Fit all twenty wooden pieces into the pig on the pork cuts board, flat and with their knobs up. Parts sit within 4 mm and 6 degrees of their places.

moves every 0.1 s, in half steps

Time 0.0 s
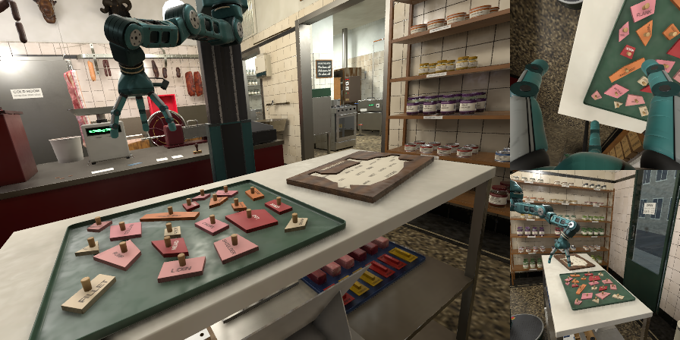C515 R419512435500600500536500407148t500416653i573542653m427542653e448434477

hold
R513510491500490500500t500506500i495497500m505497500
R533528480498476500500t500512500i490494500m510494500
R562552471500460500500t500511500i490494500m510494500
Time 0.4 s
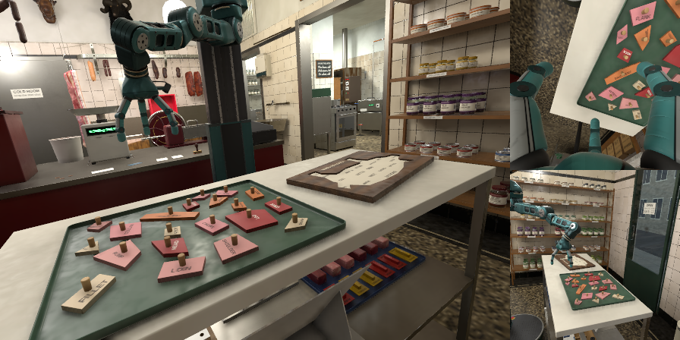C515 R423515432500600500546499411133t500425653i565537653m435537653e450436477

R584568468500448502500t500508500i491495500m509495500
R600580470500442500500t500506500i491495500m509495500
R606580476500442500500t500505500i491495500m509495500
R580562487502458500500t500506500i491495500m509495500
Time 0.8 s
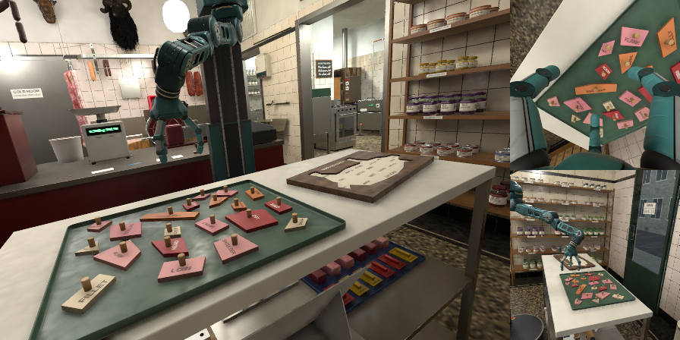C515 R444531427500600501577500436111t500434653i554531653m446531653e464444475

R539528495500480500500t500507500i491495500m509495500
Rt500508500i490494500m510494500
Rt500508500i490494500m510494500
Rt500508500i491495500m509495500
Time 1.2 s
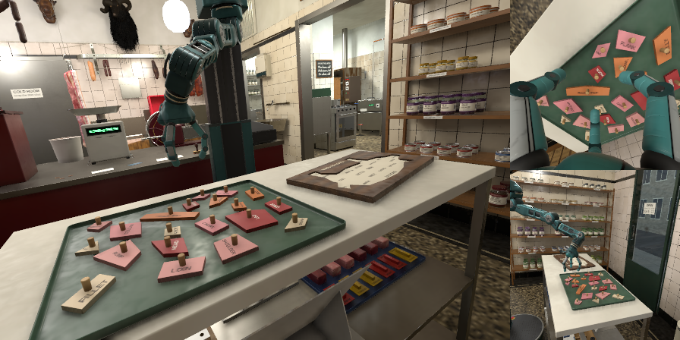C515 R446533427500600501580500440086t500443653i542524653m458524653e467446475

Rt500508500i496498500m504498500
Rt500508500i497498500m503498500
Rt500509500
R500500500t500508499i487492497m513492497
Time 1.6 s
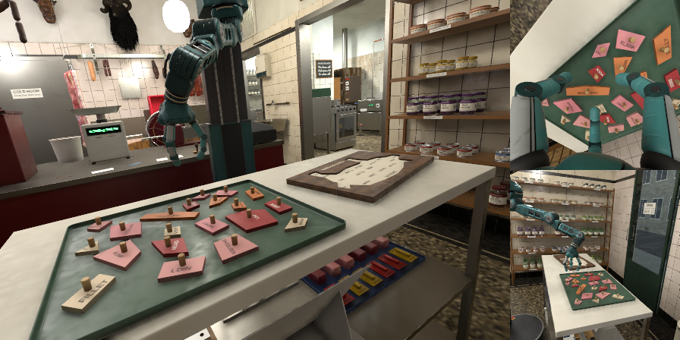C515 R446533427500600501580500440072t500454653i538522653m462522653e467446475

Rt500502500i499499500m501499500
Rt500501500i502501500m498501500
R502502500
R506508499500498500500
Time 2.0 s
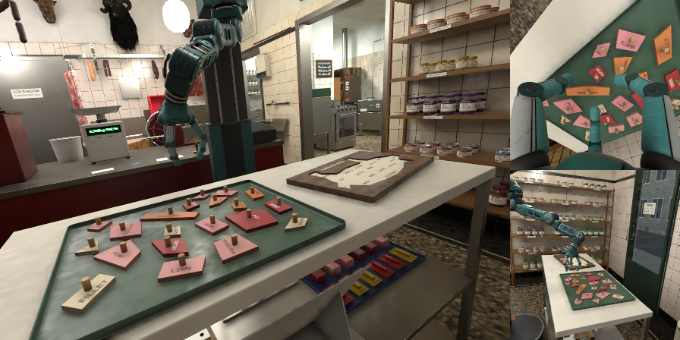C515 R446533427500600501580500440069t500456653i536521652m464521652e467447475

R514514498500494500500
R519520496500492500500
R525524497500490500500e518550516
R530530502500488500500e522562521
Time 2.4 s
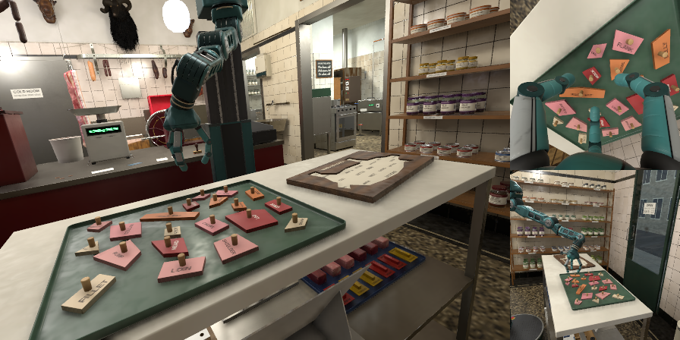C515 R450538426500600501583500445070t500456653i537521652m463521652e470454477

R536532504500484502500e525566527
R539534511500484502500e526574533
R540534517500484500500e526576539
R542532523500484500500e525574547
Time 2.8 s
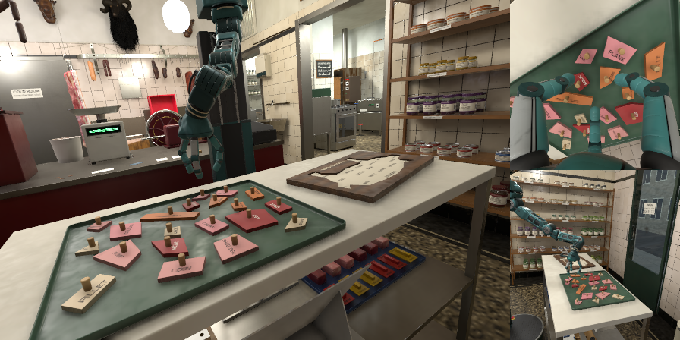C515 R457544428500600501589501453070t500456653i537521652m463521652e475469483

R541528529498484500500
R538524533498486500500
R534522536500486500500
R530516538500488500500
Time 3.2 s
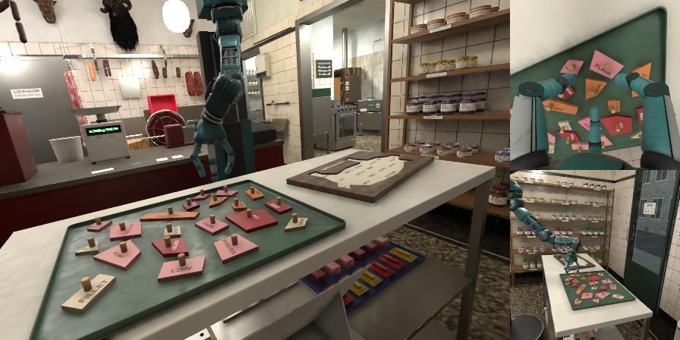C515 R465549435499600500593501463070t500456653i537521652m463521652e480483494

R526514535500488498500
R521510531500492498500
R515506524500494500500
R508502515500496500500
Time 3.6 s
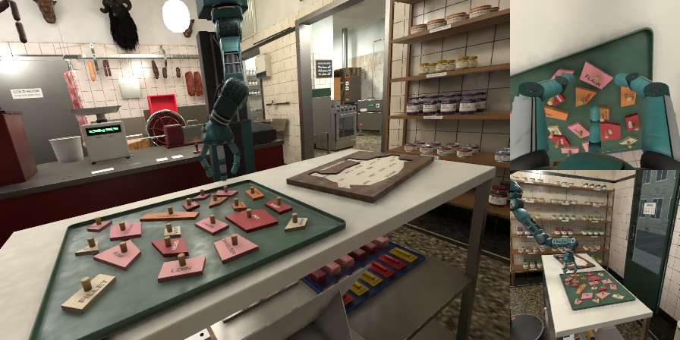C515 R469551441500600500595500469070t500456653i537521652m463521652e482490502

R503502506
hold
hold
hold
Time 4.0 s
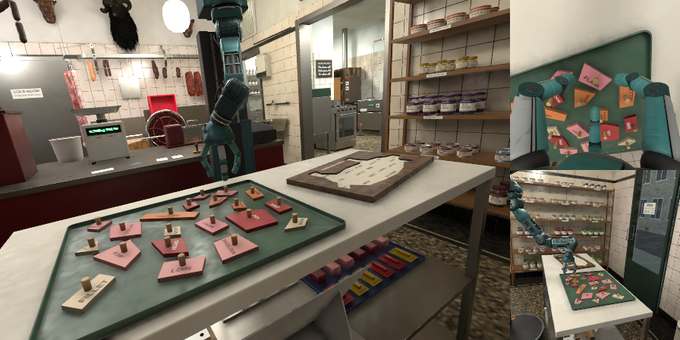C515 R470551442500600500595500470070t500456653i537521652m463521652e482491503

R500520498t500501500i499500500m501500500
R500540498t500507500i494497500m506497500
R500548498t500512500i490494500m510494500
R500544498t500513500i490494500m510494500
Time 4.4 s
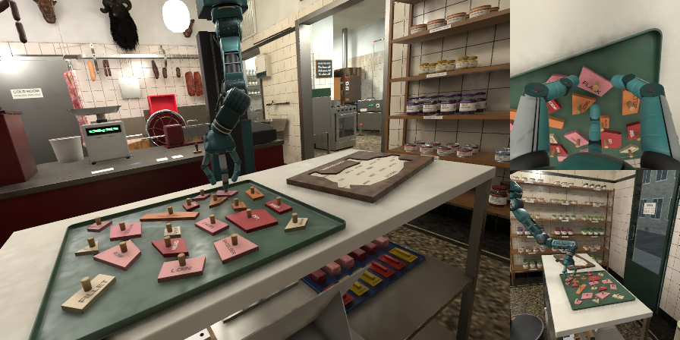C515 R470559442500600500595500470053t500466653i530518652m470518652e482490501

R502530500500500500500t500513500i490494500m510494500
R502516500t500513500i490494500m510494500
Rt500513500i490494500m510494500
Rt500513500i489494500m511494500
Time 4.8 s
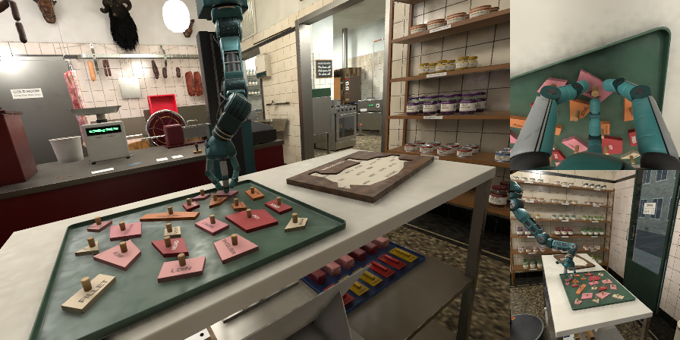C515 R470562442500600500595500470027t500480653i520512653m480512653e482489500

Rt500506500i489494500m511494500
Rt500505500i495497500m505497500
Rt500502499i498499499m501499499
R500498500t500508496i492496495m508496495
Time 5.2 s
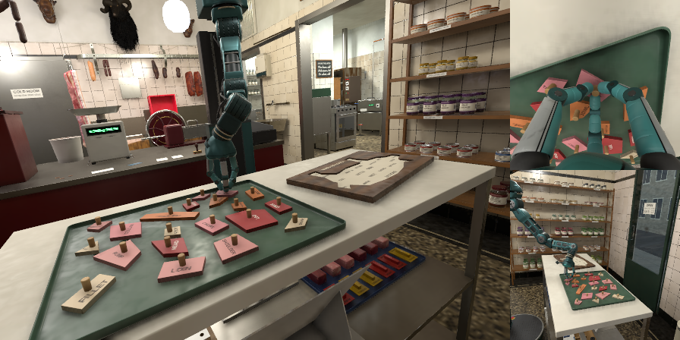C515 R470562442500600500595500470011t500488653i512507653m488507653e482489500

R500488500t500512494i486492491m514492491
R500476500t500513493i483491490m517490490
R500460502t500514492i482490488m519489488
R500448500t500514492i481490488
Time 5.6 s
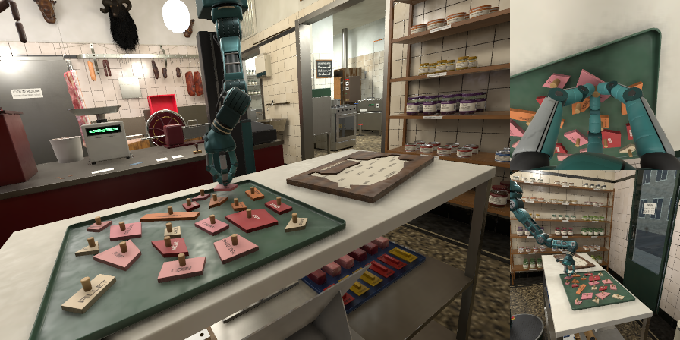C515 R470556442500600500595500470006t500490651i511506651m489506651e482490502

R500446500
R500452500
R500472500
R500490500
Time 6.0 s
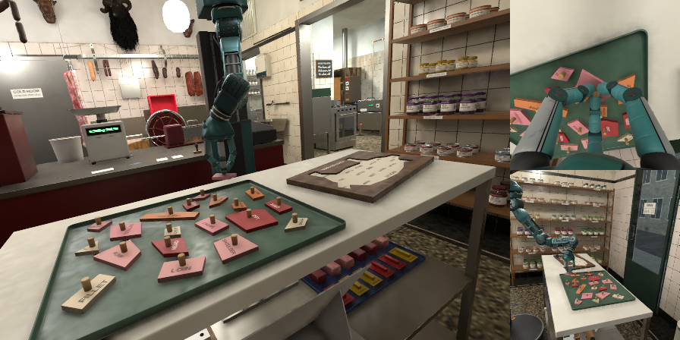C515 R470548442500600500595500470006t500491651i511506651m489506651e482491502

hold
hold
R520492484494512499500
R542484465488524499500
R568474438478532495500
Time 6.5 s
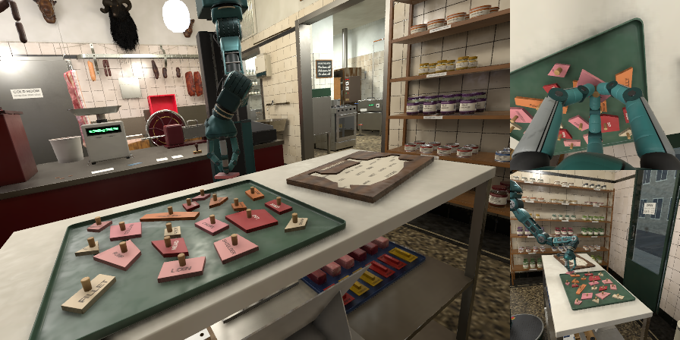C515 R472547439500600497594499465006t500491651i511506651m489506651e484488500

R586470422471536491500
R606466424471542487500i481491488m519490488
R618468441478548481500i481491488m519491488
R625468464488554478500i481491488m519491488
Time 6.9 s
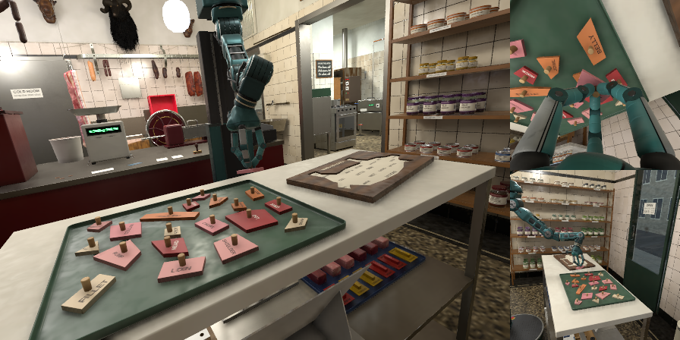C515 R495540423505597477577482439006t500491651i511506651m489506651e492477490

R627470483495556477500i481491488m519491488
R629470499501558478500i481491488m519491488
R629474515505560478500t500514492i481491488m519491488
R632474528507562477500i481491488m519491488
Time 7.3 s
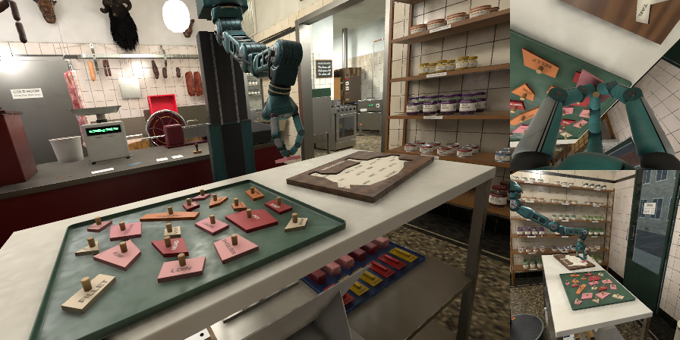C515 R521534423508596473543472414006t500491651i511506651m489506651e503463484

R630474538509560477500i481491488m519491488
R624474545511558477500i481491488m520491488
R619474552513558479500i481491488m520491488
R610478561514556482500i481491488m520491488
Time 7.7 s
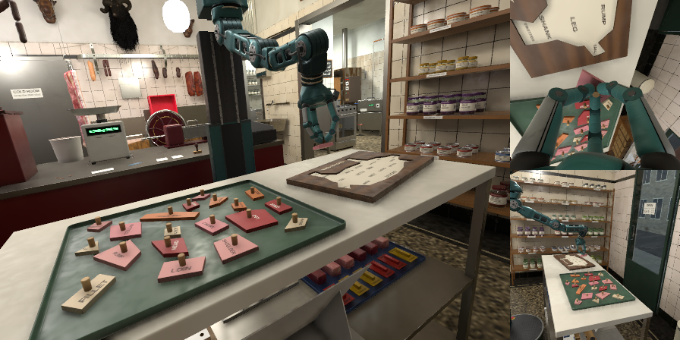C515 R547529432511596476500476403006t500491651i511506651m489506651e512462488

R603478569518554486500i481492488m520491488
R587482579521552492500i481492488m520491488
R576482586525550497500i480492488m520492488
R561486596528548505500i480492488m520492488
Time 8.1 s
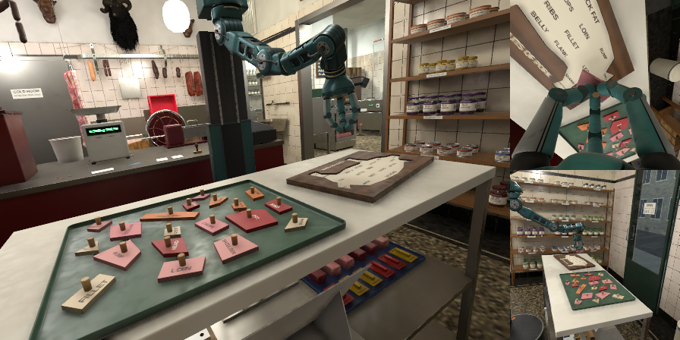C515 R566525448509599486462490408006t500491651i511506651m489506651e518468495

R549486598531544510500i480492488m520492488
R537488575523538509500i480492488m520492488
R529490544513530506500i480492488m520492488
R518494518506518503500i480492488m520492488
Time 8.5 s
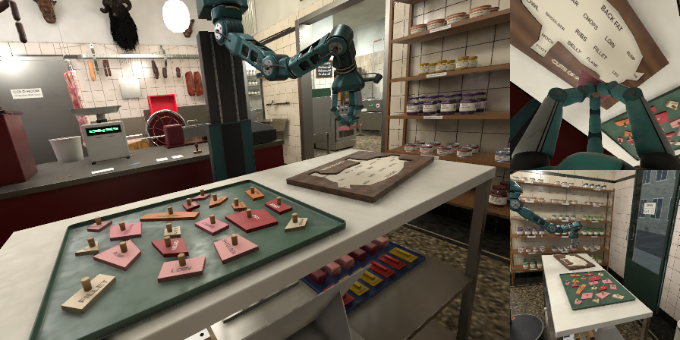C515 R575522464501600500439500421006t500491651i511506651m489506651e523472501

Ri480492488m520492488
Ri480492488m520492488
Ri480492488m520492488
R500500500i480493488m520492488
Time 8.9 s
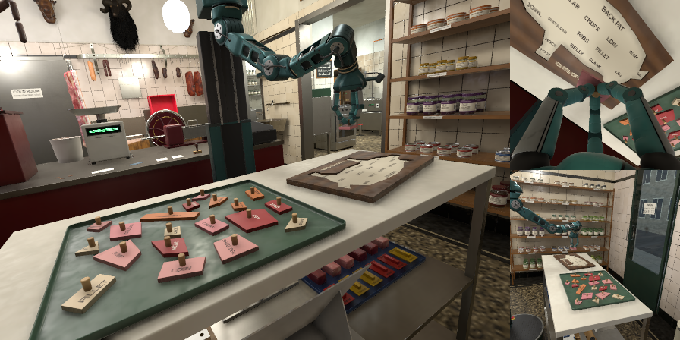C515 R576522464501600501437501423006t500491651i511506651m489506651e523472501

Ri480493488m520492488
R500504500i480493488m520492488
R500514500i480493488m520492488e500514500
R500530500i480493488m520492488e500532500
R500546500i480493488m520492488e500546500
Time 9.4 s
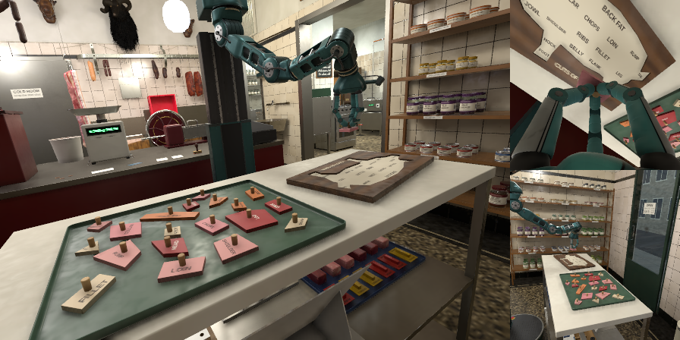C515 R576525465501600501437501423006t500491651i511506651m489506651e523475501

R500554500i480493488m520493488e500548500
R500554500i480493488m520493488e500546500
R500550500i480493488m521493488e500544500
R500542500i480493488m521493488e500544500
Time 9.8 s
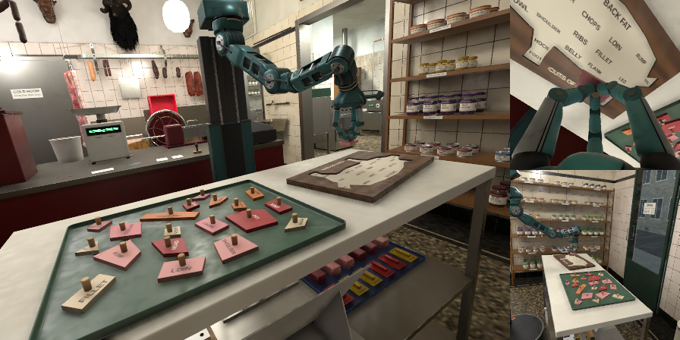C515 R576536464501600501437501423006t500491651i511506651m489506651e523485501

R500542500i480493488m521493488e500546500
R500544500i480493488m521493488e500546500
R500544500i480493488m521493488e500546500
R500536500i479493488m521493488e500544500
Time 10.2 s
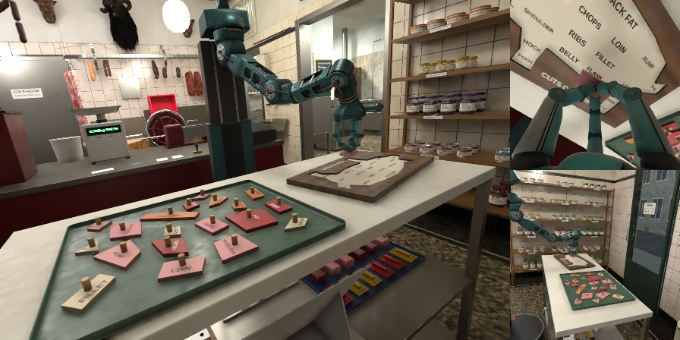C515 R576545464501600501437501423006t500491651i511506651m489506651e523494501

R500522500i479493488m521493488e500534500
Ri479493488m521493488
Ri479493488m521493488
Ri479494488m521493487
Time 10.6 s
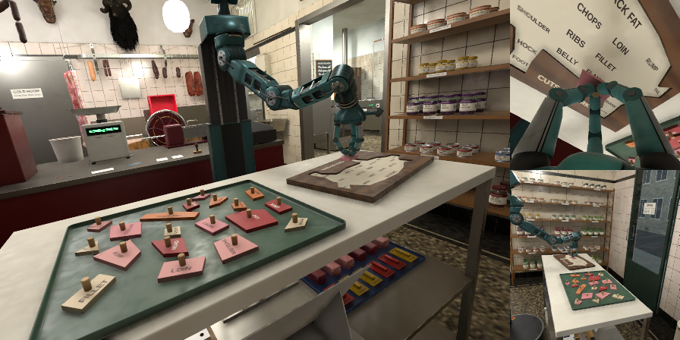C515 R576548464501600501437501423006t500491651i511506651m489506651e523498501

Ri479494488m521493487
Ri479494488m521493487
R500506500i479493488m521493488
R498518500i479493488m521493487
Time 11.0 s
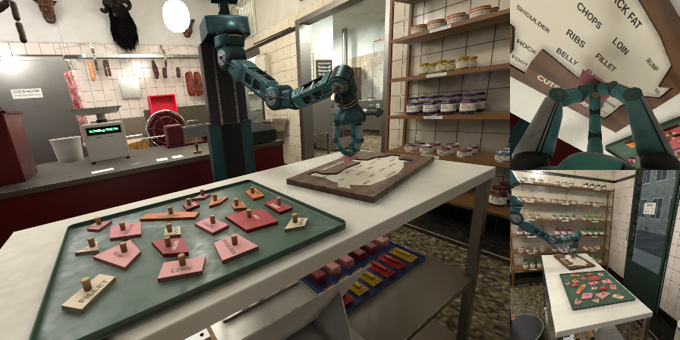C515 R576549464501600501437501423006t500491651i511506651m489506651e523498501

R498530500i479493488m521493487
R498534500i479493488m521493487
R500532500i479494488m521493487
R500526500i479494487m522493487
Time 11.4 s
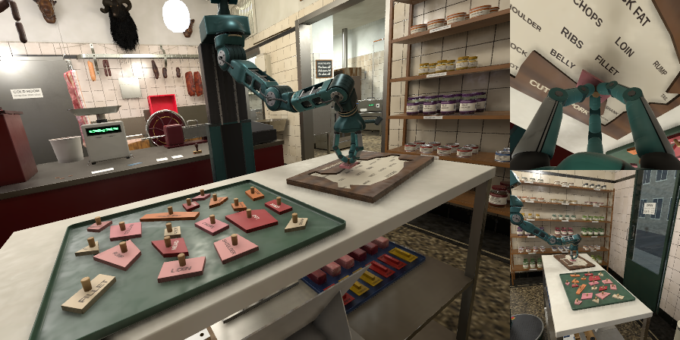C515 R575555464501600501437501423006t500491651i511506651m489506651e523499502

R500520500i479494487m522493487
R500514500i479494487m522493487
R500512500i478493488m522493487
R500510498i478493488m522493487
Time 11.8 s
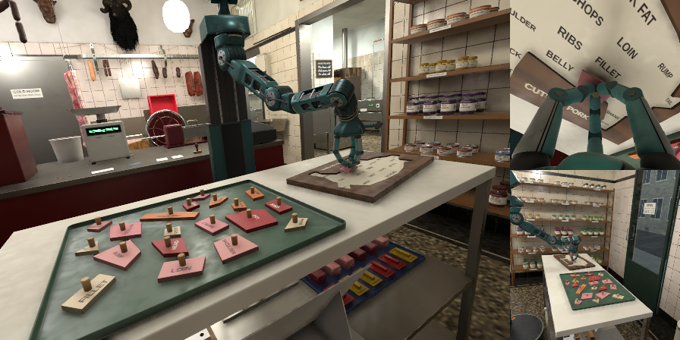C515 R576558464501600501437501423006t500491651i511506651m489506651e523499502

R500508500i478493488m522493487
R498506502i478494487m522493487
R498504502i479494488m521494488
Ri479494488m521494488
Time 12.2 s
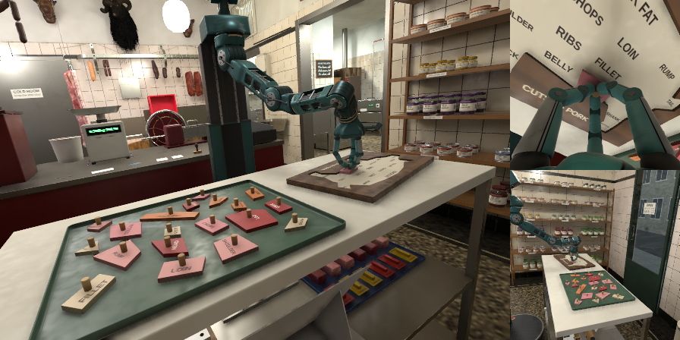C515 R576559464501600501437501423006t500491651i511506652m489506651e522499502

Rt500513493i479494488m521494488
Ri479494488m521494488
Ri479494488m521494488
Rt500507496i488497494m512496494
R500502502t500501500i499500500m501500500
Rt500499500i501500500m499500500
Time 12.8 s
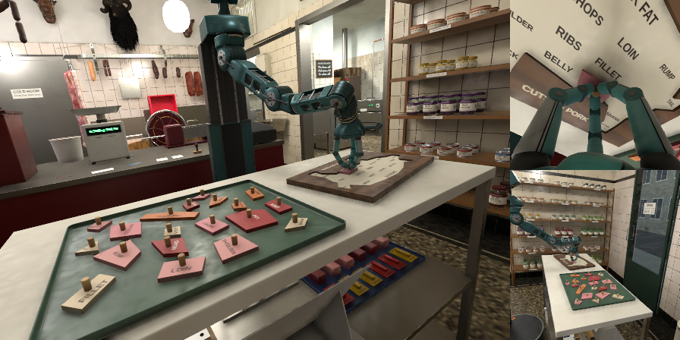C515 R576560464501600501437501423008t500489652i512507652m489507652e522499502

Rt500499500i501500500m499501500
Rt500498499i501500499m498501499
Rt500497499i501501499
R500496500t500491500i507504499m493504500
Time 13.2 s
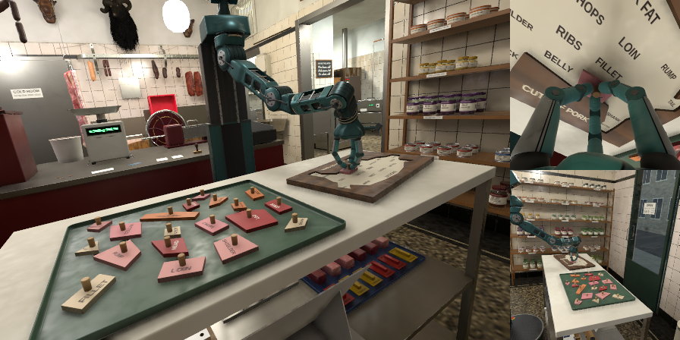C515 R575560465501600501437501423012t500487651i514508652m487507651e522499502

R500492500t500485501i513508500m488507501
R500482498t500482501i515509501m484509501
R500464500t500482501i515509501m483510501
R491456491500508500500t500484500i513508500m485509500
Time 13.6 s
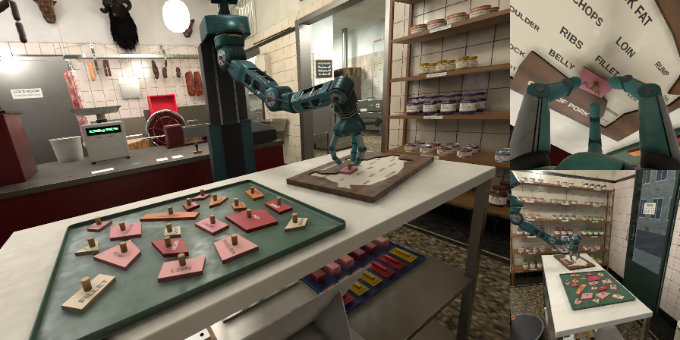C515 R575554464501600501436501423055t500464653i531518652m469518652e522499502

R471470474500526500500i508505500m491505500
R445486453500546500500t500495500
R417494436500566500500
R400498428500578500500
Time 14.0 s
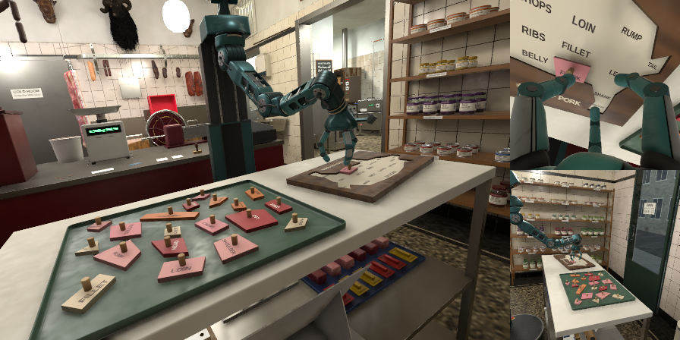C515 R563551454501600500413501451069t500457653i537521652m463522652e515504501

R391500431500582500500
R389500436500580500500
R386500442500578502500
R383502450500576502500
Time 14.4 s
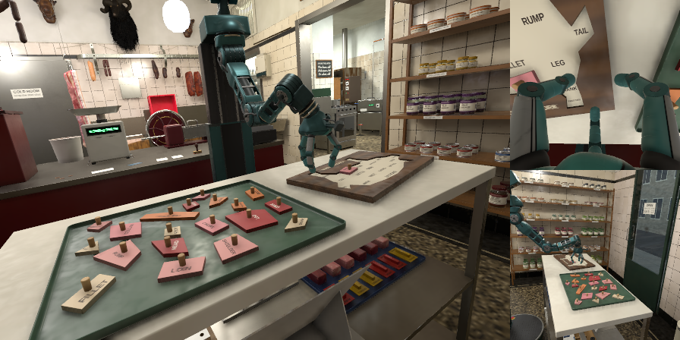C515 R540551441501600500400501506069t500457653i537521652m463522652e501512501

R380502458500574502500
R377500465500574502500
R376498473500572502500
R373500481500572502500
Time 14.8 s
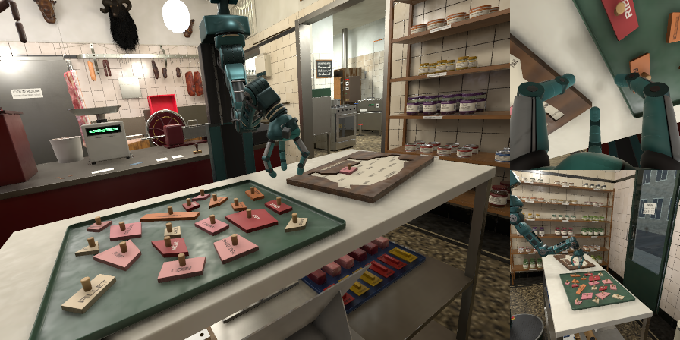C515 R517551435501600500413500550069t500457653i537521652m463522652e489517504

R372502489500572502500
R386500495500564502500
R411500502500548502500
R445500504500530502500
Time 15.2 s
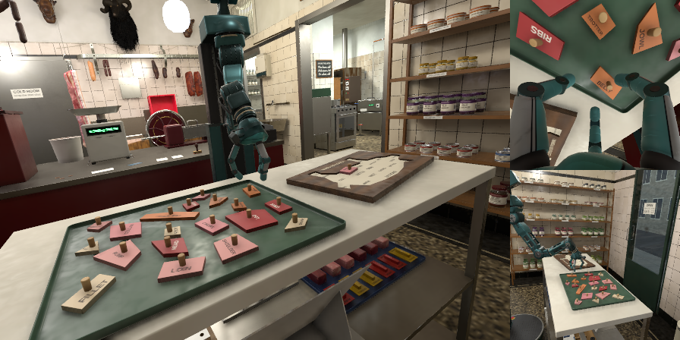C515 R493551433501600500446500584069t500457653i537521652m463522652e481521508

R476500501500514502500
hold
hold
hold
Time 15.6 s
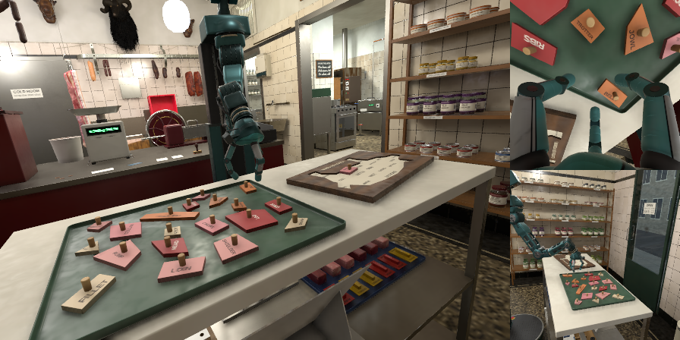C515 R491551433500600500449500586069t500457653i537521652m463522652e480521508

R494500515
R488500535
R481500554
R480500564
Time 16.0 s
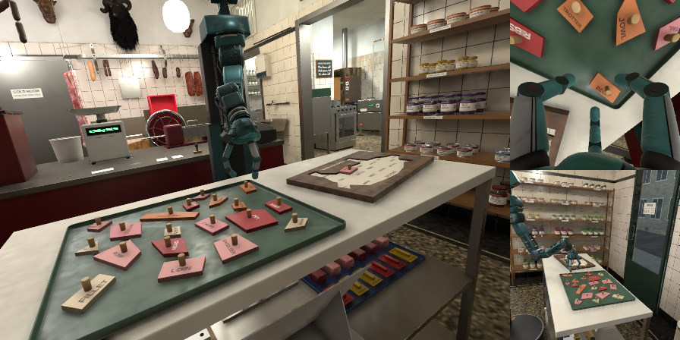C515 R488551441500600500449500586069t500457653i537521652m463522652e479525513

R483500558
R487500541
R494500519
hold
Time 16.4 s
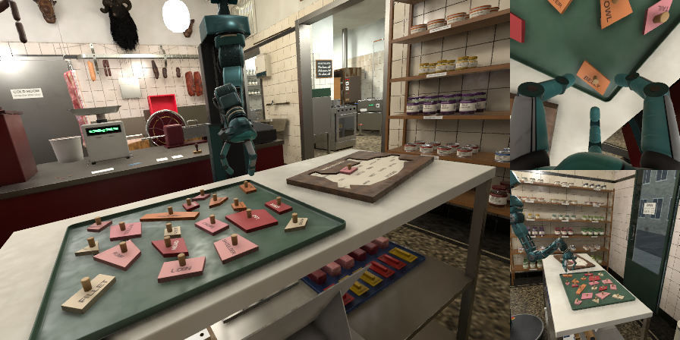C515 R486551448500600500449500586069t500457653i537521652m463522652e478528520

hold
hold
R500522502t500503500i498499500m502499500
R500542502t500509500i493496500m507496500
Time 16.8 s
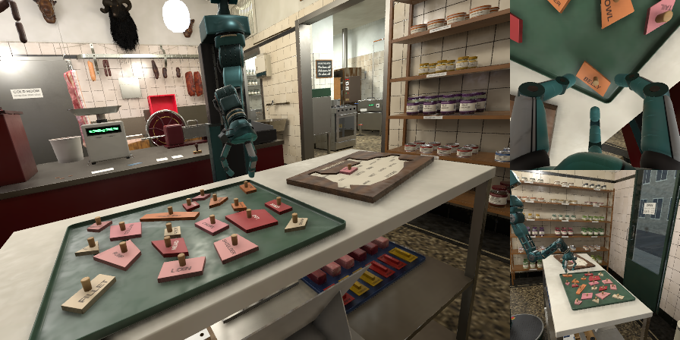C515 R486553448500600500449500586069t500458653i537521652m463521652e478528520

R500550502t500512500i490494500m510494500
R500542500t500512500i490494500m510494500
R500530500t500512500i490494500m510494500
R500516500t500512500i490494500m510494500
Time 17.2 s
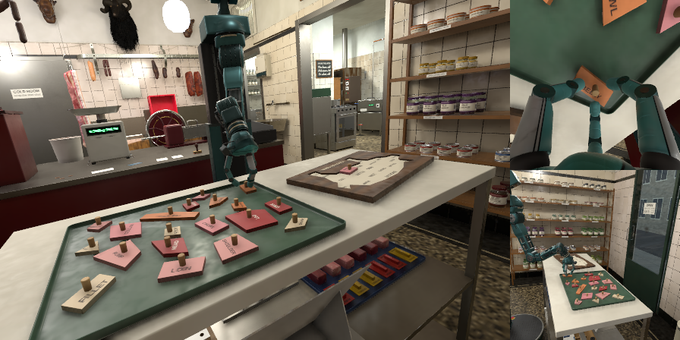C515 R486562449500600501449499586041t500473653i525515652m474515652e478530524

R500506498t500512500i490494500m510494500
Rt500512500i490494500m510494500
Rt500506500i490494500m510494500
Rt500505500i495497500m505497500
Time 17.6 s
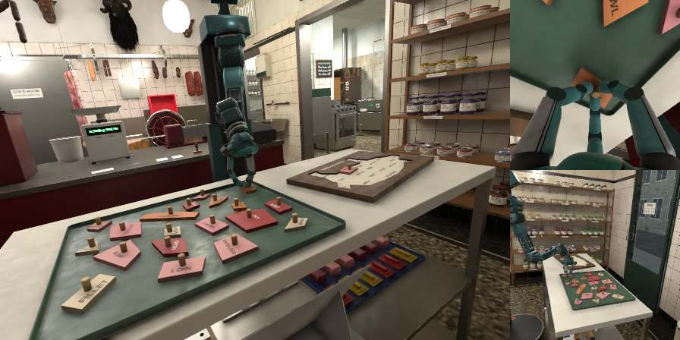C515 R486562448500600500449500586013t500487653i513508653m486508653e478530524

R500498500t500501499
R500496502t500505498i495497497m505497497
R500488500t500509495i489494493m511494493
R500476500t500512494i485491491m515492491
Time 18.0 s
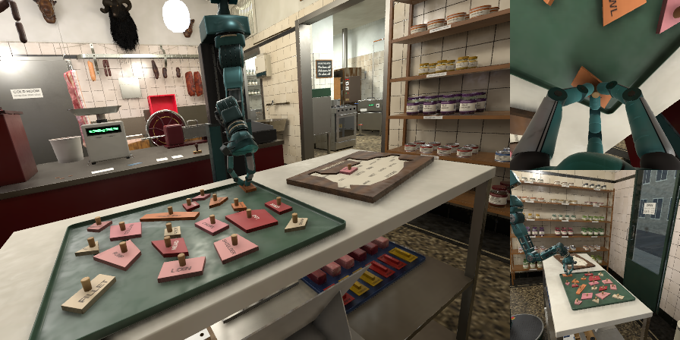C515 R486561448500600500449500586007t500489652i511506652m489506652e478530524

R500460500t500512493i485491490m515491490
R500448500t500513493i483490489m517490489
R500446500t500514493i482490488
R500452500t500514492i481489487m519489487
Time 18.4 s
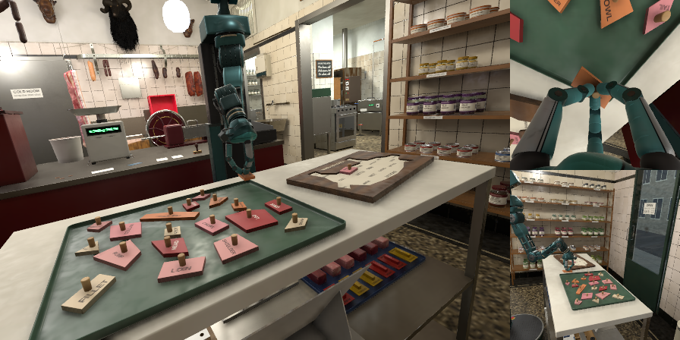C515 R486551448500600500449500586006t500490651i510506652m489506651e478528520

R500470500
Rm519490488
hold
hold
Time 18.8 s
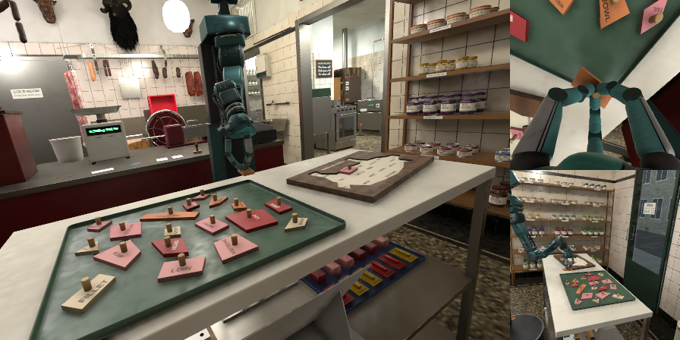C515 R486548448500600500449500586006t500490651i510506652m489506651e478527518

R529500493500486500500
R562500487500468500500
R601500484500450500500
R622500486500440500500
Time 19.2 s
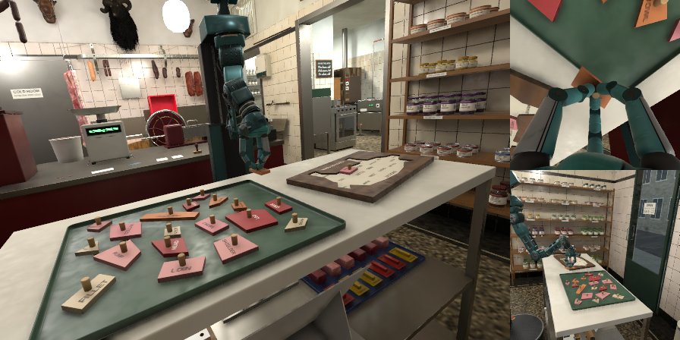C515 R500548446500600500429499570006t500490651i510506652m489506651e481526515

R634500494500434500500
R635500502500434500500
R634500510500434498500
R633498518500434498500
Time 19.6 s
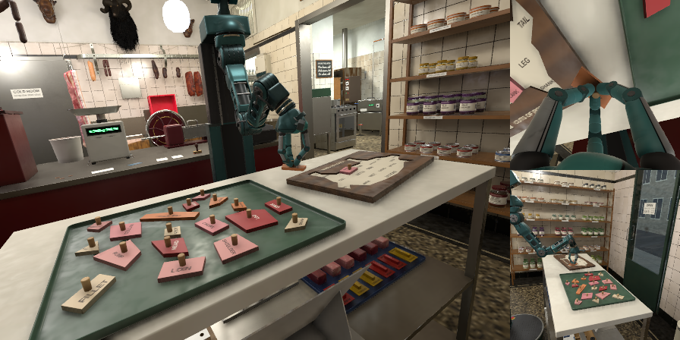C515 R528548447499600500405499530006t500490651i510506652m489506651e492521509

R632498528500434498500
R629500535500434498500i481490488m519490488
R628500543500434498500i481490488m519490488
R625500551500434500500i481490488m519490488
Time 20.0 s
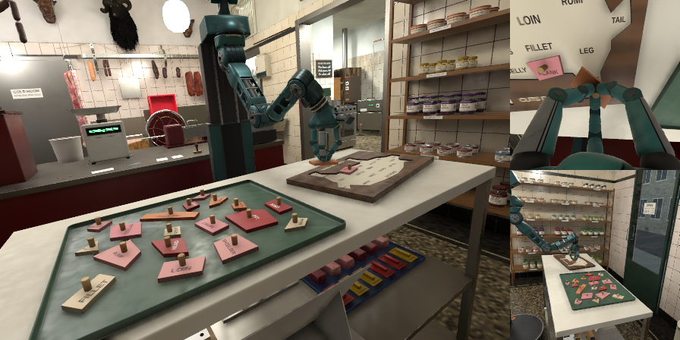C515 R552548453499600500401499489006t500490651i510506652m489506651e505514506

R622498559500434500500i481491488m519491488
R617498564502434498500i481491488m519491488
R613498570502434498500i481491488m519491488
R606500573500436498500i480491488m519491488
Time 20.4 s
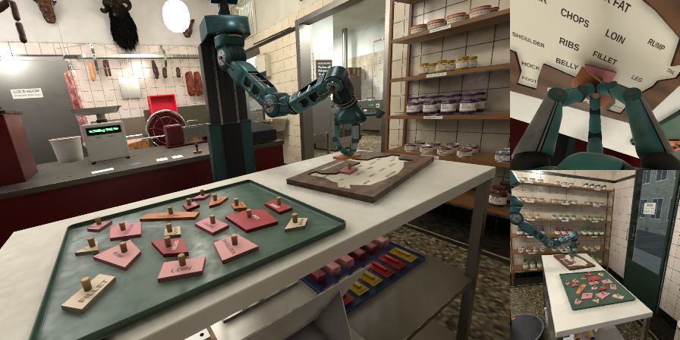C515 R576548466499600500417499444006t500490651i510506652m489506651e521505506

R585500564500450498500i480491488m519491488
R557498545500466500500i480491488m519491488
R527498523500482500500i480491488m519491488
Ri480491488m519491488
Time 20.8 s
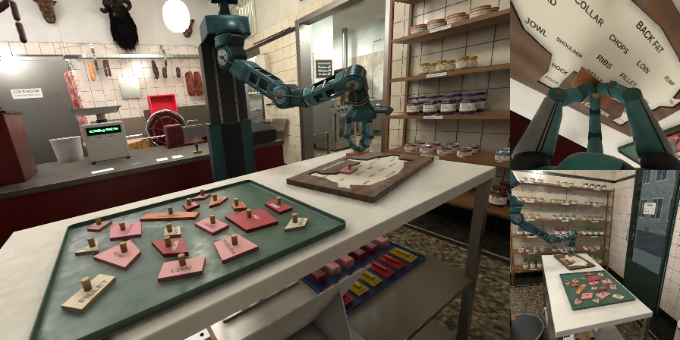C515 R589548477498600500436499424006t500490651i510506652m489506651e531498508

Ri480491488m519491488
R498500498500500498500i480491488m519491488
Ri480491488m519491488
Ri480491487m519491488
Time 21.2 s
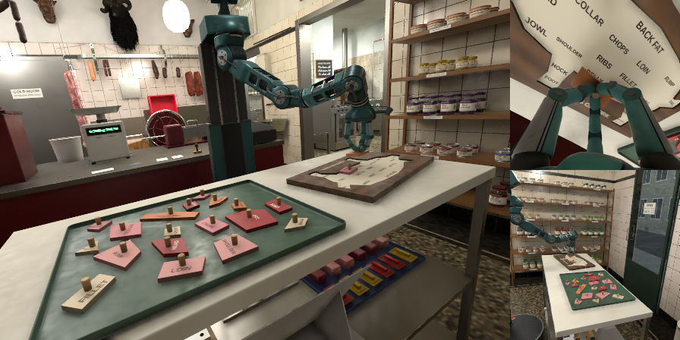C515 R589548477499600500436499423006t500490651i510506652m489506651e530498508

R500502500i480491487m519491488
R500512500i480491488m519491488
R500526500i480491488m520491488
R500534500i480491488m520491488
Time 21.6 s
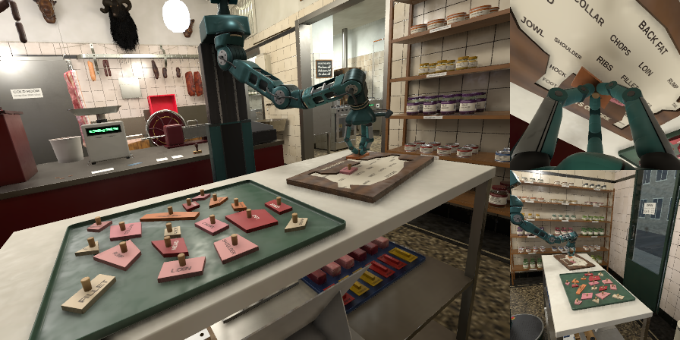C515 R589552477499600500436499424006t500490651i510506652m489506651e530498508

R500534500498500498500i480492487m520492488
R500528500i480492487m520492488
R498522500i480492487m520492488
R498516500i480492488m520492488
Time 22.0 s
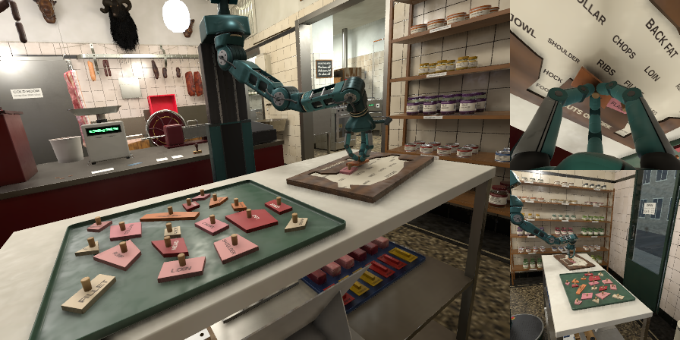C515 R589557477500600499436499424006t500490651i510506651m489506651e529500509

R500514500i480492487m520492487
R500510500i480492487m520492487
R500508500i480492487m520492487
R498506500t500514492i479492487m520492488
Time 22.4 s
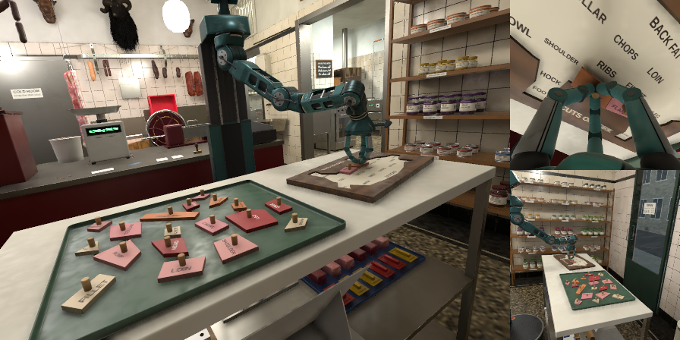C515 R589559477500600499436499424006t500490651i510506651m489506651e529500509

R496504500i479492487m520492487
Ri479492487m521492487
Ri479492487m521492488
Ri479492487m520492488
Ri479492487m520492487
Rt500511494i484494491m516494491
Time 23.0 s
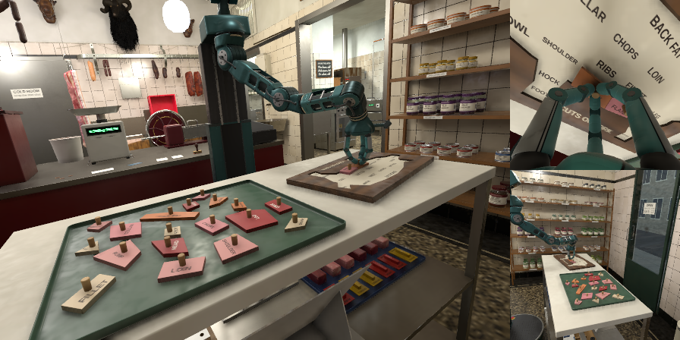C515 R589560477500600499436499424006t500490651i510506651m489506651e529500509

R500502502t500504498i494498497m506498497
Rt500499500i501500500m499500500
Rt500499500
Rt500498500i501500500m499501500
Rt500498500i501501500m498501500
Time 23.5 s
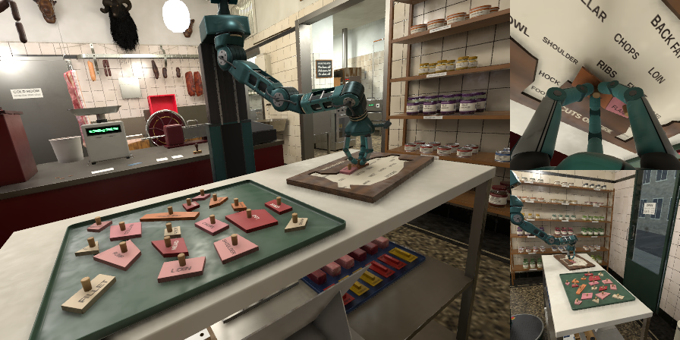C515 R589560477500600499436499424010t500489652i513507652m488507652e529500509

R500498500t500493500i504502499m495503500
R500494500t500488500i511506499m490506500
R500488500t500483501i515508500m486508501
R498472500t500482501i516509501m484509501
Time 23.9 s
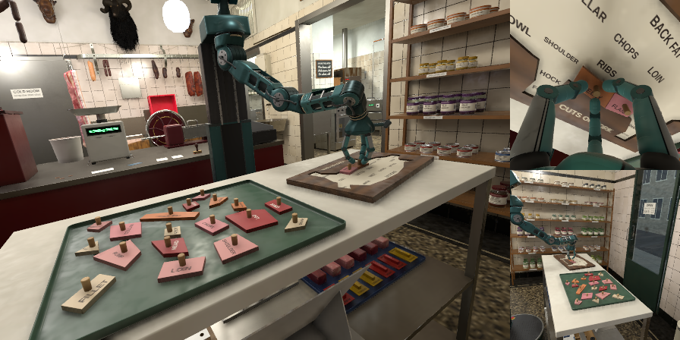C515 R589559477500600499436499424033t500475652i522513652m479512652e529501509

R498458500t500482501i515509501m483510501
R500460498t500487500m489506500
R500474500
R500488500
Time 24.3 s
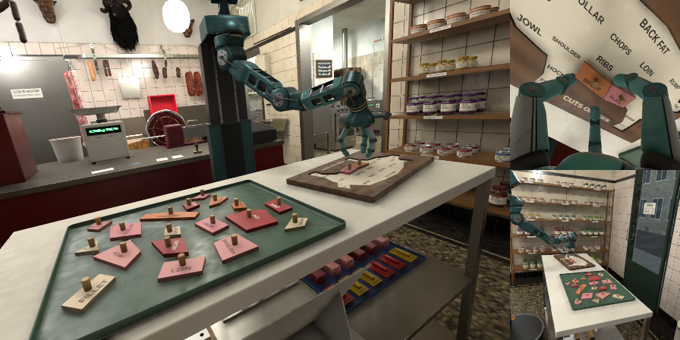C515 R589552477500600499436499424067t500458653i536521652m464521653e529500509

hold
hold
R500498500
R500490500e502486498
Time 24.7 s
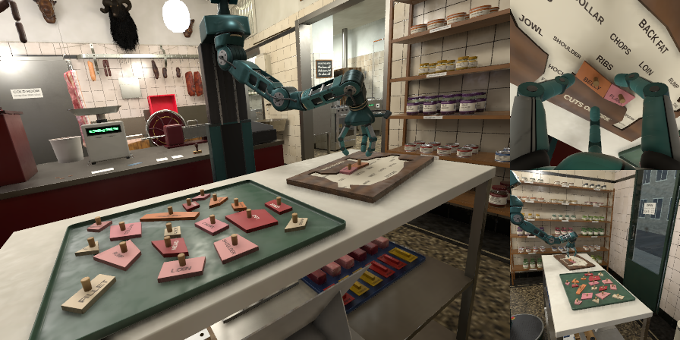C515 R589551477500600499436499424070t500456653i537521652m463522653e529500509

R500474500e502470498
R500456500e502456498
R500448500e502452498
R500444500e502450498
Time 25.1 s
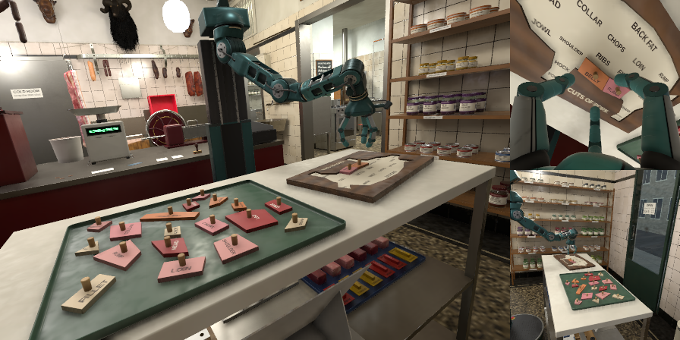C515 R589542477500600499436499424070t500456653i537521652m463522653e529492509

R500448500e502452498
R500460500e500454500
R500478500e500468500
hold
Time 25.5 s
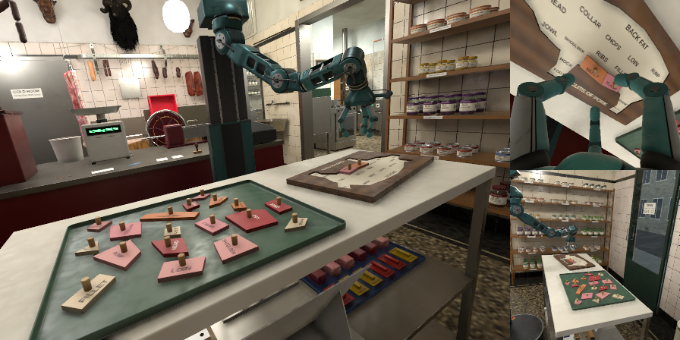C515 R589535477500600499436499424070t500456653i537521652m463522653e529483509

hold
hold
hold
R496500496500504500500
R483504474500518500500
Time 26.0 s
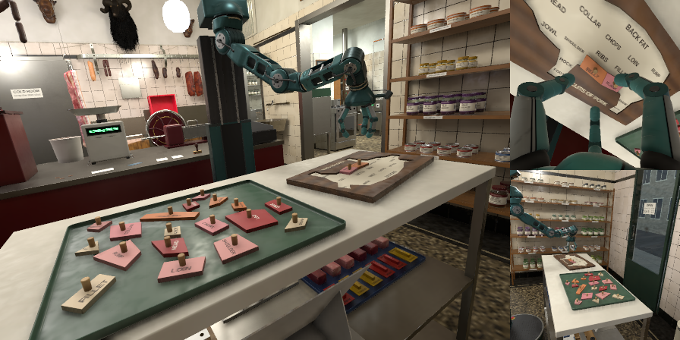C515 R589535476500600499435499424070t500456653i537521652m463522653e529484509

R466508446500534500500
R444514415500554500500
R424518394500568500500
R410520389502574500500
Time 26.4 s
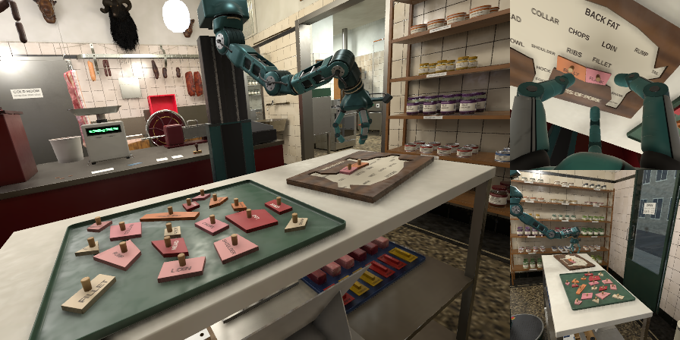C515 R578538461500600499413499451070t500456653i537521652m463522653e521486504

R406516392500572500500
R399518399498572500500
R394518405498570500500
R389518414500568500500
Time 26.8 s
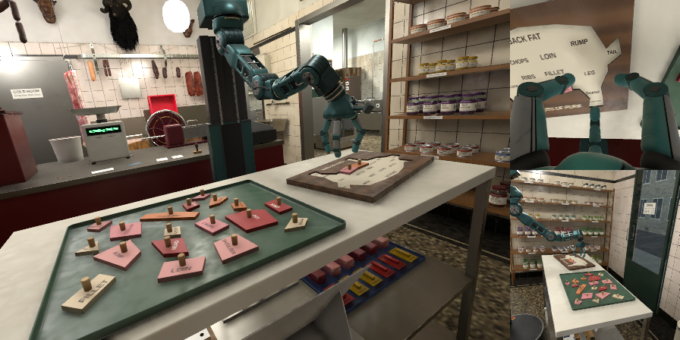C515 R558542440500600500400500500070t500456653i537521652m463522653e509488498

R383516418500568502500
R378518427498568502500
R375516435498566500500
R372516443498566500500
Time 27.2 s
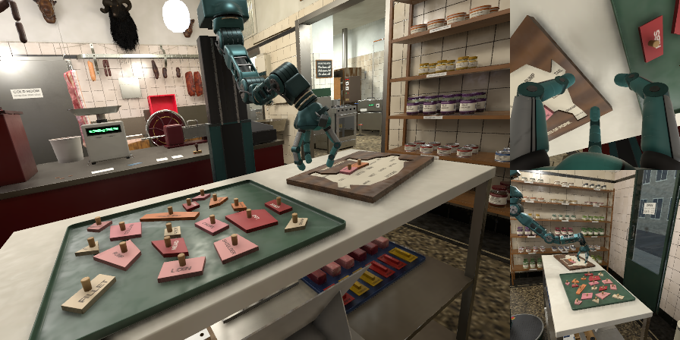C515 R533545424500600501412499547070t500456653i537521652m463522653e498490495

R369514448498566502500
R366518458500564502500
R363518466500564502500
R360516475498564500500
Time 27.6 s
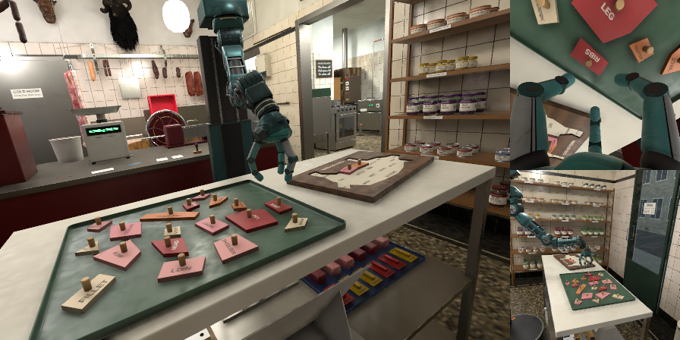C515 R505549414500600501443499582070t500456653i537521652m463522653e486492494

R365514482498560502500
R390512491500548502500
R424508495500534502500
R462504500500518502500
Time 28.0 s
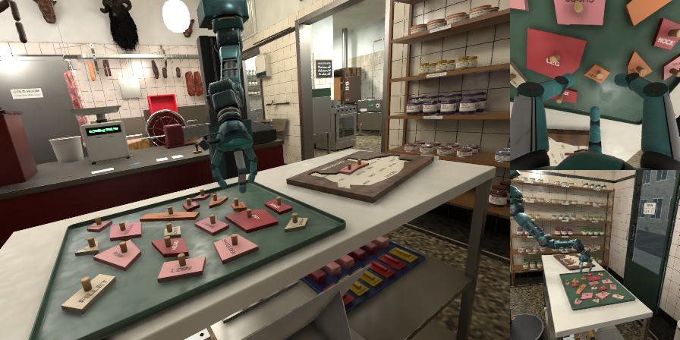C515 R482551412500600501475500597070t500456653i537521652m463522653e478493495

hold
R500500500
hold
R500502500t500503500i498499500m502499500
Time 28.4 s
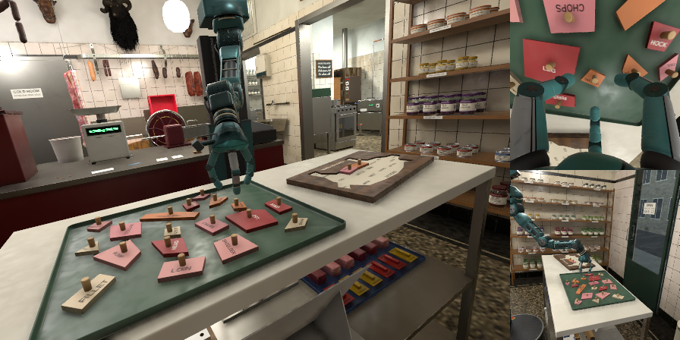C515 R481551412500600500478500598070t500456653i537521652m463522653e477494495

R500520500t500509500i493496500m507496500
R500540500t500512500i490494500m510494500
R502548500t500512500i490494500m511494500
R500542498498500500500t500512500i489494500m511494500
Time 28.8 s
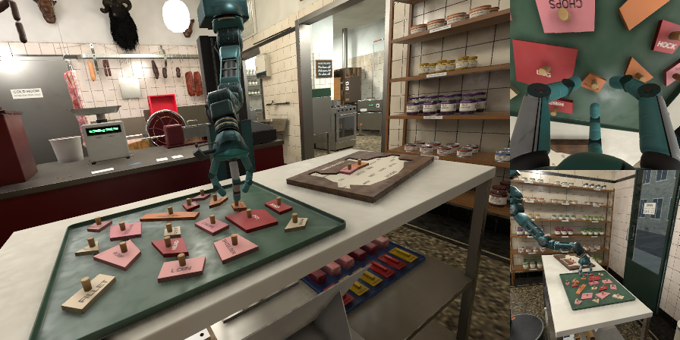C515 R481558412500600501478499597048t500468653i528516653m472516653e477493494

R500530500t500512500i489494500m511494500
R500516500t500513500i489494500m511494500
Rt500513500i489494500m511494500
Rt500504499i495497498m505497498
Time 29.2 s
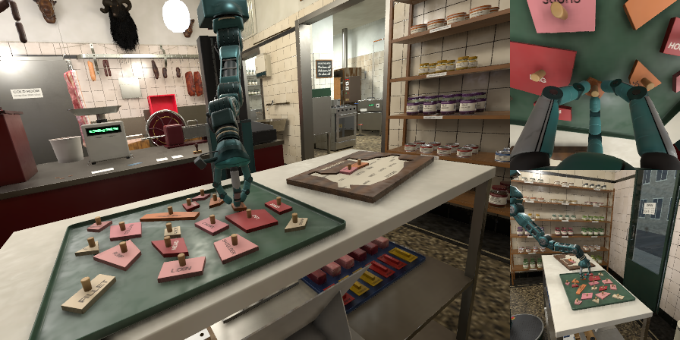C515 R481562412500600500478500598017t500485653i515509653m485509653e477493494

Rt500513493i483490490m517490490
Rt500503500i496498500m504498500
Rt500508497i491495496m510495496
R500496500t500519489i478487484m523487484
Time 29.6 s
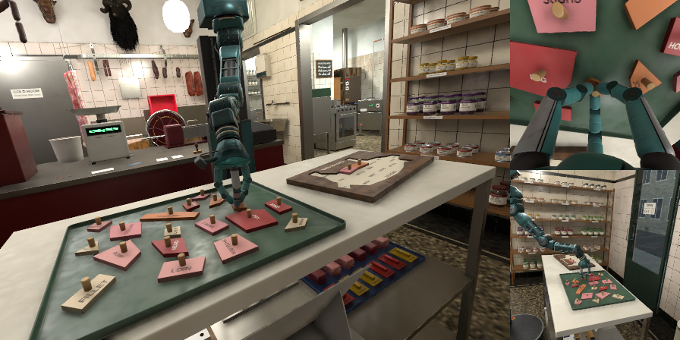C515 R481562412500600500478500598009t500488652i511506652m489507652e477493494

R500488500t500525483i470483474m530483474
R500476500t500521487i474485480m526485479
R500462500t500519488i476486482m524486481
R500450500i477487483m524486482
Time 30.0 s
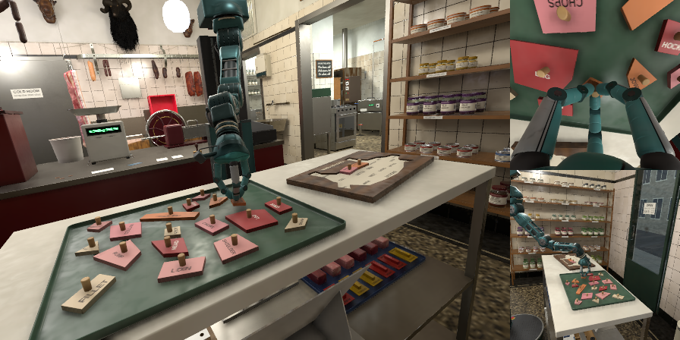C515 R481559412500600500478500597006t500490651i510506651m490506651e477494495

R500446500
R500452500t500518489
R500470500
hold
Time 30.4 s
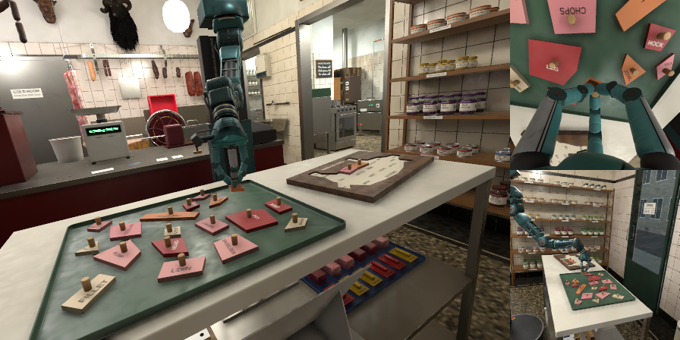C515 R481548412500600500478500597006t500490651i510506651m490506651e477494495

hold
hold
R528500505500484500500
R557500513500466500500
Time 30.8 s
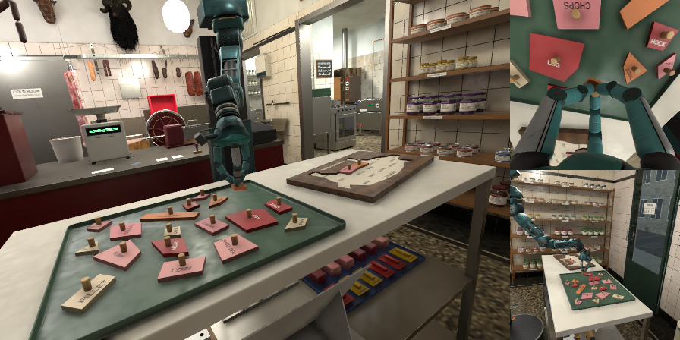C515 R484548412500600500471500596006t500490651i510506651m490506651e478494495

R590500525500446500500
R609500535500432500500
R616500544500424500500i478488484m523487482
R615500552500422498500
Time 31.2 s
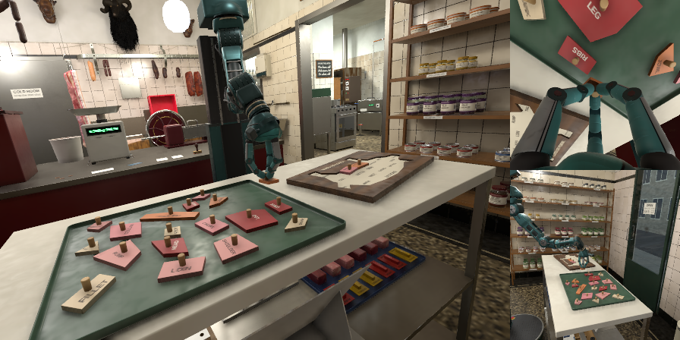C515 R503548419499600499435500576006t500490651i510506651m490506651e485496498

R608500561502422498500
R602500571502420498500
R598500578502418498500i477487483m524486482
R593500583502416498500
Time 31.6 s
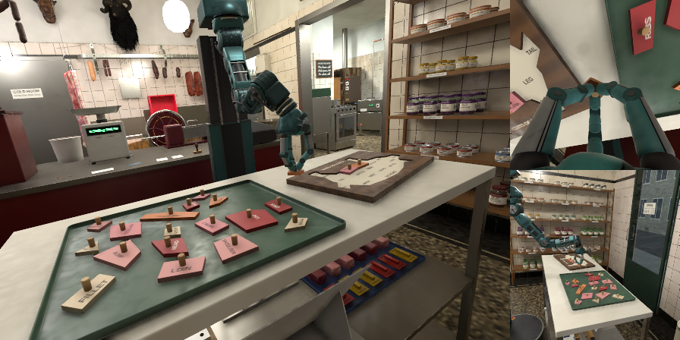C515 R527548435500600500402500521006t500490651i510506651m490506651e492498501

R584500589502416498500
R574500591502416498500
R563500594502416498500
R551500593502418498500
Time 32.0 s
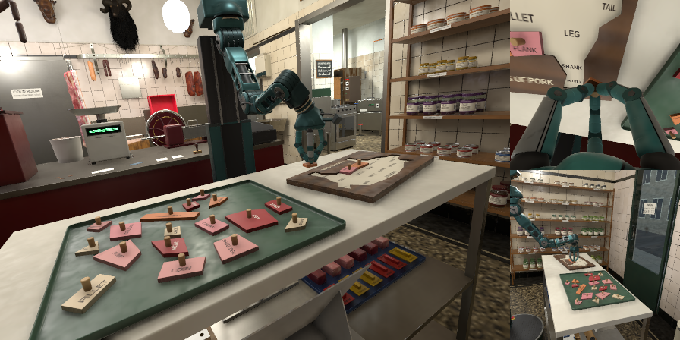C515 R541548454501600500407501462006t500490651i510506651m490506651e498501506

R538500573502434500500
R524500551502454500500
R509502525502476500500
R501502510
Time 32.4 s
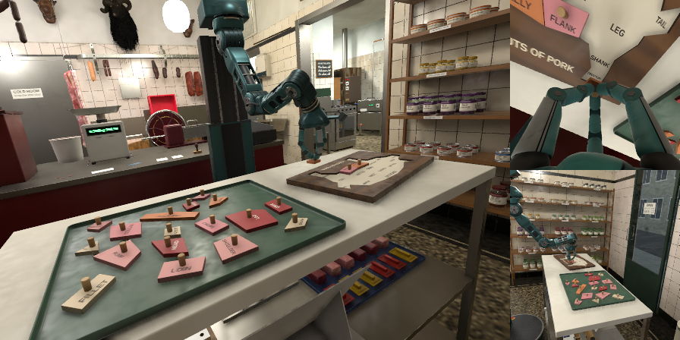C515 R546548463501600500422501437006t500490651i510506651m490506651e502502510

hold
hold
R500512500
R502524498
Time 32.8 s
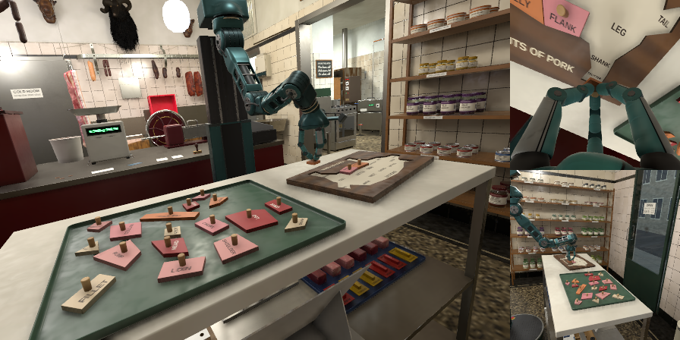C515 R546549463501600501422501437006t500490651i510506651m490506651e502502510

R502532500
R500532500
R500526500
R500518500
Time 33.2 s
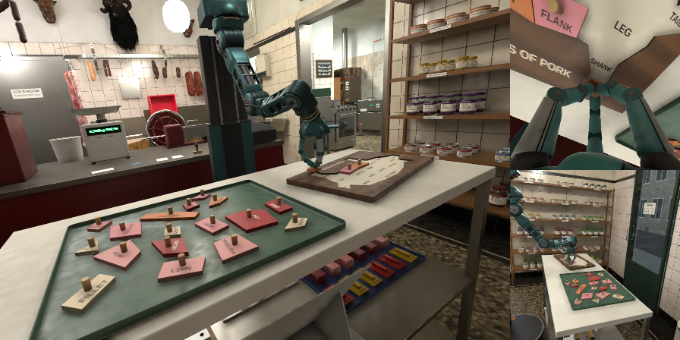C515 R546556463501600501422501438006t500490651i510506651m490506651e502502510

R500512500
R500510500
R500510500
R500510500
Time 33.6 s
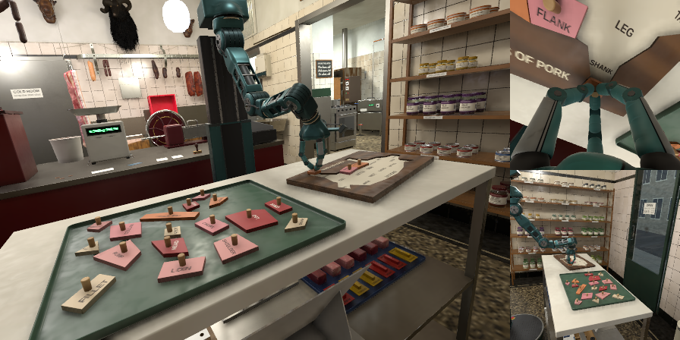C515 R546558463501600501422501437006t500490651i510506651m490506651e502502510

R500508500
R500506500
R500506500
hold
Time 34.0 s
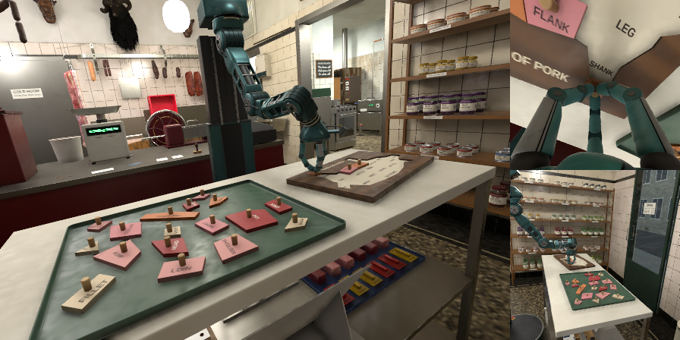C515 R546559463501600501422501438006t500490651i510506651m490506651e502502510

R500502500i477488483
Ri477488483
Ri477488483m525486481
Ri476488483m525486481
Rt500514492i482491488m519489487
R500502500t500505498i493497497m507496497
Rt500499500i501500500m499500500
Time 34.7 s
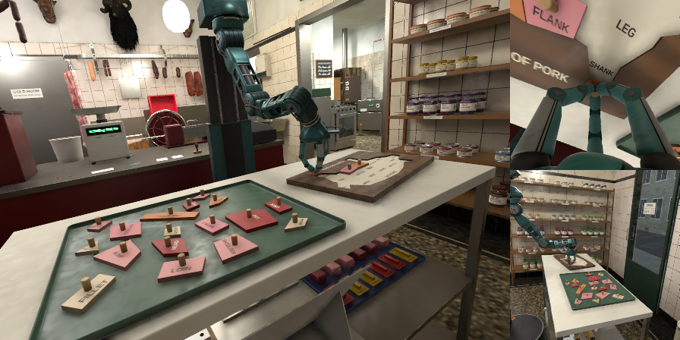C515 R546560463501600501422501438007t500489651i510506651m489506651e502502510

Rt500499500
Rt500499499i501501499m499501499
Rt500498499i501501499m498501499
R500500500t500494500i505503500m495503500
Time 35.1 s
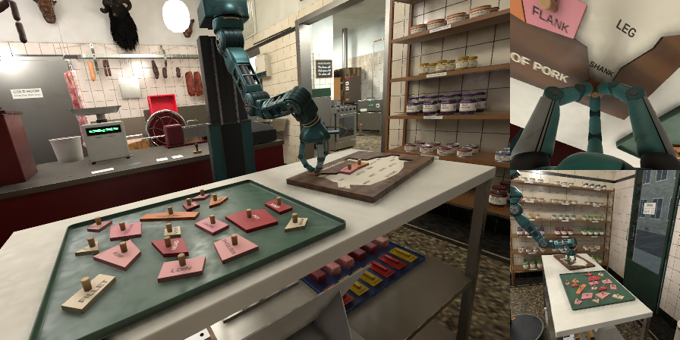C515 R546560463501600501422501438011t500487651i512507651m487507651e502502510

R498494500t500487501i511507501m489506501
R500488500t500483501i515509501m486508501
R500470500t500482501i517510501m484509501
R496456498t500483500i516509501m484509501
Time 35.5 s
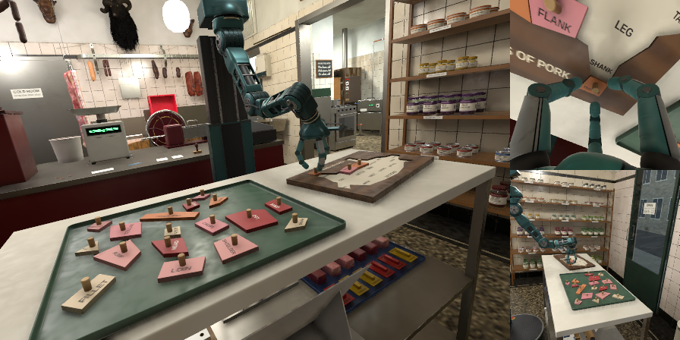C515 R546556463501600501422501438052t500465653i529517652m471517652e502502510

R476462481500506500500
R450480464500514500500t500494500
R418492446500522500500
R393496433500528500500
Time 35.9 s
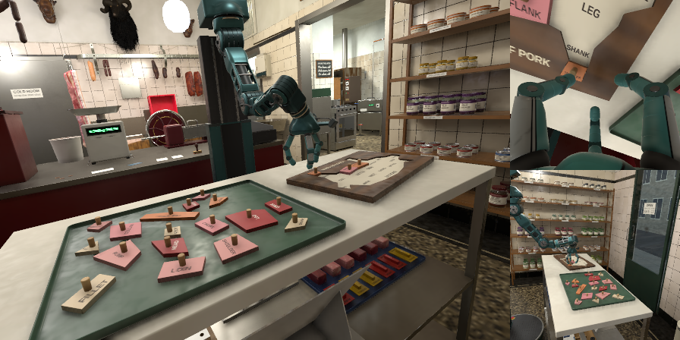C515 R534552454501600500415501447069t500457652i537521652m463522653e497502507

R379498433500530500500
R374500441500532502500
R371500448500532502500
R370500456500530502500
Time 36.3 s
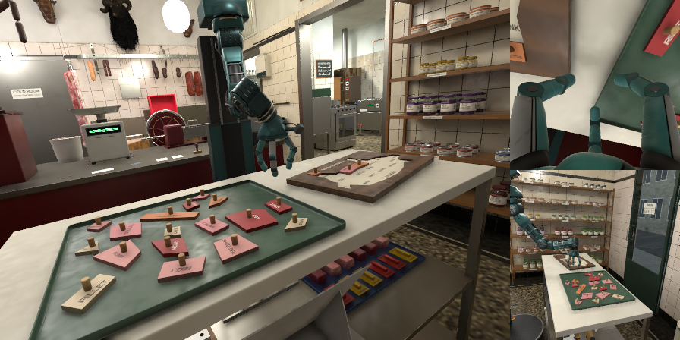C515 R508551442501600501406501467070t500457652i537521652m463522653e485500502

R367500464500530502500
R364500472500530502500
R363500482500530502500
R362500490500530502500
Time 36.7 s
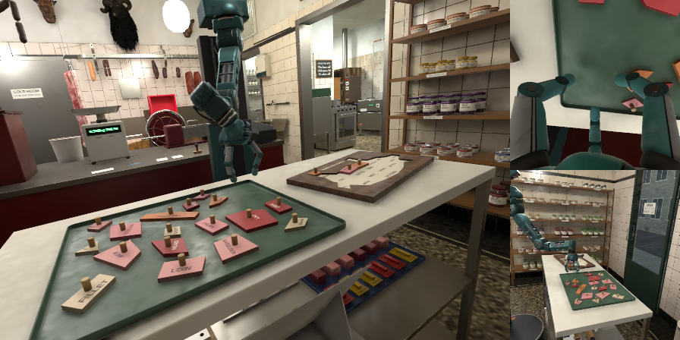C515 R480552437501600501401501488070t500457652i537521652m463522653e472498500

R363500498500530502500
R369498505500530502500
R394498508500524502500
R425500507500516502500
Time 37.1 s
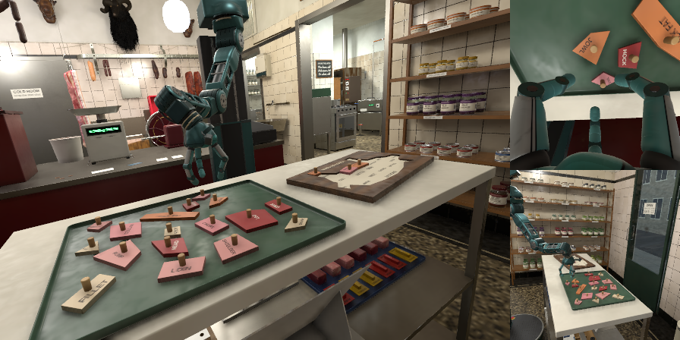C515 R457551437501600500400501506070t500457652i537521652m463522653e460497501

R461500505500508502500
hold
R502500500
hold
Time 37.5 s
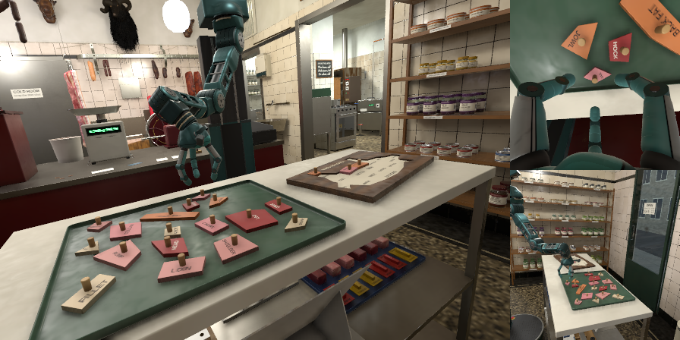C515 R452551438500600500400500509070t500457652i537521652m463522653e457497501

R502504500t500503500i498499500m503499500
R500520500t500508500i493496500m507496500
R500540500t500512500i490494500m511494500
R500548500t500512500i490494500m511494500
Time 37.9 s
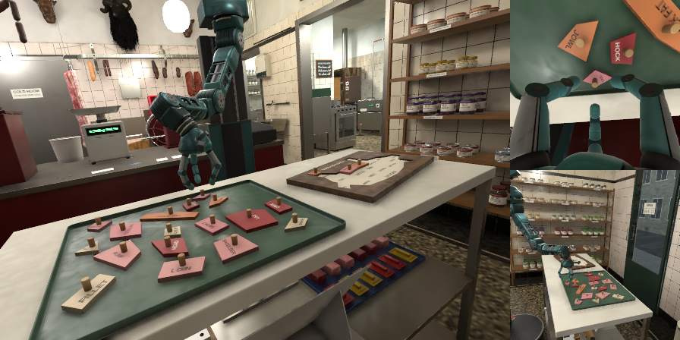C515 R452555438500600501400500509055t500465653i531518652m469518653e457496501

R500542500t500512500i490494500m511494500
R500528500t500512500i490494500m511494500
R500516500t500512500i489494500m511494500
Rt500512500i489494500m511494500
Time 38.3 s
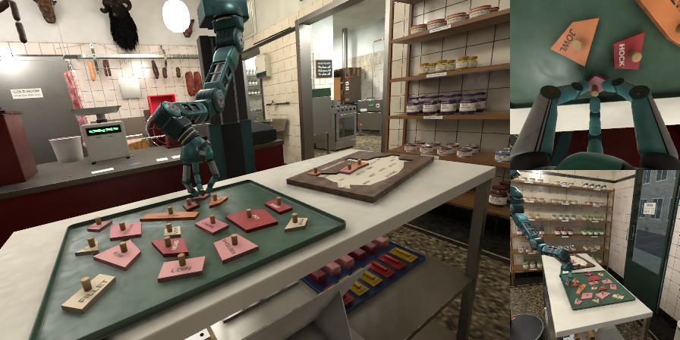C515 R452562438500600501400500509025t500480653i519511653m482511653e457496501

Rt500505500i490494500m505497500
Rt500505500i495497500m506497500
Rt500503499i497498498m504498498
Rt500509495i490494493m512493493
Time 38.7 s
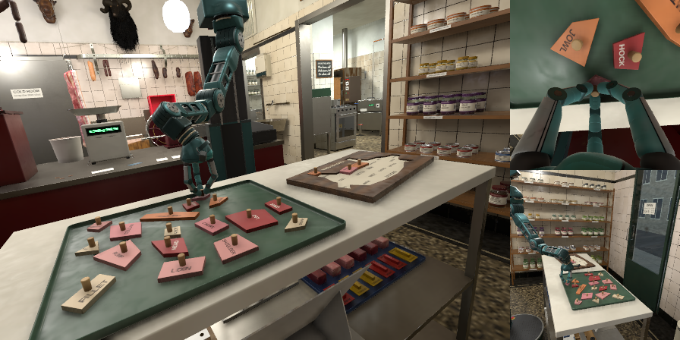C515 R452562438500600500400500509009t500488653i511506652m489507653e457496501

R500496500t500514492i483490488m518490488
R500488500i484491490
R500476500t500515492i482490488m520489487
R500462500t500514493i483490490m518490489
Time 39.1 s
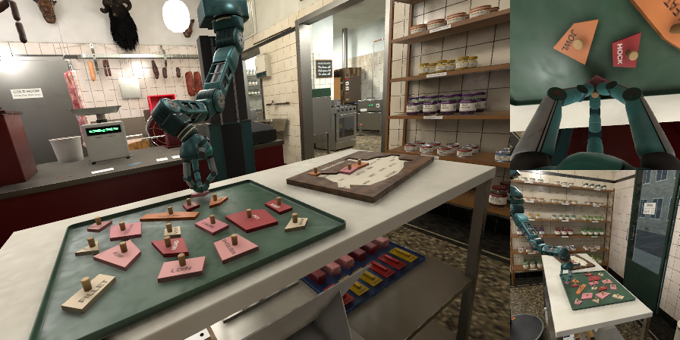C515 R452559438500600500400500509006t500489652i510506651m490506652e457496501

R500450500t500511494i486492492m515491491
R500446500
R500452500i487492492
R500472500m515492491
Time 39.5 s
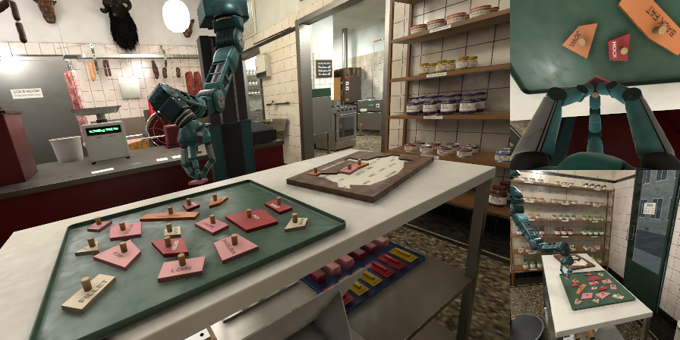C515 R452550438500600500400500509007t500489652i510506651m489506652e457497501

R500490500
hold
hold
R506492481500486500500t500510495i488493493m514492492
R515484459500472500500
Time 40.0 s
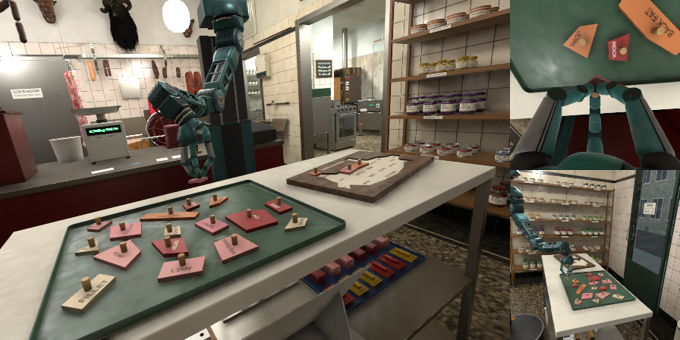C515 R452548437500600500400500506007t500489652i510506651m489506652e457495500

R519478442500468500500t500511494i487492492m515492491
R522478436500470500500t500510495i488493493m514492492
R529472445496462502500t500511494i487493492m515492491
R535466458492452503500t500513493i485492491m517491489
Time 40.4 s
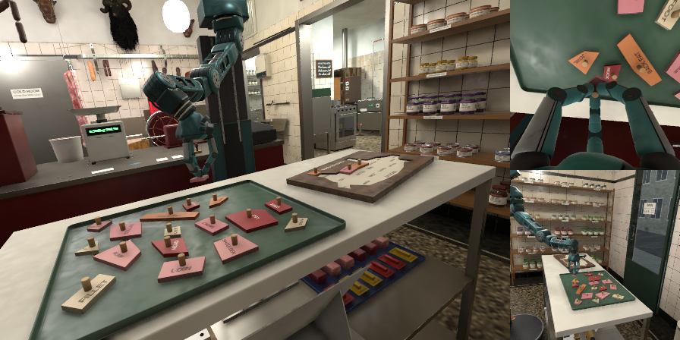C515 R457543425500600500402499482007t500489652i510506651m489506652e458477485

R543460457481438508500t500512494i487492492m516492491
R551450444470424513500t500510495i488493493m514493492
R556448436468418516500m514493492
R556446434467416520500t500511494m515492491
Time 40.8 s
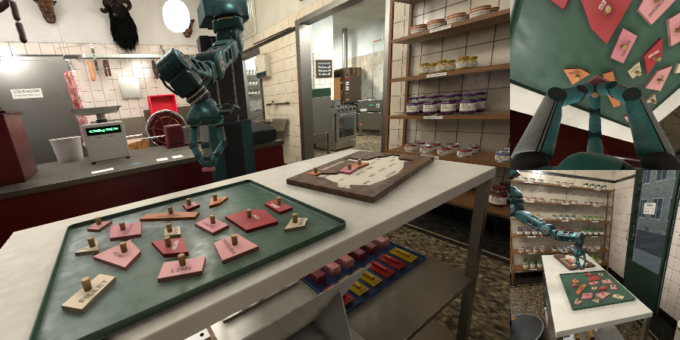C515 R467534414496598481423485438007t500489652i510506651m489506652e466467478

R555446440469414523500
R556448448475414525500t500510495i489494494m514493492
R559448459481414528500t500512494i487492492m516492491
R562450469484412530500t500513493i485491491m518491489
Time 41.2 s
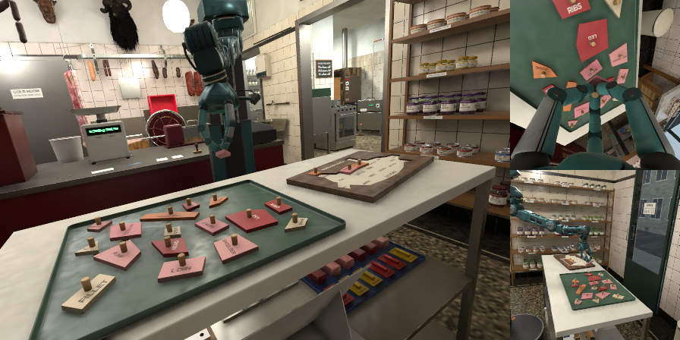C515 R478523402498592461476461411007t500489652i510506651m489506652e476460475

R563454479490412531500t500515492i483490489m520490487
R564454485496412532500m519490487
R565456494500414532500m519490488
R568456502504412533500t500514492m519490488
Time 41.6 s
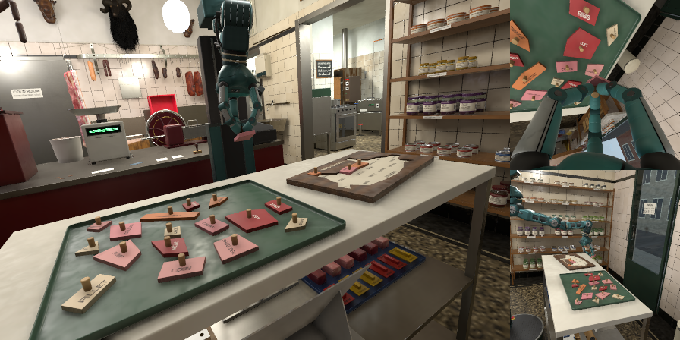C515 R492513399505590457541460418006t500489652i510506651m490506652e488455474

R573458513510412533500
R576456519514414532500
R579458530519414528500
R580462538523414527500
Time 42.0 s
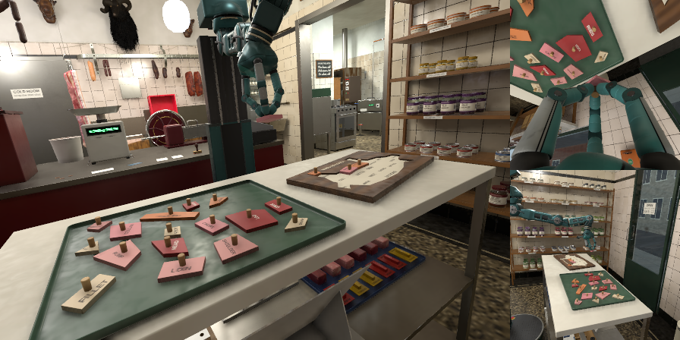C515 R507505403507595470588480458006t500489652i510506651m490506652e501451476

R581462546527416525500m519490488
R580462552527418523500m519491488
R584462552526416519500i484491490m519491488
R591462547520412516500m519491488
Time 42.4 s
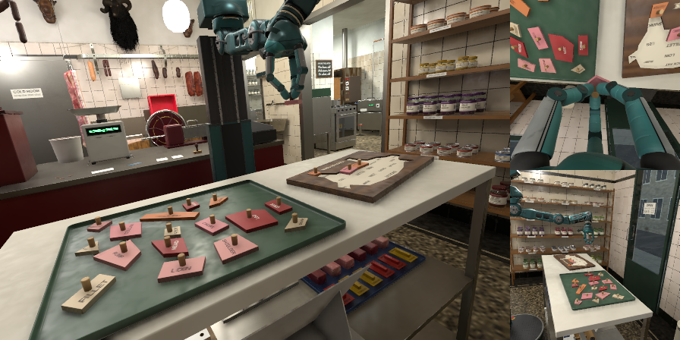C515 R524497413502600492599499514006t500489652i510506651m490506652e513449480

R597460534513410512500m519491488
R602460524505408505500m519491488
R606458527502406500500m519491488
R604460537500410500500m520491488
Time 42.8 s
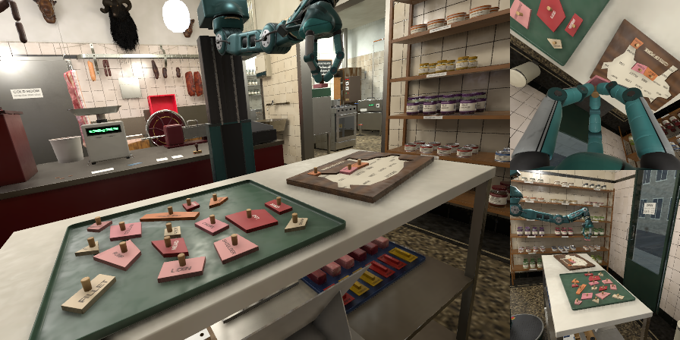C515 R545488420500600498570501572006t500489652i510506651m490506652e523452486

R586468536500426500500m520491488
R563478528500446500500m520491488
R533488512500470498500m520491488
Rm520491488
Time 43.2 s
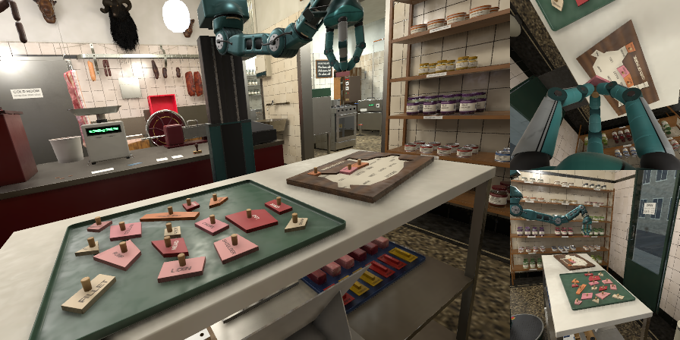C515 R559483426500600498535502594006t500489652i510506651m490506652e529454491

Rt500510495i489494494m515494492
Rm514494492
Rm514494492
R502504502i489494494m514494492
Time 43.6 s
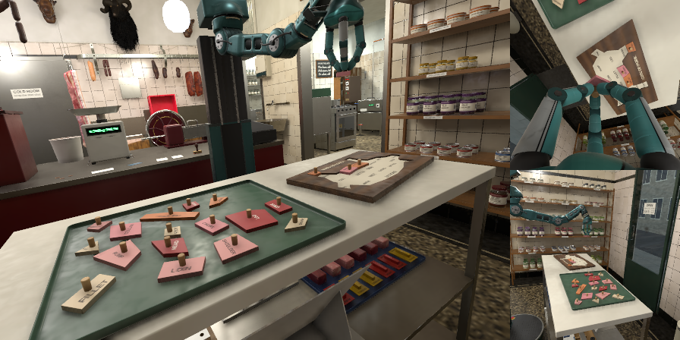C515 R558483425501600498535501594007t500489652i510506652m489506652e528455490

R502512502m514495492e500514500
R500522500m514495493e502524500
R498530500i490494494m514495493e500534500
R498538498m514495493e500538500
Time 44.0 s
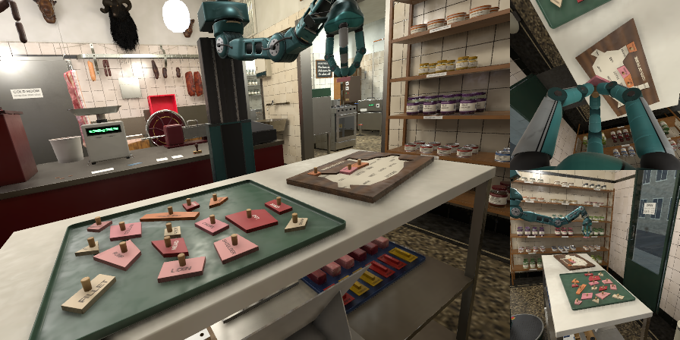C515 R559487426501600498535501594007t500489652i510506652m489506652e528459490

R500548500m514495492e500546502
R500556500m514495492e500552502
R500556500m514495493e500554502
R500554500m514495493e500552502
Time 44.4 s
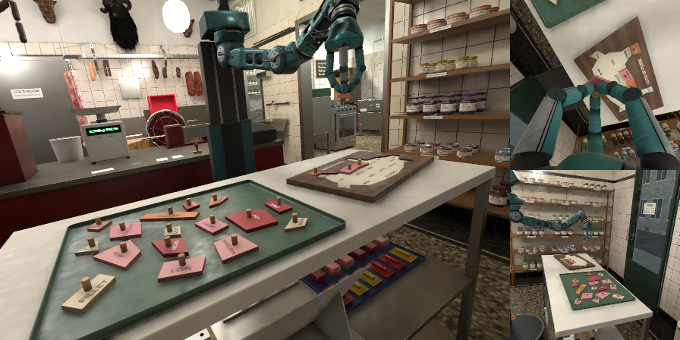C515 R559498426501600498535501594007t500489652i510506652m489506652e528469491

R500546500m514495493e500548502
R500544500m514495493e502546500
R500544500m514495493e502546500
R500546500m514495493e500548500
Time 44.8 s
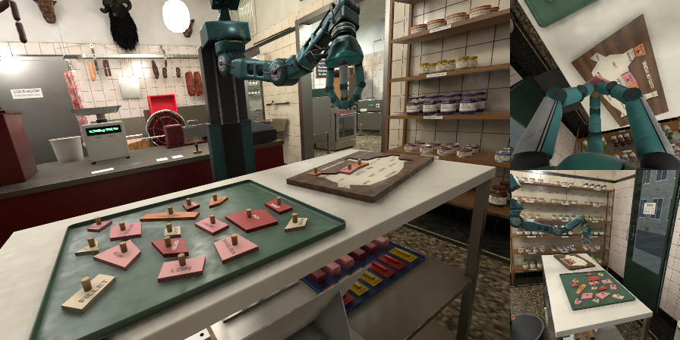C515 R559508426501600498535501594007t500489652i510506652m489506652e528479491

R500546500m514495493e500548500
R500550500m514495493e500550502
R500546500m514495493e500548502
R500546500t501510495m514495493e500548500
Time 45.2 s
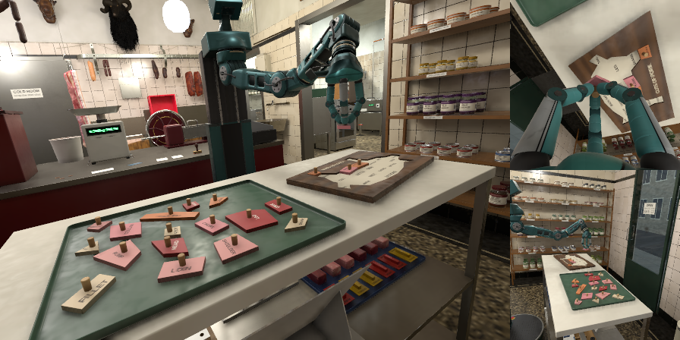C515 R559518425501600498535501594007t500489652i510506652m489506652e528489491

R500548500m514495493e500550502
R500550500m514495493e500550502
R500546500i490495495m514496493e500548500
R500546500m514496493e500548500
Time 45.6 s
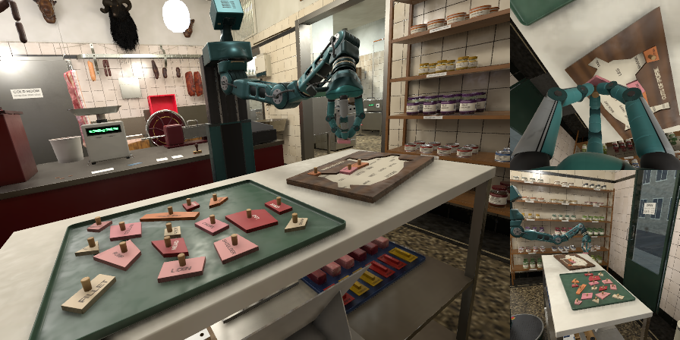C515 R559528425501600498535501594007t500489652i510506652m489506652e528499491

R500548500m514496493e500548502
R500548500m514496492e500548502
R500546500t501509495i490495494m514496492e500548502
R500546500t501509495i490495494m514496493e500548500
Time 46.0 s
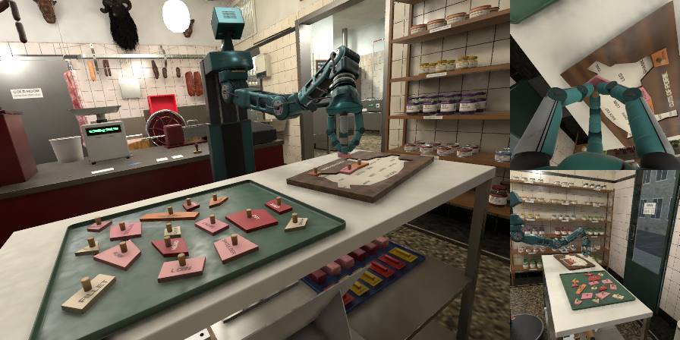C515 R559538426501600498535501594007t500489652i510506652m489506652e528509491

R500546500t501510495i489495494m514496493e500548500
R500542500t501511494i488494494m515495492e500546500
R500534500t501511494m516495491e502540500
R500524500t501511494i488494493m516495491e500528500
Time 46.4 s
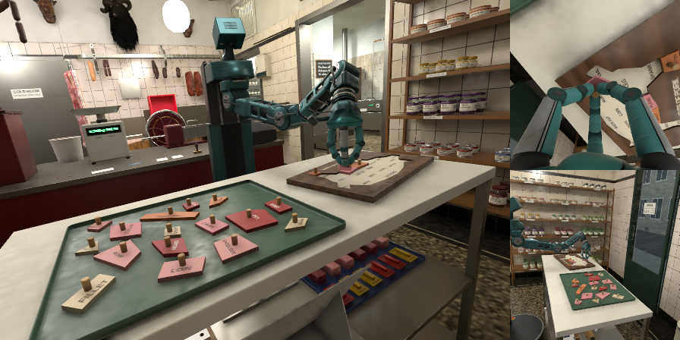C515 R559546425501600498535501594007t500489652i510506652m489506652e528518490

R500514500t501511494i488494493m516495492
R500504500t501511494i488494493m516495492
Rt501511494i488494493m516495492
Rt501511494i488494493m516495491
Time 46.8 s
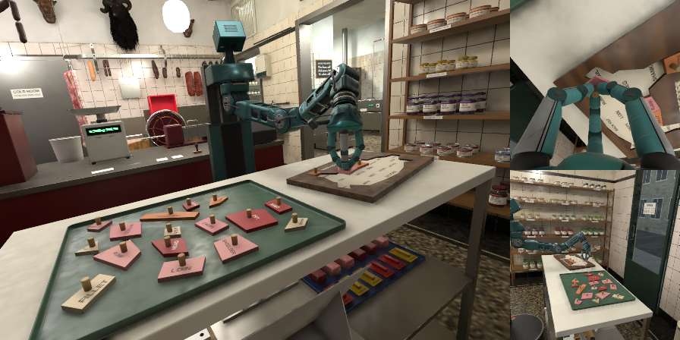C515 R559548426501600498535501594007t500489652i510506652m489506652e528519490

Rt501511494i488494493m516495491
Rm516495492
R500506500m516495492
R500518500500498500500t501511494i488494493m516495491
R500530500t501511494i488494493m516495491
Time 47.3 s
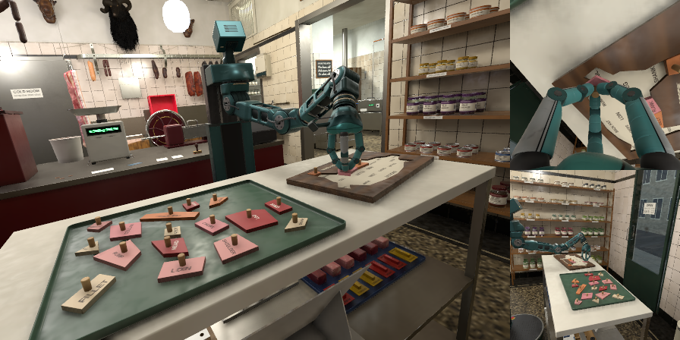C515 R559550425501600498534501594007t500489652i510506652m489506652e528520491

R500534500m516495492
R500532500t501511494i488494493m516496492
R500526500t501511494i488494493m516496492
R500518500m516496492
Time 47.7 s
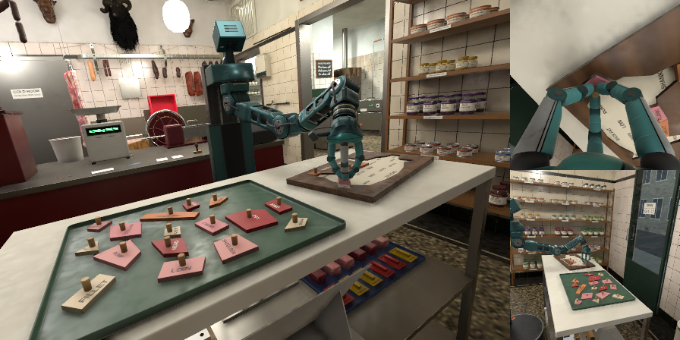C515 R559556425501600498534501594007t500489652i510506652m489506652e527524492

R500512500m516496492
R500510500m516496492
R500510500t501511495m516496492
R500510500t501511495m516496492
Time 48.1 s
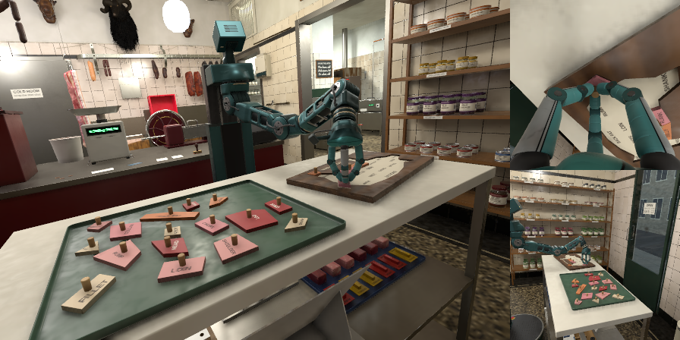C515 R559558425501600498534501594007t500489652i510506652m489506652e527526492

R500510500m516496492
R500508500t501510494i488494493m515496492
R500506500t501510495i489495494m515496493
Rt501509495i489495494m514497493
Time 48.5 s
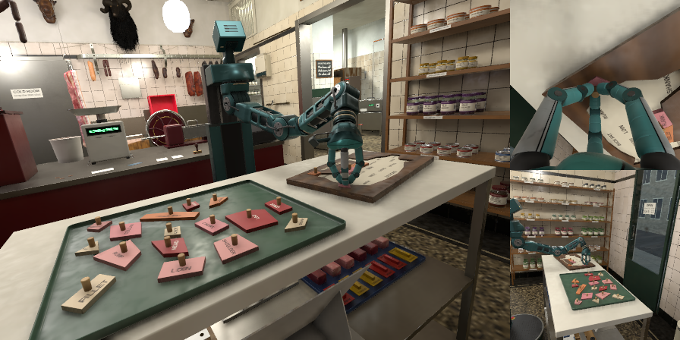C515 R559560425501600498534501594007t500489652i510506652m489506652e527526492

R500502500t501509495i489495494m514497493
Rt501509495i489495494m514497493
Rt501510495i489495494m515496493
Ri488494493m515496492
Rt500507497i492496496m510498495
Rt500502499i498499499m502499499
R500504500t500499500i501500500m499500500
Rt500499500i501501500m499501500
Rt500498500i502501500m499501500
Rt500498500i502501500m498501500
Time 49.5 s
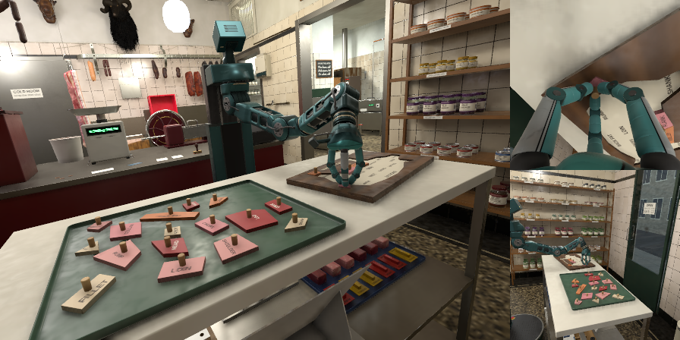C515 R559561425501600498534501594011t500487652i512507652m487507652e527527492

R500496500t500493500i506503500m494503500
R500492500t500487500i511506500m489506500
R500484500t500483500i514508500m486508500
R500468500t500482500i516509500m485509500
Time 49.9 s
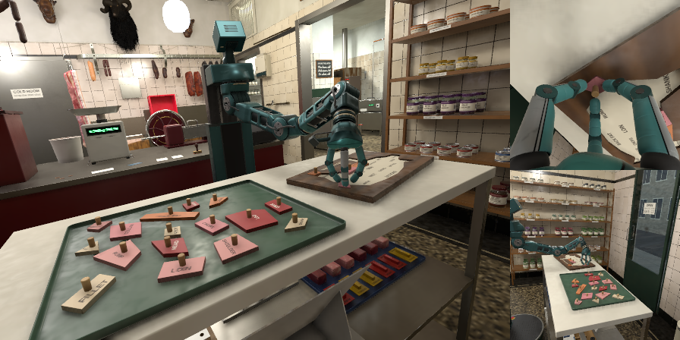C515 R559560425501600498534501594029t500477652i519511652m480512652e527526492

R507456505500496500500t500483500i516509500m485509500
R532464516500490502500
R565480532498480502500
R597492552496472502500
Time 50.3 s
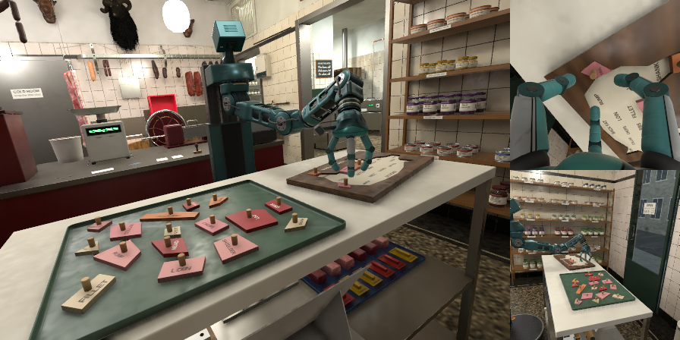C515 R565552429500600498527502596069t500457652i537521652m463521652e531521493

R617496566494466501500
R622498577494464501500
R619500581494462501500
R613500586494464499500
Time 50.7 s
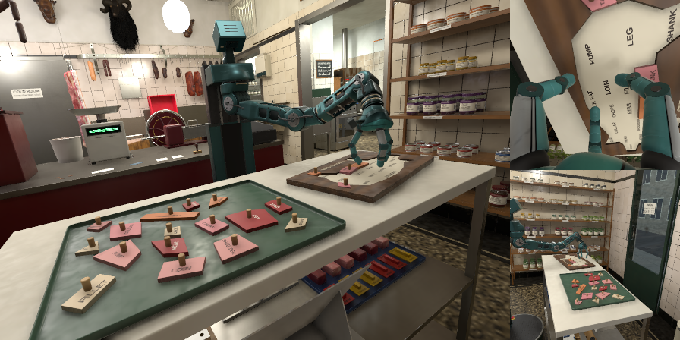C515 R589552443500600494502506600070t500457652i538522652m463522652e542520504

R608500591496464500500
R605500597496464500500
R603500601494464497500
R596500604494466497500
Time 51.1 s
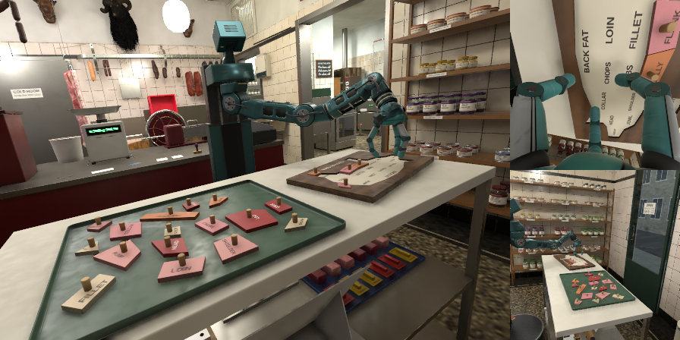C515 R611552463502600490477510597070t500457652i538522652m463522652e551518516

R592500610494466497500
R585498613494466497500
R581500616496466498500
R574500620496466498500
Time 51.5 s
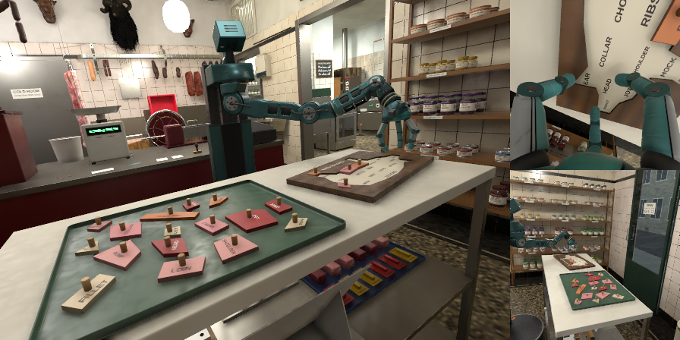C515 R629552486506599488454514588070t500457652i538522652m463522652e558516530

R567500615496468498500
R549500592496476498500
R531498562498484498500
R515500530
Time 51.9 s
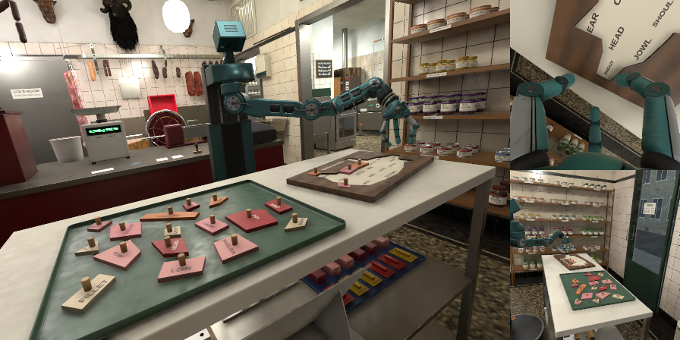C515 R639552505509599486440517578070t500457652i538522652m463522652e561514540

hold
hold
hold
hold
B500500499
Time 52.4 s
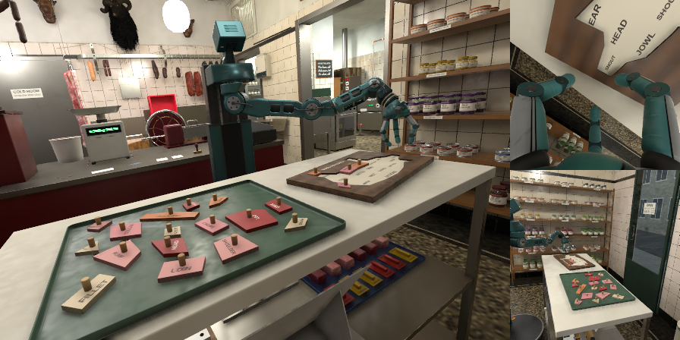C515 R640552507510599487439517577070t500457652i538522652m463522652e561514541

B499500495
B498500488
B498500479
R498498498 B497500471
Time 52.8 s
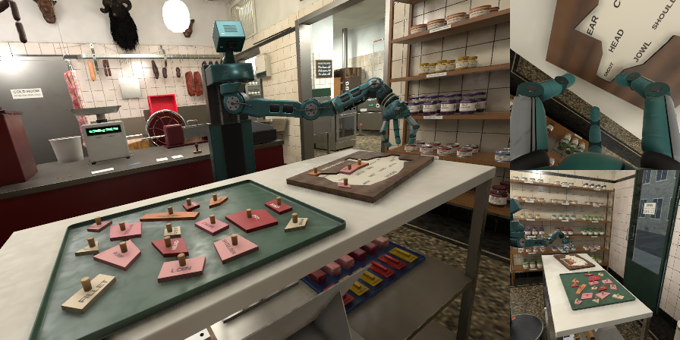C515 R639552504510599486440517579070t500457652i538522652m463522652e560514539

B496500463
B494500456
R498498500 B493500450
R498500500 B493500443
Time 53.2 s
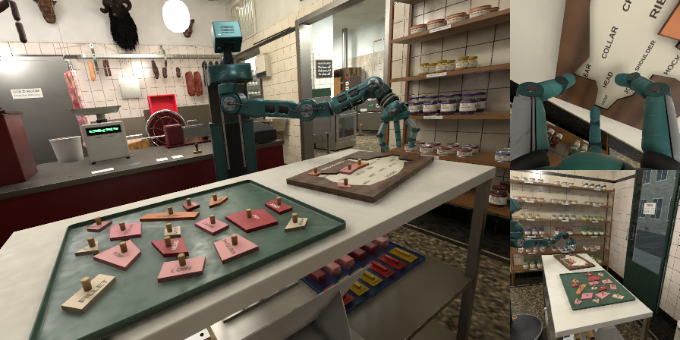C515 R627552485508599485451517586070t500457652i538522652m463522652e554514530

B492500437
R498500498 B492501431
B491501427
B490501422
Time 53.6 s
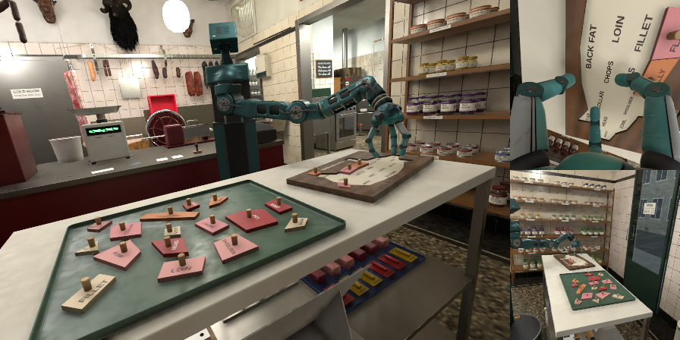C515 R609552463505599484466517592070t500457652i538522652m463522652e542514518

R500500500 B489501419
B489501416
B490501414
R498500500 B489501412
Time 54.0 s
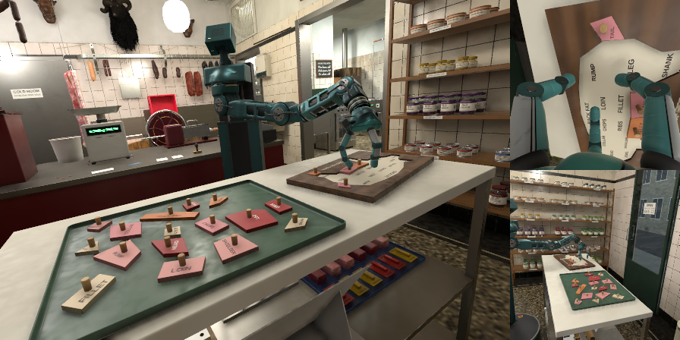C515 R573552435501599483491517598070t500457652i538522652m463522652e526514507

B489501411
B489501411
B489501412
B489501415
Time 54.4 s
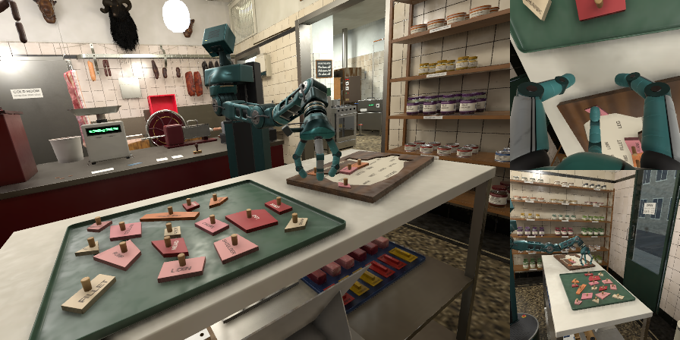C515 R533552418497599484516517597070t500457652i538522652m463522652e505514500

B489501416
B490501419
B491501423
B491501428
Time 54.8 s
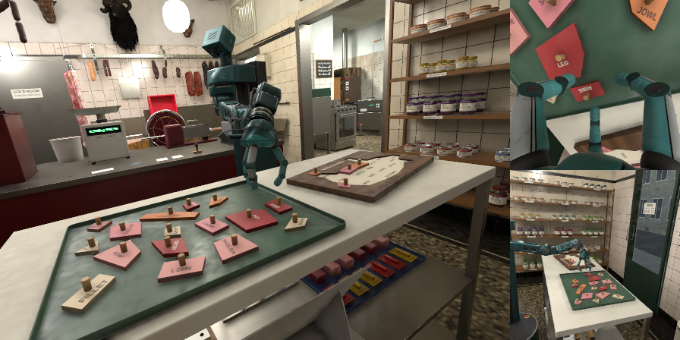C515 R494552412493599485539517591070t500457652i538522652m463522652e486514498

B492501433
R502500500 B492501439
B493501445
B494501451
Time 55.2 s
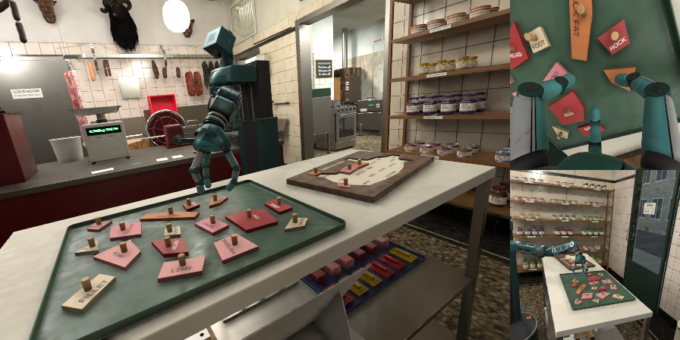C515 R466552413491599486553517583070t500457652i538522652m463522652e471514500

R502498500 B495501458
B496501465
R502500498 B497501473
B498501481
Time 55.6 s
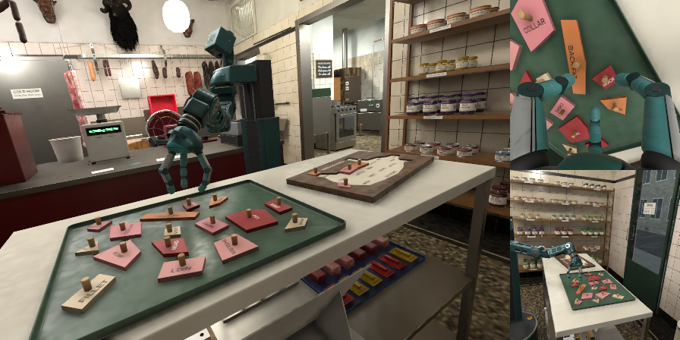C515 R446552417489599487563517576070t500457652i538522652m463522652e462514502

R502500500 B498500489
R502500500 B501500496
B508500499
B518500500
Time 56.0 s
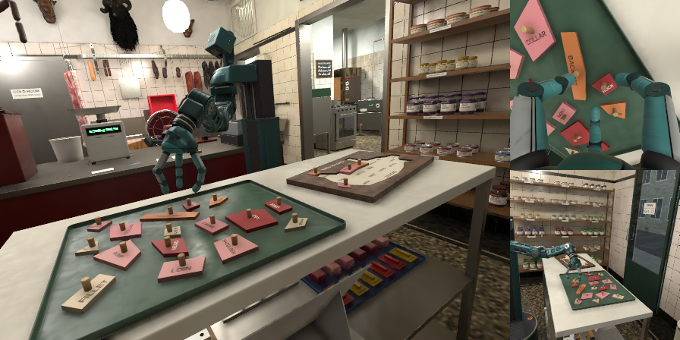C515 R443552418489599487564517575070t500457652i538522652m463522652e460514502

R496502498 B528500499
B538500497
B548500496
B556500497
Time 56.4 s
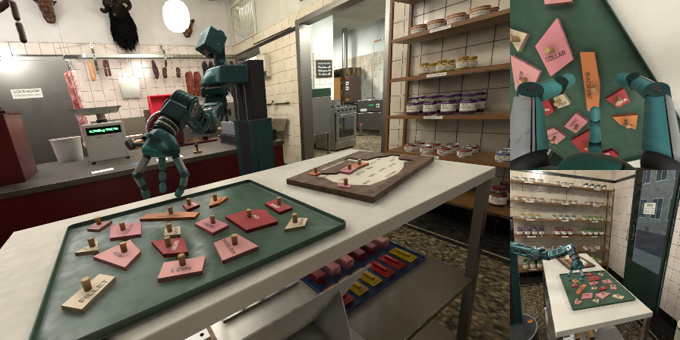C515 R431552409489599487564517575070t500457652i538522652m463522652e448514494

B562500498
B566500498
B570500498
B572500499
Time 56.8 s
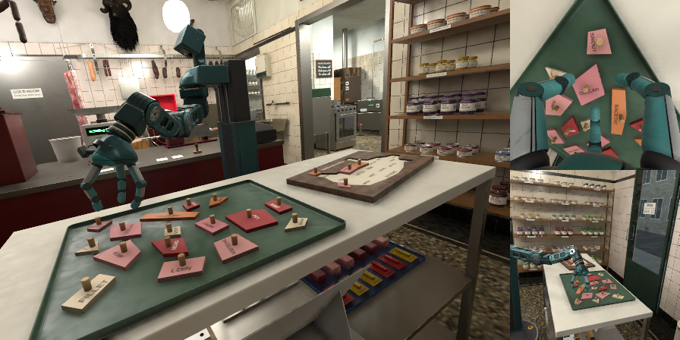C515 R411552397489599487564517575070t500457652i538522652m463522652e425514479

B572500499
B570500499
B567500499
B561500499
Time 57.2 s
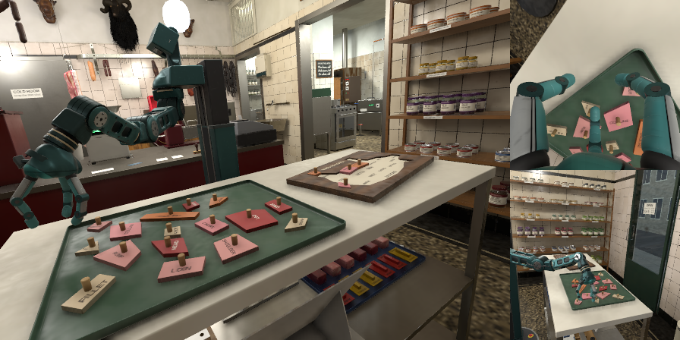C515 R385552381489599488564517575070t500457652i538522652m463522652e401514464

B555500499
B547500499
B538500499
B528500499
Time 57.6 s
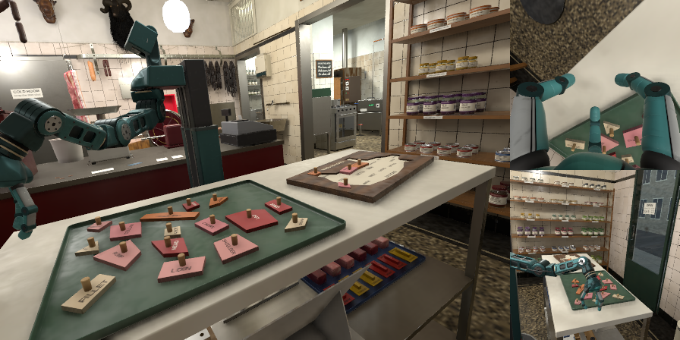C515 R365552368489599488564516575070t500457652i538522652m463522652e383514453

B517500499
B507500501
B502500507
B503500518
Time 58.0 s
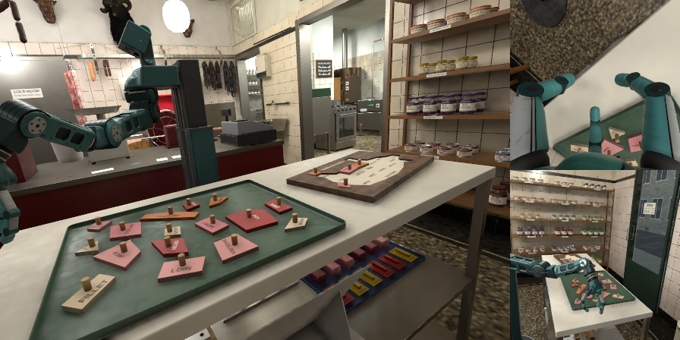C515 R361552366489599488565516575070t500457652i538522652m463522652e379514451

B506500529
R500502498 B509500539
R500502498 B512500547
R502500500500498500500 B514500556
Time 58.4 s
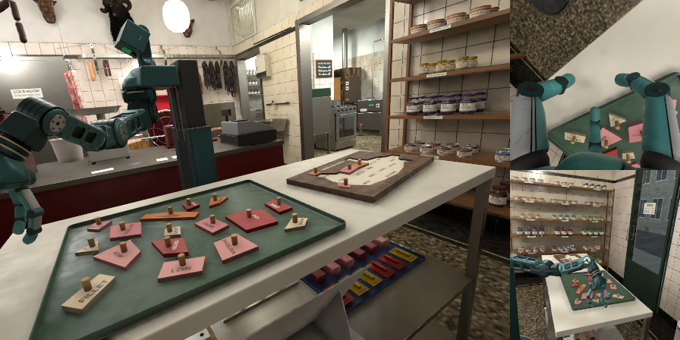C515 R377552361490599487556517581070t500457652i538522652m463522652e386514447

R502500500 B516500563
R502500500 B517501570
B519501575
B520501580
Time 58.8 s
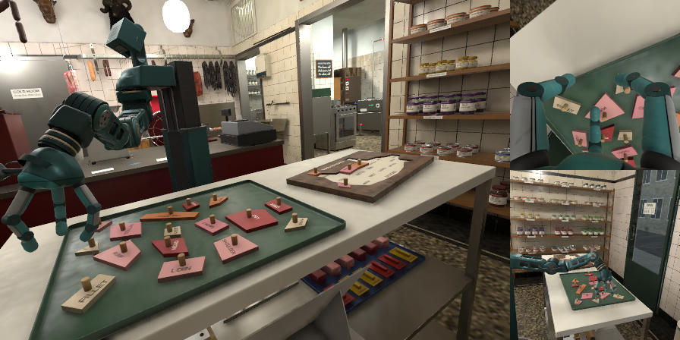C515 R404552357493599485541517590070t500457652i538522652m463522652e400514443

R502500500 B521501583
B521501585
B522501585
B521501584
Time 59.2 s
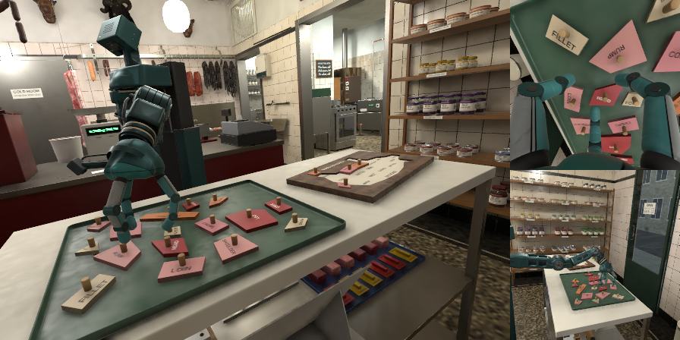C515 R446552360497599484516517597070t500457652i538522652m463522652e418514441

B520501582
B519501578
B519501573
B517501566
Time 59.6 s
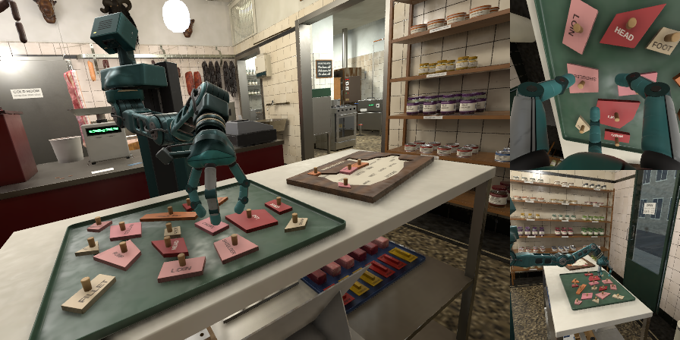C515 R480552370501599483494517598070t500457652i538522652m463522652e434514444

R498500498 B515501558
B512501549
R498498500 B510500540
R498498500 B507500529
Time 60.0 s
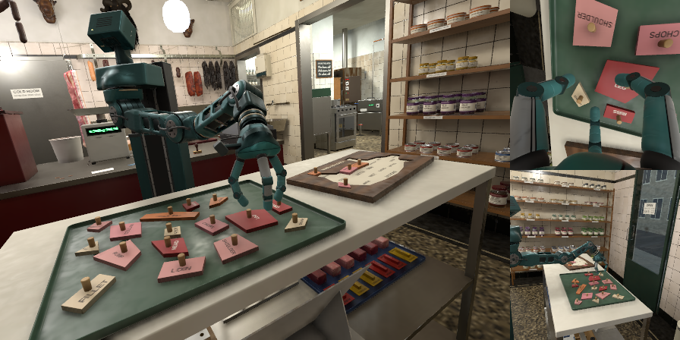C515 R501552381503599484480517596070t500457652i538522652m463522652e445514447

B505500519
R496500498 B503500509
hold
hold
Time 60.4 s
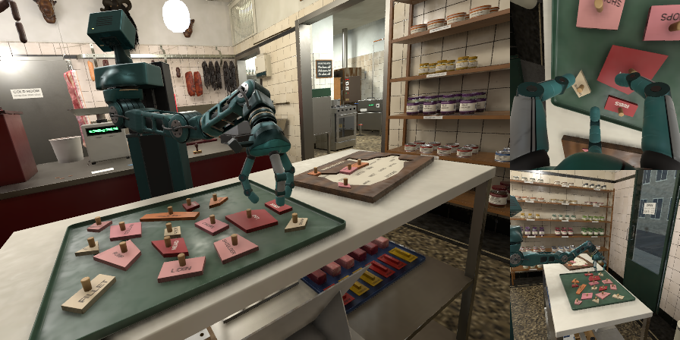C515 R505552384504599484476517596070t500457652i538522652m463522652e447514448

hold
hold
R482500484500504500500 B500500500
R462498463500508500500
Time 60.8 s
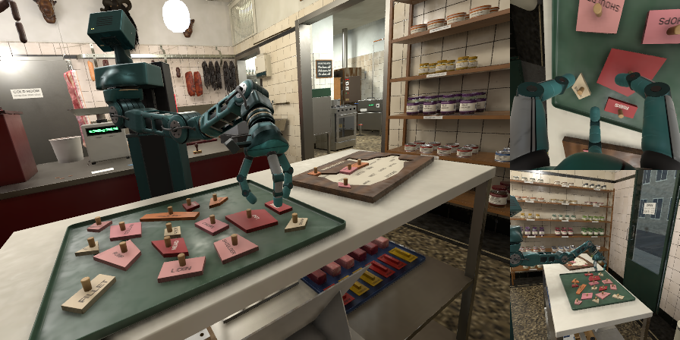C515 R503552382503599483478517596070t500457652i538522652m463522652e446514447

R438498442500514500500
R424498431500518500500
R414500427500518500500
R413500431500518500500
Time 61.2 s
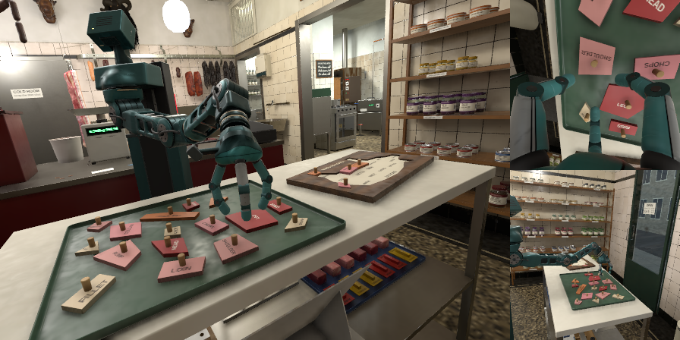C515 R489551370502599483488517598070t500457652i538522652m463522652e440516440

R411500435500518500500
R409498437500520500500
R404500440500520500500
R404500444500520500500
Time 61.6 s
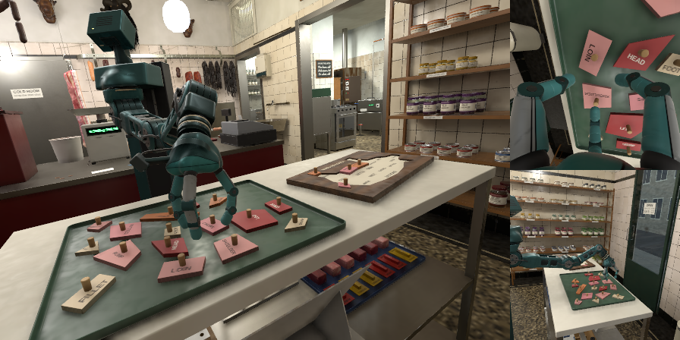C515 R468552355500599484503516599070t500457652i538522652m463522652e431517432

R402500446500518502500
R401500450500518502500
R401500454500518500500
R398500458498520500500
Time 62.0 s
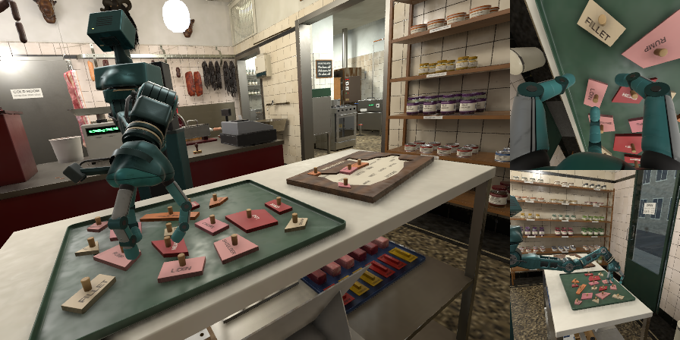C515 R448552345498599484516516597070t500457652i538522652m463522652e422518426

R396498459498520500500
R399500466500518500500
R416500474500514500500
R442500483500510502500
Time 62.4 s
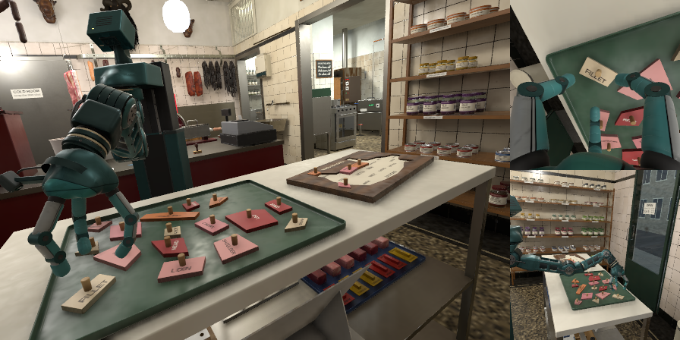C515 R429551338496599484527517595070t500457652i538522652m463522652e412520421

R471500492500506502500
hold
R500500500
hold
R500502500t500502500i498499500m502499500
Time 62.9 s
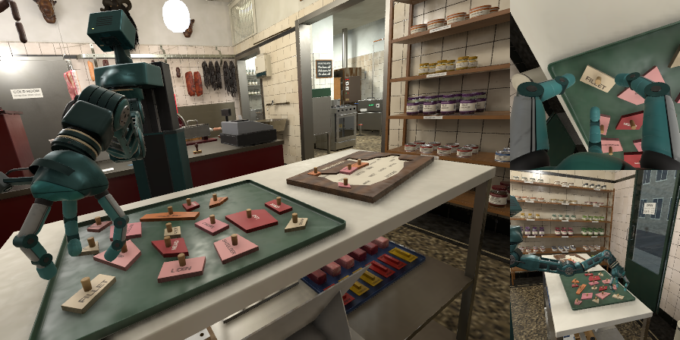C515 R427552337495599484529517594070t500457652i538522652m463522652e411520421

R500520500500504500500t500508500i493496500m507496500
R498538500500508500500t500512500i490494500m510494500
R498544500500508500500t500512500i490494500m510494500
R500538500500506500500t500512500i491495500m510494500
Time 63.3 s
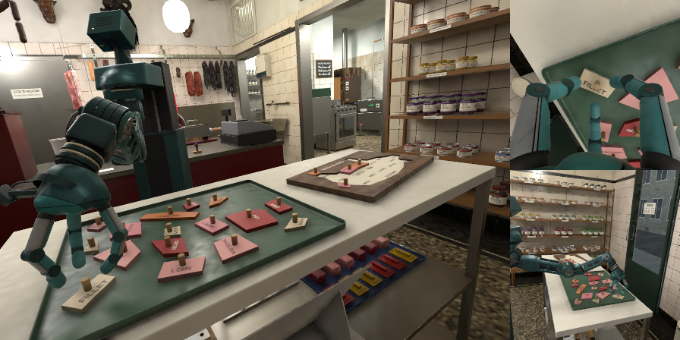C515 R426558337494599484533517593048t500468652i529517652m472516652e411522421

R500526500500504500500t500512500i491495500m510494500
R500514502t500512500i491495500m510494500
R500506500t500512500i490494500m511494500
Rt500505500i490494500m510494500
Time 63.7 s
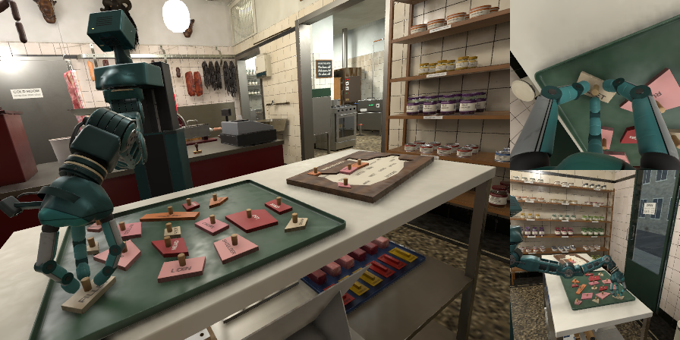C515 R426561338494599484534517592021t500484653i518510652m484510653e411524422

R500502500t500505500i491495500m505497500
Ri496498500m504498500
Rt500504498i496498497m505497497
R500496500t500511494i487492491m516491490
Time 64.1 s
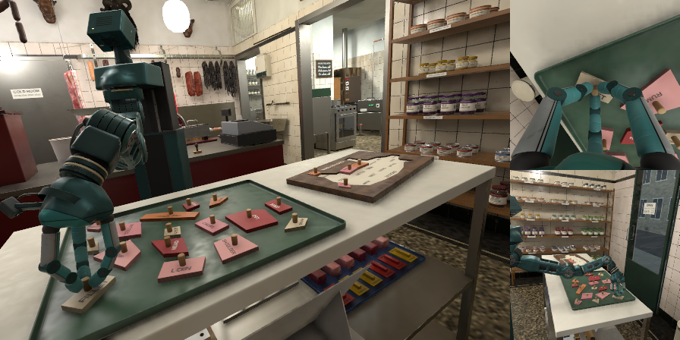C515 R426562338494599484534517592010t500487653i512507652m489506653e411524422

R500488500t500514492i483490488m519489487
R500476500t500510494i487493492m515492491
R500460500t500511494i486492492m516491490
R500448500t500512494i485491491m517490489
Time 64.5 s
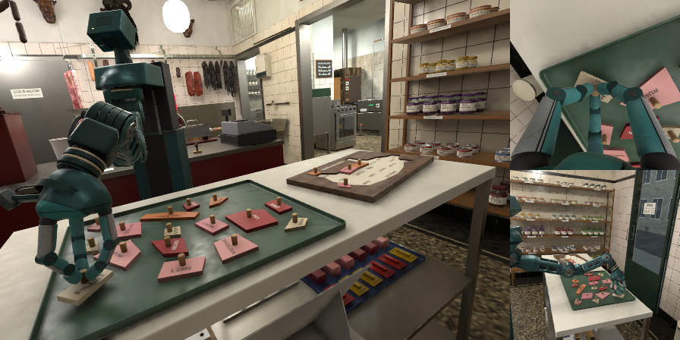C515 R426557337494599484534517592007t500488651i511506651m490506652e411522421

R500446500t500513493i484491490m518490488
R500452500
R500470500
hold
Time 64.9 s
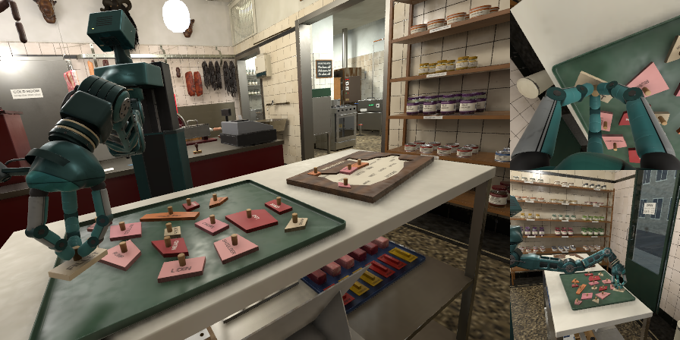C515 R426548337494599484534517592007t500489651i511506651m490506652e412516420

hold
hold
B499500496
B494500485
B488500469
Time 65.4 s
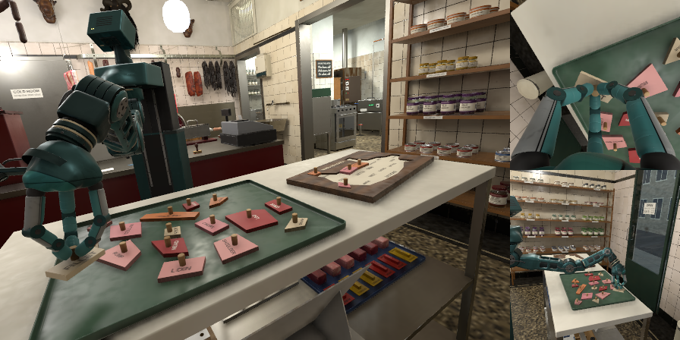C515 R424548337493599485536517592007t500489651i511506651m490506652e410516420

R496498502 B481501452
R494496503 B476501439
B472502430
R498498502 B471502426
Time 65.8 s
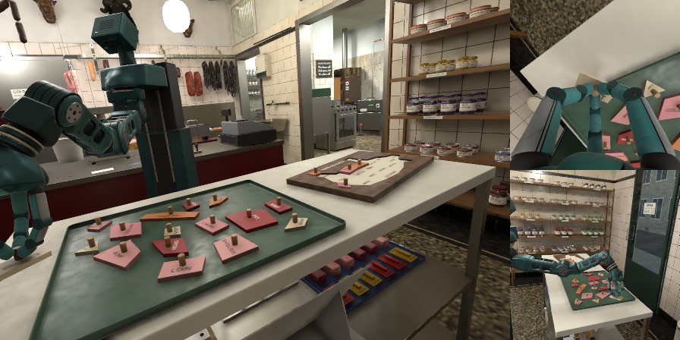C515 R395548342491599486550517585007t500489651i511506651m490506652e395516426

B471502426
B473502432
B476501439
B480501451
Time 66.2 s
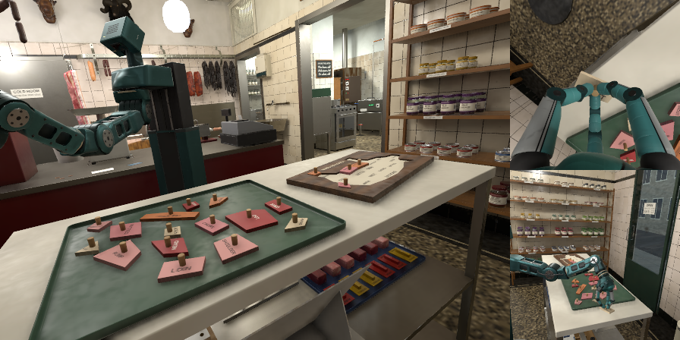C515 R361548354489599488566517573007t500489651i511506651m490506652e378516436

R502502498 B486501466
R504502498 B493500482
R504502496 B495500496
R504502496 B489500501
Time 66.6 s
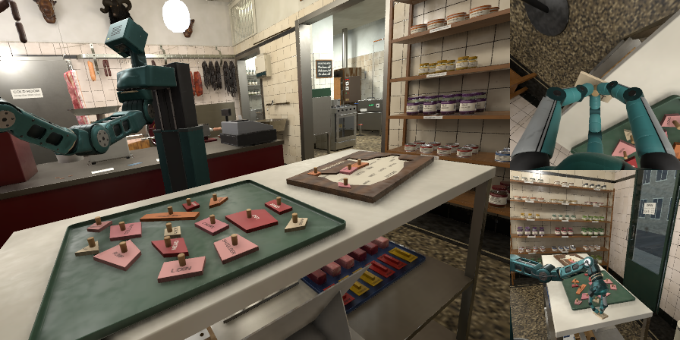C515 R351548359488599488571517569007t500489651i511506651m490506652e374516440

B478500501
B467500500
B457500500
B448500500
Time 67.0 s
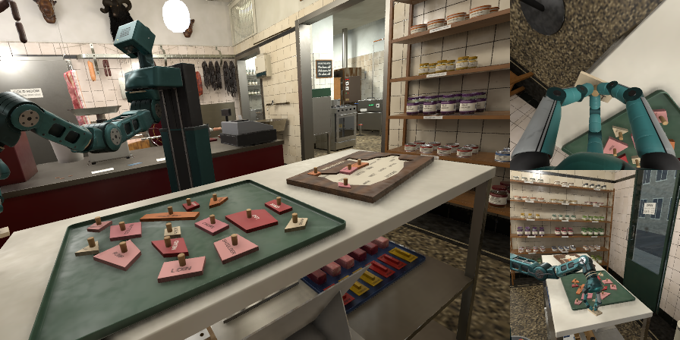C515 R358548370488599489570517569007t500489651i511506651m490506652e380516451

R500498500 B441500500
B435500500
B431500500
B429500500
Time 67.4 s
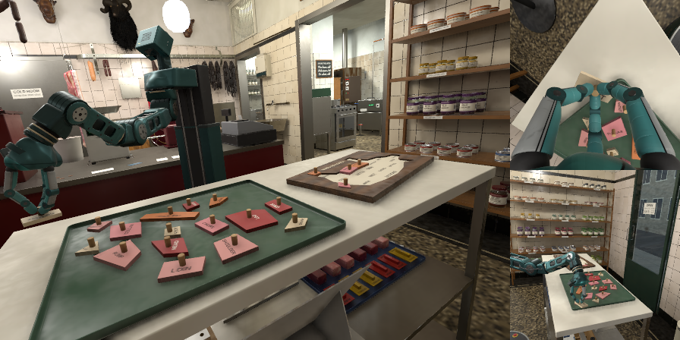C515 R370548392488599489570517569007t500489651i511506651m490506652e392516473

B428500499
B430500499
B433500499
B438500500
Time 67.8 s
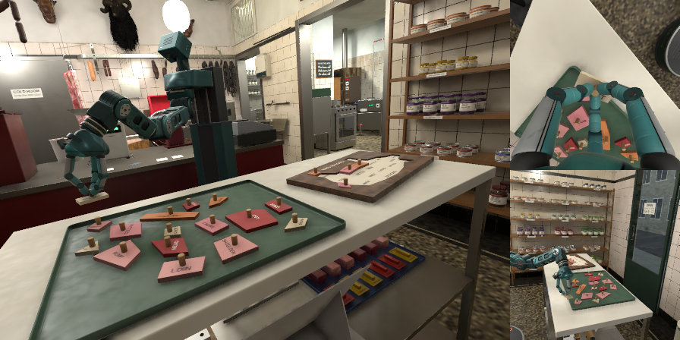C515 R384547418488599488571517569007t500489651i511506651m490506652e406516499

B444500500
B452500500
Rm519491488 B461500500
B472500500
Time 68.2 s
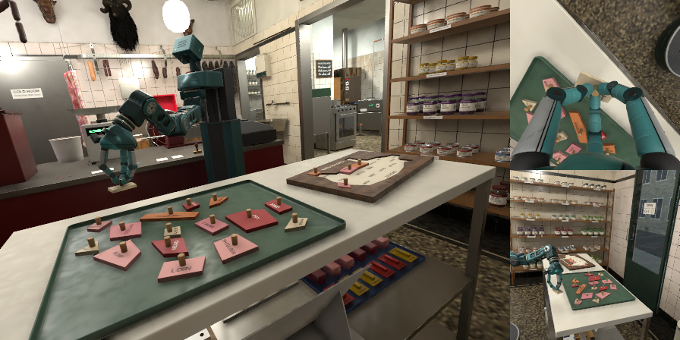C515 R393547435488599488571517569007t500489651i511506651m490506652e416516517

B482500500
Ri484492490m519491488
Rm519491488 B501500504
Rm519491488 B505500511
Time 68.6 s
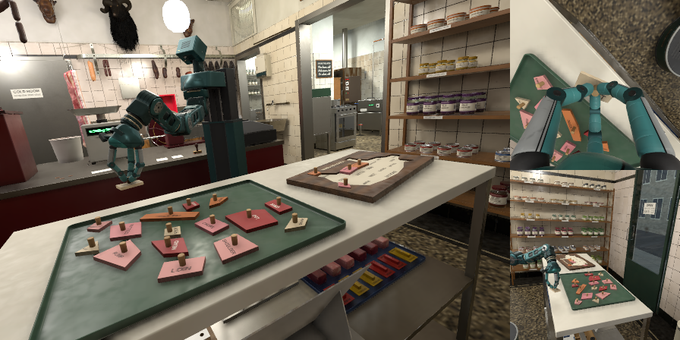C515 R397547440488599488570517569007t500489651i511506651m490506652e418516521

Rm519491488 B508500520
R504500500m519491488 B510501528
Rm519491488 B513501536
Rm519491488 B515501543
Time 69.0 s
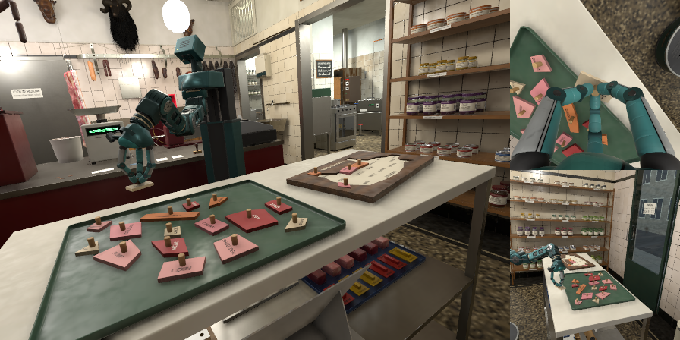C515 R409548434489599487565517574007t500489651i511506651m490506652e425516516

Rm519491488 B518501550
R500500498m519491488 B520501556
R502500498i484492491m519491488 B522502562
Ri484492491m519491488 B524502568
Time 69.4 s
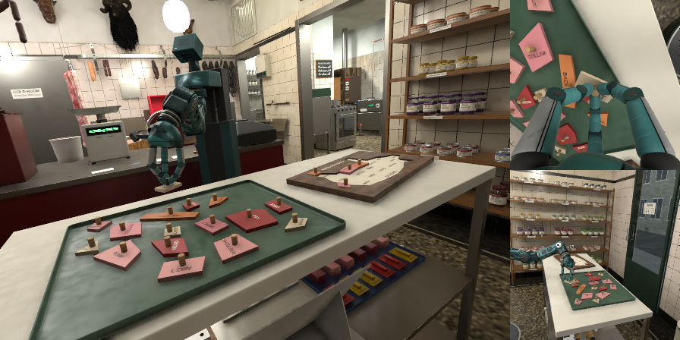C515 R436548425491599486553517583007t500489651i511506651m490506652e438516509

R504500500i484492491m519491488 B526502572
Rm519491488 B528502575
Ri484492491m519491488 B529502579
Ri484492491m519491488 B530503583
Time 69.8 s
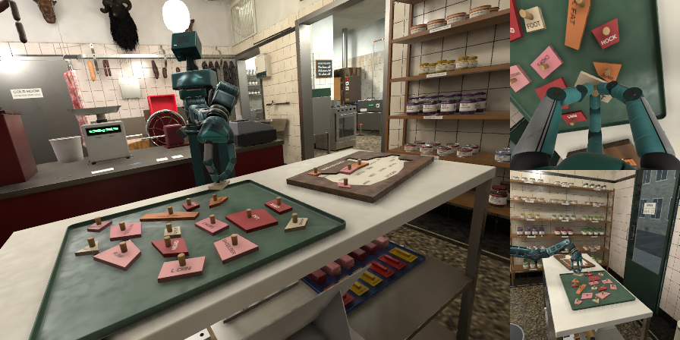C515 R469548421494599484536517592007t500489651i511506651m490506652e458516503

Ri484492491m519491488 B530503586
Ri484492491m519491488 B531503587
Ri485492491m519491488 B531503586
Ri485492491m519491488 B531503587
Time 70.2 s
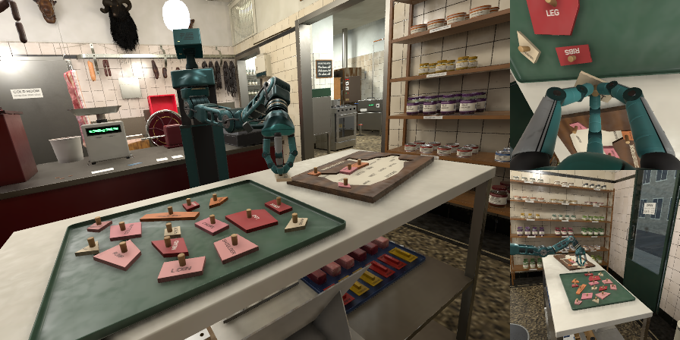C515 R518548426498599483509517598007t500489651i511506651m490506652e482516502

Rt500512493i485492491m518492488 B531503586
Ri485492491m518492488 B530503584
Ri485492491m518492489 B529503582
Rt500513493i484492490m519491488 B528503579
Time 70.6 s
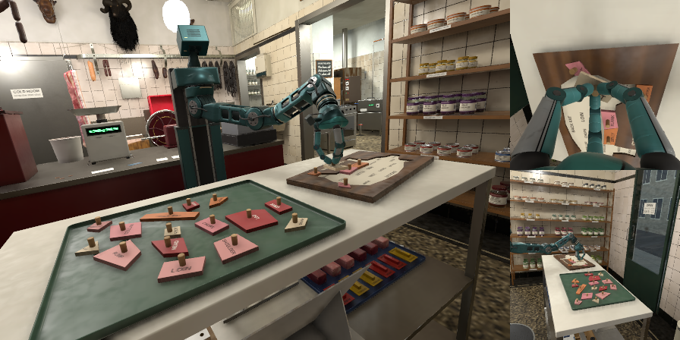C515 R554548439502599483487517598007t500489651i511506651m490506651e506516506

Ri483492490m519491488 B527503575
Ri483491490m520491488 B526502570
Ri483492490m520491488 B524502565
Ri483492490m520491488 B522502561
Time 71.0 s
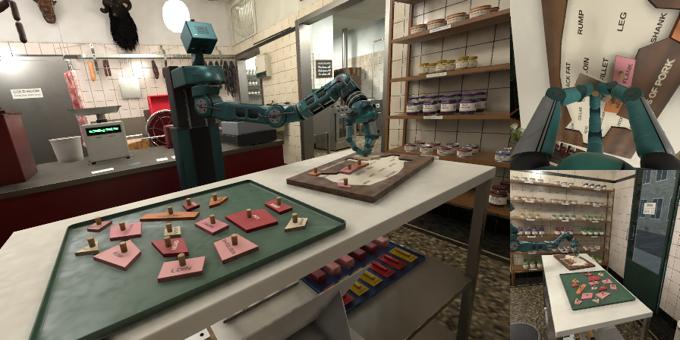C515 R590548462506599484465517592007t500489651i511506651m490506652e524516514

Ri484492490m520491488 B519502556
Ri484492490m519491487 B517502548
R498498500i484492490m519491487 B514502541
Ri484492490m519492488 B512502534
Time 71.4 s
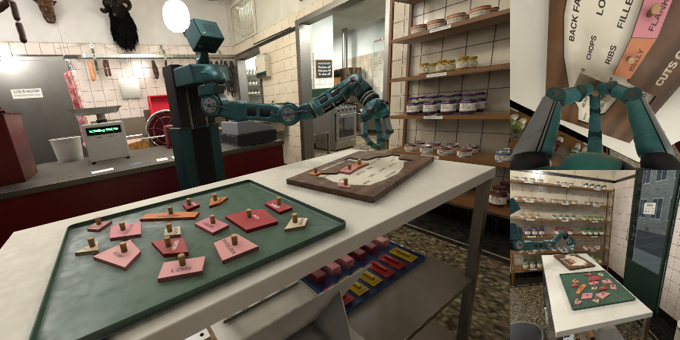C515 R607548478508599485453517587007t500489651i511506651m490506652e535516522

R498500498i484492490m519492488 B509501527
R498500498i484492490m519492488 B506501518
Ri484492490m519492488 B503501511
R496498498i484492490m519492488
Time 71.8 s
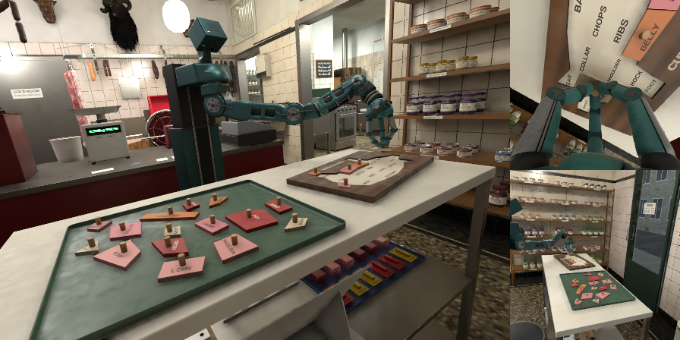C515 R614548487509599485447517583007t500489651i511506651m490506652e539516525

Ri484492490m519492488
Ri484492490m519492488
Ri484492490m519492488
Ri484492490m519492488
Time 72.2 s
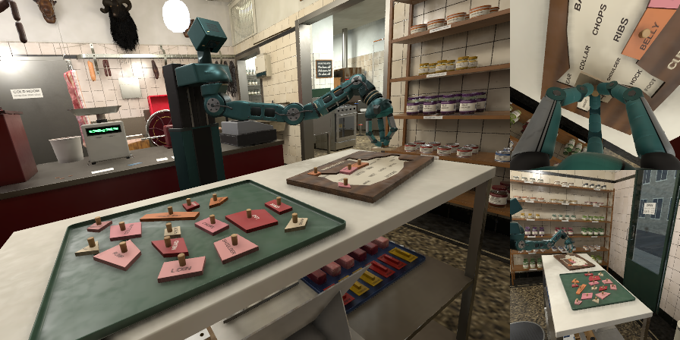C515 R614548487509599486447517583007t500489651i511506651m490506652e539516525

Ri484492490m519492488
Ri484492490m520492488
Ri484492490m520492488
Ri484492490m520492488
Ri484492490m520492488
R498500498500502500500i484492490m520492487 B500500500
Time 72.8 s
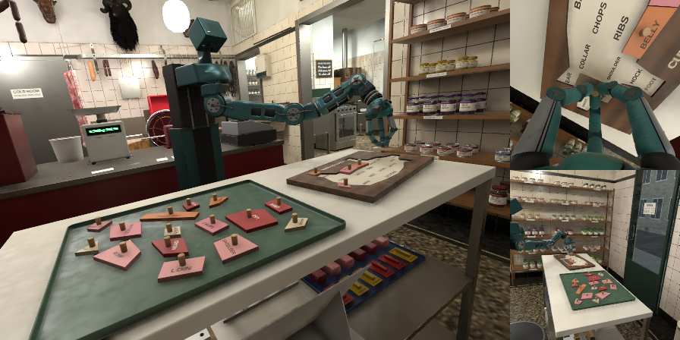C515 R614548487509599486447517583007t500489651i511506651m490506652e539516525

R484500484500520500500i484492490m520492487
R466500466500542498500i484492490m520492487
R445498451502566496500i484492490m520492488
R428500445502584496500i484492490m520492488
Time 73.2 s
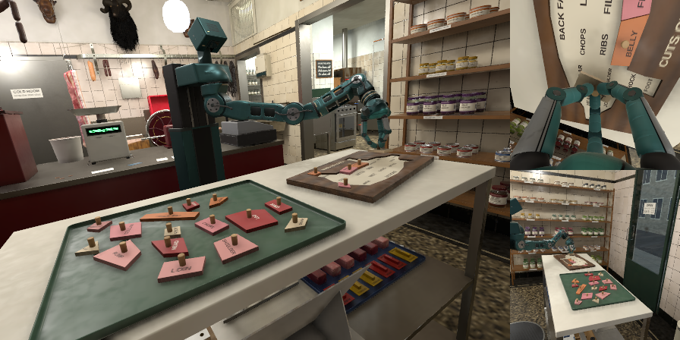C515 R606548480505599485478516596007t500489651i511506651m490506652e539516524

R422498448501594494500t500514492i482491489m521491486
R427498457499596490500t500516491i480490487m523490484
R449492456499592478500t500518490i478488485m525489482
R473486453496586467500t500519489i477488484m526488481
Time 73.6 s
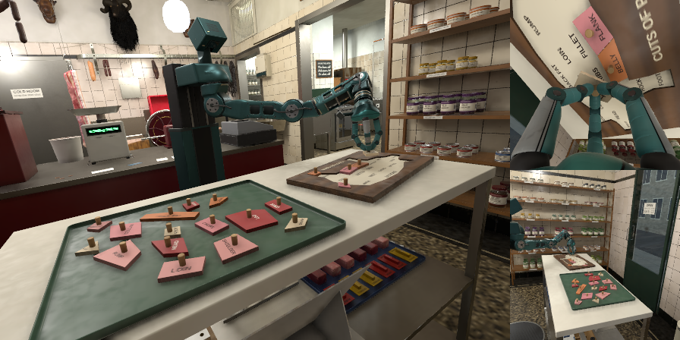C515 R594547472505598482536515592006t500489651i511506651m491505652e538512519

R496482447495580455500i477488484m526488481
R514480447496572447500i477488484m526488481
R522482450500568446500t500516490i479489486m524489483
R526482455505568444500t500514492i481491488m522491486
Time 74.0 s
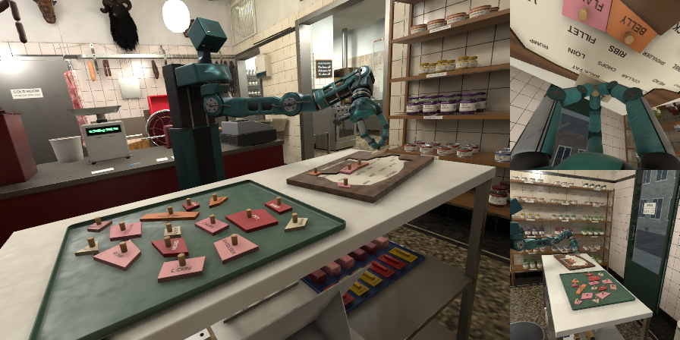C515 R597543460529591471583491555006t500489651i511506651m491505652e537506512

R527484463513568443500t500513493i483492490m521492487
R526486471519568442500t500512494i484492491m520492488
R524486481527568443500t500513493i482491490m521492487
R522492486533570445500i483492490m520492488
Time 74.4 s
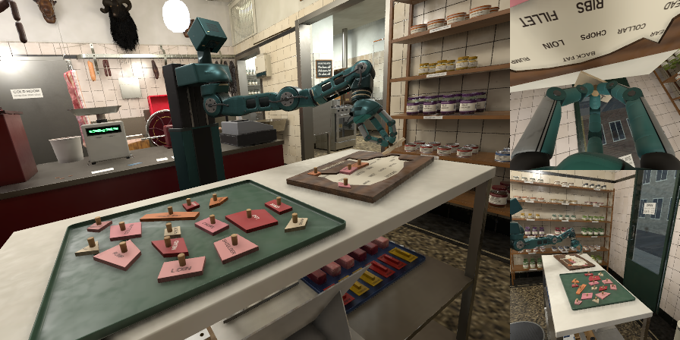C515 R603540454548580465587451507006t500489651i511506652m491505652e534501506

R519494494540570450500t501514492i482491488m522491486
R514496502548570455500t501516491i480490487m524490484
R507496509553570460500t501518490i478489485m525489482
R501500512556570466500i478489485m525489482
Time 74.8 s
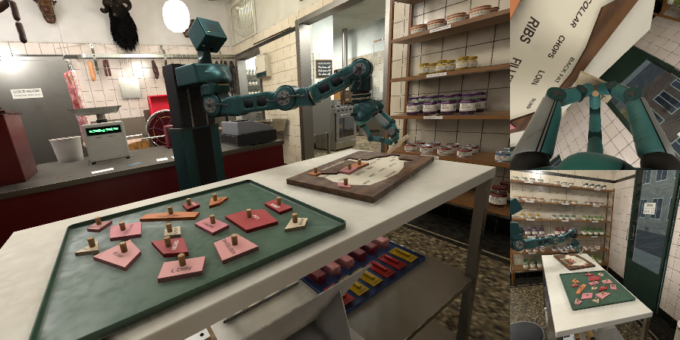C515 R606539455554576464562435456006t500489651i510506651m491505652e531500501

R494504513559570475500t501517490i478489485m525489482
R488506513560570483500i479489486m525489483
R478508514561570491500i479489486m525490483
R468510512561570499500i479489486m525490483
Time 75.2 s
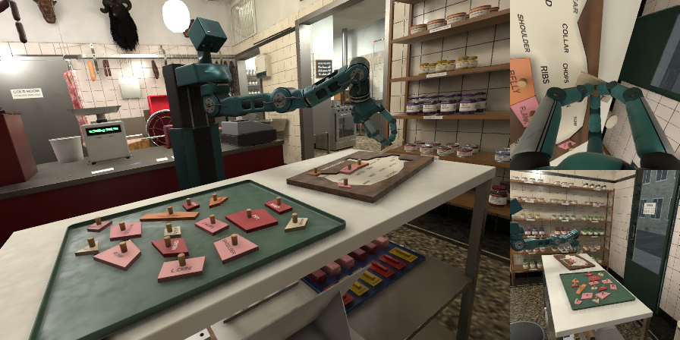C515 R603541458545585473514464408006t500489651i511506651m491505652e528501496

R461514509560570507500i479489486m525490483
R455516507557568513500i479489486m525490483
R447518506554568520500i479489486m525490483
R441520503551570526500i479489486m525490483
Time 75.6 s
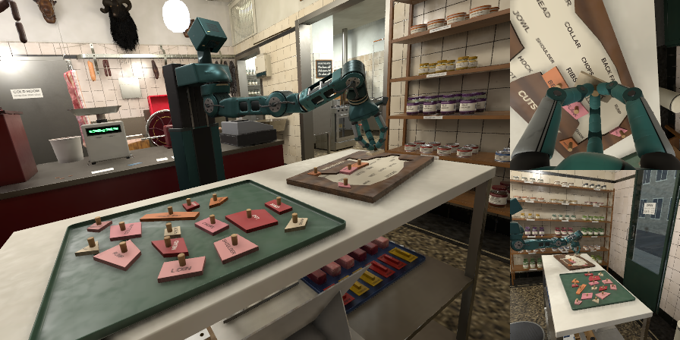C515 R592544460526596492468500405006t500489651i511506651m491505652e523504490

R438520499547572532500i479489486m525490483
R440520493542572533500i479489486m525490483
R462514483529562524500i479489486m525490483
R487508476515550512500i479489486m525490483
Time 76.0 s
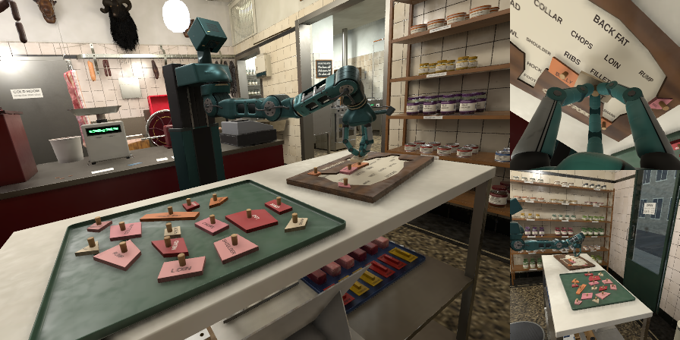C515 R582548458507599509428512432006t500489651i511506651m491505652e519507486

R500502482504530504500t501515492i481491488m523491485
Rt501511494i485493491m518494489
Rt501511494i485493491m518494489
Rt501511494i485493491m519494489
R500500498t501511494i485493491m519494489
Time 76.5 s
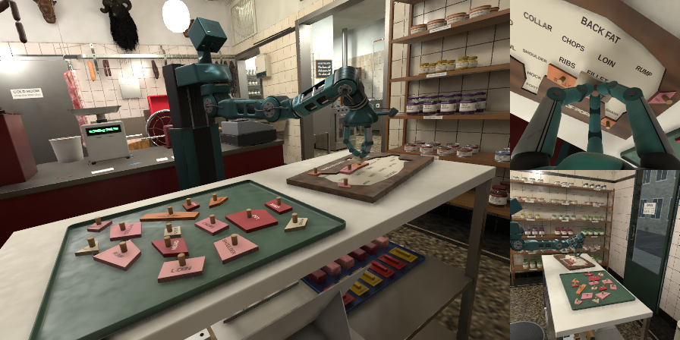C515 R582548457507599509422511439007t500489651i511506651m490506652e519508485

R500510498496498500500i485493491m519494489
R502520500494498499500i484493491m519494489
R502532502t501512494i484493491m519494489
R502534500t501512494i484493491m519494489
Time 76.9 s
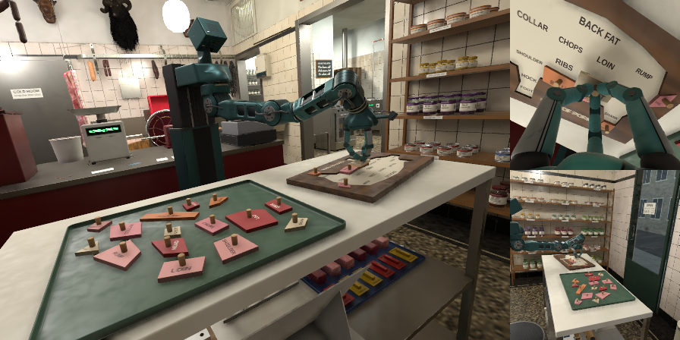C515 R582552456507599507422510438007t500489651i511506651m490506652e519512486

R500530500t501512494i484493491m519494489
R498522500i485493491m519494489
R500516500t501511494i485493491m519494489
R500514500t501511494i485493491m519494489
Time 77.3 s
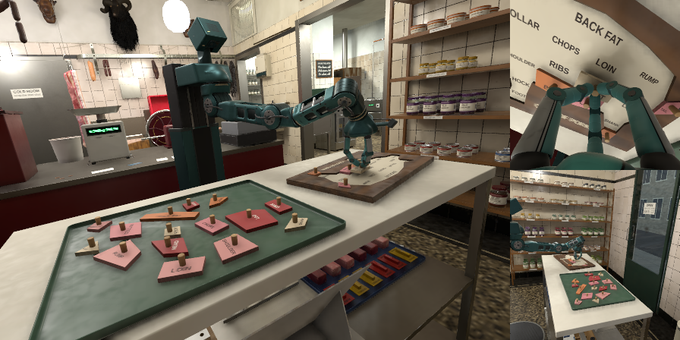C515 R582557456507599507422510438007t500489651i511506651m490506652e518515487

R500512500t501511494i485493491m519494489
R500510500t501511494i485493491m519494489
R500506500t501511494i485493491m519494489
R498504502t501511494i485493491m519494489
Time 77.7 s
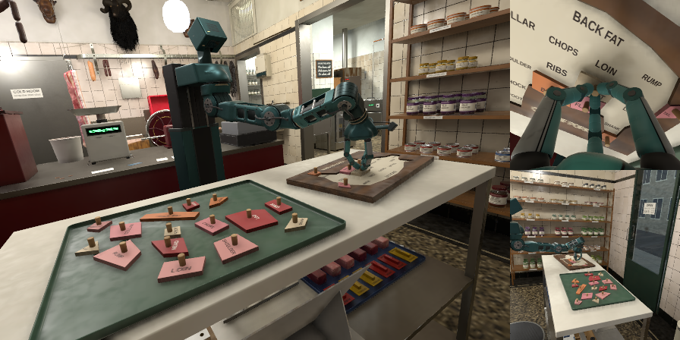C515 R582559456507599507422510438007t500489651i511506651m490506652e518516487

Rt501511494i485493491m519494489
Rt501511494i485493491m519494489
Rt501511494i485493491m519494489
Rt501511494i485493491m519494489
R500500500t501509495i487494493m515495492
R500502500t500504498i495498497m506498497
Rt500499500i501500500m499500500
Rt500499500
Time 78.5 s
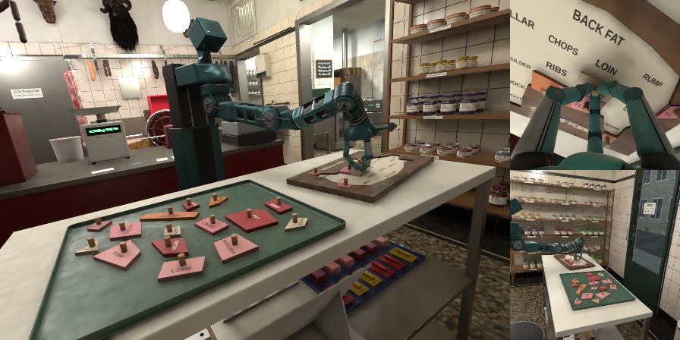C515 R582559457507599507422510438009t500488652i512507652m489506652e518517487

R500502500500500502500t500498500i501501500m499501500
Rt500498500i502501500m498501500
R500498500t500495500i504503500m495503500
R500494500t500489500i510505500m490506500
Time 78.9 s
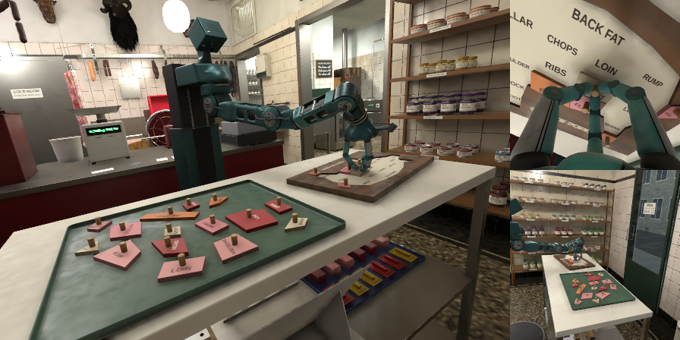C515 R582560456506600507422509438015t500484652i514508652m487508652e518516487

R500488500t500485500i513508500m486508500
R500472500t500483501i516509501m484509501
R498458498t500482501i516510501m484509501
R482462480500506500500m488507500
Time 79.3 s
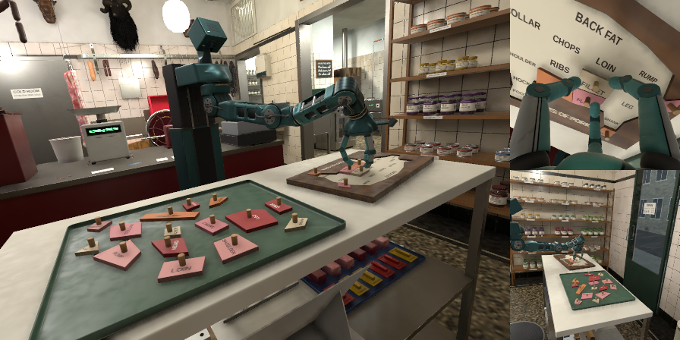C515 R582554456507600507422509438055t500464653i531518652m470518653e518513486

R459480455500512502500
R430492427498518502500
R408496407498522502500
R395500401498524504500
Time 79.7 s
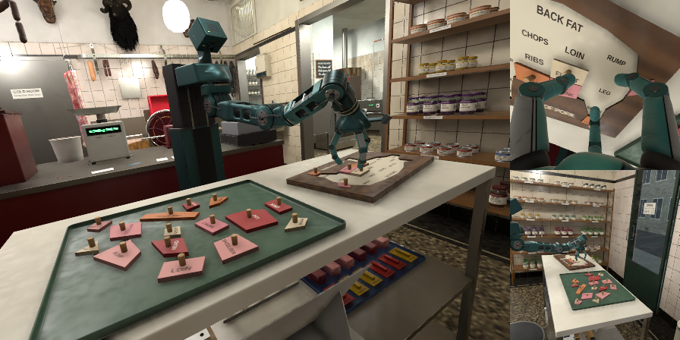C515 R570552443506600505415508447069t500457653i537521653m463522652e511515480

R390500406498526504500
R385500414497526506500
R381500419497526506500
R378498425497524506500
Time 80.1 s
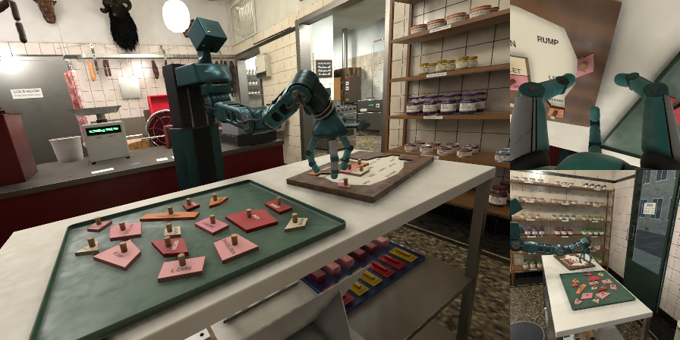C515 R546551424504600502407505464069t500457653i537521653m463522652e498516471

R375500431498526504500
R371500436498526504500
R372500445499526506500
R392498459499520506500
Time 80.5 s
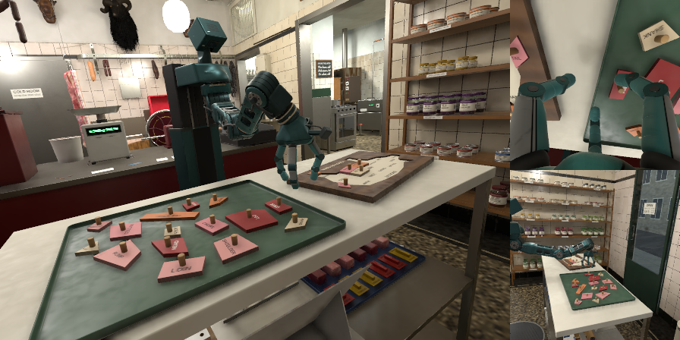C515 R520551411501600501402502481069t500457653i537521653m463522652e483518466

R423498473500514504500
R459500487498508502500
R487500494
hold
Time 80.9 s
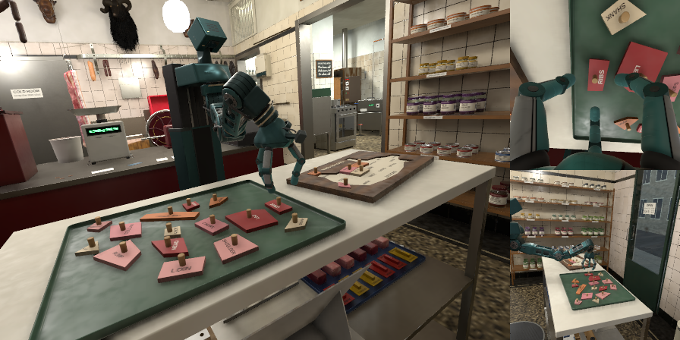C515 R509551407500600500401500488069t500457653i537521653m463522652e477519464

R502500500
R502502500t500503500i498499500m502499500
R500518500t500509500i493496500m507496500
R500538500t500513500i489494500m510494500
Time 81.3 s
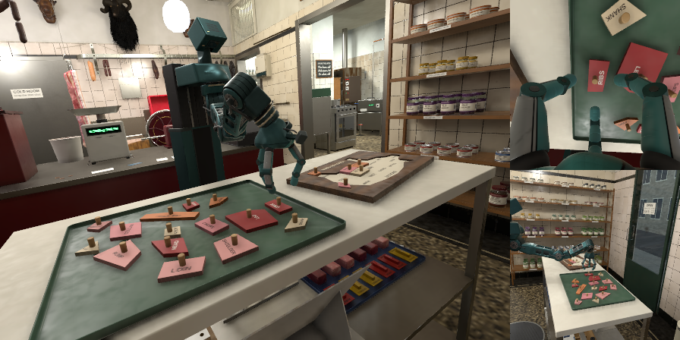C515 R509553407500600500401500488064t500461653i535520653m465520652e477520464

R500548500t500513500i489494500m510494500
R500544500t500513500i489494500m510494500
R500532500t500513500i489494500m510494500
R500518502t500513500i489494500m511494500
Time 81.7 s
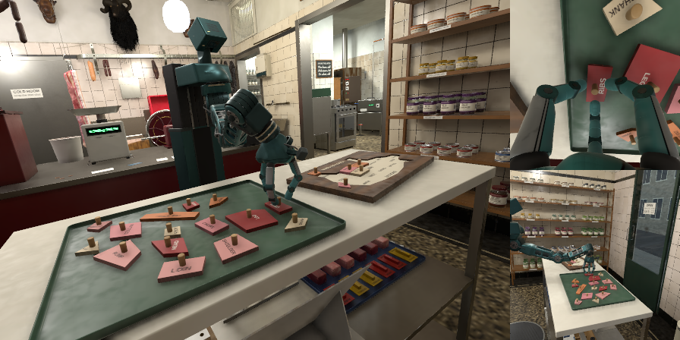C515 R509561407500600500401500488032t500478653i521512653m477513653e477525466

Rt500507500i489493500m511494500
Rt500507499i495497499m510494499
R502500500i494497499m505497499
Rt500503499i497498499m502499499
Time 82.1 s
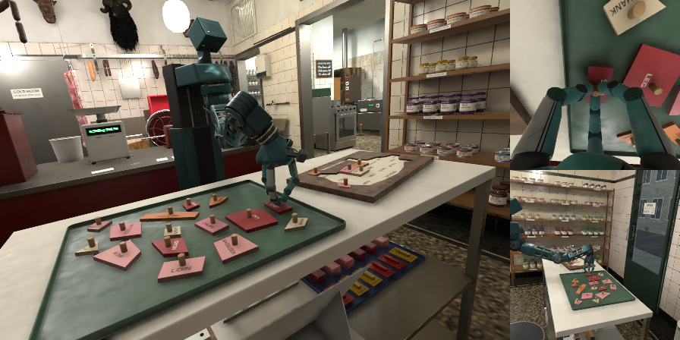C515 R509562407500600500401500488011t500487653i513507653m488507653e477525466

Rt500507496i489494494m509495495
R500498500t500513493i483490489m516491490
R500488500t500510495i487492492m513493492
R498478500
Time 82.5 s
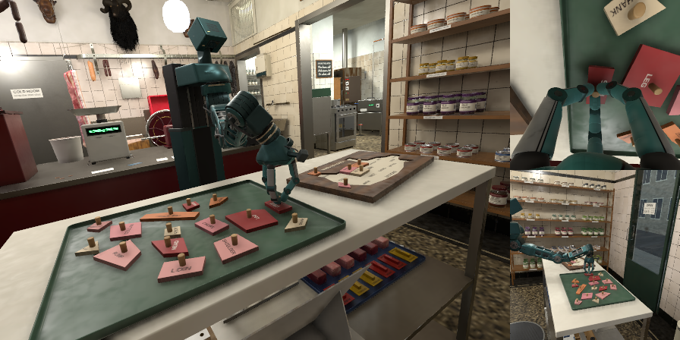C515 R509561407500600500401500488007t500490652i510506652m489506651e477525466

R500462500i486492492m513492492
R500448500t500510495
R500444500
R500452500
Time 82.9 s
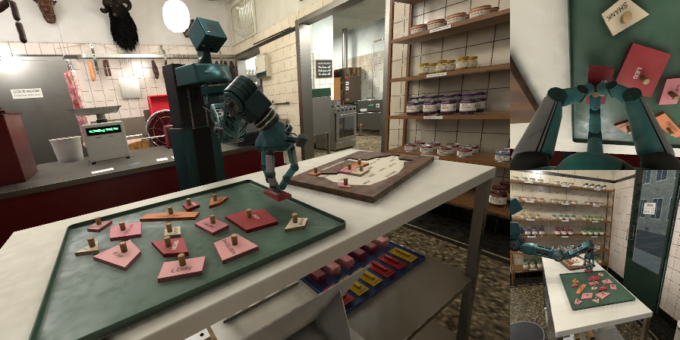C515 R509553407500600499401500488007t500489652i510506652m489506651e477519464

R500470500
hold
hold
hold
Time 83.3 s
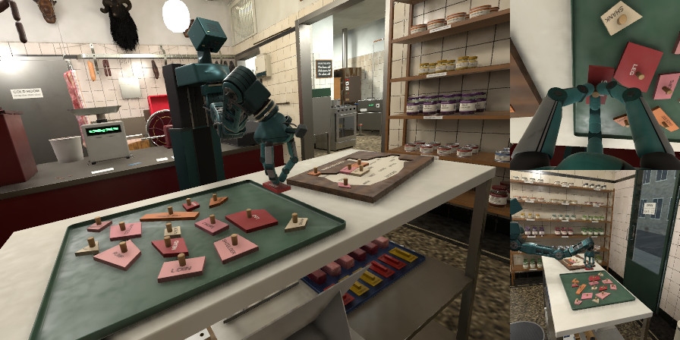C515 R509548407500600500401500488007t500489652i510506652m489506651e478517464

R517498506496480500500
R538494506488458499500
R570486490470442496500
R590482470456436495500
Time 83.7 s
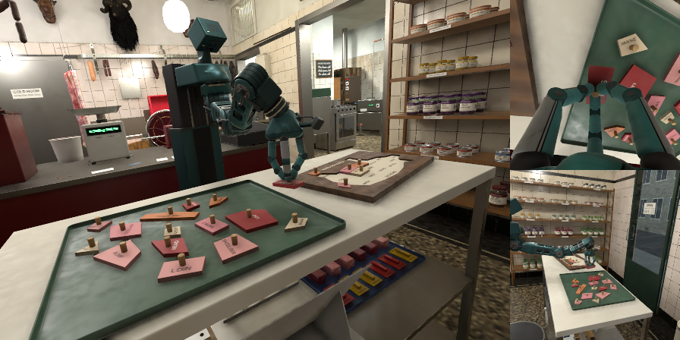C515 R519547405504599486409498459007t500489652i510506652m489506651e482515464

R600482472452428496500i486493492
R597484483452420500500t500511494i484492490m514491491
R591486495453418507500t500509495i486493492m512492493
R587488500454418511500t500511494i484492490m514491491
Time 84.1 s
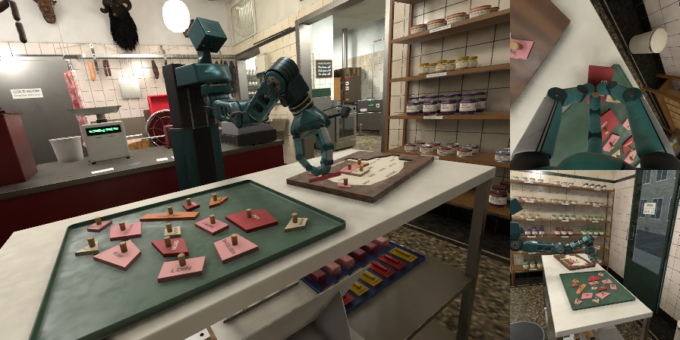C515 R539543401518590460444476421007t500490652i510506652m489506651e492509467

R582488506456418517500t500510495i486493492m513492492
R577490509457420521500t500511494i484492490m515491491
R571492514459420525500t500513493i482490488m517490489
R564494518460418530500t500515492i480489487m519489488
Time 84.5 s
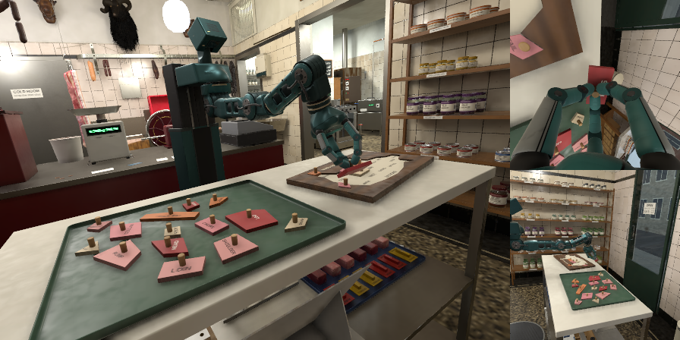C515 R553542403530581449492449414006t500490652i510506652m489506651e502504472

R557496525462418534500i480489487m519489487
R551496528463418538500i480490487
R544500533467418542500t500514492i480490487
R542500537471418545500
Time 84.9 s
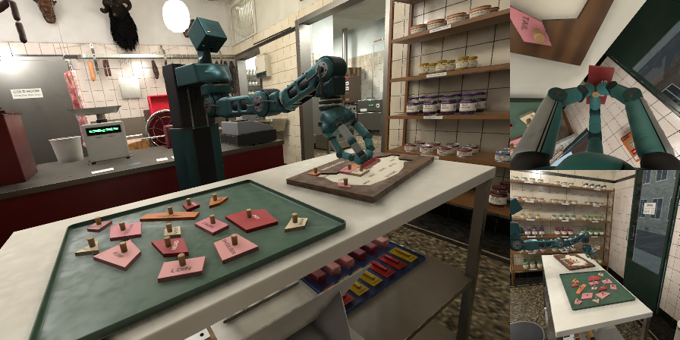C515 R565541409541577451558436449006t500490651i510506651m489506651e511502478

R537502545476418548500
R534504552480418548500
R531506560486418549500i480490487m518489488
R528510566490418549500i480490487m518489488
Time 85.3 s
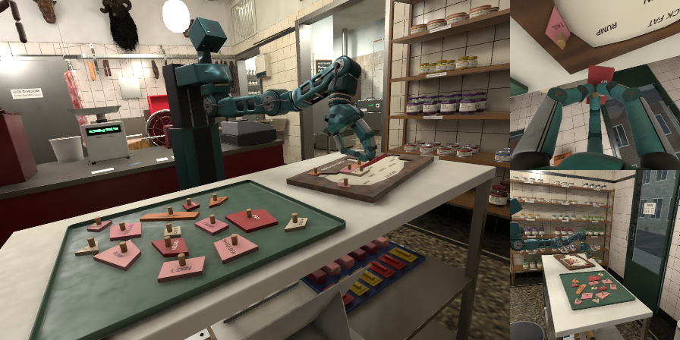C515 R572542421539585465591459502006t500490651i510506651m489506651e519503485

R526508574494418550500i480490487m518489488
R523512579498418548500i480490487m518489488
R522514585505418547500i480490487m518489488
R520516589508418547500i480490487m518489488
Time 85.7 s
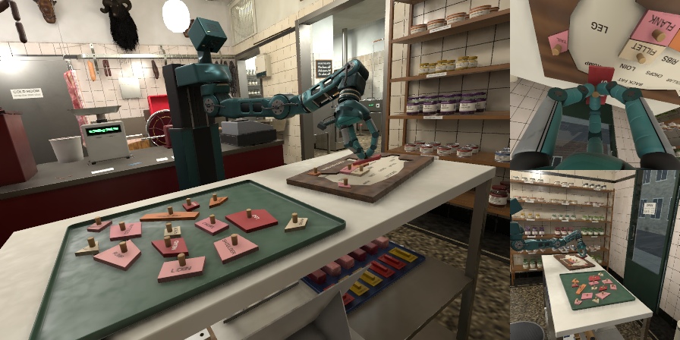C515 R576545438523596484583489555006t500490651i510506651m489506651e526507494

R517516591511416546500i480490487m518489488
R519516591513414542500i480490487m518489488
R533512580510410531500i480490487m518489488
R550508570508406521500i480490487m518489488
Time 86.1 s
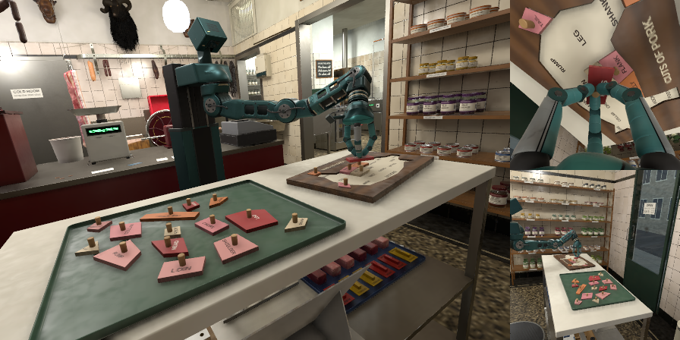C515 R581548456502600498536501593006t500490651i510506651m489506651e531511503

R567504562503404510500t499514492i480490487m518489488
R574502559502406504500t499514492i480490487m518489488
R565500550500424500500t499514492i480491487m518489488
R546498538500448498500t499514492i480491487m518489488
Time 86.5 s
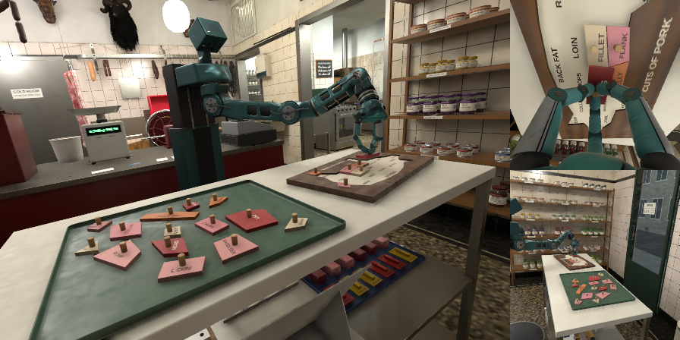C515 R594548467499600499477500597006t500490651i510506651m489506651e535514510

R524500521500472498500t499514492i480491487m518489488
Rt499509495i485494492m512492493
Rt499509495i485494492m512492493
Rt499509495i485494492m512492492
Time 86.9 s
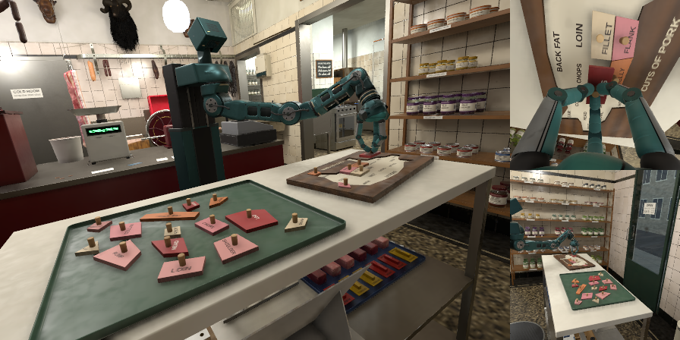C515 R596548469499600499469501595007t500489652i510506652m489506652e535514511

Rt499510495i485494491m513492492
Rt499510495i485494491m513492492
R500506500t499510495i485494491m513492492
R500516500502500500500t499510495i485494491m513492492
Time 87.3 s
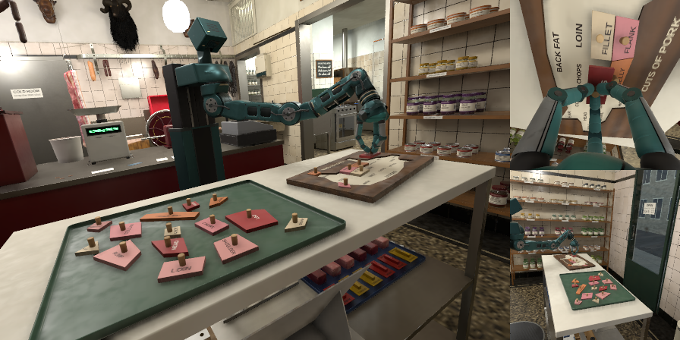C515 R596549469499600499469500595007t500489652i510506652m489506651e535515511

R500528500t499510495i485494492m513492492
R500534498502500500500t499510495i485494492m513492492
R500532500t499510495i485494492m513492492
R500524500t499510495i485494491m513492492
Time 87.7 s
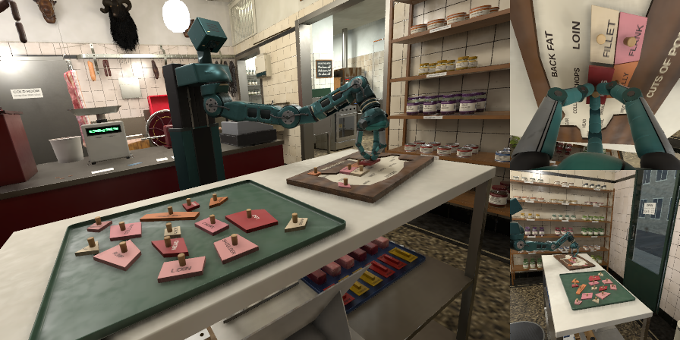C515 R596556469499600501469499595007t500489652i510506652m489506651e534518511

R500518500t499510495i485494491m513492492
R500514500t499510495i485494491m513492492
R500512500t499510495i485494492m513492492
R500510500t499510495i485494492m513492492
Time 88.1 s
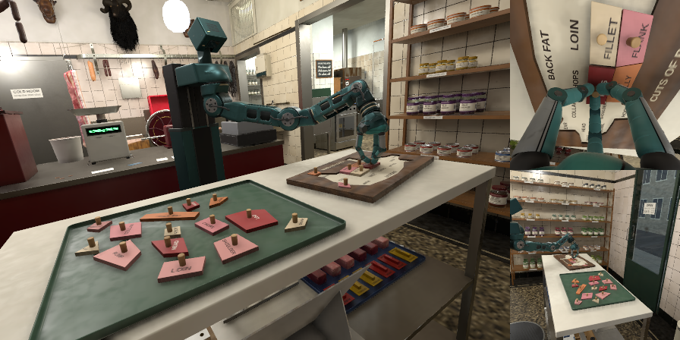C515 R596558469499600501469499595007t500489652i510506652m489506651e534520511

R500508500t499510495i485494492m513491492
R498506500t499510495i485494492m513491492
Rt499510495i485494492m513491492
Rt499509495i485494492m513491492
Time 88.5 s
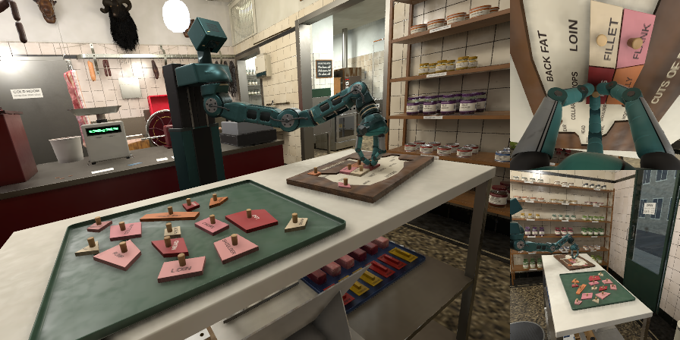C515 R596560469499600500469499595007t500489652i510506652m489506651e534521511

Rt499509495i485495492m513492492
Rt499509495i485495492m513492492
Rt499510495i485494491m513491492
Rt500505497i492497496m507496496
R500502500t500499500i500500501m501500500
Ri501500500m499500500
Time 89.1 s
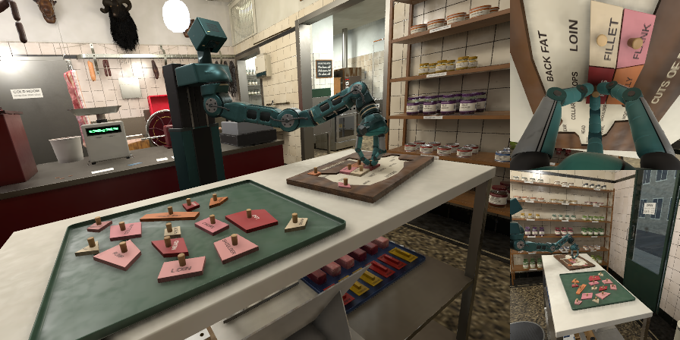C515 R596560469499600500469499595010t500488652i512507653m488507652e534521511

Rt500499500i501501500m499501500
Rt500498500i502501499m498501500
R500500500t500497500m498501500
R500496500t500491500i507504500m493504500
R500492500t500486500i512507500m488507500
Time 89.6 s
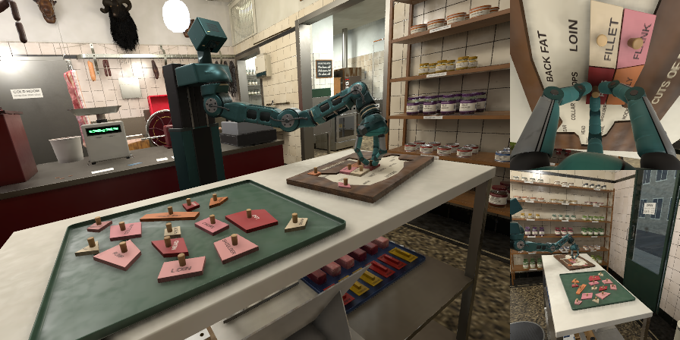C515 R596560469499600501469499595017t500483652i514508652m485509652e534521511

R500480500t500482501i515509501m484509501
R500462500t500482501i516509501m483510501
R491458491500504500500t500485500i514508500m486508500
R477472473500512500500m492505500
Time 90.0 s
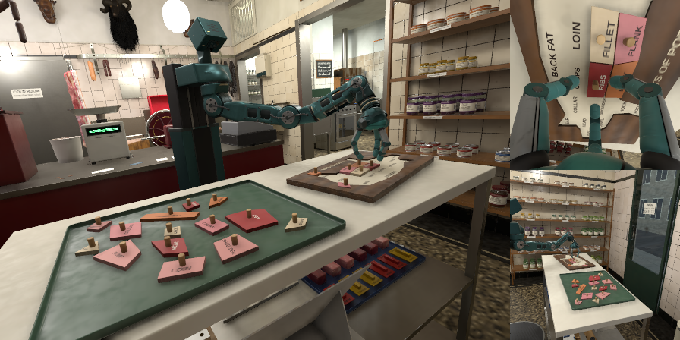C515 R596553468499600500470499595060t500461653i532519653m466520653e534517511

R458488449500522500500i505503500
R442494431500532500500
R429496421500538500500t500499500
R425498421500540500500
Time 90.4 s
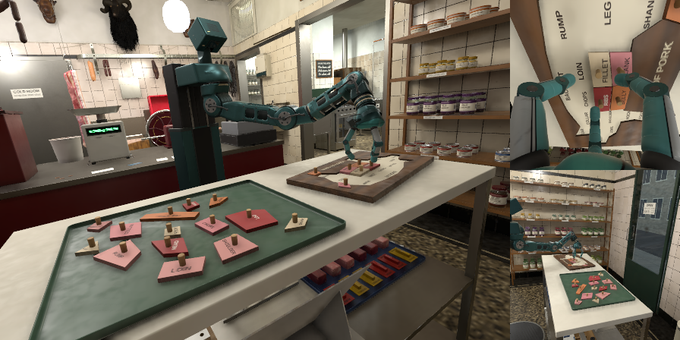C515 R585552456500600501490499600069t500457652i537521653m463522653e530518504

R422500424500540500500
R420500430500540500500
R417500434498538502500
R417500438500538502500
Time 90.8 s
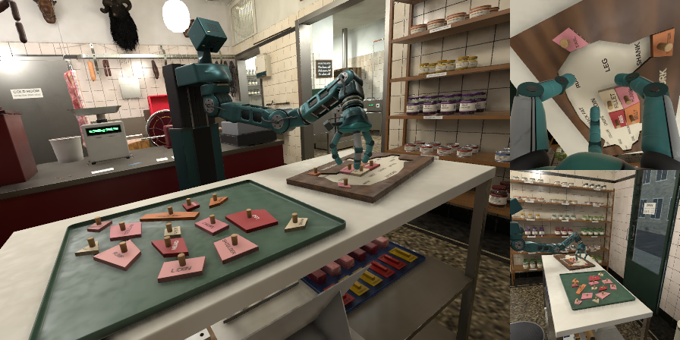C515 R571551442500600501515499599070t500457652i537521653m463522653e524520495

R424500447500536500500
R442500461500528500500
R464500478500516502500
R485500492
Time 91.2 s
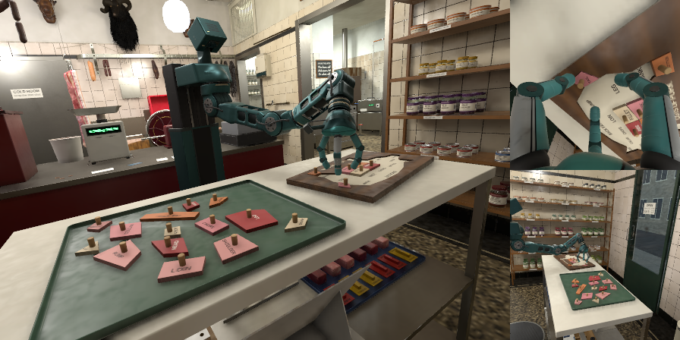C515 R557552432500600500537499593070t500457652i537521653m463522653e519521489

hold
hold
hold
B497500496
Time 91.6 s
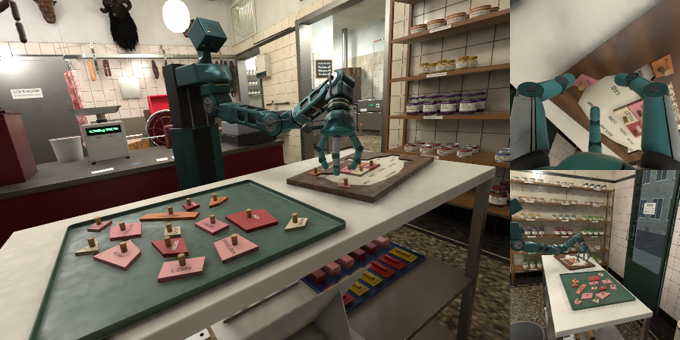C515 R556552432500600501538500592070t500457652i537521653m463522653e519521489

B490500486
B479501470
R494496499 B468501454
R490494499 B459502441
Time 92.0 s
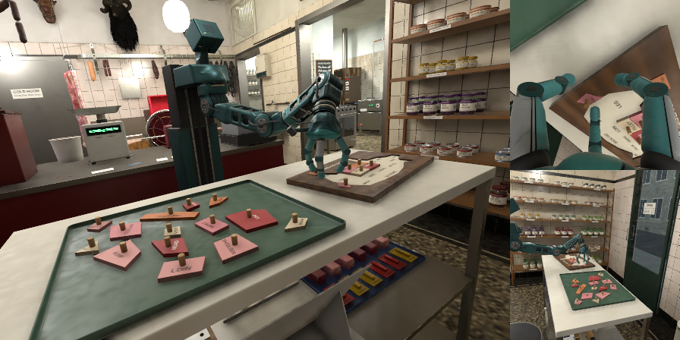C515 R541552428499600501545500589070t500457652i537521653m463522653e508521488

B453503433
B448503426
R500500502 B447504426
B449503428
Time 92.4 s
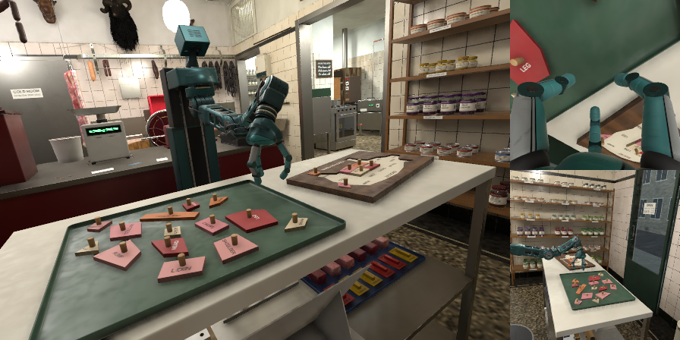C515 R503552426500600501560500580070t500457652i537521653m463522653e478521491

R498498500498502500500 B454503435
B461502446
R504502498500500500500 B471502458
B482501474
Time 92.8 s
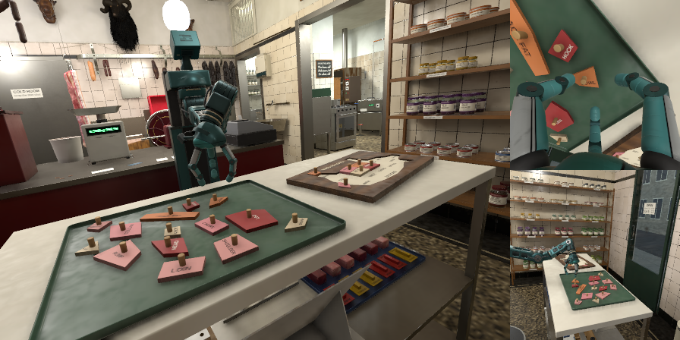C515 R463551431500600500575500567070t500457652i537521653m463522653e454521498

R506504497 B493501489
R508504497 B507500494
B523500488
B539500477
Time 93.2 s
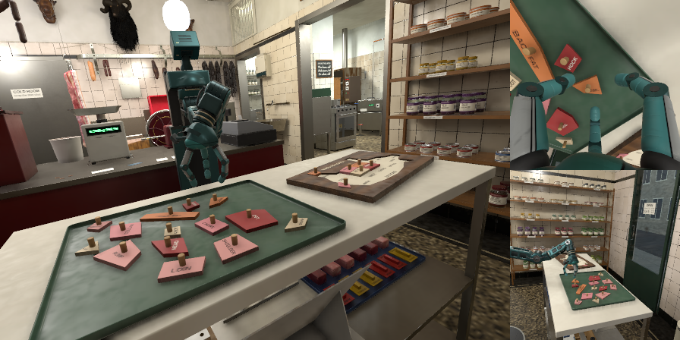C515 R459551429500600500576500565070t500457652i537521653m463522653e452521496

R499506492 B551499469
B559498463
B562498462
B561498465
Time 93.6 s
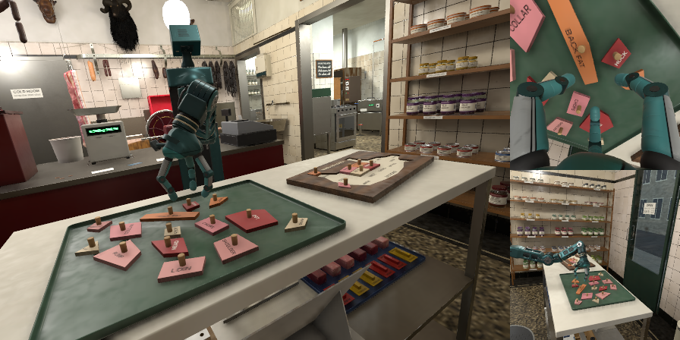C515 R452552403500600500582500557070t500457652i537521653m463522653e451521471

R500498502 B555498468
B545499473
B532499482
R501496506 B517500491
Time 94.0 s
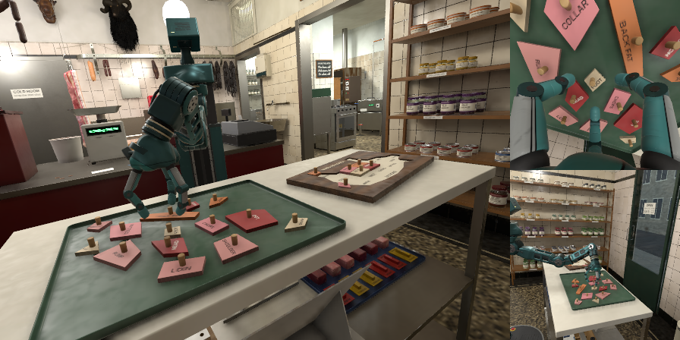C515 R444552382500600501586499551070t500457652i537521653m463522653e448521451

hold
hold
R500496504
hold
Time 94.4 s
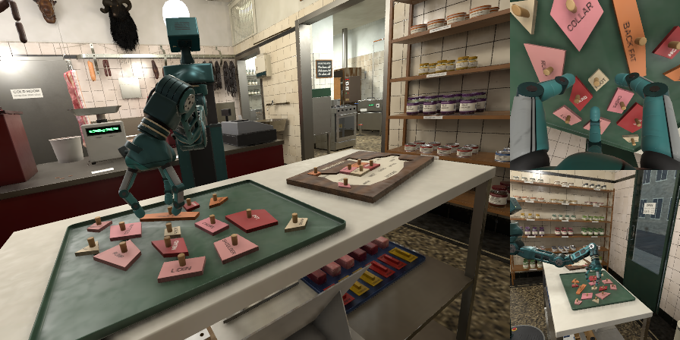C515 R443551382500600500587500550070t500457652i537521653m463522653e448521450

hold
hold
hold
R506518503t500501500i499499500m501499500
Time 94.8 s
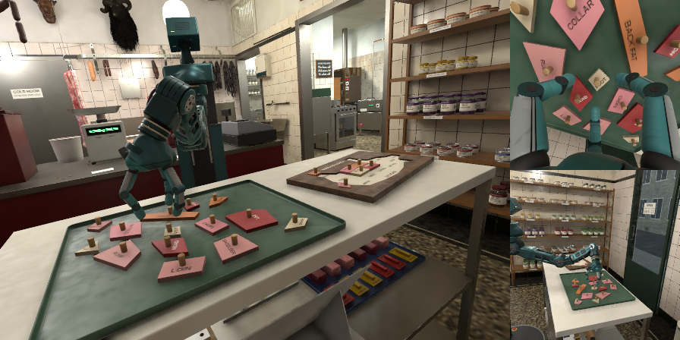C515 R443552382500600500586500550070t500457652i537521653m463522653e448521450

R510540503t500506500i494497500m506496500
R510550501500498500500t500512500i489494500m511494500
R506542501t500512500i489494500m511494500
R502528500t500512500i489494500m511494500
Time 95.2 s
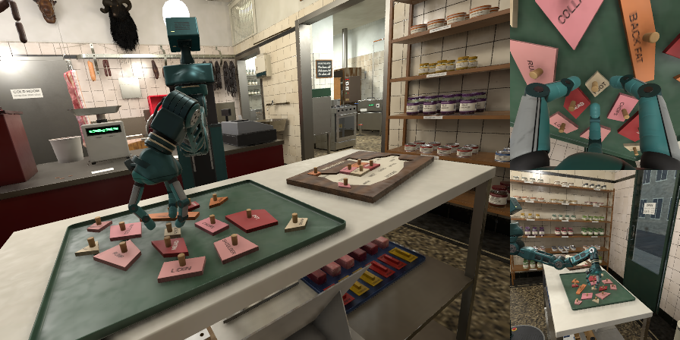C515 R445560382500600500586500551049t500467652i528516653m472516653e449526451

R500516502t500512500i489494500m511494500
Rt500512500i489494500m511494500
R500502500t500512500i489493500m512493500
Rt500504500i497498499m503498499
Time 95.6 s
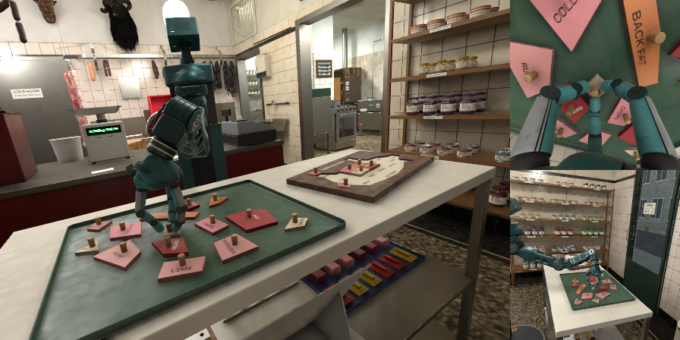C515 R445562382500600500586500551019t500483653i516509653m484509653e449528452

Rt500509496i488493494m512493494
Rt500502500i497498500m503498500
R500496500t500504499i495497498m505497498
R500488500t500514492i482490488m518490488
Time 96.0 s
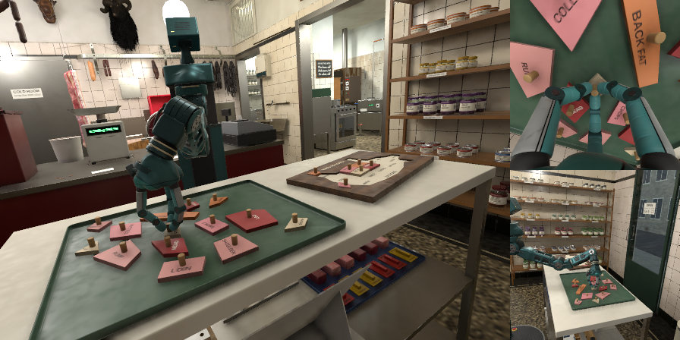C515 R445562382500600500586500551010t500486652i511506652m489506652e449527452

R500476500t500524484i471483475m529483475
R500460500
R500448500t500523485i472484476m528483476
R500446500t500525483i471483474m530483474
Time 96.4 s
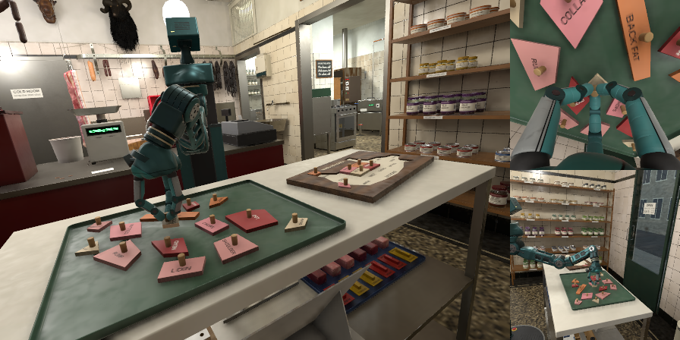C515 R445555382500600500586500551005t500488651i509505650m491505650e449523450

R500452500i470483474
R500470500
hold
hold
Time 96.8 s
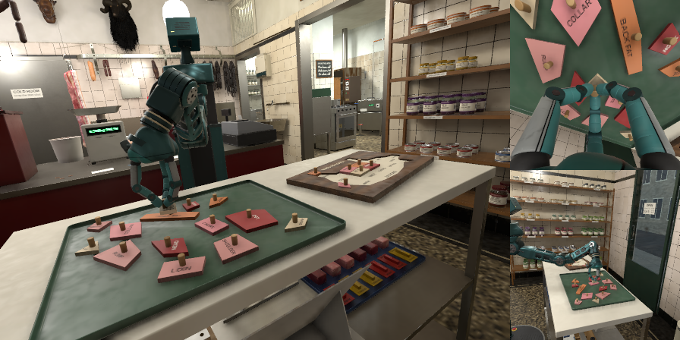C515 R445548382500600500586500551005t500488650i509505650m491505650e449519449

hold
R530500502500492500500
R566500504500480500500
R606500508500470500500
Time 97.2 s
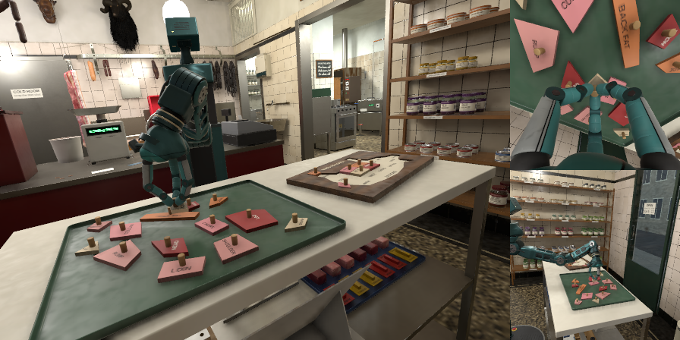C515 R453548382500600500581500559005t500488650i509505650m491505650e452519450

R627500513500464500500
R639500520498460500500
R640500527498460500500
R637500534500460500500
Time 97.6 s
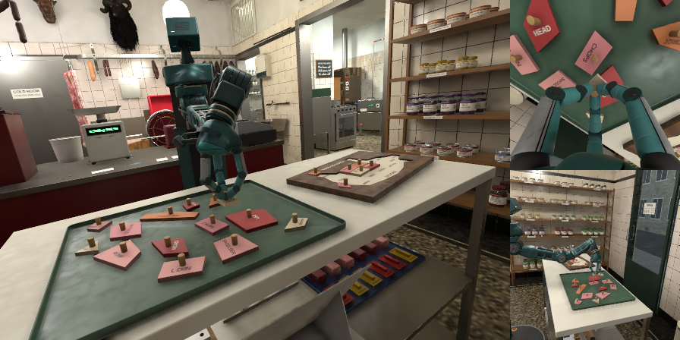C515 R478548386500600499565501576005t500488650i509505650m491505650e466520455

R634500540500460500500
R633498548500460500500
R631500554500460498500
R628500561500460498500
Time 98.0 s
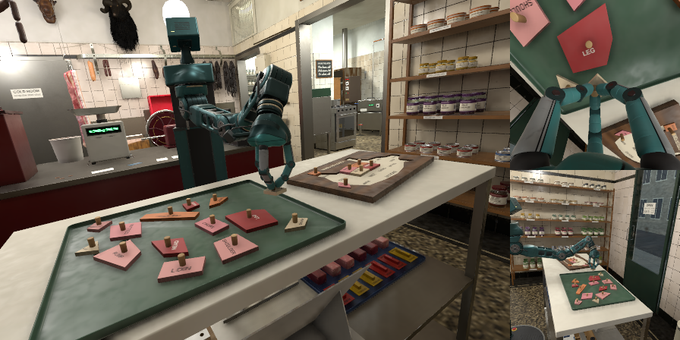C515 R506548396500600500540500592005t500488650i509505650m491505650e480519462

R623500565498462498500
R623498571498462500500
R618500576500462500500
R613500584500460500500
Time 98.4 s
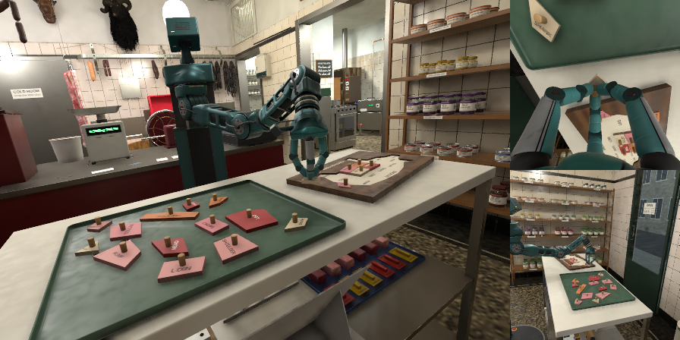C515 R534548413500600499510501599005t500488650i509505650m491505650e492519471

R608500589500460498500
R604498593500462498500
R601500599500462498500
R594500604500462500500
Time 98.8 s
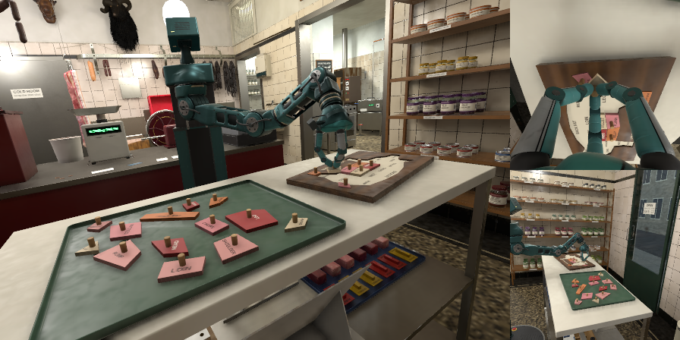C515 R552548430500600499486501599005t500488650i509505650m491505650e501519483

R592500608500462500500
R586498611500462498500
R579500614500462498500
R574500620500462498500
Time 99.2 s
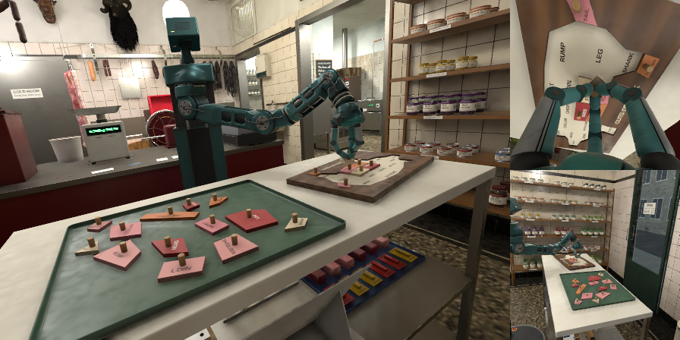C515 R572548456501600499456502590005t500488650i509505650m491505650e509519495

R568500623502462500500
R562498626502462500500
R557500628500462498500
R551500631500464498500
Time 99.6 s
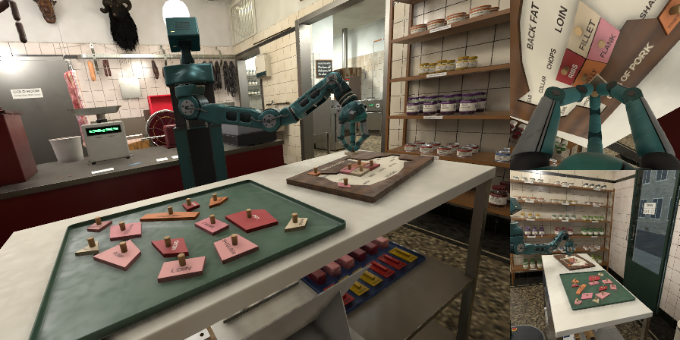C515 R585548482501600499433502575005t500488650i509505650m491505650e514519509

R543500628500464500500
R530498604500472500500
R520500573500480498500
R510500537502490498500
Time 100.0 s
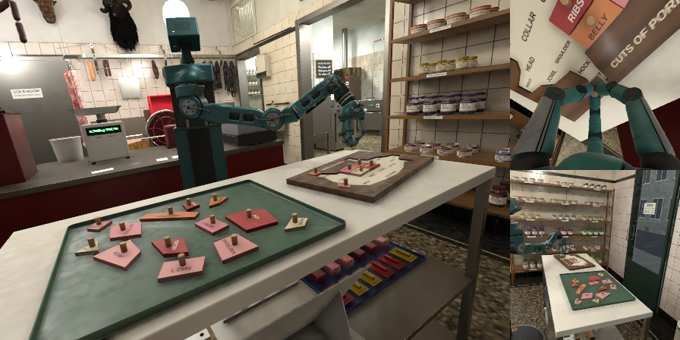C515 R591548502502600499421502561005t500488650i509505650m491505650e516519520

R503500512502496500500
hold
hold
hold
R500512498i471482475m530482473
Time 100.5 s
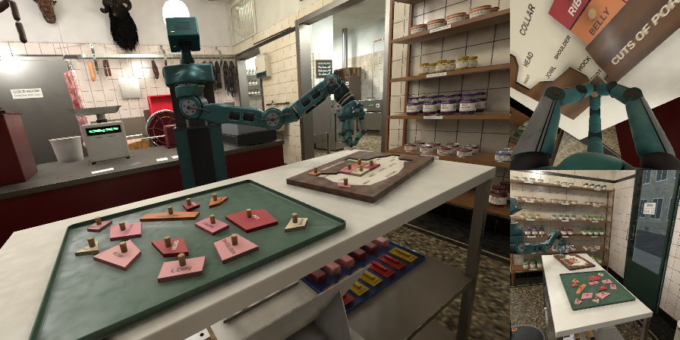C515 R591548502501600500421501561005t500488650i509505650m491505650e517519521

R500526498
R500534498
R500534498500500498500
R500526500
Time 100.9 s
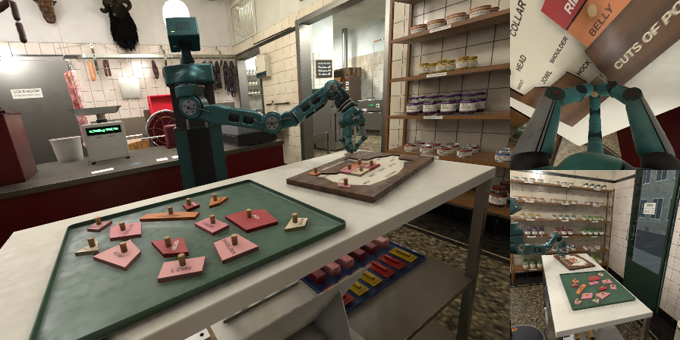C515 R591555502502600500421502561005t500488650i509505650m491505650e516523521

R498520500
R500512500
R500510500
R500508500
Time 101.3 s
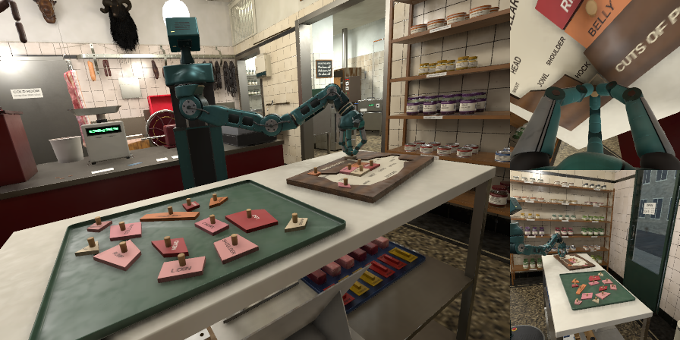C515 R591557502502600500421502561005t500488650i509505650m491505650e515525521

R500510500
R500508500
R498508500
R498506500
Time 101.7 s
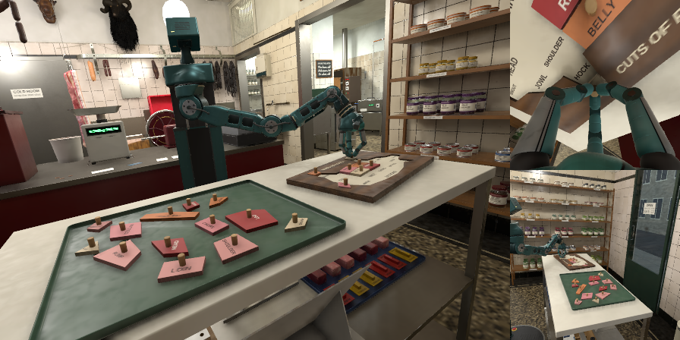C515 R591559502502600500421502561005t500488650i509505650m491505650e515526521

R500504500
R500502500
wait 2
Rt500513493i484490490m517490489
R500502500t500500501i499500500m501500500
Rt500499500i501500500m499500500
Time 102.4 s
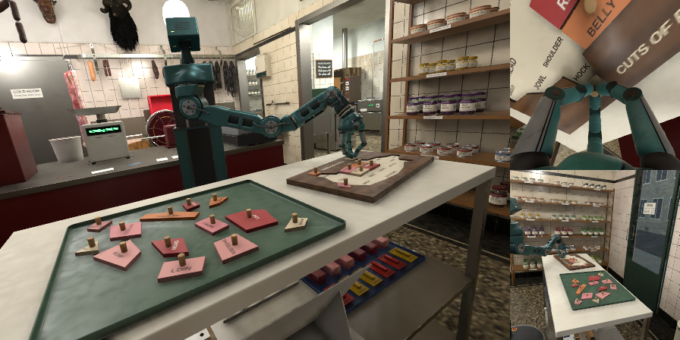C515 R591560502502600500421502561006t500488651i510506650m491505651e514526521

Rt500499499i501501499m499501499
R500502500t500499499i501501499m499501499
Rt500498500i502501500m498501500
R500494500t500490501i509505501m491505501
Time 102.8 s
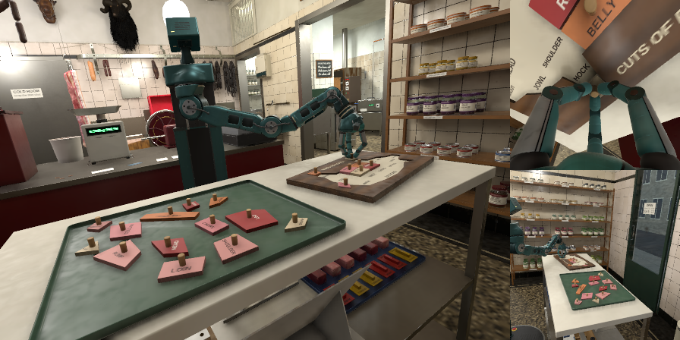C515 R591560502502600500421502561012t500485651i512507650m488507650e514527521

R500486500t500484501i514508502m486508502
R500470500t500481501i517510502m483510502
R498458496500502500500t500482501i517510501m483510501
R496462469500506500500t500487500i513507500m487508500
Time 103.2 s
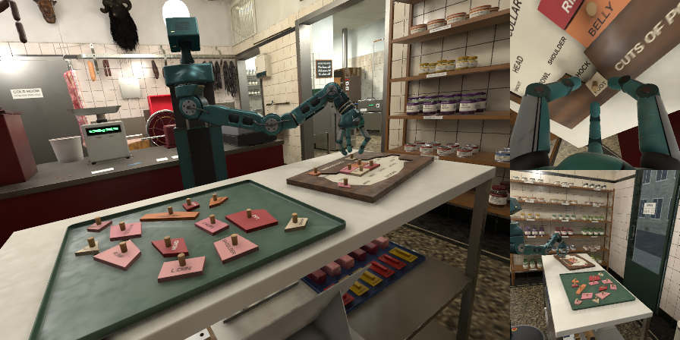C515 R591555502502600500421502561053t500464652i530517653m470517653e515524521

R490478434498514500500t500493500
R482492397498520498500
R475494372496526498500
R466496361496528498500
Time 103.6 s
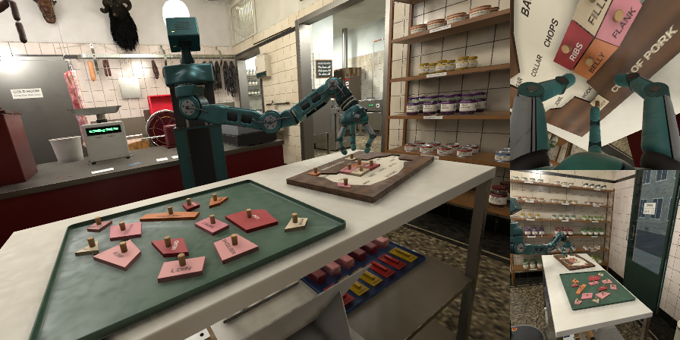C515 R588552487503600499428503569069t500457652i537521652m463521652e514521511

R460498362496530498500
R454500364496528498500
R447500367496528498500
R441500370494528497500
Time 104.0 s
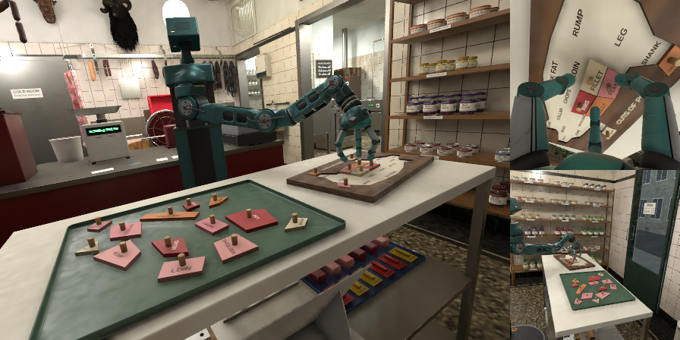C515 R579551455504600495446506584070t500457652i537521652m463522652e510518497

R436500374494528497500
R430500377494528497500
R426498378496528500500
R419500382496528500500
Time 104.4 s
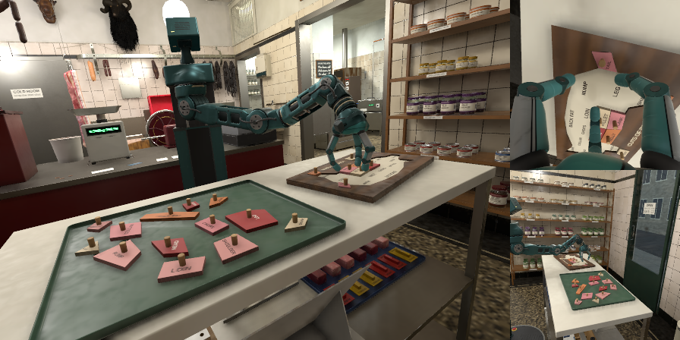C515 R565552429504600492464509593070t500457652i537521652m463522652e504517485

R413498385494528499500
R408500392494528499500
R404498394494528499500
R399500399494528499500
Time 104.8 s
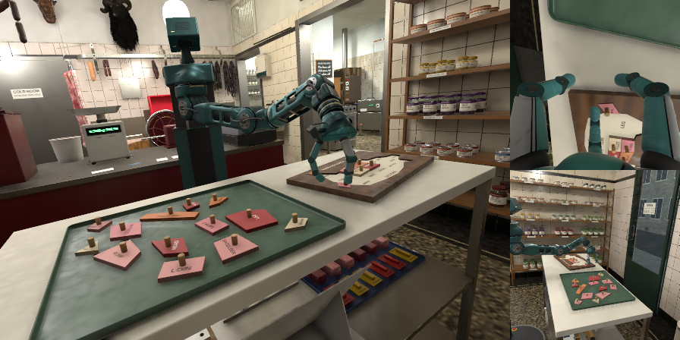C515 R546551406503599488483513598070t500457652i537521652m463522652e495515474

R394500405496528500500
R392500409496528502500
R393498415496526502500
R411500435496520502500
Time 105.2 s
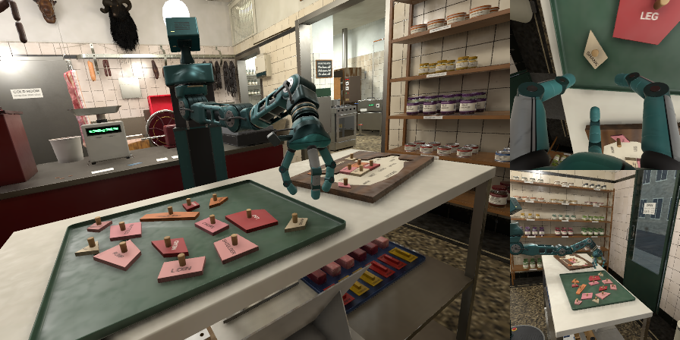C515 R524551386500599485502515599070t500457652i537521652m463522652e485511464

R435500456496514500500
R468498478498508500500
hold
R500500502
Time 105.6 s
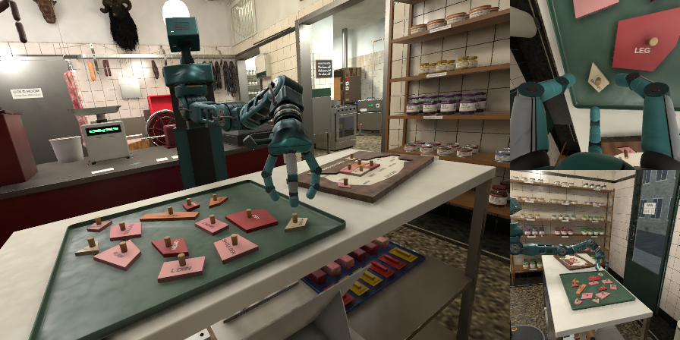C515 R515551380499599484509516598070t500457652i537521652m463522652e481510461

R500502502
hold
hold
R500520500498496500500t500503500i498499500m502499500
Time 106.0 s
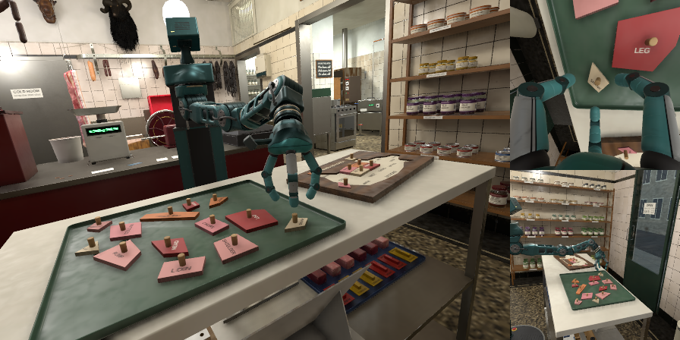C515 R515551380499599484509517598070t500457652i537521652m463522652e481510461

R502538500498492500500t500508500i493496500m507496500
R500548500500492500500t500512500i490494500m510494500
R500538498500492500500t500512500i490494500m510494500
R500526500t500512500i490494500m510494500
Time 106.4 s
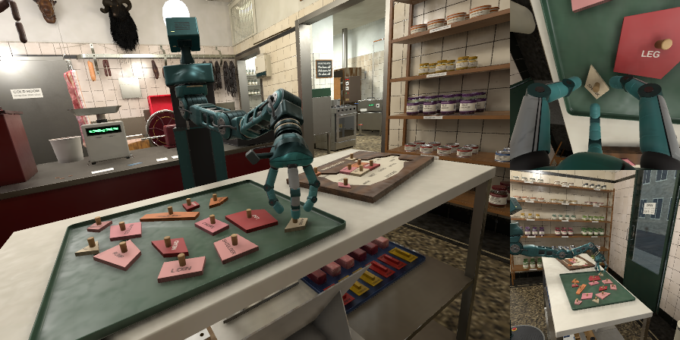C515 R515559380499599483504517598048t500469653i528516652m471516652e480517462

R500512500t500512500i490494500m510494500
R500506500t500512500i490494500m510494500
Rt500512500i490494500m511494500
R500502500t500505500i490494500m510494500
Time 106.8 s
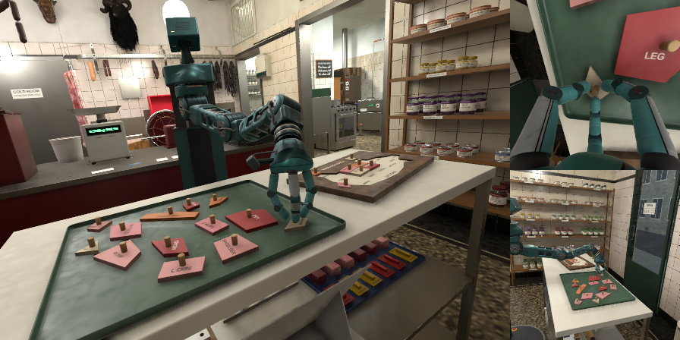C515 R515561380500599483503517598023t500482653i518510653m482510653e480519462

Rt500505500i495497500m505497500
Rt500501499i499499499m501499499
R500498500t500509496i491495494m509495494
R500488500t500515492i483490488m518490488
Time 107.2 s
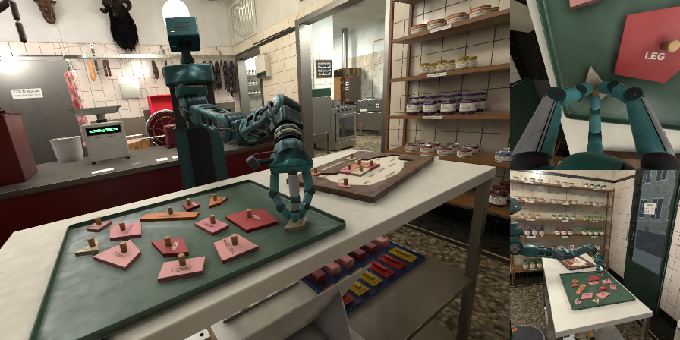C515 R515561380500599483503517598010t500487652i512507652m488507652e480519462

R500476500t500518490i478487485m522487485
R500460500t500518489i477487484m523487484
R500450500m523487484
R500446500
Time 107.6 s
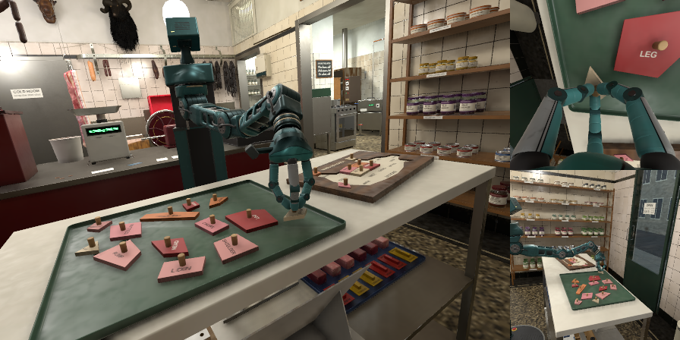C515 R515554380500598483503517598006t500490651i510506651m490506651e481515461

R500454500i477487484
R500472502t500518489m524487483
hold
hold
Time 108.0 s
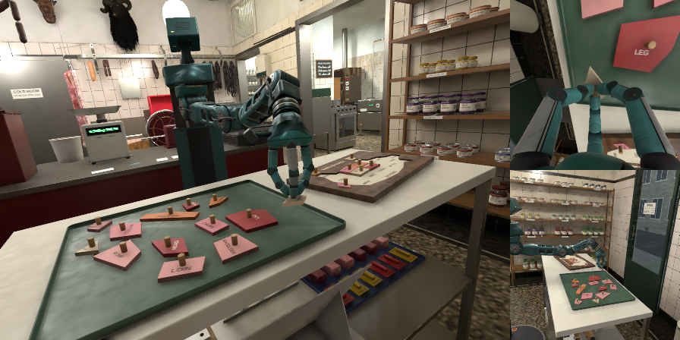C515 R515548380500598483503517598006t500490651i510506651m490506651e481511461

hold
R500496500
R500486500e500484498
R500472500e500468500
R500456500e500454500
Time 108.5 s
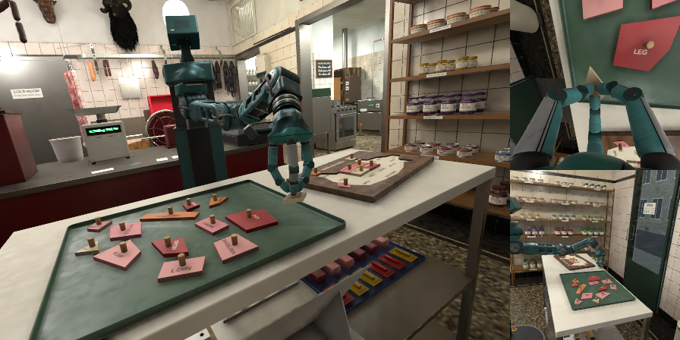C515 R516545380500599483503517598006t500490651i510506651m490506651e481508461

R498448500e500448500
R500440500e500442498
R500442500i477488484m524488483e500444498
R500446500i477488484m524488483e500448500
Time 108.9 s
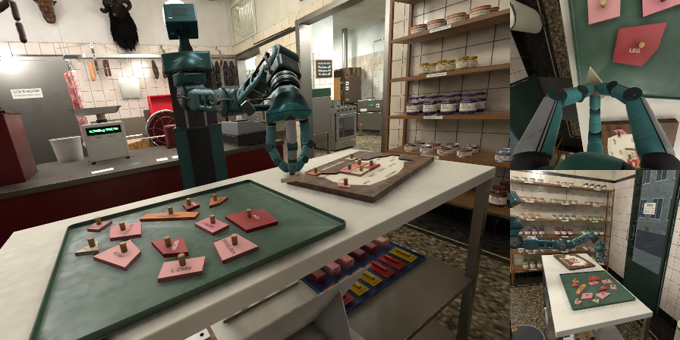C515 R516533380500598483503517598006t500490651i510506651m490506651e481497461

R500452500i476488484m524488483e500452500
R500456500i476488484m524488483e500454500
R500456500i476488484m524488483e500454500
R500454502i476488484m524488483e500454500
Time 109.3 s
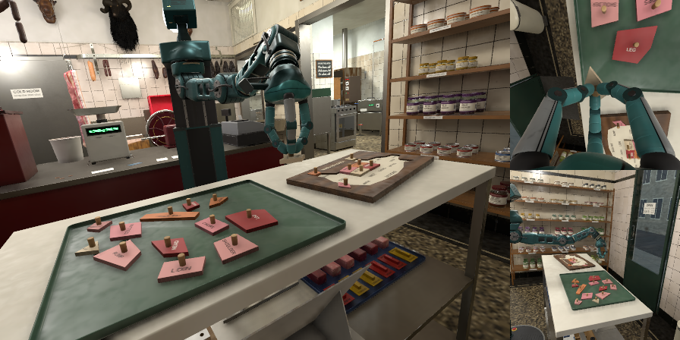C515 R516524380500599483503517598006t500490651i510506651m490506651e481487461

R500454500i476488484m524488483e500454500
R500462500i477488484m524488484e500458500
R498476500i477489484m524488484e500472500
Ri477489484m524489484
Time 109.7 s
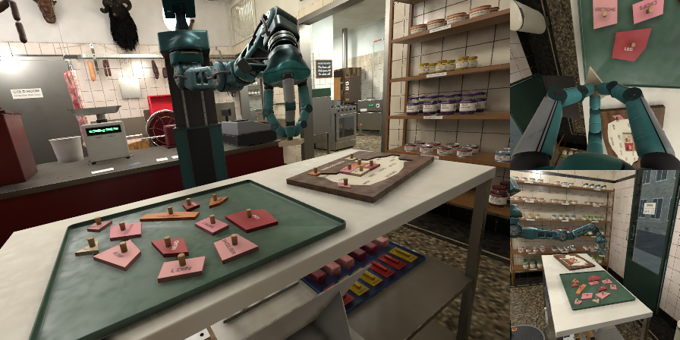C515 R516516380500599483503517598006t500490651i510506651m490506651e481479461

Ri477489484m524489484
Ri477489484m524489484
Ri477489484m524489484
Ri477489484m524489484
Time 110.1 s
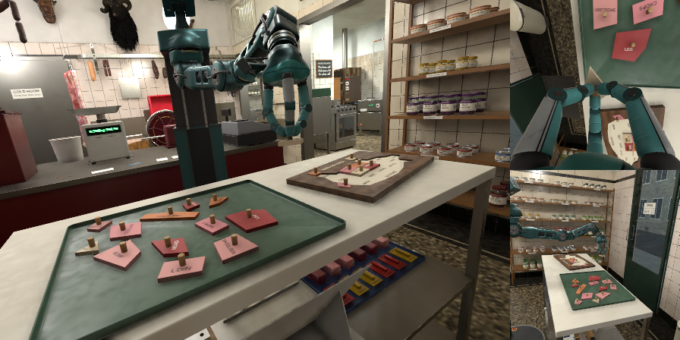C515 R515516380500599483503517598006t500490651i510506651m490506651e481479461

R498498504500506500500i477489484m524489484
R485504508500524500500i477489484m524489484
R472510517500548498500i477489484m524489484
R459518527500572496500i477489485m524489484
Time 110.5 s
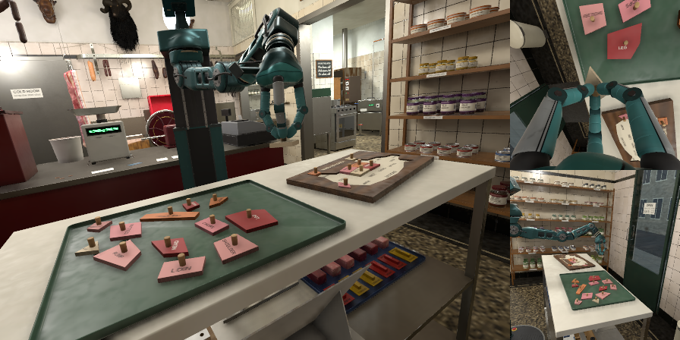C515 R511517383497599483526517595006t500490651i510506651m490506651e482480461

R453520541500588496500i477489485m524489484
R456520551498594496500i477490485m524489484
R465518554497594494500i477490485m524489484
R486516547491590487500i477490485m524490484
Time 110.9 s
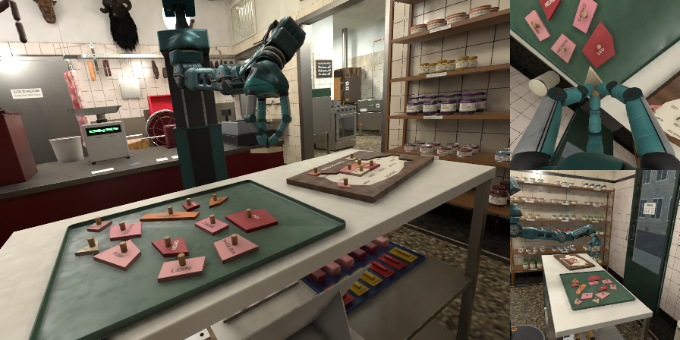C515 R504521391492599485574516566006t500490651i510506651m490506651e484482463

R508514533484582480500i477490485m524490484
R535510514477570471500i477490485m524490484
R555508498474558465500i477490485m524490484
R567506494475554457500i477490485m524490484
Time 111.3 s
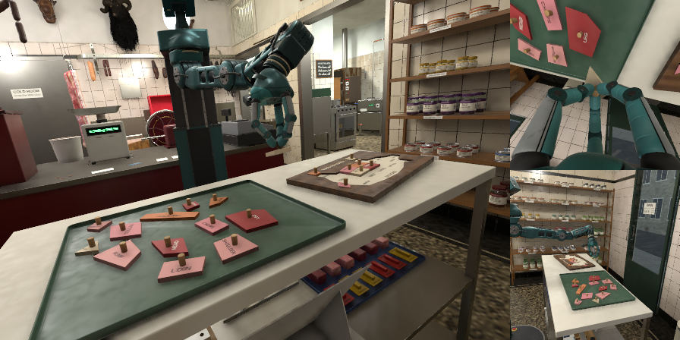C515 R512524394504595471599501515006t500490651i510506651m490506651e486479465

R575508499478554451500i477490485m524490484
R580508507484556448500i477490485m524490484
R584512518492556445500i477490485m524490484
R583514530503558444500i476490485m524490484
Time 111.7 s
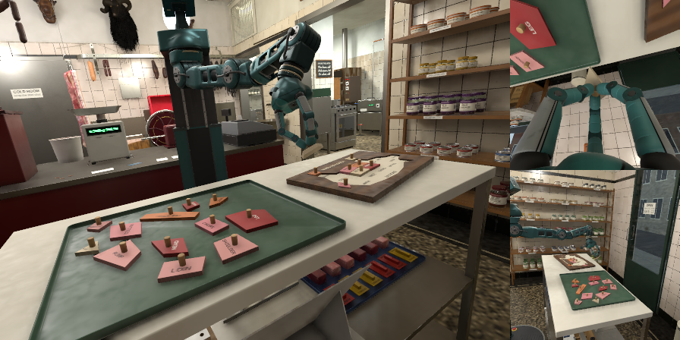C515 R529526396523587456591464477006t500490651i510506651m490506651e489478467

R582516542512558447500i476490485m524490484
R580516554522560450500i476490485m524490484
R577520564530560453500i476490484m524490484
R572524573537562456500i477491485m524491485
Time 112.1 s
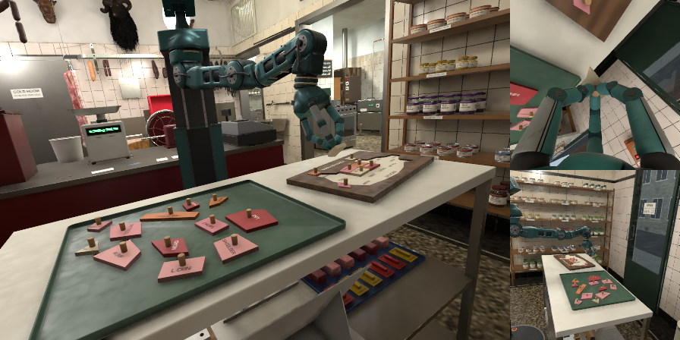C515 R544529406532584457561446441006t500490651i510506651m490506651e491479469

R565526578543562463500i477491485m524491485
R554528585549562474500i477491485m524491485
R544528590552562482500i476491485m524491485
R531530594555562492500i476491485m524491485
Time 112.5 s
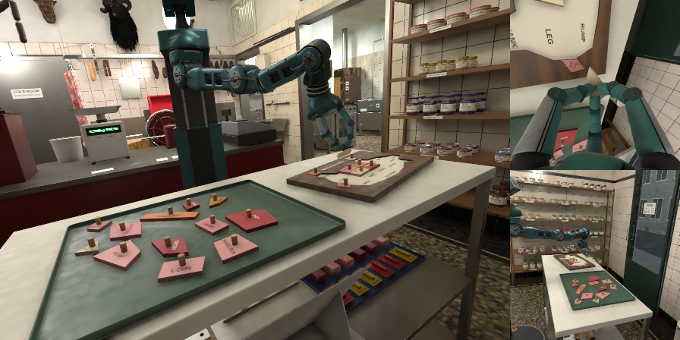C515 R556535426531591473511468406006t500490651i510506651m490506651e493482471

R517536597556562503500i476491485m524491485
R503538595555560513500i476491485m524491485
R491542594552556522500i476491485m524491485
R477540590547546528500i476491485m524491485
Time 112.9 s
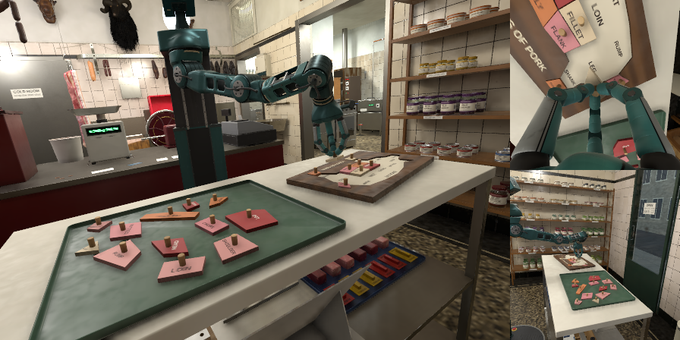C515 R556543447514599499472503404006t500490651i510506651m490506651e494489475

R473534577537538527500i476491485m524491485
R484524550524534519500i476491485m524491485
R501514526511530509500i476491485m524491485
R505506509504518502500i476491485m524491485
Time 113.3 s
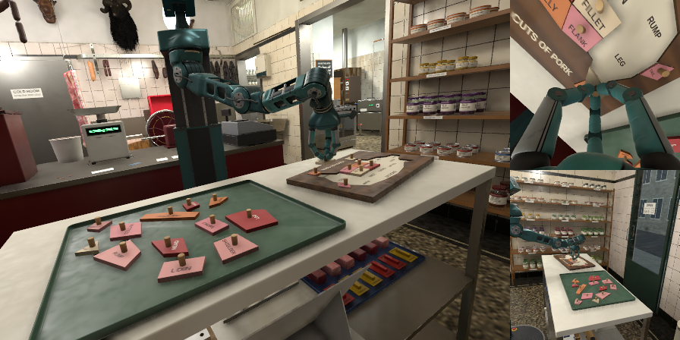C515 R553548456504599512450512414006t500490651i510506651m490506651e493498478

Ri476491485m524491485
Rt500517490i476491485m524491485
Ri476491485m524491485
R500500500i476491485m524491485
Ri476491485m524491485
R500508500498500500500i476491485m524491485
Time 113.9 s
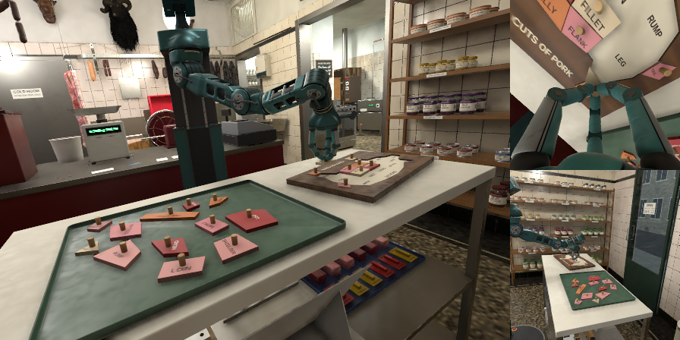C515 R553548456504599512450512414006t500490651i510506651m490506651e493499478

R500520500494500499500i476491485m524491485
R500530500494500499500i476491485m524491485
R500534500i476491485m524491485
R500528498i476491485m524491485
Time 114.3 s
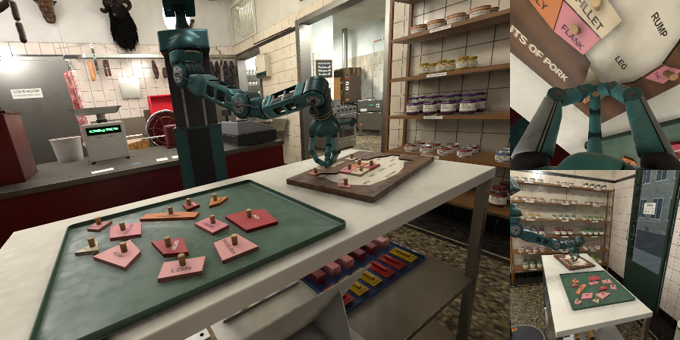C515 R553554456504600509450510414006t500490651i510506651m490506651e492502480

R500520498i476491485m525491485
R498514500i476491485m525492485
R498510500i476491485m525492485
R500510500i476492485m524492485
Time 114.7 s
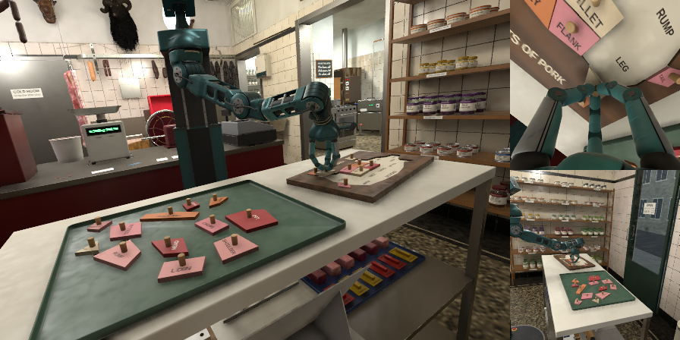C515 R553557456505600509450510414006t500490651i510506651m490506651e492503480

R500508500i476492485m524492485
R500508500i476492485m524492485
R500508500i476492485m524492485
R498508500i476492485m524492485
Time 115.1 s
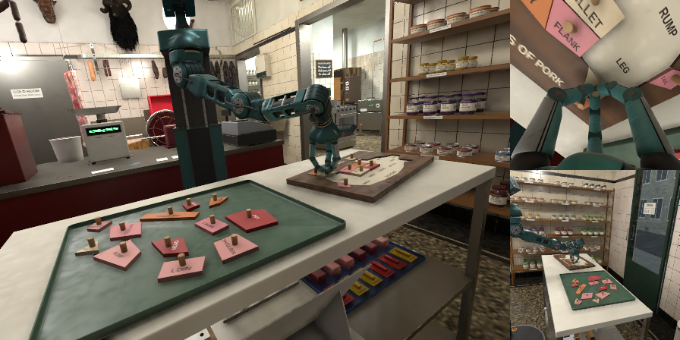C515 R553559456505600509450510414006t500490651i510506651m490506651e492502480

R496506502i476492485m524492485
R496502502i476492485m524492485
Rt500516490i476492485m524492485
Ri476492485m524492485
Ri476492485m525492485
Rt500515491i479491486m522491486
R500502502t500507497i489497495m511497495
R500504502t500499500i500500501m500500501
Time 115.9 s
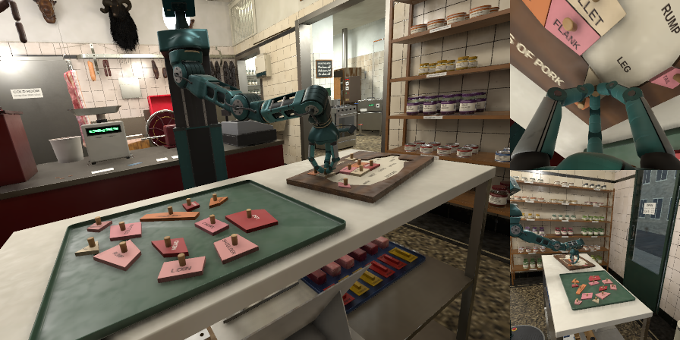C515 R553559456505600509450510414007t500489651i511506652m489506652e492504480

Ri501500500m499500500
Rt500499499i501501499m499501499
Rt500498500i501501499m498501499
R500498498t500496500i503502500m497502500
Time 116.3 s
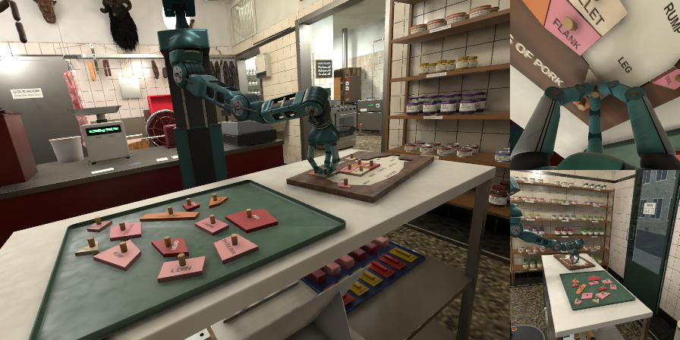C515 R553560457504600509450510414012t500487651i513508651m487507651e492504480

R500494498t500489501i509505501m491505501
R500490500t500484501i513508501m487507501
R500476500t500482501i516509501m484509501
R500460500t500482500i516509500m484509500
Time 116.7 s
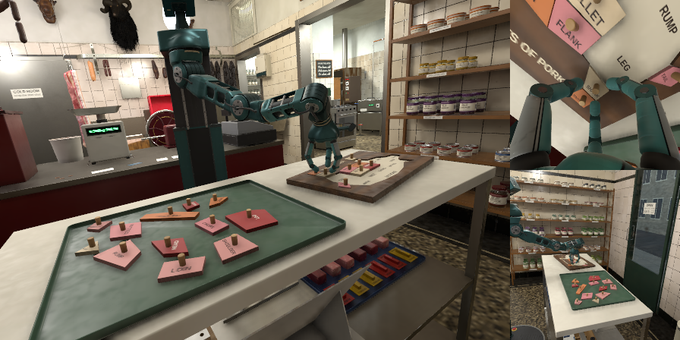C515 R553556456505600509450510414047t500468653i528516653m473516653e492504480

R490456481500504500500t500486500i512507500m487507500
R475468457498512500500t500492500
R452476426498522502500
R435480404498528502500
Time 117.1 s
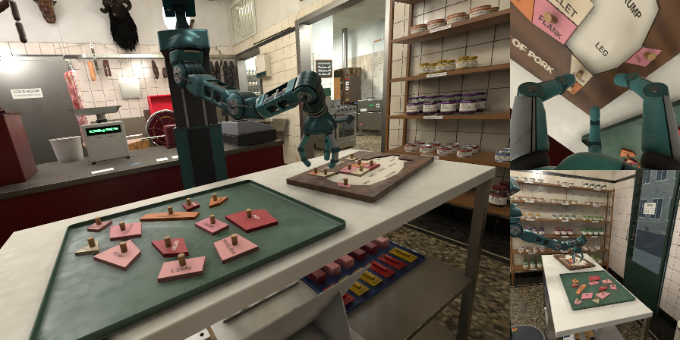C515 R548550448505600507443509418069t500457653i537521653m463521653e489503476

R422478394498532502500
R416478395498532502500
R411478399498532504500
R407480402498532504500
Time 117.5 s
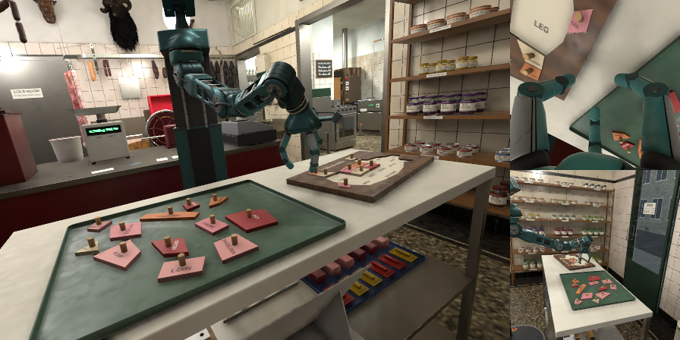C515 R529545424505600505424507435069t500457653i537521653m463522653e479500466

R400480408498532504500
R395480413496532504500
R393480419496532504500
R390480425498532504500
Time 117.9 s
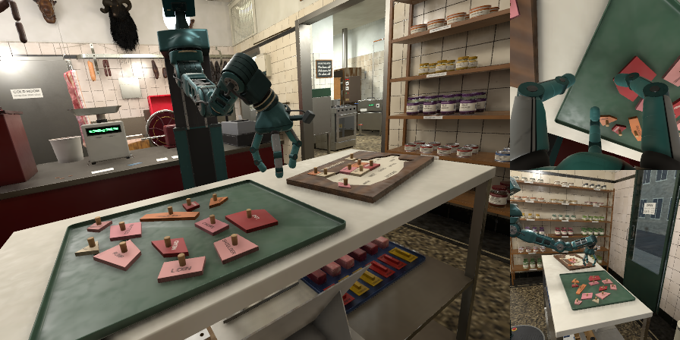C515 R507541406503600502411504455069t500457653i537521653m463522653e466497458

R385478430498532504500
R383480436498532504500
R378482441500532504500
R377480447500532504500
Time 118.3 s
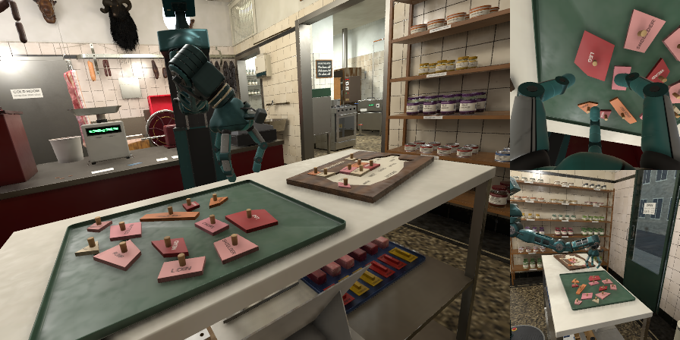C515 R483537393501600501403501476069t500457653i537521653m463522653e453494452

R394482459500526504500
R421486472498520502500
R457494485498510502500
R485498494500504502500
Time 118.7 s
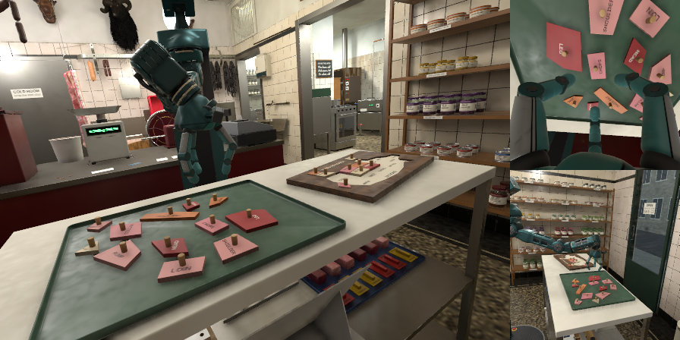C515 R468535388500600500401500488069t500457653i537521653m463522653e444492450

hold
hold
hold
R500506500e498510502
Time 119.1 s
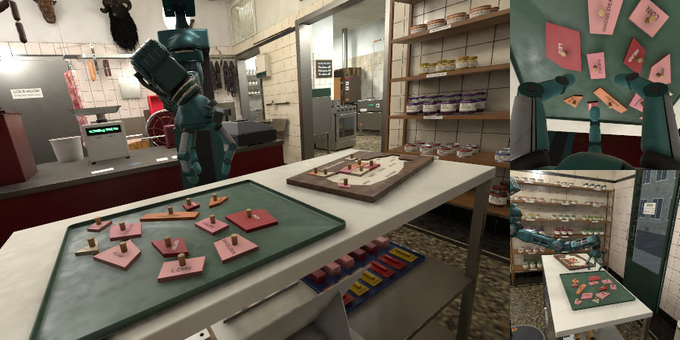C515 R469535388500600500401500488069t500457653i537521653m463522653e444491450

R500520500e498524502
R500538500e500542500
R500550500e500550502
R500556500e500554502
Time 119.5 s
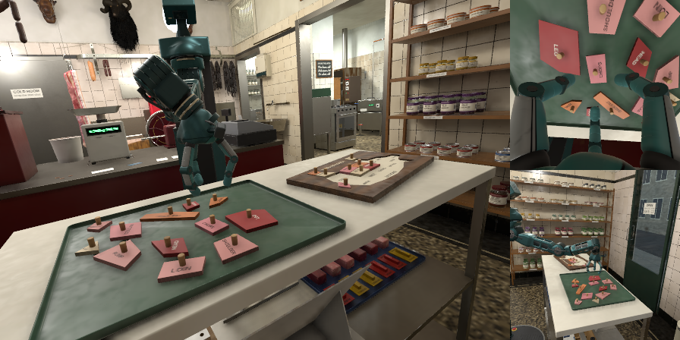C515 R469544388500600500401500488069t500457653i537521653m463522653e444498450

R500554500e500552502
R500546500e500548500
R500530500e500536500
hold
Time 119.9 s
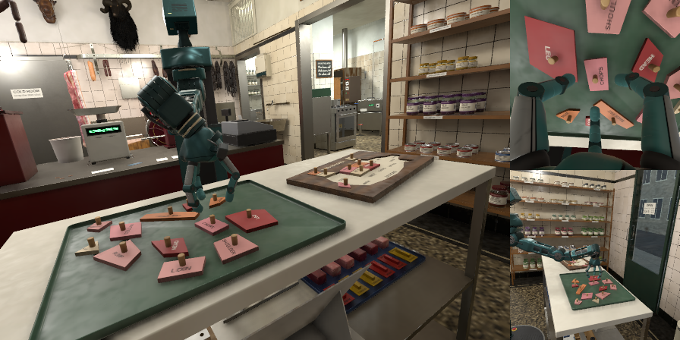C515 R469552388500600500401500488069t500457653i537521653m463522653e444508450

hold
hold
hold
hold
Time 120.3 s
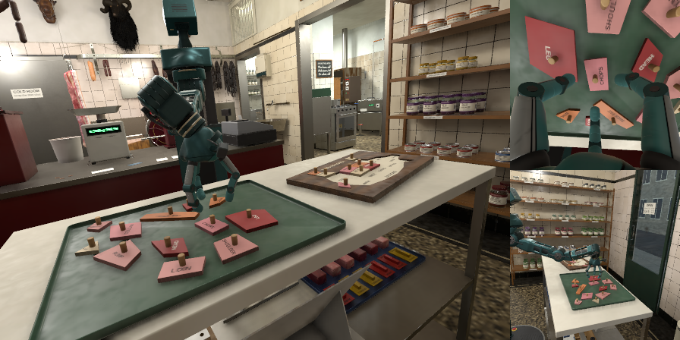C515 R468551388500600500401500488069t500457653i537521653m463522653e444508450

R500520500t500504500i497498500m503498500
R500540500t500510500i492495500m508495500
R500548500t500512500i489494500m510494500
R500540498t500512500i489494500m511494500
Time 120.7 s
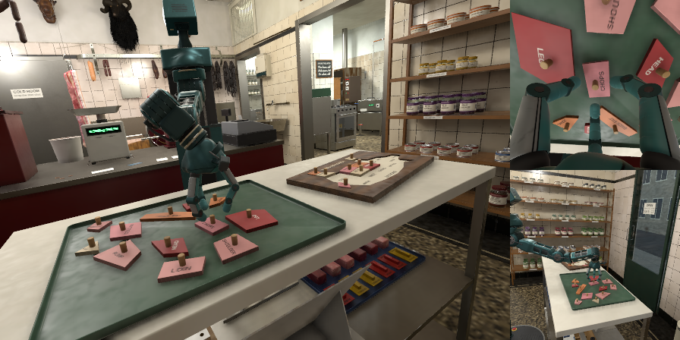C515 R468558388500600500401500488053t500466653i530517653m469518653e443510450

R500528500t500512500i489494500m511494500
R500516500t500512500i489494500m511494500
Rt500512500i489494500m511494500
Rt500512500i489494500m511494500
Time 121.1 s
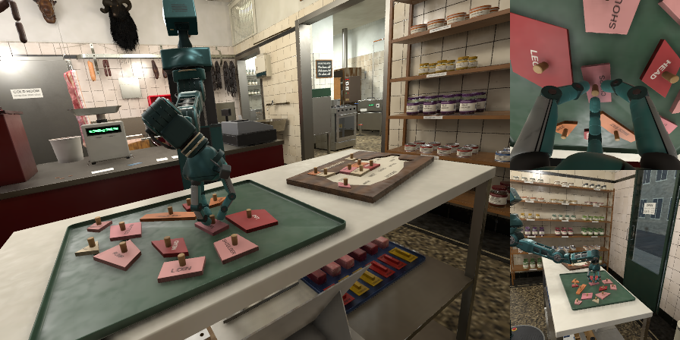C515 R469562388500600500401500488019t500483653i516509653m484509653e443511451

Rt500504498i494497497m506497497
Rt500514493i482490490m517490490
Rt500501500i499499500m501499500
R500496500t500508497i489494495m511494495
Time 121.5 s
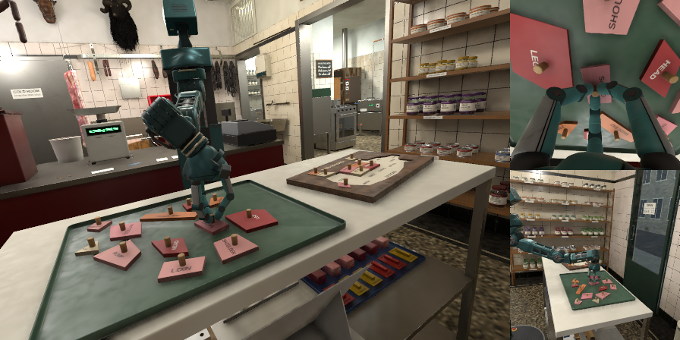C515 R469562388500600500401500488009t500488652i511506652m488507652e443511451

R500488500t500518490i477487484m523487484
R500476500t500525483i469482474m531482474
R500460500t500522486i472484478m528484478
R500448500t500520488i474485480m526485480
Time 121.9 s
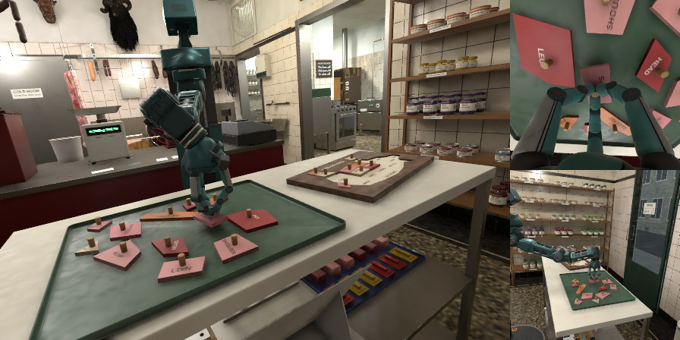C515 R468557388500600500401500488006t500490651i509505651m490506651e443510450

R500446500t500519488i475486481m525485481
R500454502
R500470500t500519489i476486482m525486482
hold
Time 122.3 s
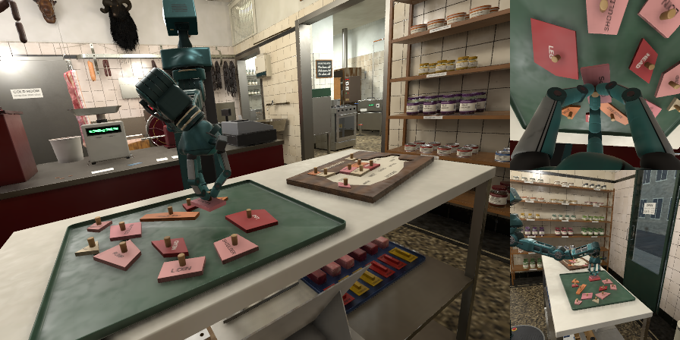C515 R468548388500600500401500488006t500490651i510505651m489506651e444506449

Rt500518489
hold
hold
B495500507
B485500519
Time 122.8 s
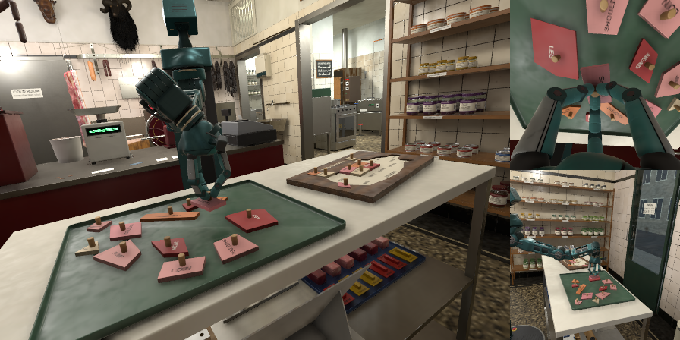C515 R469548388500600500401500488006t500490651i510505651m490506651e444506450

R502498504 B473499536
R503494508t500518490i477487483m524486483 B463498551
B454497563
R503496506 B448497569
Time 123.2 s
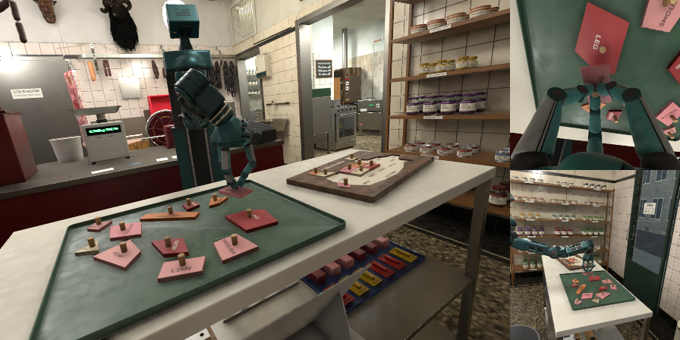C515 R486548408500600500403500475006t500489651i510506651m490506651e453506466

B442496576
B440495580
Rt500517490i477488484m523487484 B439495581
Ri478488484 B442495576
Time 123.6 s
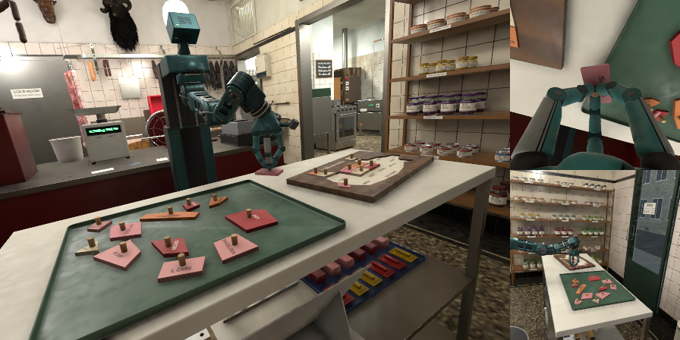C515 R506548442500600500410500457006t500489651i510506651m489506651e464507496

Ri478488484 B445496570
Ri478488484 B452497561
Rt500516490i478488484 B460497550
R499502494 B469498539
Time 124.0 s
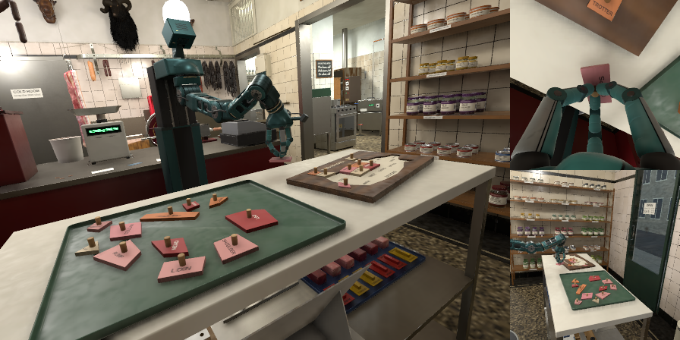C515 R520547483500600500421500439006t500489651i510506651m489506651e467507523

B480499524
B492499509
R501504494t500518490i476488483m524487483 B504499508
R501504492 B515499517
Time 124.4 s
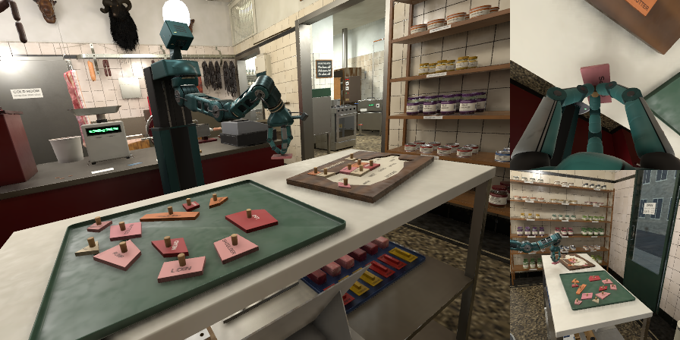C515 R521547492500600500424500436006t500490651i510505651m489506651e467506529

R504504496i476488482m524486482 B526500533
Ri476488483 B535501548
Rt500517490i477488483m524487483 B543502559
R506502503i477488484 B551503567
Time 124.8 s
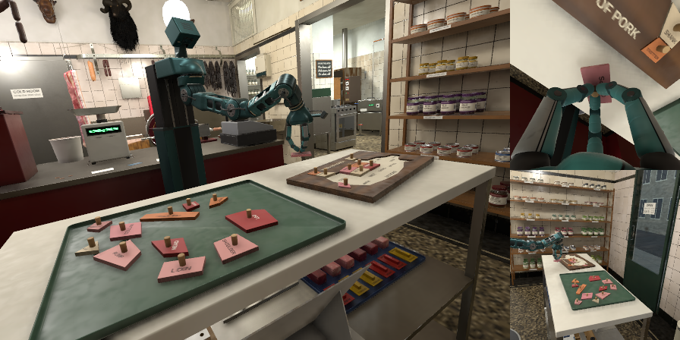C515 R544548497500600500431500427006t500489651i510505651m490506651e485506528

Ri477488484m523487484 B557503574
Ri477488484 B562504580
Ri477489484m523487484 B564505583
Ri477489484m523487484 B565505585
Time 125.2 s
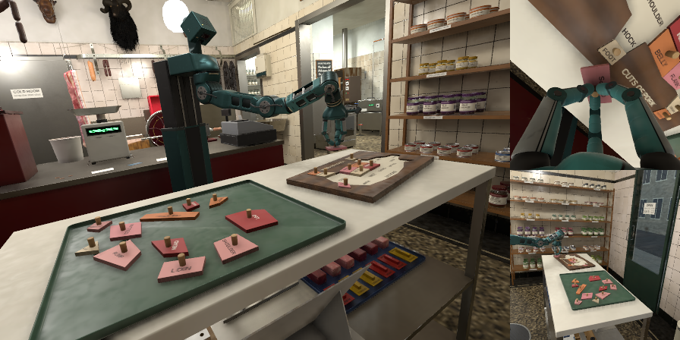C515 R578548512500600500446500416006t500489651i510505651m489506651e520506533

R502500504i477489484m523487484 B563505581
Ri477489484m523487484 B560505577
Ri477489484m523487484 B555504571
Ri477489484m523487484 B549504561
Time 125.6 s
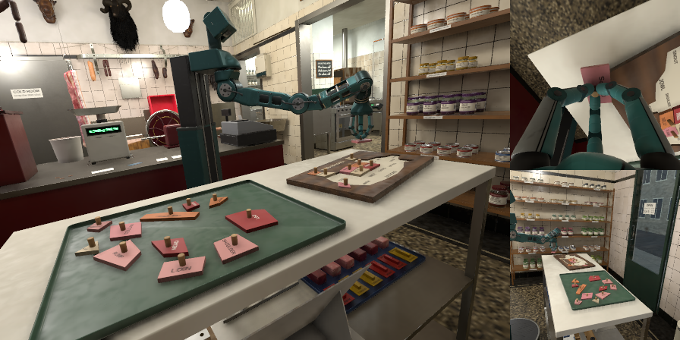C515 R615548540500600500467500406006t500489651i510506651m489506651e552506546

R496498500i477489484m523487484 B541503550
R496496500500500498500i477489484m523487484 B532502539
R496498498i477489484m523487484 B521501524
R495496495i477489484m523487484 B511501512
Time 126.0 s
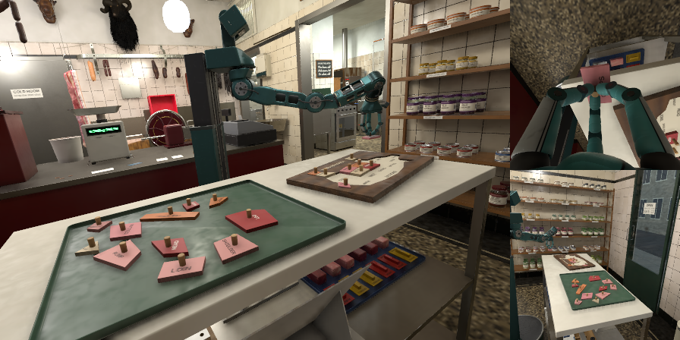C515 R635548561500600500480500402006t500489651i510506651m489506651e568507556

Ri477489484m523487484
Ri477489484m523487484
R498498500i477489484m523487484
Ri477489484m523487484
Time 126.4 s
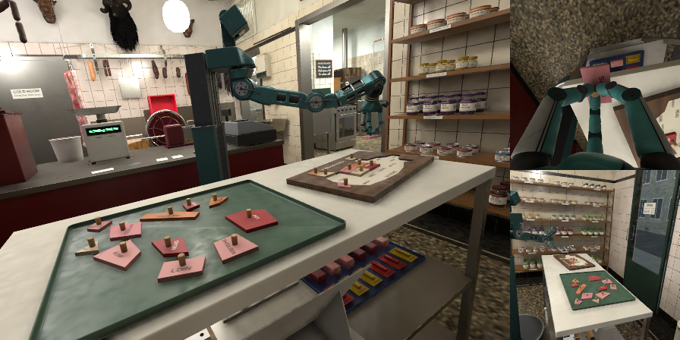C515 R635548561500600500481500402006t500489651i510506651m489506651e569507556

Ri477489484m523487484
Ri477489484m523487484
Ri477489484m523487484
Ri477489484m523487484
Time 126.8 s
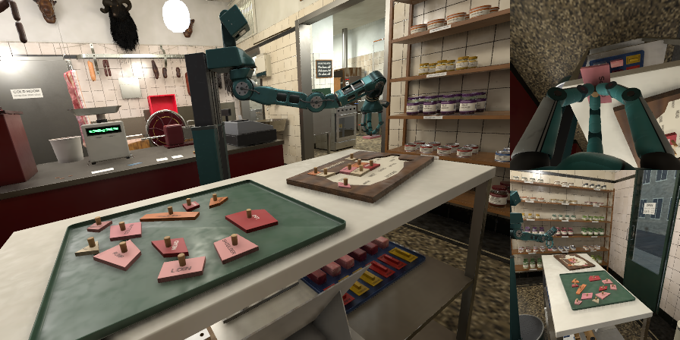C515 R636548561500600500481500402006t500489651i510506651m489506651e569507556

Ri477489484m523487484
Ri477489484m523487484
R500500496500494498500i477489484m523487484
R496498485498480496500i477489484m523487484
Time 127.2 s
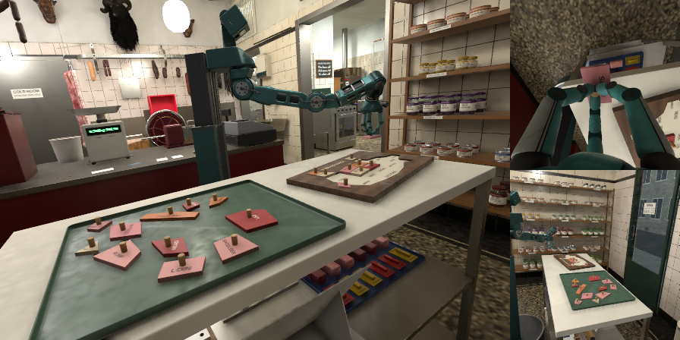C515 R636548560501600500484500401006t500489651i510506651m489506651e569507556

R502494470495464487500i477490484m523487484
R526486449487456472500i477490484m523487484
R547482429482454462500i477490484m523487484
R548482421476452461500i477490484m523487484
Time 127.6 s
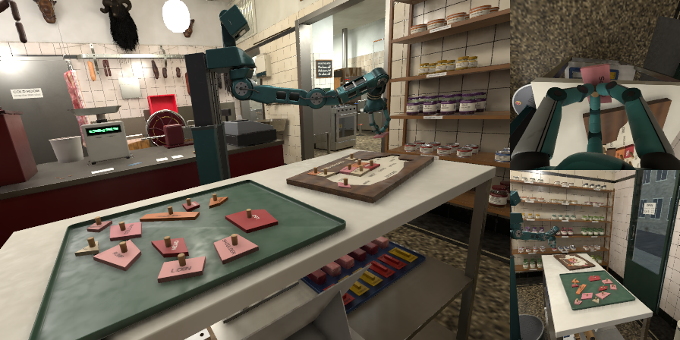C515 R641546551519598495510493401006t500489651i510506651m489506651e569503552

R536484416472448464500i477490484m523487484
R524486412467446472500i477490484m523487484
R517488407464446478500i477490484m523487484
R507490406460444483500i477490484m523487484
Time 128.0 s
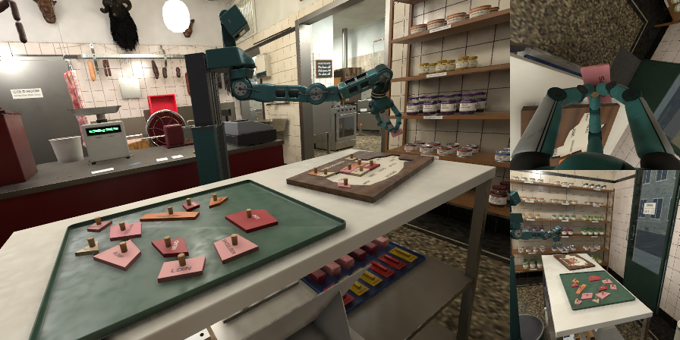C515 R648543530545588485545464418006t500489651i510506651m489506651e569498546

R497492403457444491500i477490484m523487484
R487494402456444499500i477490484m523487484
R477496403457444505500i477490484m523487484
R467498403456442511500i477490484m523487484
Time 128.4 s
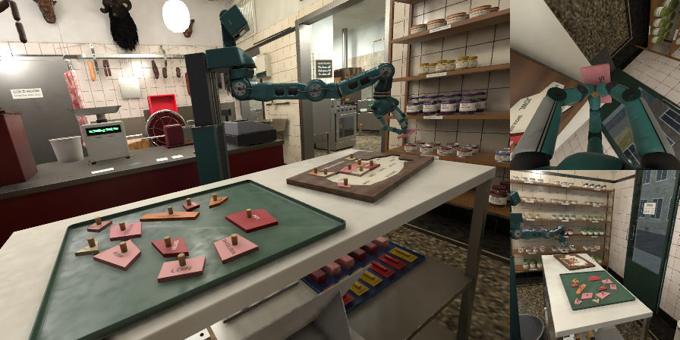C515 R645541509553582479571444456006t500489651i510506651m489506651e567495540

R459500406458442517500i477490484m523488484
R450502410461442524500i477490484
R443504417466444530500i477490484
R435506422472444535500i477490484
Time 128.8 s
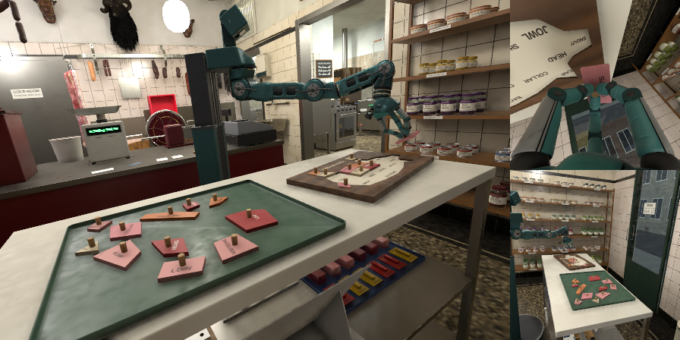C515 R634542491547586479588453504006t500489651i510506651m489506651e565494534

R430508431477444538500i477490484
R424510441485444541500i477490484
R421512450491444543500i477490484
R418514460499444544500i477490484
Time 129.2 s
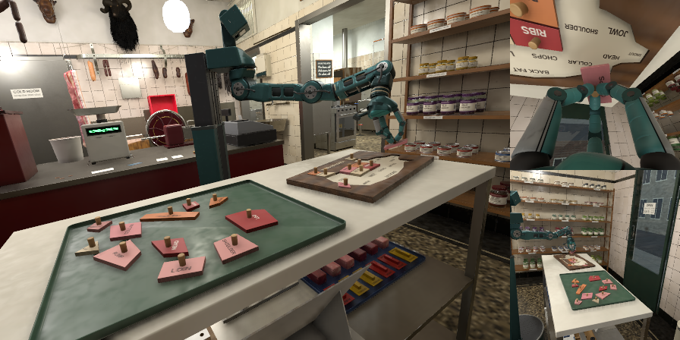C515 R620544480531594485589477539006t500489651i510506651m489506651e561496529

R417516468505444543500i477490484
R419516472511442542500i477490484
R431516470512438538500i477490484
R458512461509426525500i477490484
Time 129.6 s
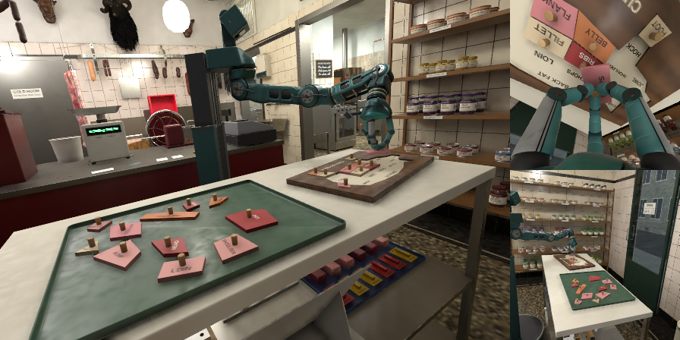C515 R602548473504600500564498577006t500489651i510506651m489506651e558500524

R484508452504416515500i477490484
R504502448501410506500i477490484
R516500452500414502500i477490484
R516500464500430500500i477490484
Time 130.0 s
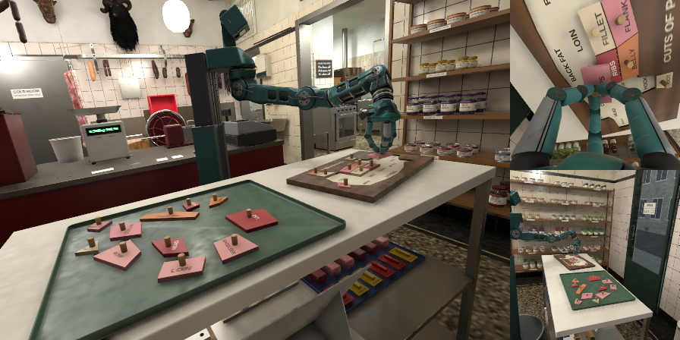C515 R602548463498600502509498600006t500489651i510506651m489506651e554502520

R513498477498454498500i476490484
R507498491498478498500t499517490i476490484
Rt499516490i476490484
Rt499516490i476491484
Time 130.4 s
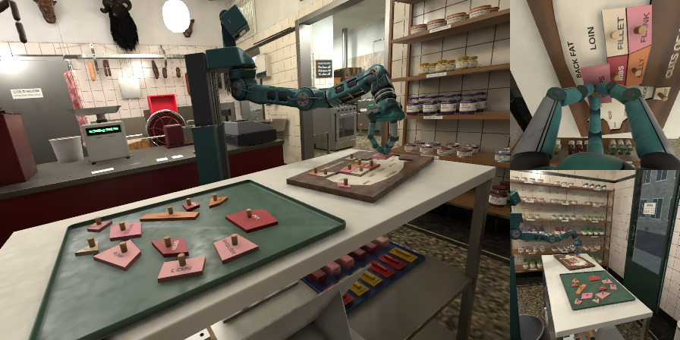C515 R604548461498600501494499600006t500489651i510505651m489506651e553502519

R500500500500500498500t499517490i476491484
R500500500t499517490i476490483m524487483
Rt499517490i475490483m524487483
R500502500t499517490i475490483m524487483
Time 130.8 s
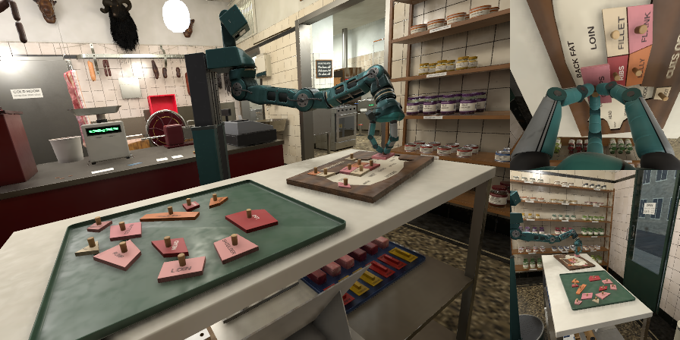C515 R604548461499600501494499600006t500489651i509505651m490506651e553503519

R500514500t499517490i475490483m524487483
R500526502t499517490i475490483m524487483
R500532502t499517490i475490483m524487483
R500532500t499517490i475490483m524487483
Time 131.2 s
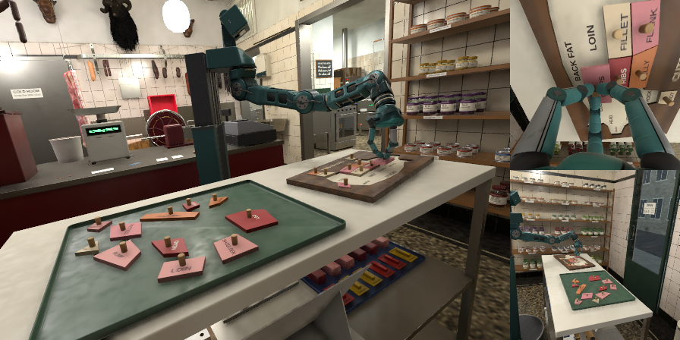C515 R604553461499600501494499600006t500489651i509505651m490506651e553505519

R500528500t499517490i475490483m524487483
R500520500t499517490i475490483m524487483
R500514500t499517490i475490483m524487483
R500512500t499517490i475490483m524487483
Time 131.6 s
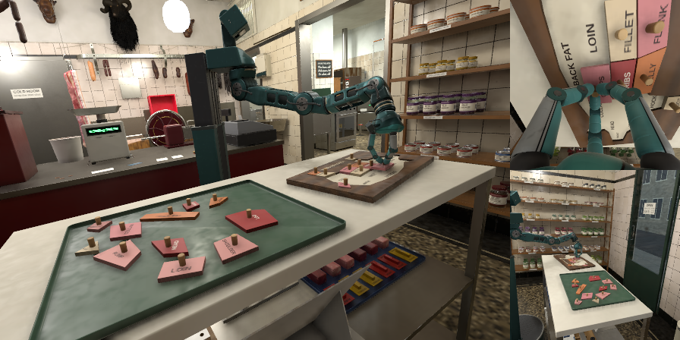C515 R604558461499600501494499600006t500489651i509505651m490506651e552507519

R500512500t499517490i475490483m524487483
R500510500t499517490i475490483m524487483
R498506502t499517490i475490483m524487483
Rt499517490i475490483m524487483
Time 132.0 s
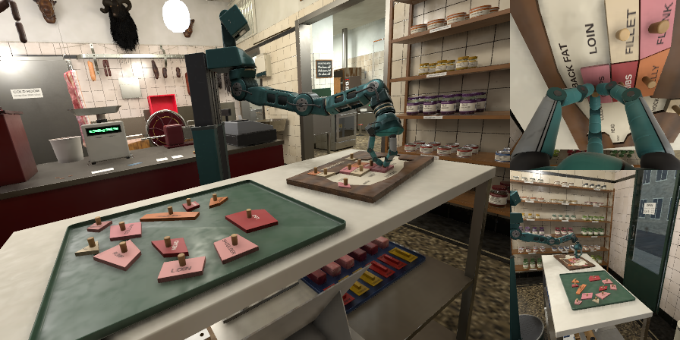C515 R603560461499600501494499600006t500489651i509505651m489506651e552508519

Rt499517490i475490483m524487483
R500500502t499517490i475490483m524487483
Rt499517490i475490483m524487483
Rt499517490i475490483m524487483
Rt499511494i483494490m517491490
R500502500t500503499i496498498m504498498
Rt500499500i501500500m499500500
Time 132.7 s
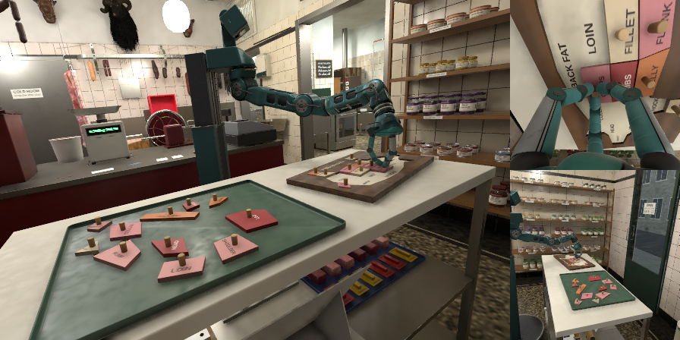C515 R603559461499600501494499600008t500489652i510506652m489507652e552508520

Rt500499500m499501500
Rt500498500i501501500m499501500
Rt500498500i502501500m499501500
R500498500t500493500i507504500m494503500
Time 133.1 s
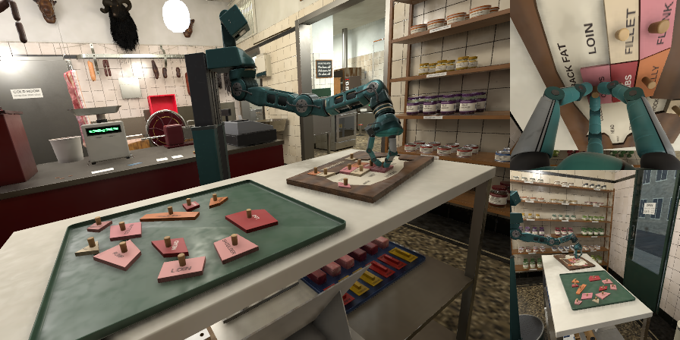C515 R603560461499600501494499600013t500486652i512507652m487508652e552508520

R500492500t500487500i512507500m489506500
R500484500t500483501i515509501m485509501
R500466500t500482501i516509501m484509501
R500458504500506500500t500483500i515509500m485509500
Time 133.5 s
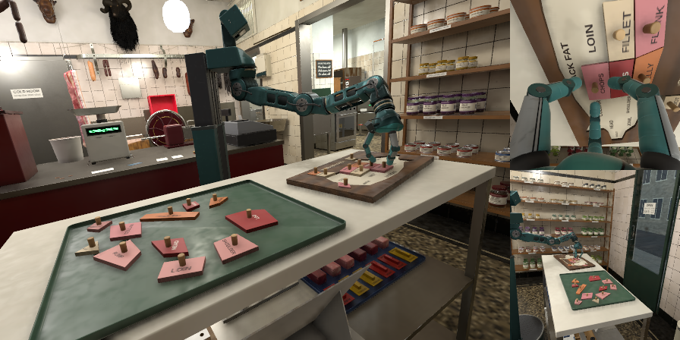C515 R603555461499600501494499600053t500465653i530517653m470517653e552508519

R500466516500520500500i510506500
R500484534500538500500
R500492554498560500500m498501500
R500496564498570500500
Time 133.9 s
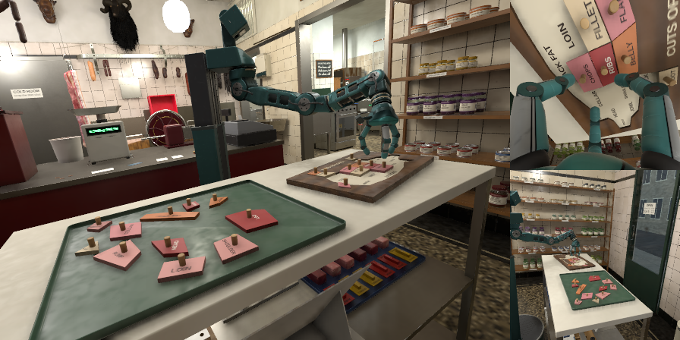C515 R603552469500600500526499597069t500457652i537521652m463522652e555507523

R499500558498560500500
R497500542500540502500
R497500522502520502500
hold
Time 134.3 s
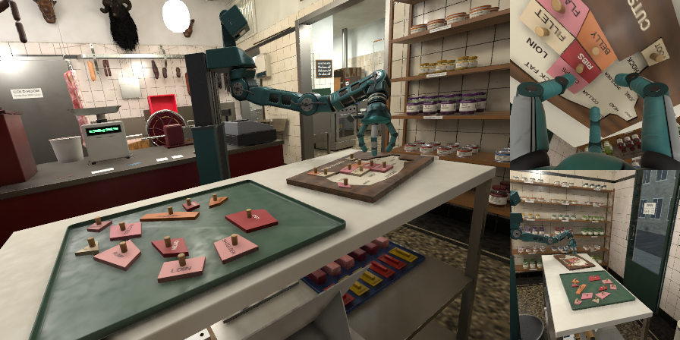C515 R603551476500600500549500587070t500457652i537521652m463522652e557508527

hold
R500502500500500500500
B497500495
B489500484
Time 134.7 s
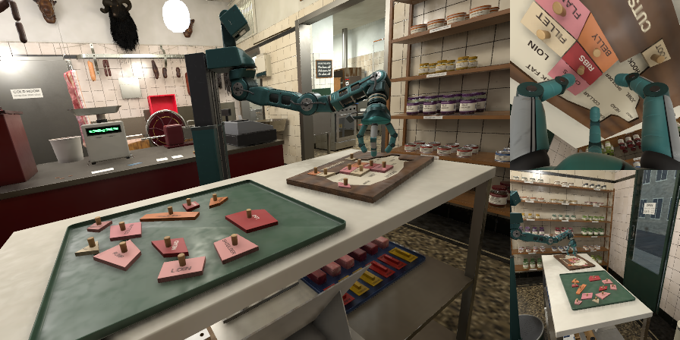C515 R602552476500600500550500587070t500457652i537521652m463522652e557508526

R498498500 B479501470
R492496497 B470501461
R490494497 B462501454
B456501445
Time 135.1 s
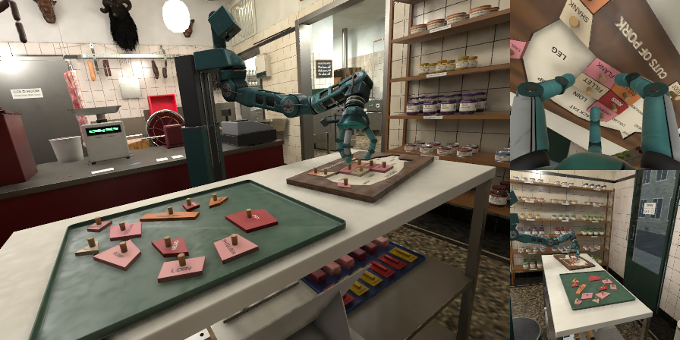C515 R577552460500600500561500579070t500457652i537521652m463522652e539507517

R498498502 B452502434
B450502429
R496500498 B449502428
B452502431
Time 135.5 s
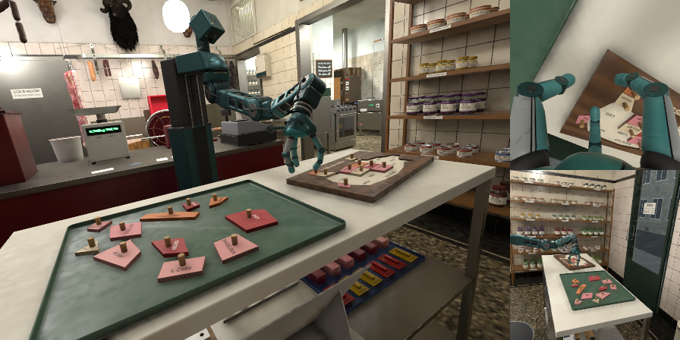C515 R525552443500600500577500563070t500457652i537521652m463522652e505508508

B456501434
R504500502 B462501443
B470500454
R504502500 B479500467
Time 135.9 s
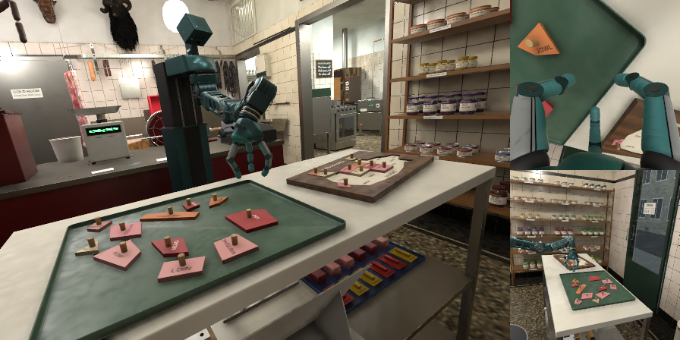C515 R489551439501600500586500551070t500457652i537521652m463522652e478508506

R506502499 B489499481
R508502499 B498499489
R508502501 B505499486
B510499473
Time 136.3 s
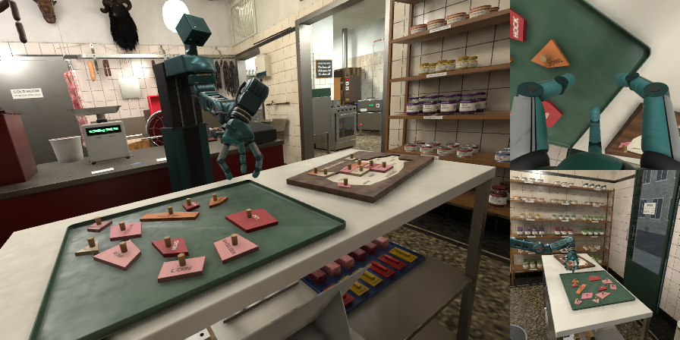C515 R484552438500600500588500547070t500457652i537521652m463522652e473508505

R498502498 B516499459
B521498447
B525498437
R500502498 B528497430
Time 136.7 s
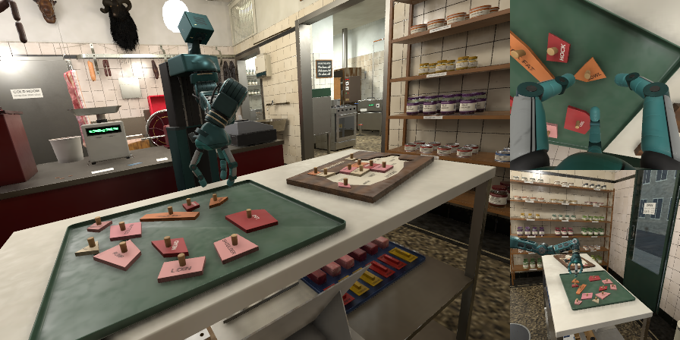C515 R466552424500600500594500533070t500457652i537521652m463522652e466508494

B531497426
R498500500 B533497422
B533497422
R498500500 B533497421
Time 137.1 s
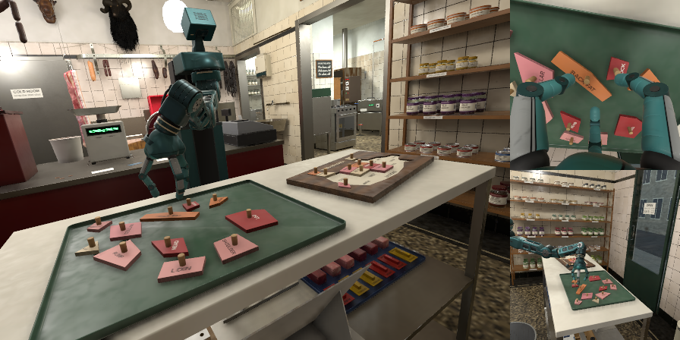C515 R436552409500600500599500511070t500457652i537521652m463522652e453508477

R498500500 B532497424
B530497429
B526498437
B522498448
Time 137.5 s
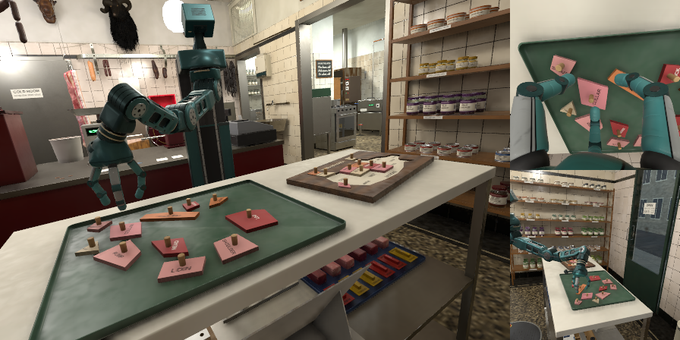C515 R410552402500600500600500493070t500457652i537521652m463522652e437507465

R502498502 B518498457
B514499468
R504498500 B508499482
hold
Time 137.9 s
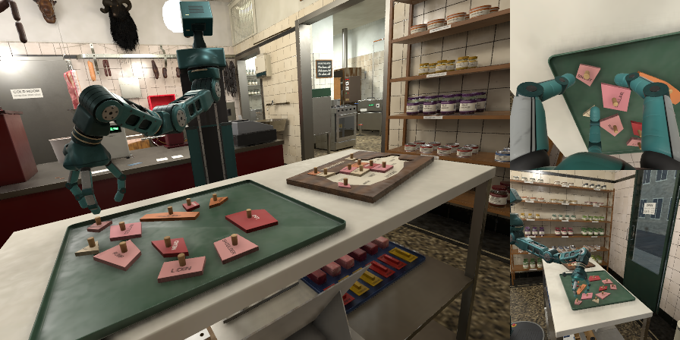C515 R397552399500600500599500483070t500457652i537521652m463522652e429507460

R504498500
R502498502
hold
hold
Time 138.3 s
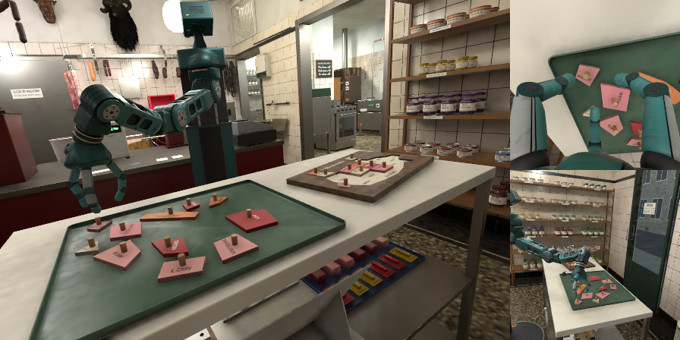C515 R397551400500600500599500483070t500457652i537521652m463522652e429507460

hold
hold
hold
R486520502500502500500t500504500i496498500m504498500 B500500500
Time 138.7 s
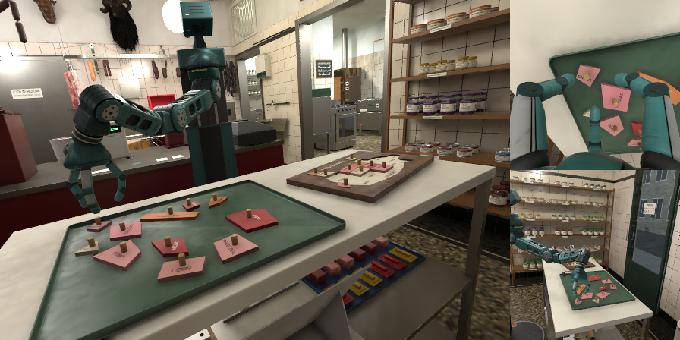C515 R397552400500600500599500483069t500457652i537521652m463522652e429508460

R473540505500504500500t500510500i491495500m508495500
R473548505500504500500t500511500i490494500m510494500
R484542502500504500500t500511500i489494500m510494500
R494528501t500511500i489494500m510494500
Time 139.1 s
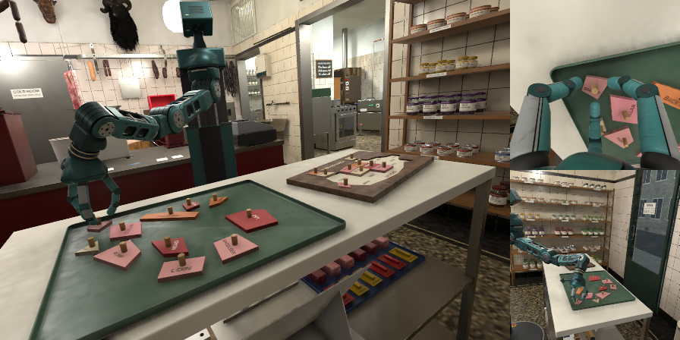C515 R392561400500600500598500480043t500470652i525515653m474515652e427508460

R500514500t500511500i489494500m510494500
R500506500t500511500i489494500m510494500
R500502500t500511500i489494500m511494500
Rt500503499i496498498m504498498
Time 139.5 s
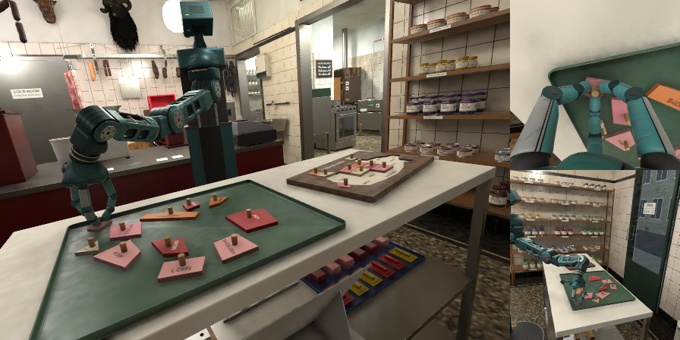C515 R392562400500600500598500480014t500484652i513507653m486508653e427509461

Rt500512494i484491490m516491491
Rt500504500i497498500m504498500
R500496500t500499501i500500501m500500501
R500486500t500510494i486492491m514492491
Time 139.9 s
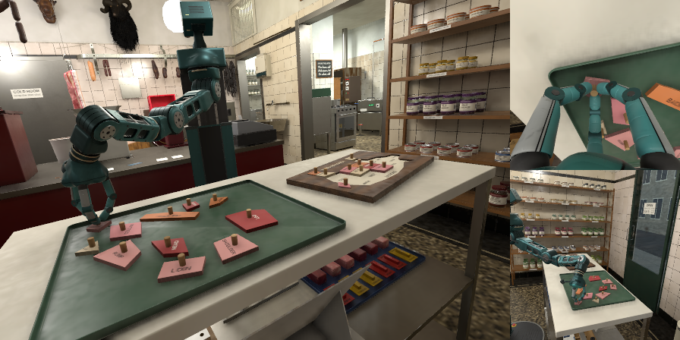C515 R392562400500600500598500480009t500486652i510506652m489507652e427509461

R500476500t500522486i473484477m527485478
R500460500t500524484i471483474m529483475
R500450500t500524484m529483475
R500446500
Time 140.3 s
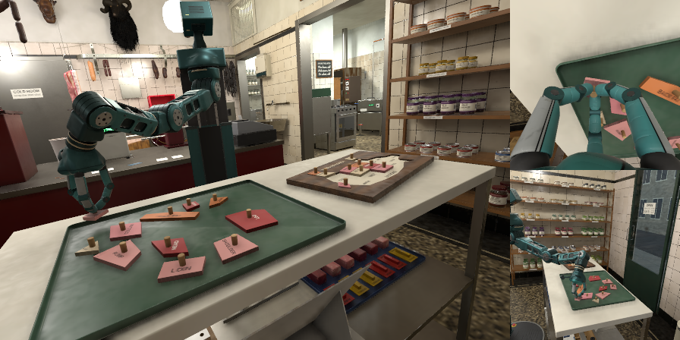C515 R392553400500600500598500480005t500488650i508505650m490506650e427507460

R502454502
R500470500
hold
hold
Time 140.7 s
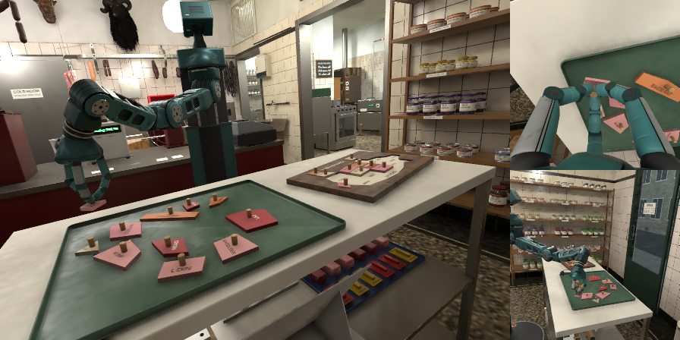C515 R392548400500600500598500480005t500488650i508505650m490506650e426504459

hold
B499500501
B494500508
B484500520
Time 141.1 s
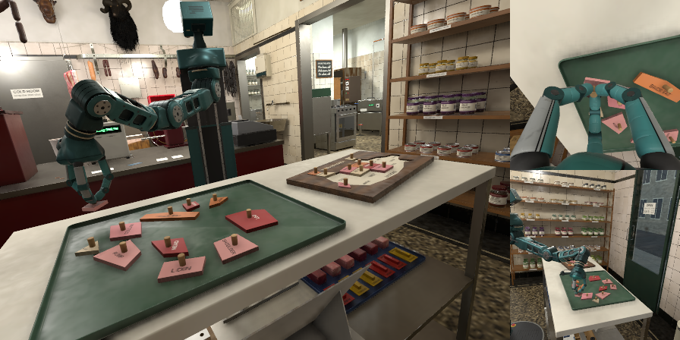C515 R393548400500600500598500481005t500488650i508505650m490506650e427504460

R504498502 B472499534
B461499546
B452498556
R500496504 B445497566
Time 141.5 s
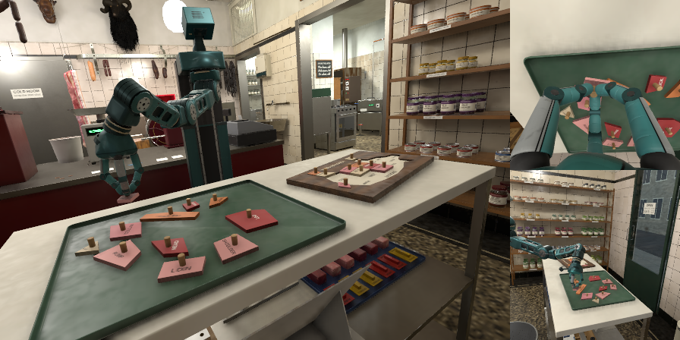C515 R413548412500600500600500496005t500488650i508505650m490506650e435504473

B440496574
R502500500 B438496577
B439496576
B442496573
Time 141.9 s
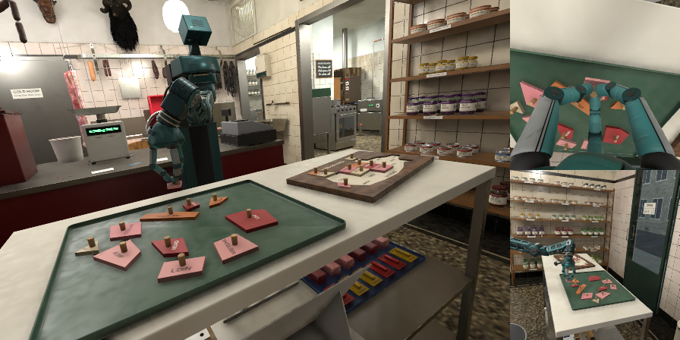C515 R437548433500600500598500518005t500488650i508505650m490506650e446504497

R498502498500498500500 B447497567
B454498556
R498502496500500500500 B464498544
B475499533
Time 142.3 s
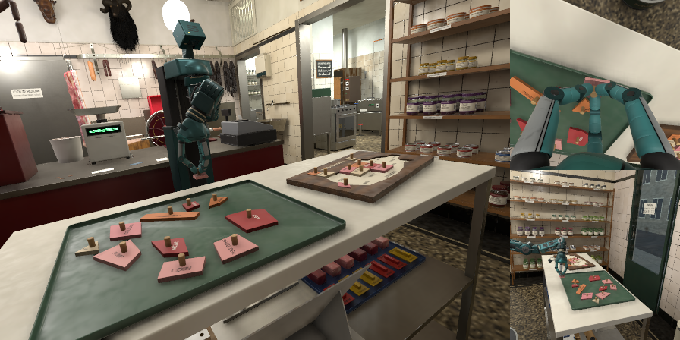C515 R450548449500600500595500532005t500488650i508505650m490506650e450504517

R500502496 B487499517
B499500508
R498504496 B510500513
B521500527
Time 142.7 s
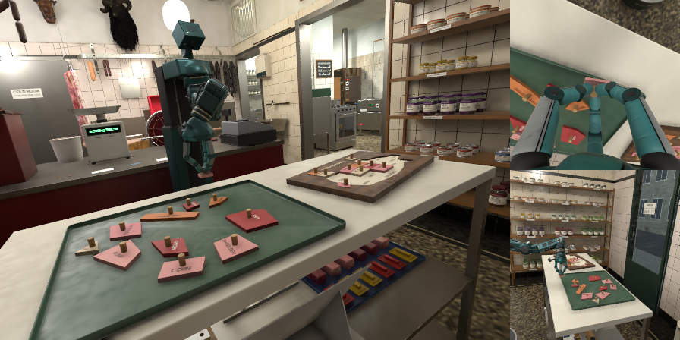C515 R455548451500600500593500536005t500488650i508505650m490506650e451504519

R506502499 B530501543
B539502556
R510500501 B547503566
B554503571
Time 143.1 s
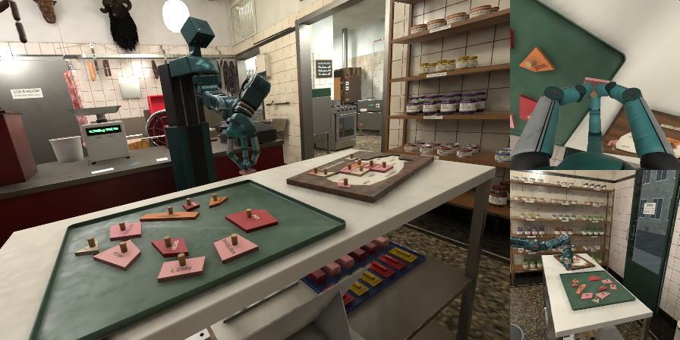C515 R487548449500600500588500548005t500488650i508505650m490506650e476504516

Rt500524484i472483476m529482475 B559504577
B563505582
B563505584
R504500502 B563505582
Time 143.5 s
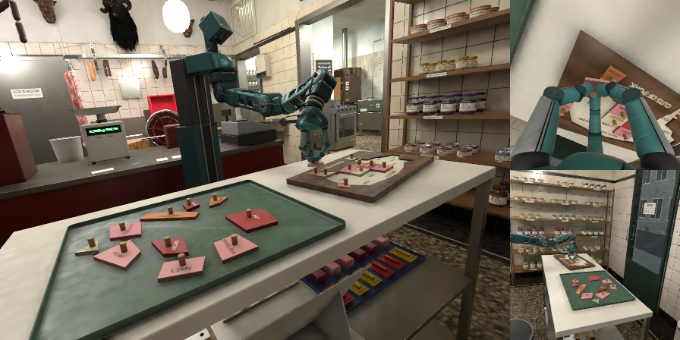C515 R549548456500600500573500569005t500488650i508505650m490506650e516504517

Ri472483476m529482475 B562505580
Ri472483476m529482475 B558505574
R498498502i472483476m529482474 B553504567
Ri473483476m529482474 B546503558
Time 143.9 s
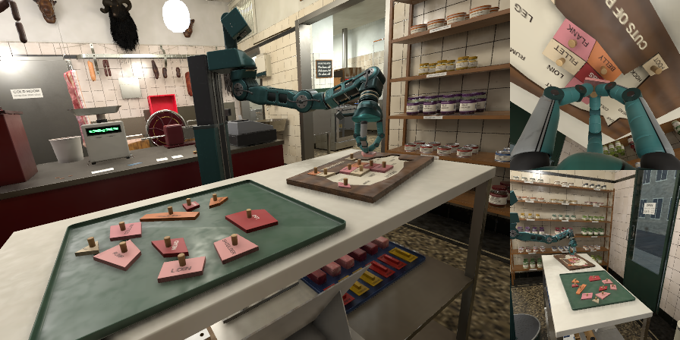C515 R598549474500600500557500582005t500488650i508505650m490506650e553504527

Ri473483476m528482474 B538503547
R494496499i473483476m528482475 B529502536
Ri473483476m528482475 B519501522
R494498497i473483476m528482475 B509501508
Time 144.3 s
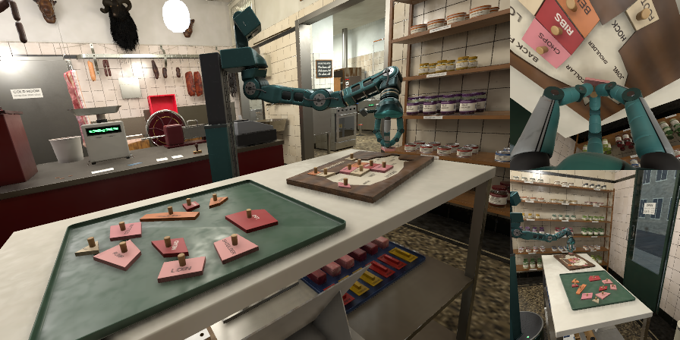C515 R617548485500600500549501587005t500488650i508505650m490505650e571504535

R493498495i473483476m528482475
Ri473483476m528482475
Ri473483476m528482475
Ri473483476m528482475
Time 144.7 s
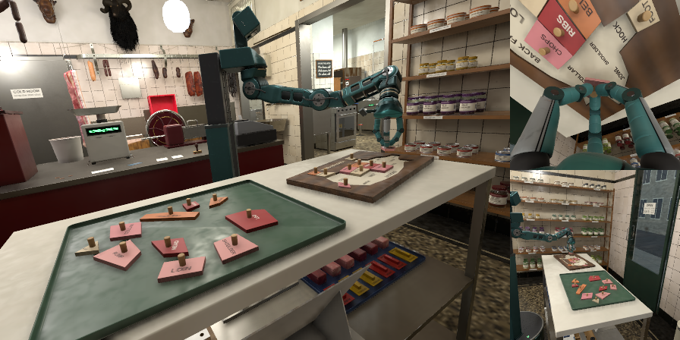C515 R617548484500600500549500587005t500488650i508505650m490505650e572504535

Ri473483477m528482475
Ri473483477m528482475
Ri473483477m528482475
Ri473483477m528482475
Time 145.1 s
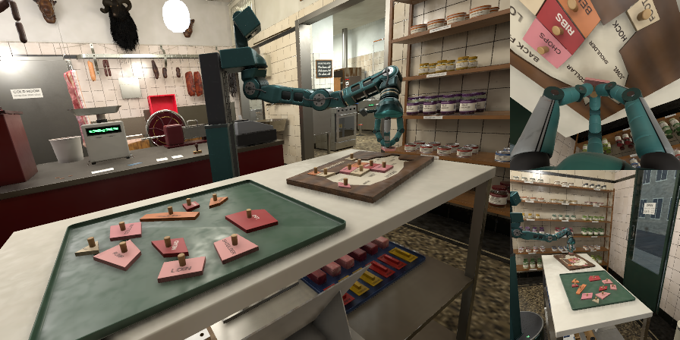C515 R617548484500600500549500587005t500488650i508505650m490505650e572505535

Ri473483477m528482475
Ri473483477m528482475
R498500502500510500500i473483477m528482475 B500500500
R489498505498528498500i473483477m528482475
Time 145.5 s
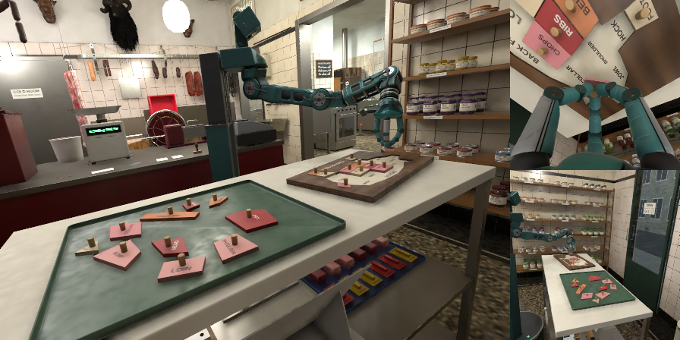C515 R617548484500600500551500586005t500488650i508505650m490505650e572504535

R494496501495548489500i473483477m528482475
R514492488489560475500i473483477m528482475
R535488476486566462500i473483477m528482475
R543486475487568458500i473483477m528482475
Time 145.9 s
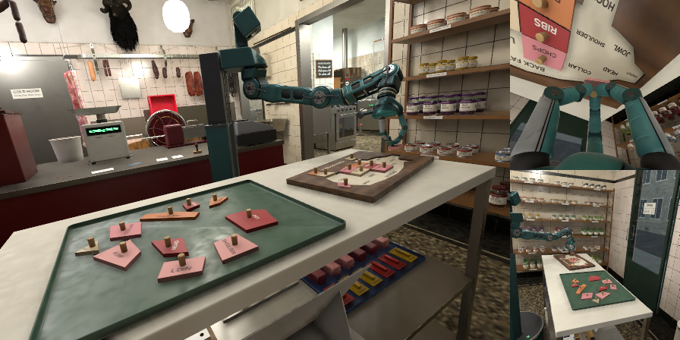C515 R621546481518598489583491555005t500488650i508505650m490505650e572502534

R545488481491568457500i473483477m528482475
R544490487497568455500i473483477m528482475
R541492493503568456500i473483477m528482475
R538492499511568459500i473483477m528482475
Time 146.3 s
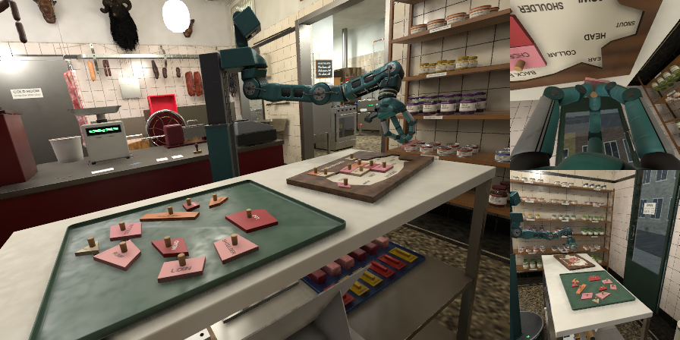C515 R631544479538589474593464512005t500488650i508505650m490505650e572499533

R538494506517568460500i473483477m528482475
R535494514523570460500i473483477m528482475
R530498522528570465500i473483477m528482475
R527498527534570470500i473483477m528481475
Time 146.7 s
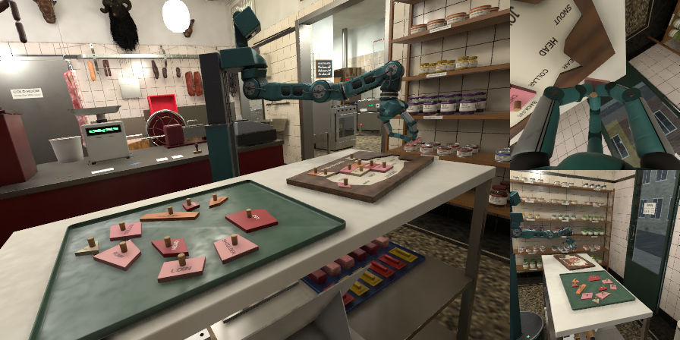C515 R637544481545583468577446467005t500488650i508505650m490505650e572496532

R523500531537570474500i473483477m528481475
R516500534541572479500i473483477m528481475
R508502535542572485500i473483477m528481475
R500504536543570491500i473483477m528481475
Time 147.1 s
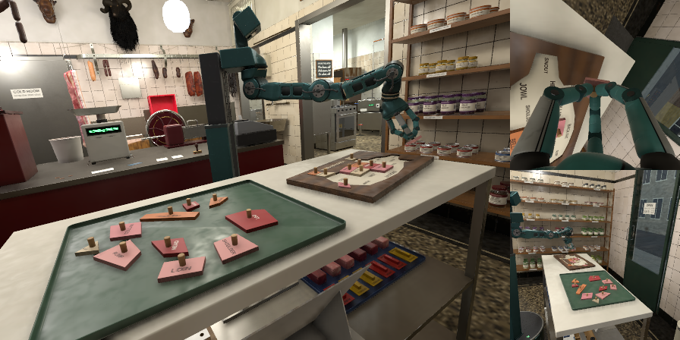C515 R641544488541586469540452422005t500488650i508505650m491505650e571496531

R494506538543568497500i473483477m528481475
R485508539544568505500i473482477m528481475
R477510540543568511500i473482477m528481475
R471510537540566517500i473482477m528481475
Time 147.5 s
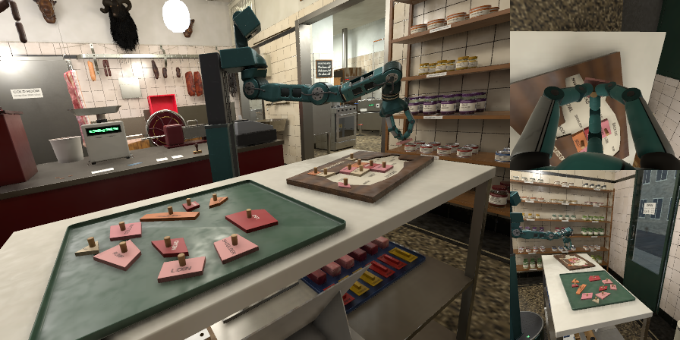C515 R637546498523596481490483402005t500488650i508505650m491505650e570498530

R468510534536568520500i473482477m528481475
R466510530533570524500i473482477m528481475
R474512519530574522500i473482477m528481475
R492508497520584515500i473482477m528481475
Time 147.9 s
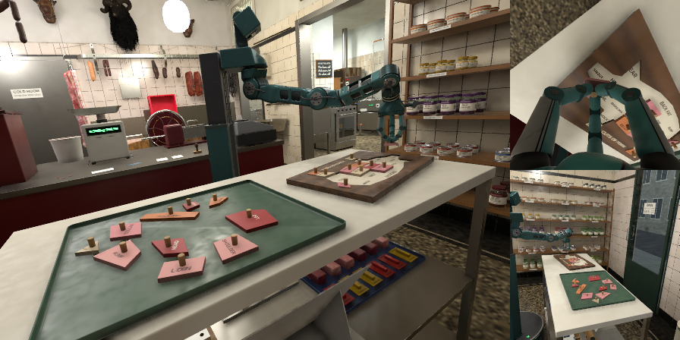C515 R631548503502600497444499417005t500488650i508505650m491505650e568503530

R508504481511582507500i473482477m528481475
R513500477504566502500i473482477m528481475
R510500483500542500500t500525483i474482477m528481475
R505500491500518500500i474482477m528481475
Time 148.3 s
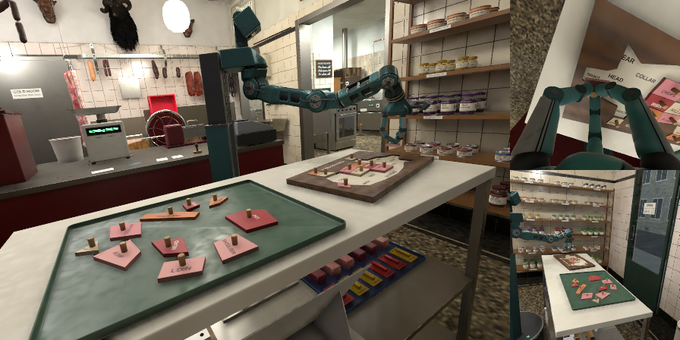C515 R633548499499600500415500447005t500488650i508505650m490505650e567506529

R502500498500504500500i474482477m528481475
Ri474482477m528481475
Ri474482477m528481475
R498506500498500500500i474482477m528481475
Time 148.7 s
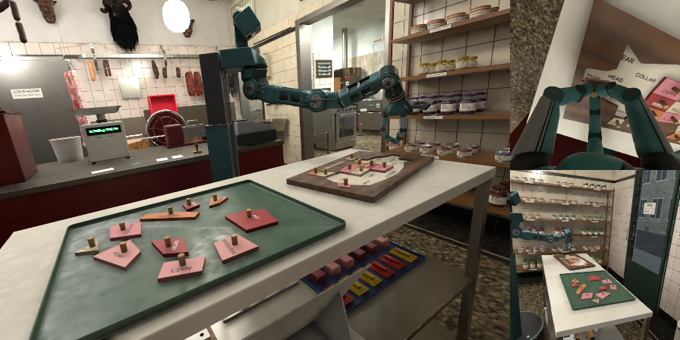C515 R633548499499600500415500447005t500488650i508505650m490505650e568505529

R498518498498500498500i474482477m528481475
R498528498498500498500i474482477m528481475
R500532498i474482477m528481475
R500530500i474482477m528481475
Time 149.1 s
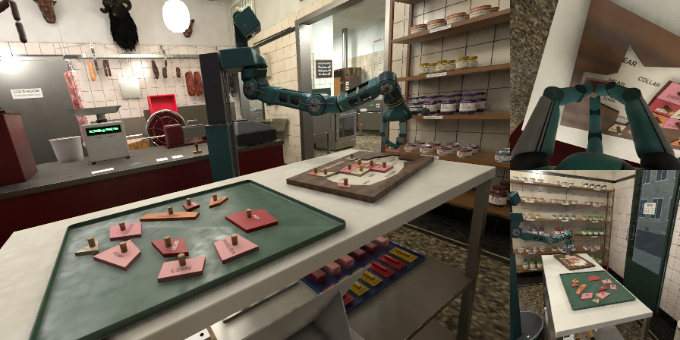C515 R633554499500600499415500447005t500488650i508505650m490505650e567509530

R500524502i474482477m528481475
R500516502i474482477m528481475
R500510500i474482477m527481475
R500508500i474482477m527481475
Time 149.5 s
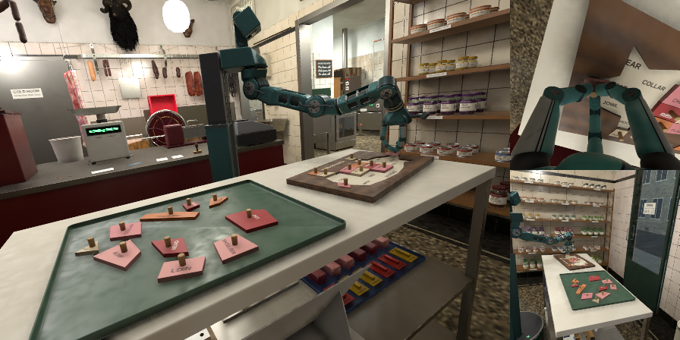C515 R633557499500600499415500447005t500488650i508505650m490506650e566511530

R500510500i474482477m527481475
R500510500i474482477m527481475
R500508500i474482477m527481475
R502506500i474482477m527481475
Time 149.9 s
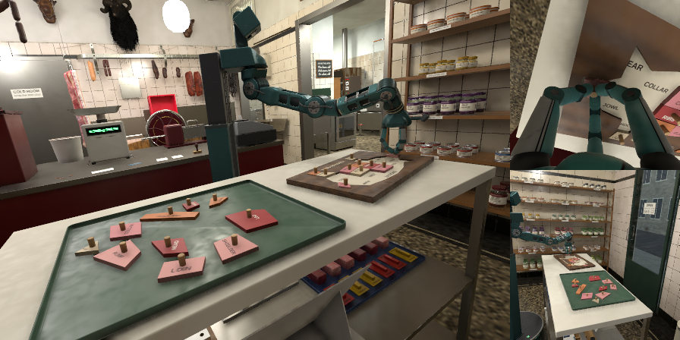C515 R633559499500600499415500447005t500488650i508505650m490506650e566511530

R502506502i474482477m527481475
R504504502i474482477m527481475
R502502502i474482477m527481475
Ri474482477m527481475
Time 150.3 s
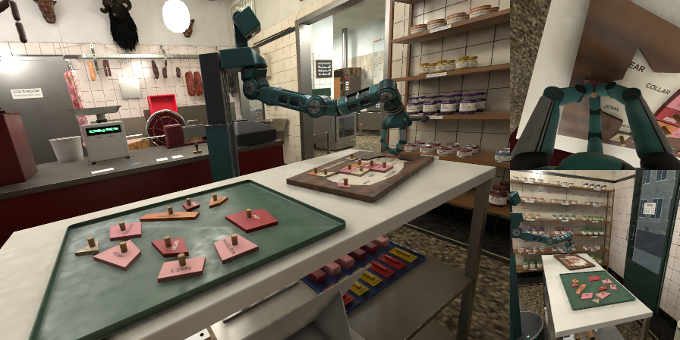C515 R633560499500600499415500447005t500488650i508505650m490505650e566511531

Ri474482477m527481475
Ri474482477m527481475
Rt500514492i484489489m517488488
R500502500t500501499i498499499m502499499
Rt500499500i501500500m499500500
Rt500499500i501501500m499501500
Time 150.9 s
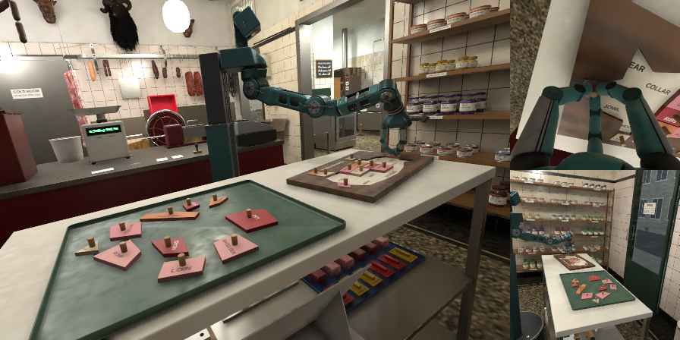C515 R633560499501600499415500447009t500486650i510506650m489506650e566511531

Rt500499500i501501500m499501500
Rt500498500i501501500m499501500
R500496500t500490501i510506501m492505501
R500492500t500484501i515509501m486508501
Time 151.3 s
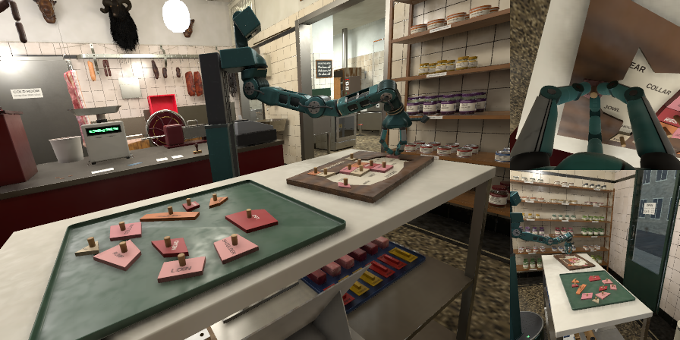C515 R633560499500600499415500447016t500482651i513507651m486508651e566511531

R500480500t500481501i519511501m483510501
R500464500t500481501i518511501m482510501
R493458489500502500500t500488501m487508501
R476468465500506500500i507504500
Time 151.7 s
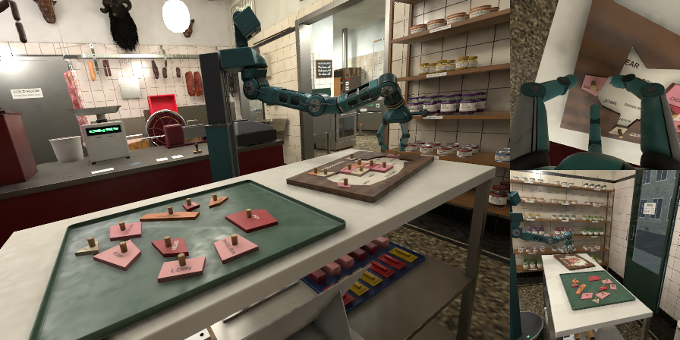C515 R633555499501600499415500447060t500460652i532519652m468519652e567509530

R451484436500514500500
R428492409500520500500i502501500
R412498397500522500500
R404498394500524500500
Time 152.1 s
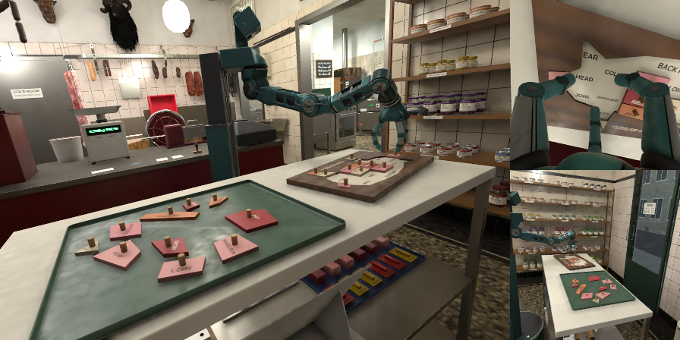C515 R622552485500600499410500457069t500457653i537521652m463521652e559509522

R399500399500524500500
R394500405500524500500
R390500410500524502500
R385500416500524502500
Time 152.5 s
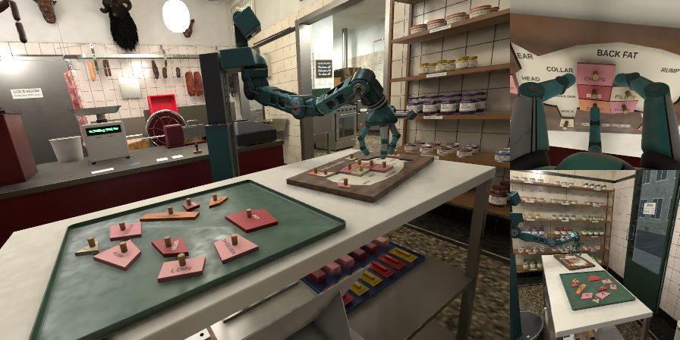C515 R601552464501600499404500473069t500457653i537522652m463521652e546510512

R382500422500524500500
R378500427500524500500
R377498433500524500500
R372498439500524502500
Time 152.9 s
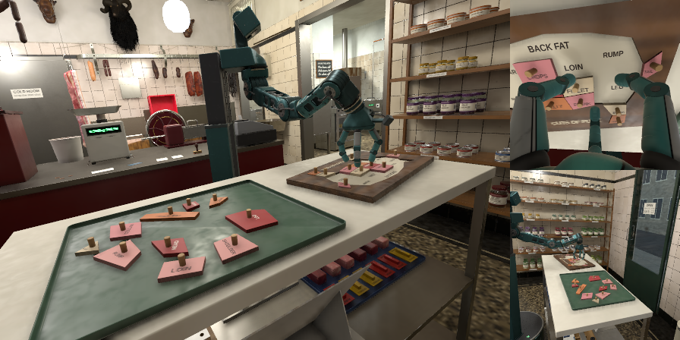C515 R576552448500600499401500490069t500457653i537522652m463521652e532510505

R370500444500524502500
R367500452500524500500
R364500458500524500500
R363500466500524500500
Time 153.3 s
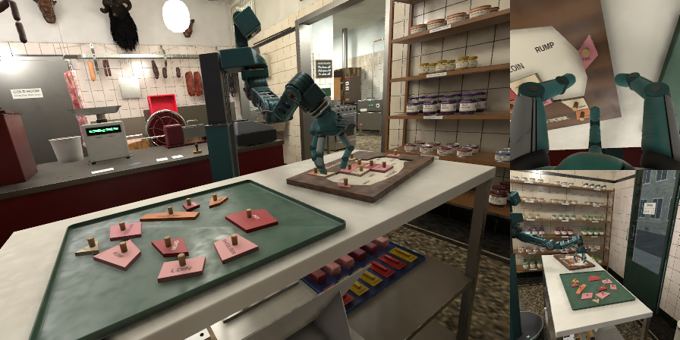C515 R546552436500600500400501509069t500457653i537522652m463521652e517510500

R362500472500524502500
R360500477500524502500
R359500485500524500500
R358500491500524500500
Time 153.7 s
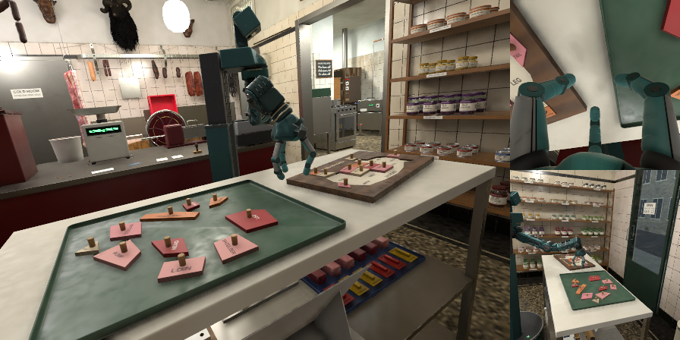C515 R517552430500600500404500526069t500457653i537522652m463521652e501511499

R357500499500524500500
R358498505500524502500
R374498511500522502500
R402500511500518500500
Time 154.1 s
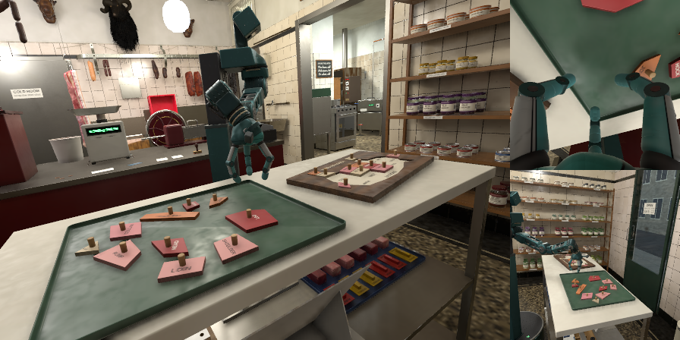C515 R488551431500600500409500542069t500457653i537522652m463521652e486511501

R441500509500510500500
R473500505
hold
hold
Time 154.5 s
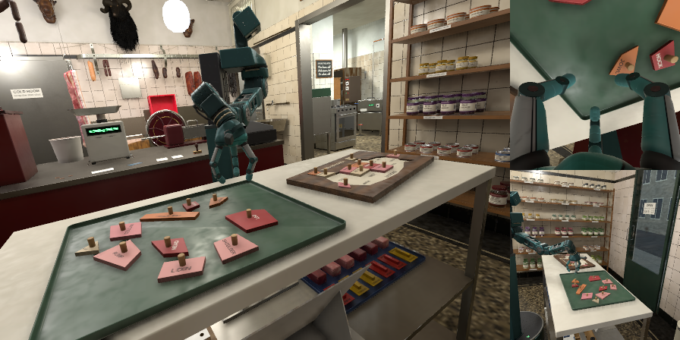C515 R480552432500600500411500546069t500457653i537522652m463521652e481511502

hold
B498500502
B492500508
R500500500500502500500 B483500519
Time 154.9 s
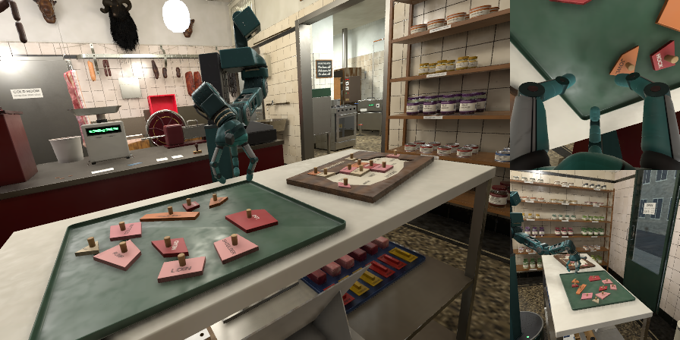C515 R481552432500600500411500546069t500457653i537522652m463521652e481511502

B473499532
R498500502 B464499543
B456498552
R500500500500498500500 B448497560
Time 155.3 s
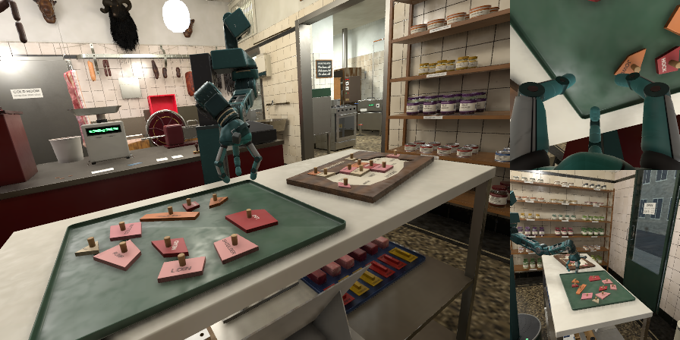C515 R483552433500600500408500538069t500457653i537522652m463521652e476512503

B441496568
B435496572
R498500500 B431495577
B429495581
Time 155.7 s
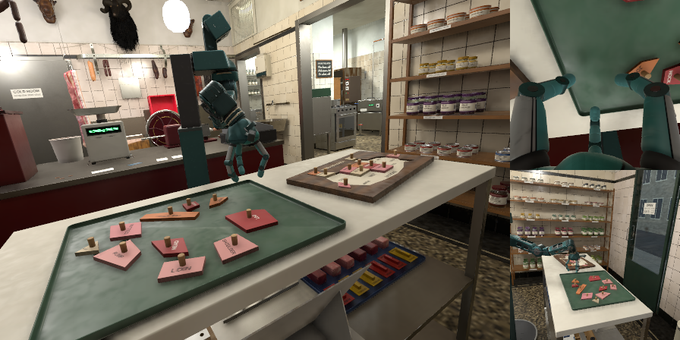C515 R488552435500600499402500518069t500457653i537522652m463521652e467512502

B428494583
B427494583
B428494581
B430495576
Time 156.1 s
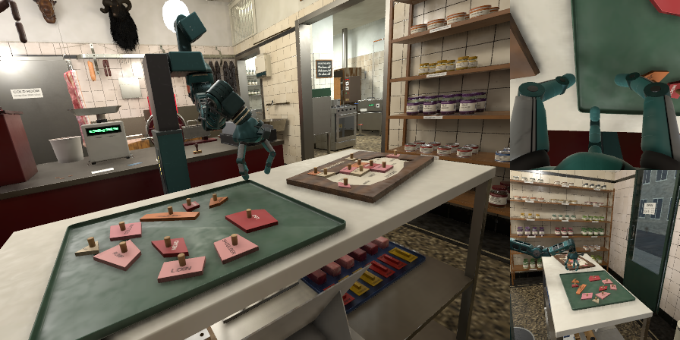C515 R493551440500600499400500491069t500457653i537522652m463521652e456512500

B434495573
B440496567
B447496560
R504500500 B454497552
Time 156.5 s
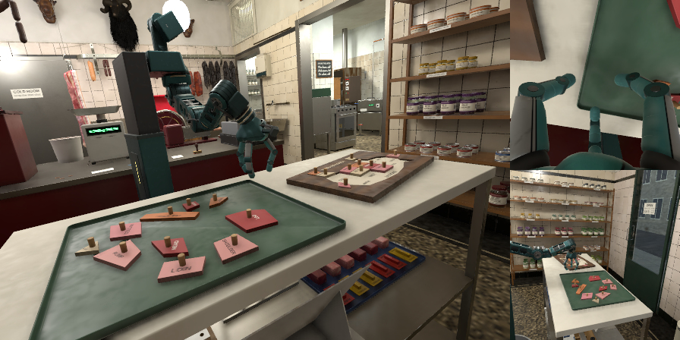C515 R495552444500600500404500472069t500457653i537522652m463521652e448512495

R502500500 B462498542
B471498531
R500500500 B480499521
B490499510
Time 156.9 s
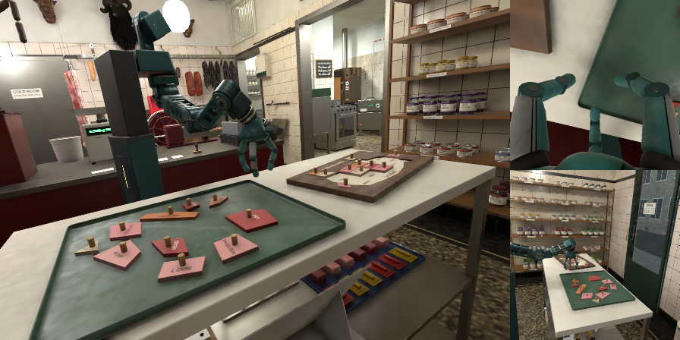C515 R497552446500600500407500463069t500457653i537522652m463521652e444511492

R500500500500502500500 B493499500
B488499495
R500500500 B476499489
B463500481
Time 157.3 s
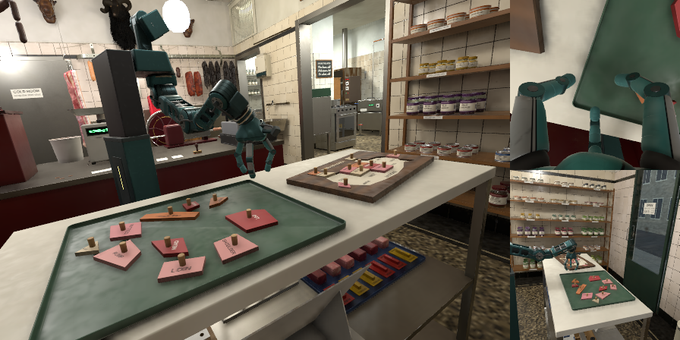C515 R493552442500600499407500463069t500457653i537522652m463521652e440512488

B452501472
R493498493 B444501467
R496498498 B437502465
B433502462
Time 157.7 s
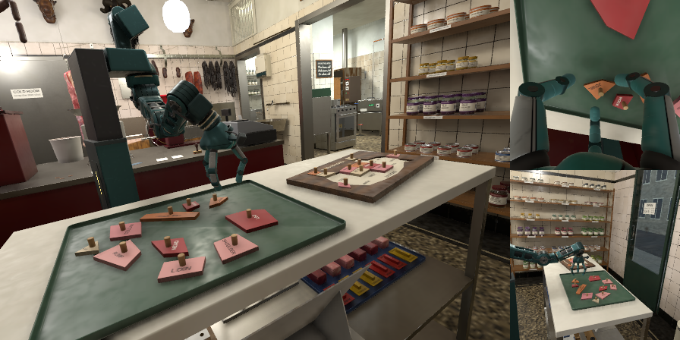C515 R472552421500600500405500469069t500457653i537522652m463521652e419511468

B430503461
B431503462
B435503465
B440502469
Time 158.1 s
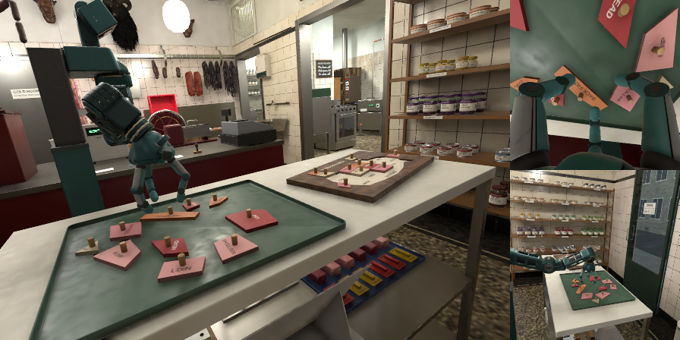C515 R434552390500600500402500481069t500457653i537522652m463521652e391511445

B447502473
B457502477
B468501483
R504500502 B480501491
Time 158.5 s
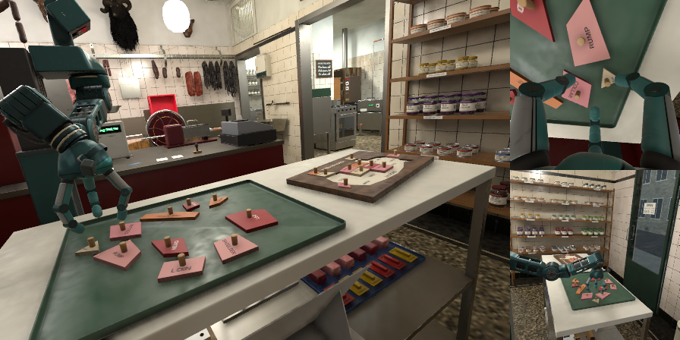C515 R412551375501600500401501487069t500457653i537522652m463521652e371511432

hold
hold
hold
hold
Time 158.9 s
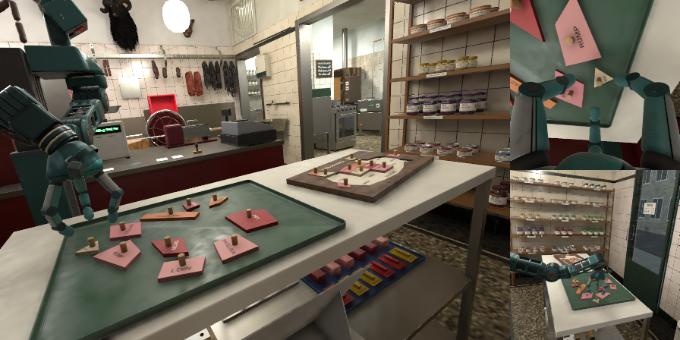C515 R409551373500600500401500488069t500457653i537522652m463521652e369511430

hold
R496502500t500501500 B500500500
R490520499t500507500i495497500m505497500
R484540498t500512500i490494500m510494500
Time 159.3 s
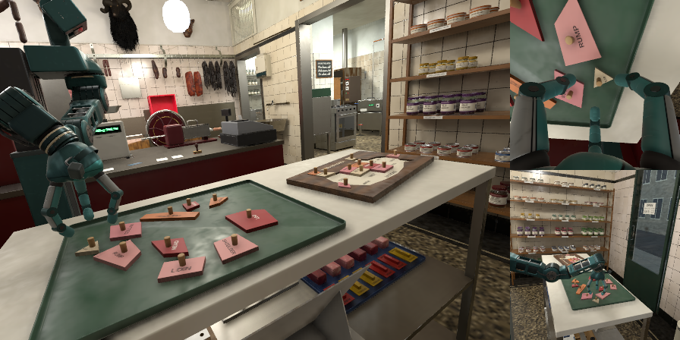C515 R408553372500600500401500488066t500459653i536521652m464521652e369512430

R484548498t500513499i490494500m510494500
R490542499t500513500i490494500m510494500
R494528499t500512500i490494500m510494500
R498516500500502500500t500512500i490494500m510494500
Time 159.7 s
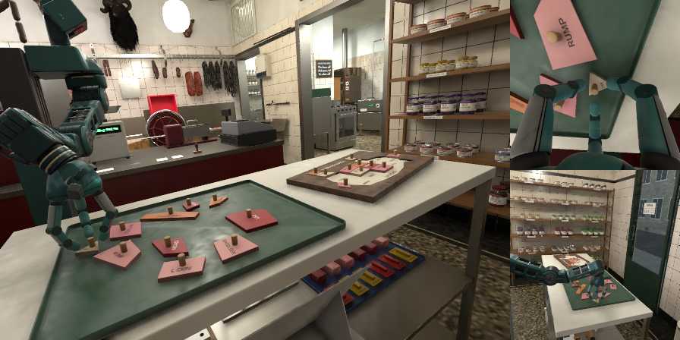C515 R406561372500600500401500488036t500476653i524514652m476514653e367516431

Rt500512500i490494500m511494500
Rt500505500i490494500m511494500
R500500500t500505500i496497500m505497500
Ri495497500m505497500
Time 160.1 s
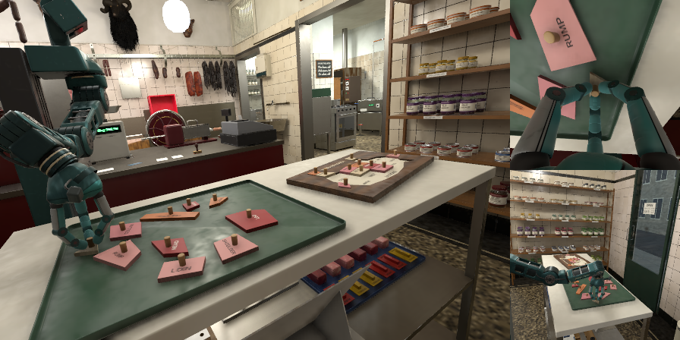C515 R406562372500600500401500489012t500487653i513507653m488507653e367516431

Rt500505498i495497497m506497497
R500496500t500511494i486492492m515491491
R500486500t500516491i481489487m520489486
R500476500t500513493i483490490m517490489
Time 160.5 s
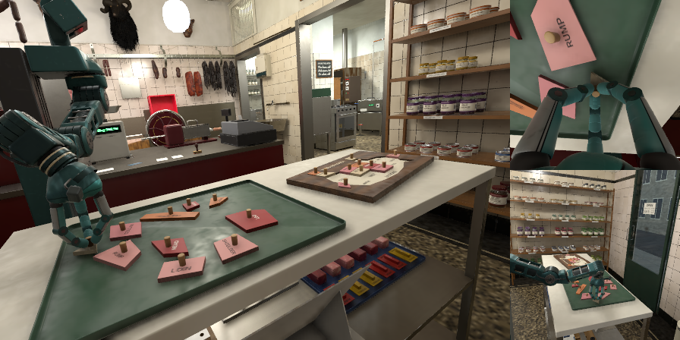C515 R406562372500600500401500489007t500489652i511506652m490506652e367516431

R500460500i484491490m516491490
R500450500t500512494
R500446500
R500454502
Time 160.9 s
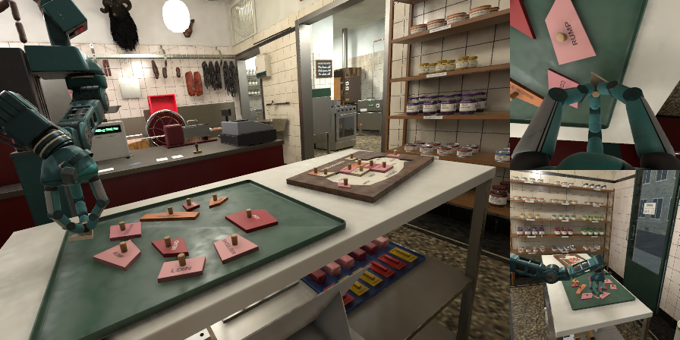C515 R406553372500600500401500489006t500490652i511506652m490506652e368513430

R500470502
hold
hold
Rt500511494i485491491m515492491
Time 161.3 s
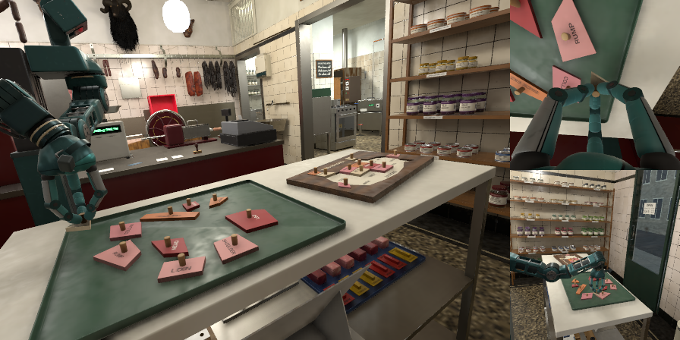C515 R406548372500600500401500489006t500490652i511506652m490506652e368511430

hold
B505500502
B513500504
B523500508
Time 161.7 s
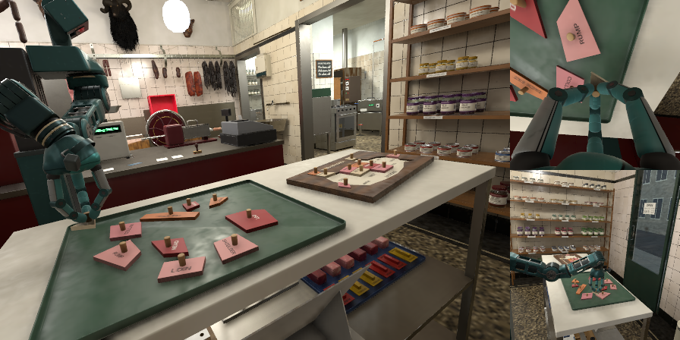C515 R407548373501600500401501488006t500490652i511506652m490506652e370511431

B533500511
B542501514
B550501516
B556501518
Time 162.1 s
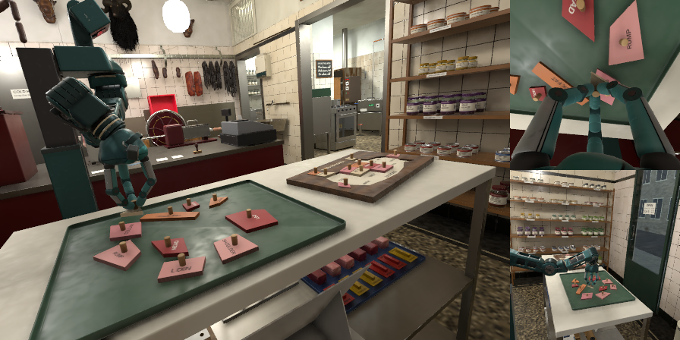C515 R430548388500600500401500484006t500490652i511506652m490506652e386511441

B562501519
B567501522
B571501523
B573502525
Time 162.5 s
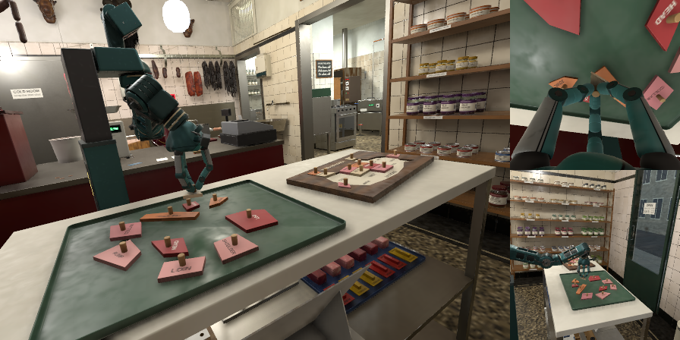C515 R460548409500600500403500478006t500490652i511506652m490506652e412511460

B574502526
R502498502 B572502524
B571501522
B567501521
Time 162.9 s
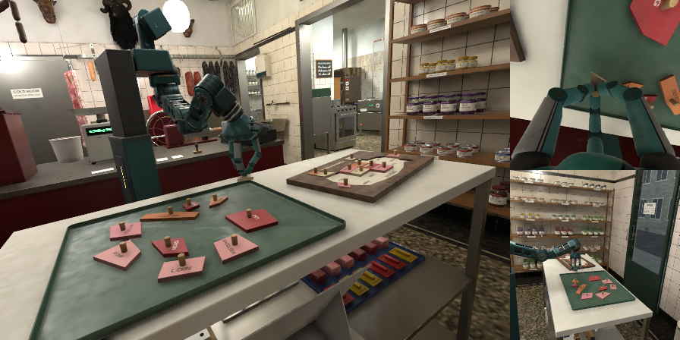C515 R491548435500600500404500471006t500490652i511506652m490506652e440511482

B563501521
B557501520
B550501517
R496500498 B542501513
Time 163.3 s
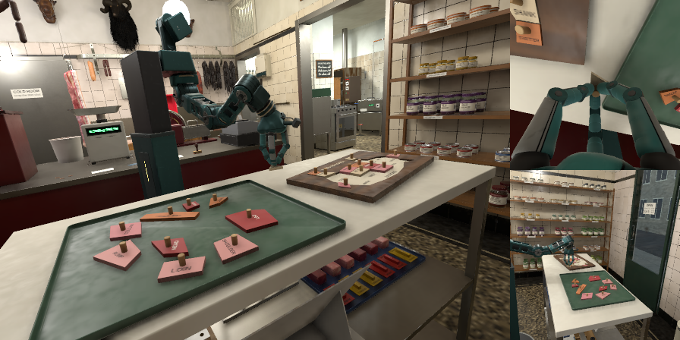C515 R513548457500600500406500466006t500490652i511506652m490506652e460511502

B533501510
B523500507
B513500504
B506500500
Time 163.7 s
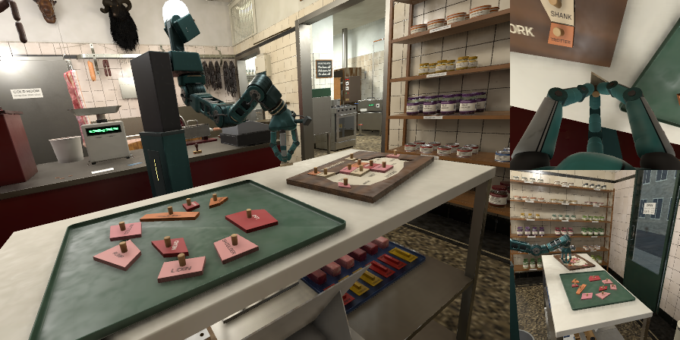C515 R521548465500600500407500464006t500490652i511506652m490506652e469511511

B507500494
B514500485
B524500475
R504500504 B533499465
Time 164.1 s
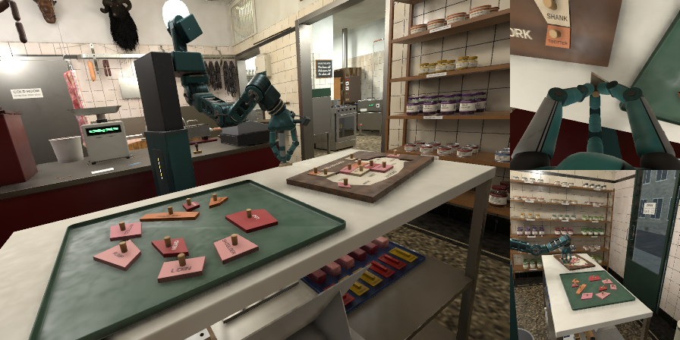C515 R520548464501600500405501469006t500490652i511506652m490506652e471511512

B542499455
R500500500 B549498447
B555497441
B561496434
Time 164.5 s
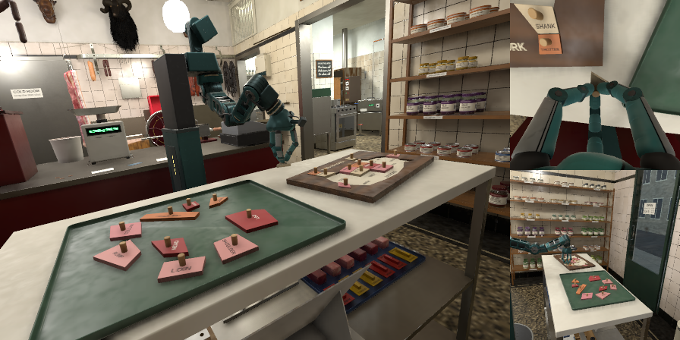C515 R518548462500600500401500484006t500490652i511506652m490506652e477511517

R502500500 B566496431
B570495427
B572495425
B574495423
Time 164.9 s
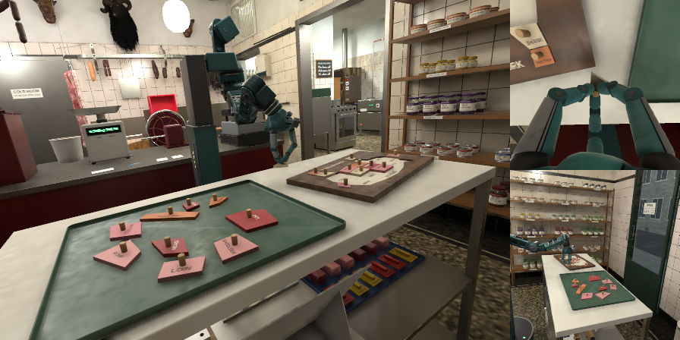C515 R517548460500600500400500505006t500490652i511506652m490506652e487511522

B574495424
B573495423
B571495426
B568495430
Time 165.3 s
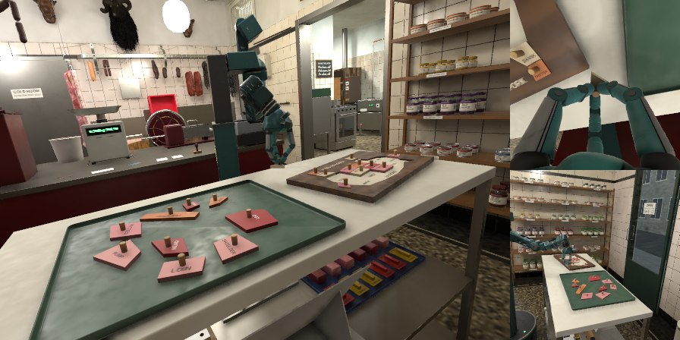C515 R515548458500600500404500526006t500490652i511506652m490506652e500511526

B563496435
B558496441
B552497447
B545497455
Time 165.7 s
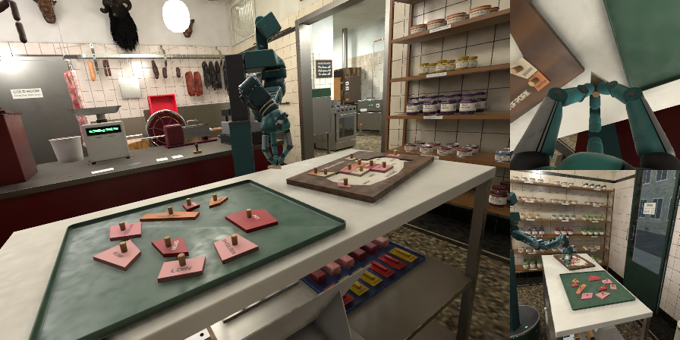C515 R513548457500600500409500542006t500490652i511506652m490506652e510511526

B537498463
R498500500 B528498472
B519499482
R498500502 B510499491
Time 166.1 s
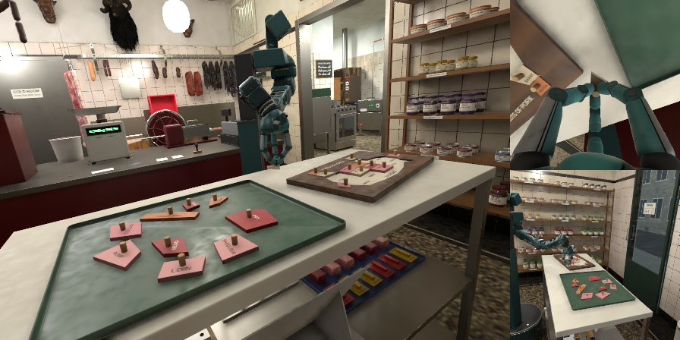C515 R513548457500600500413500549006t500490652i511506652m490506652e515511526

R500500502
hold
hold
hold
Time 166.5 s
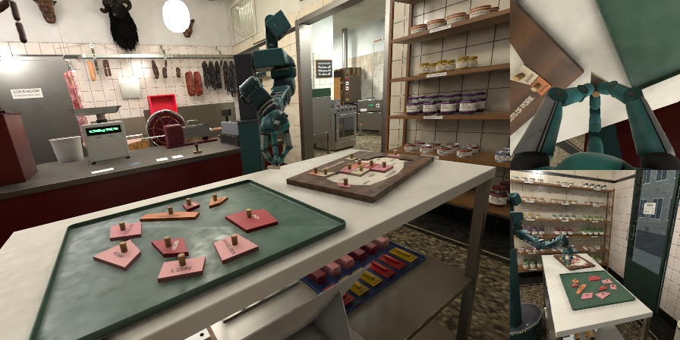C515 R513548457500600500413500549006t500490652i511506652m490506652e516511526

hold
R504500500500496500500 B500500500
R520500504500478500500
R542498503496458502500
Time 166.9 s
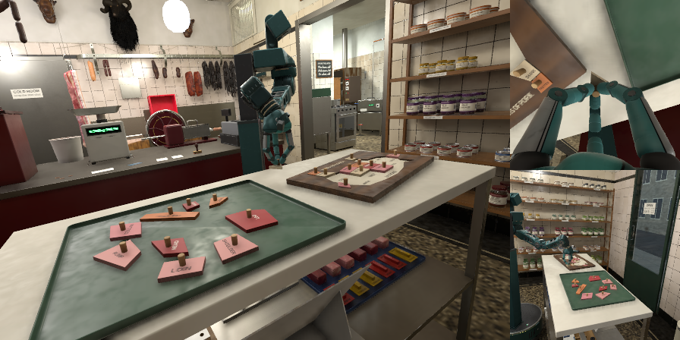C515 R515548457500600500410500544006t500490652i511506652m490506652e517510526

R564494485485436506500
R581492465475420511500
R588490452468414516500
R589488448465414520500
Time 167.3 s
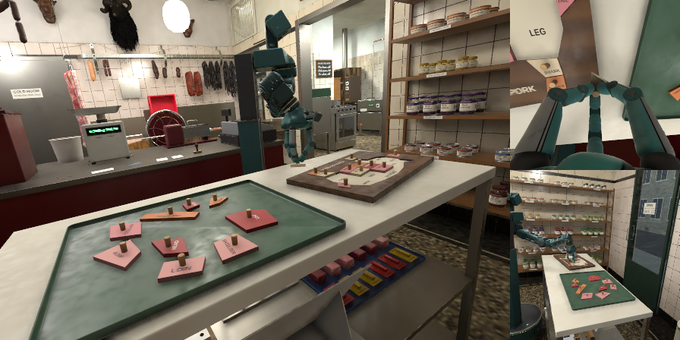C515 R532547450496598480401494486006t500490652i511506652m490506652e525507522

R586490452465414522500
R586490456465414524500
R585492464468414528500
R584492470472414531500
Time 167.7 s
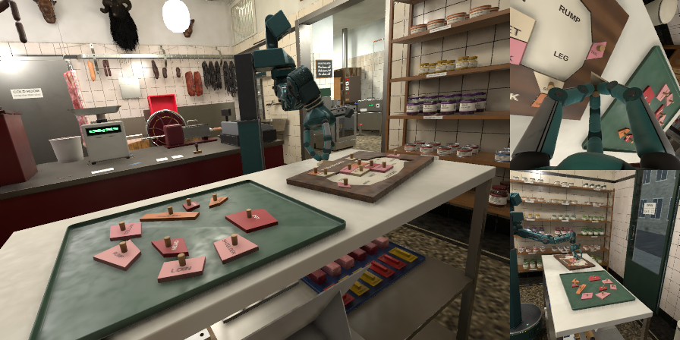C515 R547545441498591458424472441006t500490652i511506652m490506652e537501520

R581494479476414533500
R576494487478414536500
R573494495481412540500i485490490m515492491
R568496502487412543500
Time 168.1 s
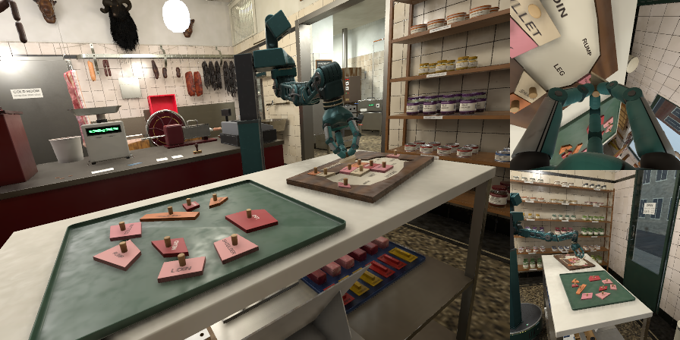C515 R565544438508583445489446417006t500490652i511506652m490506652e549497520

R565498510491414543500
R565500514495414544500
R564502522499414544500
R565502528501414542500
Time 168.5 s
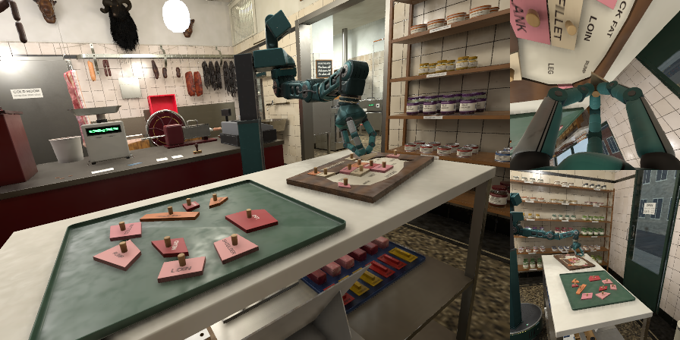C515 R578544442515585450554450432006t500490652i511506652m490506652e561495521

R566504538507414541500
R565504544511414542500
R566506552515414540500
R567508560518414536500
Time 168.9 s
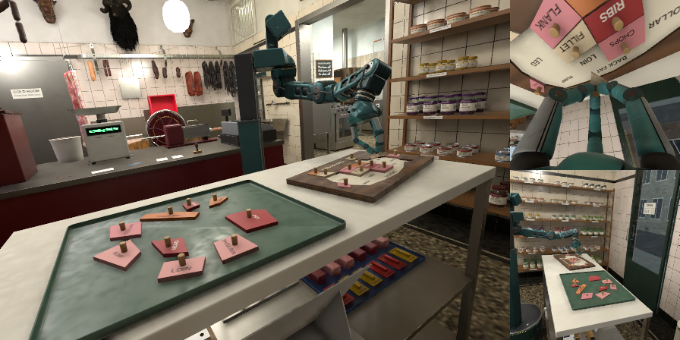C515 R592545452516593467594476477006t500490652i511506652m490506652e572497526

R566508568522414535500
R566510574526414533500
R565512576527412529500
R566510570525410525500
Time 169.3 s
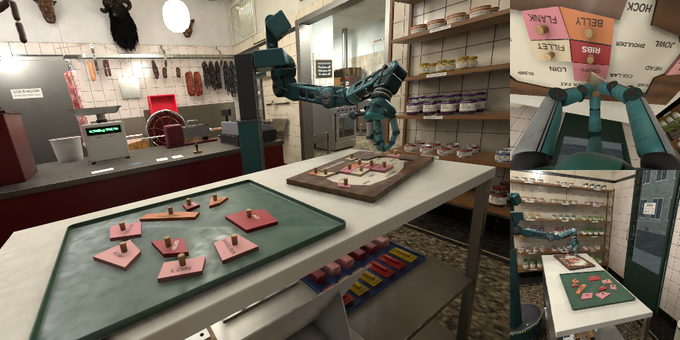C515 R605547467507599492593496536006t500490652i511506652m490506652e583503532

R572508555520408520500
R582504538511406513500
R593502527505406505500
R598500524502408500500
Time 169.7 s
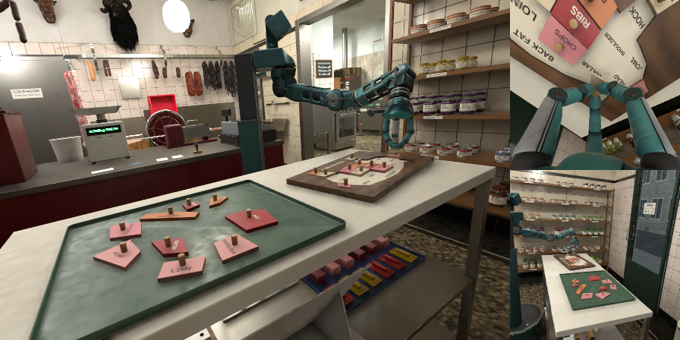C515 R623548475500600502551499586006t500490652i511506652m490506652e591507539

R582498520500424500500
R560500519498446498500
R531500512498472498500
hold
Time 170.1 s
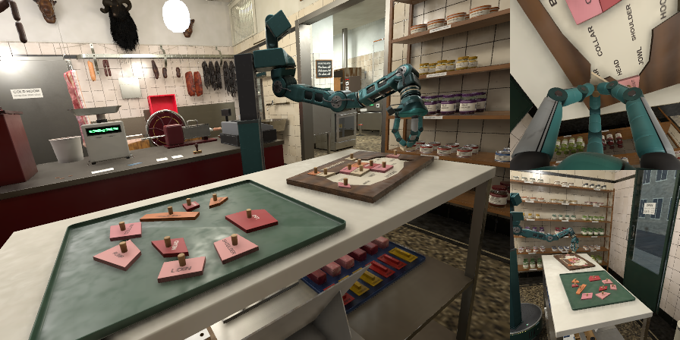C515 R633548479499600501520499598006t500490652i511506652m490506652e595508543

hold
Ri485490490m515492491
R500502500i485490490m515492491
R500512502i485490490m515492491
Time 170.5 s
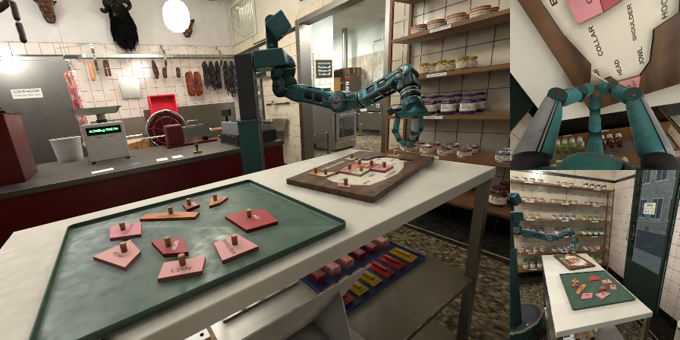C515 R633549478500600501520499598006t500490652i511506652m490506652e595509543

R498524502i485490490m515492491
R498532502i485490490m515492491
R500534500i485490490m515492491
R500528500i485490490m515492491
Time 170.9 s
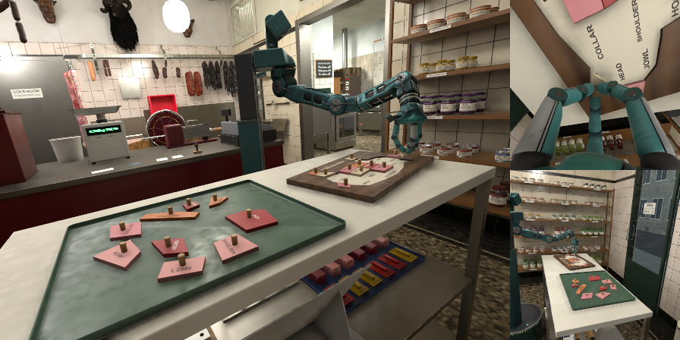C515 R633555479500600501520499598006t500490652i511506652m490506652e594512543

R500522500500498500500i485490490m515492491
R500516500i485490490m515492491
R500514500i485490490m515492491
R500512500i485490490m515492491
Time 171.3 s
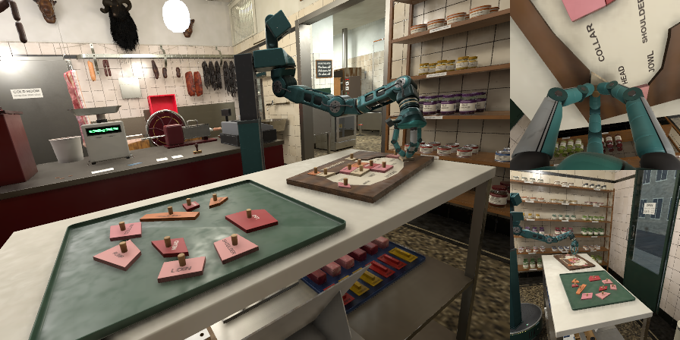C515 R633558479500600501519499598006t500490652i511506652m490506652e594513544

R500510500i485490490m515492491
R502506500i485490490m515492491
R504502498i485490490m515492491
R504500498i485490490m515492491
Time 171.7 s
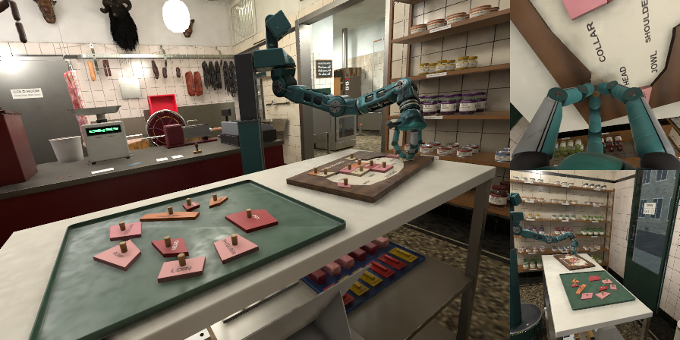C515 R633560478500600501519499598006t500490652i511506652m490506652e594513544

Ri485490490m515492491
Ri485490490m515492491
Ri485490490m515492491
Rt500509495i489492493m511494494
R500502500t500503499i496497498m504498498
Rt500499500i501500500m499500500
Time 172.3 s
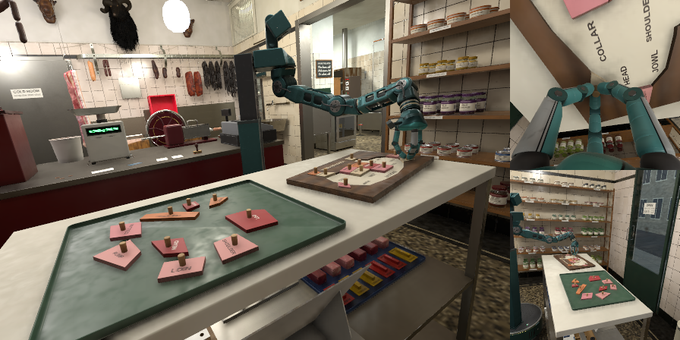C515 R634560478500600501519499598007t500489652i511507652m490506652e594513544

Rt500499500
Rt500498500i501501500m499501500
Rt500498500i502501500m498501500
R500498500t500493500i505503500m495503500
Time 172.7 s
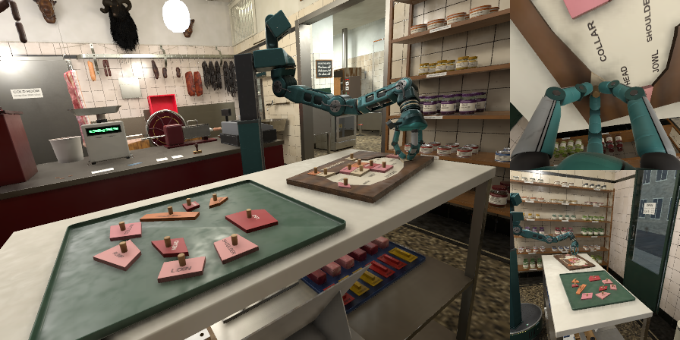C515 R634560478500600501519499598013t500486652i514508652m487507652e594513544

R500494502t500488500i510506500m490506500
R500488502t500484500i513508500m487508500
R500472500t500483500i515509500m485509500
R500456496t500483500i516509500m484509500
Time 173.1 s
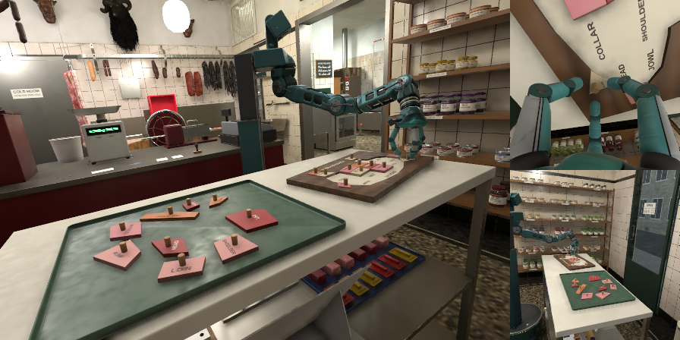C515 R634557478500600501519499598044t500469652i527515652m475515652e594512544

R490462481496494500500t500487500m488507500
R478480463494488499500t500493500
R465492441492480501500
R455494424490474501500
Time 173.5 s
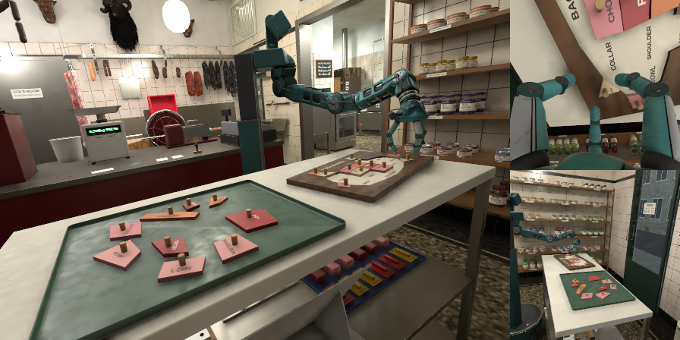C515 R629552469500600496509504600070t500457652i538522652m463521652e591510540

R449498419488470501500
R449498419486470500500
R451500424486470498500
R454500430488470499500
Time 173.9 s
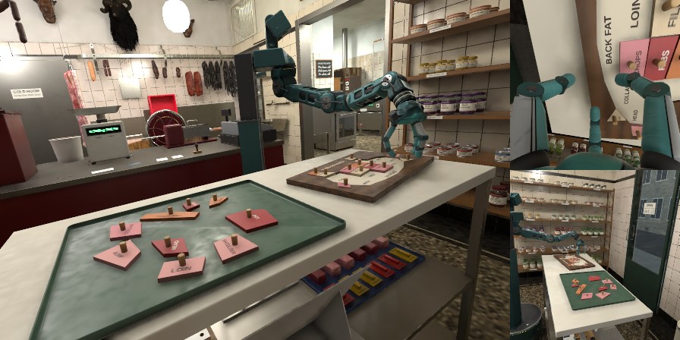C515 R618552453501599488487512598070t500457652i538522652m463521652e583508534

R462500447490476497500
R474498463492482497500
R488500482
hold
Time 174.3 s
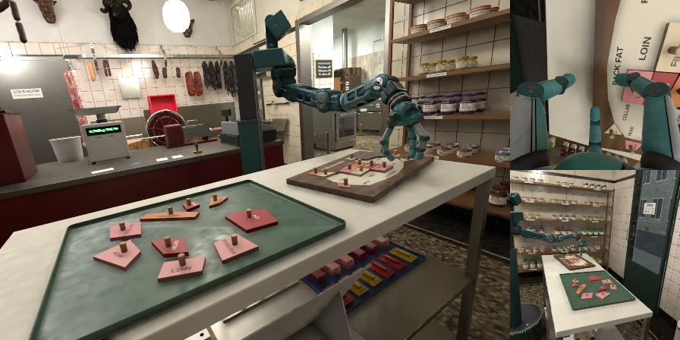C515 R614551446504599484477516596070t500457652i538522652m463521652e578507530

R502500500498500500500
hold
hold
B500500501
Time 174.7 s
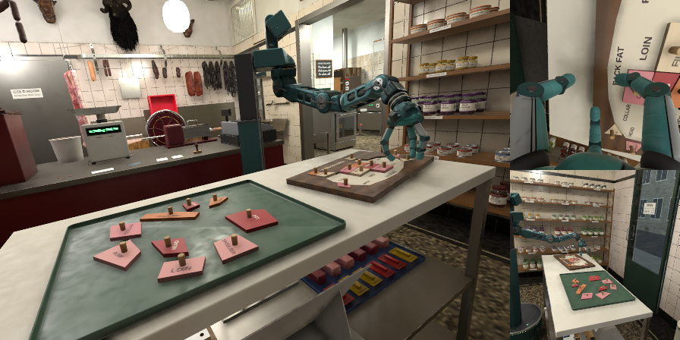C515 R614552446504599483477517596070t500457652i538522652m463521652e578507531

B498500507
R500500502 B495500519
R502500502 B491500533
B487499546
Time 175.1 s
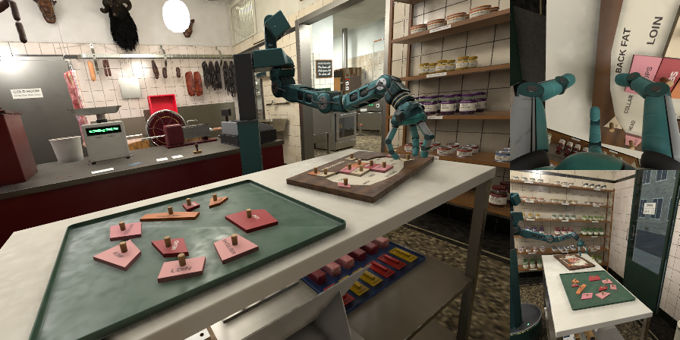C515 R622552453505599484471517594070t500457652i538522652m463521652e579508534

R502498502 B483499557
B481499566
R500498502 B479499573
B478498578
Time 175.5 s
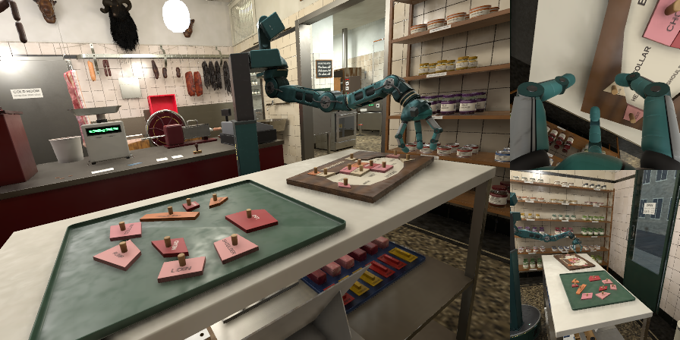C515 R639552472508599485456517588070t500457652i538522652m463521652e584508546

R502500502 B478498580
B478498577
B479499572
B481499567
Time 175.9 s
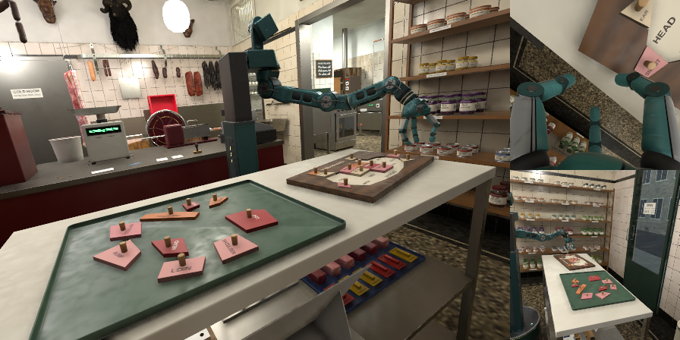C515 R658552505511599487436517575070t500457652i538522652m463521652e587508561

R498500498 B484499560
B486499550
B490499537
R498500498 B494500522
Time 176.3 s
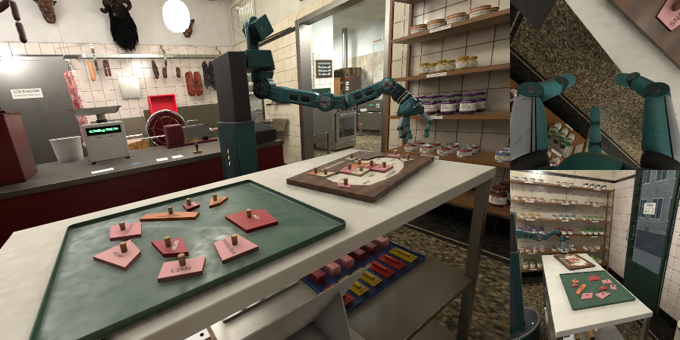C515 R664552523513599488427517566070t500457652i538522652m463521652e587508572

R498500496 B497500509
B496500502
R500500498 B492500500
B485500499
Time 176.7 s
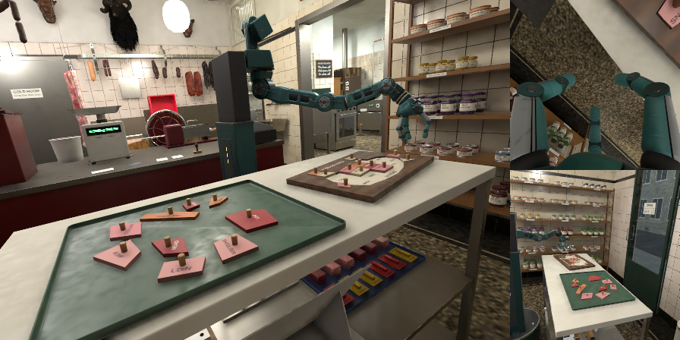C515 R663552524513599489426517565070t500457652i538522652m463521652e585508572

B479500499
B473500499
B467500499
B461500499
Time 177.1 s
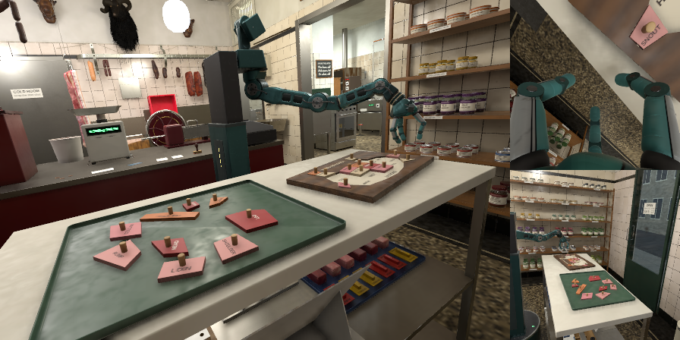C515 R653552518513599489426517565070t500457652i538522652m463521652e576508566

B456500499
B452500499
B447500499
B442500499
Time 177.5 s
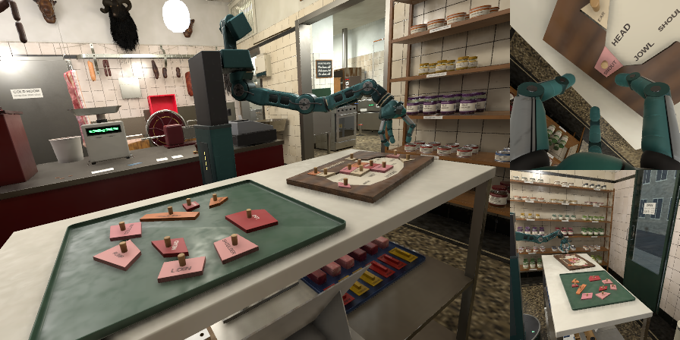C515 R638552508513599489426517565070t500457652i538522652m463521652e559508556

B438500500
B435500500
B432500500
B429500500
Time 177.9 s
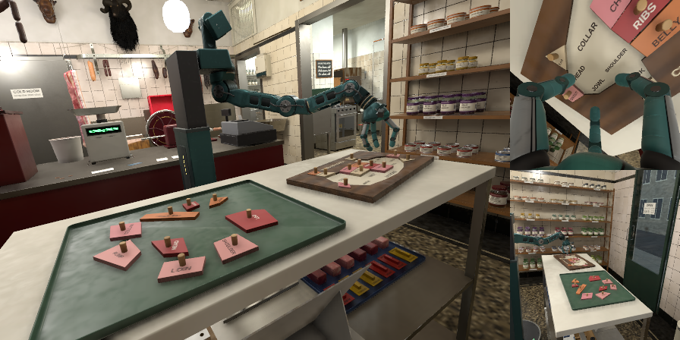C515 R612552493513599489426517565070t500457652i538522652m463521652e536508543

B426500500
B424500500
B423500499
B422500499
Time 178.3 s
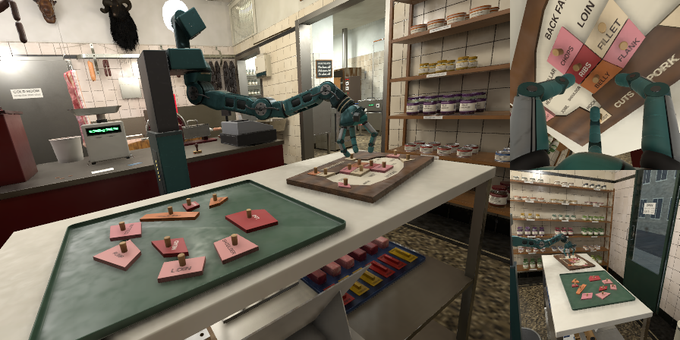C515 R584551477513599489426517565070t500457652i538522652m463521652e510508527

B422500499
B421500500
B423500500
B423500500
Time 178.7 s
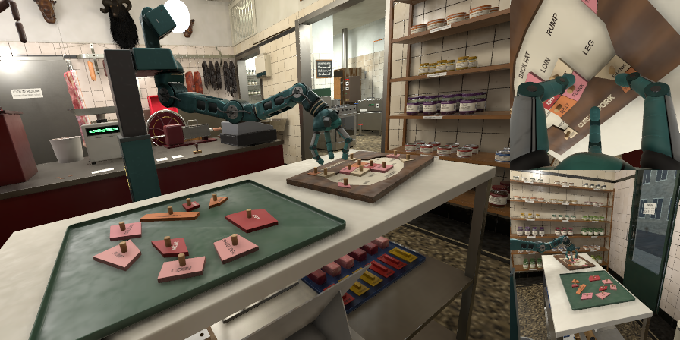C515 R557551460513599489426517565070t500457652i538522652m463521652e482508510

B425500500
B427500500
B430500500
B433500500
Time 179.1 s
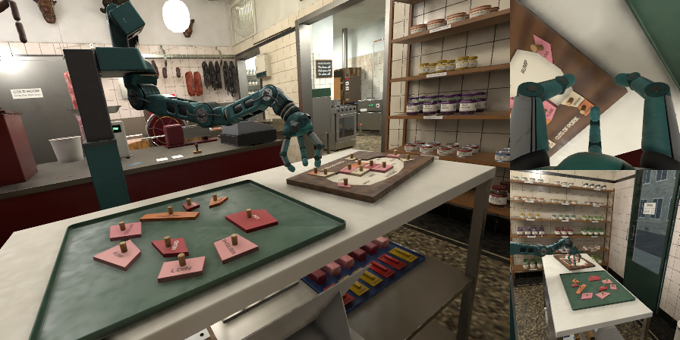C515 R534551447513599489426517565070t500457652i538522652m463521652e456508495

B436500499
B439500499
B443500500
B448500500
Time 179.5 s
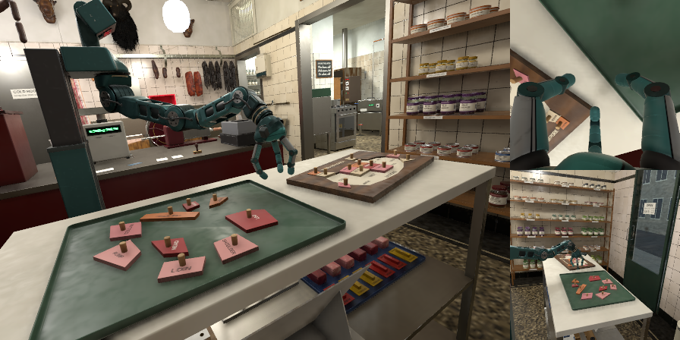C515 R512551434513599489426517565070t500457652i538522652m463521652e434508482

B454500500
B459500500
B464500500
B469500500
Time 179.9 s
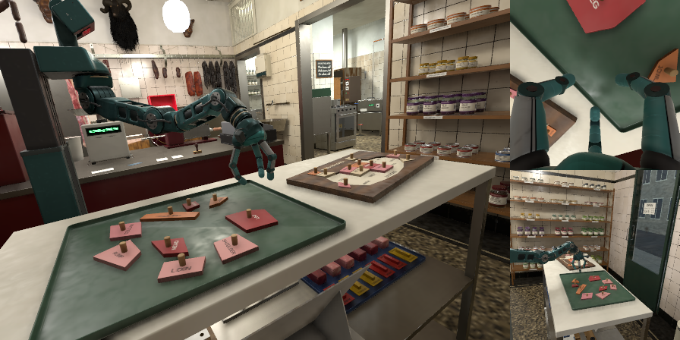C515 R495551424513599489426517565070t500457652i538522652m463521652e419508473

B475500500
B481500500
B487500500
hold
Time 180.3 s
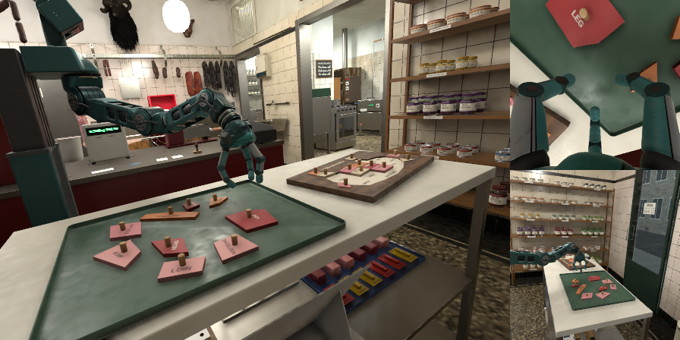C515 R489551420513599489426517565070t500457652i538522652m463521652e411508469

B499500498
B502500490
B503500480
R498500498 B504500468
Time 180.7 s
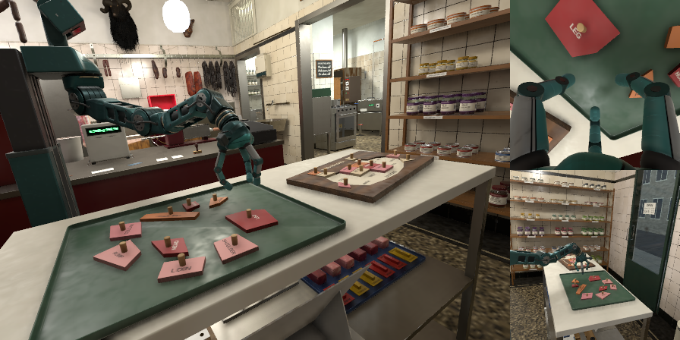C515 R487552414512599488429517568070t500457652i538522652m463521652e411508466

R498500496 B505500458
R498500496 B507500448
B508499440
R500500500 B509499433
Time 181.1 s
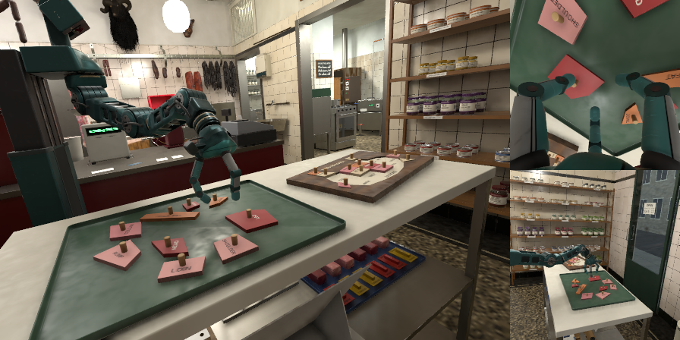C515 R475552390510599486440517578070t500457652i538522652m463521652e408508455

B510499427
R498500498 B511499423
B511499419
B511499416
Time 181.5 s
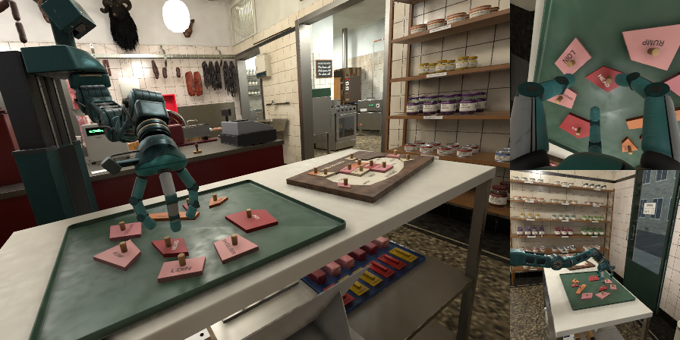C515 R451552360507599484459517590070t500457652i538522652m463521652e401507439

R498500500 B512499415
B512499415
B511499418
B510499422
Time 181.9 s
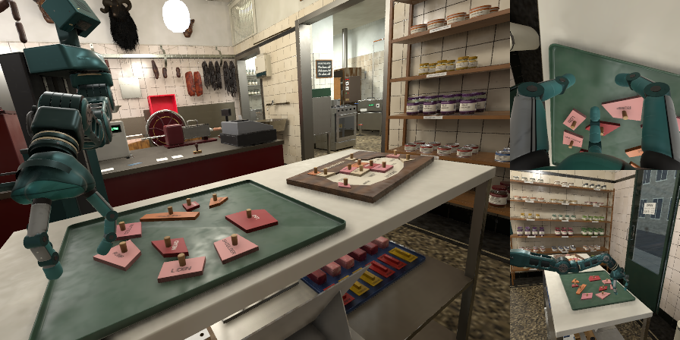C515 R419552335503599483482517597070t500457652i538522652m463521652e389508423

B510499427
B509499432
R502500500 B508499440
B507499448
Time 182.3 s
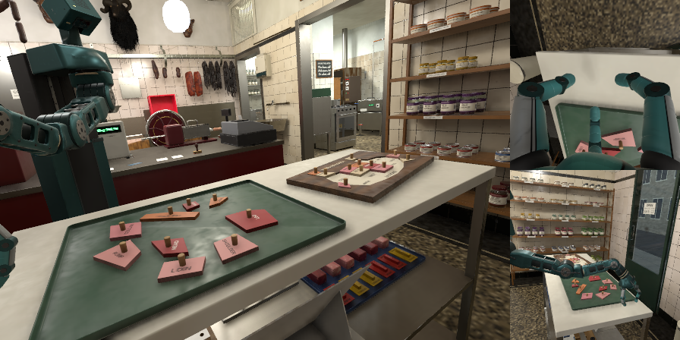C515 R390552321500599483500517599070t500457652i538522652m463521652e376508413

R502498502 B506499457
R502498502 B504500467
R504500502 B503500477
B502500488
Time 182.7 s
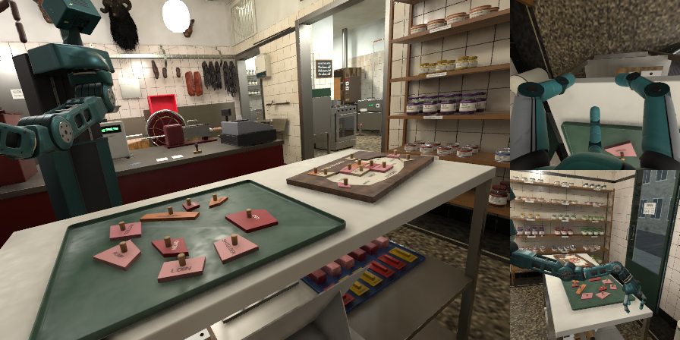C515 R377552317499599483508517598070t500457652i538522652m463521652e369508408

R504500500
hold
hold
hold
R504500500
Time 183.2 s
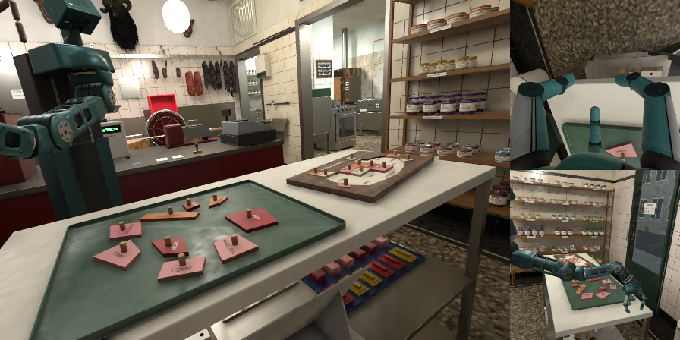C515 R377552316498599483509517598070t500457652i538522652m463521652e369508408

R524500503500496500500
R552500506500492500500
R579498511500486500500
R599498518500484500500
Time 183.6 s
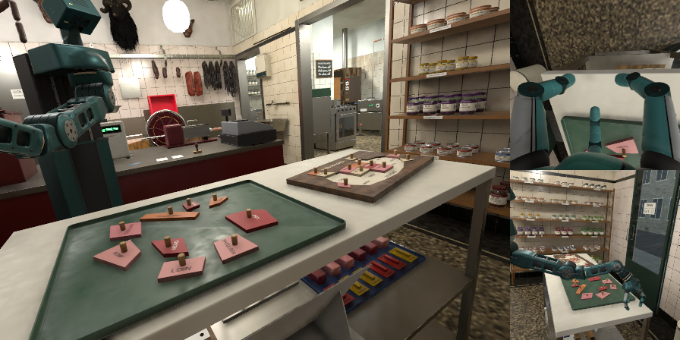C515 R383552317499599483505517598070t500457652i538522652m463521652e374507409

R608500523500482500500
R608500525500482500500
R607500529500482500500
R607498533500482500500
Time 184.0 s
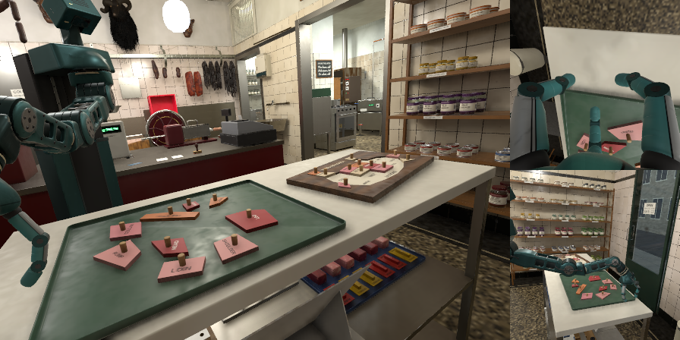C515 R405552322501599483493517598070t500457652i538522652m463521652e384507412

R604500537500482500500
R602500538500482500500
R602500542500482500500
R600500544500482498500
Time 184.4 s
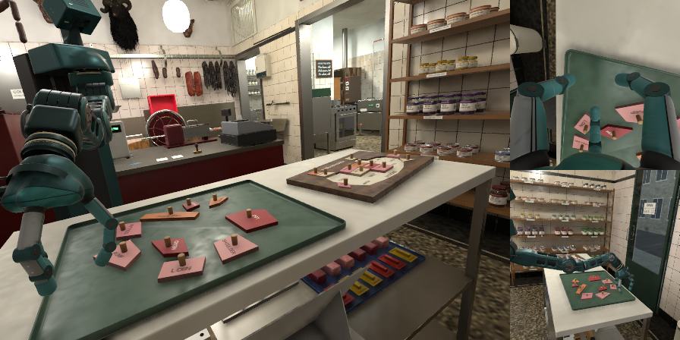C515 R430552331503599483478517596070t500457652i538522652m463521652e394506416

R599500548500482498500
R597498552500482500500
R596498556500482500500
R590500555500482500500
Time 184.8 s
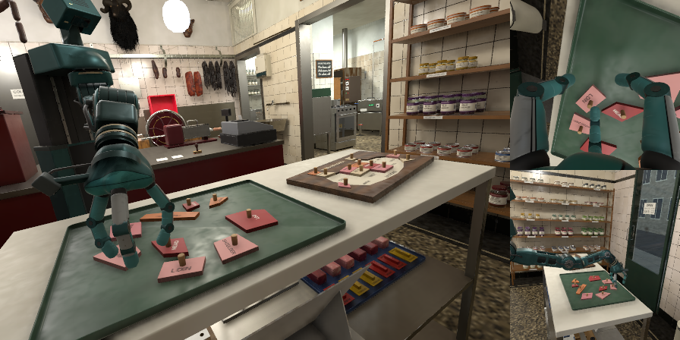C515 R450552342505599484466517593070t500457652i538522652m463521652e404506421

R573500547500486500500
R550500534500490500500
R524500517500494498500
R507500505
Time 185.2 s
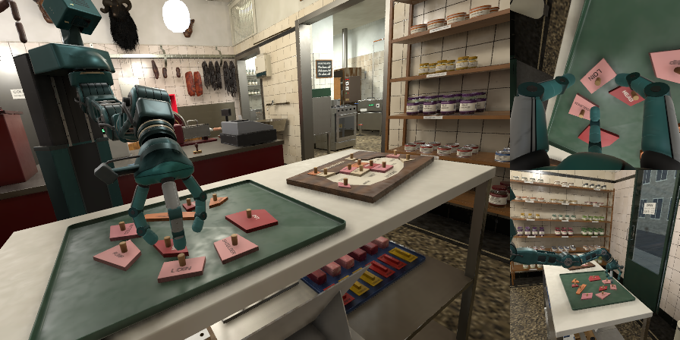C515 R461552349506599484459517590070t500457652i538522652m463521652e409506425

R500500500
hold
R500504500t500503500i498499500m502499500
R498520500t500508500i493496500m507496500
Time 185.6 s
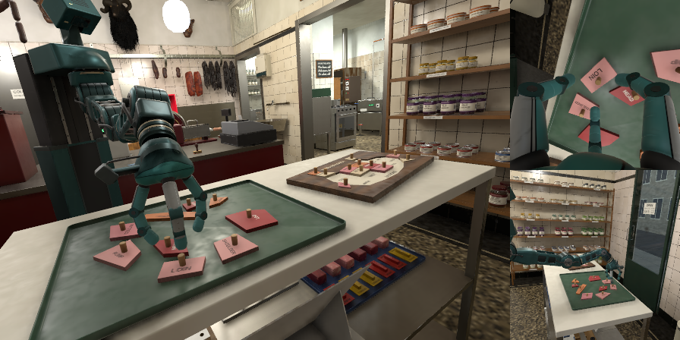C515 R461552349507598484459517589069t500457652i538522652m463521652e409506425

R498536500t500512500i490494500m510494500
R498542500t500512500i490494500m510494500
R500538498t500512500i490494500m510494500
R500526500t500512500i490494500m510494500
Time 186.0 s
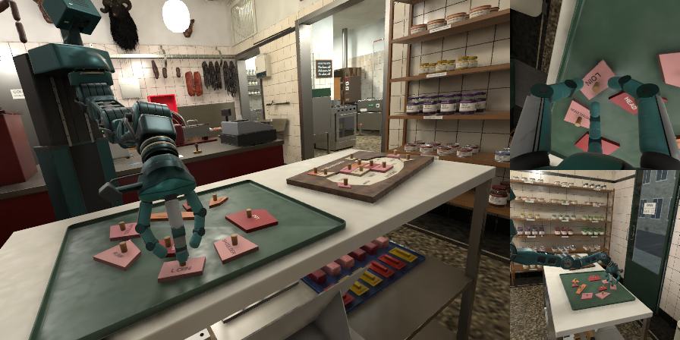C515 R461558349507599484459517589045t500471652i527516652m473516652e408507425

R500514500t500512500i490494500m510494500
Rt500512500i490494500m511494500
R500504500t500505500i490494500m510494500
Rt500505500i496497500m505497500
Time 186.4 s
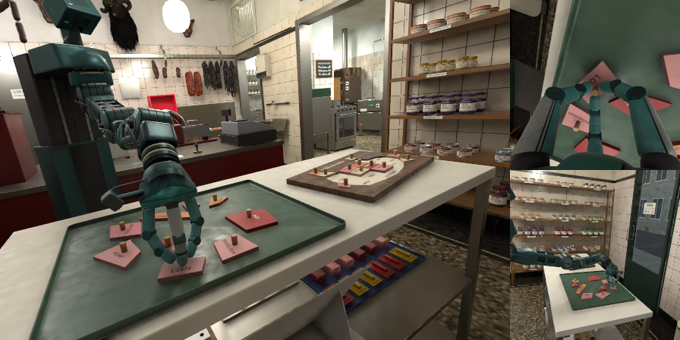C515 R461561349507599484459517589014t500486653i514508653m487508653e408507425

R500502500i495497500m504498500
Rt500508496i491495495m509495494
R500498500t500514492i482490488m518490488
R500488500t500514491i482490487m519489487
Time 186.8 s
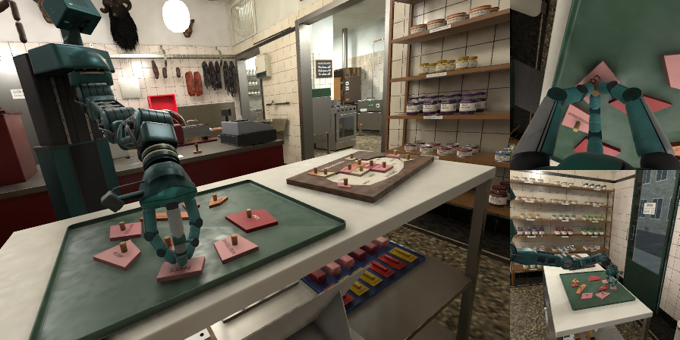C515 R461562349507599484459517589007t500489652i511506652m490506652e408507425

R500474500t500512494i484491490m516491490
R500460502t500512493i484491489m517490489
R500450500t500514492i481489487m519489487
R500446500
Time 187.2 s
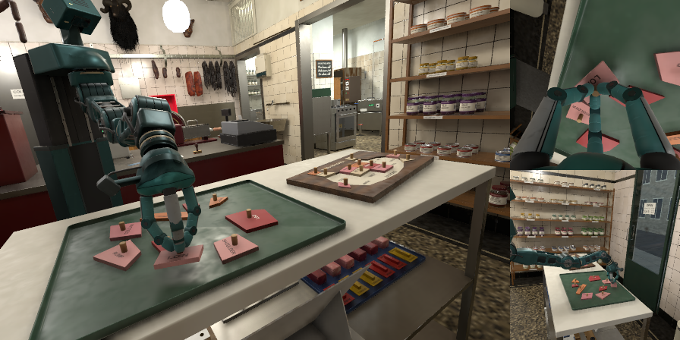C515 R461554349507598484459517589006t500489651i511506652m490506652e409507425

R500452500m520489487
R500470500t500515492i480489487
Rm520489486
hold
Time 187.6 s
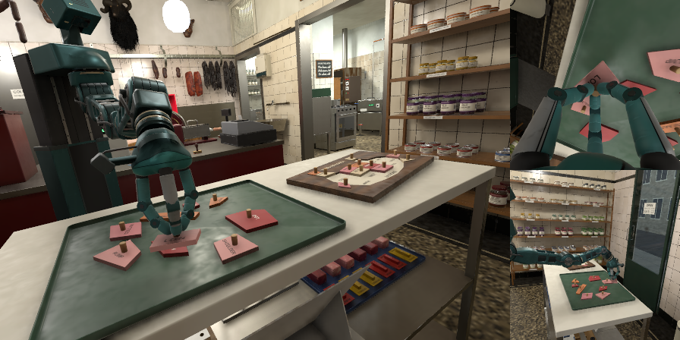C515 R461548349507599484459517589006t500489651i511506652m490506652e409504425

hold
hold
B499500505
B497500514
B495500526
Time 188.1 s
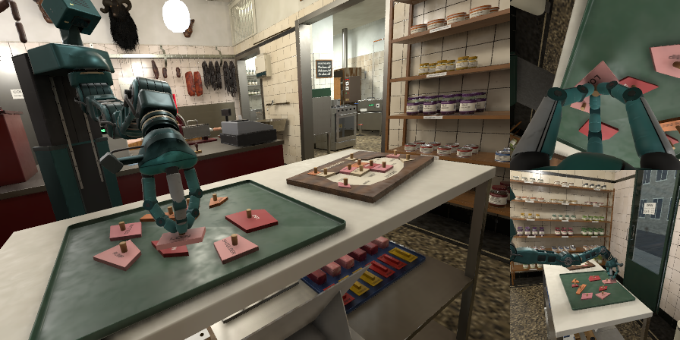C515 R464548352508599485457517588006t500489651i511506652m490506652e410504426

R502498504 B494500536
Rt500514492i480489487m519490487 B492500546
B490499555
R502500502 B488499563
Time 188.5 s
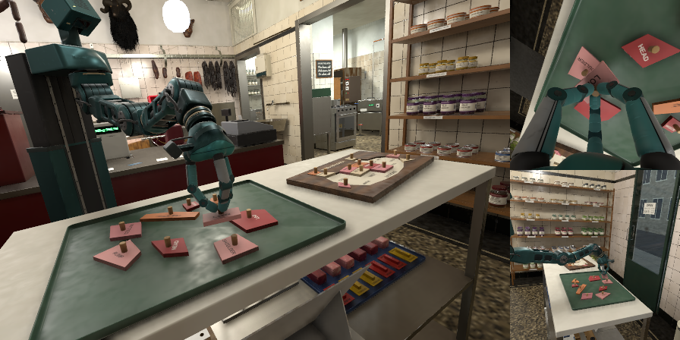C515 R478548369509599486447517583006t500489651i511506652m490506652e415504437

B487499569
R500498502 B486499574
Rm520490487 B486499579
R500500502 B485499583
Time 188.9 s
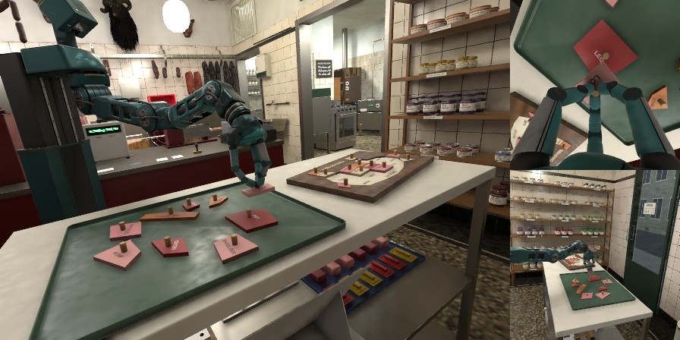C515 R498548408513598488429517568006t500489651i511506652m490506652e421504456

B485499585
B484499585
B485499584
B485499582
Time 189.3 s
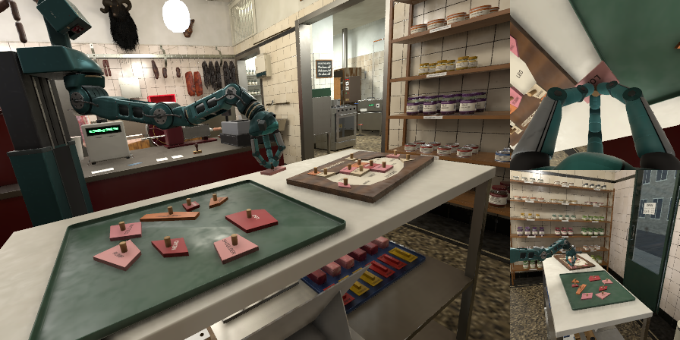C515 R509548451515598491414517549006t500489651i511506652m490506652e422505479

B486499578
B486499572
B488499566
R500500498i480490486m520490487 B489499559
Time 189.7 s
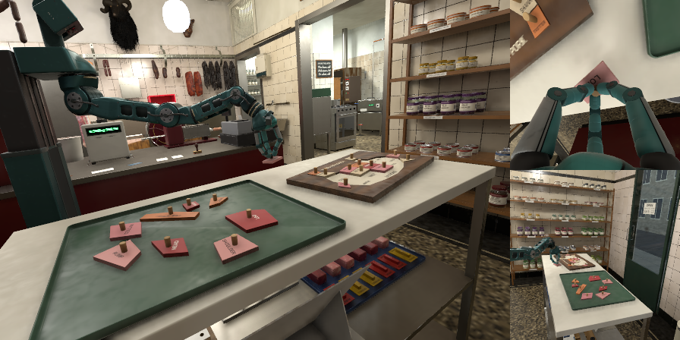C515 R510548488516598495406517530006t500489651i511506652m490506652e419505499

R500500498i480490486m520490487 B491499550
Ri480490486m520490487 B492499541
R500500496t500515492i479489487m520490487 B495499530
Ri479489486m521490486 B496500520
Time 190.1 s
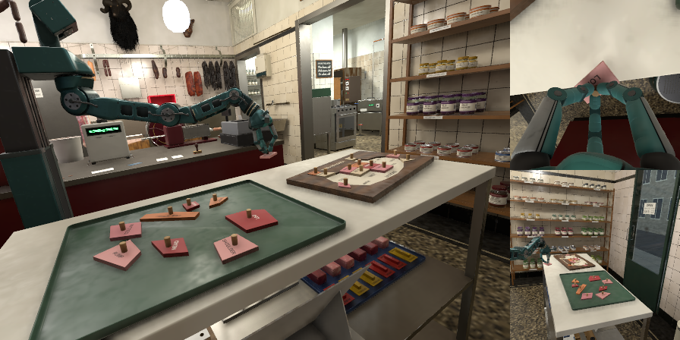C515 R507548507517598496404517520006t500489651i511506652m490506652e415505510

R500500496i479489486m521490486 B499500509
Ri479489486m520490487 B503500503
Ri479490486m520490487 B510500500
R502502500i479490486m520490487 B519500500
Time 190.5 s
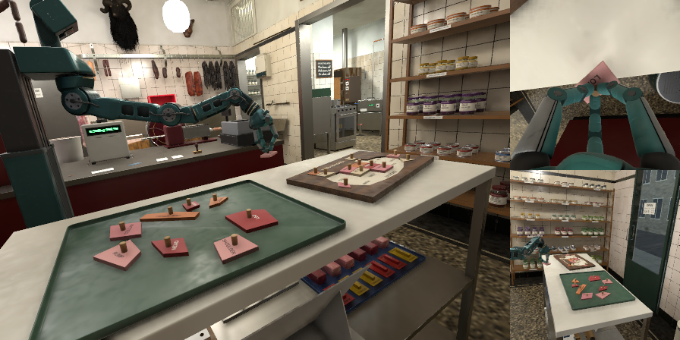C515 R508547510517598497403518519006t500489651i511506651m490506652e416505511

Ri479490486m520490487 B529500500
R504504502500500502500t500514492i479490486m520490487 B538500501
Ri479490486m520491487 B545500501
Ri479490486m520491487 B552500501
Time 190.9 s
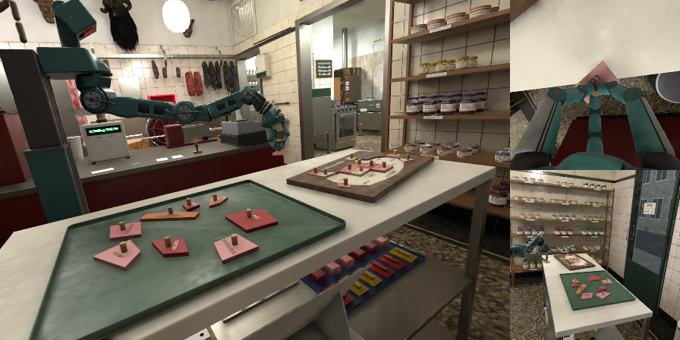C515 R523548518516599497403517519006t500489651i511506651m490506652e429504519

Ri479490486m520491487 B558500501
Ri479490486m520490487 B564500500
Rt500515492i479490486m520491487 B568500500
Ri479490486m520491487 B572500500
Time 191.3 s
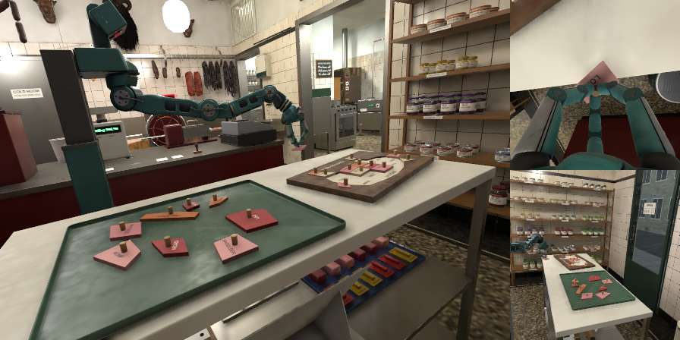C515 R545548532516599497403517519006t500489651i511506651m490506652e451504532

Ri479490486m520491487 B573500500
Ri479490486m520491487 B575500499
Ri479490486m520491487 B574500499
Rt500514492i479490486m520491487 B573500500
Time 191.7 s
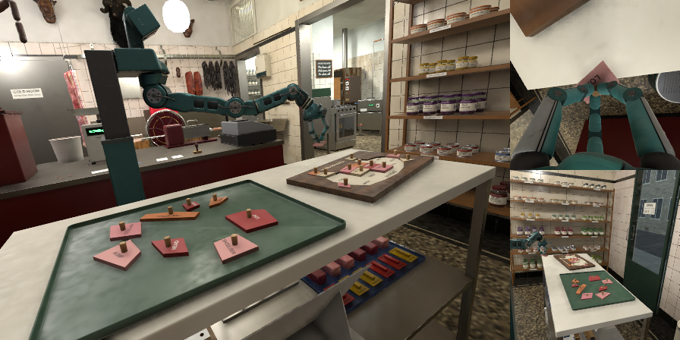C515 R572548547516599497403517519006t500489651i511506651m490506652e477504547

Ri479490486m520491487 B570500500
Ri479490486m520491487 B567500500
Ri479490486m520491487 B562500499
Ri479490486m520491487 B555500500
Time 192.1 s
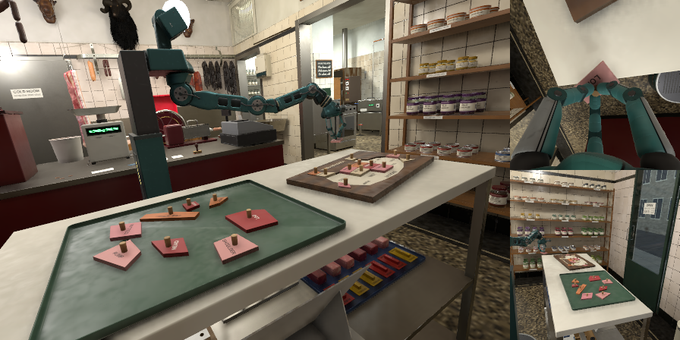C515 R595548561516599497403517519006t500489651i511506651m490506652e501504562

Ri479490486m520491487 B549500500
Ri479490486m520491487 B542500500
Ri479490486m520491487 B535500499
Ri479490486m520491487 B526500500
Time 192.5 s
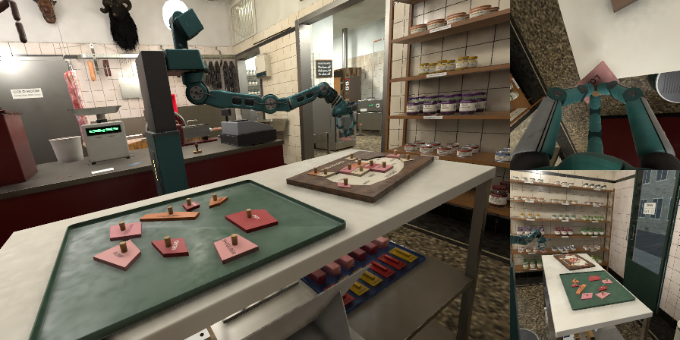C515 R610548569516599497403517519006t500489651i511506651m490506652e516504571

Ri479490486m520491487 B516500500
Ri479490486m520491487 B507500499
Ri479490486m520491487 B504500493
Ri479490486m520491487 B507500482
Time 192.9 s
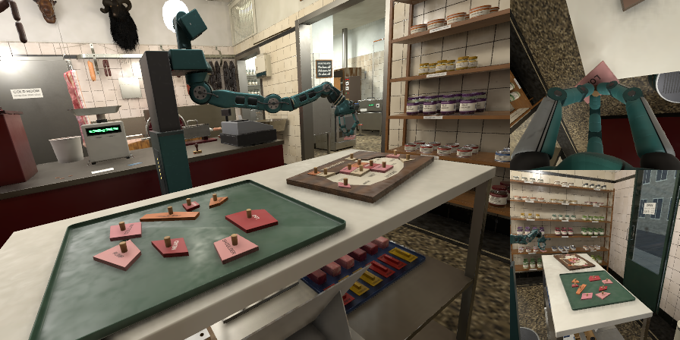C515 R612548569517599497404517520006t500489651i511506651m490506652e520504573

Ri479490486m521491487 B513499468
R506504499i479490486m521491487 B519499454
Ri479490486m521492487 B524498444
R502502496i479490486m520492487 B529498435
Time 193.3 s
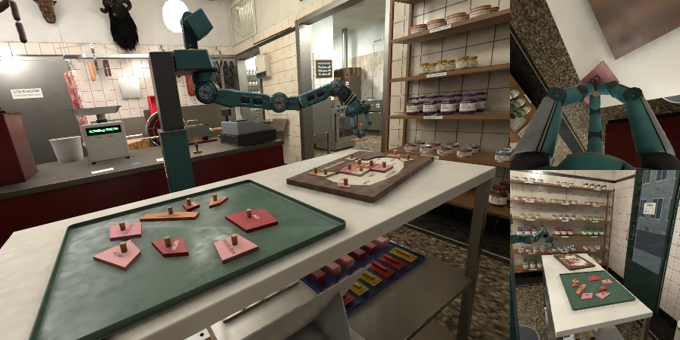C515 R619548546516599494407517533006t500489651i511506651m490506652e528504564

R498500496i479490486m520492487 B532498429
Ri479490486m521492487 B533498425
R500500498i479490486m521492487 B534497421
Ri479490486m521492487 B534497421
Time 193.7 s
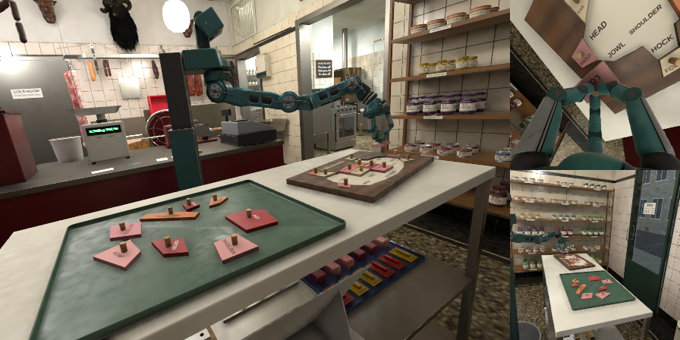C515 R624548507514599491417517553006t500489651i511506651m490506652e538504546

Ri479490486m521492487 B532497425
Ri479491486m521492487 B530498432
R500498502i479491486m521492487 B526498440
Ri479491486m521492487 B522498449
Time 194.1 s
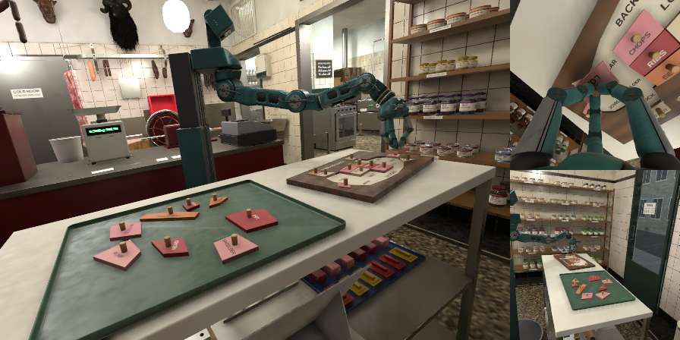C515 R621548474512599489429517568006t500489651i511506651m490506652e545504527

Rt500515492i478491486m521492487 B517499460
R498498502i478491486m521492487 B512499473
R500498504i478491486m521492487 B506499487
R501498506i479491486m521492487
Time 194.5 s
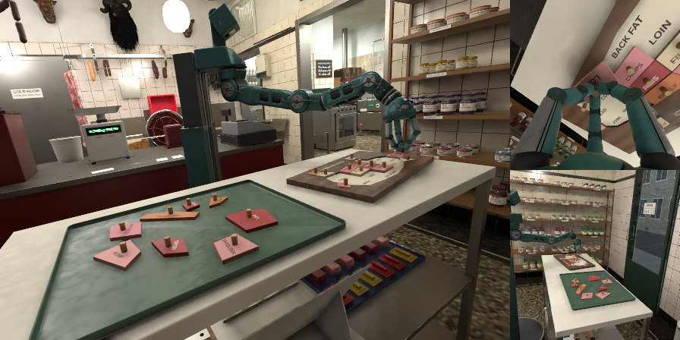C515 R620548463511599488433516572006t500489651i511506651m490506652e546504519

Ri479491486m521492487
Ri479491486m521492487
Ri479491486m521492487
Rt500514492i479491487m521492488
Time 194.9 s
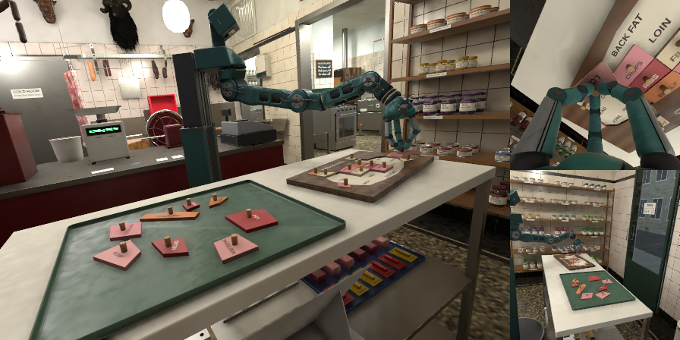C515 R620548464511599488433517572006t500489651i511506651m490506652e547504520

Ri479491487m521493488
Ri479491486m521493487
Ri479491486m521493487
Ri479491487m521493488
Ri479491486m521493487
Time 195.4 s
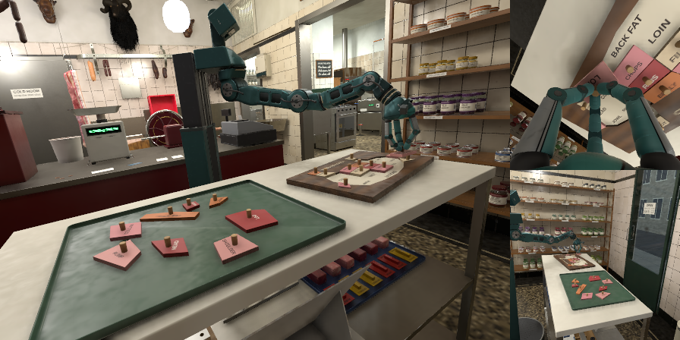C515 R619548463511599488433517572006t500489651i511506651m490506652e546504519

R501500510500506500500i479491486m521493487 B500500500
R502500534502518500500i479491487m521493488
R502500569502532502500i479491486m521493487
R497500606504550504500i479491486m521493487
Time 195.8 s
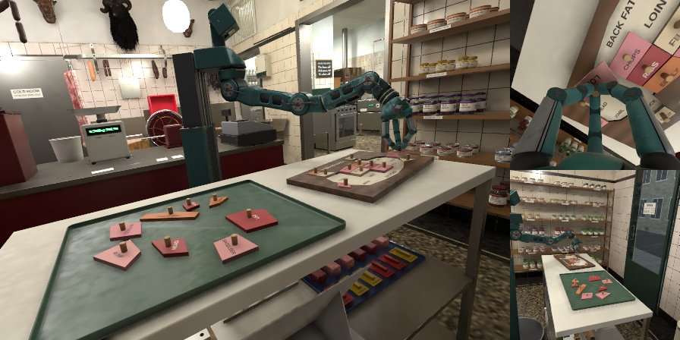C515 R619548470510599488442516580006t500489651i511506651m490506652e548508524

R490502632504562504500i479491486m521493487
R483502641504564502500i478491486m521493487
R473500640504560502500i478491486m521493487
R467500639506558503500i478491486m521493487
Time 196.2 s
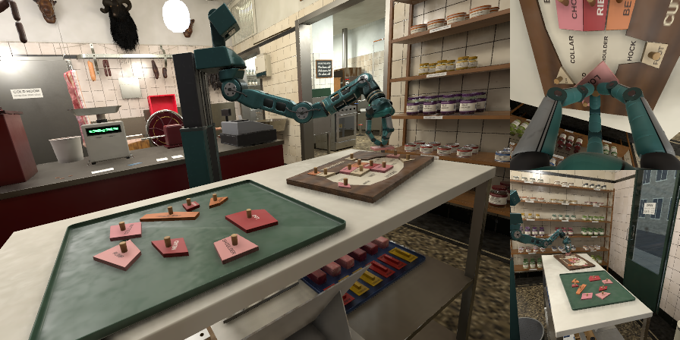C515 R616548497504599487480513597006t500489651i511506651m490506652e552517541

R467500627506552503500i478491486m521493487
R472500599504540504500i478491486m521493487
R480500564504526504500i478491486m521493487
R488500531i478491486m521493487
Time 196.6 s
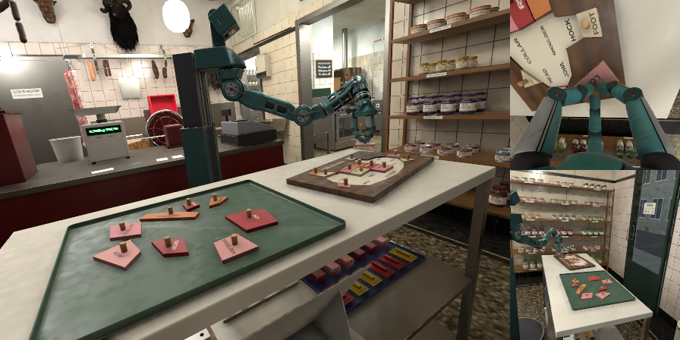C515 R610548518499599489509511599006t500489651i511506651m490506652e553520552

R495500507502504502500i478491486m521493487
Ri478491486m521493487
Ri478491486m521493487
Ri478492486m521493487
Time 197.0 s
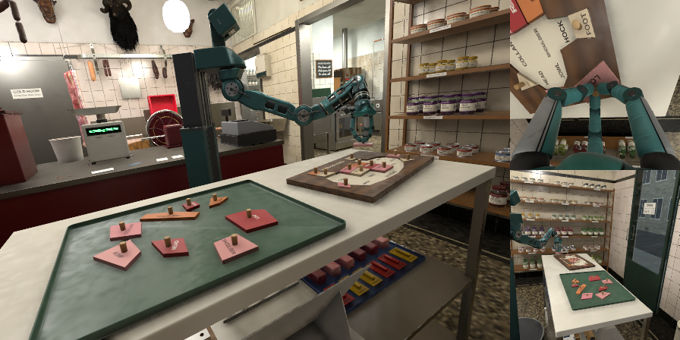C515 R610548519498599490511510599006t500489651i511506651m490506652e553520553

R500504500500500498500i478492486m521493487
R500512500i478492486m521493487
R500524500i478491486m521493487
R500530500i478491486m521493487
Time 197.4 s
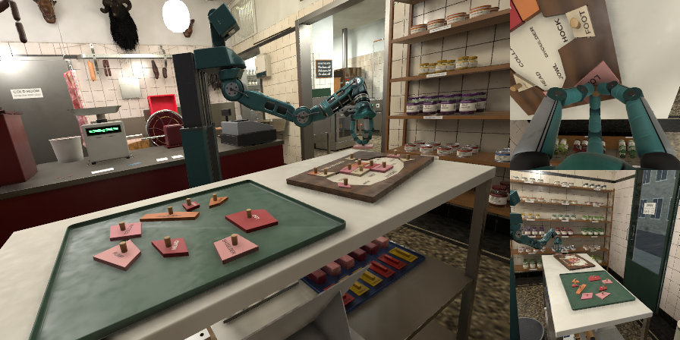C515 R610551519499600490511510599006t500489651i511506651m490506652e553522553

R500526500i478491486m521493487
R500520500i478492486m521493487
R500514500i478492486m521493487
R500514500i478492486m521493487
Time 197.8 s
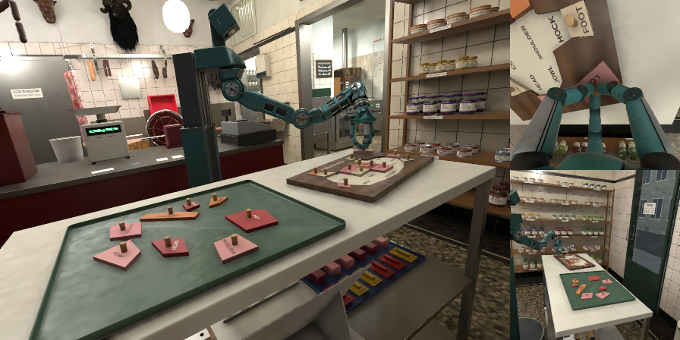C515 R610556519499599490511510599006t500489651i511506651m490506652e552524553

R500510500i478492486m521493487
R500508502i478492486m521493487
R500506502i478492486m521493487
Ri478492486m521493487
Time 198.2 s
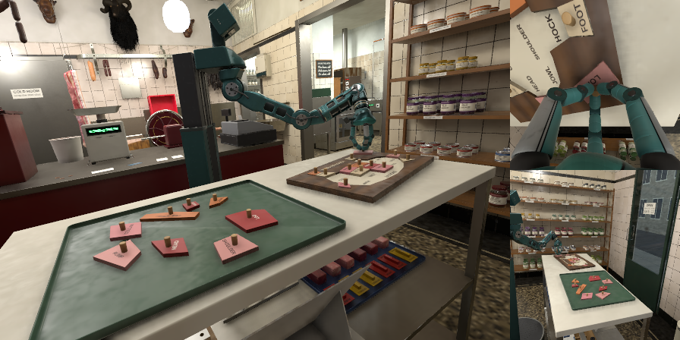C515 R610557519499599490511510599006t500489651i511506651m490506652e551525553

R500502500i478492486m521493487
Ri478492486m521493487
Ri478492486m521493487
Ri478492486m521493487
Rt500509495i486495492m513496493
R500502500t500502499i497499499m502499499
Rt500499500i501500500m499500500
Rt500499500i501501500m499501500
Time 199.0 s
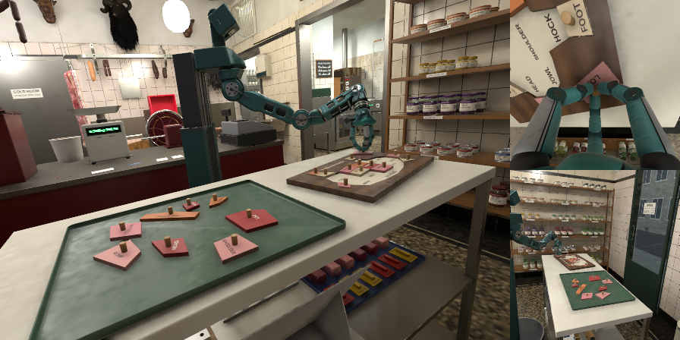C515 R610558519499600490511510599009t500488652i512507652m489506652e551525553

Rt500498500i501501500m499501500
R500498500t500498500i502501500m498501500
R500496500t500492500i506504500m493504500
R500492500t500487500i511506500m489506500
R500484500t500483500i515508500m485508500
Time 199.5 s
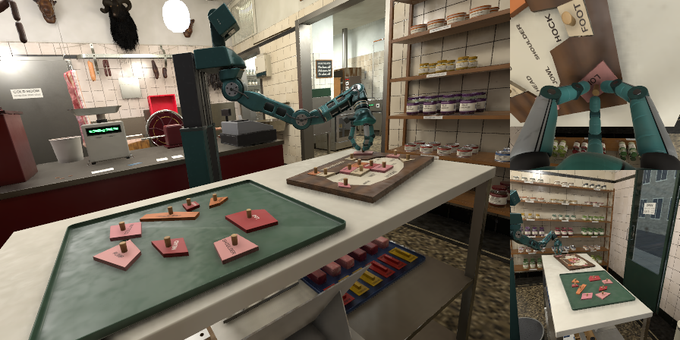C515 R610557519499599490511510599025t500479652i518511652m482510652e551525553

R500466500t500482500i516509500m484509500
R500458498500506496500t500483500i515509500m485509500
R503468492499524490500
R516484482498540480500i505503500
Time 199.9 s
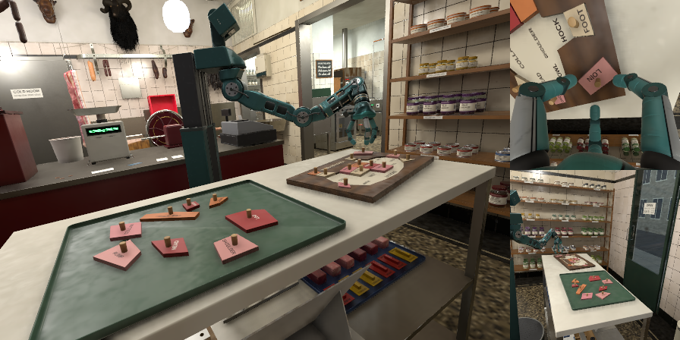C515 R610550519502599490518510598066t500458652i536521652m465520652e553521552

R548486471498546464500
R568484468500550452500
R566484472504556450500
R555486478512560453500
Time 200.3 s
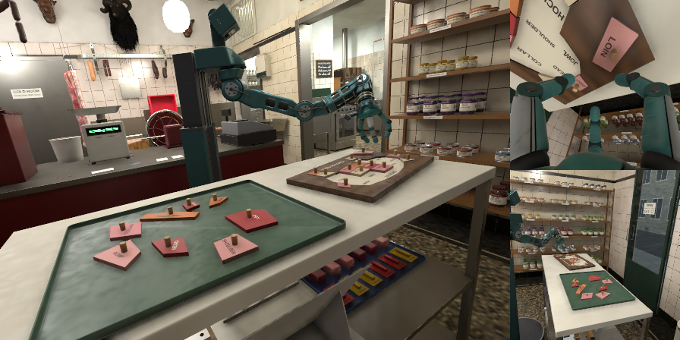C515 R622547513526595486553498585070t500457652i537522652m463521652e555514549

R548486486519562456500
R543488491525564459500
R538490499529566463500
R534492504534566468500
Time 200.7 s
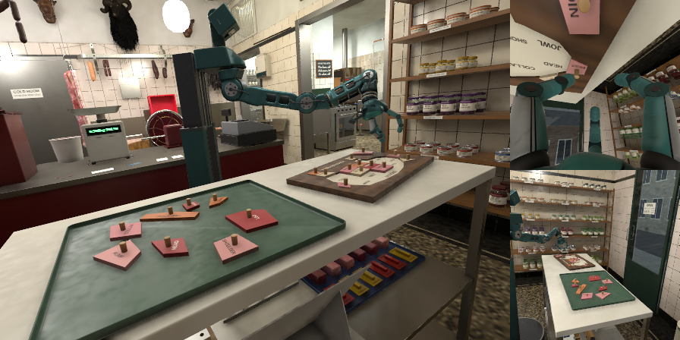C515 R632545511546587484580468551070t500457652i537522652m463521652e557505545

R529494509538568470500
R522494515541570473500
R516496520545572477500
R510498521548572484500
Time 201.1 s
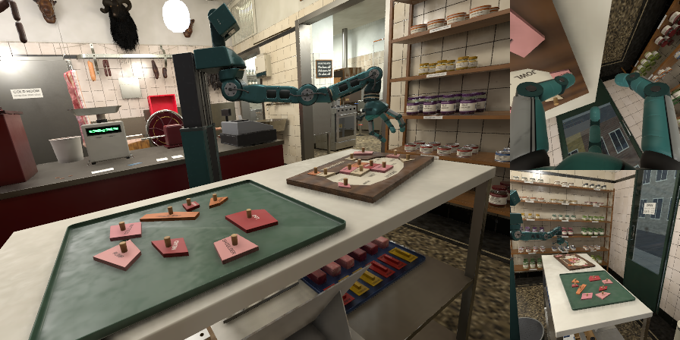C515 R637544514554582483583445496070t500457652i537522652m463521652e558498542

R505500525550574488500
R501500524549574492500
R495502524549572494500
R490502519547572497500
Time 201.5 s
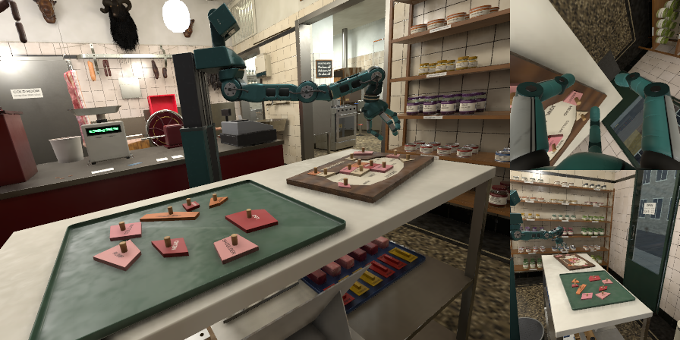C515 R637544519550585484562451438070t500457652i537522652m463521652e557497538

R482506516544570503500
R477504511541570507500
R467508508539568511500
R461508507537568514500
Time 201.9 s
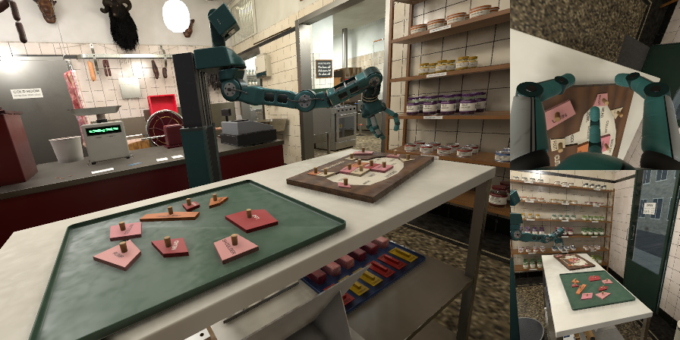C515 R632545522539591487523477405070t500457652i537522652m463521652e554506536

R453508503532568518500
R450510500530568522500
R444512499527568525500
R438510497525570527500
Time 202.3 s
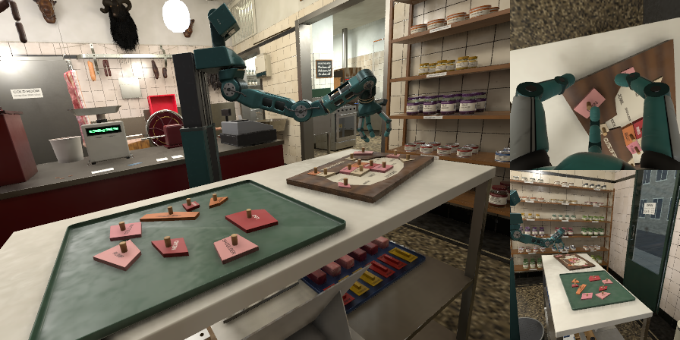C515 R622547523520598493476498403070t500457652i537522652m463521652e550516534

R434510494521574529500
R441510491517572526500
R463506488510560517500
R486502486503542508500
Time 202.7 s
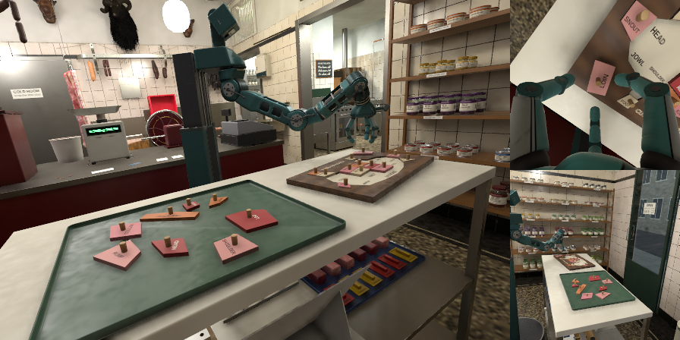C515 R610549521501600500433501425070t500457652i537522652m463521652e545524533

R499500492500522504500
hold
R500500500500500500500
hold
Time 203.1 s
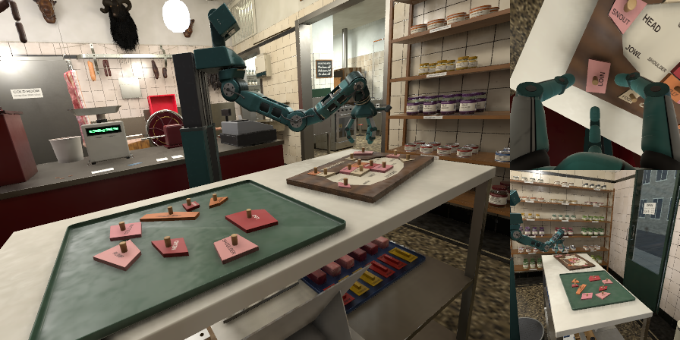C515 R610549520500600500426500432070t500457652i537522652m463521652e545524533

hold
R500518500t500504500i497498500m504498500
R502534500t500509500i492495500m508495500
R500542500t500511500i490494500m510494500
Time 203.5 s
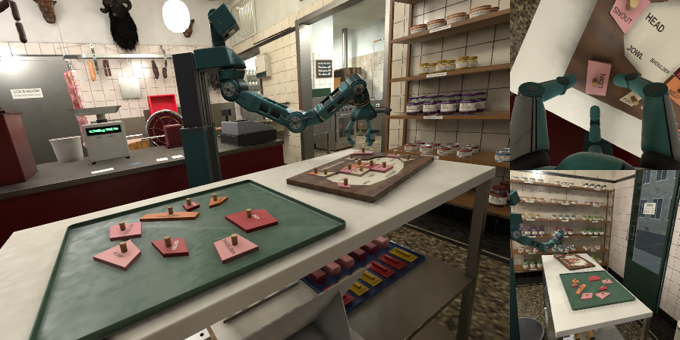C515 R609552520500600500427500432062t500461652i534520652m466520652e544526533

R500534500t500511500i490494500m510494500
R500524500t500511500i490494500m510494500
R500514500t500511500i490494500m510494500
Rt500511500i490494500m510494500
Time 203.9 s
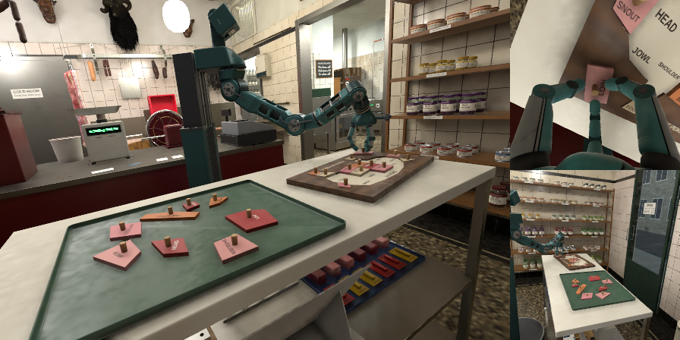C515 R610558520500600500427500432033t500475652i522513652m479512652e543528533

Rt500511500i490494500m510494500
Rt500508500
Rt500507497i490494495m510494495
Rt500501500i498499500m502499500
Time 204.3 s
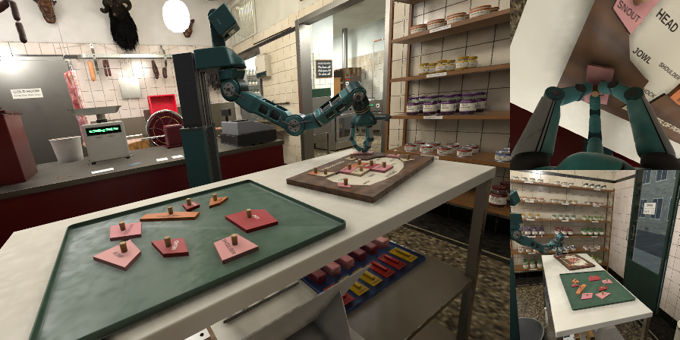C515 R610558520500600500427500432010t500487652i512507652m489506652e543528534

R500496500t500503499i496498498m504498498
R500488500t500513494i483490490m517490490
R500478500t500523486i471483477m529483477
R500470500t500525483i469482474m531482473
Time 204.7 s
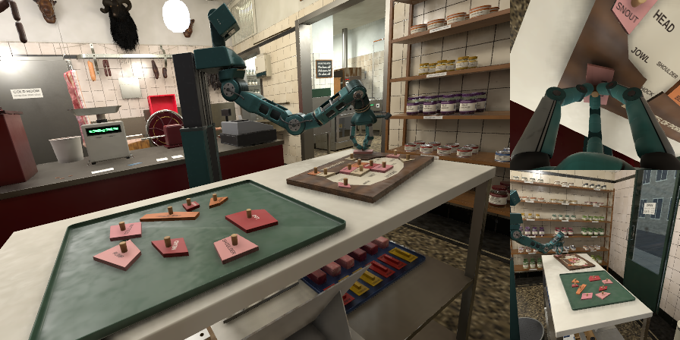C515 R610556520500600500427500432006t500489651i510506651m491505651e543527533

R500468500t500523485i471483476m529483476
R500468500t500521486i473484478m528484477
R500468500t500521487m527484478
R500480500
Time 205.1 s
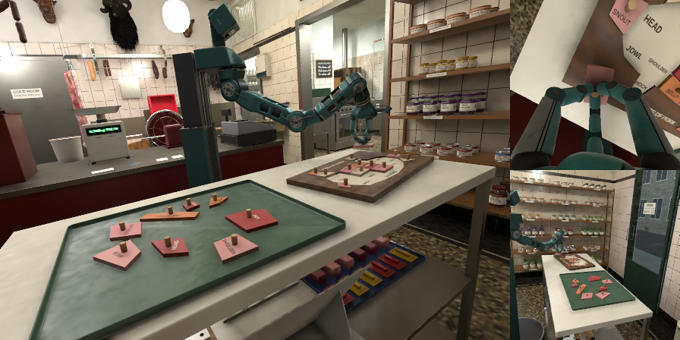C515 R610550520500600500427500432006t500489651i510506651m491505651e545524532

hold
R500500500
hold
R500498500500496500500
R500498498498478498500
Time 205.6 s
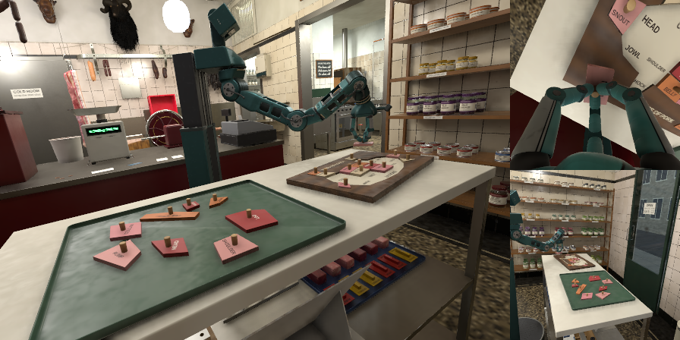C515 R610548520500600500427500432006t500489651i510506651m491505651e545524532

R503496492497460494500
R523492473488448484500
R544488451479442473500
R549484439473440471500
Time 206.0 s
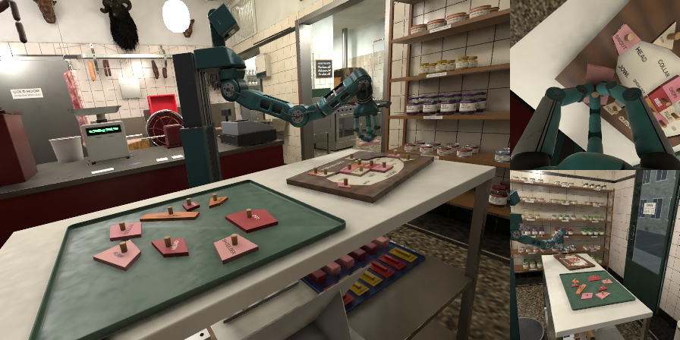C515 R615547514511599493454499411006t500489651i510506651m491505651e547518529

R542484436471440474500
R532486435466440480500
R524488432464440484500
R518490432461442487500
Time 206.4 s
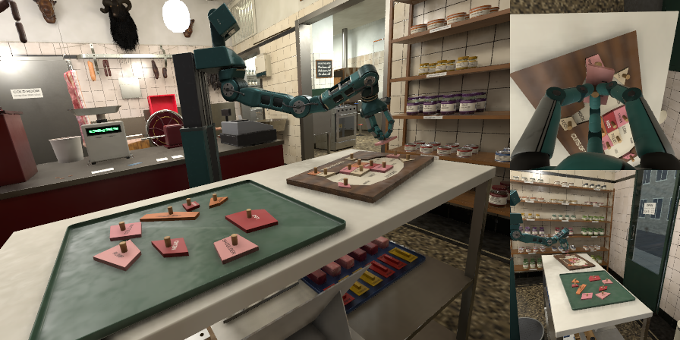C515 R622544500532593481494482402005t500489651i510506651m491505651e548508525

R510490429461442491500
R501492428458440497500
R491492426457440503500
R480494427457438509500
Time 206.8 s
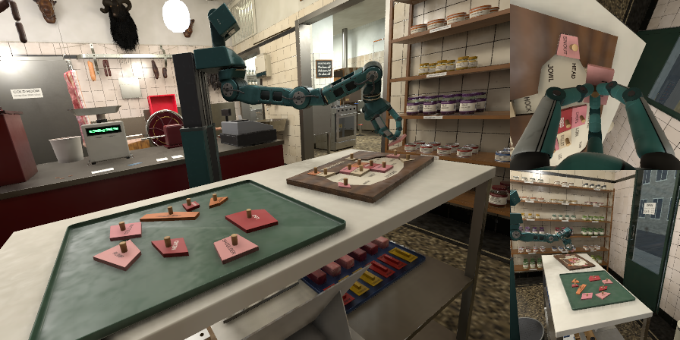C515 R623542485545585472532455417005t500489651i510506651m491505651e548500521

R472494426456438515500
R464498431457436521500
R458500433461436526500
R449502436464436532500
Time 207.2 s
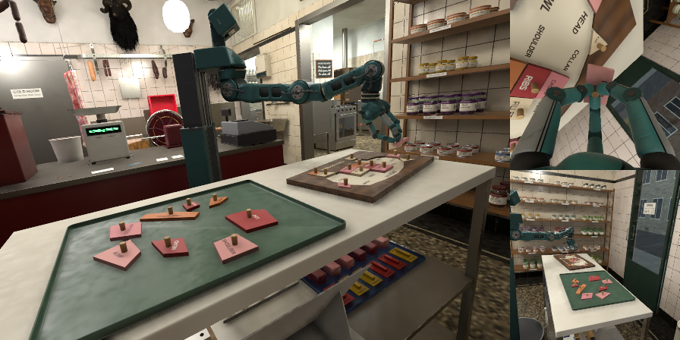C515 R617542472548582468565443450005t500489651i510506651m491505651e547495517

R445502441467436536500
R439504453473436539500
R436506458479436540500
R433510468487436541500
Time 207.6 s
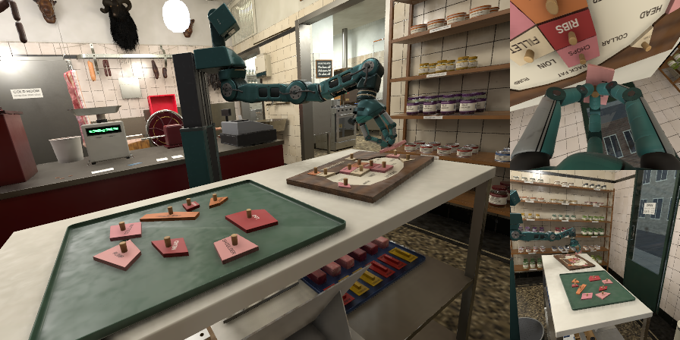C515 R604543459539588473592460503005t500489651i510506651m491505651e545496515

R432510476493438543500
R431514484501438544500
R432514492507438543500
R434516496511434540500
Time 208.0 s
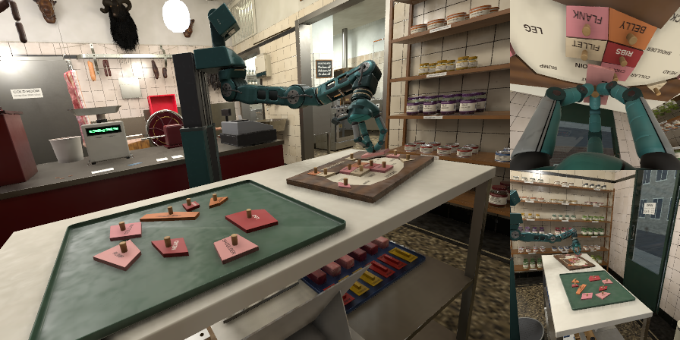C515 R591545456523596484590485540005t500489651i510506651m491505651e542500512

R442516499516432538500
R463512490513422530500
R488508478508412519500
R509504471503406508500
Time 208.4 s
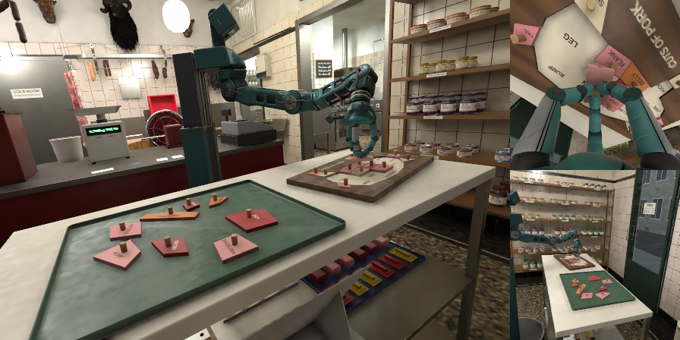C515 R581548454503600500553498585005t500489651i510506651m491505651e540504511

R526502469502404504500
R535500474500402500500
R537498480500406498500
R529500489498426498500
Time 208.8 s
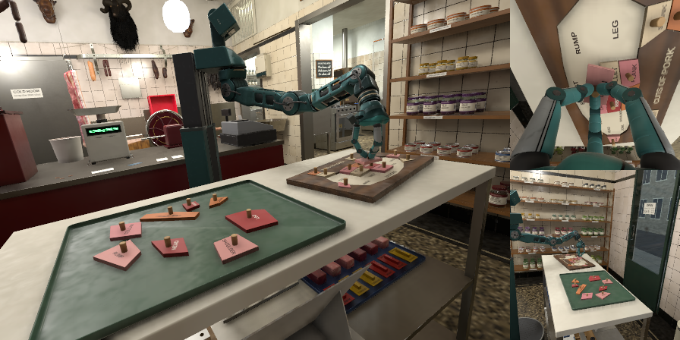C515 R587548448500600503488497599005t500489651i510506651m491505651e538505508

R521500494498448498500
R512500499500472498500
hold
hold
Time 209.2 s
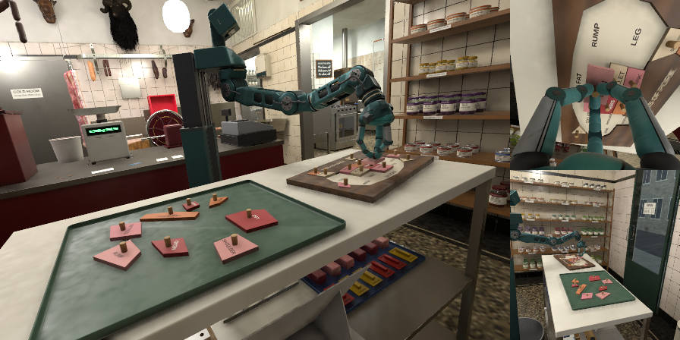C515 R589548448499600502464498593005t500489651i510506651m491505651e537505508

R500500502500500498500
hold
R500500500
hold
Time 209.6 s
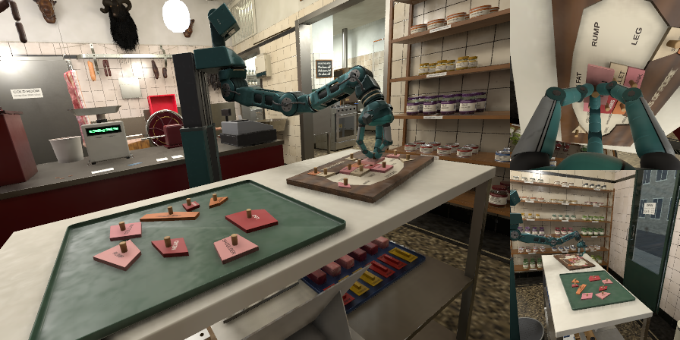C515 R589549448500600502464498593005t500489651i510506651m491505651e537505508

hold
R500512502
R500526502498500500500
R500536502
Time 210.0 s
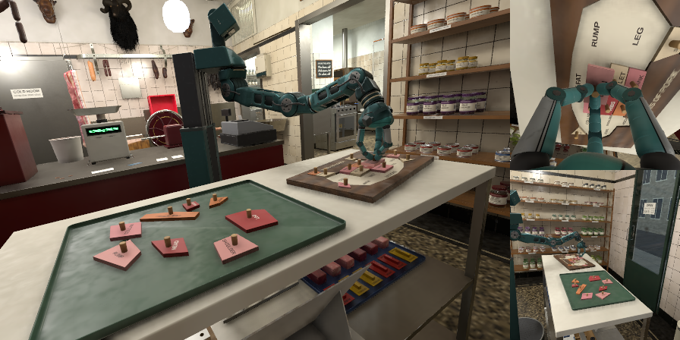C515 R589550448500600502464498593005t500489651i510506651m491505651e536507508

R500534500
R500528500
R500520500
R500516500
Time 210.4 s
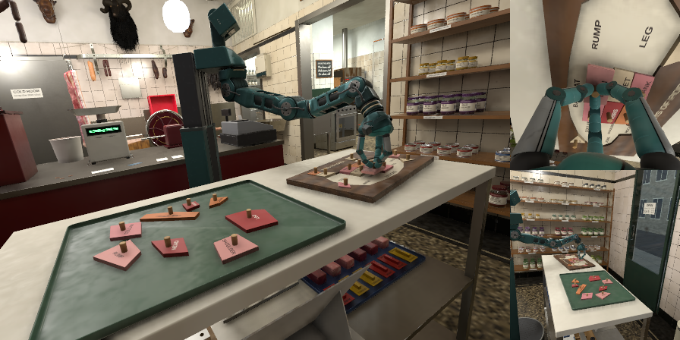C515 R589556448500600501464499593005t500489651i510506651m491505651e536510509

R500514500
R500512500
R500510500
R500506502
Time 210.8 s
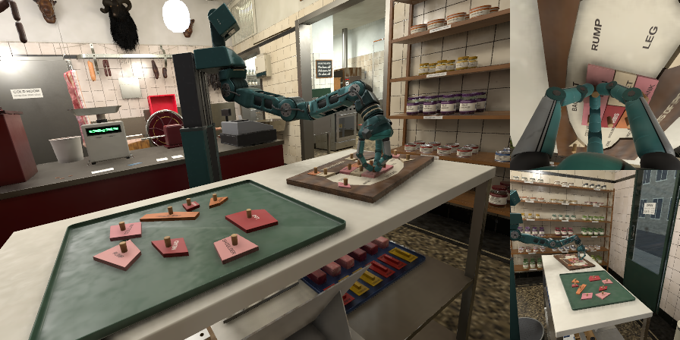C515 R589559448500600501464499593005t500489651i510506651m491505651e536511509

R502504504
hold
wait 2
Rt500511495i485491491m515491491
R500502500t500499500i499500500m501500500
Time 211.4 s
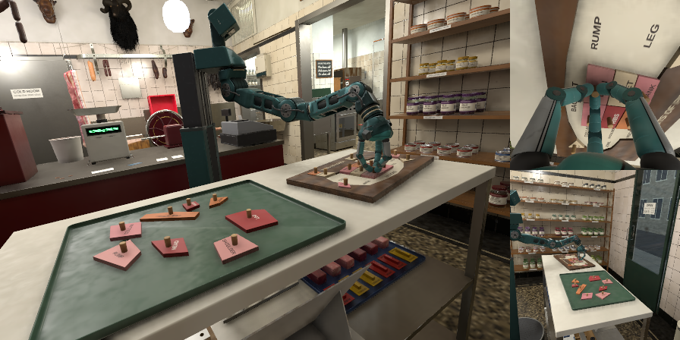C515 R589560448500600501464499593006t500488651i510506651m490506651e536511509

Ri501500500m499500500
Rt500499499i501501499m499501499
R500502500500500502500t500499499i501501499m499501499
R500500500t500498500i502501500m498501500
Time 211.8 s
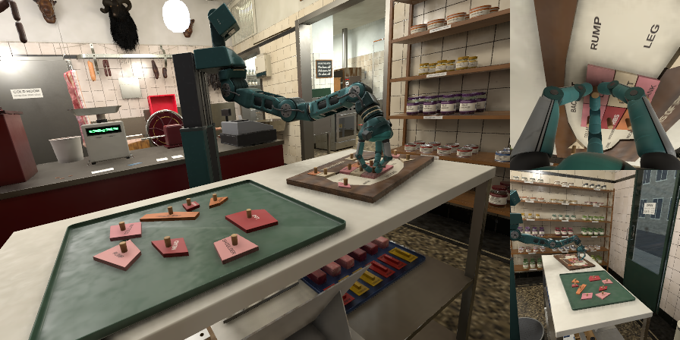C515 R589560448500600501464499593011t500486651i512507651m488507651e536511509

R500494500t500490501i508505501m491505501
R500486500t500484501i513507501m486508501
R500470500t500481501i516509501m484509501
R504456504t500482501i517510501m483510501
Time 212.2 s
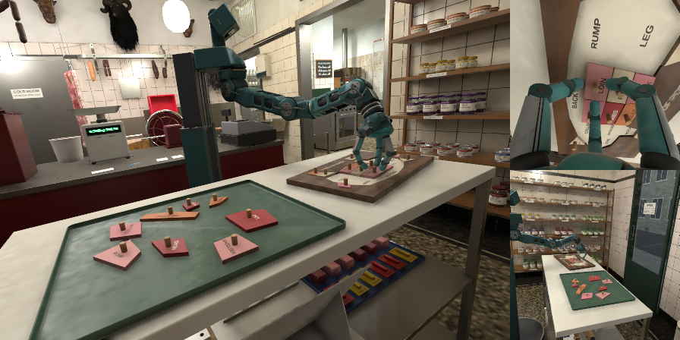C515 R590556448500600501464499593046t500467652i526515652m473515652e536510509

R519462522500504500500t500487500i514508500m487508500
R539476547500508500500t500492500
R558490575500514500500i504502500
R571496597500516500500
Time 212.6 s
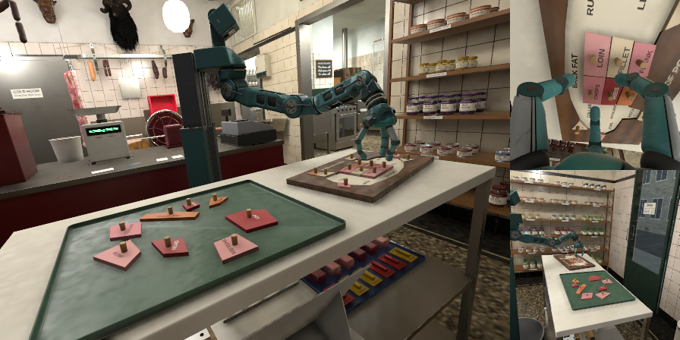C515 R598552459500600501471499596069t500457652i537522652m463521652e541508514

R573500611500518500500
R569498615500520500500
R561500618500520500500
R554500621500518502500
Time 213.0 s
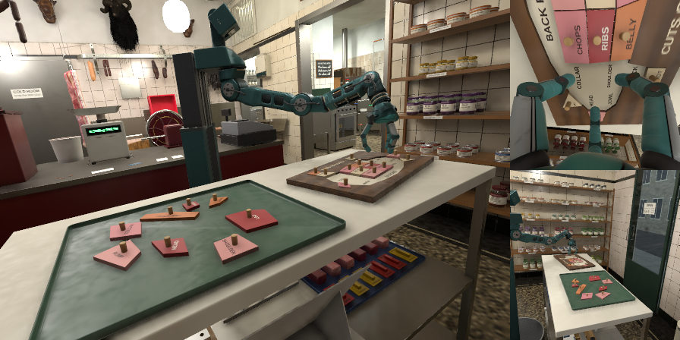C515 R610551480501600501482499598070t500457652i538522653m463522652e550508527

R547500626500518502500
R542498626500518500500
R533500629500518500500
R527502630500518500500
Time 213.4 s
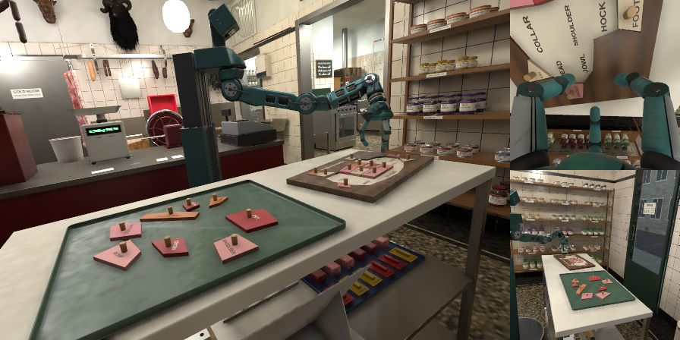C515 R619551506501600500495500600070t500457652i538522653m463522652e556507542

R521500631500518502500
R513500626500516502500
R508498604500514500500
R503500573502510500500
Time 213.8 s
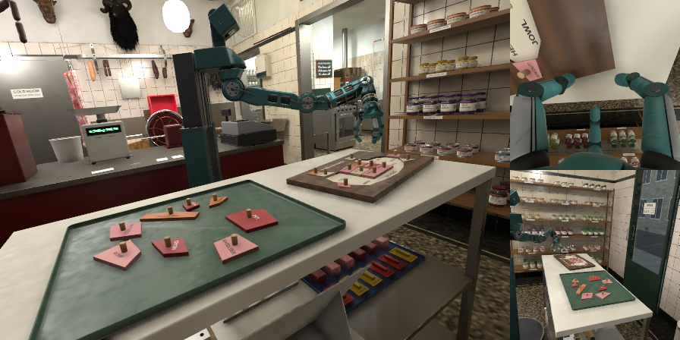C515 R622551533501600499508501600070t500457652i538522653m463522652e559507557

R500500536
hold
hold
R500500498500500500500
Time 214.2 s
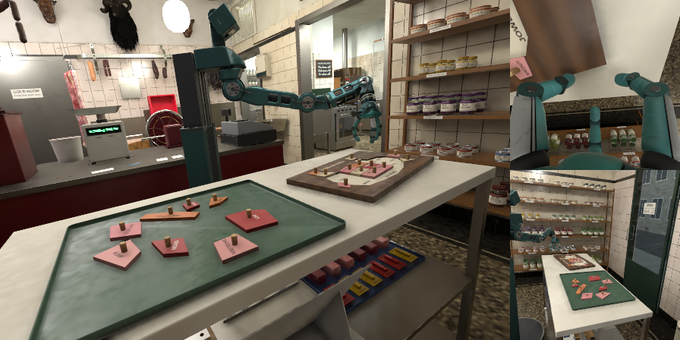C515 R622552536500600500509500600070t500457652i538522653m463522652e559506559

hold
B495500498
B486500494
R498498500 B475500489
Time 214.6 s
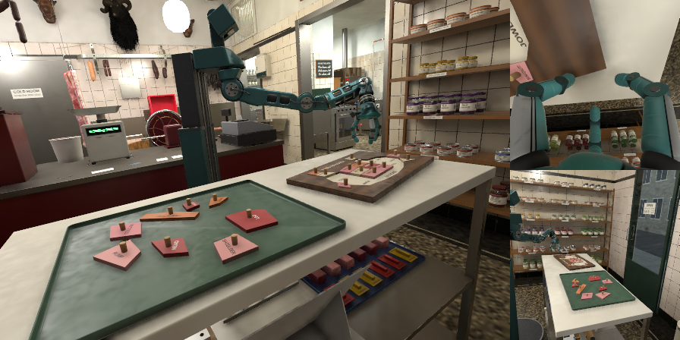C515 R621552535500600500510500599070t500457652i538522653m463522652e557506558

B465500485
B455501481
B447501477
B441501475
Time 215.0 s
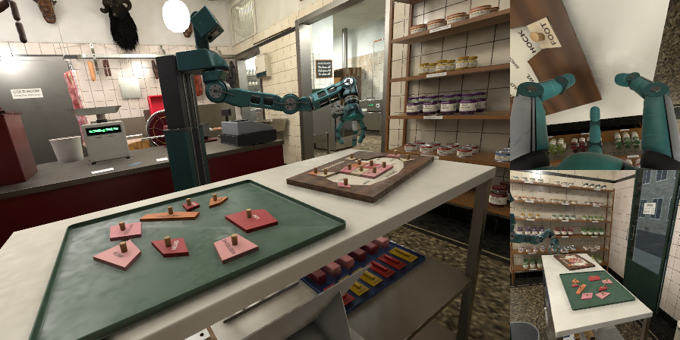C515 R598552528500600500516500599070t500457652i538522653m463522652e539506555

R498498500 B435502473
B431502470
B429502470
B428502471
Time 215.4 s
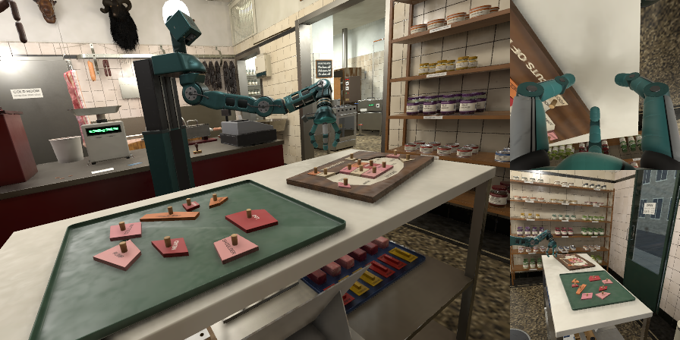C515 R570551521500600500523500597070t500457652i538522653m463522652e511506552

R500500500 B429502470
B431502472
B435502473
B441502476
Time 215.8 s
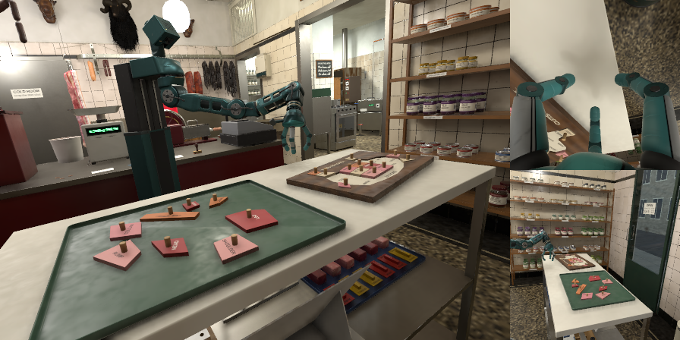C515 R537551515500600500531500595070t500457652i538522653m463522652e481506552

B448501479
B456501484
R506504503 B465501486
B476501489
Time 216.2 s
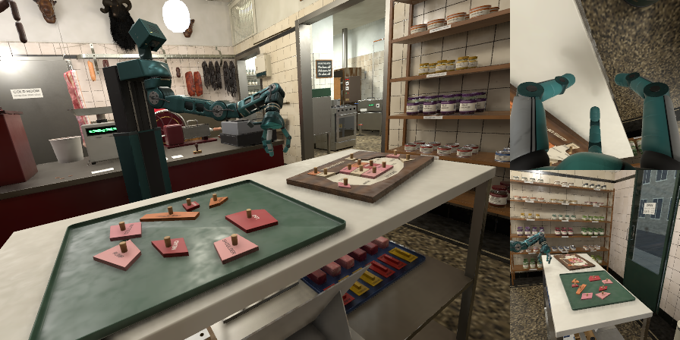C515 R514551514500600500537500593070t500457652i538522653m463522652e461506553

B486500495
B497500497
B509500490
B520500476
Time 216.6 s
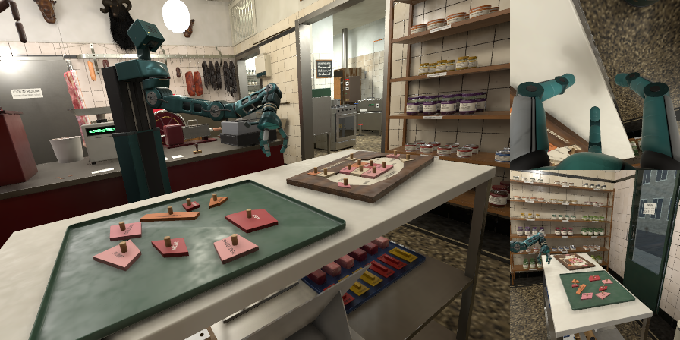C515 R512551511500600500538500592070t500457652i538522653m463522652e459506552

R503504494 B530499460
B539498446
B548497437
R500502496 B554497431
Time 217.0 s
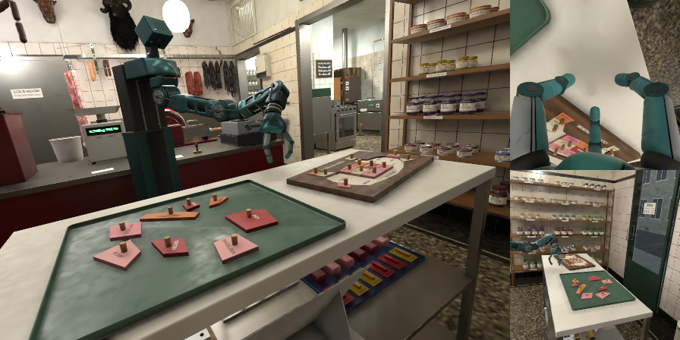C515 R514551481500600500552500585070t500457652i538522653m463522652e466506533

B559496425
B562496420
R496500498 B564495419
B562495421
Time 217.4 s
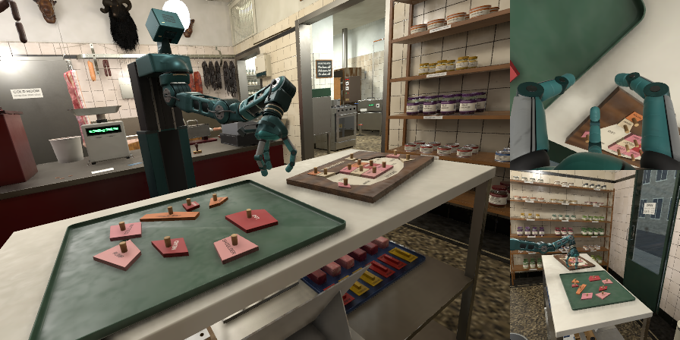C515 R509551443500600500568500573070t500457652i538522653m463522652e473506499

R496500498 B559496425
B554496432
R500496502 B548497440
R500498502 B540498450
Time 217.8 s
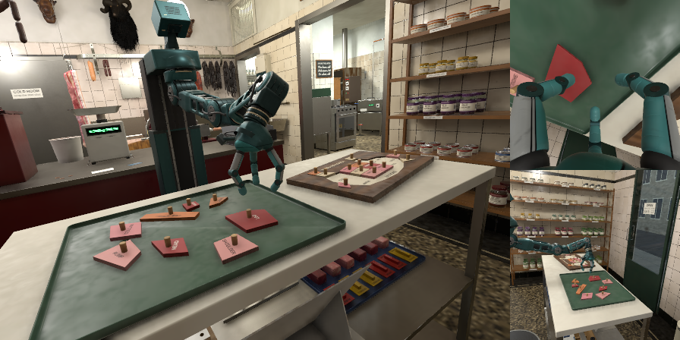C515 R495552402500600500582500557070t500457652i538522653m463522652e472506468

B531498464
B520499475
R501496506 B509499489
hold
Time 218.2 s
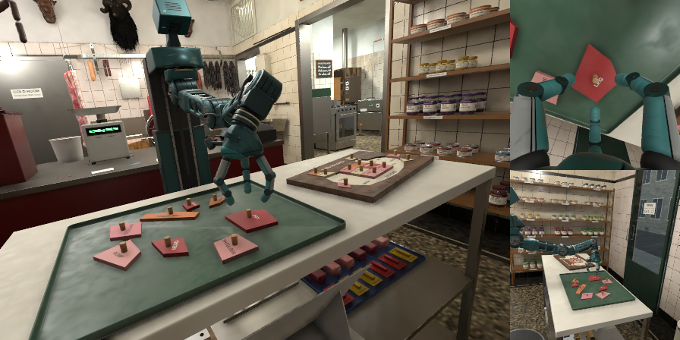C515 R490552391500600500586500552070t500457652i538522653m463522652e471506456

hold
hold
hold
hold
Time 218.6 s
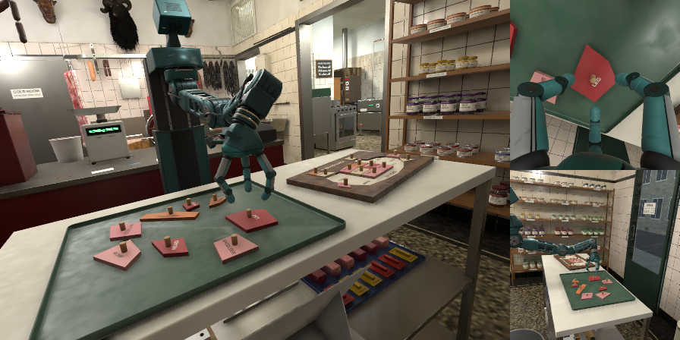C515 R490551392500600500586500552070t500457652i538522653m463522652e471506456

hold
hold
R498518500500502500500t500502500i498499500m502499500 B500500500
R496540498500504500500t500507500i493496500m507496500
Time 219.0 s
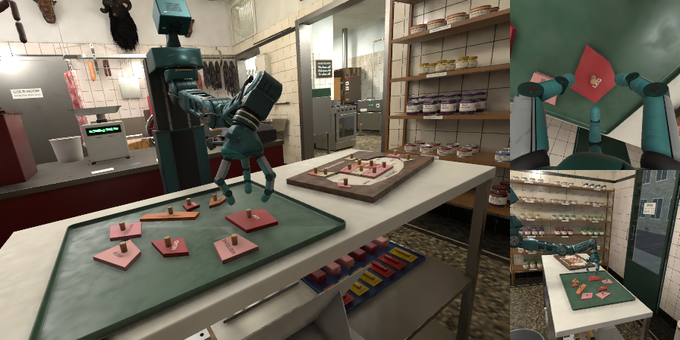C515 R490554392500600500586500551068t500458652i537521653m464521652e471506456

R494550497t500512500i490494500m510494500
R496542498500502500500t500512500i489494500m510494500
R498528500t500512500i489494500m510494500
R500514500t500512500i489494500m510494500
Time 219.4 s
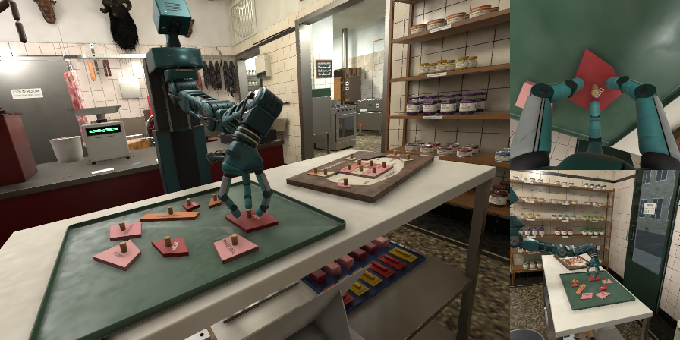C515 R489561392500600500587500550038t500473652i524514653m476514653e470508456

R500506500t500512500i489494500m510494500
Rt500512500i489494500m511494500
hold
Rt500508497i489494495m510494495
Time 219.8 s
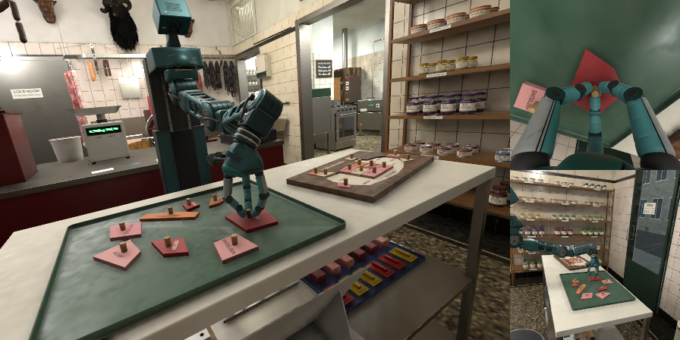C515 R490562392500600500587500550011t500487652i512507653m487507653e470509456

Rt500502500i497499500m502499500
R500496500t500502499i496498498m504498498
R500486500t500511495i486492492m514492492
R500474500t500519489i476486483m524486483
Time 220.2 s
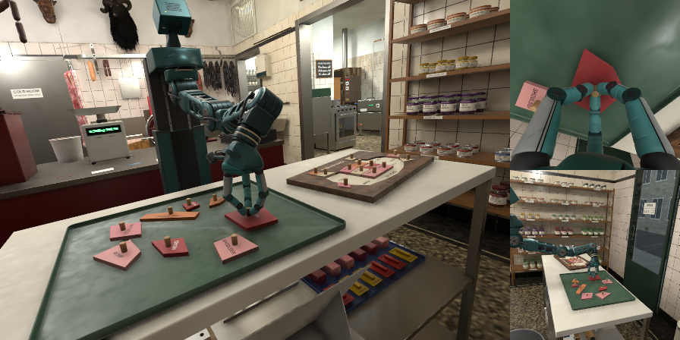C515 R490560392500600500587500550007t500489652i510506652m489506652e470508456

R500460500t500519488i476486482m524486482
R500450500t500518490i477487484m523487484
R500446500t500516491i478488485m522487485
R500452502
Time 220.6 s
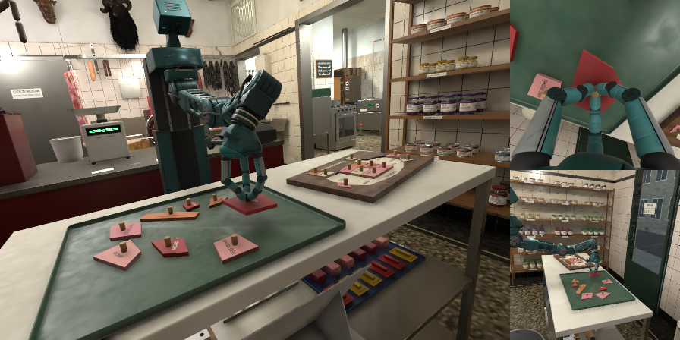C515 R490552392500600500587500550006t500489651i509505652m489506651e471506456

R500470502i479488485
Rm521488485
R500500500m521488486
hold
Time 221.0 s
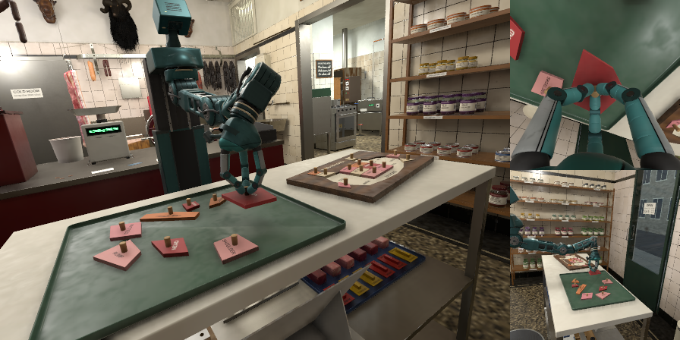C515 R490548392500600500587500550006t500489651i509505651m489506651e471504455

hold
R527500507500482500500
R559500515500462500500
R591500527500442500500
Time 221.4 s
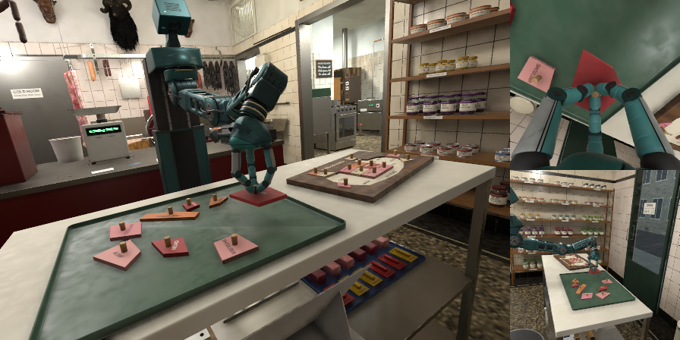C515 R497548394500600500577500564006t500489651i509505651m489506651e473505457

R611500535498430500500
R619500546498424500500
R617498552500424498500
R612498560500426498500
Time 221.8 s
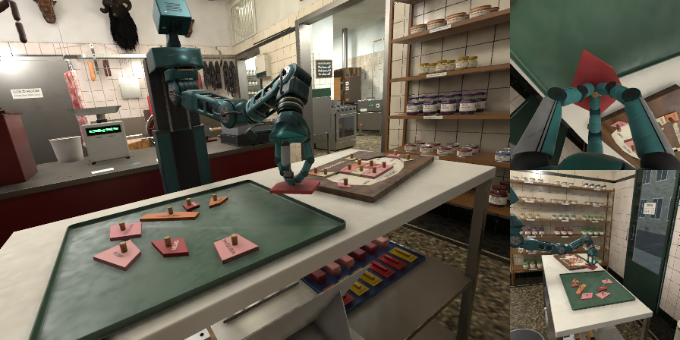C515 R521548403500600500533500594006t500489651i509505651m489506651e482508465

R609500565500428498500
R606500573500430498500
R601500578500430498500
R595500584500432498500
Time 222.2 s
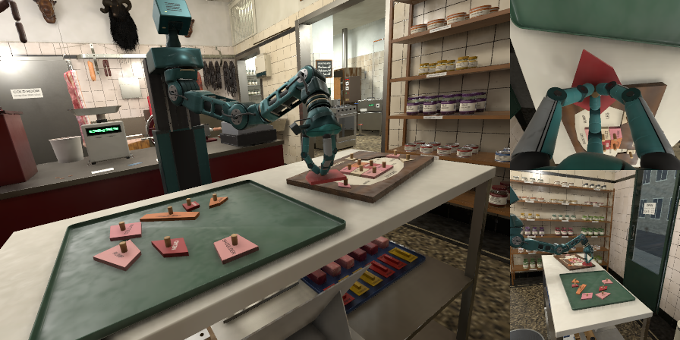C515 R543548419500600500483500599006t500489651i509505651m489506651e490511474

R590500589500432498500
R583498594500434498500
R577500596502436500500
R559500579502450500500
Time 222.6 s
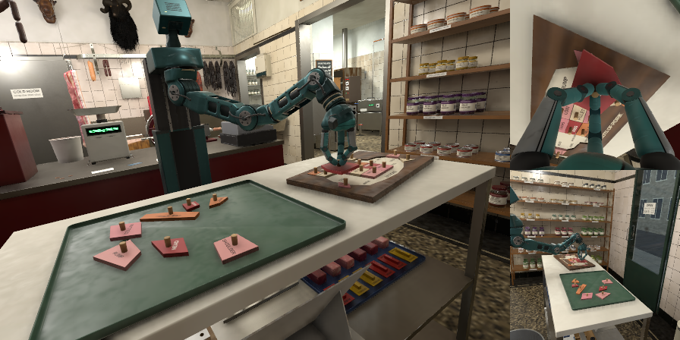C515 R559548438499600501440499580006t500489651i509505651m489506651e495513483

R540498555500464498500
R517500528500482498500
hold
hold
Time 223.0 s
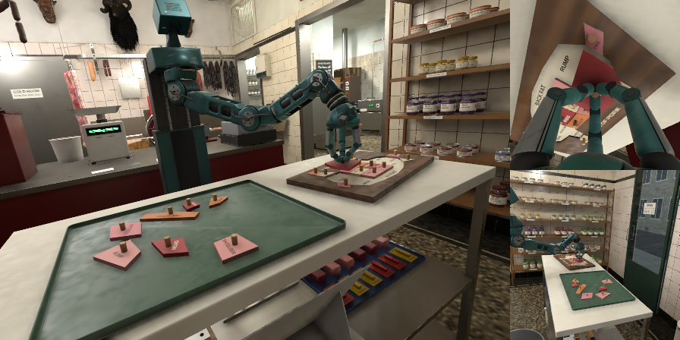C515 R563548444500600500431500573006t500489651i509505651m489506651e497514487

hold
R500500500
R500502500
R500512500
R500524500
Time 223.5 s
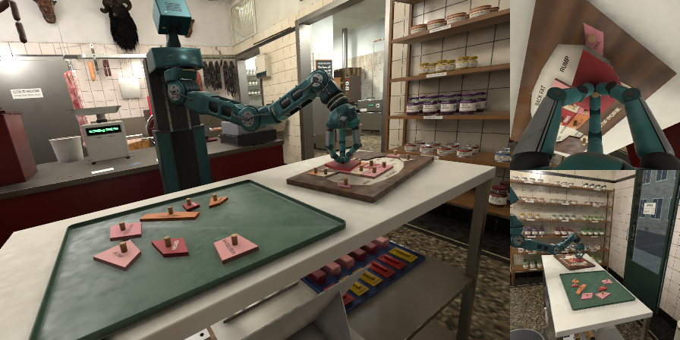C515 R563549444500600501432500573006t500489651i509505651m489506651e497514487

R500532500
R500532500
R500526500
R500518500
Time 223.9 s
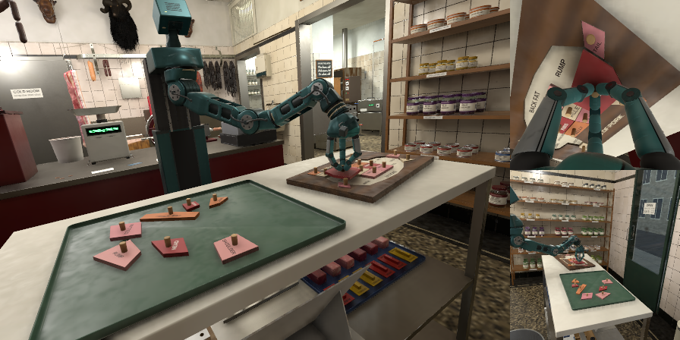C515 R563555444500600501432500573006t500489651i509505651m489506651e496517487

R498512500
R498510500
R500508500
R500508500
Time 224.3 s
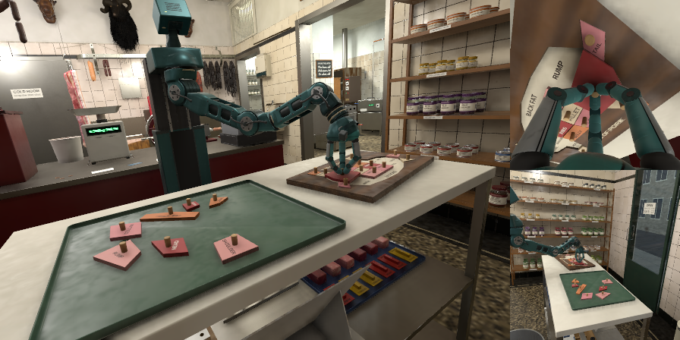C515 R563558444500600501432500573006t500489651i509505651m489506651e495518488

R500508500
R500508500
R500506500
hold
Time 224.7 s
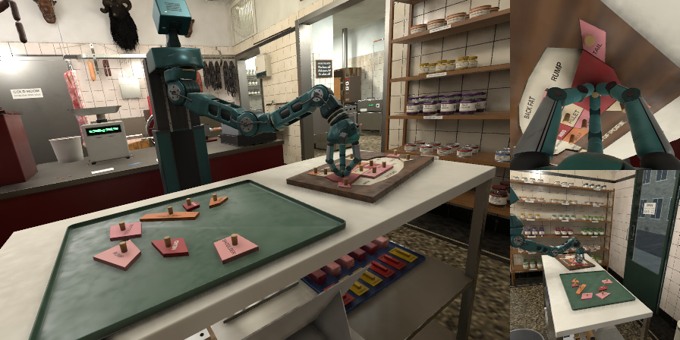C515 R563560444500600501432500573006t500489651i509505651m489506651e495519488

hold
R500500500
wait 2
R500502500t500508496i489494494m511493494
Rt500499500i499500500m501500500
Ri501500500m499500500
Rt500499500i501501500m499501500
Rt500499499i501501499m499501499
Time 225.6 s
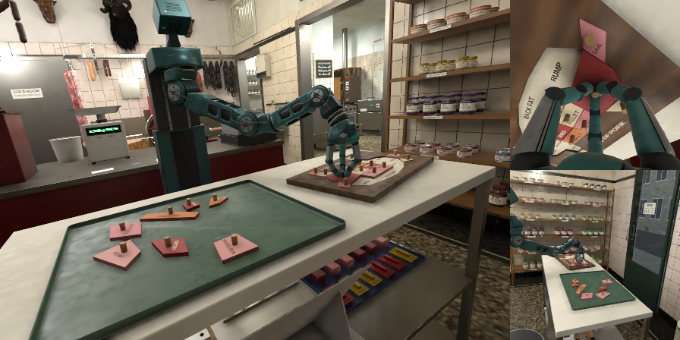C515 R563560444500600501432500573011t500487652i511507652m487507652e495519488

R500500500t500498499i502501499m498501499
R500494500t500491500i509505500m492505500
R500486500t500485501i513508501m488507501
R500470500t500482501i516509501m485509501
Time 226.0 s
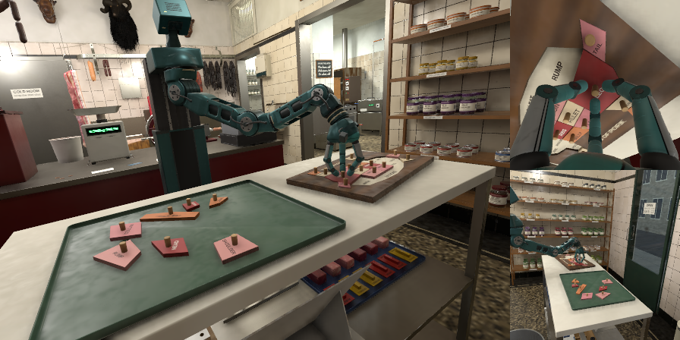C515 R563558444500600501432500573033t500475652i521512652m478513652e495519488

R496458496500502500500t500482501i516509501m484509501
R483462474500508500500t500485500i514508500m486508500
R466480448502516500500
R445490417500524500500m496502500
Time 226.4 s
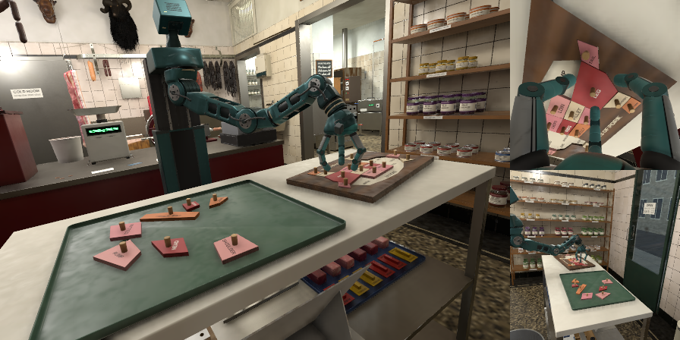C515 R559552437501600501438499578068t500458652i536521652m463521652e495516484

R428496397500532500500
R414498389500536500500
R412500395500536500500
R407498398500534500500
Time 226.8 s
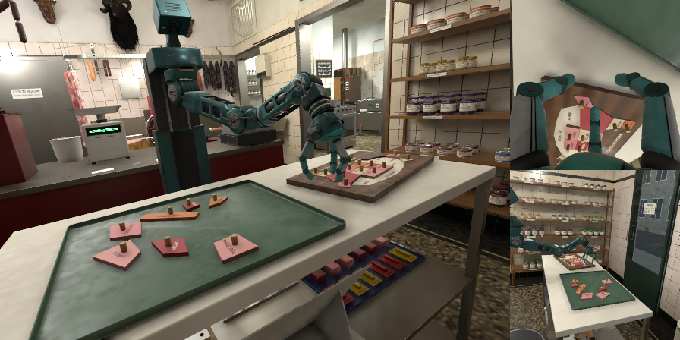C515 R541552414501600501459499591070t500457652i537522652m462522653e488514474

R403500404500534502500
R398498407498536502500
R394500411498536502500
R389500416498534500500
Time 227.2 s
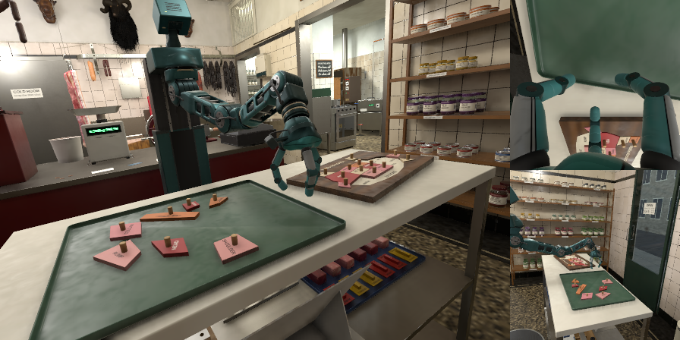C515 R520552395500600501483500599070t500457652i538522652m462522653e479512464

R386500422500534500500
R383500430500534500500
R381498434500536502500
R376500439500536502500
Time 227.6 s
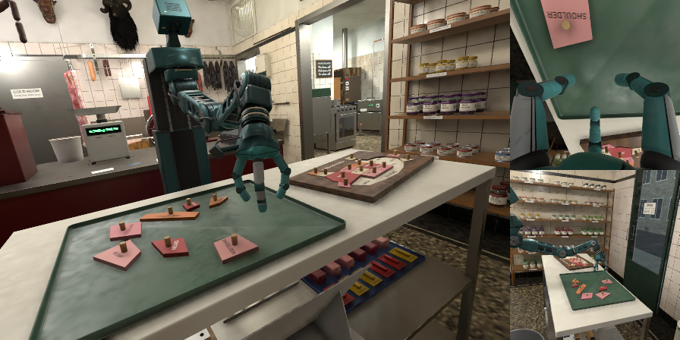C515 R499552382501600501505499600070t500457652i538522652m463522653e468510455

R376498443498534502500
R371500450498534502500
R370500456500534500500
R368500462500536500500
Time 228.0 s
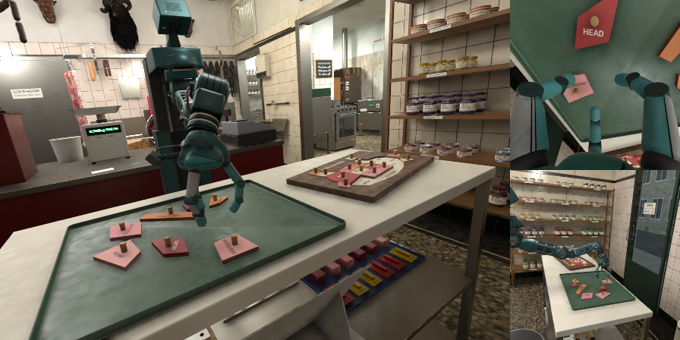C515 R469551370501600500532499595070t500457652i538522652m463522653e455508449

R371498467500534502500
R396500478500526502500
R427498485500518502500
R464500494500510500500
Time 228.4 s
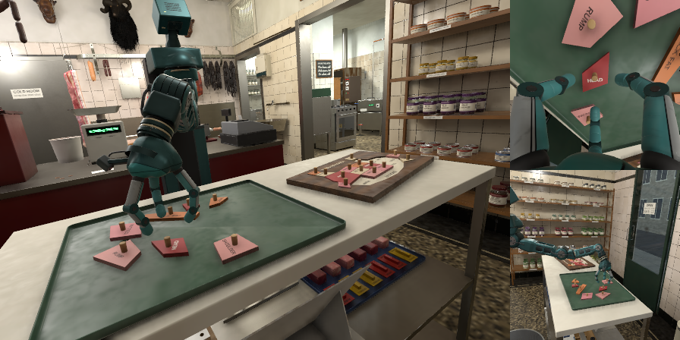C515 R450551366500600500548500588070t500457652i538522652m463522653e445505445

R488500499
hold
hold
R502520500t500502500i498499500m502499500
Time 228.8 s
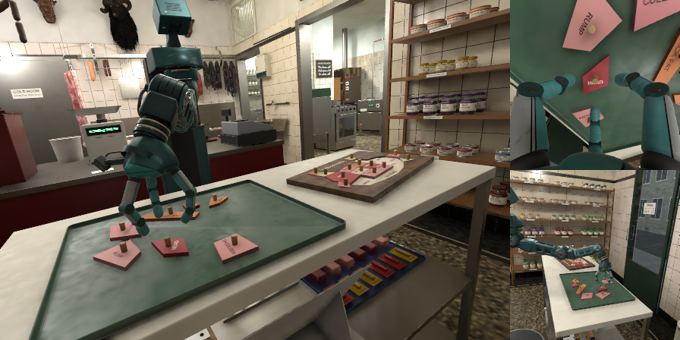C515 R449552366500600500549500587070t500457652i537522652m463522653e444505445

R502540500t500508500i493496500m507496500
R500550500t500511500i490494500m510494500
R500542500t500511500i490494500m511494500
R500528500t500511500i490494500m511494500
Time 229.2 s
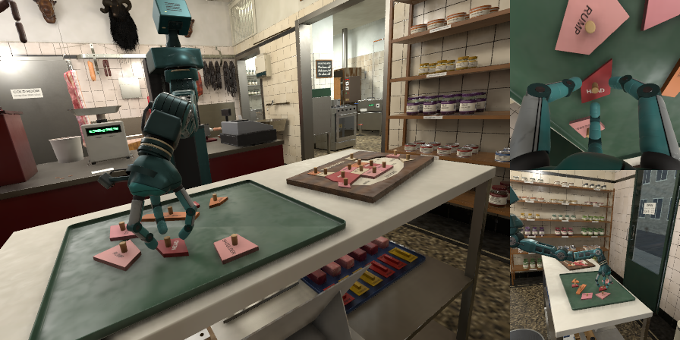C515 R449561366500600500549500587045t500469652i527516652m473515653e444507446

R500516500t500511500i490494500m511494500
R500506500t500511500i490494500m511494500
Rt500511500i489494500m511494500
Rt500509500
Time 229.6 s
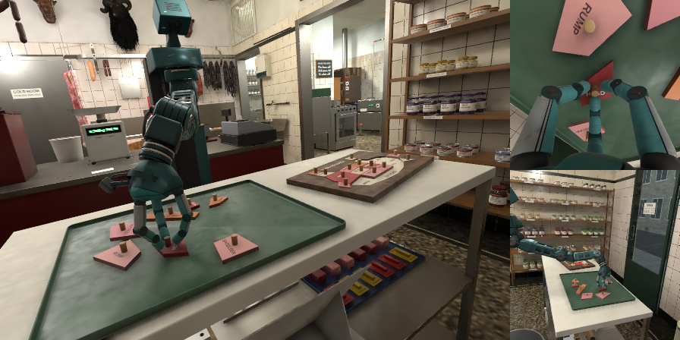C515 R449562366500600500549500587017t500484652i515509653m486508653e444508446

Rt500507497i490494495m511494495
Rt500501500i498499499m503499499
R500496500t500502499i497498498m504498498
R500488500t500512494i484491491m516491490
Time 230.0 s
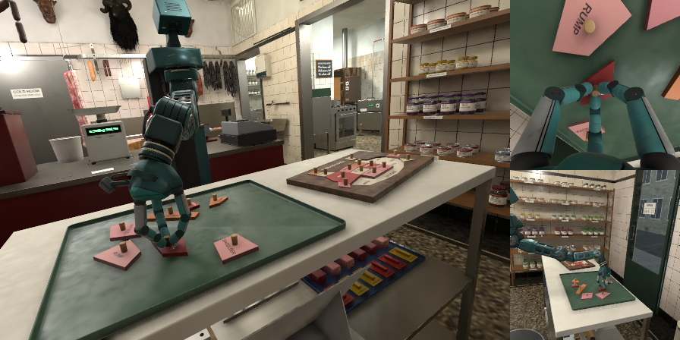C515 R449562366500600500549500587009t500487651i512507651m490506652e444508446

R500476500t500522487i472484480m528484479
R500460500t500526483i468482473m532482472
R500448500t500524484i469482474m530482474
R500444500t500523485i470483475m529483475
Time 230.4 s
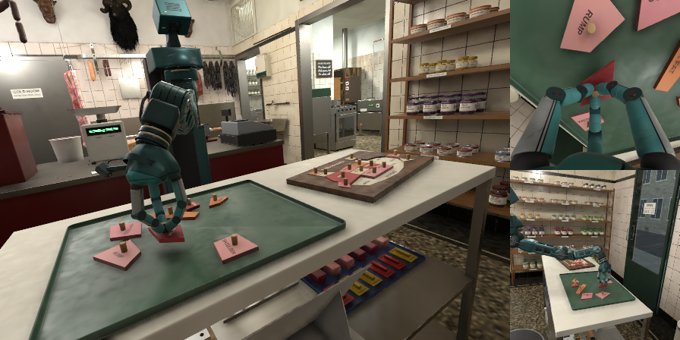C515 R449553366500600500549500587005t500489650i510506651m491505651e444506445

R500452502t500522486i471483476m529483476
R500472502i471483477
R500490500
hold
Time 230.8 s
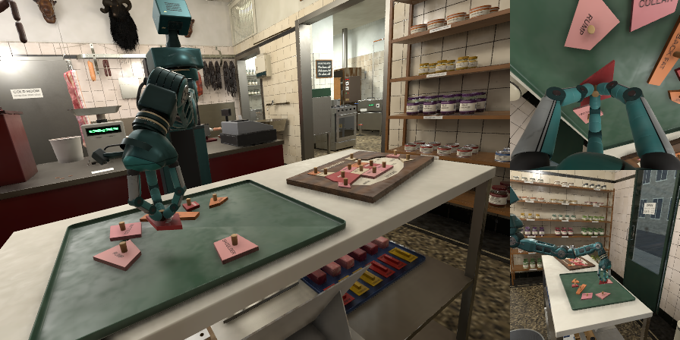C515 R449548366500600500549500587005t500489650i510506651m491505651e444503445

Rm528484477
Ri472483477
B497500505
B491500514
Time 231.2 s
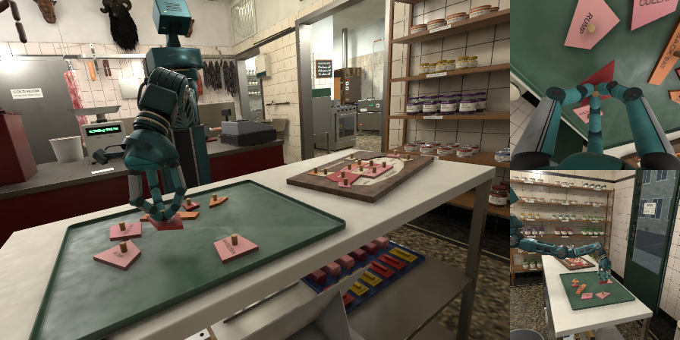C515 R450549366500600500548500588005t500489650i510506651m491505651e445503445

B484500526
R502496504 B477499537
B471499547
R504498504 B466498556
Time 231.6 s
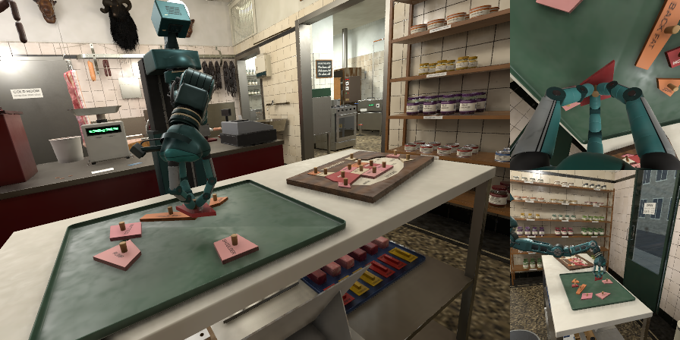C515 R464548380500600500538500593005t500489650i510506651m491505651e449503455

B461498563
R502500502 B457497570
B453497575
B451496580
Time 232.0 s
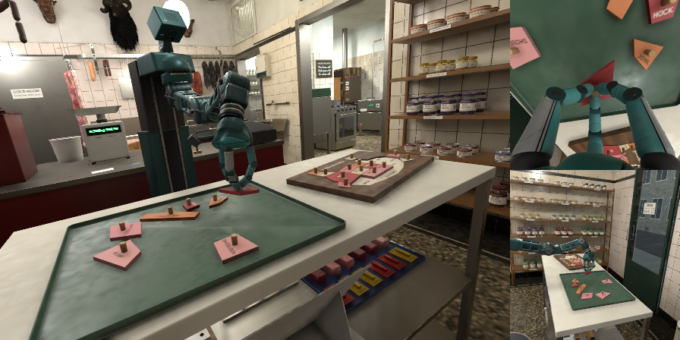C515 R487548408500600500518500598005t500489650i510506651m491505651e456503477

B448496583
B448496584
R500500500 B448496583
B449496582
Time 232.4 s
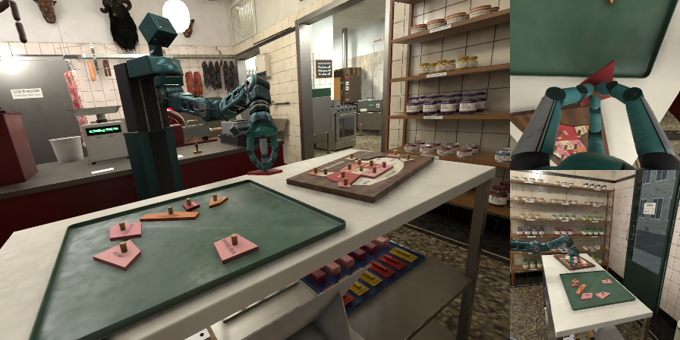C515 R504548446500600500494500600005t500489650i510506651m491505651e458503505

B450496580
B454496575
R498500498 B457497569
B461497560
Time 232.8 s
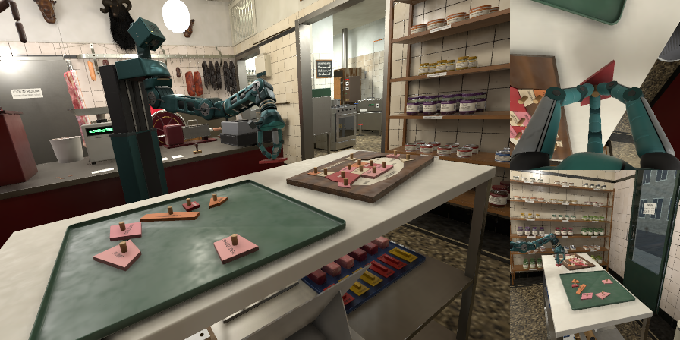C515 R511548481500600500473500596005t500489650i510506651m491505651e453503531

B466498553
R500500498 B472498545
B478499534
R500502498500500500500 B485499524
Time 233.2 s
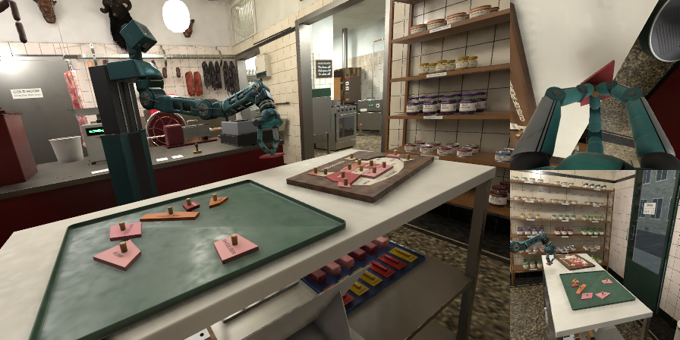C515 R512548501500600500462500593005t500489650i510506651m491505651e447503546

R500502496 B492499514
R501502494 B499499507
B507499502
B516499502
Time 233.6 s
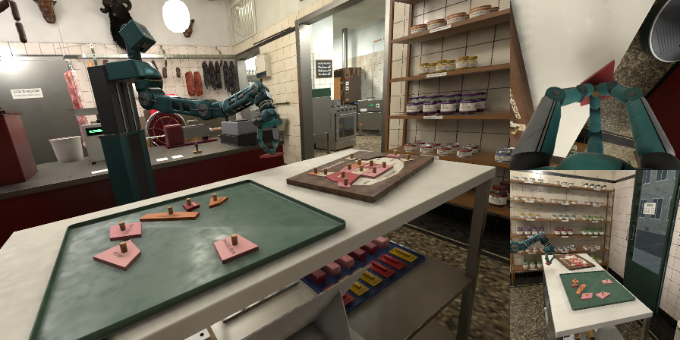C515 R512548503500600500461500592005t500489650i510506651m491505651e447504547

B526499504
B535500506
B543500507
B550500507
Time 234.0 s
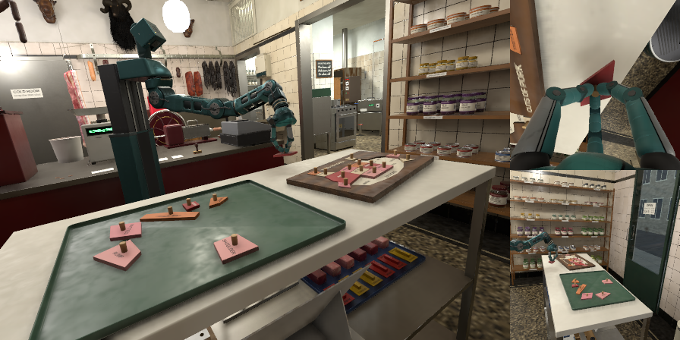C515 R528548502500600500460500592005t500489650i510506651m491505651e460504546

B557500505
B562500506
B567501506
B570501506
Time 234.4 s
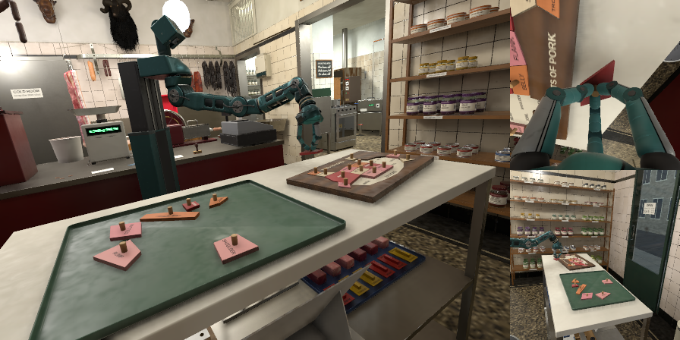C515 R550548500500600500460500592005t500489650i510506651m491505651e485504544

B573501504
B574501503
B574501503
B573501502
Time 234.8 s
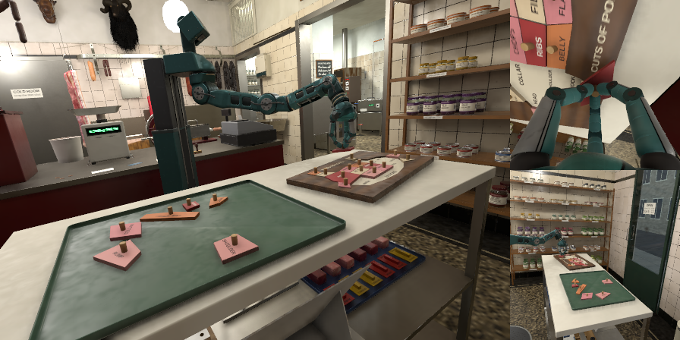C515 R586548498500600500459500591005t500489650i510506651m491505651e515504542

B571501502
B567501501
B562500501
B556500500
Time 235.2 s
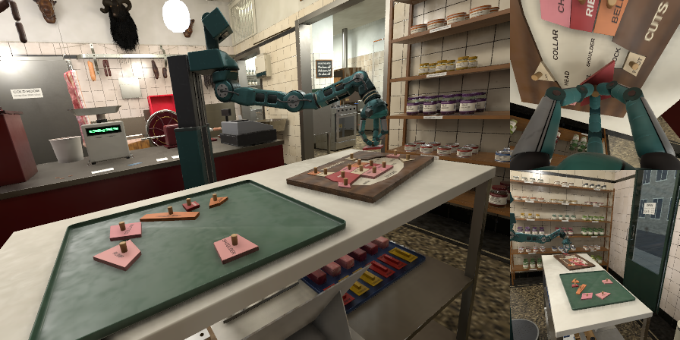C515 R613549497500600500458500591005t500489650i510506651m491505651e544503540

B549500501
B542500501
B534500501
B525500500
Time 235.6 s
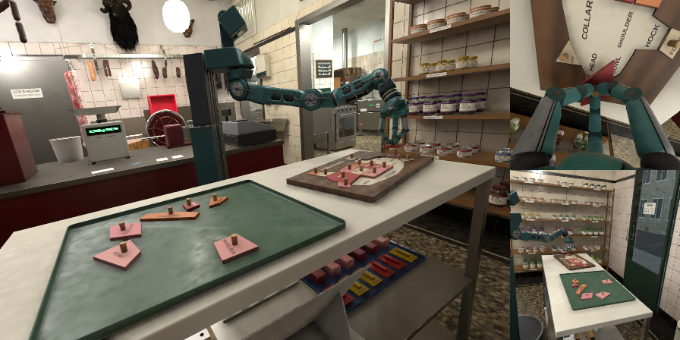C515 R630549496500600500458500591005t500489650i510506651m491505651e562503539

B516500500
hold
hold
hold
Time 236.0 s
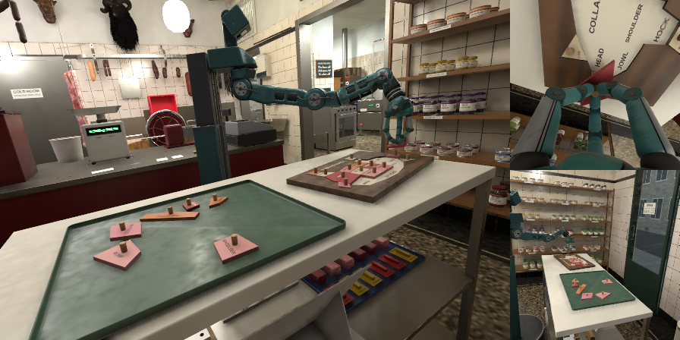C515 R632548496500600500458500591005t500489650i510506651m491505651e566503538

hold
hold
Ri472482477m528485477
hold
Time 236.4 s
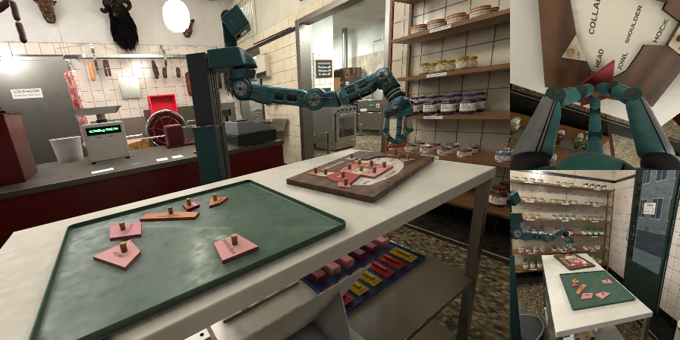C515 R632548496500600500458500591005t500489650i510506651m491505651e566504538

hold
R487498492500520500500i472482477m528485477
R472500485500544500500i472482477m528485477
R456500481500568500500i472482477m528485477
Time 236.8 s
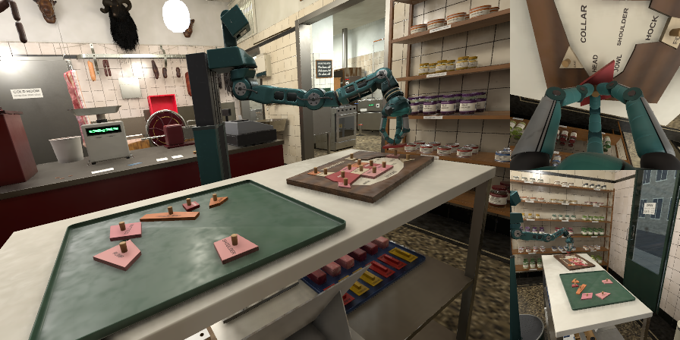C515 R628548494500600500477500597005t500489650i510506651m491505651e565503538

R446500483500582500500i472482477m528485477
R443498487500590500500i472482477m528485477
R448498494500592498500i472482477m528485477
R468492494497590488500i472482477m528485477
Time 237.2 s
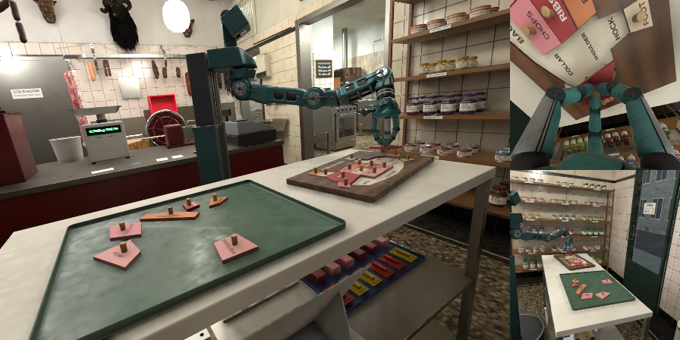C515 R618548491503600500539499592005t500489650i510506651m491505651e565502536

R489488491495586477500i472482477m528485477
R514484484494580467500t501522487i472482477m528485478
R531482479497574461500t501522487i472482477m528485478
R539482480499570458500t501522486i472482477m528485477
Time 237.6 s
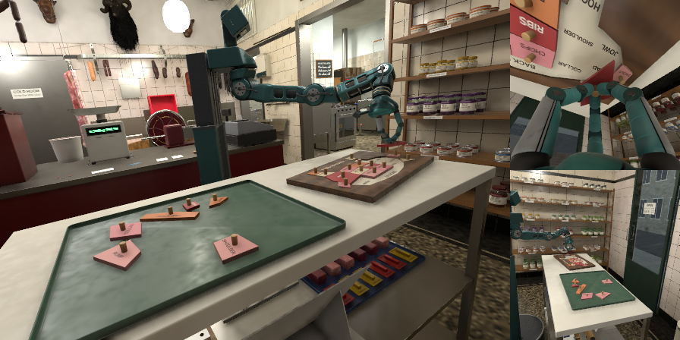C515 R622545487524596489581486557005t500489651i510506651m491505651e565499534

R540482483501568456500t501521486i472482477m528485478
R540484489507568457500t501521487i473483478m528486479
R537486494513568457500t501521487i473483478m527486479
R534490502519570460500t501521487i473483478m527486479
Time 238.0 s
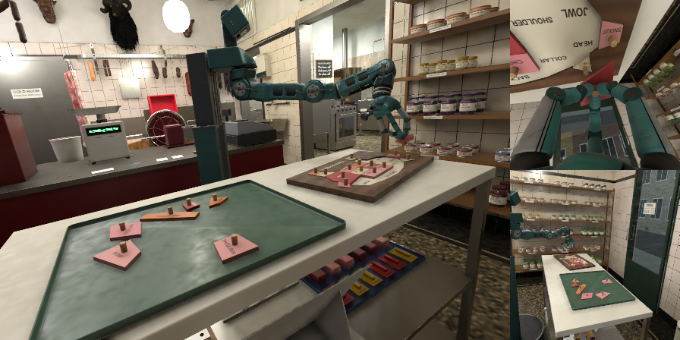C515 R631542485544587477590458513005t500489651i510506651m491505651e564495532

R531492508525570463500t501521487i473483478m527486479
R526494515530570467500t501521487i473483478m527486479
R520496518536570472500t501521487i473483478m527486479
R514498522539570476500t501521487i473483478m527486479
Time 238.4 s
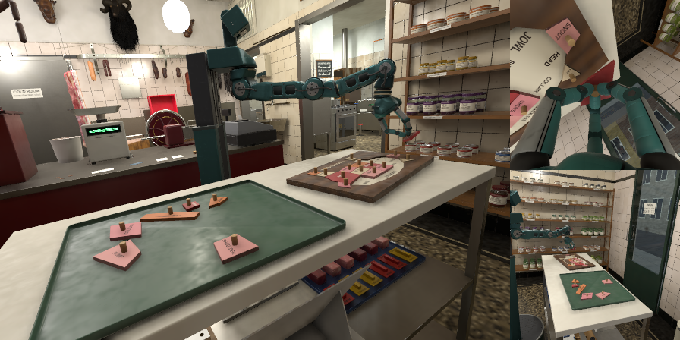C515 R636541488549582472575443466005t500489651i510506651m491505651e564493530

R509500523541570481500t501521487i473483478m527486479
R503504527544570487500t501521487i473483478m527486479
R497506528543570491500t501521487i473483478m527486479
R489508529544568499500t501521487i473483478m527486479
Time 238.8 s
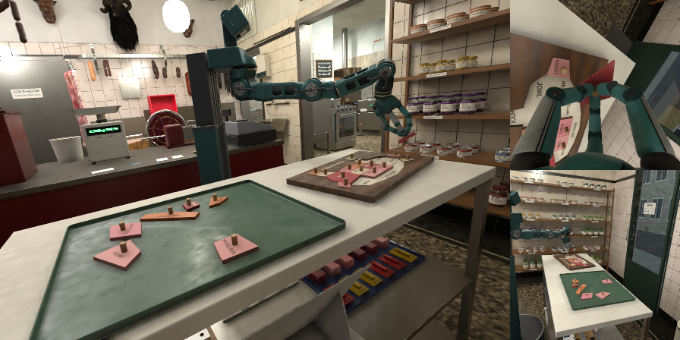C515 R636541493544586473540454420005t500489651i510506651m491505651e562494529

R481512528544568505500t501521487i473483478m527486479
R475510525541568511500t501521487i473483478m527486479
R467518526538568517500t501521487i473483478m527486479
R463518524538568521500t501521487i473483478m527486479
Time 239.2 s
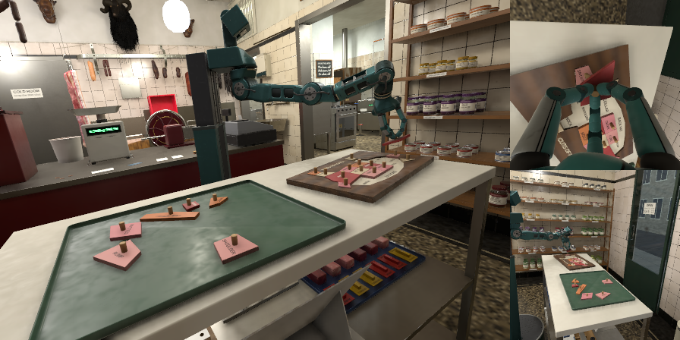C515 R630545500523596484491485401005t500489651i510506651m491505651e561498527

R459520521535568524500t501521487i473483478m527486479
R466516512529574524500t501521487i473483478m527486479
R478514499524580521500t501521487i473483478m527486479
R494508481514586514500t501521487i473483478m527486479
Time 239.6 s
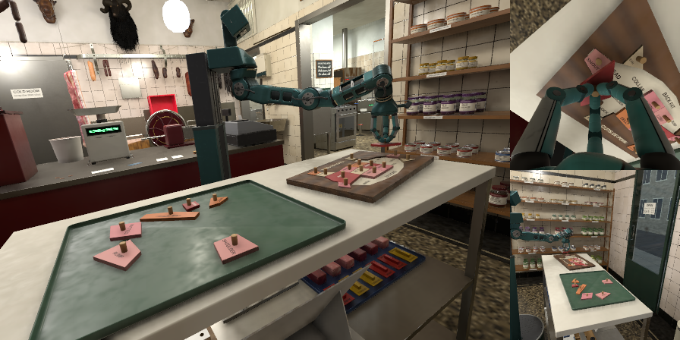C515 R624548502502600497442499418005t500489651i510506651m491505651e559503526

R506504464507590507500t501521487i473483478m527486479
R512502451502592502500t501521487i473482478m527486479
R511500445500590500500t501521487i473482478m527486479
R506500452500574498500t501521487i473482478m527486479
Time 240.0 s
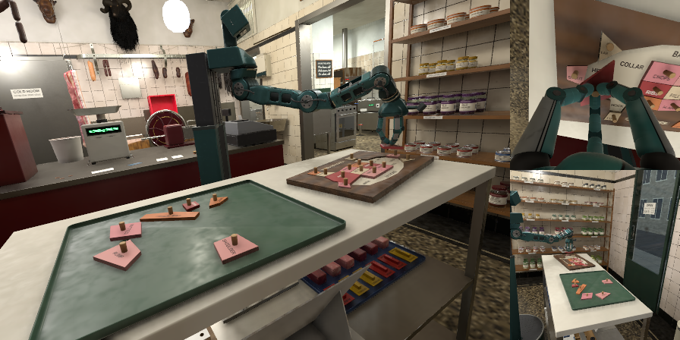C515 R626548492499600499405499469005t500489651i510506651m491505651e557505524

R500500466498552498500t501521487i473482478m527486479
R498500482498528500500t501521487i473482478m527486479
Rt501521487i473482478m527486479
Rt501521487i473482478m527486479
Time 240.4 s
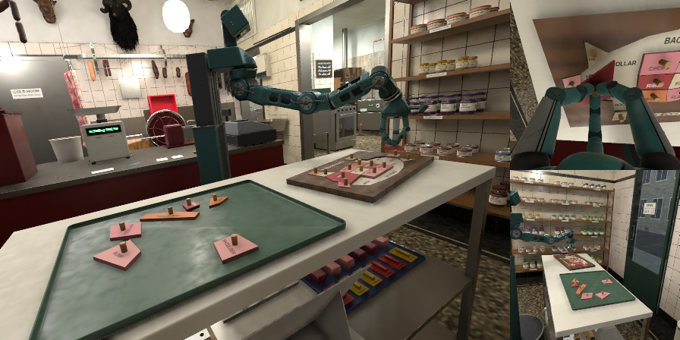C515 R625548489499600499401499486005t500489651i510506651m491505651e557506524

Rt501521487i473482478m527486479
R500502500t501521487i474482479m527486480
R502512500t501521487i474482479m527486480
R502526500t501521487i474482479m527486480
R502534500t501521487i474482478m527486479
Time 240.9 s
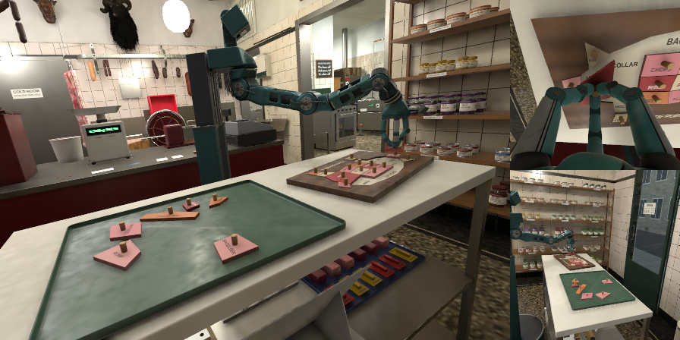C515 R626551489499600499401499486005t500489651i510506651m491505651e557507524

R500534500502500500500t501521487i474482478m527487479
R500528500t501521487i474482479m527487480
R500520500t501521487i474482479m527487480
R500516500t501521487i474482478m527487479
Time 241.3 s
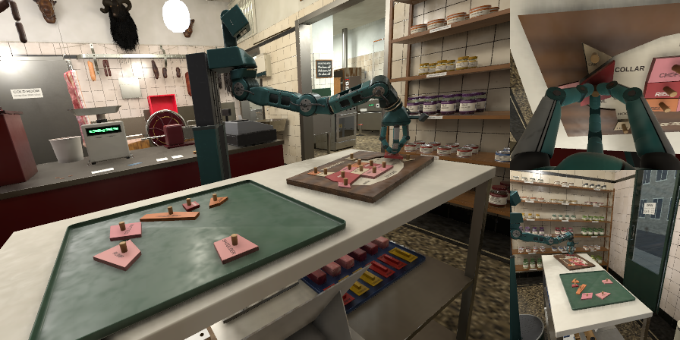C515 R626557489499600500401499486005t500489651i510506651m491505651e556509524

R500514500t501521487i474482479m527487480
R500512500t501521487i474482479m527487480
R500508500t501521487i474482479m527487480
R502506500t501521487i474482479m527487480
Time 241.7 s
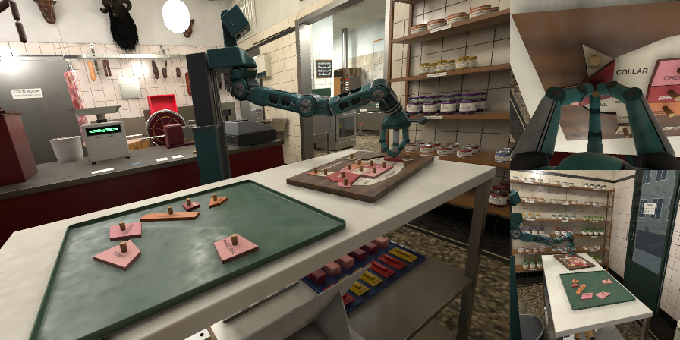C515 R626559488499600500401499486005t500489651i510506651m491505651e556509524

R504504502t501521487i474482479m527487480
Rt501521487i474482479m527487480
Rt501521487i474482479m527487480
Rt501521487i474482479m527487480
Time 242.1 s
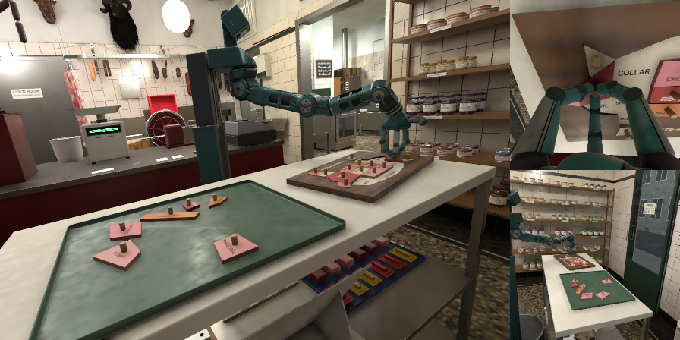C515 R626560489499600500401499486005t500489651i510506651m491505651e556509525

Rt501521487i474482479m527487480
Rt501516491i479486485m521490486
R500502500t500506497i492495496m508496496
Rt500499500i501500500m499500500
Rt500499500
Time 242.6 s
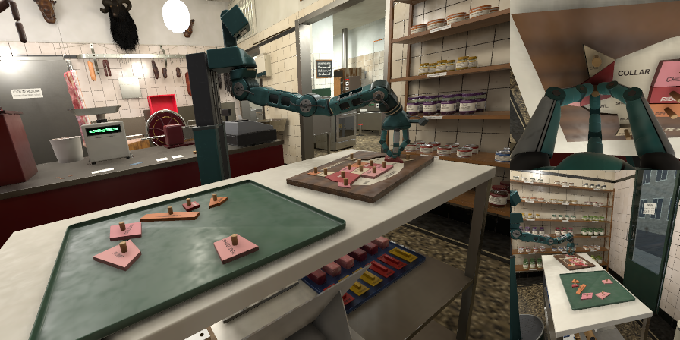C515 R626560489499600500401499486009t500487651i512507652m490506652e556509525

Rt500499500i501501500m499501500
Rt500498499i501501499m498501499
R500500500t500494500i505503500m494504500
R500494500t500487501i511506501m488507501
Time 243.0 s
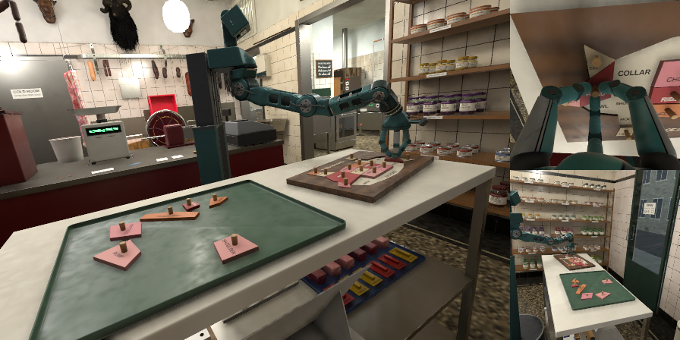C515 R626560489499600500401499486018t500482651i515509651m486508651e556509525

R500486500t500483501i515508501m485509501
R500470500t500482501i516509501m484509501
R496458496t500483500i515509500m484509500
R483462476500502500500t500489500
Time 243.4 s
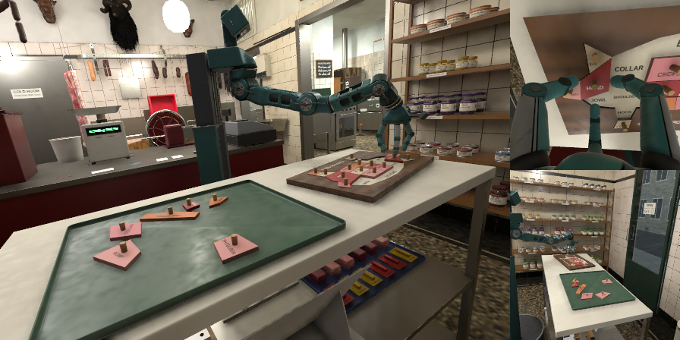C515 R626555488499600500401499486057t500462652i532518652m469518653e556507524

R461478451500504500500
R435490424500506500500
R417496404500508500500
R403500398500510500500
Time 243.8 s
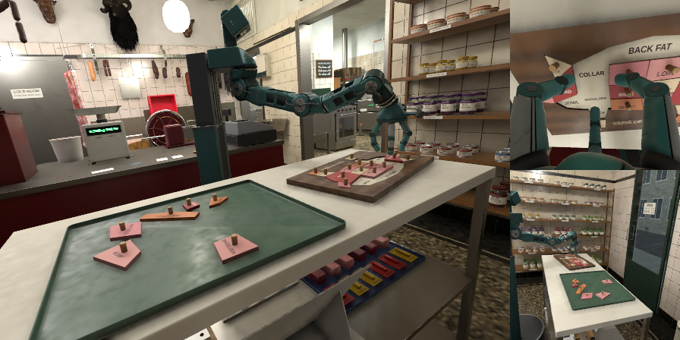C515 R612552471499600500400499491069t500457652i537521652m463522652e550508517

R401500404500510500500
R396500411500510500500
R393498415500510500500
R387500418500510500500
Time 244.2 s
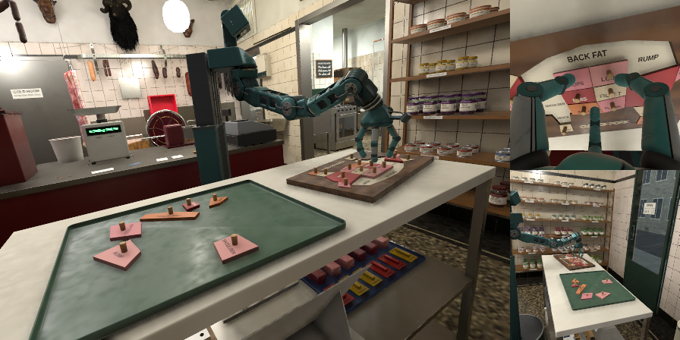C515 R591551453500600500400500498069t500457652i537521652m463522652e538509506

R384500424500510502500
R381500432500510502500
R379500435500510500500
R374500443500510500500
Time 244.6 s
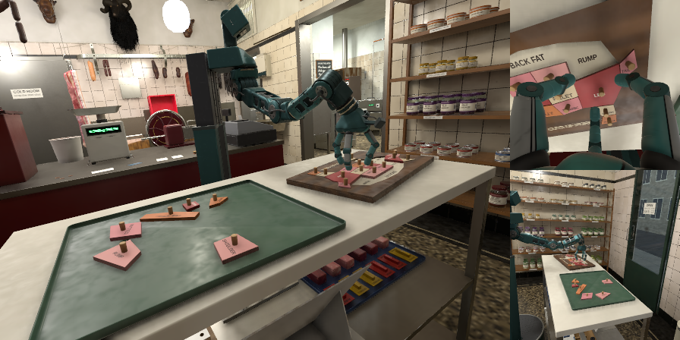C515 R566552439500600500400500505069t500457652i537521652m463522652e524511499

R371500448500510500500
R368500454500510500500
R366500460500510500500
R367500468500512500500
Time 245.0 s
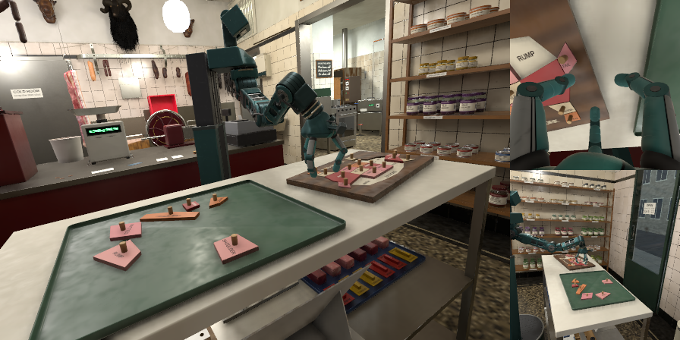C515 R538551429500600500401500512070t500457652i537521652m463522652e509512494

R364500472500512502500
R363500480502510502500
R363498486500510500500
R362500494500510500500
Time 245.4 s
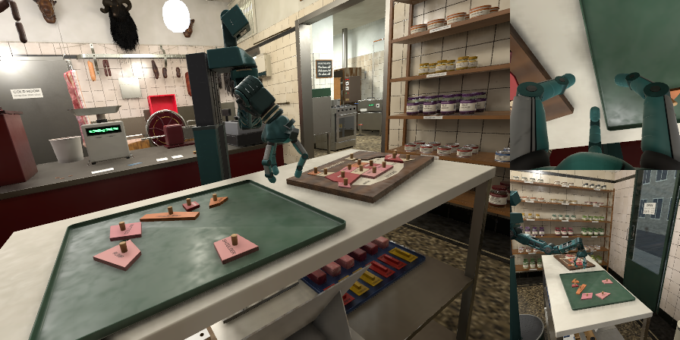C515 R510552425500600500402500520070t500457652i537521652m463522652e493513492

R363500502500510500500
R362498508500510500500
R363500514500510500500
R364500522502510502500
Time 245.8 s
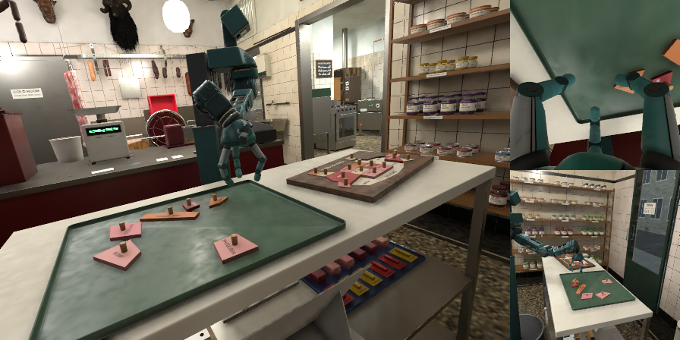C515 R482551427501600500404501527070t500457652i537521652m463522652e477515493

R370500527502510502500
R394500526500510500500
R427500520500506500500
R464500512
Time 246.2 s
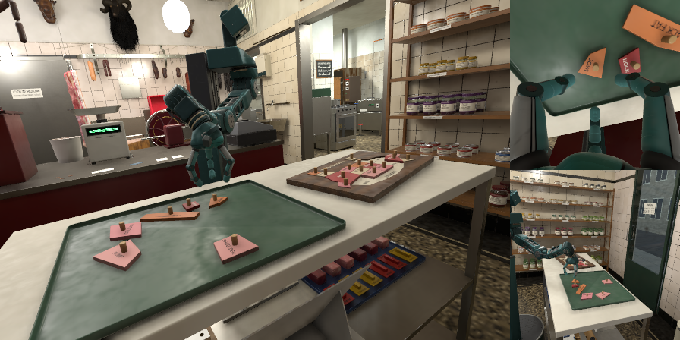C515 R462551432500600500405500532070t500457652i537521652m463522652e465516496

hold
R500500500
hold
B499500501
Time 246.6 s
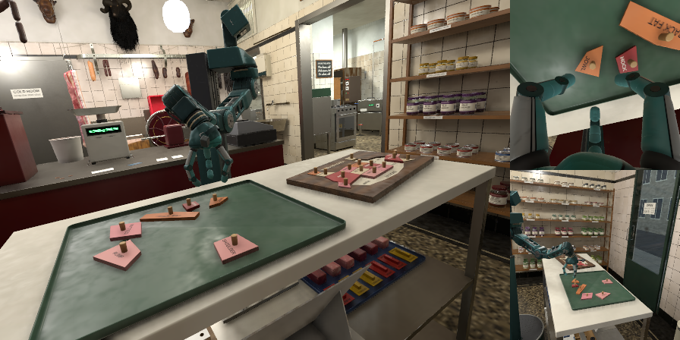C515 R462552432500600500405500532070t500457652i537521652m463522652e464515497

B494500508
B485500521
R500500500 B474499537
R498500500 B464498552
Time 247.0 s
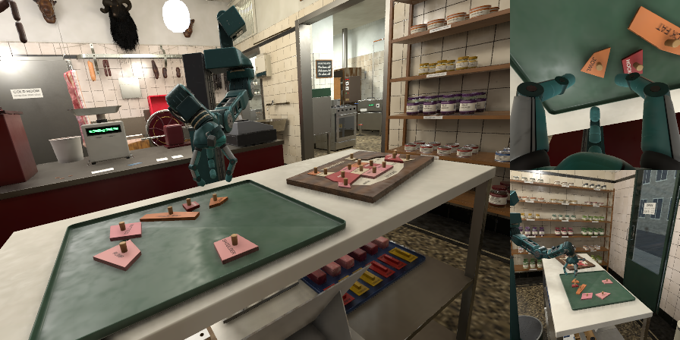C515 R465552432500600500403500525070t500457652i537521652m463522652e463515497

R498500500 B456497563
B450497570
R500500500 B447497574
R500500500 B446496575
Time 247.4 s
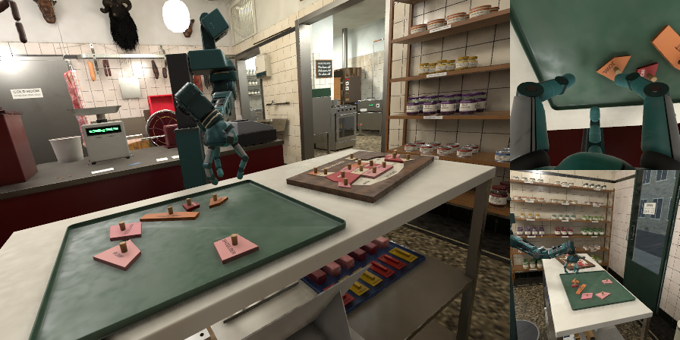C515 R473551434500600500400500505070t500457652i537521652m463522652e459515497

B448496575
B452497567
B459498557
B467498546
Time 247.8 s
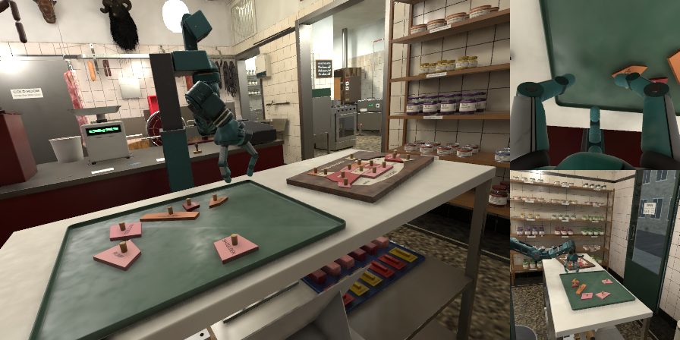C515 R480551437500600500401500486070t500457652i537521652m463522652e454516496

B477499532
R502500500 B488499515
R500500500 B494499505
B492499506
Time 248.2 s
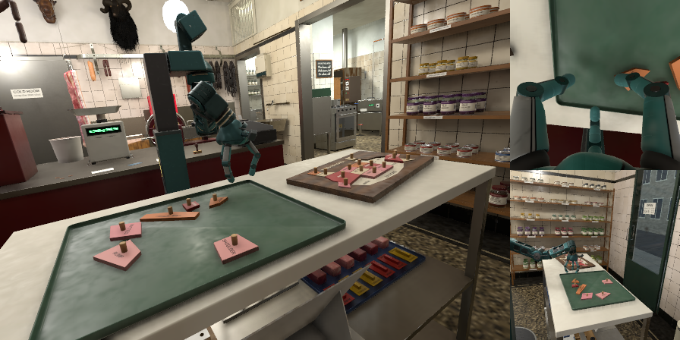C515 R481552437500600500402500482070t500457652i537521652m463522652e452515495

B483499511
B472499516
B463499518
B455499522
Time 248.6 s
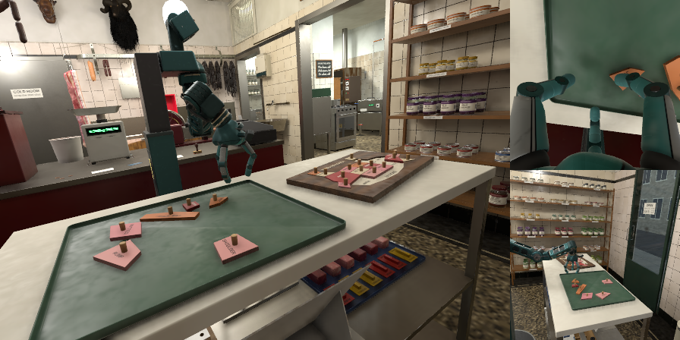C515 R478552436500600500403500478070t500457652i537521652m463522652e446515493

B449499527
R502500500 B442498532
B436498536
B432497538
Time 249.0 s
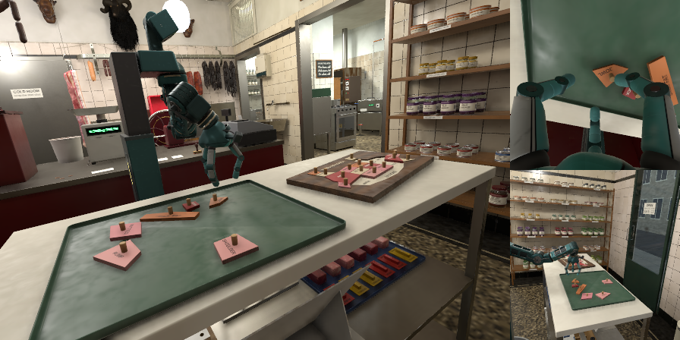C515 R469552432500600500405500469070t500457652i537521652m463522652e432515485

B429497539
B427497540
B426497540
B427497541
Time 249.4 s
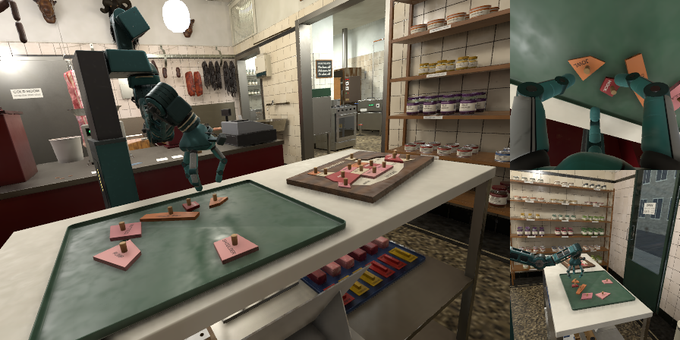C515 R456551423500600500410500457070t500457652i537521652m463522652e415515473

B428497541
B430497539
B434498537
B439498533
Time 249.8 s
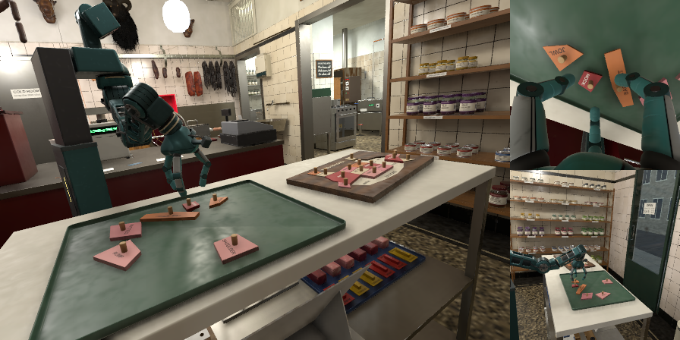C515 R447551415500600500415500447070t500457652i537521652m463522652e400515460

B445498530
B452498527
B460499521
B468499516
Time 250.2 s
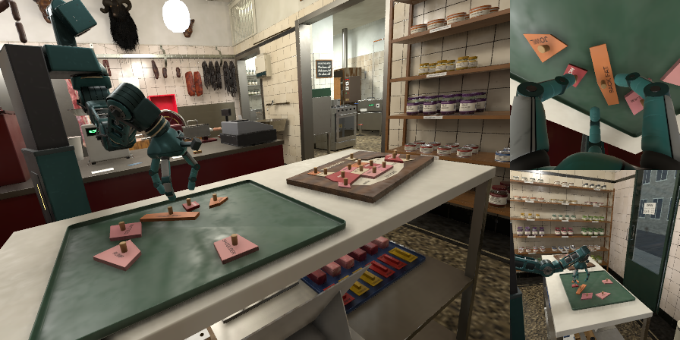C515 R441551409500600500420500440070t500457652i537521652m463522652e390515450

R500500502 B476499511
B485500507
hold
hold
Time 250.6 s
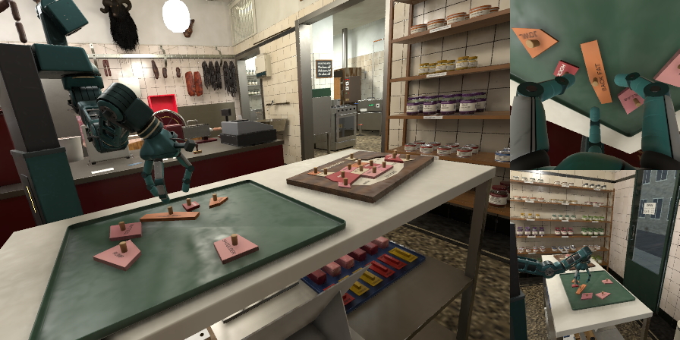C515 R439552407500600500421500439070t500457652i537521652m463522652e387516446

R504500502
hold
hold
hold
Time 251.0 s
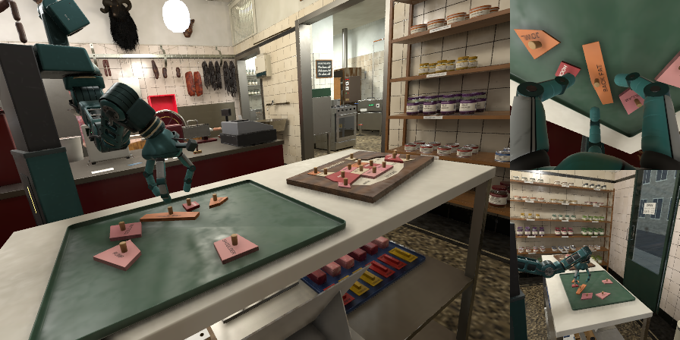C515 R439552407500600500421500439070t500457652i537521652m463522652e387515446

hold
hold
R494520501t500503500i497499500m503499500
R486540500t500508500i493496500m507496500
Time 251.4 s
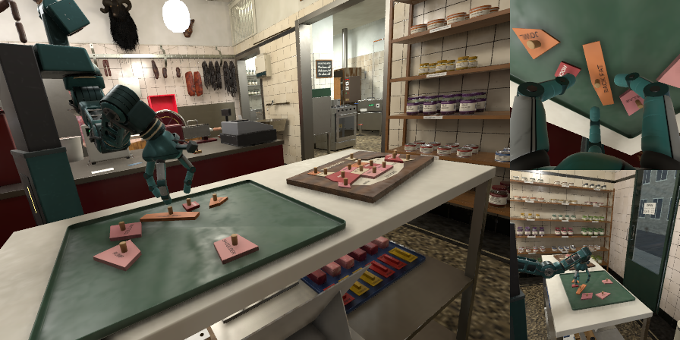C515 R439554408500600500421500439066t500459652i536521652m464521652e387516446

R486548498500498500500t500511500i490494500m510494500
R492542499t500511500i490494500m510494500
R498530500t500511500i490494500m510494500
R498518500t500511500i490494500m510494500
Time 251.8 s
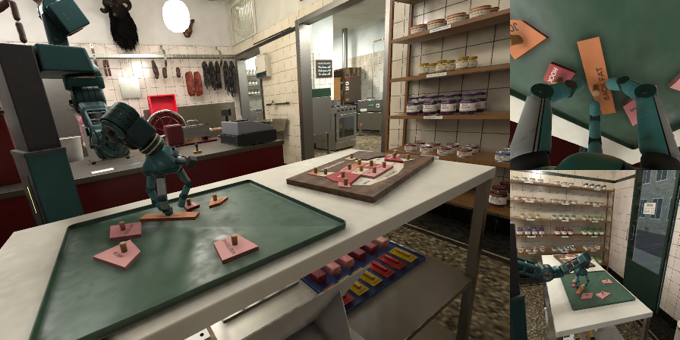C515 R437562407500600500421500438038t500473652i524514652m476514652e385521447

Rt500511500i490494500m510494500
Rt500511500i490494500m510494500
Rt500508500i492496500m508495500
Rt500507497i490494495m510494495
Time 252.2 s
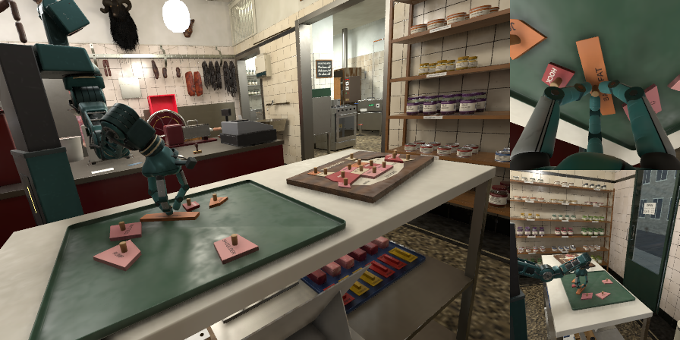C515 R437562407500600500421500438015t500485652i514508653m486508653e385521447

Rt500501500i498499500m502499500
R500496500t500502500i497498499m503498499
R500486500t500513494i484491491m516491491
R500474500t500523486i472484478m528483478
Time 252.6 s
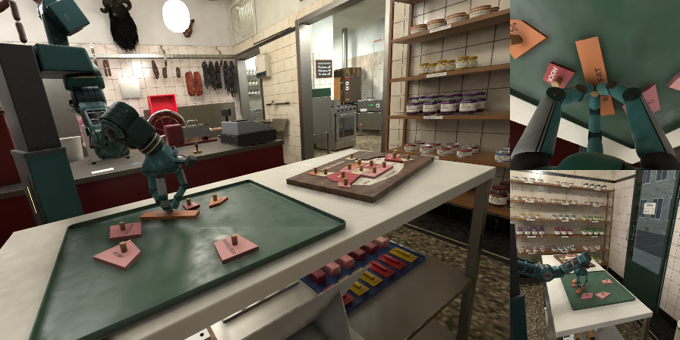C515 R437560407500600500421500438007t500488651i510506651m490506651e385521447

R500460500t500525483i470483474m530482474
R500450502t500522486i473484478m528484478
R500448502t500521487i474485479m526485479
R500452500
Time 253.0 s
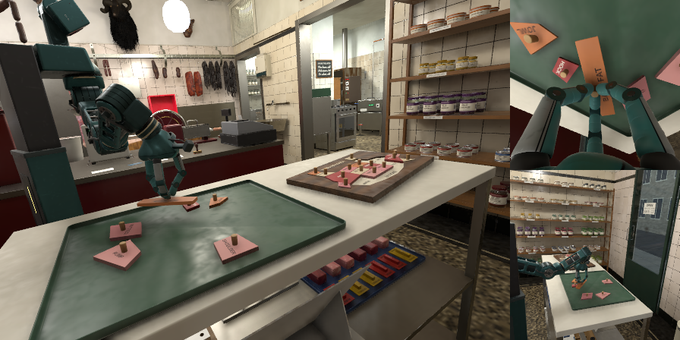C515 R437551407500600500421500438006t500489651i509505651m490506651e386517446

R500472500
R500488500
hold
hold
hold
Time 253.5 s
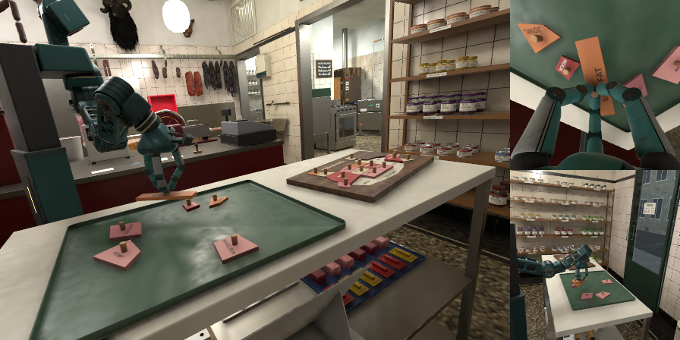C515 R437548407500600500421500438006t500489651i509505651m490506651e386515445

B506500499
B515500499
B527500500
R505500507 B538500501
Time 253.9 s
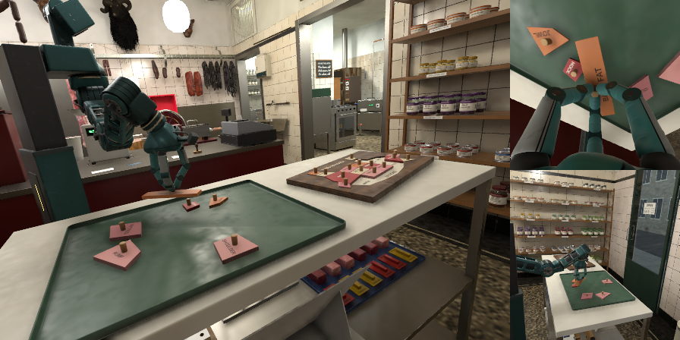C515 R440548411500600500421500439006t500489651i509505651m490506651e389515449

B548500501
B556500501
B562500501
B567500500
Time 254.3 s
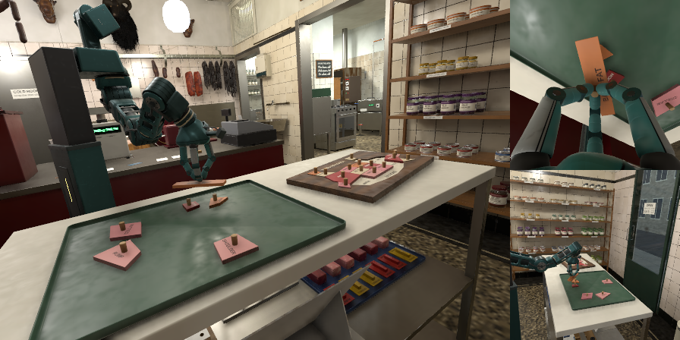C515 R456548431500600500421500438006t500489651i509505651m490506651e403515467

B570500500
B571500500
B569500500
B566500500
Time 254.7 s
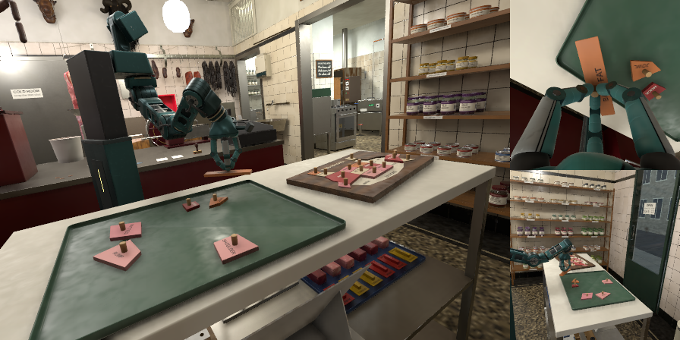C515 R475548454500600500421500438006t500489651i509505651m490506651e422515489

B561500500
Ri475485480 B554500500
B546500499
B536500500
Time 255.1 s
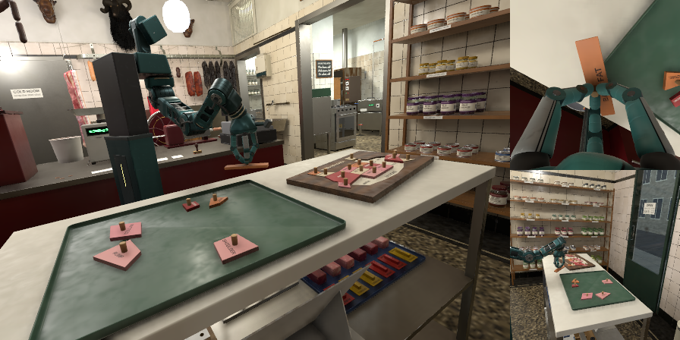C515 R488548471500600500421500438006t500489651i510505651m490506651e436515507

B525500500
B514500500
B506500498
B505500492
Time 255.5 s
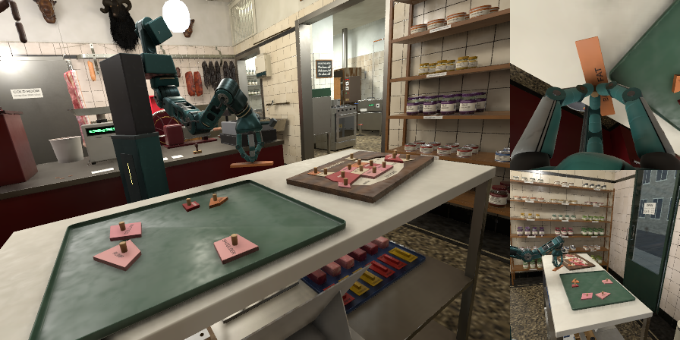C515 R491548475500600500421500439006t500489651i510505651m490506651e441515513

B509500484
B516500475
B522500467
R502500502 B528499459
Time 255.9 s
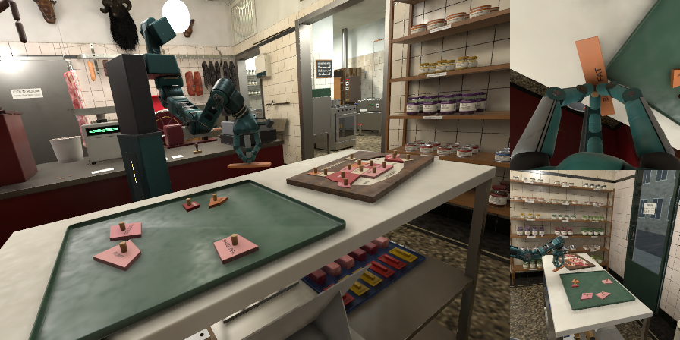C515 R489548472500600500417500445006t500489651i510505651m490506651e441515513

B533499452
B537498446
R500500500 B541498439
B546497433
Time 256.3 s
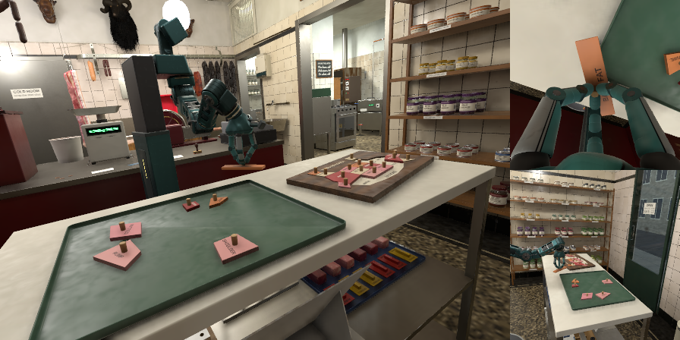C515 R484548466500600500409500459006t500489651i509505651m490505651e443515515

R500500500 B550497429
B552496424
B555496420
B557496417
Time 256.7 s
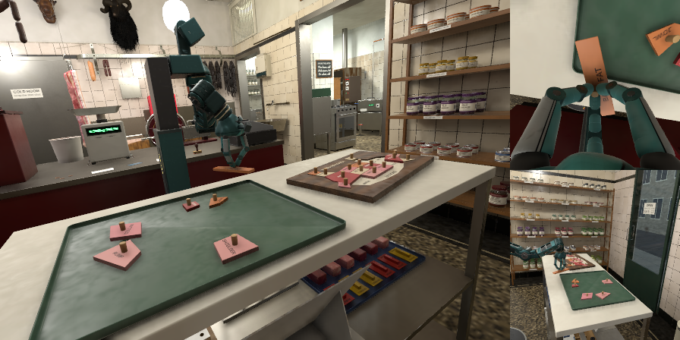C515 R476548461500600500402500480006t500489651i509505651m490505651e447515517

Ri475484481m525484480 B559495416
B559495412
R500500500 B560495413
B560495414
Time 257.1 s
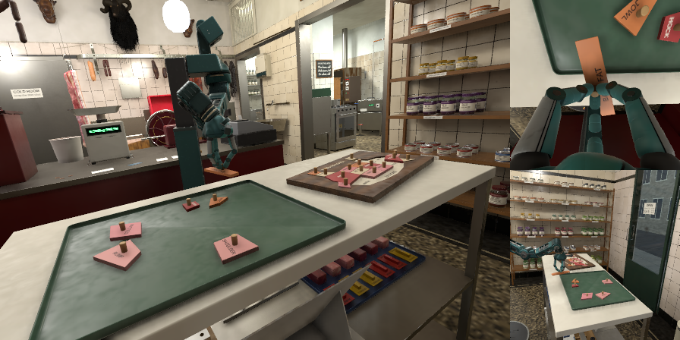C515 R467548458500600500400500502006t500489651i510506651m490506651e452515519

B560495414
B558495416
Ri475484481m525484480 B556495419
Ri475484481m525484481 B554496423
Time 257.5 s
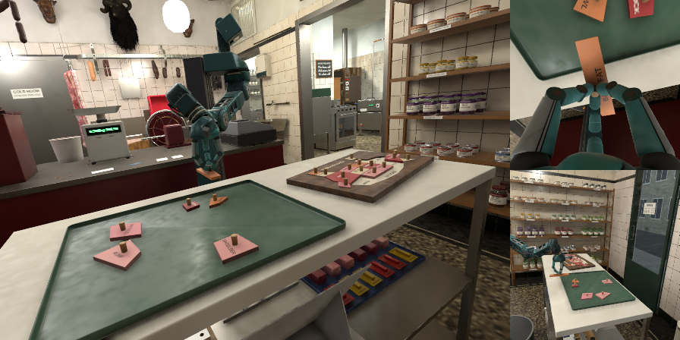C515 R455548456500600500404500529006t500489651i510506651m490506651e457515520

Ri475484481m525484481 B552496426
Ri476484481m525484481 B548496431
Ri476485481m525484480 B544496436
Ri476485481m525484480 B540497444
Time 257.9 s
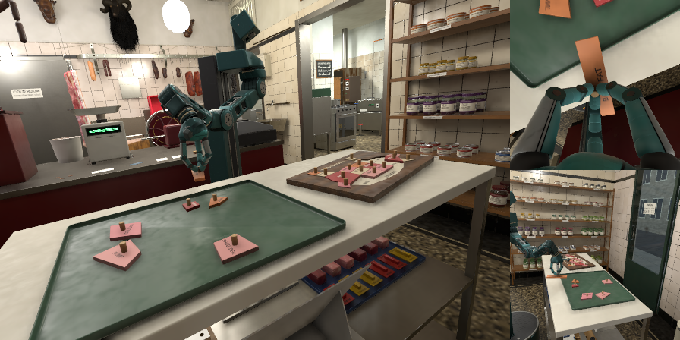C515 R447548457500600500412500548006t500489651i510506651m490506651e461515519

R500500500i476485481m525484481 B535497451
Ri476485481m524484481 B530498458
Ri476485481m525484481 B525498465
Ri476485481m525484480 B520499474
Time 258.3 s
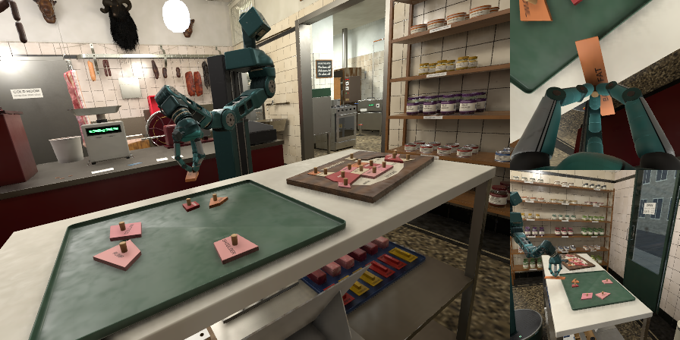C515 R442548458500600500418500558006t500489651i510506651m490506651e464515518

Ri476485481m524484480 B514499481
R500500500i476485481m524484481 B508499489
Ri476484481m525484481
R500498500i476484481m525484481
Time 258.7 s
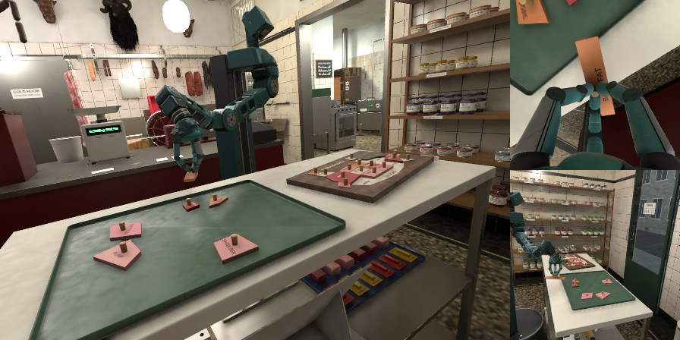C515 R442548458500600500420500560006t500489651i510506651m490506651e465515517

Ri476484481m525484481
Ri476484481m524484481
Ri476484481m524484481
Ri476484481m524484481
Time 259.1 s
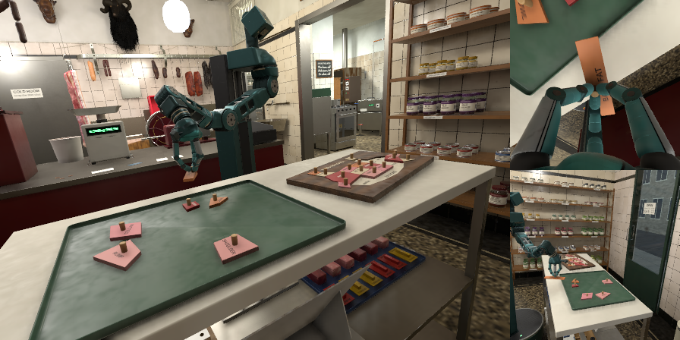C515 R442548458500600500420500560006t500489651i510506651m490506651e465515517

Ri476484481m524484481
Ri476484481m524484481
Ri476484481m524484481
Ri476484481m524484481
Ri476484481m524484481 B500500500
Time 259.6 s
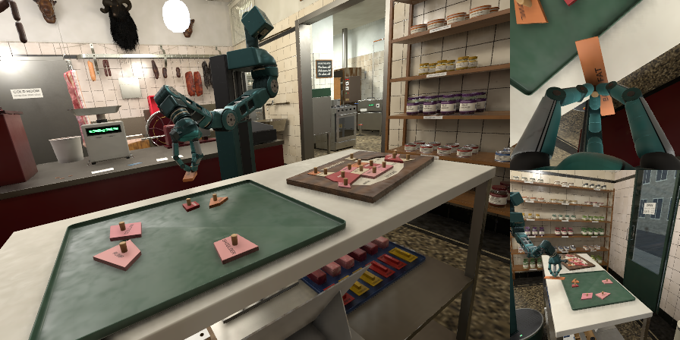C515 R442548458500600500420500560006t500489651i510506651m490506651e465515517

R506500487500494500500i476484481m524484481
R514500467500484500500i476484481m524484481
R528496447498472502500i476484481m524484481
R540494432496462504500i476484481m524484481
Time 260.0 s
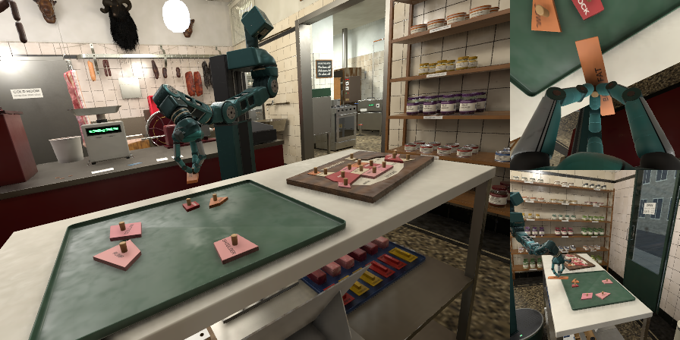C515 R444548453500600500414500551006t500489651i510506651m490506651e466508514

R555488426489450511500i476484481m524484481
R569480428478432518500i476484481m524484481
R577476425471420525500i476484481m524484481
R580472421468416528500i476484481m524484481
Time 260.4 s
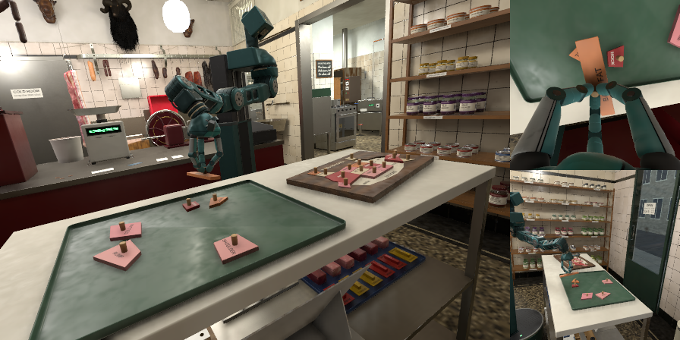C515 R459544435490598481400490502006t500489651i510506651m490506651e475496505

R582472421468418532500i476484481m524484481
R583472427470418535500i476484481m524484481
R586478436474416535500i476484481m524484481
R587480444479416538500i476484481m524484481
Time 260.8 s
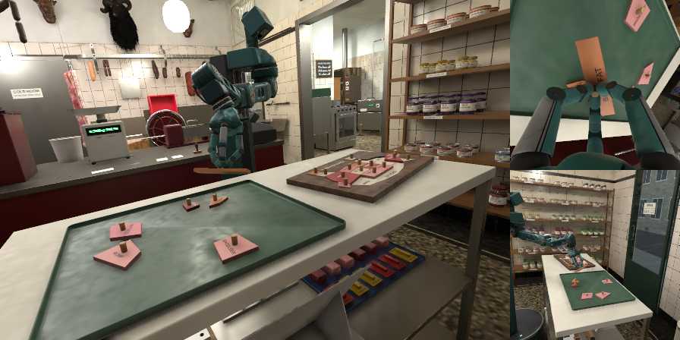C515 R477539420487588455421463451006t500489651i510506651m490506651e487494500

R590484452483416540500i476484481m524484481
R591488462487416543500i476484481m524484481
R592492473493416543500i476484481m524484481
R591496481499416544500i476484481m524484481
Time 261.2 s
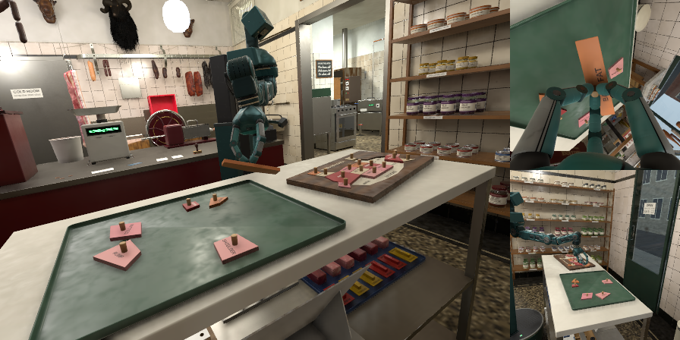C515 R495537412493581442475442422006t500489651i510506651m490506651e501493496

R590496489503416543500i476484481m524484481
R591500499505416543500i476484481m524484481
R592504507509416541500i476484481m524484481
R595510515513416542500i476484481m524484481
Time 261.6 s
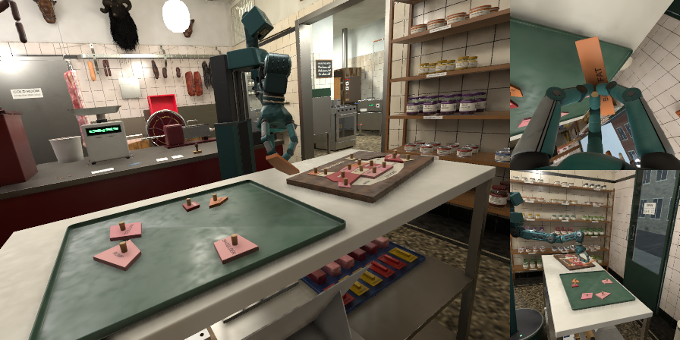C515 R514537412504583445540448425006t500489651i510506651m490506651e515493496

R596508523517416540500i476484481m524484481
R596516536524418537500i476484481m524484481
R596518544526418535500i476484481m524484481
R595522551530416534500i476484481m524484481
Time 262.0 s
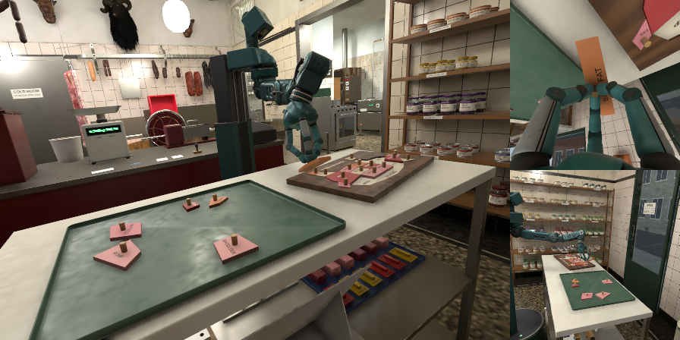C515 R534541420508592463587475458006t500489651i510506651m490506651e529494497

R594524559533416530500i476484481m524484481
R595526568535418526500i476484481m524484481
R593526567533418524500i476484481m524484481
R593524561530414522500i476484481m524484481
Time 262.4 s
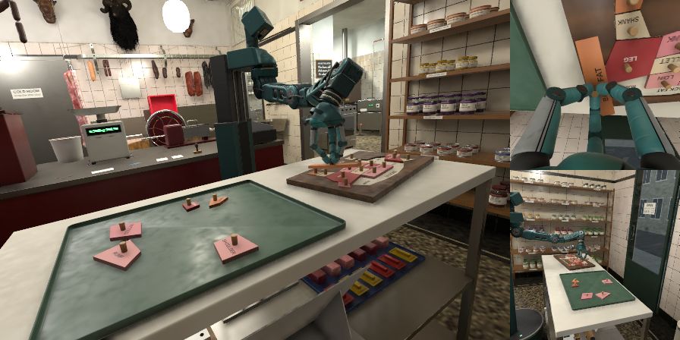C515 R553546434504599490599497512006t500489651i510506651m490506651e543499502

R597518548522412517500i476484482m524484481
R603512530515408510500i476484482m524484481
R609506517507406505500i476484481m524484481
R613502511502406500500i476484481m524484481
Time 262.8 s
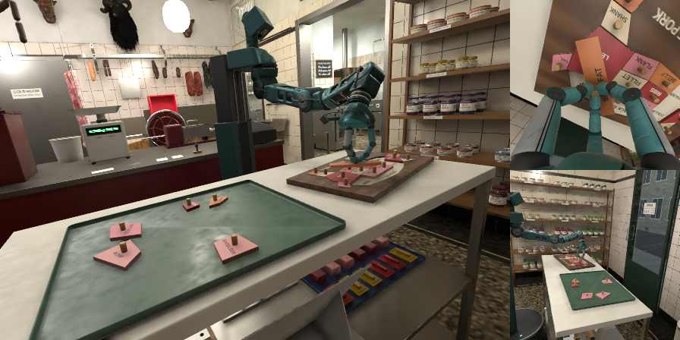C515 R575548440499600501571500570006t500489651i510506651m490506651e554504508

R621500514500406500500i477484481m524484481
R626498523500406500500i477484481m524484481
R618498528500416498500i477484481m524484481
R591500527498436498500i477484482m524484481
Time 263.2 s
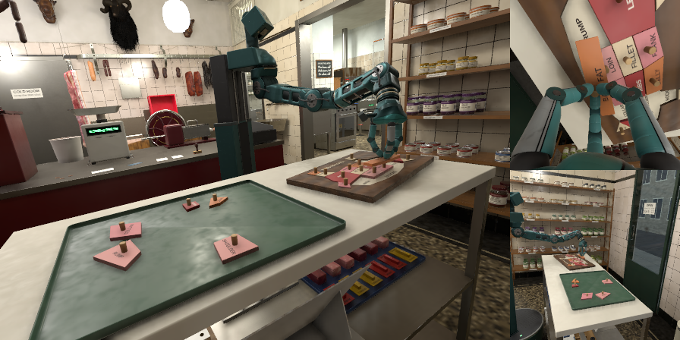C515 R596548445498600500522500597006t500489651i510506651m490506651e563504514

R554500517498462498500i476484482m524483481
R523500507500484498500i476484481m524483480
Ri476484482m524483481
Ri477484481m524484481
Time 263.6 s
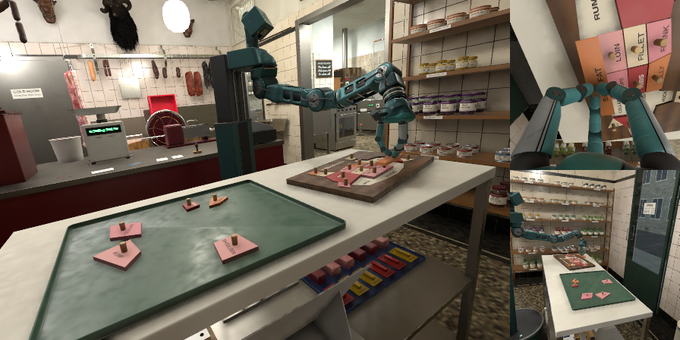C515 R604548447499600500505500600006t500489651i510506651m490506651e565504515

Ri477484481m524483481
R500508500i477484482m524484481
R498520500502500500500i477484482m524483481
R496530498i477484482m524483481
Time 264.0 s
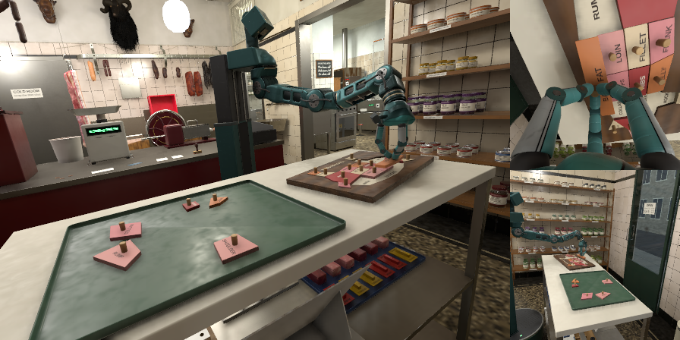C515 R603551447499600501505499600006t500489651i510506651m490506651e565505515

R498532498i477484482m524483481
R500530500i477484482m524483481
R500522500i477484482m524483481
R500514500i477484482m524483481
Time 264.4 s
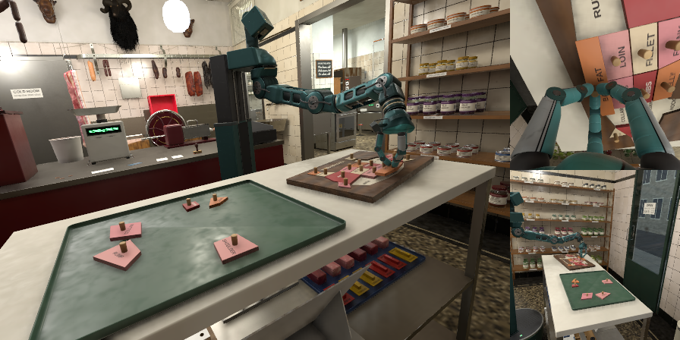C515 R603556447499600501505499600006t500489651i510506651m490506651e565506515

R500510500i477484482m524483481
R500510500i477484482m524483481
R500508500i477484482m524483481
R500508500i477484482m524483481
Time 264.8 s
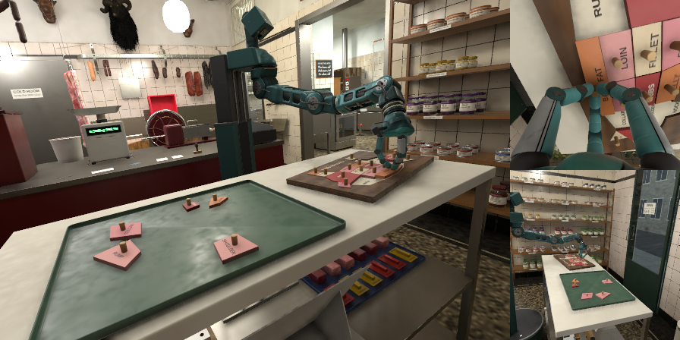C515 R603558446499600501505499600006t500489651i510506651m490506651e564507516

R500508500i477484482m524483481
R500508500i477484482m523483481
Ri477484482m523483481
R500502500i477484482m524483481
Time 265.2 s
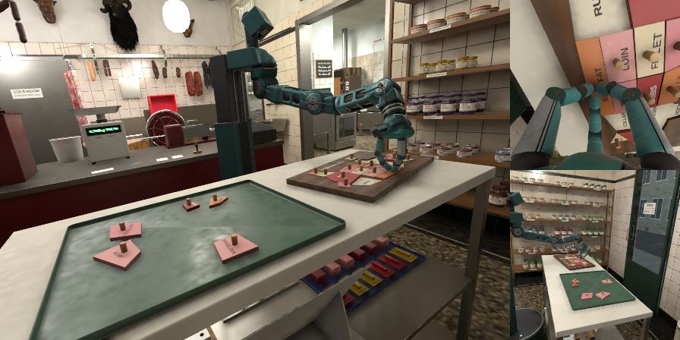C515 R603560446499600501505499600006t500489651i510506651m490506651e564507516

Ri477484482m524483481
Ri477484482m524483481
Ri477484482m524483481
Ri477484482m523483481
R500502502t500511494i488491492m513491492
Rt500499500i499500500m501500500
Ri501500500m499500500
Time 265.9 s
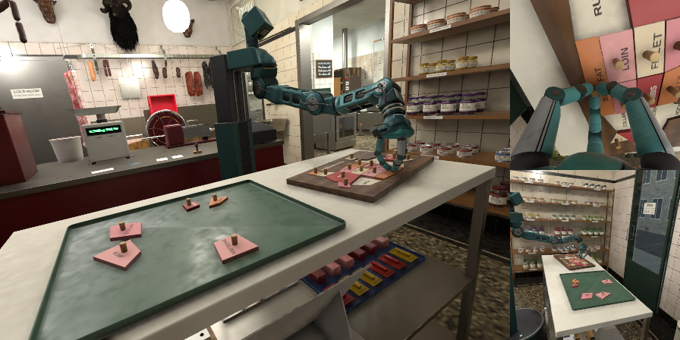C515 R603560447499600501505500600008t500487651i511506652m489506652e564508516

R500504500t500499500i501501500m499501500
Rt500499499i501501499m499501499
R500498500t500498500i502501500m498501500
R500494500t500490500i509505500m491505500
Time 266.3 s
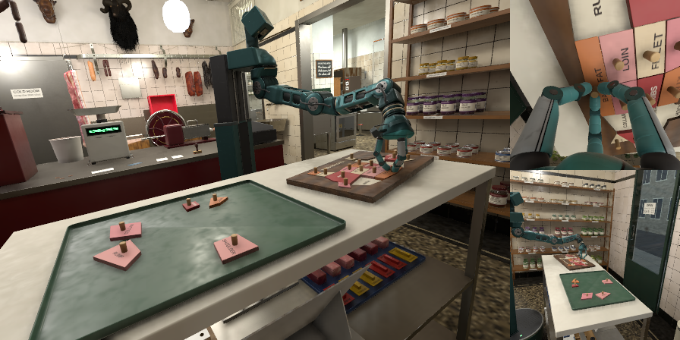C515 R603560447499600501505499600012t500485651i512507651m488507651e564508516

R500492500t500485501i513508501m487508501
R500480500t500482501i516509501m484509501
R500462500t500482501i517510501m484510501
R511458507500496500500t500486500i514508500m486508500
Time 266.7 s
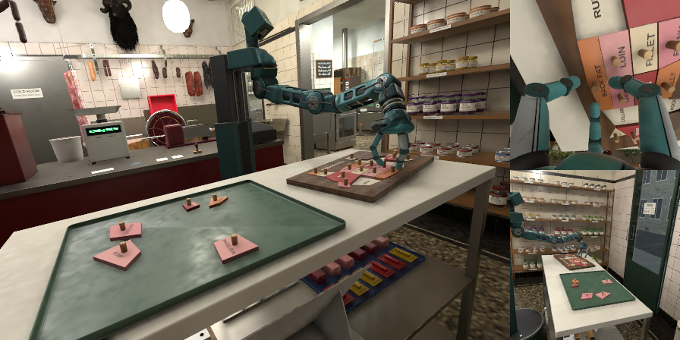C515 R603555446499600501505499600057t500462653i531518652m469518653e565507516

R530470520500490500500t500492500
R554486537500484500500i504502500
R572492553500478500500
R583496564500474500500
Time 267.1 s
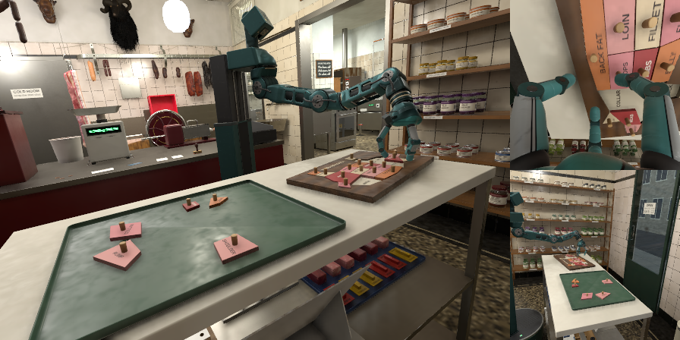C515 R615552455499600500492500600070t500457652i537522652m462522652e569506519

R585498568500474500500
R582500572500474498500
R578500574500474498500
R575500577500472498500
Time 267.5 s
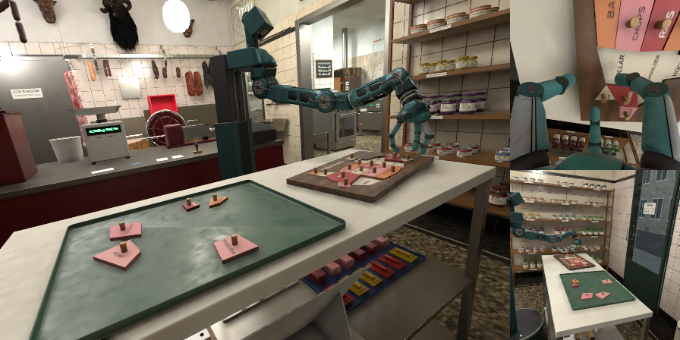C515 R630552468499600500476500597070t500457652i537522652m462522652e577507527

R573500579500472500500
R571502583500474500500
R569500585500474498500
R558500575500476498500
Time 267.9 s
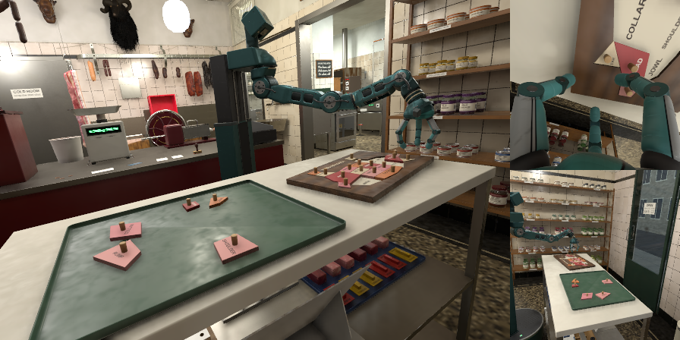C515 R646552487500600500455500589070t500457652i537522652m462522652e583508536

R542500557500482498500
R524500535502490500500
R510500515502496500500
hold
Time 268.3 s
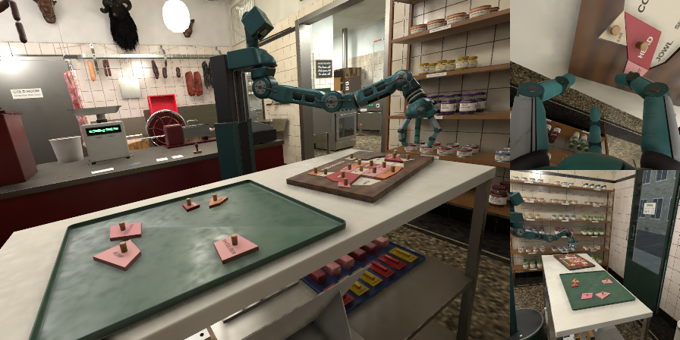C515 R650552493500600500450500586070t500457652i537522652m462522652e585508540

hold
hold
B494500493
B484500481
R496496500 B472501466
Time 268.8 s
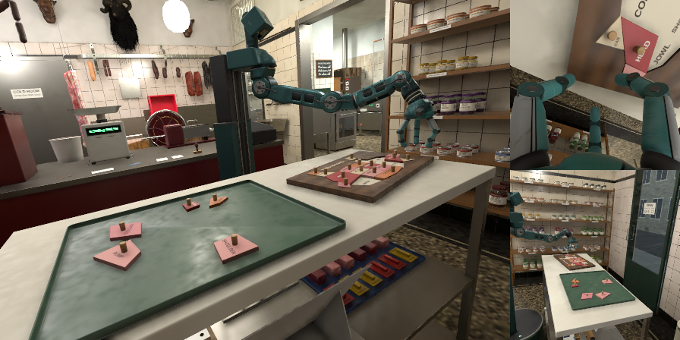C515 R647553492499600500451499587070t500457652i537522652m462522652e582508540

R490492499 B462502453
B452503441
R494498499 B444503433
B438504427
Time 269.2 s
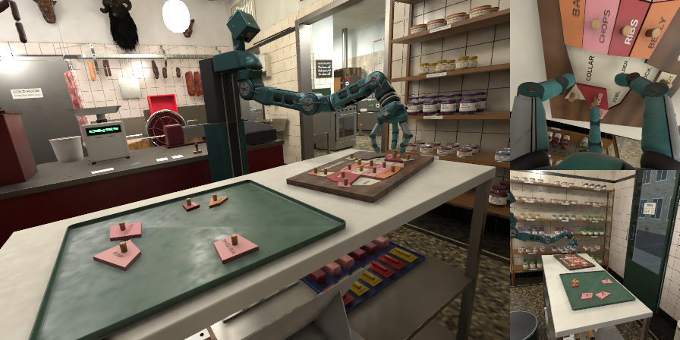C515 R618552479500600500463500593070t500457652i537522652m462522652e557508535

R498498502 B434505422
B432505420
R498498500 B433505422
B436505426
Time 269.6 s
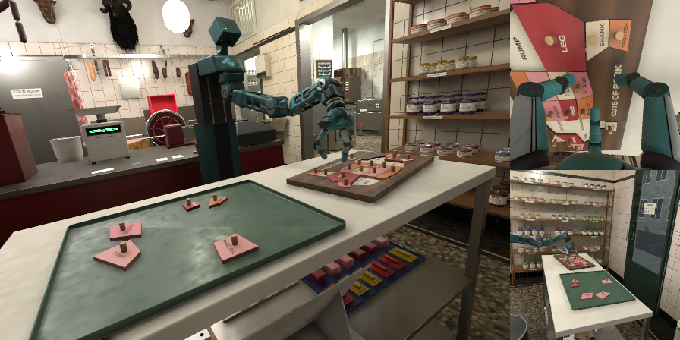C515 R560552468500600501487499599070t500457652i537522652m462522652e519508537

B442504431
B448503440
R506502501 B457503451
B467502462
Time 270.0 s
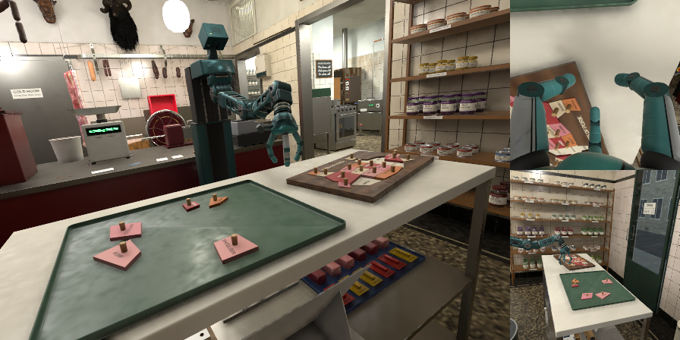C515 R518551469500600500506500600070t500457652i537522652m462522652e490508544

B479501476
R506504499 B491501490
R508504497 B503501492
B515501483
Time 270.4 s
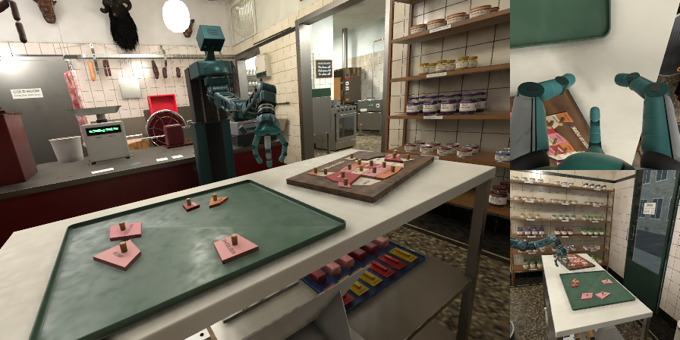C515 R508551470500600500510500599070t500457652i537522652m462522652e484508546

B527500467
R498504496 B538499450
R495504493 B548498438
B556497431
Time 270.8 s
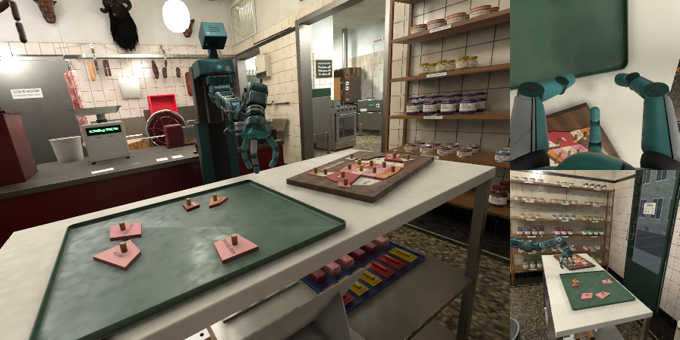C515 R495551451500600500521500598070t500457652i537522652m462522652e479508529

B562496424
R498502498 B566495419
B568495417
B567495419
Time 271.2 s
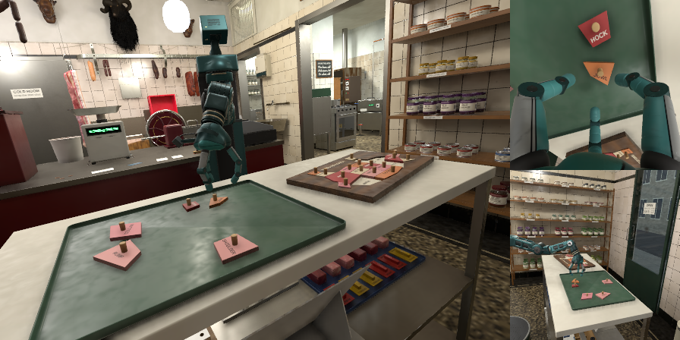C515 R464552418500600500542500591070t500457652i537522652m462522652e465508499

B564495422
B559495428
B553496437
B544497449
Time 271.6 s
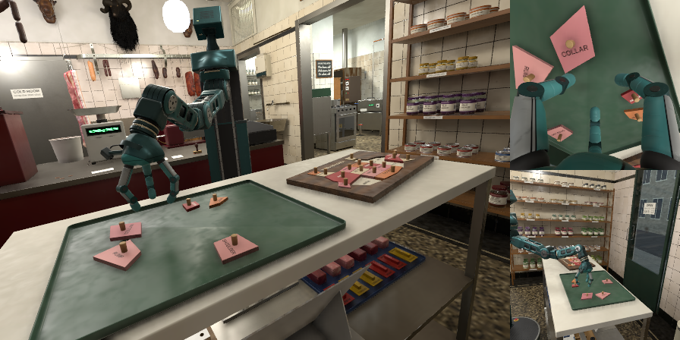C515 R432552397500600501558499581070t500457652i537522652m462522652e446508474

R504498502 B533498462
B522498475
hold
R505494505
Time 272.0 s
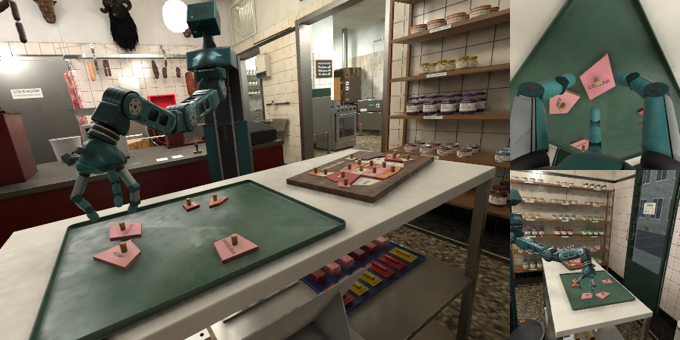C515 R413552388500600501566499575070t500457652i537522652m462522652e437508465

hold
hold
hold
hold
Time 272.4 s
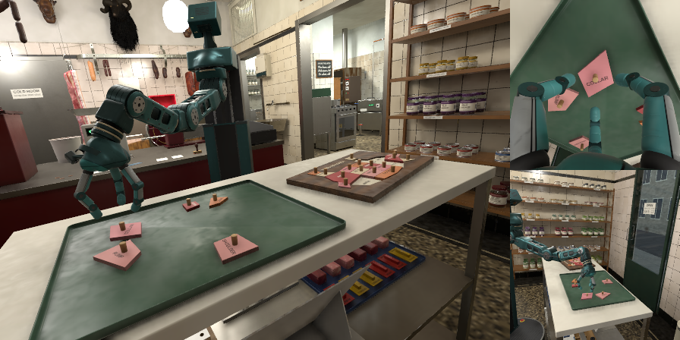C515 R414552389500600500566500575070t500457652i537522652m462522652e438508465

hold
hold
R500518504t500502500i498499500m502499500 B500500500
R500538504t500508500i493496500m506496500
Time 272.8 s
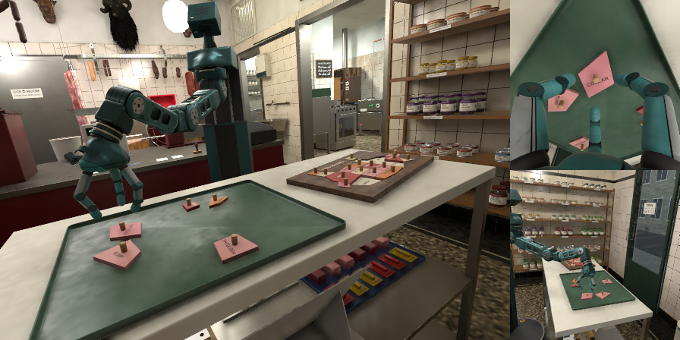C515 R414553389500600500566500575069t500457652i537521652m462522652e438509465

R498550504t500512500i490494500m510494500
R498542502t500512500i490494500m510494500
R500528502t500512500i490494500m510494500
R500514500t500512500i490494500m510494500
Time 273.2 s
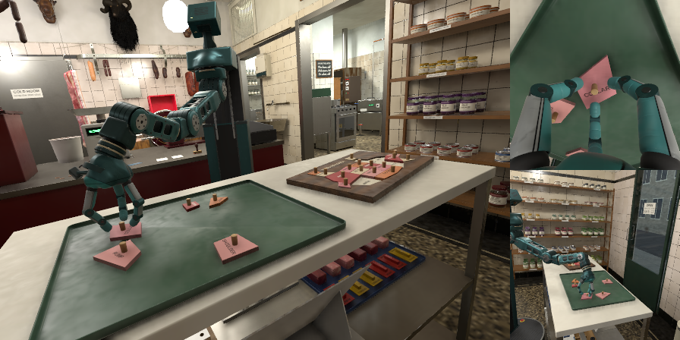C515 R414561389500600500566500575042t500472653i526515653m474515652e438513467

R500506500t500512500i489494500m510494500
R500502500t500512500i489494500m510494500
Rt500505500i490494500m511494500
Rt500505500i495497500m505497500
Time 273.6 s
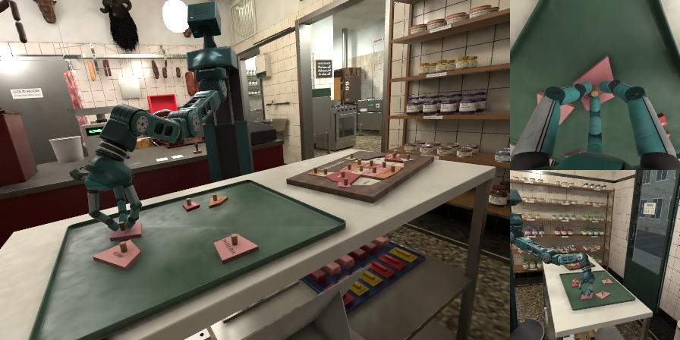C515 R414562389500600500566500575014t500486653i513508653m486508653e438513467

Ri496498500m505497500
R500496500t500506497i493496496m506496496
R500488500t500511494i486492491m514492491
R500476500t500513493i484491489m515491489
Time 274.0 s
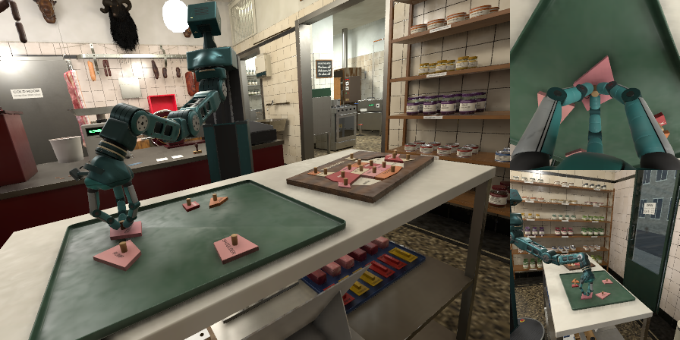C515 R414561389500600500566500575007t500488652i510506652m489506652e438513467

R500460500t500511494i486492491m514492491
R500448500t500512493i485491490m515491490
R500446500t500513493i483491489m516491490
R500452500t500514492i482490488m517490488
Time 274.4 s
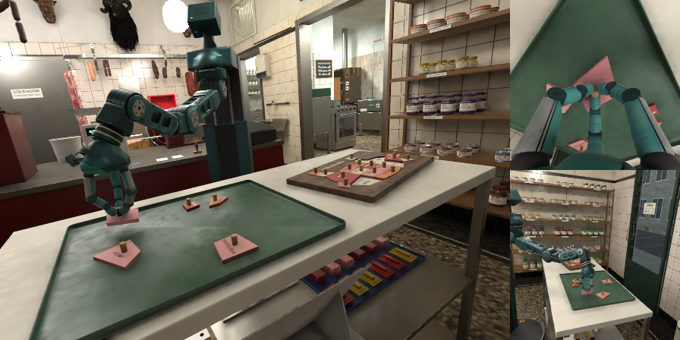C515 R414553389500600500566500575007t500489652i510506652m489506652e438509465

R500472500t500515492i481490487m518490488
R500488500m518490488
Rm519489488
hold
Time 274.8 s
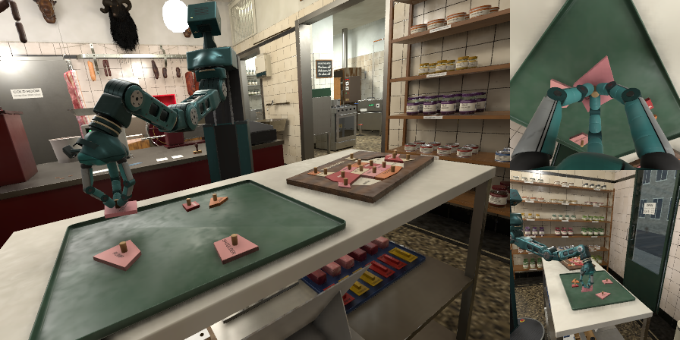C515 R414548389500600500566500575006t500489652i509505652m489506651e438507465

B499500501
B495500509
B488500525
R504498502 B479499542
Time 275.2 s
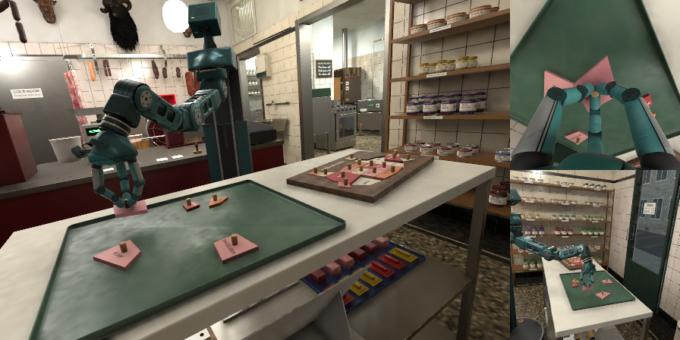C515 R422549390500600501562499578006t500489652i509505652m489506652e441507467

R507496505 B472499555
B467498563
R502496502 B465498568
B465498568
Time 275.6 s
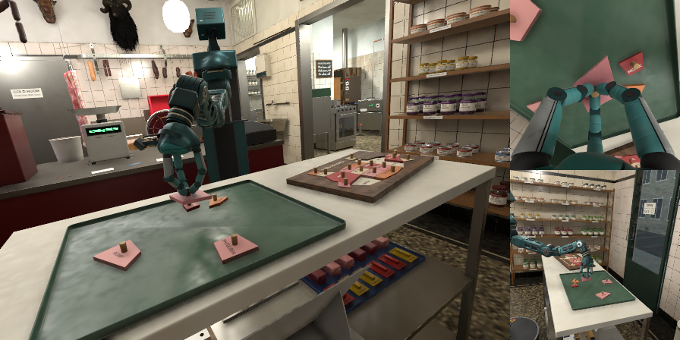C515 R457548401500600500547500588006t500489652i509505652m489506652e460508478

B469498560
B476499549
B484499533
R496504498 B493500516
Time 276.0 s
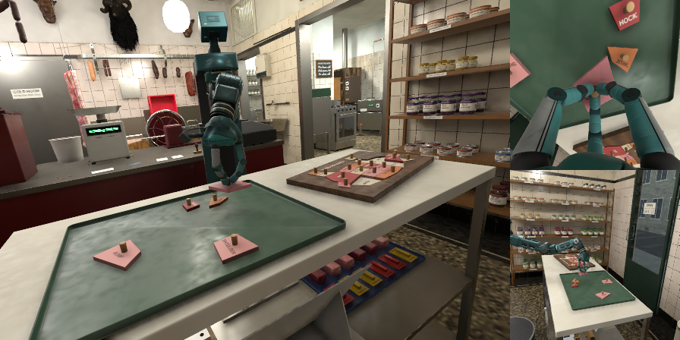C515 R477548412500600500535500594006t500489652i509505652m489506652e473507490

R495504495 B499500509
Ri481490488m518490488 B503500514
B505500527
B507500539
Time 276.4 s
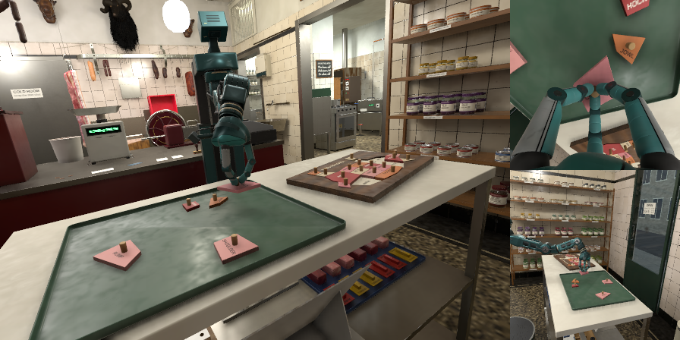C515 R485548412500600500531500595006t500489652i509505652m489506652e476508491

R506500503 B509500549
Ri481491487 B511500558
Ri481491487 B512501566
R502500498i481491488 B513501572
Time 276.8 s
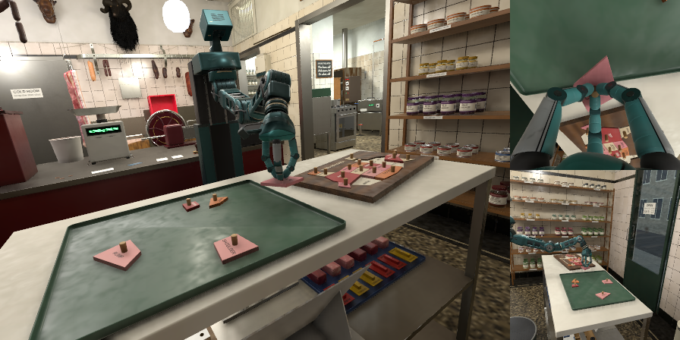C515 R512548415500600500517500599006t500489652i509505652m489506652e493508492

Ri481491488m519490488 B514501577
Ri481491488m519490488 B515501581
R502500502i481491488m519490488 B516501585
Ri481491488m519490488 B516501587
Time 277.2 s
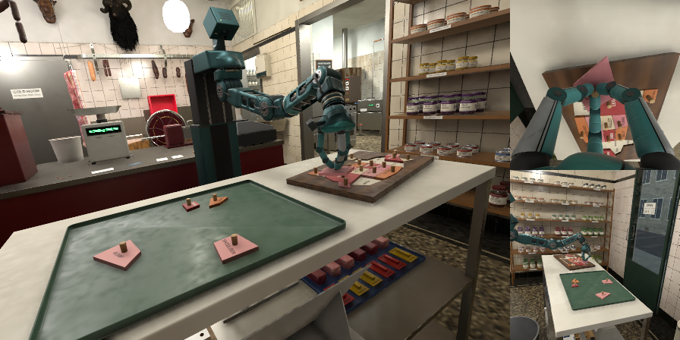C515 R558548429500600500492500600006t500489652i509505652m489506652e517507497

Ri481491488m519490488 B516501586
Ri481491488m519490488 B515501584
Ri481491488m519490488 B515501581
Ri481491488m519490488 B514501576
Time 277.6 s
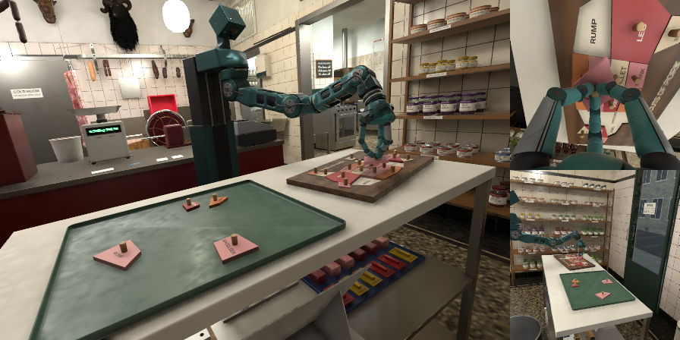C515 R591548449500600500472500596006t500489652i509505652m489506652e539508509

Ri481491488m519490488 B513501569
Ri481491488m519490488 B511501560
R498498500i481491488m519490488 B510501551
Ri481491488m519490488 B508501541
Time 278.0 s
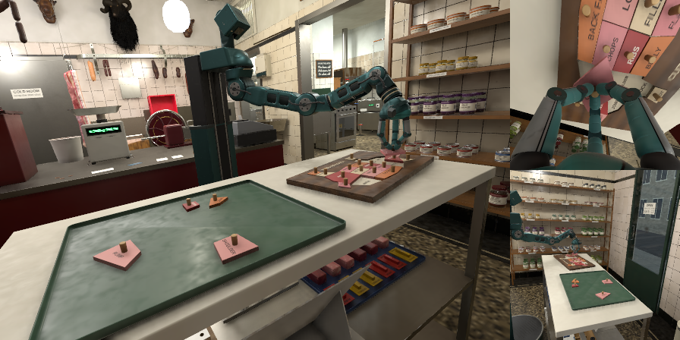C515 R618548473500600500454500589006t500489652i509505652m489506652e554508521

R498498498i481491488m519490488 B506500530
R498500498i481491488m519490488 B504500518
R496498496i481491488m519490488 B502500508
Ri481491488m519490488
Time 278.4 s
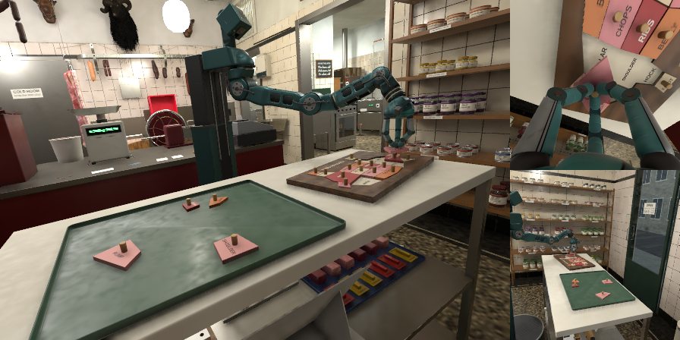C515 R623548479500600500449500586006t500489652i509505652m489506652e559507526

Ri481491488m519490488
Ri481491488m519490488
R500500500i481492488m519491488
Ri481492488m519491488
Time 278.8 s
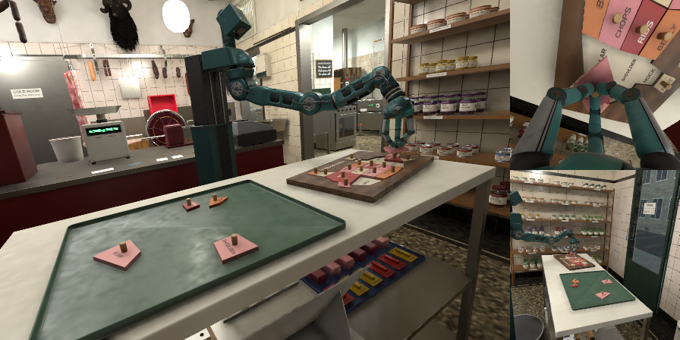C515 R623548479500600500449500586006t500489652i509505652m489506652e559507525

Ri481492488m519491488
Ri481492488m519490488
Ri481492488m519490488
Ri481492487m519491488
Ri481492487m519491488
R495500495500512500500i481492487m519491488
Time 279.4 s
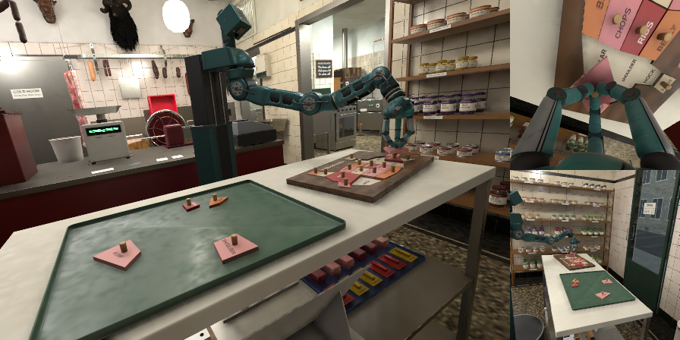C515 R623548479500600500450500586006t500489652i509505651m489506652e559508525

R481500488500532500500t500516491i480492488m519490488
R466498482500556500500i480491487m520490487
R452500478500576500500i479491487m520490487
R446500481500590500500i479491487m520490487
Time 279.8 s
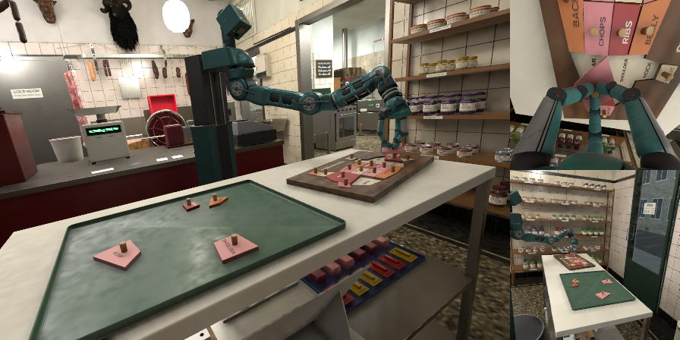C515 R617548475500600500483500599006t500489652i509505651m489506651e558507525

R443500489500596500500i479491487m520490487
R452494494498596496500i479491487m520490487
R466492496497594492500i479491487m520490487
R489486491494588481500i479492487m520490487
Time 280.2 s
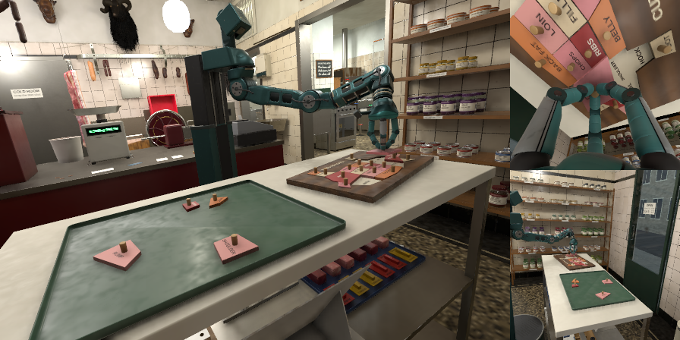C515 R608548473504600498548499587006t500489652i509505651m489506651e558504523

R512482483492582469500i480492487m520490487
R531478479491574461500i480492487m520490487
R541478481493570459500i480492487m520490487
R544480485497568457500i480492487m520490487
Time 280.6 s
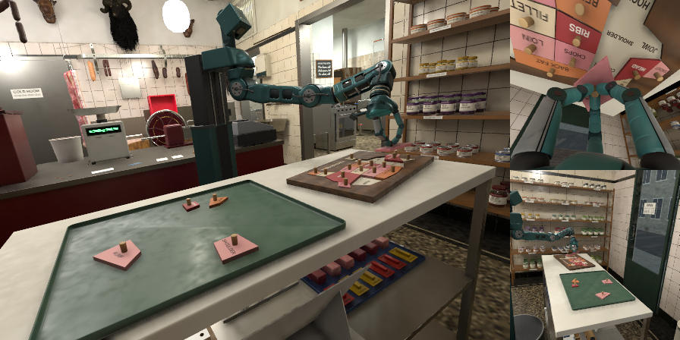C515 R613544469525596485585485550006t500489652i509505651m489506651e559499521

R542482489503568456500i479492487m520490487
R539484495509570455500i479492487m520490487
R538486502515570455500i479492487m520490487
R535490510523570460500i480492487m520490487
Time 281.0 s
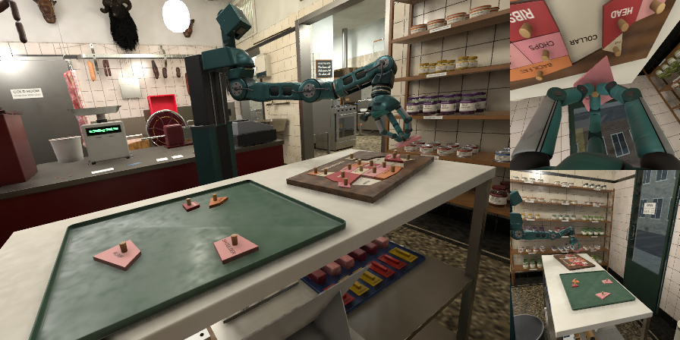C515 R622540468543586472590456503006t500489652i509505651m489506651e559495520

R532492518529570463500i480492487m520490487
R527494523534570466500i480492487m520490487
R523500529538570470500i479492487m520490487
R519502530541570477500i479492487m520490487
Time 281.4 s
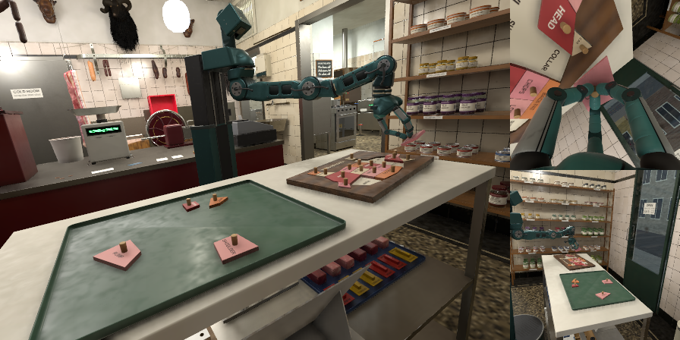C515 R628539473548582468566443451006t500489652i509505651m489506651e558493519

R512504534545570481500i479492487m520490487
R504506535546570487500i479492487m520490487
R494510536547570495500i479492487m520491487
R488512535546570501500i479493487m520491487
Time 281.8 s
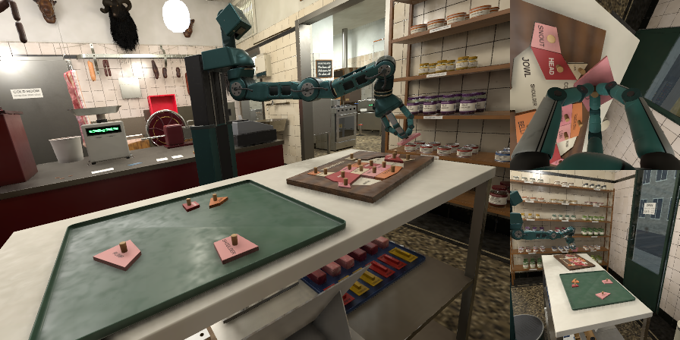C515 R629540479542586471531457415006t500489652i509505651m489506651e557494518

R480516536543568507500i479493487m520491487
R474518535543566513500i479493487m520491487
R468518532540568519500i479493487m520491487
R465520526538570523500i479493487m520491487
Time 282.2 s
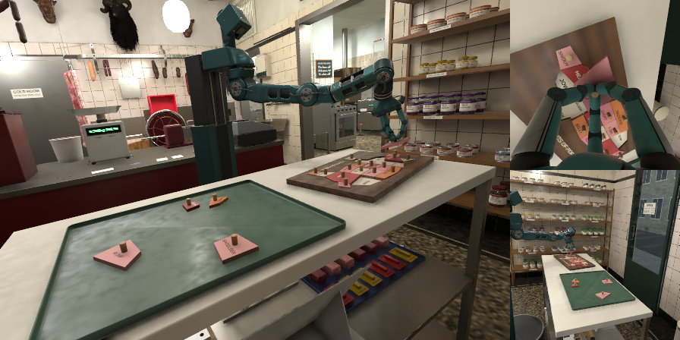C515 R624544488521597485481489402006t500489652i509505651m489506651e556499517

R465522522533574524500t500517490i479493487m520491487
R477518507526580519500i479493487m520491487
R493512487519588512500i479493487m520491487
R506506466509594507500i479493487m521490487
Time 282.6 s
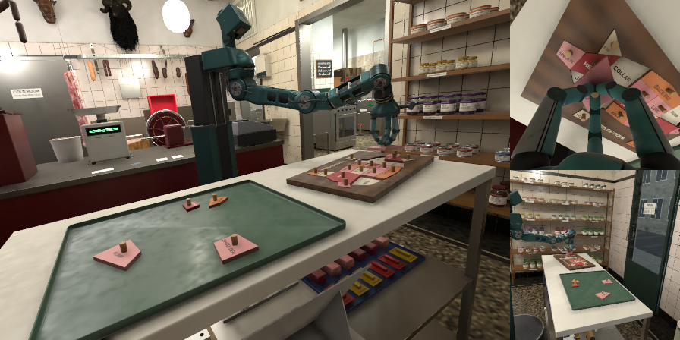C515 R618548490504600497438500422006t500489651i509505651m489506651e553506516

R509502455504596502500i479492487m521490487
R506500446500596500500i478492487m521490487
R497500439500596500500i479493487m521490487
R492500445498584500500i479493487m521491487
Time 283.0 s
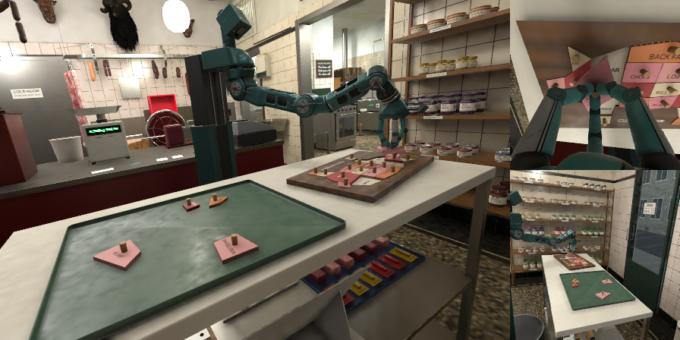C515 R620548481500600500402500479006t500489651i509505651m489506651e552509516

R489500456498564500500i479493487m521491487
R491500475498540500500i479493487m521491487
Ri479493487m521491487
R498498498498504500500i479493487m521491487
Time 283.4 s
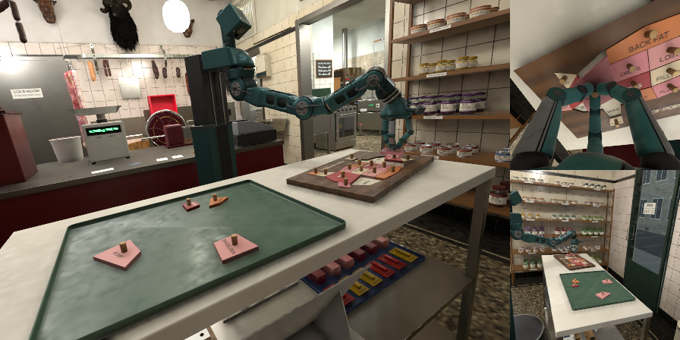C515 R618548473500600499402501519006t500489651i509505651m489506651e551511516

R500498500i479493487m521491487
Ri479493487m521491487
R500506500i479493487m521491487
R500518500i479493487m521491487
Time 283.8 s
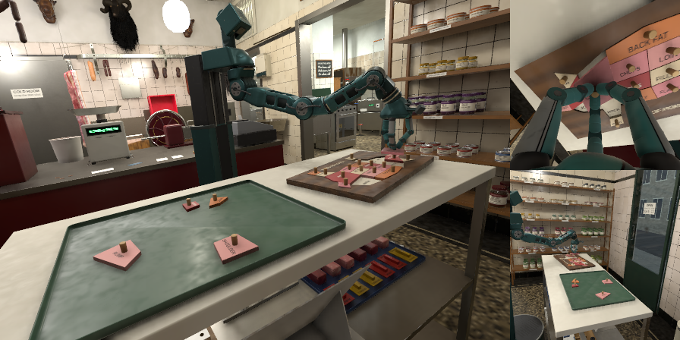C515 R618549473501600499402501519006t500489651i509505651m489506651e551511516

R500528500502502500500i479493487m521491487
R500534500i479493487m521491486
R500530498i479493487m521491486
R498524500i479493487m521491486
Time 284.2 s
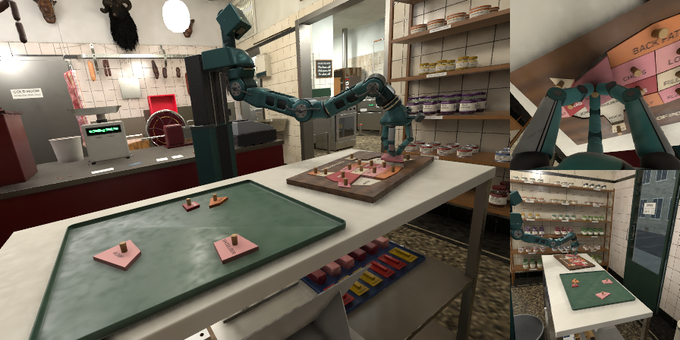C515 R618555473500600500402500520006t500489651i509505651m489506651e550513516

R500514500i478493487m521491487
R500510500i478493487m521491487
R500508500i478493487m521491487
R500508500i478493487m521491486
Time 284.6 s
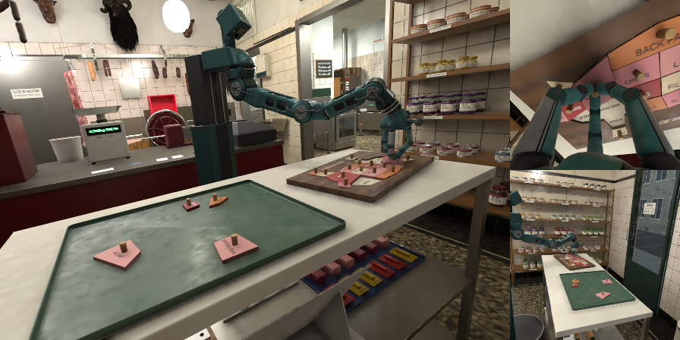C515 R618557473500600500402500520006t500489651i509505651m489506651e550514516

R500508500i478493487m521491486
R500508500i478493487m521491487
R500508500i478493487m521491487
R500506500i478493487m521491486
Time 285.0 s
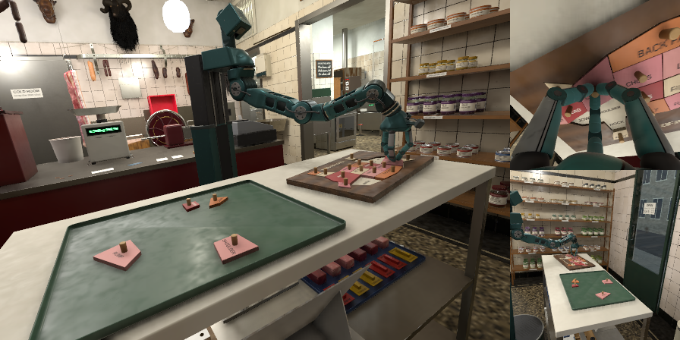C515 R618559472501600500402501520006t500489651i509505651m489506651e550515516

R500504500i478493487m521491486
Ri478493487m521491486
Ri478493487m521491486
Ri478493487m521491486
Ri478493487m521491486
Rt500509495i488497494m511495494
R500502500t500501500i499500500m501500500
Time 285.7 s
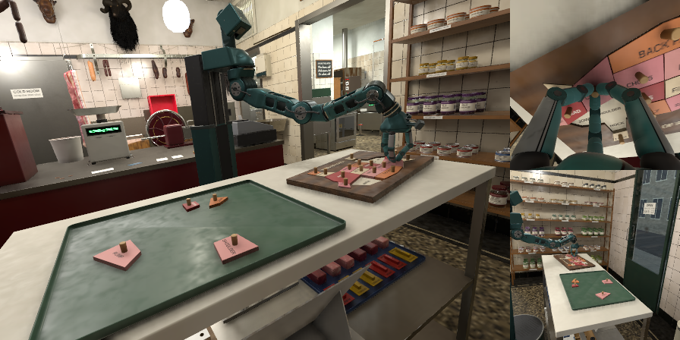C515 R618560472500600500402501520006t500489651i510506652m489506651e550515516

Rt500499500i501500500m499500500
Rt500498500i501501500m499501500
Rt500498499i501501499m499501499
R500500500t500498499i502501499m498501499
R500496500t500491500i508505500m492505500
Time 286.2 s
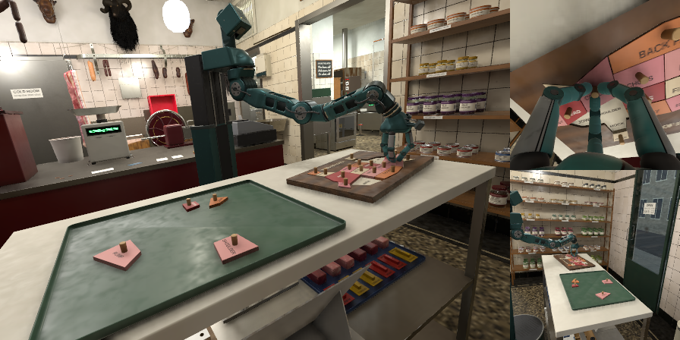C515 R618560472500600500402500520014t500485651i513507651m486508651e550515516

R500492500t500486501i513507501m488507501
R500480500t500482501i516509501m485509501
R500462500t500482501i516509501m484509501
R489458489500502500500t500485500i514508500m486508500
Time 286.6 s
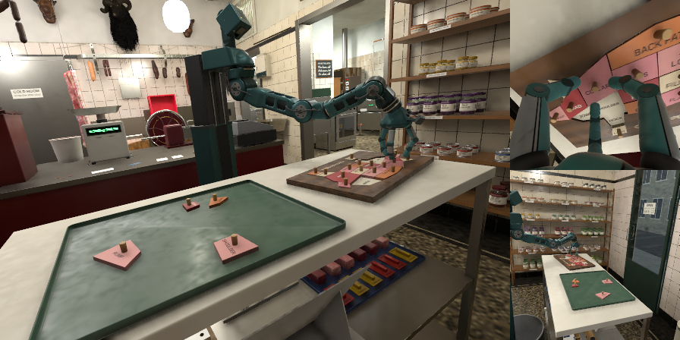C515 R618555472501600500402501520056t500463653i531518653m469518652e550514516

R470470466500508500500
R443486441500516500500i505503500
R419494420500524500500
R404498410500528500500
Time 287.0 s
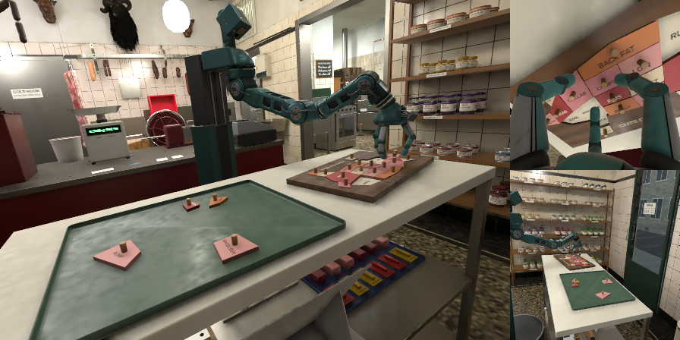C515 R605552459501600499406501533070t500457652i537521653m462522652e545515511

R396498411500528500500
R391500419500528502500
R386500422500528502500
R384500428502528500500
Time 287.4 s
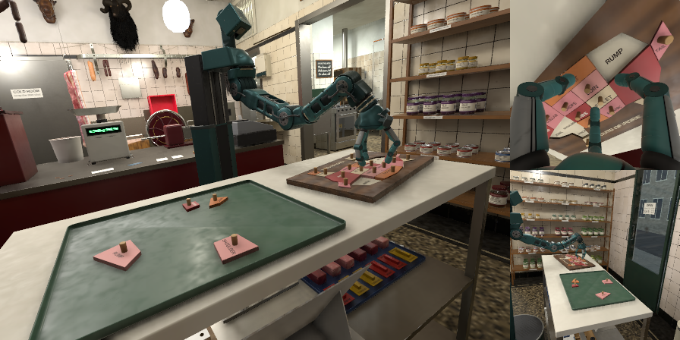C515 R583552442500600499414501551070t500457652i537522653m462522652e534518503

R379500431500528500500
R379500437500528502500
R376500443500528502500
R373498451500528500500
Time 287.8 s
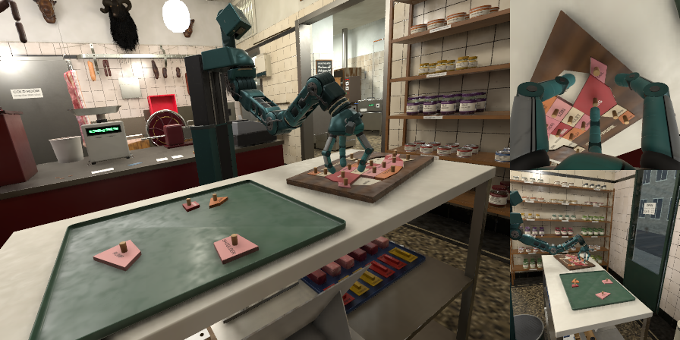C515 R557551429500600500426500567070t500457652i537522653m462522652e521521497

R370500456500528500500
R370500462500530502500
R367500468500530502500
R366500474500530500500
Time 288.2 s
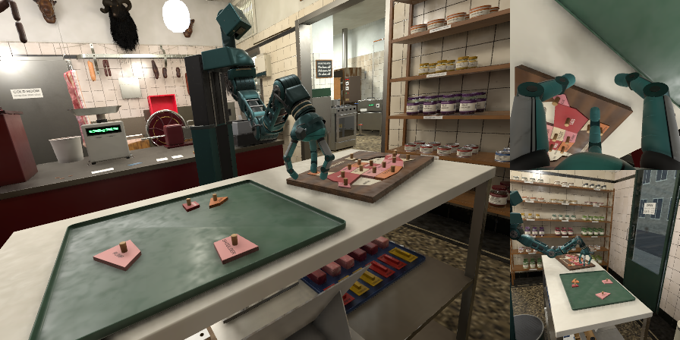C515 R533551422500600499440501580070t500457652i537522653m462522652e507525493

R365500480500528500500
R365500486500528502500
R364498494500530502500
R363500500502530500500
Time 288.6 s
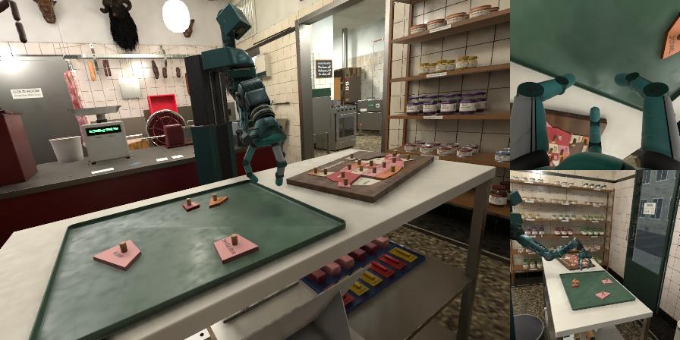C515 R502551419500600499460501592070t500457652i537522653m462522652e493527492

R362500508502530500500
R365500514500530500500
R365500520500530502500
R381500522500526502500
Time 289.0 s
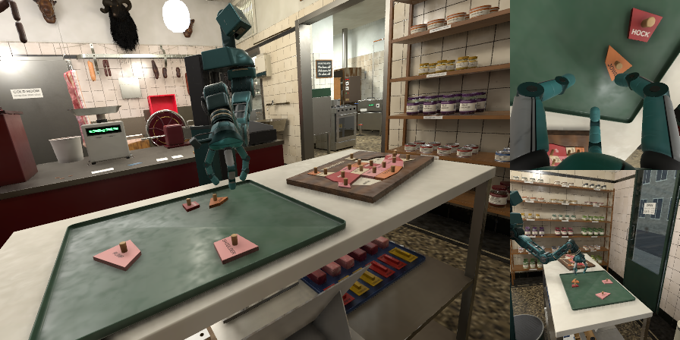C515 R474551422500600500481500598070t500457652i537522653m462522652e479530494

R411500520500520502500
R448498512500512500500
R479500506502506500500
R496500502
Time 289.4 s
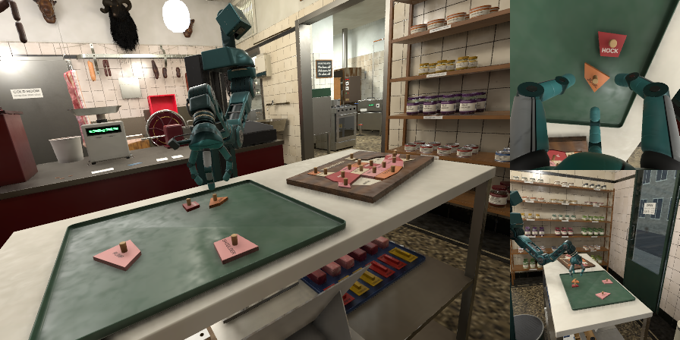C515 R464551424500600500488500599070t500457652i537522653m462522652e473531496

hold
hold
R500520500t500505500i495497500m504497500
R500540500t500511500i490494500m509495500
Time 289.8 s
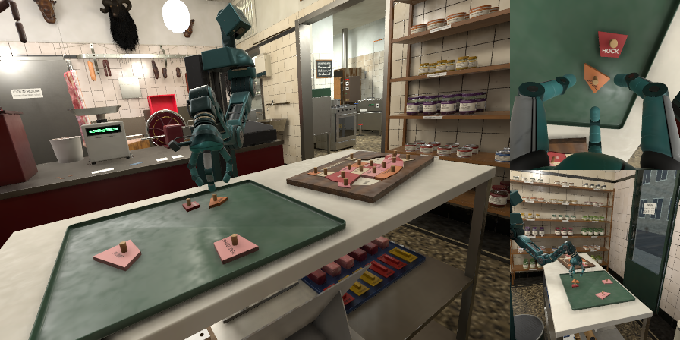C515 R464554424500600500488500599065t500460652i535520653m464521652e473531496

R502548500t500512500i489494500m510494500
R502542500t500512500i489494500m510494500
R500528500t500512500i489494500m510494500
R500516500t500512500i489494500m510494500
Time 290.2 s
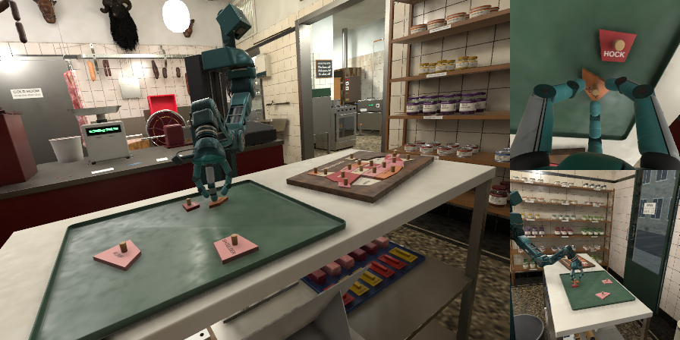C515 R464561424500600500488500599034t500476652i521512653m477513652e473535498

R500506500t500512500i489494500m510494500
Rt500511500i490494500m510494500
R500500500t500505500i495497499m509495500
Rt500504500i496498499m505497500
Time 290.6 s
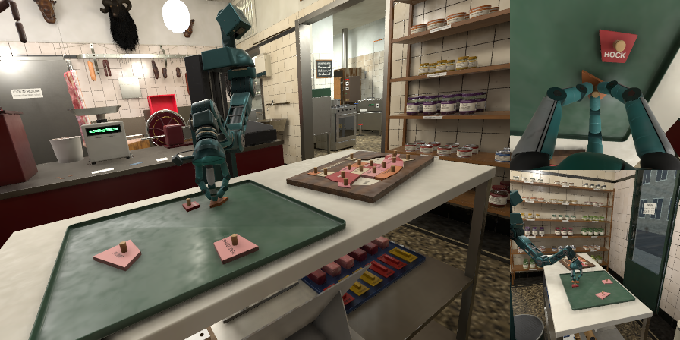C515 R464562424500600500488500599011t500487653i512507653m487507653e474536499

R500498500t500501499m501499499
R500496500t500507496i490494495m508495495
R500486500t500513493i483490490m515491490
R500476502
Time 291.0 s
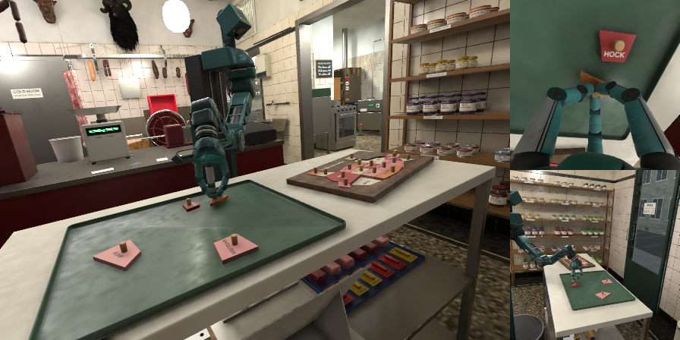C515 R464560424500600500488500599007t500489651i510506652m488507652e473535498

R500460502t500510495i487492492m513493492
R500450500
R500446500
R500452500
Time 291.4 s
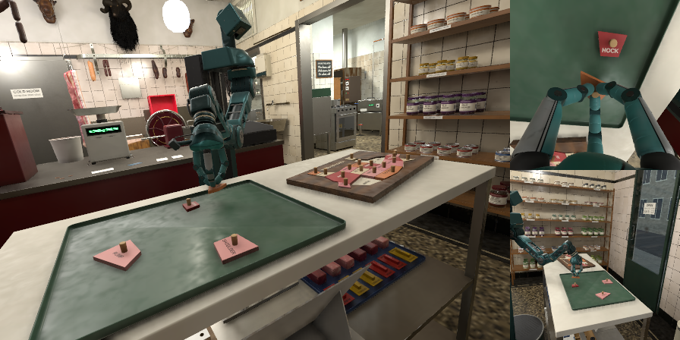C515 R464551424500600500488500599007t500489651i510506652m489507652e473531496

R500472500
hold
hold
hold
R529498495500488500500
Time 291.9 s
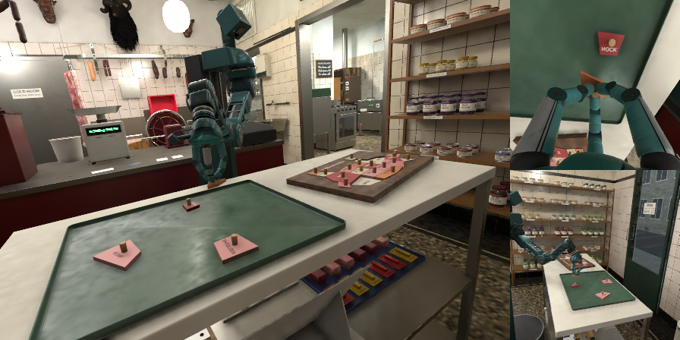C515 R464548424500600500488500599007t500489651i510506652m489507652e473529494

R564498489500476500500
R601500484500462502500
R623500484500454502500
R636500490500448500500
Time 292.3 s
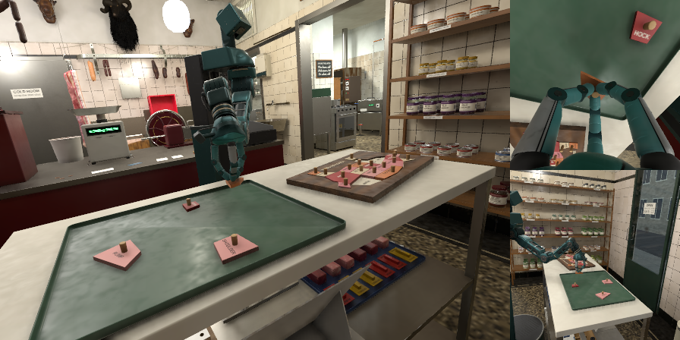C515 R482548422499600500465500594007t500489651i510506652m489507652e481528492

R637500498500448500500
R634500504500448500500
R634498510500450500500
R635498518500448500500
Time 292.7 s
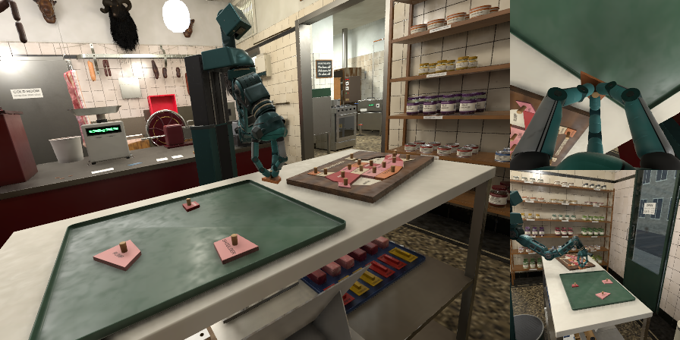C515 R507548422499600500437499577007t500489651i510506652m489507652e494525491

R634500524500448500500
R631500532500448500500
R628500537498450500500
R628500545498448500500
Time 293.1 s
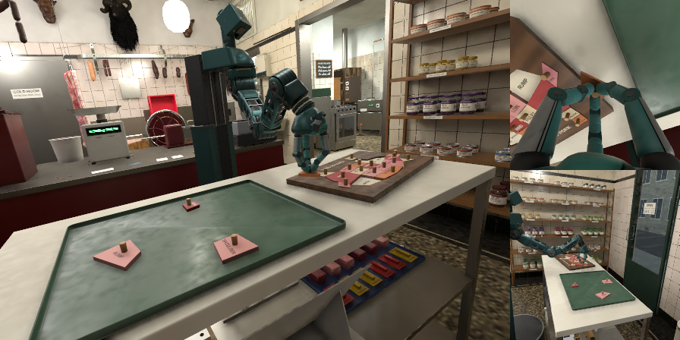C515 R537548428498600499411498545007t500489651i510506652m489507652e508523492

R627500551500448500500
R622498557500448500500i485492490m513492492
R619498562500448498500i486493491m512493493
R617500570500448498500
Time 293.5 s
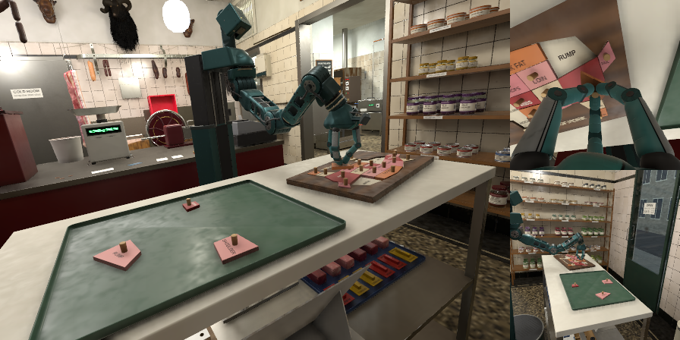C515 R560548438498600498401498514007t500489651i509505652m489507652e521520496

R612500576500448500500m512492493
R607500581500446500500
R605498585500446500500
R600500590500446500500
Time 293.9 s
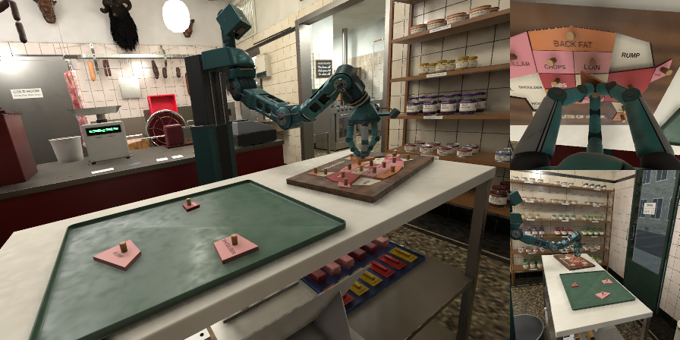C515 R585548456499600497404498471007t500489651i509505652m488507652e534517502

R595500596500446500500
R591500599500446498500
R587500603500446498500
R580500608500446500500i485493491
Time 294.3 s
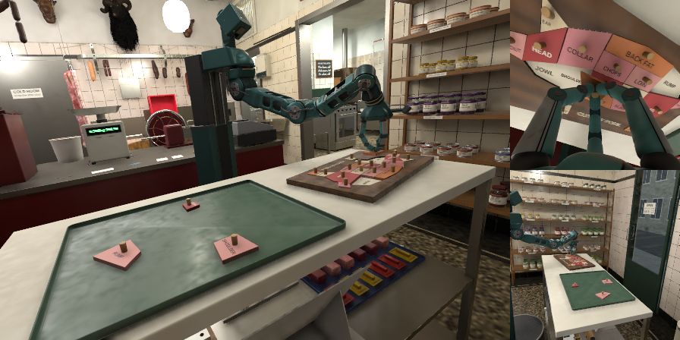C515 R604549477500600496423498437007t500489651i509505652m488507652e546513511

R572498607500448500500
R556498589500458500500
R537498563500470498500
R518500532500484498500t500510495i484492491m513491492
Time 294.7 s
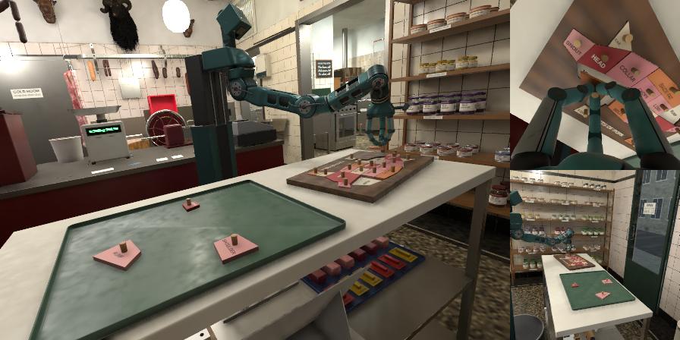C515 R616548496502600496445497416007t500489651i509505652m488507652e554510519

Ri485493491m512492492
R500500500i485493491m512492493
Ri485493491m512492493
R500502500i485493491m512492493
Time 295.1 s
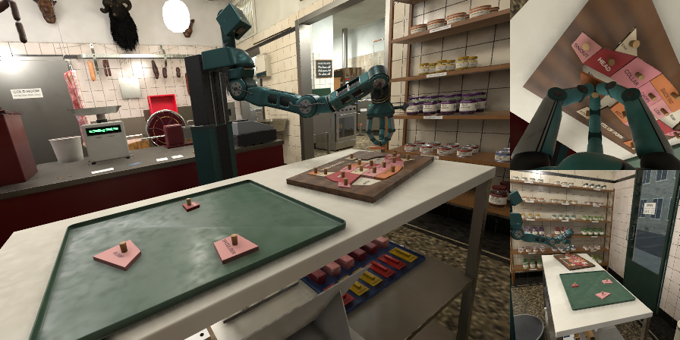C515 R617548497502600496447498415007t500489651i509505652m488507652e555510520

R500512500i485493491m512492493
R498524500500500502500i485493491m512492493
R498532498i485493491m512492493
R500532498i485493491m512492493
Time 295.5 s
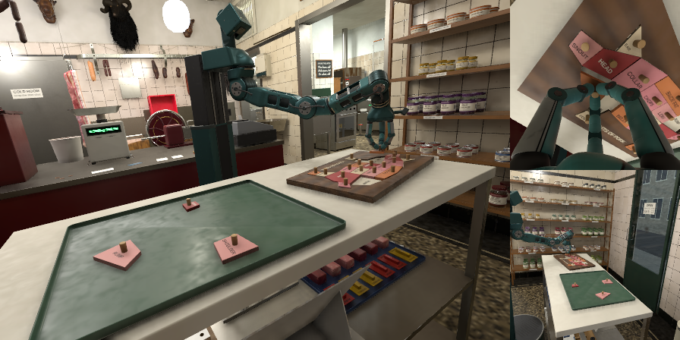C515 R617553497501600496447497415007t500489651i509505652m488507652e554511520

R500526500i485493491m512492493
R500518500t499509495i485493491m512492493
R500512500t499509495i485493491m512492493
R500510500i485493491m512492493
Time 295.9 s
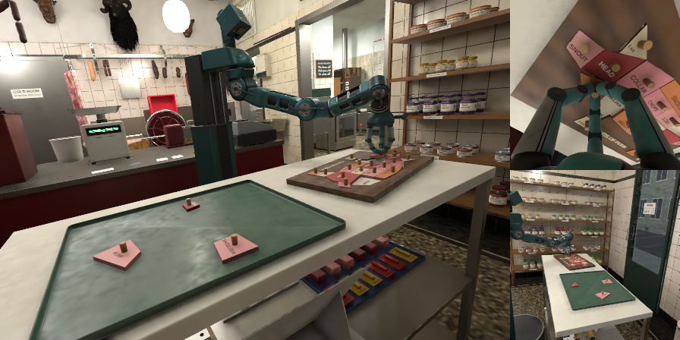C515 R617557497501600496447497415007t500489651i509505652m488507652e554513520

R500510500t499510495i485493491m512492493
R500510500t499510495i485493491m512492493
R500508500t499510495i485493491m512492493
R500508500t499510495i485493491m512492493
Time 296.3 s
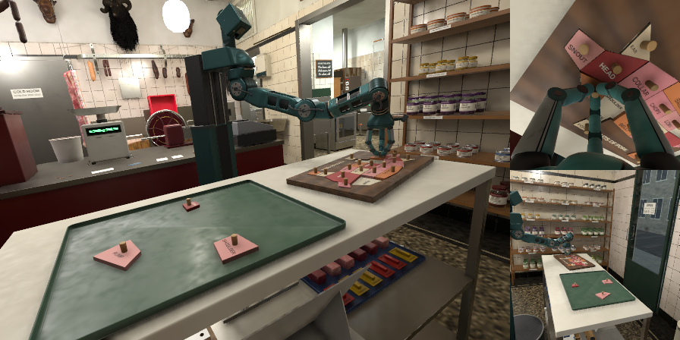C515 R617559497501600496447497415007t500489651i509505652m488507652e554513521

Rt499510495i485493491m512492493
R500504502t499510495i485493491m512492493
Rt499510495i485493491m512492493
Rt499510495i485493491m512492493
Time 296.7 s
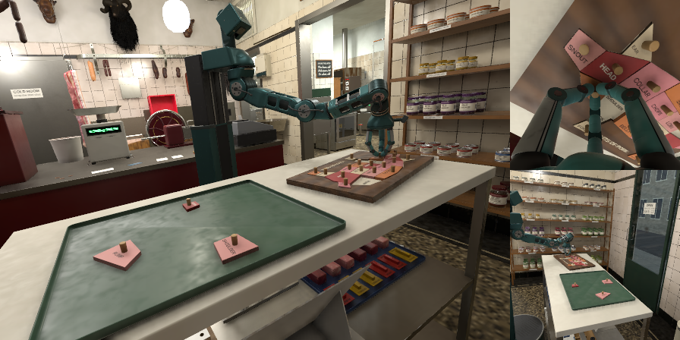C515 R617560497501600496447497415007t500489651i509505652m488507652e553514521

Rt499510495i485493491m512492493
Rt499510495i485493491m512492493
Rt499507497i488495494m509494495
R502502500t500502499i496498498m503498498
Rt500499500i501500500m499500500
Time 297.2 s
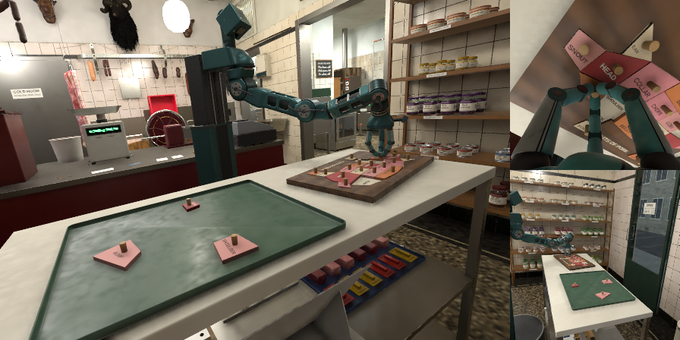C515 R617560497501600496447497415007t500489652i510506652m488507652e554514521

R500502500t500499500i501501500
Rt500498500i501501500m499501500
Rt500498500i502501500m498501500
R500498500t500494500i506503500m495503500
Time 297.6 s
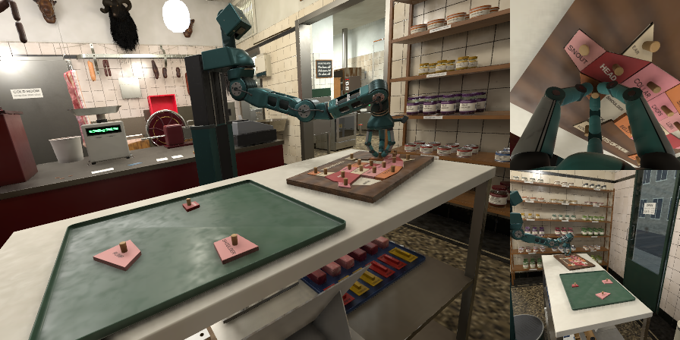C515 R617560497501600496447497415011t500487652i511507652m486508652e553514521

R500494500t500488500i510506500m490506500
R500488500t500484500i514508500m487508500
R500472500t500482500i516509500m485509500
R498458496500502500500t500482500i516509500m484509500
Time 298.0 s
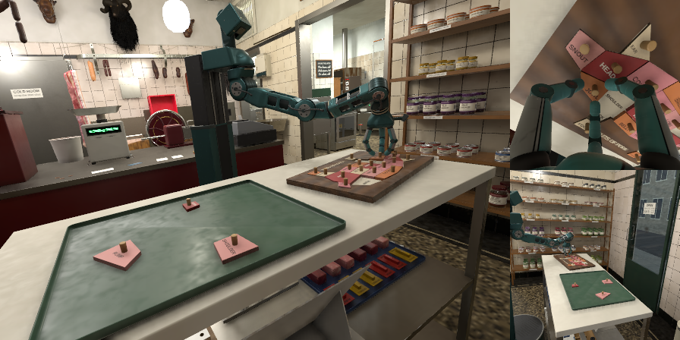C515 R617557497501600496447497415044t500469652i526515652m473516652e554513521

R487462474500506500500i512507500
R470480448500512500500m494503500
R449490417502518500500
R433496399502522500500
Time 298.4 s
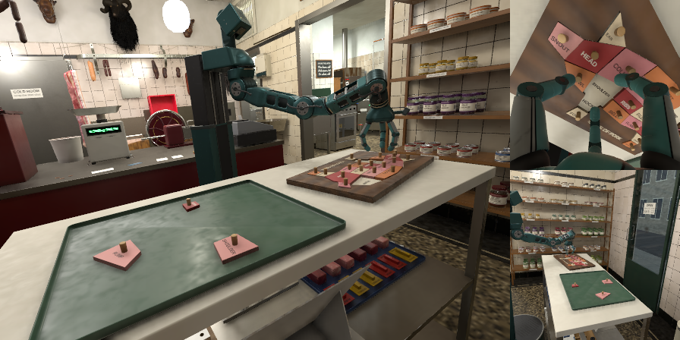C515 R612552487501600496441497419069t500457652i537521652m463522652e551510515

R422498392502524500500
R418500396500526500500
R413498401500526500500
R408500407500524500500
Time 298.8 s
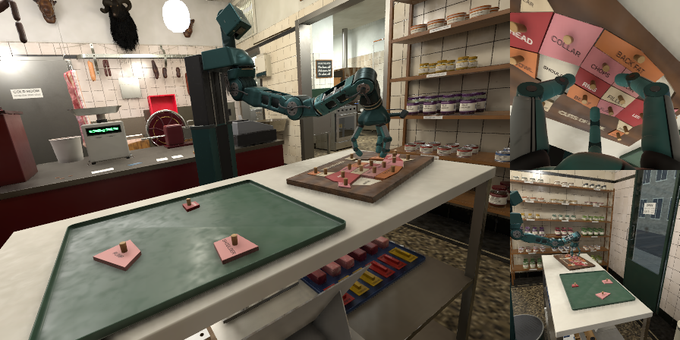C515 R595552466501600497427498431070t500457652i537522652m463522652e540510504

R404500408500524500500
R402500412502526502500
R397500417502526502500
R394498423500524500500
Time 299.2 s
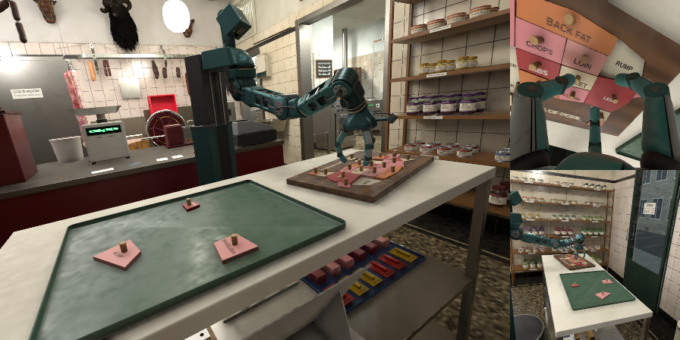C515 R575552447500600498416499445070t500457652i537522652m463522652e528508495

R390500429500524500500
R385500434500526500500
R382500440500526500500
R382500444500526500500
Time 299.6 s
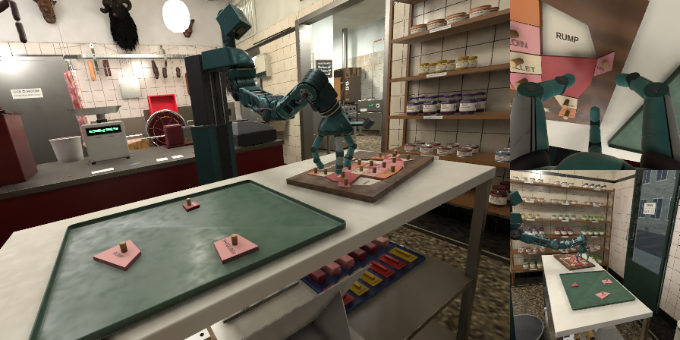C515 R554552435500600498409499459070t500457652i537522652m463522652e514508488

R379500449502524500500
R376498455502524500500
R374498461500524500500
R379498468500524500500
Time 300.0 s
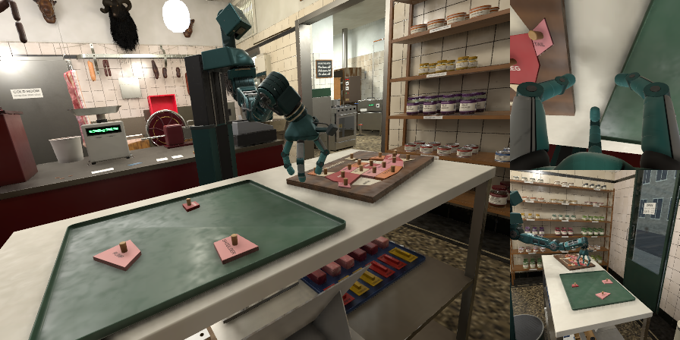C515 R526551423500600500402500478070t500457652i537522652m463522652e499506484

R400500478500520500500
R429500486500514502500
R464500494500508502500
hold
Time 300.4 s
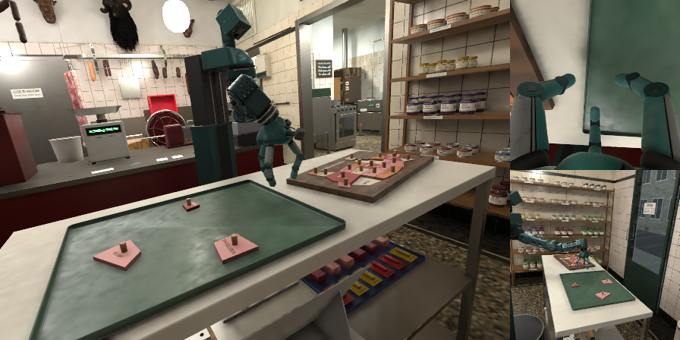C515 R510551420500600500401500489070t500457652i537522652m463522652e490505483

hold
hold
hold
R500500500 B499500505
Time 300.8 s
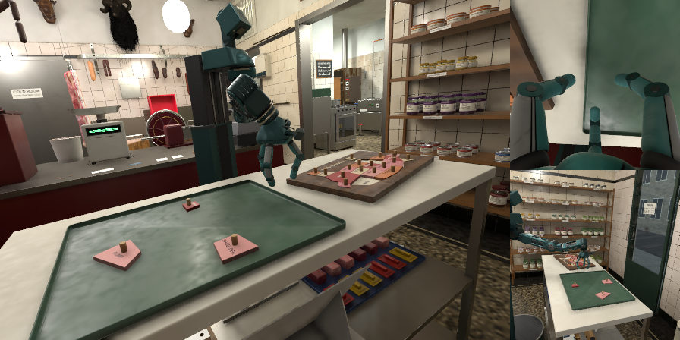C515 R510551420500600500401500489070t500457652i537522652m463522652e490506483

B497500514
B495500525
R502498502 B494500536
B492500546
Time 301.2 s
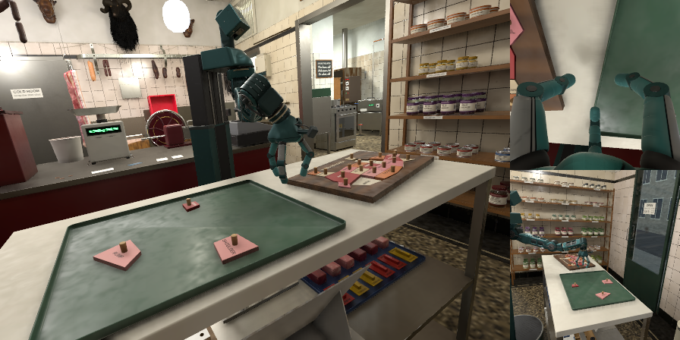C515 R518551423500600500401500483070t500457652i537522652m463522652e494506485

R504500500 B491499554
R502500500500498500500 B489499562
B488499568
R500500502 B486499574
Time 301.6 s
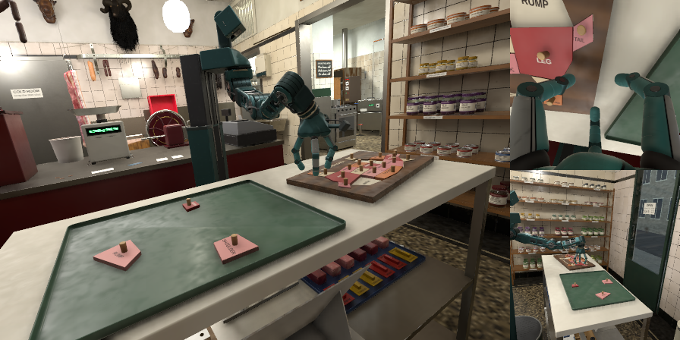C515 R543551438500600500407500463070t500457652i537522652m463522652e505505492

B485499579
R502500502 B485499582
B485499584
B485499585
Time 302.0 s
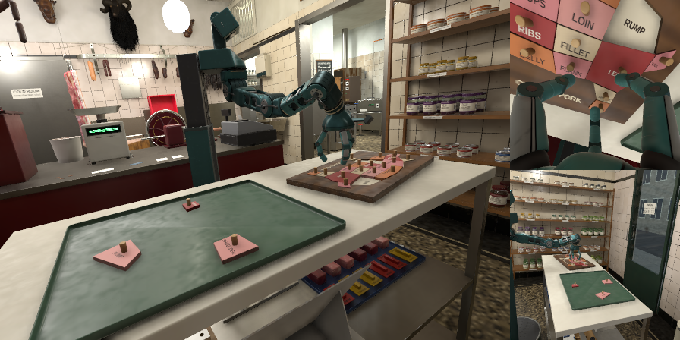C515 R564551458500600500417500445070t500457652i537522652m463522652e517505505

B485499585
B485499582
B486499579
B486499574
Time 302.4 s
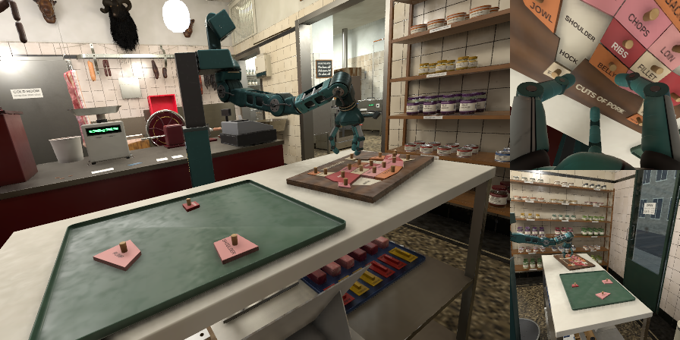C515 R584551489500600500434500425070t500457652i537522652m463522652e526505520

B488499568
R500500498 B489499561
B491499553
B492499544
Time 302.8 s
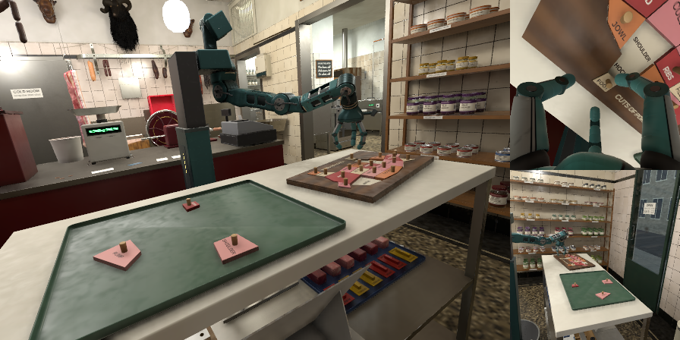C515 R593551511500600500448500415070t500457652i537522652m463522652e531505533

R498500498 B493500534
B495500524
B498500513
R498500498500502500500 B498500505
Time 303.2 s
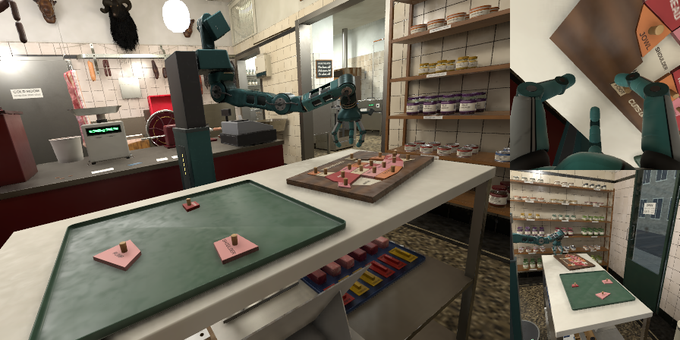C515 R595551519500600500453500412070t500457652i537522652m463522652e532505538

B494500500
B488500500
B480500500
B472500499
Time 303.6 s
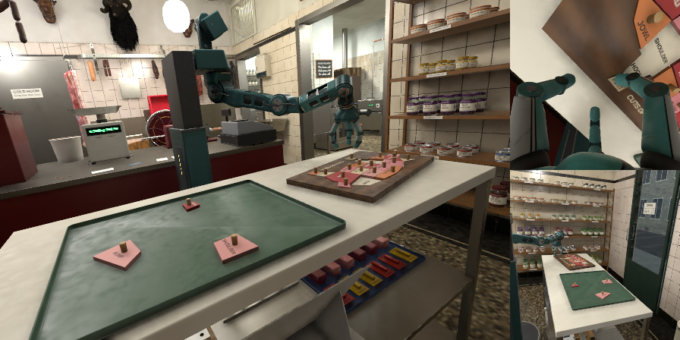C515 R590552516500600500452499412070t500457652i537522652m463522652e528506536

B465500499
B459500499
B453500500
B447500500
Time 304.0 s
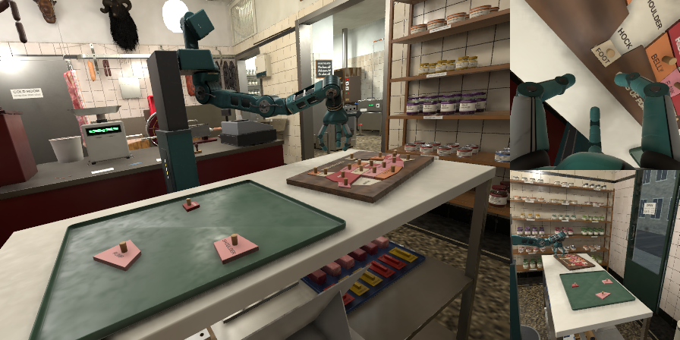C515 R577552508500600500452500412070t500457652i537522652m463522652e514506527

B442500500
B437500500
B433500500
B430500500
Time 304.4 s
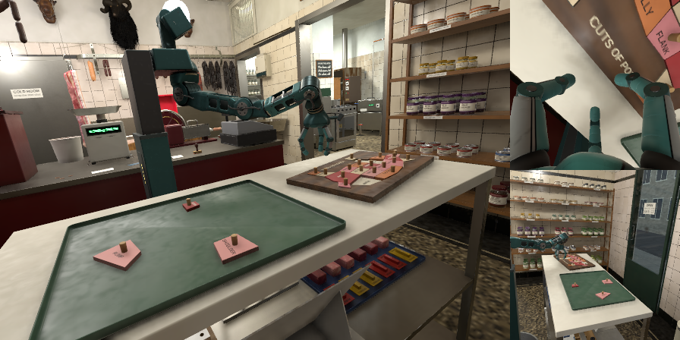C515 R555551495500600500452500412070t500457652i537522652m463522652e492506514

R500500500 B428500500
B425500500
B424500500
B423500500
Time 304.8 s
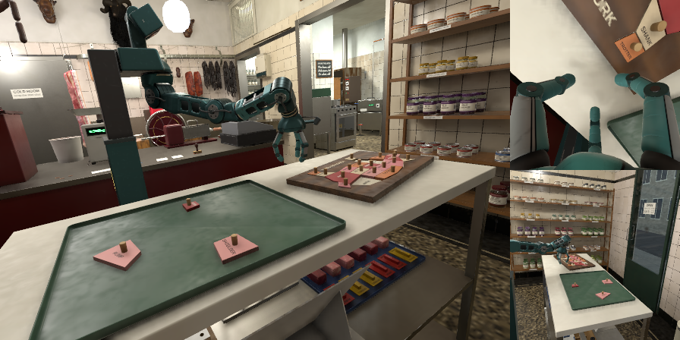C515 R526552476500600500452500412070t500457652i537522652m463522652e466505498

B423500500
B424500500
B426500501
B429500501
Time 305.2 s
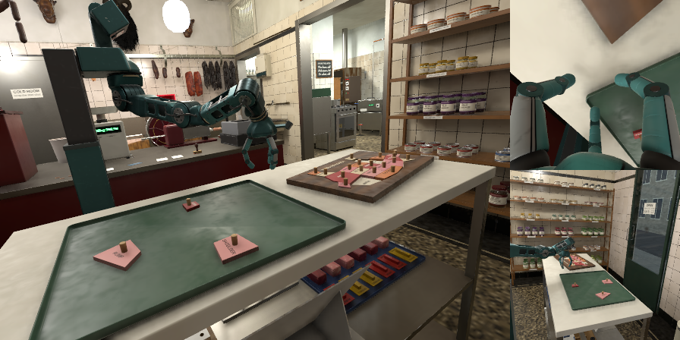C515 R500551460500600500452500412070t500457652i537522652m463522652e440505482

B432500500
B435500500
B440500500
B445500500
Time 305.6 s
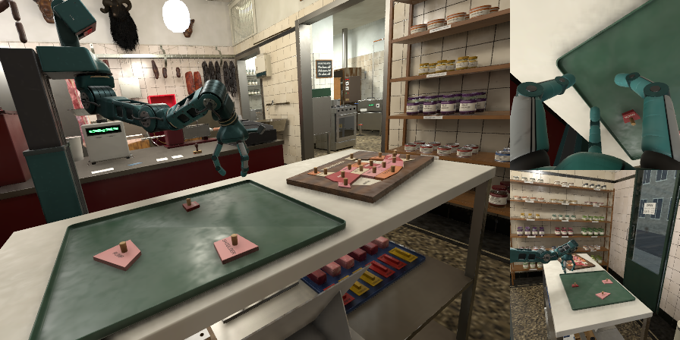C515 R480551448500600500452500412070t500457652i537522652m463522652e417506468

B451500500
B456500500
B462500501
B469500500
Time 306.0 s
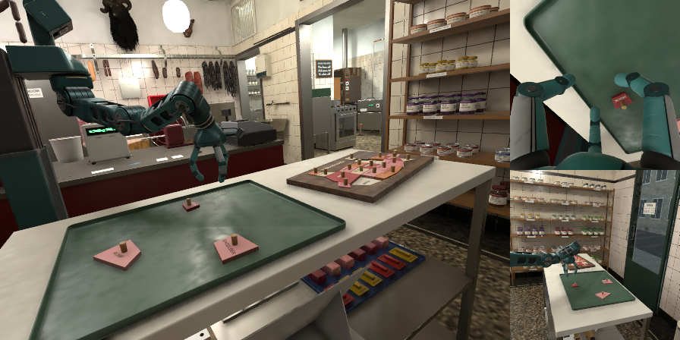C515 R463551438500600500452500412070t500457652i537522652m463522652e401506458

B477500500
B484500500
B491500500
B498500497
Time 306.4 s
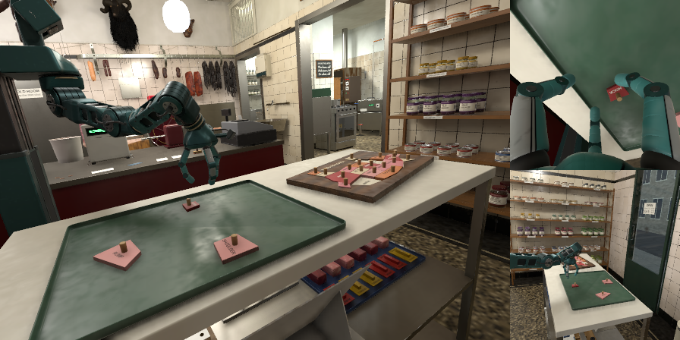C515 R458551434500600500452500412070t500457652i537522652m463522652e394506454

B505500488
B511500475
R500500498 B516499461
B521499449
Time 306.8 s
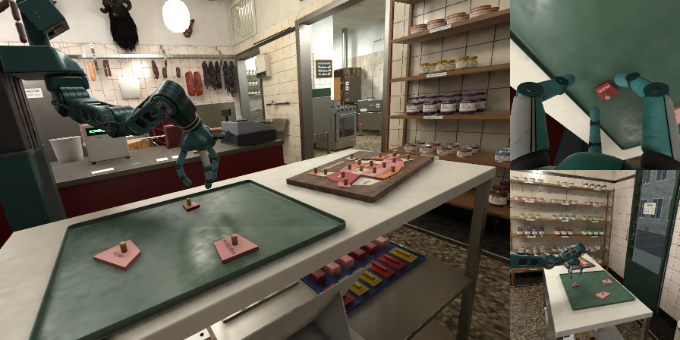C515 R457551424500600500445500416070t500457652i537522652m463522652e395505450

B525498438
R500502498 B528498431
B530498425
B531498423
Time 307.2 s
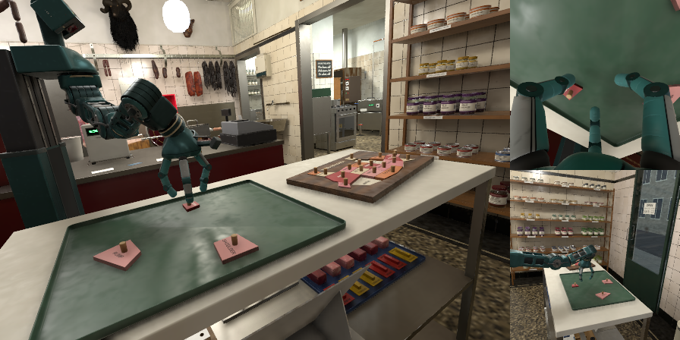C515 R451552400500600500429500429070t500457652i537522652m463522652e396505439

B532498421
B531498423
B529498428
B525498435
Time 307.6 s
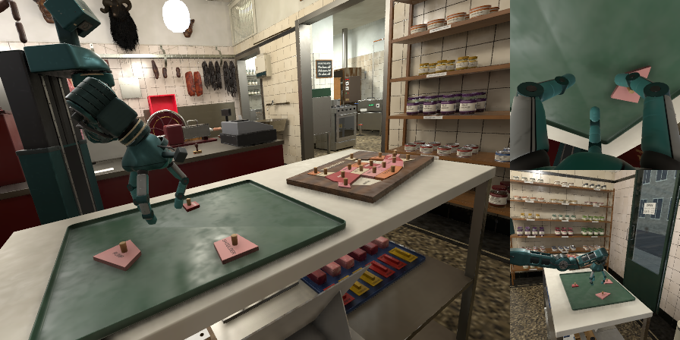C515 R440552377500600500416500446070t500457652i537522652m463522652e395505426

B521498446
B517499457
R500498502 B512499470
B507499483
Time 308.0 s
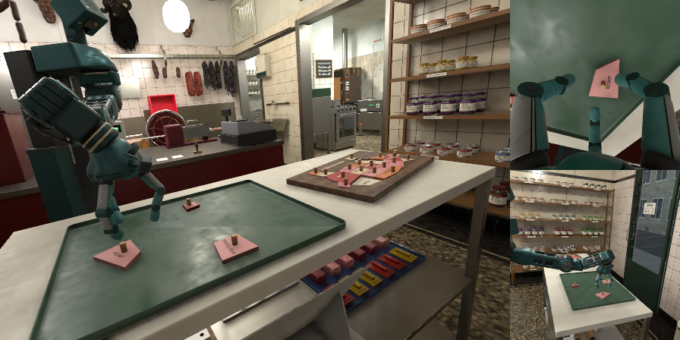C515 R433552365500600500410500456070t500457652i537522652m463522652e392505419

R502498502
R502498502
hold
hold
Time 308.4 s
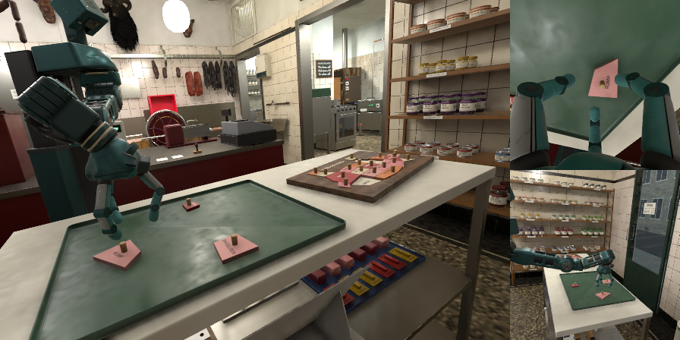C515 R433551365500600500410500456070t500457652i537522652m463522652e393505418

hold
R484520496500502500500t500502500i498499500m502499500
R471540492t500508500i493496500m507496500
R471550492500504500500t500511500i490494500m510494500
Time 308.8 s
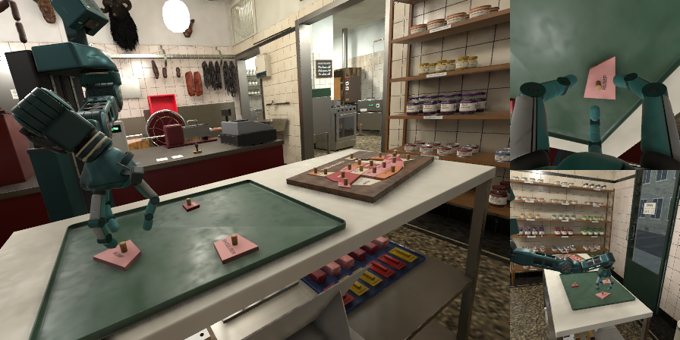C515 R429557364500600500410500457060t500462652i533519652m467519652e391508418

R484544496t500511500i490494500m510494500
R494530497t500511500i490494500m510494500
R498516500t500511500i490494500m510494500
Rt500511500i490494500m510494500
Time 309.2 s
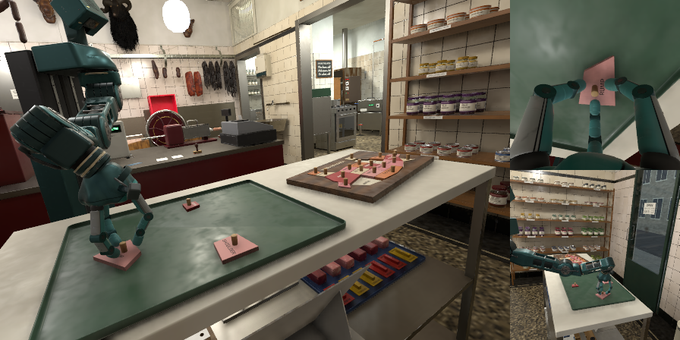C515 R428562364500600500409500458035t500475652i523513653m477513652e389511418

Rt500511500i489494500m510494500
R500500500t500511500i490494500m510494500
Rt500506497i491495495m509495495
R502498500t500501500i498499500m501499500
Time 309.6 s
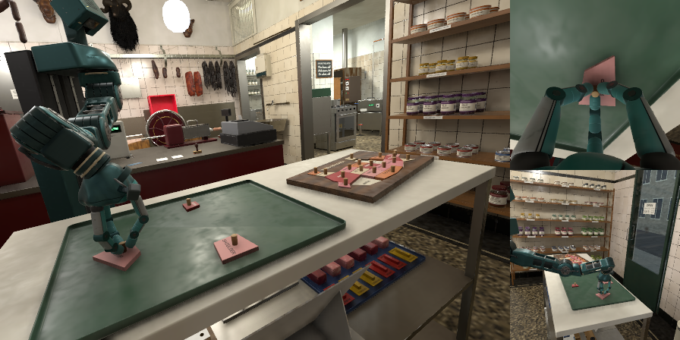C515 R427562364500600500409500458009t500487651i511506651m489507651e389511419

R502496500t500503499i495497498m505497498
R502486502t500513494i484491491m516491491
R500476502t500522487i472484478m528484479
R500460500t500524484i469482474m530483475
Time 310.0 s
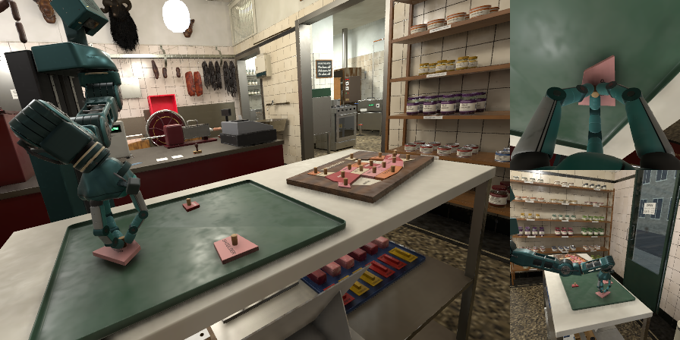C515 R428559364500600500409500458006t500489651i510506651m490506651e389510419

R500450500t500522486i472484477m528484478
R500446500t500521487i473484478m527485479
R498452500t500520488i473485479m526485480
R498470500
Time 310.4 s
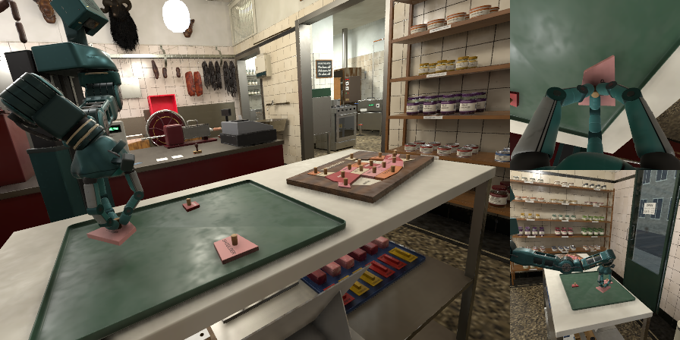C515 R428549364500600500409500458006t500489651i510506651m490506651e390506417

Ri474485480
hold
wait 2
Rt500519489m525486481 B500500501
B498500507
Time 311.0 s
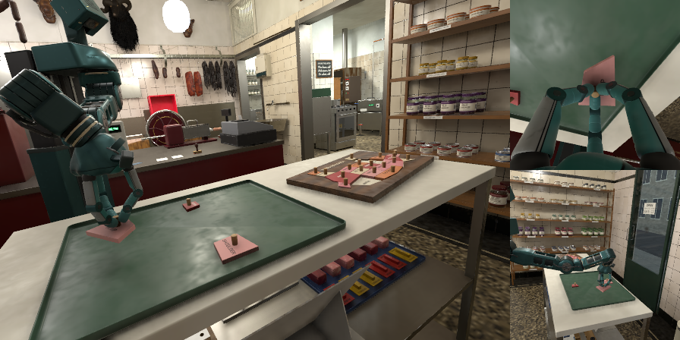C515 R428548364500600500409500458006t500489651i510506651m490506651e390506417

B495500519
R502500502 B491500533
B487500544
Ri475485481 B483499554
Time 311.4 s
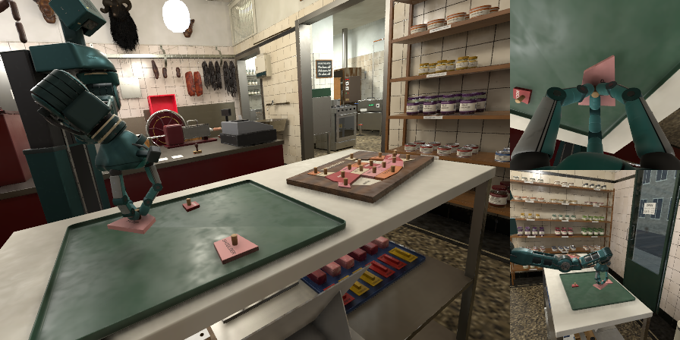C515 R436549373500600500413500450006t500489651i510506651m490506651e394506422

R500498502 B481499563
B480499569
B479499573
Rm525486482 B478499576
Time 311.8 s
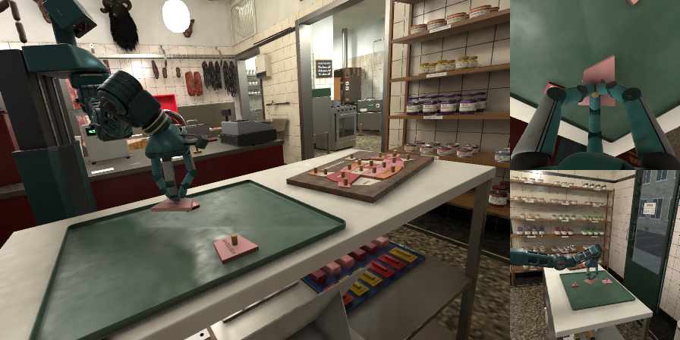C515 R451548394500600500425500434006t500489651i510506651m490506651e399506434

R500500502 B478499576
B480499573
B482499566
B484499558
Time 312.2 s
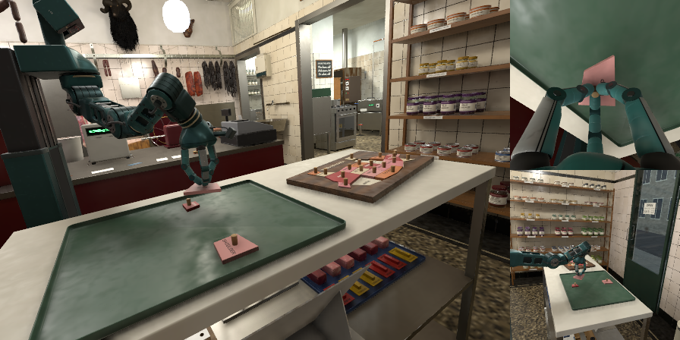C515 R461548419500600500441500420006t500489651i510506651m490506651e402506447

R502500498 B487499548
R500500498 B491500535
B495500522
R500500498
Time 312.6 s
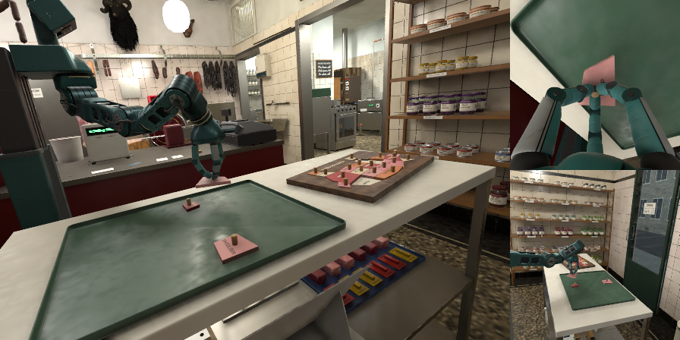C515 R464548432500600500449500414006t500489651i510506651m490506651e403506453

R500500496 B505500505
B513500503
B521500504
R504502504 B528500505
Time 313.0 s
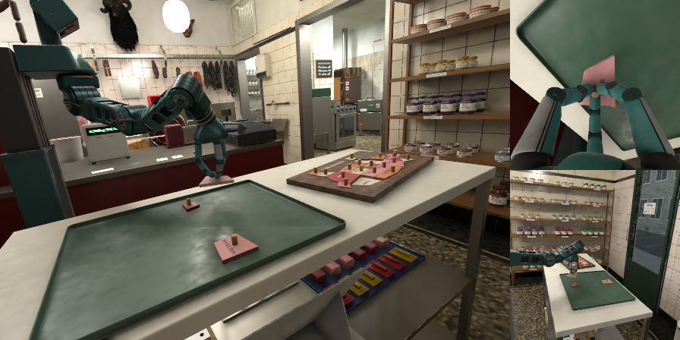C515 R467548433500600500449500414006t500489651i510506651m490506651e406506455

B536500506
B543500506
B549501505
B555501504
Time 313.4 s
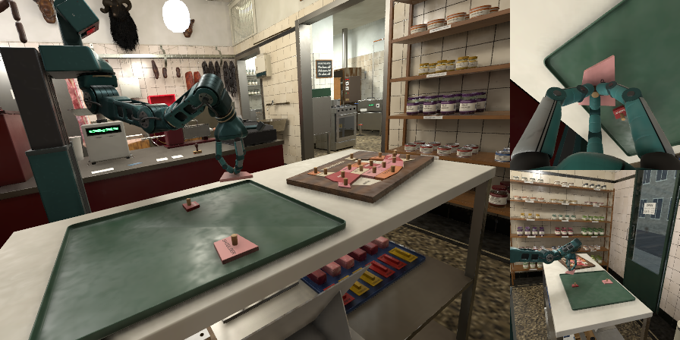C515 R480548440500600500449500414006t500489651i510506651m490506651e421506464

B561501503
B565501501
B569501502
B572501501
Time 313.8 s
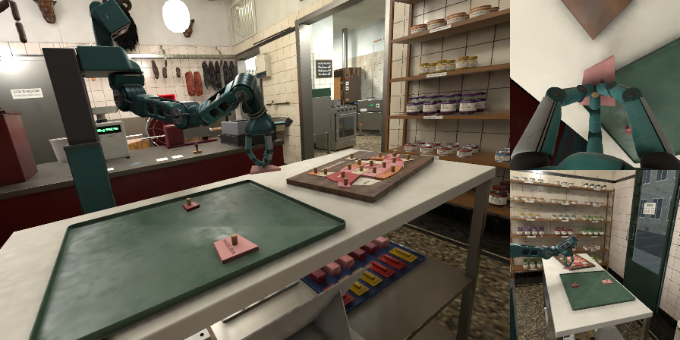C515 R505548456500600500450500414006t500489651i510506651m490506651e443506478

B574501500
B575501499
B576501499
B576500498
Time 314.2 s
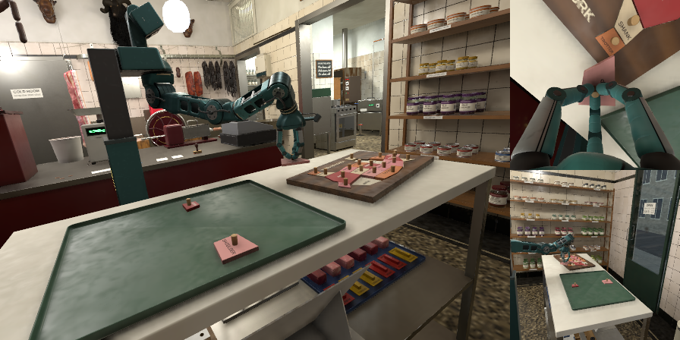C515 R532548473500600500450500413006t500489651i510506651m490506651e470506494

B575500498
B572500499
B569500500
B565500499
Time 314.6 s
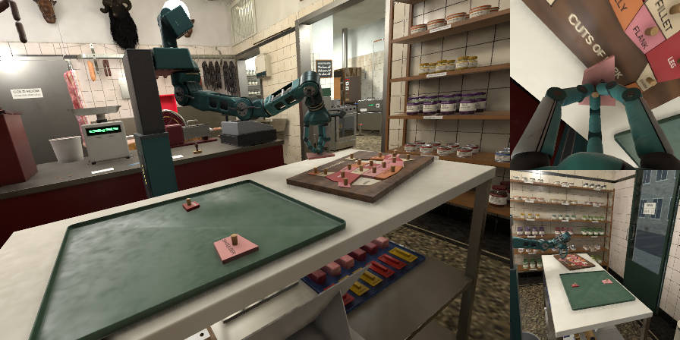C515 R557549488500600500450500414006t500489651i510506651m490506651e495506510

R498498500 B560500499
B555500500
B549500500
B543500500
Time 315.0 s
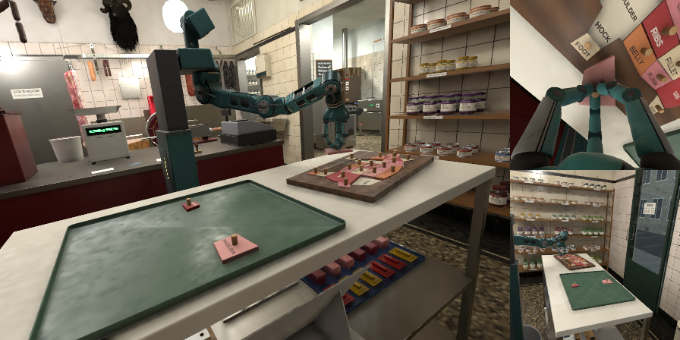C515 R577548500500600500450500414006t500489651i510506651m490506651e515506522

B536500500
B529500500
B521500500
B513500499
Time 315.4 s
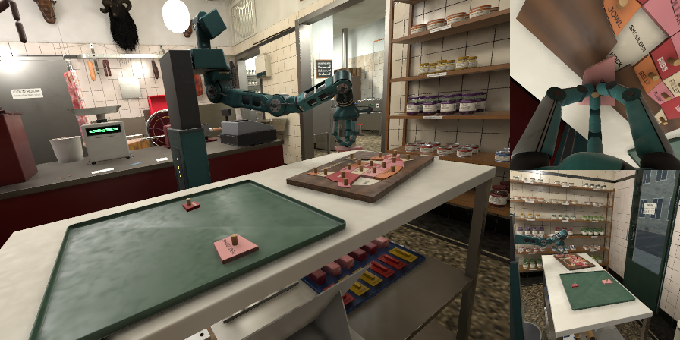C515 R587549506500600500450499414006t500489651i510506651m490506651e526506528

hold
B501500494
B501500484
B502500472
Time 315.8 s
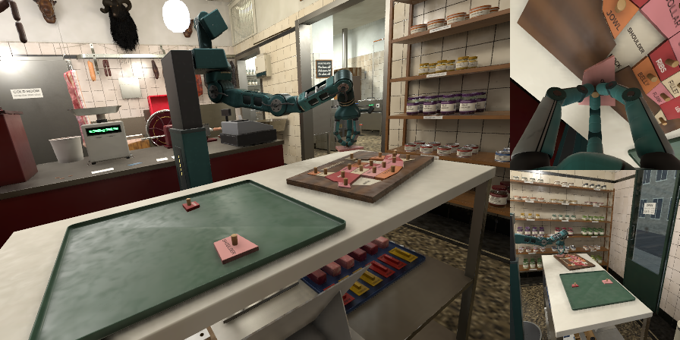C515 R588548505500600500448500414006t500489651i510506651m490506651e527506528

R500500498i475486482m525487482 B503500462
B504500453
B506500444
B507500437
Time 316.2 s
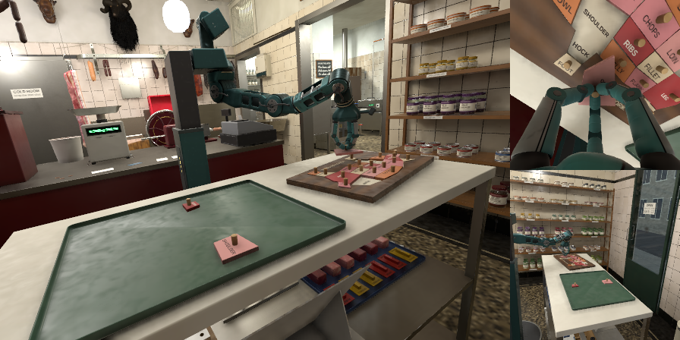C515 R580548487500600500438500422006t500489651i510506651m490506651e522506518

R500500500 B507500430
R500500498500502500500 B507500424
R498500498 B507500419
B508500417
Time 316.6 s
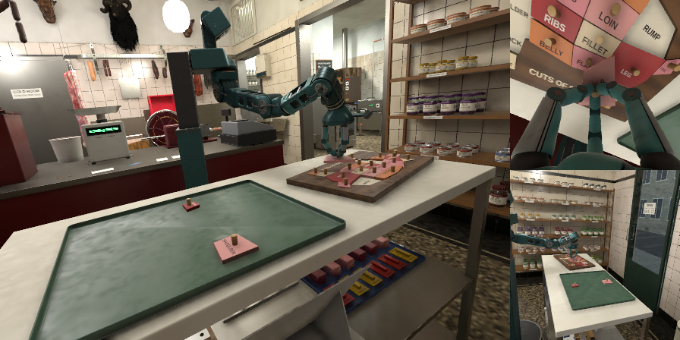C515 R566548464500600500424500435006t500489651i510506651m490506651e513506503

B508500415
B508500415
B508500416
B508500419
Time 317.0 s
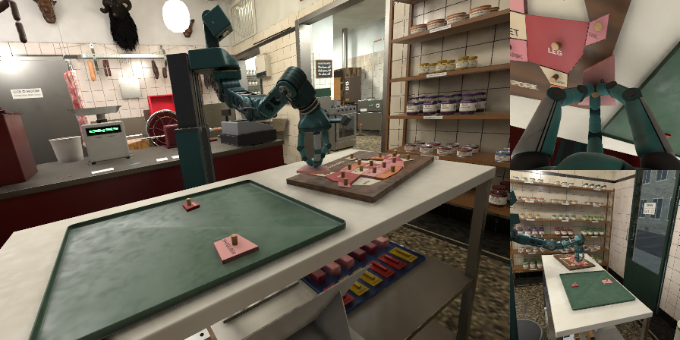C515 R537548436500600500409500458006t500489651i510506651m490506651e499506489

B508500422
B507500428
B506500435
B506500443
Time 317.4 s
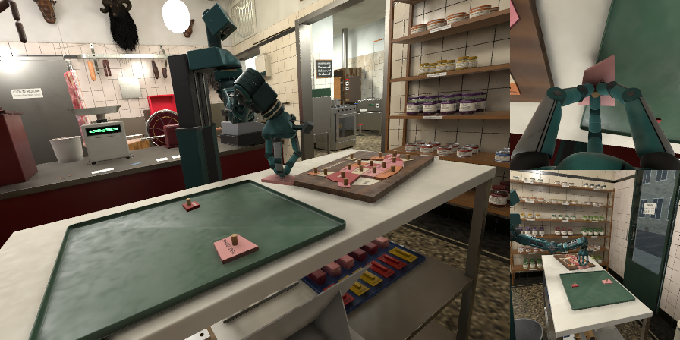C515 R514548422500600500403500475006t500489651i510506651m490506651e484506480

R502498502 B505500452
B504500462
B503500472
R502500500 B502500483
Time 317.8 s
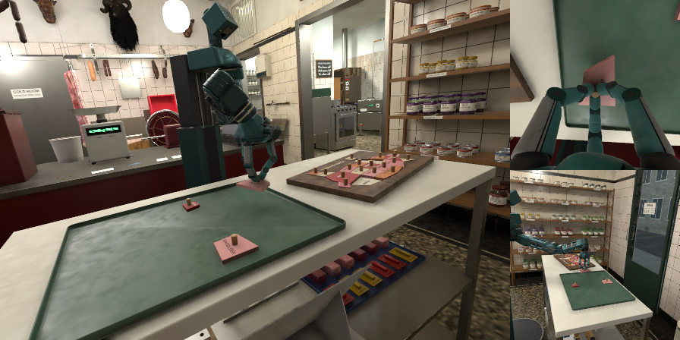C515 R496548415500600500401500488006t500489651i510506651m490506651e476506477

R504500500500498500500
hold
hold
Rm525487482
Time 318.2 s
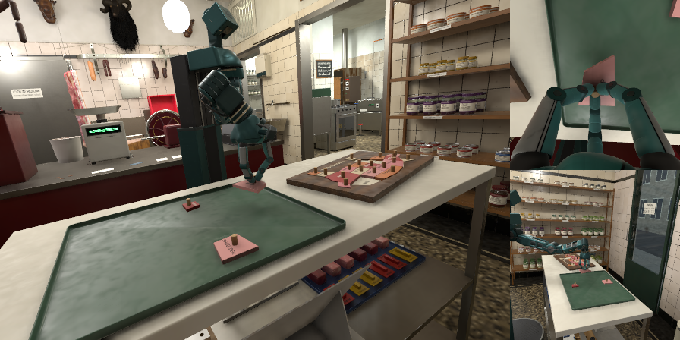C515 R494548414500600500401500489006t500489651i510506651m490506651e475506476

Rm525487482
Rm525487482
Rm525487482
Rm525487482
Ri475486482m525487482
Rm525487482
Rm525487482
R508498501496488500500i475486482m525487482
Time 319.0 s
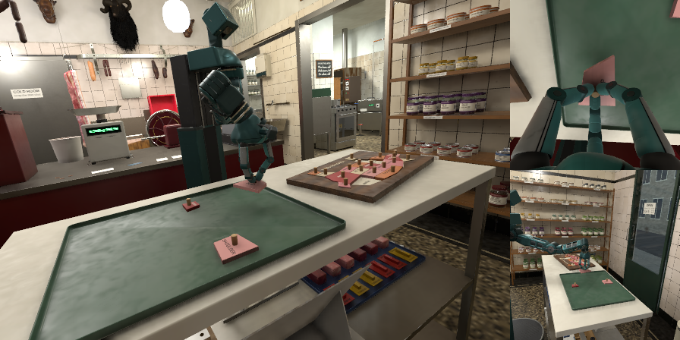C515 R494548414500600500401500489006t500489651i510506651m490506651e475506476

R520494502492468501500i475486482m525487482
R538488484477450503500i475486482m525487482
R554478454459440505500i475486482m525487482
R563476443453432507500i475486482m525487482
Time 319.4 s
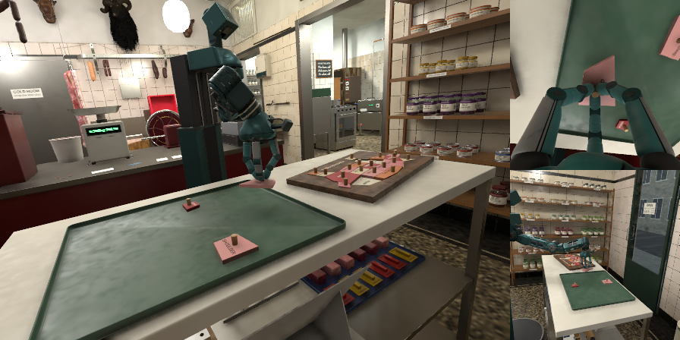C515 R501546409500599484408494460006t500489651i510506651m490506651e480503476

R562476453454424511500i475486482m525487482
R558480467460420517500i475486482m525487482
R553484474461420522500i475486482m525487482
R551486480467420526500i475486482m525487482
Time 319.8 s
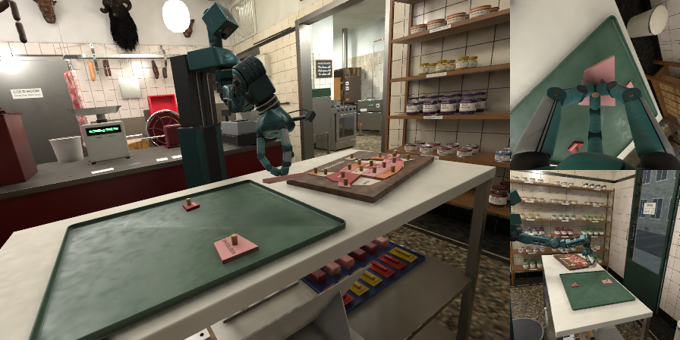C515 R513542401507590457444468424006t500489651i510506651m490506651e488496476

R546490487470418531500i475486482m525487482
R541490493474418535500i475486482m525487482
R536496500477418540500i475486482m525487482
R536496506483416542500i475486482m525487482
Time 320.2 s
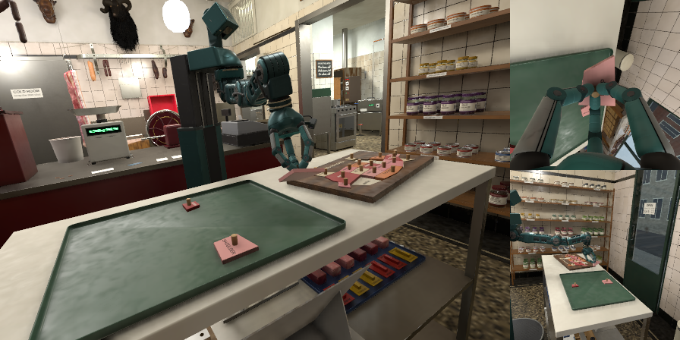C515 R522540398515583447503446416006t500489651i510506651m490506651e496493477

R533500512489416543500i475486482m525487482
R530502518493416543500i475486482m525487482
R527506525499416544500i475486482m525487482
R526508535505416545500i475486482m525487482
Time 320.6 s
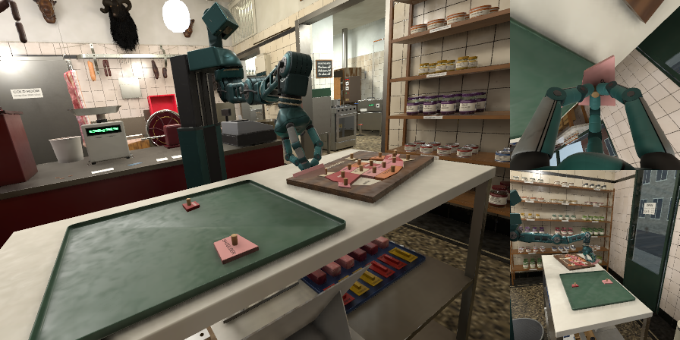C515 R528541402520586453565452441006t500489651i510506651m490506651e504491480

R527510543511416544500i475486482m525487482
R528516552517418542500i475486482m525487482
R529518558524418539500i475486482m525487482
R529520562528418536500i475486482m525487482
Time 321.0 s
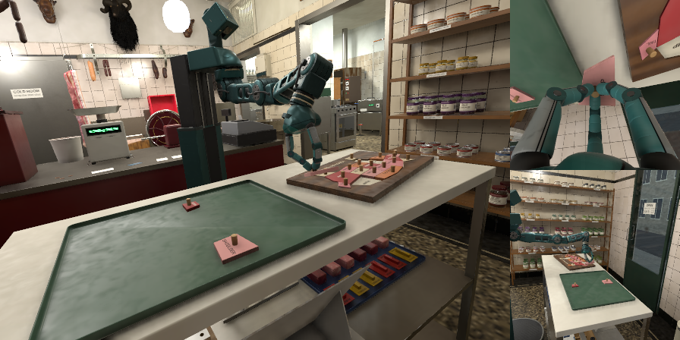C515 R533543411517594471595477480006t500489651i510506651m490506651e512493484

R527522564530418534500i475486482m525487482
R534520554527414529500i475486482m525487482
R546516536520410520500i475486482m525487482
R563508515513408512500i475486482m525488482
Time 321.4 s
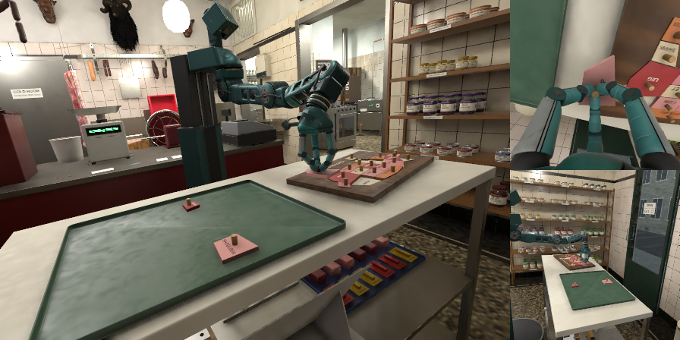C515 R539548423504600497593497537006t500489651i510506651m490506651e519496488

R574504503505406505500i475486482m525488482
R585500500502404500500i475486482m525488482
R592500505500404500500i475486482m526488482
R599498514498404498500i475486482m526488482
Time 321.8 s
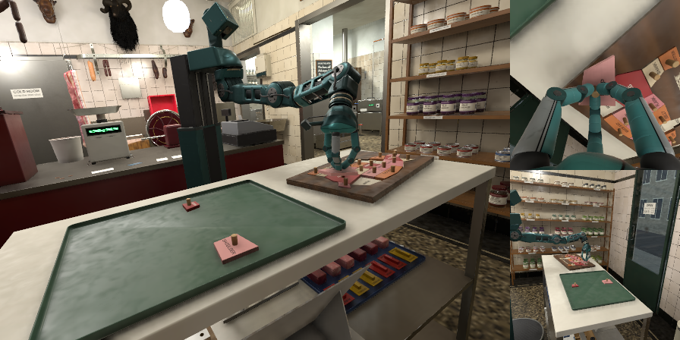C515 R557549425499600503541498591006t500489651i510506651m490506651e525496492

R604498524500404498500i475486482m526488482
R591500527500418498500i475486482m526488482
R570498524500438498500i475486482m525488482
R543498515500462496500i475487482m525488482
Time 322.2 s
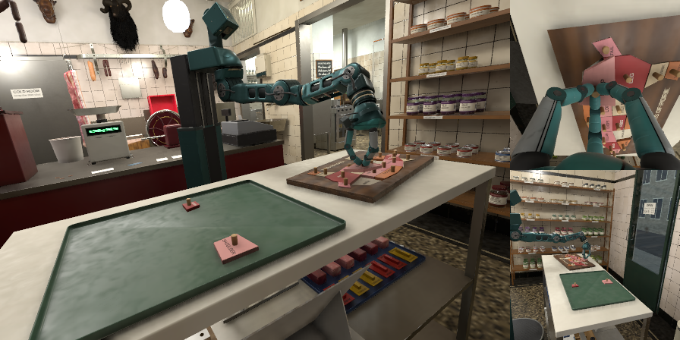C515 R573549430498600502489497599006t500489651i510506651m490506651e530495496

R517498506m525488482
Rm526488482
Rm526488482
Rm526488482
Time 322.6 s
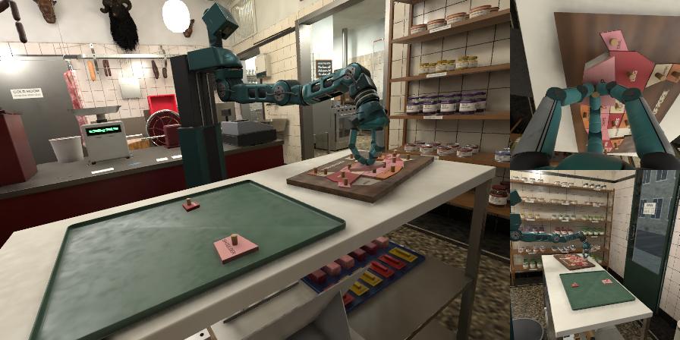C515 R577548431499600502478497597006t500489651i510506651m490506651e530495496

R500508500m526488482
R500520502498500498500m526488482
R500530502m526488482
R500534502m526488482
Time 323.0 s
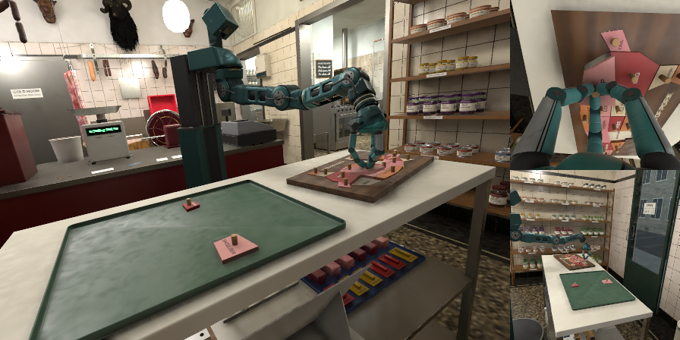C515 R577552432500600502478498597006t500489651i510506651m490506651e529500497

R500528500m526488482
R500522500m526488482
R500514500m526488482
R500508500i475487482m526488482
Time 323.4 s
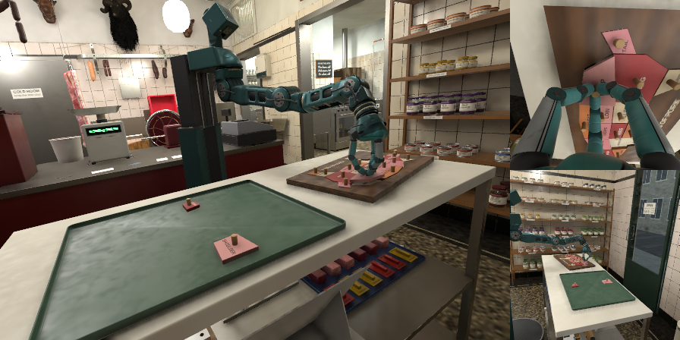C515 R577557431500600502478498597006t500489651i510506651m490506651e529501497

R500510500i475487482m526488482
R500508500i475487482m526488482
R500510500i475487482m526488482
R500510500i475487482m526488482
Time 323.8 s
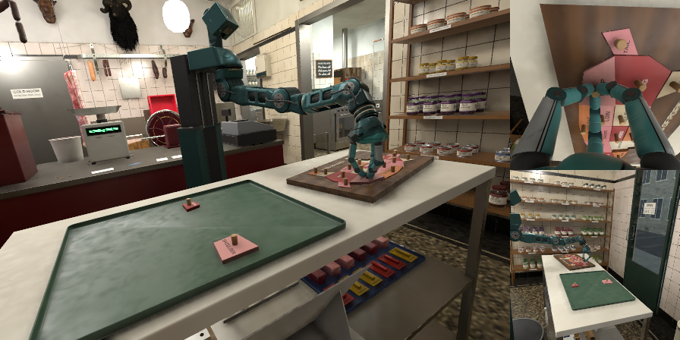C515 R577559431500600502478498597006t500489651i510506651m490506651e529501497

R500508500i475487482m526488482
Ri475487482m526488482
R500502500m526488482
Rm526488482
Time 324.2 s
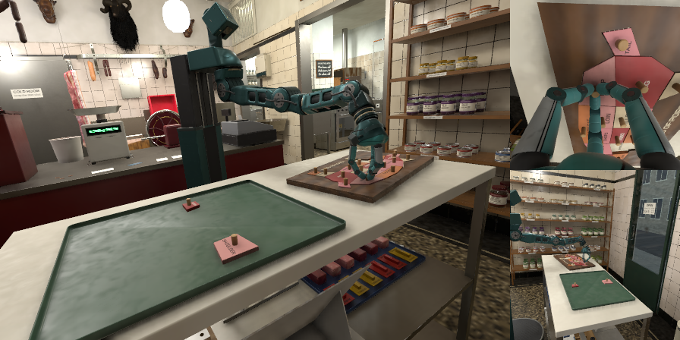C515 R577560431500600502478498597006t500489651i510506651m490506651e529501497

Ri476487483m526488482
Ri476487483m526488482
Rt500518490i477487484m525489483
R500502500t500509495i488494493m513494493
Rt500500499i499500500m501500500
R500504500t500499500i501500500m499500500
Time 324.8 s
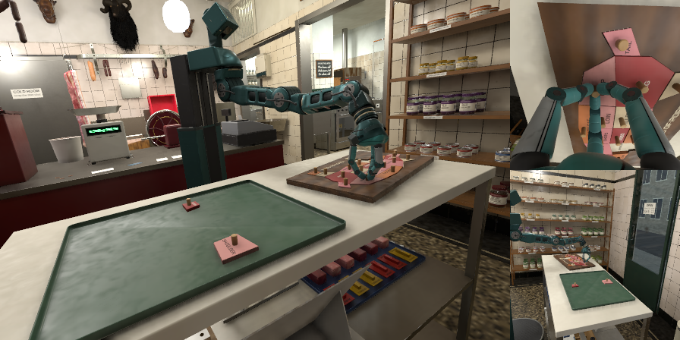C515 R577560431500600502478498597007t500489651i510506652m490506651e529501497

Rt500499500i501501500m499501500
Rt500498500i501501500m499501500
R500498500t500497500i502501500m498501500
R500494500t500490501i509505500m491505500
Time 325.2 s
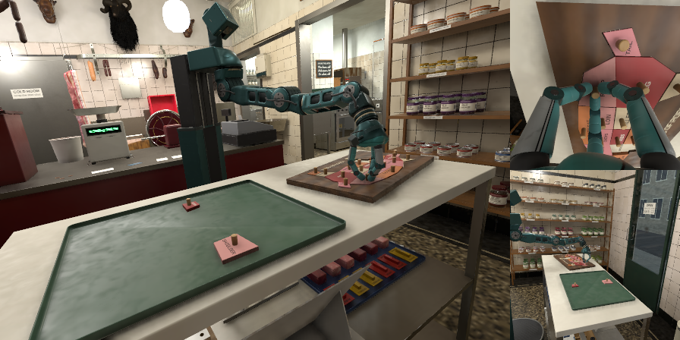C515 R577560431500600502478498598012t500486651i512507652m487507652e529501497

R500490500t500485501i513508500m487507500
R500478500t500482501i516509501m484509501
R500460500t500482500i517510500m484509500
R485460492500506500500t500486500i513508500m487508500
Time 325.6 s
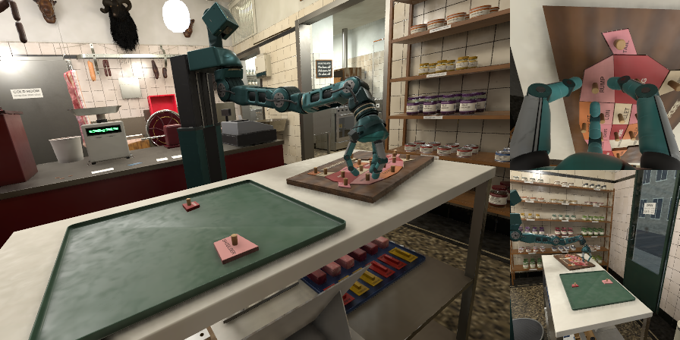C515 R577556431500600502478498597052t500465653i529517653m471517652e529501497

R460472477500514500500
R426488461500524500500
R399492450500532500500
R383498448500538500500
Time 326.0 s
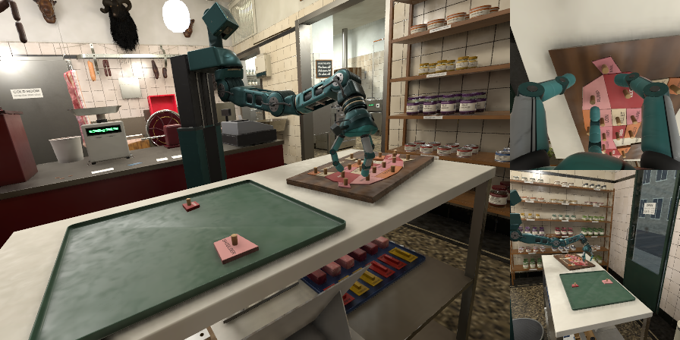C515 R564552424501600501493499600069t500457652i537521652m463521652e523505493

R377498449500538500500
R374500457500538500500
R372500463500540502500
R373500469500540502500
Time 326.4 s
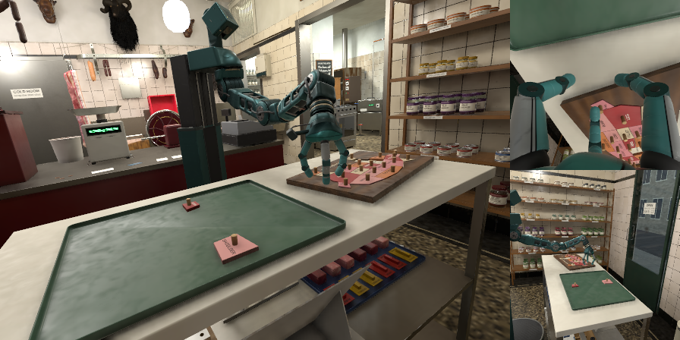C515 R538552415501600501521499598069t500457652i537521652m463521652e511511488

R372500473500540502500
R370500479500540502500
R369500484500540502500
R368500492500540500500
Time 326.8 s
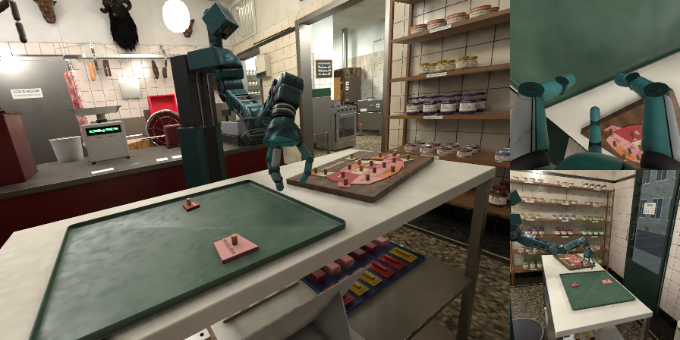C515 R512552410501600500548499588069t500457652i537521652m463521652e499516484

R367500498500542500500
R369498505500542502500
R370500511502540502500
R371500517502540502500
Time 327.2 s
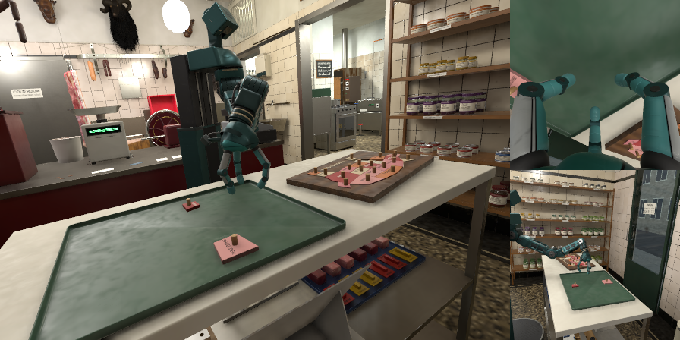C515 R484552410501600500572499570069t500457652i537521652m463521652e486520483

R370500523500542502500
R372500529500544502500
R373500535500544500500
R391500535502536500500
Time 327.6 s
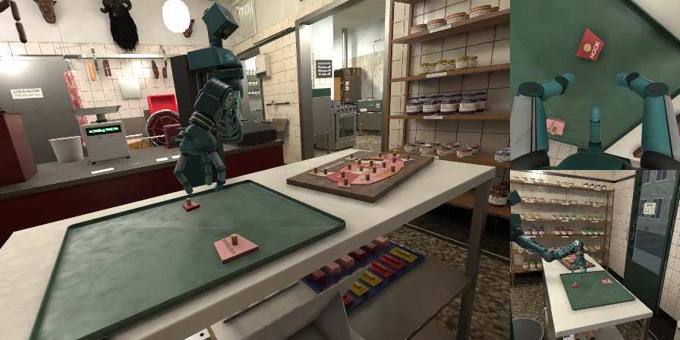C515 R458552416501600499589500545069t500457652i537521652m463521652e473523483

R420500529502528502500
R453500519500516502500
hold
R498500504502502500500
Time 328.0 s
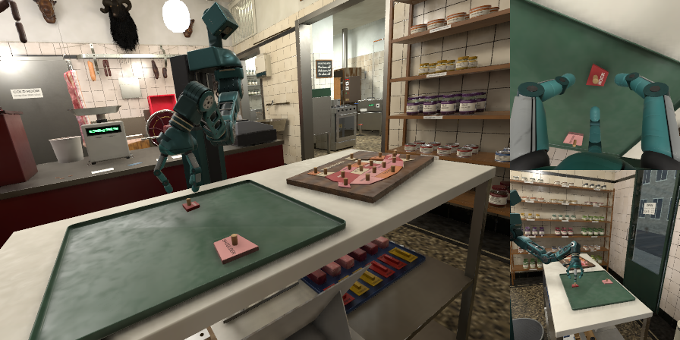C515 R446552420500600499595500532069t500457652i537521652m463521652e467525484

hold
hold
R500504500t500501500
R500520498t500506500i495497500m505497500
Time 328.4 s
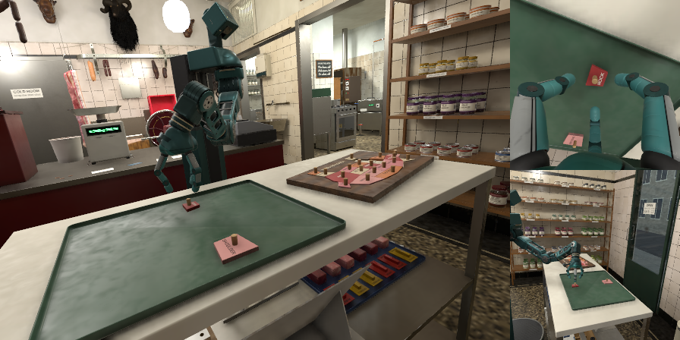C515 R446552420500600500595500532069t500457652i537521652m463521652e467525484

R500538498t500512500i490494500m510494500
R500546500t500512500i490494500m510494500
R500542500t500512500i490494500m510494500
R500530500t500512500i490494500m510494500
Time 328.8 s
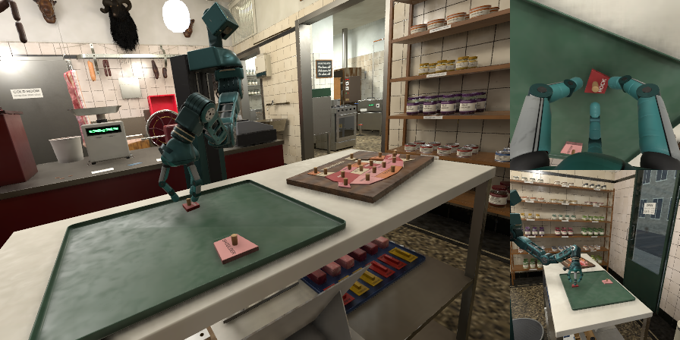C515 R446559420500600500595500532047t500469653i528516652m472516652e467528486

R500516500t500512500i490494500m510494500
Rt500512500i489494500m510494500
Rt500506500i489494500m510494500
Rt500506500i495497500m505497500
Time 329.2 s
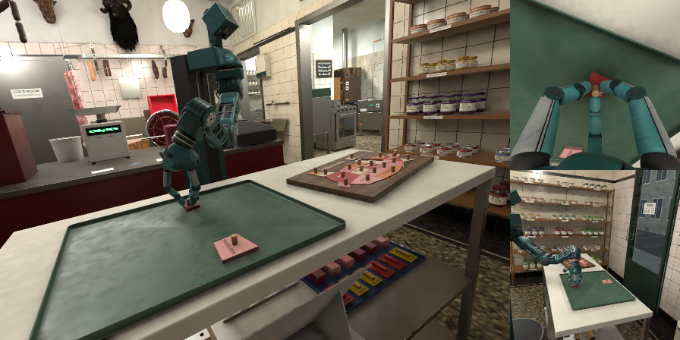C515 R446562420500600500595500532015t500485653i514508653m485508653e467529486

Ri495497500m505497500
Rt500504499i495497498m504498498
R500496500t500509495i488493493m512493493
R500488500t500513492i483490488m517490489
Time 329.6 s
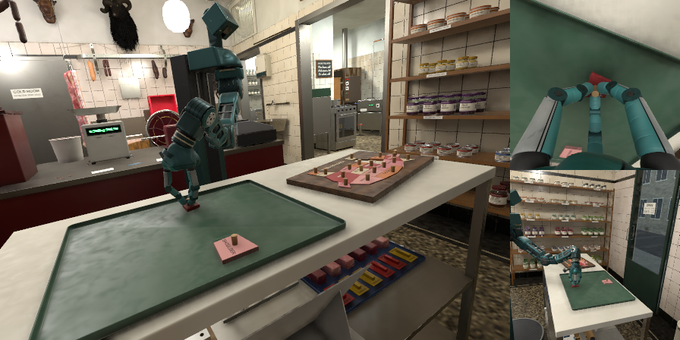C515 R446562420500600500595500532008t500488652i511506653m489506652e467529486

R500476500t500510494i486492491m513492492
R500460500
R502448500t500512494i484491490m516491490
R502446500t500513493i483490489m517490489
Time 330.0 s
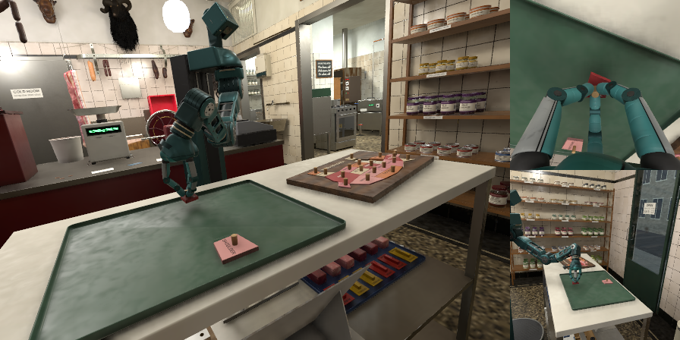C515 R446556420500600500595500532007t500489652i510506652m489506652e467526485

R500454502
R500472502
hold
hold
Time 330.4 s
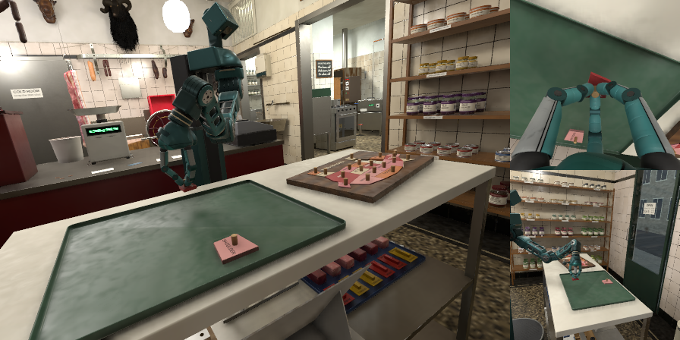C515 R446548420500600500595500532006t500489652i510506652m489506652e467523483

R500500500
R504500498500498500500
R529500495500492500500
R561500491500484500500
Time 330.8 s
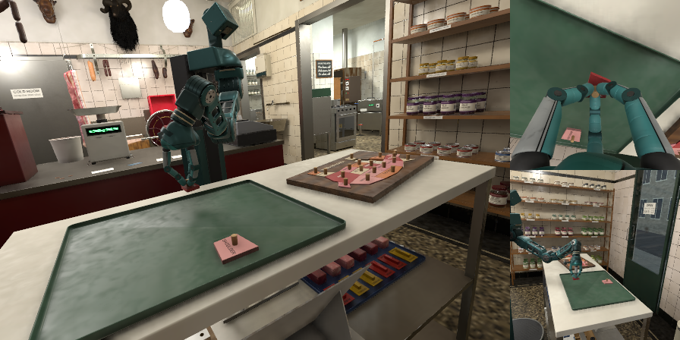C515 R448548420500600500594500534006t500489652i510506652m489506652e468523483

R598500487500474500500
R622500488500466500500
R634500494500464500500
R635498500500464500500
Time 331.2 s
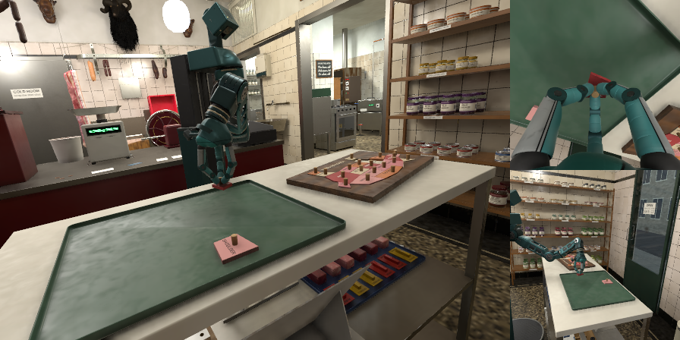C515 R474548418500600500583500556006t500489652i510506652m489506652e480524484

R634498506500464500500
R634500512500464498500
R631500519500464498500
R630500525500464498500
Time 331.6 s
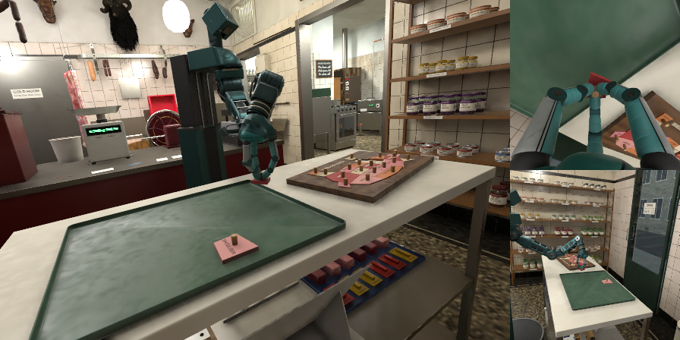C515 R498548420500600501568500573006t500489652i510506652m489506652e494524487

R629500533500464500500
R628500539500464500500
R626500545500464498500
R625500551500464498500
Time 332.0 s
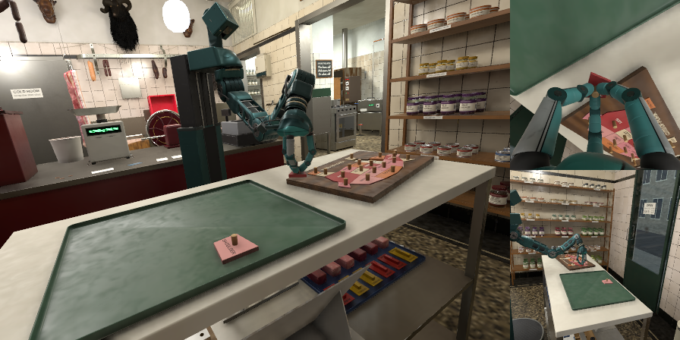C515 R528548429500600501544500590006t500489652i510506652m489506652e508525493

R620500557500464498500
R619500562500464500500
R615500568500466500500
R612500576500464500500
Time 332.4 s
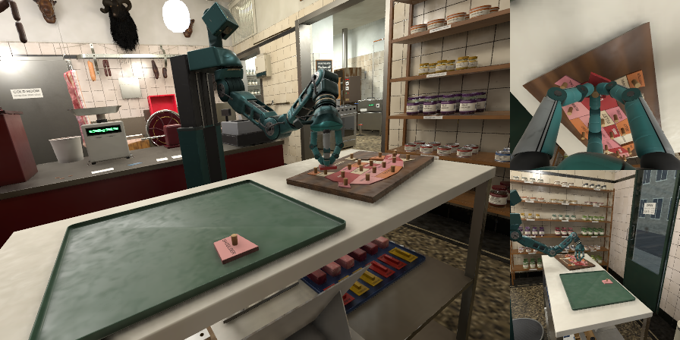C515 R553548443499600500520500598006t500489652i510506652m489506652e519526501

R607500581502464498500i483490488m517489488
R603500585502464498500
R598500590500464498500
R594500594500464500500i482490488m518489488
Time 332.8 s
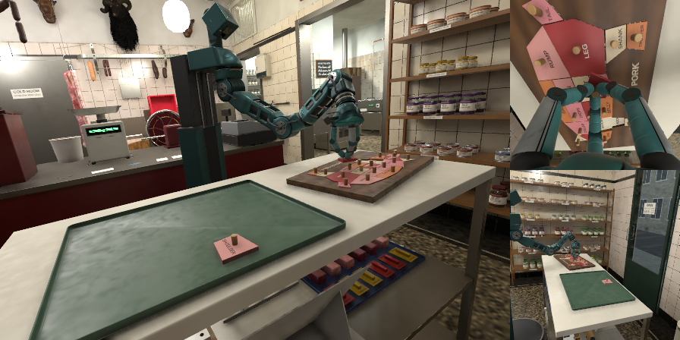C515 R573549461500600501494499600006t500489652i510506652m490506651e529527511

R589500599502464500500t500514492i481489487
R585498603502466500500
R578500608500464500500
R572500607500466498500m519488487
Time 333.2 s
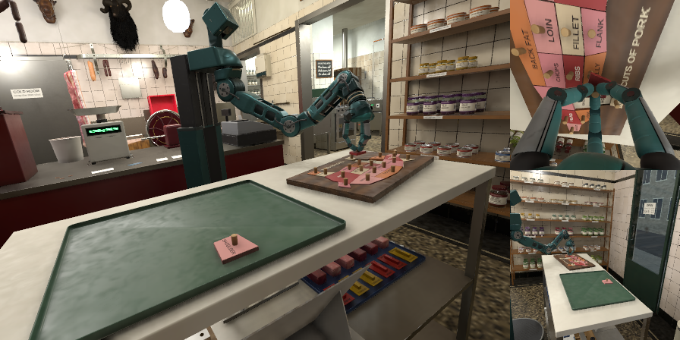C515 R589548479499600501472499596006t500489651i510506652m490506651e537528523

R556500589502472498500m519488487
R537498563502480500500m519488487
R516500532m519488487
R505500511
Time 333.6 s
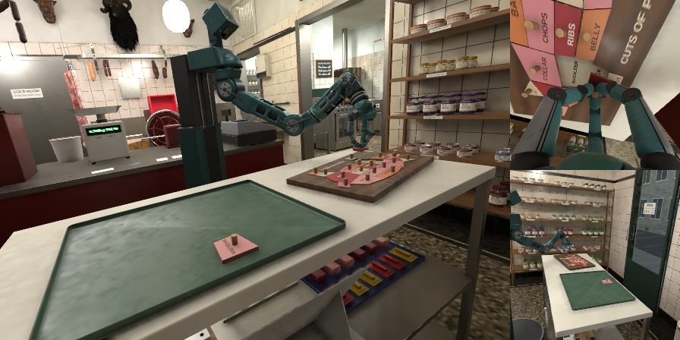C515 R597549494498600501458498591006t500489651i510506652m490506651e541528530

R500500500500500498500
hold
hold
R500512498
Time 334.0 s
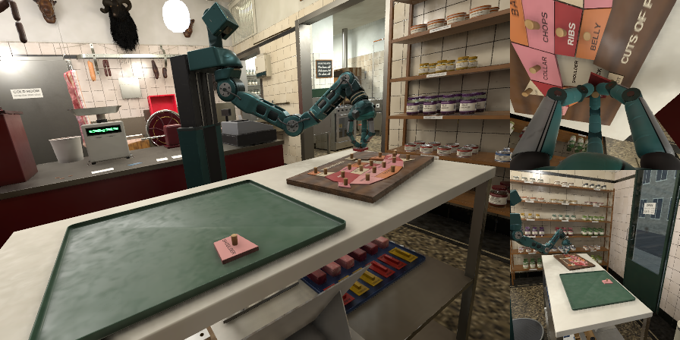C515 R597548494499600501458499591006t500489651i510506652m490506651e540528530

R500524498
R498532498
R500532500
R500528500
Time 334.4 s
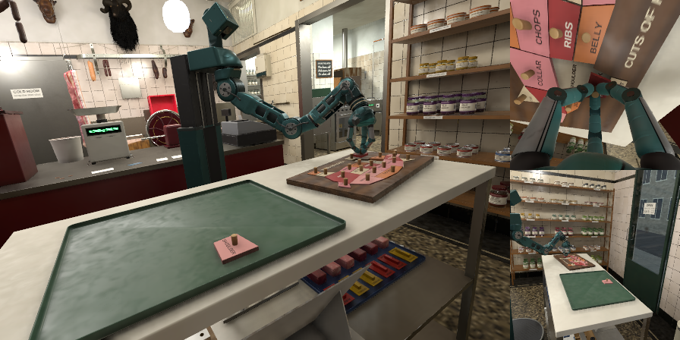C515 R597555493499600501458499591006t500489651i510506652m490506651e539531531

R500520500
R500514500
R500510500
R500508500
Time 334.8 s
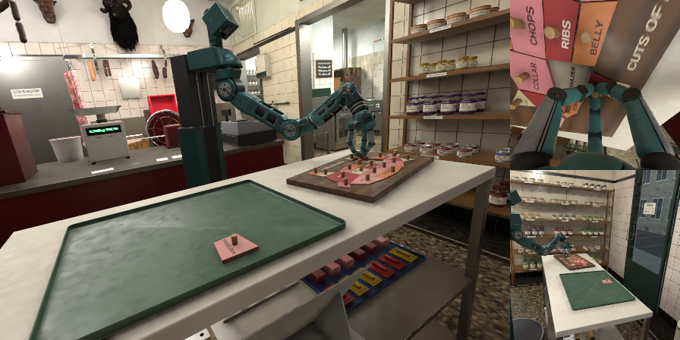C515 R597558493499600501458499591006t500489651i510506652m490506651e538533531

R500508500
R500508500
R500508502
R498506502
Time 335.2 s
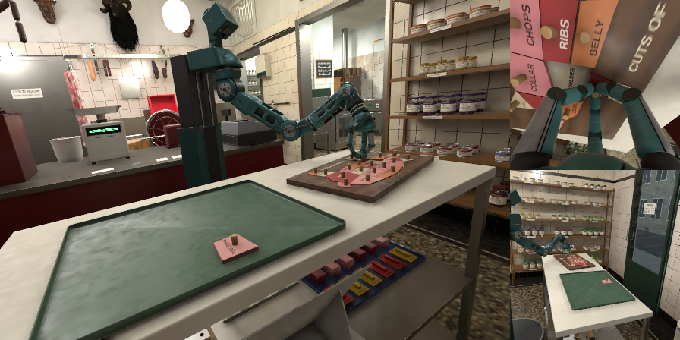C515 R597559493499600501458499591006t500489651i510506652m490506651e537534532

R496504504
hold
hold
hold
R500502500t500511495i485491491m514491491
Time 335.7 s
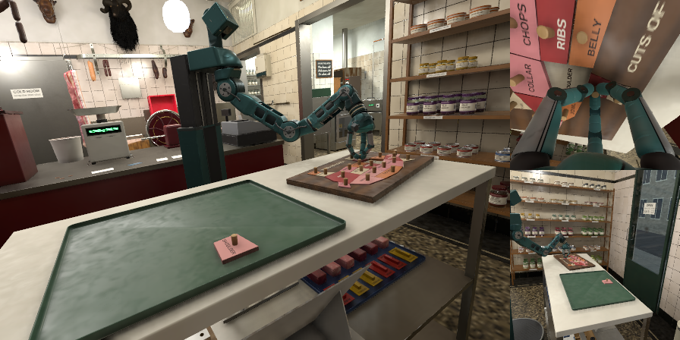C515 R597560494499600501458499591006t500489651i510506652m490506651e537534532

Rt500504498i495497497m505497497
R500502500t500499500i501500500m499500500
Rt500499500
Rt500498500i501501500m499501500
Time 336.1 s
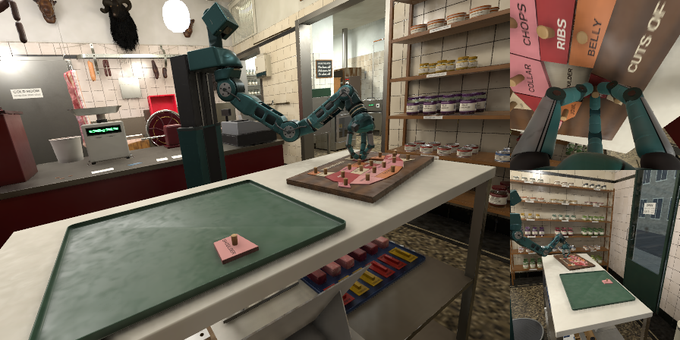C515 R597560494499600501458499591010t500487652i511507652m488507652e537534532

R500500500t500498500i502501500m498501500
R500494500t500494500i505503500m495503500
R500486500t500489500i510506500m490506500
R500470500t500484500i514508500m486508500
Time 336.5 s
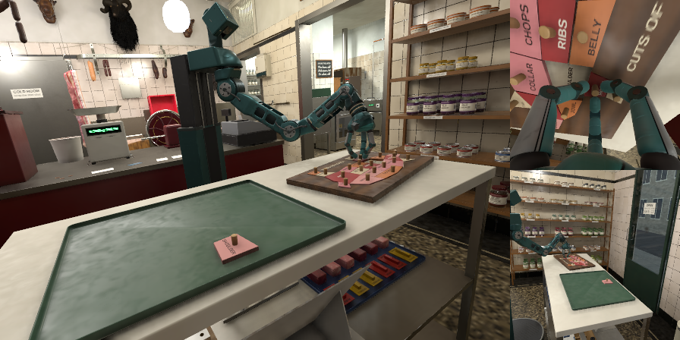C515 R597558494499600501458499591027t500478652i518511652m481511652e537534532

R500458500t500482500i516509500m484509500
R500462500t500482500i516509500m484509500
R500476500i512507500
R500490500
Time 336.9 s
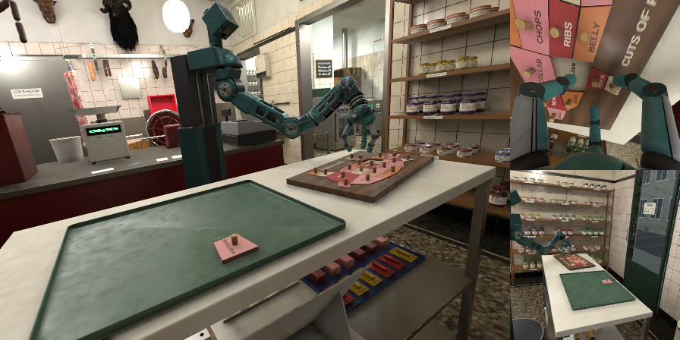C515 R597552494499600501458499591067t500458652i536521652m464521652e539531531

Rt500498500
hold
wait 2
B495500493
B485500482
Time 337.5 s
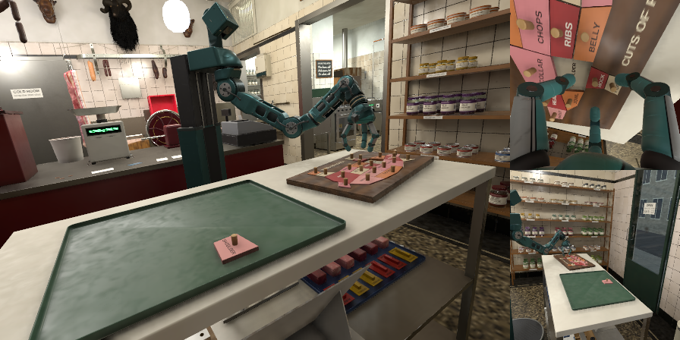C515 R597552494499600501458499591070t500457652i538522652m463522652e539530531

B474501467
R492494499 B464501455
B456502444
R496498500 B448503435
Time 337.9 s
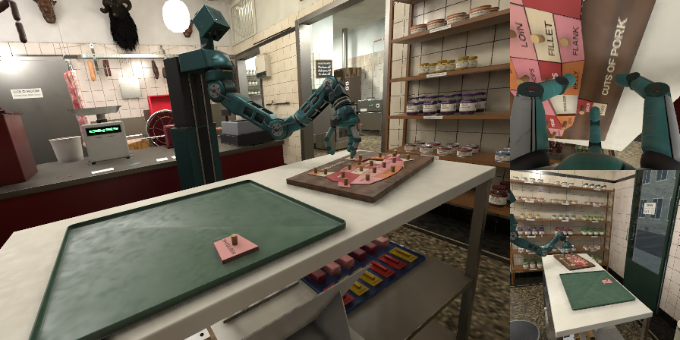C515 R578552484499600501467499594070t500457652i538522652m463522652e521530527

R498500500500502500500 B442504426
B438504423
B437505421
B437505421
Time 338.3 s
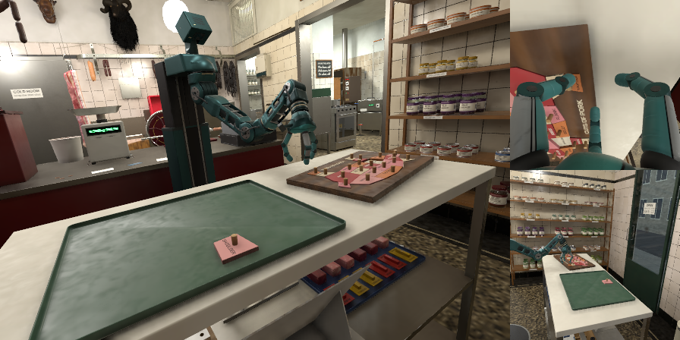C515 R537552471499600502488498599070t500457652i538522652m463522652e489530525

R500498502 B440504425
B444504432
B450503438
B457503446
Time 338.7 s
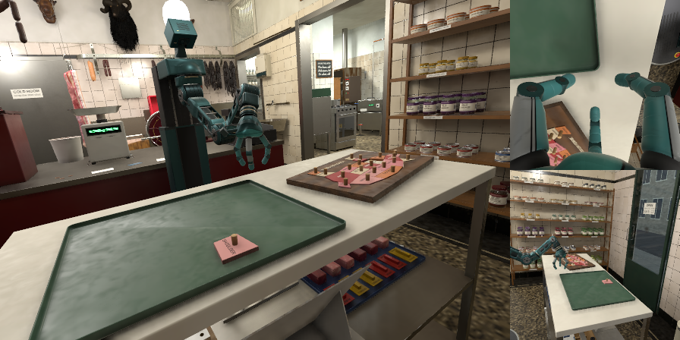C515 R488551468500600501512499599070t500457652i538522652m463522652e459530530

B467502459
R504502498 B477501472
B488501487
R508504499500498502500 B499501492
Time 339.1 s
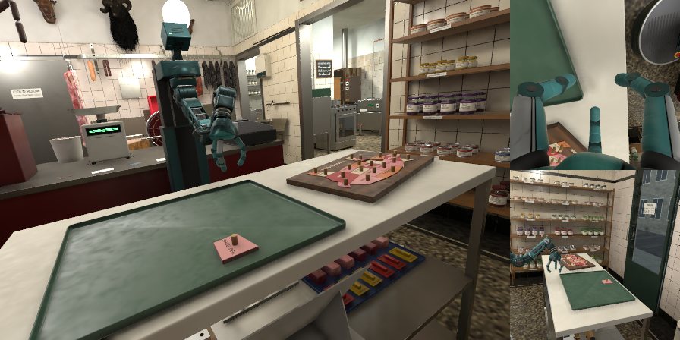C515 R470551471500600501521499598070t500457652i538522652m463522652e446530534

B512500486
B523500471
R499504494 B534499455
B543498442
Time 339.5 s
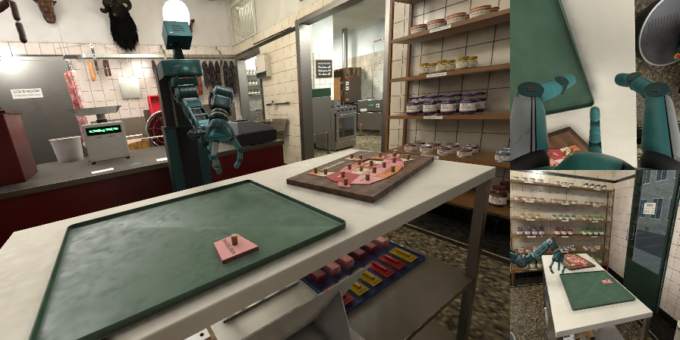C515 R466551460500600501526499597070t500457652i538522652m463522652e446530525

R497502494 B552497431
B559496425
B563495420
R498502498 B564495419
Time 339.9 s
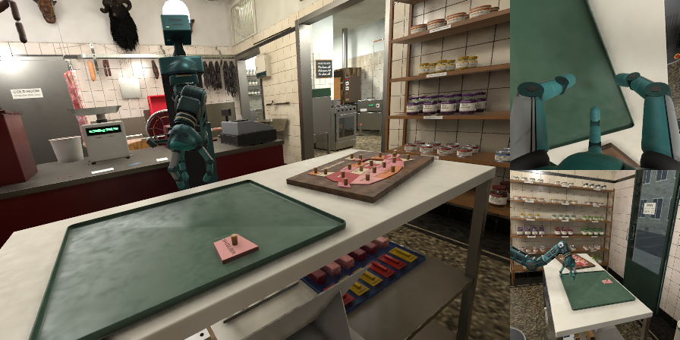C515 R443551428500600501545499589070t500457652i538522652m463522652e437530496

R496502500500502498500 B564495419
B563495422
B559495427
B552496436
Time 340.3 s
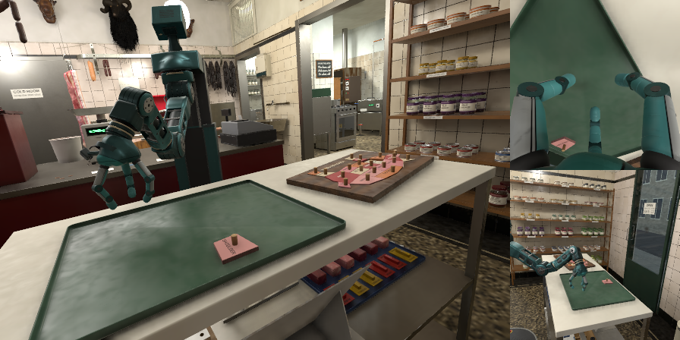C515 R411552400501600501564499576070t500457652i538522652m463522652e420530468

B544497448
R502496504 B534498460
R504494504 B523498473
B512499487
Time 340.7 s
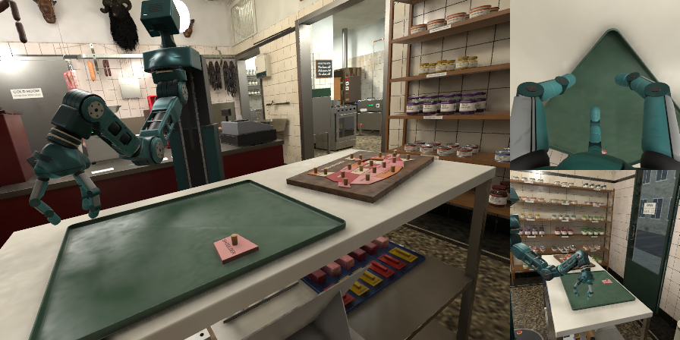C515 R390552387501600501574498568070t500457652i538522652m463522652e408530453

R505496505500498502500
hold
hold
hold
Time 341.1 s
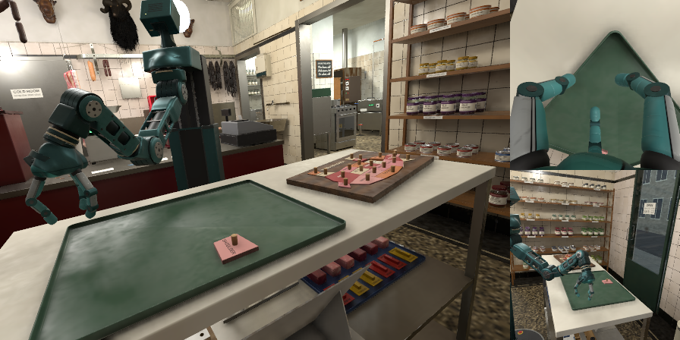C515 R391551386500600501573499568070t500457652i538522652m463522652e408530452

hold
R524500483500490502500 B500500500
R554500466498478502500
R588498450496466504500
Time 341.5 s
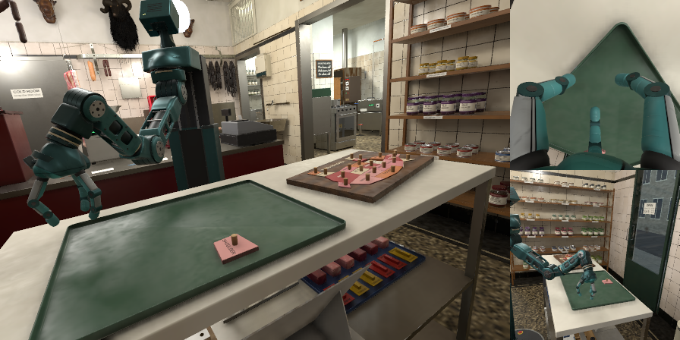C515 R394552384500600501570499571070t500457652i538522652m463522652e411529451

R608500442493458505500
R620500442491456505500
R623502446492456503500
R626500453492456501500
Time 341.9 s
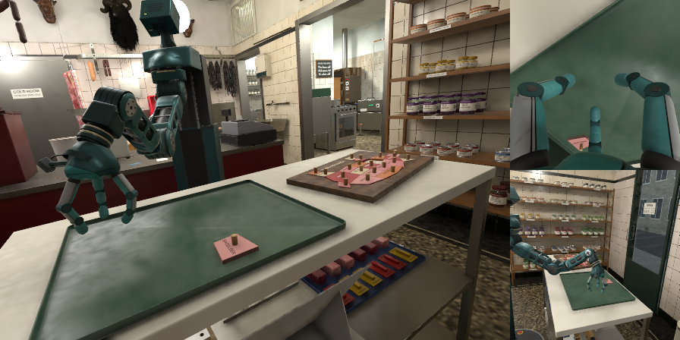C515 R419552371497600496543505590070t500457652i538522652m463522652e423524449

R628500461492458501500
R631500467492458501500
R632500473492460501500
R633500480492460499500
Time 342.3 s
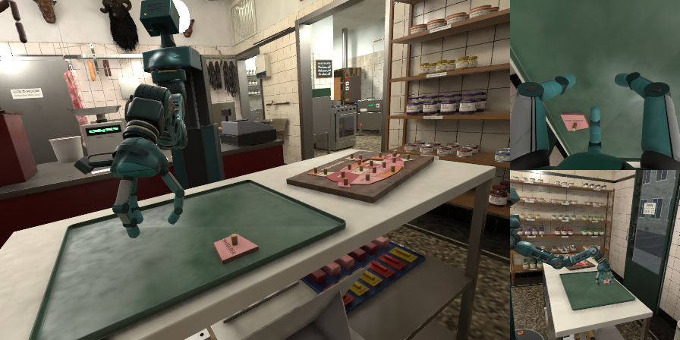C515 R446552364497600490515510598070t500457652i538522652m463522652e434518448

R635500486492460499500
R634500492492460497500
R629500497492464497500
R605500500494472497500
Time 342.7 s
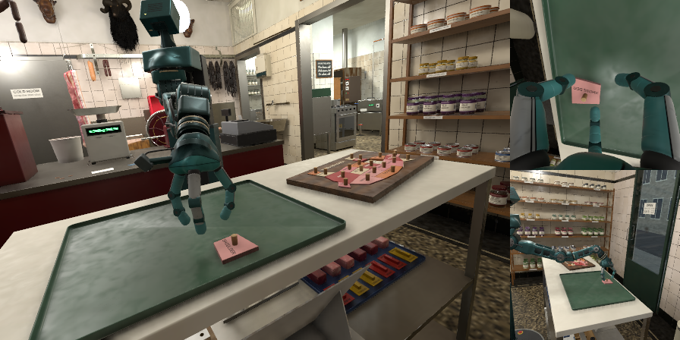C515 R473552362501599486487514598070t500457652i538522652m463522652e446509448

R572498503496480498500
R536498502496488498500
R512500499
R500502500500500500500
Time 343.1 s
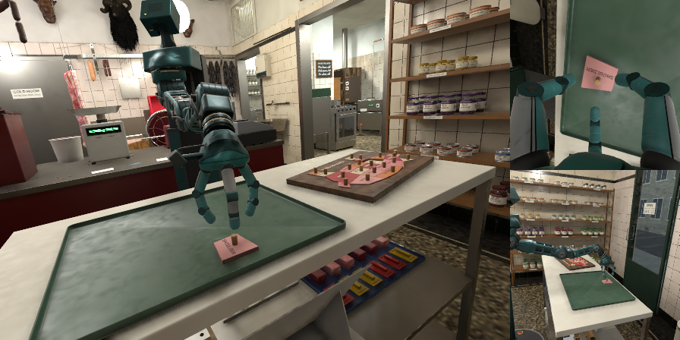C515 R483552363504599484478517596070t500457652i538522652m463522652e450506449

hold
hold
R500520500t500502500i498499500m502499500
R498538498t500508500i493496500m507496500
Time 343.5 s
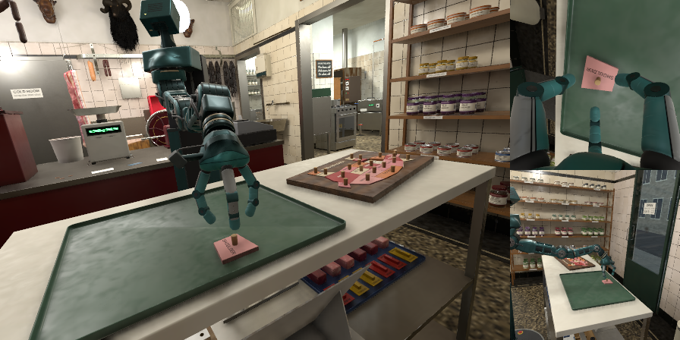C515 R483553363504599484478517596069t500457652i537522652m463521652e450505449

R498546498t500511500i490494500m510494500
R498536498t500511500i490494500m510494500
R500524500t500511500i490494500m510494500
R500514502t500511500i490494500m510494500
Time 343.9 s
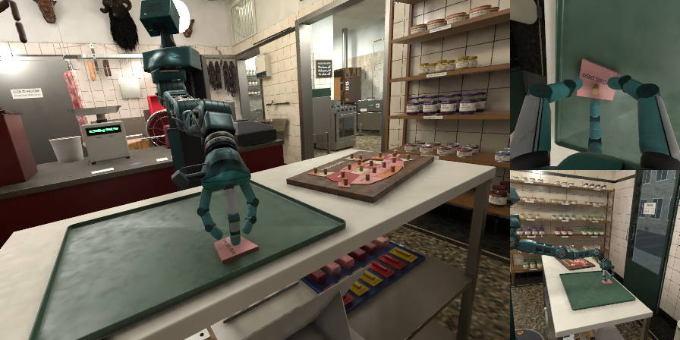C515 R483561362503599484478516596042t500471652i526515652m474515652e450506449

R500506500t500511500i490494500m510494500
Rt500511500i490494500m510494500
R500502498t500511500i490494500m510494500
Rt500507497i491495496m509495496
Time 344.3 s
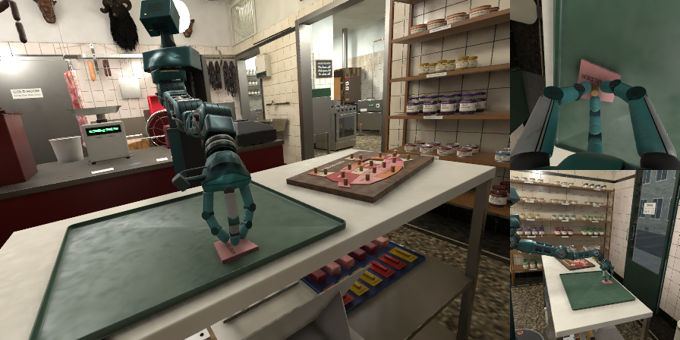C515 R483562362503599484478516596014t500486652i514508653m486508653e450505449

R500500500t500501500i499499500m501499500
R500496500t500504498i494497497m505497497
R500488502t500514494i483490490m517490490
R500474500t500523486i471483478m529483478
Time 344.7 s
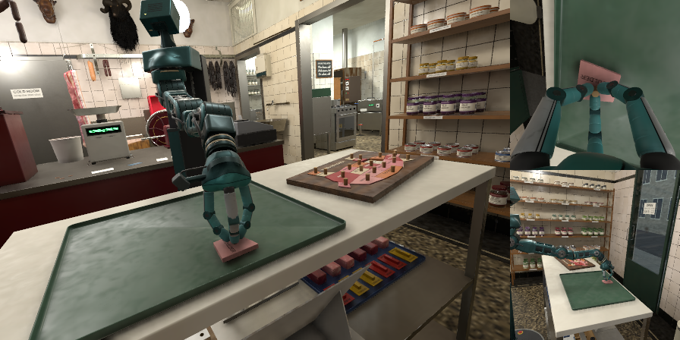C515 R483561362503599484478517596007t500489651i511506652m489506651e450506449

R500460502t500524484i469482474m531482474
R500446500t500522486i471483476m529483477
R500446500t500520487i472484478m527485479
R500452500t500520488i473485479m526485480
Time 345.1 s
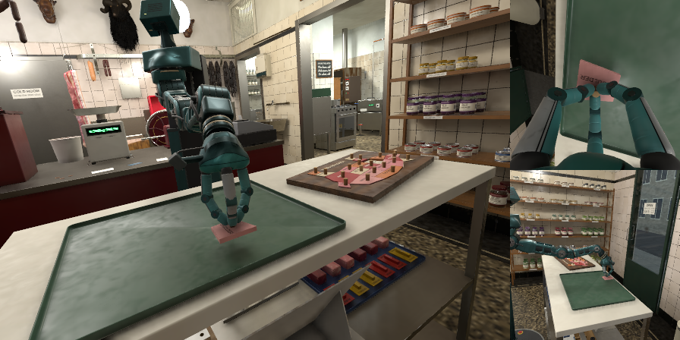C515 R483551362504599484478517596006t500490651i510506651m490506651e450504448

R500472500t500519489i473485480
R500488500m526485481
Ri474485480m525486481
Rt500518489i475486481m525486482
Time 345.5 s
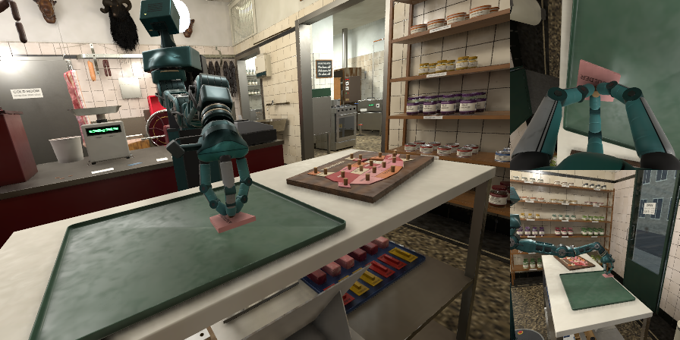C515 R483548362503599484478516596006t500490651i511506651m490506651e450503448

Ri475486482m524487482
Rt500517490m524487483 B499500495
B497500486
B495500474
R496498502 B494500463
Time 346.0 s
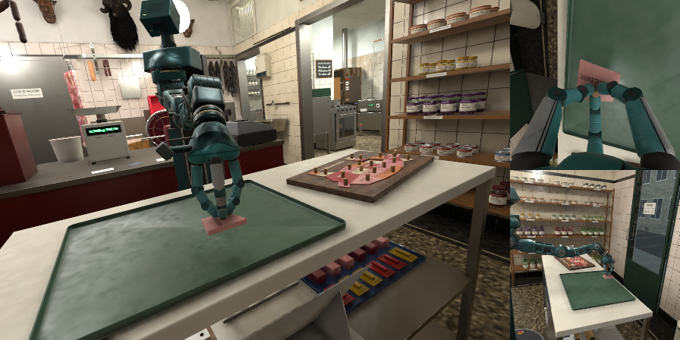C515 R477548361503599484481516597006t500490651i511506651m490506651e447503448

B492500454
R496500500i476487483m523487484 B490501445
R498500498 B489501437
R498498500 B488501430
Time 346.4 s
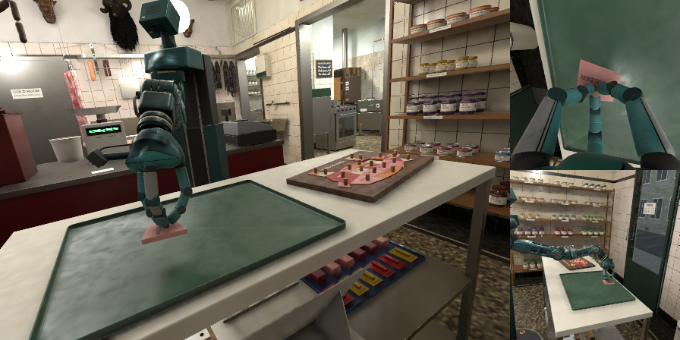C515 R449548358500599484496516599006t500490651i511506651m490506651e432503448

R498498502i476487483m523487484 B486501426
R498500502i476487483m523488484 B485501421
Ri476487483m523488484 B485501417
Ri476487483m523488484 B485501414
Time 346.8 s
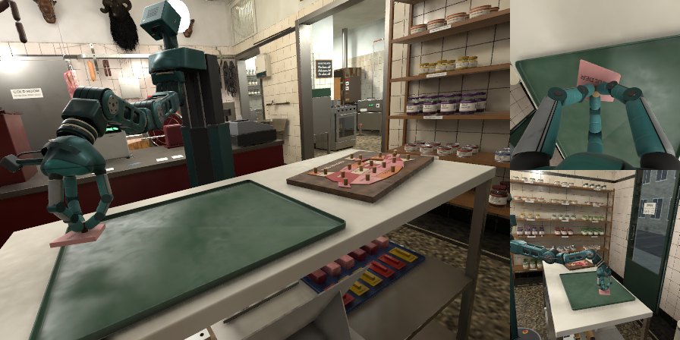C515 R408548361497599484518516597006t500490651i511506651m490506651e412503453

R498500500 B485501414
B485501415
Ri476487483m523488484 B485501417
Ri476487483m524488484 B485501421
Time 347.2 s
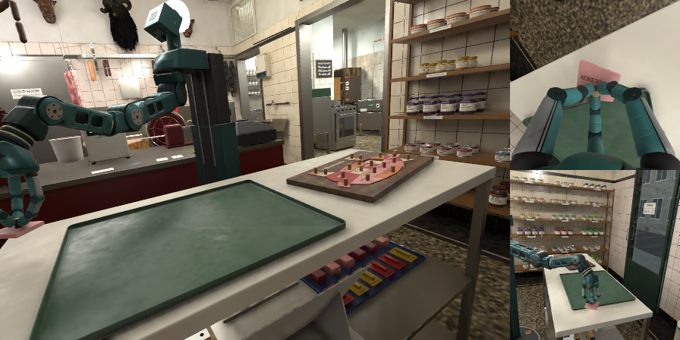C515 R365548375493599485541516590006t500490651i511506651m490506651e391503463

R502498500i476487483m524488484 B486501426
Ri476487483m524488484 B488501433
R502500498i476487483m524488483 B490501440
Ri476487483m524488483 B491501449
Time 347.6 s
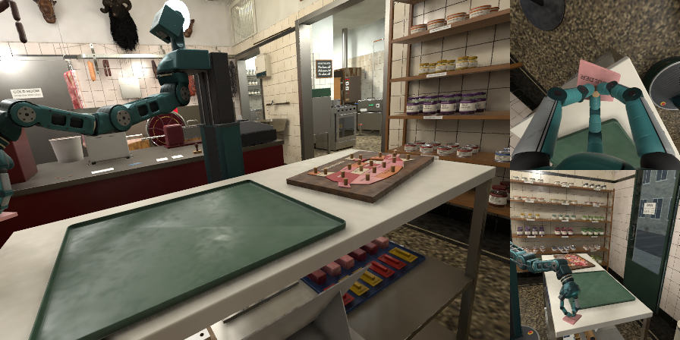C515 R334548393490599487558516580006t500490651i511506651m490506651e377503474

R502500498t500516490i476487483m523488484 B492501458
Ri476487483m523488484 B494500469
R504500498i476488483m524488484 B496500479
Rt500517490i475487482m524488483 B498500490
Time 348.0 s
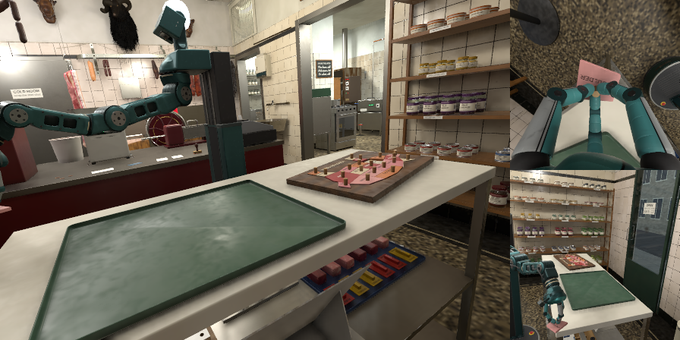C515 R321548404489599488565516574006t500490651i511506651m490506651e371503481

R502502496i475487482m524488483 B497500497
Ri475487482m524488483 B493500500
R502498500i475487482m524488483 B487500501
Ri475487482m524488483 B480500501
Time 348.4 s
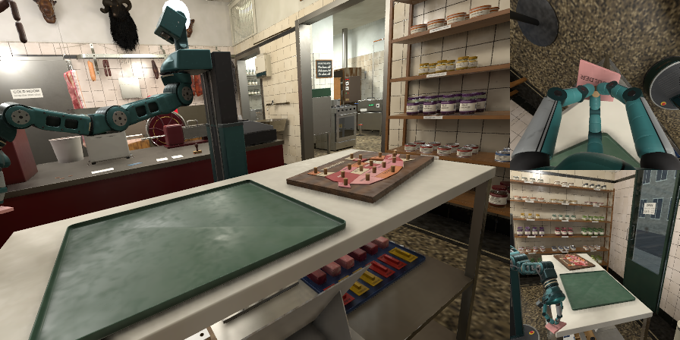C515 R322548406489599488566516574006t500490651i511506651m490506651e373503483

Ri475487482m524488483 B473500500
Ri475487482m524488483 B466500500
Ri475488482m524488483 B461500500
Ri475488482m524488483 B455500500
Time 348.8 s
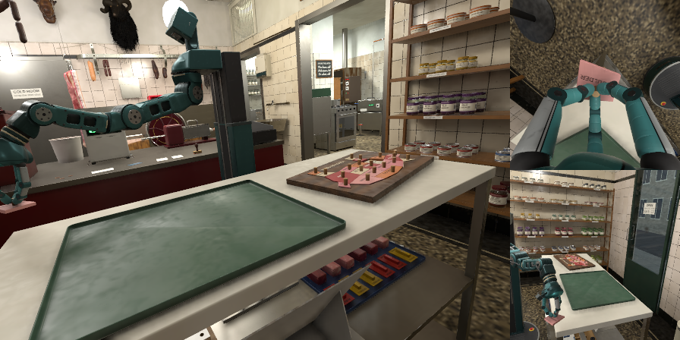C515 R333548412489599488566516574006t500490651i511506651m490506651e384503489

Ri475488482m524488483 B450500500
Ri475488482m524488483 B445500500
Ri475488482m524488483 B440500500
Ri475488482m524488483 B436500499
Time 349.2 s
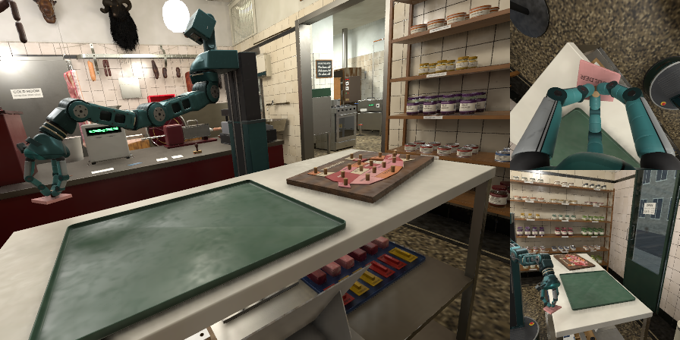C515 R352548424489599488566516574006t500490651i511506651m490506651e403503501

Ri475488482m524488483 B432500499
Ri475488482m524489483 B430500499
Ri475488482m525489483 B427500500
Ri475488482m525489483 B425500500
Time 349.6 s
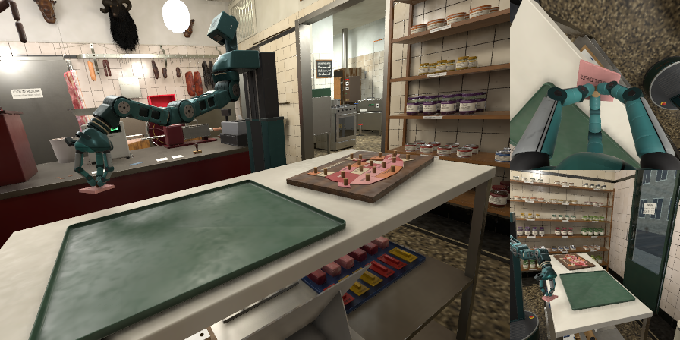C515 R374548437489599488566516574006t500490651i511506651m490506651e428503516

Ri475488482m525489483 B423500500
Ri475488482m525489483 B423500500
Ri475488482m525489483 B422500500
Ri475488482m525489483 B423500499
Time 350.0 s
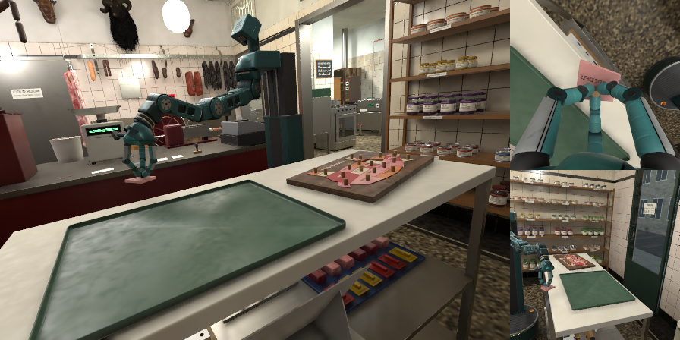C515 R404548455489599488566516574006t500490651i511506651m490506651e455503532

Ri475488482m525489483 B424500499
Ri475488482m525489483 B425500499
Ri475488482m525489483 B428500500
Ri475488482m525489483 B431500500
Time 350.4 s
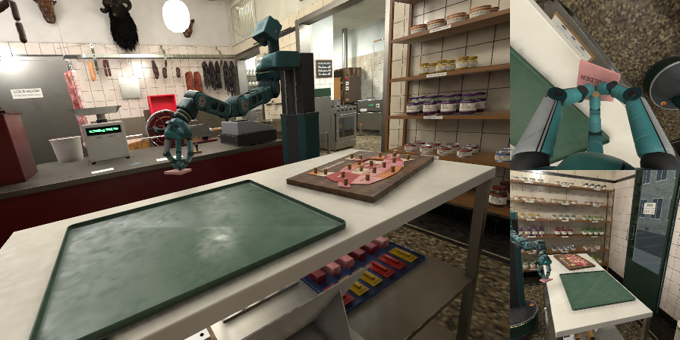C515 R428548469489599488566516573006t500490651i511506651m490506651e481503548

Ri475488482m525489483 B434500500
Ri475488482m525489483 B437500500
Ri475488482m525489483 B442500500
Ri475488482m525489483 B447500500
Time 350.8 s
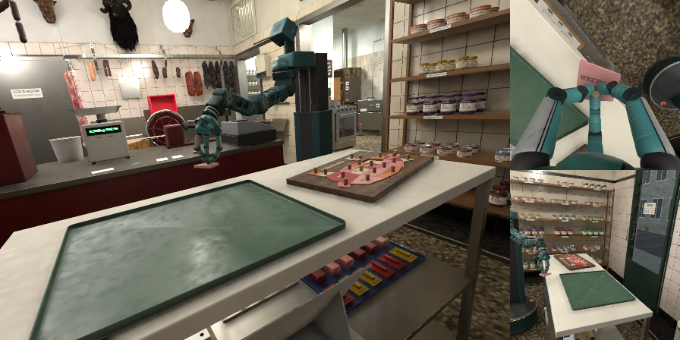C515 R453548485489599488566517573006t500490651i511506651m490506651e504503561

Ri475488482m525489483 B451500499
Ri475488482m525489483 B457500499
Ri475488482m525489483 B463500500
Ri475488482m525489483 B470500500
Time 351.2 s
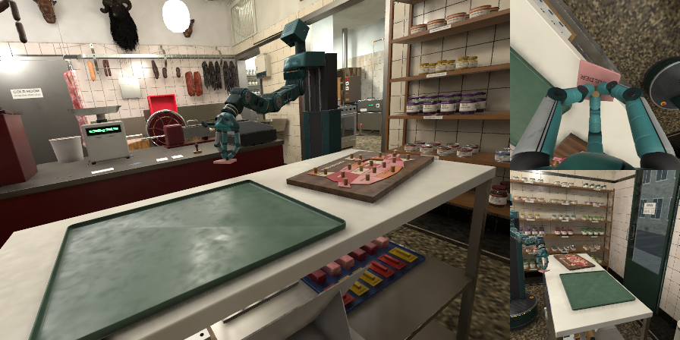C515 R469548494489599488566517573006t500490651i511506651m490506651e519503571

Ri475488482m525489483 B475500500
Ri475488482m525489483 B482500500
Ri474488482m525489483 B489500500
Ri474489482m525489483 B496500501
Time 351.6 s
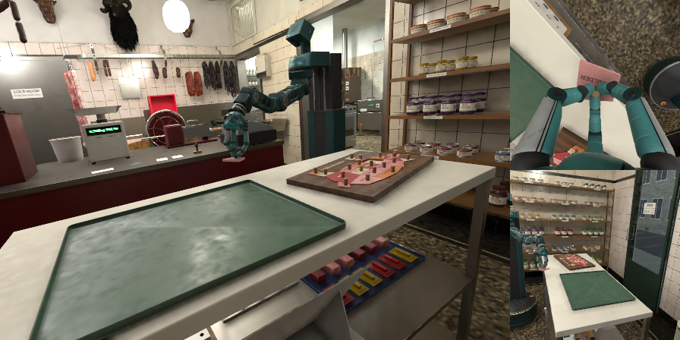C515 R476547498489599488566517573006t500490651i511506651m490506651e526503575

Ri474489482m525489483 B507501509
Ri474489482m525490483 B522501525
R498504496i474489482m525490483 B538502542
Ri474489482m525490483 B551503555
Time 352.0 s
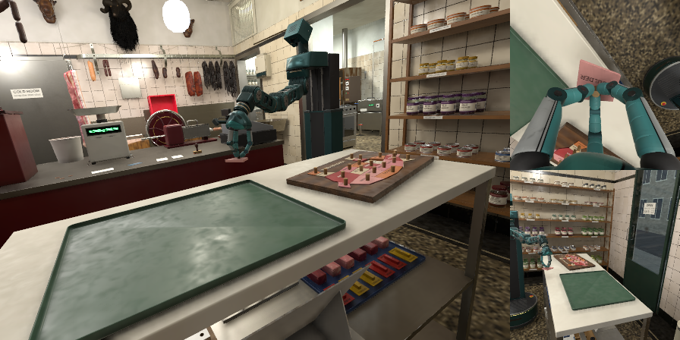C515 R480547488489599487561517577006t500490651i511506651m490506651e525503567

R497508492i474489482m525490483 B558504564
R501502494i474489482m525490483 B560504566
Ri474489482m525490483 B555503561
Ri474489482m525490483 B546502550
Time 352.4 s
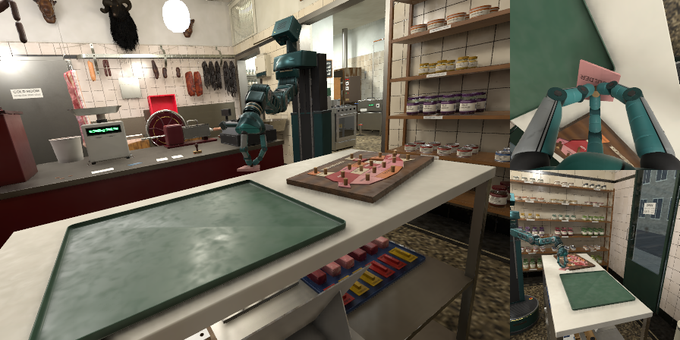C515 R493548456492599486546516587006t500490651i511506651m490506651e524502543

Ri474489483m525490483 B533502537
R501496506498500500500i474489483m525490483 B518501520
R499496508i474489482m525490483
Ri474489482m525490483
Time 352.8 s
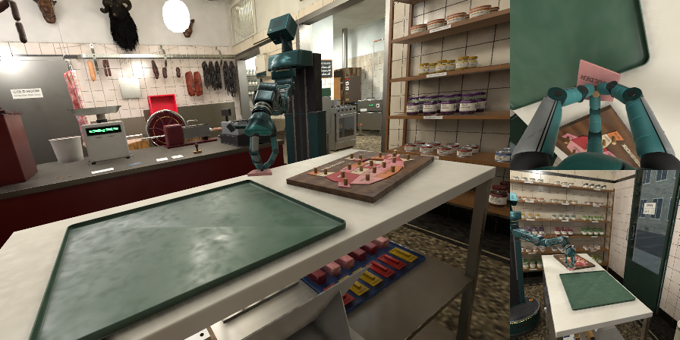C515 R500549445493599485540516590006t500490651i511506651m490506651e524504535

Ri474489482m525490483
Rt500516491i474489482m525490483
Ri474489482m525490483
R498502498i474489482m525490483
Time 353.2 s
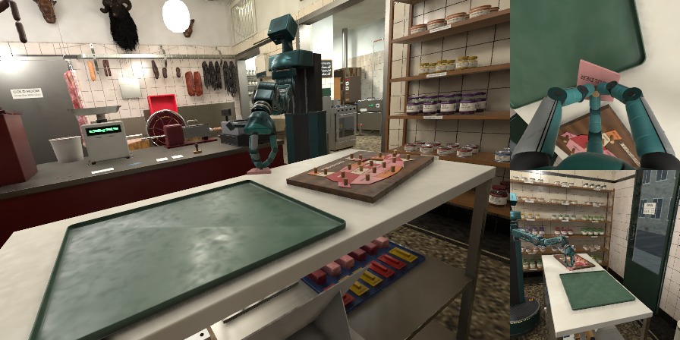C515 R499548446493599485540517590006t500490651i511506651m490506651e524504535

Ri474489482m525490483
Ri474489483m525490484
Ri474489483m525490484
Ri475489483m525491484
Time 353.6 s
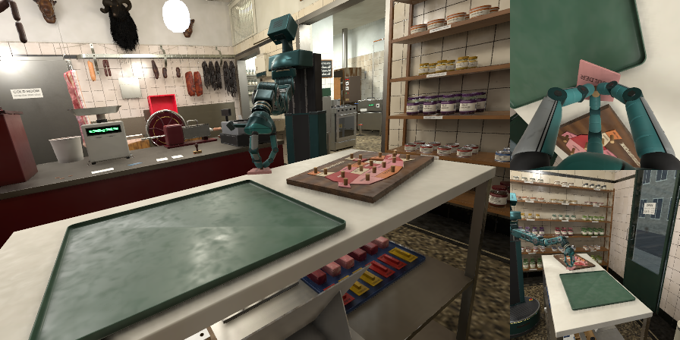C515 R500548446493599484540517590006t500490651i511506651m490506651e524504535

R508500499500502500500i475489483m525491484
R537500496500506500500i475490483m525491484
R573500495502512500500i475490483m525491484
R611500497504520500500t500515491i475490483m525491484
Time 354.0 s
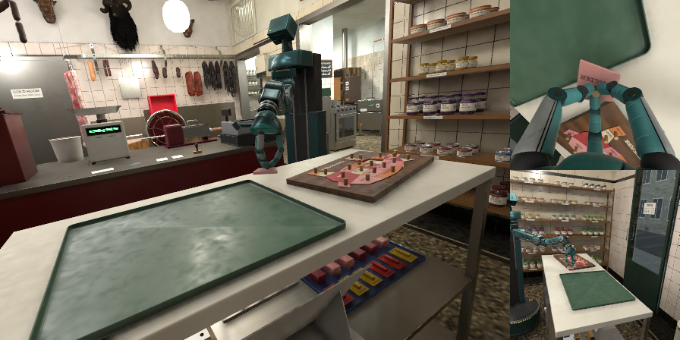C515 R507548446493599485544516588006t500490651i511506651m490506651e529504534

R632500504504524500500i475490483m525491484
R642500511504524498500i475490483m525491484
R639500520504524498500t500516491i474489483m525491484
R636498528504524498500i474489483m525491484
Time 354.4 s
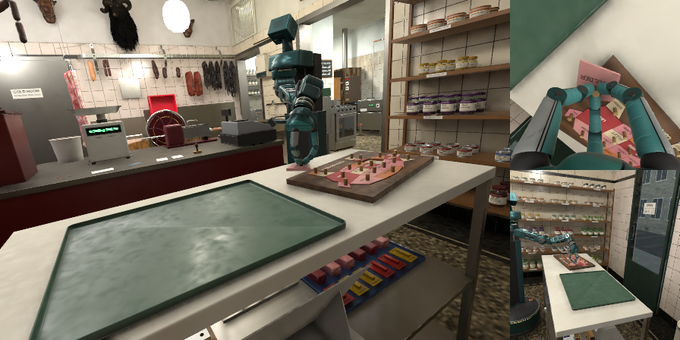C515 R531548447492599489556514581006t500490651i511506651m490506651e546504533

R635500536504524500500i474489483m525491484
R636500544504524498500i475490483m525491484
R633500552504524498500t500515491i475490483m525491484
R628498557504522498500i475490483m525491484
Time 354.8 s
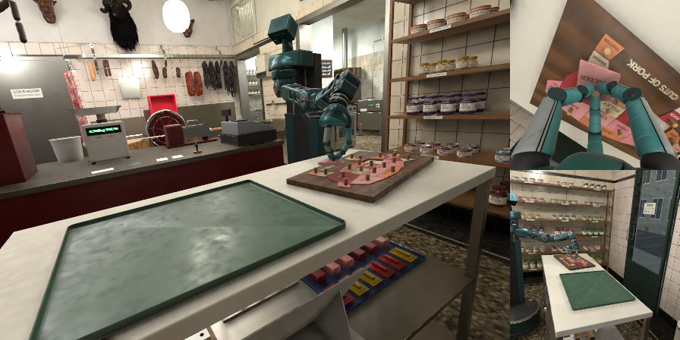C515 R562548457491599493571512569006t500490651i511506651m490506651e563504536

R625498563504522498500i475490483m525491484
R621500569504522498500i474490482m525491483
R618500574504522498500i474490482m525491483
R613500580504520498500i474489482m525491483
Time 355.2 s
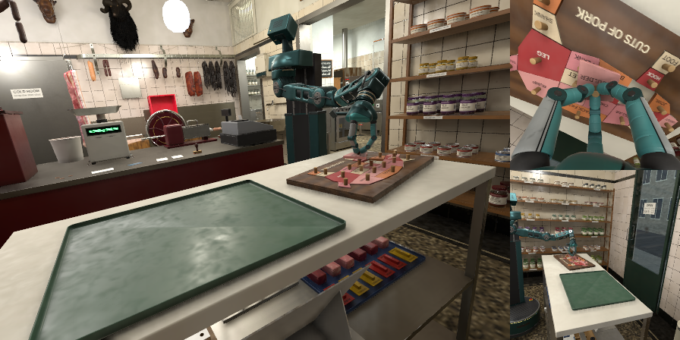C515 R584548469491599496580510559006t500490651i510506651m490506651e578502541

R605500579502518498500t500516491i474489482m525491483
R581502564502516498500i474489482m525491483
R553500545502510498500i474489482m525491483
R524498521502504498500i474489482m525491483
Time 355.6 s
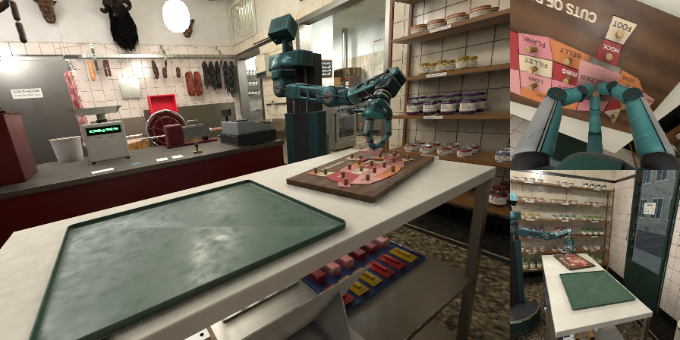C515 R605548484491600498587509548006t500490651i510506651m490506651e589502547

R505500507i474489482m525491483
Ri474489482m525491483
Ri474489482m525491483
Ri474489482m525491483
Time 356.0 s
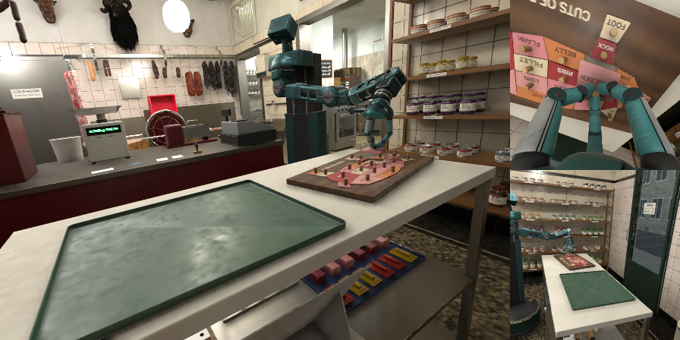C515 R606548485492600498588508548006t500490651i510506651m490506651e589502548

Ri474490482m525491483
R500508500502500500500t500515491i474490482m525491483
R500522500i474490482m525491483
R500530500i474489482m525491483
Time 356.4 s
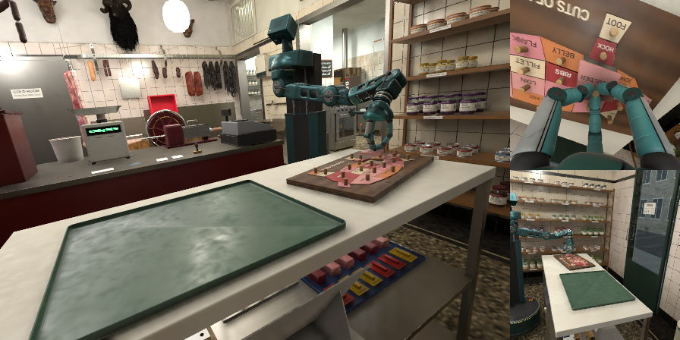C515 R606550485492600500588508548006t500490651i510506651m490506651e589502548

R500532500t500516491i474489482m525491483
R500528500i474489482m525491483
R500522500i474489482m525491483
R500514500i474489482m525491483
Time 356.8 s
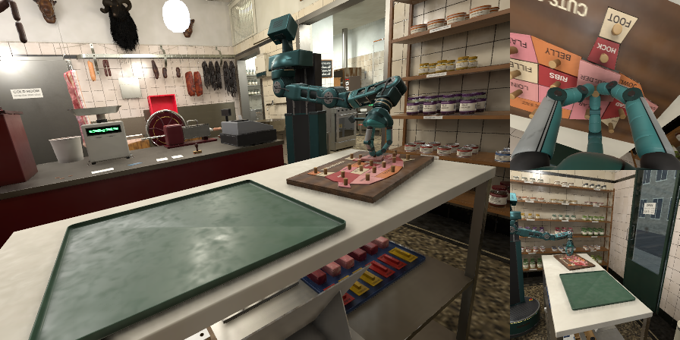C515 R606556485491600499588508548006t500490651i510506651m490506651e589503548

R500510500i474489482m525491483
R500508500i474489482m525491484
R500508500i474489482m525491484
R500508500t500515491i474489482m525491484
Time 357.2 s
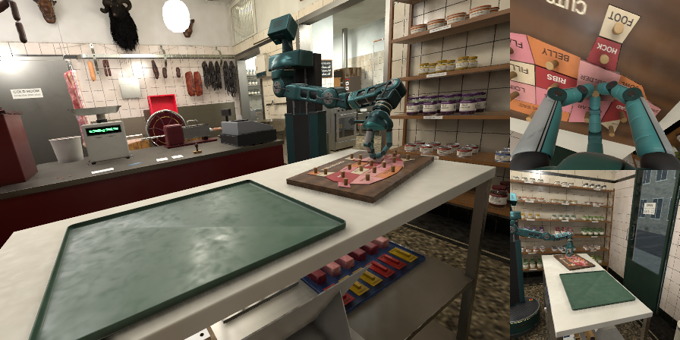C515 R606558485492600499588508548006t500490651i510506651m490506651e589504548

R500508502i474490482m525491484
R500506502i474490482m525491484
R500506500i474489482m525491483
Ri474489482m525491483
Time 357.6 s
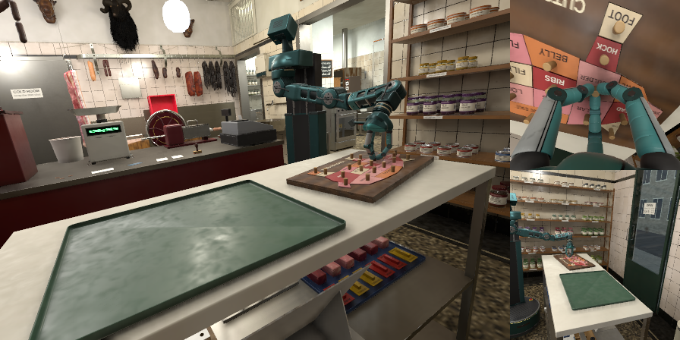C515 R606560485491600499588508548006t500490651i510506651m490506651e589504548

Ri474489482m525491483
Rt500516491i473489481m526491483
Ri473489481m526491483
Rt500514492i476489484m522490485
Rt500506497i488495494m511496495
R500502500t500499500i500500501m500500501
Rt500499500i501500500m499500500
Rt500499499i501501499m499501499
Rt500498500i501501499m499501499
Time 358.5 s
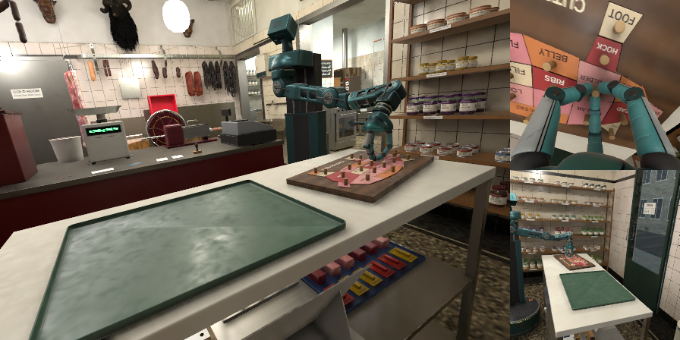C515 R606560485492600499588508548010t500488651i512507652m488507652e589504548

Rt500497500i503502500m497502500
R500496502t500489501i509505500m491505501
R500490502t500484501i513508501m487508501
R500476500t500482501i515509501m484509501
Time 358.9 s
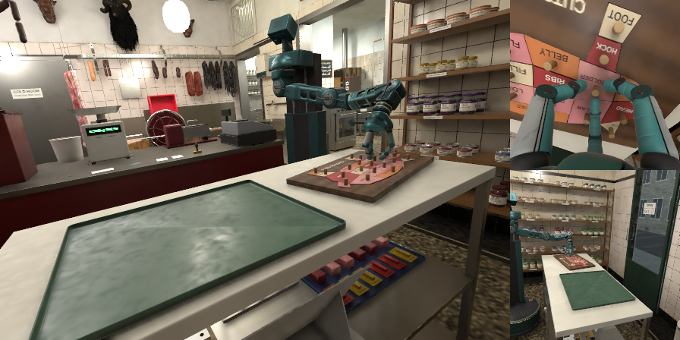C515 R606559485492600499588508548036t500474652i523513652m478513652e589504548

R498458500t500482500i516509500m483510500
R498436500t500486500i512507500m487507500
R498418500
R500408500
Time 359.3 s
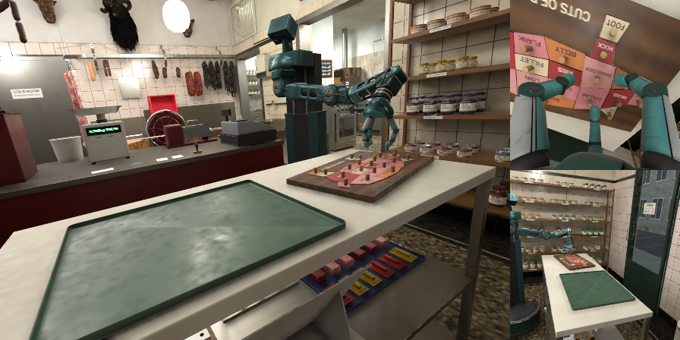C515 R606545485492600499588508548068t500457652i536521653m463521652e589501547

R500406502
R500416502
R500428500
R500454500
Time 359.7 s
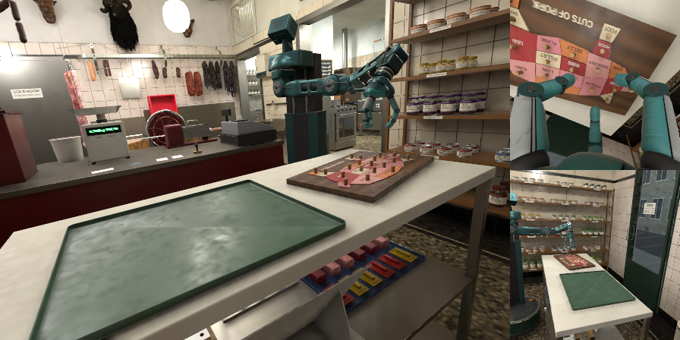C515 R606530485492600499588508548069t500457652i537521653m463521652e590491546

R500478500
hold
hold
hold
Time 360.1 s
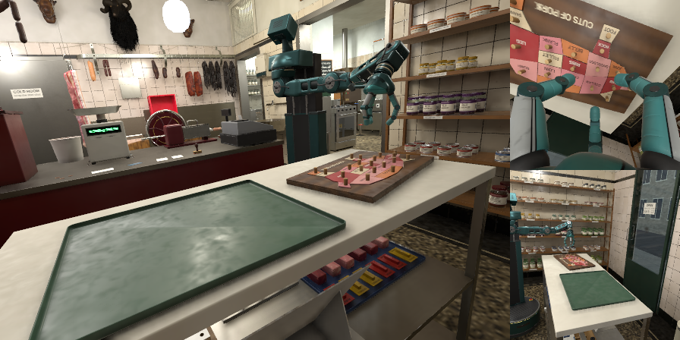C515 R606527485492600499588508548069t500457652i537521653m463521652e590488546

hold
hold
hold
hold
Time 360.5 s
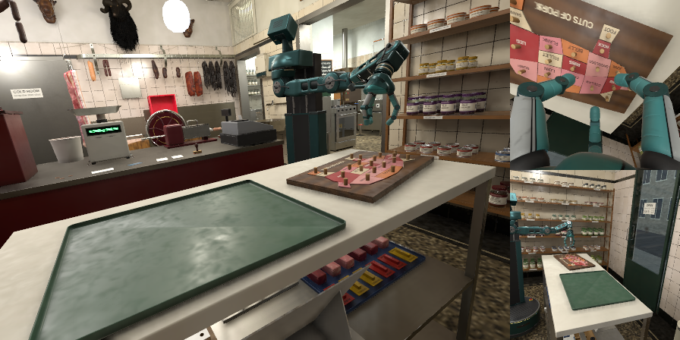C515 R606527485492600499588508548069t500457652i537521653m463521652e590488546

hold
hold
hold
hold
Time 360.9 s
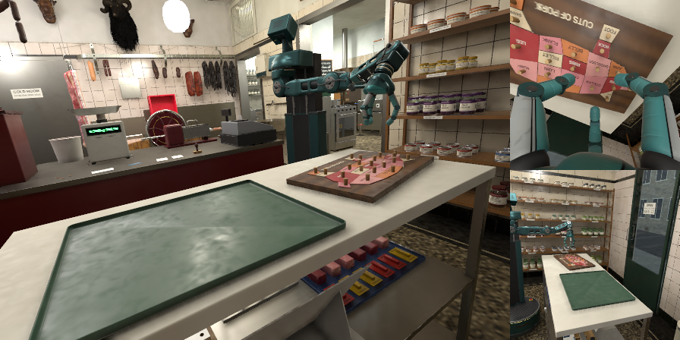C515 R606527485492600499588508548069t500457652i537521653m463521652e590488546

done
